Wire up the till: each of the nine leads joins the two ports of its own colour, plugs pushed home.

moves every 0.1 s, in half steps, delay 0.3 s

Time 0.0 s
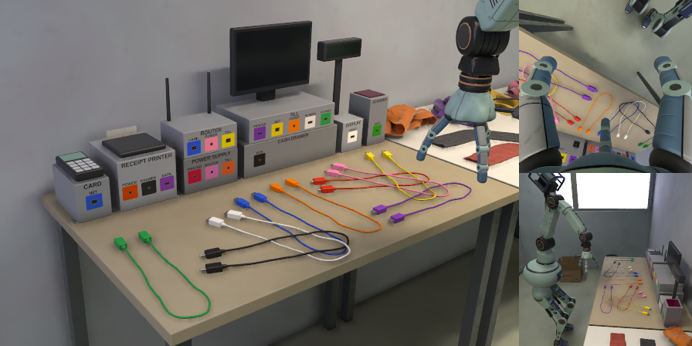C522 R609605530500600500421499438142t500418647i571541647m429541647e620485467

hold
B503502500
B511509499
B521517497
B530524496
B536529495
B538531495
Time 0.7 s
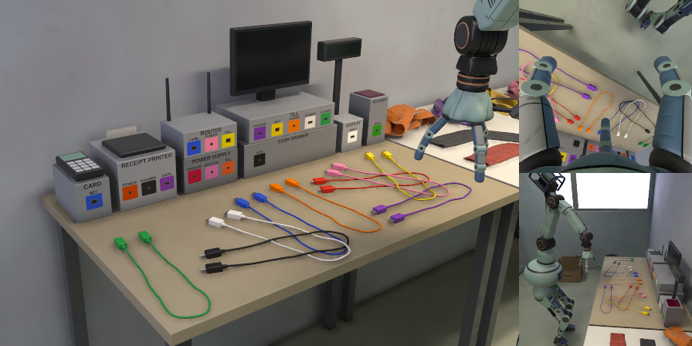C522 R604605531499600500421499438142t500418647i571541647m429541647e615485468

B537530495
B533526496
B526521497
B516514498
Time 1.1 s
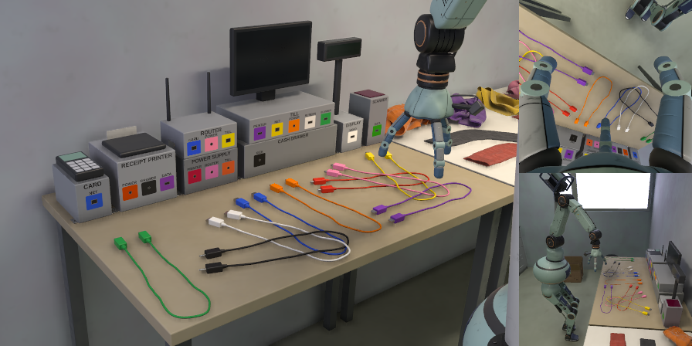C522 R585605536500600500420500440142t500418647i571541647m429541647e596485473

B507506499
hold
hold
hold
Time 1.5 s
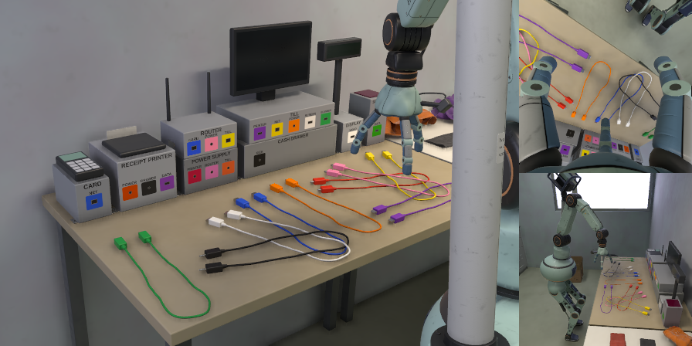C522 R575605539500600499420500440142t500418647i571541647m429541647e586485476

hold
hold
hold
hold
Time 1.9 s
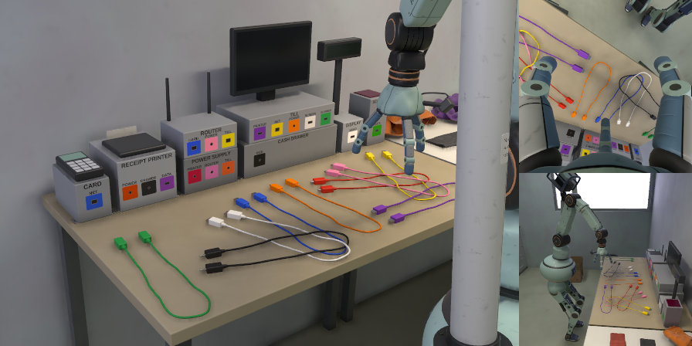C522 R576605539500600500420500440142t500418647i571541647m429541647e586485475

R488506511500496500500t500512500i490494500m510494500
R473512525503490499500
R459520541512474496500t500511500i491495500m509495500
R450526548519458494500t500507499i491495499m509495499
R443528550526448492500t500506500i491495500m509495500
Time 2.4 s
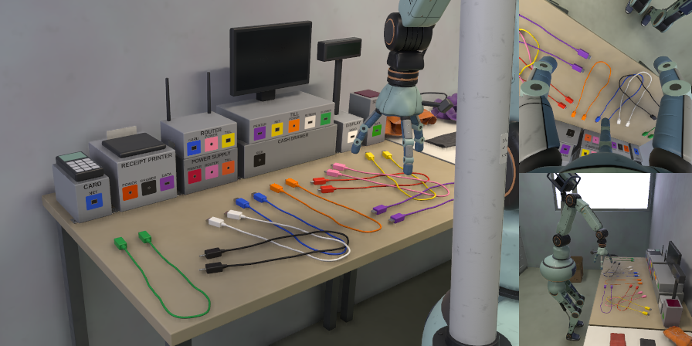C522 R574606540500600500421500438135t500425647i565538647m435538647e585486478

R443528550530442491500t500505500i491495500m509495500
R443528548532440492500t500506500i490494500m510494500
R446526547532438492500t500507500i490494500m510494500
R448526548530438493500t500508500i490494500m510494500
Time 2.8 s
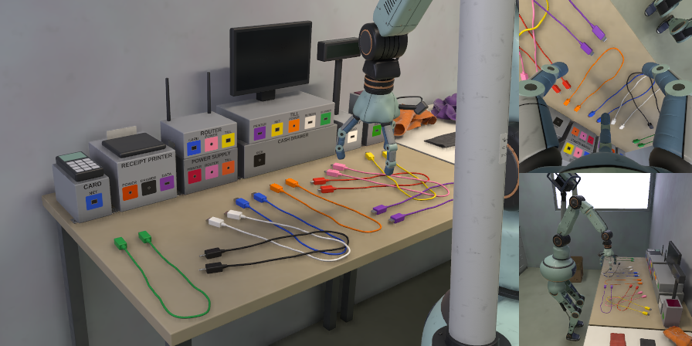C522 R563612551503599515445514418110t500435647i554531647m446531647e579490483

R450526547529438495500t500508500i490494500m510494500
R452528549530438498500t500508500i490494500m510494500
R449528550529438501500t500508500i489494500m511494500
R448528552528440503500t500508500i489494500m511494500
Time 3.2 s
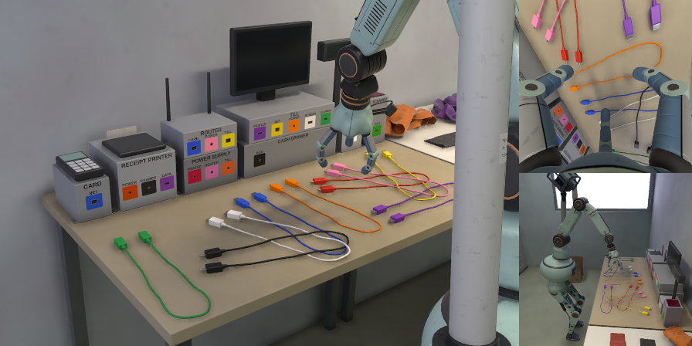C522 R551617563497593537488536408087t500443647i543525647m457525647e574494487

R448528554528442505500t500511500i489494500m511494500
R449530557526446505500t500512500i494496500m506496500
R450532553523452506500t500512500i495497500m505497500
R452532547519462506500t500512500i496498500m504498500
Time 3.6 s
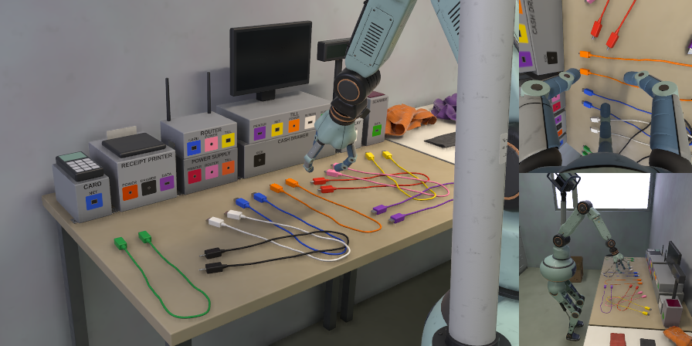C522 R541623572480585549523552418065t500452647i532518647m468518647e572499494

R459532539513472506500t500504499i494497498m506497498
R472528526507484504500t500515494i479488490m521488490
R484520516t500505499i495497498m505497498
R491510508t500515496i485491493m515491493
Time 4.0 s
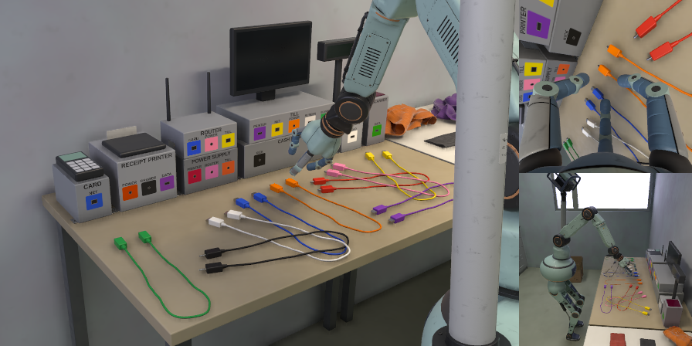C522 R529629583459576551546565440044t500467647i525514647m475514647e570510505

R497504503502500501500t500497503i511506505m489506505
hold
hold
R500500500
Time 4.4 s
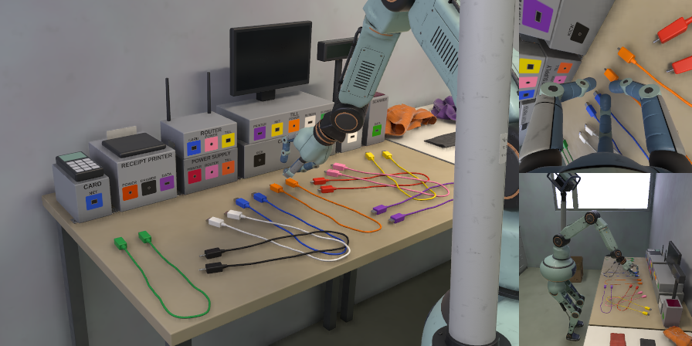C522 R524633587454573550549568446018t500477644i512507642m488507642e569516509

hold
hold
R489520509505502504500
R477540518509504510500
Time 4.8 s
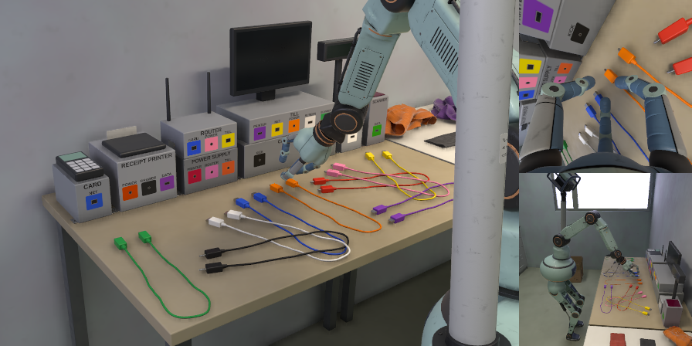C522 R524634587454573550549568446036t500474646i522513647m478513647e569517509

R471550522511506510500
R475544519511506510500
R483538513508504507500
R491530508t500506500i495497500m505497500
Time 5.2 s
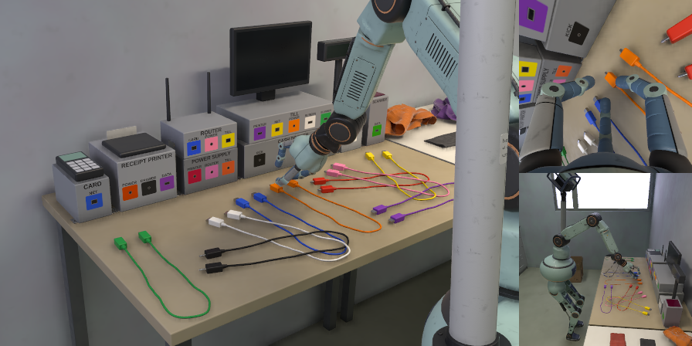C522 R520641591452568555544573449036t500473647i523513647m477513647e566524513

R496520505t500512500i489494500m511494500
R499512502t500512500
Rt500502499i496498498m504498498
R500504500t500507496i489494494m511494494
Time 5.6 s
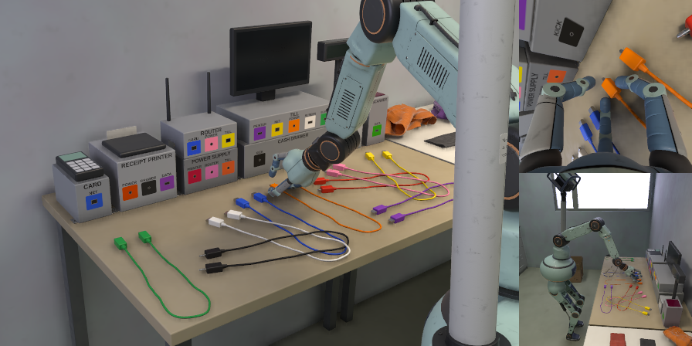C522 R518647593451565558541576450031t500476647i521512647m479512647e564530515

R500504500t500513492i480490487m520490487
R500504500t500518490i475487483m525487483
Rt500512493
Rt500508495i475491484
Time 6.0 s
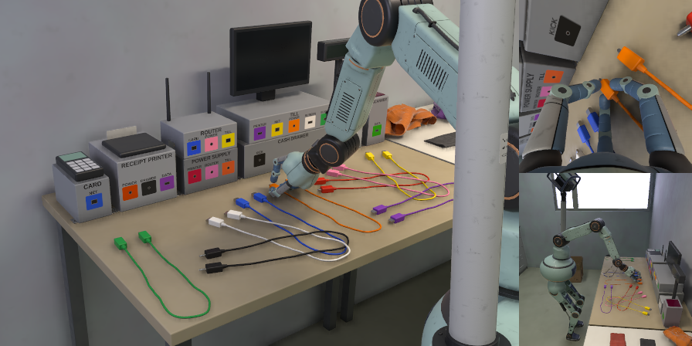C522 R518648593451564559541576451014t500486644i515506646m485506646e563532516

Rt500507496m525491484
hold
R500498500
R502484501m525492484
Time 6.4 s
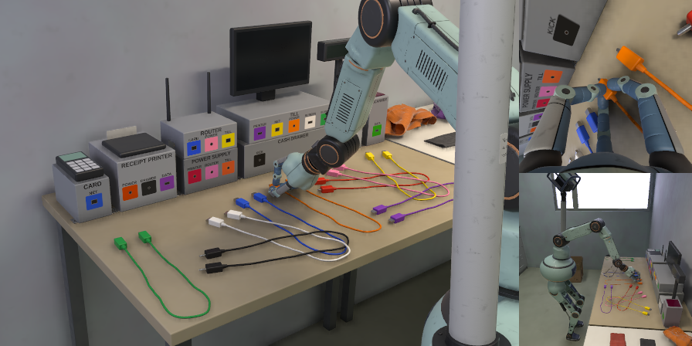C522 R518648593451564559541576451008t500493641i514503645m486503645e563532516

R507470498500502500500i475492484
R519460494489508501500
R530460491478514501500
R539468490473518497500
R542482487471522492500
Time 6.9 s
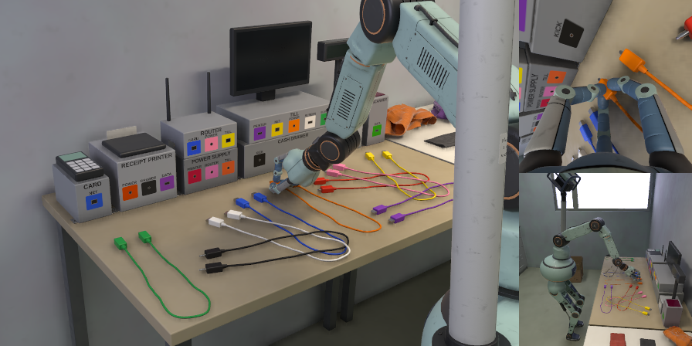C522 R519644593452565559541576449008t500493641i514504645m486503645e565527514

R543490485472526488500
R541494486479528487500m526493484
R540494488484530484500i474493484
R535496489489530483500
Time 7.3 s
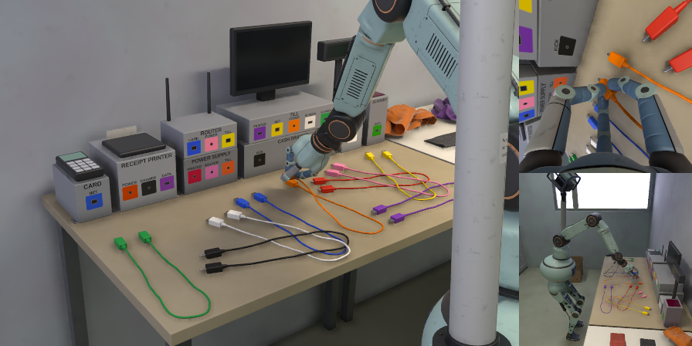C522 R526639590460575552534565432008t500493641i514504645m486503645e568520511

R530498487493528483500t500507497
R525498489501524485500
R524498491504522487500t500506497
R527500488508524488500
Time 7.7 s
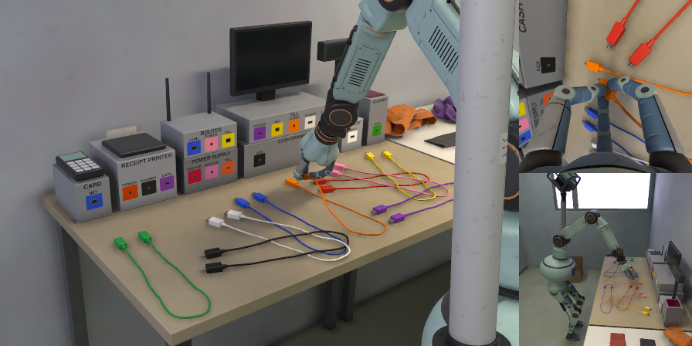C522 R537638587482585549523552418008t500493641i514504645m486504645e567515507

R534502486513528487500m527493483
R539504486517530487500
R539506486522528491500i473493483
R539506486525524496500
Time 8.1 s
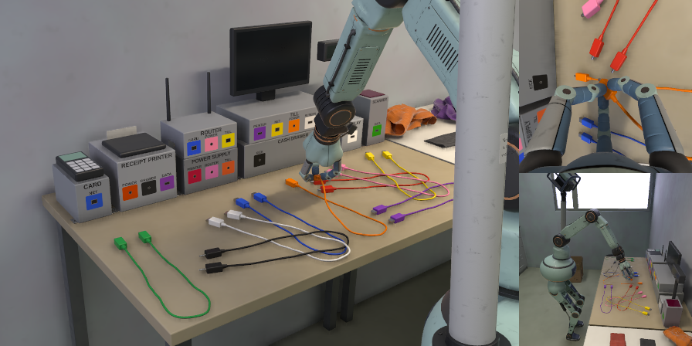C522 R543637585499585553513553416008t500493642i514504645m486504645e564514505

R541504484527522501500
R548506484528520505500
R550510483528516510500
R548520483523514512500
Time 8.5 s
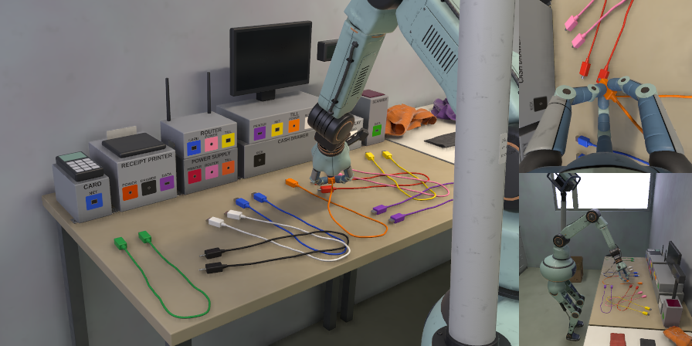C522 R551638583514576564503564423007t500493641i514504645m486504645e562515504

R541530484516510514500
R526532492508506509500t500505497
R512530496
R503518499m528494482
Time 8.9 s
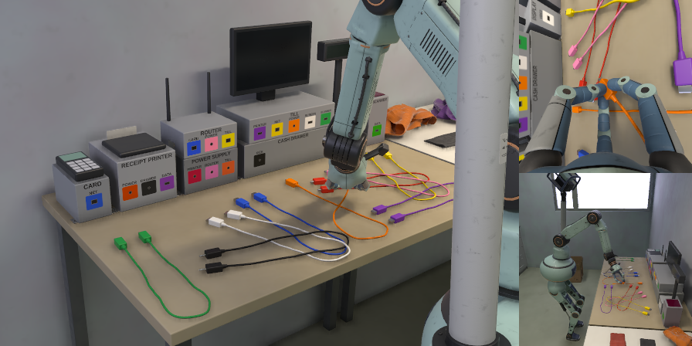C522 R562640579518563575490578438007t500493641i514504645m486504645e561518507

hold
R500502500i472493482
hold
Rt500504498m527494483
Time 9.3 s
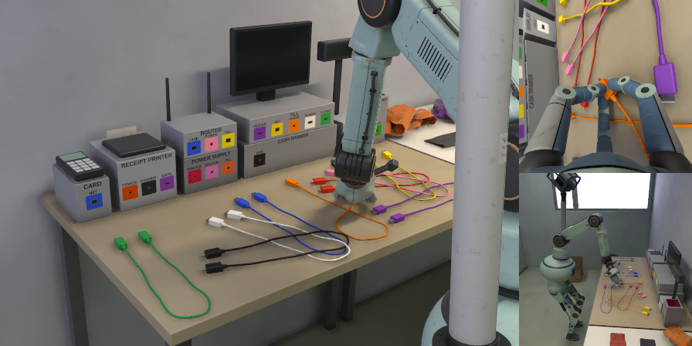C522 R565646578518561577485579441008t500493641i514504645m486504645e561523510

Ri472494483
hold
Ri472494482m528494482
Rt500503499i480492488m520492488
R500498500t500501500i492498497m508498497
Rt500499500i501501500m499501500
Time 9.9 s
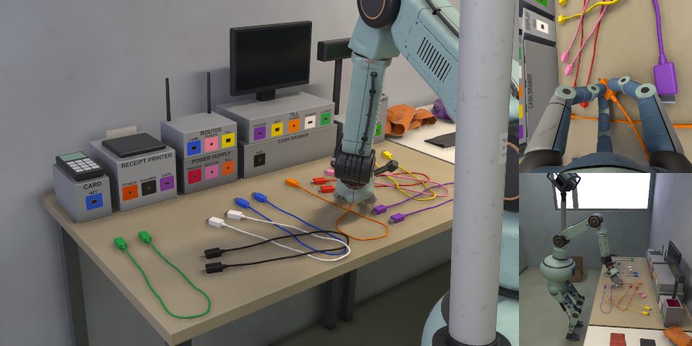C522 R565646578518561577485579441008t500493642i514504645m486504645e561523510

R500496500t500497500i502502500m498502500
R500496500t500495500i504503500m496503500
R500494500t500486502i508507500m493507500
R501494498t500486503i507507501m493508501
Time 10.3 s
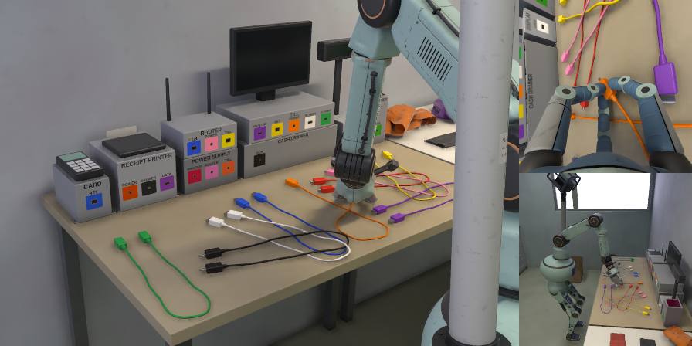C522 R565646578518561577485579441011t500492642i516505645m484505645e561523510

R501494492t500489503i504505501m496506501
R501492485t500494502
R500488481t500497502i500501501
R502484482t500498501
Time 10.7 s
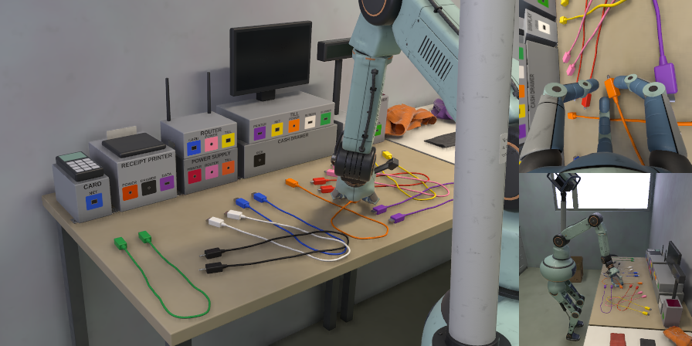C522 R565644578518561577485579441031t500478644i522511646m478511646e562522510

R502482482i500501500
R502482482
R499488489
hold
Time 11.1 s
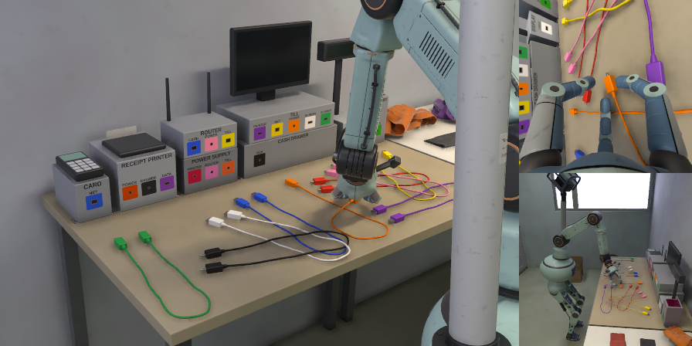C522 R565641574518561577485579441036t500474646i523513647m477513646e562518507

hold
hold
R499484497
R492470493503504503500
R471464480507516511500
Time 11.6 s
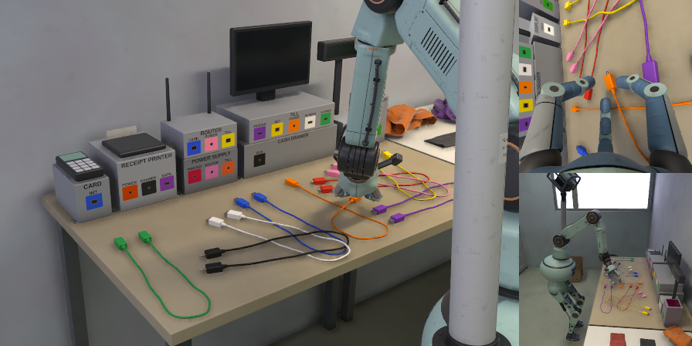C522 R565640572518561577485579441036t500474646i523513646m477513646e562517506

R452466467506530519500
R441474461506540525500
R441486461505548529500
R446494467504550531500
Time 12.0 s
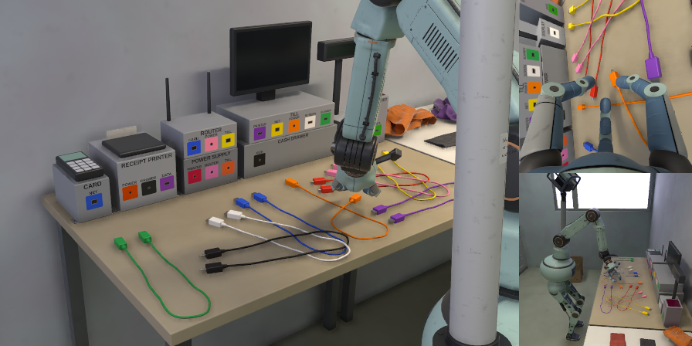C522 R562633569521560577476580445036t500474646i523513646m477513646e558512499

R451496469504552531500
R457496471504552533500
R460498474502552532500
R463498477500554532500
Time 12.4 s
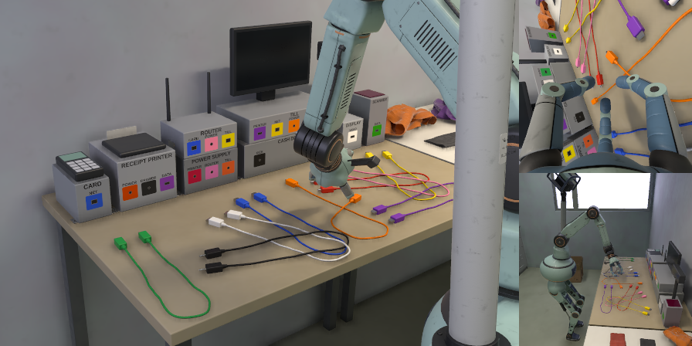C522 R551631562532562572447574459036t500474646i523513646m477513646e552511494

R465498478499552534500
R468498481499552534500
R470498482497554533500
R472498482495552532500
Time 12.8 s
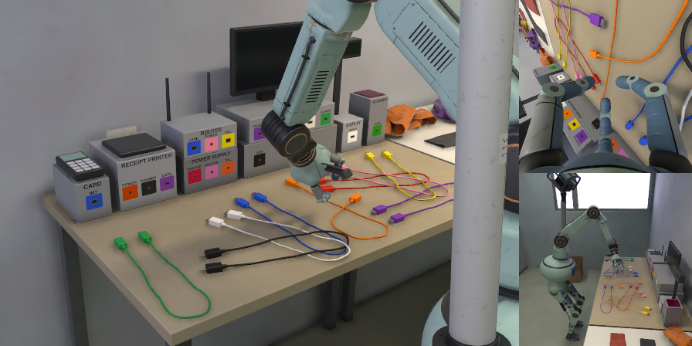C522 R541630555543571556417556492036t500474646i523513646m477513646e547511490

R472498482495552532500
R474498483494552532500
R474498483492554531500
R476498483490554530500
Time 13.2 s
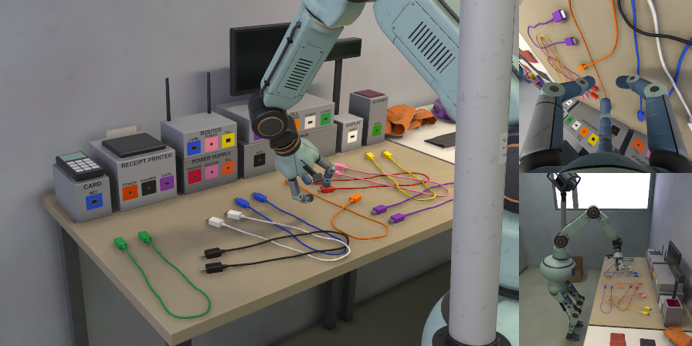C522 R535630550542582538410534526036t500474646i523513646m477513646e548510490

R476500483488554530500
R474500483488554530500
R476500483487552527500
R476502483485552526500
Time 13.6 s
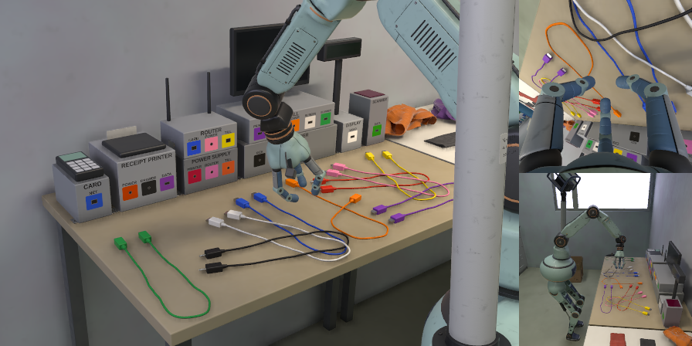C522 R530630546535591520419519555036t500474646i523513646m477513646e549510491

R476502483482554528500
R477502482481554525500
R477502482481554525500
R475504481479554525500
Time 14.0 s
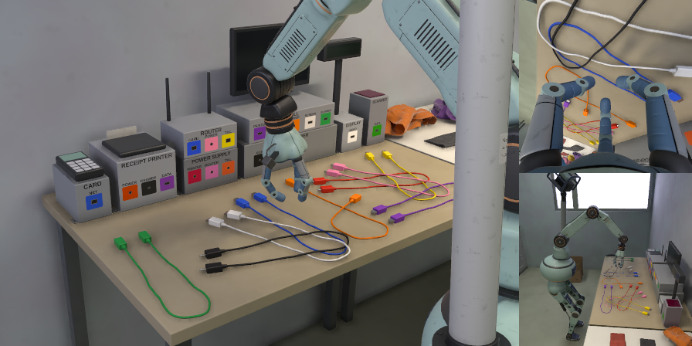C522 R523630541517599497448511585036t500474646i523513646m477513646e553510494

R475504481478554522500
R475506481476554521500
R474506478474554521500
R474506478473552518500
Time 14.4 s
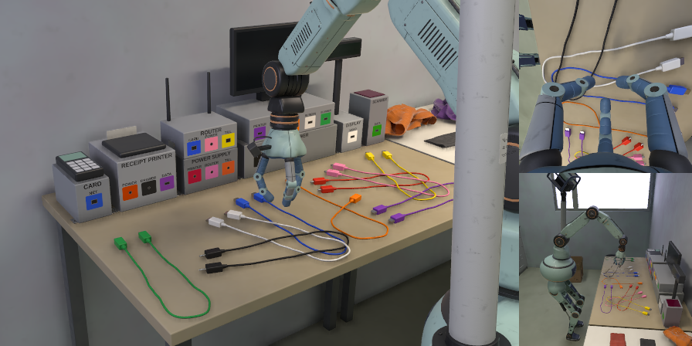C522 R517631538497598482479517596036t500474646i523513646m477513646e556510497

R472506478471552518500
R472508478471552518500
R470510475469552517500
R469510473468552514500
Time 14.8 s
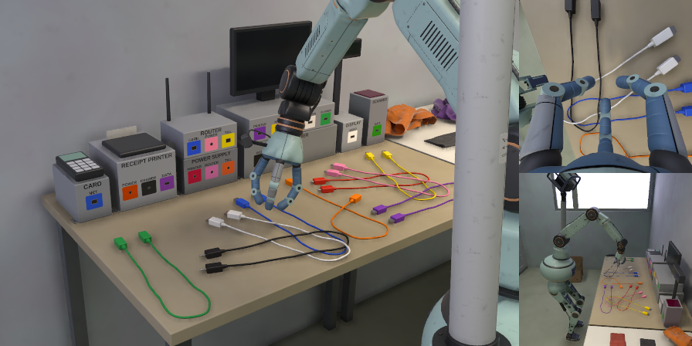C522 R510632532471590469518537591036t500474646i523513646m477513646e559513501

R465512471468552512500
R460518469467550510500
R458522467465548509500
R458526467468542508500
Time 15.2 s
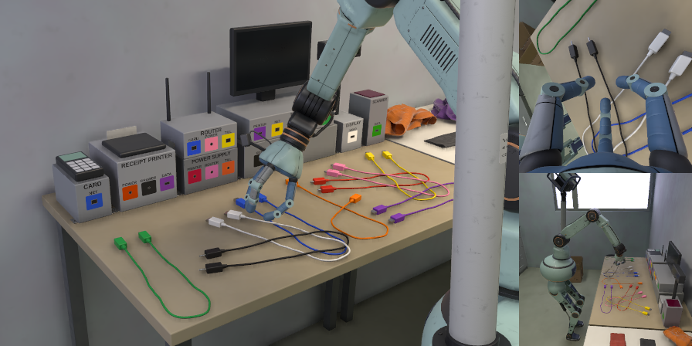C522 R504633527451580465542557571036t500474646i523513646m477513646e560514503

R458528467473534506500
R467524474484518503500
R479518482
R491512490
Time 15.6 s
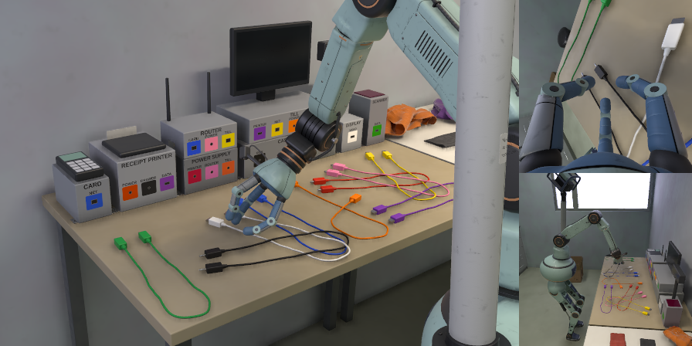C522 R493638520433567468558574534036t500474646i523513646m477513646e555521505

R497506497
hold
hold
R500500500498500499500
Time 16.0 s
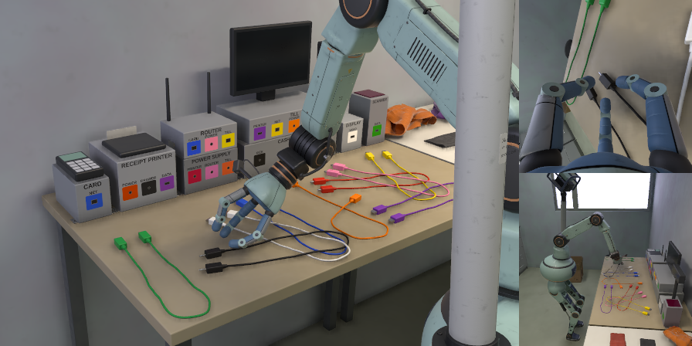C522 R489641517431565468559576527036t500474646i523513646m477513646e553523505

hold
hold
R483510482510500508500
R470520464517500512500
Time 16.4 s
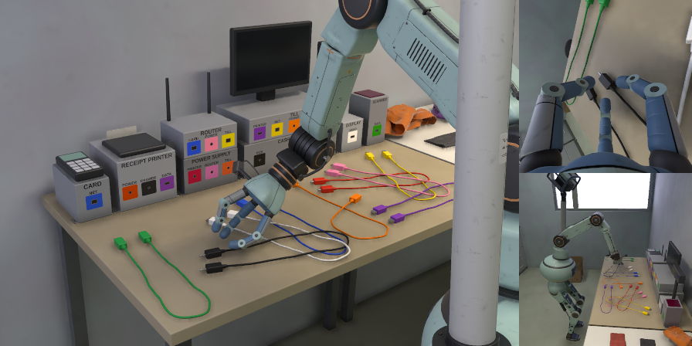C522 R489642517431565468559576527036t500474646i523513646m477513646e553523505

R474524470512500508500
R487520489505500504500t500505500i495497500m504498500
R494514498t500511500i490494500m510495500
R498508499t500512500i490494500m510495500
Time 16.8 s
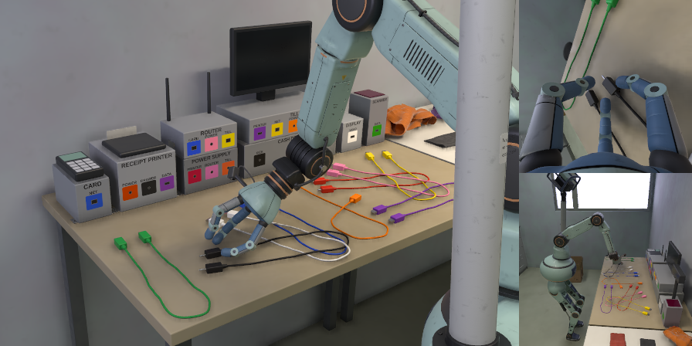C522 R484645512427563473555577533036t500474646i523513646m477513646e549525504

R498508499t500508500
Rt500503498i494497497m505497497
R500504500t500508494i485493490m514494491
R500504500t500515490i477488483m522489484
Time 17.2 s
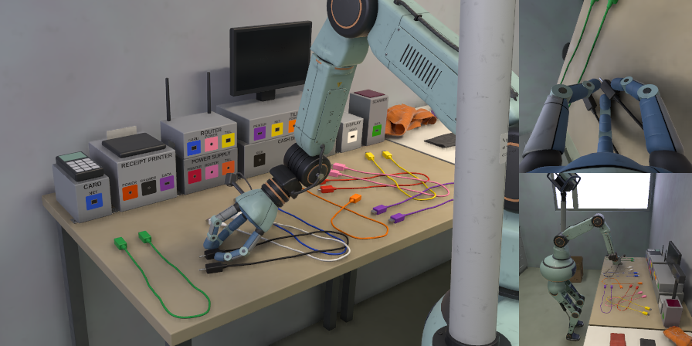C522 R484647512427563473554577533018t500484647i516508647m485508647e548526504

Rt500514491i476489483m524489484
Rt500508495i477492486m523492486
Rt500507496m523492486
Rt500506497
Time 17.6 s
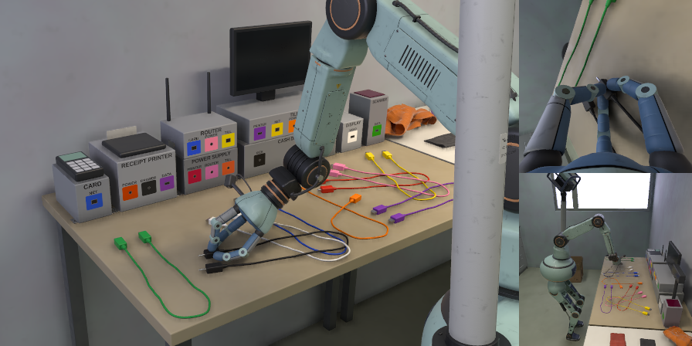C522 R483648512427563473554577533007t500494641i514503644m486503644e548527504

Ri477493486
R504488501500502500500
R511474506502504501500
R519458519504510499500m524492486
R526446534504520499500
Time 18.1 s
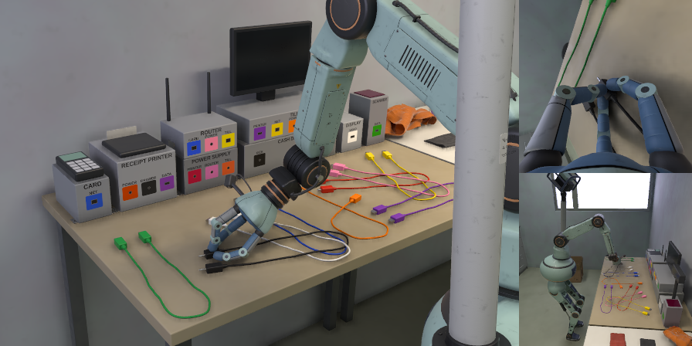C522 R484648512427563473554577533007t500494641i514503644m486503644e548526504

R533438558505530497500i476494486
R537442578506538496500m524493485
R539454591506546496500
R540468600504550495500
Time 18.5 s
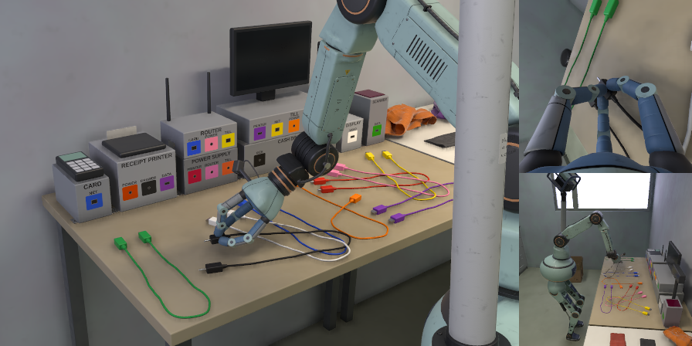C522 R488638517425564483558576529007t500494641i514503644m486503644e555516501

R541478605502552494500
R539484604500552494500
R538490606500554494500
R537496608499554496500
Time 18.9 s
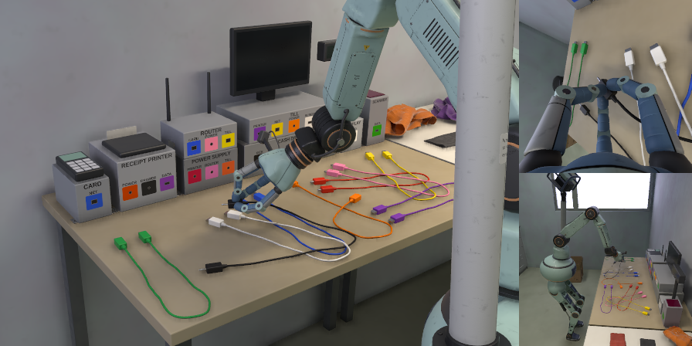C522 R496629535425566507566574513007t500494641i514503644m486503644e561509499

R538504606496552499500
R539510608496552501500i475495485m525493484
R537516608496550501500t500505497
R535522607495548503500
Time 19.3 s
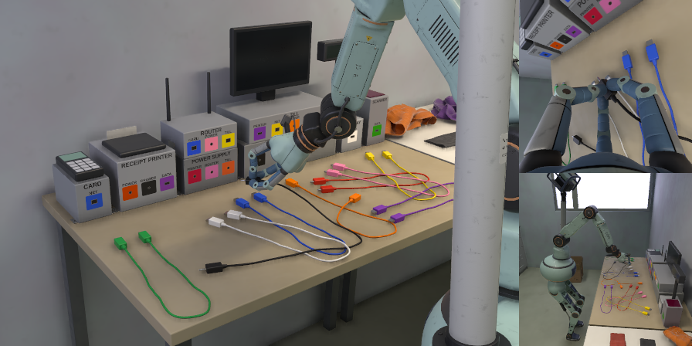C522 R506627562438569537568571482007t500494641i514503644m486503644e564509501

R532532606494542504500
R523538605496538505500
R508536596500528506500
R492530580504520506500
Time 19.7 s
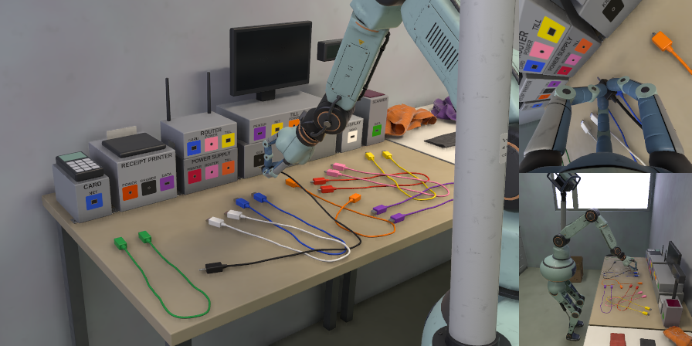C522 R514631585453570553555571456007t500494641i513503644m486503644e564518508

R486520554505510504500
R483510530505502504500m526494484
R489504515
R494502506
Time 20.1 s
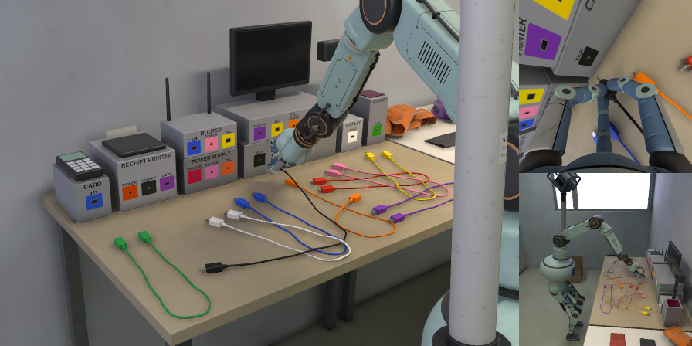C522 R516637603460569560544572447007t500494641i513503644m486503644e563528513

hold
Rt500504498
Ri475495485
Rm526493483
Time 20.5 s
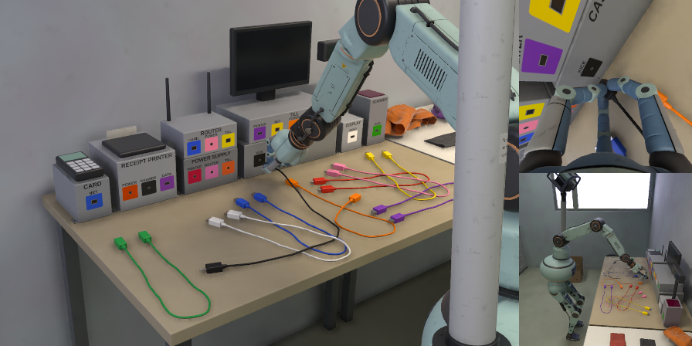C522 R514639607459567562542574448007t500494641i514503644m486504644e562532515

hold
hold
R501500504502500501500i474496485
R499500508504500506500
R499502510505498510500
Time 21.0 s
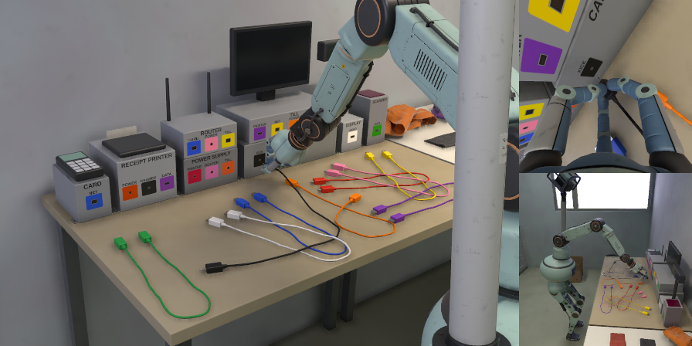C522 R514639607459567562542574448007t500494641i514503644m486504644e562532515

R499502510505498510500i474495485m527494483
R498500512505498510500
R498498512503498510500
R497500509t500503498
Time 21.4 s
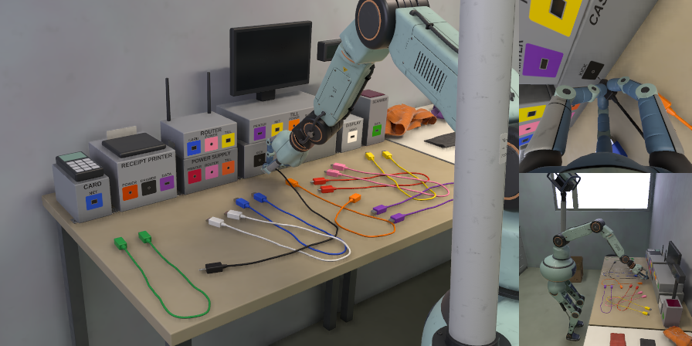C522 R513639609456563564539577450007t500494641i513504644m486504644e562533516

R496500507i474495484
R494500506
R494500506t500503499m527494482
R496500507
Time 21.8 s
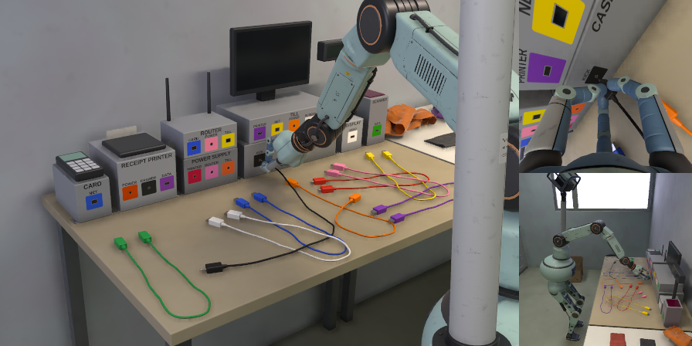C522 R513639611452560564536580452007t500494641i514504644m486504644e563536518

R495500509
R495500509i473495484m527494483
R492500510m526494484
R492500512t500502499
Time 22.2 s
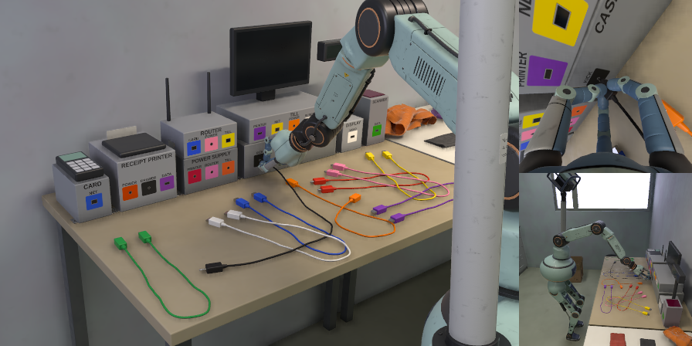C522 R511639612452560564536580452007t500494641i514504644m486504644e563537518

R491498514i474496485
R491500514
R490498516
R499502502500500500500
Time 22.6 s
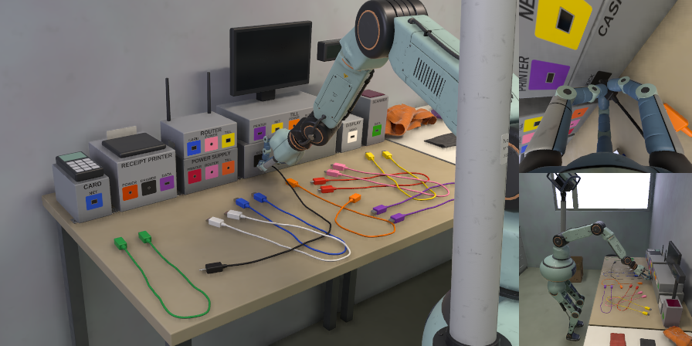C522 R511639614452560564536580452007t500495641i513504644m486505644e562538518

hold
Rt500501500i473495484m528491482
Rm527492482
Rt500501500
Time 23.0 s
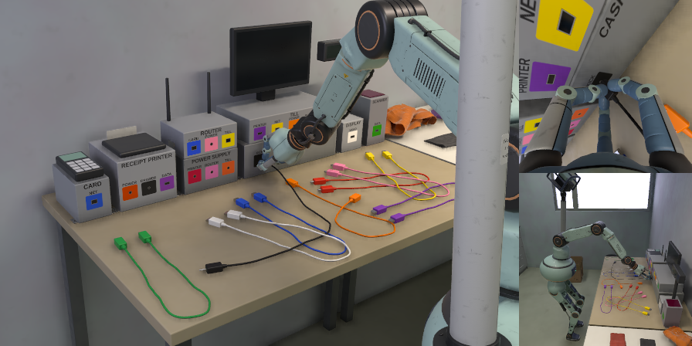C522 R510639614452560564536580452007t500495640i513505644m486506644e562538518

hold
Rm527492483
R496500505502500501500t499500500
R493498508
R492498512
R489498515
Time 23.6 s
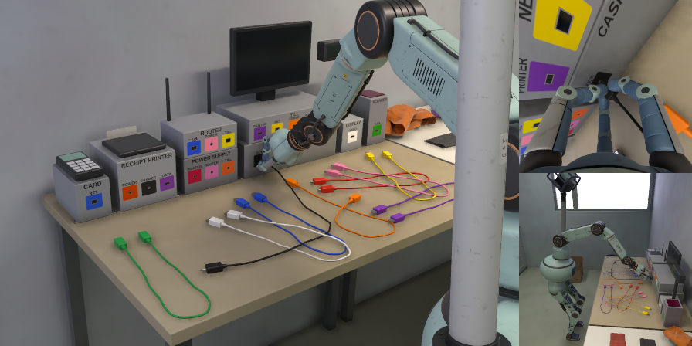C522 R511639614452560564536580452007t500495641i513505644m486506644e562538518

R488498517i474496484
R486498516t500505496i478490486m523489486
R486500516
hold
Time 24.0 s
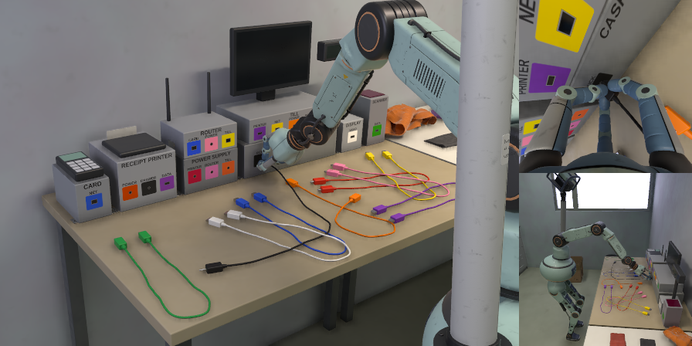C522 R510639614452560564536580452007t500495640i513505644m485507644e562539518

Rt500504498
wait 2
R490500511
R494500504
R497500503
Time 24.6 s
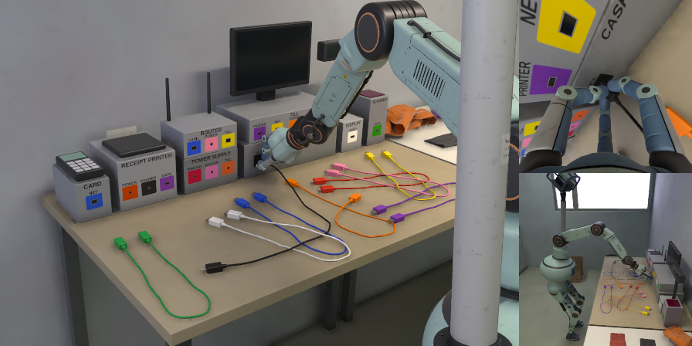C522 R510638615453560564536580452006t500497639i513505643m486507644e562539519

Ri479492487m521489487
Rt500502499i489496495m511495495
R494498506t500500499i500501500m500501500
R494496506502500501500t500498500i502501500m498501500
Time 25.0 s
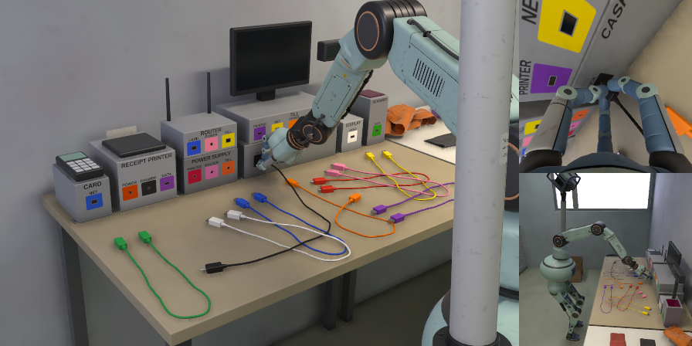C522 R510638614452560564536580452006t500496640i514504643m486506644e562538518

R495496503505500504500t500495500i503502500m497502500
R503500492508500507500t500487504i507505501m493504501
R508504484511500510500t500484505i509508502m491507502
R512506477517500512500t500486505i505506502m495505502
R515510474521500513500t500490503m499502501
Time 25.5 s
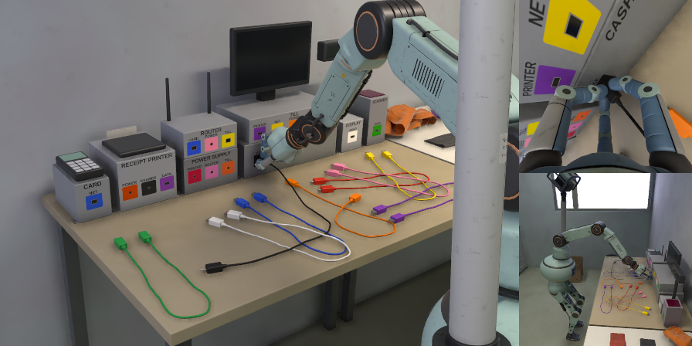C522 R509638615451557566535582454013t500493640i516506644m483508644e562538518

R516510478519500513500t500494502i500502501m501500501
R512510483513500511500t500498502m500500501
R506508489508500507500t500503501i496499500m504498500
R501506496i496498500
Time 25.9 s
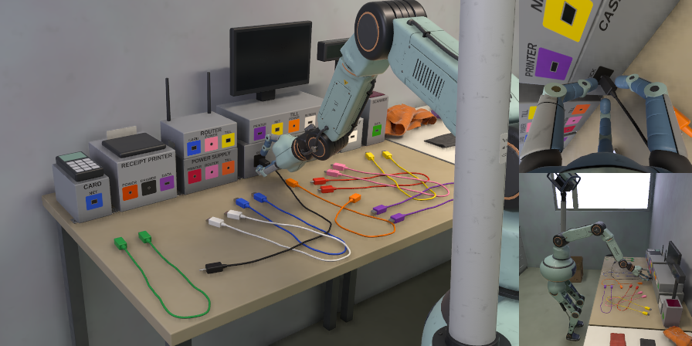C522 R512639610447544572527590465035t500476645i523512646m477513646e563540519

R500504500t500505500m505497500
R501504498t500505500i496498500m504498500
R501504498t500505500i496498500m504498500
R500504500t500505500i496498500m504497500
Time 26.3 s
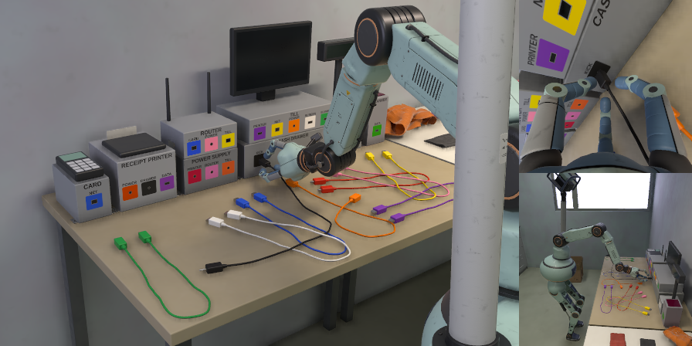C522 R513640608445538574523592470029t500478647i520512646m480512646e563542520

R499502502t500505500i496497500m504497500
R499500504t500505500i496497500m504497500
R497498503t500503500i496497500m505498500
R499496504t500499500i496498500m505498500
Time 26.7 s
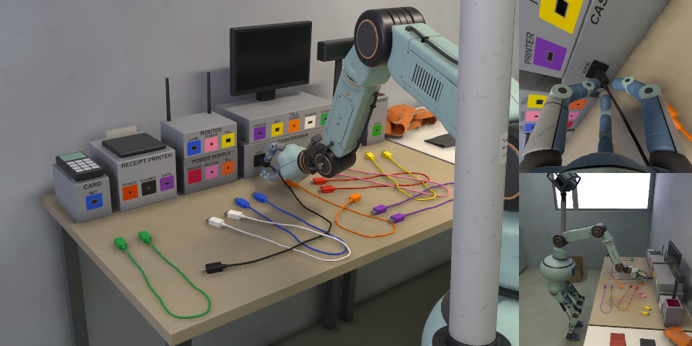C522 R513641608445538574523592470020t500483647i516510646m484509647e563542520

R498494506i496498500m505498500
R497490509i500499500m505497500
R495490509t500502500i498498499m502498499
R492490512t500511496i488492493m512492492
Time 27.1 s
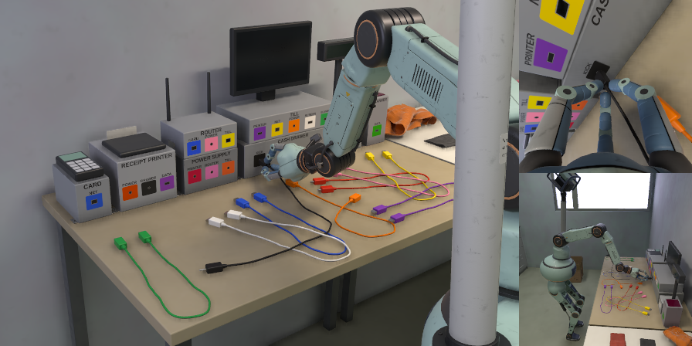C522 R513640609445538574523592469010t500487647i512507647m489506647e563542520

R489492515t500518491i478486485m520486484
R485492518t500519488i473484480m526483479
R483492520
R480492521t500512492
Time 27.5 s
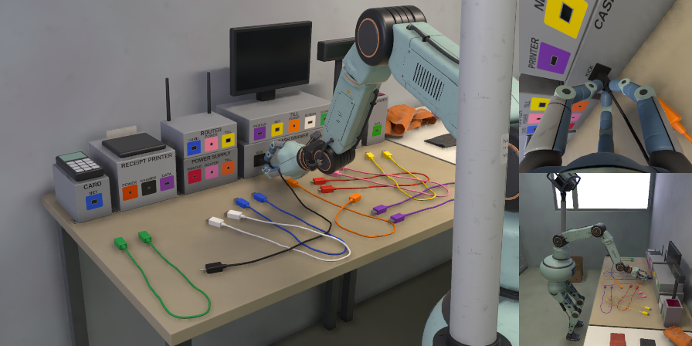C522 R513639609445539574524592469008t500490646i512508647m490507647e563541520

R482494521
Rm526483479
hold
hold
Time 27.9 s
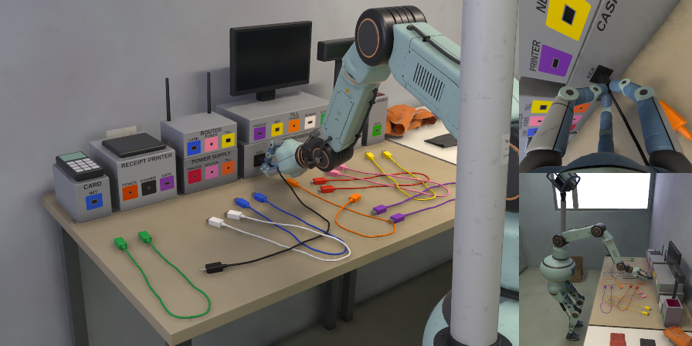C522 R512639610446540574524592468005t500496642i512509647m490508647e563542520

R489490515t500510494m525483480
R491488514t500503497i482487487m517488487
R492486512t500490503i497496496m501497496
R493486508t500482505i507502499m491503499
R497484503t500481505i509502500m490503500
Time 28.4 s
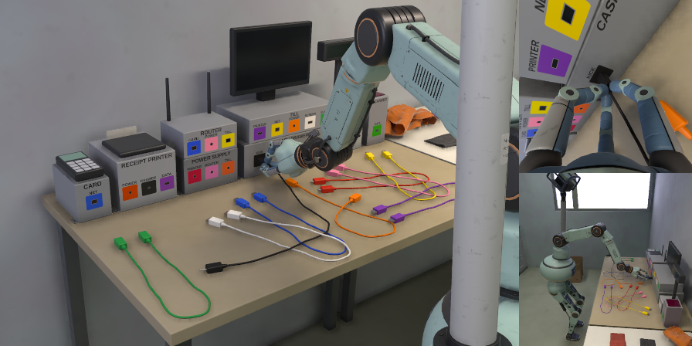C522 R512639610446540574524592468005t500496642i512509647m490508647e562541520

R502488494i509501501m489502501
R511490485t500496501i506500501m495502501
R516484478t500499500i502500500
R518476466498500499500m501500500
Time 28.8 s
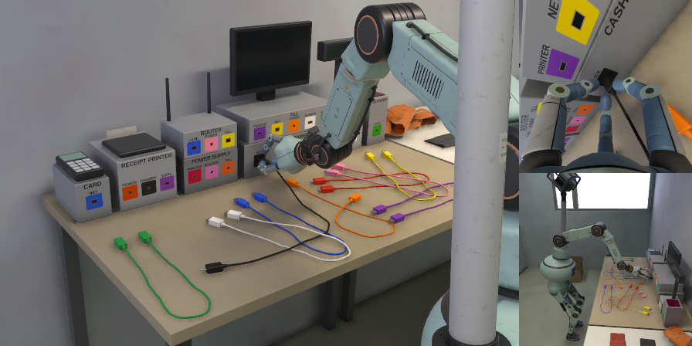C522 R512636611445539574523592469026t500479646i518511646m482510646e563540519

R515472450495496496500i499500500
R499476428491490490500
R482484409490482486500
R470492401491476482500
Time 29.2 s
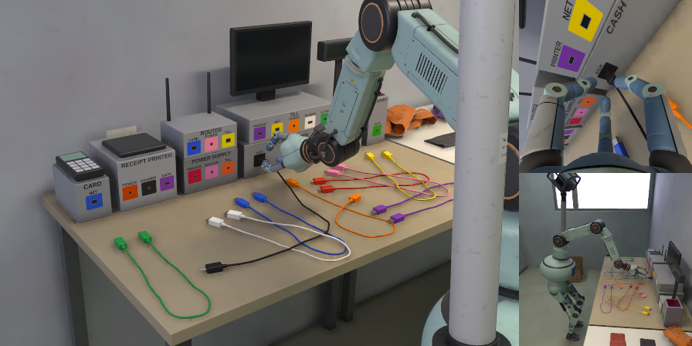C522 R515633605445539574524592469031t500477646i521512646m479512647e564535518

R464498401493474483500
R459502404492474485500
R458502401492474487500
R461506402492478491500
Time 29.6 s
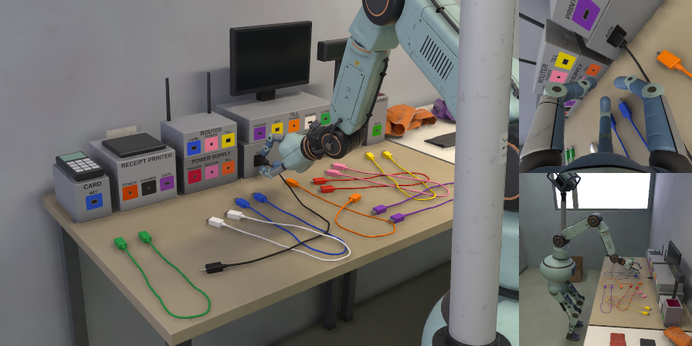C522 R510630583440551562540586468031t500477646i520512647m480511647e563520509

R461512402491482495500
R458520406489484496500
R459526410489484494500
R460536425491484495500
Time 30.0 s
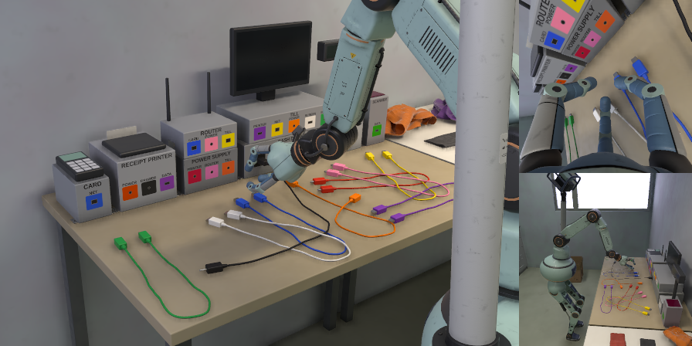C522 R501632561435558549551581470031t500477646i520512647m480511647e558515502

R461540447492488497500
R469534475494492498500
R479522493
R489510501499498502500
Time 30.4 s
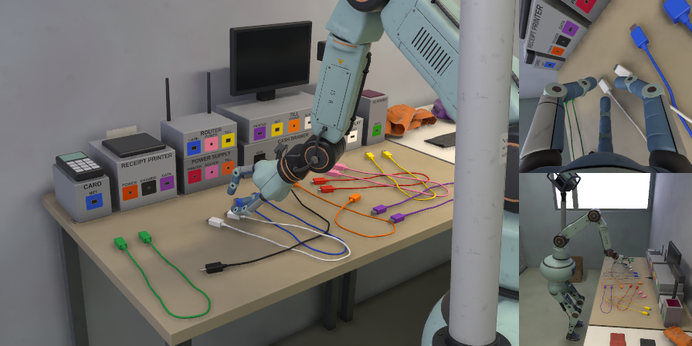C522 R493639545433563538556577471031t500477646i520512647m480511647e551517499

R496504501
hold
hold
R500500500
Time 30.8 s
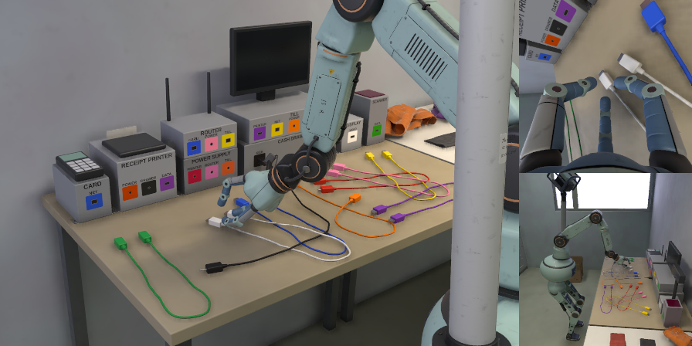C522 R490642544432564536557577471031t500477646i520512647m480511647e549519500

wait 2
R482510502498508499500
R467518504499516497500
R472520503499514497500
R484520503500506500500t500505500i495497500m505497500
R496516505t500504500i497499499m503499499
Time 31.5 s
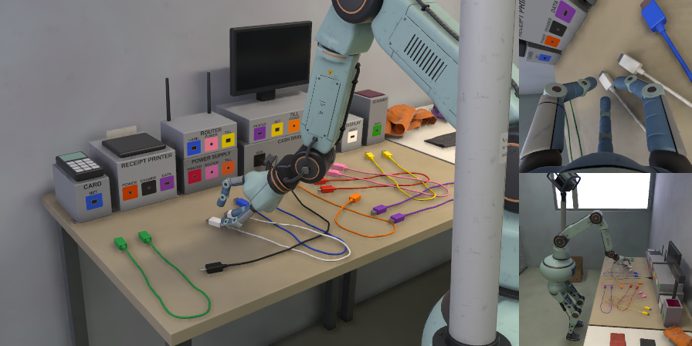C522 R487644544433564538556577468030t500477646i520512647m480511647e546522499

R499510502t500508497i489494495m511494495
Rt500504500i496498500m504498500
R498504499t500503501i502501501m498501501
R500504500t500501502
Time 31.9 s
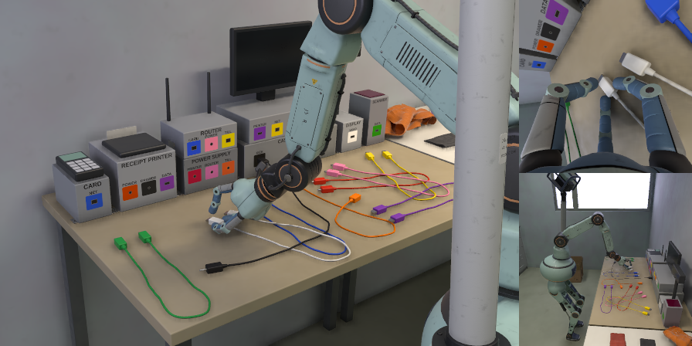C522 R484647545435564541554577466023t500481646i517510646m483510646e544525499

Rt500503501
Rt500504498i493498498m507498498
Rt500512493i484492492m517493492
Rt500517489i475488485m525488485
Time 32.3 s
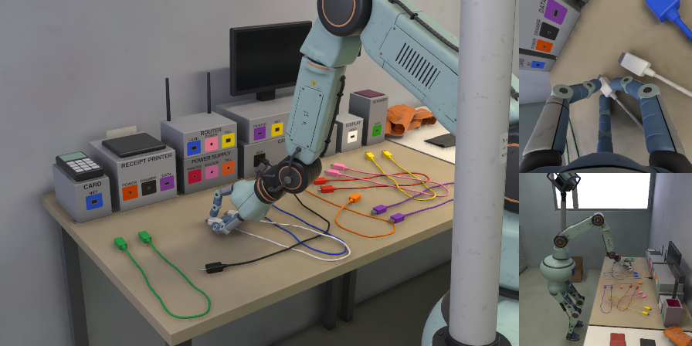C522 R484648545435564541554577466018t500484647i516508646m484507646e544525499

Rt500515491i475489484m525489484
R500498500t500510494
R499484497
R499470491502496501500
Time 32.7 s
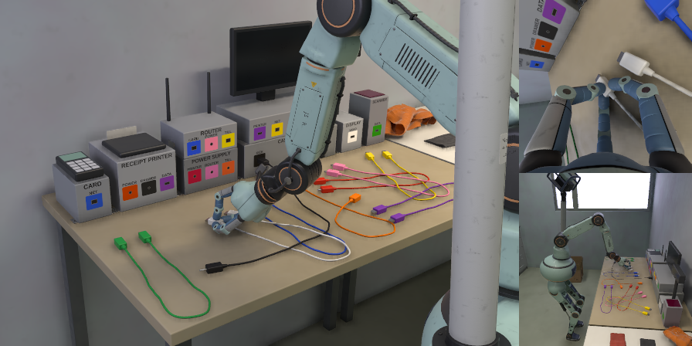C522 R484648545435564541554577466008t500493642i514504645m486504645e544525499

R495466465504480501500t500508495i475491484
R491472438504462501500m525491484
R489484420501448503500
R488496416501442503500
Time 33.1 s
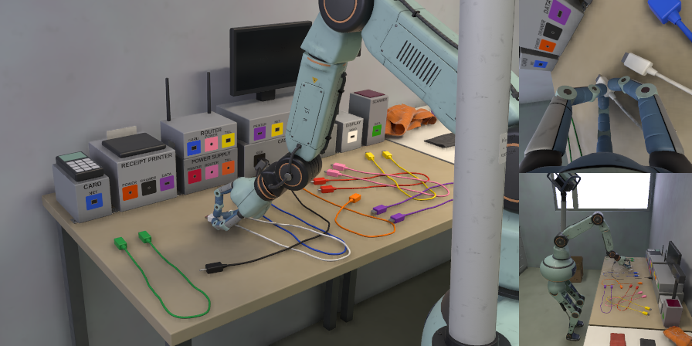C522 R484645544435564541555577467007t500494642i514504645m486504645e544523498

R489504414501438503500
R488508416499440502500
R488514422497446503500
R491522434497456501500i474492484m526492484
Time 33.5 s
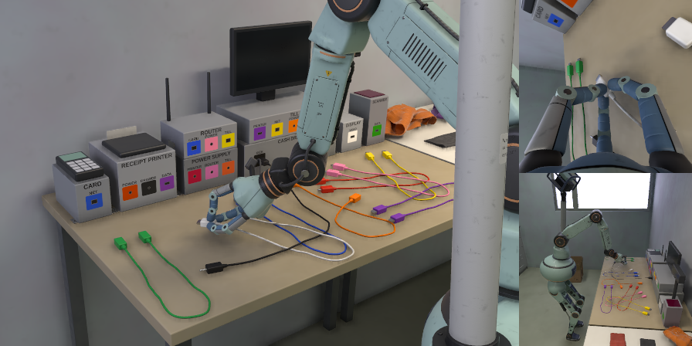C522 R481641528424562518561578489007t500494642i514504645m486504645e547519497

R493530458496472499500t500508496
R497528484
R499518496
R501512498i474492483m526494484
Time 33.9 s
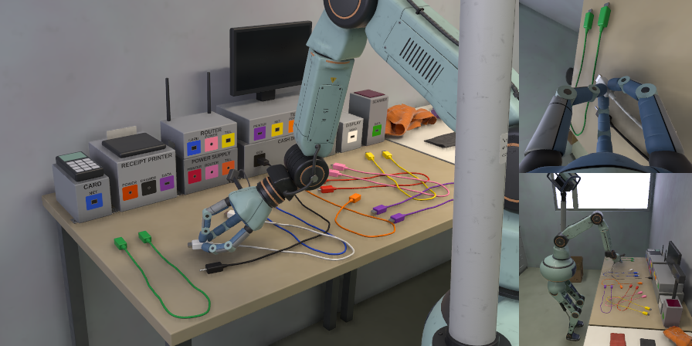C522 R479644510422561487560579513007t500494642i514504645m486504645e545523499

hold
Rm526493483
Ri473492483
hold
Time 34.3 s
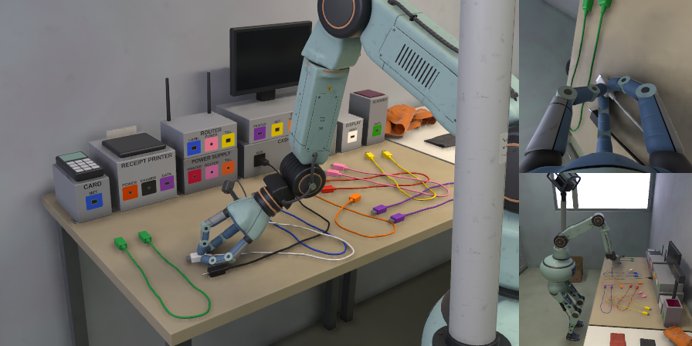C522 R478648508423562483560579514007t500494642i514504645m487504645e544526500

Rt500507496
Ri473493483
Rt500505497i480492488m521494488
Rt500502499i492498497m508498497
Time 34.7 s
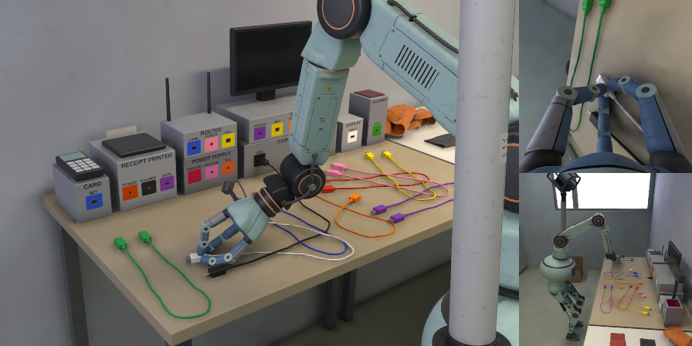C522 R478648508423562483560579514007t500494642i514504645m487504645e544526500

R500498500t500499500i501500500m499500500
Rt500497500i502502500m497502500
Rt500495500i504503499m496502499
Rt500484502i509507500m491507500
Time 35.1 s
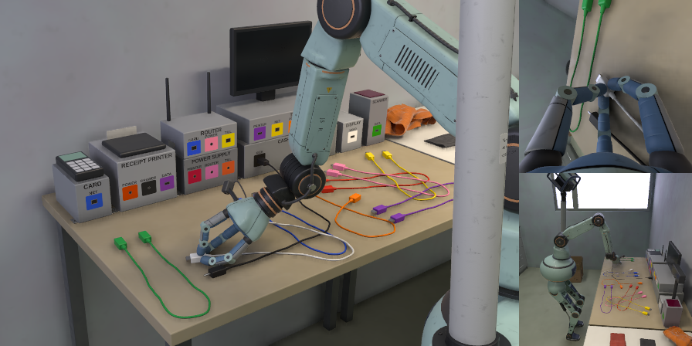C522 R478648508423562483560579514009t500493642i515504645m486505645e544526500

Rt500485503i508508501m491509501
Rt500488503i504505502m494507502
Ri502505502m495507502
R500502500t500497501i502505502m496507502
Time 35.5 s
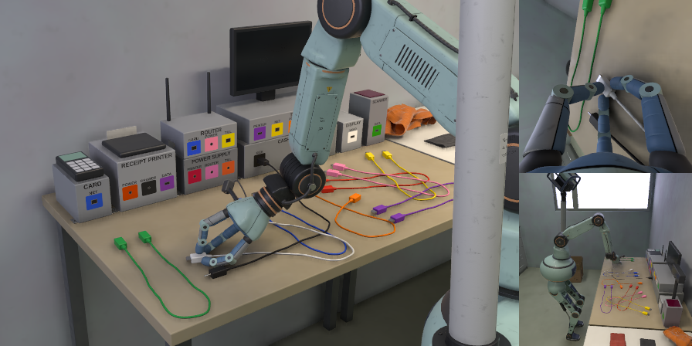C522 R478648508423562483560579514019t500487643i519507645m482507645e544526500

R500500500i502506502m496508503
R501498498i502507502m495509503
R503498499
R508498503i502505501m496508502
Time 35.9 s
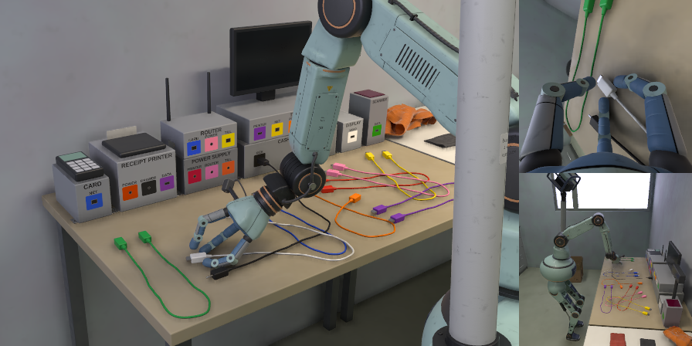C522 R478647508423561483560579514033t500475646i522510645m478510645e544526500

R515496507
R518490510
R518484510i501500501
R516482510i499497500m501500500
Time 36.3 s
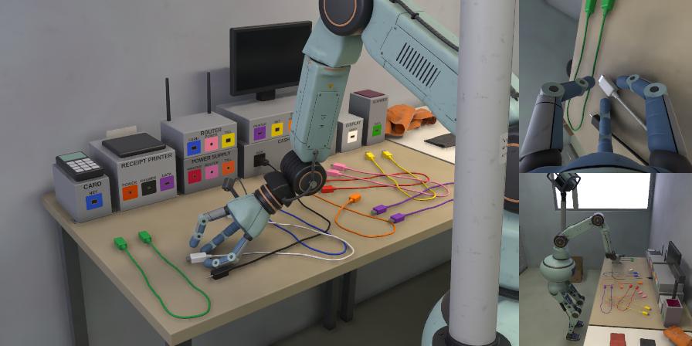C522 R479646508423561483560579514038t500474646i523514647m475514647e545525500

R514482509i499497499m503495499
R511488506
Ri499499499m503496499
hold
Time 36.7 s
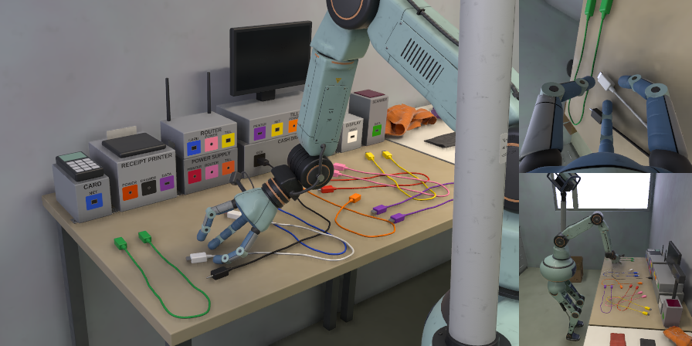C522 R483643510423562483560579514042t500474646i524516648m474519648e548522501

hold
R509500486498486499500
R518498472499470497500m500499500
R527498463501458496500
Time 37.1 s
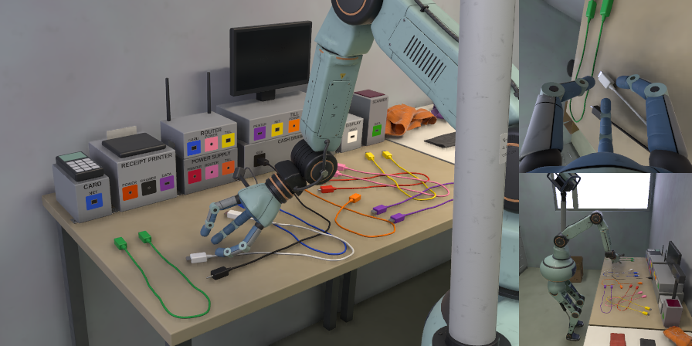C522 R484642511423562483560579514037t500474646i523514646m477514647e549521500

R531498460501454496500
R529498465501460496500
R520498473501470498500
R510500484499482497500
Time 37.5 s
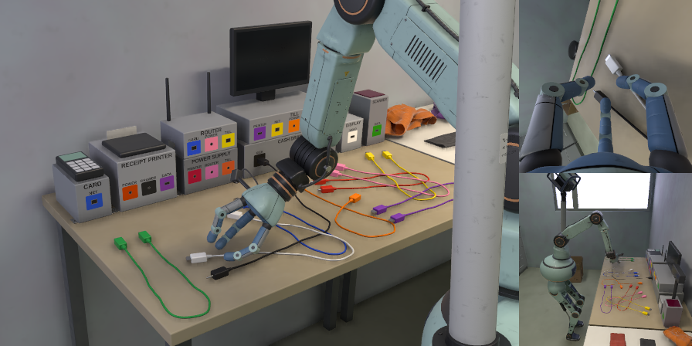C522 R489641503432563463555577530037t500474646i523514646m477513647e550521501

hold
R501500498500498500500
hold
hold
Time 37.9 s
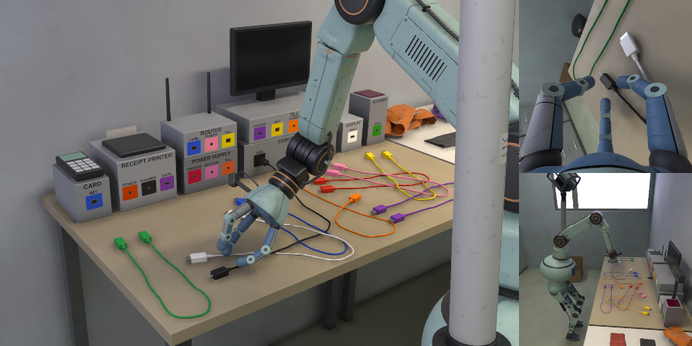C522 R492641499439564454552577538037t500474646i523514646m477513647e550521502

hold
R487512481506502508500
R477524463512504515500
R481528468
R490522486503502503500t500505500i495497500m506497500
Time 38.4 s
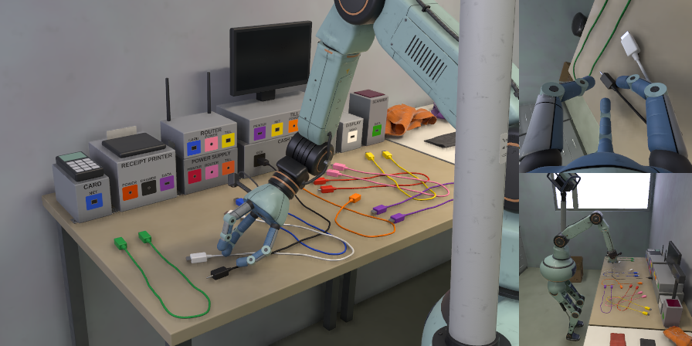C522 R492641498438564454551577539037t500474646i523514646m477513647e549521501

R494514498t500511500i490494500m511494500
R498510499t500511500i490494500m511495500
R498508499t500506500i495497500m502500500
Rt500503498i493496496m507498496
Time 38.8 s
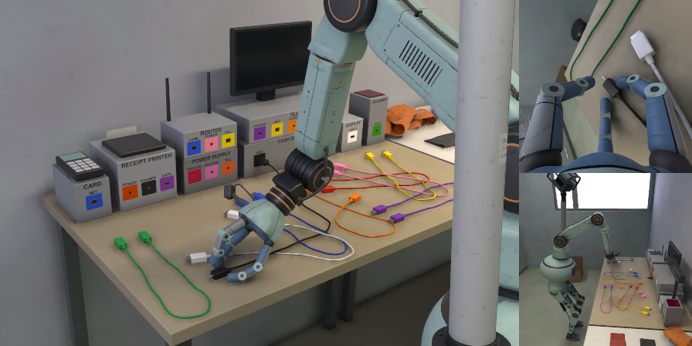C522 R488646493434562458547578542035t500475646i522513646m478512647e546524501

R500504500t500509494i484492490m516494490
R500504500t500516490i476487483m524489484
R500502500i476488484m525489484
Rt500508495m524492485
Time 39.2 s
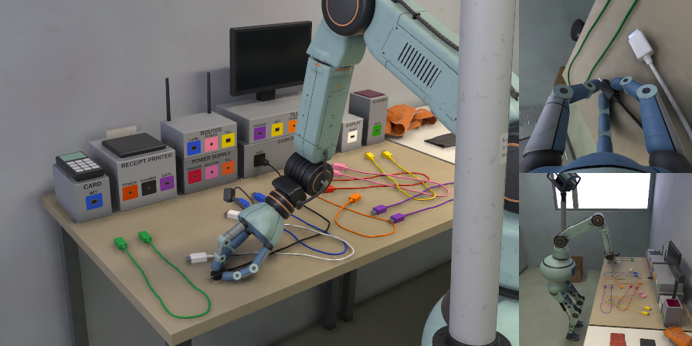C522 R488648493434562458547578542016t500485646i516508647m485506646e546525501

Rt500507496i476491485m524492485
Ri476492485
R500498500
R503488503
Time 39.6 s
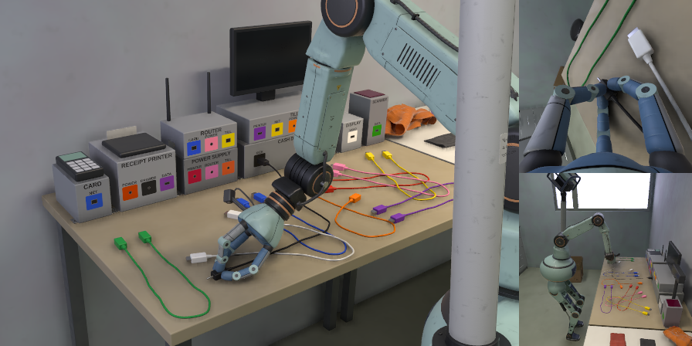C522 R488648493434562458547578542008t500493641i514504644m487502644e545526501

R506474506502502501500
R504454518504508495500m525493485
R499442529507514485500
R483436545510522476500i475493485
R467440559510532470500
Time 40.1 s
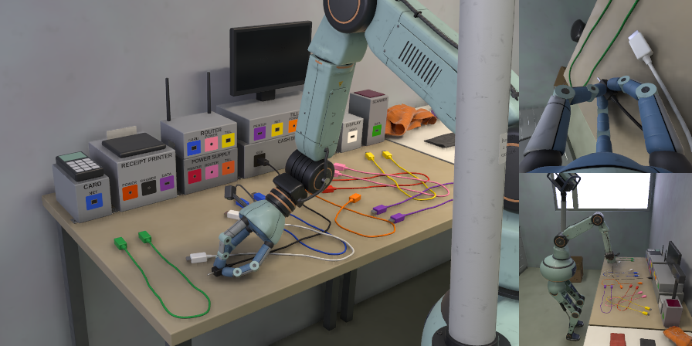C522 R489644494433563460548577542008t500493641i514504644m486502644e548520499

R459454564510538472500
R455468565511544474500t500506497m525493484
R456480561511548479500
R457484559511552485500
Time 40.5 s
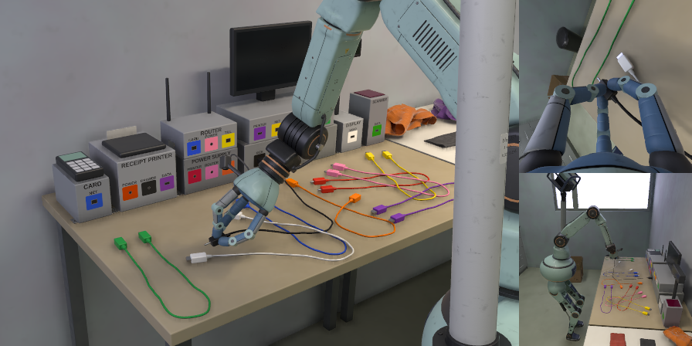C522 R485632505440576477568564535008t500493641i514504644m486502644e551507489

R457490557512554489500
R458496555510556495500m526494484
R458504555510558501500
R460510556511556506500
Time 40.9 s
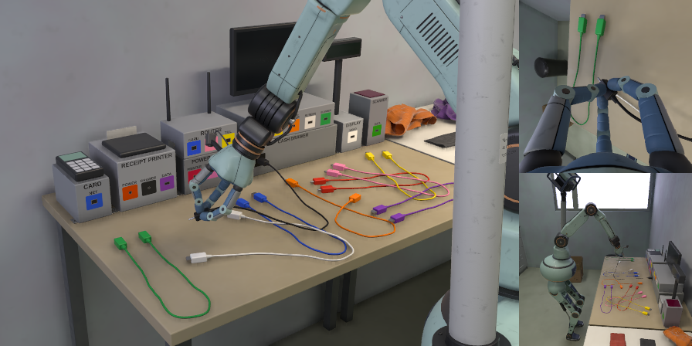C522 R477628518447585499584552515008t500493641i514504644m486502644e549505485

R462514555511552510500
R461514552512550515500i475493485
R462518550512546521500
R460522550511544525500
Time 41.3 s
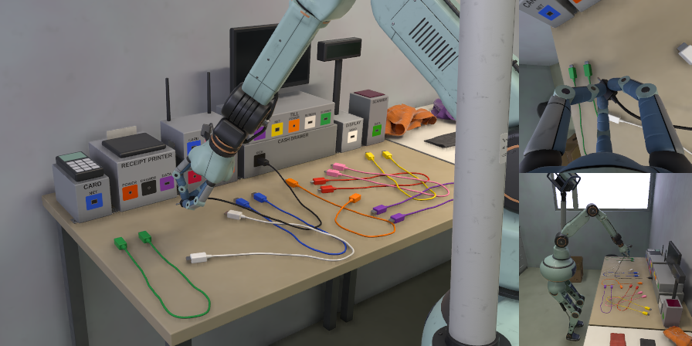C522 R467629532454584529583553480008t500493641i514504644m487502644e541511482

R461530552510542527500
R460538556511540529500
R460536554509532529500i474494484
R464530549508524526500m527494483
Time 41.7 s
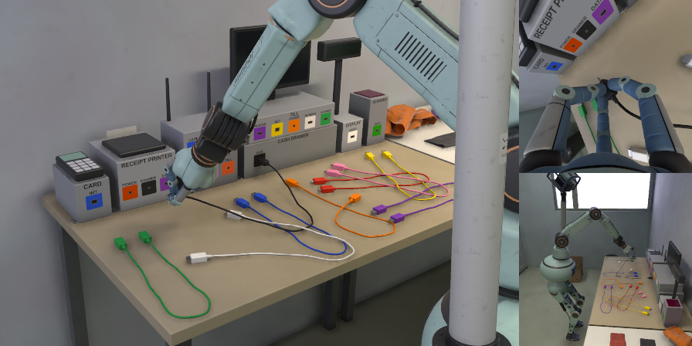C522 R460631542455575548566564462008t500493641i514504644m487502644e536517483

R473522537507514517500
R483516524506506508500
R491508514t500505497
hold
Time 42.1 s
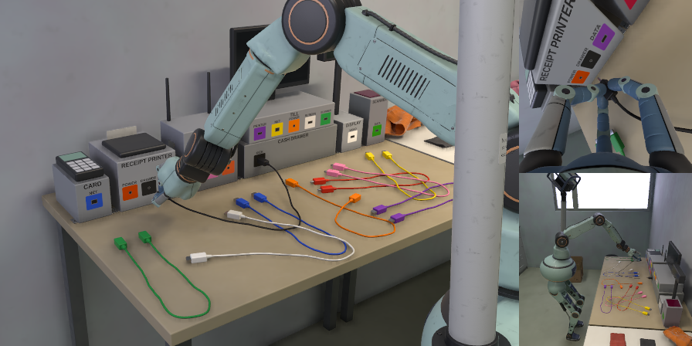C522 R451638556455561565539579453007t500493641i514505644m486502644e527534487

R499502502
hold
Rt500505498
hold
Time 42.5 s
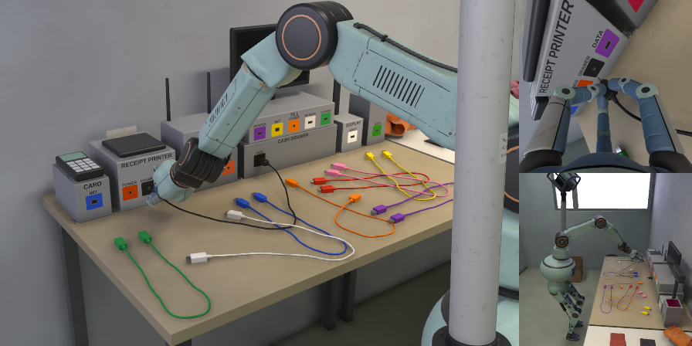C522 R449639558455559567537581454007t500493641i514504644m486502644e526536487

hold
R499500504499500502500m528494483
R497502509497498503500
R496502513t500504497m528495482
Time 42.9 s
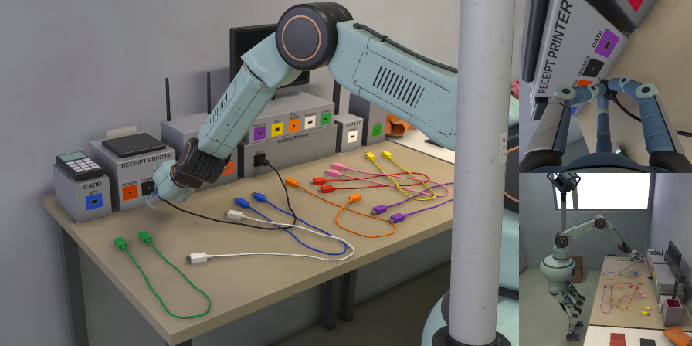C522 R449639559455559567537581454007t500493641i514505644m486502644e526537487

R496502513497498501500
R494500511i473493484m528494482
R494500511497500503500t500504498
R495500509
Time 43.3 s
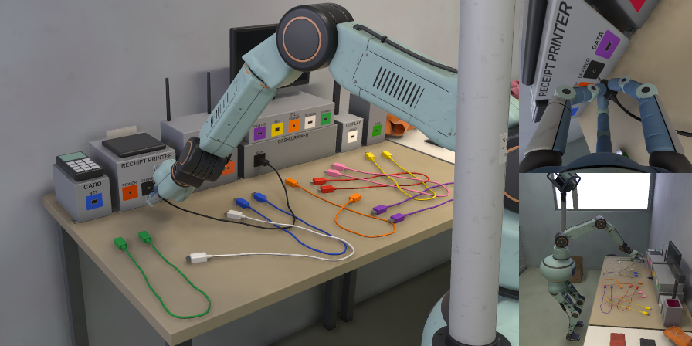C522 R448639560453559565536581453007t500493641i514505644m487503644e527538489

R495500509
R493500508
R494500506i473493483
R496500507
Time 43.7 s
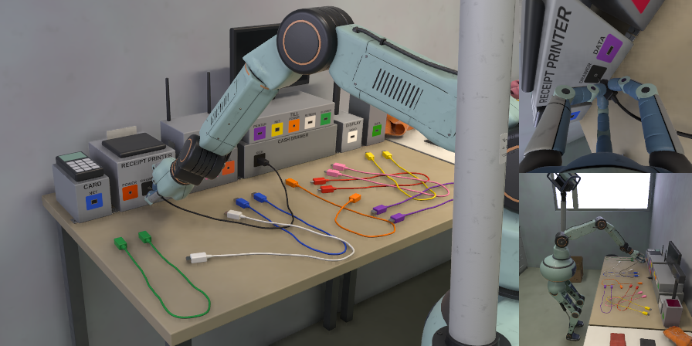C522 R447639562452560564535580452008t500493641i514505645m487503644e527539490

R496500507t500503498m529494481
R495500509
R492500510t500503499
R492500510i473494483m528495482
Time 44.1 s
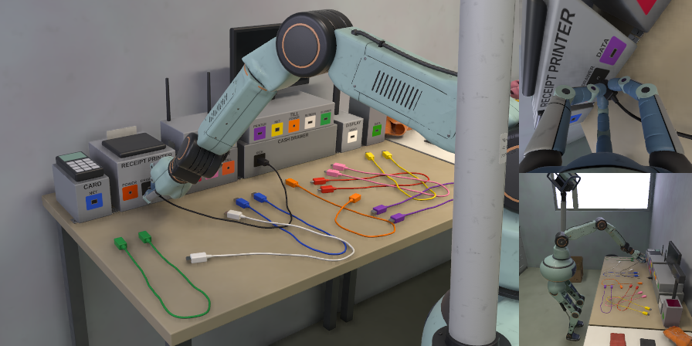C522 R446639564452560564535580452008t500493641i514505645m487503644e527540490

R492500510
R492498512i474494484
R491498514
R489498515
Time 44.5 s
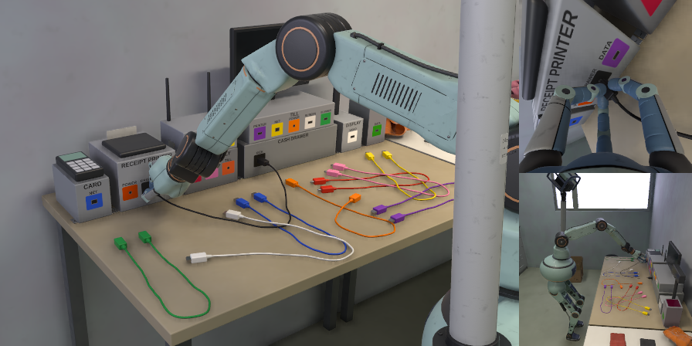C522 R445639565452560564535580452007t500493641i514505645m487503644e527542491

R488500517502500501500t500501499
hold
R494500511t500506496i477488485m523490485
hold
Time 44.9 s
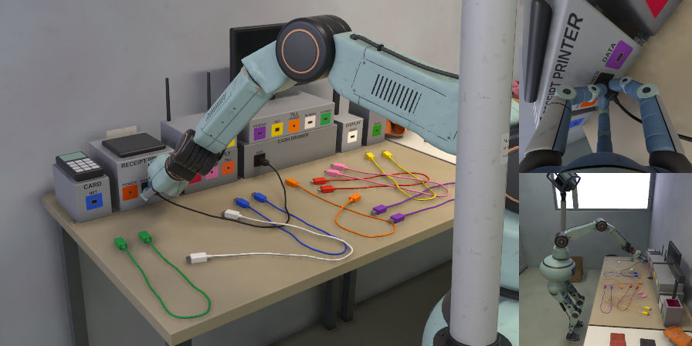C522 R444639567452560564535580452007t500494641i514506644m487504644e526543491

hold
R494498511t500503499i488494494m512495494
R495496509t500499500i499500500m501500500
R495494509t500497500i502501500m499501500
R496494507t500495501i503502500m497502500
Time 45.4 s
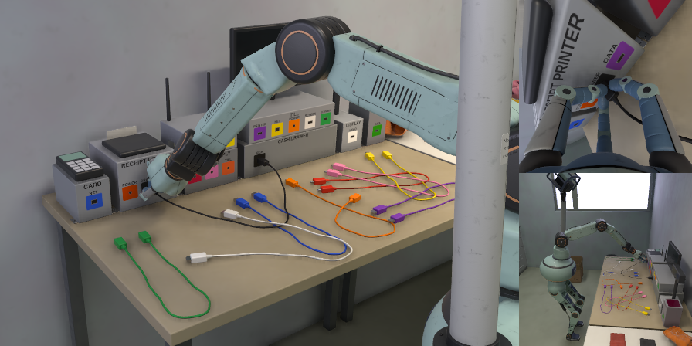C522 R444639567452560564535580452007t500495640i514506644m487504644e526543491

R503494499
R510492491
R512490483t500499500i499499500
R516484478t500493501i502501500m496503500
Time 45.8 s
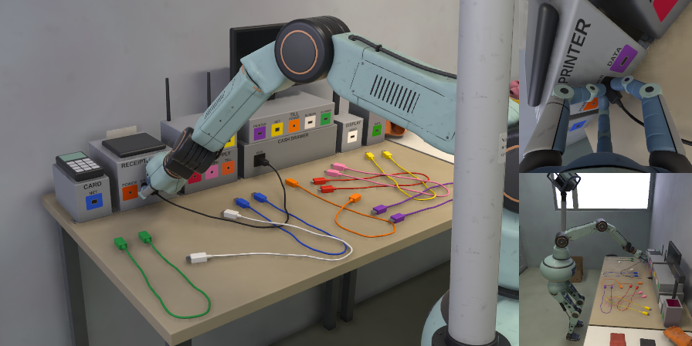C522 R443638568452559564535580452014t500492640i517508645m484506645e526543491

R524478472497498495500t500489503i504503501m495505501
R531472472494496492500t500488505i505504502m495505502
R543474474490490486500t500490504m497504502
R553480480487486481500i502502501
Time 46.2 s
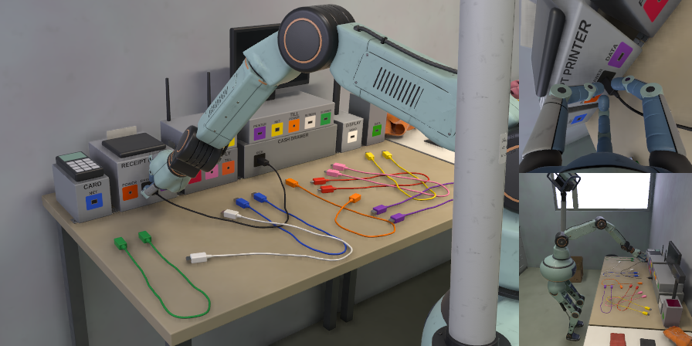C522 R446635564452560564535580452019t500487641i518509645m482508645e527538490

R561488489486484480500t500496501m499502500
R561496495483482482500i501501500
R558498497484478486500
R554498497484478490500
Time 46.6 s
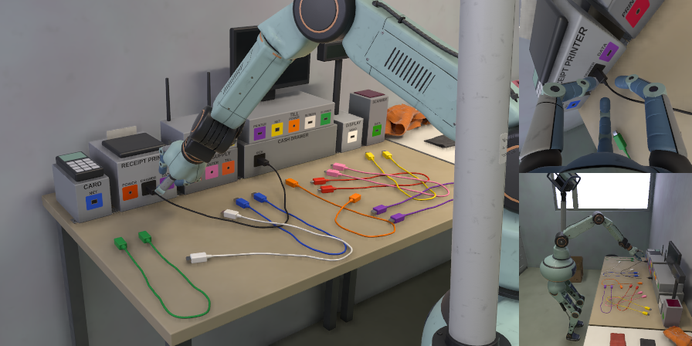C522 R458630558454570554550571450034t500475646i522512646m478512647e535524489

R536500500491488495500
R515502499497496497500
hold
hold
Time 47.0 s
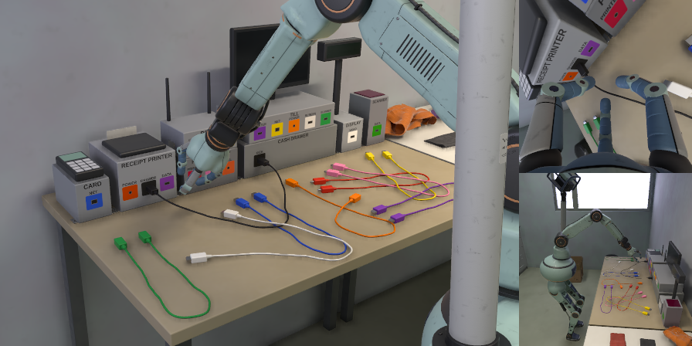C522 R468630557454579541561562451036t500474646i523513646m477513646e542518492

hold
R526500498497498497500
R552500496491496495500
R565500497489490496500
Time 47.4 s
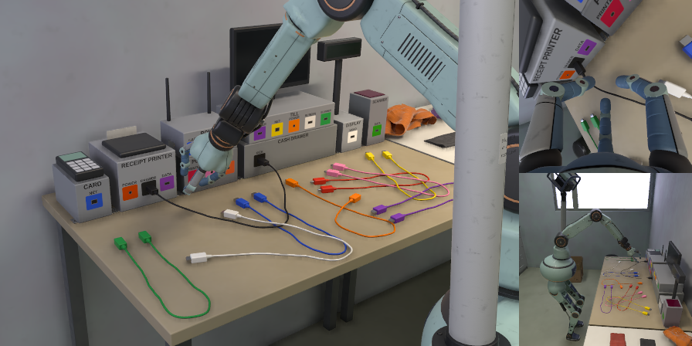C522 R468630557454579541562561451036t500474646i523513646m477513646e542518492

R561502495487484500500
R554502497490480505500
R547502497493480508500
R546502496496482513500
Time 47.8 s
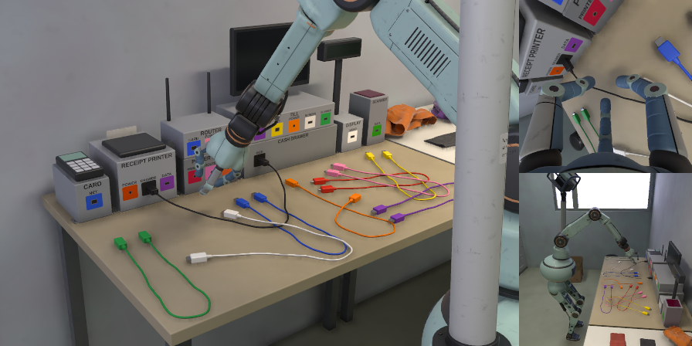C522 R480630556453583531567556451036t500474646i523513646m477513646e549514494

R544504496499482516500
R544508496505486516500
R544510496509488518500
R546510496513492517500
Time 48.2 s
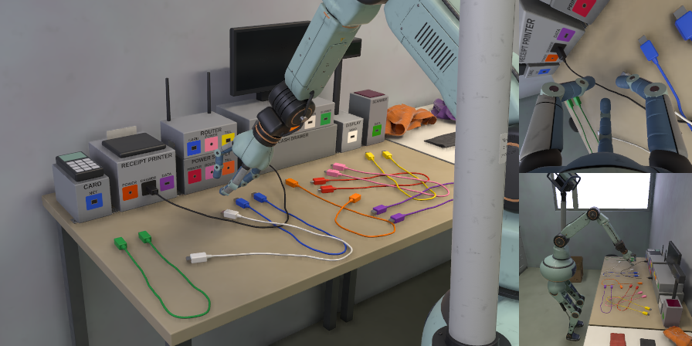C522 R488630555444580522568560457036t500474646i523513646m477513646e554512497

R548512495518494517500
R540524495520496511500
R530536498517498506500
R511534499
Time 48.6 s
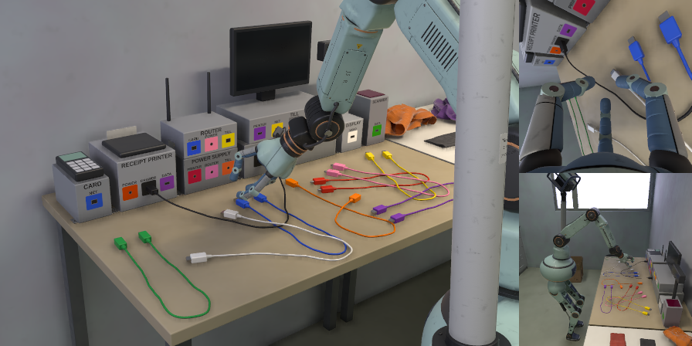C522 R498632554432570524562571467036t500474646i523513646m477513646e560512501

R494526500502498501500
R490516499
R494506500
hold
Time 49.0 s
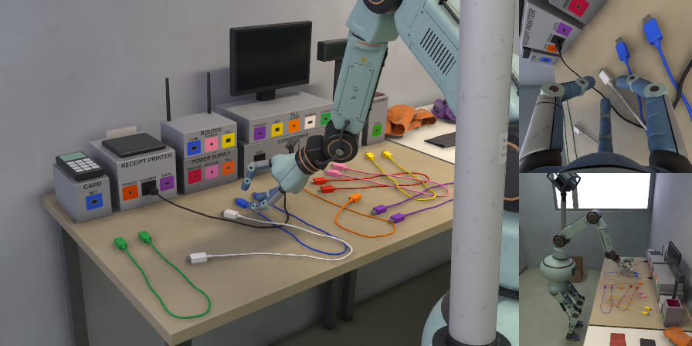C522 R502639554429564529560576475036t500474646i523513646m477513646e561518506

R500500500
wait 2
R467520504500508500500
R439536507502514501500
R448536504
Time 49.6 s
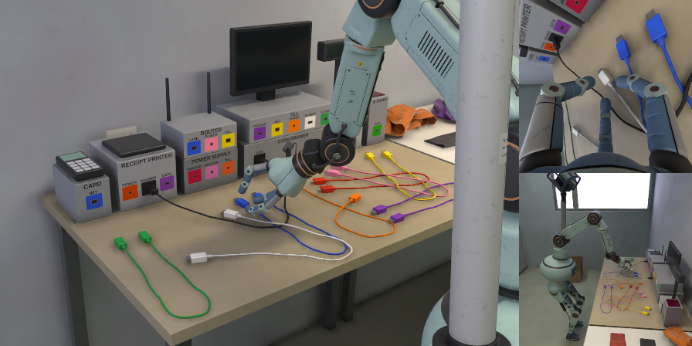C522 R501639554429565529560576476036t500474646i523513646m477513646e560519506

R476524502t500505500i495498500m504497500
R493514502t500511500i490495500m510494500
R498510499t500511500i490495500
R498506499i493496500m507496500
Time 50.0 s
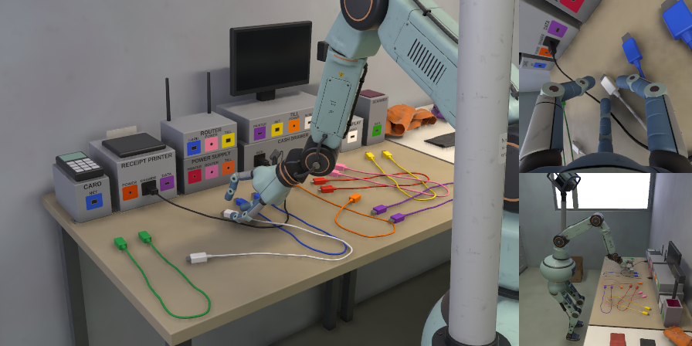C522 R492645555431564533558577473036t500474646i523513646m477513646e553525507

R500504500t500505498i492496497m507496497
R500504500t500512494i483491490m517491490
R500504500t500518490i474486483m526487483
Rt500516491i473487482m527488482
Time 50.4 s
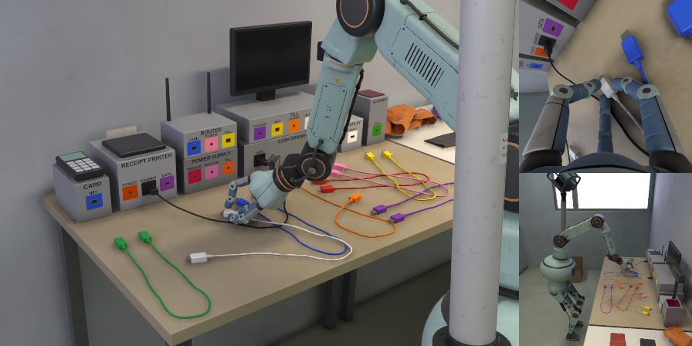C522 R492647555431564533558577473017t500485646i515508647m484507647e552527507

hold
hold
R501486498499500502500
R501470492501498503500
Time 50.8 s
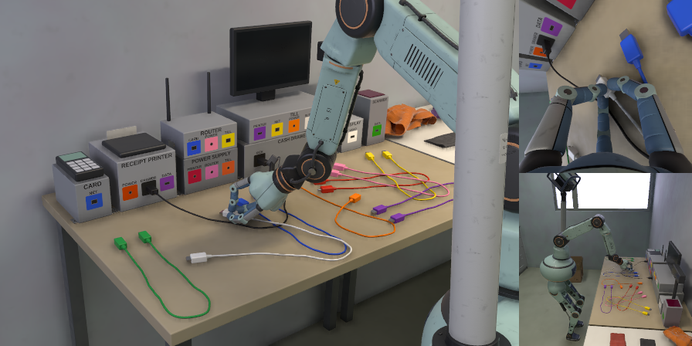C522 R492648555431564533558577473007t500494642i514503645m486503645e552527507

R499458466504490501500
R498456438504478499500
R497470415503468497500
R498484400503460497500
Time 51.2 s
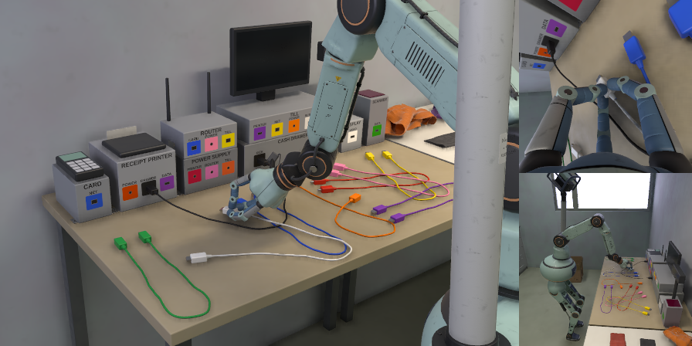C522 R492645555430563533557577473007t500494642i514503645m486503645e553525506

R497492396504454499500
R498496394504450501500
R497502396501450503500
R495508395501450503500
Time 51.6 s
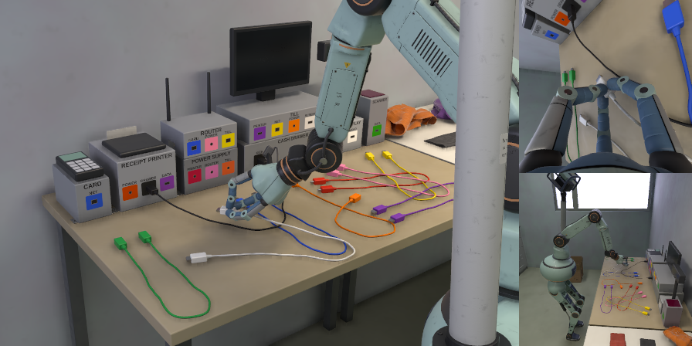C522 R491638537425564520563577489007t500494642i514503645m486503645e554516501

R496512393499450504500
R497516398497454503500
R498530413495462503500
R497540434494470500500
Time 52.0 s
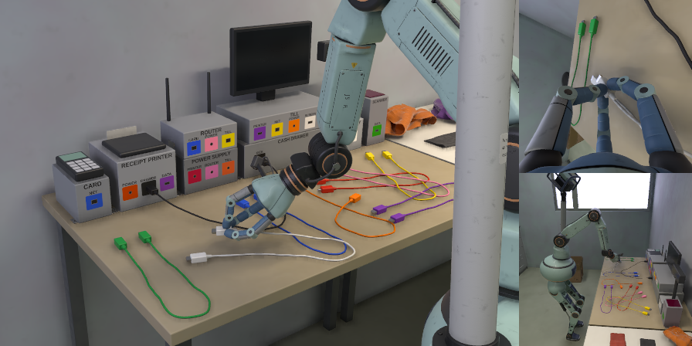C522 R490638514422562494561578513006t500494642i514503645m486503645e553515499

R497540459494482500500
R499530485496494499500
R501518496
R500506500
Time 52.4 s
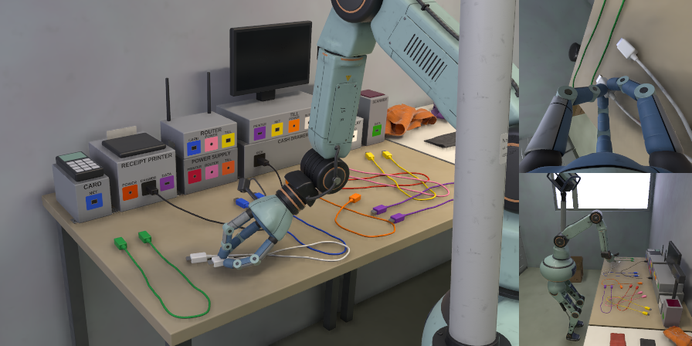C522 R490644495426561471554579528006t500494642i514503645m486503645e548521499

R500502500
hold
hold
Rt500505497i486494493m514495493
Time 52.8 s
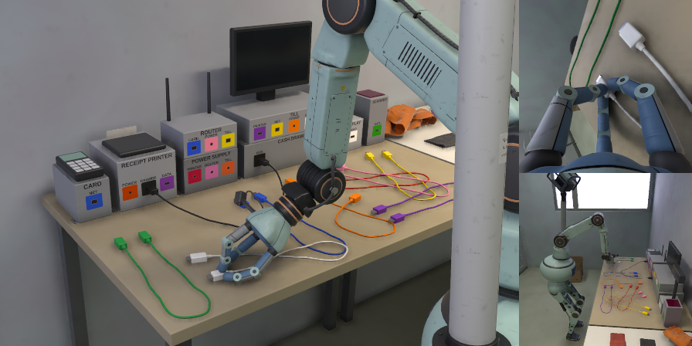C522 R490648492427561468554580528006t500494642i514503645m486503645e546525501

R500498500t500501500i499500500m501500500
R500496500t500498500i502501500m498501500
R500496500t500496500i503502500m497502500
R500496500t500486502i508506500m492506500
R502496501t500484503i509509500m491509500
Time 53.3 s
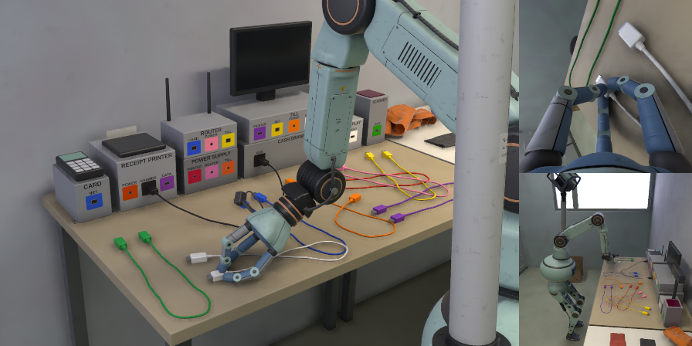C522 R490648492427561468554579528009t500494642i515504646m485504646e546524501

R507494504t500486503i506507500m495507500
R511492510t500492502i502504500m498504500
R514488513m500501501
R514482513t500498501m500501501
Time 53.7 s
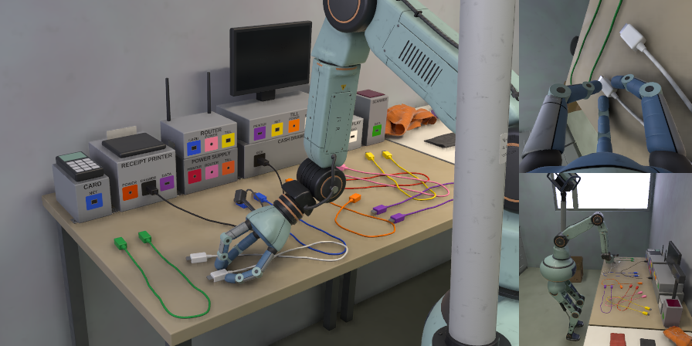C522 R490647493427561468554579528030t500480644i522510646m477510646e547523501

R513480511i500501501
R513482511
R508490507
hold
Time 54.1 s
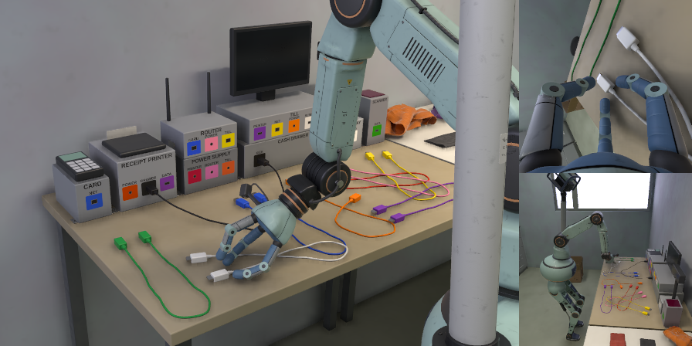C522 R493644495427561468554579528037t500474646i523513646m477513647e550520501

R500500500
hold
R500496500
R500480500
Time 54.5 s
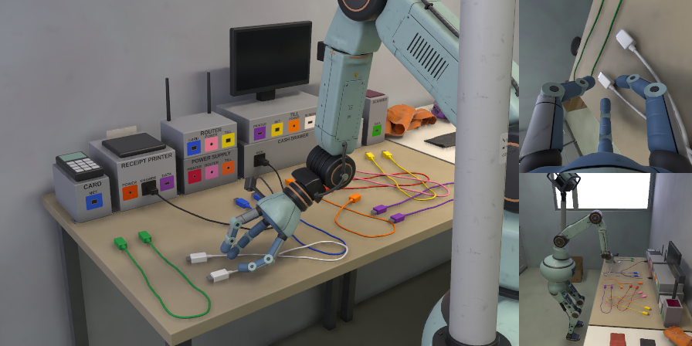C522 R494642496427561468554579528037t500474646i524513647m477513647e551519501

R500458500
R500440500
R500430500
R499428502
R500428500
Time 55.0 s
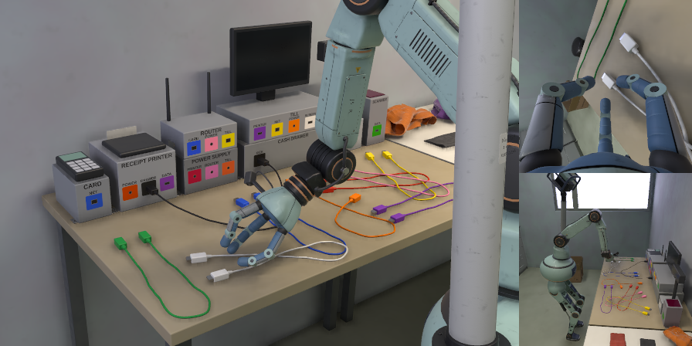C522 R494636496427561468554579528037t500474646i524513647m477513647e554512497

R500436500
R500448500
R500472500
hold
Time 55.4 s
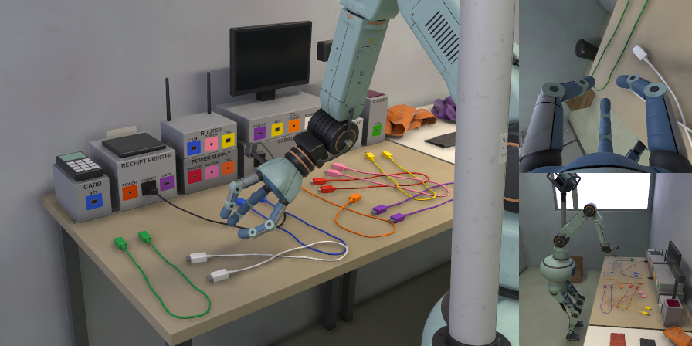C522 R494620496427561468554579528037t500474646i523513647m477513647e561501489

hold
R500500500
hold
B500504500
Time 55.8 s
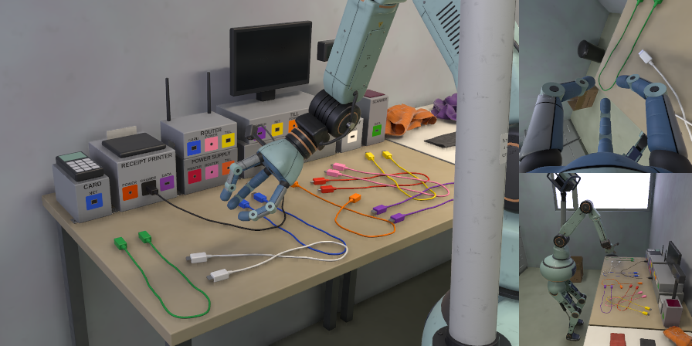C522 R494615496427561468554579528037t500474646i523513647m477513647e562499487

B500510500
B499517500
B499524500
B499529500
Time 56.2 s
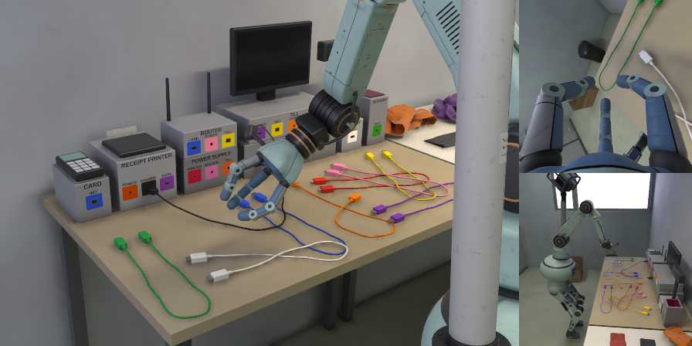C522 R494615496427560468554580528037t500474646i523513647m477513647e562499486

B499531500
B499533500
B500534501
B500532501
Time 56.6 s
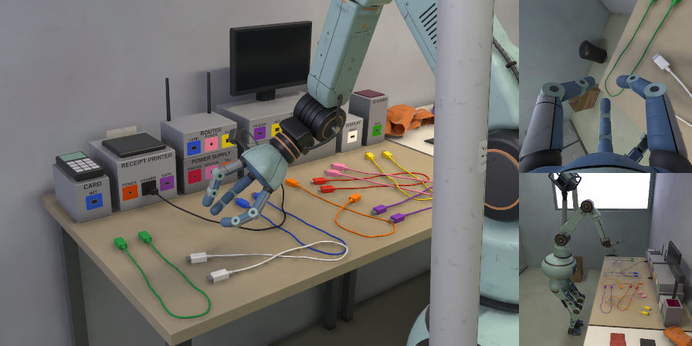C522 R485615489427561468554580528037t500474646i523513647m477513647e554499481

B499529500
B499524500
B499519500
B500512500
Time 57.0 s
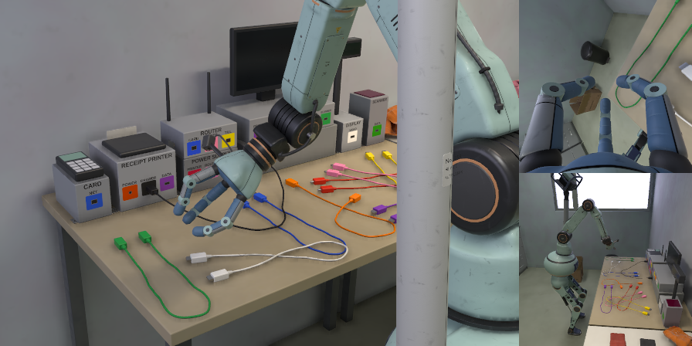C522 R473615479427561468554579528037t500474646i523513647m477513647e541499470

hold
hold
hold
hold
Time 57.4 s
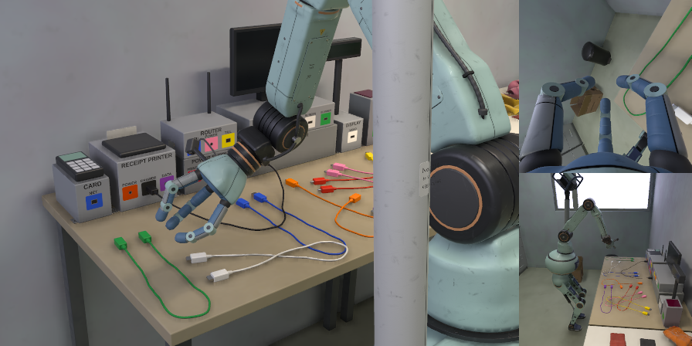C522 R468615475427561468554579528037t500474646i523513647m477513647e536499466

hold
hold
hold
R507504515500504500500
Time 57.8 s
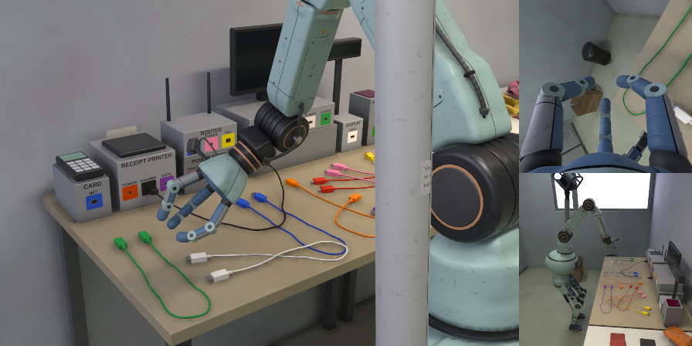C522 R469615476427561468554580528037t500474646i523513647m477513647e537499466

R514508532501510498500
R524514555499520496500
R534518575500532494500
R539522591500542494500
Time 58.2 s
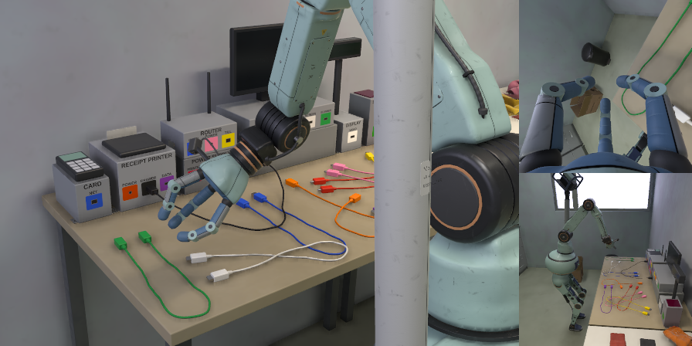C522 R470616479427561470555579526037t500474646i523513647m477513647e537499467

R541522596501546492500
R542522599499550489500
R542522599499552489500
R542522601501554492500
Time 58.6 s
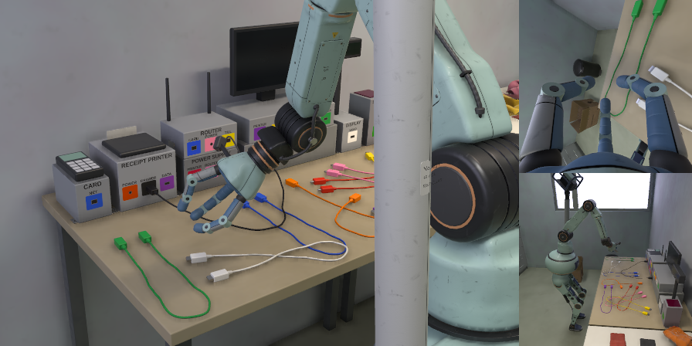C522 R477620495424564488563577511037t500474646i523513647m477513647e540500471

R542522601501554492500
R542522601499552491500
R542522601499550491500
R542524601498550493500
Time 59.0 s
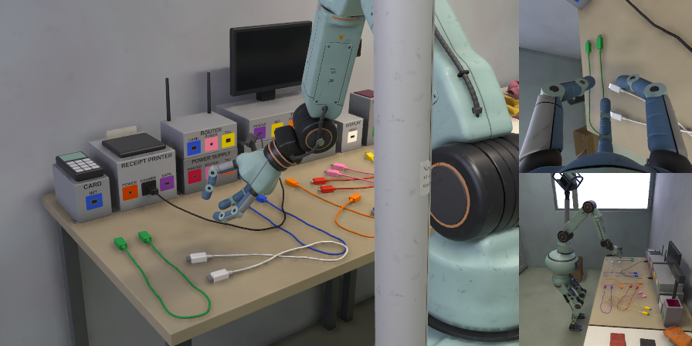C522 R487625520430569519567572482037t500474646i523513647m477513647e544503476

R541526603498550495500
R539530602499546497500
R537532601501540498500
R528534592501532498500
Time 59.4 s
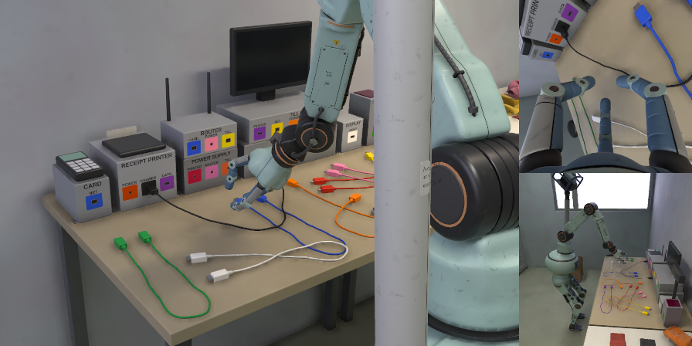C522 R496630540443573537561568460037t500474646i523513647m477513647e544506480

R516536577502524501500
R500530551
R490522528
R492512512
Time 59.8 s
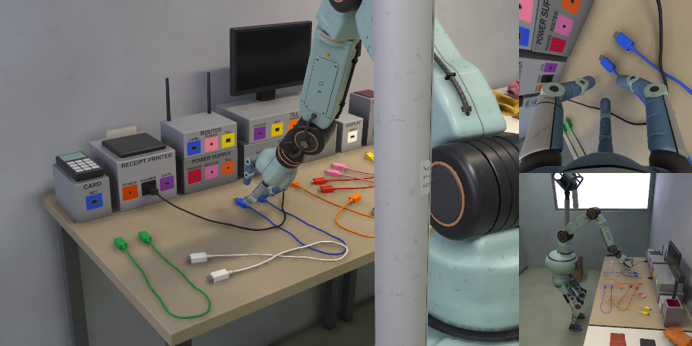C522 R504638562456574551548568444037t500474646i523513647m477513647e544517489

hold
R497500501
hold
hold
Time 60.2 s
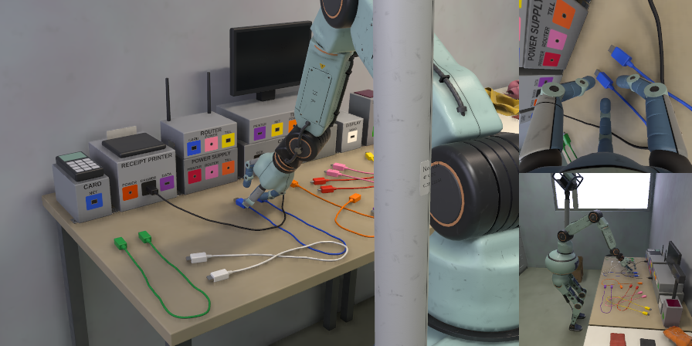C522 R502641566456573552547568444037t500474646i523513647m477513647e543521491

hold
R481514506510502508500
R468526514520504515500
R476528515515504511500
R490522511t500505500i494497500m505497500
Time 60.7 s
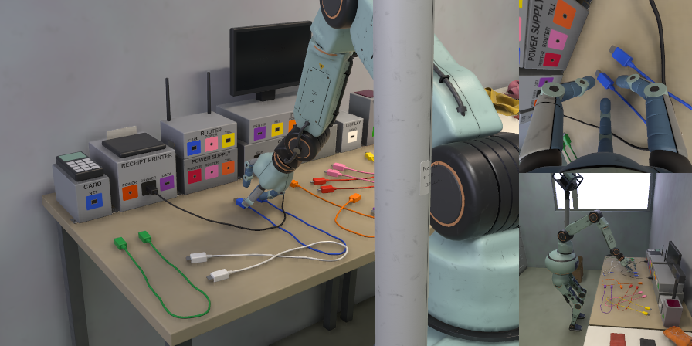C522 R502641566456573552547568444037t500474646i523513647m477513647e543521491

R496514505t500511500i489494500m510494500
R497510501t500511500i489494500m511494500
Rt500504500i497498499m503499499
R500506500t500505498i492496496m508496496
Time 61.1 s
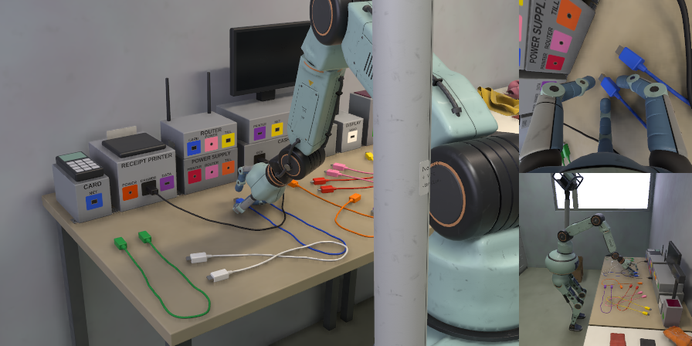C522 R497647570453565560540576450032t500476646i521512647m479512647e539529495

Rt500510494i483492489m516492490
R500504500t500517490i475487483m524488484
R500502500t500514491i475488483m525489484
Rt500510494i475490484
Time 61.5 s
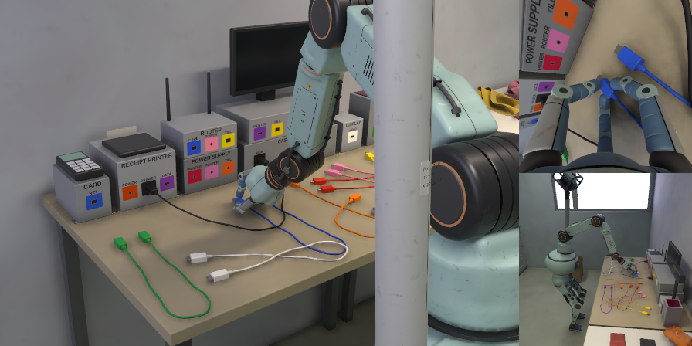C522 R497648570453565560540576450015t500486645i515506646m485506646e539530495

Rt500508496
hold
R500498500i475492485
R503488497i475492484
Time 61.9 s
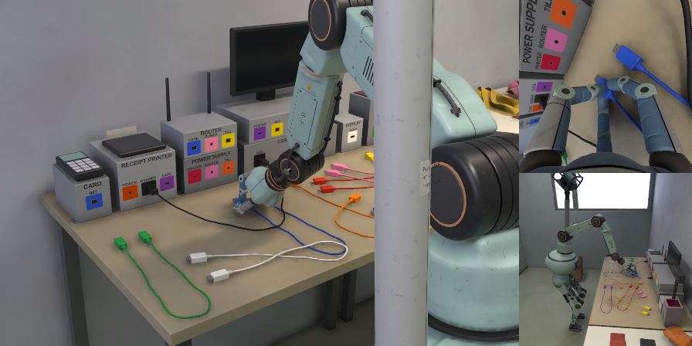C522 R497648570453565560540576450008t500493641i514503644m486503644e539530495

R503474491m525492484
R496456482497498503500
R481440475490496503500
R457438466485494501500i474492484
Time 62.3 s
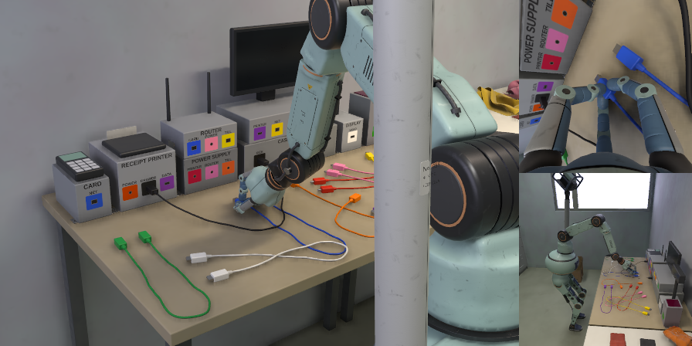C522 R497647569453565560540576450008t500493642i514503645m486503644e539529495

R433440460481492500500
R419454458480494497500m526493484
R417470459481496494500t500507496
R416478461487498489500i474492483
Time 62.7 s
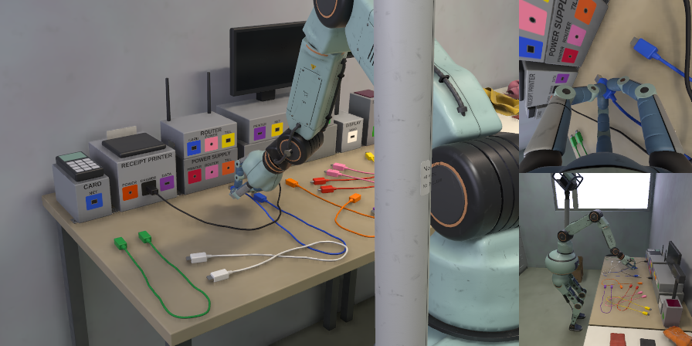C522 R493636564450567555540574446008t500493642i514503645m486503644e540519489

R418486462492500487500
R419492460496502488500
R422496463499504489500i473493483
R444498472503504492500
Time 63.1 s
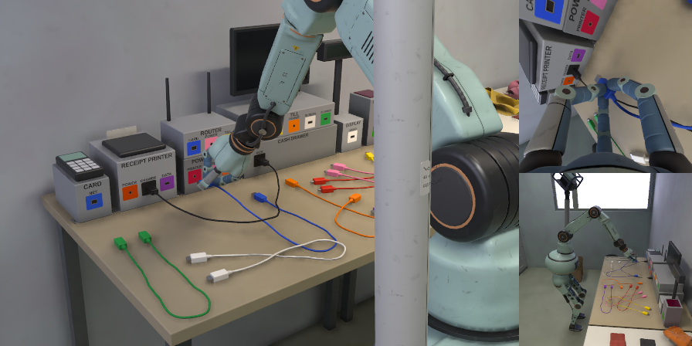C522 R475629555452576544546564439008t500493642i514504645m486504644e533513481

R466500482502502494500
R479504488503502497500
R478504490m527493484
R476502490504502499500t500506497
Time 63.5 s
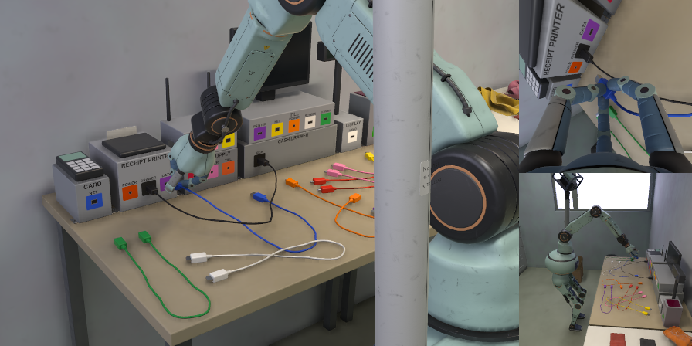C522 R459628547459580544549560437008t500493642i513504645m486504644e523514474

R479502488506502500500
R479502488506502500500m527493483
R465506480508502501500
R437514468514504503500i472493482
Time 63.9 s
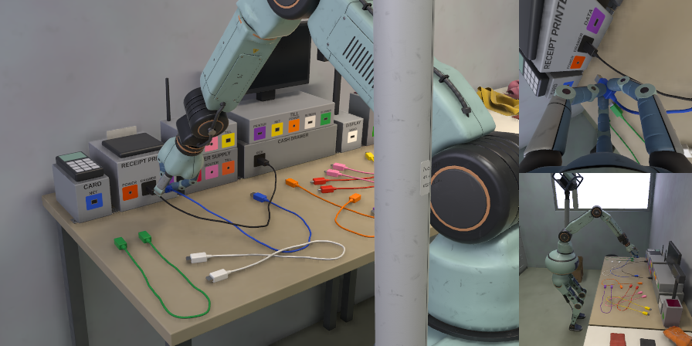C522 R454628544462580546550560437008t500493642i513504645m486504645e520516473

R414524460517504506500
R403534461519504513500t500505497
R409538475518502517500m528493483
R417538497515502518500
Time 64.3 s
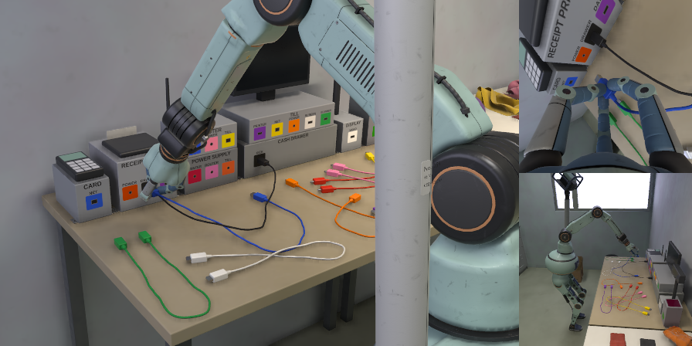C522 R447630540462577552549564440008t500493642i513504645m486504645e515518470

R439528513512502515500
R466516520508502509500m528493482
R483506518
R494502511501500503500t500504498
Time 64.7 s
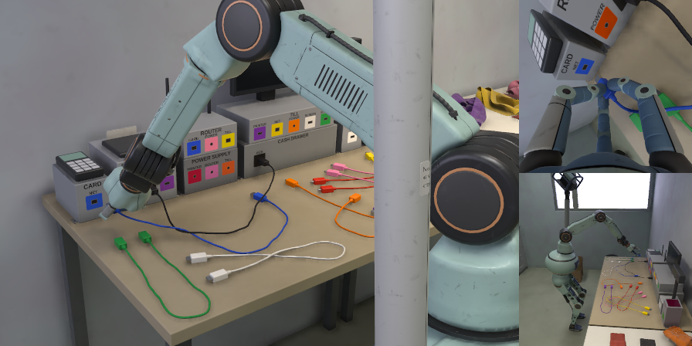C522 R427637536457566561541575448008t500493642i513504645m486504645e503531467

Ri471493481
hold
hold
hold
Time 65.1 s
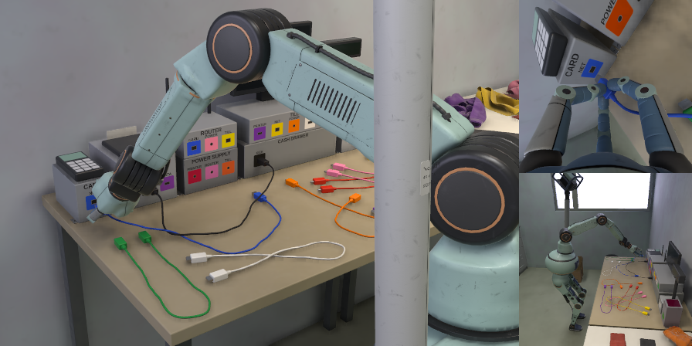C522 R422639539454562564537579450008t500493642i513504645m486504645e501537468

R497502508501500503500
R495502513
R497500516501500503500i471494481
R497498514501498503500t500503498
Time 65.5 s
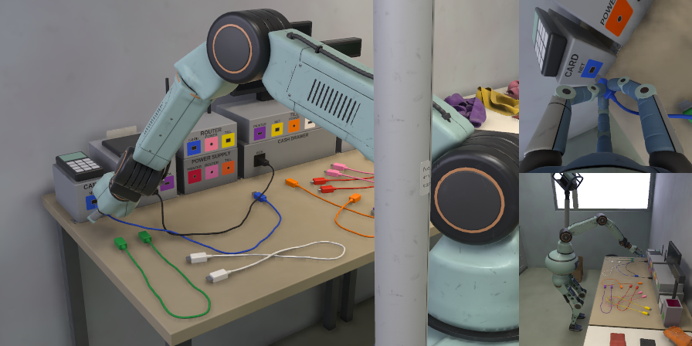C522 R422639539454561564537579451008t500493642i513504645m486504645e501537468

R497500509
R495500509
R494500506t500503499m529494482
R494500504
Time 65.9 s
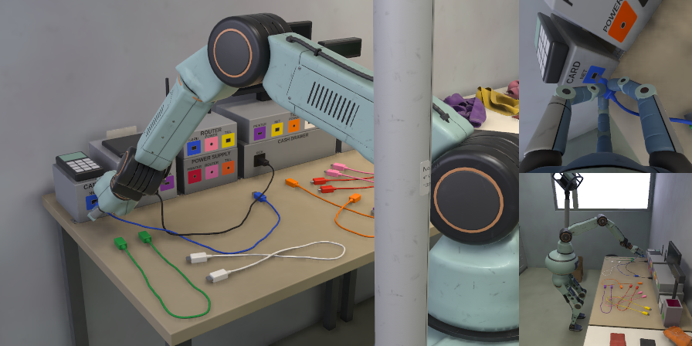C522 R421640542452560564536580452008t500493642i513504645m486504645e501539469

R495500502
R494500500i472494482m528494482
R492500499
R492500499
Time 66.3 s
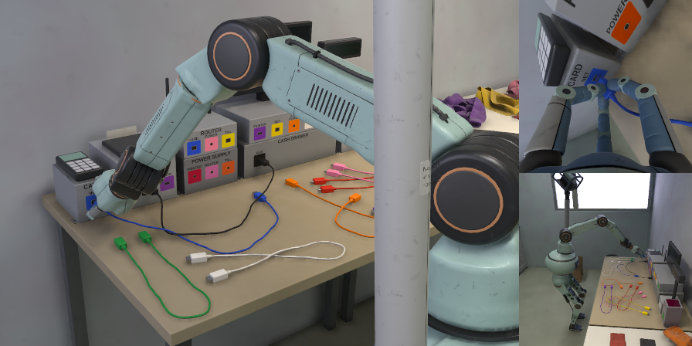C522 R420640544452560564536580452008t500493642i513504645m486504645e501540470

R497500503m529494482
R500500506t500502499
R497500509
R494500511m528494482
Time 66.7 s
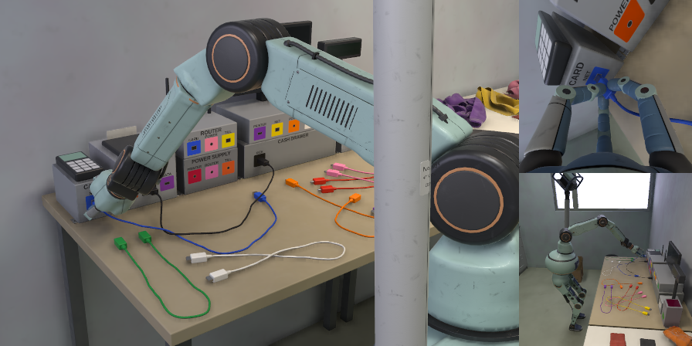C522 R419640543452560564536580452008t500493642i513504645m486504645e501541470

R494500513
R491500514i471494482
R492500512
R491498514t500501500i471494481
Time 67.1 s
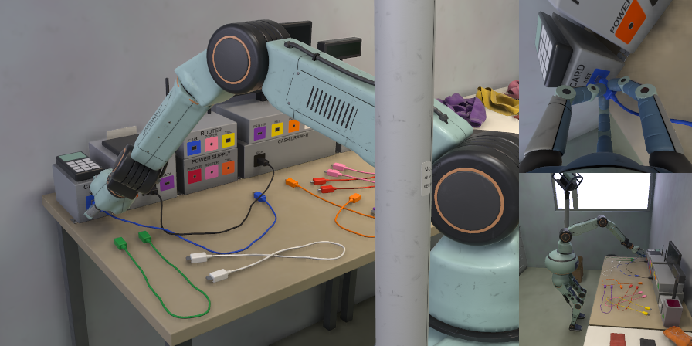C522 R419639544452560564536580452008t500493642i513505645m486505645e501542470

R488500517
R487500519t500500501
Rt500507496i476487485m524488486
R490500516
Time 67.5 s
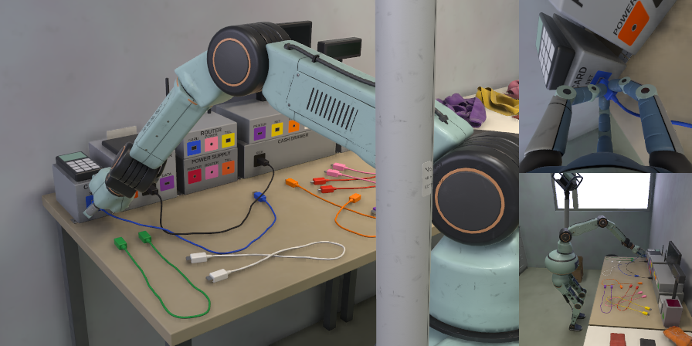C522 R418639545452561564536580451008t500494641i513507644m486506644e500543470

Rt500506495i476488485m524488485
Rt500506496i476488485
Rt500504497i482491490m519491490
R494500511t500502499i493497497m507497497
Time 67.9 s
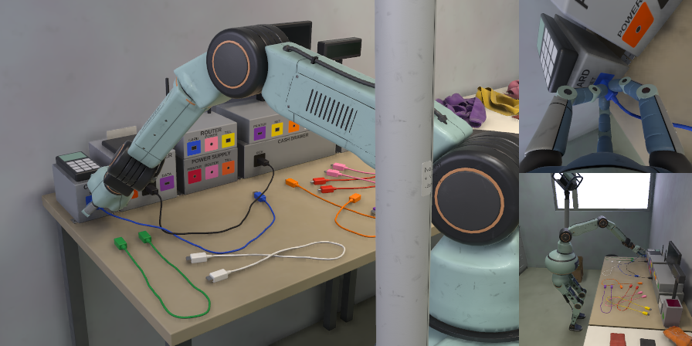C522 R417639546452560564536580451007t500495641i513506644m486506644e500543471

R497498509t500499500i501501500m499501500
R497496509t500497501i502502500m497502500
R499496504t500494501i504502500m497502500
R503496497
R508492490i501500500
R512490483
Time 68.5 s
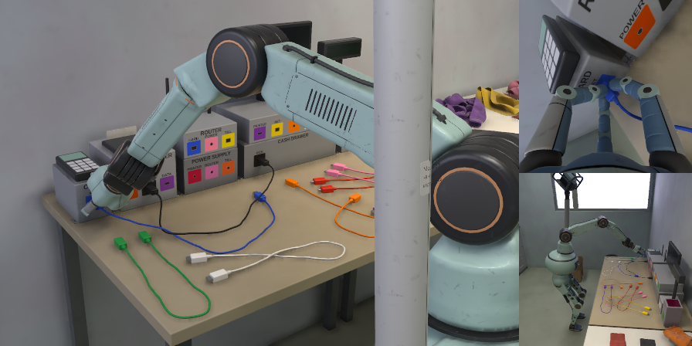C522 R416638547452560564536580452012t500494641i515507645m483508645e500543471

R518484479t500493502i503502500m496503500
R527474476499500497500t500489504i504504501m497503501
R541466480496498494500t500488504i505504501m497503501
R561460495495498490500t500491503i503503501m498503501
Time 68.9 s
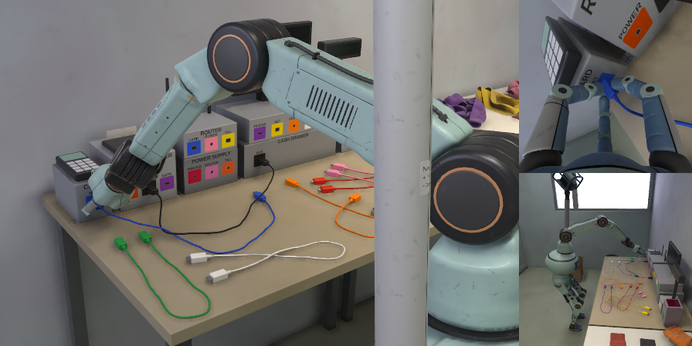C522 R418637545452560564536580452017t500489641i517508645m481509645e501538469

R580458514492496487500t500494502i502502501
R589464530493496485500
R593474538493496485500i501501501m499501501
R591482542490494486500
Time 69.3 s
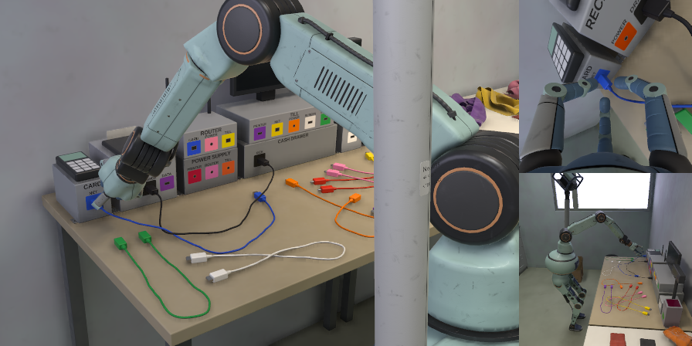C522 R429629542455564562540577450033t500476645i522512646m478512646e509525469

R591486542489492488500t500499500
R593490542491492489500
R588496539491492489500
R568500530492494493500
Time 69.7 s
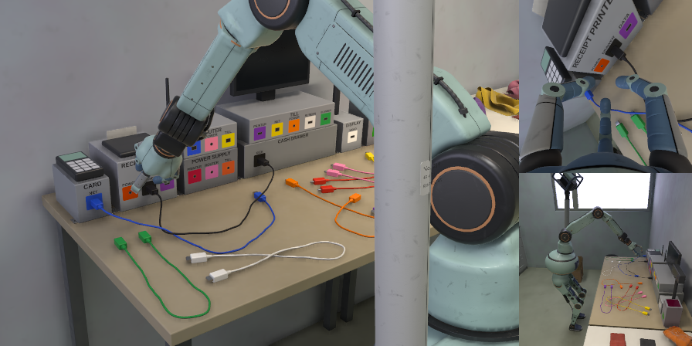C522 R449624550459572556550569447036t500474646i523513647m477513647e520516473

R542502519495496496500
R530502512498496499500
R526500511498496499500
R528500512
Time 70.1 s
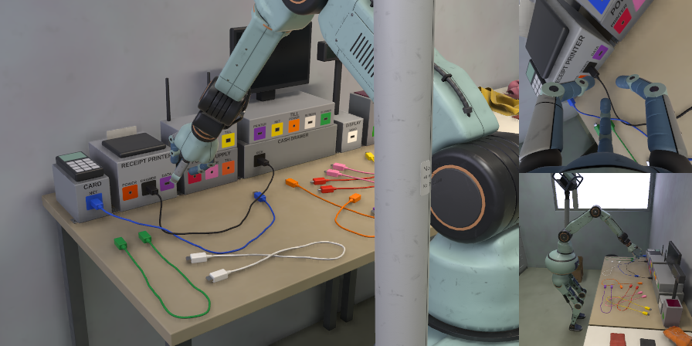C522 R464623557460577550556563447037t500473646i523513647m477513647e527514477

R528502512498496499500
R527502509
R538504517498496499500
R573510533494492500500
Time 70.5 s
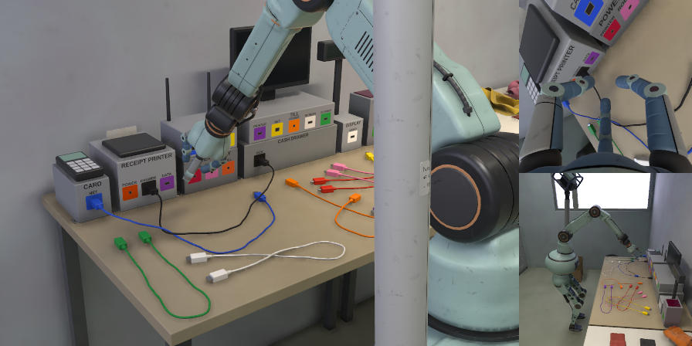C522 R470623559460579547558561447037t500473646i523513647m477513647e530513478

R607520547492490499500
R619528553494490500500
R612536551495494502500
R595544543495498502500
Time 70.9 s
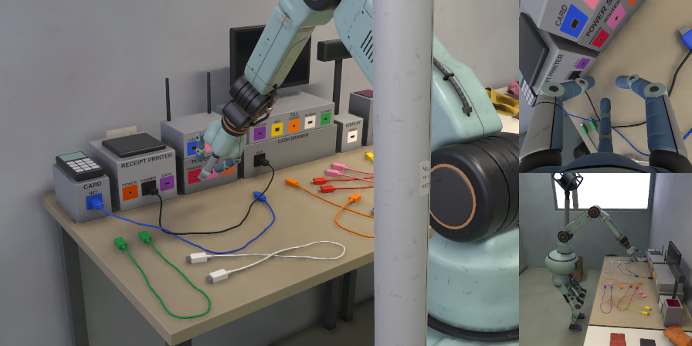C522 R482624565458580542561559448037t500473646i523513647m477513647e538514484

R578542533
R552530522498502499500
R530518512
R513510506
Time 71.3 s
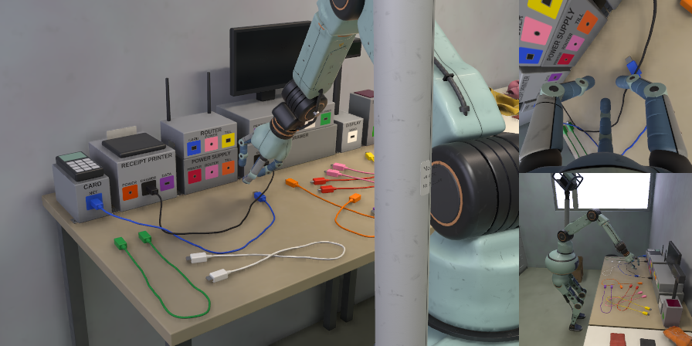C522 R505632575456581538563558448037t500473646i523513647m477513647e549520493

R505504504500502500500
hold
hold
hold
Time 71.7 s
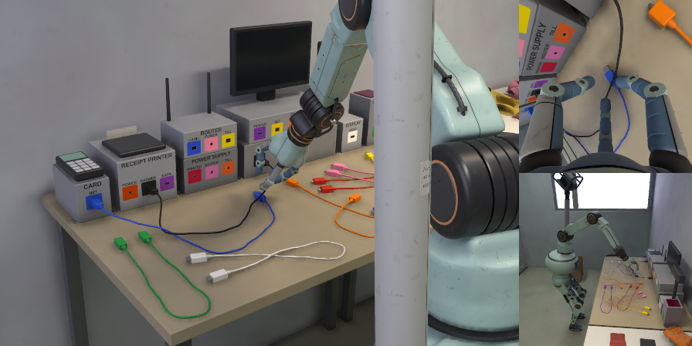C522 R511636577456582537562558447037t500473646i523513647m477513647e550522495

R499484497i499500500m501499500
R503470492502502501500t500506498i492496497m508495497
R513482468501508498500t500504500i497498500m503498500
R523508444497516497500t500506498i492495497m509495497
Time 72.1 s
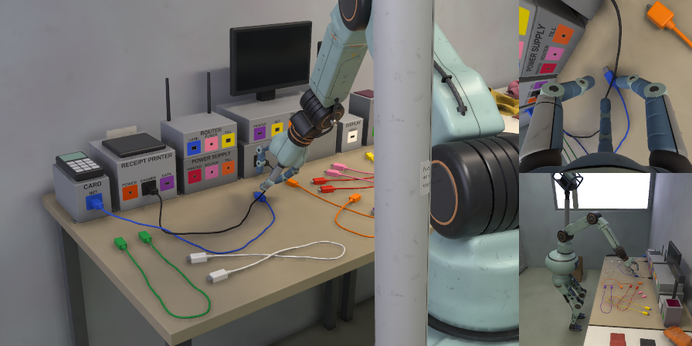C522 R511636577456582537562558447037t500473646i523513647m477513647e550522495

R523532440496518494500t500500501i501501501m499501501
R519548451494516494500t500505498i492496497m508496497
R509546473t500498502i504502502m496502502
R503536491497502497500t500498501
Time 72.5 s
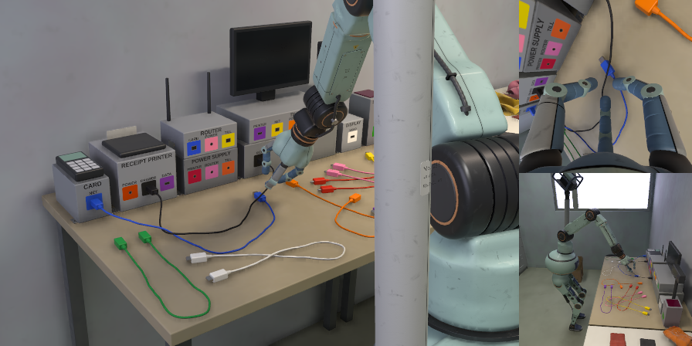C522 R515635568462583541558556440023t500479645i516509645m484509645e550515490

R501520498i505503502m495503502
R500508500498500499500
hold
hold
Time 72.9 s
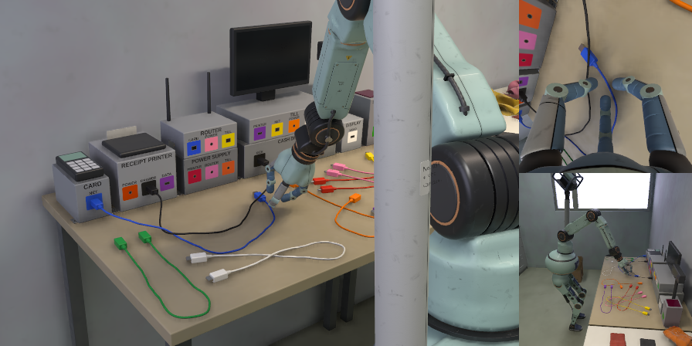C522 R516643565465585540557553437028t500477646i519511646m481511647e549518492

hold
R491504508t500505500i496498500m505497500
R483508513
R479510518i496497500
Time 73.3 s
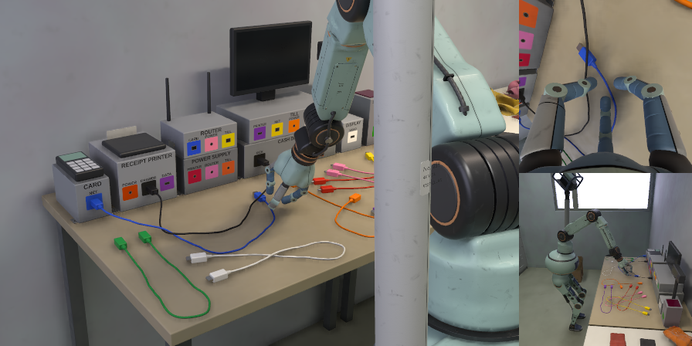C522 R516643565465585540556553437029t500477646i520512646m480512647e549518492

R479508518t500505500i496497500m505497500
R486510510i496497500m505497500
R495512502t500504500i496498500m505497500
R500512500t500505500i496498500m505497500
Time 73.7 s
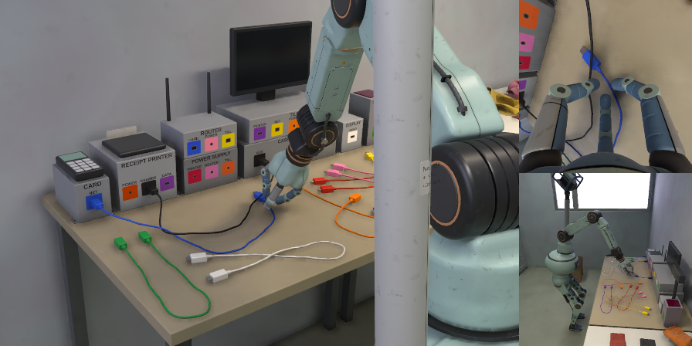C522 R512645568465585539557553436019t500483646i515509647m485509647e547522493

R502512501i496498500m505497500
R500512500t500505500i496497500m505497499
R500510500t500505500i495497500m505497499
Rt500505500i496499500m505498500
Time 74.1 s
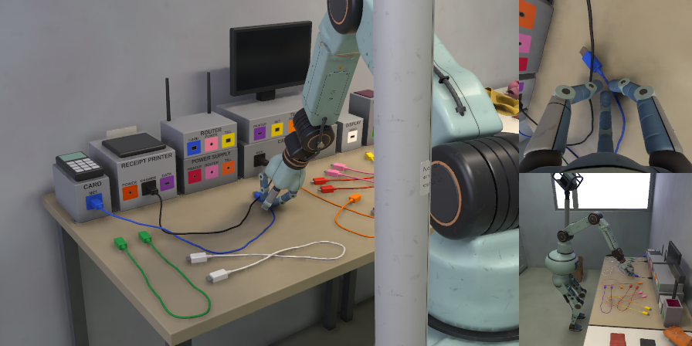C522 R512647568465585539557553437008t500488646i511507647m490506647e546523494

Rt500505500i495499500
Rt500507499i494499500m506499500
Rt500508498m506498499
Rt500507498i496500499m505499499
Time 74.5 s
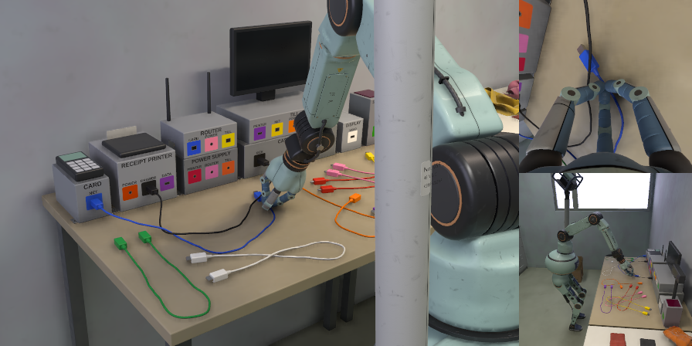C522 R512648568465585540556553437000t500491648i508503647m494502647e546524495

Rt500514493i485494491m515493491
Rt500521487i476488483m525488482
Rt500526483i470485476m531484475
R503508497
R508506490
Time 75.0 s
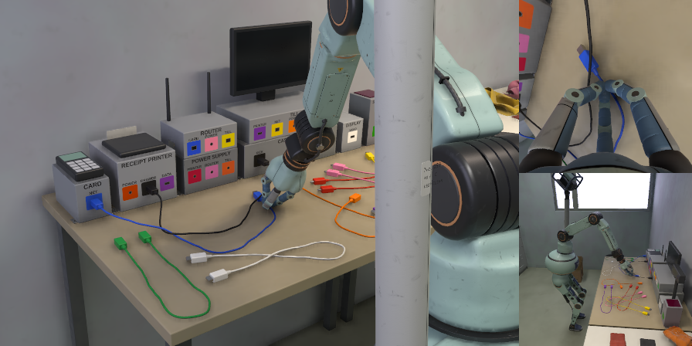C522 R512648568465585540556553437000t500493649i507502648m494501648e546524495

R513506479
R517506470
R522506461
R526506456
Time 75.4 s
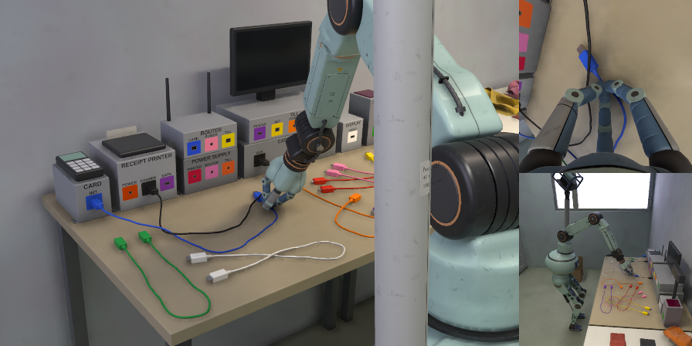C522 R512648567465585540556553437000t500493648i506501648m495501648e546524495

R530506449
R536506445
R537506447
R533506452
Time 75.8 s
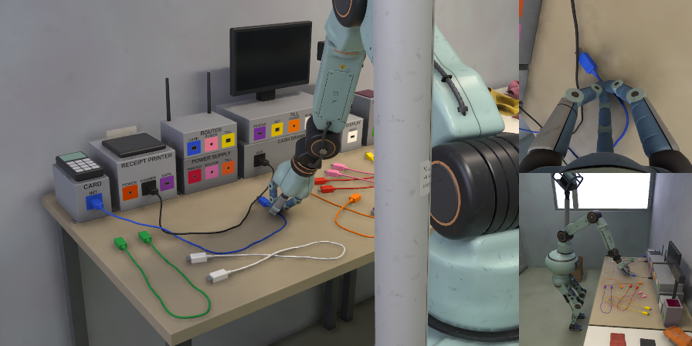C522 R517648559465585540556553437000t500493648i506501648m495501648e548519492

R536506451
R541506448
R540506452498500499500
R536506457
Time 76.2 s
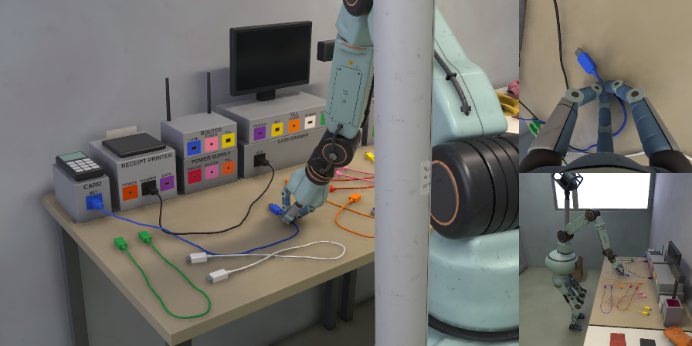C522 R524648548465584540556554437000t500493648i506501648m495501648e551515490

R531506464
R525506470
R520506477
R515504482i471486477m529485476
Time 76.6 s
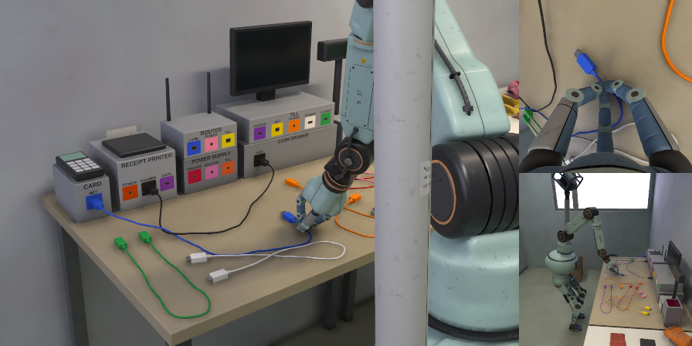C522 R531648540465584540556554437000t500493648i506501648m495501648e554512489

R510496489t500515489i481491485m519490484
R504484495t500496496i500503495m499502495
R500466500t500481499i515510499m484510499
R500454500t500480500i518512500m482512500
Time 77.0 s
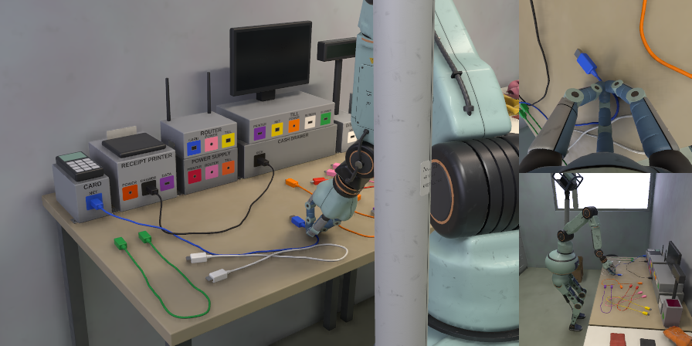C522 R536648535465584540556553437000t500493648i506501648m495501648e556511489

R500468500t500485501i517511501m482511501
R500488500i508505501m492505501
R500498500i502501500
hold
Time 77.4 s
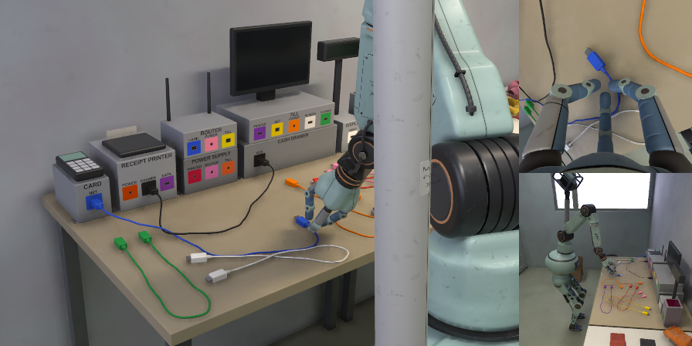C522 R536641535465585540556553437028t500476647i519511646m482511646e558505483

hold
hold
R499486502502500501500t500502499i498499499m504498498
R499470508506502502500t500509497i489494496m512493495
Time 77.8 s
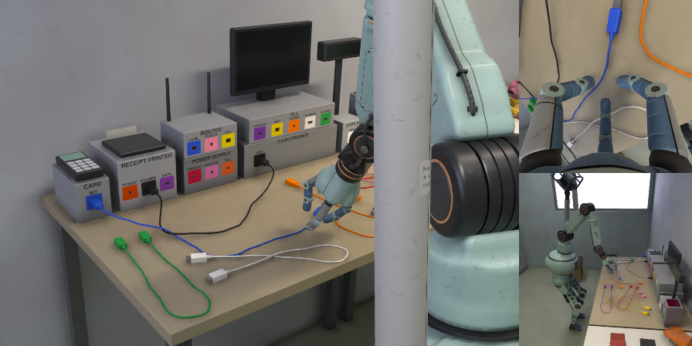C522 R536640535465585540556553437038t500473647i524514646m476514647e558504483

R500460532510502501500t500503499i497498499m504497498
R500458561515502501500t500509497i489494495m511493495
R500470587516502501500t500500501i500500501m500500501
R499486601518502504500t500507497i491495496m509495496
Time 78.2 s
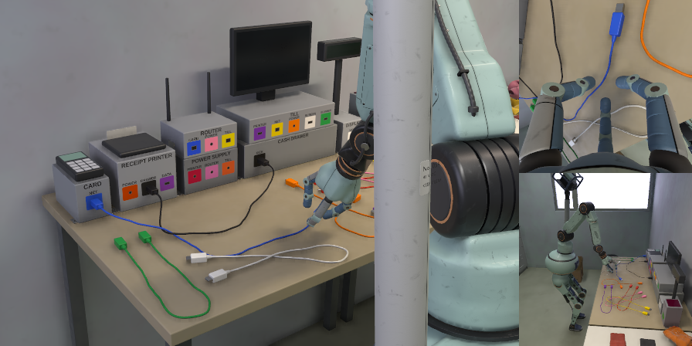C522 R536637536465584542556554437031t500476645i521512645m480512645e558502481

R499496608516504503500t500495503i506503504m493504504
R501500608515508505500
R500506606511514510500t500494503
R500512606510518514500
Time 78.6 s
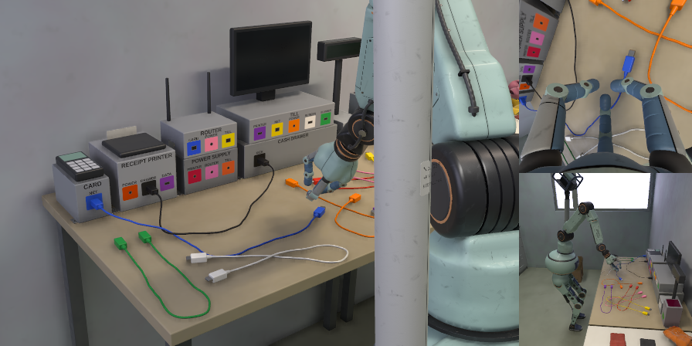C522 R536630556464577552554563444014t500483644i513508643m488507642e559506485

R500522606507520517500
R498530599505520516500m499501500
R493536582506516515500
R488540566505510510500
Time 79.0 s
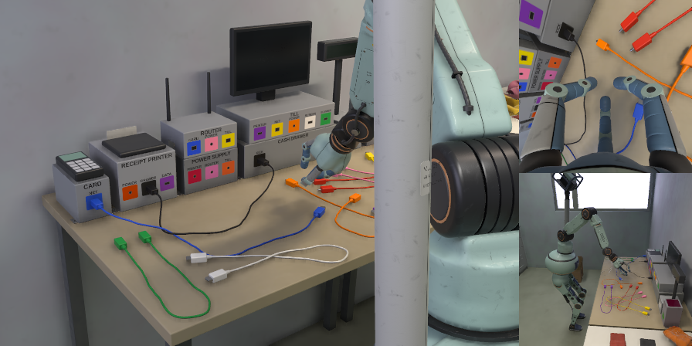C522 R536632579464570562542571444029t500477647i520511646m480511646e560517494

R488534542504504506500
R490524524
R492512510
R497506503
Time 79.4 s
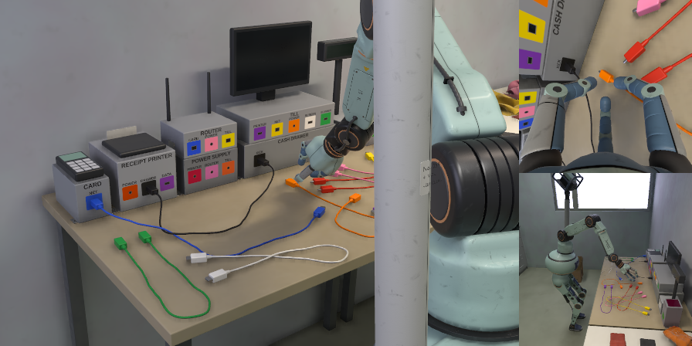C522 R534638595464566566531575442030t500477647i520511647m480512646e559528500

hold
hold
hold
R492506506495494496500
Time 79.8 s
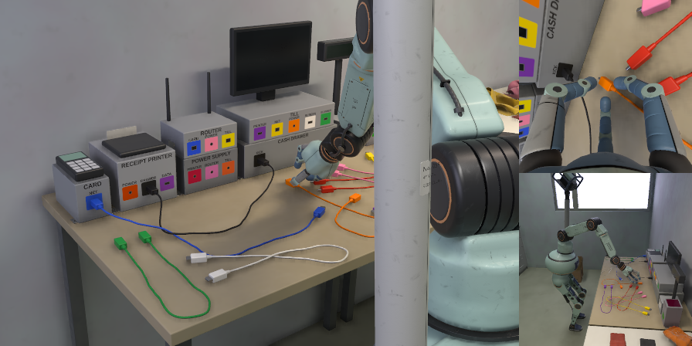C522 R533642598464565567530576443030t500477647i520511647m480512646e559533502

R483512511490490492500
R480516514488488492500
R482514515488490492500
R489514513
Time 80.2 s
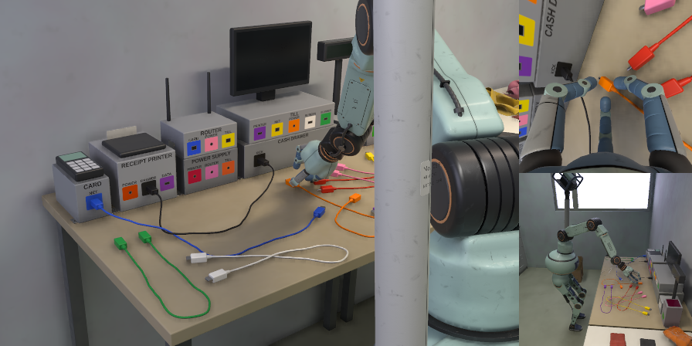C522 R531643599463568563534573441030t500477647i520511647m480512646e558534503

R493518508496498499500t500506500i495497500m505497500
R496516505t500504499i498499499m503498499
R499510502t500509496i489494495m511494495
R500506500t500505500i496498500m504499500
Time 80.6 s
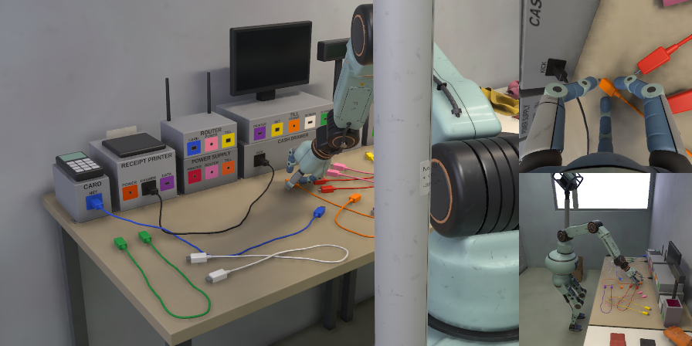C522 R528646601463573558540569439030t500477647i520511647m480512646e557538504

R500504500t500502501i502502501m498502501
R500504500t500500502
Rt500502501i500502501m500502501
R500506500t500507496i489496496m510496496
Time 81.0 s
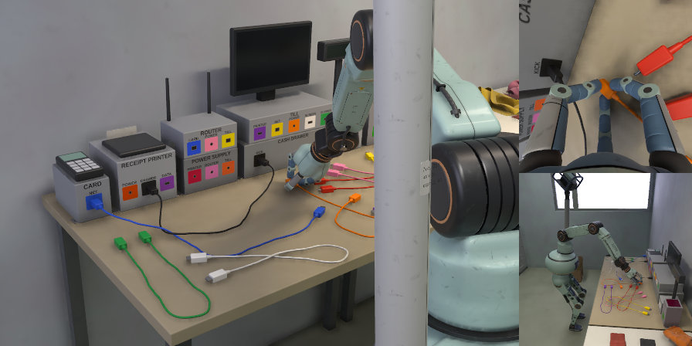C522 R528648602463573557540568439016t500485645i515507645m485507645e557540505

Rt500515492i480491490m519491490
Rt500518489i475488484m525488485
Rt500514491
Rm524490485
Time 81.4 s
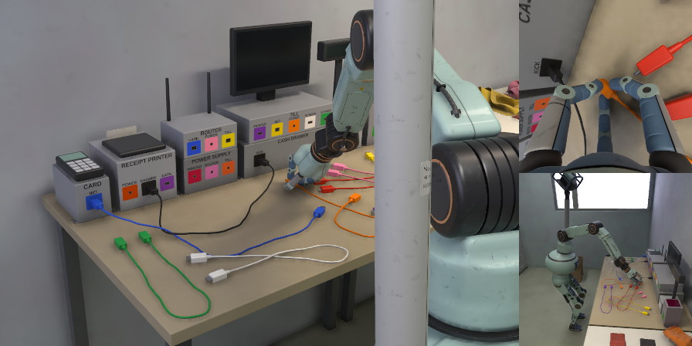C522 R528648602463573557540568439013t500489645i515506645m485506645e557541505

Rt500511493i476491484
R502504501t500510494i475491484m524491484
R503494497t500509495m525491484
R505480491
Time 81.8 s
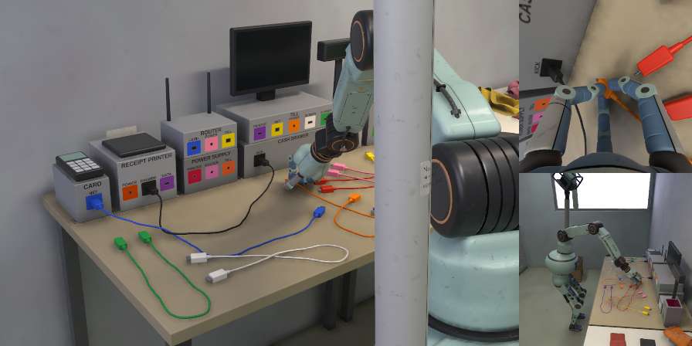C522 R528648602462573558540569439008t500492642i514504645m486504645e557541505

R501456485503502499500
R493438478503504499500t500508496
R469428473504506501500i474492483m526492483
R448430467504506501500
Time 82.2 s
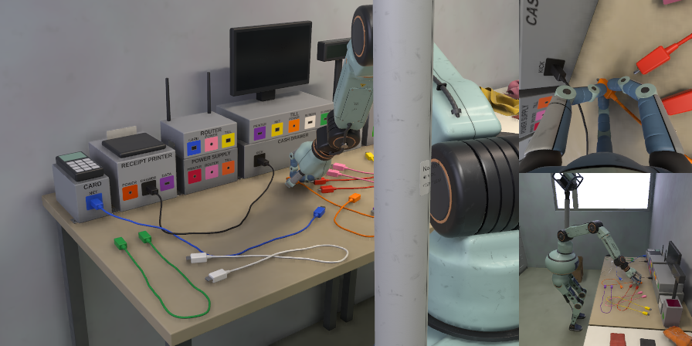C522 R529644600463572558540569439008t500493642i514504645m486504645e557536503

R424450463t500507496
R408478460t500507497
R407516464497500501500i473492483
R412540474496500501500t500506497m527492483
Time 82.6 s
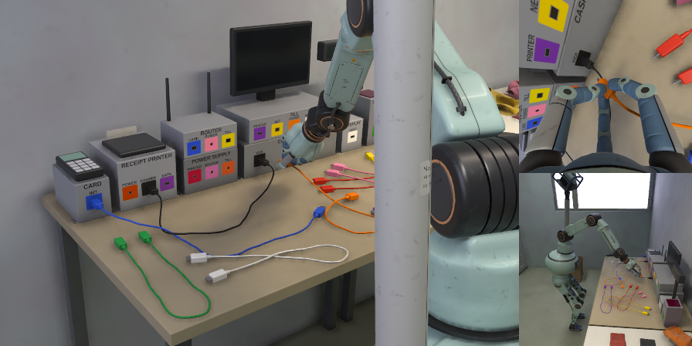C522 R518629594465571561537571440008t500494642i514504645m486505645e551523496

R423548497497498501500
R440540520504498501500i473492482
R461524527m527493482
R480510523503500503500
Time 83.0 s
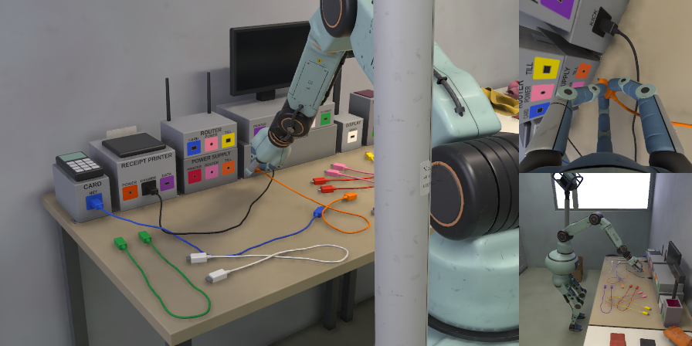C522 R500636589465572560537570438007t500494642i514505645m486505645e541528495

R492504512503500503500t500505497i472493482m528492482
R498500506
R499500502t500504498
Ri472492481m528493482
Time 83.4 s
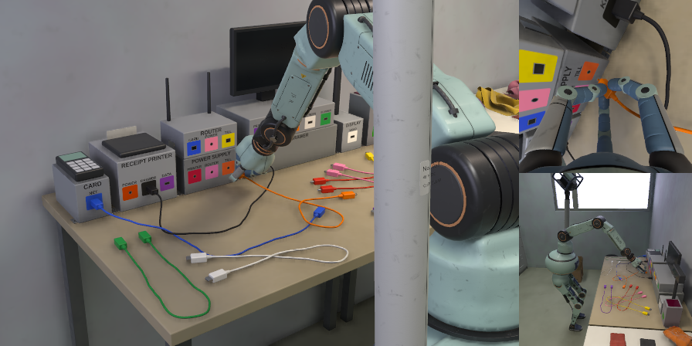C522 R494639593463570561536572440007t500494642i514505645m486505645e539534497

hold
Ri472493481m528493481
Rt500504498
hold
Rt500503499i471493481
R497502503505498504500
R495502509510496508500
R494502511512494508500t500502499
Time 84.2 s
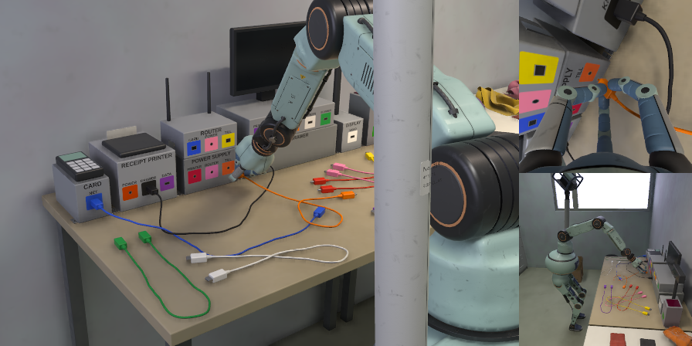C522 R494639593463569562536572441008t500494642i514505645m486505645e539534497

R494500511512494508500
R495500509509498505500m529493481
R496500507
R496500507t500502500i471494481
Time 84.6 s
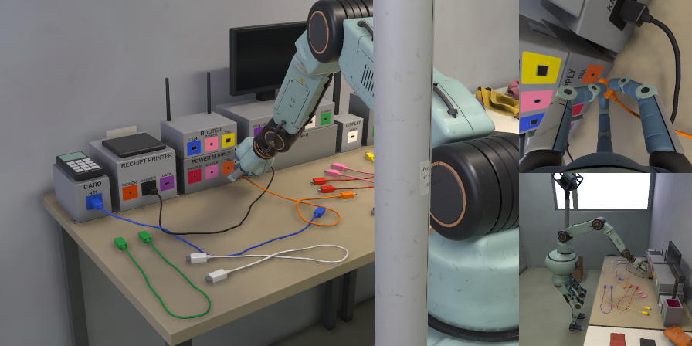C522 R493639595459564565535577446008t500493643i514505645m486505645e539536498

R495500509t500501500m529494481
R495500509
R493498508
R492498510
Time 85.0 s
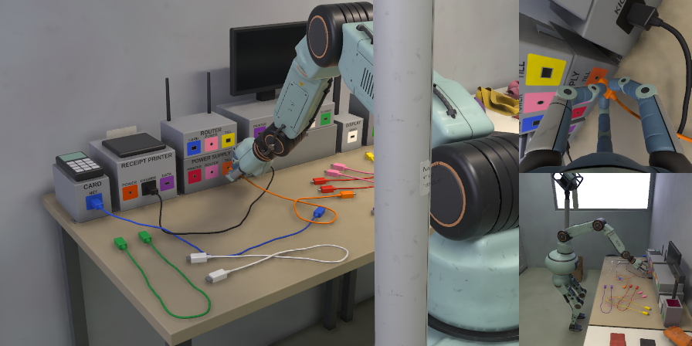C522 R492639597457561567533579449008t500493643i514505645m486505645e539538499

R492498512t500500501
R491498514
R489498515
R488500517i470494481
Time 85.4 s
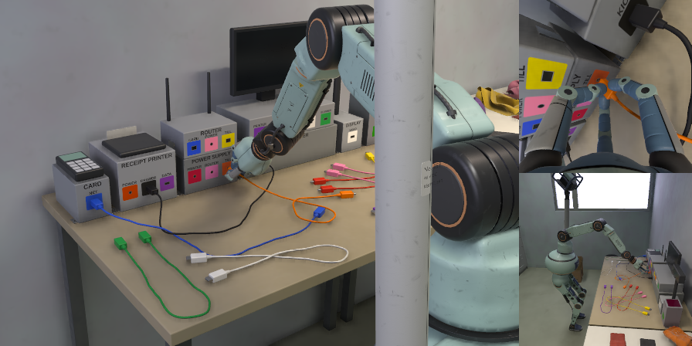C522 R491639598457561566533579449008t500494642i514505645m486506645e539539499

R485500518
Rt500509493i476488485m522486486
hold
R487500513t500509493i475488484
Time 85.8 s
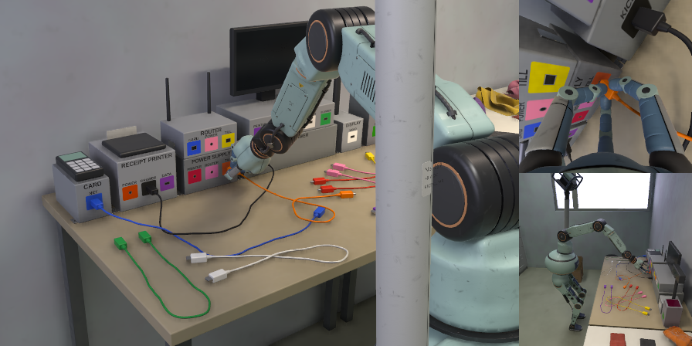C522 R490639599457561566534579449009t500494643i515506645m487509644e539540499

Rt500507495m520484486
Rt500506496
hold
R489502513
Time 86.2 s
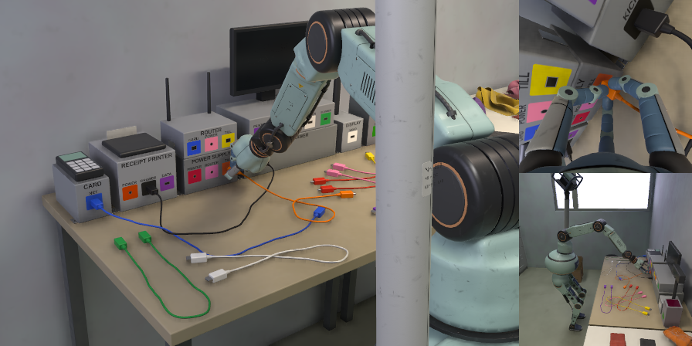C522 R490638600457561566534579449007t500497640i516504645m489511644e538540499

hold
R489502513
hold
hold
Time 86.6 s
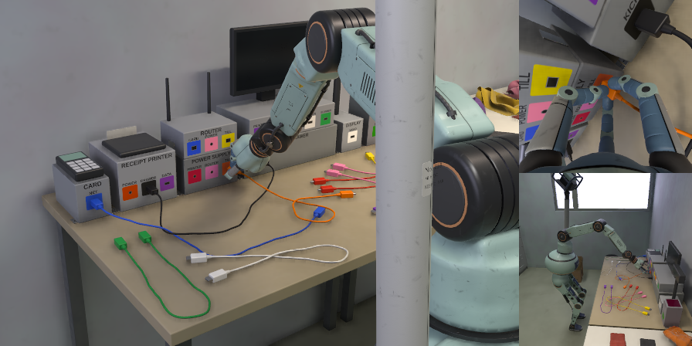C522 R490638600457561566534579449007t500497640i516503645m489511643e538540500

R493502508
R496502505
R496502505m519484487
Rt500505497i481493490m515488491
R494500506t500502499i493498497m505496498
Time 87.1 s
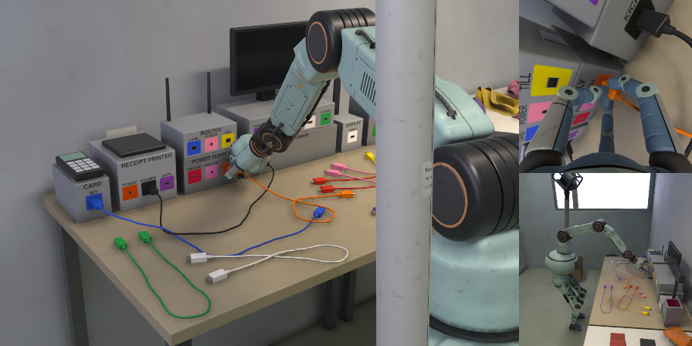C522 R490638600457561566533579449007t500497640i516502644m489511643e538540499

Rt500499500i501501500m499501500
R496498505504498501500t500497500i502502500m498502500
R499498502505498504500t500494501i504503500m496502500
R509502492510496508500t500485504i507508501m490503502
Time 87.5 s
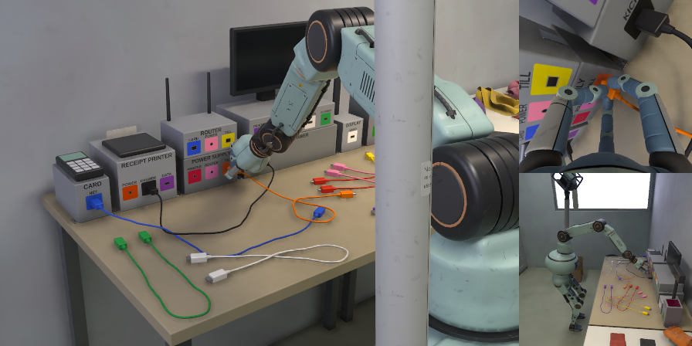C522 R490638600457561567533579449008t500497640i517502645m488511644e538540499

R514506484515496511500t500484505i506509501m487503502
R519512477519496513500t500486504i503507501m492501502
R518514477519494513500t500491503i500504501m498499501
R515514480517494512500
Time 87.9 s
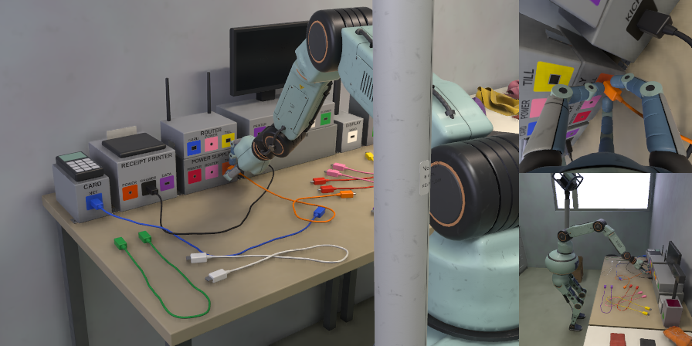C522 R491638598452553570530585456028t500483643i523509646m480514645e540540500

R511510487514496509500t500503501i496499501m503498501
R506508494i496498500m503498500
R501506496501500503500i495498500m503498500
R501504498t500505500i495497500m504497500
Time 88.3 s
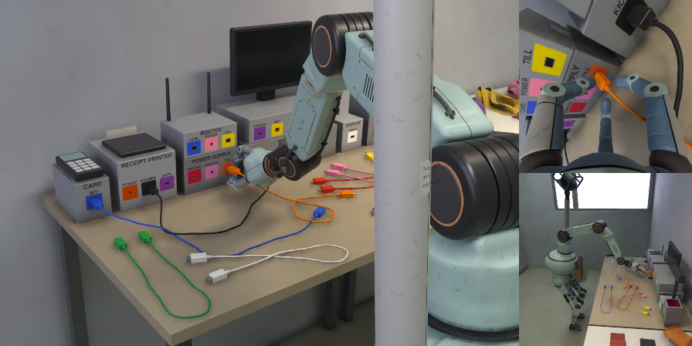C522 R494640595446542573525591467036t500475646i523513646m477514646e541542501

R501504498t500505500i496498500
R500504500t500505500i495497500m504498500
Rt500505500i495497500m504498500
R497502501t500505500i495497500m504498500
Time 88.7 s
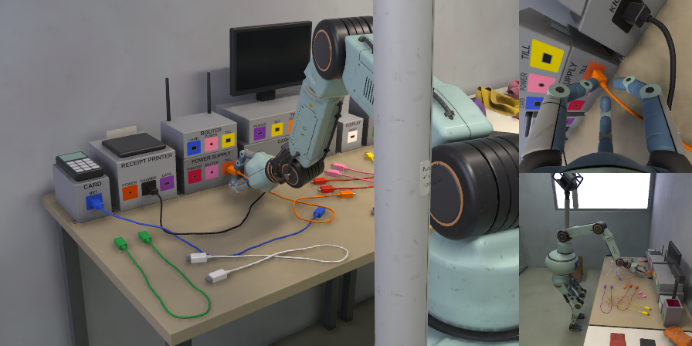C522 R494642594446539574523592469023t500482647i517510647m481511647e542544502

R497500503t500499500i495497500m504498500
R497496503t500498500i495497500m504497500
R495490502i499499499m504497500
R492488504m504497500
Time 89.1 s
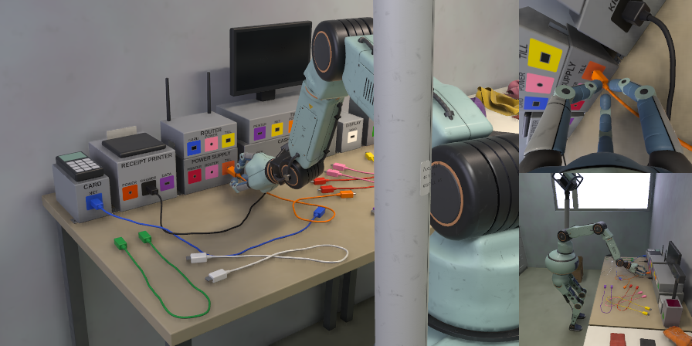C522 R494642594445539574523592469013t500487647i512507647m486508647e542545502

R492488506m505498500
R491488508m505497500
R490490511i500499500m505496500
R487494514t500504498i495496497m505495496
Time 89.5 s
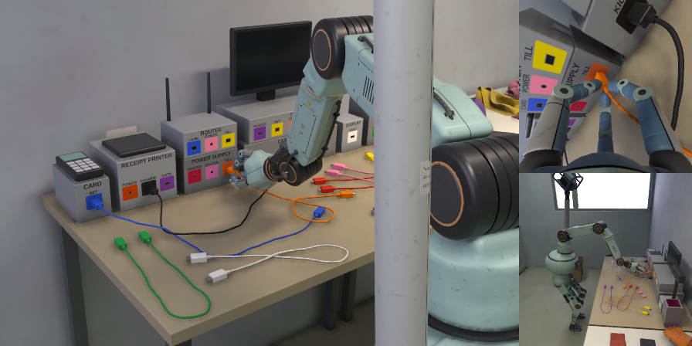C522 R493640594446540574524592468011t500484647i511508647m490507647e541543502

R485496518t500512494i484490490m514489489
R485494520t500519489i474484482m522483481
R483492519t500517490i472483480m524482480
R481492519t500512493m523483481
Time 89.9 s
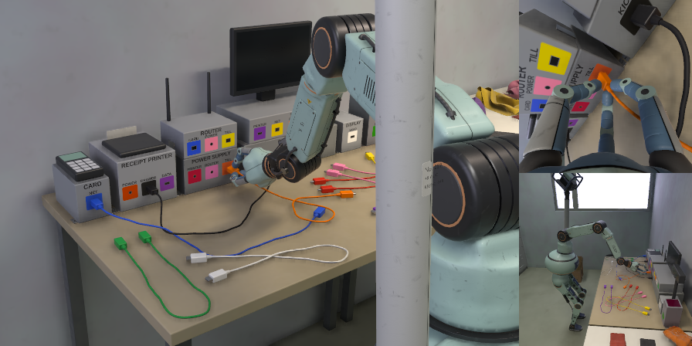C522 R493639595446540574524591467009t500489645i514508647m493508646e541543501

hold
hold
R478494516
R476494515
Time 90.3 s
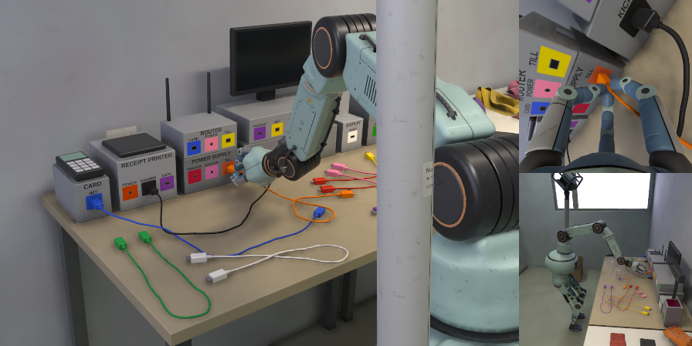C522 R493639595447541574524591467006t500494642i515508647m494509645e541543501

R474496514
R472496514
R470496513
R470496513
hold
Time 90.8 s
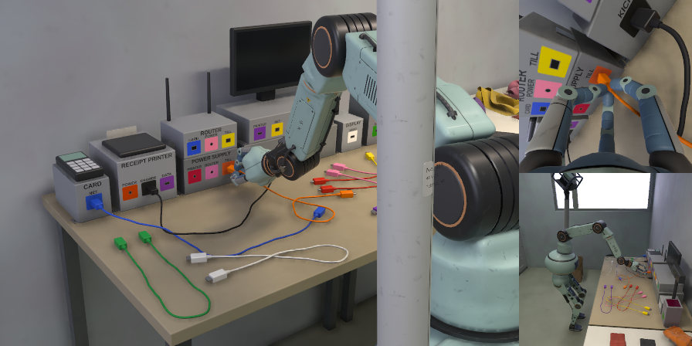C522 R493639595447541574524591466006t500495642i515508647m494509645e541543501

hold
R473496512
R475494511
R473494510
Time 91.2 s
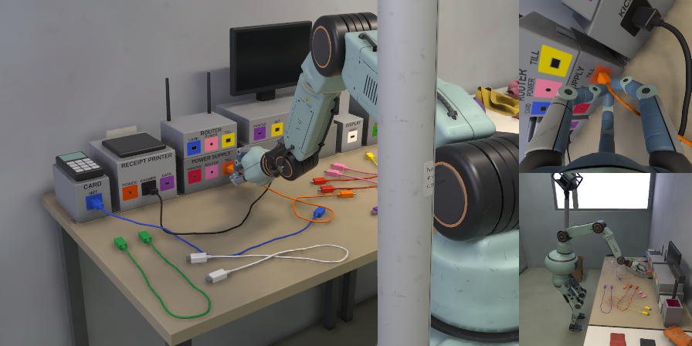C522 R491639595447541574524591467005t500495641i515509647m495508645e540543501

R473494510
hold
hold
R476490509t500508495m520484483
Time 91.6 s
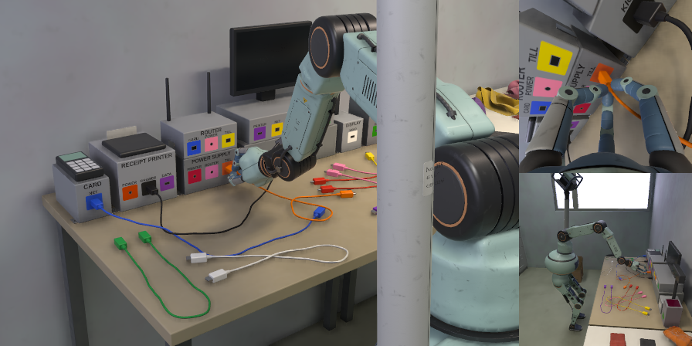C522 R491639595448541575524591466004t500496641i516509647m495507645e539543501

R479488506t500502498i477487487m513489489
R480488504t500490503i492495495m497498498
R482486502t500482506i502502499m486505502
R485486499t500483505i503502499m483506503
R494490494i502498499m486506503
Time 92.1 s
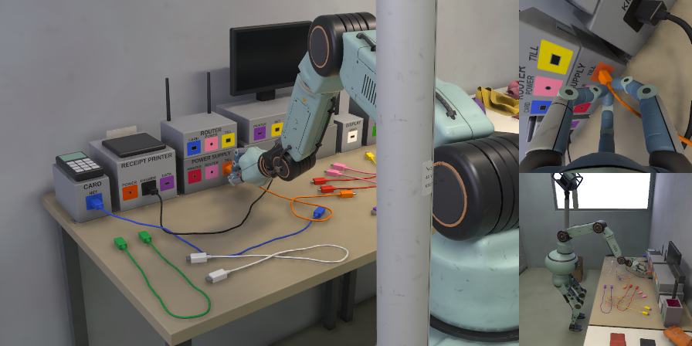C522 R491639595448541574524591466004t500496641i516509647m496507644e539542500

R505488487t500496501i499495498
R515482480t500495500i500496497m495502500
R520474473i499497498
R520466471t500497500i501501500
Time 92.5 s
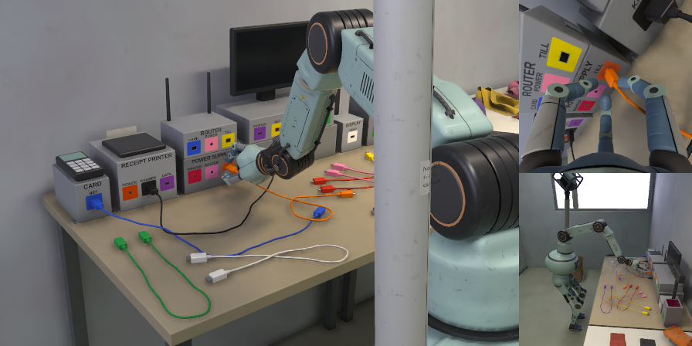C522 R489637594446540574524592468031t500478646i524516648m482511646e539541500

R524456466
R527450463
R531446460
R531448460
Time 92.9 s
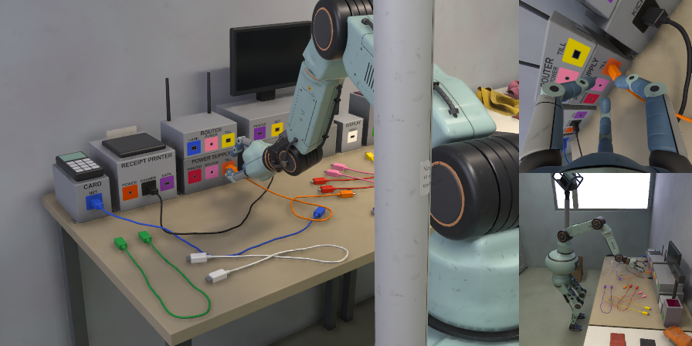C522 R493631588446539574523592469035t500474646i523512646m478513646e541533498

R527452465
R520462473
R510480484
R504494495
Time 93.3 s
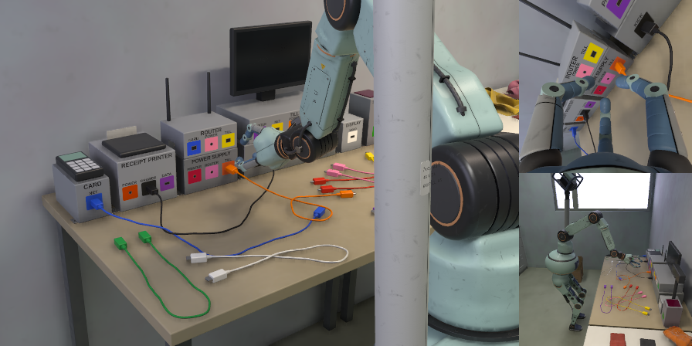C522 R501619579446539574523592469036t500474646i523513646m477513646e546517490

hold
R499500502
hold
hold
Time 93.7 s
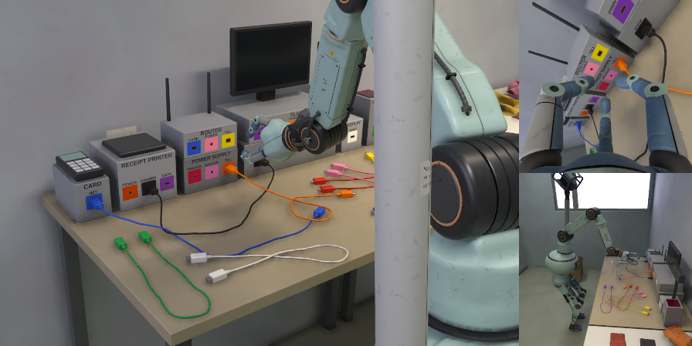C522 R503615576446539574524592468036t500474646i523513646m477513646e547515489

B500499500
B500496500
B501491500
B502487500
B502483500
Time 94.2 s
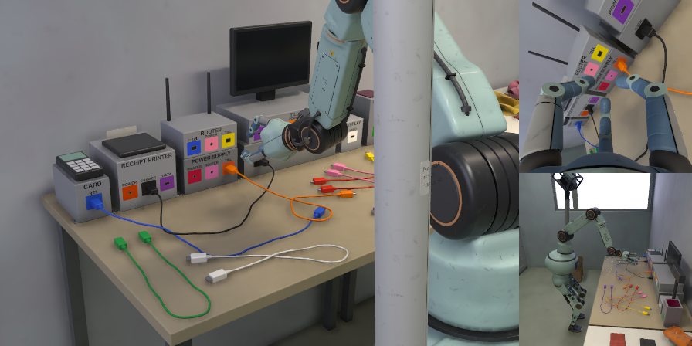C522 R503615576446539574524592469036t500474646i523513646m477513646e547515489

B502479500
B502475500
B503472501
B503469501
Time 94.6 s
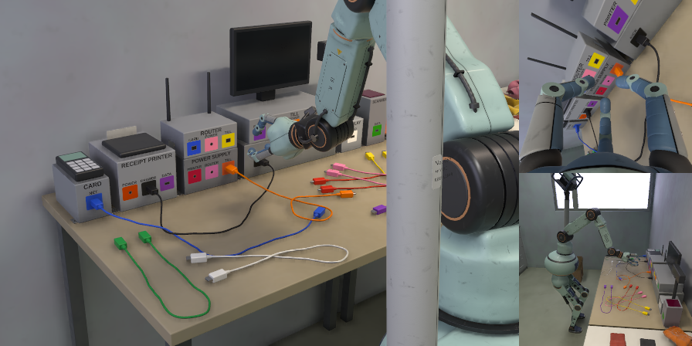C522 R507615580446539574524592468036t500474646i523513646m477513646e551515492

B503467500
B504465500
B504464500
B504463501
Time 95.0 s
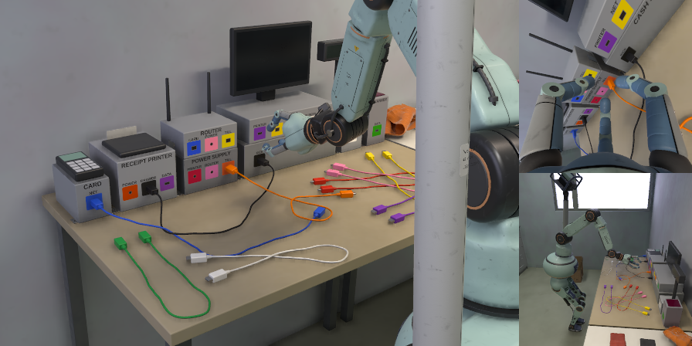C522 R518615590445539574524592469036t500474646i523513646m477513646e562515503

B504462501
B504462501
B504463500
B503464500
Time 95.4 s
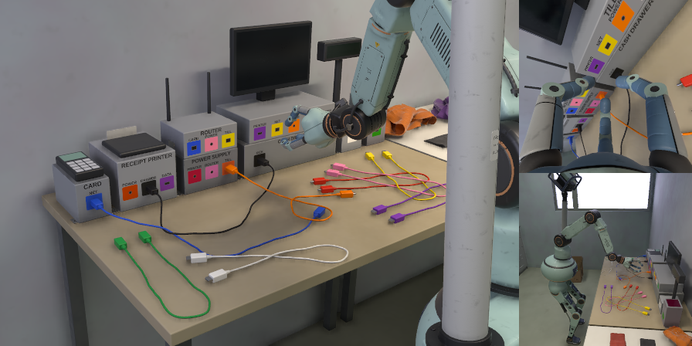C522 R529615601445539574524592469036t500474646i523513646m477513646e574515514

B503465500
B503468500
B503470500
B503474501
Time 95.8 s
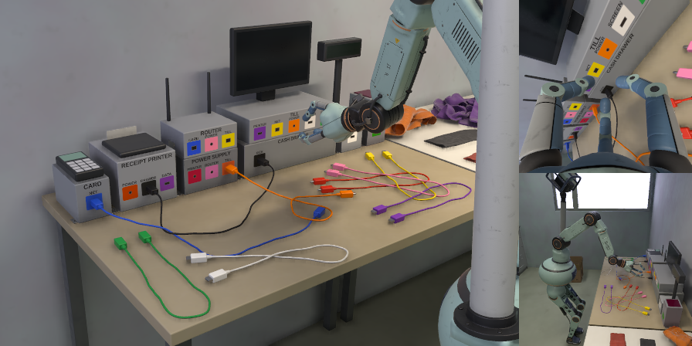C522 R539615611445539574524592469036t500474646i523513646m477513646e583515522

B503477501
B502481500
B501485500
B501488500
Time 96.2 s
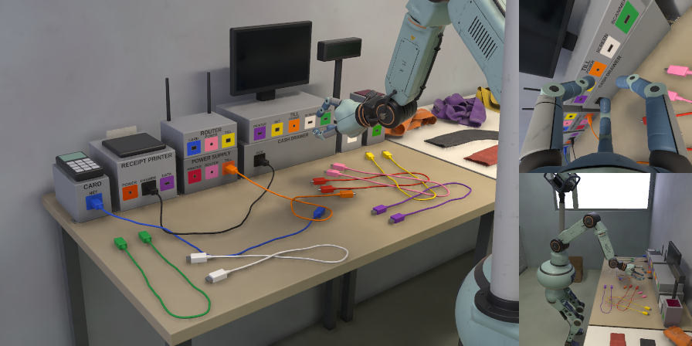C522 R549615620445539574524592469036t500474646i523513646m477513646e594515533

B501493500
hold
hold
hold
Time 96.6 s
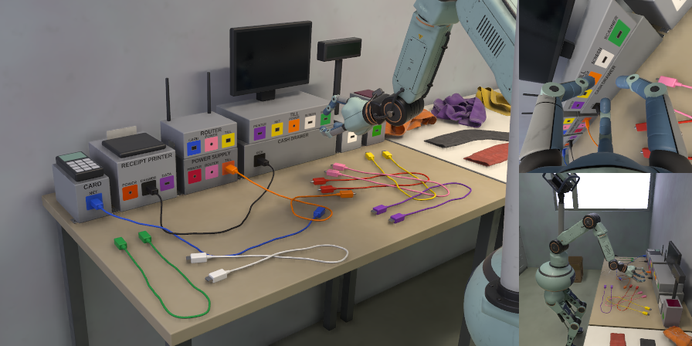C522 R553615623445539574524592469036t500474646i523513646m477513646e597515536

hold
hold
hold
hold
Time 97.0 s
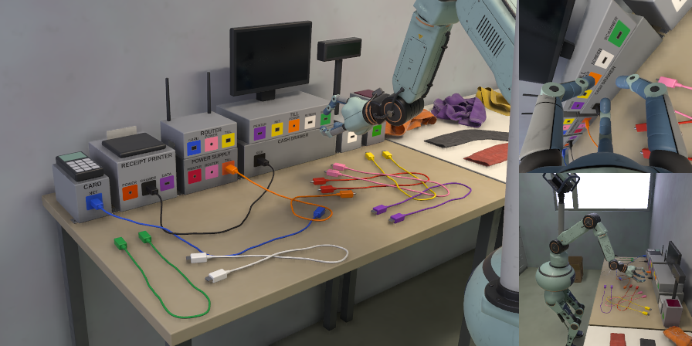C522 R552615623445539574524592469036t500474646i523513646m477513646e597515536

R496508488498498499500
R491514476498492495500
R489516471506478489500
R490516473514462484500
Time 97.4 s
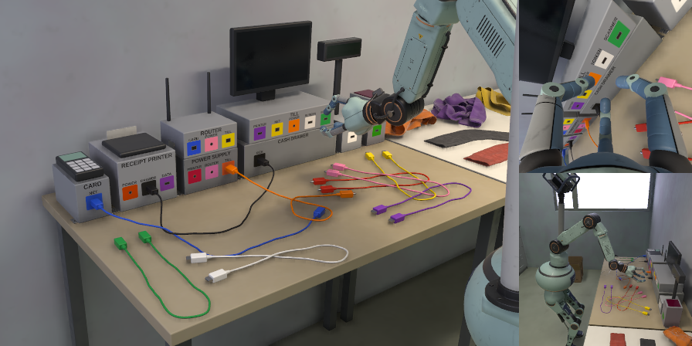C522 R552616623445540573524592468036t500474646i523513646m477513646e597515536

R493518477520452479500
R495514479524446479500
R494512481526444479500
R493512483527444482500
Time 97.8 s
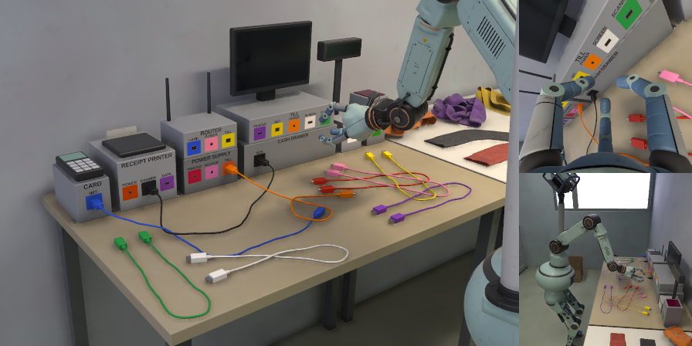C522 R550619617433541562541590485036t500474646i523513646m477513646e600517539

R494512485529444483500
R496510488531444485500
R496510486531444485500
R496508488531446485500
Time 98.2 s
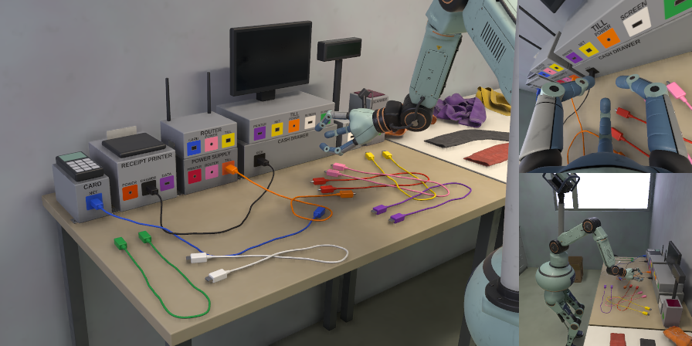C522 R548621612419541542552584517036t500474646i523513646m477513646e603520542

R496506488531446485500
R493506489531444485500
R493506489531444483500
R495508490531446483500
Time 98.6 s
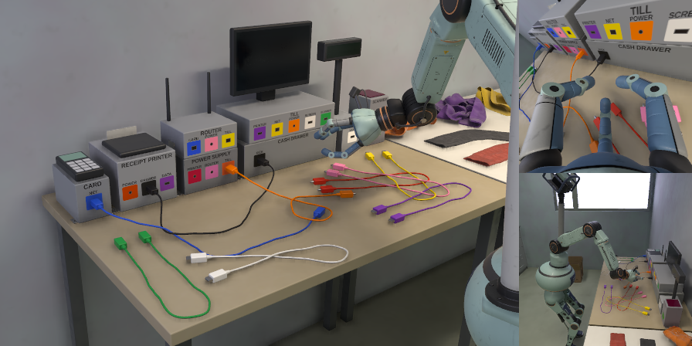C522 R547623609412545514543567560036t500474646i523513646m477513646e607527547

R494506492531446485500
R493504491531444483500
R493504491530446481500
R493504491530446481500
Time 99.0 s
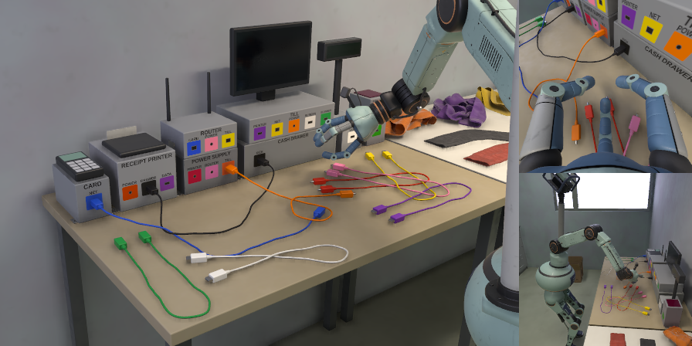C522 R545625606417555490519545587036t500474646i523513646m477513646e606532549

R491506489528446480500
R491506489526446479500
R491504490524446479500
R491504490525444477500
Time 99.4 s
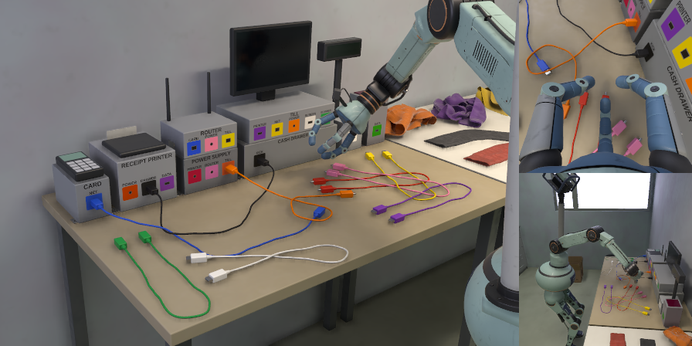C522 R544627603434570473486524596036t500474646i523513646m477513646e601535549

R489506488524444474500
R490506486522446474500
R490506486520446473500
R490506486518446472500
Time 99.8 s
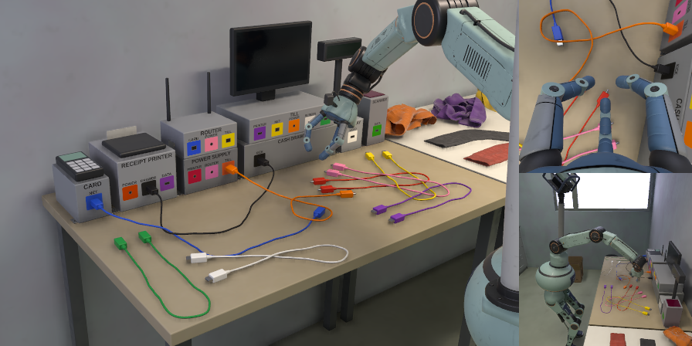C522 R543628600460585465450512586036t500474646i523513646m477513646e593538548

R489506488519444470500
R488508485517446468500
R487508483514446465500
R487508483512446464500
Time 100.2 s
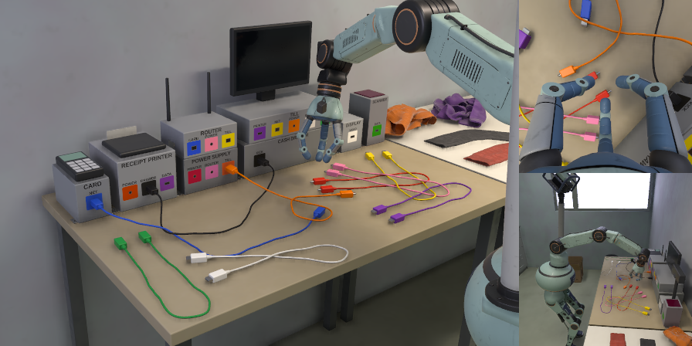C522 R542630598488594467425514565036t500474646i523513646m477513646e586540546

R489510483511448463500
R489512482511448462500
R489512482509450461500
R488514479508450458500
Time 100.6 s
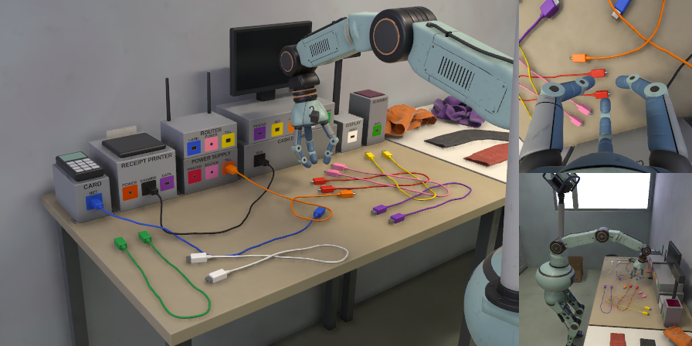C522 R541631595524595479410529533036t500474646i523513646m477513646e574544541

R490518480507452456500
R494522481505454455500
R497524484504460459500
R502526488504468465500
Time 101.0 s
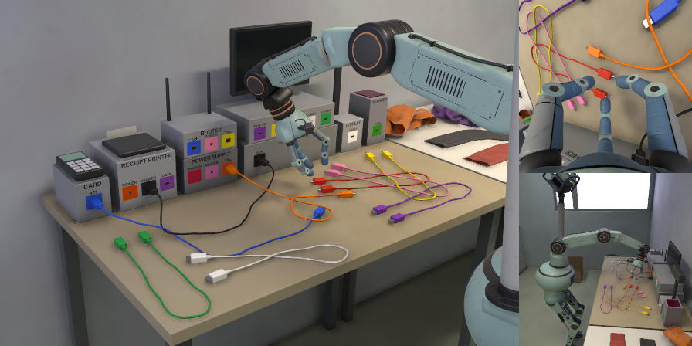C522 R540634591558582503418558499036t500474646i523513646m477513646e560552531

R508526496503484478500
R512524502501496490500
R511514506
R506506502
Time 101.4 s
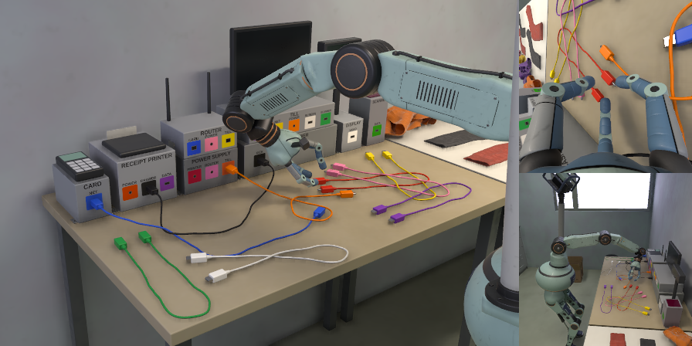C522 R540639589573566519436575484036t500474646i523513646m477513646e554558527

R502502501
hold
hold
R518514510499504502500
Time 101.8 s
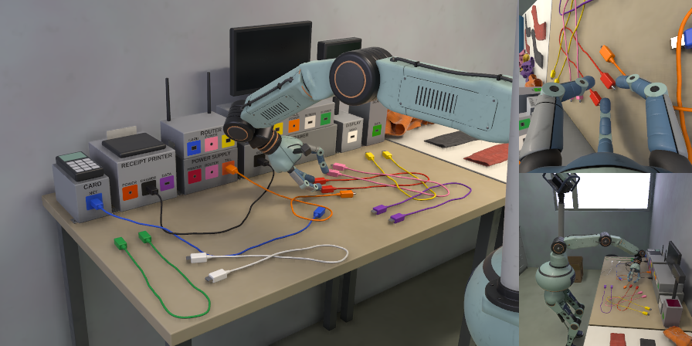C522 R542641590574564520438577484036t500474646i523513646m477513646e554562527

R531526519499506502500
R530528517
R514522507t500506500i496498500m505497500
R506516502t500512500i490495500m510494500
R502510501t500512500m510494500
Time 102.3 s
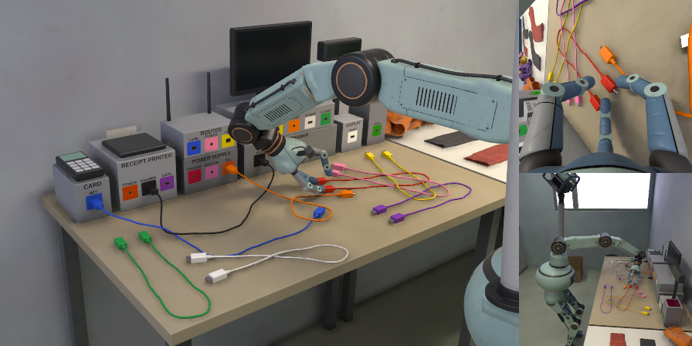C522 R545644592574565518437576485036t500474646i523513646m477513646e555563529

Rt500505500i490496500m506497500
R500504500t500503500i499501500m501500500
R500506500t500506497i492497496m509496496
Rt500513493i483493490m518492490
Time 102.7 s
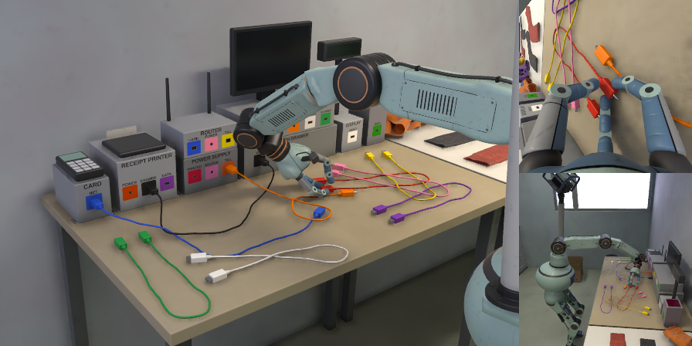C522 R547648593574565517437576485019t500483647i517508646m484508647e556565530

Rt500519489i475489484m526487483
Rt500516491i474489483m527488482
Rt500513492
hold
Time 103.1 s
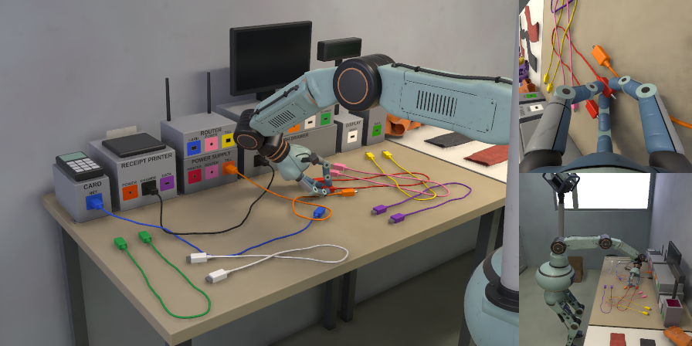C522 R547648593574565517437576485009t500492643i515504645m486505646e556566530

hold
R500488500
R496474499500498500500
R476466490501490498500
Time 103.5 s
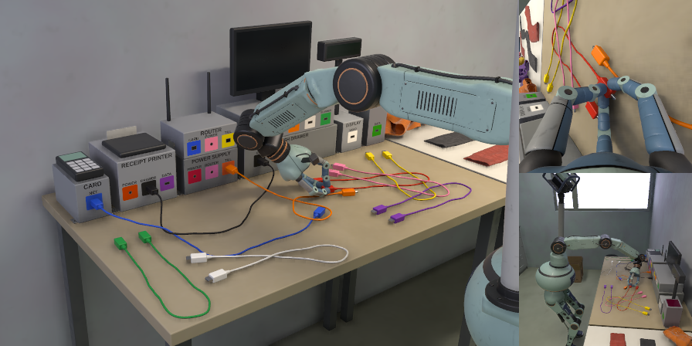C522 R547648593574565518437576485007t500494643i514504645m486504646e556566530

R454472480499484497500
R444496478499482497500
R452522481501484496500
R470532488501490498500
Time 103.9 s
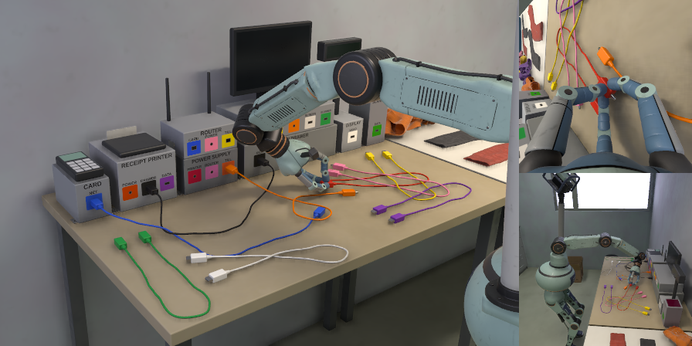C522 R544643592574564521438577482007t500494642i514504645m486504646e554561527

R489526496500496500500
R498516499
hold
R500502500
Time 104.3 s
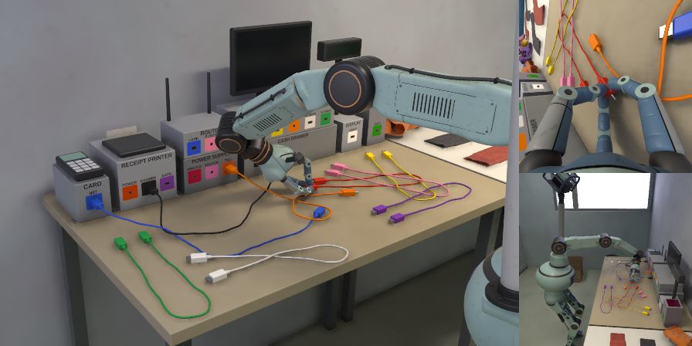C522 R536646588573563528442578477007t500494642i514504645m486504646e551566524

hold
hold
R500500500t500512493i475490484m526489483
R500498500t500505497i482494490m518493489
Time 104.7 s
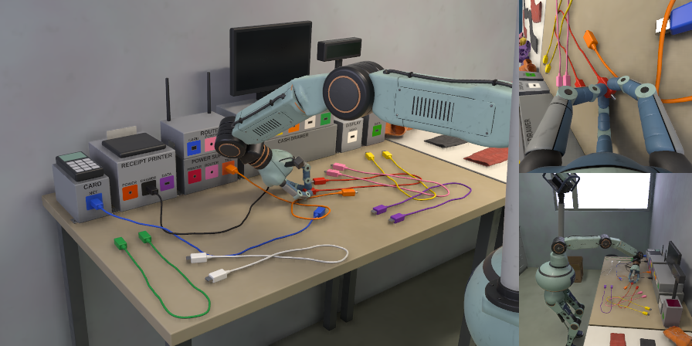C522 R535648588572563528442578476007t500494642i514504645m486504646e551568524

R500496500t500491502i497502498m503502497
R500496500t500481504i508508501m492508501
R500496500t500480504i509509501m490510501
R498494499i509510502m490510502
R493494495t500495501i507508502m494505501
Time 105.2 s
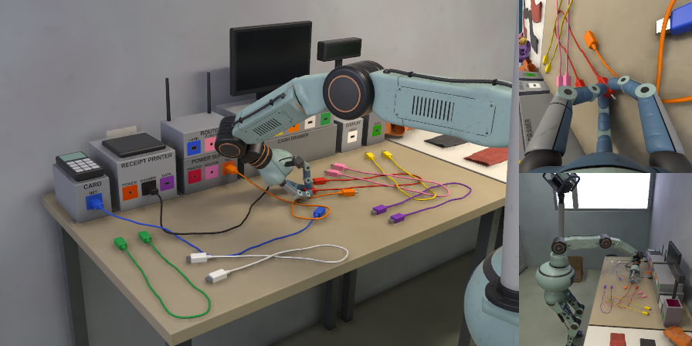C522 R535648588572563528442578476011t500490643i515504645m485505645e551567524

R488494492i505507501m497504500
R485490488
R485484488m501500500
R485480488i500499500m501498500
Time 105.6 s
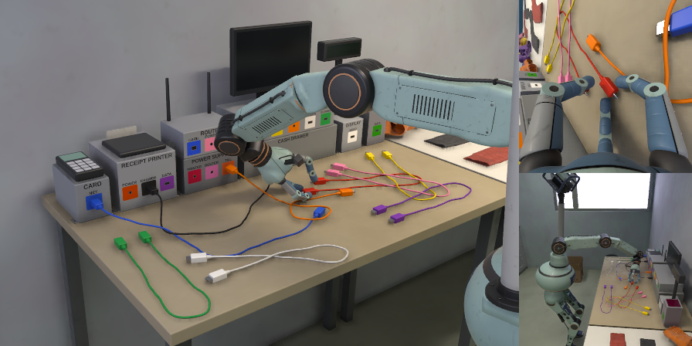C522 R535646588572563528441578476039t500473647i524514647m476514647e550567523

R487480489i497497500
R492488493i497496500
hold
hold
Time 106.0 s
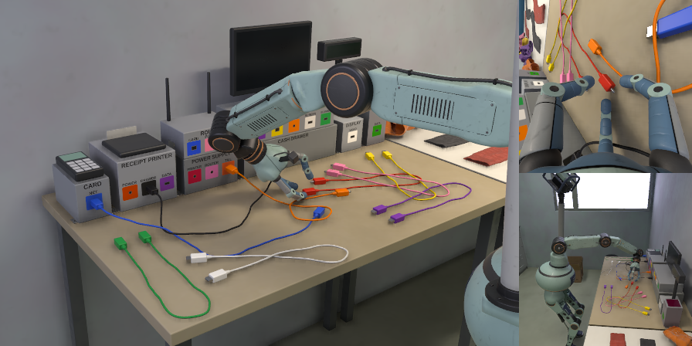C522 R532643586572563528442578476042t500473647i526517647m476515647e549566522

R500484500
R502470501501504504500
R503468503503518516500
R506474506503532527500
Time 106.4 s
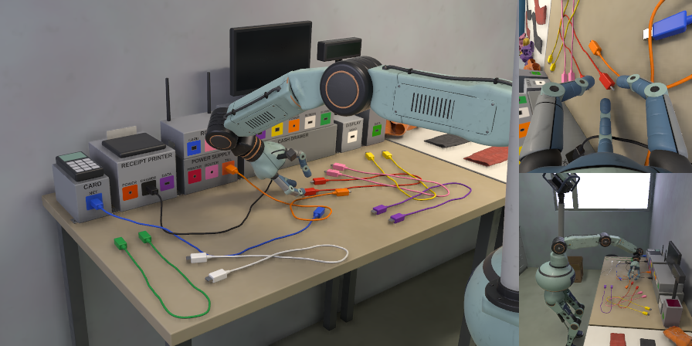C522 R531642585572563528442578476038t500473647i523514647m476513646e549564521

R508476507503542533500
R510476508504548537500
R512480508505552535500
R511484510503552533500
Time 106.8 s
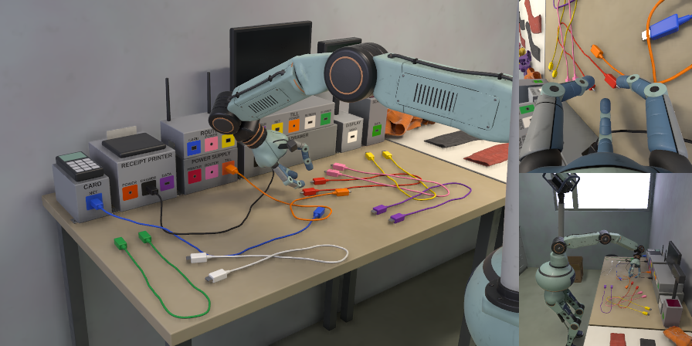C522 R531636585567572518429569489038t500473647i523514647m476513646e553555525

R513488511500554532500
R516492510498554529500
R518494510499556527500
R516494510498558525500
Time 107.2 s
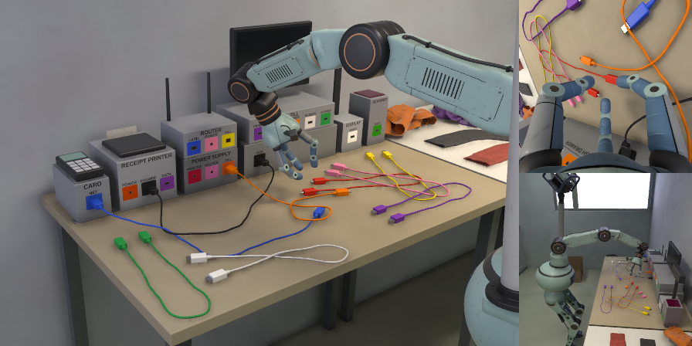C522 R533632586552585501416551517038t500473647i523513647m476513646e559548529

R515494512495558521500
R516496510493558521500
R516496510493558521500
R516496510492558518500
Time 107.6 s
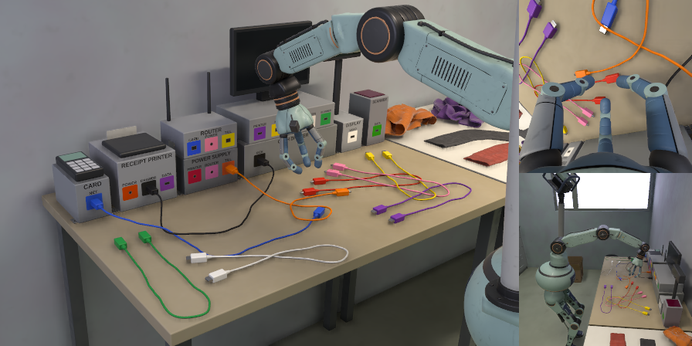C522 R535631588530594483422535552038t500473647i523513647m476513646e568542535

R516498510488558515500
R516500508487558514500
R516504508485558514500
R516504508483558511500
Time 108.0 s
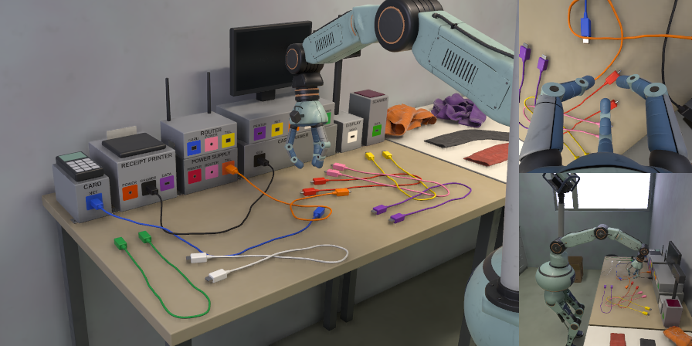C522 R538630590502595468451529582038t500473647i523513647m476513646e579538541

R514504507482558511500
R514506507482558511500
R514506507480558508500
R514506507478556507500
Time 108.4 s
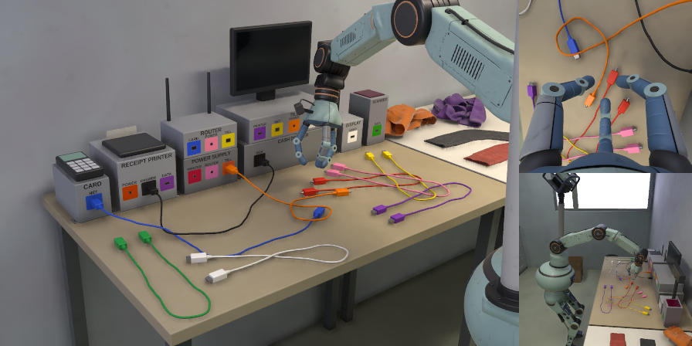C522 R541630591479590462487536592038t500473647i523513647m476513646e587536545

R514508507476556509500
R515508505474556508500
R513510505473554505500
R513512505471556505500
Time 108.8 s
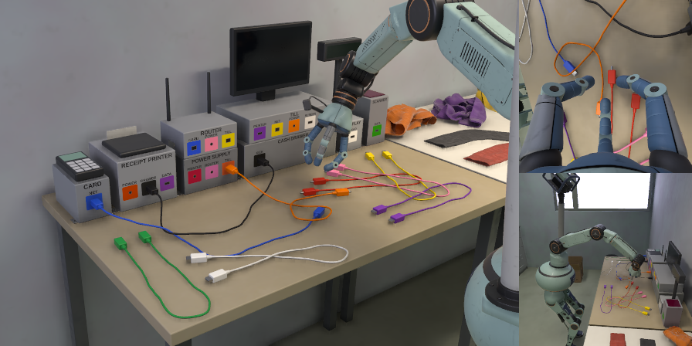C522 R543631593456582462523551583038t500473647i523513647m476513646e594534547

R509516503471554505500
R508518501471550505500
R504522499472546503500
R499522497474538502500
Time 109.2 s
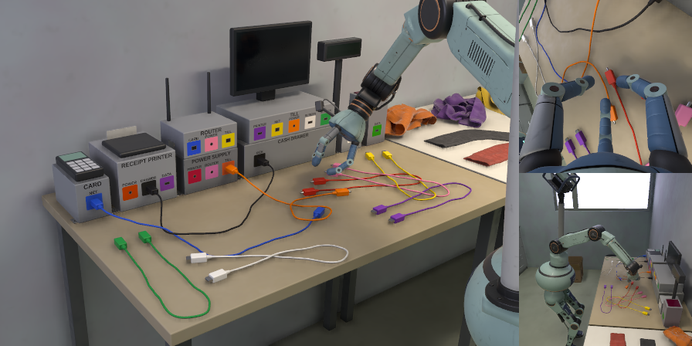C522 R545633594438572468550567554038t500473647i523513647m477513646e600534549

R492524493482520502500
R488522492
R490514492
hold
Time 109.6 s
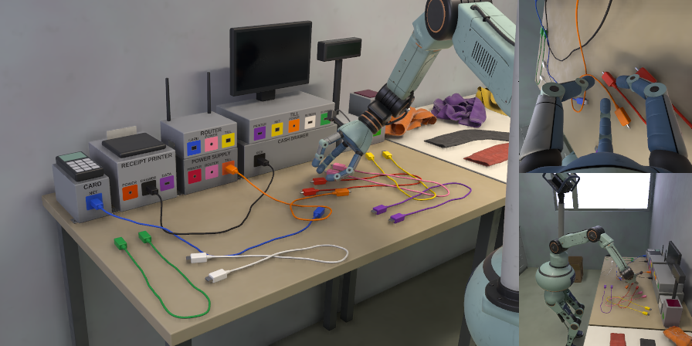C522 R545638594428565475561576522038t500473647i523513647m476513646e601536550

hold
hold
hold
R482514490505496487500
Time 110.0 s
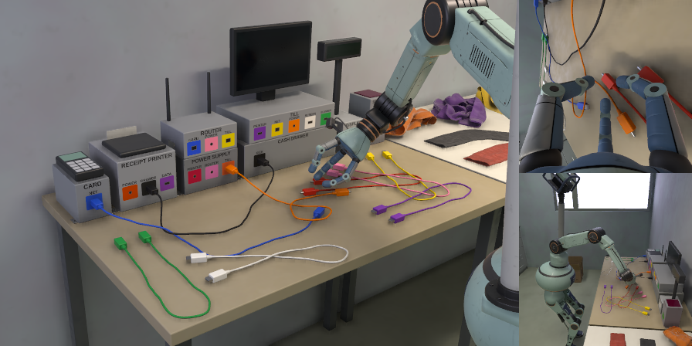C522 R544640593428564474561577521038t500473647i523513647m476513646e601537550

R469528481509496475500
R470528483507498481500
R486522491t500507500i494497500m505497500
R496514499t500513500i489494500m510494500
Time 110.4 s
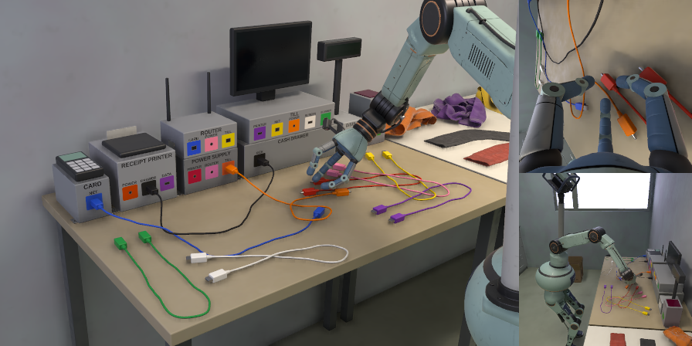C522 R541643591434571475567570525038t500473647i523513647m476513646e597536549

R498510499t500513500i489494500m510495501
R498508499t500506499i495497499m510496500
Rt500502499m501501500
R500506500t500507497i490495495m508498496
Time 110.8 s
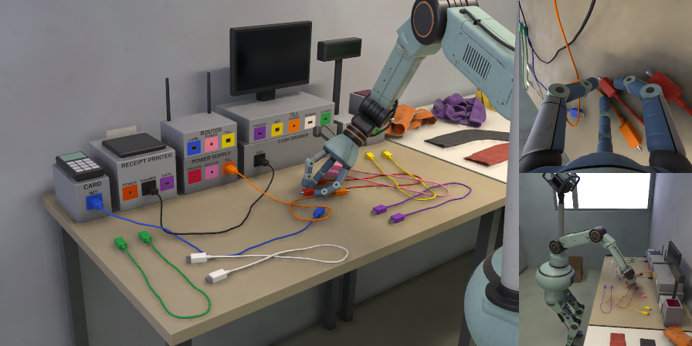C522 R539647590436573476569568526023t500482647i517510647m482509646e595537548

Rt500514494i481490490m517494491
Rt500519490i473486483m525489484
Rt500516490i472487481m527489482
Ri473487482m526490483
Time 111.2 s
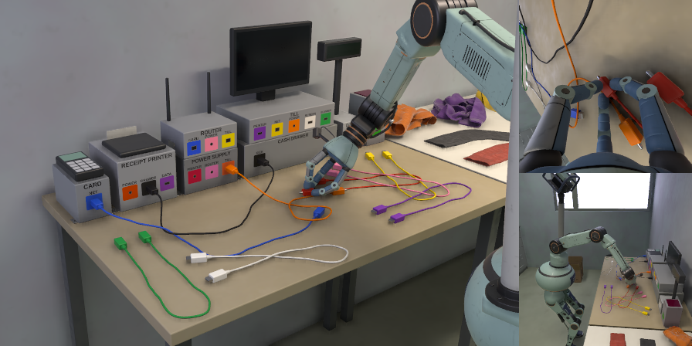C522 R539647590437573476569568526012t500489645i515506646m485504646e595538548

R500504500
R500502500t500513492
R504494501t500512493
R506480502503502499500
R500458500503510497500
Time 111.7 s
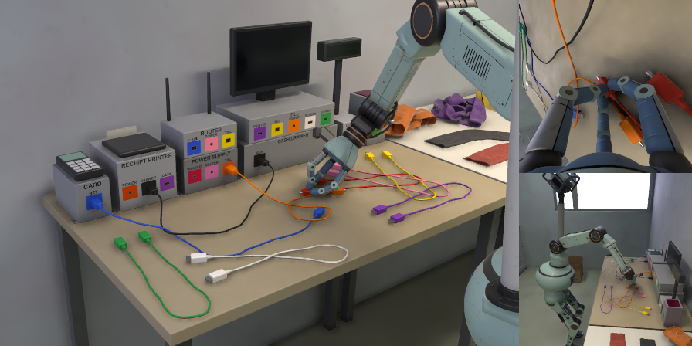C522 R539647590436573476568568526006t500495642i514504646m486503645e595538549

R489440496503518492500
R464436488503528486500
R438438478501536484500
R421452471501542484500
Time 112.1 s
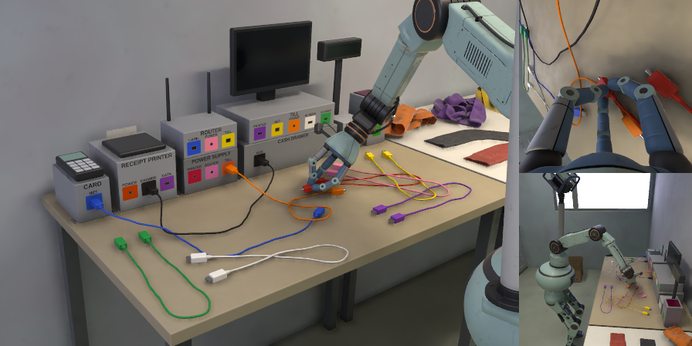C522 R539641590436574480571567523005t500497641i514505646m486503645e595529545

R416470469503544486500
R414480468503548491500
R414486468503550492500
R414494468503552497500
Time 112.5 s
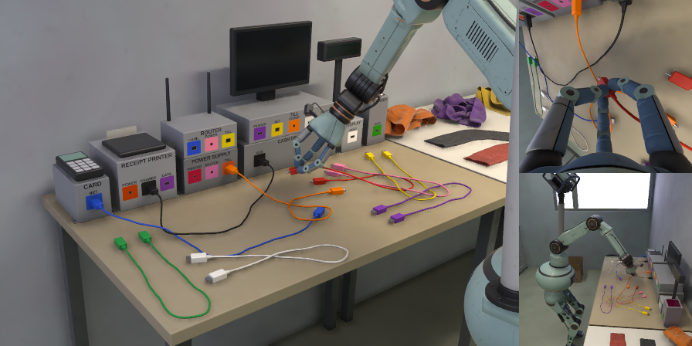C522 R528631586441581495581559506005t500497641i514505646m486503645e589517535

R414502468504550499500
R414512468505550504500
R411518469506550508500
R411526471507548511500
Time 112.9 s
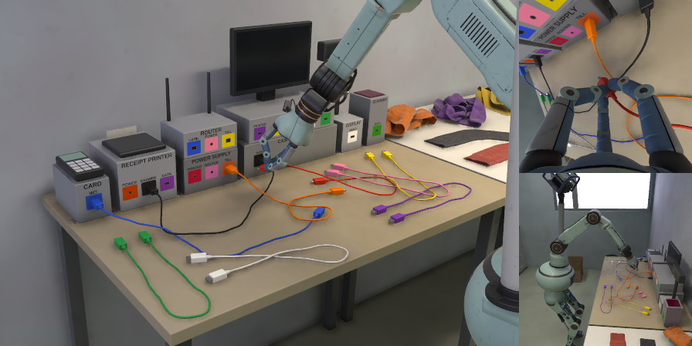C522 R507628579449584520579554473005t500497641i514505646m486503645e575512521

R408530479510546514500
R413534495511540517500
R421534513511532518500
R445524523506518513500
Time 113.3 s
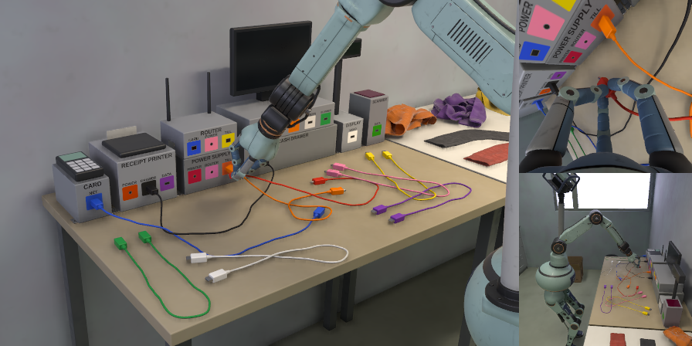C522 R489633573456580541562560449005t500497641i514505646m486503645e561519514

R470512526504506508500
R487504519
hold
R499500502502500501500
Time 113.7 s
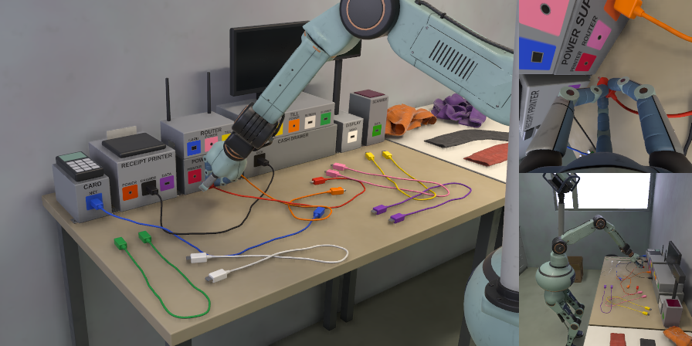C522 R475638576458573553546568442005t500497641i514505646m486503645e554529512

hold
hold
hold
hold
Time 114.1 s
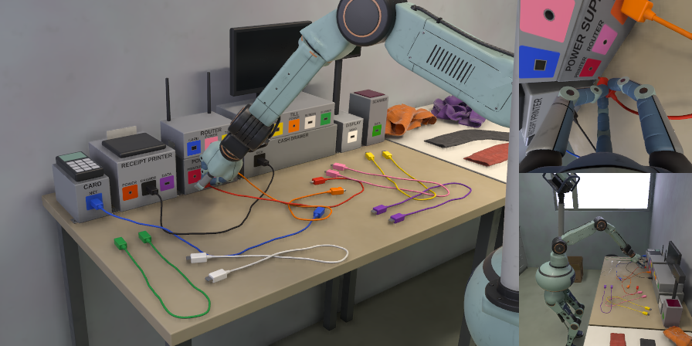C522 R474639578457572555544569443005t500497641i514505646m486503645e553532513

hold
R502502501507502505500
R503502499515504512500
R501502496517504512500
R499500497515502512500
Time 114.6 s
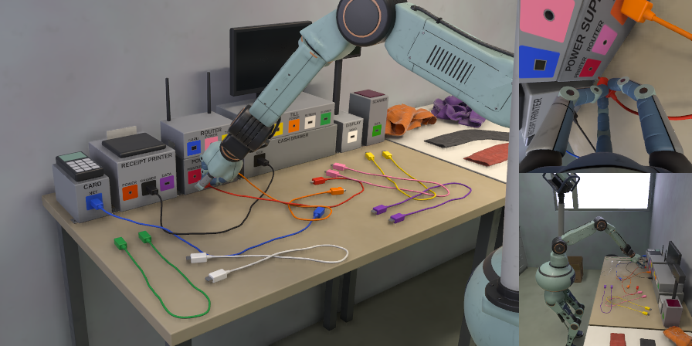C522 R474639578457571555544570443005t500497641i514505646m486503645e553532513

R500500500510502508500
R500498500505502504500
hold
hold
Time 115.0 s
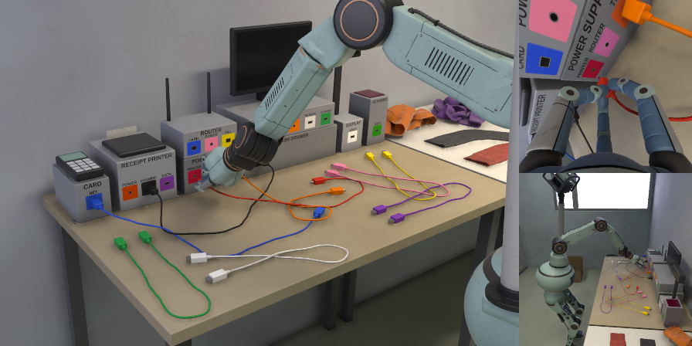C522 R474639578453561564536579451005t500497641i514505646m486503645e552533512

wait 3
R496500505
R494502511
R494502513
R492500510
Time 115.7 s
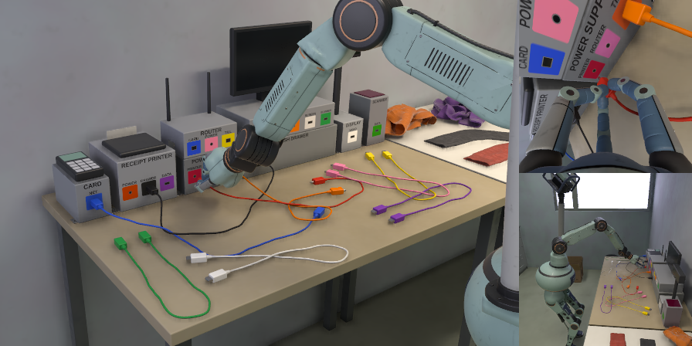C522 R474639578453560565535580452005t500497641i514505646m486503645e551534512

R495500509
R495500509
R495500509
R495500509
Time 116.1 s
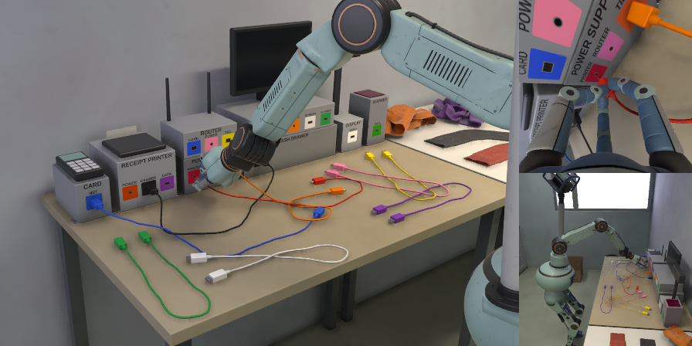C522 R473639580453560565535580452005t500497641i514505646m486503645e551535513

R494500506500498500500
R494500506
R493500508t500509494i472488481
R492500510
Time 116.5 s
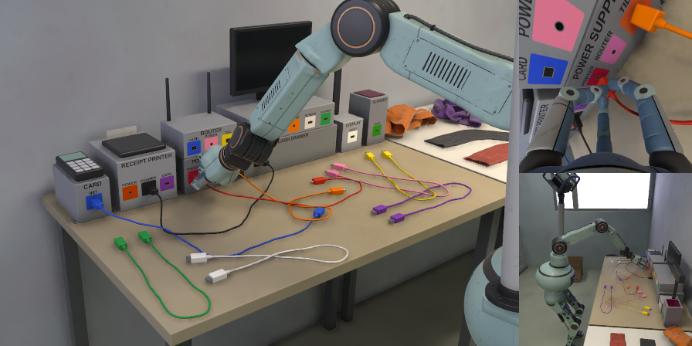C522 R471639582452560564535580452005t500497641i514505646m486503645e551536514

R489500513
R489500513
R488498515
R489500513
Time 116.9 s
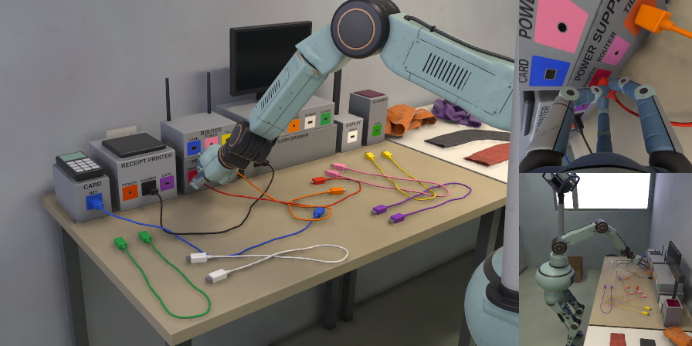C522 R471639583452560564536580452005t500498641i513505646m486504645e551537514

hold
Rt500507496m526488483
hold
hold
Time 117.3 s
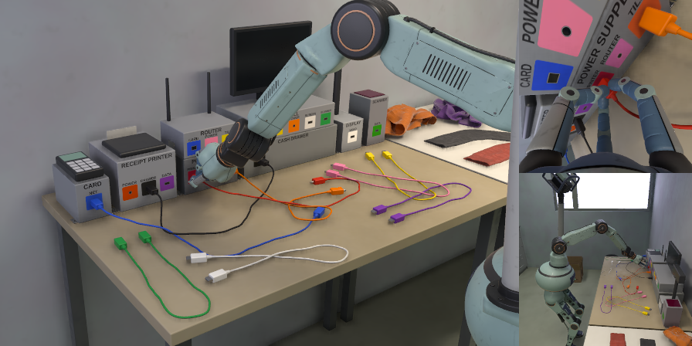C522 R470638584452560564536580452005t500498641i513506646m486504645e551538514

R492500510t500504498i485493492m514494493
R493498508t500500499i499500500m501500500
R493496508t500498500i502501500m498501500
R494494504t500495501i503501500m497502500
R501496496t500488503i506504499m494505500
R508494490t500486504i506505499m494506500
R512490483t500487504i503504500m497505501
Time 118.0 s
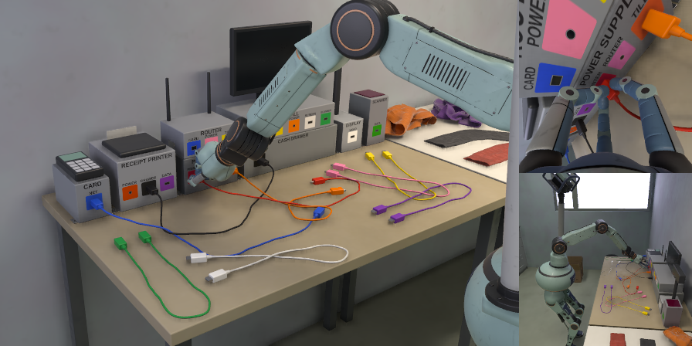C522 R469638585452560564536580452010t500496641i516507647m483505646e551537514

R518484479t500488503i503503500m497504500
R531474477498498495500t500491502
R548470483494492487500t500494501m498502500
R573474504488484479500t500497501
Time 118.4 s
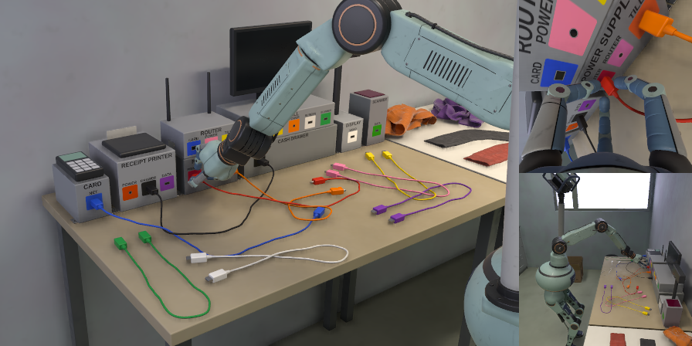C522 R471636582452560564536580452027t500482645i521511646m479511646e551535514

R591484525486476474500i501501501
R594492539485470471500
R589498543484466473500
R567500532486474480500
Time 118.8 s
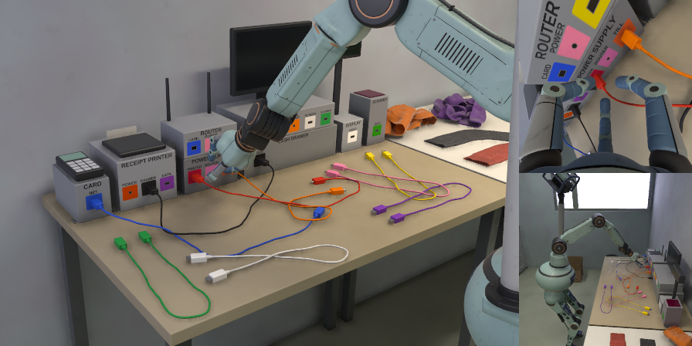C522 R486630582454570554551571452036t500474647i522513646m477513646e561521515

R540500518491482490500
R525500513495486496500
R523502512496486499500
R525502513496488499500
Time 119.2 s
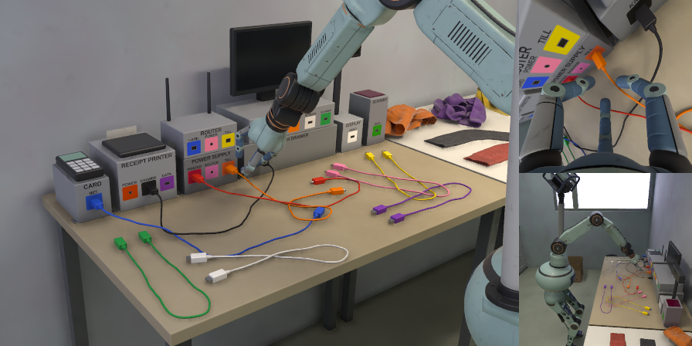C522 R499630588456581539569559457037t500474647i523513647m477513646e569517520

R523500512495488496500
R523500512496488494500
R538502519494478494500
R565500533491462497500
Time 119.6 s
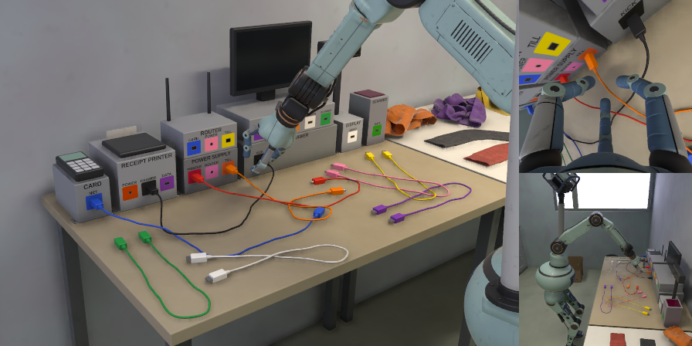C522 R504630590454583532574556462037t500474647i523513647m477513646e573517524

R583500541487450500500
R588502545489446502500
R588506545491446507500
R588508545494448513500
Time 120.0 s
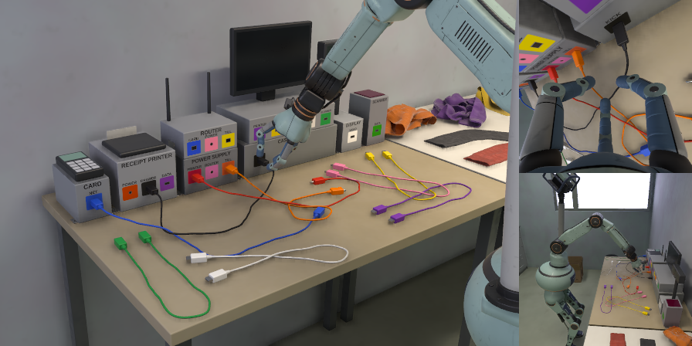C522 R517630596450586514583552480037t500474647i523513647m477513646e582519532

R592510547496448518500
R592514547499452521500
R591522542501460522500
R579532534500470517500
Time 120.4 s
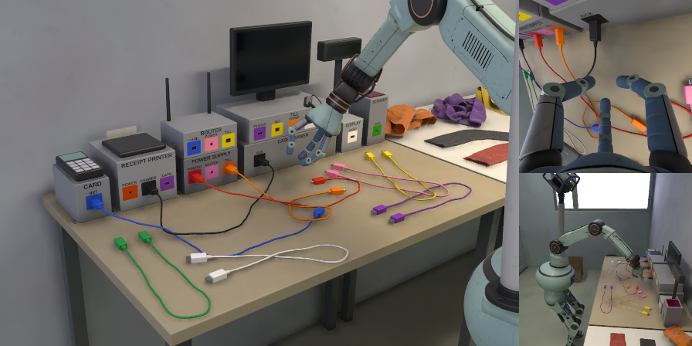C522 R536631605443581489581558510037t500474647i523513647m477513646e594530545

R552534520501482511500
R520530505499492504500
R499520496
R495512496498498499500
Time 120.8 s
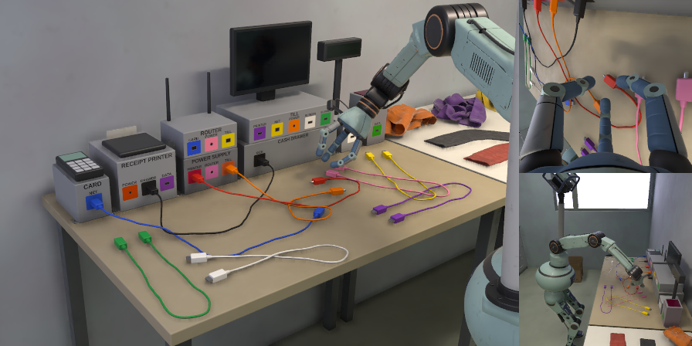C522 R552636612437574476569567527037t500474647i523513647m477513646e603544553

hold
hold
hold
hold
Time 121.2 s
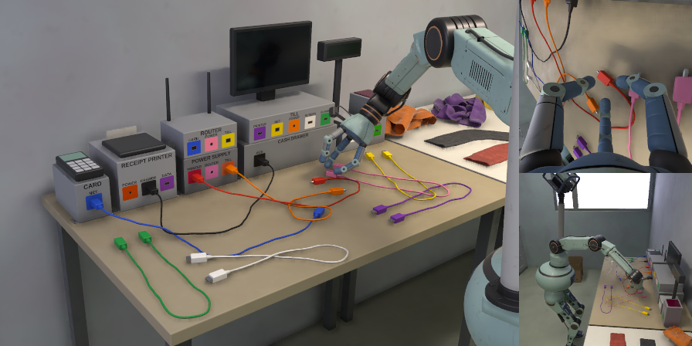C522 R552640612437573473567568529037t500474647i523513647m477513646e604550555

R490510492497498508500
R481518487495494513500
R478522484493490514500
R479520486493490514500
R484522490
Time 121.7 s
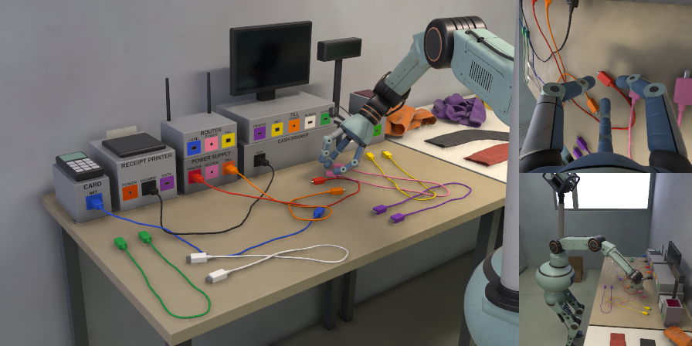C522 R551640611436572472566570529037t500474647i523513647m477513646e604551555

R489520494t500506500i494497500m504498501
R495514496t500512500i489494500m510495501
R498510499t500512500i489493500m510494500
R500506500t500502499i497498499m504498499
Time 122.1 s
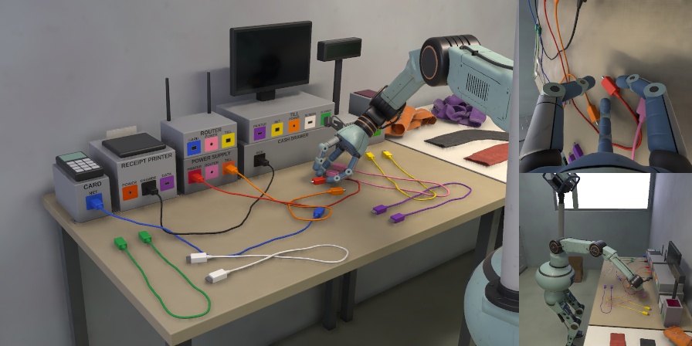C522 R547645608432565465557576529036t500474647i523513647m477513646e603561556

R500504500t500506497i491495495m508496495
R500504500t500512493i483491489m517492490
R500504500t500519490i475487483m525487484
R500502500t500515491i475489483m525488484
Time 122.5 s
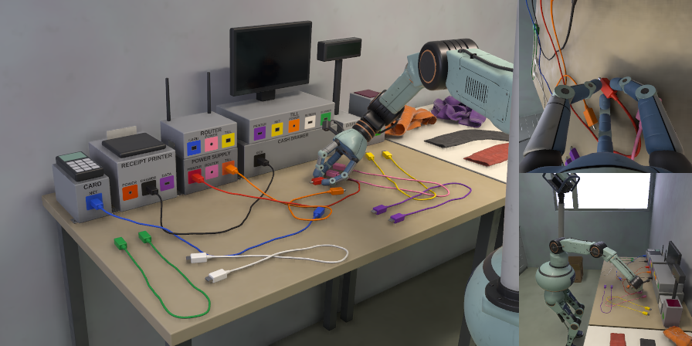C522 R546647608432564466557576529017t500485647i515507648m484508647e603562557

Rt500510494i474490483
Rm525490484
hold
R500498500i474491483m525491484
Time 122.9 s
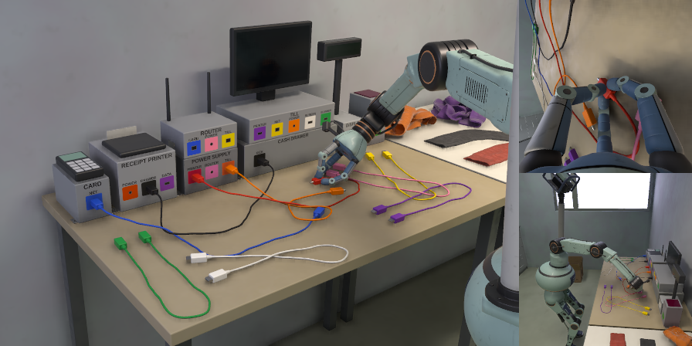C522 R546648608432565466557576529008t500493642i514503645m486504645e603562557

R504488501
R506474502500502500500
R497460497498508499500m526491484
R481448487497512497500
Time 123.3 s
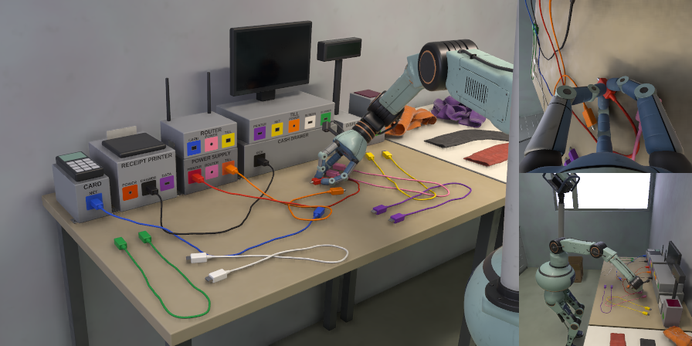C522 R546647608432564466557576529008t500493642i513503645m486504645e603561556

R455444470496518492500t500509495
R431444455495524490500i474492483
R417456446496528488500m526492484
R410468443496530488500
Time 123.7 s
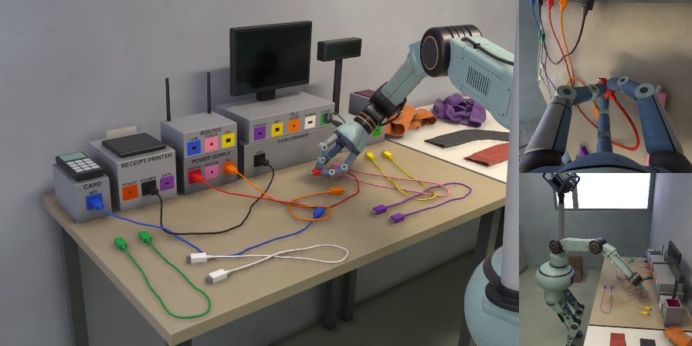C522 R544638606431565469561576524008t500493642i513503645m486504645e601547553

R406478442496534486500
R405482439498536487500i473492483
R406486440500536487500m526492483
R406490440502538488500
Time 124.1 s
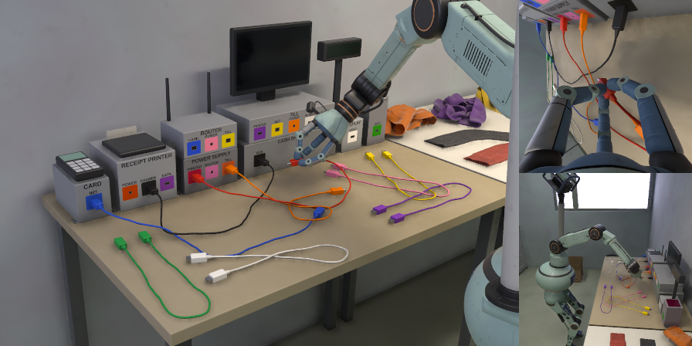C522 R528631596431570480569572510007t500493642i513503645m486505645e593532545

R408494441506540489500
R408496443508538490500m527492483
R408498443507538492500t500508495
R408500443508538494500i473493482
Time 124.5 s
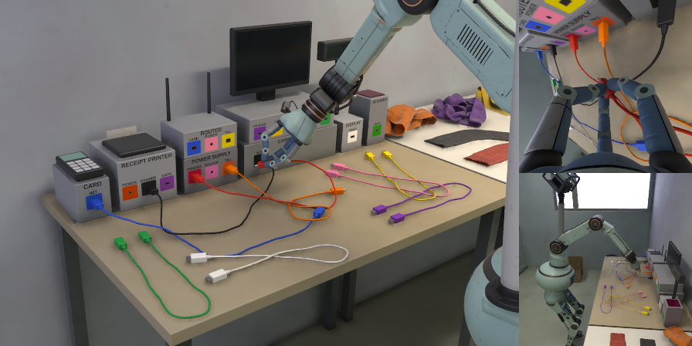C522 R506628583436577501576564486007t500493642i513503645m486505645e578518529

R408502443510538497500
R408506441511538499500i472493482
R408510441510536501500
R404512441511536506500t500508496
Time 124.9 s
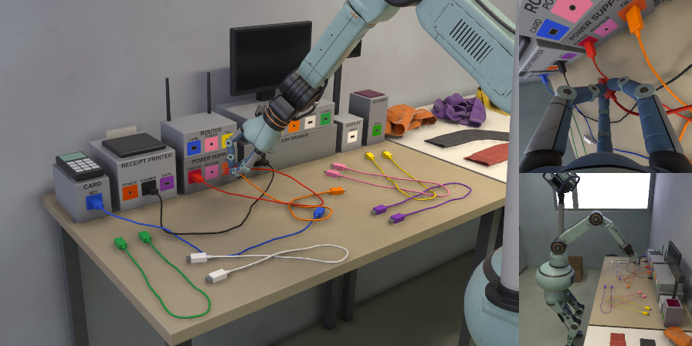C522 R489628572443579520574561470007t500493642i514503645m486505645e569516519

R401516443512534508500
R401522443511532510500
R404528452510530514500t500507496
R406532465511528517500
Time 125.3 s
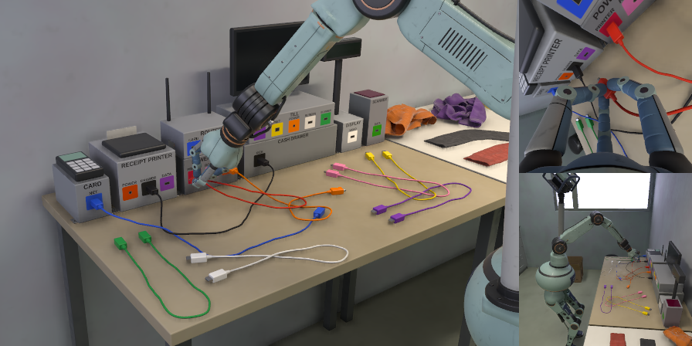C522 R469630560451577540563564456007t500493642i513504645m486505645e556521507

R420530487509522516500
R439522506507516515500m528492482
R462514519506508513500i471493482
R478508520503504510500
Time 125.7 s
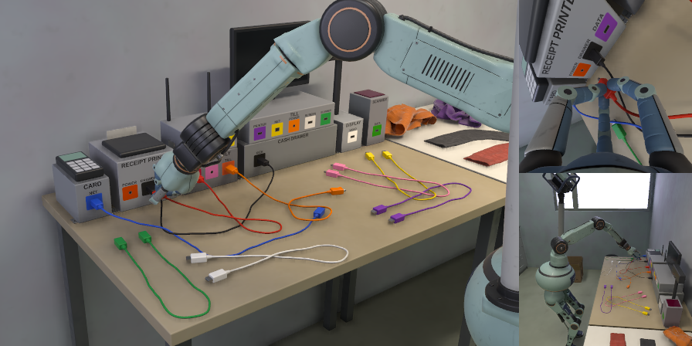C522 R449636550455569557546572448007t500494642i513504645m486505645e541538496

R488502515
Rt500506496i471493481
hold
Rm528493482
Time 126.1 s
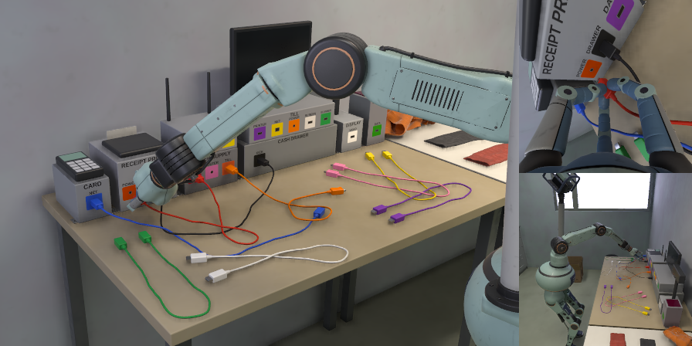C522 R439639553455563563535578447007t500494642i513504645m486505645e537551495

R499500502t500506497
hold
hold
hold
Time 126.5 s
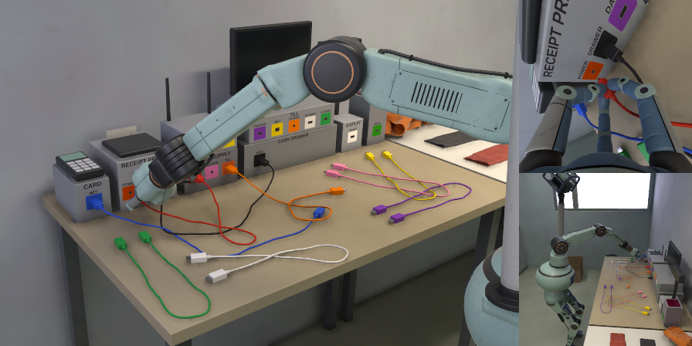C522 R439639553454563563535578448007t500493642i513504645m486505645e537551495

R498500506502500501500
R495500509504498499500i471494481
R494500511504496499500t500505497
R494500511504498499500
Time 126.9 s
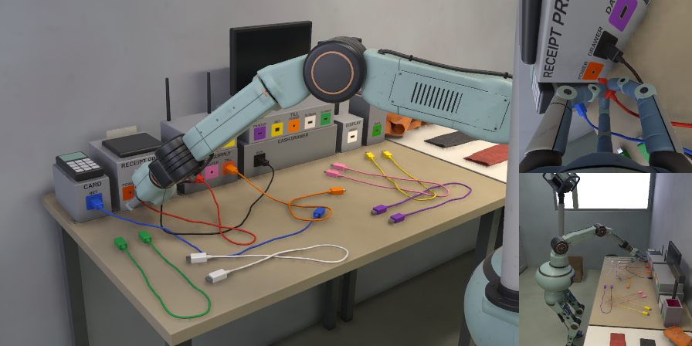C522 R439639553454563563535578448007t500493642i513504645m486505645e537551495

R495502509
R495502507
R495500507
R494500506500498500500
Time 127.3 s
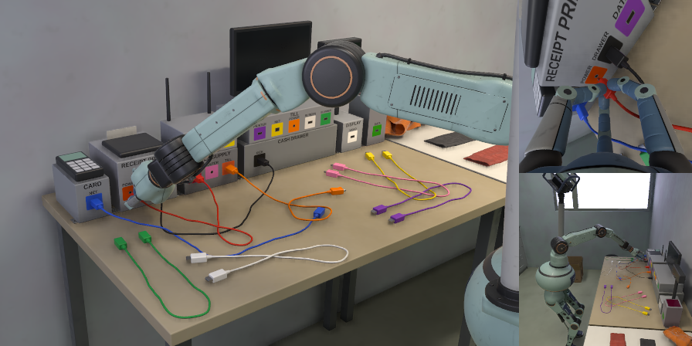C522 R437639556454561565536579451008t500493642i513504645m486505645e537554495

R493500508
R495500509t500504498i471494482
R492500510
R492500512
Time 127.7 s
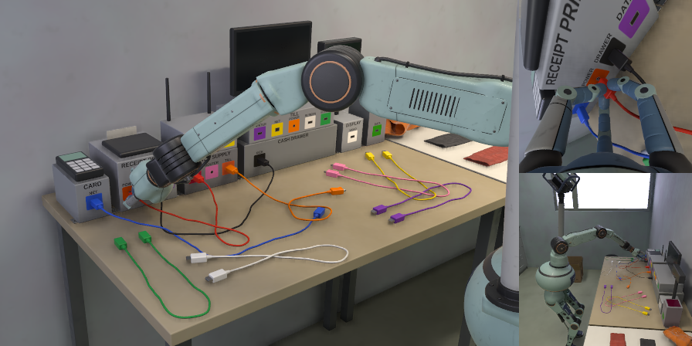C522 R436639557453561564536579451007t500494642i513504645m486506645e536556496

R491498514
R489498513
R488498517
R487500519t500502499i471493481
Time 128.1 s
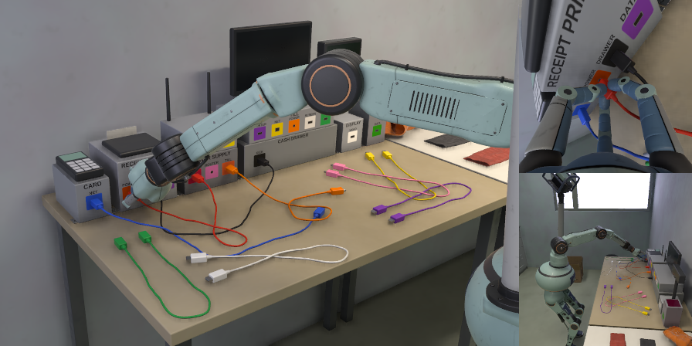C522 R435639558453561564536579451007t500494642i513505645m486506645e536557496

Rt500508495i476487484m524487485
hold
hold
R494498511t500505496i481490489m518490489
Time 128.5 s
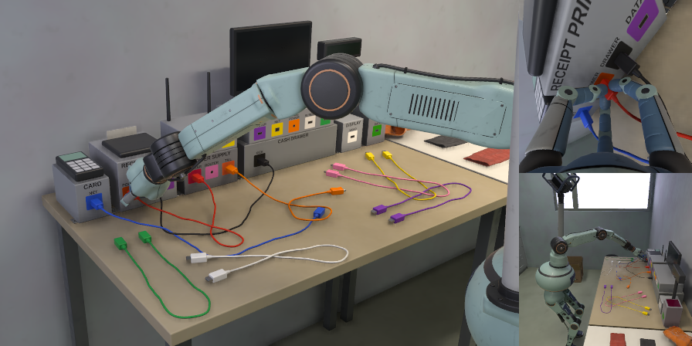C522 R434639559453561564536579451007t500495641i513507645m486507645e536559497

R495496509t500502499i493497497m507497497
R495494507t500499500i501501500m499501500
R496494505t500496501i502501500m498501500
R502494501t500493502i503502500m496502500
R507494492t500487503i505503500m495503500
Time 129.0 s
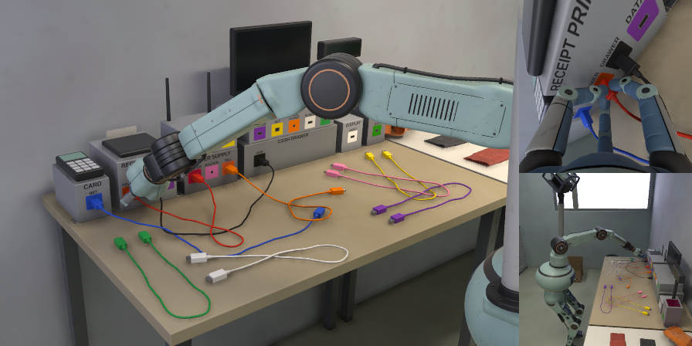C522 R434639559453561564536579451007t500497640i514506645m486507645e536559497

R512488483t500487504i506505501m494504501
R519484477t500486504i506505501m493505501
R529478476497502497500t500490503i503503501m497502501
R543472479496506492500t500493502
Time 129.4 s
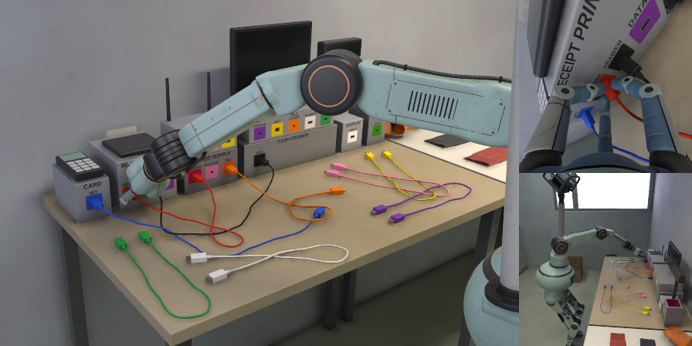C522 R435637559453561564536580451021t500487643i519509645m481510645e537555496

R570474494493516491500
R594480509491530490500m501500500
R606488524492542493500
R608496531493548495500
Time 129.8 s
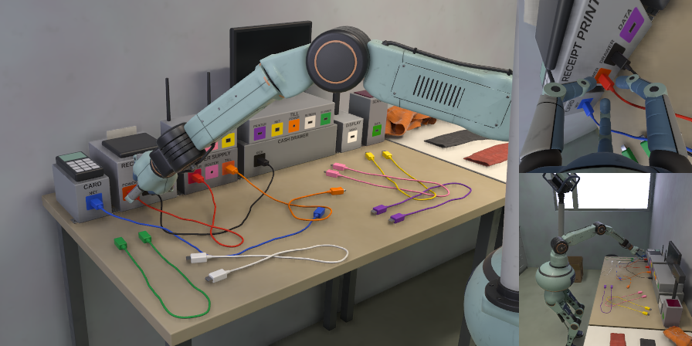C522 R443632554457563564537578449036t500475646i523513646m476513646e540541495

R603500533492552497500
R598500534494556498500
R598502536496558499500
R596500535500560500500
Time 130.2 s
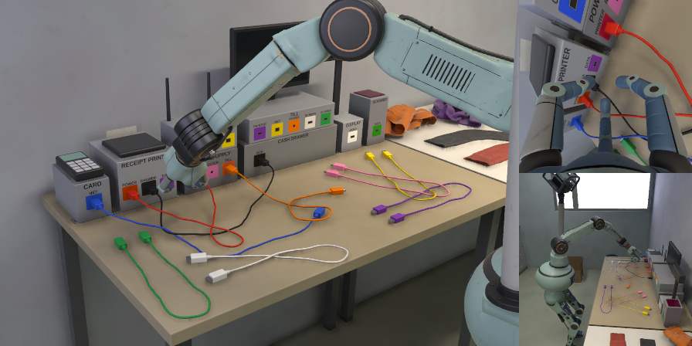C522 R463630558476568570525574437036t500474647i523513646m477513646e543534496

R593500532500560500500
R593502532500560500500
R590502533502560501500
R592504534504562501500
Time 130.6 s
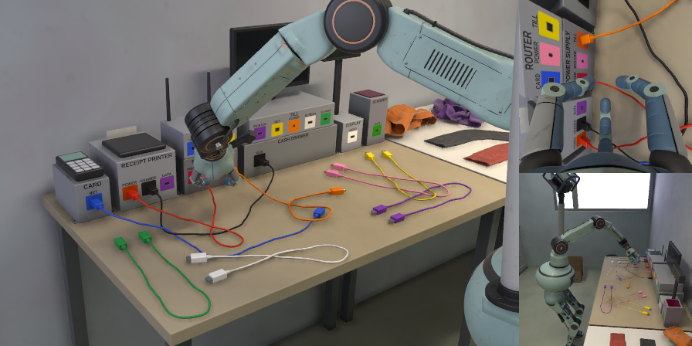C522 R487630566509570571493572431036t500474647i523513646m477513646e545532500

R588506533502560501500
R590510533503560499500
R591512536503558497500
R593514537503558497500
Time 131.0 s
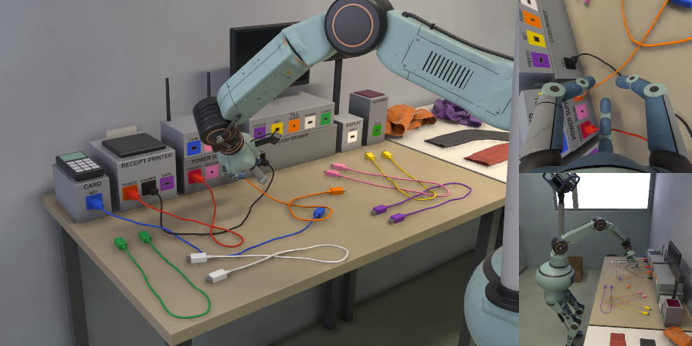C522 R505630572534569564467572440036t500474647i523513646m477513646e547534505

R593520537503556497500
R594526535502552494500
R586530534502542494500
R571530529501534496500
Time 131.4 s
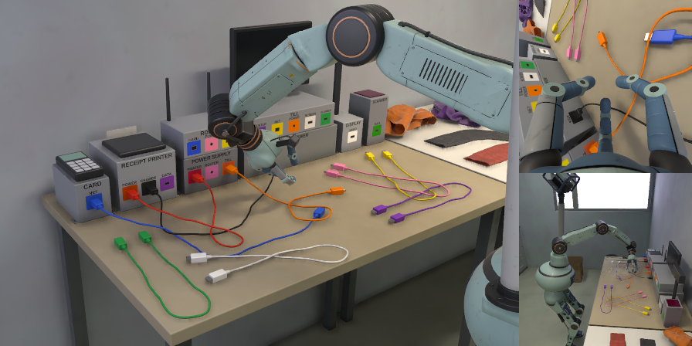C522 R528633580562567541443574464036t500474647i523513646m477513646e551543517

R550526521501522498500
R527520514501508498500
R513512506499502497500
hold
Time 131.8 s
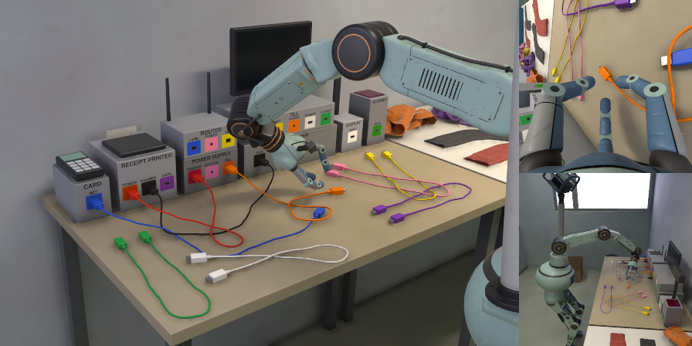C522 R545639586573565521437576483036t500474647i523513646m477513646e555551526

R500500500500500500500
hold
hold
R517514512
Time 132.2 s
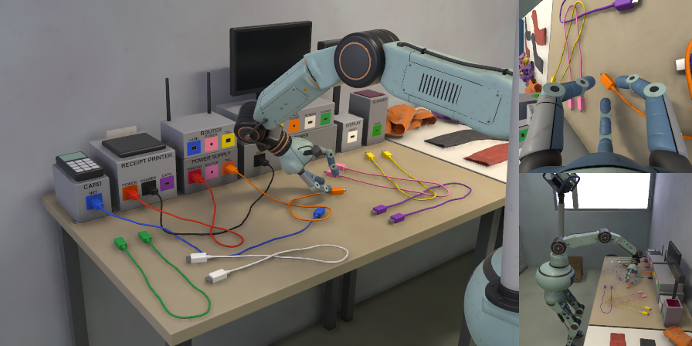C522 R548641587574564519438577484036t500474647i523513646m477513646e556553527

R531528521
R528528518
R514520507t500506500i495497500m505497500
R506516502t500512500i490494500m510494500
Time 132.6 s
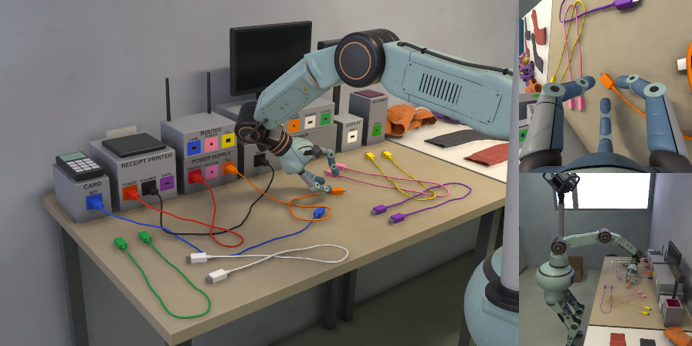C522 R550643589574564519438577484036t500474647i523513646m477513646e557554529

R502510501t500512500i490494500m510494500
R500506500t500502499i497499499m503499499
R500504500t500505497i492496496m507496496
R500504500t500511493i484492490m516492490
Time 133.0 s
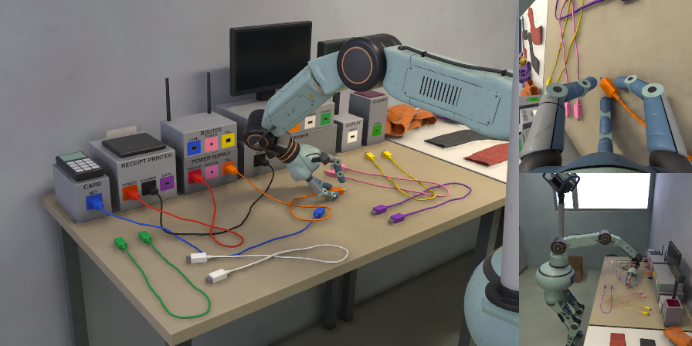C522 R553647590574564519438577484022t500482647i517509647m483510647e557556530

R500504500t500518490i476488484m524488484
Rt500515492i476489484m524489484
Rt500510495m524491485
Rt500508495i476491484
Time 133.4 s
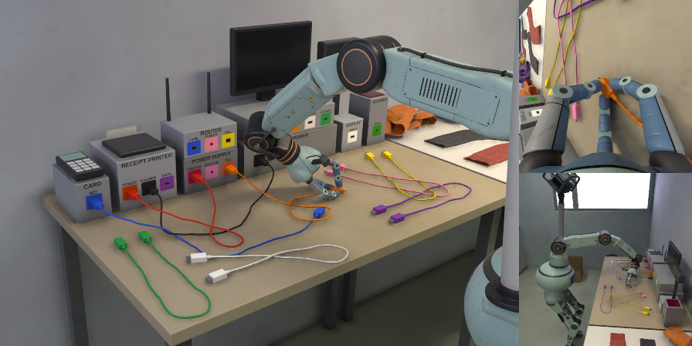C522 R553648590574564519438577484013t500488644i514506645m485506645e557557530

Rm524491485
R500498500
R496488499500498500500
R492476499499496502500i475492485
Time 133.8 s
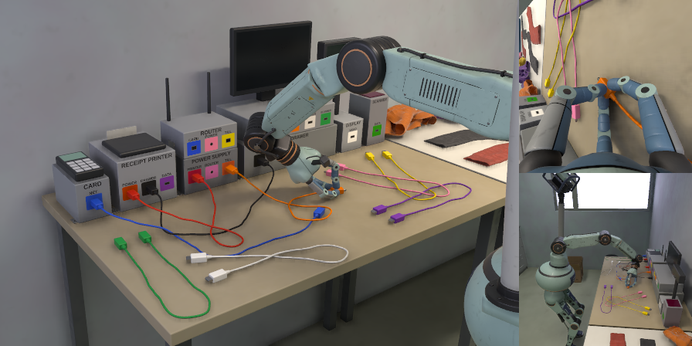C522 R553648590574564519438577484008t500493642i514504644m486504644e557557530

R487466500493486508500
R489460501483476513500t500508496m525492485
R492454506474464519500
R492454510471454522500i475492484
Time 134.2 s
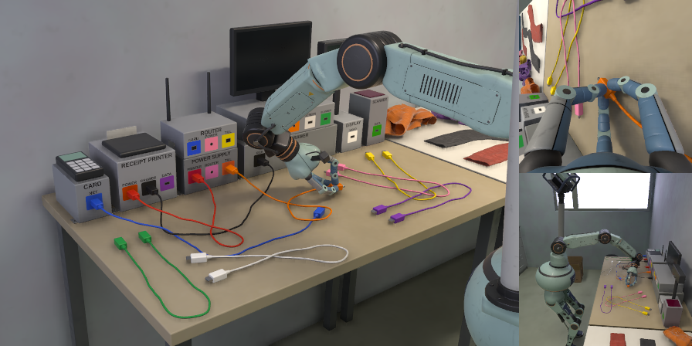C522 R551644590571567522437575479008t500493641i514504644m486504644e558551529

R494456513474450525500
R495460515476448526500
R497466522481444525500
R497472527488444523500
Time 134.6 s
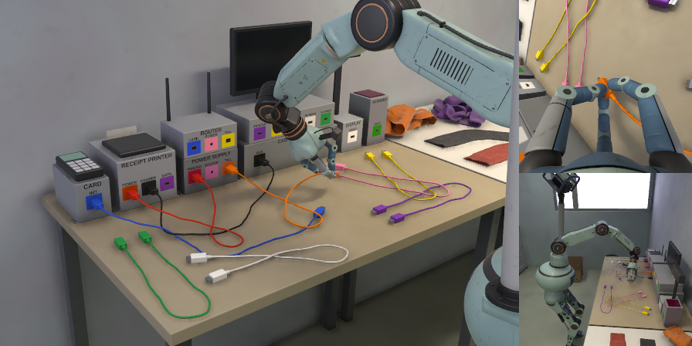C522 R549635592552581528438558447007t500494642i514504645m486504644e565531527

R498474531492442523500m526492484
R498476531497442522500i474493484
R498480531504442518500
R495482532509440518500m526493484
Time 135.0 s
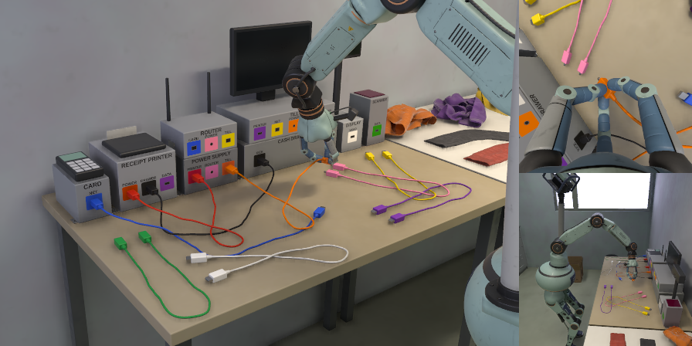C522 R547629598523591535459542419007t500494642i514504645m486504644e575516525

R495484532514442515500t500507496
R496484537521444514500
R496486537526446511500i474493483
R494484536529448508500
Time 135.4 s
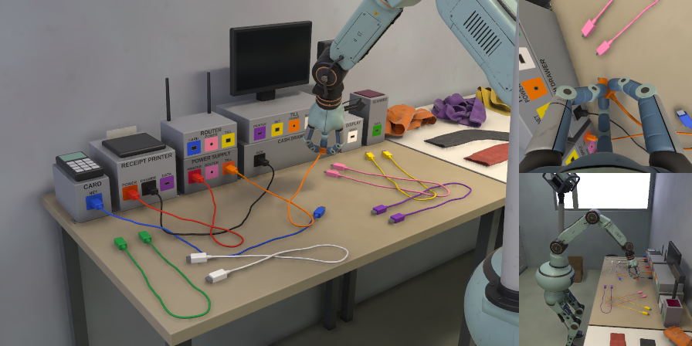C522 R546625604498590543487542410007t500494642i514504645m486505644e582510525

R491488531526458505500
R491490526524470504500
R493492525523476502500i473493483
R491494525525476500500t500506496m527493483
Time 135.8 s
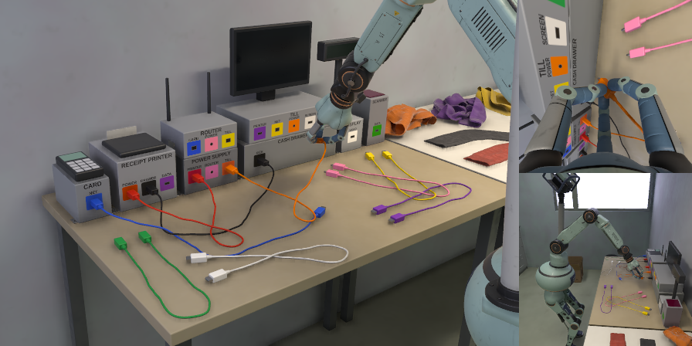C522 R544621613471579554520560422007t500494642i514504645m486505644e589508527

R485498531527474501500
R481502538529474502500
R477504535521482501500t500506497
R481504525510492501500
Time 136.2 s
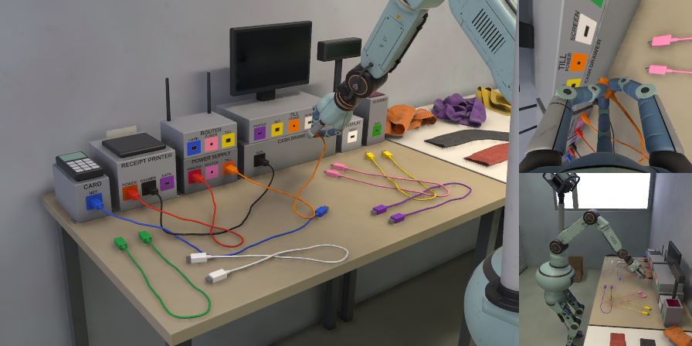C522 R541620619460568561532573440007t500494642i513504645m486505644e590511530

R489502513
R496502505
R499500502
Rt500505497i472493482m528493483
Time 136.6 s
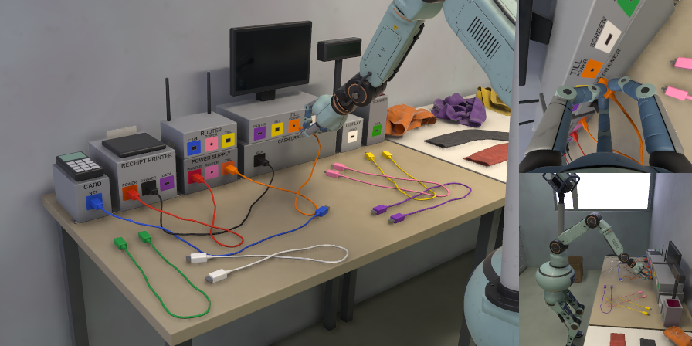C522 R537620625454562564537579450007t500494642i513504645m486505644e589516534

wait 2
R498500506501500503500
R495500509503500503500m528493482
R494500511503500503500
R492500510
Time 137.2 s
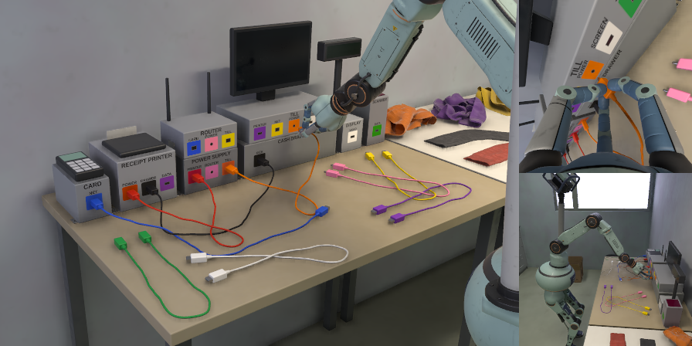C522 R537620625454562564537579450007t500494642i513505645m486505644e589516534

R494500511502500501500
R495498509
R495498507t500504498m528494482
R494500506
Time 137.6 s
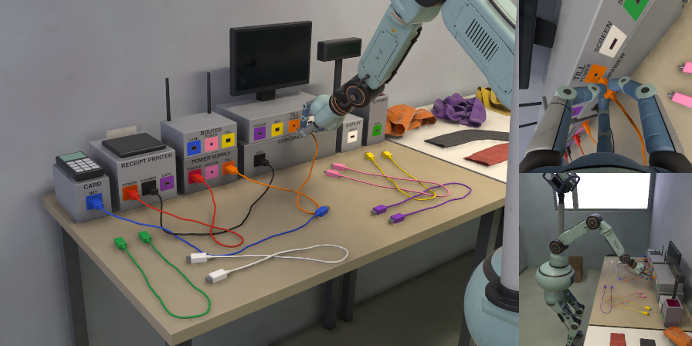C522 R536620627453560565535580452007t500494642i513505645m486505644e589517535

R494500506i472494482
R493500508m528494483
R492500510i473494483m527494483
R492500512
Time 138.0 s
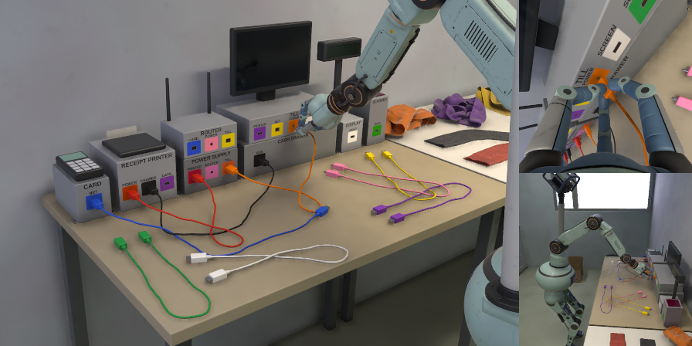C522 R535620629453559565535581452008t500493642i513505645m486505644e588518535

R491500514
R491498514t500502499
R488498515
R485498518i472494483
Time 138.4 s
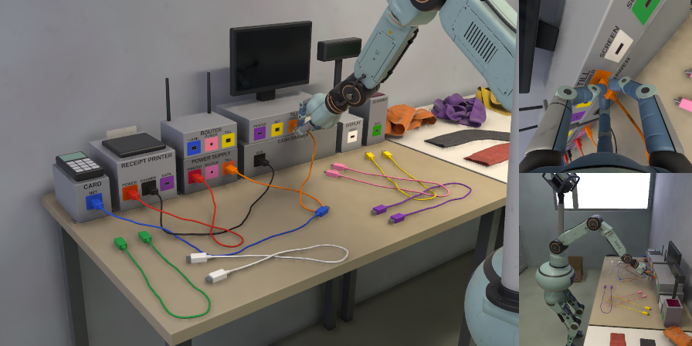C522 R534620630453559565535580452007t500494641i514505645m486506644e588519536

Rm526491484
Rt500507496i476488485m522486486
hold
hold
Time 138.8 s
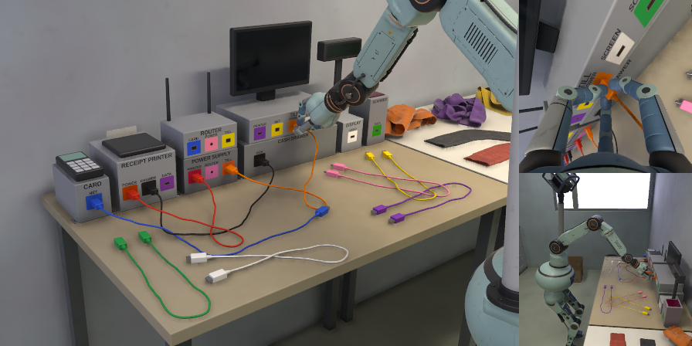C522 R534620631453560565535580451007t500496641i514506644m487509644e588520536

hold
hold
R492498510t500505497i482491490m518490490
R495496509t500502499i493497497m506496497
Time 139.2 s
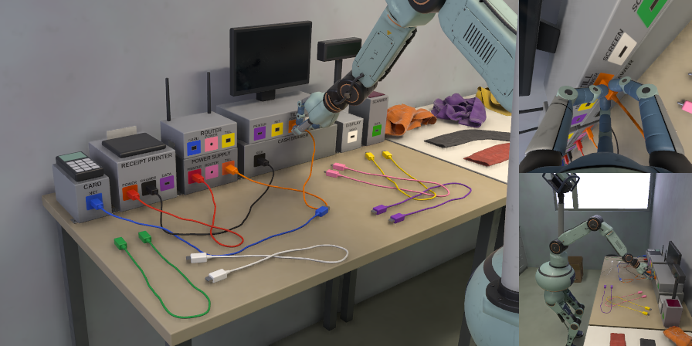C522 R533620631453560565535580452007t500496641i514506644m486507644e588520536

R495494509t500499500i501500500m499500500
R495492507t500496500i503501500m498501500
R500494500t500494501i504502500m497502500
R507494492
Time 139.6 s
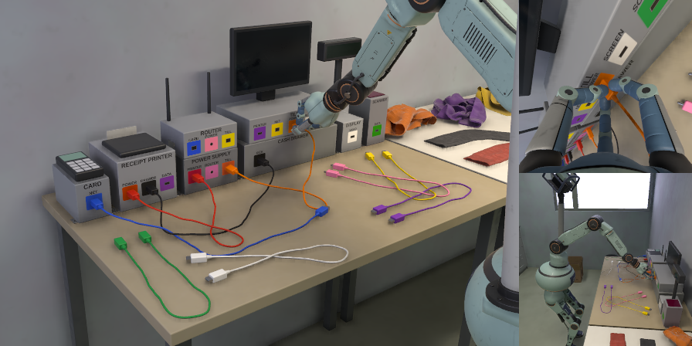C522 R533619632453560565535580452008t500497640i514506645m484508645e588520536

R512490483i501501500
R519484477t500492501i503503500m496503500
R533480471499498497500t500488504i504504501m497502501
R549484468499494497500t500487504m497502501
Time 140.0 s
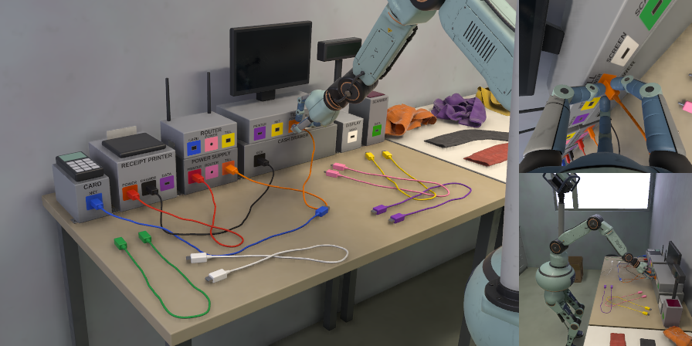C522 R534617630453559565535581452017t500491641i518508645m481510645e588518535

R569508484499486496500t500490504i503503502
R582540501499478496500t500494502i502502501m499501501
R583556512499472497500t500496501m499501501
R581556516499468497500
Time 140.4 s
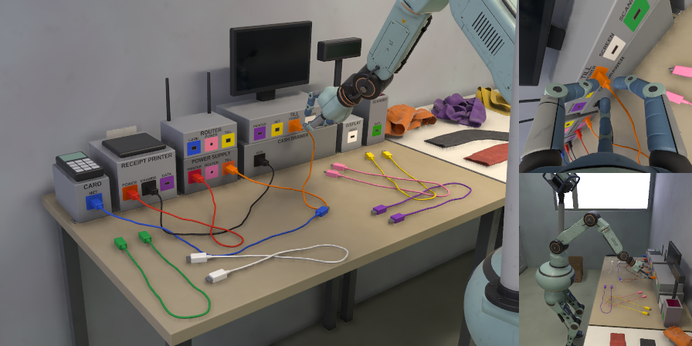C522 R544615625450560563539580454031t500478645i521511646m478512646e594512533

R580556515498466499500i501501500
R578558514496468499500
R567562515494472498500
R546560514495478496500
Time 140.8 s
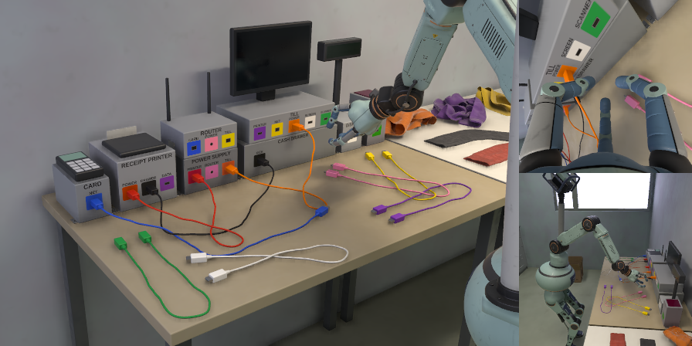C522 R559626627441561552548579462036t500474646i522512646m477513646e603517540

R518548510497486497500
R495532507498494499500
R489514502500498500500
hold
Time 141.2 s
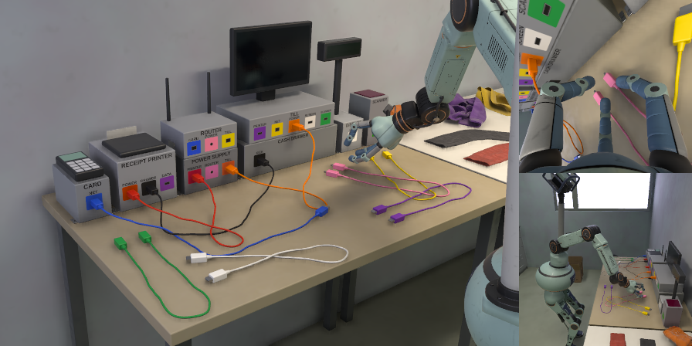C522 R571640630433564537556577470037t500474646i523513646m477513647e614533551

R499500502
R499500502
hold
hold
hold
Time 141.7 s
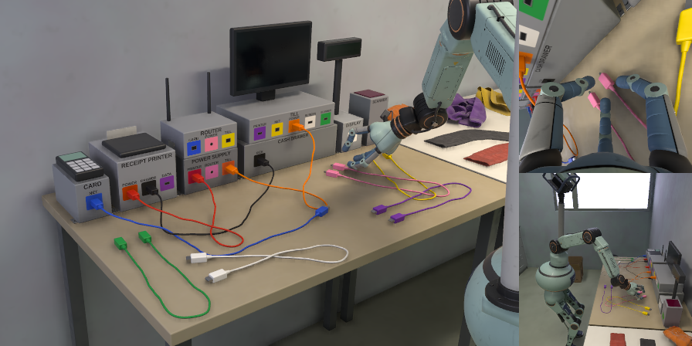C522 R570641630432564536557577470037t500474646i523513646m477513647e613535552

R478510503500502500500
R460520505500504500500
R465524505
R482520502t500505500i495497500m505497500
R495514502t500511500i490494500m510494500
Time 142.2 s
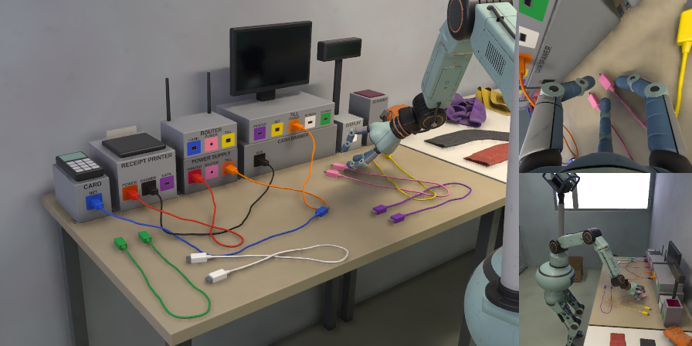C522 R568642631432564536556577470037t500474646i523513646m477513647e612536552

R499510502t500511500i490494500m510494500
R499508502t500506500i495497500m505498500
Rt500504498i493496496m507496496
R500504500t500509494i485492490m516492490
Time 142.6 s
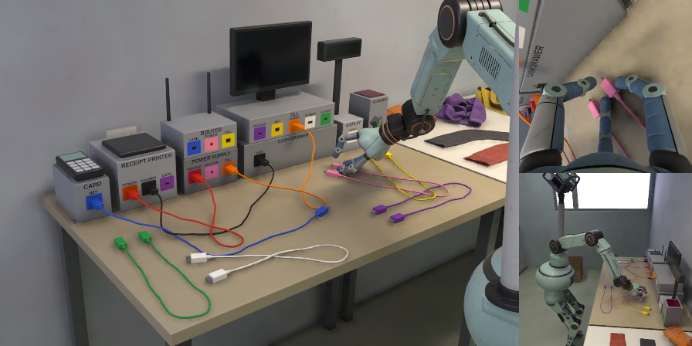C522 R563647631433564537556577469023t500481646i518510647m483510647e609540553

Rt500516490i476488484m524488483
Rt500514491i476489484m525489483
R500500500t500509495
Rt500506497i476492485
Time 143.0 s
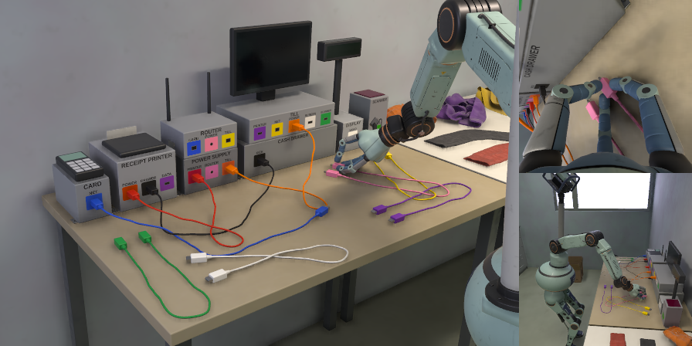C522 R563648632433564537556577469011t500490643i515504645m486504645e609541553

hold
R501498498
R507492492498502499500
R514482484496502499500i475493485
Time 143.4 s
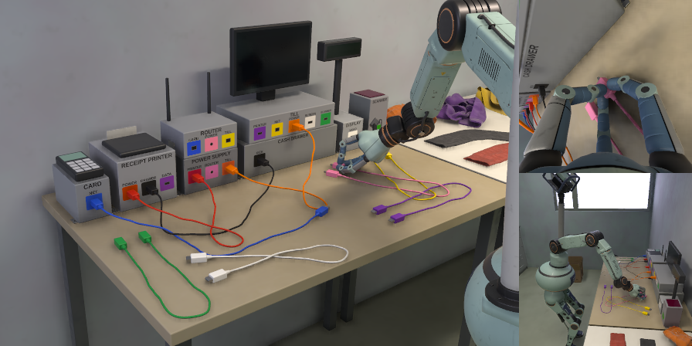C522 R563648632433564537556577469007t500494640i514503644m486503644e609541553

R517468468491506497500m525492485
R514456452486510493500
R496442433481510487500m525493484
R471438418481510483500
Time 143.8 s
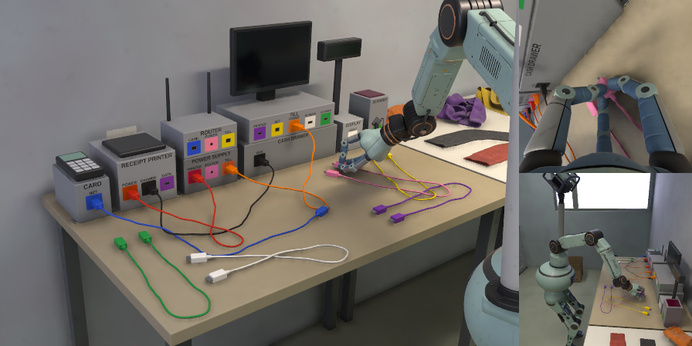C522 R565646630434565537556576468007t500494641i514503644m486503644e610538552

R449440415481510481500
R435446414484510480500m526493484
R424456419490510480500
R416464424494512481500t500505498i474493484
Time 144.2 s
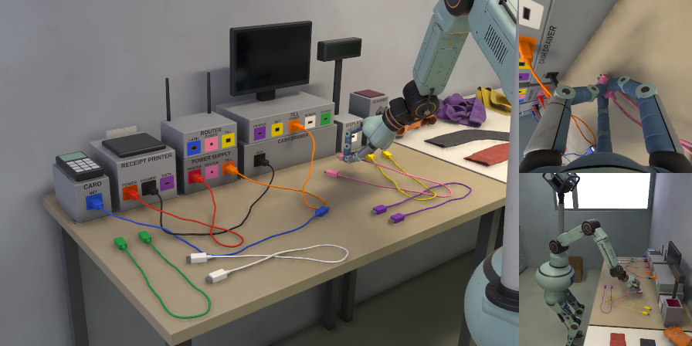C522 R563633614444576533560565453007t500494641i514503644m486503644e604515539

R410476431500512483500i474494484
R405488438505512487500
R398502446509512493500
R397512456511512498500m526493483
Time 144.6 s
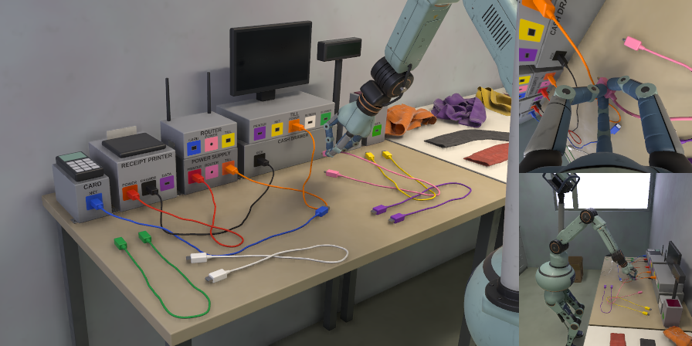C522 R547625597458585532563553444007t500494641i514503644m486503644e593504524

R428514471509510499500
R457508485506506502500m527494483
R471506492505502504500
R472508495504502506500i473494483
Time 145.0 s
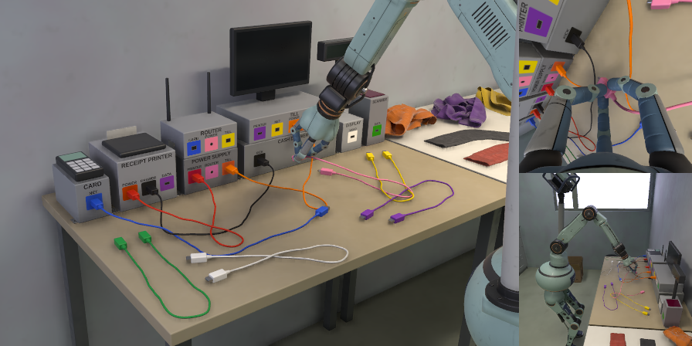C522 R526626586466585541561553442007t500494641i514503644m486503644e581505518

R472508495504502506500t500504498
R473508493504502506500
R474506491505502504500
R467508491505504504500
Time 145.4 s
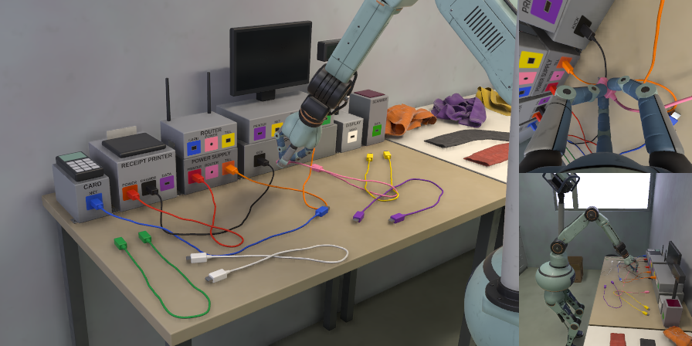C522 R520627585466583544559555441007t500494641i514503644m487504645e578507517

R441518488507506509500
R415530483512506515500t500503498
R403534486513506517500
R405532493512506521500i472494482
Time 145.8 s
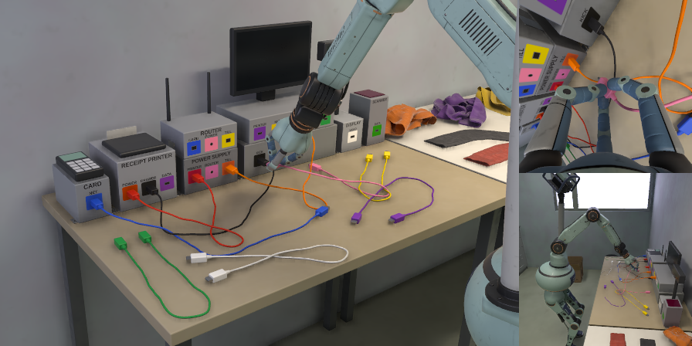C522 R514629583465580548556559442007t500494641i514503644m487504645e574509517

R415528507510504520500t500503499
R434522519509504516500m528494482
R456514523507502511500
R476506519504500506500
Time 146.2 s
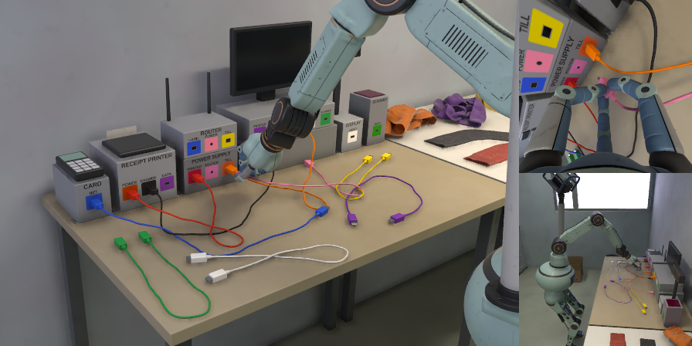C522 R495636581458571556546570445007t500494641i514503644m487504645e562521516

R492502512i472495483
R498502506501500503500t500502499
R499500502
hold
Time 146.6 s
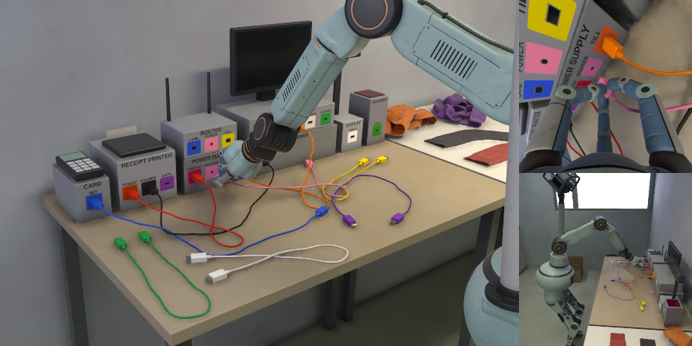C522 R484639585453565560539576448007t500494641i514503644m487504645e557530517

hold
R496500505502502501500
R495500509506502502500
R492502510508502503500
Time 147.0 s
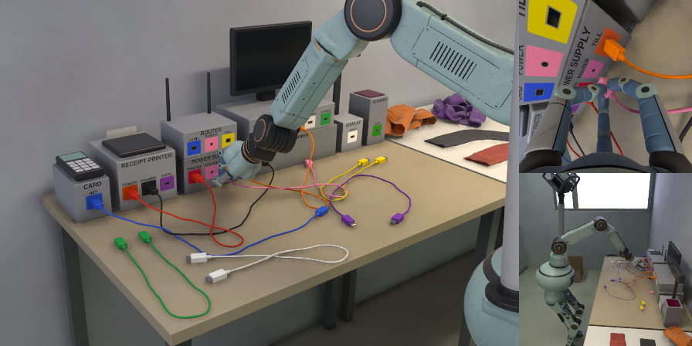C522 R484639586453564560538577448007t500494641i514504644m487504645e557530518

R492502510508502503500
R493502508506502502500t500501499i472495482
R495500507
R495500507
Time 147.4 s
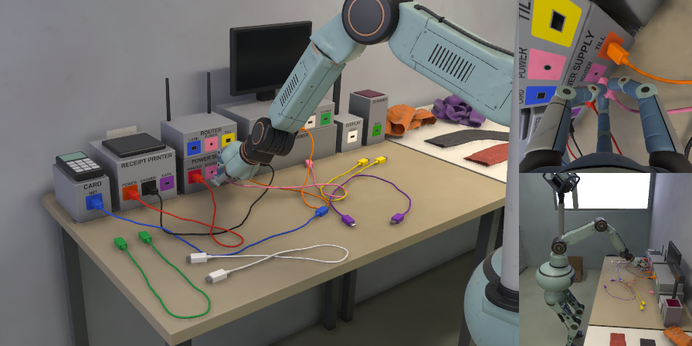C522 R483639588453561563537579451007t500494641i514504644m487504645e556532518

R495500509t500501500
R493500508
R494500506
R493500508i472496483m528495483
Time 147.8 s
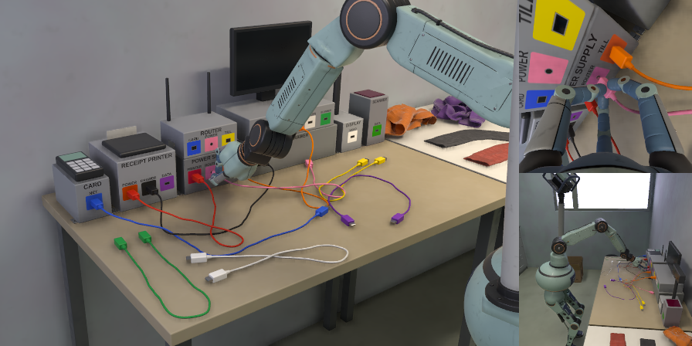C522 R481639590453560565536580452007t500493641i514504644m487504644e555534518

R492500512
R491498514
R491498514t500500501
R488498515t500499501
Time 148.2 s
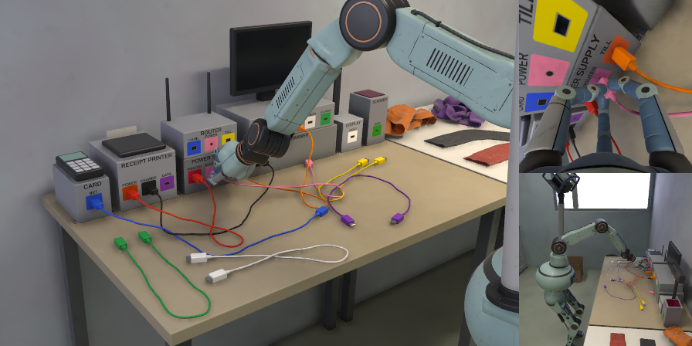C522 R480639591453560565536580452007t500494641i514504644m487504645e555535519

R488498517
R491500514m528494482
hold
hold
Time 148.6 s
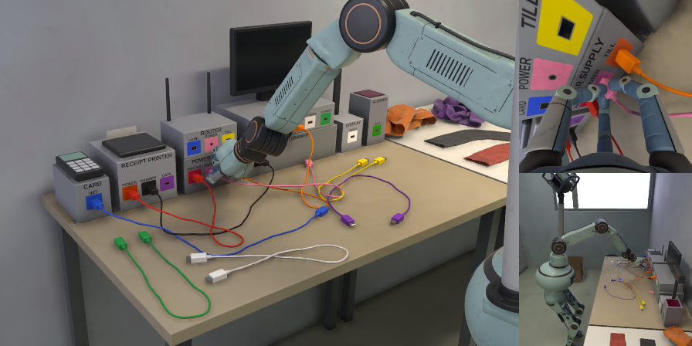C522 R479639592453560564536580452007t500494641i514506644m487505644e555536519

R494498511i485495493m514495493
R495496509i500500501m500500501
R495494509t500498500i502501500m499501500
R495492507t500496500i503502500m497501500
R503494499t500495500i503501499m498501499
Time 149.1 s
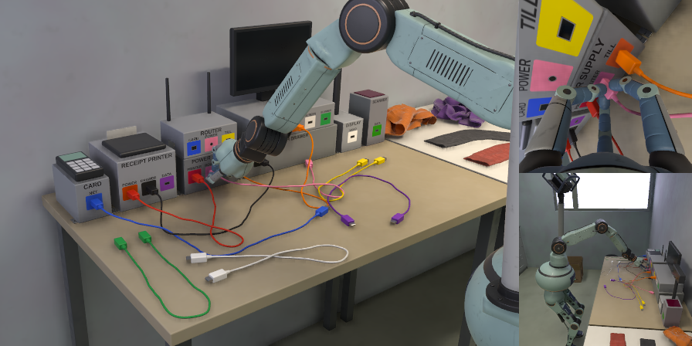C522 R479639592453560564536580452008t500494641i515506644m486506645e555536519

R508492490
R512490483i501500500m499501500
R518484479t500493502i502502501m496503501
R528468474497498497500t500489503i503503501m495504501
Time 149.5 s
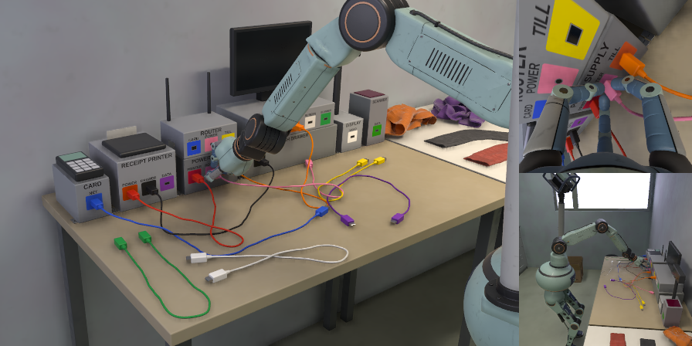C522 R479637592453560565536580452016t500489642i518508644m483508645e555535519

R541454474494496492500t500489504i503504502
R559436482494494485500t500492503i503503501m497503501
R576426495495490479500t500495502i502503501
R591430506491486476500
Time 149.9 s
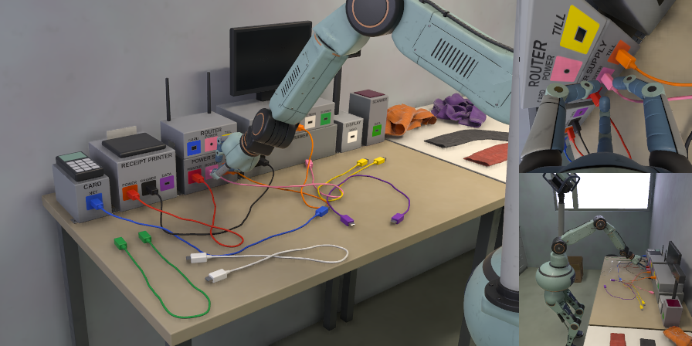C522 R485631587453562563538579451029t500479644i521510645m479511646e560524516

R597444514490484475500
R590460516488484481500t500499500
R582472514488484485500
R578482512489484488500
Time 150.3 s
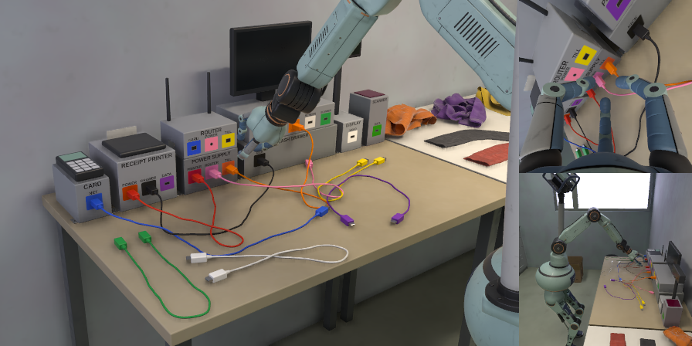C522 R504616587458572556555569452035t500474646i522513646m478513646e574507513

R590490514489482490500
R608494518488480492500
R616498519489480496500
R619504518489480501500
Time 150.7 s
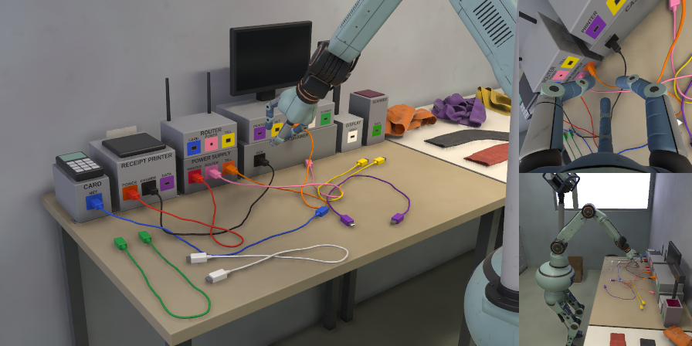C522 R521612589459580544567559454036t500474646i522513646m478513646e585500514

R619506518490484503500
R619508518494488506500
R607508514495494507500
R589508512498500506500
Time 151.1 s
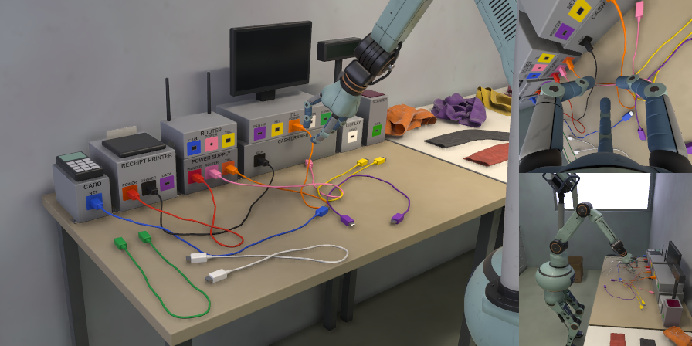C522 R543612592454583533572556459036t500474646i522513646m478513646e595497517

R561506508497504501500
R536506506498506499500
R516502503
R506502500
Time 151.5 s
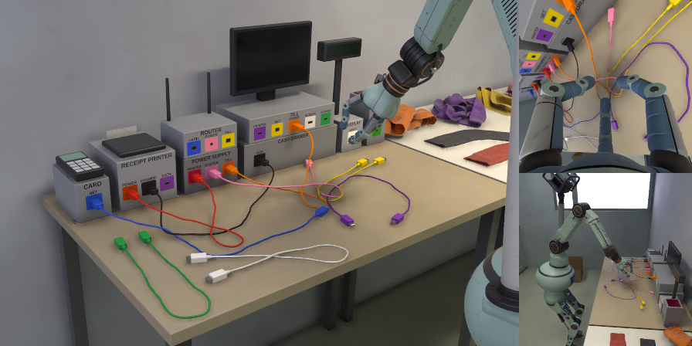C522 R564613595449581529570558460036t500474646i522513646m478513646e606496521

R502500501
hold
hold
R497502501
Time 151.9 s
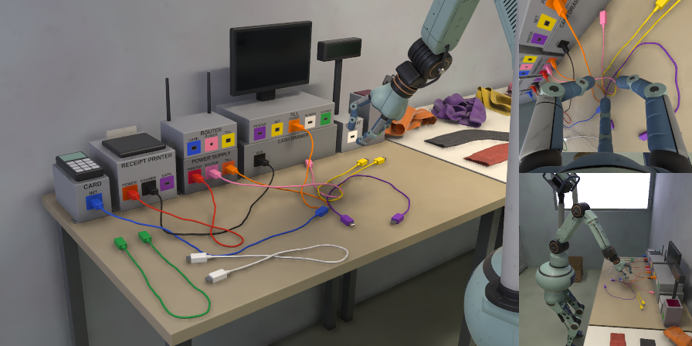C522 R568613596450581530570558458036t500474646i522513646m478513646e608496521

R489508509t500504500i496498500m504498500
R478518522502498501500
R458526541504500506500t500504500i496497500
R442532558508506513500t500504500i496497500m504498500
R430536569511512518500t500504500i496497500m504498500
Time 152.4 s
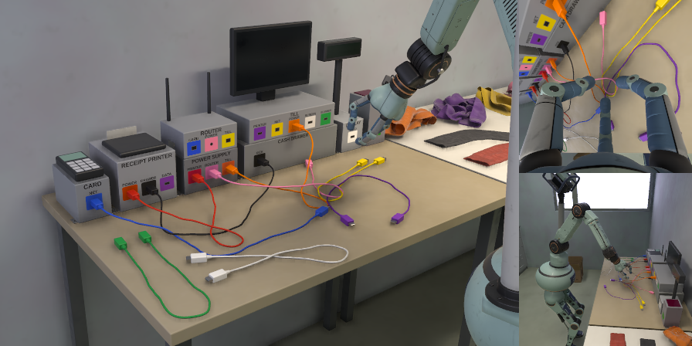C522 R567614597450582530570558458035t500474646i522513646m478512646e607497522

R426540574512514519500t500504500i496498500m504498500
R426554574511512517500t500504500i496498500m504498500
R431568569509508511500t500504500i496498500m504498500
R446574558506504508500t500504500i496498500m504498500
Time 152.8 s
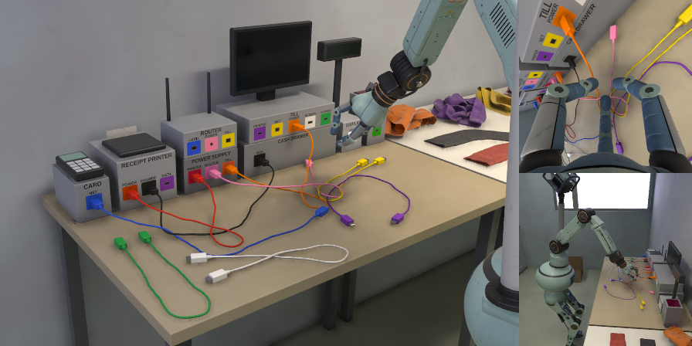C522 R555620608445576535563565458023t500480646i517510647m483510646e602507531

R462568542505500504500t500504500i496497500m504498500
R476552528t500504500i496497500m504497500
R485534518504500501500t500504500i496497500m504497500
R490518509502500501500t500505500i495498500m504497500
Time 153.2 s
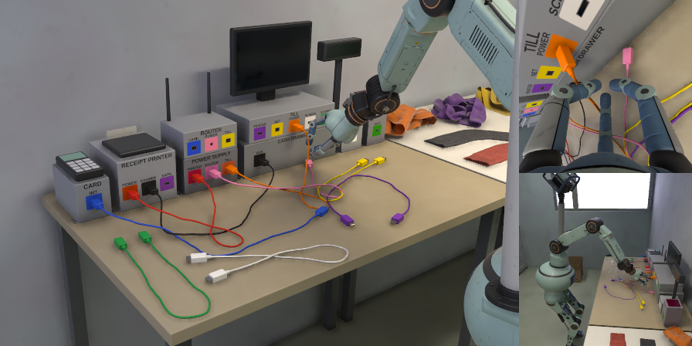C522 R540636624441569542555573459012t500486646i512507647m488507646e594528544

R492512506t500505500i495498500m504498500
Rt500504500i495498500m505498500
Rt500505500i495497500m505497500
Rm504498499
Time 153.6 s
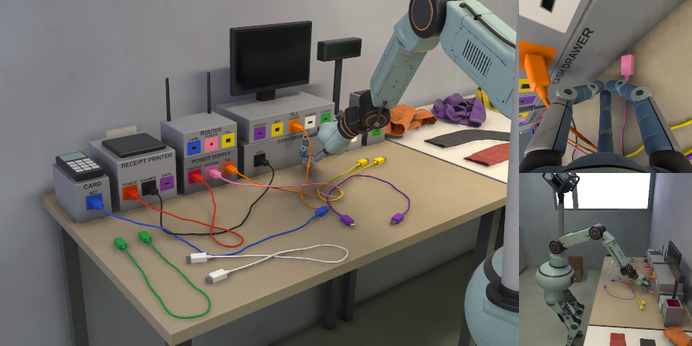C522 R537642627440567543555574461002t500490646i508504647m492504647e592534546

Rt500505498i493496496m507496496
Ri495497496m506497497
hold
Rt500506497i493496496m507496496
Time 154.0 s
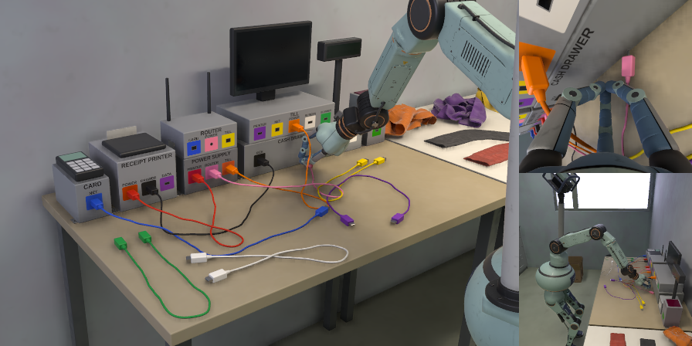C522 R537642627440567543555574461000t500492648i506504649m493504648e592534546

hold
R499502502
R494510506
R490520509499498502500
R490524509
R495520507
R497516501
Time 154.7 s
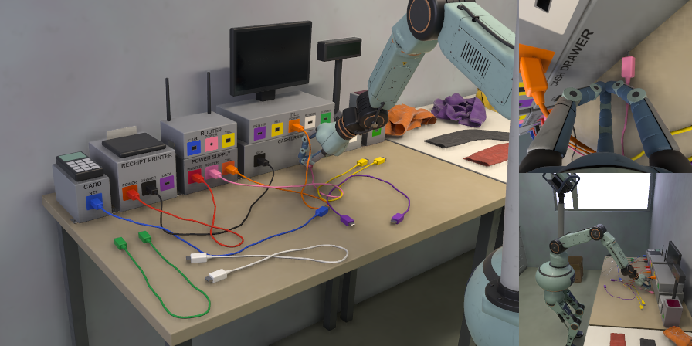C522 R536643628440567543555574461000t500493647i506504648m494504648e592537547

R502510501i493496496
R512508502i494496496
R522506503t500505497m506496496
R530504504
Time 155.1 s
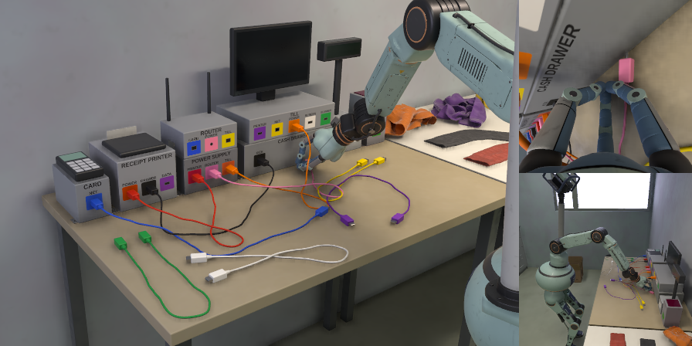C522 R535647629439567543554574461000t500493647i506503648m494504648e591540548

R532502505
R535502504
R537502504
R539502505i492496496m507496496
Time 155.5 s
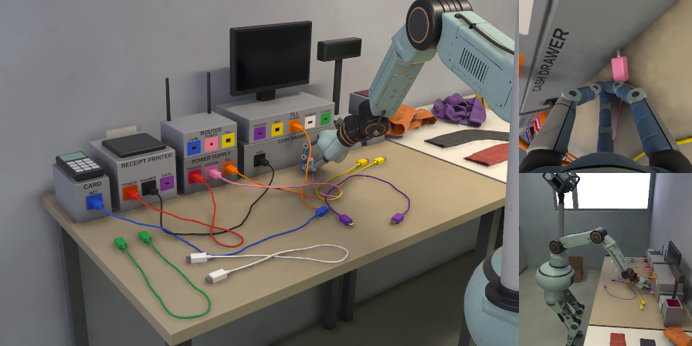C522 R540648630439567543555574461000t500492647i506503648m494503648e594539549

R539500505t500513494i483491490m516491490
R539500505t500520488i474486481m525486481
R539500505t500523485i471484476m529484476
R540500506t500523486i471483476
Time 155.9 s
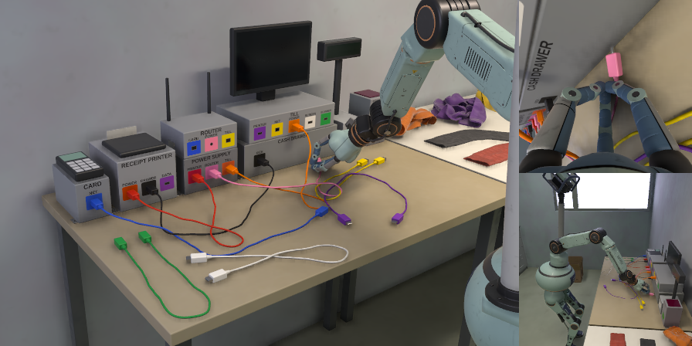C522 R548648630439567543554574461000t500492647i506503648m494503648e599539550

R541500504t500523486
R530490504m528484477
R514478503
R506470502i471483476
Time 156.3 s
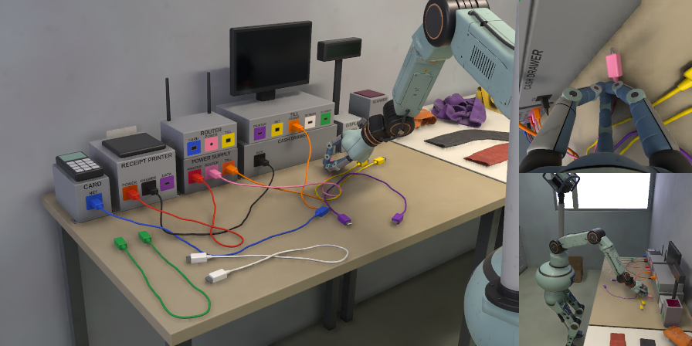C522 R556648631439567543554574461000t500494647i505503647m495503647e603538551

R504470499
R504478501
R502492501
R500498500t500515491i480489485m520488486
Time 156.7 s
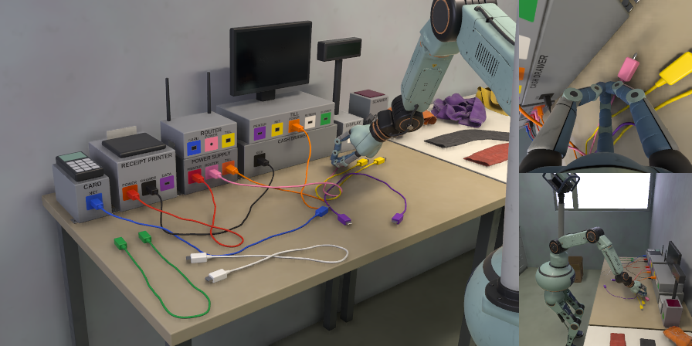C522 R560644632439567543554574461000t500494647i505503648m495503647e605535550

Rt500509495i488493492m512493492
Rt500503498i495498497m505497497
Rm505496497
Rm505496496
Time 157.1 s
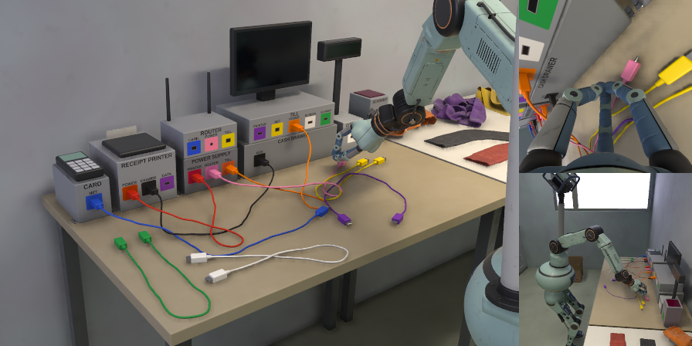C522 R560641632439567543554574461000t500494647i505503648m494503647e605533549

hold
R500498500t500504497i495498496m505496496
R500484500502502501500t500498499i500501498m499499498
R500472500500506500500t500487500i511507500m489505500
R499470497493520495500t500480500i517511500m483509500
R499474497486538491500i516510500m484509500
R497476497483552488500i510506500
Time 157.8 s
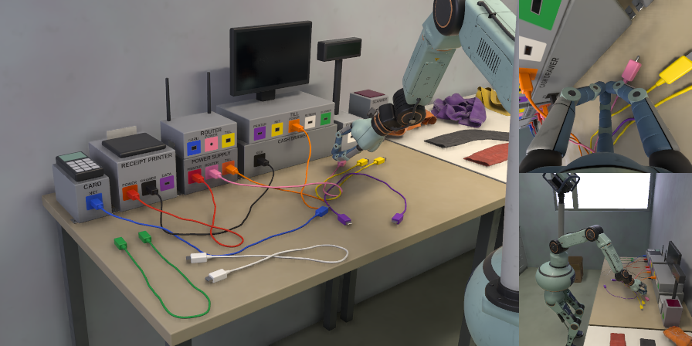C522 R560639632440566544554575461001t500491646i507504647m492503647e605530548

R498480495483558488500t500497500m496503500
R499488491486560491500i502500500
R500496487490558492500t500501500
R499502489492546493500t500501500i500499500
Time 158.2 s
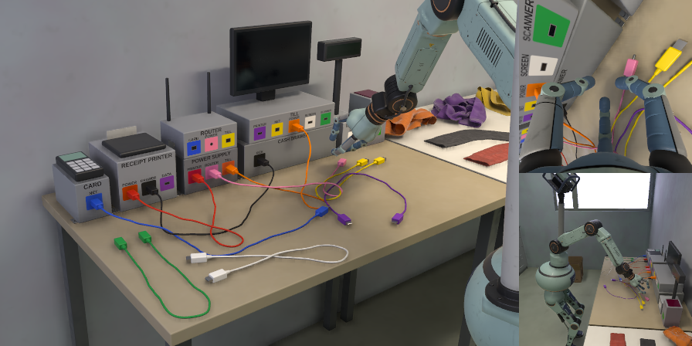C522 R560633632459575552543566439038t500472646i523514647m476512646e598521541

R500504494498532495500
R501506498501526496500m501500500
R501506498501524496500
R499506497501522498500
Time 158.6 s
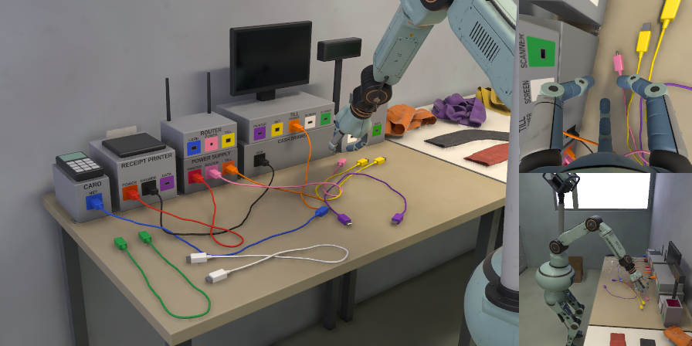C522 R561633630483580557520560422038t500473647i524514647m476513647e592520538

R499508497503532499500
R496512499503544497500
R496516501508552496500
R497518503512552496500
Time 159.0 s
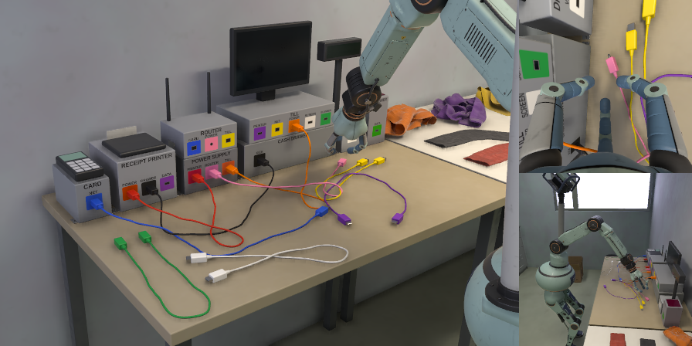C522 R562634629493580559509560420037t500473647i523514647m477513646e589521537

R500520506513546498500
R501520511511538499500
R502520513509524499500
R502518513
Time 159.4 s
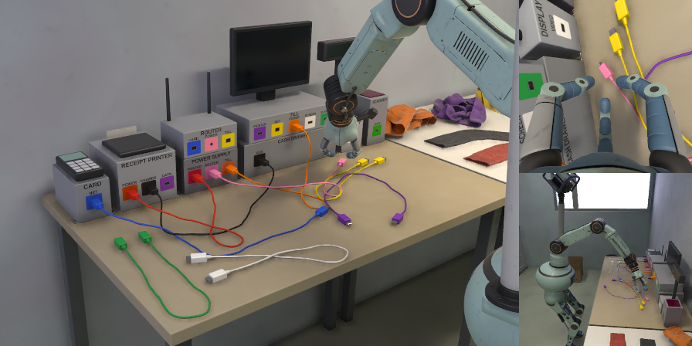C522 R562637630520576562479565427037t500473647i523514647m477513646e580530538

R501512511502502501500
R500506506
hold
hold
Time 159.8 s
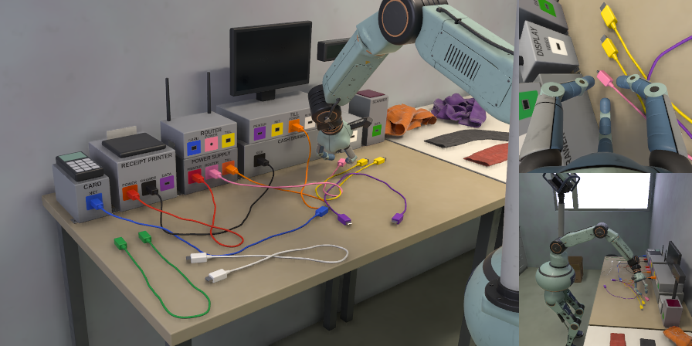C522 R562641632529573562469568434037t500473647i523514647m477513646e577536539

hold
R504516520513498494500
R507530536523498489500
R504532531516498491500
R503522516t500506500i494497500m505498500
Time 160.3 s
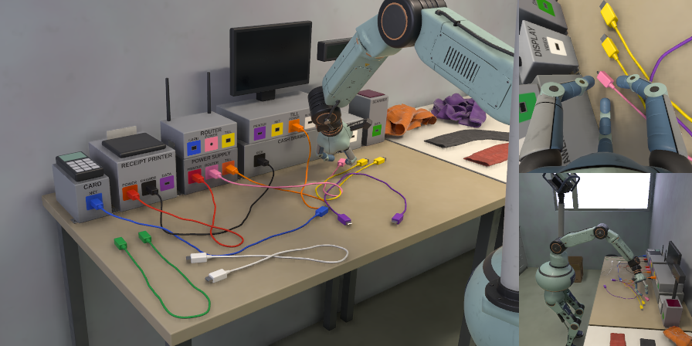C522 R563642633529572563469569435037t500473647i523514647m477513646e577539540

R502514505502500501500t500512500i489494500m510495500
R501512503t500512500i489494500m510495500
R501510503t500504500i497499500m503499500
R500508500t500506497i490496495m509496496
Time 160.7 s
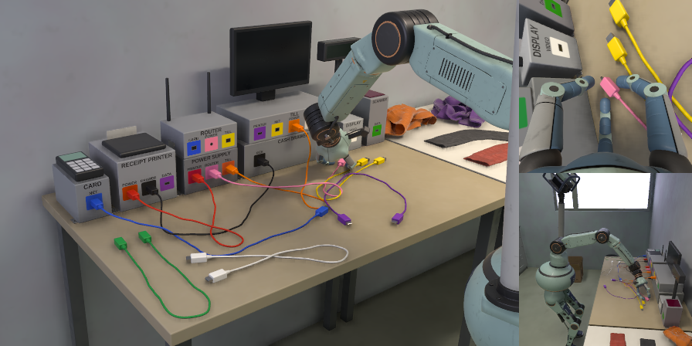C522 R564647639532565569474576441035t500474647i522512647m478512646e576546542

R500508500t500513493i481492489m518492490
R500508500t500520489i473487482m527487483
Rt500516491i473489483m527489483
hold
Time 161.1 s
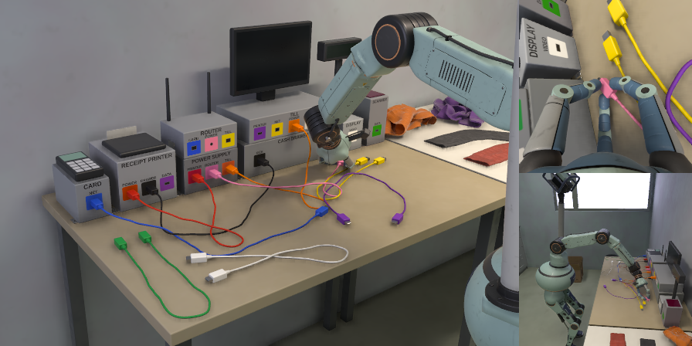C522 R564648639532564570473577442014t500486645i515505646m485505646e576548543

hold
hold
R505498491498500499500
R509490480496500499500
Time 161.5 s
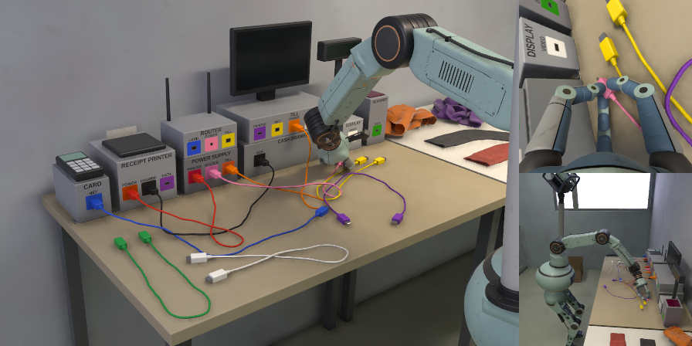C522 R564649639532564570473577442008t500492643i514503645m486503645e576548543

R514478465493498495500
R515464450491498495500
R507448431491496495500
R493436415491492495500
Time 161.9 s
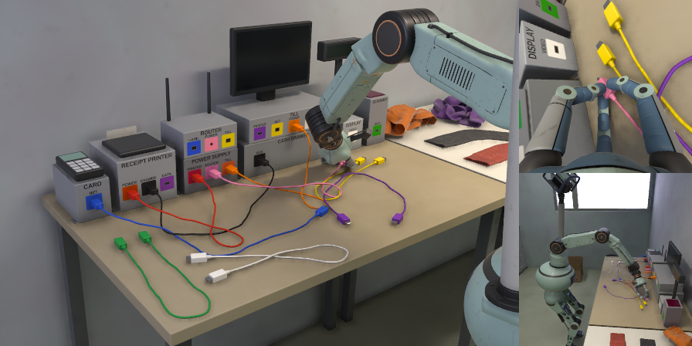C522 R565647636533565569474576440008t500493643i514503645m486503645e576545542

R476428411492488497500
R462428415494486498500
R447432420496482499500
R433438424497474501500
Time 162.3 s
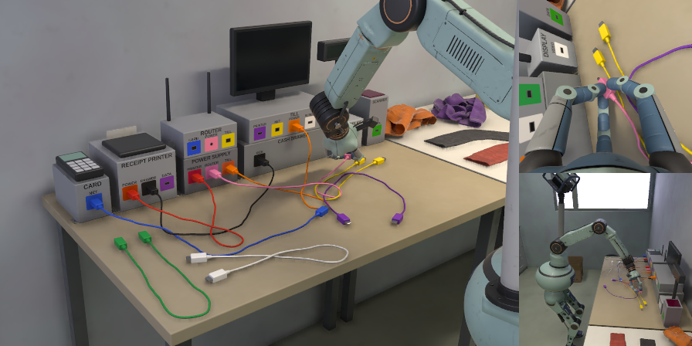C522 R564634618530568567481573434008t500493643i514503645m486503645e576524532

R421448428499466502500
R415460434501462503500
R406474442501458504500
R397486449499454504500
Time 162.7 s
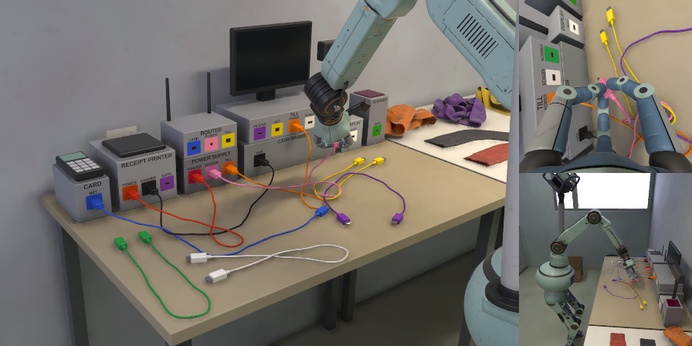C522 R552622604519569570491572431008t500493643i514503645m486503645e576512522

R395496455499454504500
R394500459501456504500
R390504462501456504500
R389508466501458504500
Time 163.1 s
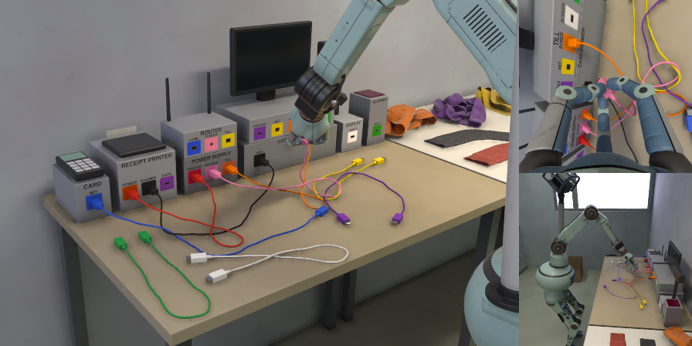C522 R531617592495569572512572432008t500493643i514503645m486503645e575505512

R387510471502462505500
R387510478502464505500
R400510495504472508500
R418512512504482508500
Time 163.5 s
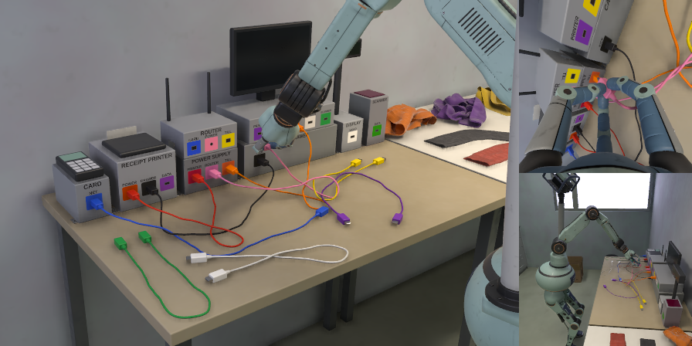C522 R503618583469568567532574440008t500493643i514503645m486504645e568509510

R444510521504492506500
R471506522502498505500
R488504515
R495500507501500503500
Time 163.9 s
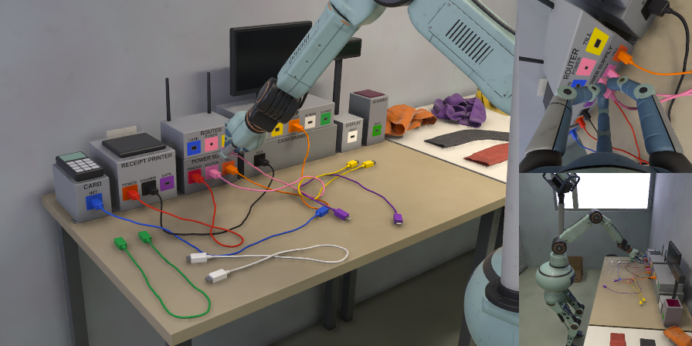C522 R486620584457564563537576447008t500493642i514503645m486504645e562516512

R499500502
hold
hold
hold
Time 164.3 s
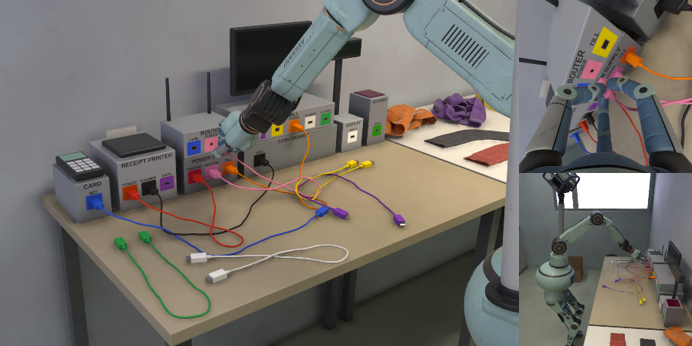C522 R484621585456563564536577448008t500493642i514503645m486504645e562518512

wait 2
R496500505502500501500
R494500511503498503500
R493500514505498504500
R494500513505498504500
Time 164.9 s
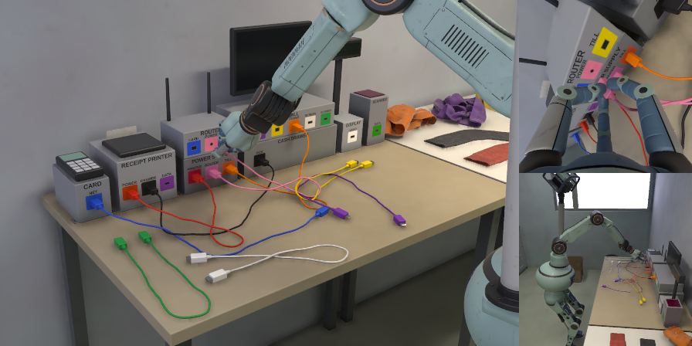C522 R484621586456563564535578448007t500493642i514503645m486504645e561519513

R494500511504498501500
R495500509
R494500506
R494500506
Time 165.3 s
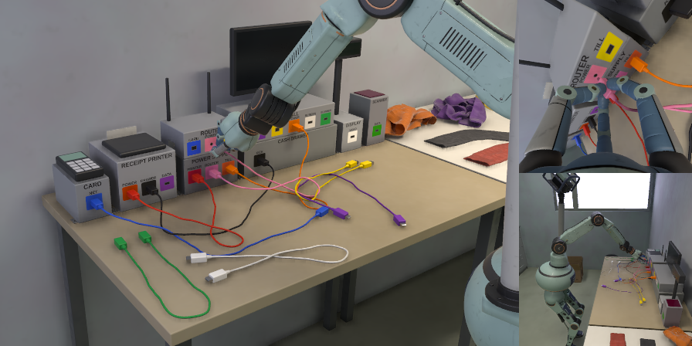C522 R482621589453560565535580451007t500493642i514503645m486504645e561520514

R494500506
R495500509
R492500510
R492500512t500510494i473489482m526488483
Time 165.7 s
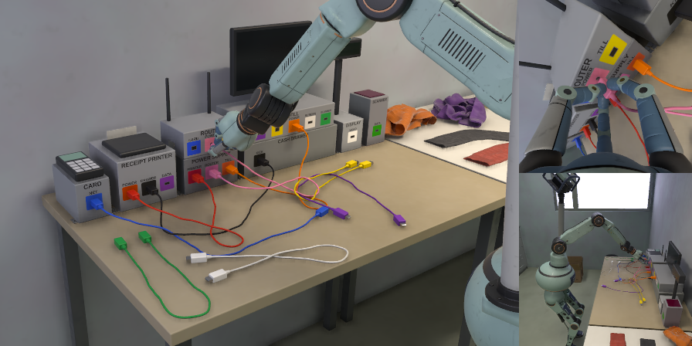C522 R481621590453560565535580451007t500493642i514503645m486504645e561521514

R488500515
R488500515
R488500517
R485500518
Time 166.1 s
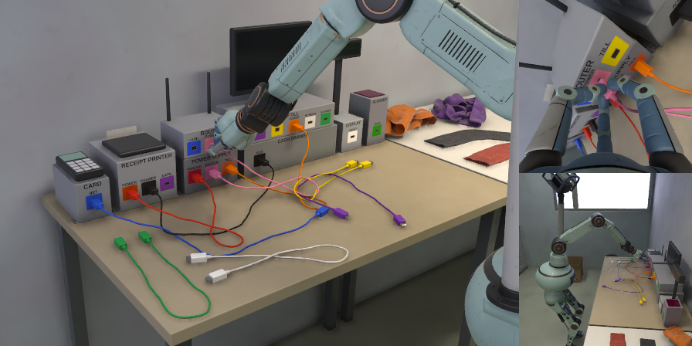C522 R481621591453560565535580451007t500494642i514504645m486505645e560522515

hold
R492500512t500510494m526488483
hold
hold
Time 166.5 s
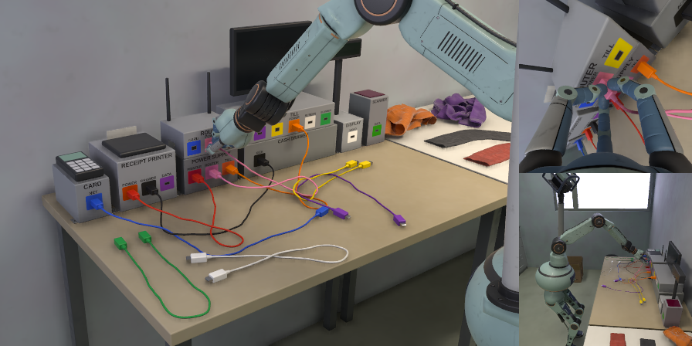C522 R480620592453560565535580451007t500495641i514504645m486505645e560523515

R492498512t500505497i486494493m514494493
R492496510t500499500i499500500m501500500
R495496509t500497500i502501500m498501500
R495496507t500495501i503501500m497501500
R503494499t500490503i505504500m495503500
R508492490t500488503i505505500m495505500
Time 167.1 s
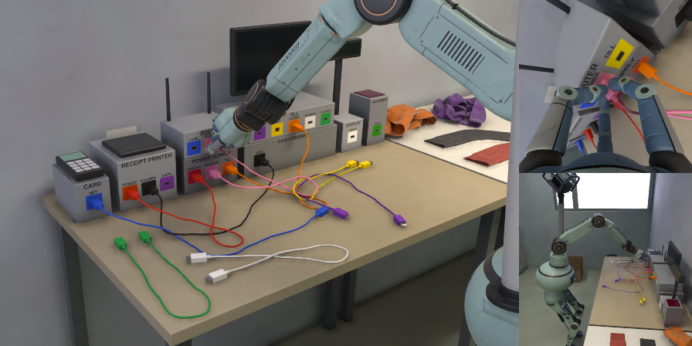C522 R479620592453560565535580451008t500495641i515505646m485506646e560523515

R512488483t500489504i503505501
R519484477t500489503i504505501m496504501
R532476475498502499500t500492502
R550470477497506497500
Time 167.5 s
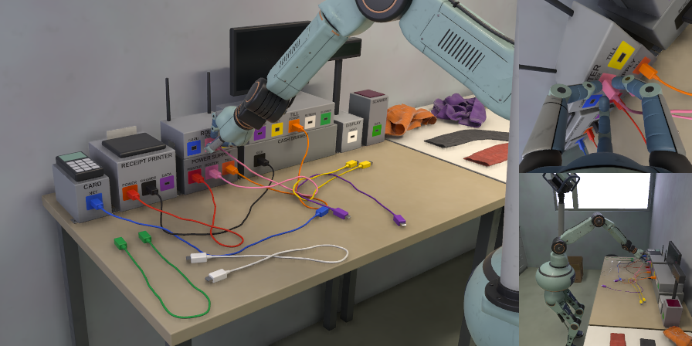C522 R480618592453560565535580452024t500484644i520509646m480510646e561522515

R579474493493516495500i501501500
R602482510491524495500t500499500
R610490525489530494500
R612496532489534494500
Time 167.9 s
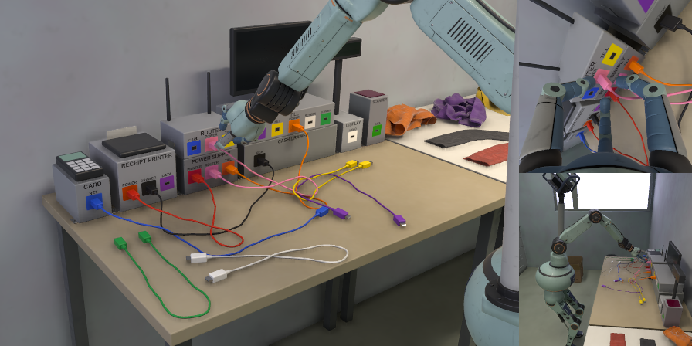C522 R489613587456561566534579449036t500474646i523513647m477513647e565514512

R612500532489538494500
R612500532489540496500
R609502534488540498500
R611504534486542497500
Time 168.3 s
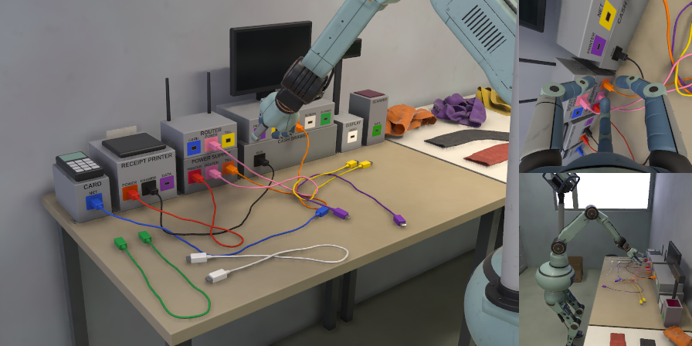C522 R513611592473567569524574437036t500474646i523513647m477513647e573505511

R613506535485542499500
R608508535487540500500
R607512533487540500500
R607518533487538502500
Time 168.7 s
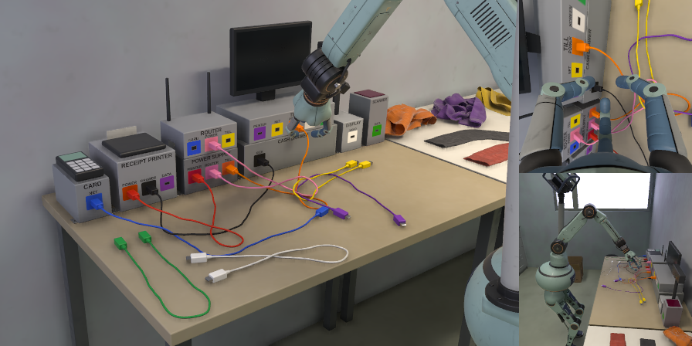C522 R537612599495574567504567426036t500474646i523513647m477513647e580502513

R596520529489532501500
R580522526492526499500
R555518517494516498500
R535512510497508497500
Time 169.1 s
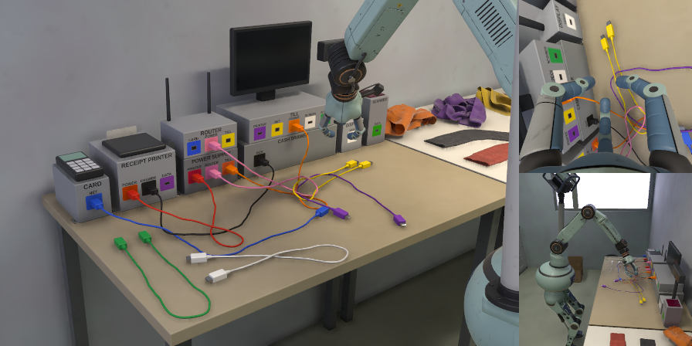C522 R560615606511580559481560422036t500474646i523513647m477513647e586502518

R515504505499504497500
R506502502
hold
hold
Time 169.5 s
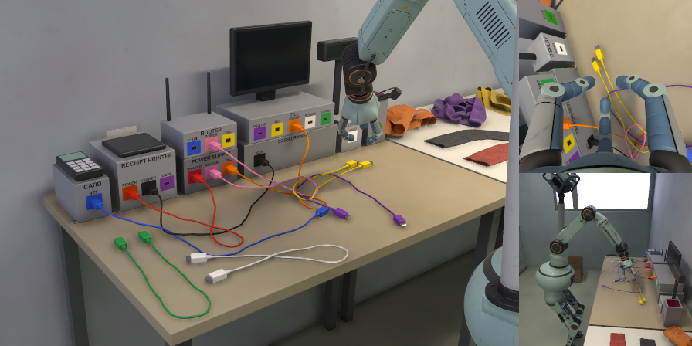C522 R571618609518582554474557422036t500474646i523513647m477513647e589504522

R500500500
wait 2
R497510509t500502500i496498499m504498499
R491522520502502501500t500509497i487493495m512493495
R486534535503512497500t500504499i494497498m506497498
R480540546504522495500t500511496i487492494m513493494
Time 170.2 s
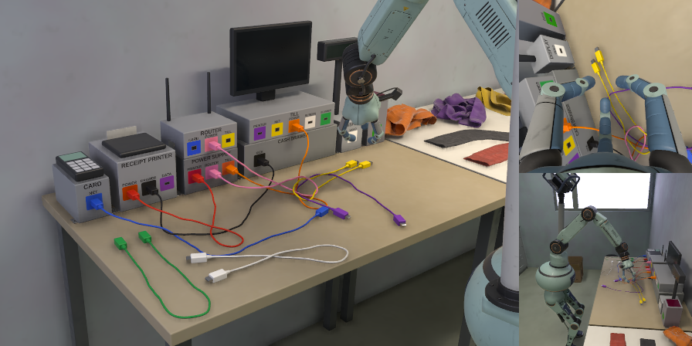C522 R572618609519582554474557422036t500474646i523513647m477513647e589505523

R477544549506530494500t500497502i506503503m495503503
R480544546511534493500i507504503m494504503
R481544542511536493500
R484544539510534495500
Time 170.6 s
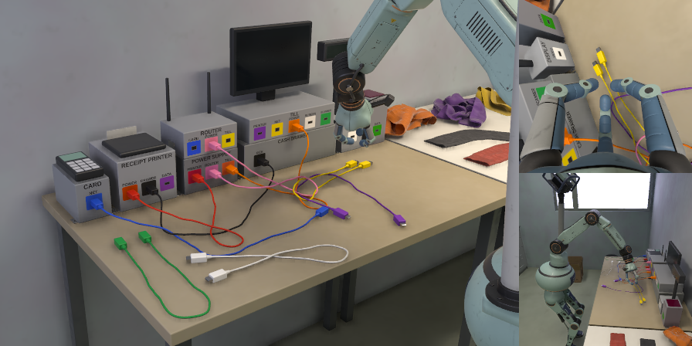C522 R568626617527580553467559427014t500483644i512507643m488507643e582518531

R492544535510528497500
R500542532510522497500
R505530523506512500500
R507522515504504501500
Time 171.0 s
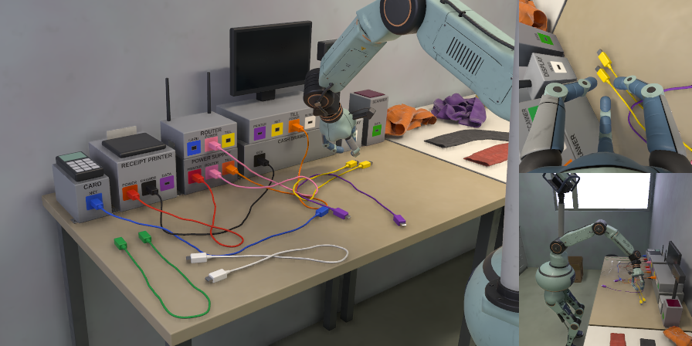C522 R565635626544575549452566442030t500477647i520512647m480511646e575537538

R505512510
R502506505
R501500503500500500500
hold
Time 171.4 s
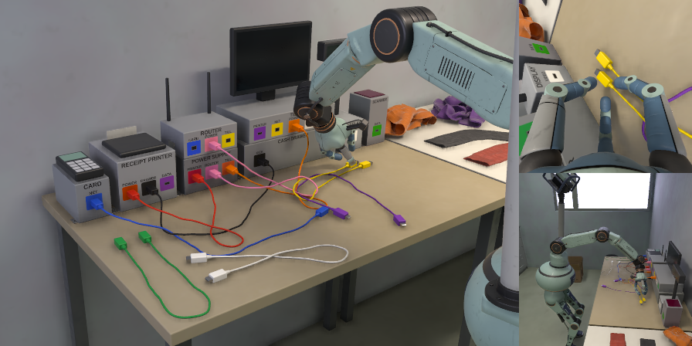C522 R566642631548573548448568448030t500477647i520512647m480512646e574545541

hold
hold
R509514518
R516526533
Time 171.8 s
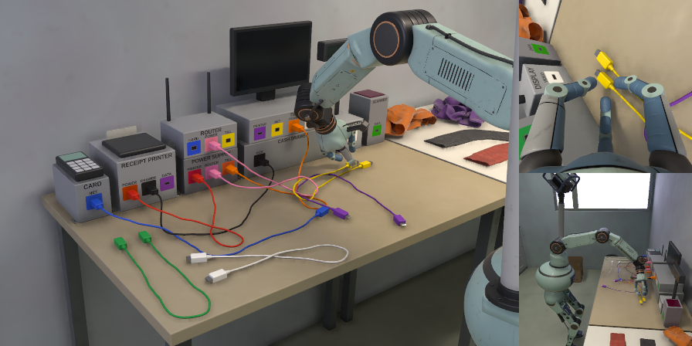C522 R567642631548573548448568448030t500477647i520512647m480512646e574546541

R516530527
R508522513501500498500t500506500i495497500m505497500
R502514505t500504499i497498499m502499499
R501512503500500500500t500509496i489495495m511494495
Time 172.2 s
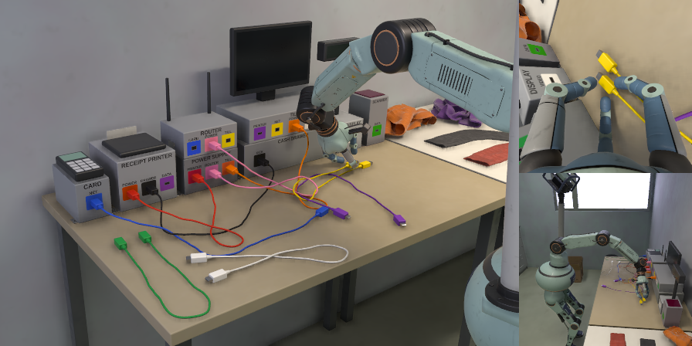C522 R569646636548573548448568448030t500477647i520512647m480512646e576552544

R501510503t500505500i496500501m504498500
R502508501t500502501i500503502m499501501
R502506501t500500502i503506503m496503502
R502508501i499504501m501501500
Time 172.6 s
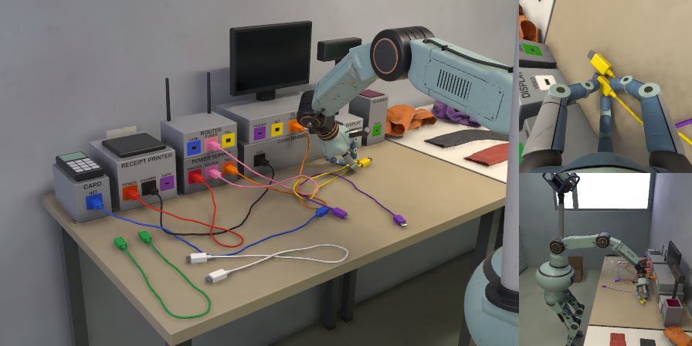C522 R569648636549573548448568448017t500484645i515505644m485508645e576554544

Rt500508496i489498496m512495495
Rt500516491i480493489m521490488
Rt500519489i475490485m526488484
hold
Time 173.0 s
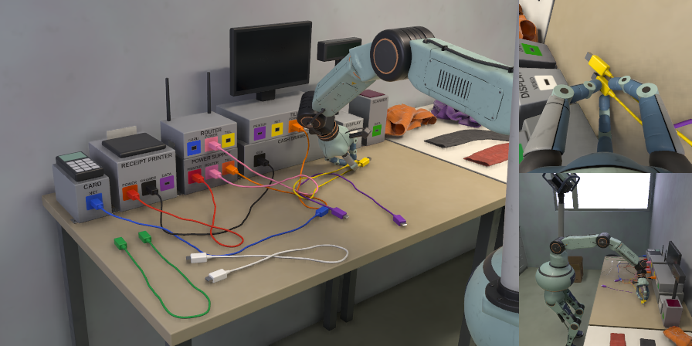C522 R569648636549573548448568449014t500486646i515504645m484507645e576554544

Rt500513492
Rt500512493
R499502502500500500500
Rm525489484
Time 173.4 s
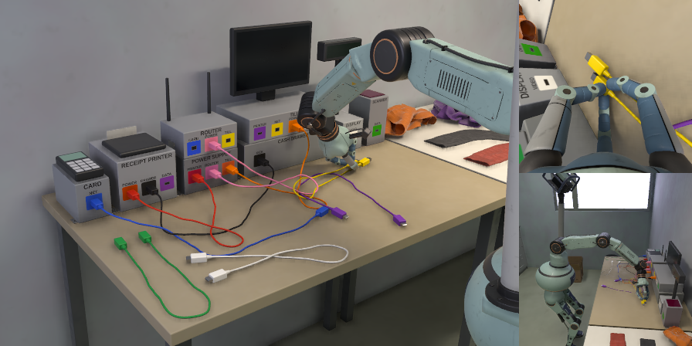C522 R570648636549573548448569449008t500493642i514502644m486505645e576554544

R500502500
hold
R500500500500500500500
hold
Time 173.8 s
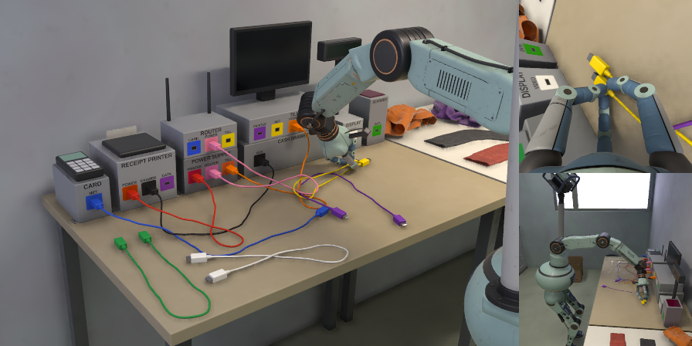C522 R569648637549572549448569449007t500494641i514502645m486505645e576554544

hold
R500502500
Ri476490484
R500504500t500507496i479492487m522491487
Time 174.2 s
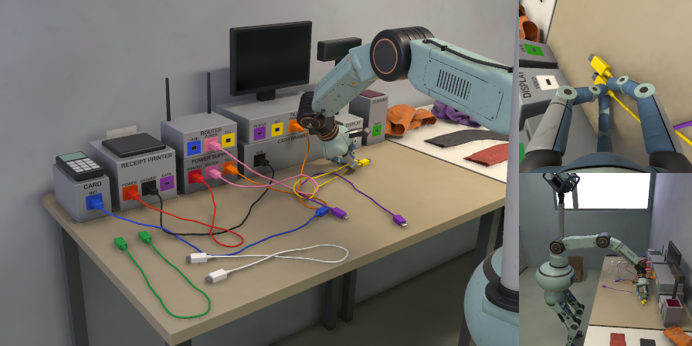C522 R569648637549572549449569449007t500495641i514502645m486505645e576554544

R501506498497500501500t500497501i491498495m510497495
R501508498t500486504i503506500m498504500
Rt500483505i507508502m494507501
Rt500482505i508509502m493508502
Rt500492503i508510503m493509503
R500504500t500498501i506511503m493509503
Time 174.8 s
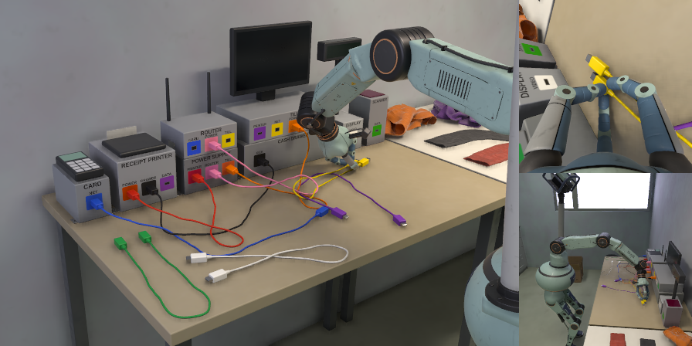C522 R569649636549573548448568449014t500487644i516503644m485505645e576555544

Ri506512503m494509503
R500504500t500501499i505512503m493509503
R500502500i506513503m493509503
R500500500m493509503
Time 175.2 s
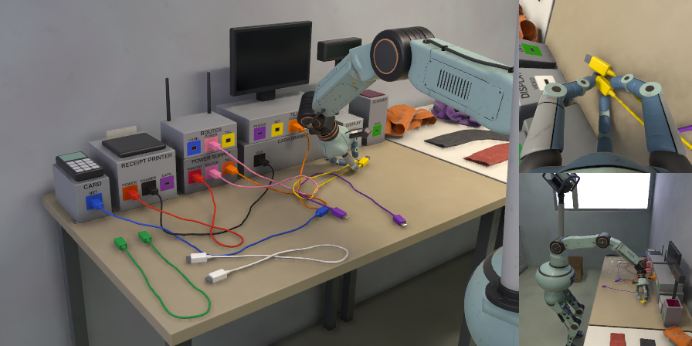C522 R570648636549573548448568449027t500476647i519507645m482508645e576554544

R501500498i505512503m494509503
R497498497
R494492494
R489484483m497505501
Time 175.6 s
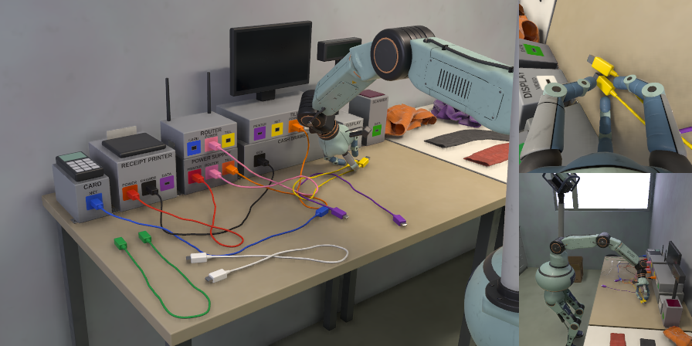C522 R570647637549573548448568449032t500476646i521511646m479512646e576553544

R483476469
R486478472i500500501m503496499
R494488485i497493499m504494499
Ri496492498
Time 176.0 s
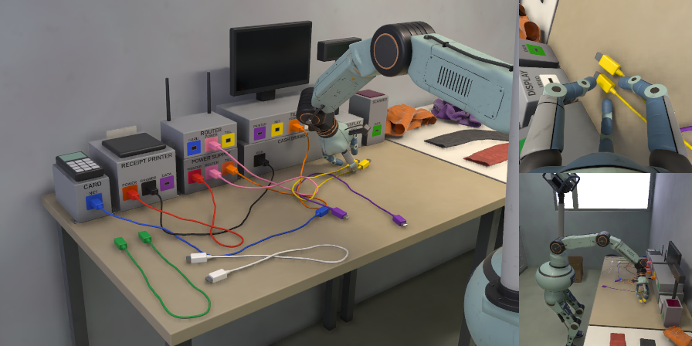C522 R568645634549573548448568448041t500476646i524520648m475518648e575548542

Ri497493498m503496499
hold
R504504508497508503500
R512508521493520508500
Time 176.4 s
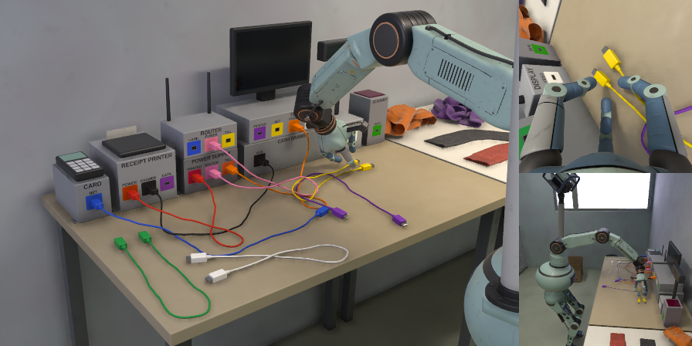C522 R567642631549573548448568449034t500476646i522514647m478513647e574546541

R519512532492526512500i499500500
R519514532491528514500
R517516523492522510500
R511518512t500501500i499499500m501499500
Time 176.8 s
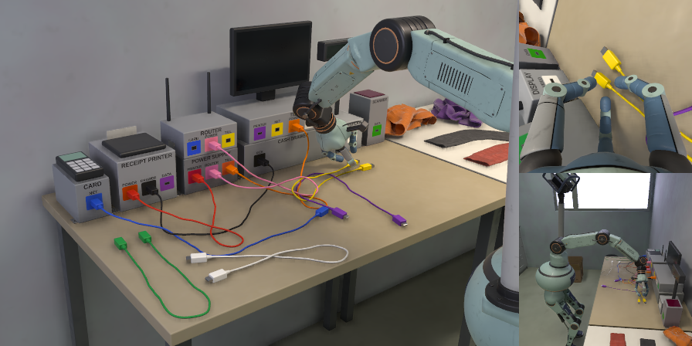C522 R568643634550576541441564452031t500476646i521512647m480512647e576554544

R506516506t500511500i490494500m510494500
R504512501
R502508501t500503499i495497498m505497498
Rt500506496i488495493m512495493
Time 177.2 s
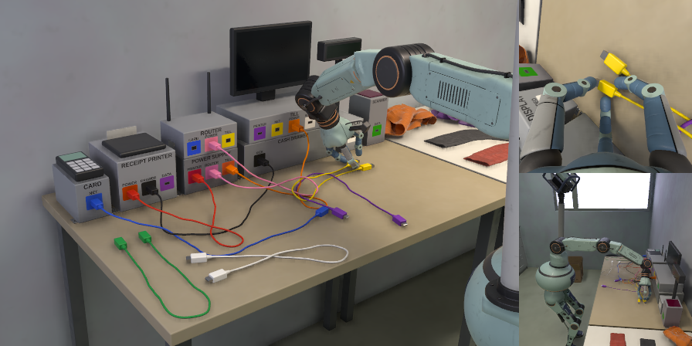C522 R571646638550581531432559457031t500476646i520512647m480512647e578564547

R500506500t500512492i479491486m521491486
R500504500t500516490i475488483m525489482
R500504500t500515492i475488484m527489483
Rt500513493
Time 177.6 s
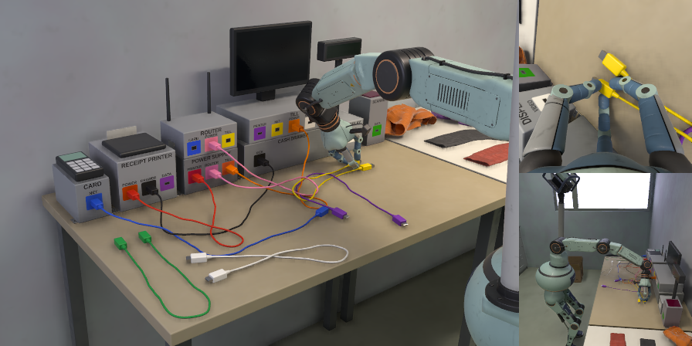C522 R572648638550581531432559457016t500485645i515506646m484506646e579565547

R500506500499500502500t500511495m526490484
R500506500
R500506500m526490483
hold
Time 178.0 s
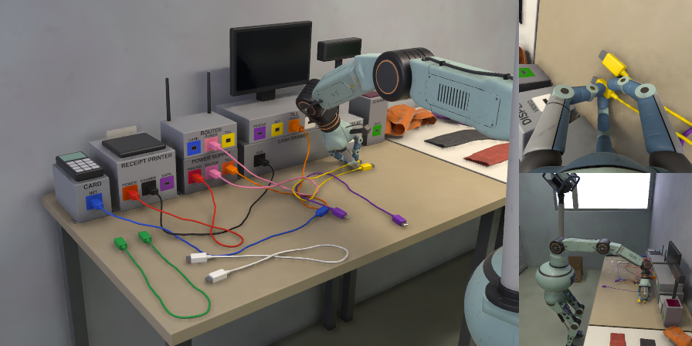C522 R572648638550580532432559457009t500492641i514504645m485503645e578565547

hold
R500500494498500499500
R503490484496500499500
R502474471492498497500
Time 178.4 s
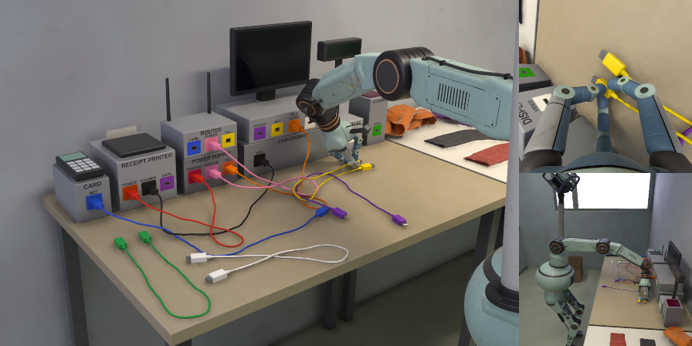C522 R572648638550581532432559457008t500493641i514504645m485503646e579565547

R496456456491496497500i475490483m527491482
R481440438489494496500
R465430424489490496500
R450428417491486497500
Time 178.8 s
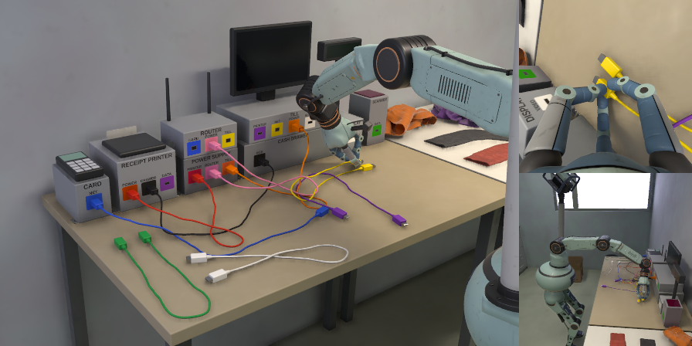C522 R572643632551581529434559453007t500494641i513504645m485503646e578554545

R442430416491484497500
R435434418492474497500
R430440421496464499500
R428450426498452499500
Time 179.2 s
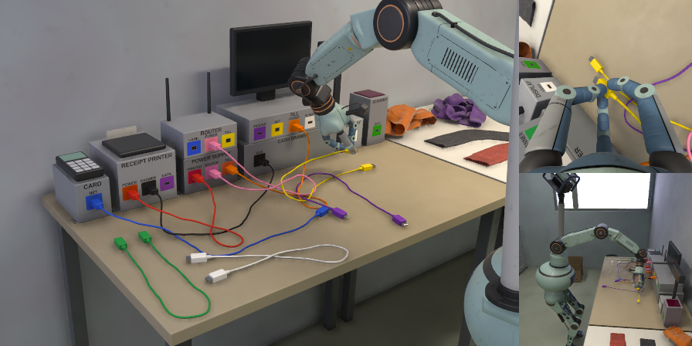C522 R562628615550582529440557443007t500494641i513504645m485503645e574533536

R426460432500444500500
R424470438502440501500
R424480444501438503500
R420488451501436504500t500507496i475491483m528492482
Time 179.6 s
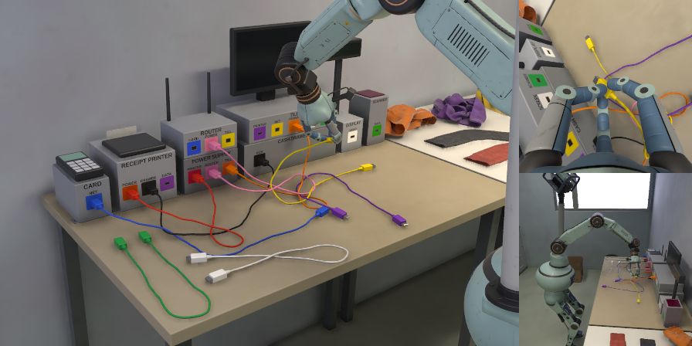C522 R546617599538581544464557426007t500494641i513504645m485503645e572516521

R416494456500436506500
R410502460500436506500
R406508465502436507500
R400512482503442510500
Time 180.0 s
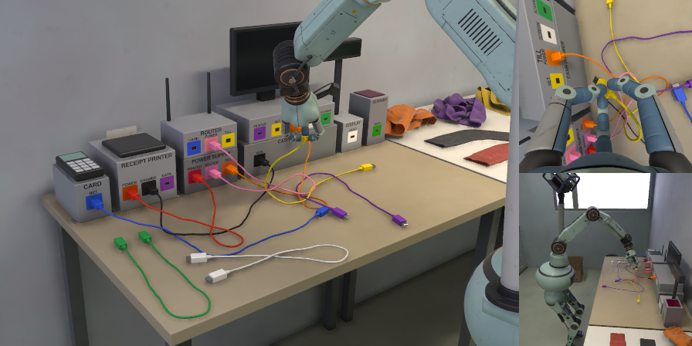C522 R531614590516581556495557418007t500494641i513504645m485503646e572508513

R396516500504446512500
R407522523505458510500
R429524541507472509500
R454518541506486508500
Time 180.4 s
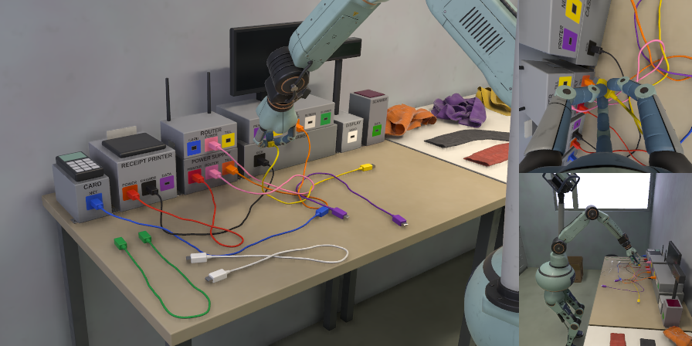C522 R509616584485580558528559425007t500494641i513504645m485503646e571507510

R474510531
R489504519503502503500
R496502511501502503500i474491483m529493482
hold
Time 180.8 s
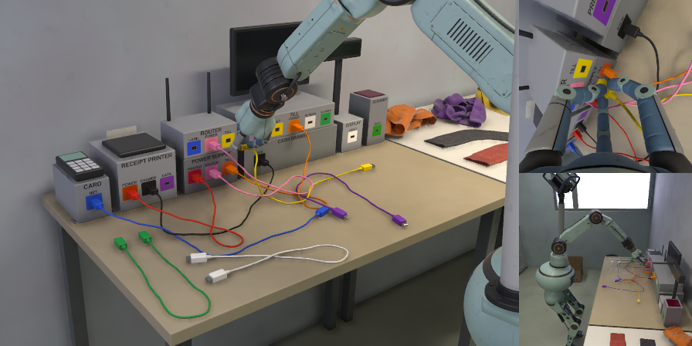C522 R495620591471577557538564433007t500494641i513504645m485503646e566515514

R501500503
hold
hold
hold
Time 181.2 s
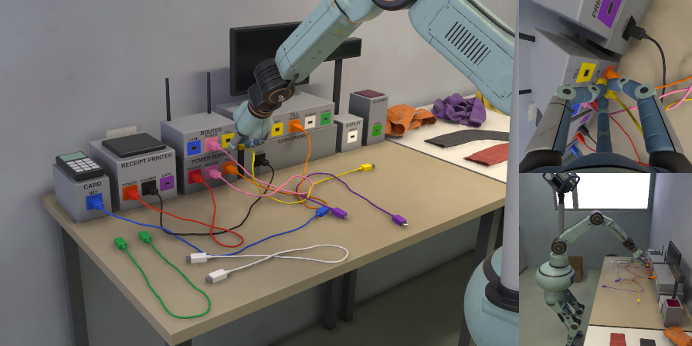C522 R494620593470576557537565433007t500494641i513504645m485503646e565517516

R504500501509496505500
R506502500514490509500i474492483
R507502498516488510500
R505500498516488510500
R501500498512490508500
R498500499506494506500
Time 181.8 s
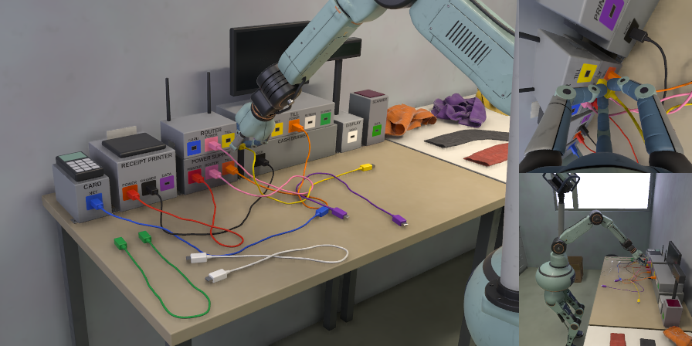C522 R495620593465571561537570439007t500494641i513504645m485503646e566516516

hold
R500500500
Rm530493482
hold
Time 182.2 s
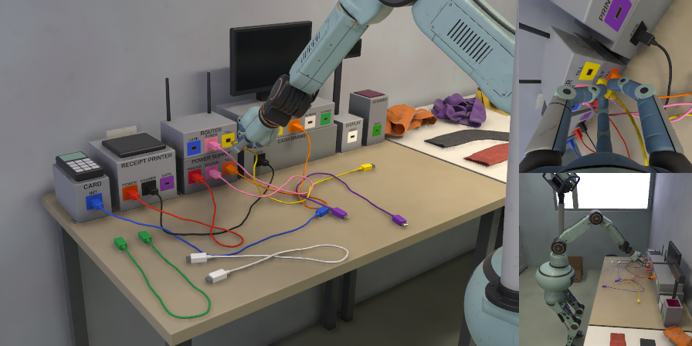C522 R495620593458565563536576446007t500494641i513504645m485503646e567515516

hold
Rm530493481
R498500506t500506497
R495500509i473492483
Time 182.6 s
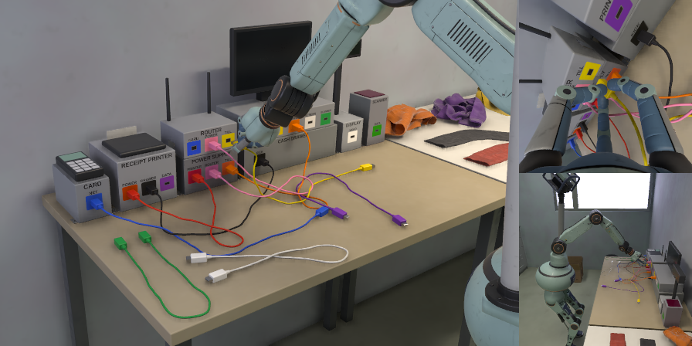C522 R495620593458565563536576446007t500494641i513504645m485504646e567515516

R494500511499500497500
R494500511
R496502511
R495502509
R495500507
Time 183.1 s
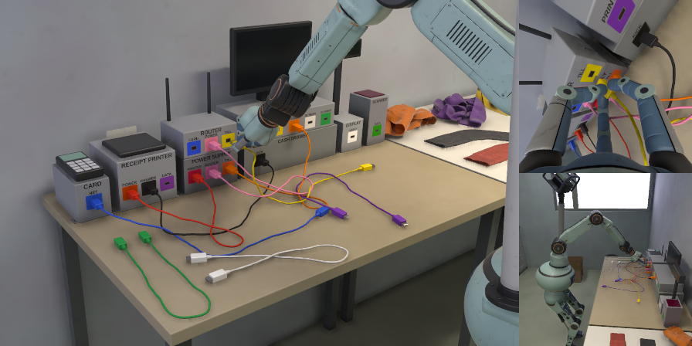C522 R494620595458565563537576446007t500494641i513504645m485504646e567517517

R495498507
R494498506
R493500502
R494500498t500505497i473491482m530494481
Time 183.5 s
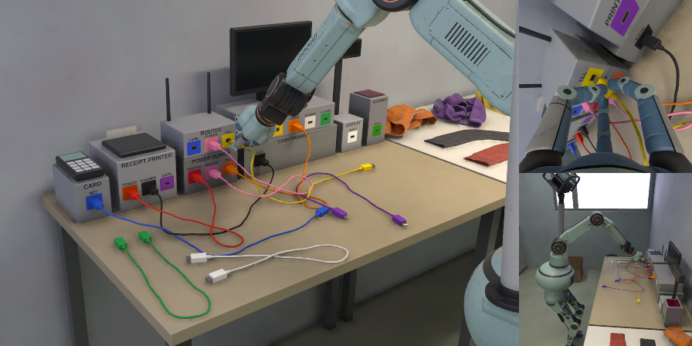C522 R494620596458566563537576446007t500494641i513504645m485504646e566518518

R494500498m531494480
R494500498500502500500
R497500503m530494481
R498500506500502500500i474491483
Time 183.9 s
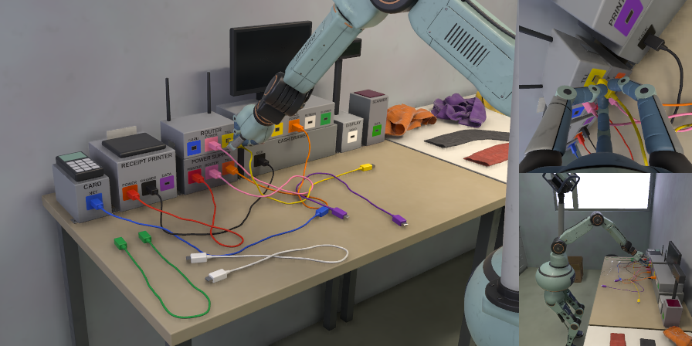C522 R492620597458565563537576446007t500495641i513505645m485504646e566518518

R495500507500504500500
R493500508500506500500t500504498
R492500510i473491482
R490500511500502500500
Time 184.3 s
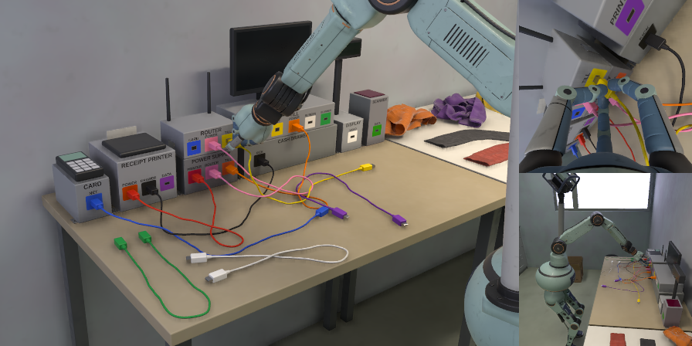C522 R492620597459566564536576445007t500495641i513505645m486504646e565519518

R489500513
R489500513
R500502500i473491483
Rt500502499
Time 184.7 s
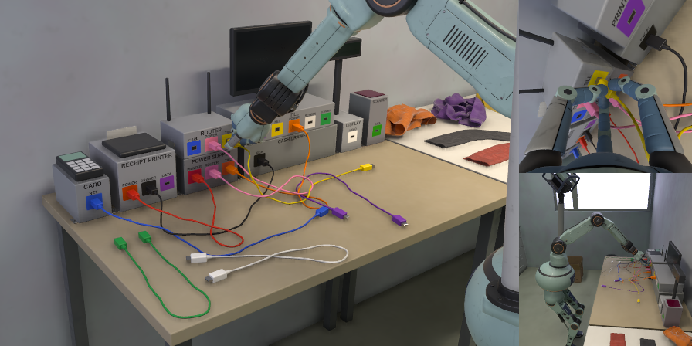C522 R491620598461566564535575444006t500496640i514506645m486505646e564520518

R499504502i471490481m530492480
Rt500502499
hold
hold
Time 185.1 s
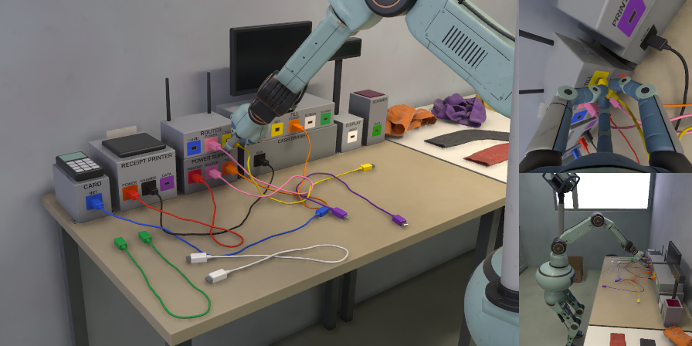C522 R491620598461566565535575444006t500496640i514506645m486505646e564520518

R495500507
R494500511
R491500514t500501500i471491482m530493481
R490500516i472491482
R490500518
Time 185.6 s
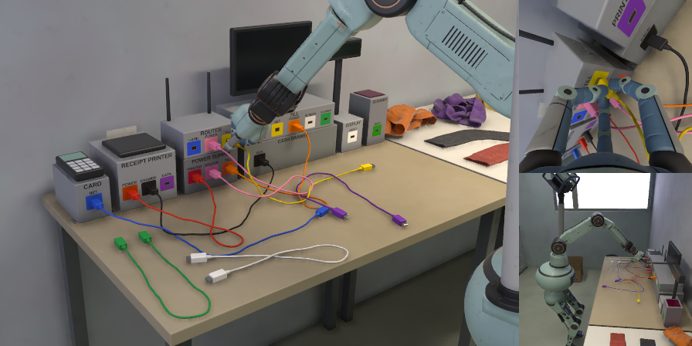C522 R491620598461566565535575444006t500496640i514506645m486505646e564520518

R489502519t500505497i475487484m525487483
hold
R490502518
hold
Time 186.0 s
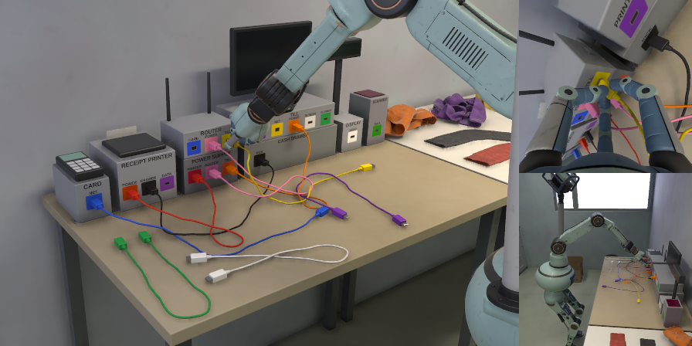C522 R490620599461566564535575444006t500497639i514507645m487507646e564521518

R492502516502502501500t500503498
hold
hold
R493504514503504503500
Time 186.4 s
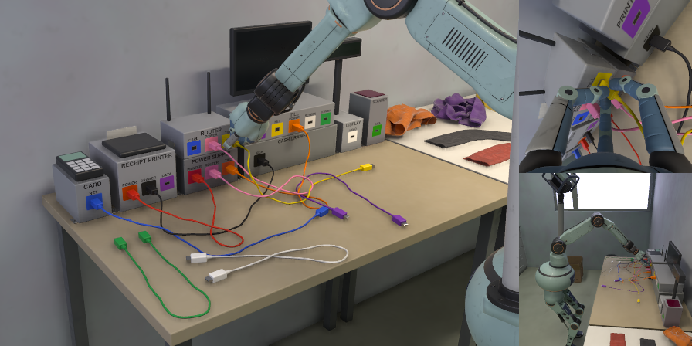C522 R490620599461566564535575444005t500498639i515506645m487507645e564521518

R491504514505506504500
R491504514505508504500
R491504514505508504500
R493504514506506502500
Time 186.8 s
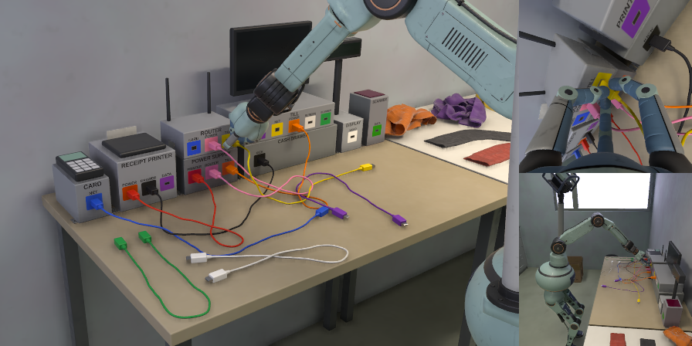C522 R490620599461566565534575444005t500498638i515505645m487507645e564521518

hold
hold
hold
Rm524488484
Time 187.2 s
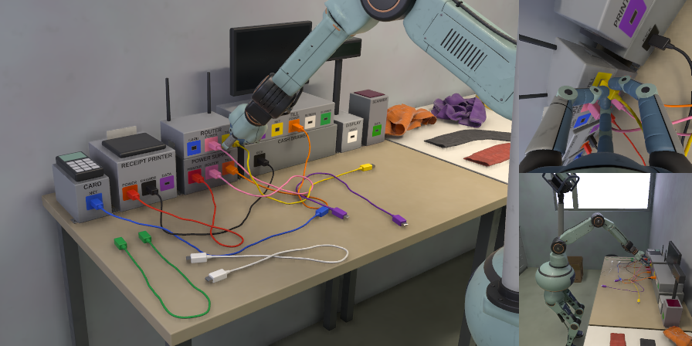C522 R490620599463563568530578444006t500497639i515504645m487507645e562522517

Rt500503498i480492489m519491489
R499500510t500501499i493497497m507497497
R499498510t500499500i501500500m499500500
R499496510t500497501i503502500m498501500
R500496506t500494501i504503500m496502500
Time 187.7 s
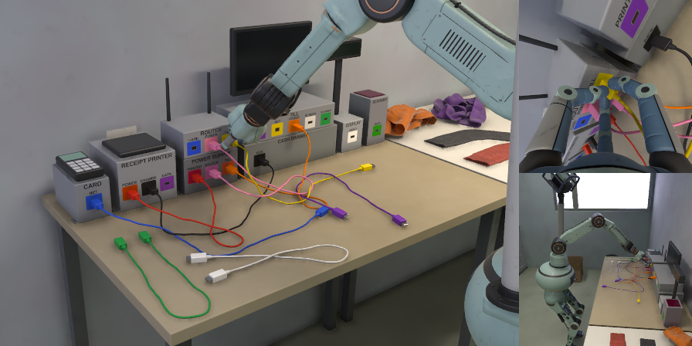C522 R489620599464563569530578445006t500497639i515504645m487507645e562522517

R502496501
R506494494i502501500
R512490483m498498500
R517486476t500492503i503503500m495501500
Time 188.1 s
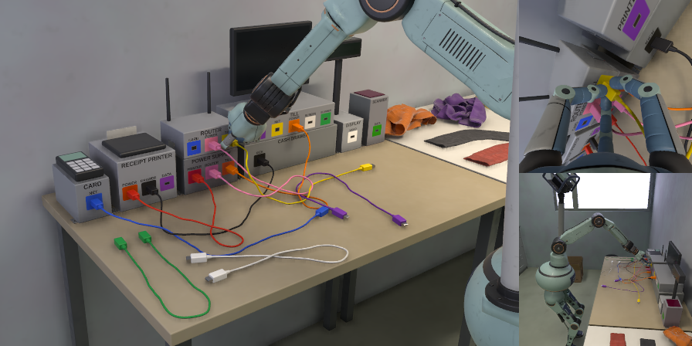C522 R489619600464563569530578445015t500492639i519506645m483511645e563521517

R521486471t500488505i503505501m496503501
R524490466498500499500t500486506i503505501
R529488459t500490504i502504501
R535486453t500494502m499501500
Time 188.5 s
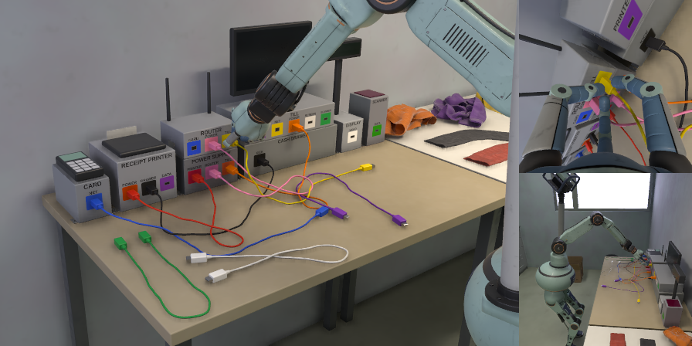C522 R493616596464562569529578445024t500485642i521509646m479511646e565517515

R539486450t500496501m499501500
R537488449
R532490456
R525492464
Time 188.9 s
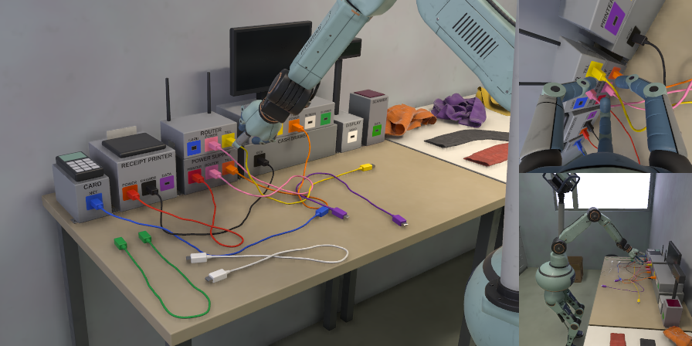C522 R499614587463563569530578445034t500476646i523512646m478512646e568511511

R515496480
hold
R500500500
hold
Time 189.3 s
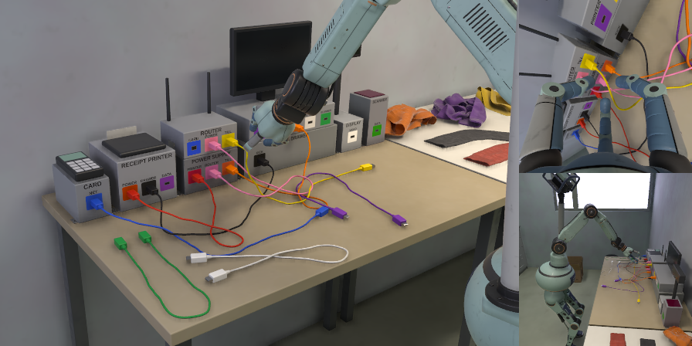C522 R505612578464563569530578445036t500474646i523513646m477513646e572503506

hold
B501503500
B503508500
B505515500
B507520500
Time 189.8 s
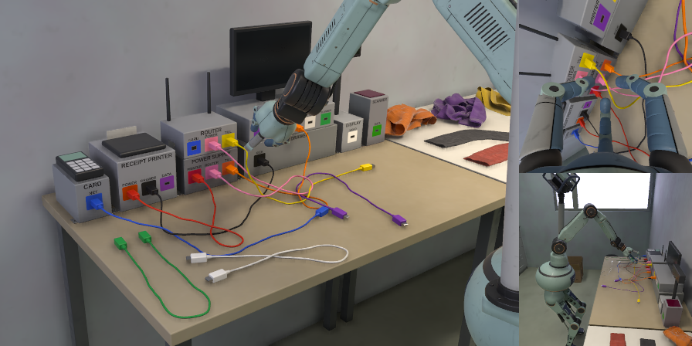C522 R505612578464563569530578444036t500474646i523513646m477513646e572503506

B509525500
B510529500
B511532500
B512535500
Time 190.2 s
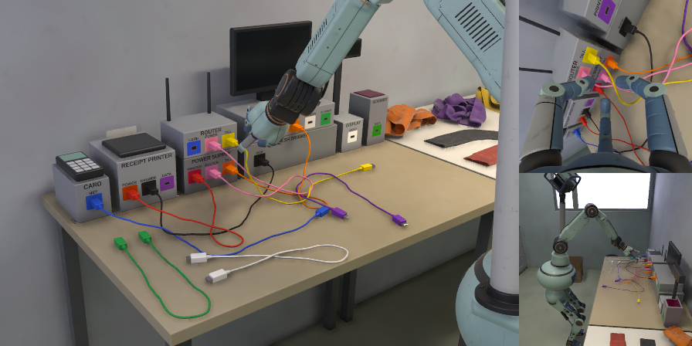C522 R498612576464563569530578444036t500474646i523513646m477513646e564503503

B513536500
B513536500
B512534500
B511532501
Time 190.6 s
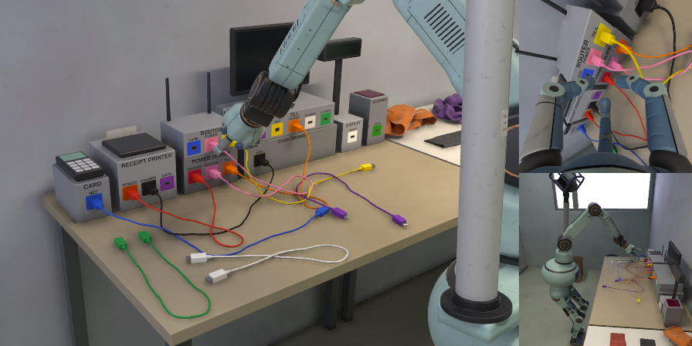C522 R486612572464563569530578444036t500474646i523513646m477513646e553503500

B510529501
B509526500
B508522500
B506516500
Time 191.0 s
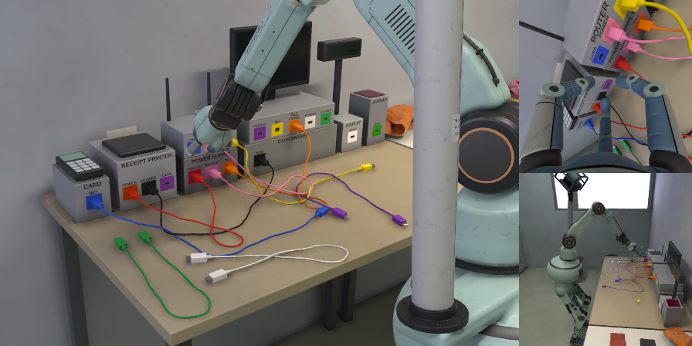C522 R469612566464563569530578444036t500474646i523513646m477513646e534503494

B503510500
hold
hold
hold
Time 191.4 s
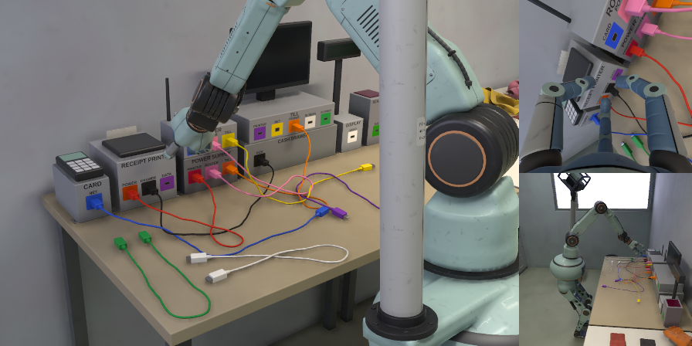C522 R461612563464563569530578445036t500474646i523513646m477513646e528503492

R499500502
hold
hold
hold
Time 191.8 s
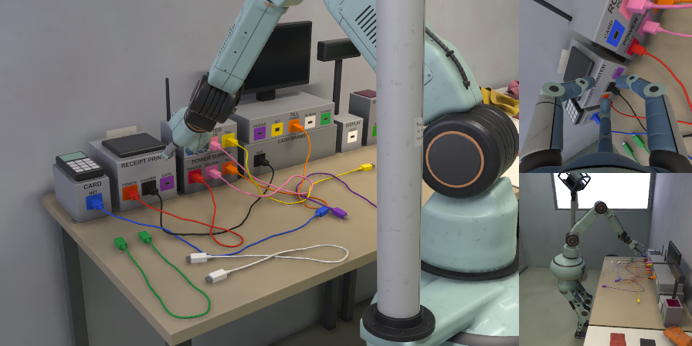C522 R460612563464563569530578444036t500474646i523513646m477513646e527503491

R514500507500502500500
R530500517501506498500
R553498529499514497500
R573498538499520497500
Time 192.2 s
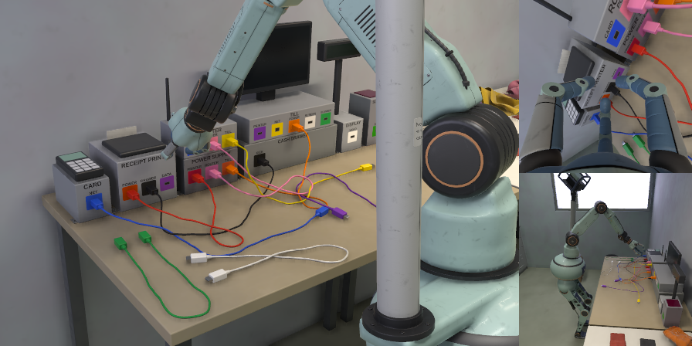C522 R460612563464563569530578444036t500474646i523513646m477513646e527503491

R587498547501526498500
R596498553503532497500
R598498553501536496500
R600500554501538496500
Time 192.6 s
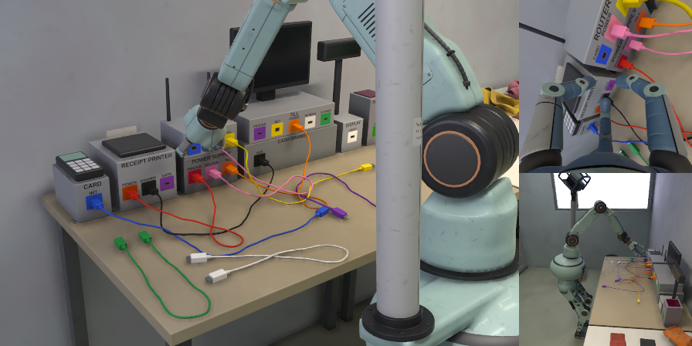C522 R474612570473564572524577441036t500474646i523513646m477513646e532502494

R598500553503540497500
R597500555503542497500
R595500554503542497500
R597502555503544499500
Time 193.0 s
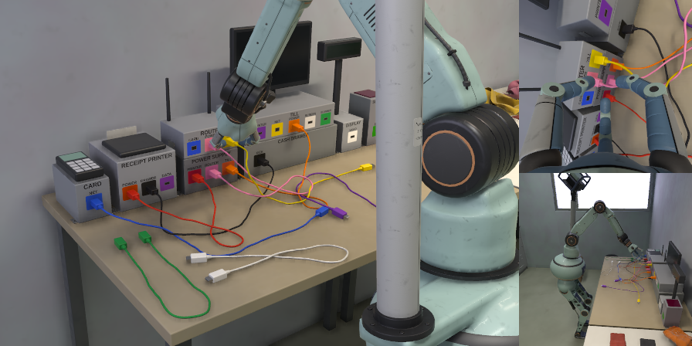C522 R496611582494563577510577437036t500474646i523513646m477513646e536502498

R597504555503544499500
R596504553503544499500
R594508552503544499500
R595516554502546501500
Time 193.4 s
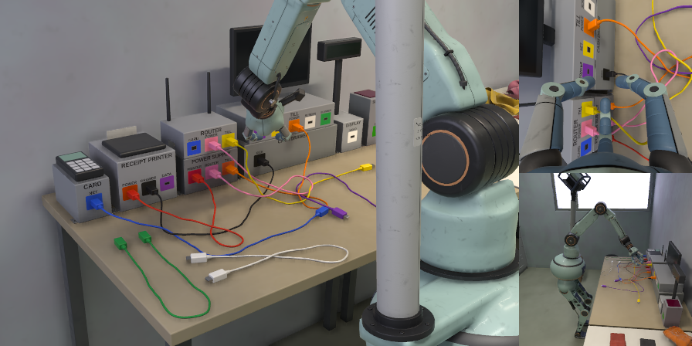C522 R517611594519562576491578439036t500474646i523513646m477513646e538505505

R592526553501544503500
R592534553499544502500
R589544550499540502500
R583554548499538502500
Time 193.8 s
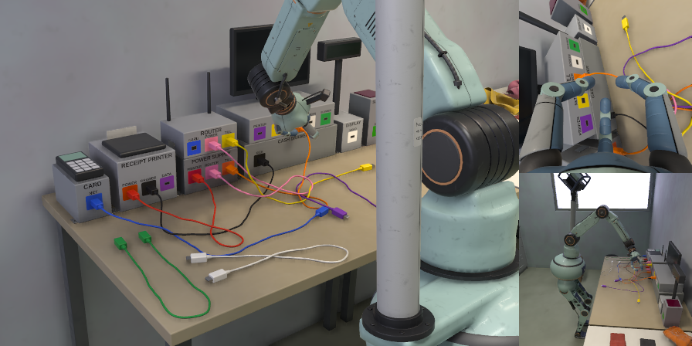C522 R539614605543561567471579446036t500474646i523513646m477513646e541513514

R581560547499534504500
R575564545501532504500
R565560539501526504500
R554554534501518503500
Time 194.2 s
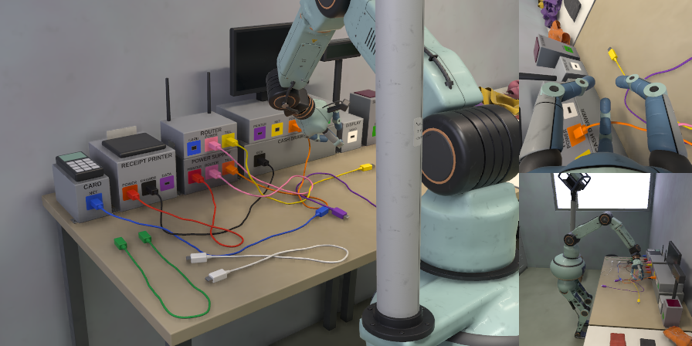C522 R558624615559563550454578456036t500474646i523513646m477513646e545527527

R536538525504510501500
R519524517504504501500
R509512510502502501500
hold
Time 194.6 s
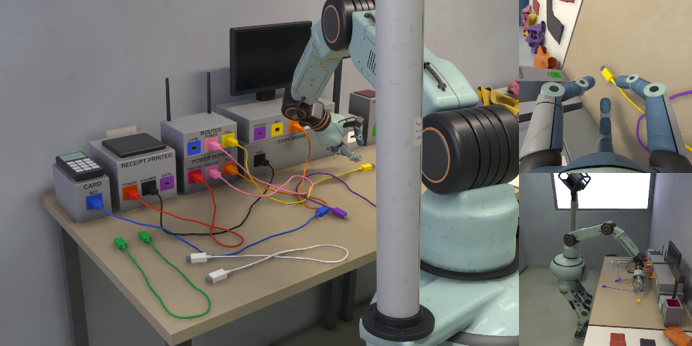C522 R571637623565565539445576465036t500474646i523513646m477513646e550542535

hold
hold
hold
R519522524494504511500
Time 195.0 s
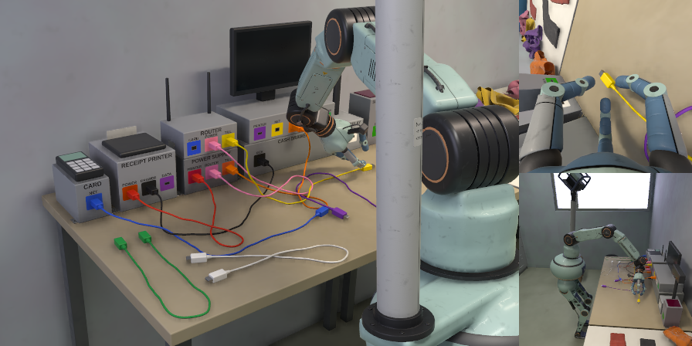C522 R573639625566564539445576467036t500474646i523513646m477513646e550544536

R535542544488506521500
R532542536490504518500
R516526516t500505500i495498500m505497500
R506514502t500511500i490495500m510494500
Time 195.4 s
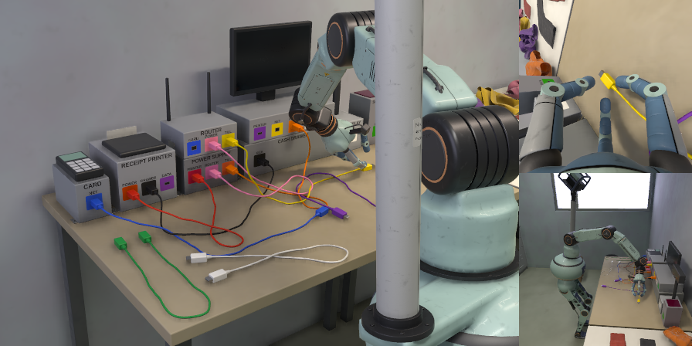C522 R576642628563569536440573466036t500474646i523513646m477513646e552546537

R503510499t500511500i490494500m510495500
R502508501t500504500i497499500m503499500
R500506500t500504497i493497496m507497496
R500506500t500510494i484493491m515493491
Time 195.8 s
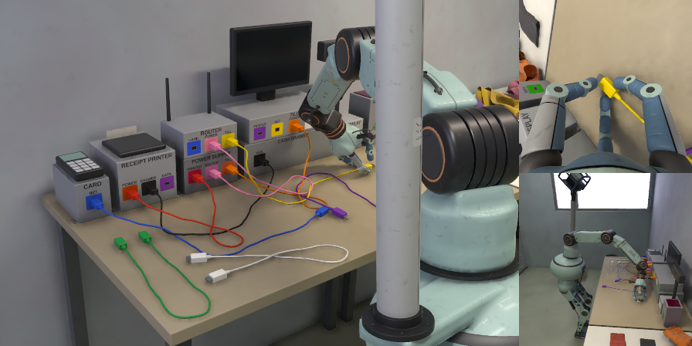C522 R579648631560573533436568465019t500483646i516508647m484508647e556554540

R500506500t500517490i476488484m524488484
Rt500514492i476489484m524489484
R500502500t500511494m524491485
Rt500509495i476492485
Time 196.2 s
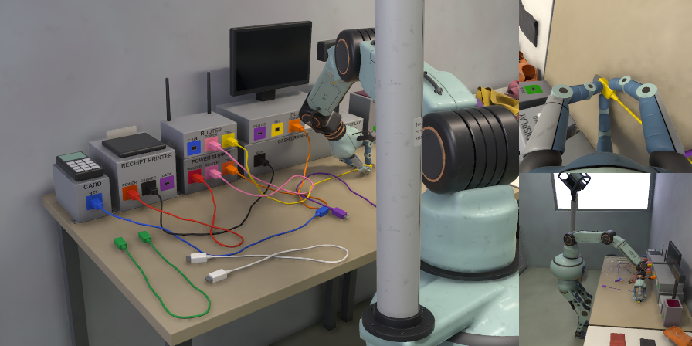C522 R579649631560573533436568464010t500490642i514504645m486504645e556554540

hold
R500502500
R496490499m524492485
R491476495500498500500
R484458490497488501500t500507496i475492484
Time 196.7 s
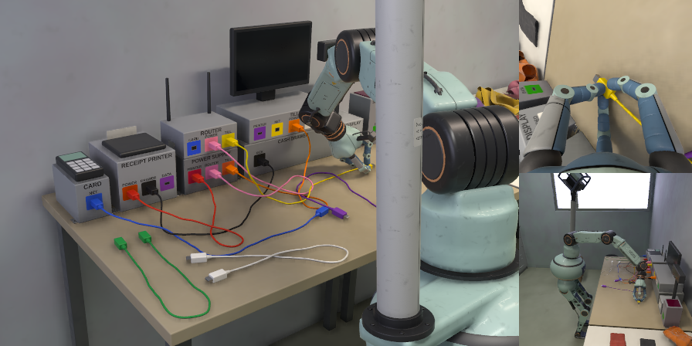C522 R579648631560573533436568465009t500491642i514503644m486503644e556554540

R479442486495478502500m525492484
R475424481493466502500i475493484
R472416477491454501500m525493484
R467418474490446503500
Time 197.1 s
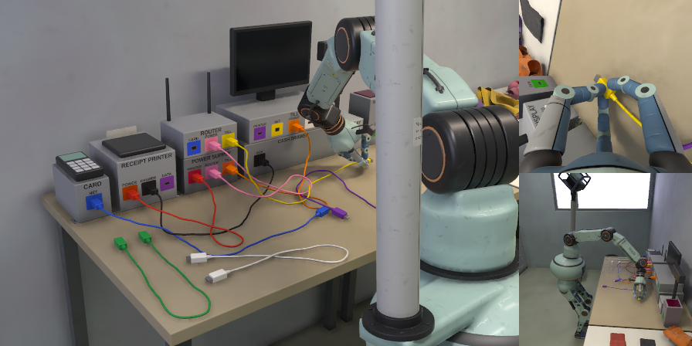C522 R576640630556574537439567458008t500492641i514503644m486503644e555544537

R464426469492442504500
R459438467494442504500
R452446462495438502500i474493484
R447460458497438503500t500506497m526493484
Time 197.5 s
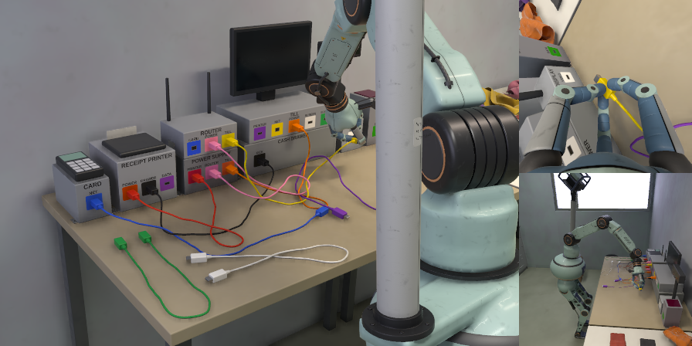C522 R568624624538577551459564435008t500492641i514504644m486504644e558520527

R443468457499438504500
R442484454499438504500
R438500453497438503500i474494484m526494484
R434512454498440506500
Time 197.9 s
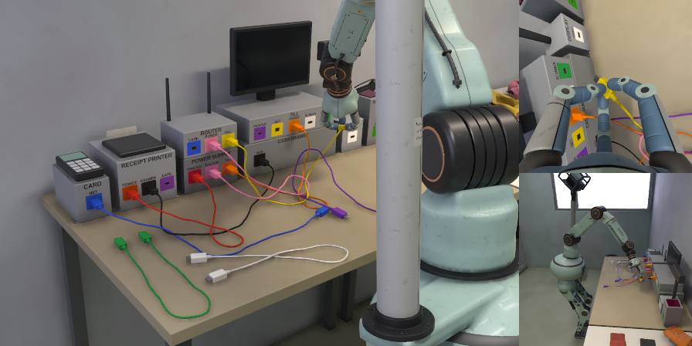C522 R558615617513578560488562422008t500492641i514504645m486504644e560508518

R431516461502442507500
R431520491506448506500i473494483
R434528519508454507500m527493483
R444528540508466507500
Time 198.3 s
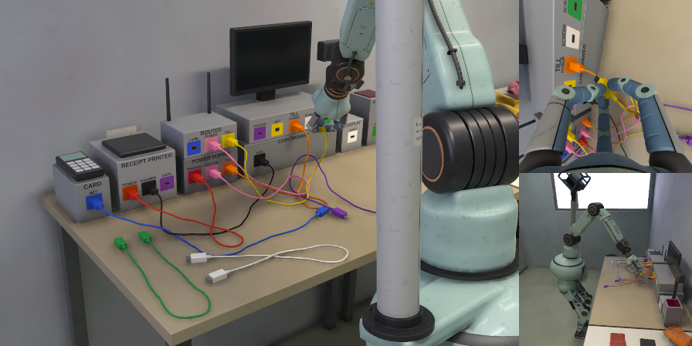C522 R541614606480578559525562426008t500493641i514504645m486504644e562501512

R456522546509476505500t500505498
R472516537507486505500
R483510524
R493504514504500501500m527494483
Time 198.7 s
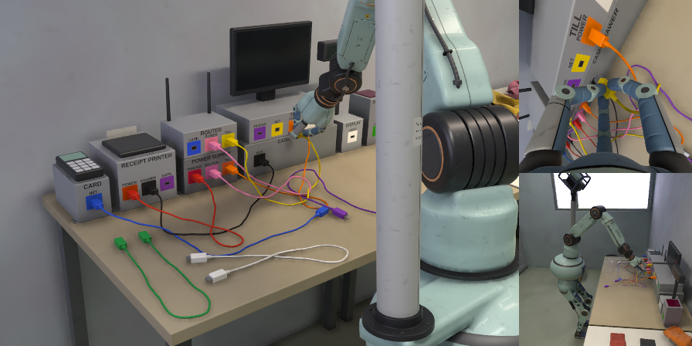C522 R528619613462574556541567439008t500493641i514504645m486504644e561509519

hold
R499500502i472494482
Rt500504498m528493482
hold
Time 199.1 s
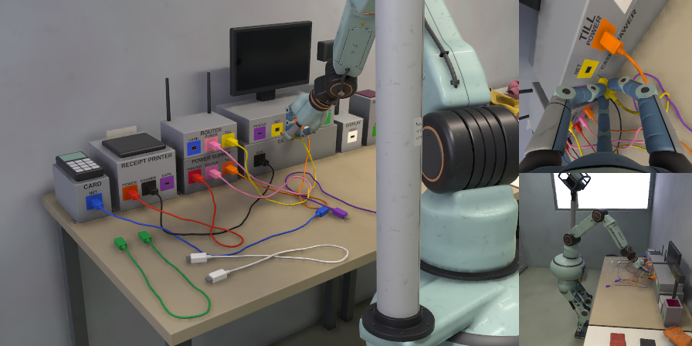C522 R526620616460572557542569441008t500493642i514504645m486504644e560512522

Ri473494483m527494483
hold
Rt500503498
Ri472494482m528494482
R499502504505498504500
R497502509510498508500
R496500511512498508500t500503499i472495483m527494483
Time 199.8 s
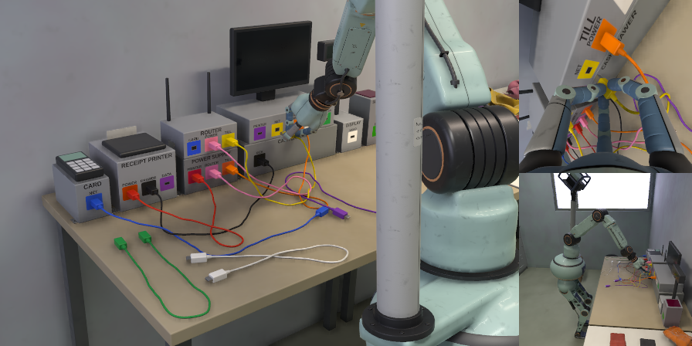C522 R526620616460572557541570441008t500493642i514504645m486504644e560512522

R496500511512498508500
R497500509508498507500m528494482
R497500508
R495498507t500502499
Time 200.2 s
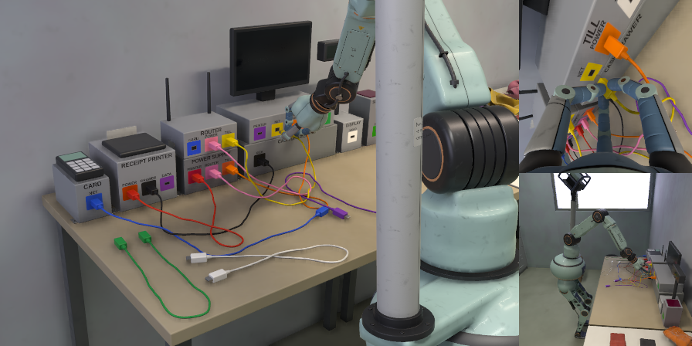C522 R525620618456567560539574446008t500492641i514504645m486504644e561513523

R494500506m528495483
R495500502
R494500500
R494500498
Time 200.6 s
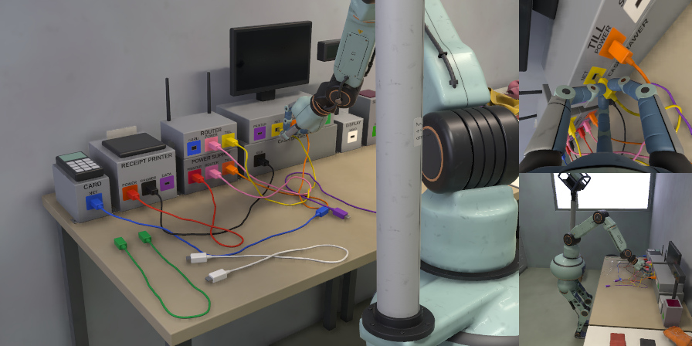C522 R524620620454563562537578449008t500492642i514504645m486504644e561515524

R494500498
R497500501m528495482
R500500506i472495483
R497500508t500501500
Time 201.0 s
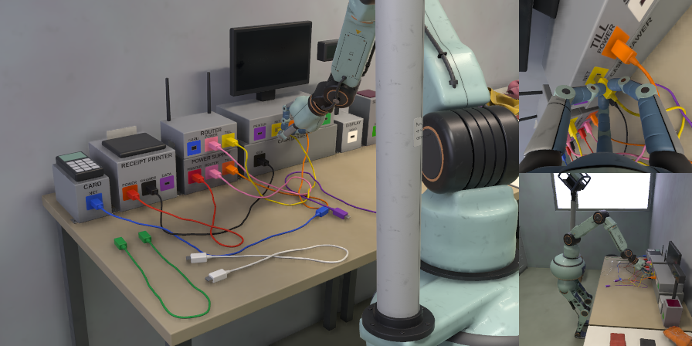C522 R523620620454563562537578449008t500492642i514504645m486504644e560515524

R495500509
R492500510
R492500512i472495483
R491498514
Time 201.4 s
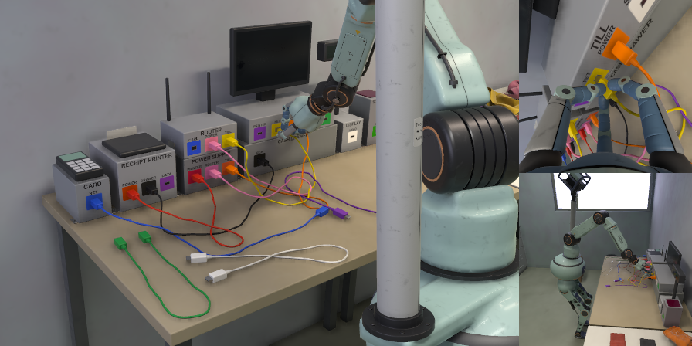C522 R523620621454563562537577449008t500493642i514505645m486505644e560516525

R491498514
R488498515t500499500i472495482
R488500517
Rm528492483
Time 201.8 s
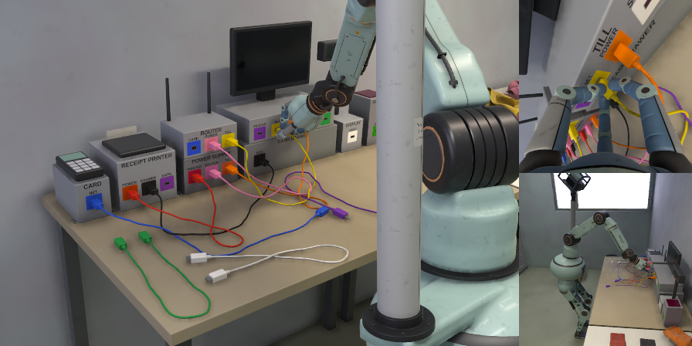C522 R522620622454563562537577449008t500493642i514506645m486506644e560516525

R489498513t500508495i477487486m523487486
hold
hold
hold
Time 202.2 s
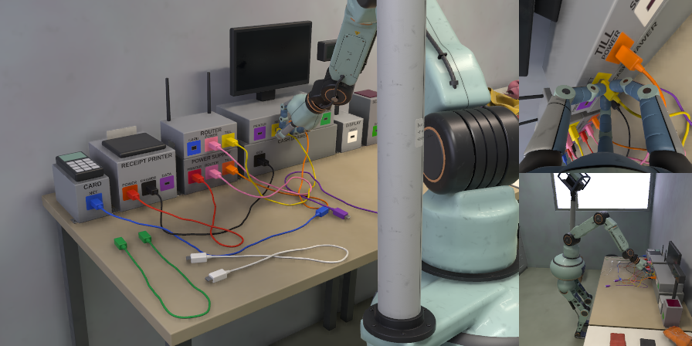C522 R522620622454564562538577448010t500493641i514508644m486508644e560517525

R489500513501504498500t500504498
R487500512501508498500
R487500514500508500500
R487502514498508499500i477489485
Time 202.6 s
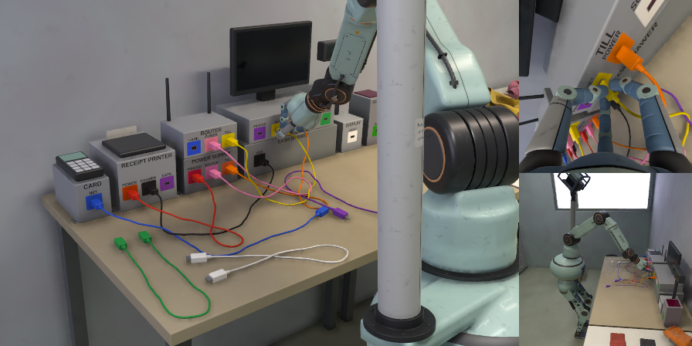C522 R522620622454564562538577448007t500496639i514506644m486507644e559517525

hold
hold
hold
R493502508
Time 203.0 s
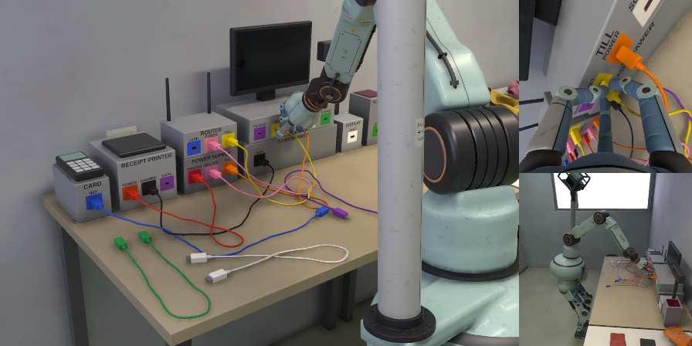C522 R521619623459566563536575445006t500497639i514506644m486508644e558516524

R496502505
R496502505
Rt500503498i482492490m518491490
R494500506t500501499i493497497m506497497
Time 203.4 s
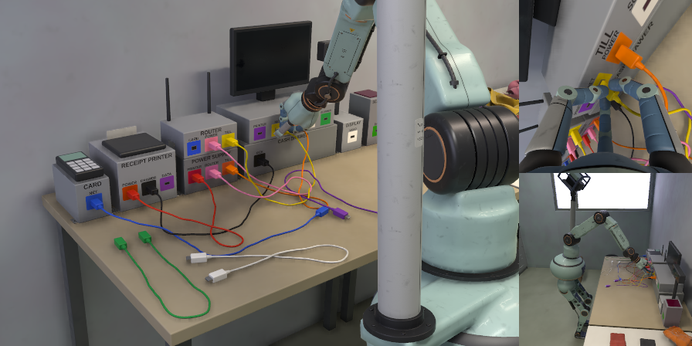C522 R521619622459566563536575445006t500497639i514505644m486507644e558516524

R494498506t500499500i501501500m499501500
R496498505504500501500t500497500i502502500m497502500
R499498502507500505500t500495501i504502500m496502500
R508502490512496508500t500486504i507506500m492505501
R515504482519494513500t500484505i507507501m492505502
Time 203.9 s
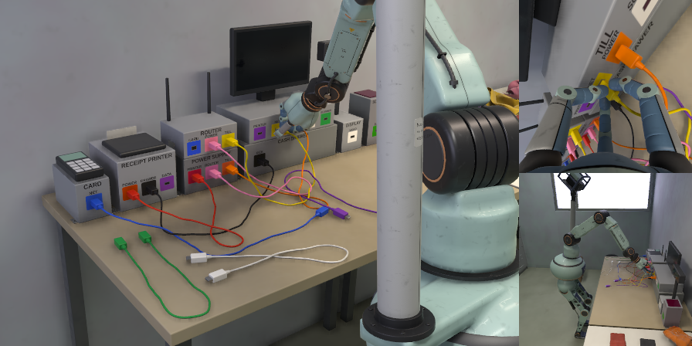C522 R521619623459565564535576445009t500496639i516506645m485508644e558516524

R519508477522494516500t500485505i504505501m496503502
R519510477524494517500t500491503i501502501
R515510480522494516500t500495502
R511508487517496512500t500502501i497499500m504498500
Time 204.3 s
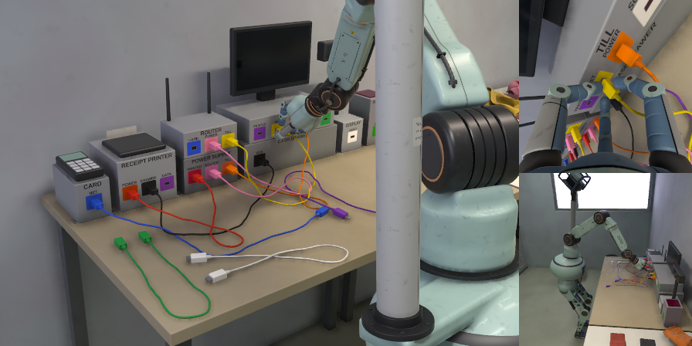C522 R522619621454557568532582453027t500484643i522511645m479512645e559516525

R505506493t500503501i497498501m504498500
R501504496t500504500i497498500m504498500
R501506498t500504500i496498500m504498500
Rt500505500i496498500m504498500
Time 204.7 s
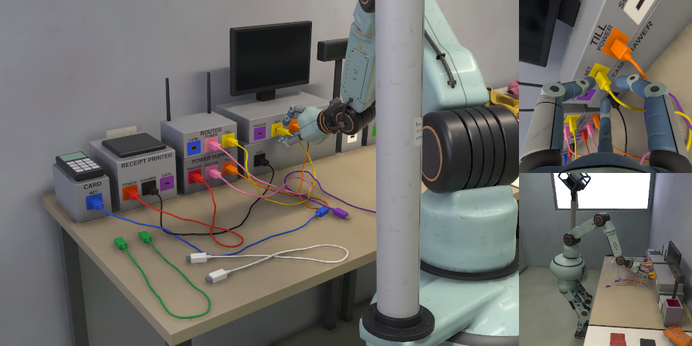C522 R526621617446540574524592468033t500476646i522513646m479512646e562520528

R500504500i496498500m504498500
R500504500t500504500i496498500m504498500
R499502502t500505500i496498500m504498500
R499500504i496498500m504498500
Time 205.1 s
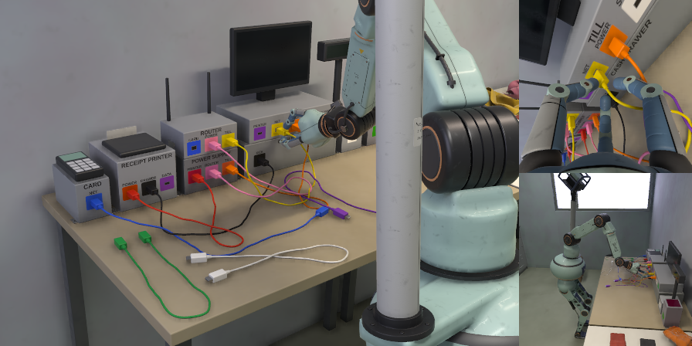C522 R526621617446540574523592468024t500481646i518511646m483510647e562521529

R497498503i496497500m504497500
R495496502t500498500i496497500m504497500
R492492504i496497500m504497500
R492492506i499500500m505498500
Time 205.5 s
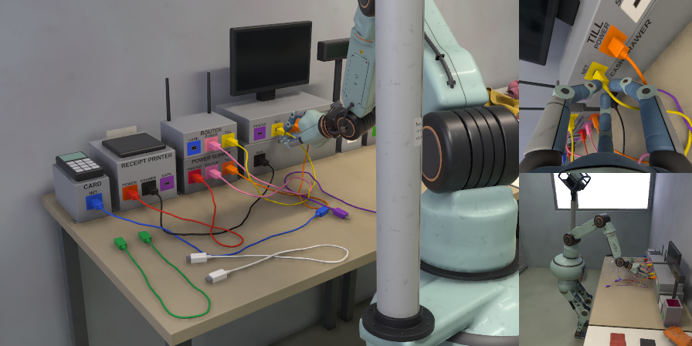C522 R526622617446540574524592468014t500486647i514508647m487508647e562521529

R491492507t500504499i495497498m505498498
R490494511t500512494i485491490m514491490
R487494514t500519490i475485482m522485482
R486494516t500518489i472484479m525484479
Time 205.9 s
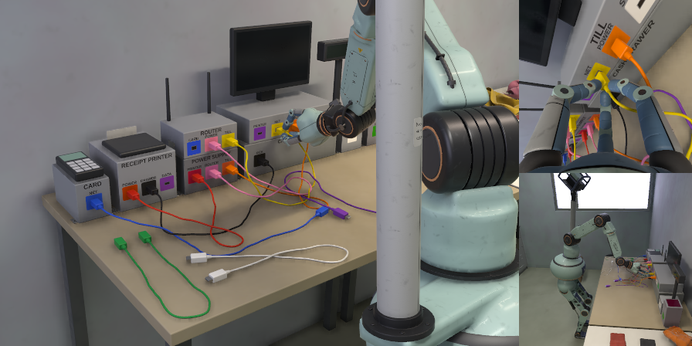C522 R525621617446540574524592468011t500485647i512507647m490506647e562520528

R483494519t500513493
R480494521
R480494521
Rt500511493
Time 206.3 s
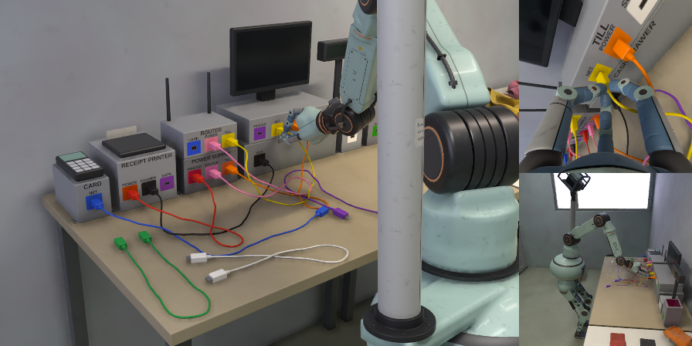C522 R524620618446541574524591467005t500494642i512508647m491507647e562520528

hold
hold
R487492512t500508494i476484482m523484482
R490490511t500498499i488491491m511492491
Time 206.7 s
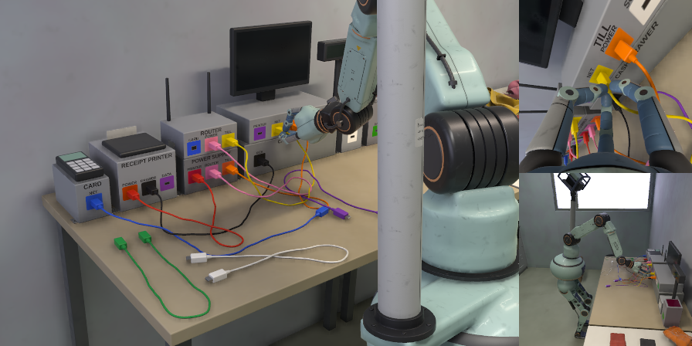C522 R524620619446541574524591467005t500495642i512509647m491508647e561520528

R490488509t500486503i503499498m495500498
R494486506t500482505i508502500m490504500
R497486501t500484505i509501501m488503501
R505492493i508500500
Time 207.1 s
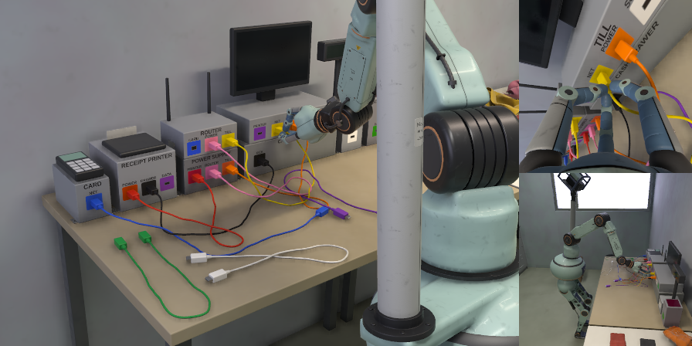C522 R523620619446541574524591466006t500495641i512510646m490508646e561520528

R512490485i504500500m497501500
R517484476502498501500t500496500i503502500m497502500
R523480466501494496500
R528478457503486491500
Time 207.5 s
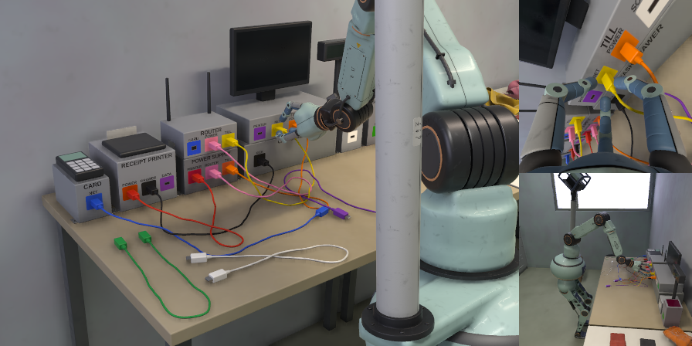C522 R524618618446540574524592468031t500477647i521512647m479512647e561519527

R528488450508470484500
R525504452514454477500
R521514457517446476500
R516518461516446478500
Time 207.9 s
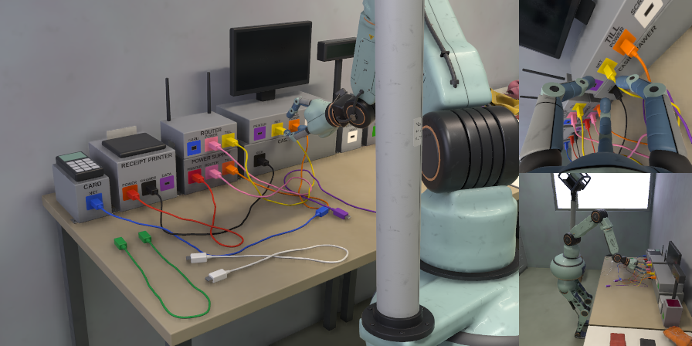C522 R528613610442541571530591472036t500474647i523513647m477513647e565513524

R512518466517446481500
R512520470517444481500
R513518475519444481500
R511516474519444481500
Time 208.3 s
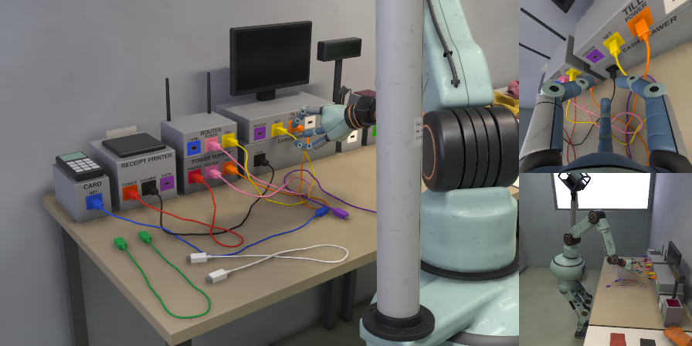C522 R532616600426545551551586499037t500474647i523513647m477513647e573513525

R509514475519444481500
R508514477519444481500
R507512479519444483500
R507510479517444483500
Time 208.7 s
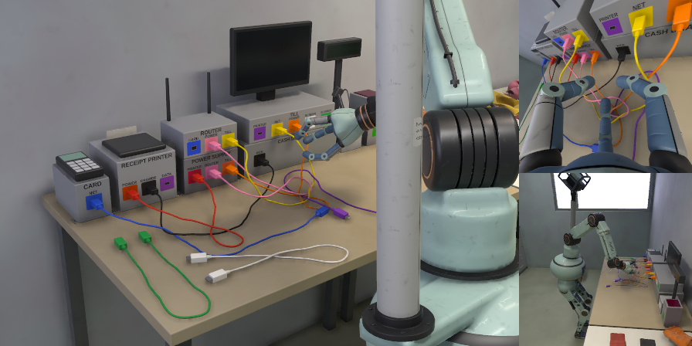C522 R534620593417551521555574538037t500474647i523513647m477513647e578518529

R505510480517444481500
R505510480517444481500
R503512480515446480500
R505510480514444479500
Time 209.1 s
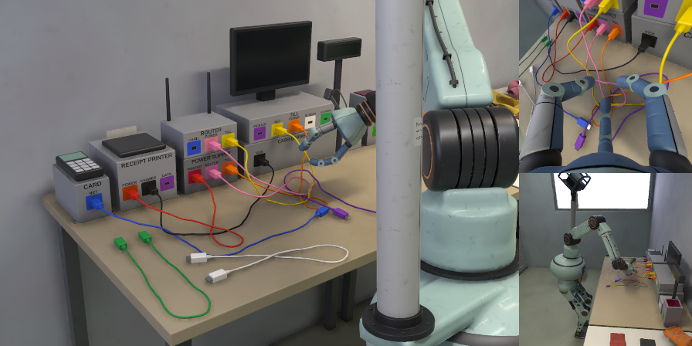C522 R536623588420560498544562565037t500474647i523513647m477513647e579521531

R502510482512442479500
R502510482510444478500
R503510480510446478500
R503510480508446477500
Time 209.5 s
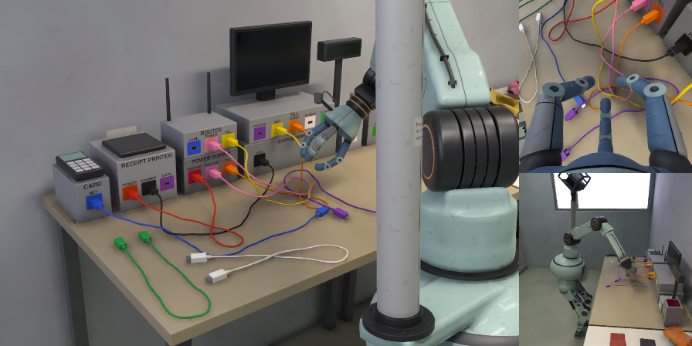C522 R537626582439574472516547587037t500474647i523513647m477513647e573525533

R501510479507444475500
R501512479503444473500
R500512477500444475500
R500514477498444474500
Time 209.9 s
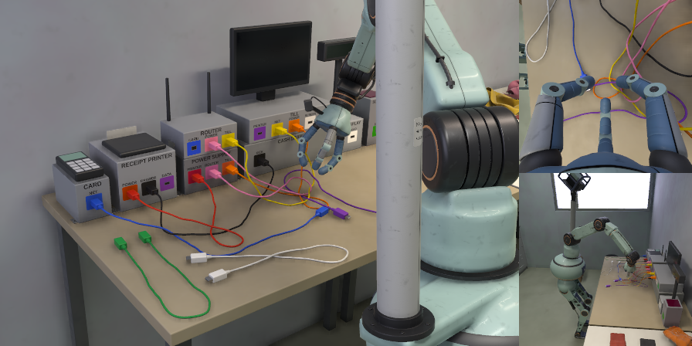C522 R539628577467584457487541590037t500474647i523513647m477513647e566527533

R500514475497444473500
R501514473495446471500
R503514473493448470500
R503518473491448471500
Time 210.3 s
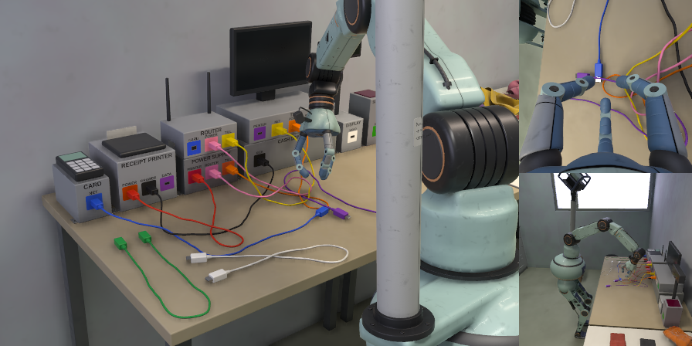C522 R540631573499587451462545581037t500474647i523513647m477513647e558529532

R505522472487448470500
R507522473488450468500
R510524472487456470500
R512524477487466476500
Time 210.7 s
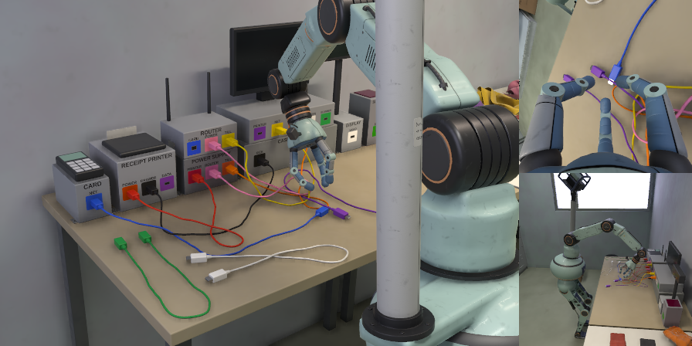C522 R542634567536580453445559559037t500473647i523513647m477513647e546533530

R517524483489482483500
R517520489
R510512495497500497500
R505506498
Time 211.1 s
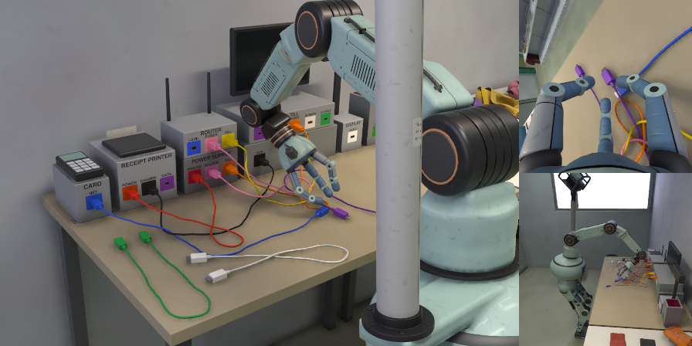C522 R546640562565565461444576534037t500473647i523513647m477513647e536541529

hold
hold
hold
R518512496501502503500
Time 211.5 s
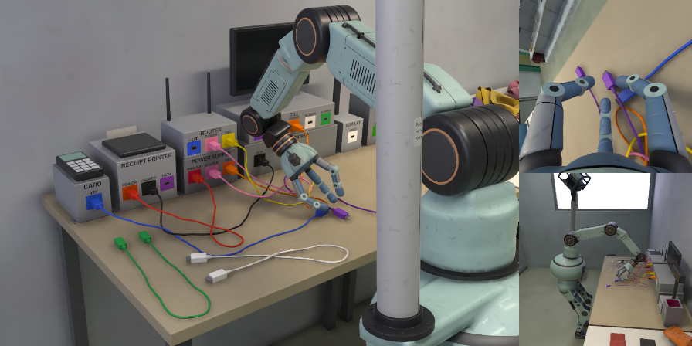C522 R547641561566564460446577533037t500473647i523513647m477513647e536543529

R533524490
R529524491
R515520495t500506500i495497500m506497500
R505514498t500512500i489494500m511494500
R503510499t500512500i489494500m511494500
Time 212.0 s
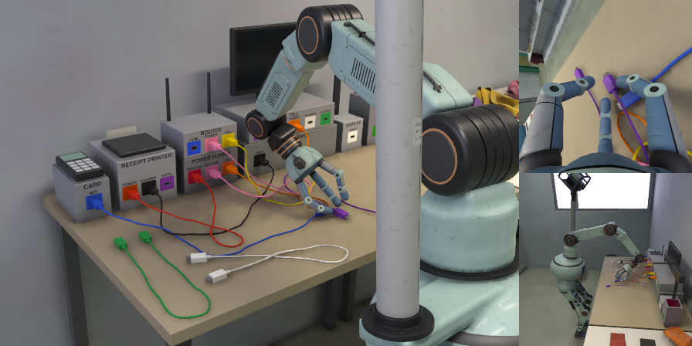C522 R552645559565565459445576534037t500474647i523513647m477513647e538543530

R503506499t500502499i496498498m504498498
R500504500t500507496i489494493m511494493
R500504500t500513492i480490487m520490487
R500504500t500518490i474487483m525487483
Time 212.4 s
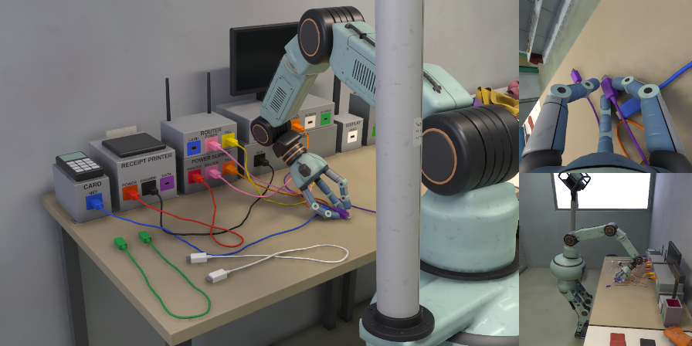C522 R553647559565565460445576534019t500483647i516509647m484509647e538544531

hold
Rt500511493
Rt500511494i475491485m524490485
hold
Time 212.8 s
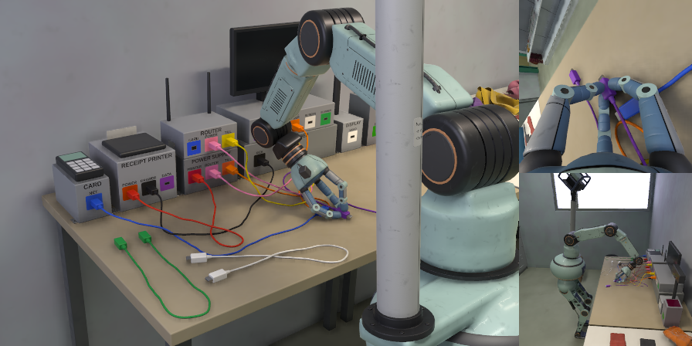C522 R553648559565565459445576534010t500490643i514504645m486505645e538544531

R497498501
R495488502502500501500i475491484
R492476504504502501500m525491484
R491466507507512509500
R492460510513526517500
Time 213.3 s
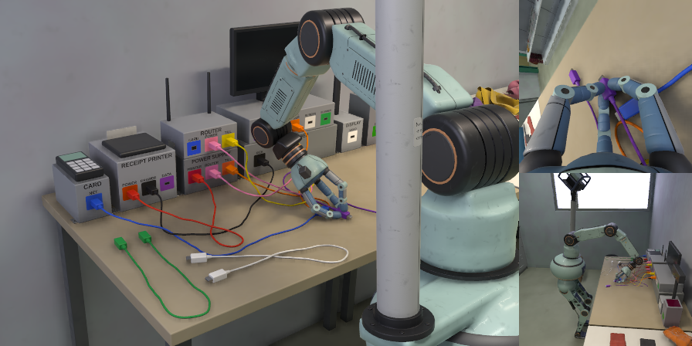C522 R553648559565565460445576534010t500490643i514504645m486504645e538544531

R494456513516538522500
R495452513517546525500t500510494
R495454513517552525500i474492484
R496456511516556527500
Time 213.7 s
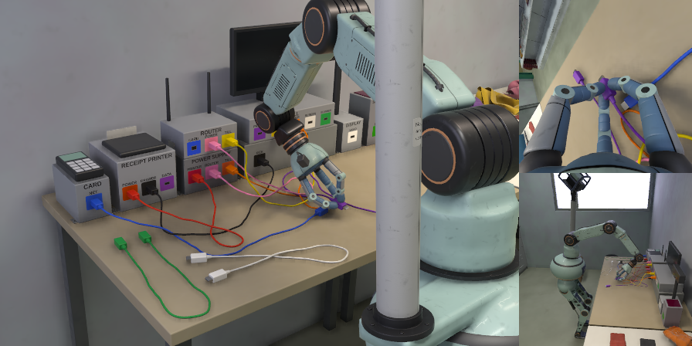C522 R551642560556571458444570544010t500491643i515504645m486505644e541537529

R496460511514556526500
R498462512511556523500
R498466512509556522500
R495468513509556522500
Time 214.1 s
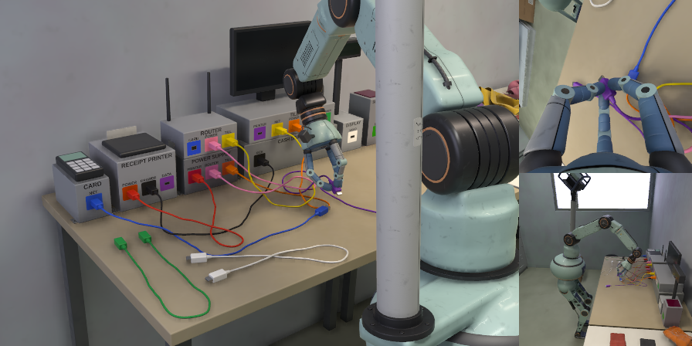C522 R548631563520586453457551575010t500491643i515504645m486505644e555522527

R493472514507556522500
R490474518505558523500m525491484
R488476521503558522500i473493483
R488480521501558522500
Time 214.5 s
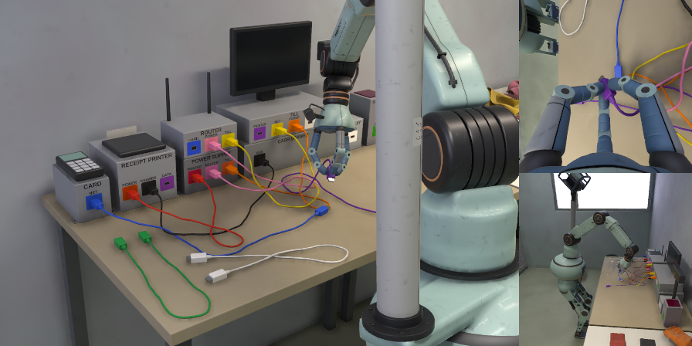C522 R546624566487590458485540590010t500491643i515504645m486505644e564514524

R486482521499558521500
R485484520495558520500
R484484522493558519500
R484486522493560519500t500509495
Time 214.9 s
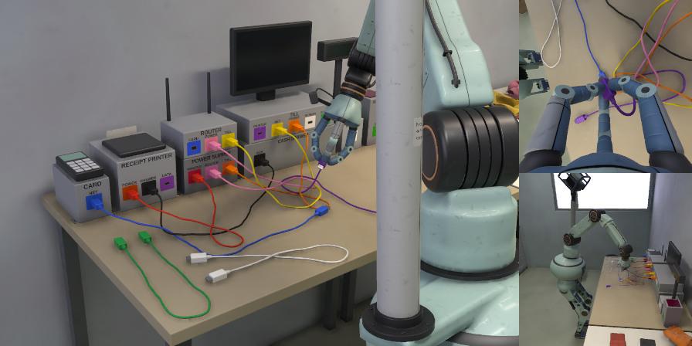C522 R543619570460587470515538591010t500491643i514505645m486505645e569510522

R481488523493558521500m526492484
R479490524491558520500
R478496526487558519500
R476500526485558518500
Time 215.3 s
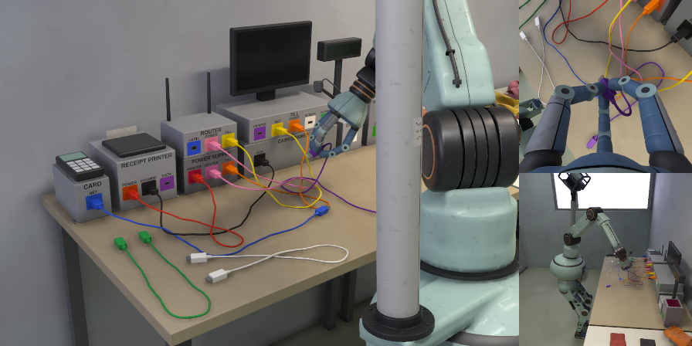C522 R539616576439579489546546576010t500491643i514505645m486505645e573507520

R474502527485556518500
R473504529483556517500
R472506531483556517500i472493483
R470508532483556519500
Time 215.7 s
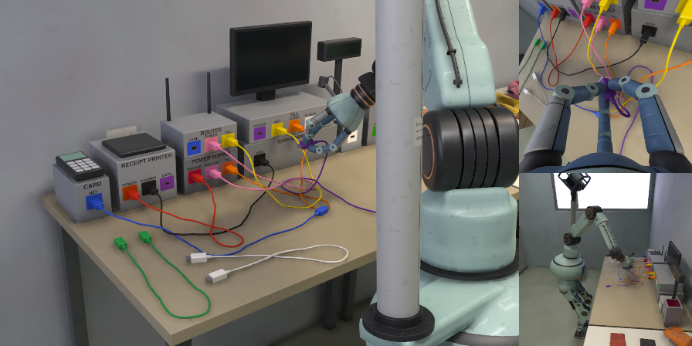C522 R533614583428568514567562541010t500491643i514505645m486505645e573505518

R469508536481554519500
R465510539481554519500
R461512544481556519500i472493482
R460512548482554521500
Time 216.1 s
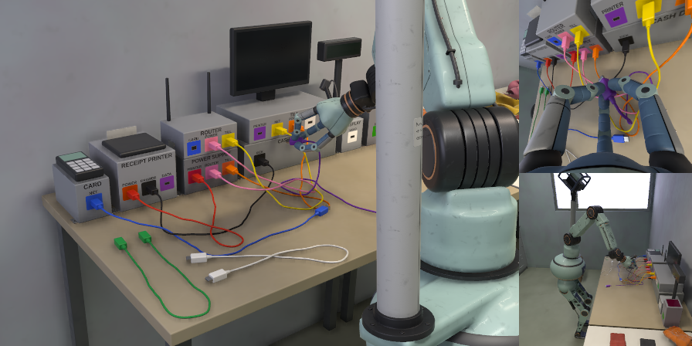C522 R528615589429562533568573508010t500491643i514505645m486505645e570506518

R457514551485548520500
R459516549490536518500m527492483
R469512540496520511500t500508496
R479508529
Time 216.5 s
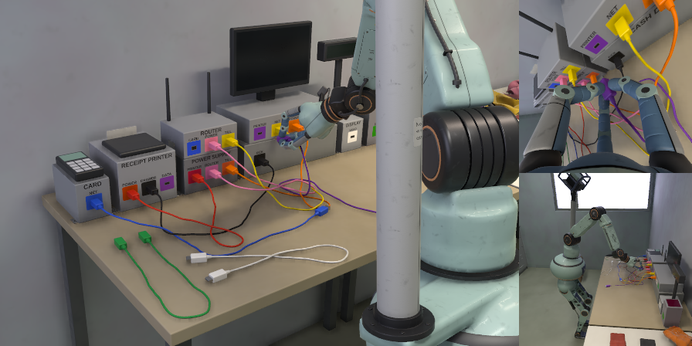C522 R520618601438559553549581468010t500491643i514505645m486505645e562510521

R490502516
R496502505
R497500501502500501500
hold
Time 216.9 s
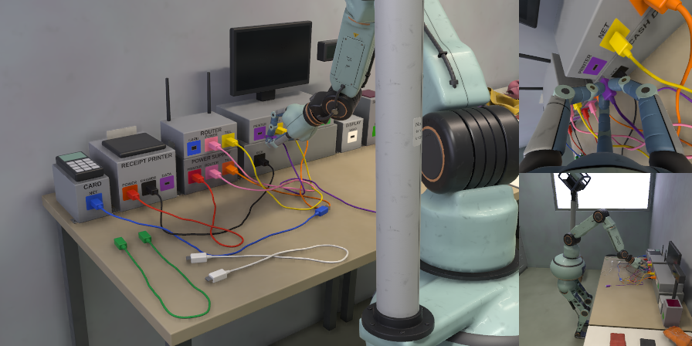C522 R514621608442557558539582459010t500491643i514505645m486505645e558514523

hold
hold
R497498501503500499500
R494498504503504499500
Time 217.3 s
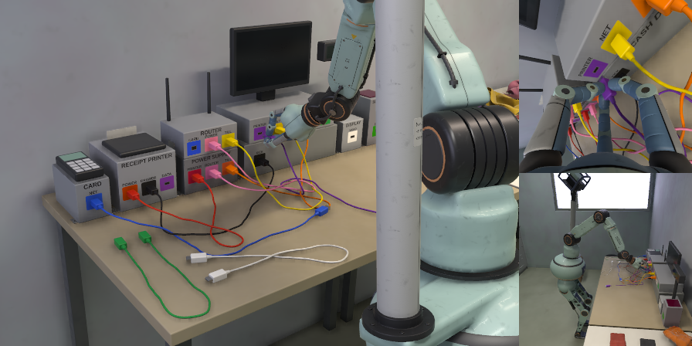C522 R513621609442556559539583460010t500491643i514505645m486505645e558515523

R491498507502508501500
R490498509502508501500t500507496
R493498508500508500500i471493482
R493498508500506500500
R494498506
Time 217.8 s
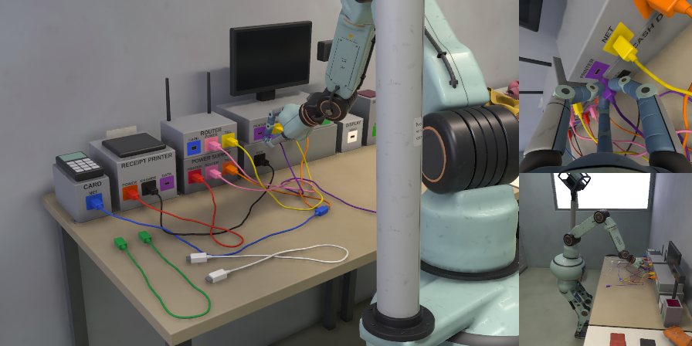C522 R512621610444555562538583460010t500491643i514505645m486505645e557515523

R495500507500502500500
R495500507
R494500504
R494500500i471494482m528492483
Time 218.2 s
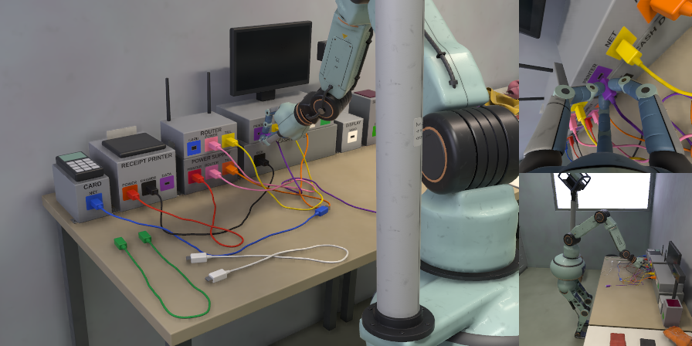C522 R511620612446555564536583459010t500491643i514505645m486505645e555515523

R494500500500498500500t500506497i472494482m527493483
R492500499
R495500502m528493483
R498500506502498501500m528492482
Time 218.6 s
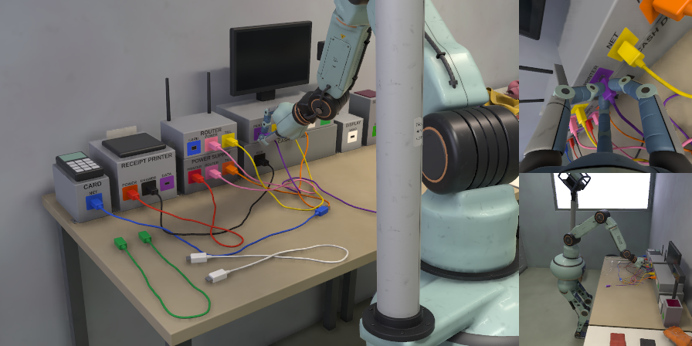C522 R510620612446555564536583458010t500491642i514505645m486505645e555515523

R499500510502494501500m528493483
R495500513500494500500t500505498m527493483
R493498514500494500500i472492482
R490498516t500504498
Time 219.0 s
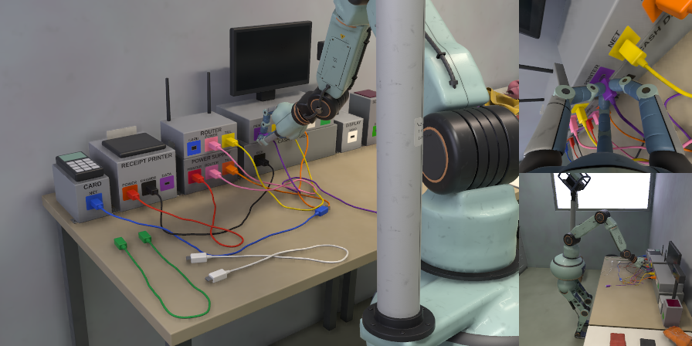C522 R510620612446555563537583459009t500492642i514506645m486505645e555516523

R499502502500500500500m528492483
hold
Rm529492482
hold
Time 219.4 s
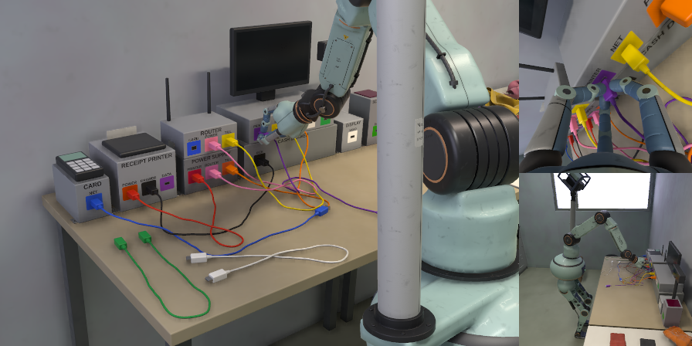C522 R510620613444555561538583460009t500493642i513507645m486507645e556516524

Rt500503499
hold
R497500501500498500500
R496500505
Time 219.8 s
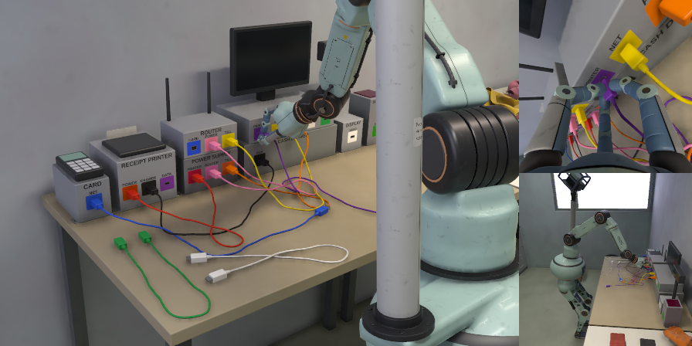C522 R510620613444555561538583460010t500492642i514506645m486506645e556516524

R492500510
R491500514m529493482
R488500517m528493483
R485500518t500502499
R485500518t500508495i476487485m524486485
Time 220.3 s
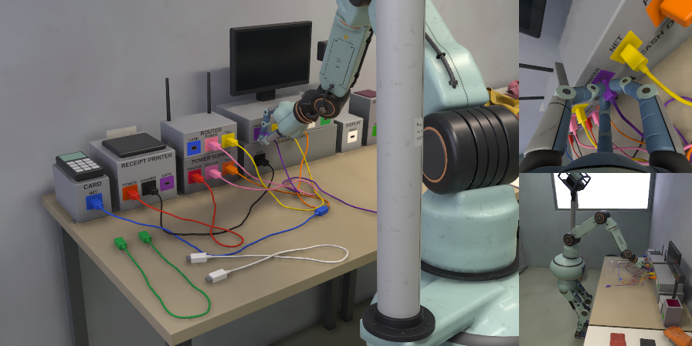C522 R510620613443556561539583460009t500493642i514507645m486507645e556517524

Rt500508495
R486500516t500507495
Rm524490485
Ri477486485m524489485
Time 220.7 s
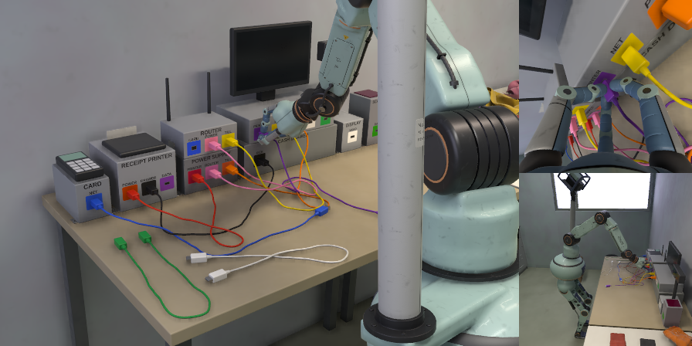C522 R509620614444556561539583460008t500495641i514508645m486506644e556517524

Rt500505497i480488487m521491487
Rt500502499i491495496m509496496
R491496507t500499500i500500501m499500500
Rt500497500i502501500m498501500
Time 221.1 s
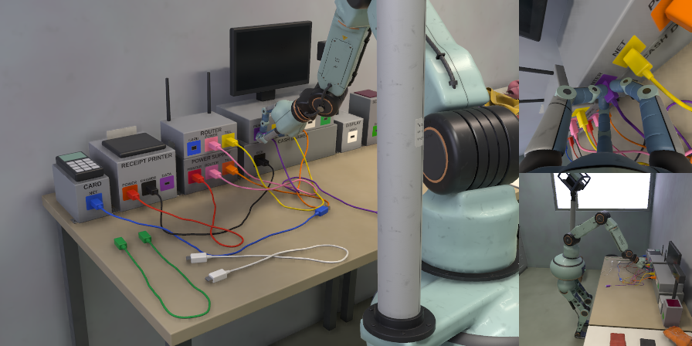C522 R509620615444556561539583460008t500495640i513508644m485505645e555517524

R494496504t500495501i503501500m497502500
R501496496i502501499
R508492490
R512490483t500499500
R516486478t500495501i503502500m498502500
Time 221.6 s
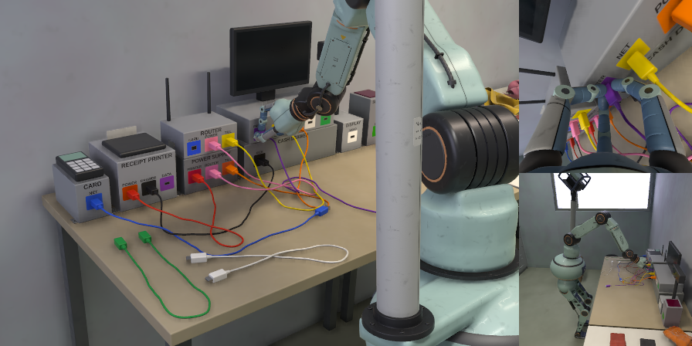C522 R508619616443556561539583460015t500492640i517510645m483506645e555517524

R521486471t500489504i504502501m496504501
R524488466t500487504i504502501m496505501
R531490460t500489504i503501501m497504501
R537488454i502501501
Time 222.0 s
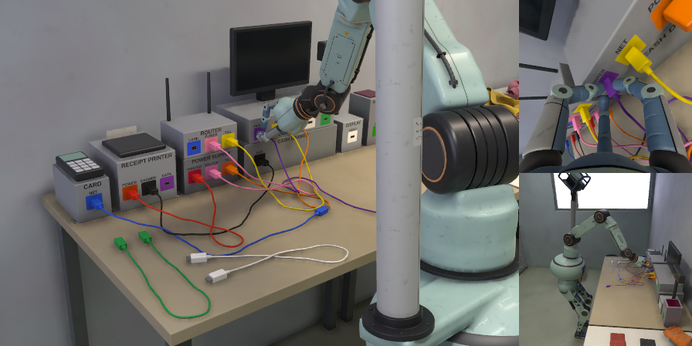C522 R511617612443555561538583460020t500488641i518511645m481508645e557512521

R539486450t500496502i502501501
R537486449
R534490452
R528492461
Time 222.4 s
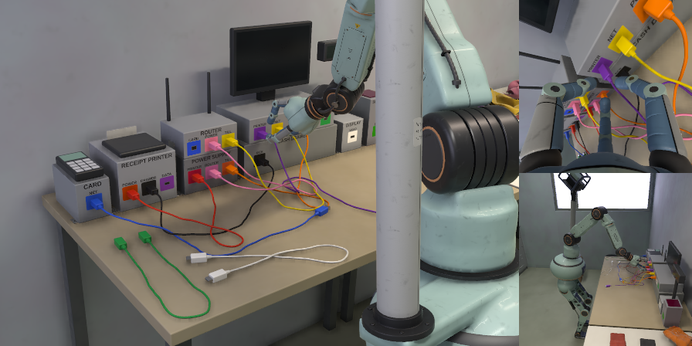C522 R517615604443555561538583460033t500476646i522513646m478512646e560508518

R519494477
hold
hold
hold
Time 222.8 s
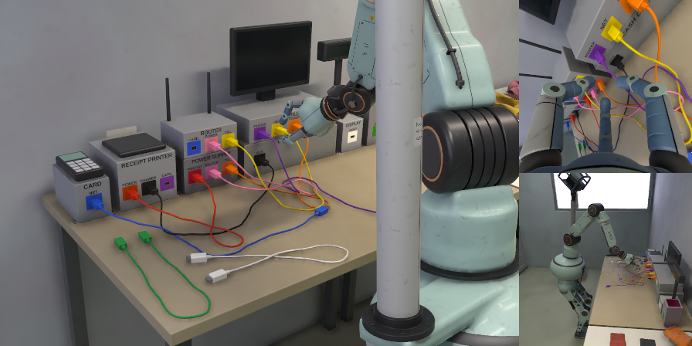C522 R525612593443555561538583460036t500474647i523513647m478513646e564501513

hold
B500497500
B502491500
B504484500
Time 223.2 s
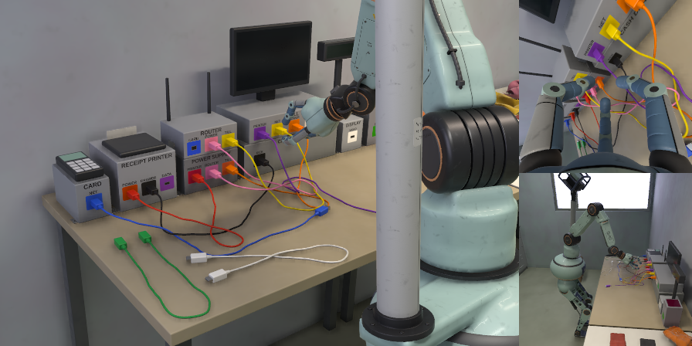C522 R525612593443555561539583460036t500474647i523513647m478513646e564501512

B505477500
B506472500
B507468500
B507466500
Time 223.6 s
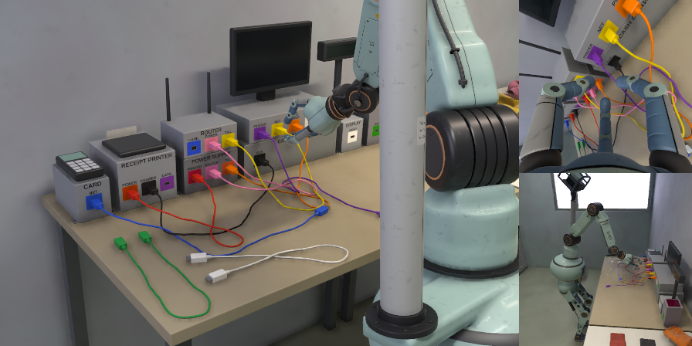C522 R528612596443555561539583460036t500474647i523513647m478513646e568501517

B507467499
B507470499
B506473500
B505477500
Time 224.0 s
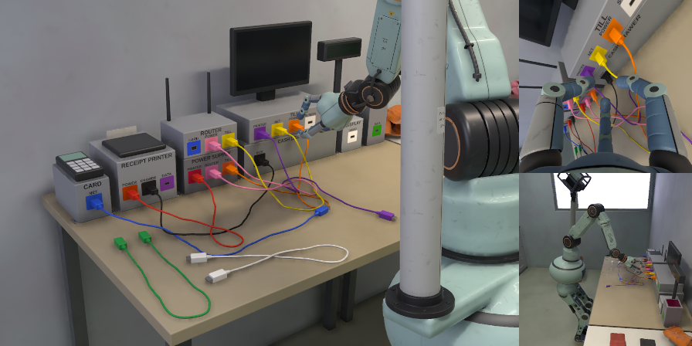C522 R536612606443555561539583460036t500474647i523513647m478513646e575501526

B503484500
B502491500
hold
hold
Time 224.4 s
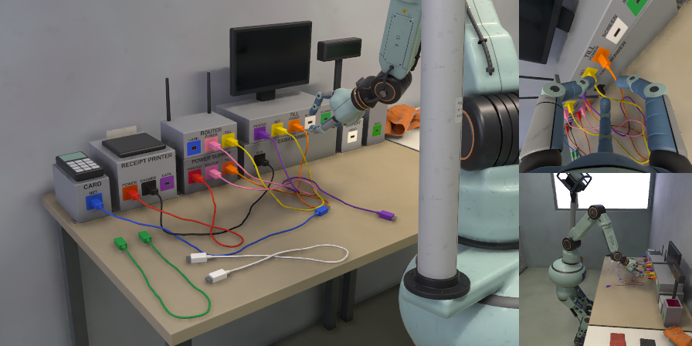C522 R544612616443555561538583460036t500474647i523513647m478513646e583501535

hold
hold
hold
E501505
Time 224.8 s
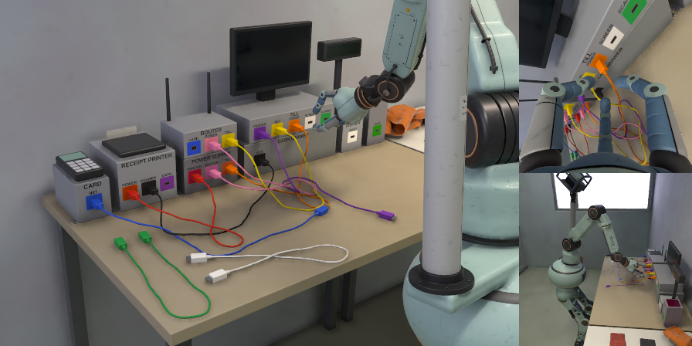C522 R546612617443555561539583460036t500474647i523513647m478513646e584501537

E504518
E506531
E506532
hold
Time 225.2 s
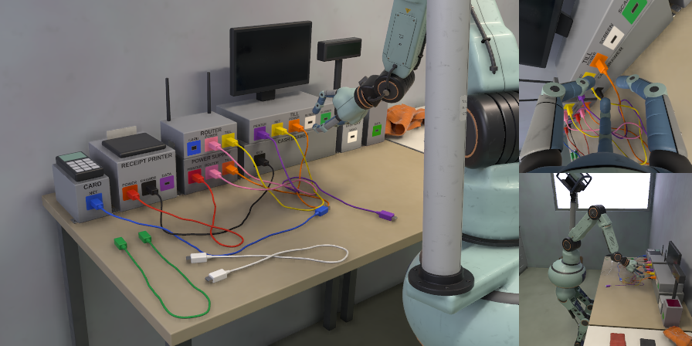C522 R546612617443555561538583460036t500474647i523513647m478513646e584501537

hold
hold
hold
hold
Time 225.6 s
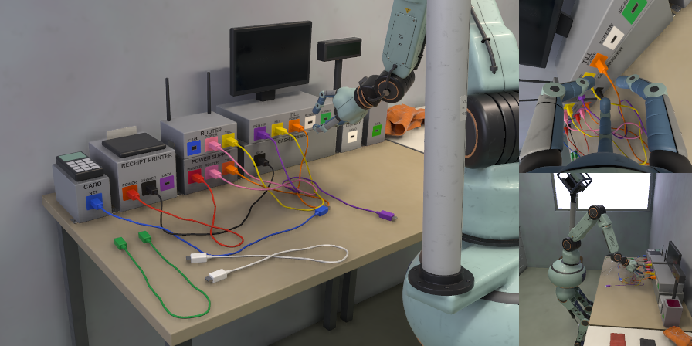C522 R546612617443555561538583460036t500474647i523513647m478513646e584501537

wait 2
R505506487498500499500
R513512471495496496500
R520518458499480491500
R523524451505462487500
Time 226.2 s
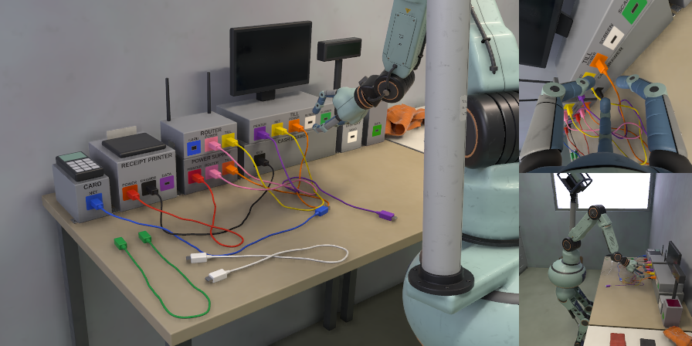C522 R546612617443556561539583460036t500474647i523513647m478513646e584501537

R525526452508452484500
R523522455511446483500
R520520458513442483500
R519518462512440485500
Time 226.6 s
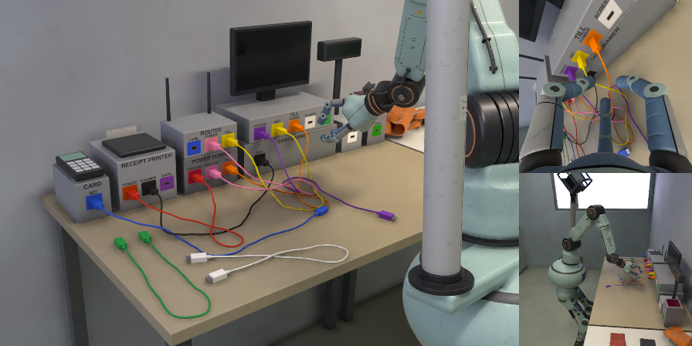C522 R550617606436560548554580473036t500474647i523513647m478513646e589501538

R519518467511438487500
R518516470513440488500
R515514471513440488500
R511512472513440488500
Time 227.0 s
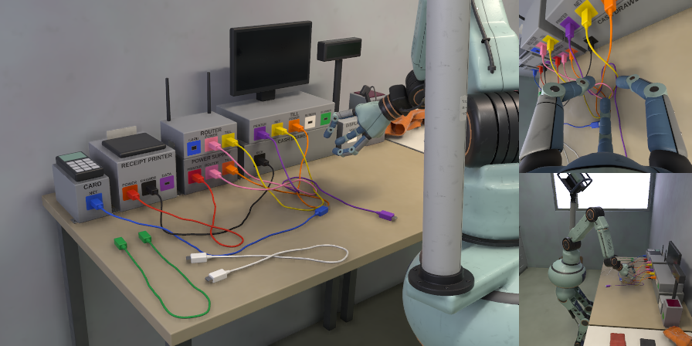C522 R554621597427564524567574508036t500474647i523513647m478513646e594504542

R510514474511440487500
R511512476511440487500
R511512476511438487500
R508512478509440486500
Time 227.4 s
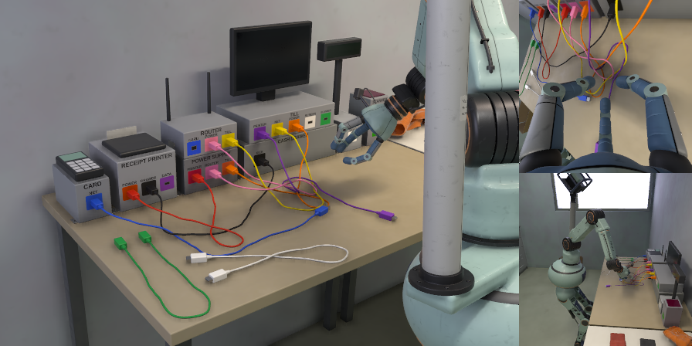C522 R557624591428569501563566540036t500474647i523513647m478513646e596507544

R508510479507440486500
R506510479507440486500
R507512477506440485500
R507510477504438484500
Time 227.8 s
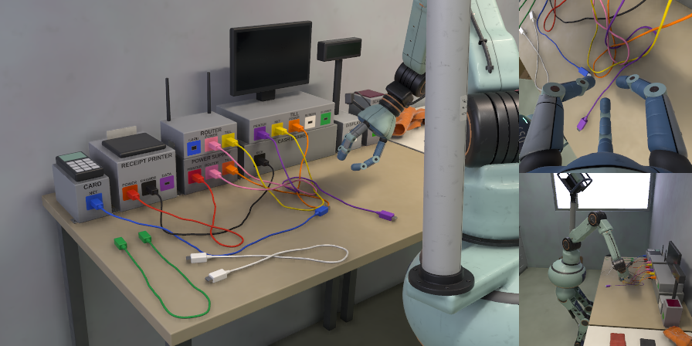C522 R559626584442577473540555573036t500474647i523513647m478513646e592510547

R507510477502438484500
R506512479502440484500
R507512477499442485500
R505512474496440482500
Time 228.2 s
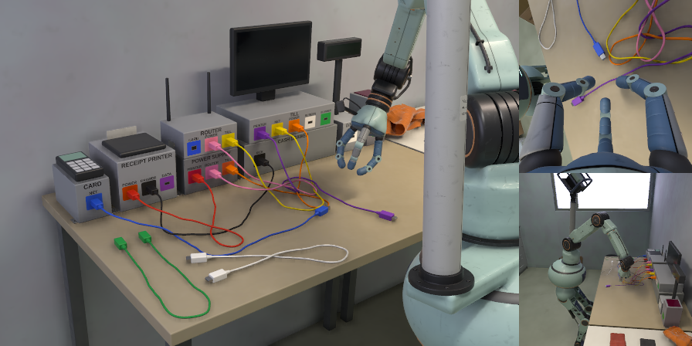C522 R561629580464583457513550586036t500474647i523513647m478513646e588512548

R505512474494440481500
R505512474493440480500
R505514474491442479500
R506516472489442479500
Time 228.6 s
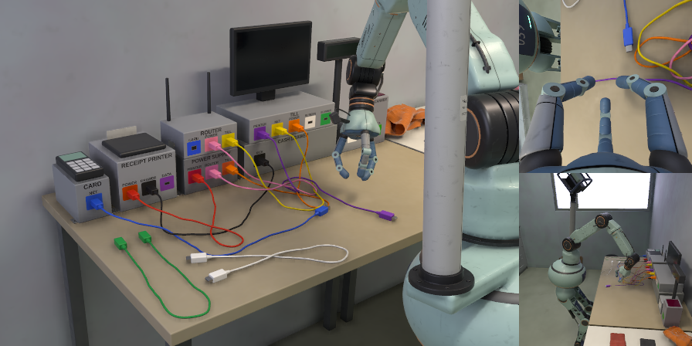C522 R564631574497585447480551584036t500474647i523513647m478513646e579515548

R509520469487444478500
R511522470485446477500
R512522473484452479500
R514524475485462482500
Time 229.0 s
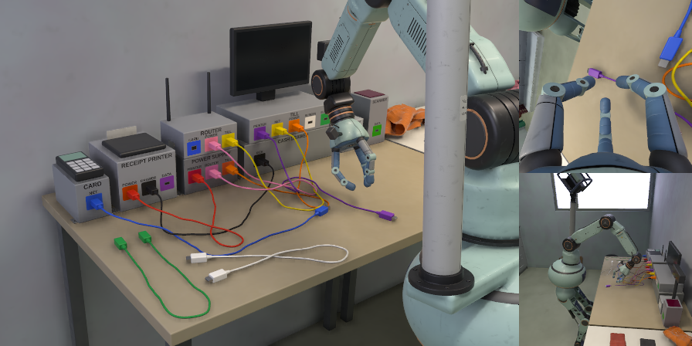C522 R567634568533579448456562565036t500474647i523513647m478513646e568519547

R518524481490480488500
R518520487492494493500
R511512493
R505506498
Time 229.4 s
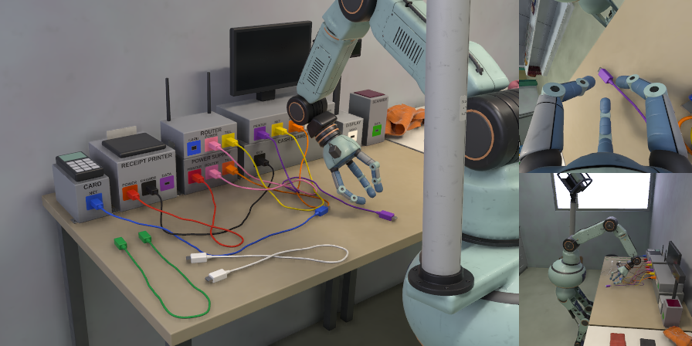C522 R570639563559567455448575541036t500474647i523513647m478513646e558526547

hold
hold
hold
R519510490500504500500
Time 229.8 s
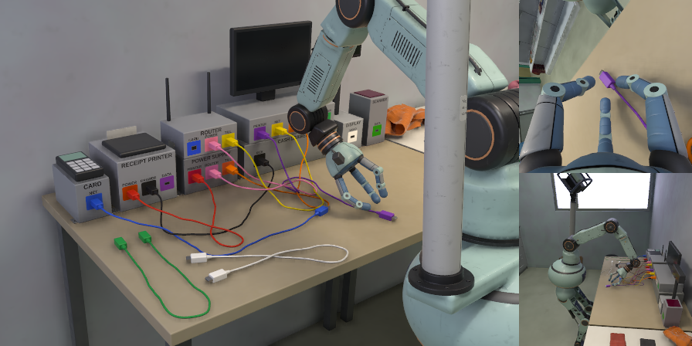C522 R573641561561564453449577539036t500474647i523513647m478513646e557529548

R537522482500508500500
R531524486
R514520492t500506500i495497500m504498500
R503516497t500512500i490494500m510495500
R503510499t500512500i489494500m510495500
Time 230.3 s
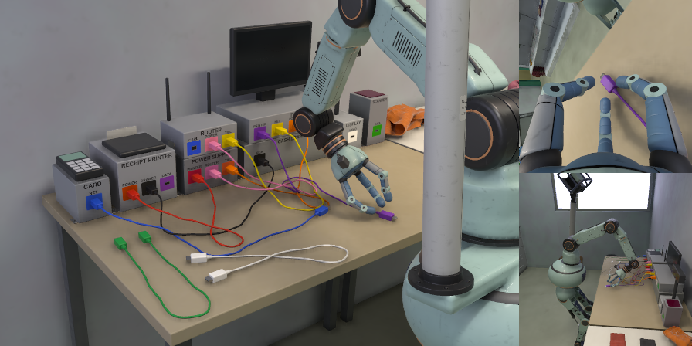C522 R577644559559564451451577541036t500474647i523513647m478513646e559530550

R502506501t500506500i495497500m509495500
R500504500m501500499
R500504500t500504497i492497495m507497496
Rt500512493i483492490m516493490
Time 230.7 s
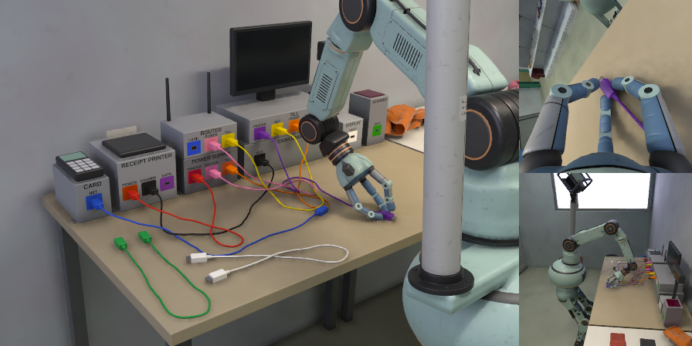C522 R578647558559564451451577541017t500485647i516508647m484508647e559531550

R500502500t500518489i475488483m524488484
Rt500515491i474488483m525488483
Rt500511494i474490483
Rt500510494m525490484
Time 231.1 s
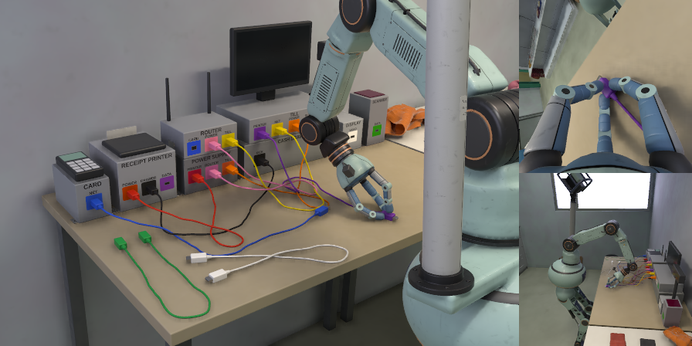C522 R578648558559564451451577541009t500492643i514504645m485505645e559532550

hold
R497488503502498501500
R490474505503496503500
R479458505507486505500
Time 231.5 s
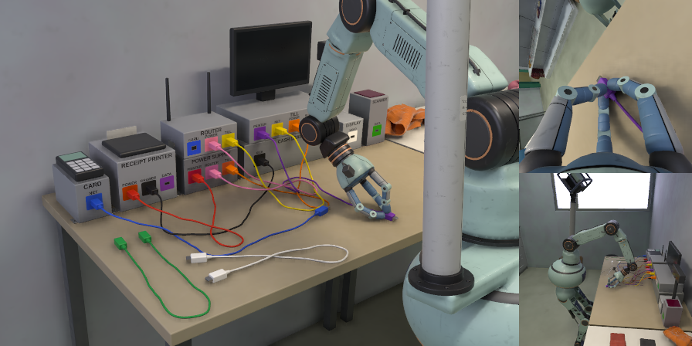C522 R578648558559564451451577541007t500494642i514504645m486504645e559532550

R470444506509472504500i474491483m526491484
R456434505512458502500
R445430503513448505500
R442434500511442504500t500509495
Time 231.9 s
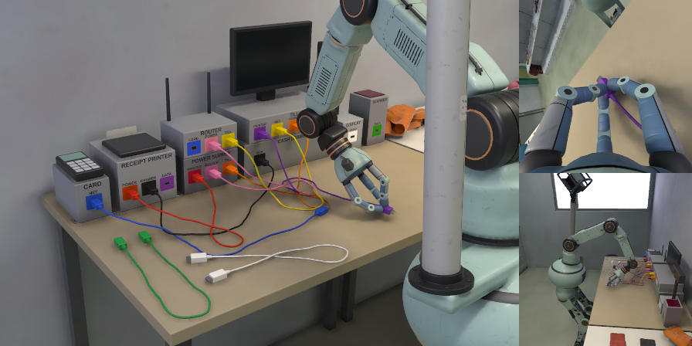C522 R575641559561568459446574540007t500494642i514504645m486504645e558523544

R443438498512440502500m526491483
R439450496510438502500i473491483
R436458493508438501500m527492483
R433468492506438500500
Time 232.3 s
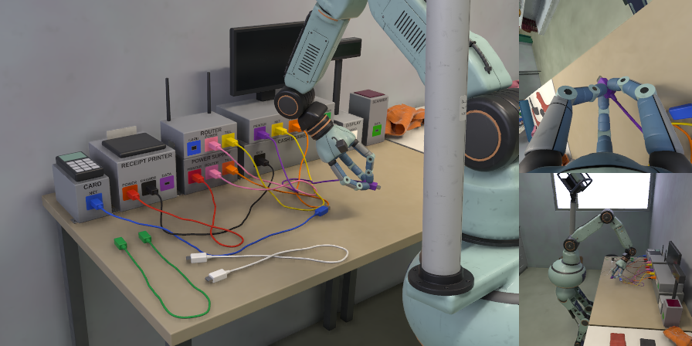C522 R564627561569572491431569521007t500494642i514504645m486504645e553508528

R431476491504436500500
R431486491503436499500i473492482
R429494490503436497500
R427504490502438494500i472492482
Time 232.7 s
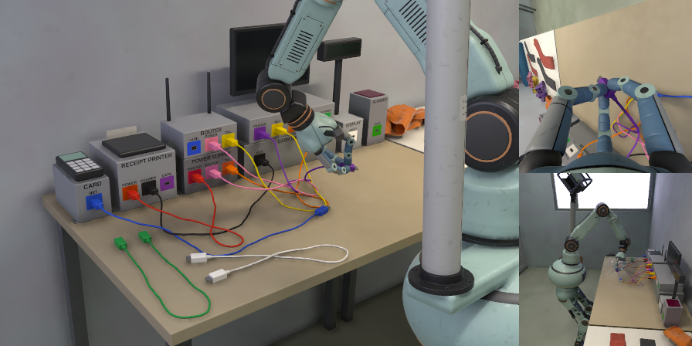C522 R552619561565572523427568496007t500494642i514504645m486505645e550502517

R427510490500438494500t500508495m527492483
R424514491500436494500
R424516491500436496500
R421518489500436494500
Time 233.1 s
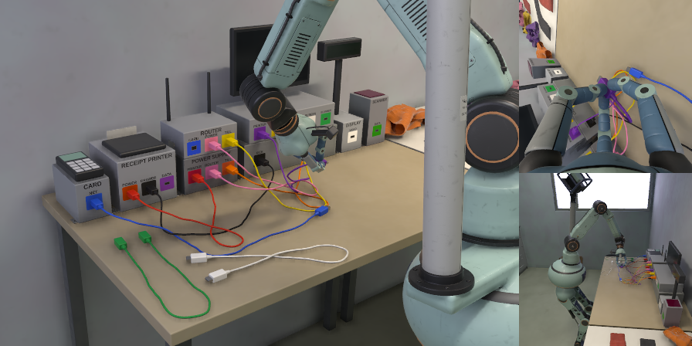C522 R537618560549570552438570464007t500494642i514504645m486505645e547500508

R419520489498436493500t500508496
R414524489498438493500
R412526490498438493500t500507496i472492481m528492482
R408526493500440496500
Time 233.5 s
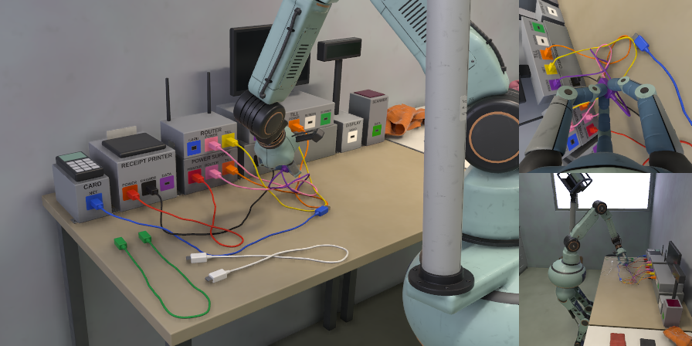C522 R519621558523568570465572441007t500494642i514504645m486505645e543501504

R402526493500438496500i471492481
R397528496501442496500
R392530502503444497500
R390534514505450498500m528492482
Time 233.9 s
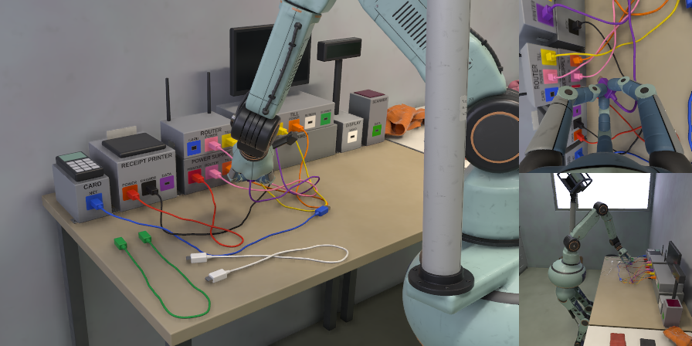C522 R499626556493568573499573431007t500494642i514504645m486505645e538505503

R394536526506458500500
R411532544507470503500t500506496i471493481
R431526553507480505500
R459518547505492504500
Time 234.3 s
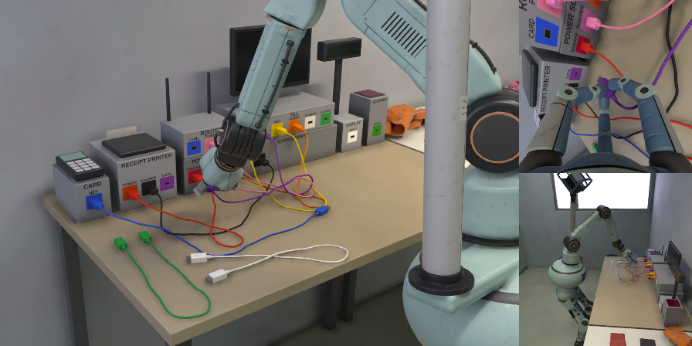C522 R475633556467568566529574439007t500494642i514504645m486505645e532512506

R477510532502498505500t500506497
R491502518m528493482
R496502509501502503500
R499500504
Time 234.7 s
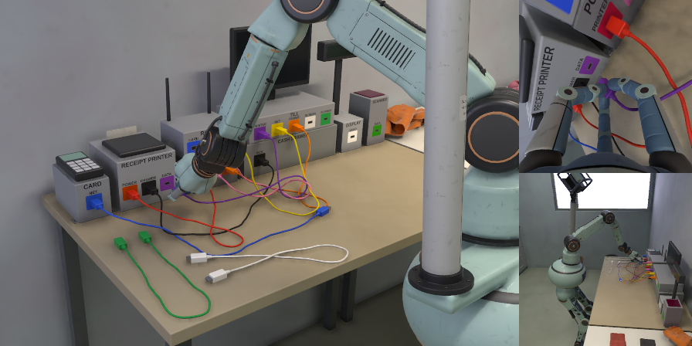C522 R460639565456564563537576448007t500494642i514504645m486505645e527523512

hold
Rt500505497
hold
hold
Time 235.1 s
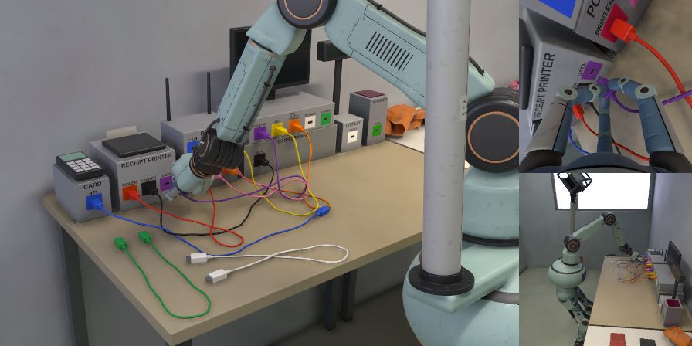C522 R458639567456563564536578448007t500494642i514504645m486506645e527525513

R498500506501500503500
R496498511505498504500i471494481
R495498513505498504500t500505498
R495498513505500504500
R496500511503500503500
R495500509
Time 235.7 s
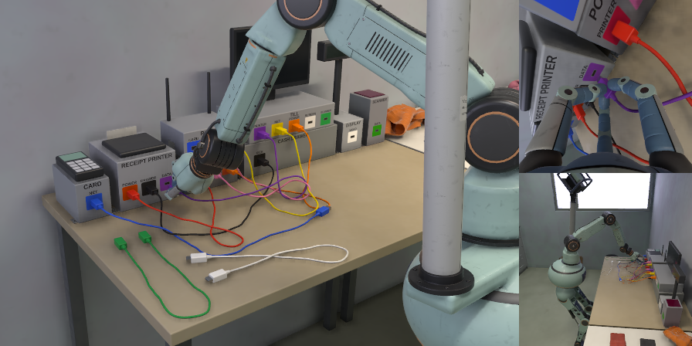C522 R458639569454561564535579450007t500494642i514504645m486505645e527525513

R495500507i470494481
R495500507t500504497
R495500502
R493500502t500504498
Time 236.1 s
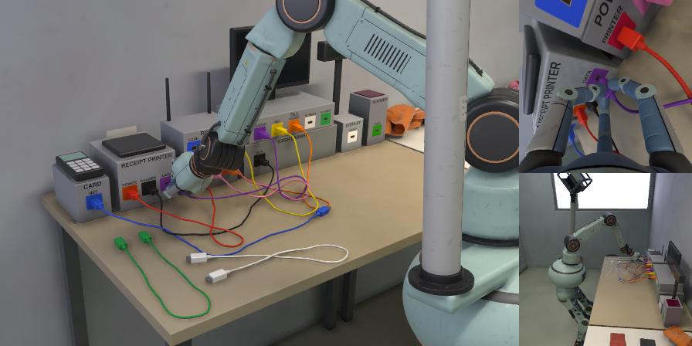C522 R456639571453559565533581451007t500494643i514504645m486506645e526527514

R493500502
R494498500
R495498502t500503498m528493482
R497500507
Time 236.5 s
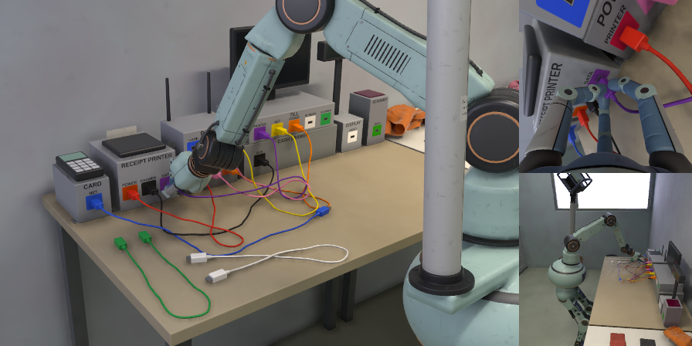C522 R456639571453559565533581451007t500494642i513505645m486506645e526527514

R494500511
R491498512t500503499i470494480
R491498514
R488498515
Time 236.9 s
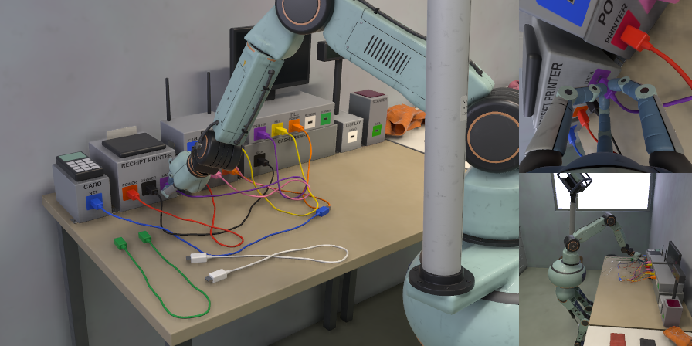C522 R455639572453559565533581451007t500494642i513505645m486506645e526527515

R487498517t500501499
R487498518t500501500m529492482
Rt500509494i476487484m524487484
hold
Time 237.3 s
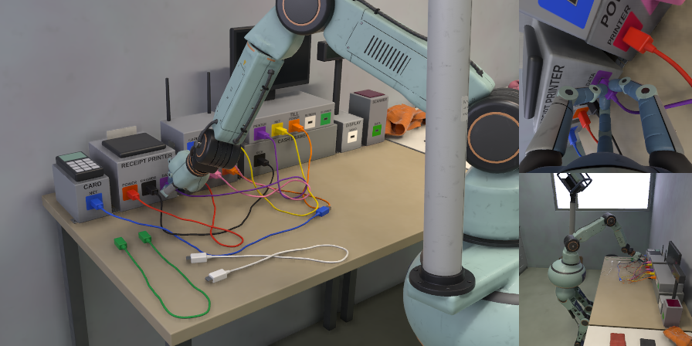C522 R455638572453560565534580451007t500496642i513507645m486507645e526528515

hold
Rt500507495i475488484
Rt500505497i481491489m519490489
R492496510t500502499i493497497m507496497
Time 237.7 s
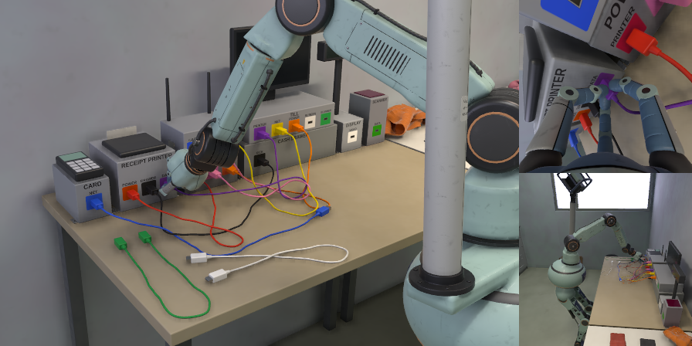C522 R454638573453560565534580451006t500497641i514506645m486507645e526528515

Rt500499500i501500500m499500500
R493494508t500496500i502501500m498501500
R499494504t500493501i504502500m496502500
R503494497t500487504i505504501m494503501
R506492489t500487505i505504501m492503501
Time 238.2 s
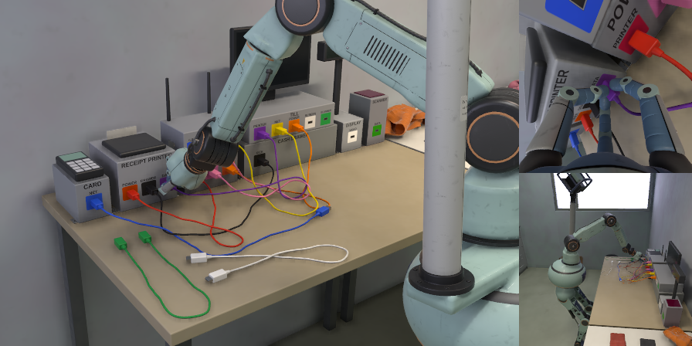C522 R453638574453559565534580451009t500497640i515507645m485508645e526528515

R511488483t500489504i502502501m493504501
R517484477t500489503i503503501m494504501
R528472472498502499500t500492501m499501500
R540456468496506500500
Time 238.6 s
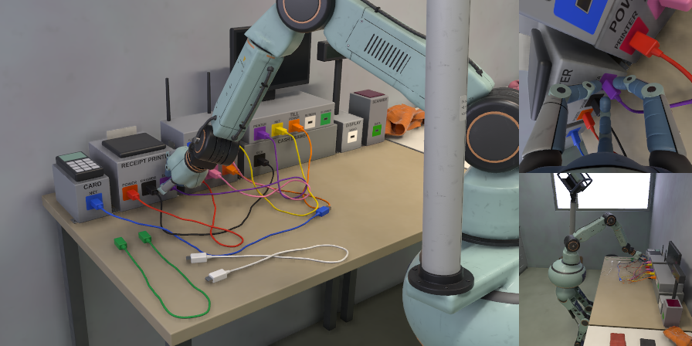C522 R454636573453559565533581451026t500483645i520511646m479512646e527526515

R555438467494514504500t500498500m502499500
R570428468493524506500
R585432474493534508500
R594442478492540510500
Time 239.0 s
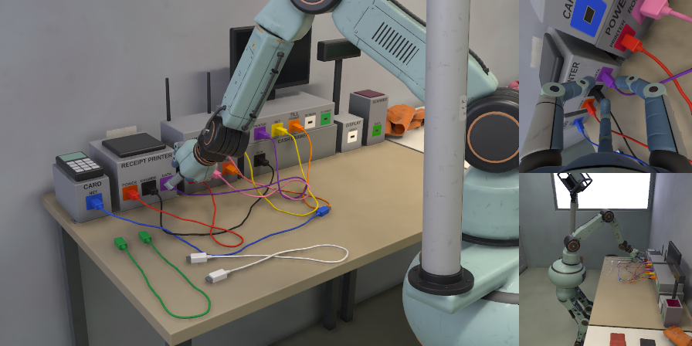C522 R463627566455560566530580448037t500474646i522513647m476514646e533514510

R598458479492544510500
R600468478492548510500
R602480479492550505500
R604494479492552504500
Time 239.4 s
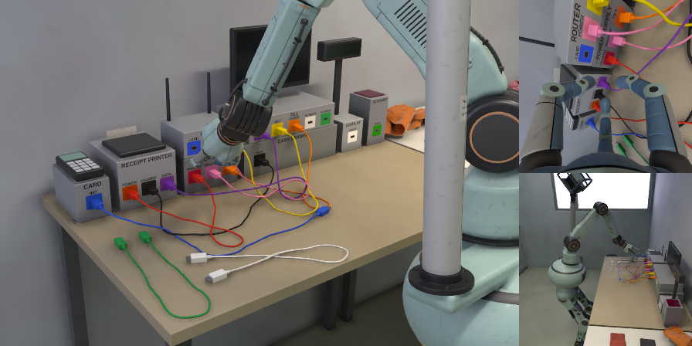C522 R480615561467561572511579439036t500474646i522513647m477513646e541503504

R602512479492554499500
R598526479493554497500
R595540480494554493500
R592552481493554489500
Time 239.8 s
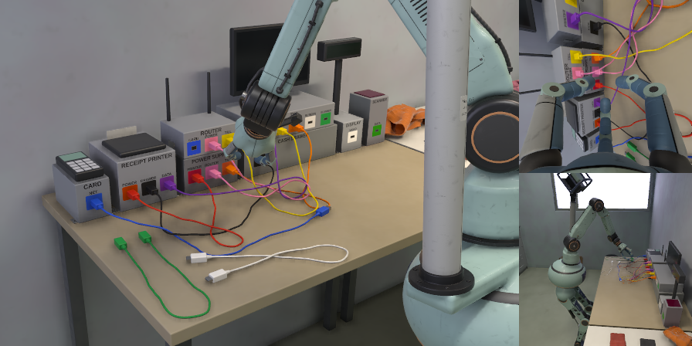C522 R506613556496565576481574436036t500474646i522513647m477513646e548495499

R584570487493552485500
R569580492496546483500
R558578498497540484500
R547570505497532486500
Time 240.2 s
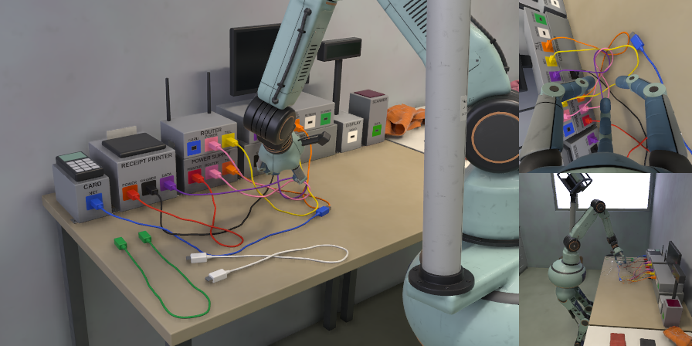C522 R524621552524567570464573442036t500474646i522513647m477513646e544499500

R530550511496520492500
R517530513499510497500
R507514509501504498500
hold
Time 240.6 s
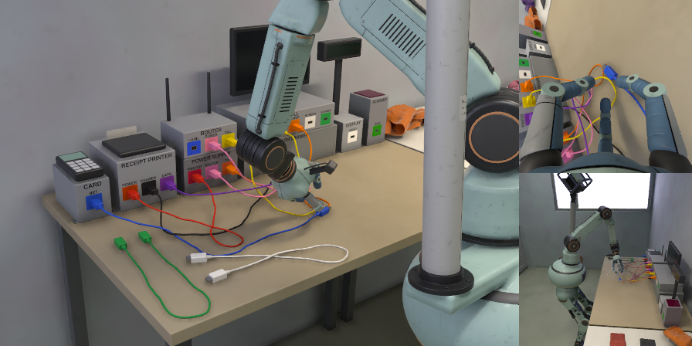C522 R537637552548564559458576451036t500474646i522513647m477513646e533512508

hold
hold
hold
R514520525497498501500
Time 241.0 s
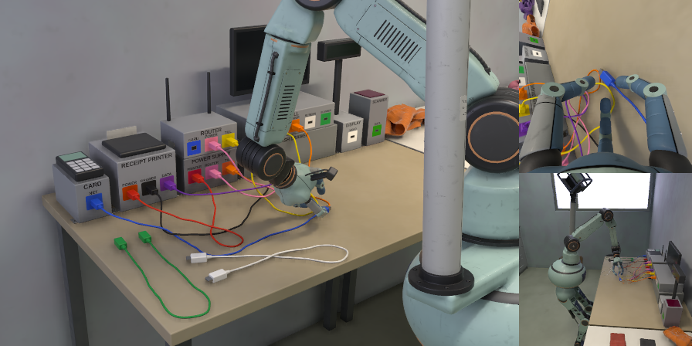C522 R538640553551564558457577452036t500474646i522513647m477513646e531517511

R526536544497496501500
R523534536
R511524517500498500500t500505500i495497500m505497500
R503516503t500511500i489494500m510494500
R502510501t500511500i489494500m510494500
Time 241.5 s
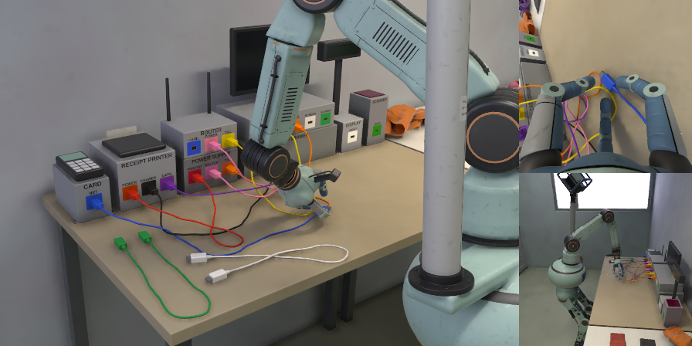C522 R542644559550565558458576451036t500474646i522513647m477513646e532521516

R500506500t500502500i497498499m503499499
R500504500t500508496i488494493m512494494
R500504500t500516492i478489487m522489487
Rt500521489i472486482m528486482
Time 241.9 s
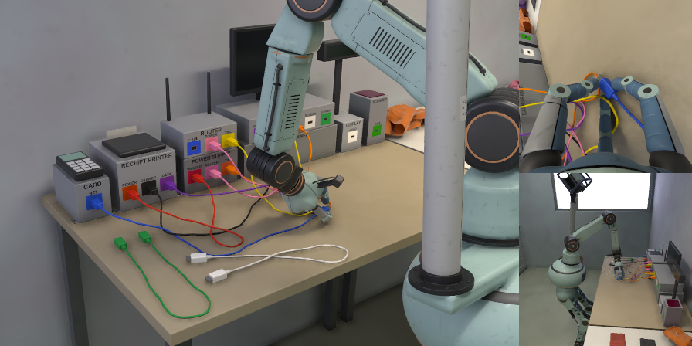C522 R542647560550565558458576451018t500484646i515508647m484508647e531523517

R500502500
Rt500512493
hold
hold
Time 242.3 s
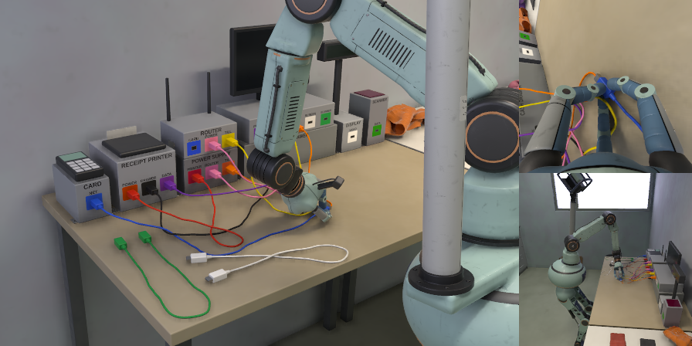C522 R542648560550565558458576451008t500493642i513503645m486504645e530523517

R505498493
R511494487
R516494480
R517498477
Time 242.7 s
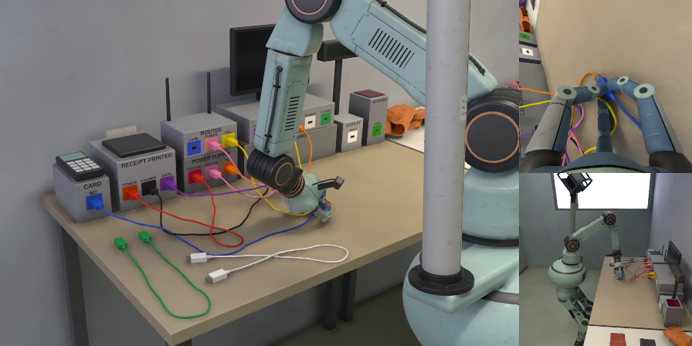C522 R542648560550565558458576451007t500493642i513503645m486504645e530523517

R515502476
R513502482
R508502490
Rt500510494i474489483m526489484
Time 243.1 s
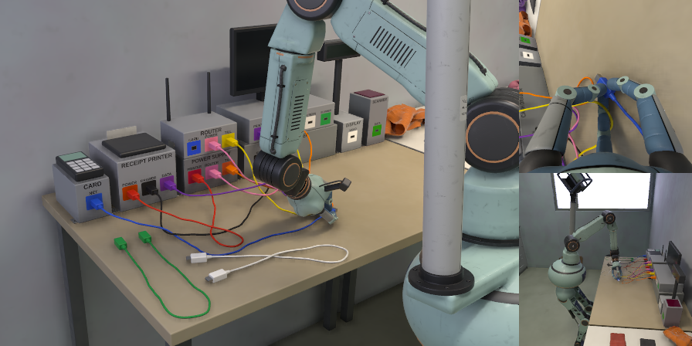C522 R546647555549565558458576451007t500493642i513503645m486504645e530522515

Rt500504497i482493489m518493489
Rt500491502i497502497m503502497
Rt500482504i508509501m492508501
Rt500481504i510510501m491509501
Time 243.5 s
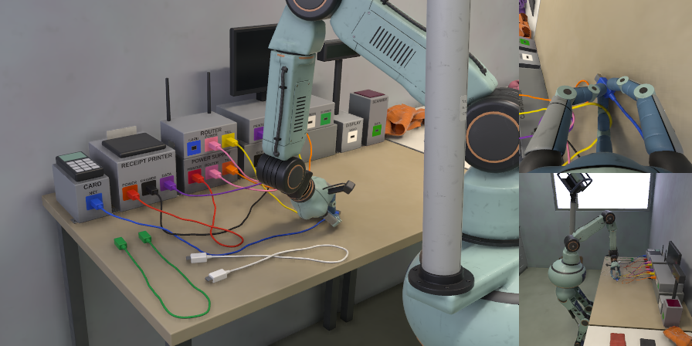C522 R547648554550565558458576451007t500493642i513503645m485503645e530522515

Ri511510502m491510502
Rt500495501i508508502m494509502
Ri507508502m495509502
Ri506508502m496509502
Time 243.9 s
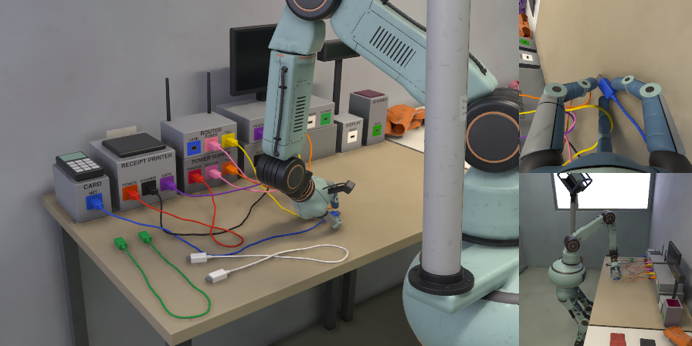C522 R547647554550565558458576451031t500474646i520509645m478509645e530521515

R501502498i506508502m496509502
R501500498i506508502m496509502
R497500497i505508502m497509502
R493500491i504508502m497509502
R484500481i503507502m498508502
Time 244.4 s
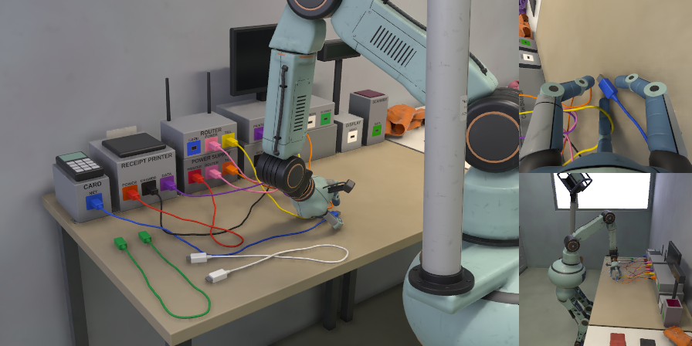C522 R547647554550565558458576451037t500473647i523512645m476512646e530521515

R478500473i502506502
R476498472i501506502m500507501
R478494474i500505501
R485484482t500501500i499504501m503505500
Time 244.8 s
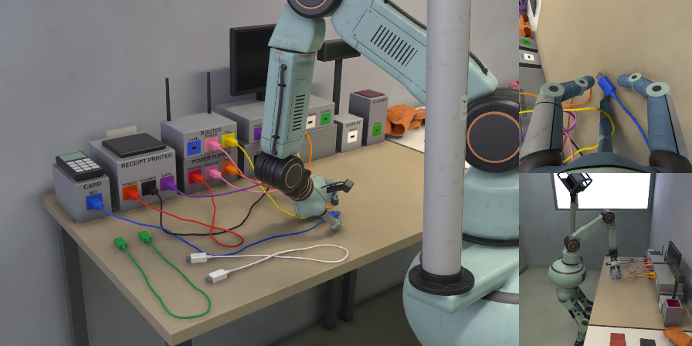C522 R545646552550565558458576451041t500473647i526514647m475514647e530520513

R497476490i498501500m505503499
R512474496i497496499m506501499
R520476499i497494499m507500499
R515484499i498495499
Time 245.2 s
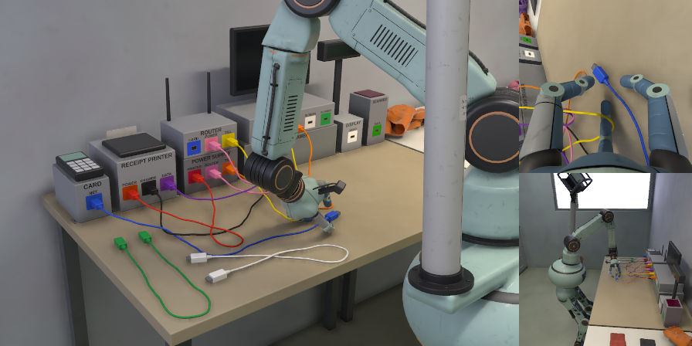C522 R541644547550565558458576451045t500473647i526519648m472517648e528519509

Rm506499498
Rm505499498
Rm505499498
Rm504499499
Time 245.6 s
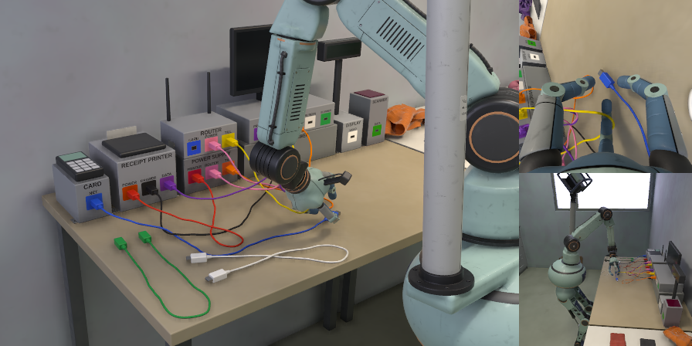C522 R544639547549565558458576451039t500474647i523514647m476517648e532514508

hold
R500500500t500494500i505503500m497502500
R498496512501502503500t500486500i512507500m488508500
R495492524500506506500m485509500
R494490528487502506500m486508500
R495490526471494504500m494503500
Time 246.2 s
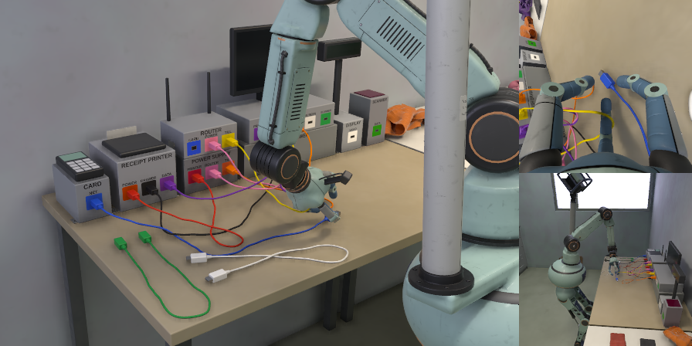C522 R544639547550565558458576451041t500471647i525515647m477515646e532514508

R496490522462484505500m499499500
R497492518459480506500m502498500
R498494516461476507500m502498500
R499494519464472510500
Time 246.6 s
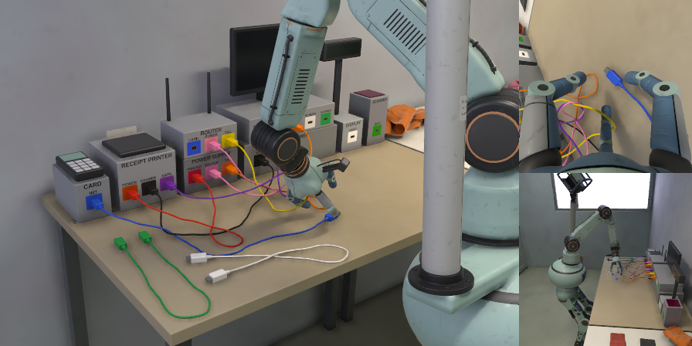C522 R543638553546574548456567440066t500460647i535520647m463523646e538510512

R500494517468468511500
R501494515472466513500
R499494515475464514500
R498494516479462516500
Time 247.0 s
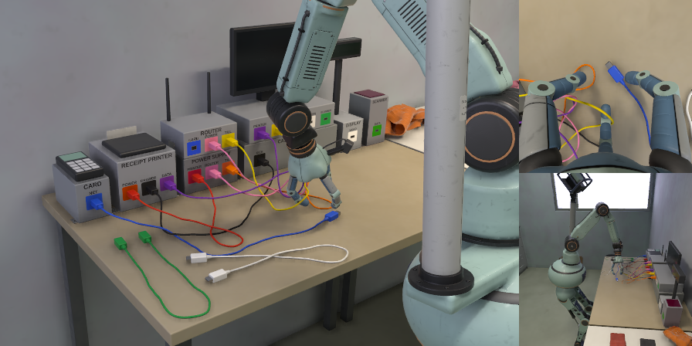C522 R542637556532589532468542415065t500460647i535520647m465521646e551501516

R500494517485460518500
R500494517489460517500
R499492519495462513500
R497492520500470511500
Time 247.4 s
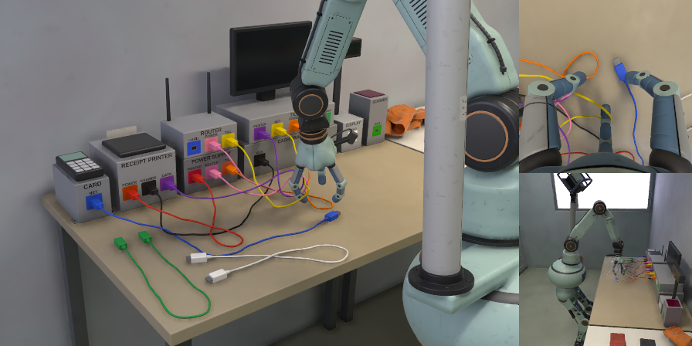C522 R541636559515596524486526404065t500460647i535520647m465521646e558498518

R496494522501484509500
R495494524502496505500
R496496516
R498498506
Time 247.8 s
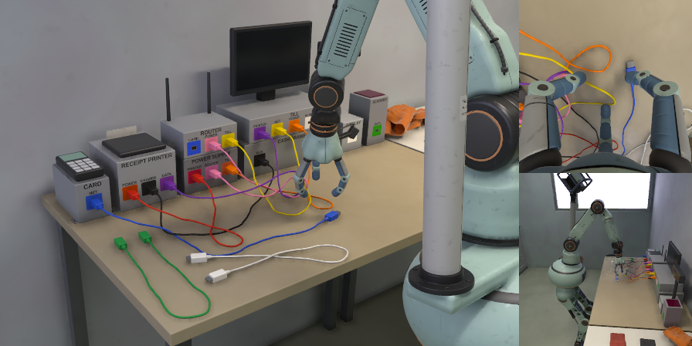C522 R540634564499597523508523403065t500460647i535520647m465521646e564495520

hold
hold
hold
R502488494502500501500t500512500i489493499m510494500
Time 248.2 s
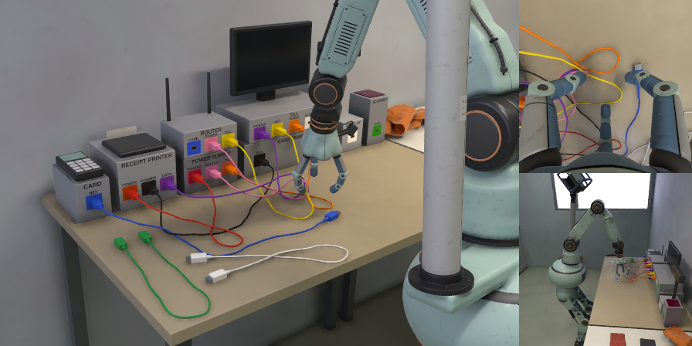C522 R540634566499597524508524403065t500460647i535520647m465521646e565495520

R501478485
R501482475501512496500t500511500i489494500m510494500
R501492468501528492500t500505500i495498500m504497500
R499498468504536489500t500501500i499500500m500499500
R499500468507538486500t500506498i493496497m507496498
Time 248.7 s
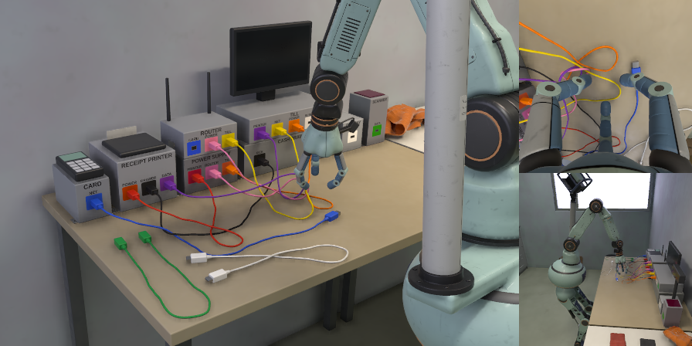C522 R540630563500597525505525403043t500471647i525515647m474516646e566493516

R499502468513538483500t500501500i499499500m502499500
R500504470516538485500t500505499i494496498m506497498
R500506472520536486500t500498501i503501501m499501501
R499510474525534486500i502501501
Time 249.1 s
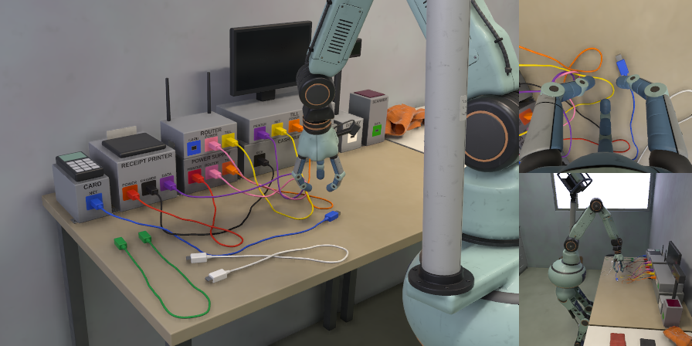C522 R541630556517594528481531407033t500476646i520512645m478512646e560494513

R499514474529530485500
R499514474535528487500
R501518475538524491500
R502526477540520491500
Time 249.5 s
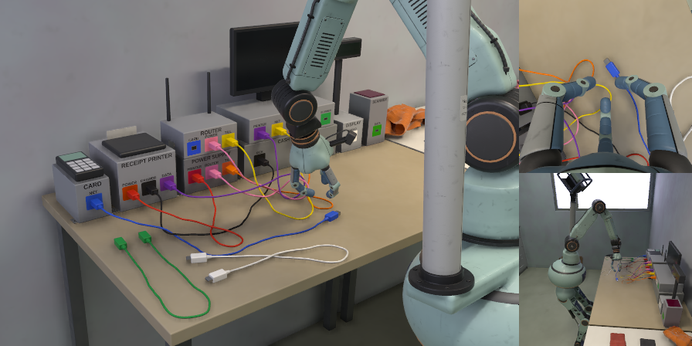C522 R541632551535585538464550421035t500474647i522513646m478513646e550499511

R502532488536516494500
R505536498530514494500
R509532505518512496500
R509524510507508498500
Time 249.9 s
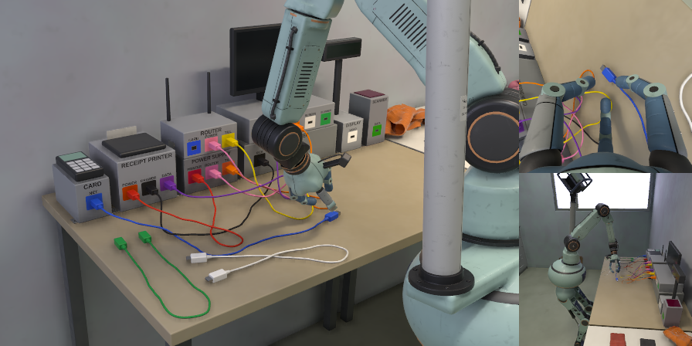C522 R542635547546572552458570442036t500474647i522513647m477513647e540506508

R507512509
hold
hold
R500500500
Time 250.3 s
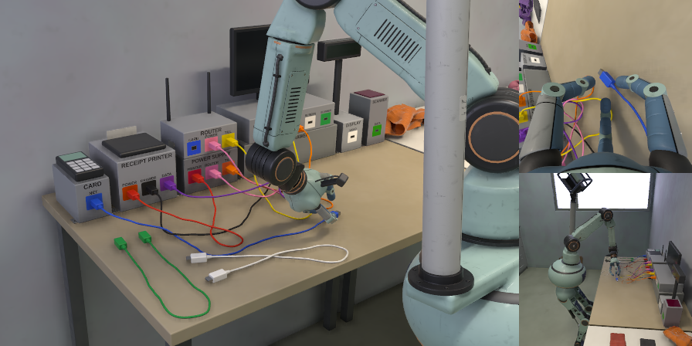C522 R543641548552564557456577454036t500474647i522513647m477513647e531516509

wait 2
R510512519498502499500
R519524535
R517526530499502497500
R510520514t500506500i495497500m505497500
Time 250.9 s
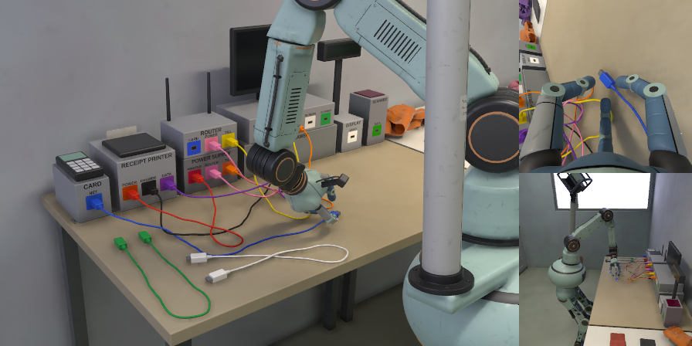C522 R544642549552564556456577453036t500474647i522513647m477513647e531517511

R503514503t500512500i490494500m510494500
R502510501t500512500i489494500m510494500
R500506500t500502499i497498499m503498499
R500504500t500509496i488493494m513494494
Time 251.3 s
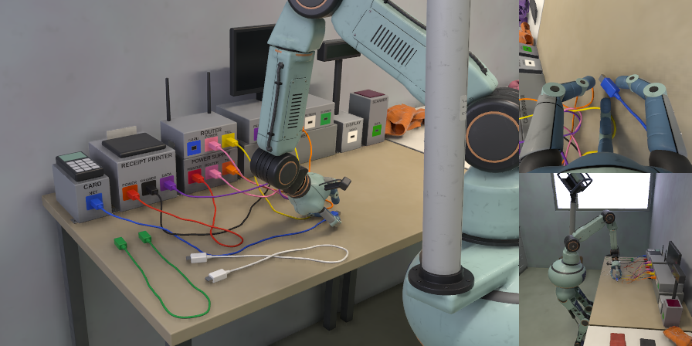C522 R547646554554564555456577453031t500477647i521512647m479512647e530522515

R500504500t500516492i478488487m522489487
R500504500t500521489i472485481m528486482
Ri473488482
Rt500513492
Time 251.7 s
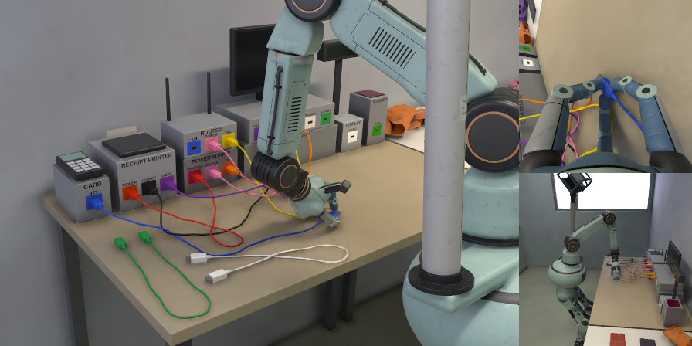C522 R547648554553564555456577453013t500488645i514506646m485506646e530522516

hold
hold
R499488497501498503500
R494472493500494504500
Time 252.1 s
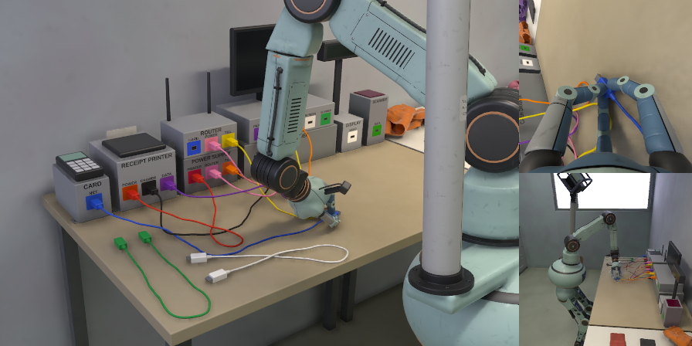C522 R547648554553564555456577453007t500493643i514503645m486503645e530523516

R484452492500486506500
R475434493499476508500
R465414496498464510500
R458402499500452513500
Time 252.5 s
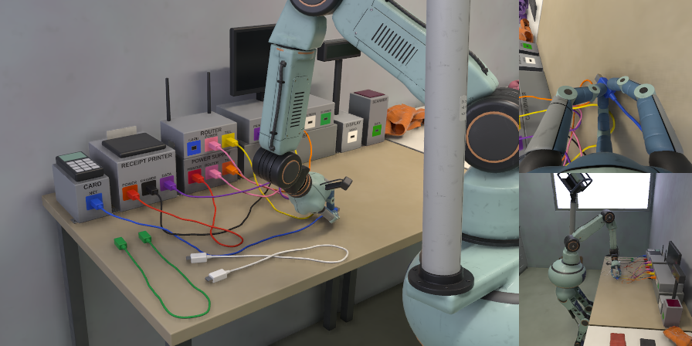C522 R546644553550565557456576452007t500493643i514504645m486503645e531520514

R444410507500446513500
R429420512502444511500
R416434518504442508500
R409448519504440506500
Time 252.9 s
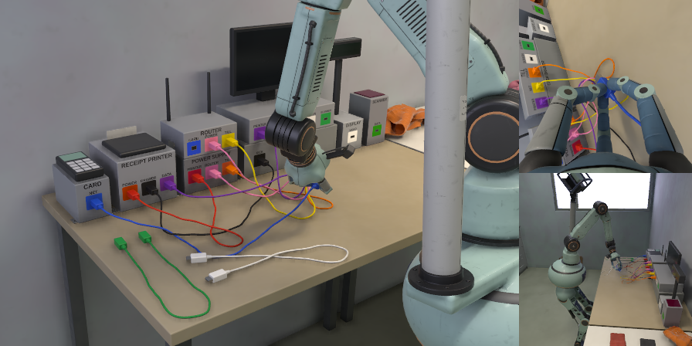C522 R535623553521569569468572438007t500493643i514504645m486503645e547497504

R402470521504440500500
R395490523506440496500
R390504525507442492500
R391514528509446493500
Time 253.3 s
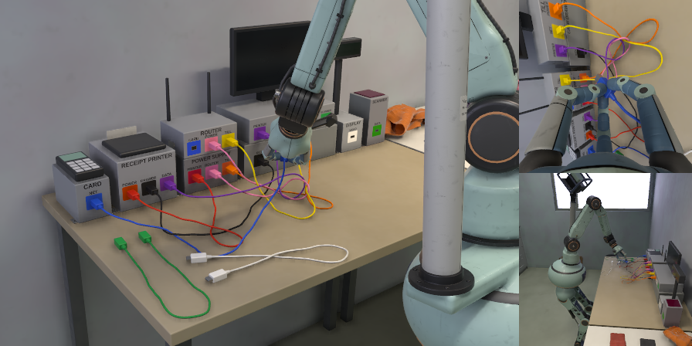C522 R518613557491568573491572431007t500493643i514504645m486503645e556491501

R393524541510450491500
R401532553510456491500
R417532561511468493500
R436530562510480497500
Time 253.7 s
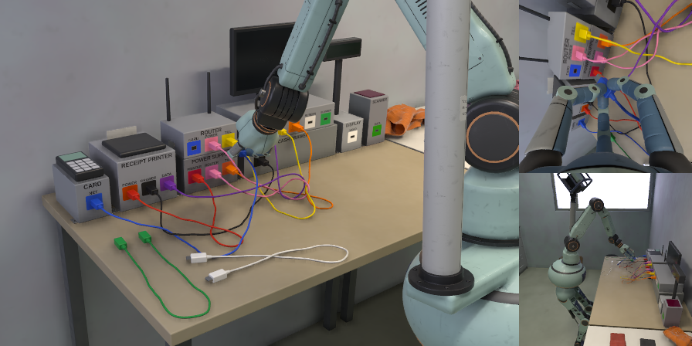C522 R494614562466566567523575438007t500493643i514504645m486503645e553494504

R458522548506490500500
R477514532503498503500
R489508517
R495504507
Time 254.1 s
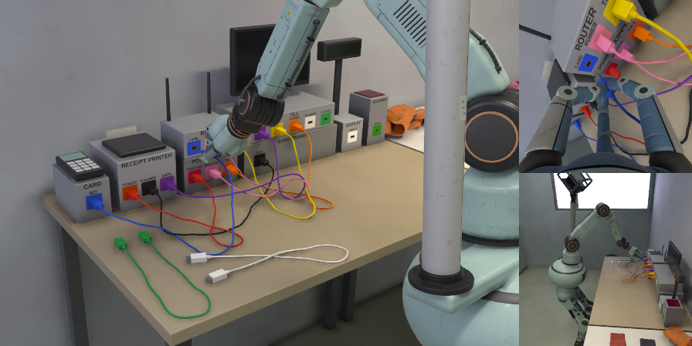C522 R477619575455563564539578450007t500493643i514504645m486503645e544504513

hold
hold
hold
R498500506501500503500
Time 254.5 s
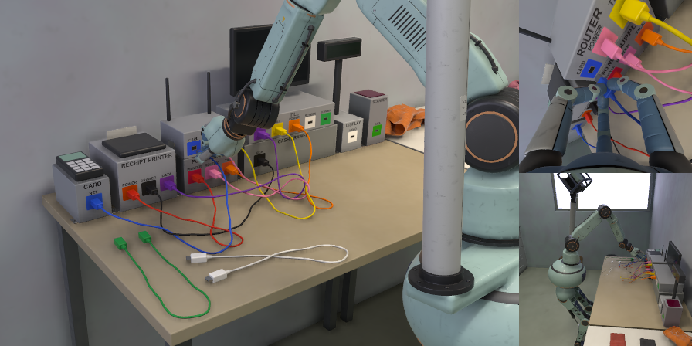C522 R475621578454562564538579451007t500493643i514504645m486503645e542508516

R496500511
R495500513501500503500
R495498513502500505500
R496498511
R495500509
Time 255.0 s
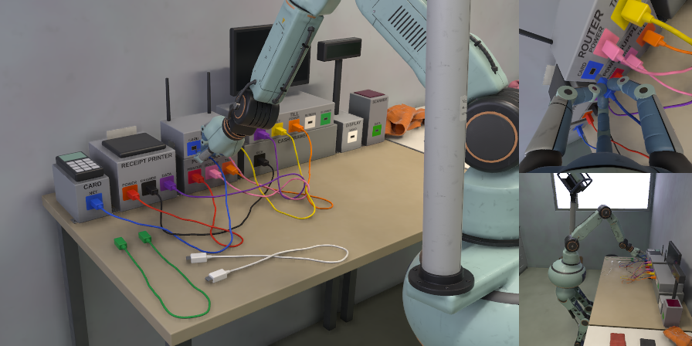C522 R474621579454561564537579451007t500494643i514504645m486503645e542508516

R493500506
R493500506
R495500502
R493500502
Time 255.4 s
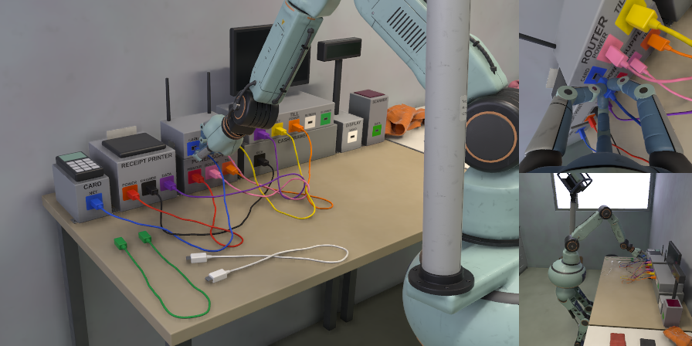C522 R473620582452559565535581452007t500494643i514504645m486503645e542510517

R493500502
R493500502
R494500504
R497502507
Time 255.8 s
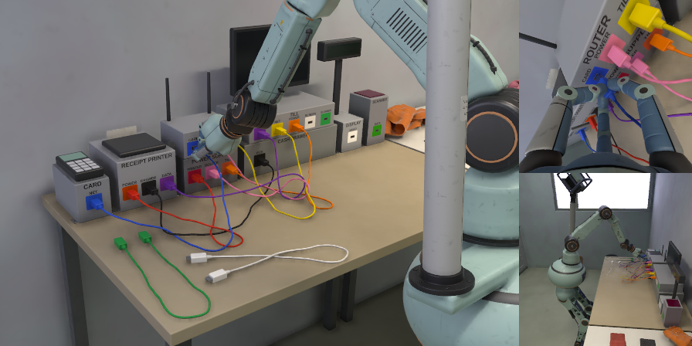C522 R472620582452559565535581452007t500494642i513504645m486504645e542510517

R498500510
R494500511
R491500512t500511494m527489482
R491500514
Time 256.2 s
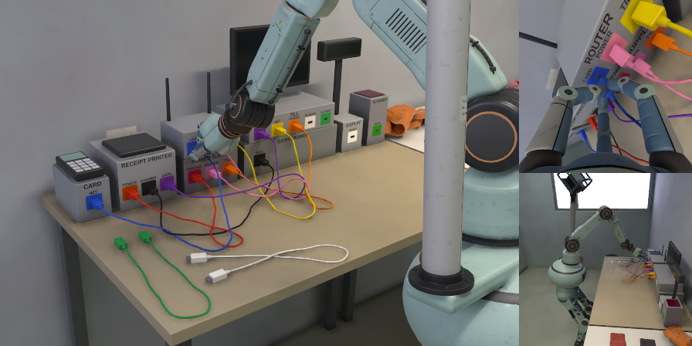C522 R471620582452559565535581452007t500494642i513504645m486504646e541510517

R491498514
R490500515
R487500517
R487500518
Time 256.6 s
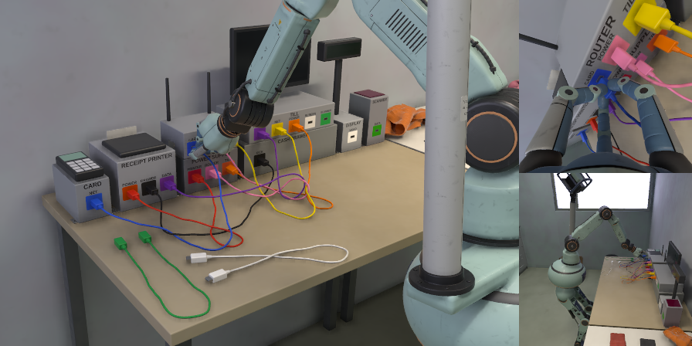C522 R471620583452559565535580452006t500495642i513505645m486504646e541511518

R487502517
hold
hold
R491498512t500505497i486493493m514493493
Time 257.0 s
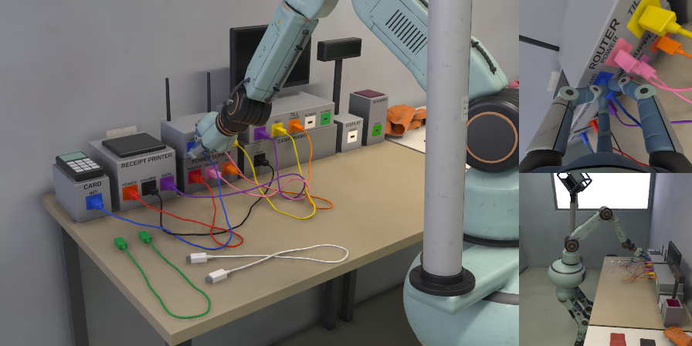C522 R470620584452560565535580452006t500496642i513505646m486505645e541511518

R494496511t500499500i499500500m501500500
R495496509t500497500i502501500m498501500
R496496505t500495501i503501500m497501500
R501494496t500488503i506504500m495504500
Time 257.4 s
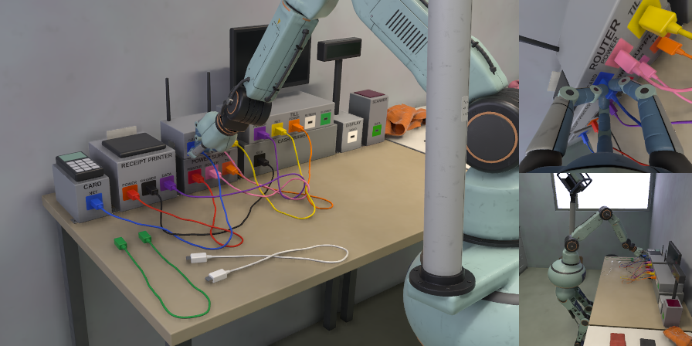C522 R470620585452560565535580452007t500496641i514506646m486506646e541511518

R508492490t500487503i506505500m494505500
R513488482t500488503i503504500m497504500
R515484476t500489502i503503500m497503500
R522480463495506502500t500492502m498502501
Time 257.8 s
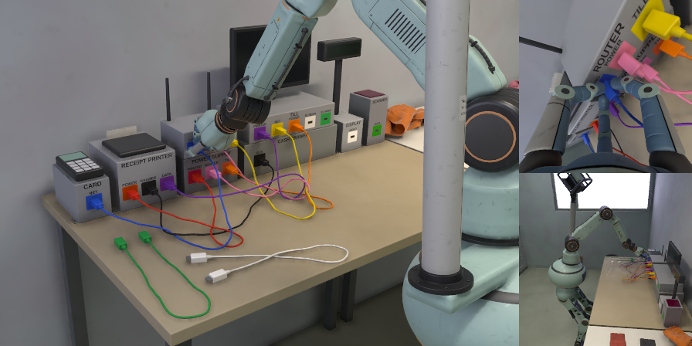C522 R469618585452559565535581452019t500488643i518508646m481508646e541510518

R526478454489516507500i502502500m498502500
R523488445481530512500
R520498441475542516500m500501500
R515508444471548519500t500499500
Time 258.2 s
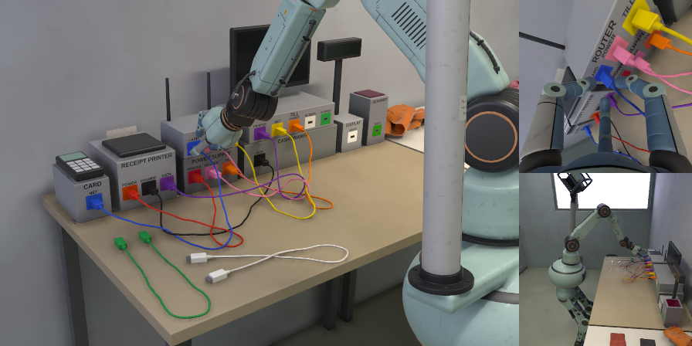C522 R474614577454560565530580447035t500475646i522512646m477512647e545504513

R511512449471550519500
R508512456474552518500
R508512460473552520500
R508512462473552520500
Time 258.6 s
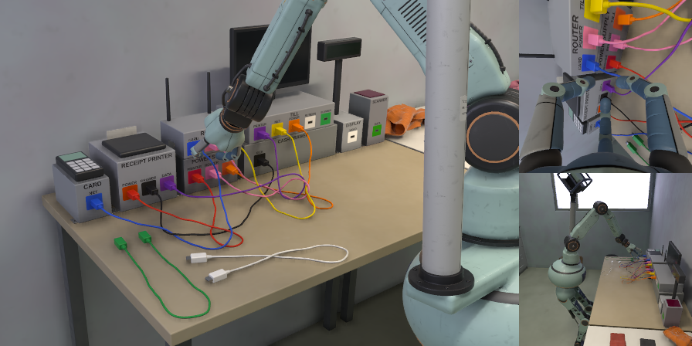C522 R478615565468568566498569428036t500474647i522513646m477513647e544501506

R507512464474552518500
R506512466474554518500
R508510469474552518500
R507510471472554517500
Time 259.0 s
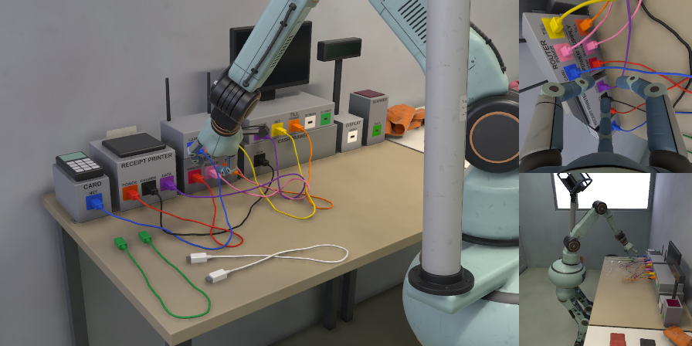C522 R480618557480576563464554424037t500473646i523513646m477513647e543501503

R506508472473552515500
R506508472472554517500
R508510473470554517500
R507510475471554515500
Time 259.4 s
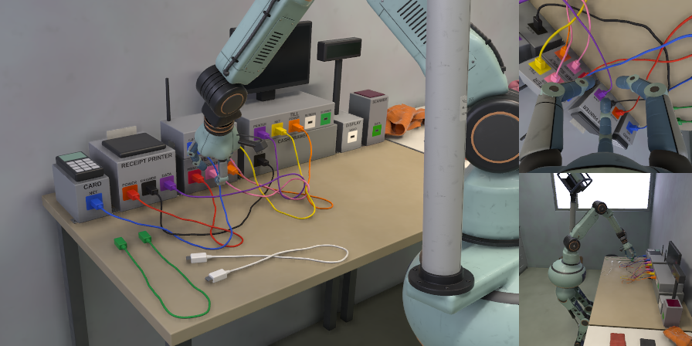C522 R482620549494586550427530439037t500473646i523513646m477513647e541502502

R507508477472552513500
R507508477472554513500
R507508477470554512500
R508510478468552511500
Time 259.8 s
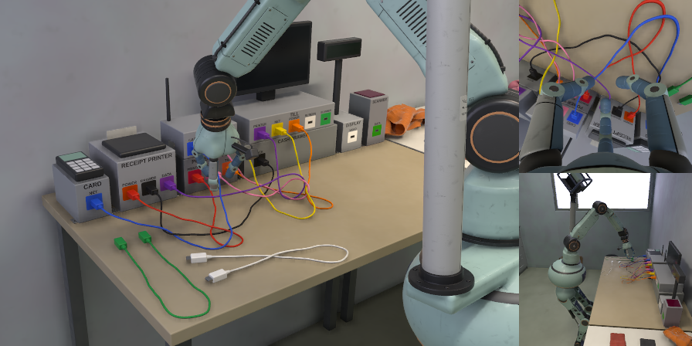C522 R484622544500594535407513465037t500473646i523513646m477513647e542502503

R508508478468552511500
R507508477469554510500
R507508477469554508500
R508510478467554507500
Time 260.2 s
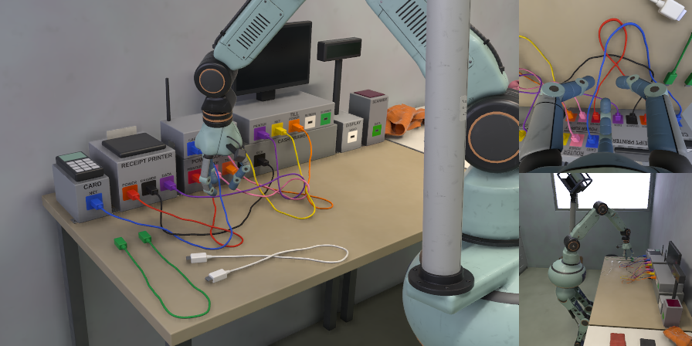C522 R485624538501599513400500503037t500473646i523513646m477513647e543502506

R508510478466554506500
R508510478466552504500
R508510478466552504500
R508510478467552503500
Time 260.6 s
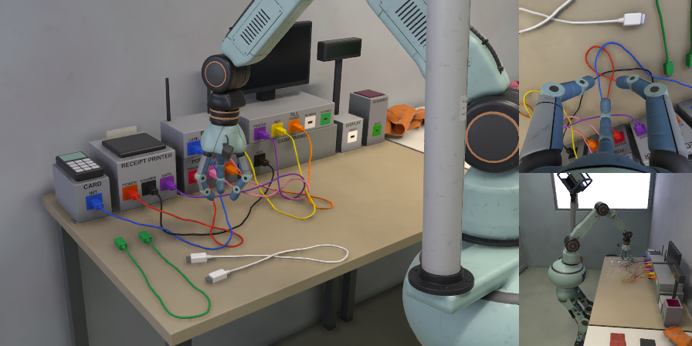C522 R487626532495599487412501548037t500473646i523513646m477513647e545503511

R509510476465552502500
R509510476466552500500
R509510476466554500500
R509510476467552498500
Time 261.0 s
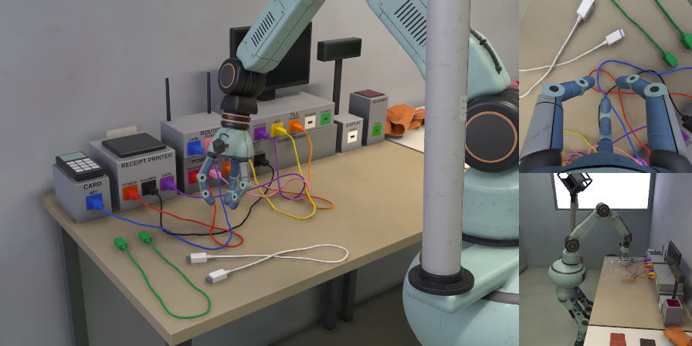C522 R488628526484593468436515576037t500473646i523513646m477513647e546504516

R510512474465552497500
R509512471465552497500
R509512471465552496500
R511512470466552494500
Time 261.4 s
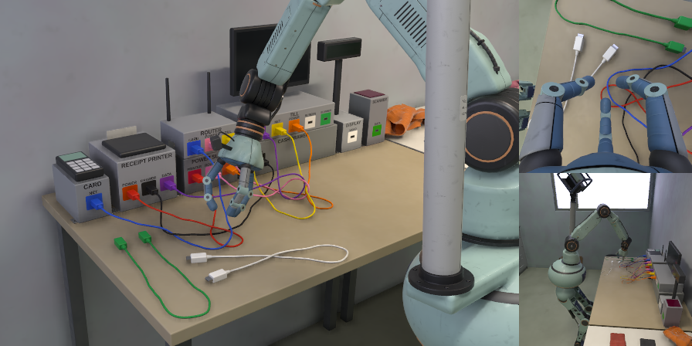C522 R489630521471585456466534588037t500473646i523513646m477513647e547505519

R512512468465552491500
R511512466465550491500
R510514463467550490500
R509518459468552488500
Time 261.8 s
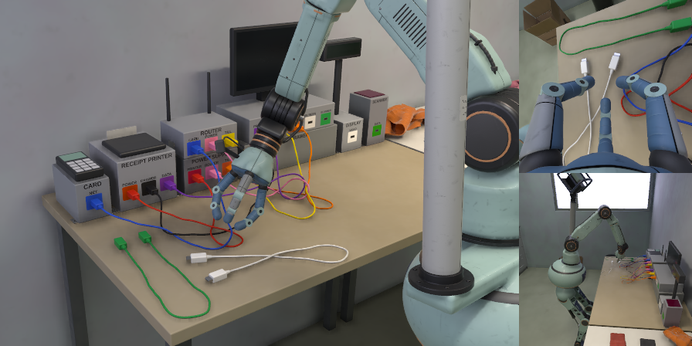C522 R491632515456574450502557582037t500473646i523513646m477513647e548507522

R506520455469550486500
R504524455471542485500
R502526456477534487500
R496524464486518493500
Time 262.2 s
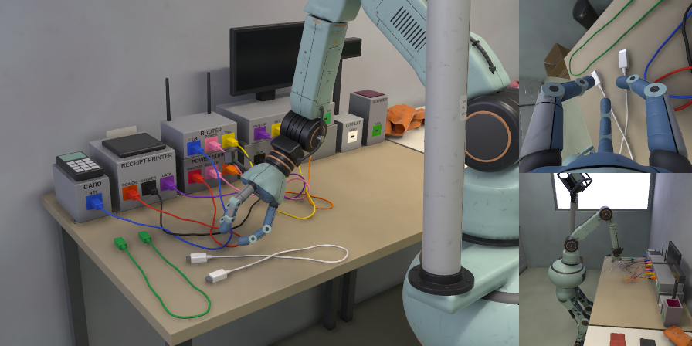C522 R493636505441566453539574554037t500473646i523513646m477513647e546510523

R492520476493504495500
R494512487
R498506495500498500500
hold
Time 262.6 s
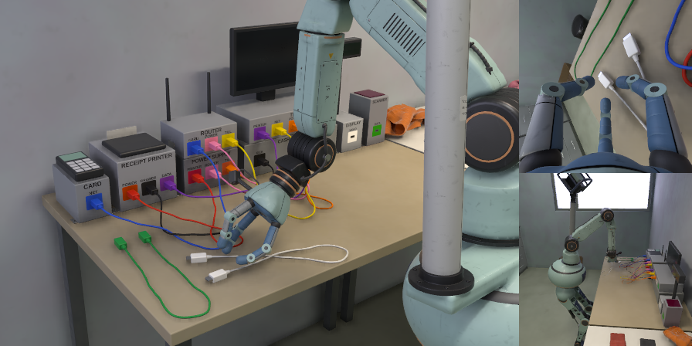C522 R492640498438564455551577539037t500473646i523513646m477513647e542514522

hold
hold
R489508485
R479518471
R481522476
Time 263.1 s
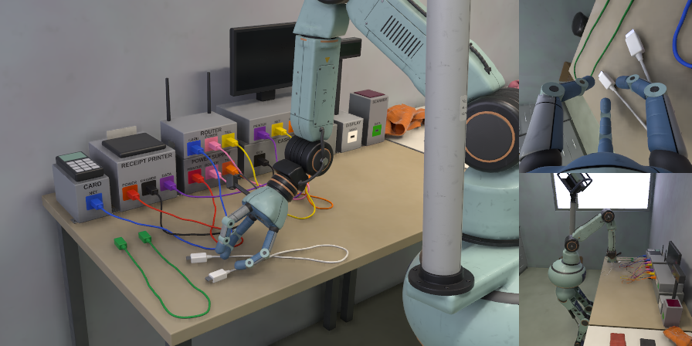C522 R492642497439564454551577539037t500473646i523513646m477513647e540515522

R490520488t500506500i496497500m505497500
R497514497t500512500i491494500m510494500
R498510499t500512500i490494500m511494500
R498506499t500505500i495497500m505497500
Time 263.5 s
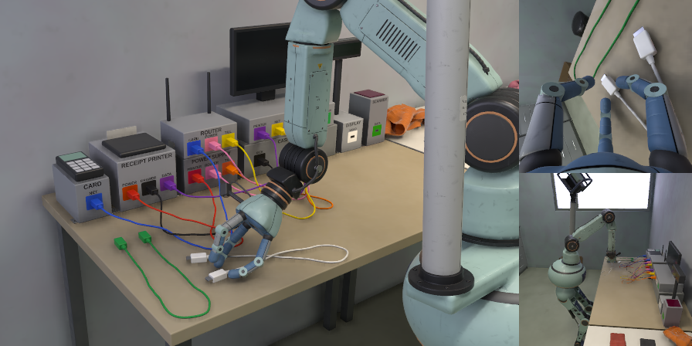C522 R488645493439564454551576539037t500473646i523513646m477513647e536518520

R500504500t500504498i493496497m507496496
R500504500t500510494i485492491m516492490
Rt500517490i476488484m524487483
Rt500515491i475489483m524488483
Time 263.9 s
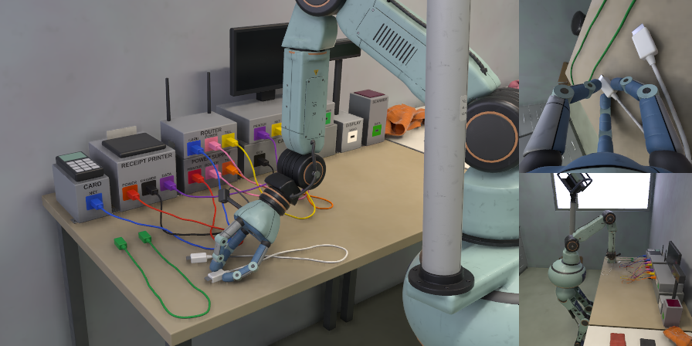C522 R488647492439564454551577539017t500485647i516508647m485508647e534520520

Rt500509494m524491484
Rt500508495
Ri476492485
Rt500507496
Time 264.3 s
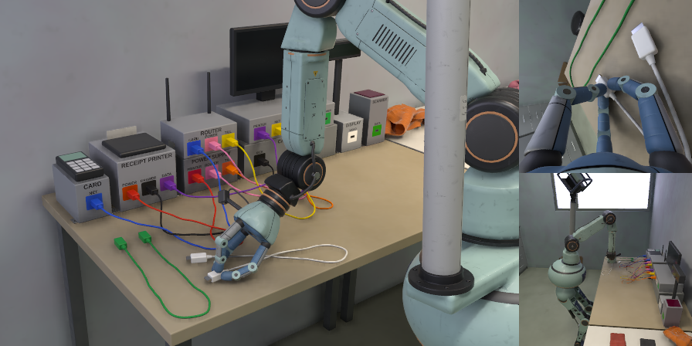C522 R488648492439564454551577539007t500494641i514503645m486503645e534521520

R503492503m525491484
R509480505502502501500m525492484
R515466510502506501500
R524454515500508500500
R538444523500512500500
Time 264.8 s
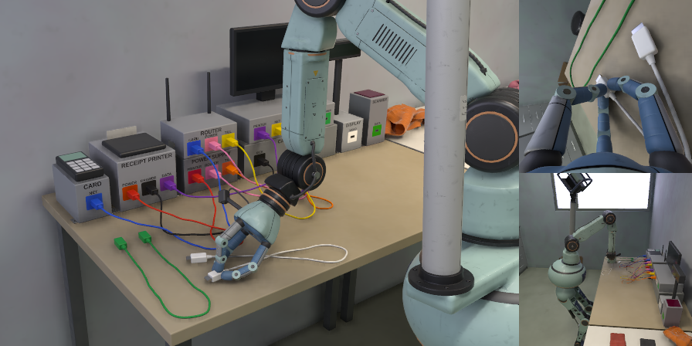C522 R488647492439564454551577539007t500494641i514503644m486503645e534520520

R549440529501516498500
R556442534501518498500i475493485
R560444533499520497500
R556448532499520497500
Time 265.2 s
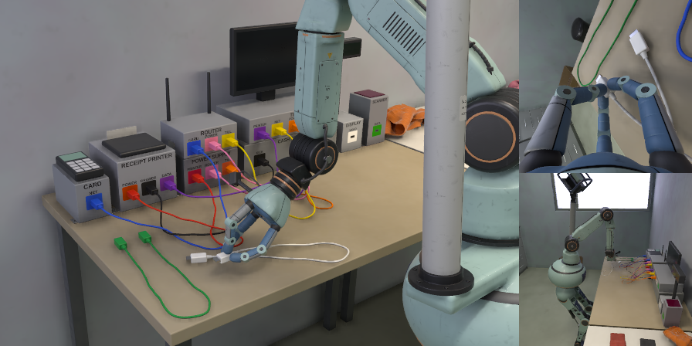C522 R495636497435565459554576536007t500494641i514503644m487503645e546507519

R538464525501514498500
R517486513501506498500
Rm526493483
R498500499i475493484
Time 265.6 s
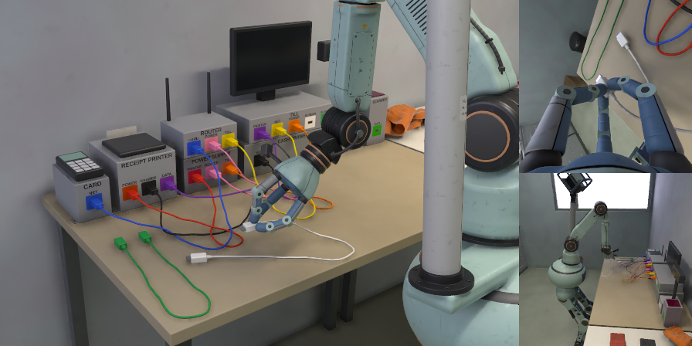C522 R507624504431566469560575527007t500494641i514504645m487503645e559496517

hold
hold
R501500503t500506496
R500498504t500506497i474494484
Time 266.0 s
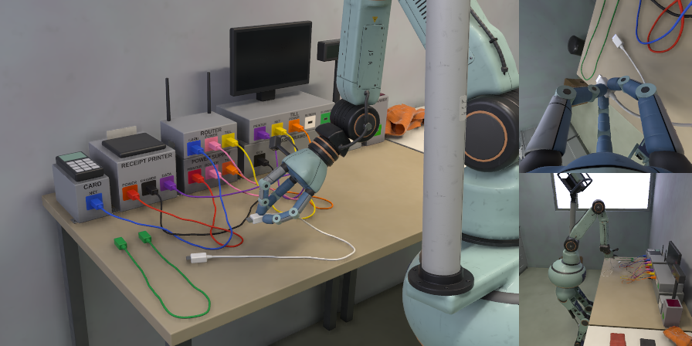C522 R508624505431566470561575527007t500494641i514504644m487504645e560496517

R501498503500502500500
hold
hold
Rm527493483
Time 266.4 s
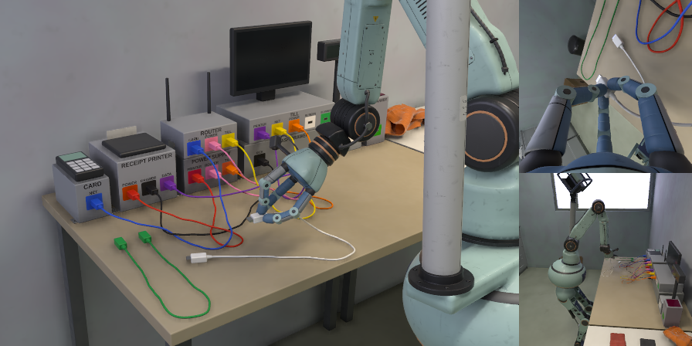C522 R508623505431566470560575527007t500494641i514504644m487504645e560496517

hold
R499498502
R501498503
Rt500505497
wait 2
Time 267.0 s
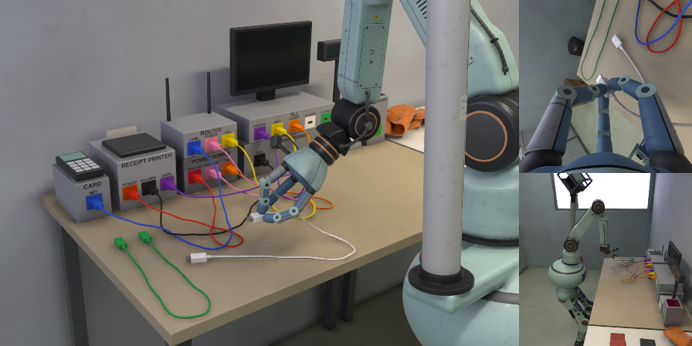C522 R508623505431566471561575526007t500494641i514504645m487504645e560496516

R499500502i473494483m527493482
R497500503 B498500500
R492500504 B496499500
R490500505 B495497500
R486498508m528493482 B493496500
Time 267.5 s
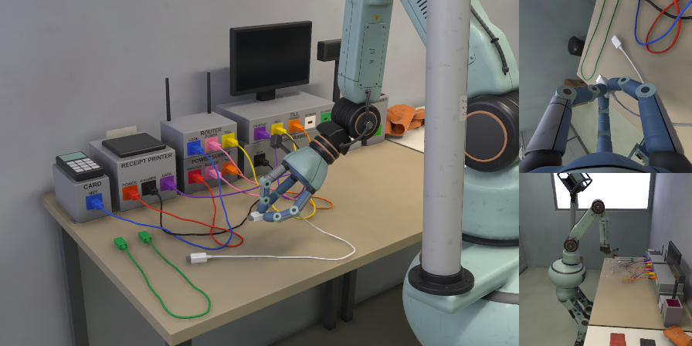C522 R508623506431566471561575526007t500494641i514504645m487504645e560496517

R483498511t500504498 B491495500
R479500509 B490495500
R477500511 B489495500
R474500514 B488494500
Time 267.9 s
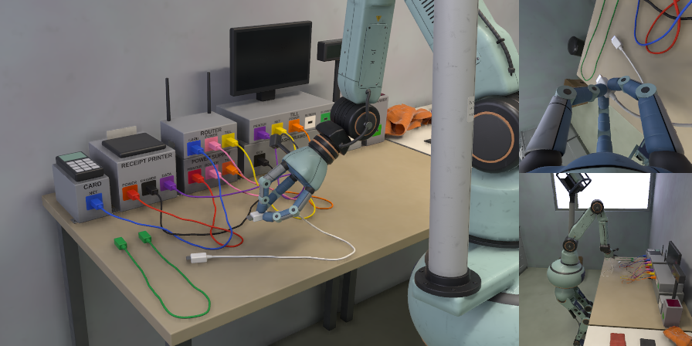C522 R508623506431566470561575526007t500494641i514504645m487504645e563496515

R474500514 B487493500
R473500515 B486493500
R471500515 B485493500
R471500515i472494483m528493481 B485493501
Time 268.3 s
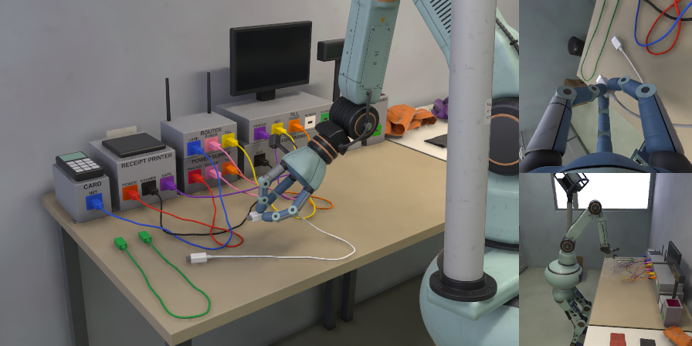C522 R507623506431566470561575526007t500494642i514504645m487504645e565497513

R471498515 B486493501
R473498515 B486493500
R473500515 B487493500
R474500514t500503498 B487494500
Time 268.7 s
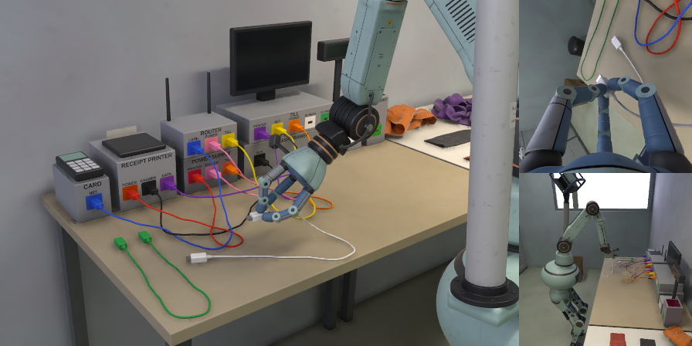C522 R508623506431566470561575526007t500494642i514504645m487504645e569498510

R476500512 B488494500
R479500511 B489495500
R481500510i472495483 B491495500
R485500507m528494482 B493496500
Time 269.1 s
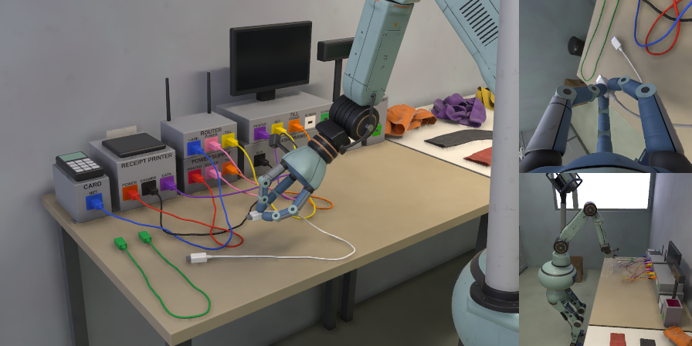C522 R508623506431566470561575526007t500493641i514504645m487504644e574500507

R486500508t500503499 B494497500
R492500505 B496498500
R496500500 B498499500
hold
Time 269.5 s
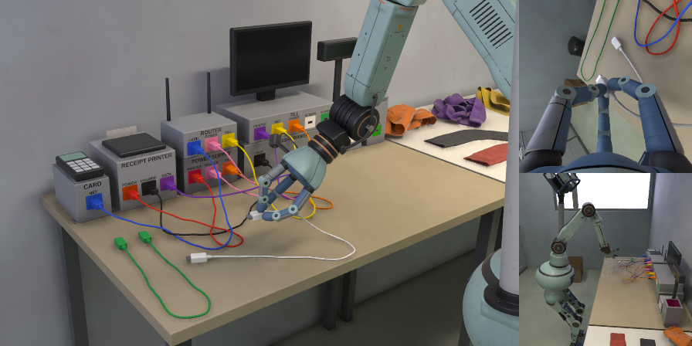C522 R508623506431566470561575526007t500493641i514504645m487504644e576501506

hold
hold
hold
R510498508500504500500
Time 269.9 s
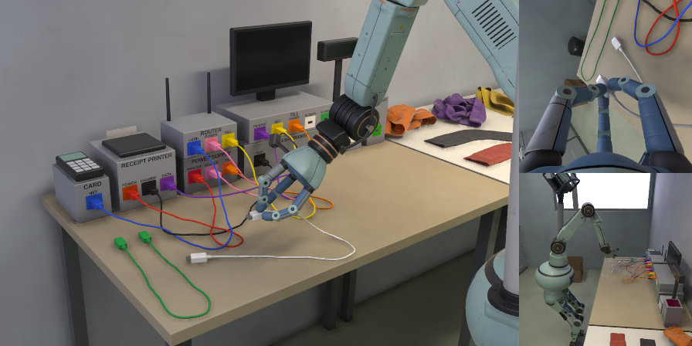C522 R507623506431566470561575526007t500493642i514504645m487504644e577501506

R523498517499506497500
R542496531500512496500m529494481
R558494543500518496500
R577492557500524496500t500502499
R590492566498528493500m528494482
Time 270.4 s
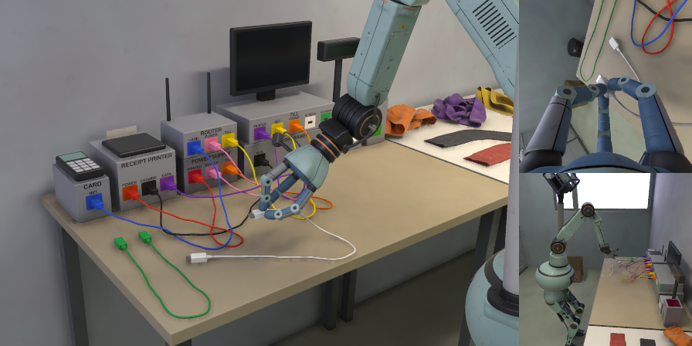C522 R510623508431566472562575525007t500493642i514504645m487504644e578500506

R595492570498530493500
R595492572500530494500
R595492570500534494500m529494481
R593490569498536493500
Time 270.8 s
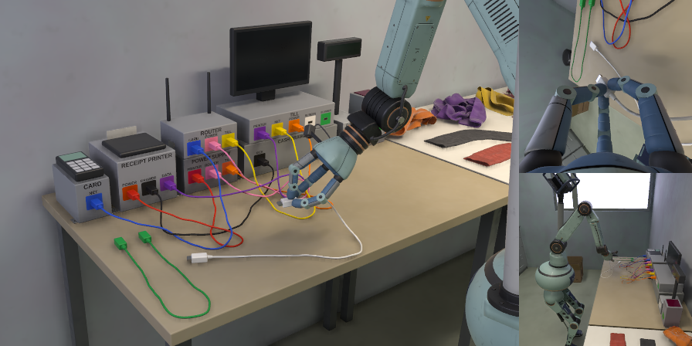C522 R528621522429569485568572511007t500493642i514504645m487504644e591495509

R597490571498536493500
R596488568500536494500
R599488567500538496500
R599484565500538496500
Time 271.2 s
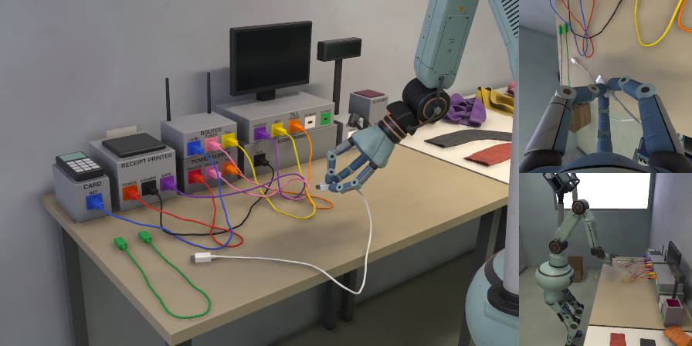C522 R549619538431572502572569493007t500493642i514504645m487504644e602491510

R599482561500538494500
R600480559502538494500
R605478557502540494500i472496483
R605476557503538497500
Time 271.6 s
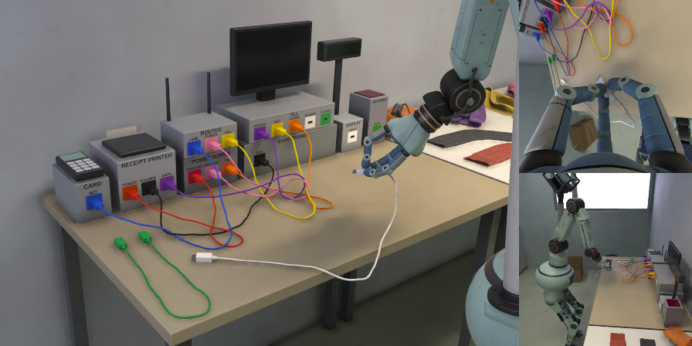C522 R570616552436574520569567473007t500493642i514504645m487504644e612488508

R604474554503538497500t500501500m529495482
R604476554503538497500
R604474554504536495500
R603474556504536495500
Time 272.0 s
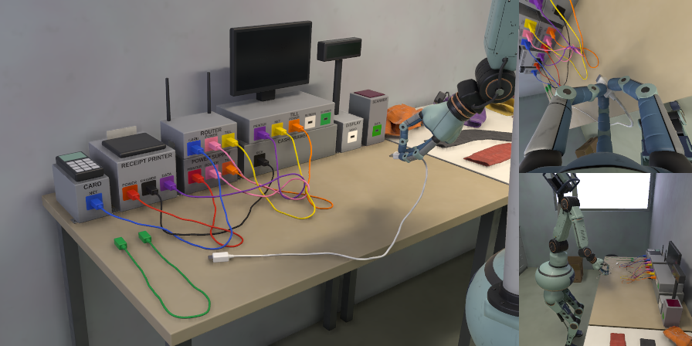C522 R590612563444575536562566457007t500493642i514504645m487504644e618486505

R603474556505534498500
R602476558505532498500
R601478560505530498500
R597480566505528498500
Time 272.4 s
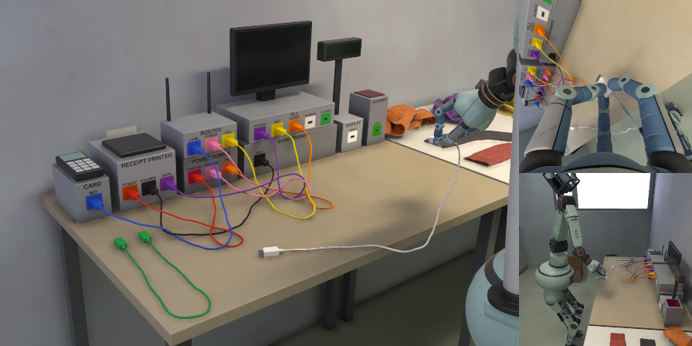C522 R612607575458575551550566444007t500493642i514504645m487504645e623485502

R571494578504522500500
R541510595504514500500
R493530598501502503500
R452544593499494504500
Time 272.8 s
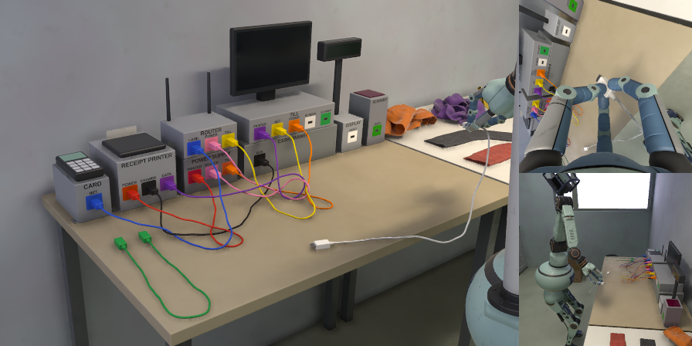C522 R634602588470573561537568436007t500493642i514504645m487504645e629486504

R429550586498492506500m529495481
R421550579498492506500
R417552578500492504500
R418552576500492504500
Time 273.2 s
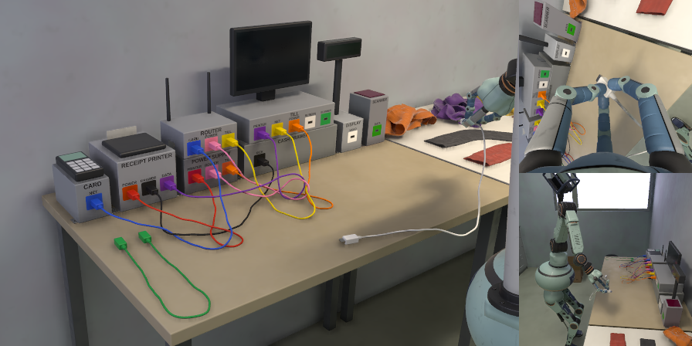C522 R633609610470573562534568435007t500493642i514504645m487504645e631497522

R418554576500492504500
R416552575503492503500
R416552575505492504500
R416552575507492505500
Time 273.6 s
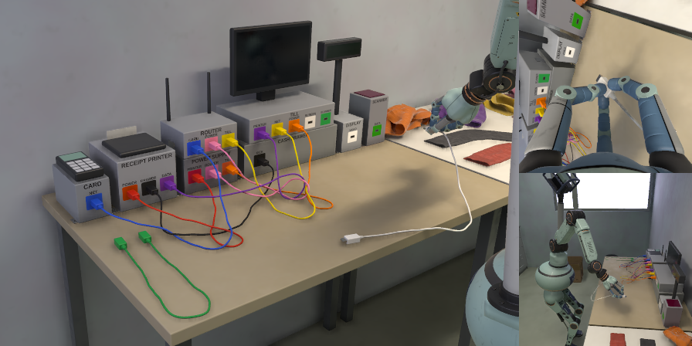C522 R617620626464573559535569436007t500493642i514504645m487504644e626510536

R418552576509492505500m529496481
R419548574509494505500
R427540569509494504500
R439530558512494502500
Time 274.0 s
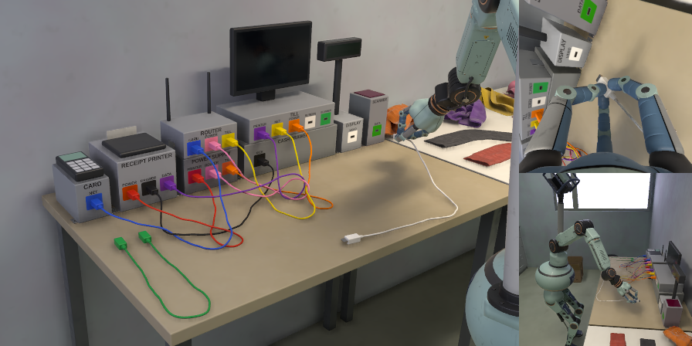C522 R602629640460570558536571440007t500493642i514504645m487504644e621523544

R458518544510496502500i472496483
R472510528507496503500
R486504514t499500500
R493502506
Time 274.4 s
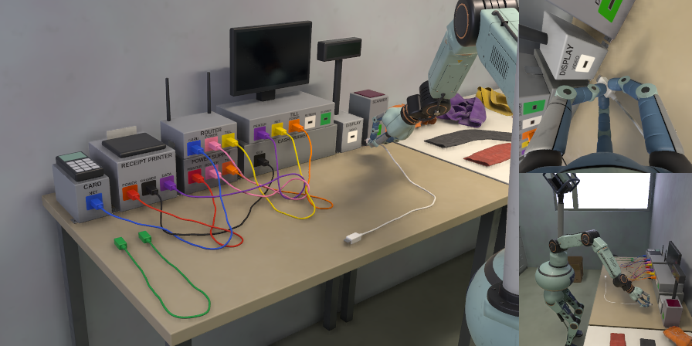C522 R587639656455565561537576447007t500493642i514504645m487504644e615542552

hold
hold
hold
R497500503502500501500
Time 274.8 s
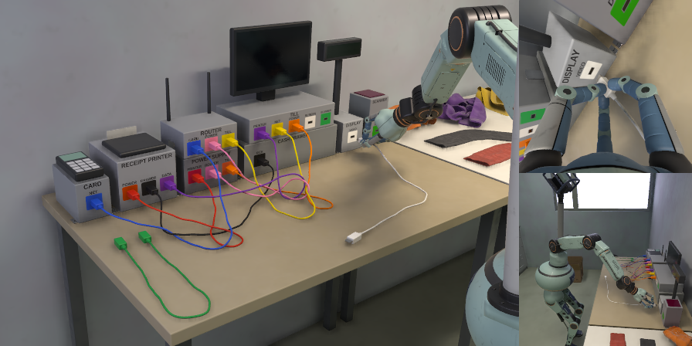C522 R584639659454563562537578449008t500493642i514504645m487504644e615544553

R493498506504500501500
R493498508504500501500
R493500508504500501500
R493500508504500501500
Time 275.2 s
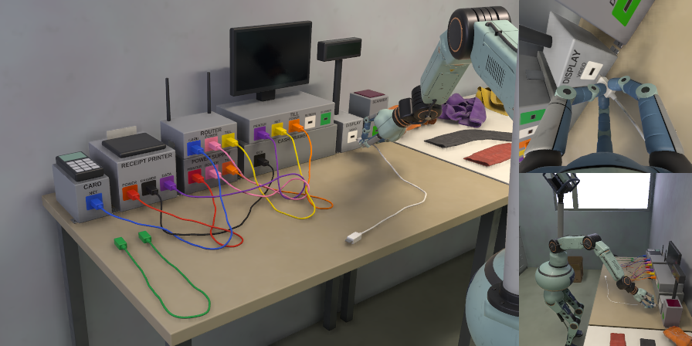C522 R584639659453562563537578450008t500493642i514504645m487504644e615545553

R492498510506500502500
R493498508
R495500507
R495502507
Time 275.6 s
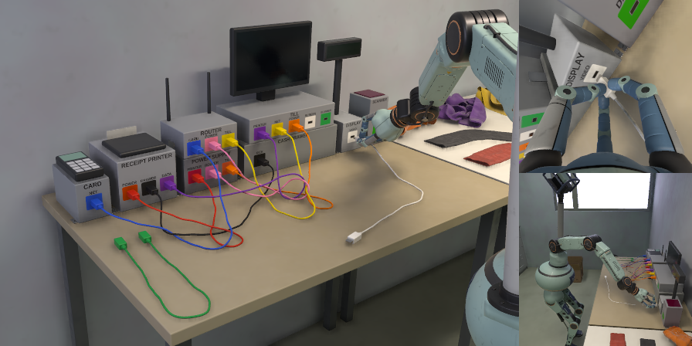C522 R582639661453560564536580452008t500493642i514504645m487504644e614546553

R495502507
R494498504i471497483
R493498502t500499501
R492500499
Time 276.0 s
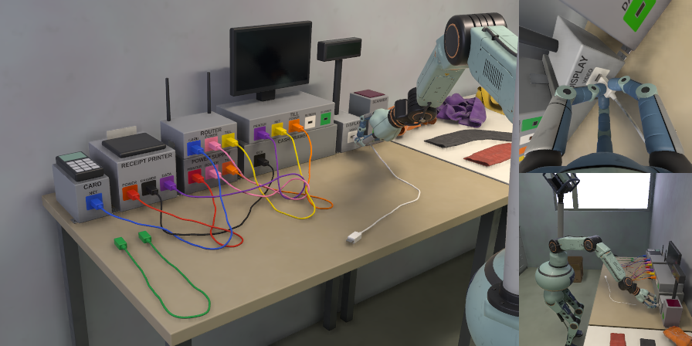C522 R581639663452559565536581453008t500493642i514504645m487504644e614548554

R492500499
R494500504i472495483
R497500507m530496481
R496498509
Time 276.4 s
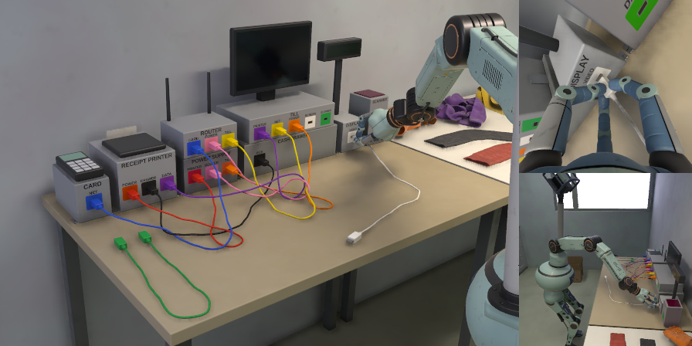C522 R580639663453559565536581453008t500493642i514506645m487504644e613548554

R493498512
R490498515t500501500i472493483
R489498517
R489498517t500510493i477488486m523488485
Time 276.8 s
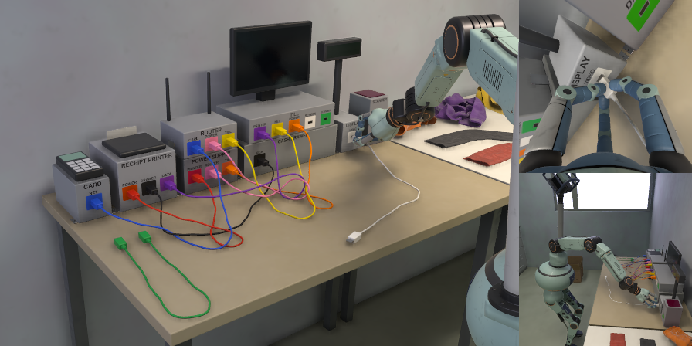C522 R580639663453559565536580453009t500492643i514507645m487505644e613549554

R487498518
hold
Rt500502499i477492486
hold
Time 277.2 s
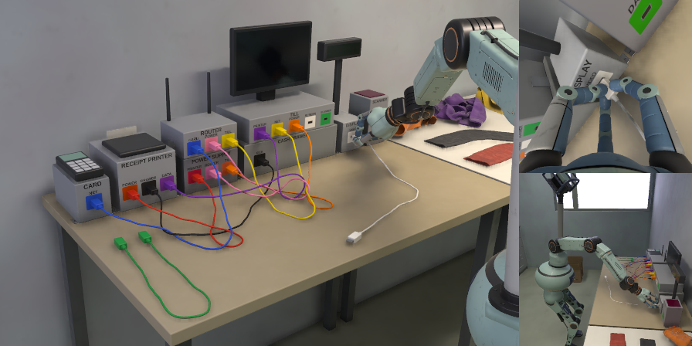C522 R579638665453560565536580452006t500497640i514506644m486506644e613550554

hold
R493504506
R497504503
Rt500503498
Rt500502499i483494491m518494491
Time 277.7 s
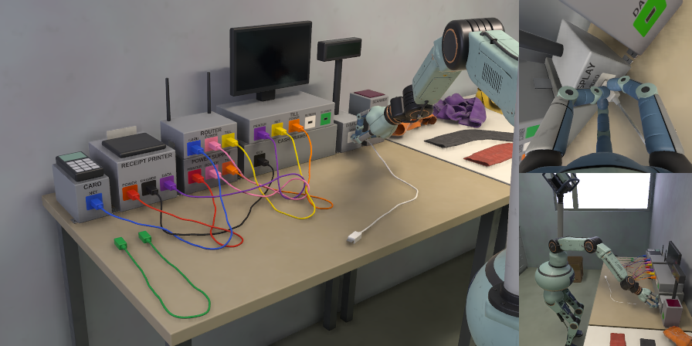C522 R579638665453559565536580453003t500499638i514503644m486503643e613551554

R496502505t500501499i494498497m507498497
R494500504t500499500i501501500m499501500
R495500502501500503500t500497500i502502500m498502500
R496500499505500504500t500495501i504502500m496502500
R502504488508500507500t500484505i508507501m491508501
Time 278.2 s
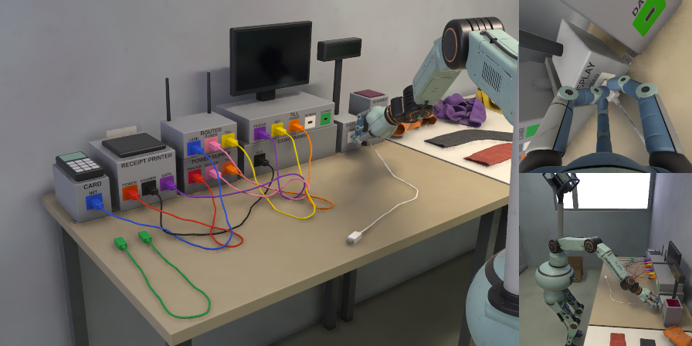C522 R579638665452559565536581453005t500498638i515503644m486503644e613550554

R509506482513500511500t500482506i508509502m491509502
R516512476517500513500t500484505i504507502m495507502
R516514476518500513500t500490504
R512512479517500513500m501501501
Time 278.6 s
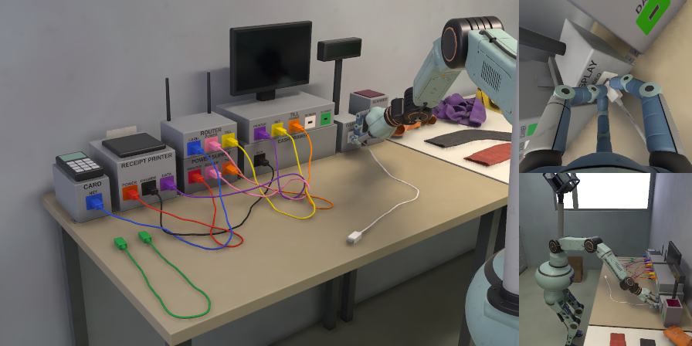C522 R578638664450554568532584456021t500488641i521508644m480507644e613549554

R508510486512500509500t500502502i497499501m503499501
R505508493507500505500m504499501
R501504498t500505500i496498500m504498500
R501504498t500506500i495497500m505498500
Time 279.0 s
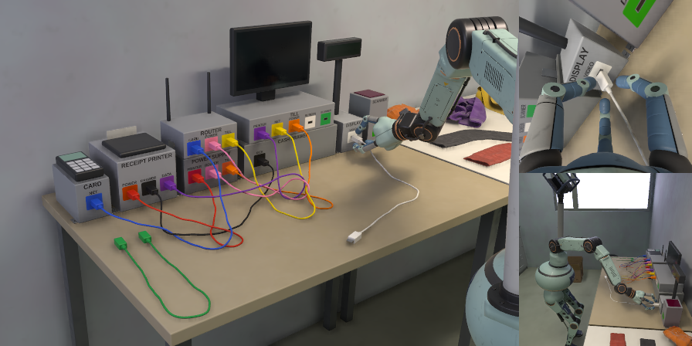C522 R581640660446542573525591466036t500475646i523513646m476513646e615550554

R501504498t500506500i495497500m505497500
R500504500t500506500i496498500m504498500
Rt500506500i495497500m505497500
R499502502t500506500i495497500m505497500
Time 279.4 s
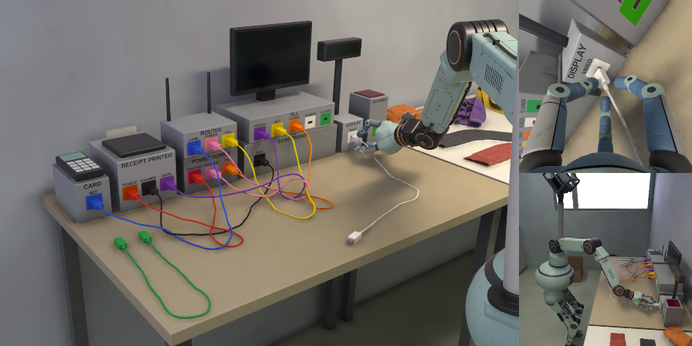C522 R582641659446539574523592469026t500480647i519511647m481511647e616552555

R499500504t500506500i495497500m505497500
R499496504t500506500i495497500m505497500
R500492506t500502500i495497500m505497500
R499488508t500499500i499499500m505497500
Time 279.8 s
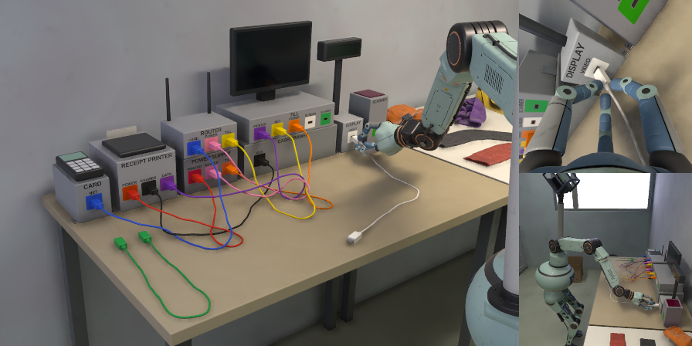C522 R582642659446539574523592469013t500488647i514508647m486508647e616552555

R496486511t500505498i495496497m506497497
R492486514t500507497i492494495m509495495
R488490515t500507497
R485490516
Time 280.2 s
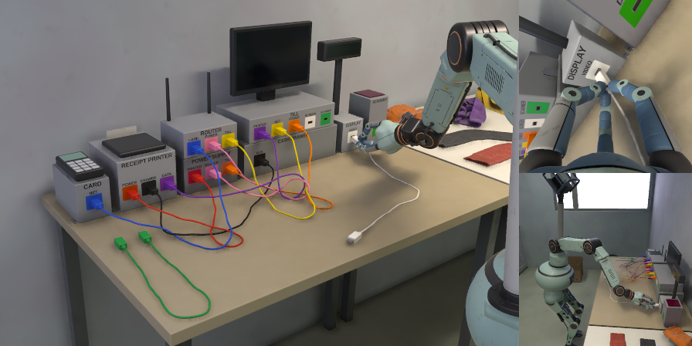C522 R582640660446539574523592468006t500492647i510508648m489506648e616552555

R485490518
R483490522m510493494
R483492522
R483494522
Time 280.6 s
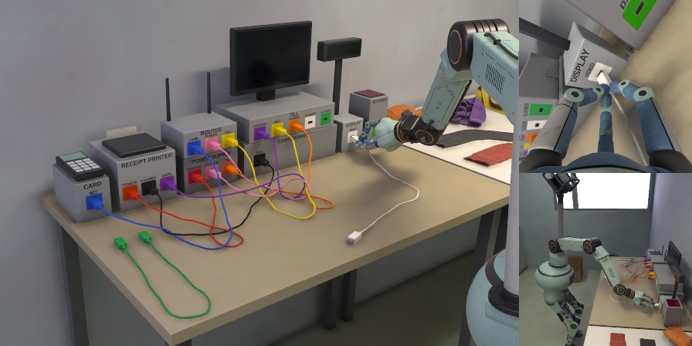C522 R582639660446540574524592468004t500499644i510510647m488508648e615551555

hold
hold
hold
R487498518
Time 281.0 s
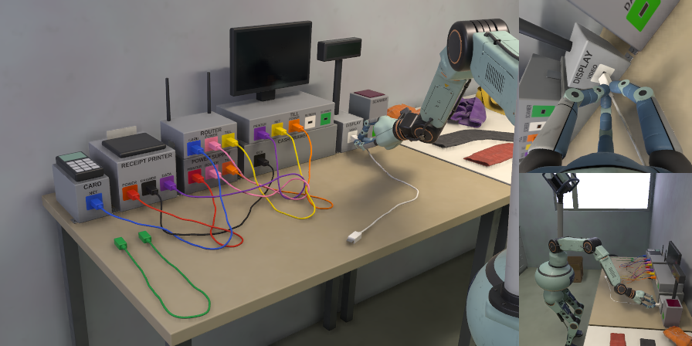C522 R581638661446540574524592468005t500499644i511508647m485509648e615551555

R488496521
R489496524
R489496524
R487498523
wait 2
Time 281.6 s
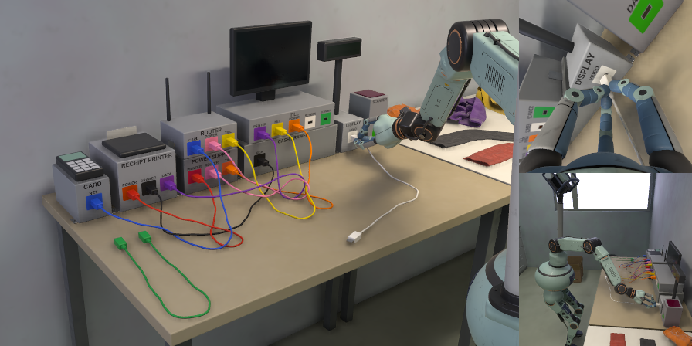C522 R581638662445540574524592468005t500500643i511508647m485510648e615551555

hold
R490496515i495497498m506495498
R491494514i499500500m500500501
R492494510t500498500i502501500m498501500
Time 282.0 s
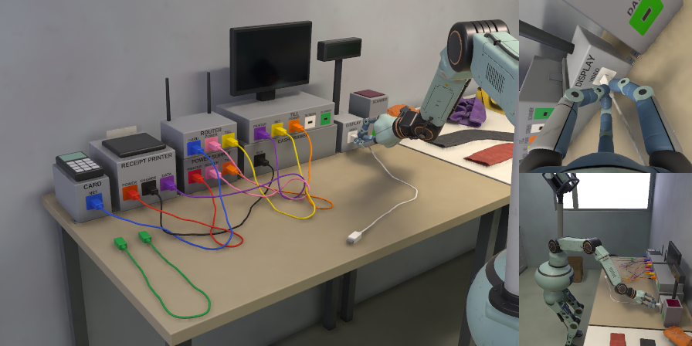C522 R581637662445540574524592468005t500499644i512507647m486510647e615552555

R495494509t500495500i503502499m496501500
R499494504t500484501i508504498m490502499
R505496493t500482502i509505498m490502498
R513490483t500485502i506504499m494501499
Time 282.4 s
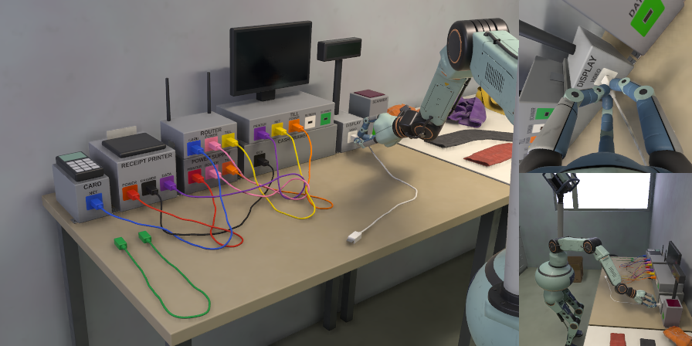C522 R581636662445540574524592468010t500498644i515508648m485514648e615551555

R516484476t500490502
R518476464496498499500t500493501i501501500m501499500
R515472448493496495500
R506476421491488490500t500497500
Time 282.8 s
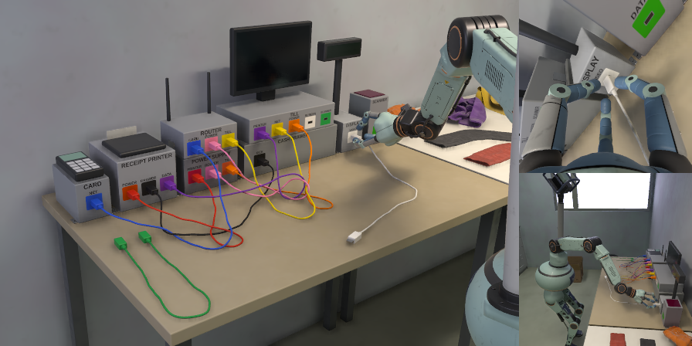C522 R582635661446539574523592469033t500480646i522513646m475514646e616547554

R494484397490478486500
R484494389491468484500
R478500387491460484500
R476502388494454483500
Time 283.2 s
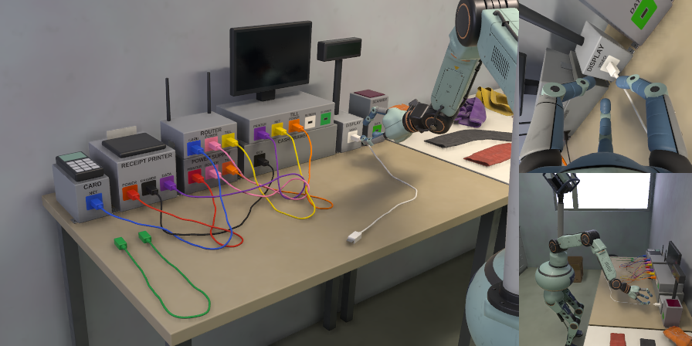C522 R585630650444544571528590466037t500474646i523513646m476514646e617536550

R476502388497450484500
R475502390499446487500
R476502393499444487500
R478502395500442487500
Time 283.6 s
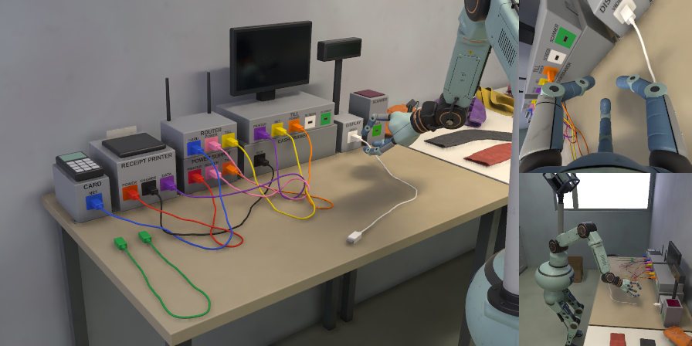C522 R580630625434554552547584472037t500474646i523513646m477514646e618524544

R476502395500440489500
R476502399500440489500
R475504401501440492500
R477506402500440494500
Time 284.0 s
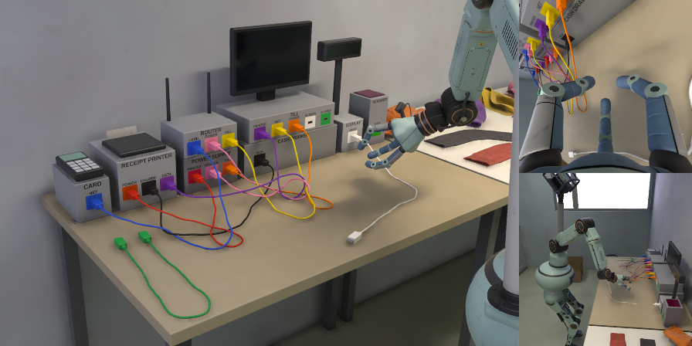C522 R575630601425561525562578495037t500474646i523513646m477514646e618518541

R475508401498438493500
R475512401497438492500
R475516401494440493500
R474522400491440495500
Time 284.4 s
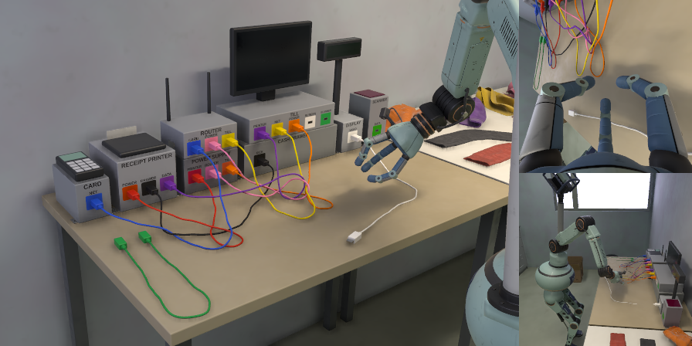C522 R570631579425566493563574523037t500474646i523513646m477514646e615515539

R473526402491442496500
R476530410489450496500
R481532426489462496500
R485528449490476498500
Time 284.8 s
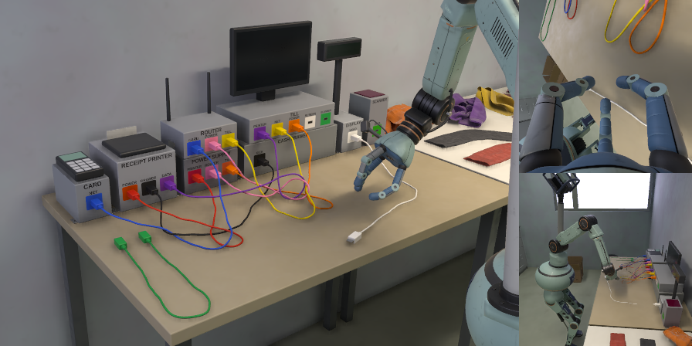C522 R564635554441568456549573548037t500474646i523513646m477514646e604518538

R490520470494490500500
R495512485
hold
hold
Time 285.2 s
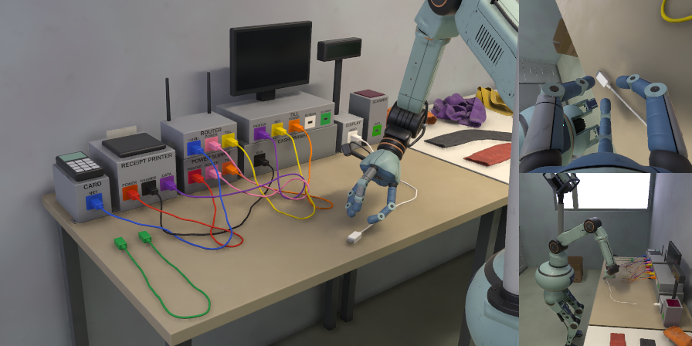C522 R561640540454565440538576553037t500474646i523513646m477514646e598522539

hold
hold
R496508482498502499500
R493518463498504499500
R490520469498504499500
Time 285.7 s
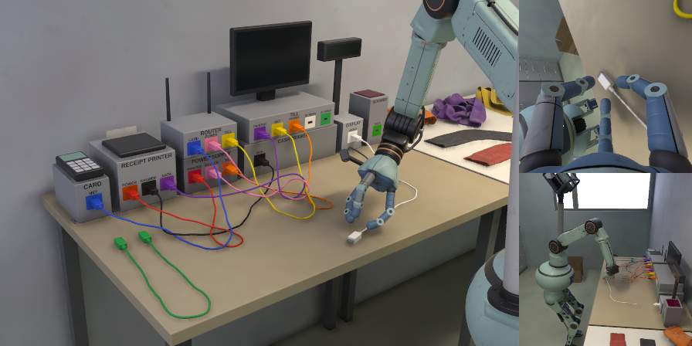C522 R560642538455565438538576553037t500474646i523513646m477514646e597523540

R493518485t500506500i496497500m504497500
R495514496t500512500i491494500m510494500
R498510499t500512500i491494500
R500506500t500505500i491495500m510495500
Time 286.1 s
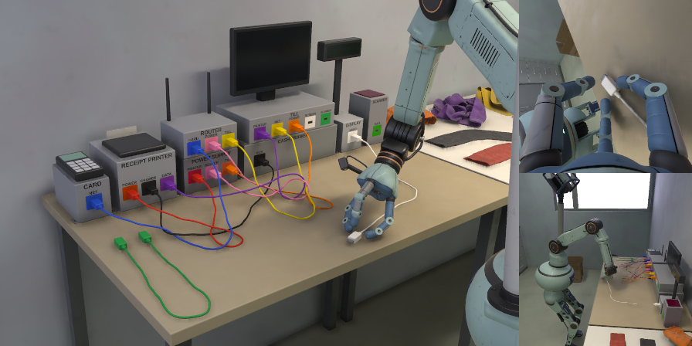C522 R559645532454564439539577551037t500474646i523513646m477513646e595524540

R500504500t500504500i496498500m504498500
R500504500t500504498i494498497m506497497
Rt500511494i485493491m515493491
Rt500517490i477489484m523489484
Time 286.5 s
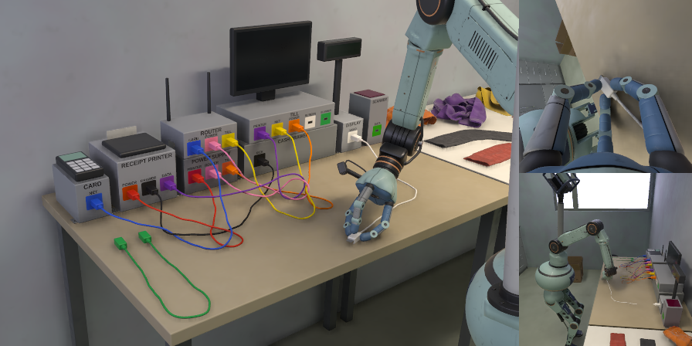C522 R558647532454564439539577551016t500485647i515507647m485507647e594526541

Rt500515491i475489483m525489483
Rt500510494
hold
hold
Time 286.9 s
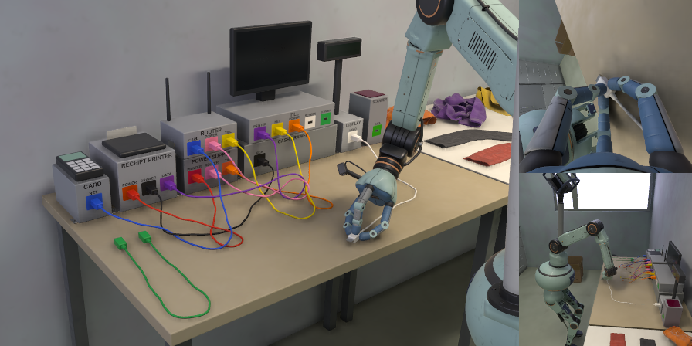C522 R558648532454564439539577551007t500494642i514504645m486504645e594526541

R503488503502502501500i475491484
R505474508504504501500
R508454518508514501500m525491484
R510436530511524498500
R508418546514538497500
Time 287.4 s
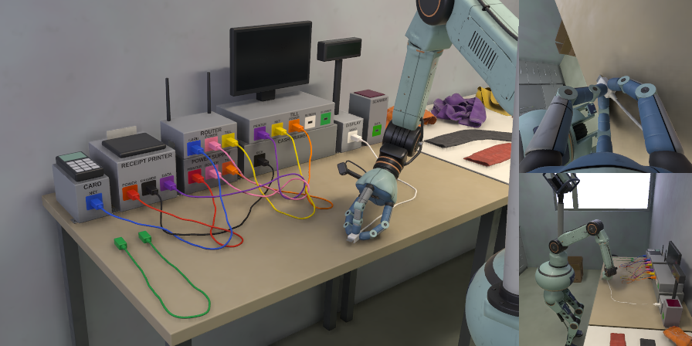C522 R558647532454564439539577551007t500495642i514504645m486504645e595525540

R507410556517548496500
R504416563517554496500
R500424573516558497500
R499436583513560499500i474492484
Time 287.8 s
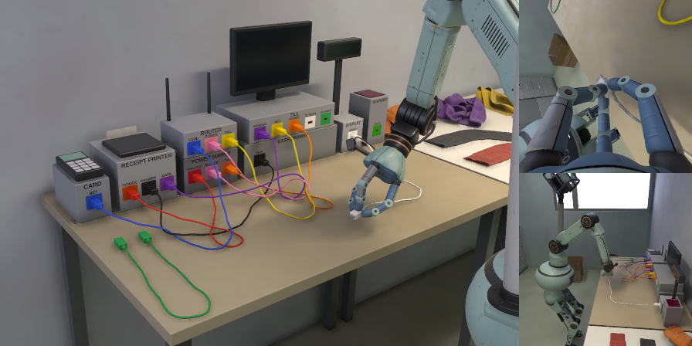C522 R560631541443570457552571548007t500495642i514504645m486504645e603507529

R498448589511562500500
R496464595506562500500
R497476599503562503500t500508495m526492483
R495488603500560504500
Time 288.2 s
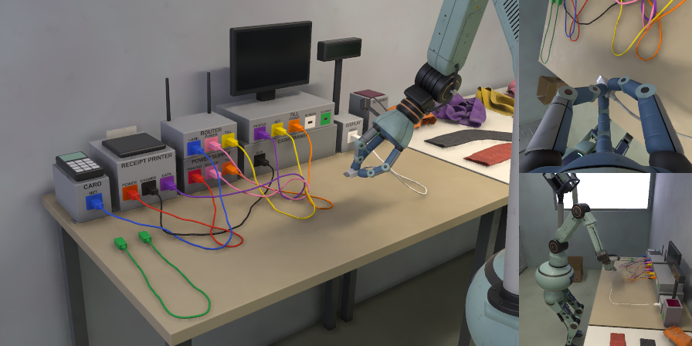C522 R560616558434574493570565528007t500495642i514504645m486504645e608495517

R497498606498560506500
R497504606497560507500i474492483
R495508609495560507500
R492512612495558509500
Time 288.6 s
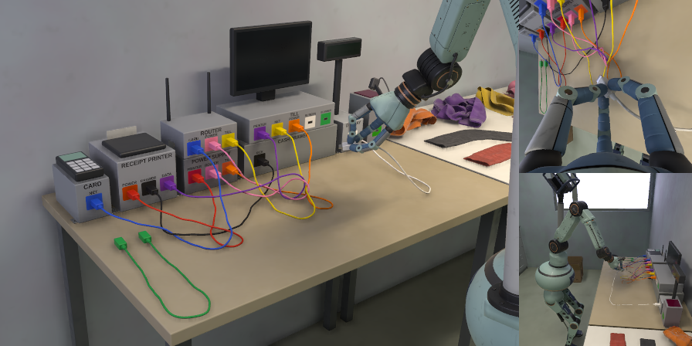C522 R560612578435573520575566500007t500495642i514504645m486504645e608494516

R489516615495556513500
R480524614497548514500
R469530610499542515500
R460530596500532513500m527492483
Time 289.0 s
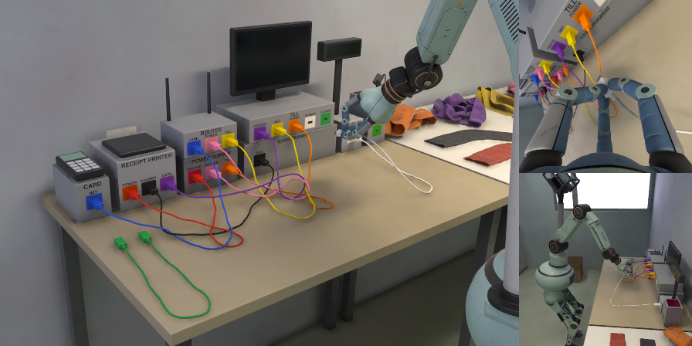C522 R559613605446571546561570462007t500495642i514504645m486504645e603502525

R457526576500520511500i473493483
R462520554503510508500m527493483
R477514532
R487508517504500501500t500507496
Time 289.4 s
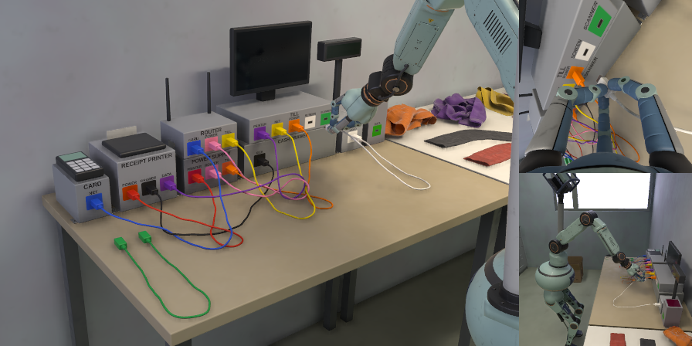C522 R554618625454568557542574447007t500495642i514504645m486504645e599512532

hold
hold
hold
hold
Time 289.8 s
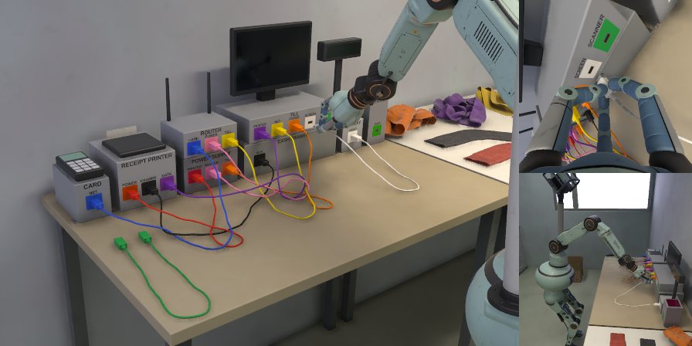C522 R549621634454565560537576447007t500495642i514505645m486505645e596519537

R496498505504500501500
R494498511507500503500m527493482
R493498512509500504500
R495496513510500502500i472493482
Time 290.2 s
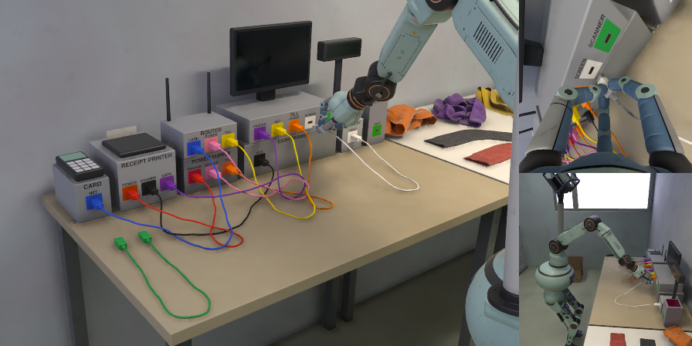C522 R548621634454564561537577448007t500495642i514505645m486505645e596519537

R494496511
R495498509m528493482
R495500507t500506497
R496502505
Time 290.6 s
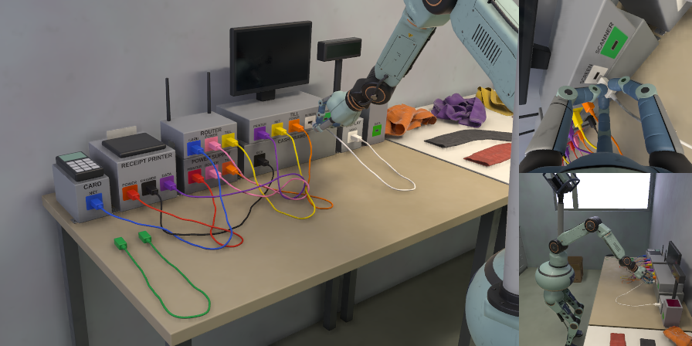C522 R547620637453559565536580453007t500495642i514505645m486505645e595521538

R495500502m527493483
R493500502i473493483
R491500501
Rt500505497
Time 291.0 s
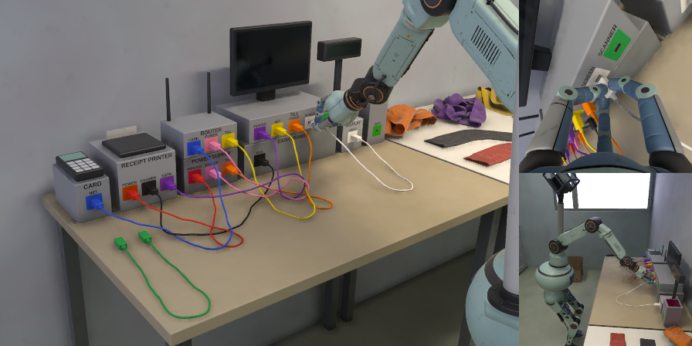C522 R546620638453560565536580452007t500495642i514505645m486505645e595522538

R495500502m528493482
R497500507
R496500511
R493500512m527493483
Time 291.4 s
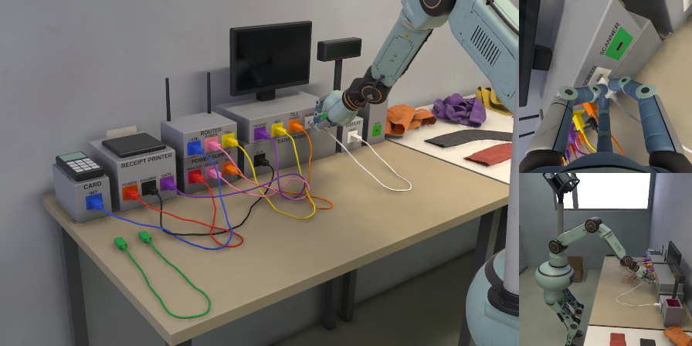C522 R546620637453560565536580452007t500495642i514505645m486505645e594522538

R491500514t500504498
R488498515
R487498517t500503499
R487498518t500502499
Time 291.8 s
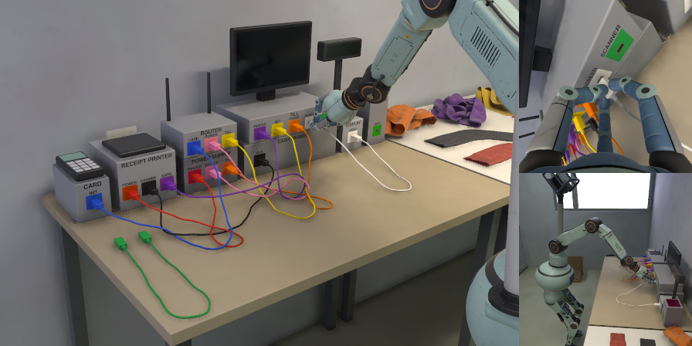C522 R545620638453560565536580452006t500496641i514506645m486506645e594523538

R487500518t500507495i476487484m524487484
Ri476488485
hold
hold
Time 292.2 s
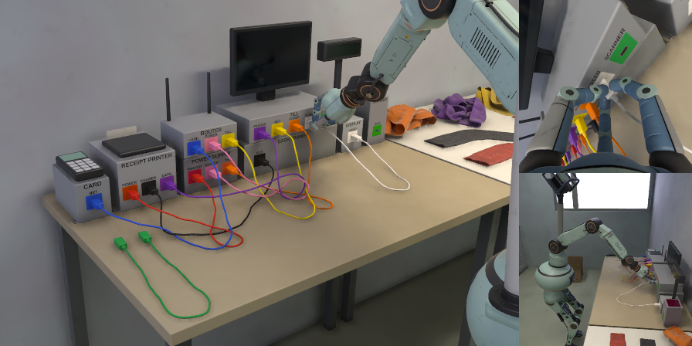C522 R544620640453560565536580452006t500497641i514507645m486507645e594523539

hold
R492498510t500503498i487494493m513493493
R493496508t500500501i499500500m501500500
R495494509t500498500i502501500m498501500
R496494505t500495501i503501500m497502500
R503496497t500488502i505503500m495503500
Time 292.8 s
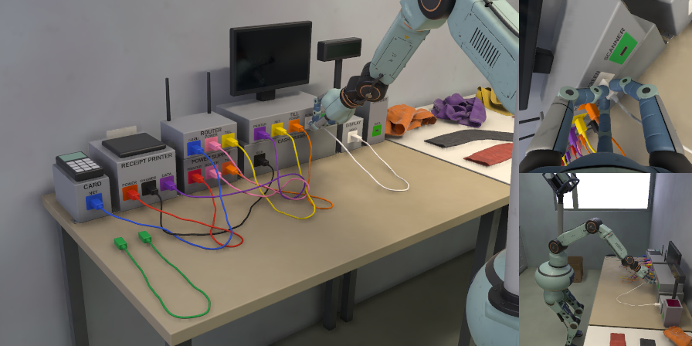C522 R544619640453560565536580452006t500498640i514507645m486507645e594523539

R508494490t500486504i506504501m494504501
R513488483t500487504i504504501m498503501
R517486479t500488504i503503501m497503501
R521486472t500491503
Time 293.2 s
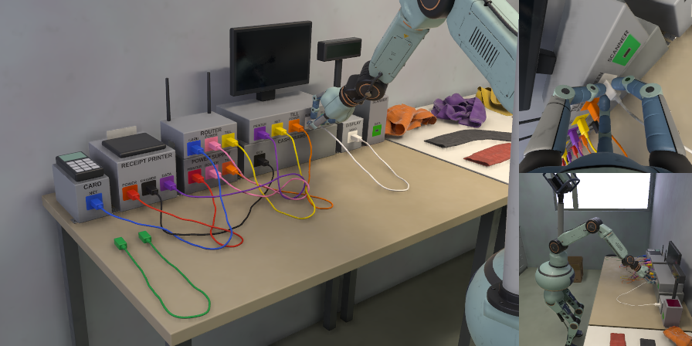C522 R544618640453560565536580453021t500487642i520510645m481510645e594522538

R525488467
R529490457
R533488453m499501500
R536486450t500499500
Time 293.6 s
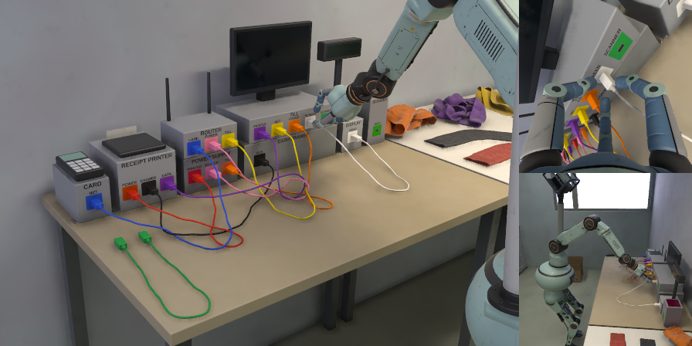C522 R549615634453559565536581453034t500475647i522513646m478512646e596516535

R537488452
R533490457
R523492466
R513496482
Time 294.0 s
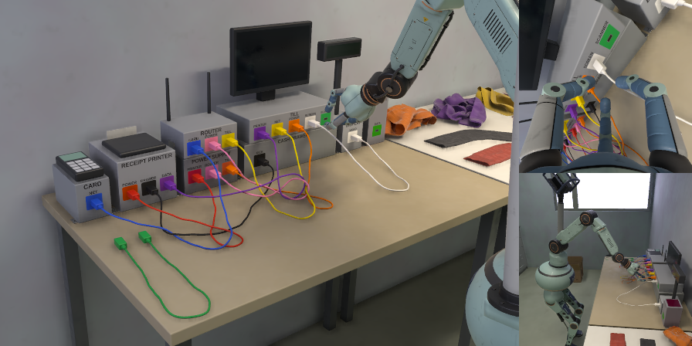C522 R557612623453559565536581453036t500474647i522513646m477513646e600508529

R505498493
hold
hold
B500498500
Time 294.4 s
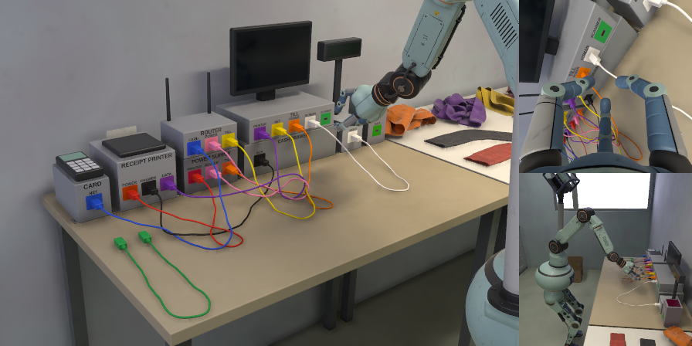C522 R560611618453559565536580453036t500474647i522513646m477513646e602505527

B500491500
B500483500
B499476500
B499473500
B499475499
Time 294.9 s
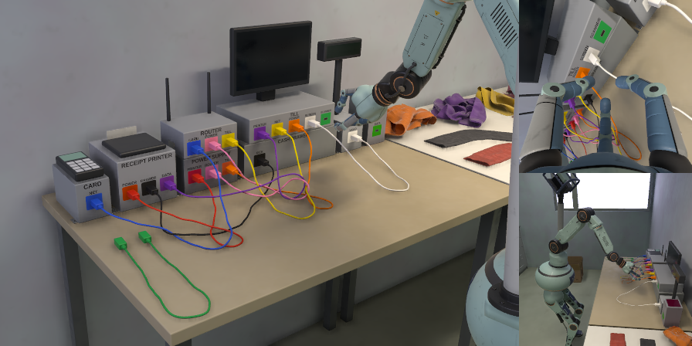C522 R561611619453559565536580453036t500474647i522513646m477513646e604505529

B500480499
B500489500
hold
hold
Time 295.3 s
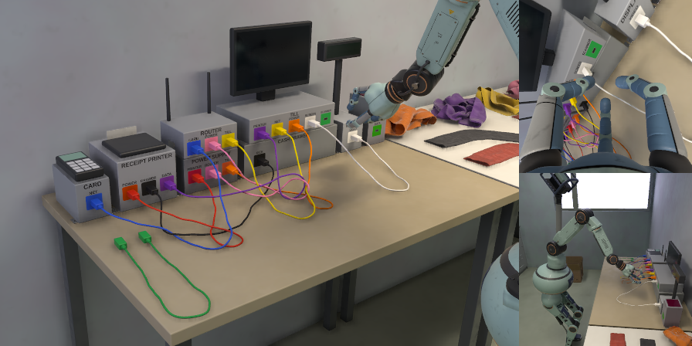C522 R571611626453559565536580452036t500474647i522513646m477513646e613505535

R497498497500500500500
hold
hold
hold
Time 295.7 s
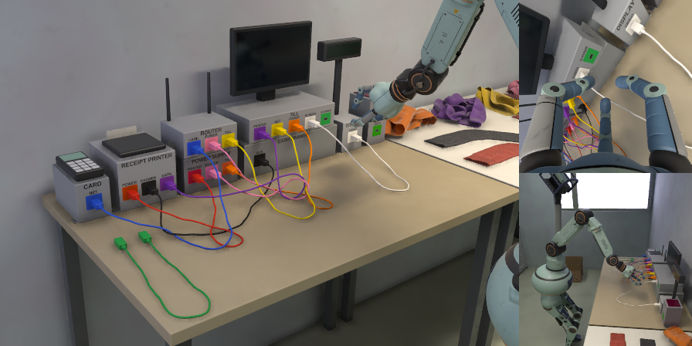C522 R572611627453559565536580453036t500474647i522513646m477513646e614505536

R500500500
hold
hold
R489500489498498499500
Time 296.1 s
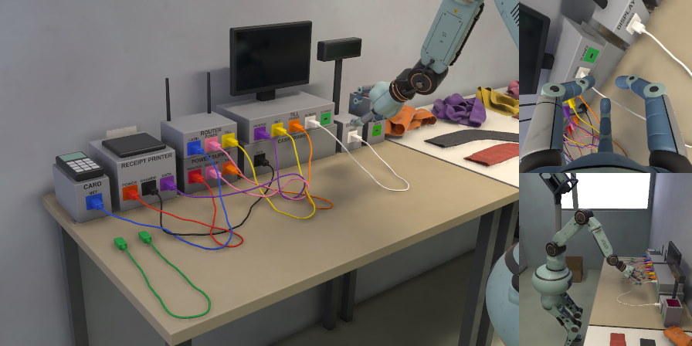C522 R572611627453560565536580452036t500474647i522513646m477513646e614505535

R473500475498496499500
R452498456494492500500
R435498441487492500500
R422498430484492498500
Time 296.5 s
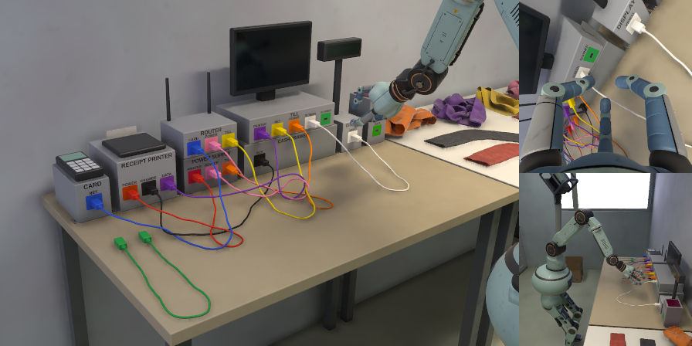C522 R571611626452560564536580452036t500474647i522513646m477513646e613504535

R416500423482492496500
R414498423483492494500
R414500423483494494500
R411498419484496492500
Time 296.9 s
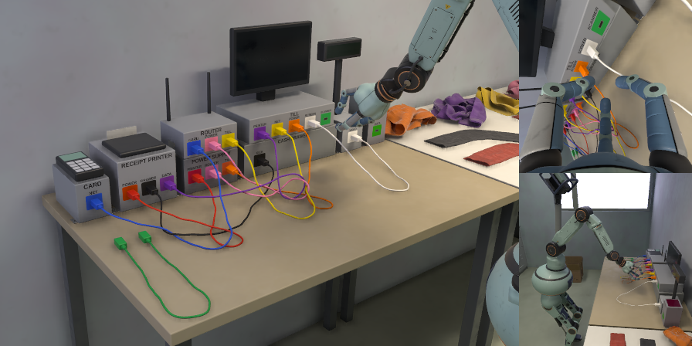C522 R556611612449566556540575447036t500474647i522513646m477513646e607500528

R413500420486498491500
R411500419489500489500
R413500420491500490500
R411500418495502490500
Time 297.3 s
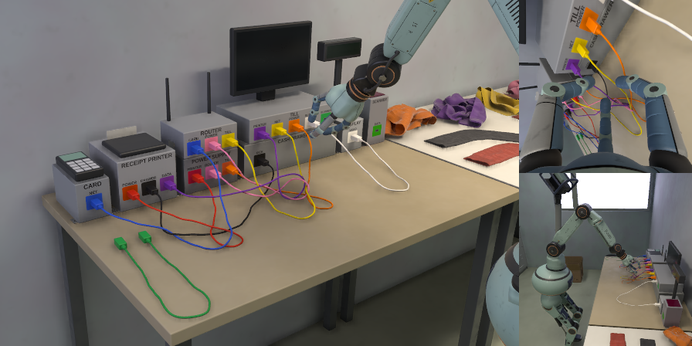C522 R540611597451574546545567441036t500474647i522513646m477513646e601498522

R411500418499504491500
R411502418503506493500
R410502417505506493500
R410504417508508496500
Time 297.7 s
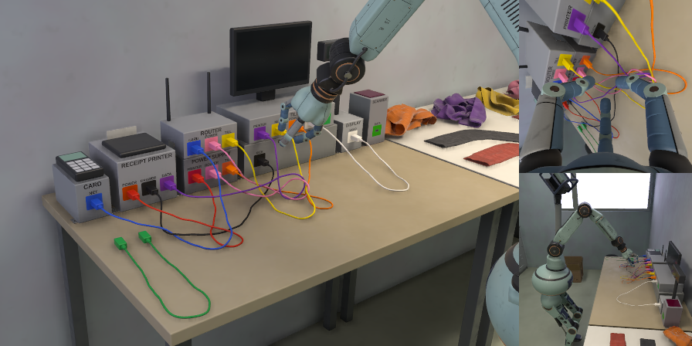C522 R518611578459581542550558436036t500474647i522513646m477513646e590499512

R411506418511508500500
R410512417513508500500
R410518417512508502500
R413530418513506505500
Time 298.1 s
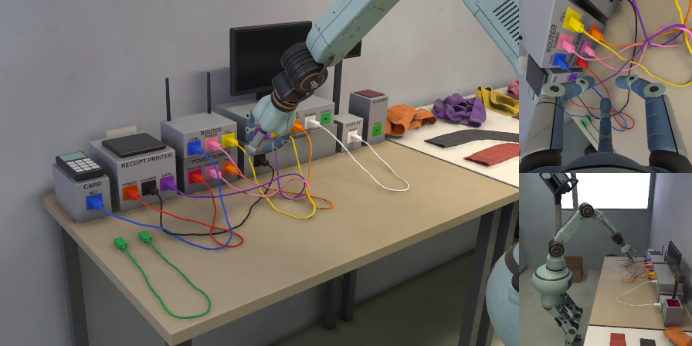C522 R501612562464581547550559436036t500474647i522513646m477513646e581502505

R418540422514506508500
R419550425514506509500
R420558427512504509500
R422566430509500510500
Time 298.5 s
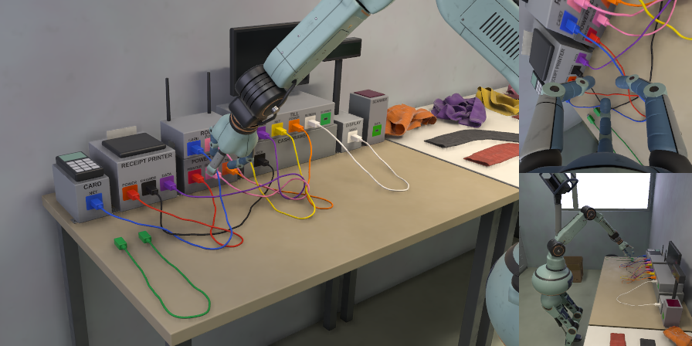C522 R480617543466575557545566440036t500474647i522513646m477513646e563514493

R424570435508498512500
R432566449505498510500
R442558466501496509500
R461542485
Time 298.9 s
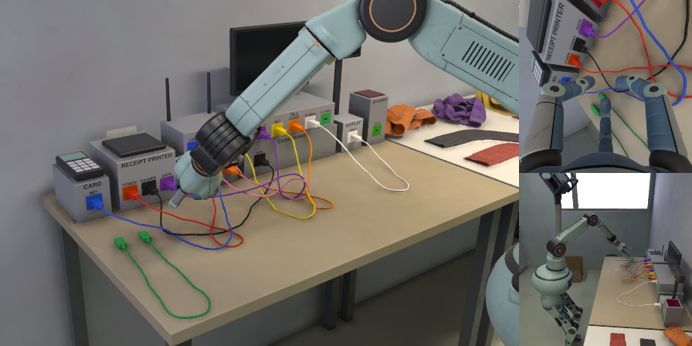C522 R463629527463568564539573444036t500474647i522513646m477513646e550533484

R478526500500498504500
R490512505
R496504505
hold
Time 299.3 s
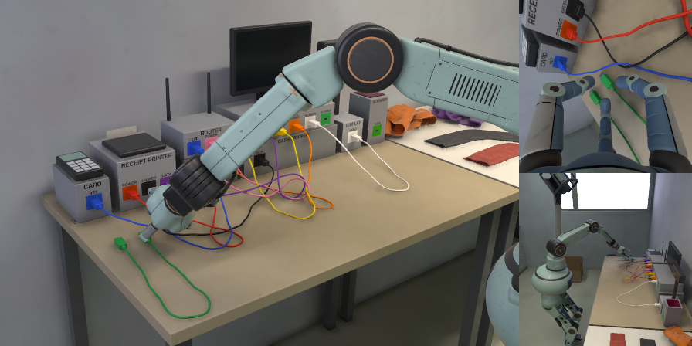C522 R452640521459565564536576446036t500474647i522513646m477513646e545546481

hold
R500500500
hold
hold
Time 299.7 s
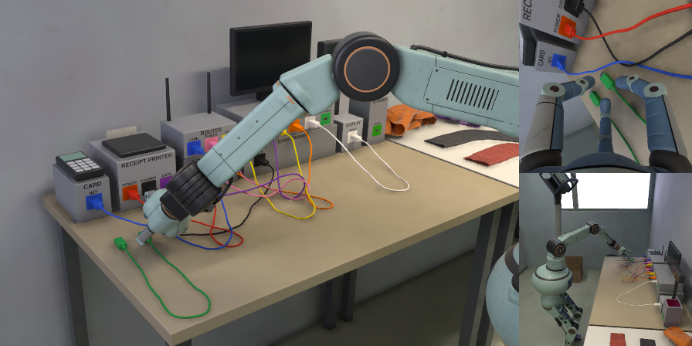C522 R451641522458564564535577446036t500474647i522513646m477513646e545547481

R482516513500504500500
R470528523500506500500
R475532521
R487522512499502502500t500507500i495497500m505497500
R496514505t500513500i490494500m510494500
R499510502t500513500i490494500m510494500
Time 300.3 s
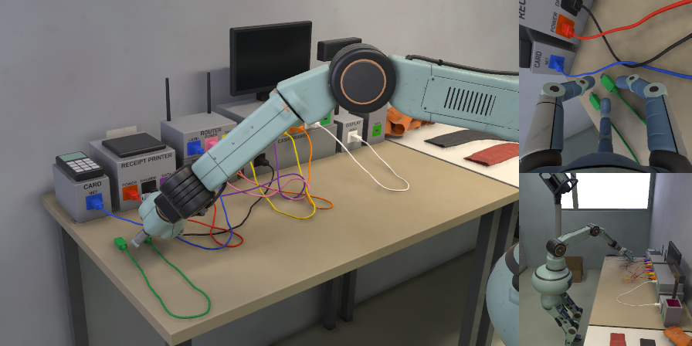C522 R448644524460564565534576445036t500474647i522513646m477513646e544554482

R499506502t500506500i496498500
R499504502t500501499i498500499m502500499
R500504500t500505497i492497496m508497496
R500506500t500512493i483492490m517493490
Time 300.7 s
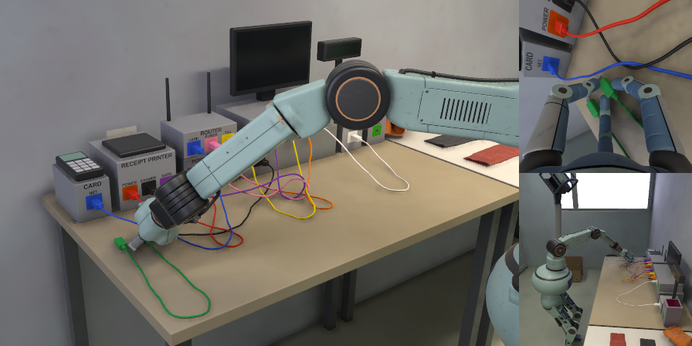C522 R446648526460564565533576445018t500484647i516508647m484508647e543559482

Rt500518489i475488483m525488483
Rt500515491i474489483m525489483
Rt500512493
Rm525490484
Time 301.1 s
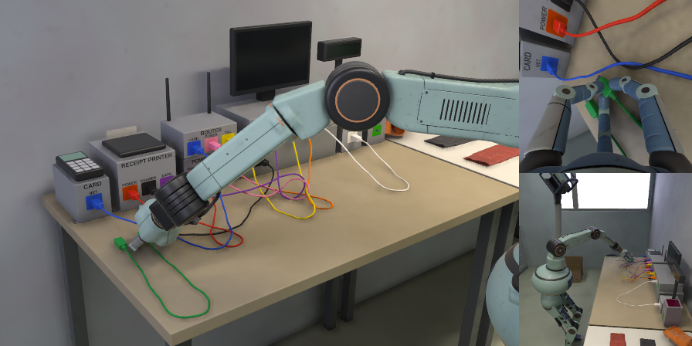C522 R446649526460564565533577445011t500491644i515505646m485505646e543559482

R501500498
R504490495501498498500
R507476492
R518458486500498496500m525491484
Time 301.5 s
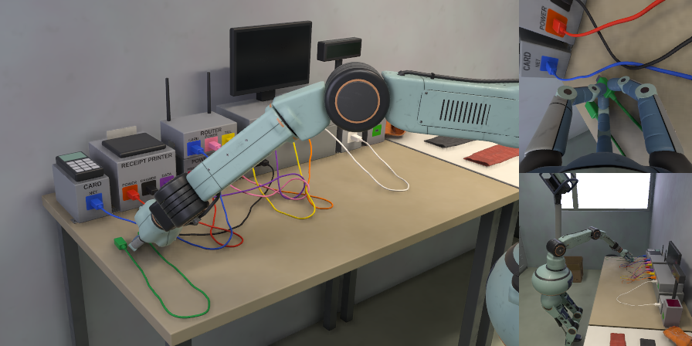C522 R446649526460564565533577445008t500493643i514504645m486504645e543559482

R534450477498496493500i474491484
R554444469498494489500
R572444463497494484500t500510494
R584444459498492482500i474491483m526491483
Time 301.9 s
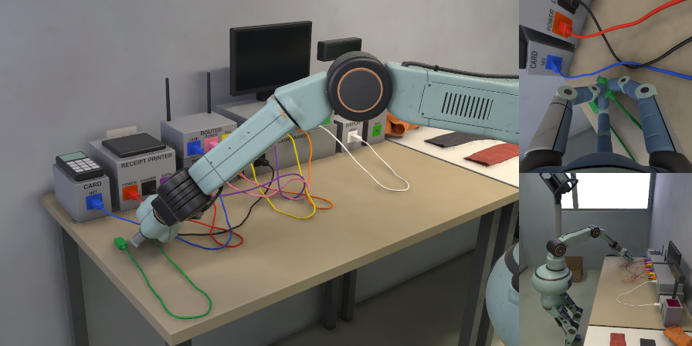C522 R449642523460565565536576446008t500493642i514504645m486504645e545548481

R590448459498492482500
R594452461498490482500
R598452460496488482500
R604452462496488483500
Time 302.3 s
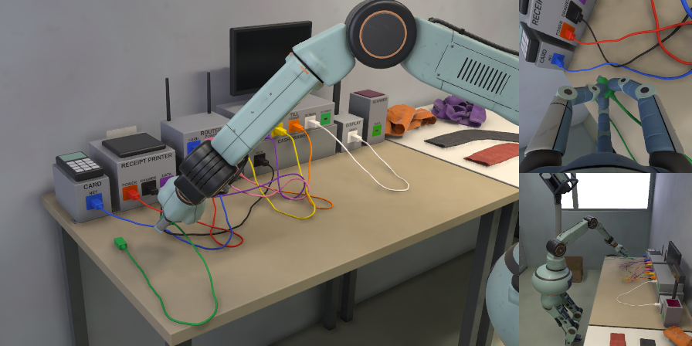C522 R465631515463570562547571447007t500494642i514504645m486504645e553526479

R604454469495486485500
R608456481494486487500m526492483
R614460494492490486500i473491483
R613468517492496486500m527492483
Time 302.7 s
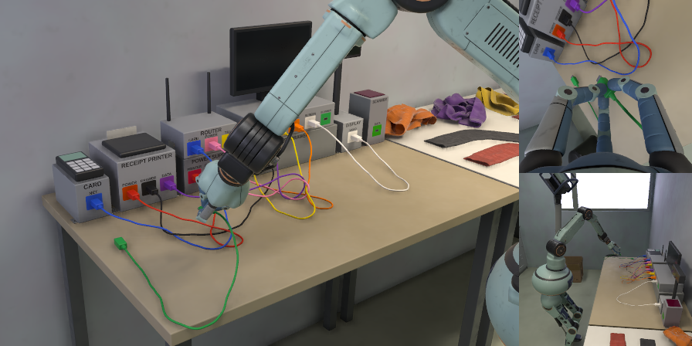C522 R484622508466575557558565450007t500494642i514504645m486504645e563511478

R611476540493500489500i473492483
R606484559493504491500t500509495
R604490569493508491500
R598492573492512493500
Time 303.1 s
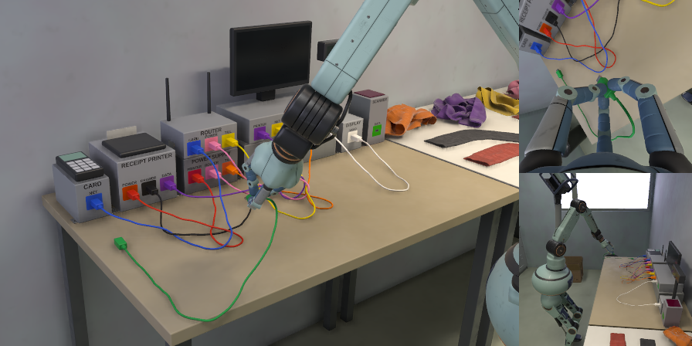C522 R511613507469580551567556452007t500494642i514504645m486505645e584492482

R600492576491514495500
R598494575493516497500
R599494578494518498500
R595494576494518498500
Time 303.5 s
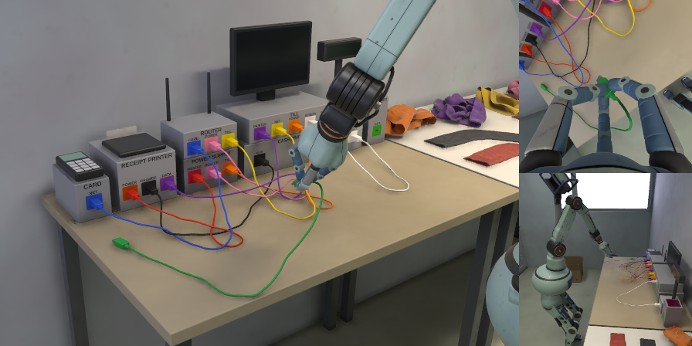C522 R530611520475584548567551446007t500494642i514505645m486505645e595487487

R597494577494520500500i472492482
R597494577495522502500m528492482
R596494575497522503500
R596496575497524503500t500508495
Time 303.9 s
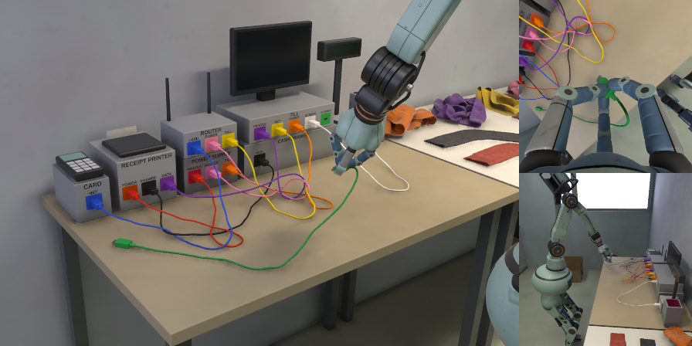C522 R551610536481587546560547436007t500494642i514505645m486505645e608482491

R596498575497524503500
R594500574499522502500t500508496
R596502575499522502500
R594504574499522504500m528493482
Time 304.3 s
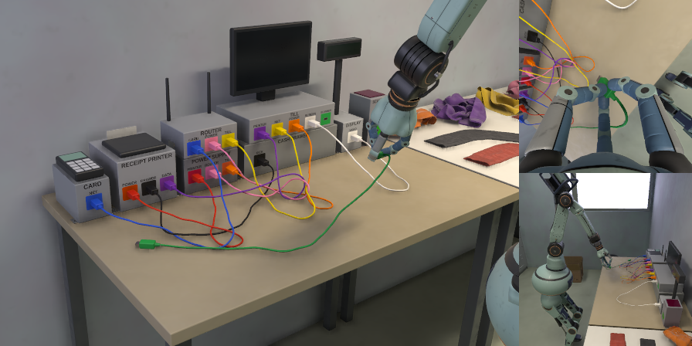C522 R575609554486588545546546424007t500494642i514505645m486505645e618480493

R595506576500522504500
R597506577500522504500
R591504571500518504500
R568502553501512503500t500507496
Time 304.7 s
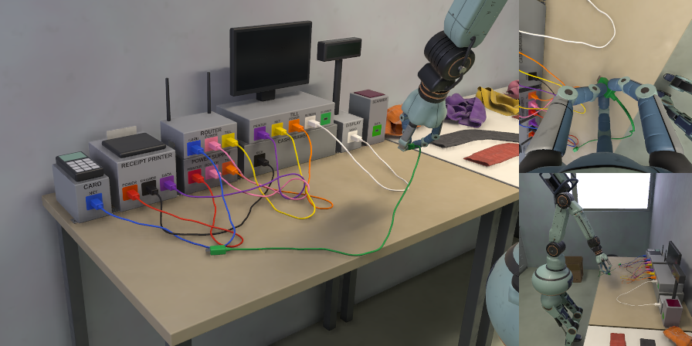C522 R593609568490589545533545417007t500494643i514505645m486505645e620481497

R542500535502508501500
R529500526502506501500
R528502523502504501500
R528502523504504501500i472493482
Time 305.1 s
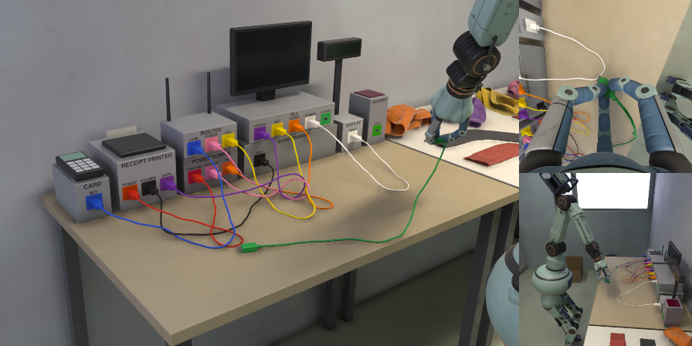C522 R613611583493588546520547414007t500494643i514505645m486505645e624483506

R530502522504506501500
R544502536503506503500
R568504558505508504500m528493482
R582510571507508505500t500506496
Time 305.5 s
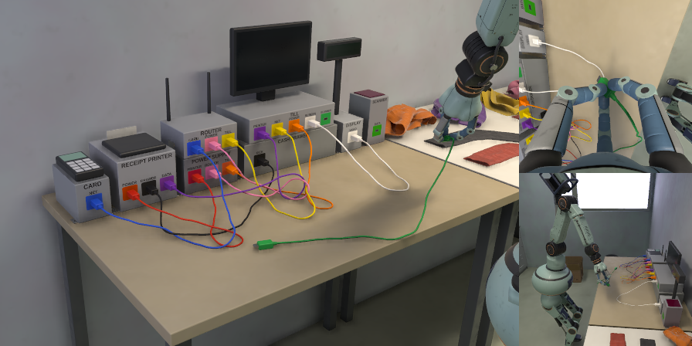C522 R619611588493588547516548414007t500494643i514505645m486505645e625485510

R581512580509506505500
R568514587509502505500
R543520595509496505500t500506497
R511528600509490505500
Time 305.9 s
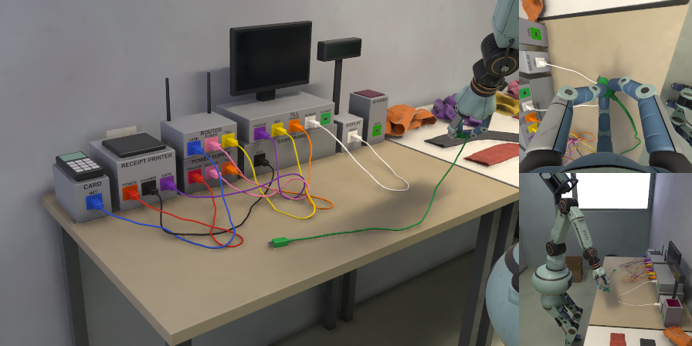C522 R633613601493586551510551415007t500494643i514505645m486505645e632490521

R479536601511484506500
R457538597511478506500
R446538593511478504500i471493482
R440538591513478505500
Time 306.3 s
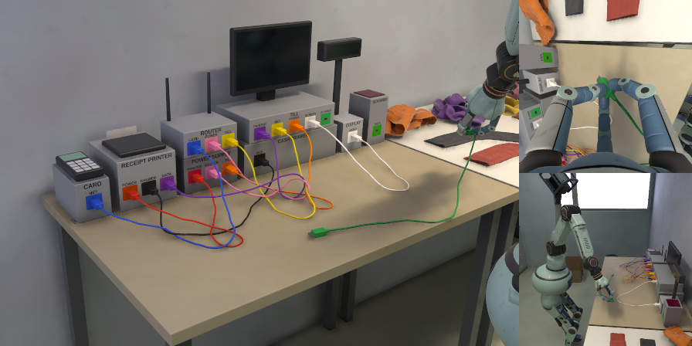C522 R641617619488583555511556418008t500494643i514505645m486505645e636498532

R436540591515476506500
R436540589515478506500m528494482
R436538585515480506500t500505497
R437536583516480504500
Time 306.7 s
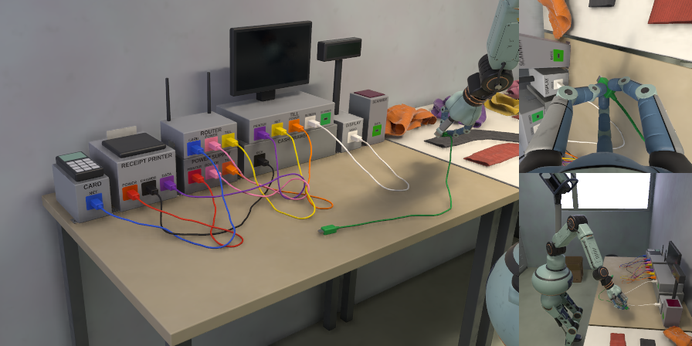C522 R631626639476578558521562425007t500494643i514505645m486505645e636512546

R436536585518480504500
R441532576518484504500
R450524565518488503500
R460516549515490501500m529494482
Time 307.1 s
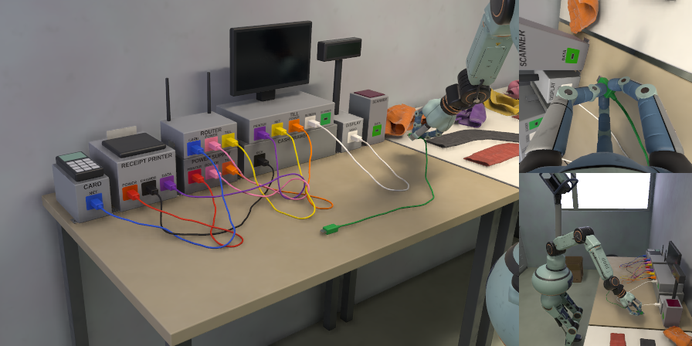C522 R616635660463570561531571437008t500494643i514505645m486505645e634535559

R474508531510494502500t500505498i471493481
R483502517
R490500509
R495502502502500501500
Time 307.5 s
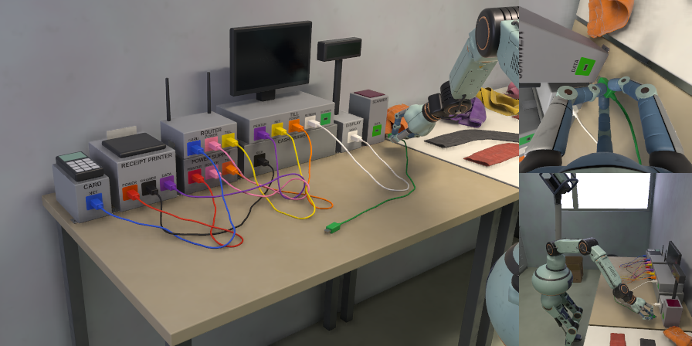C522 R608639672457564564535577447008t500494643i514505645m486505645e632547563

hold
R500500500
Ri471494481
hold
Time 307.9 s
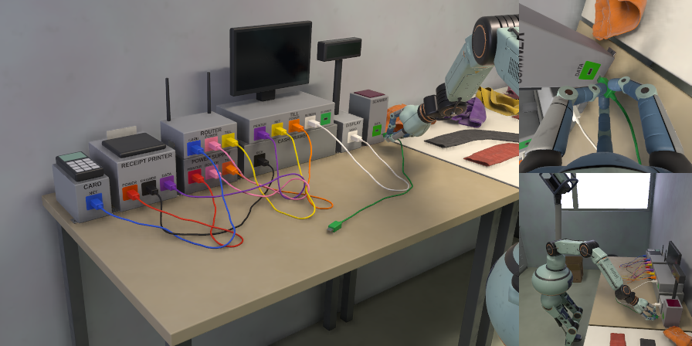C522 R605640674456561565535579449008t500494643i514505645m486505645e631550563

Rt500504498
hold
R499498502500498500500
R495498507
R495498509502496501500
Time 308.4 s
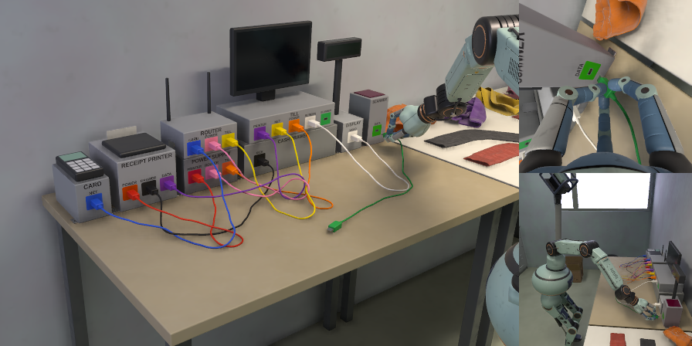C522 R605640674456561565535579449008t500494643i514505645m486505645e631550563

R495496509501496503500
R494494511501496503500
R494496511
R495498509502498501500
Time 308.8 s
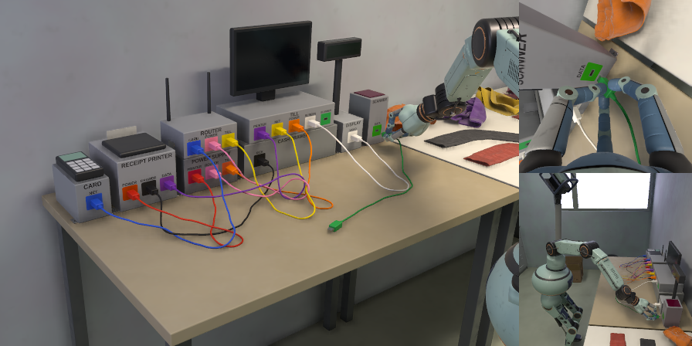C522 R604640675455561565535579450008t500494643i514505645m486505645e631551564

R495498509t500503498
R495498509i470494481
R493500506
R494500504
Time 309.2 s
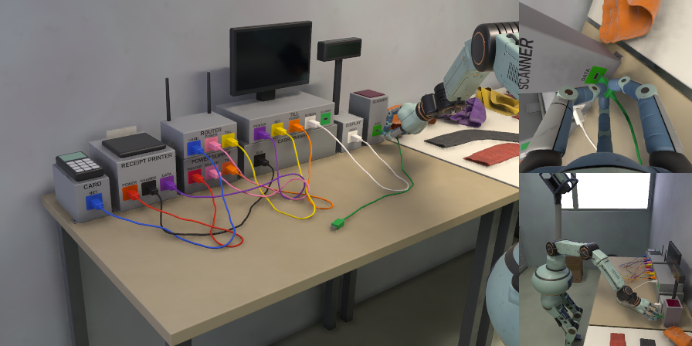C522 R603639677452560564535580452008t500494643i514505645m486505645e632554564

R496500500
R494500500t500503499m530495481
R492502499
R496500500
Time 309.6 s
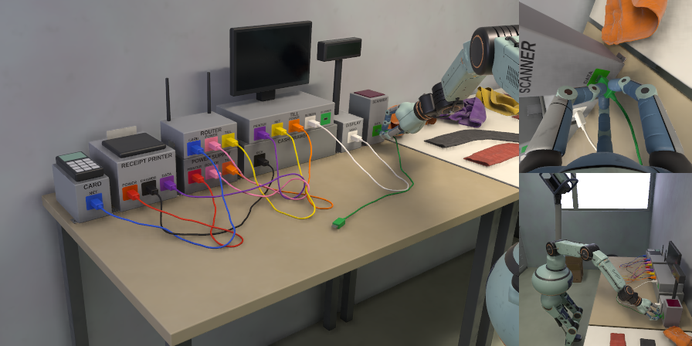C522 R602638679452560565535580452008t500493643i513505645m486505645e631555564

R498500506
R499500508t500502499
R496500511
R493500512
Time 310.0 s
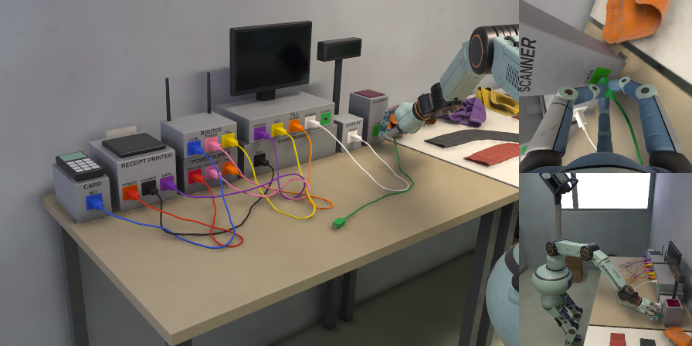C522 R601638679452560565535580452007t500494643i513506645m486505645e631556564

R491500514
R491498514
R487498517i470493480
R488500515t500500501
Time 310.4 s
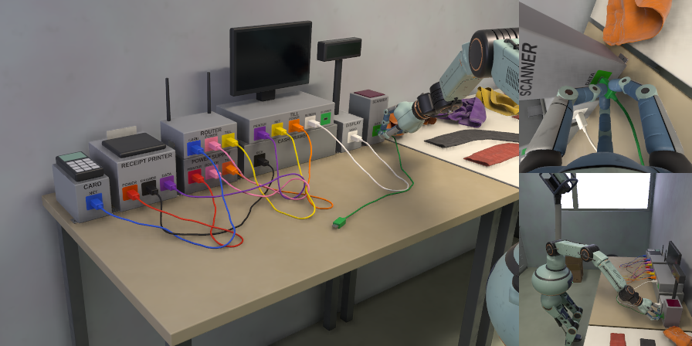C522 R601638680452560564535580452007t500495642i514506645m486507645e631558565

hold
Rt500499501
hold
Ri472490481m528490482
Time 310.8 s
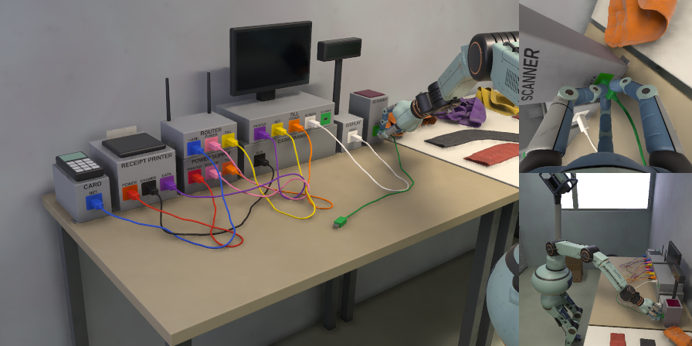C522 R600638681452560564535580451008t500496643i513508645m486509645e631559565

Ri486495493m515495493
R493496508t500501500i500500501m500500501
R495494507t500498500i502501500m498501500
R495496507t500496500i503501500m497501500
R501498498t500487502i506503500m495503500
R507494492t500486503i508504501m493504501
R512490485t500488503i505503501m496502501
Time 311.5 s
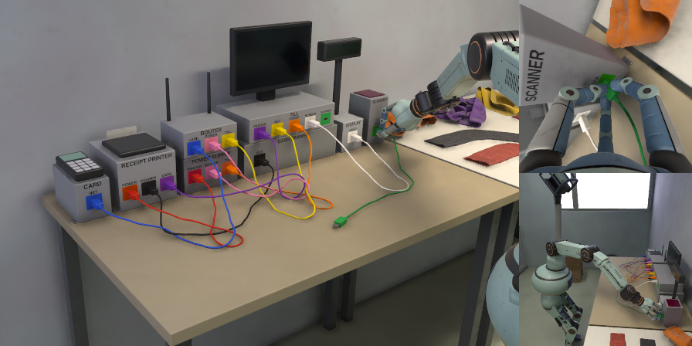C522 R600637682452560564535580452012t500495643i515509646m483510646e630559565

R516486480t500493502i501501501m500500501
R516480470496500499500t500493501i501501500m499500500
R514474456493498497500i501501500
R501472434489490496500
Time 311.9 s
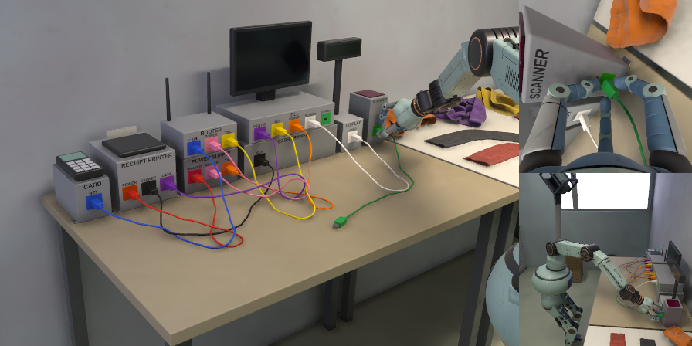C522 R601636679452559565535580452031t500480646i522512646m478513646e631553564

R483480408488478493500
R468488392489468489500t500499500
R457494388490460488500
R450498389492454488500
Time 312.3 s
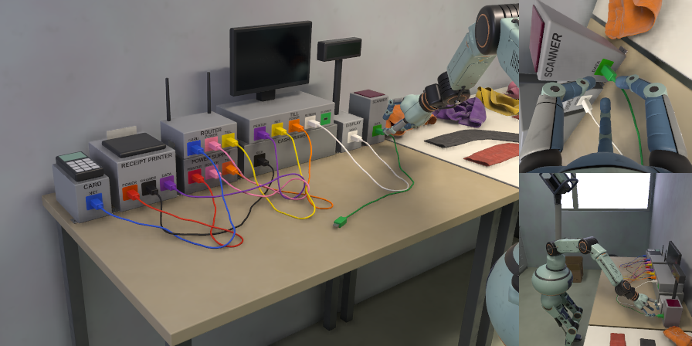C522 R603631670452563561538578450035t500474646i522513646m477513646e632542561

R451500392495450490500
R451502392497444490500
R451500392498442493500
R452500394498440495500
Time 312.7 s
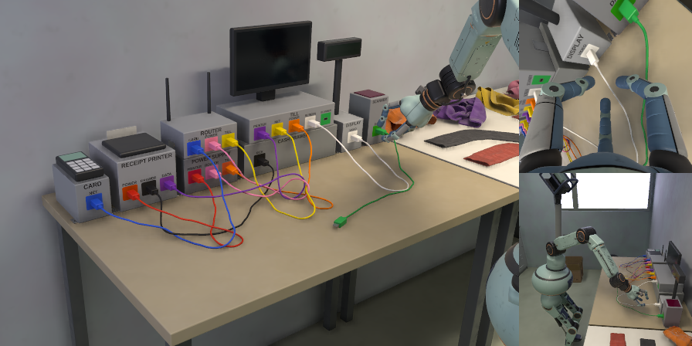C522 R595630647443570543557571458036t500474646i523513646m477513646e629528555

R452502394499438497500
R453502397500440500500
R453502399500440500500
R453504399499438502500
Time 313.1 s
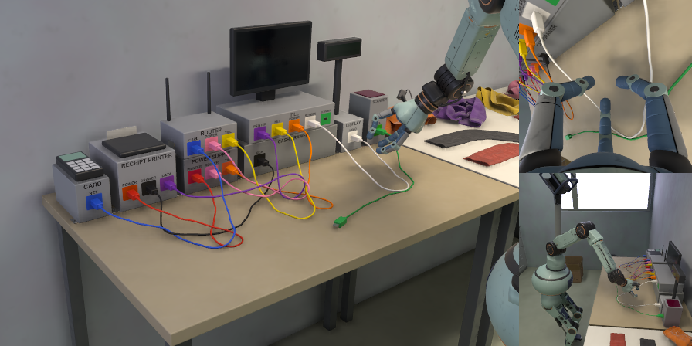C522 R583630620435574514574567489037t500473646i523513646m477513646e625521551

R451506396499438504500
R451510398496438505500
R451514398495440507500
R451520396493442508500
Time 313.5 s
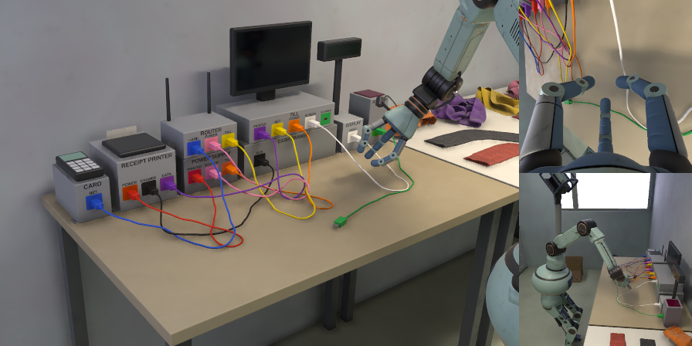C522 R573630597434574485571567522037t500473646i523513646m477513646e619519549

R451524396491444507500
R455530404490452505500
R461532417490460505500
R473528436490472503500
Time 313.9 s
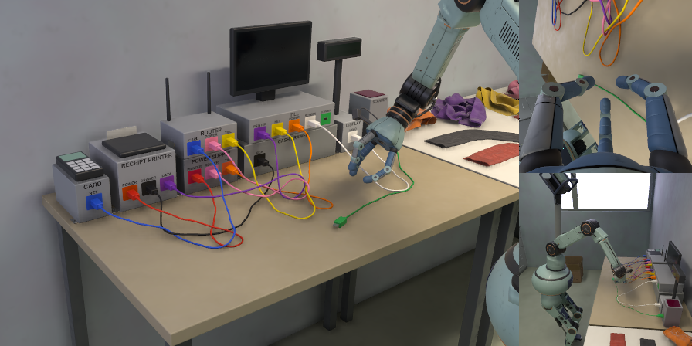C522 R564633577442570459555571544037t500473646i523513646m477513646e612522549

R484522462493486502500
R493516480
R496508492498498499500
R499502497
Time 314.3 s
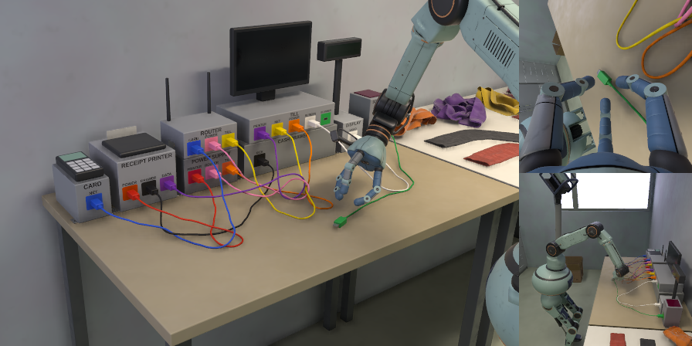C522 R556639558455565438537576553037t500473646i523513646m477513646e601529549

hold
hold
R499502497
R494514481500502500500
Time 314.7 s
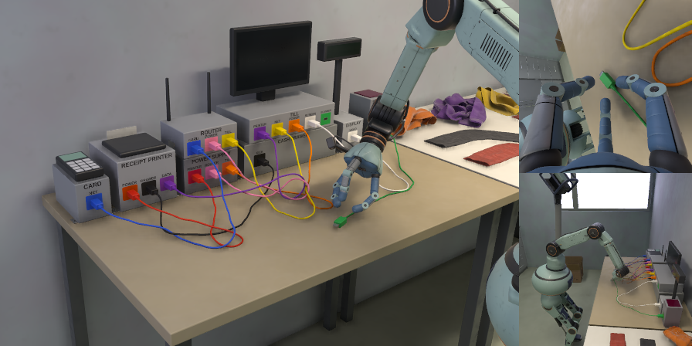C522 R555641556457564437536577553037t500473646i523513646m477513646e600530549

R489524466500504500500
R490524470
R493520485t500505500i495497500m505497500
R496516494t500512500i490494500m510494500
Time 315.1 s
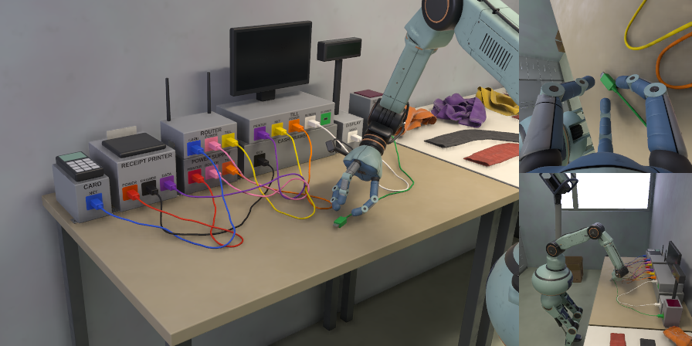C522 R554644552456564437537577552037t500473646i523513646m477513646e599530548

R498510499i490494500m510494500
R500506500t500504500i497498500m503499500
R500504500t500505497i492496496m508496496
R500504500t500510494i484492490m516492490
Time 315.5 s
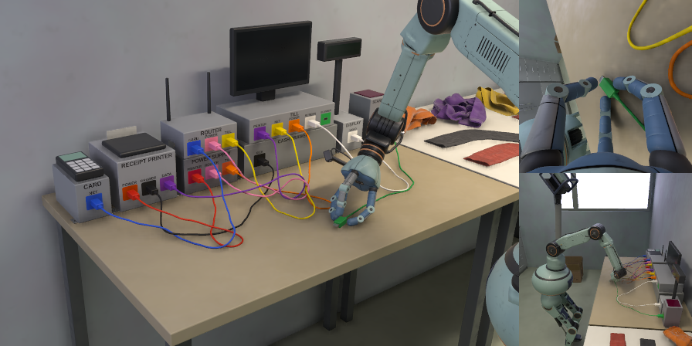C522 R553647550455564437537577552023t500481647i517510647m483510647e598532549

R500504500t500517490i476487483m525487483
Rt500514492i475488484
Rt500509495m524491485
Ri476491485
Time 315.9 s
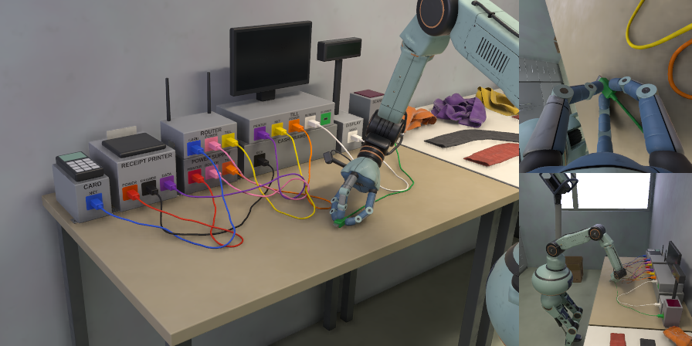C522 R553648550455564437537577552010t500490643i514505645m485505645e598532549

hold
R500498500i476492485
R502488505502502501500
R505474508504504501500m525492485
R511454517504514500500
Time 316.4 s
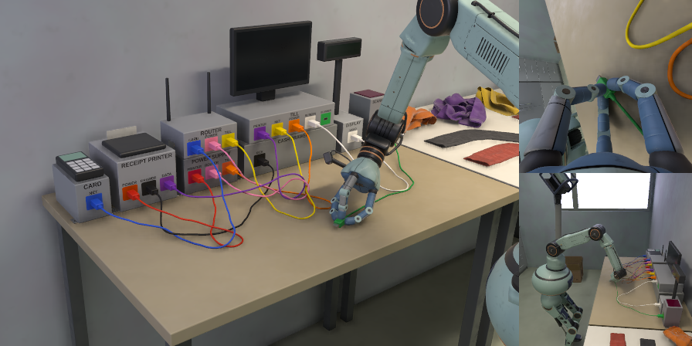C522 R553648550455564438537577552008t500493641i514503644m486503644e598533549

R514438526506526500500
R516422538509540504500i475492485
R518414549509552504500
R517418556510558502500
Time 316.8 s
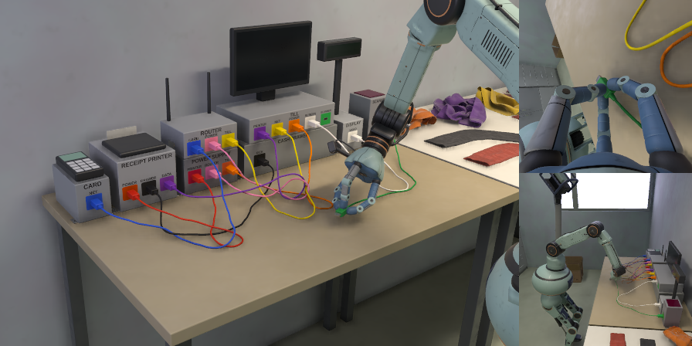C522 R554641553451566443541575551008t500493641i514503644m486503644e600527547

R518424560510560502500i475493484m525492484
R516438566510558502500t500507496
R517448575508562501500
R519462580506562502500m525493484
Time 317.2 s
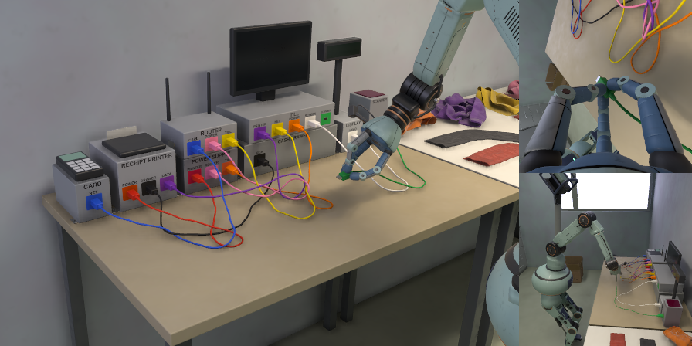C522 R558621566431568476559573535008t500493641i514503645m486503644e612506536

R520472584503560503500
R518482588501560503500i474493484
R519494592499562502500m526493484
R519502597497562503500
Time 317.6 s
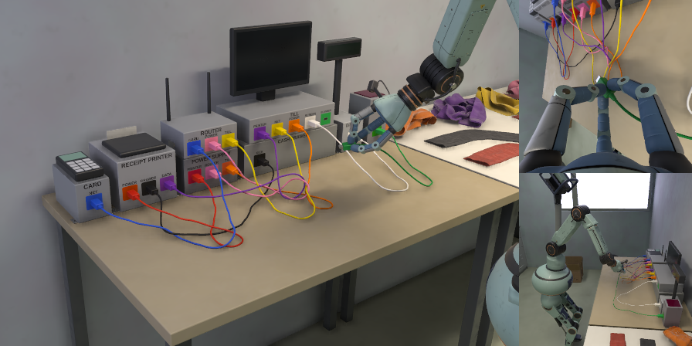C522 R562612584427567511568573509008t500493641i514504645m486504644e617498529

R518508599497560503500
R518512605496560505500
R516514606495556507500
R500522609496550509500
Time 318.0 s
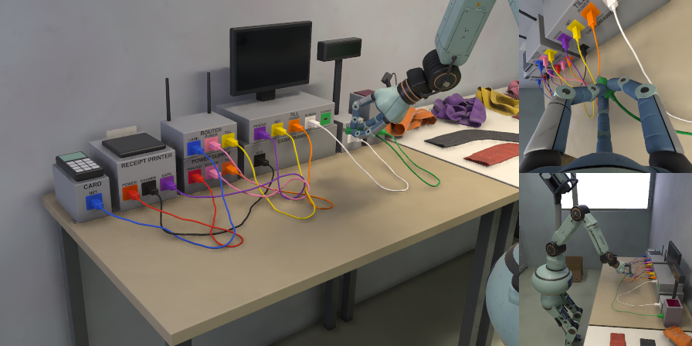C522 R566612603436567537565574480008t500493641i514504645m486504645e616499530

R483530609498542510500
R469532595499532508500
R462526578501522509500i474494484m526494484
R468516552504510506500
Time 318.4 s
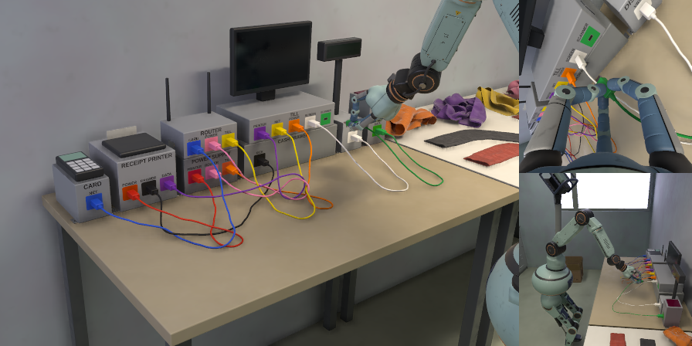C522 R568615626450565557547576455008t500493641i514504645m486504645e613506536

R475512531t500506497
R486506514504498501500
R493502506i473493483m527493483
hold
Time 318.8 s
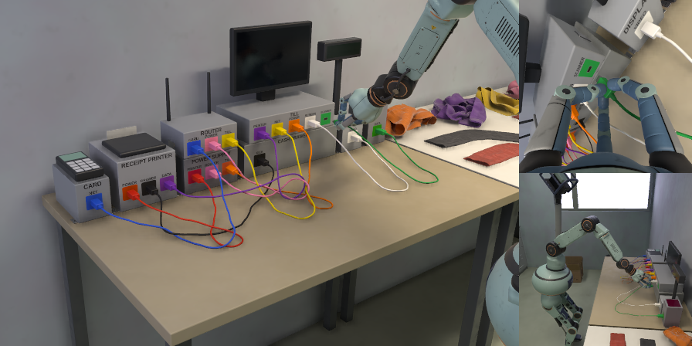C522 R562621642455563564537578449007t500493641i514504645m486504645e607518545

hold
hold
R495500507
R491500512501500503500
R491498514i473494483
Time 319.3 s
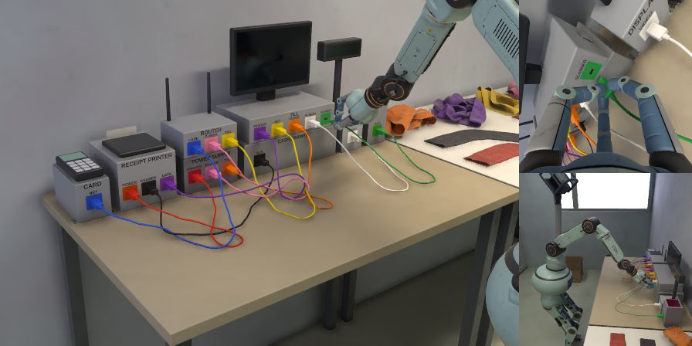C522 R561621642455562564537579450007t500493641i514504645m486504645e607519545

R491498512501498503500t500505497
R493498512
R495500509
R495500507
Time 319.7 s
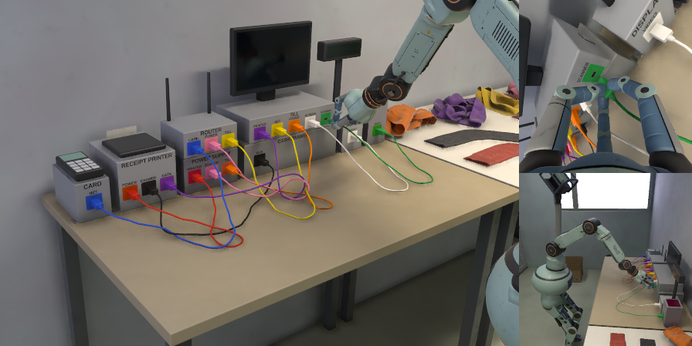C522 R560621644454561564536579451007t500493641i514504645m486504645e607520546

R493500506
R494500504m528494483
R493500502t500504498m527494483
R491500501
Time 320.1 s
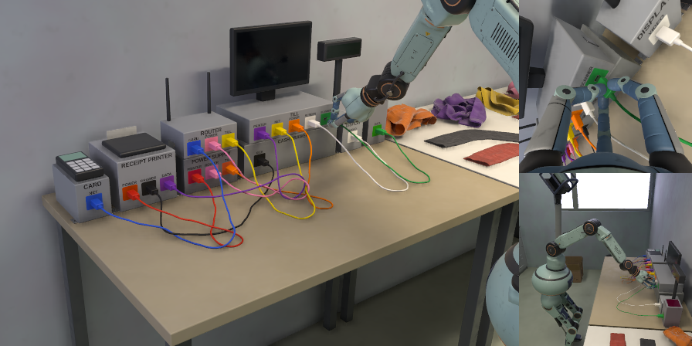C522 R558620646453561564536579451007t500493641i513504645m486504645e606522547

R491500501
R494500504
R496502509m528495483
R496500511
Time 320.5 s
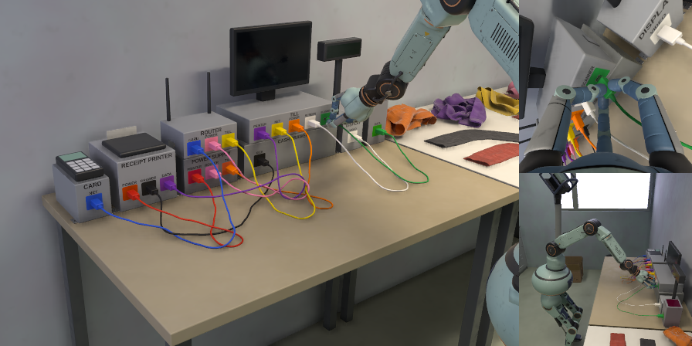C522 R558620646453561564536579451007t500494641i513505644m486504645e606522547

R493500512
R492500516t500503499
R489500517t500502499
R487498518
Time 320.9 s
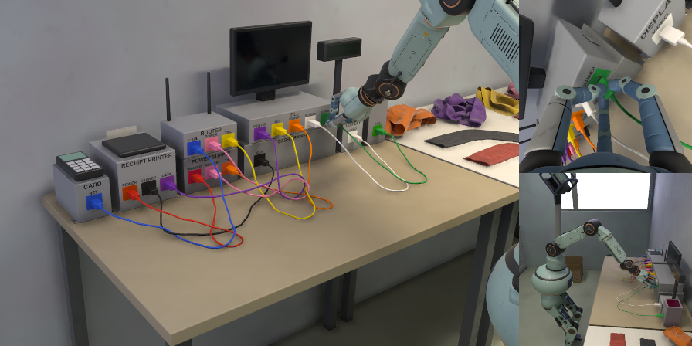C522 R557620647453561564536579451007t500494641i513506644m486505645e606523547

R487498518t500506496i477488485m523488485
hold
hold
R491500514
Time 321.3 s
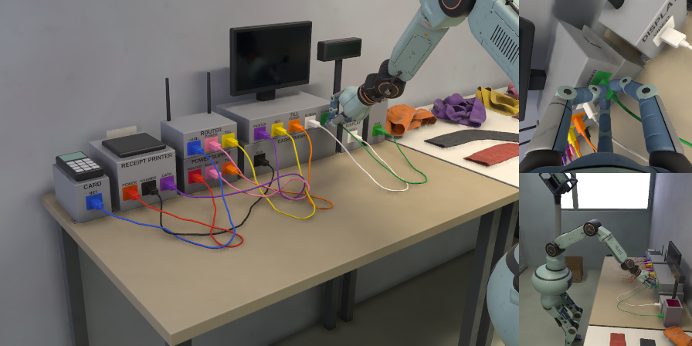C522 R557620648453561564536579451007t500495640i514506645m486507644e606523548

R490500515
hold
hold
R491498512t500503498i482491490m519491490
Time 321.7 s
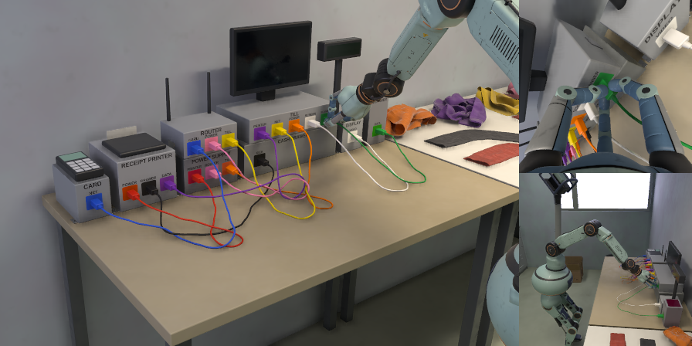C522 R556620648453561564537579451006t500496640i513506644m486506644e606524548

R494496511t500501499i494497497m507497497
R495494509t500499500i501500500m499500500
R495494507t500496501i502501500m498501500
R501496498t500494501i503502500m497501500
R508494490t500496501
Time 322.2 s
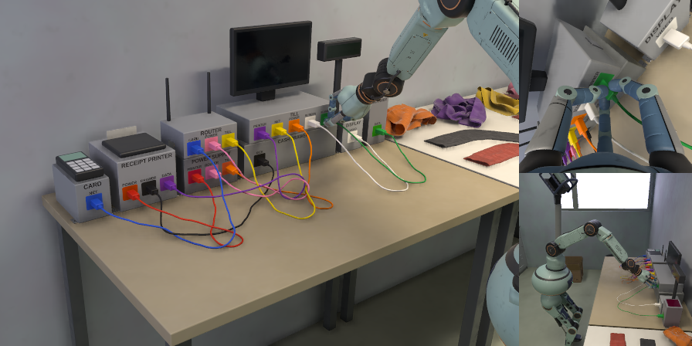C522 R556620649453561564537579451007t500497639i514506644m485507645e606524548

R515488484m499501500
R517482477t500492502i504503500m497502500
R522480470t500487504i504503501m496504501
R527476463t500486505i504504501
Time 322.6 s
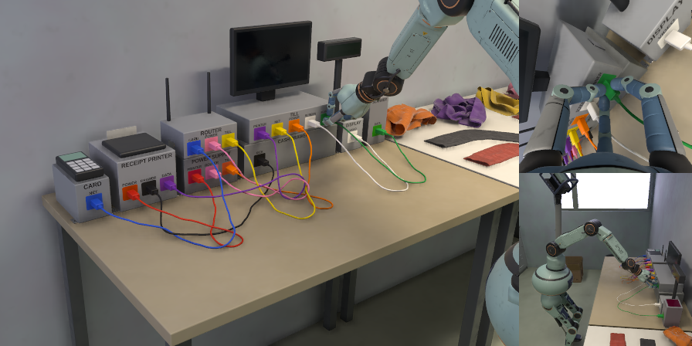C522 R556618648453561564536580451015t500492640i517508645m482508645e606522547

R531470456t500490504i503503501m497503501
R536464449t500489503i507505501m494504501
R541460443t500480502i516510501m484510501
R545456438t500470501i525515501m475515501
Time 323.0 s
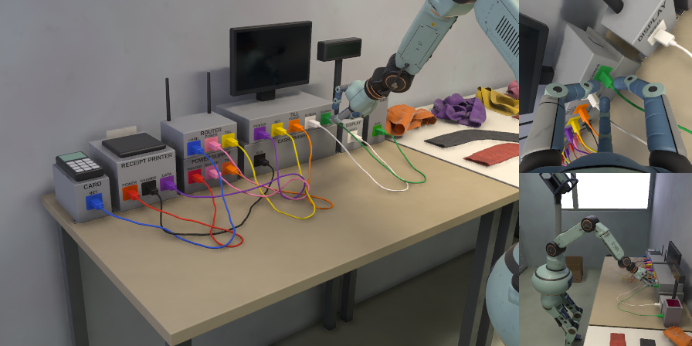C522 R562613641453560564536580452030t500479644i521512645m479512646e609512541

R548454435t500464500i531518500m469519500
R548454435t500461499i534519499m466520499
R548454435t500472500i527515499m473515499
R545456438t500485500m484509499
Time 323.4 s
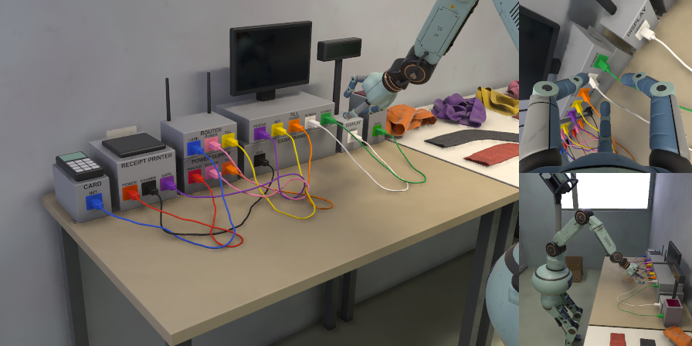C522 R571604628453560565536580452076t500453647i539523647m461523648e615500531

R543458442t500493499
R540462445t500497499
R535468453t500499499
R527474463
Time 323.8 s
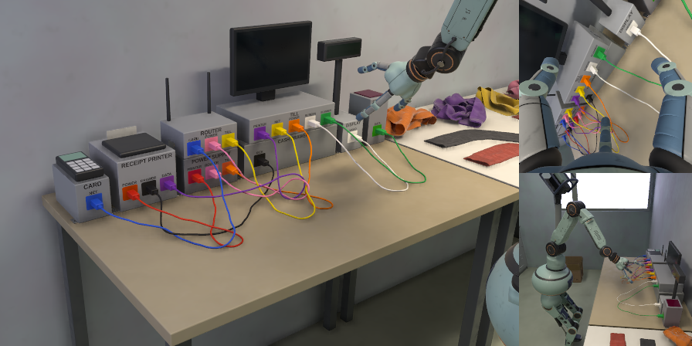C522 R581594615453560565536580452142t500419647i571541646m429541647e621489517

R516486480
R505496493
hold
hold
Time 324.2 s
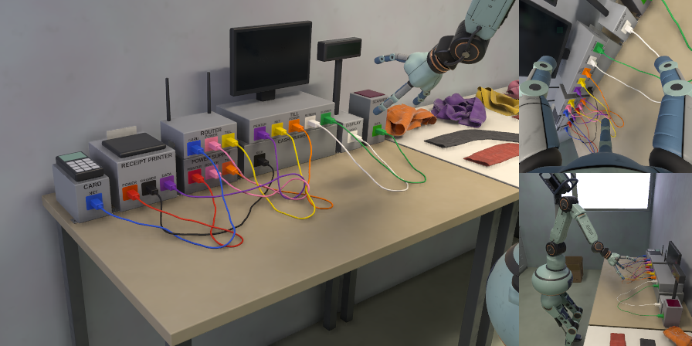C522 R587588606453560564536580452142t500418646i571541646m429541647e624485509

hold
hold
hold
hold
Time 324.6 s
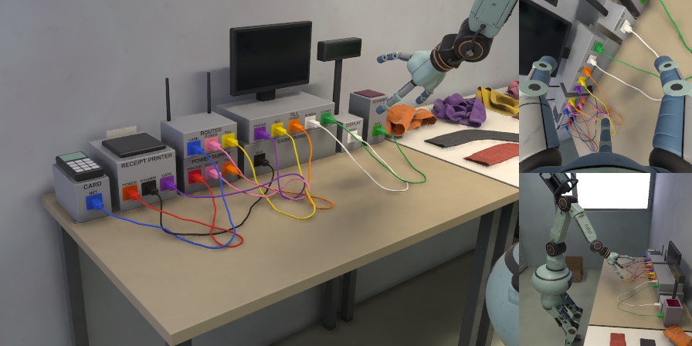C522 R588588605453560564536580452142t500418646i571541646m429541647e624484508

hold
hold
hold
hold
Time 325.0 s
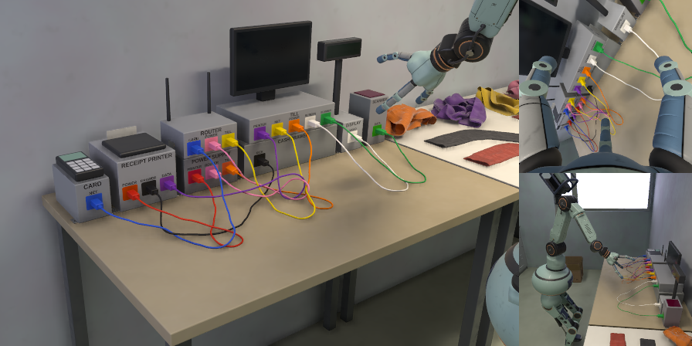C522 R588588605453561564536580451142t500418646i571541646m429541647e624484508

hold
hold
hold
hold
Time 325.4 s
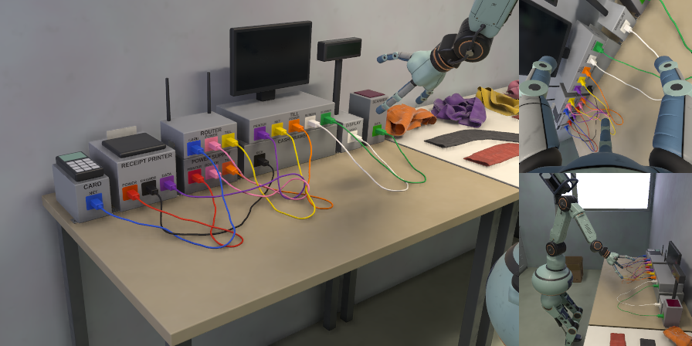C522 R588588605453561564536580451142t500418646i571541646m429541647e624484508

done
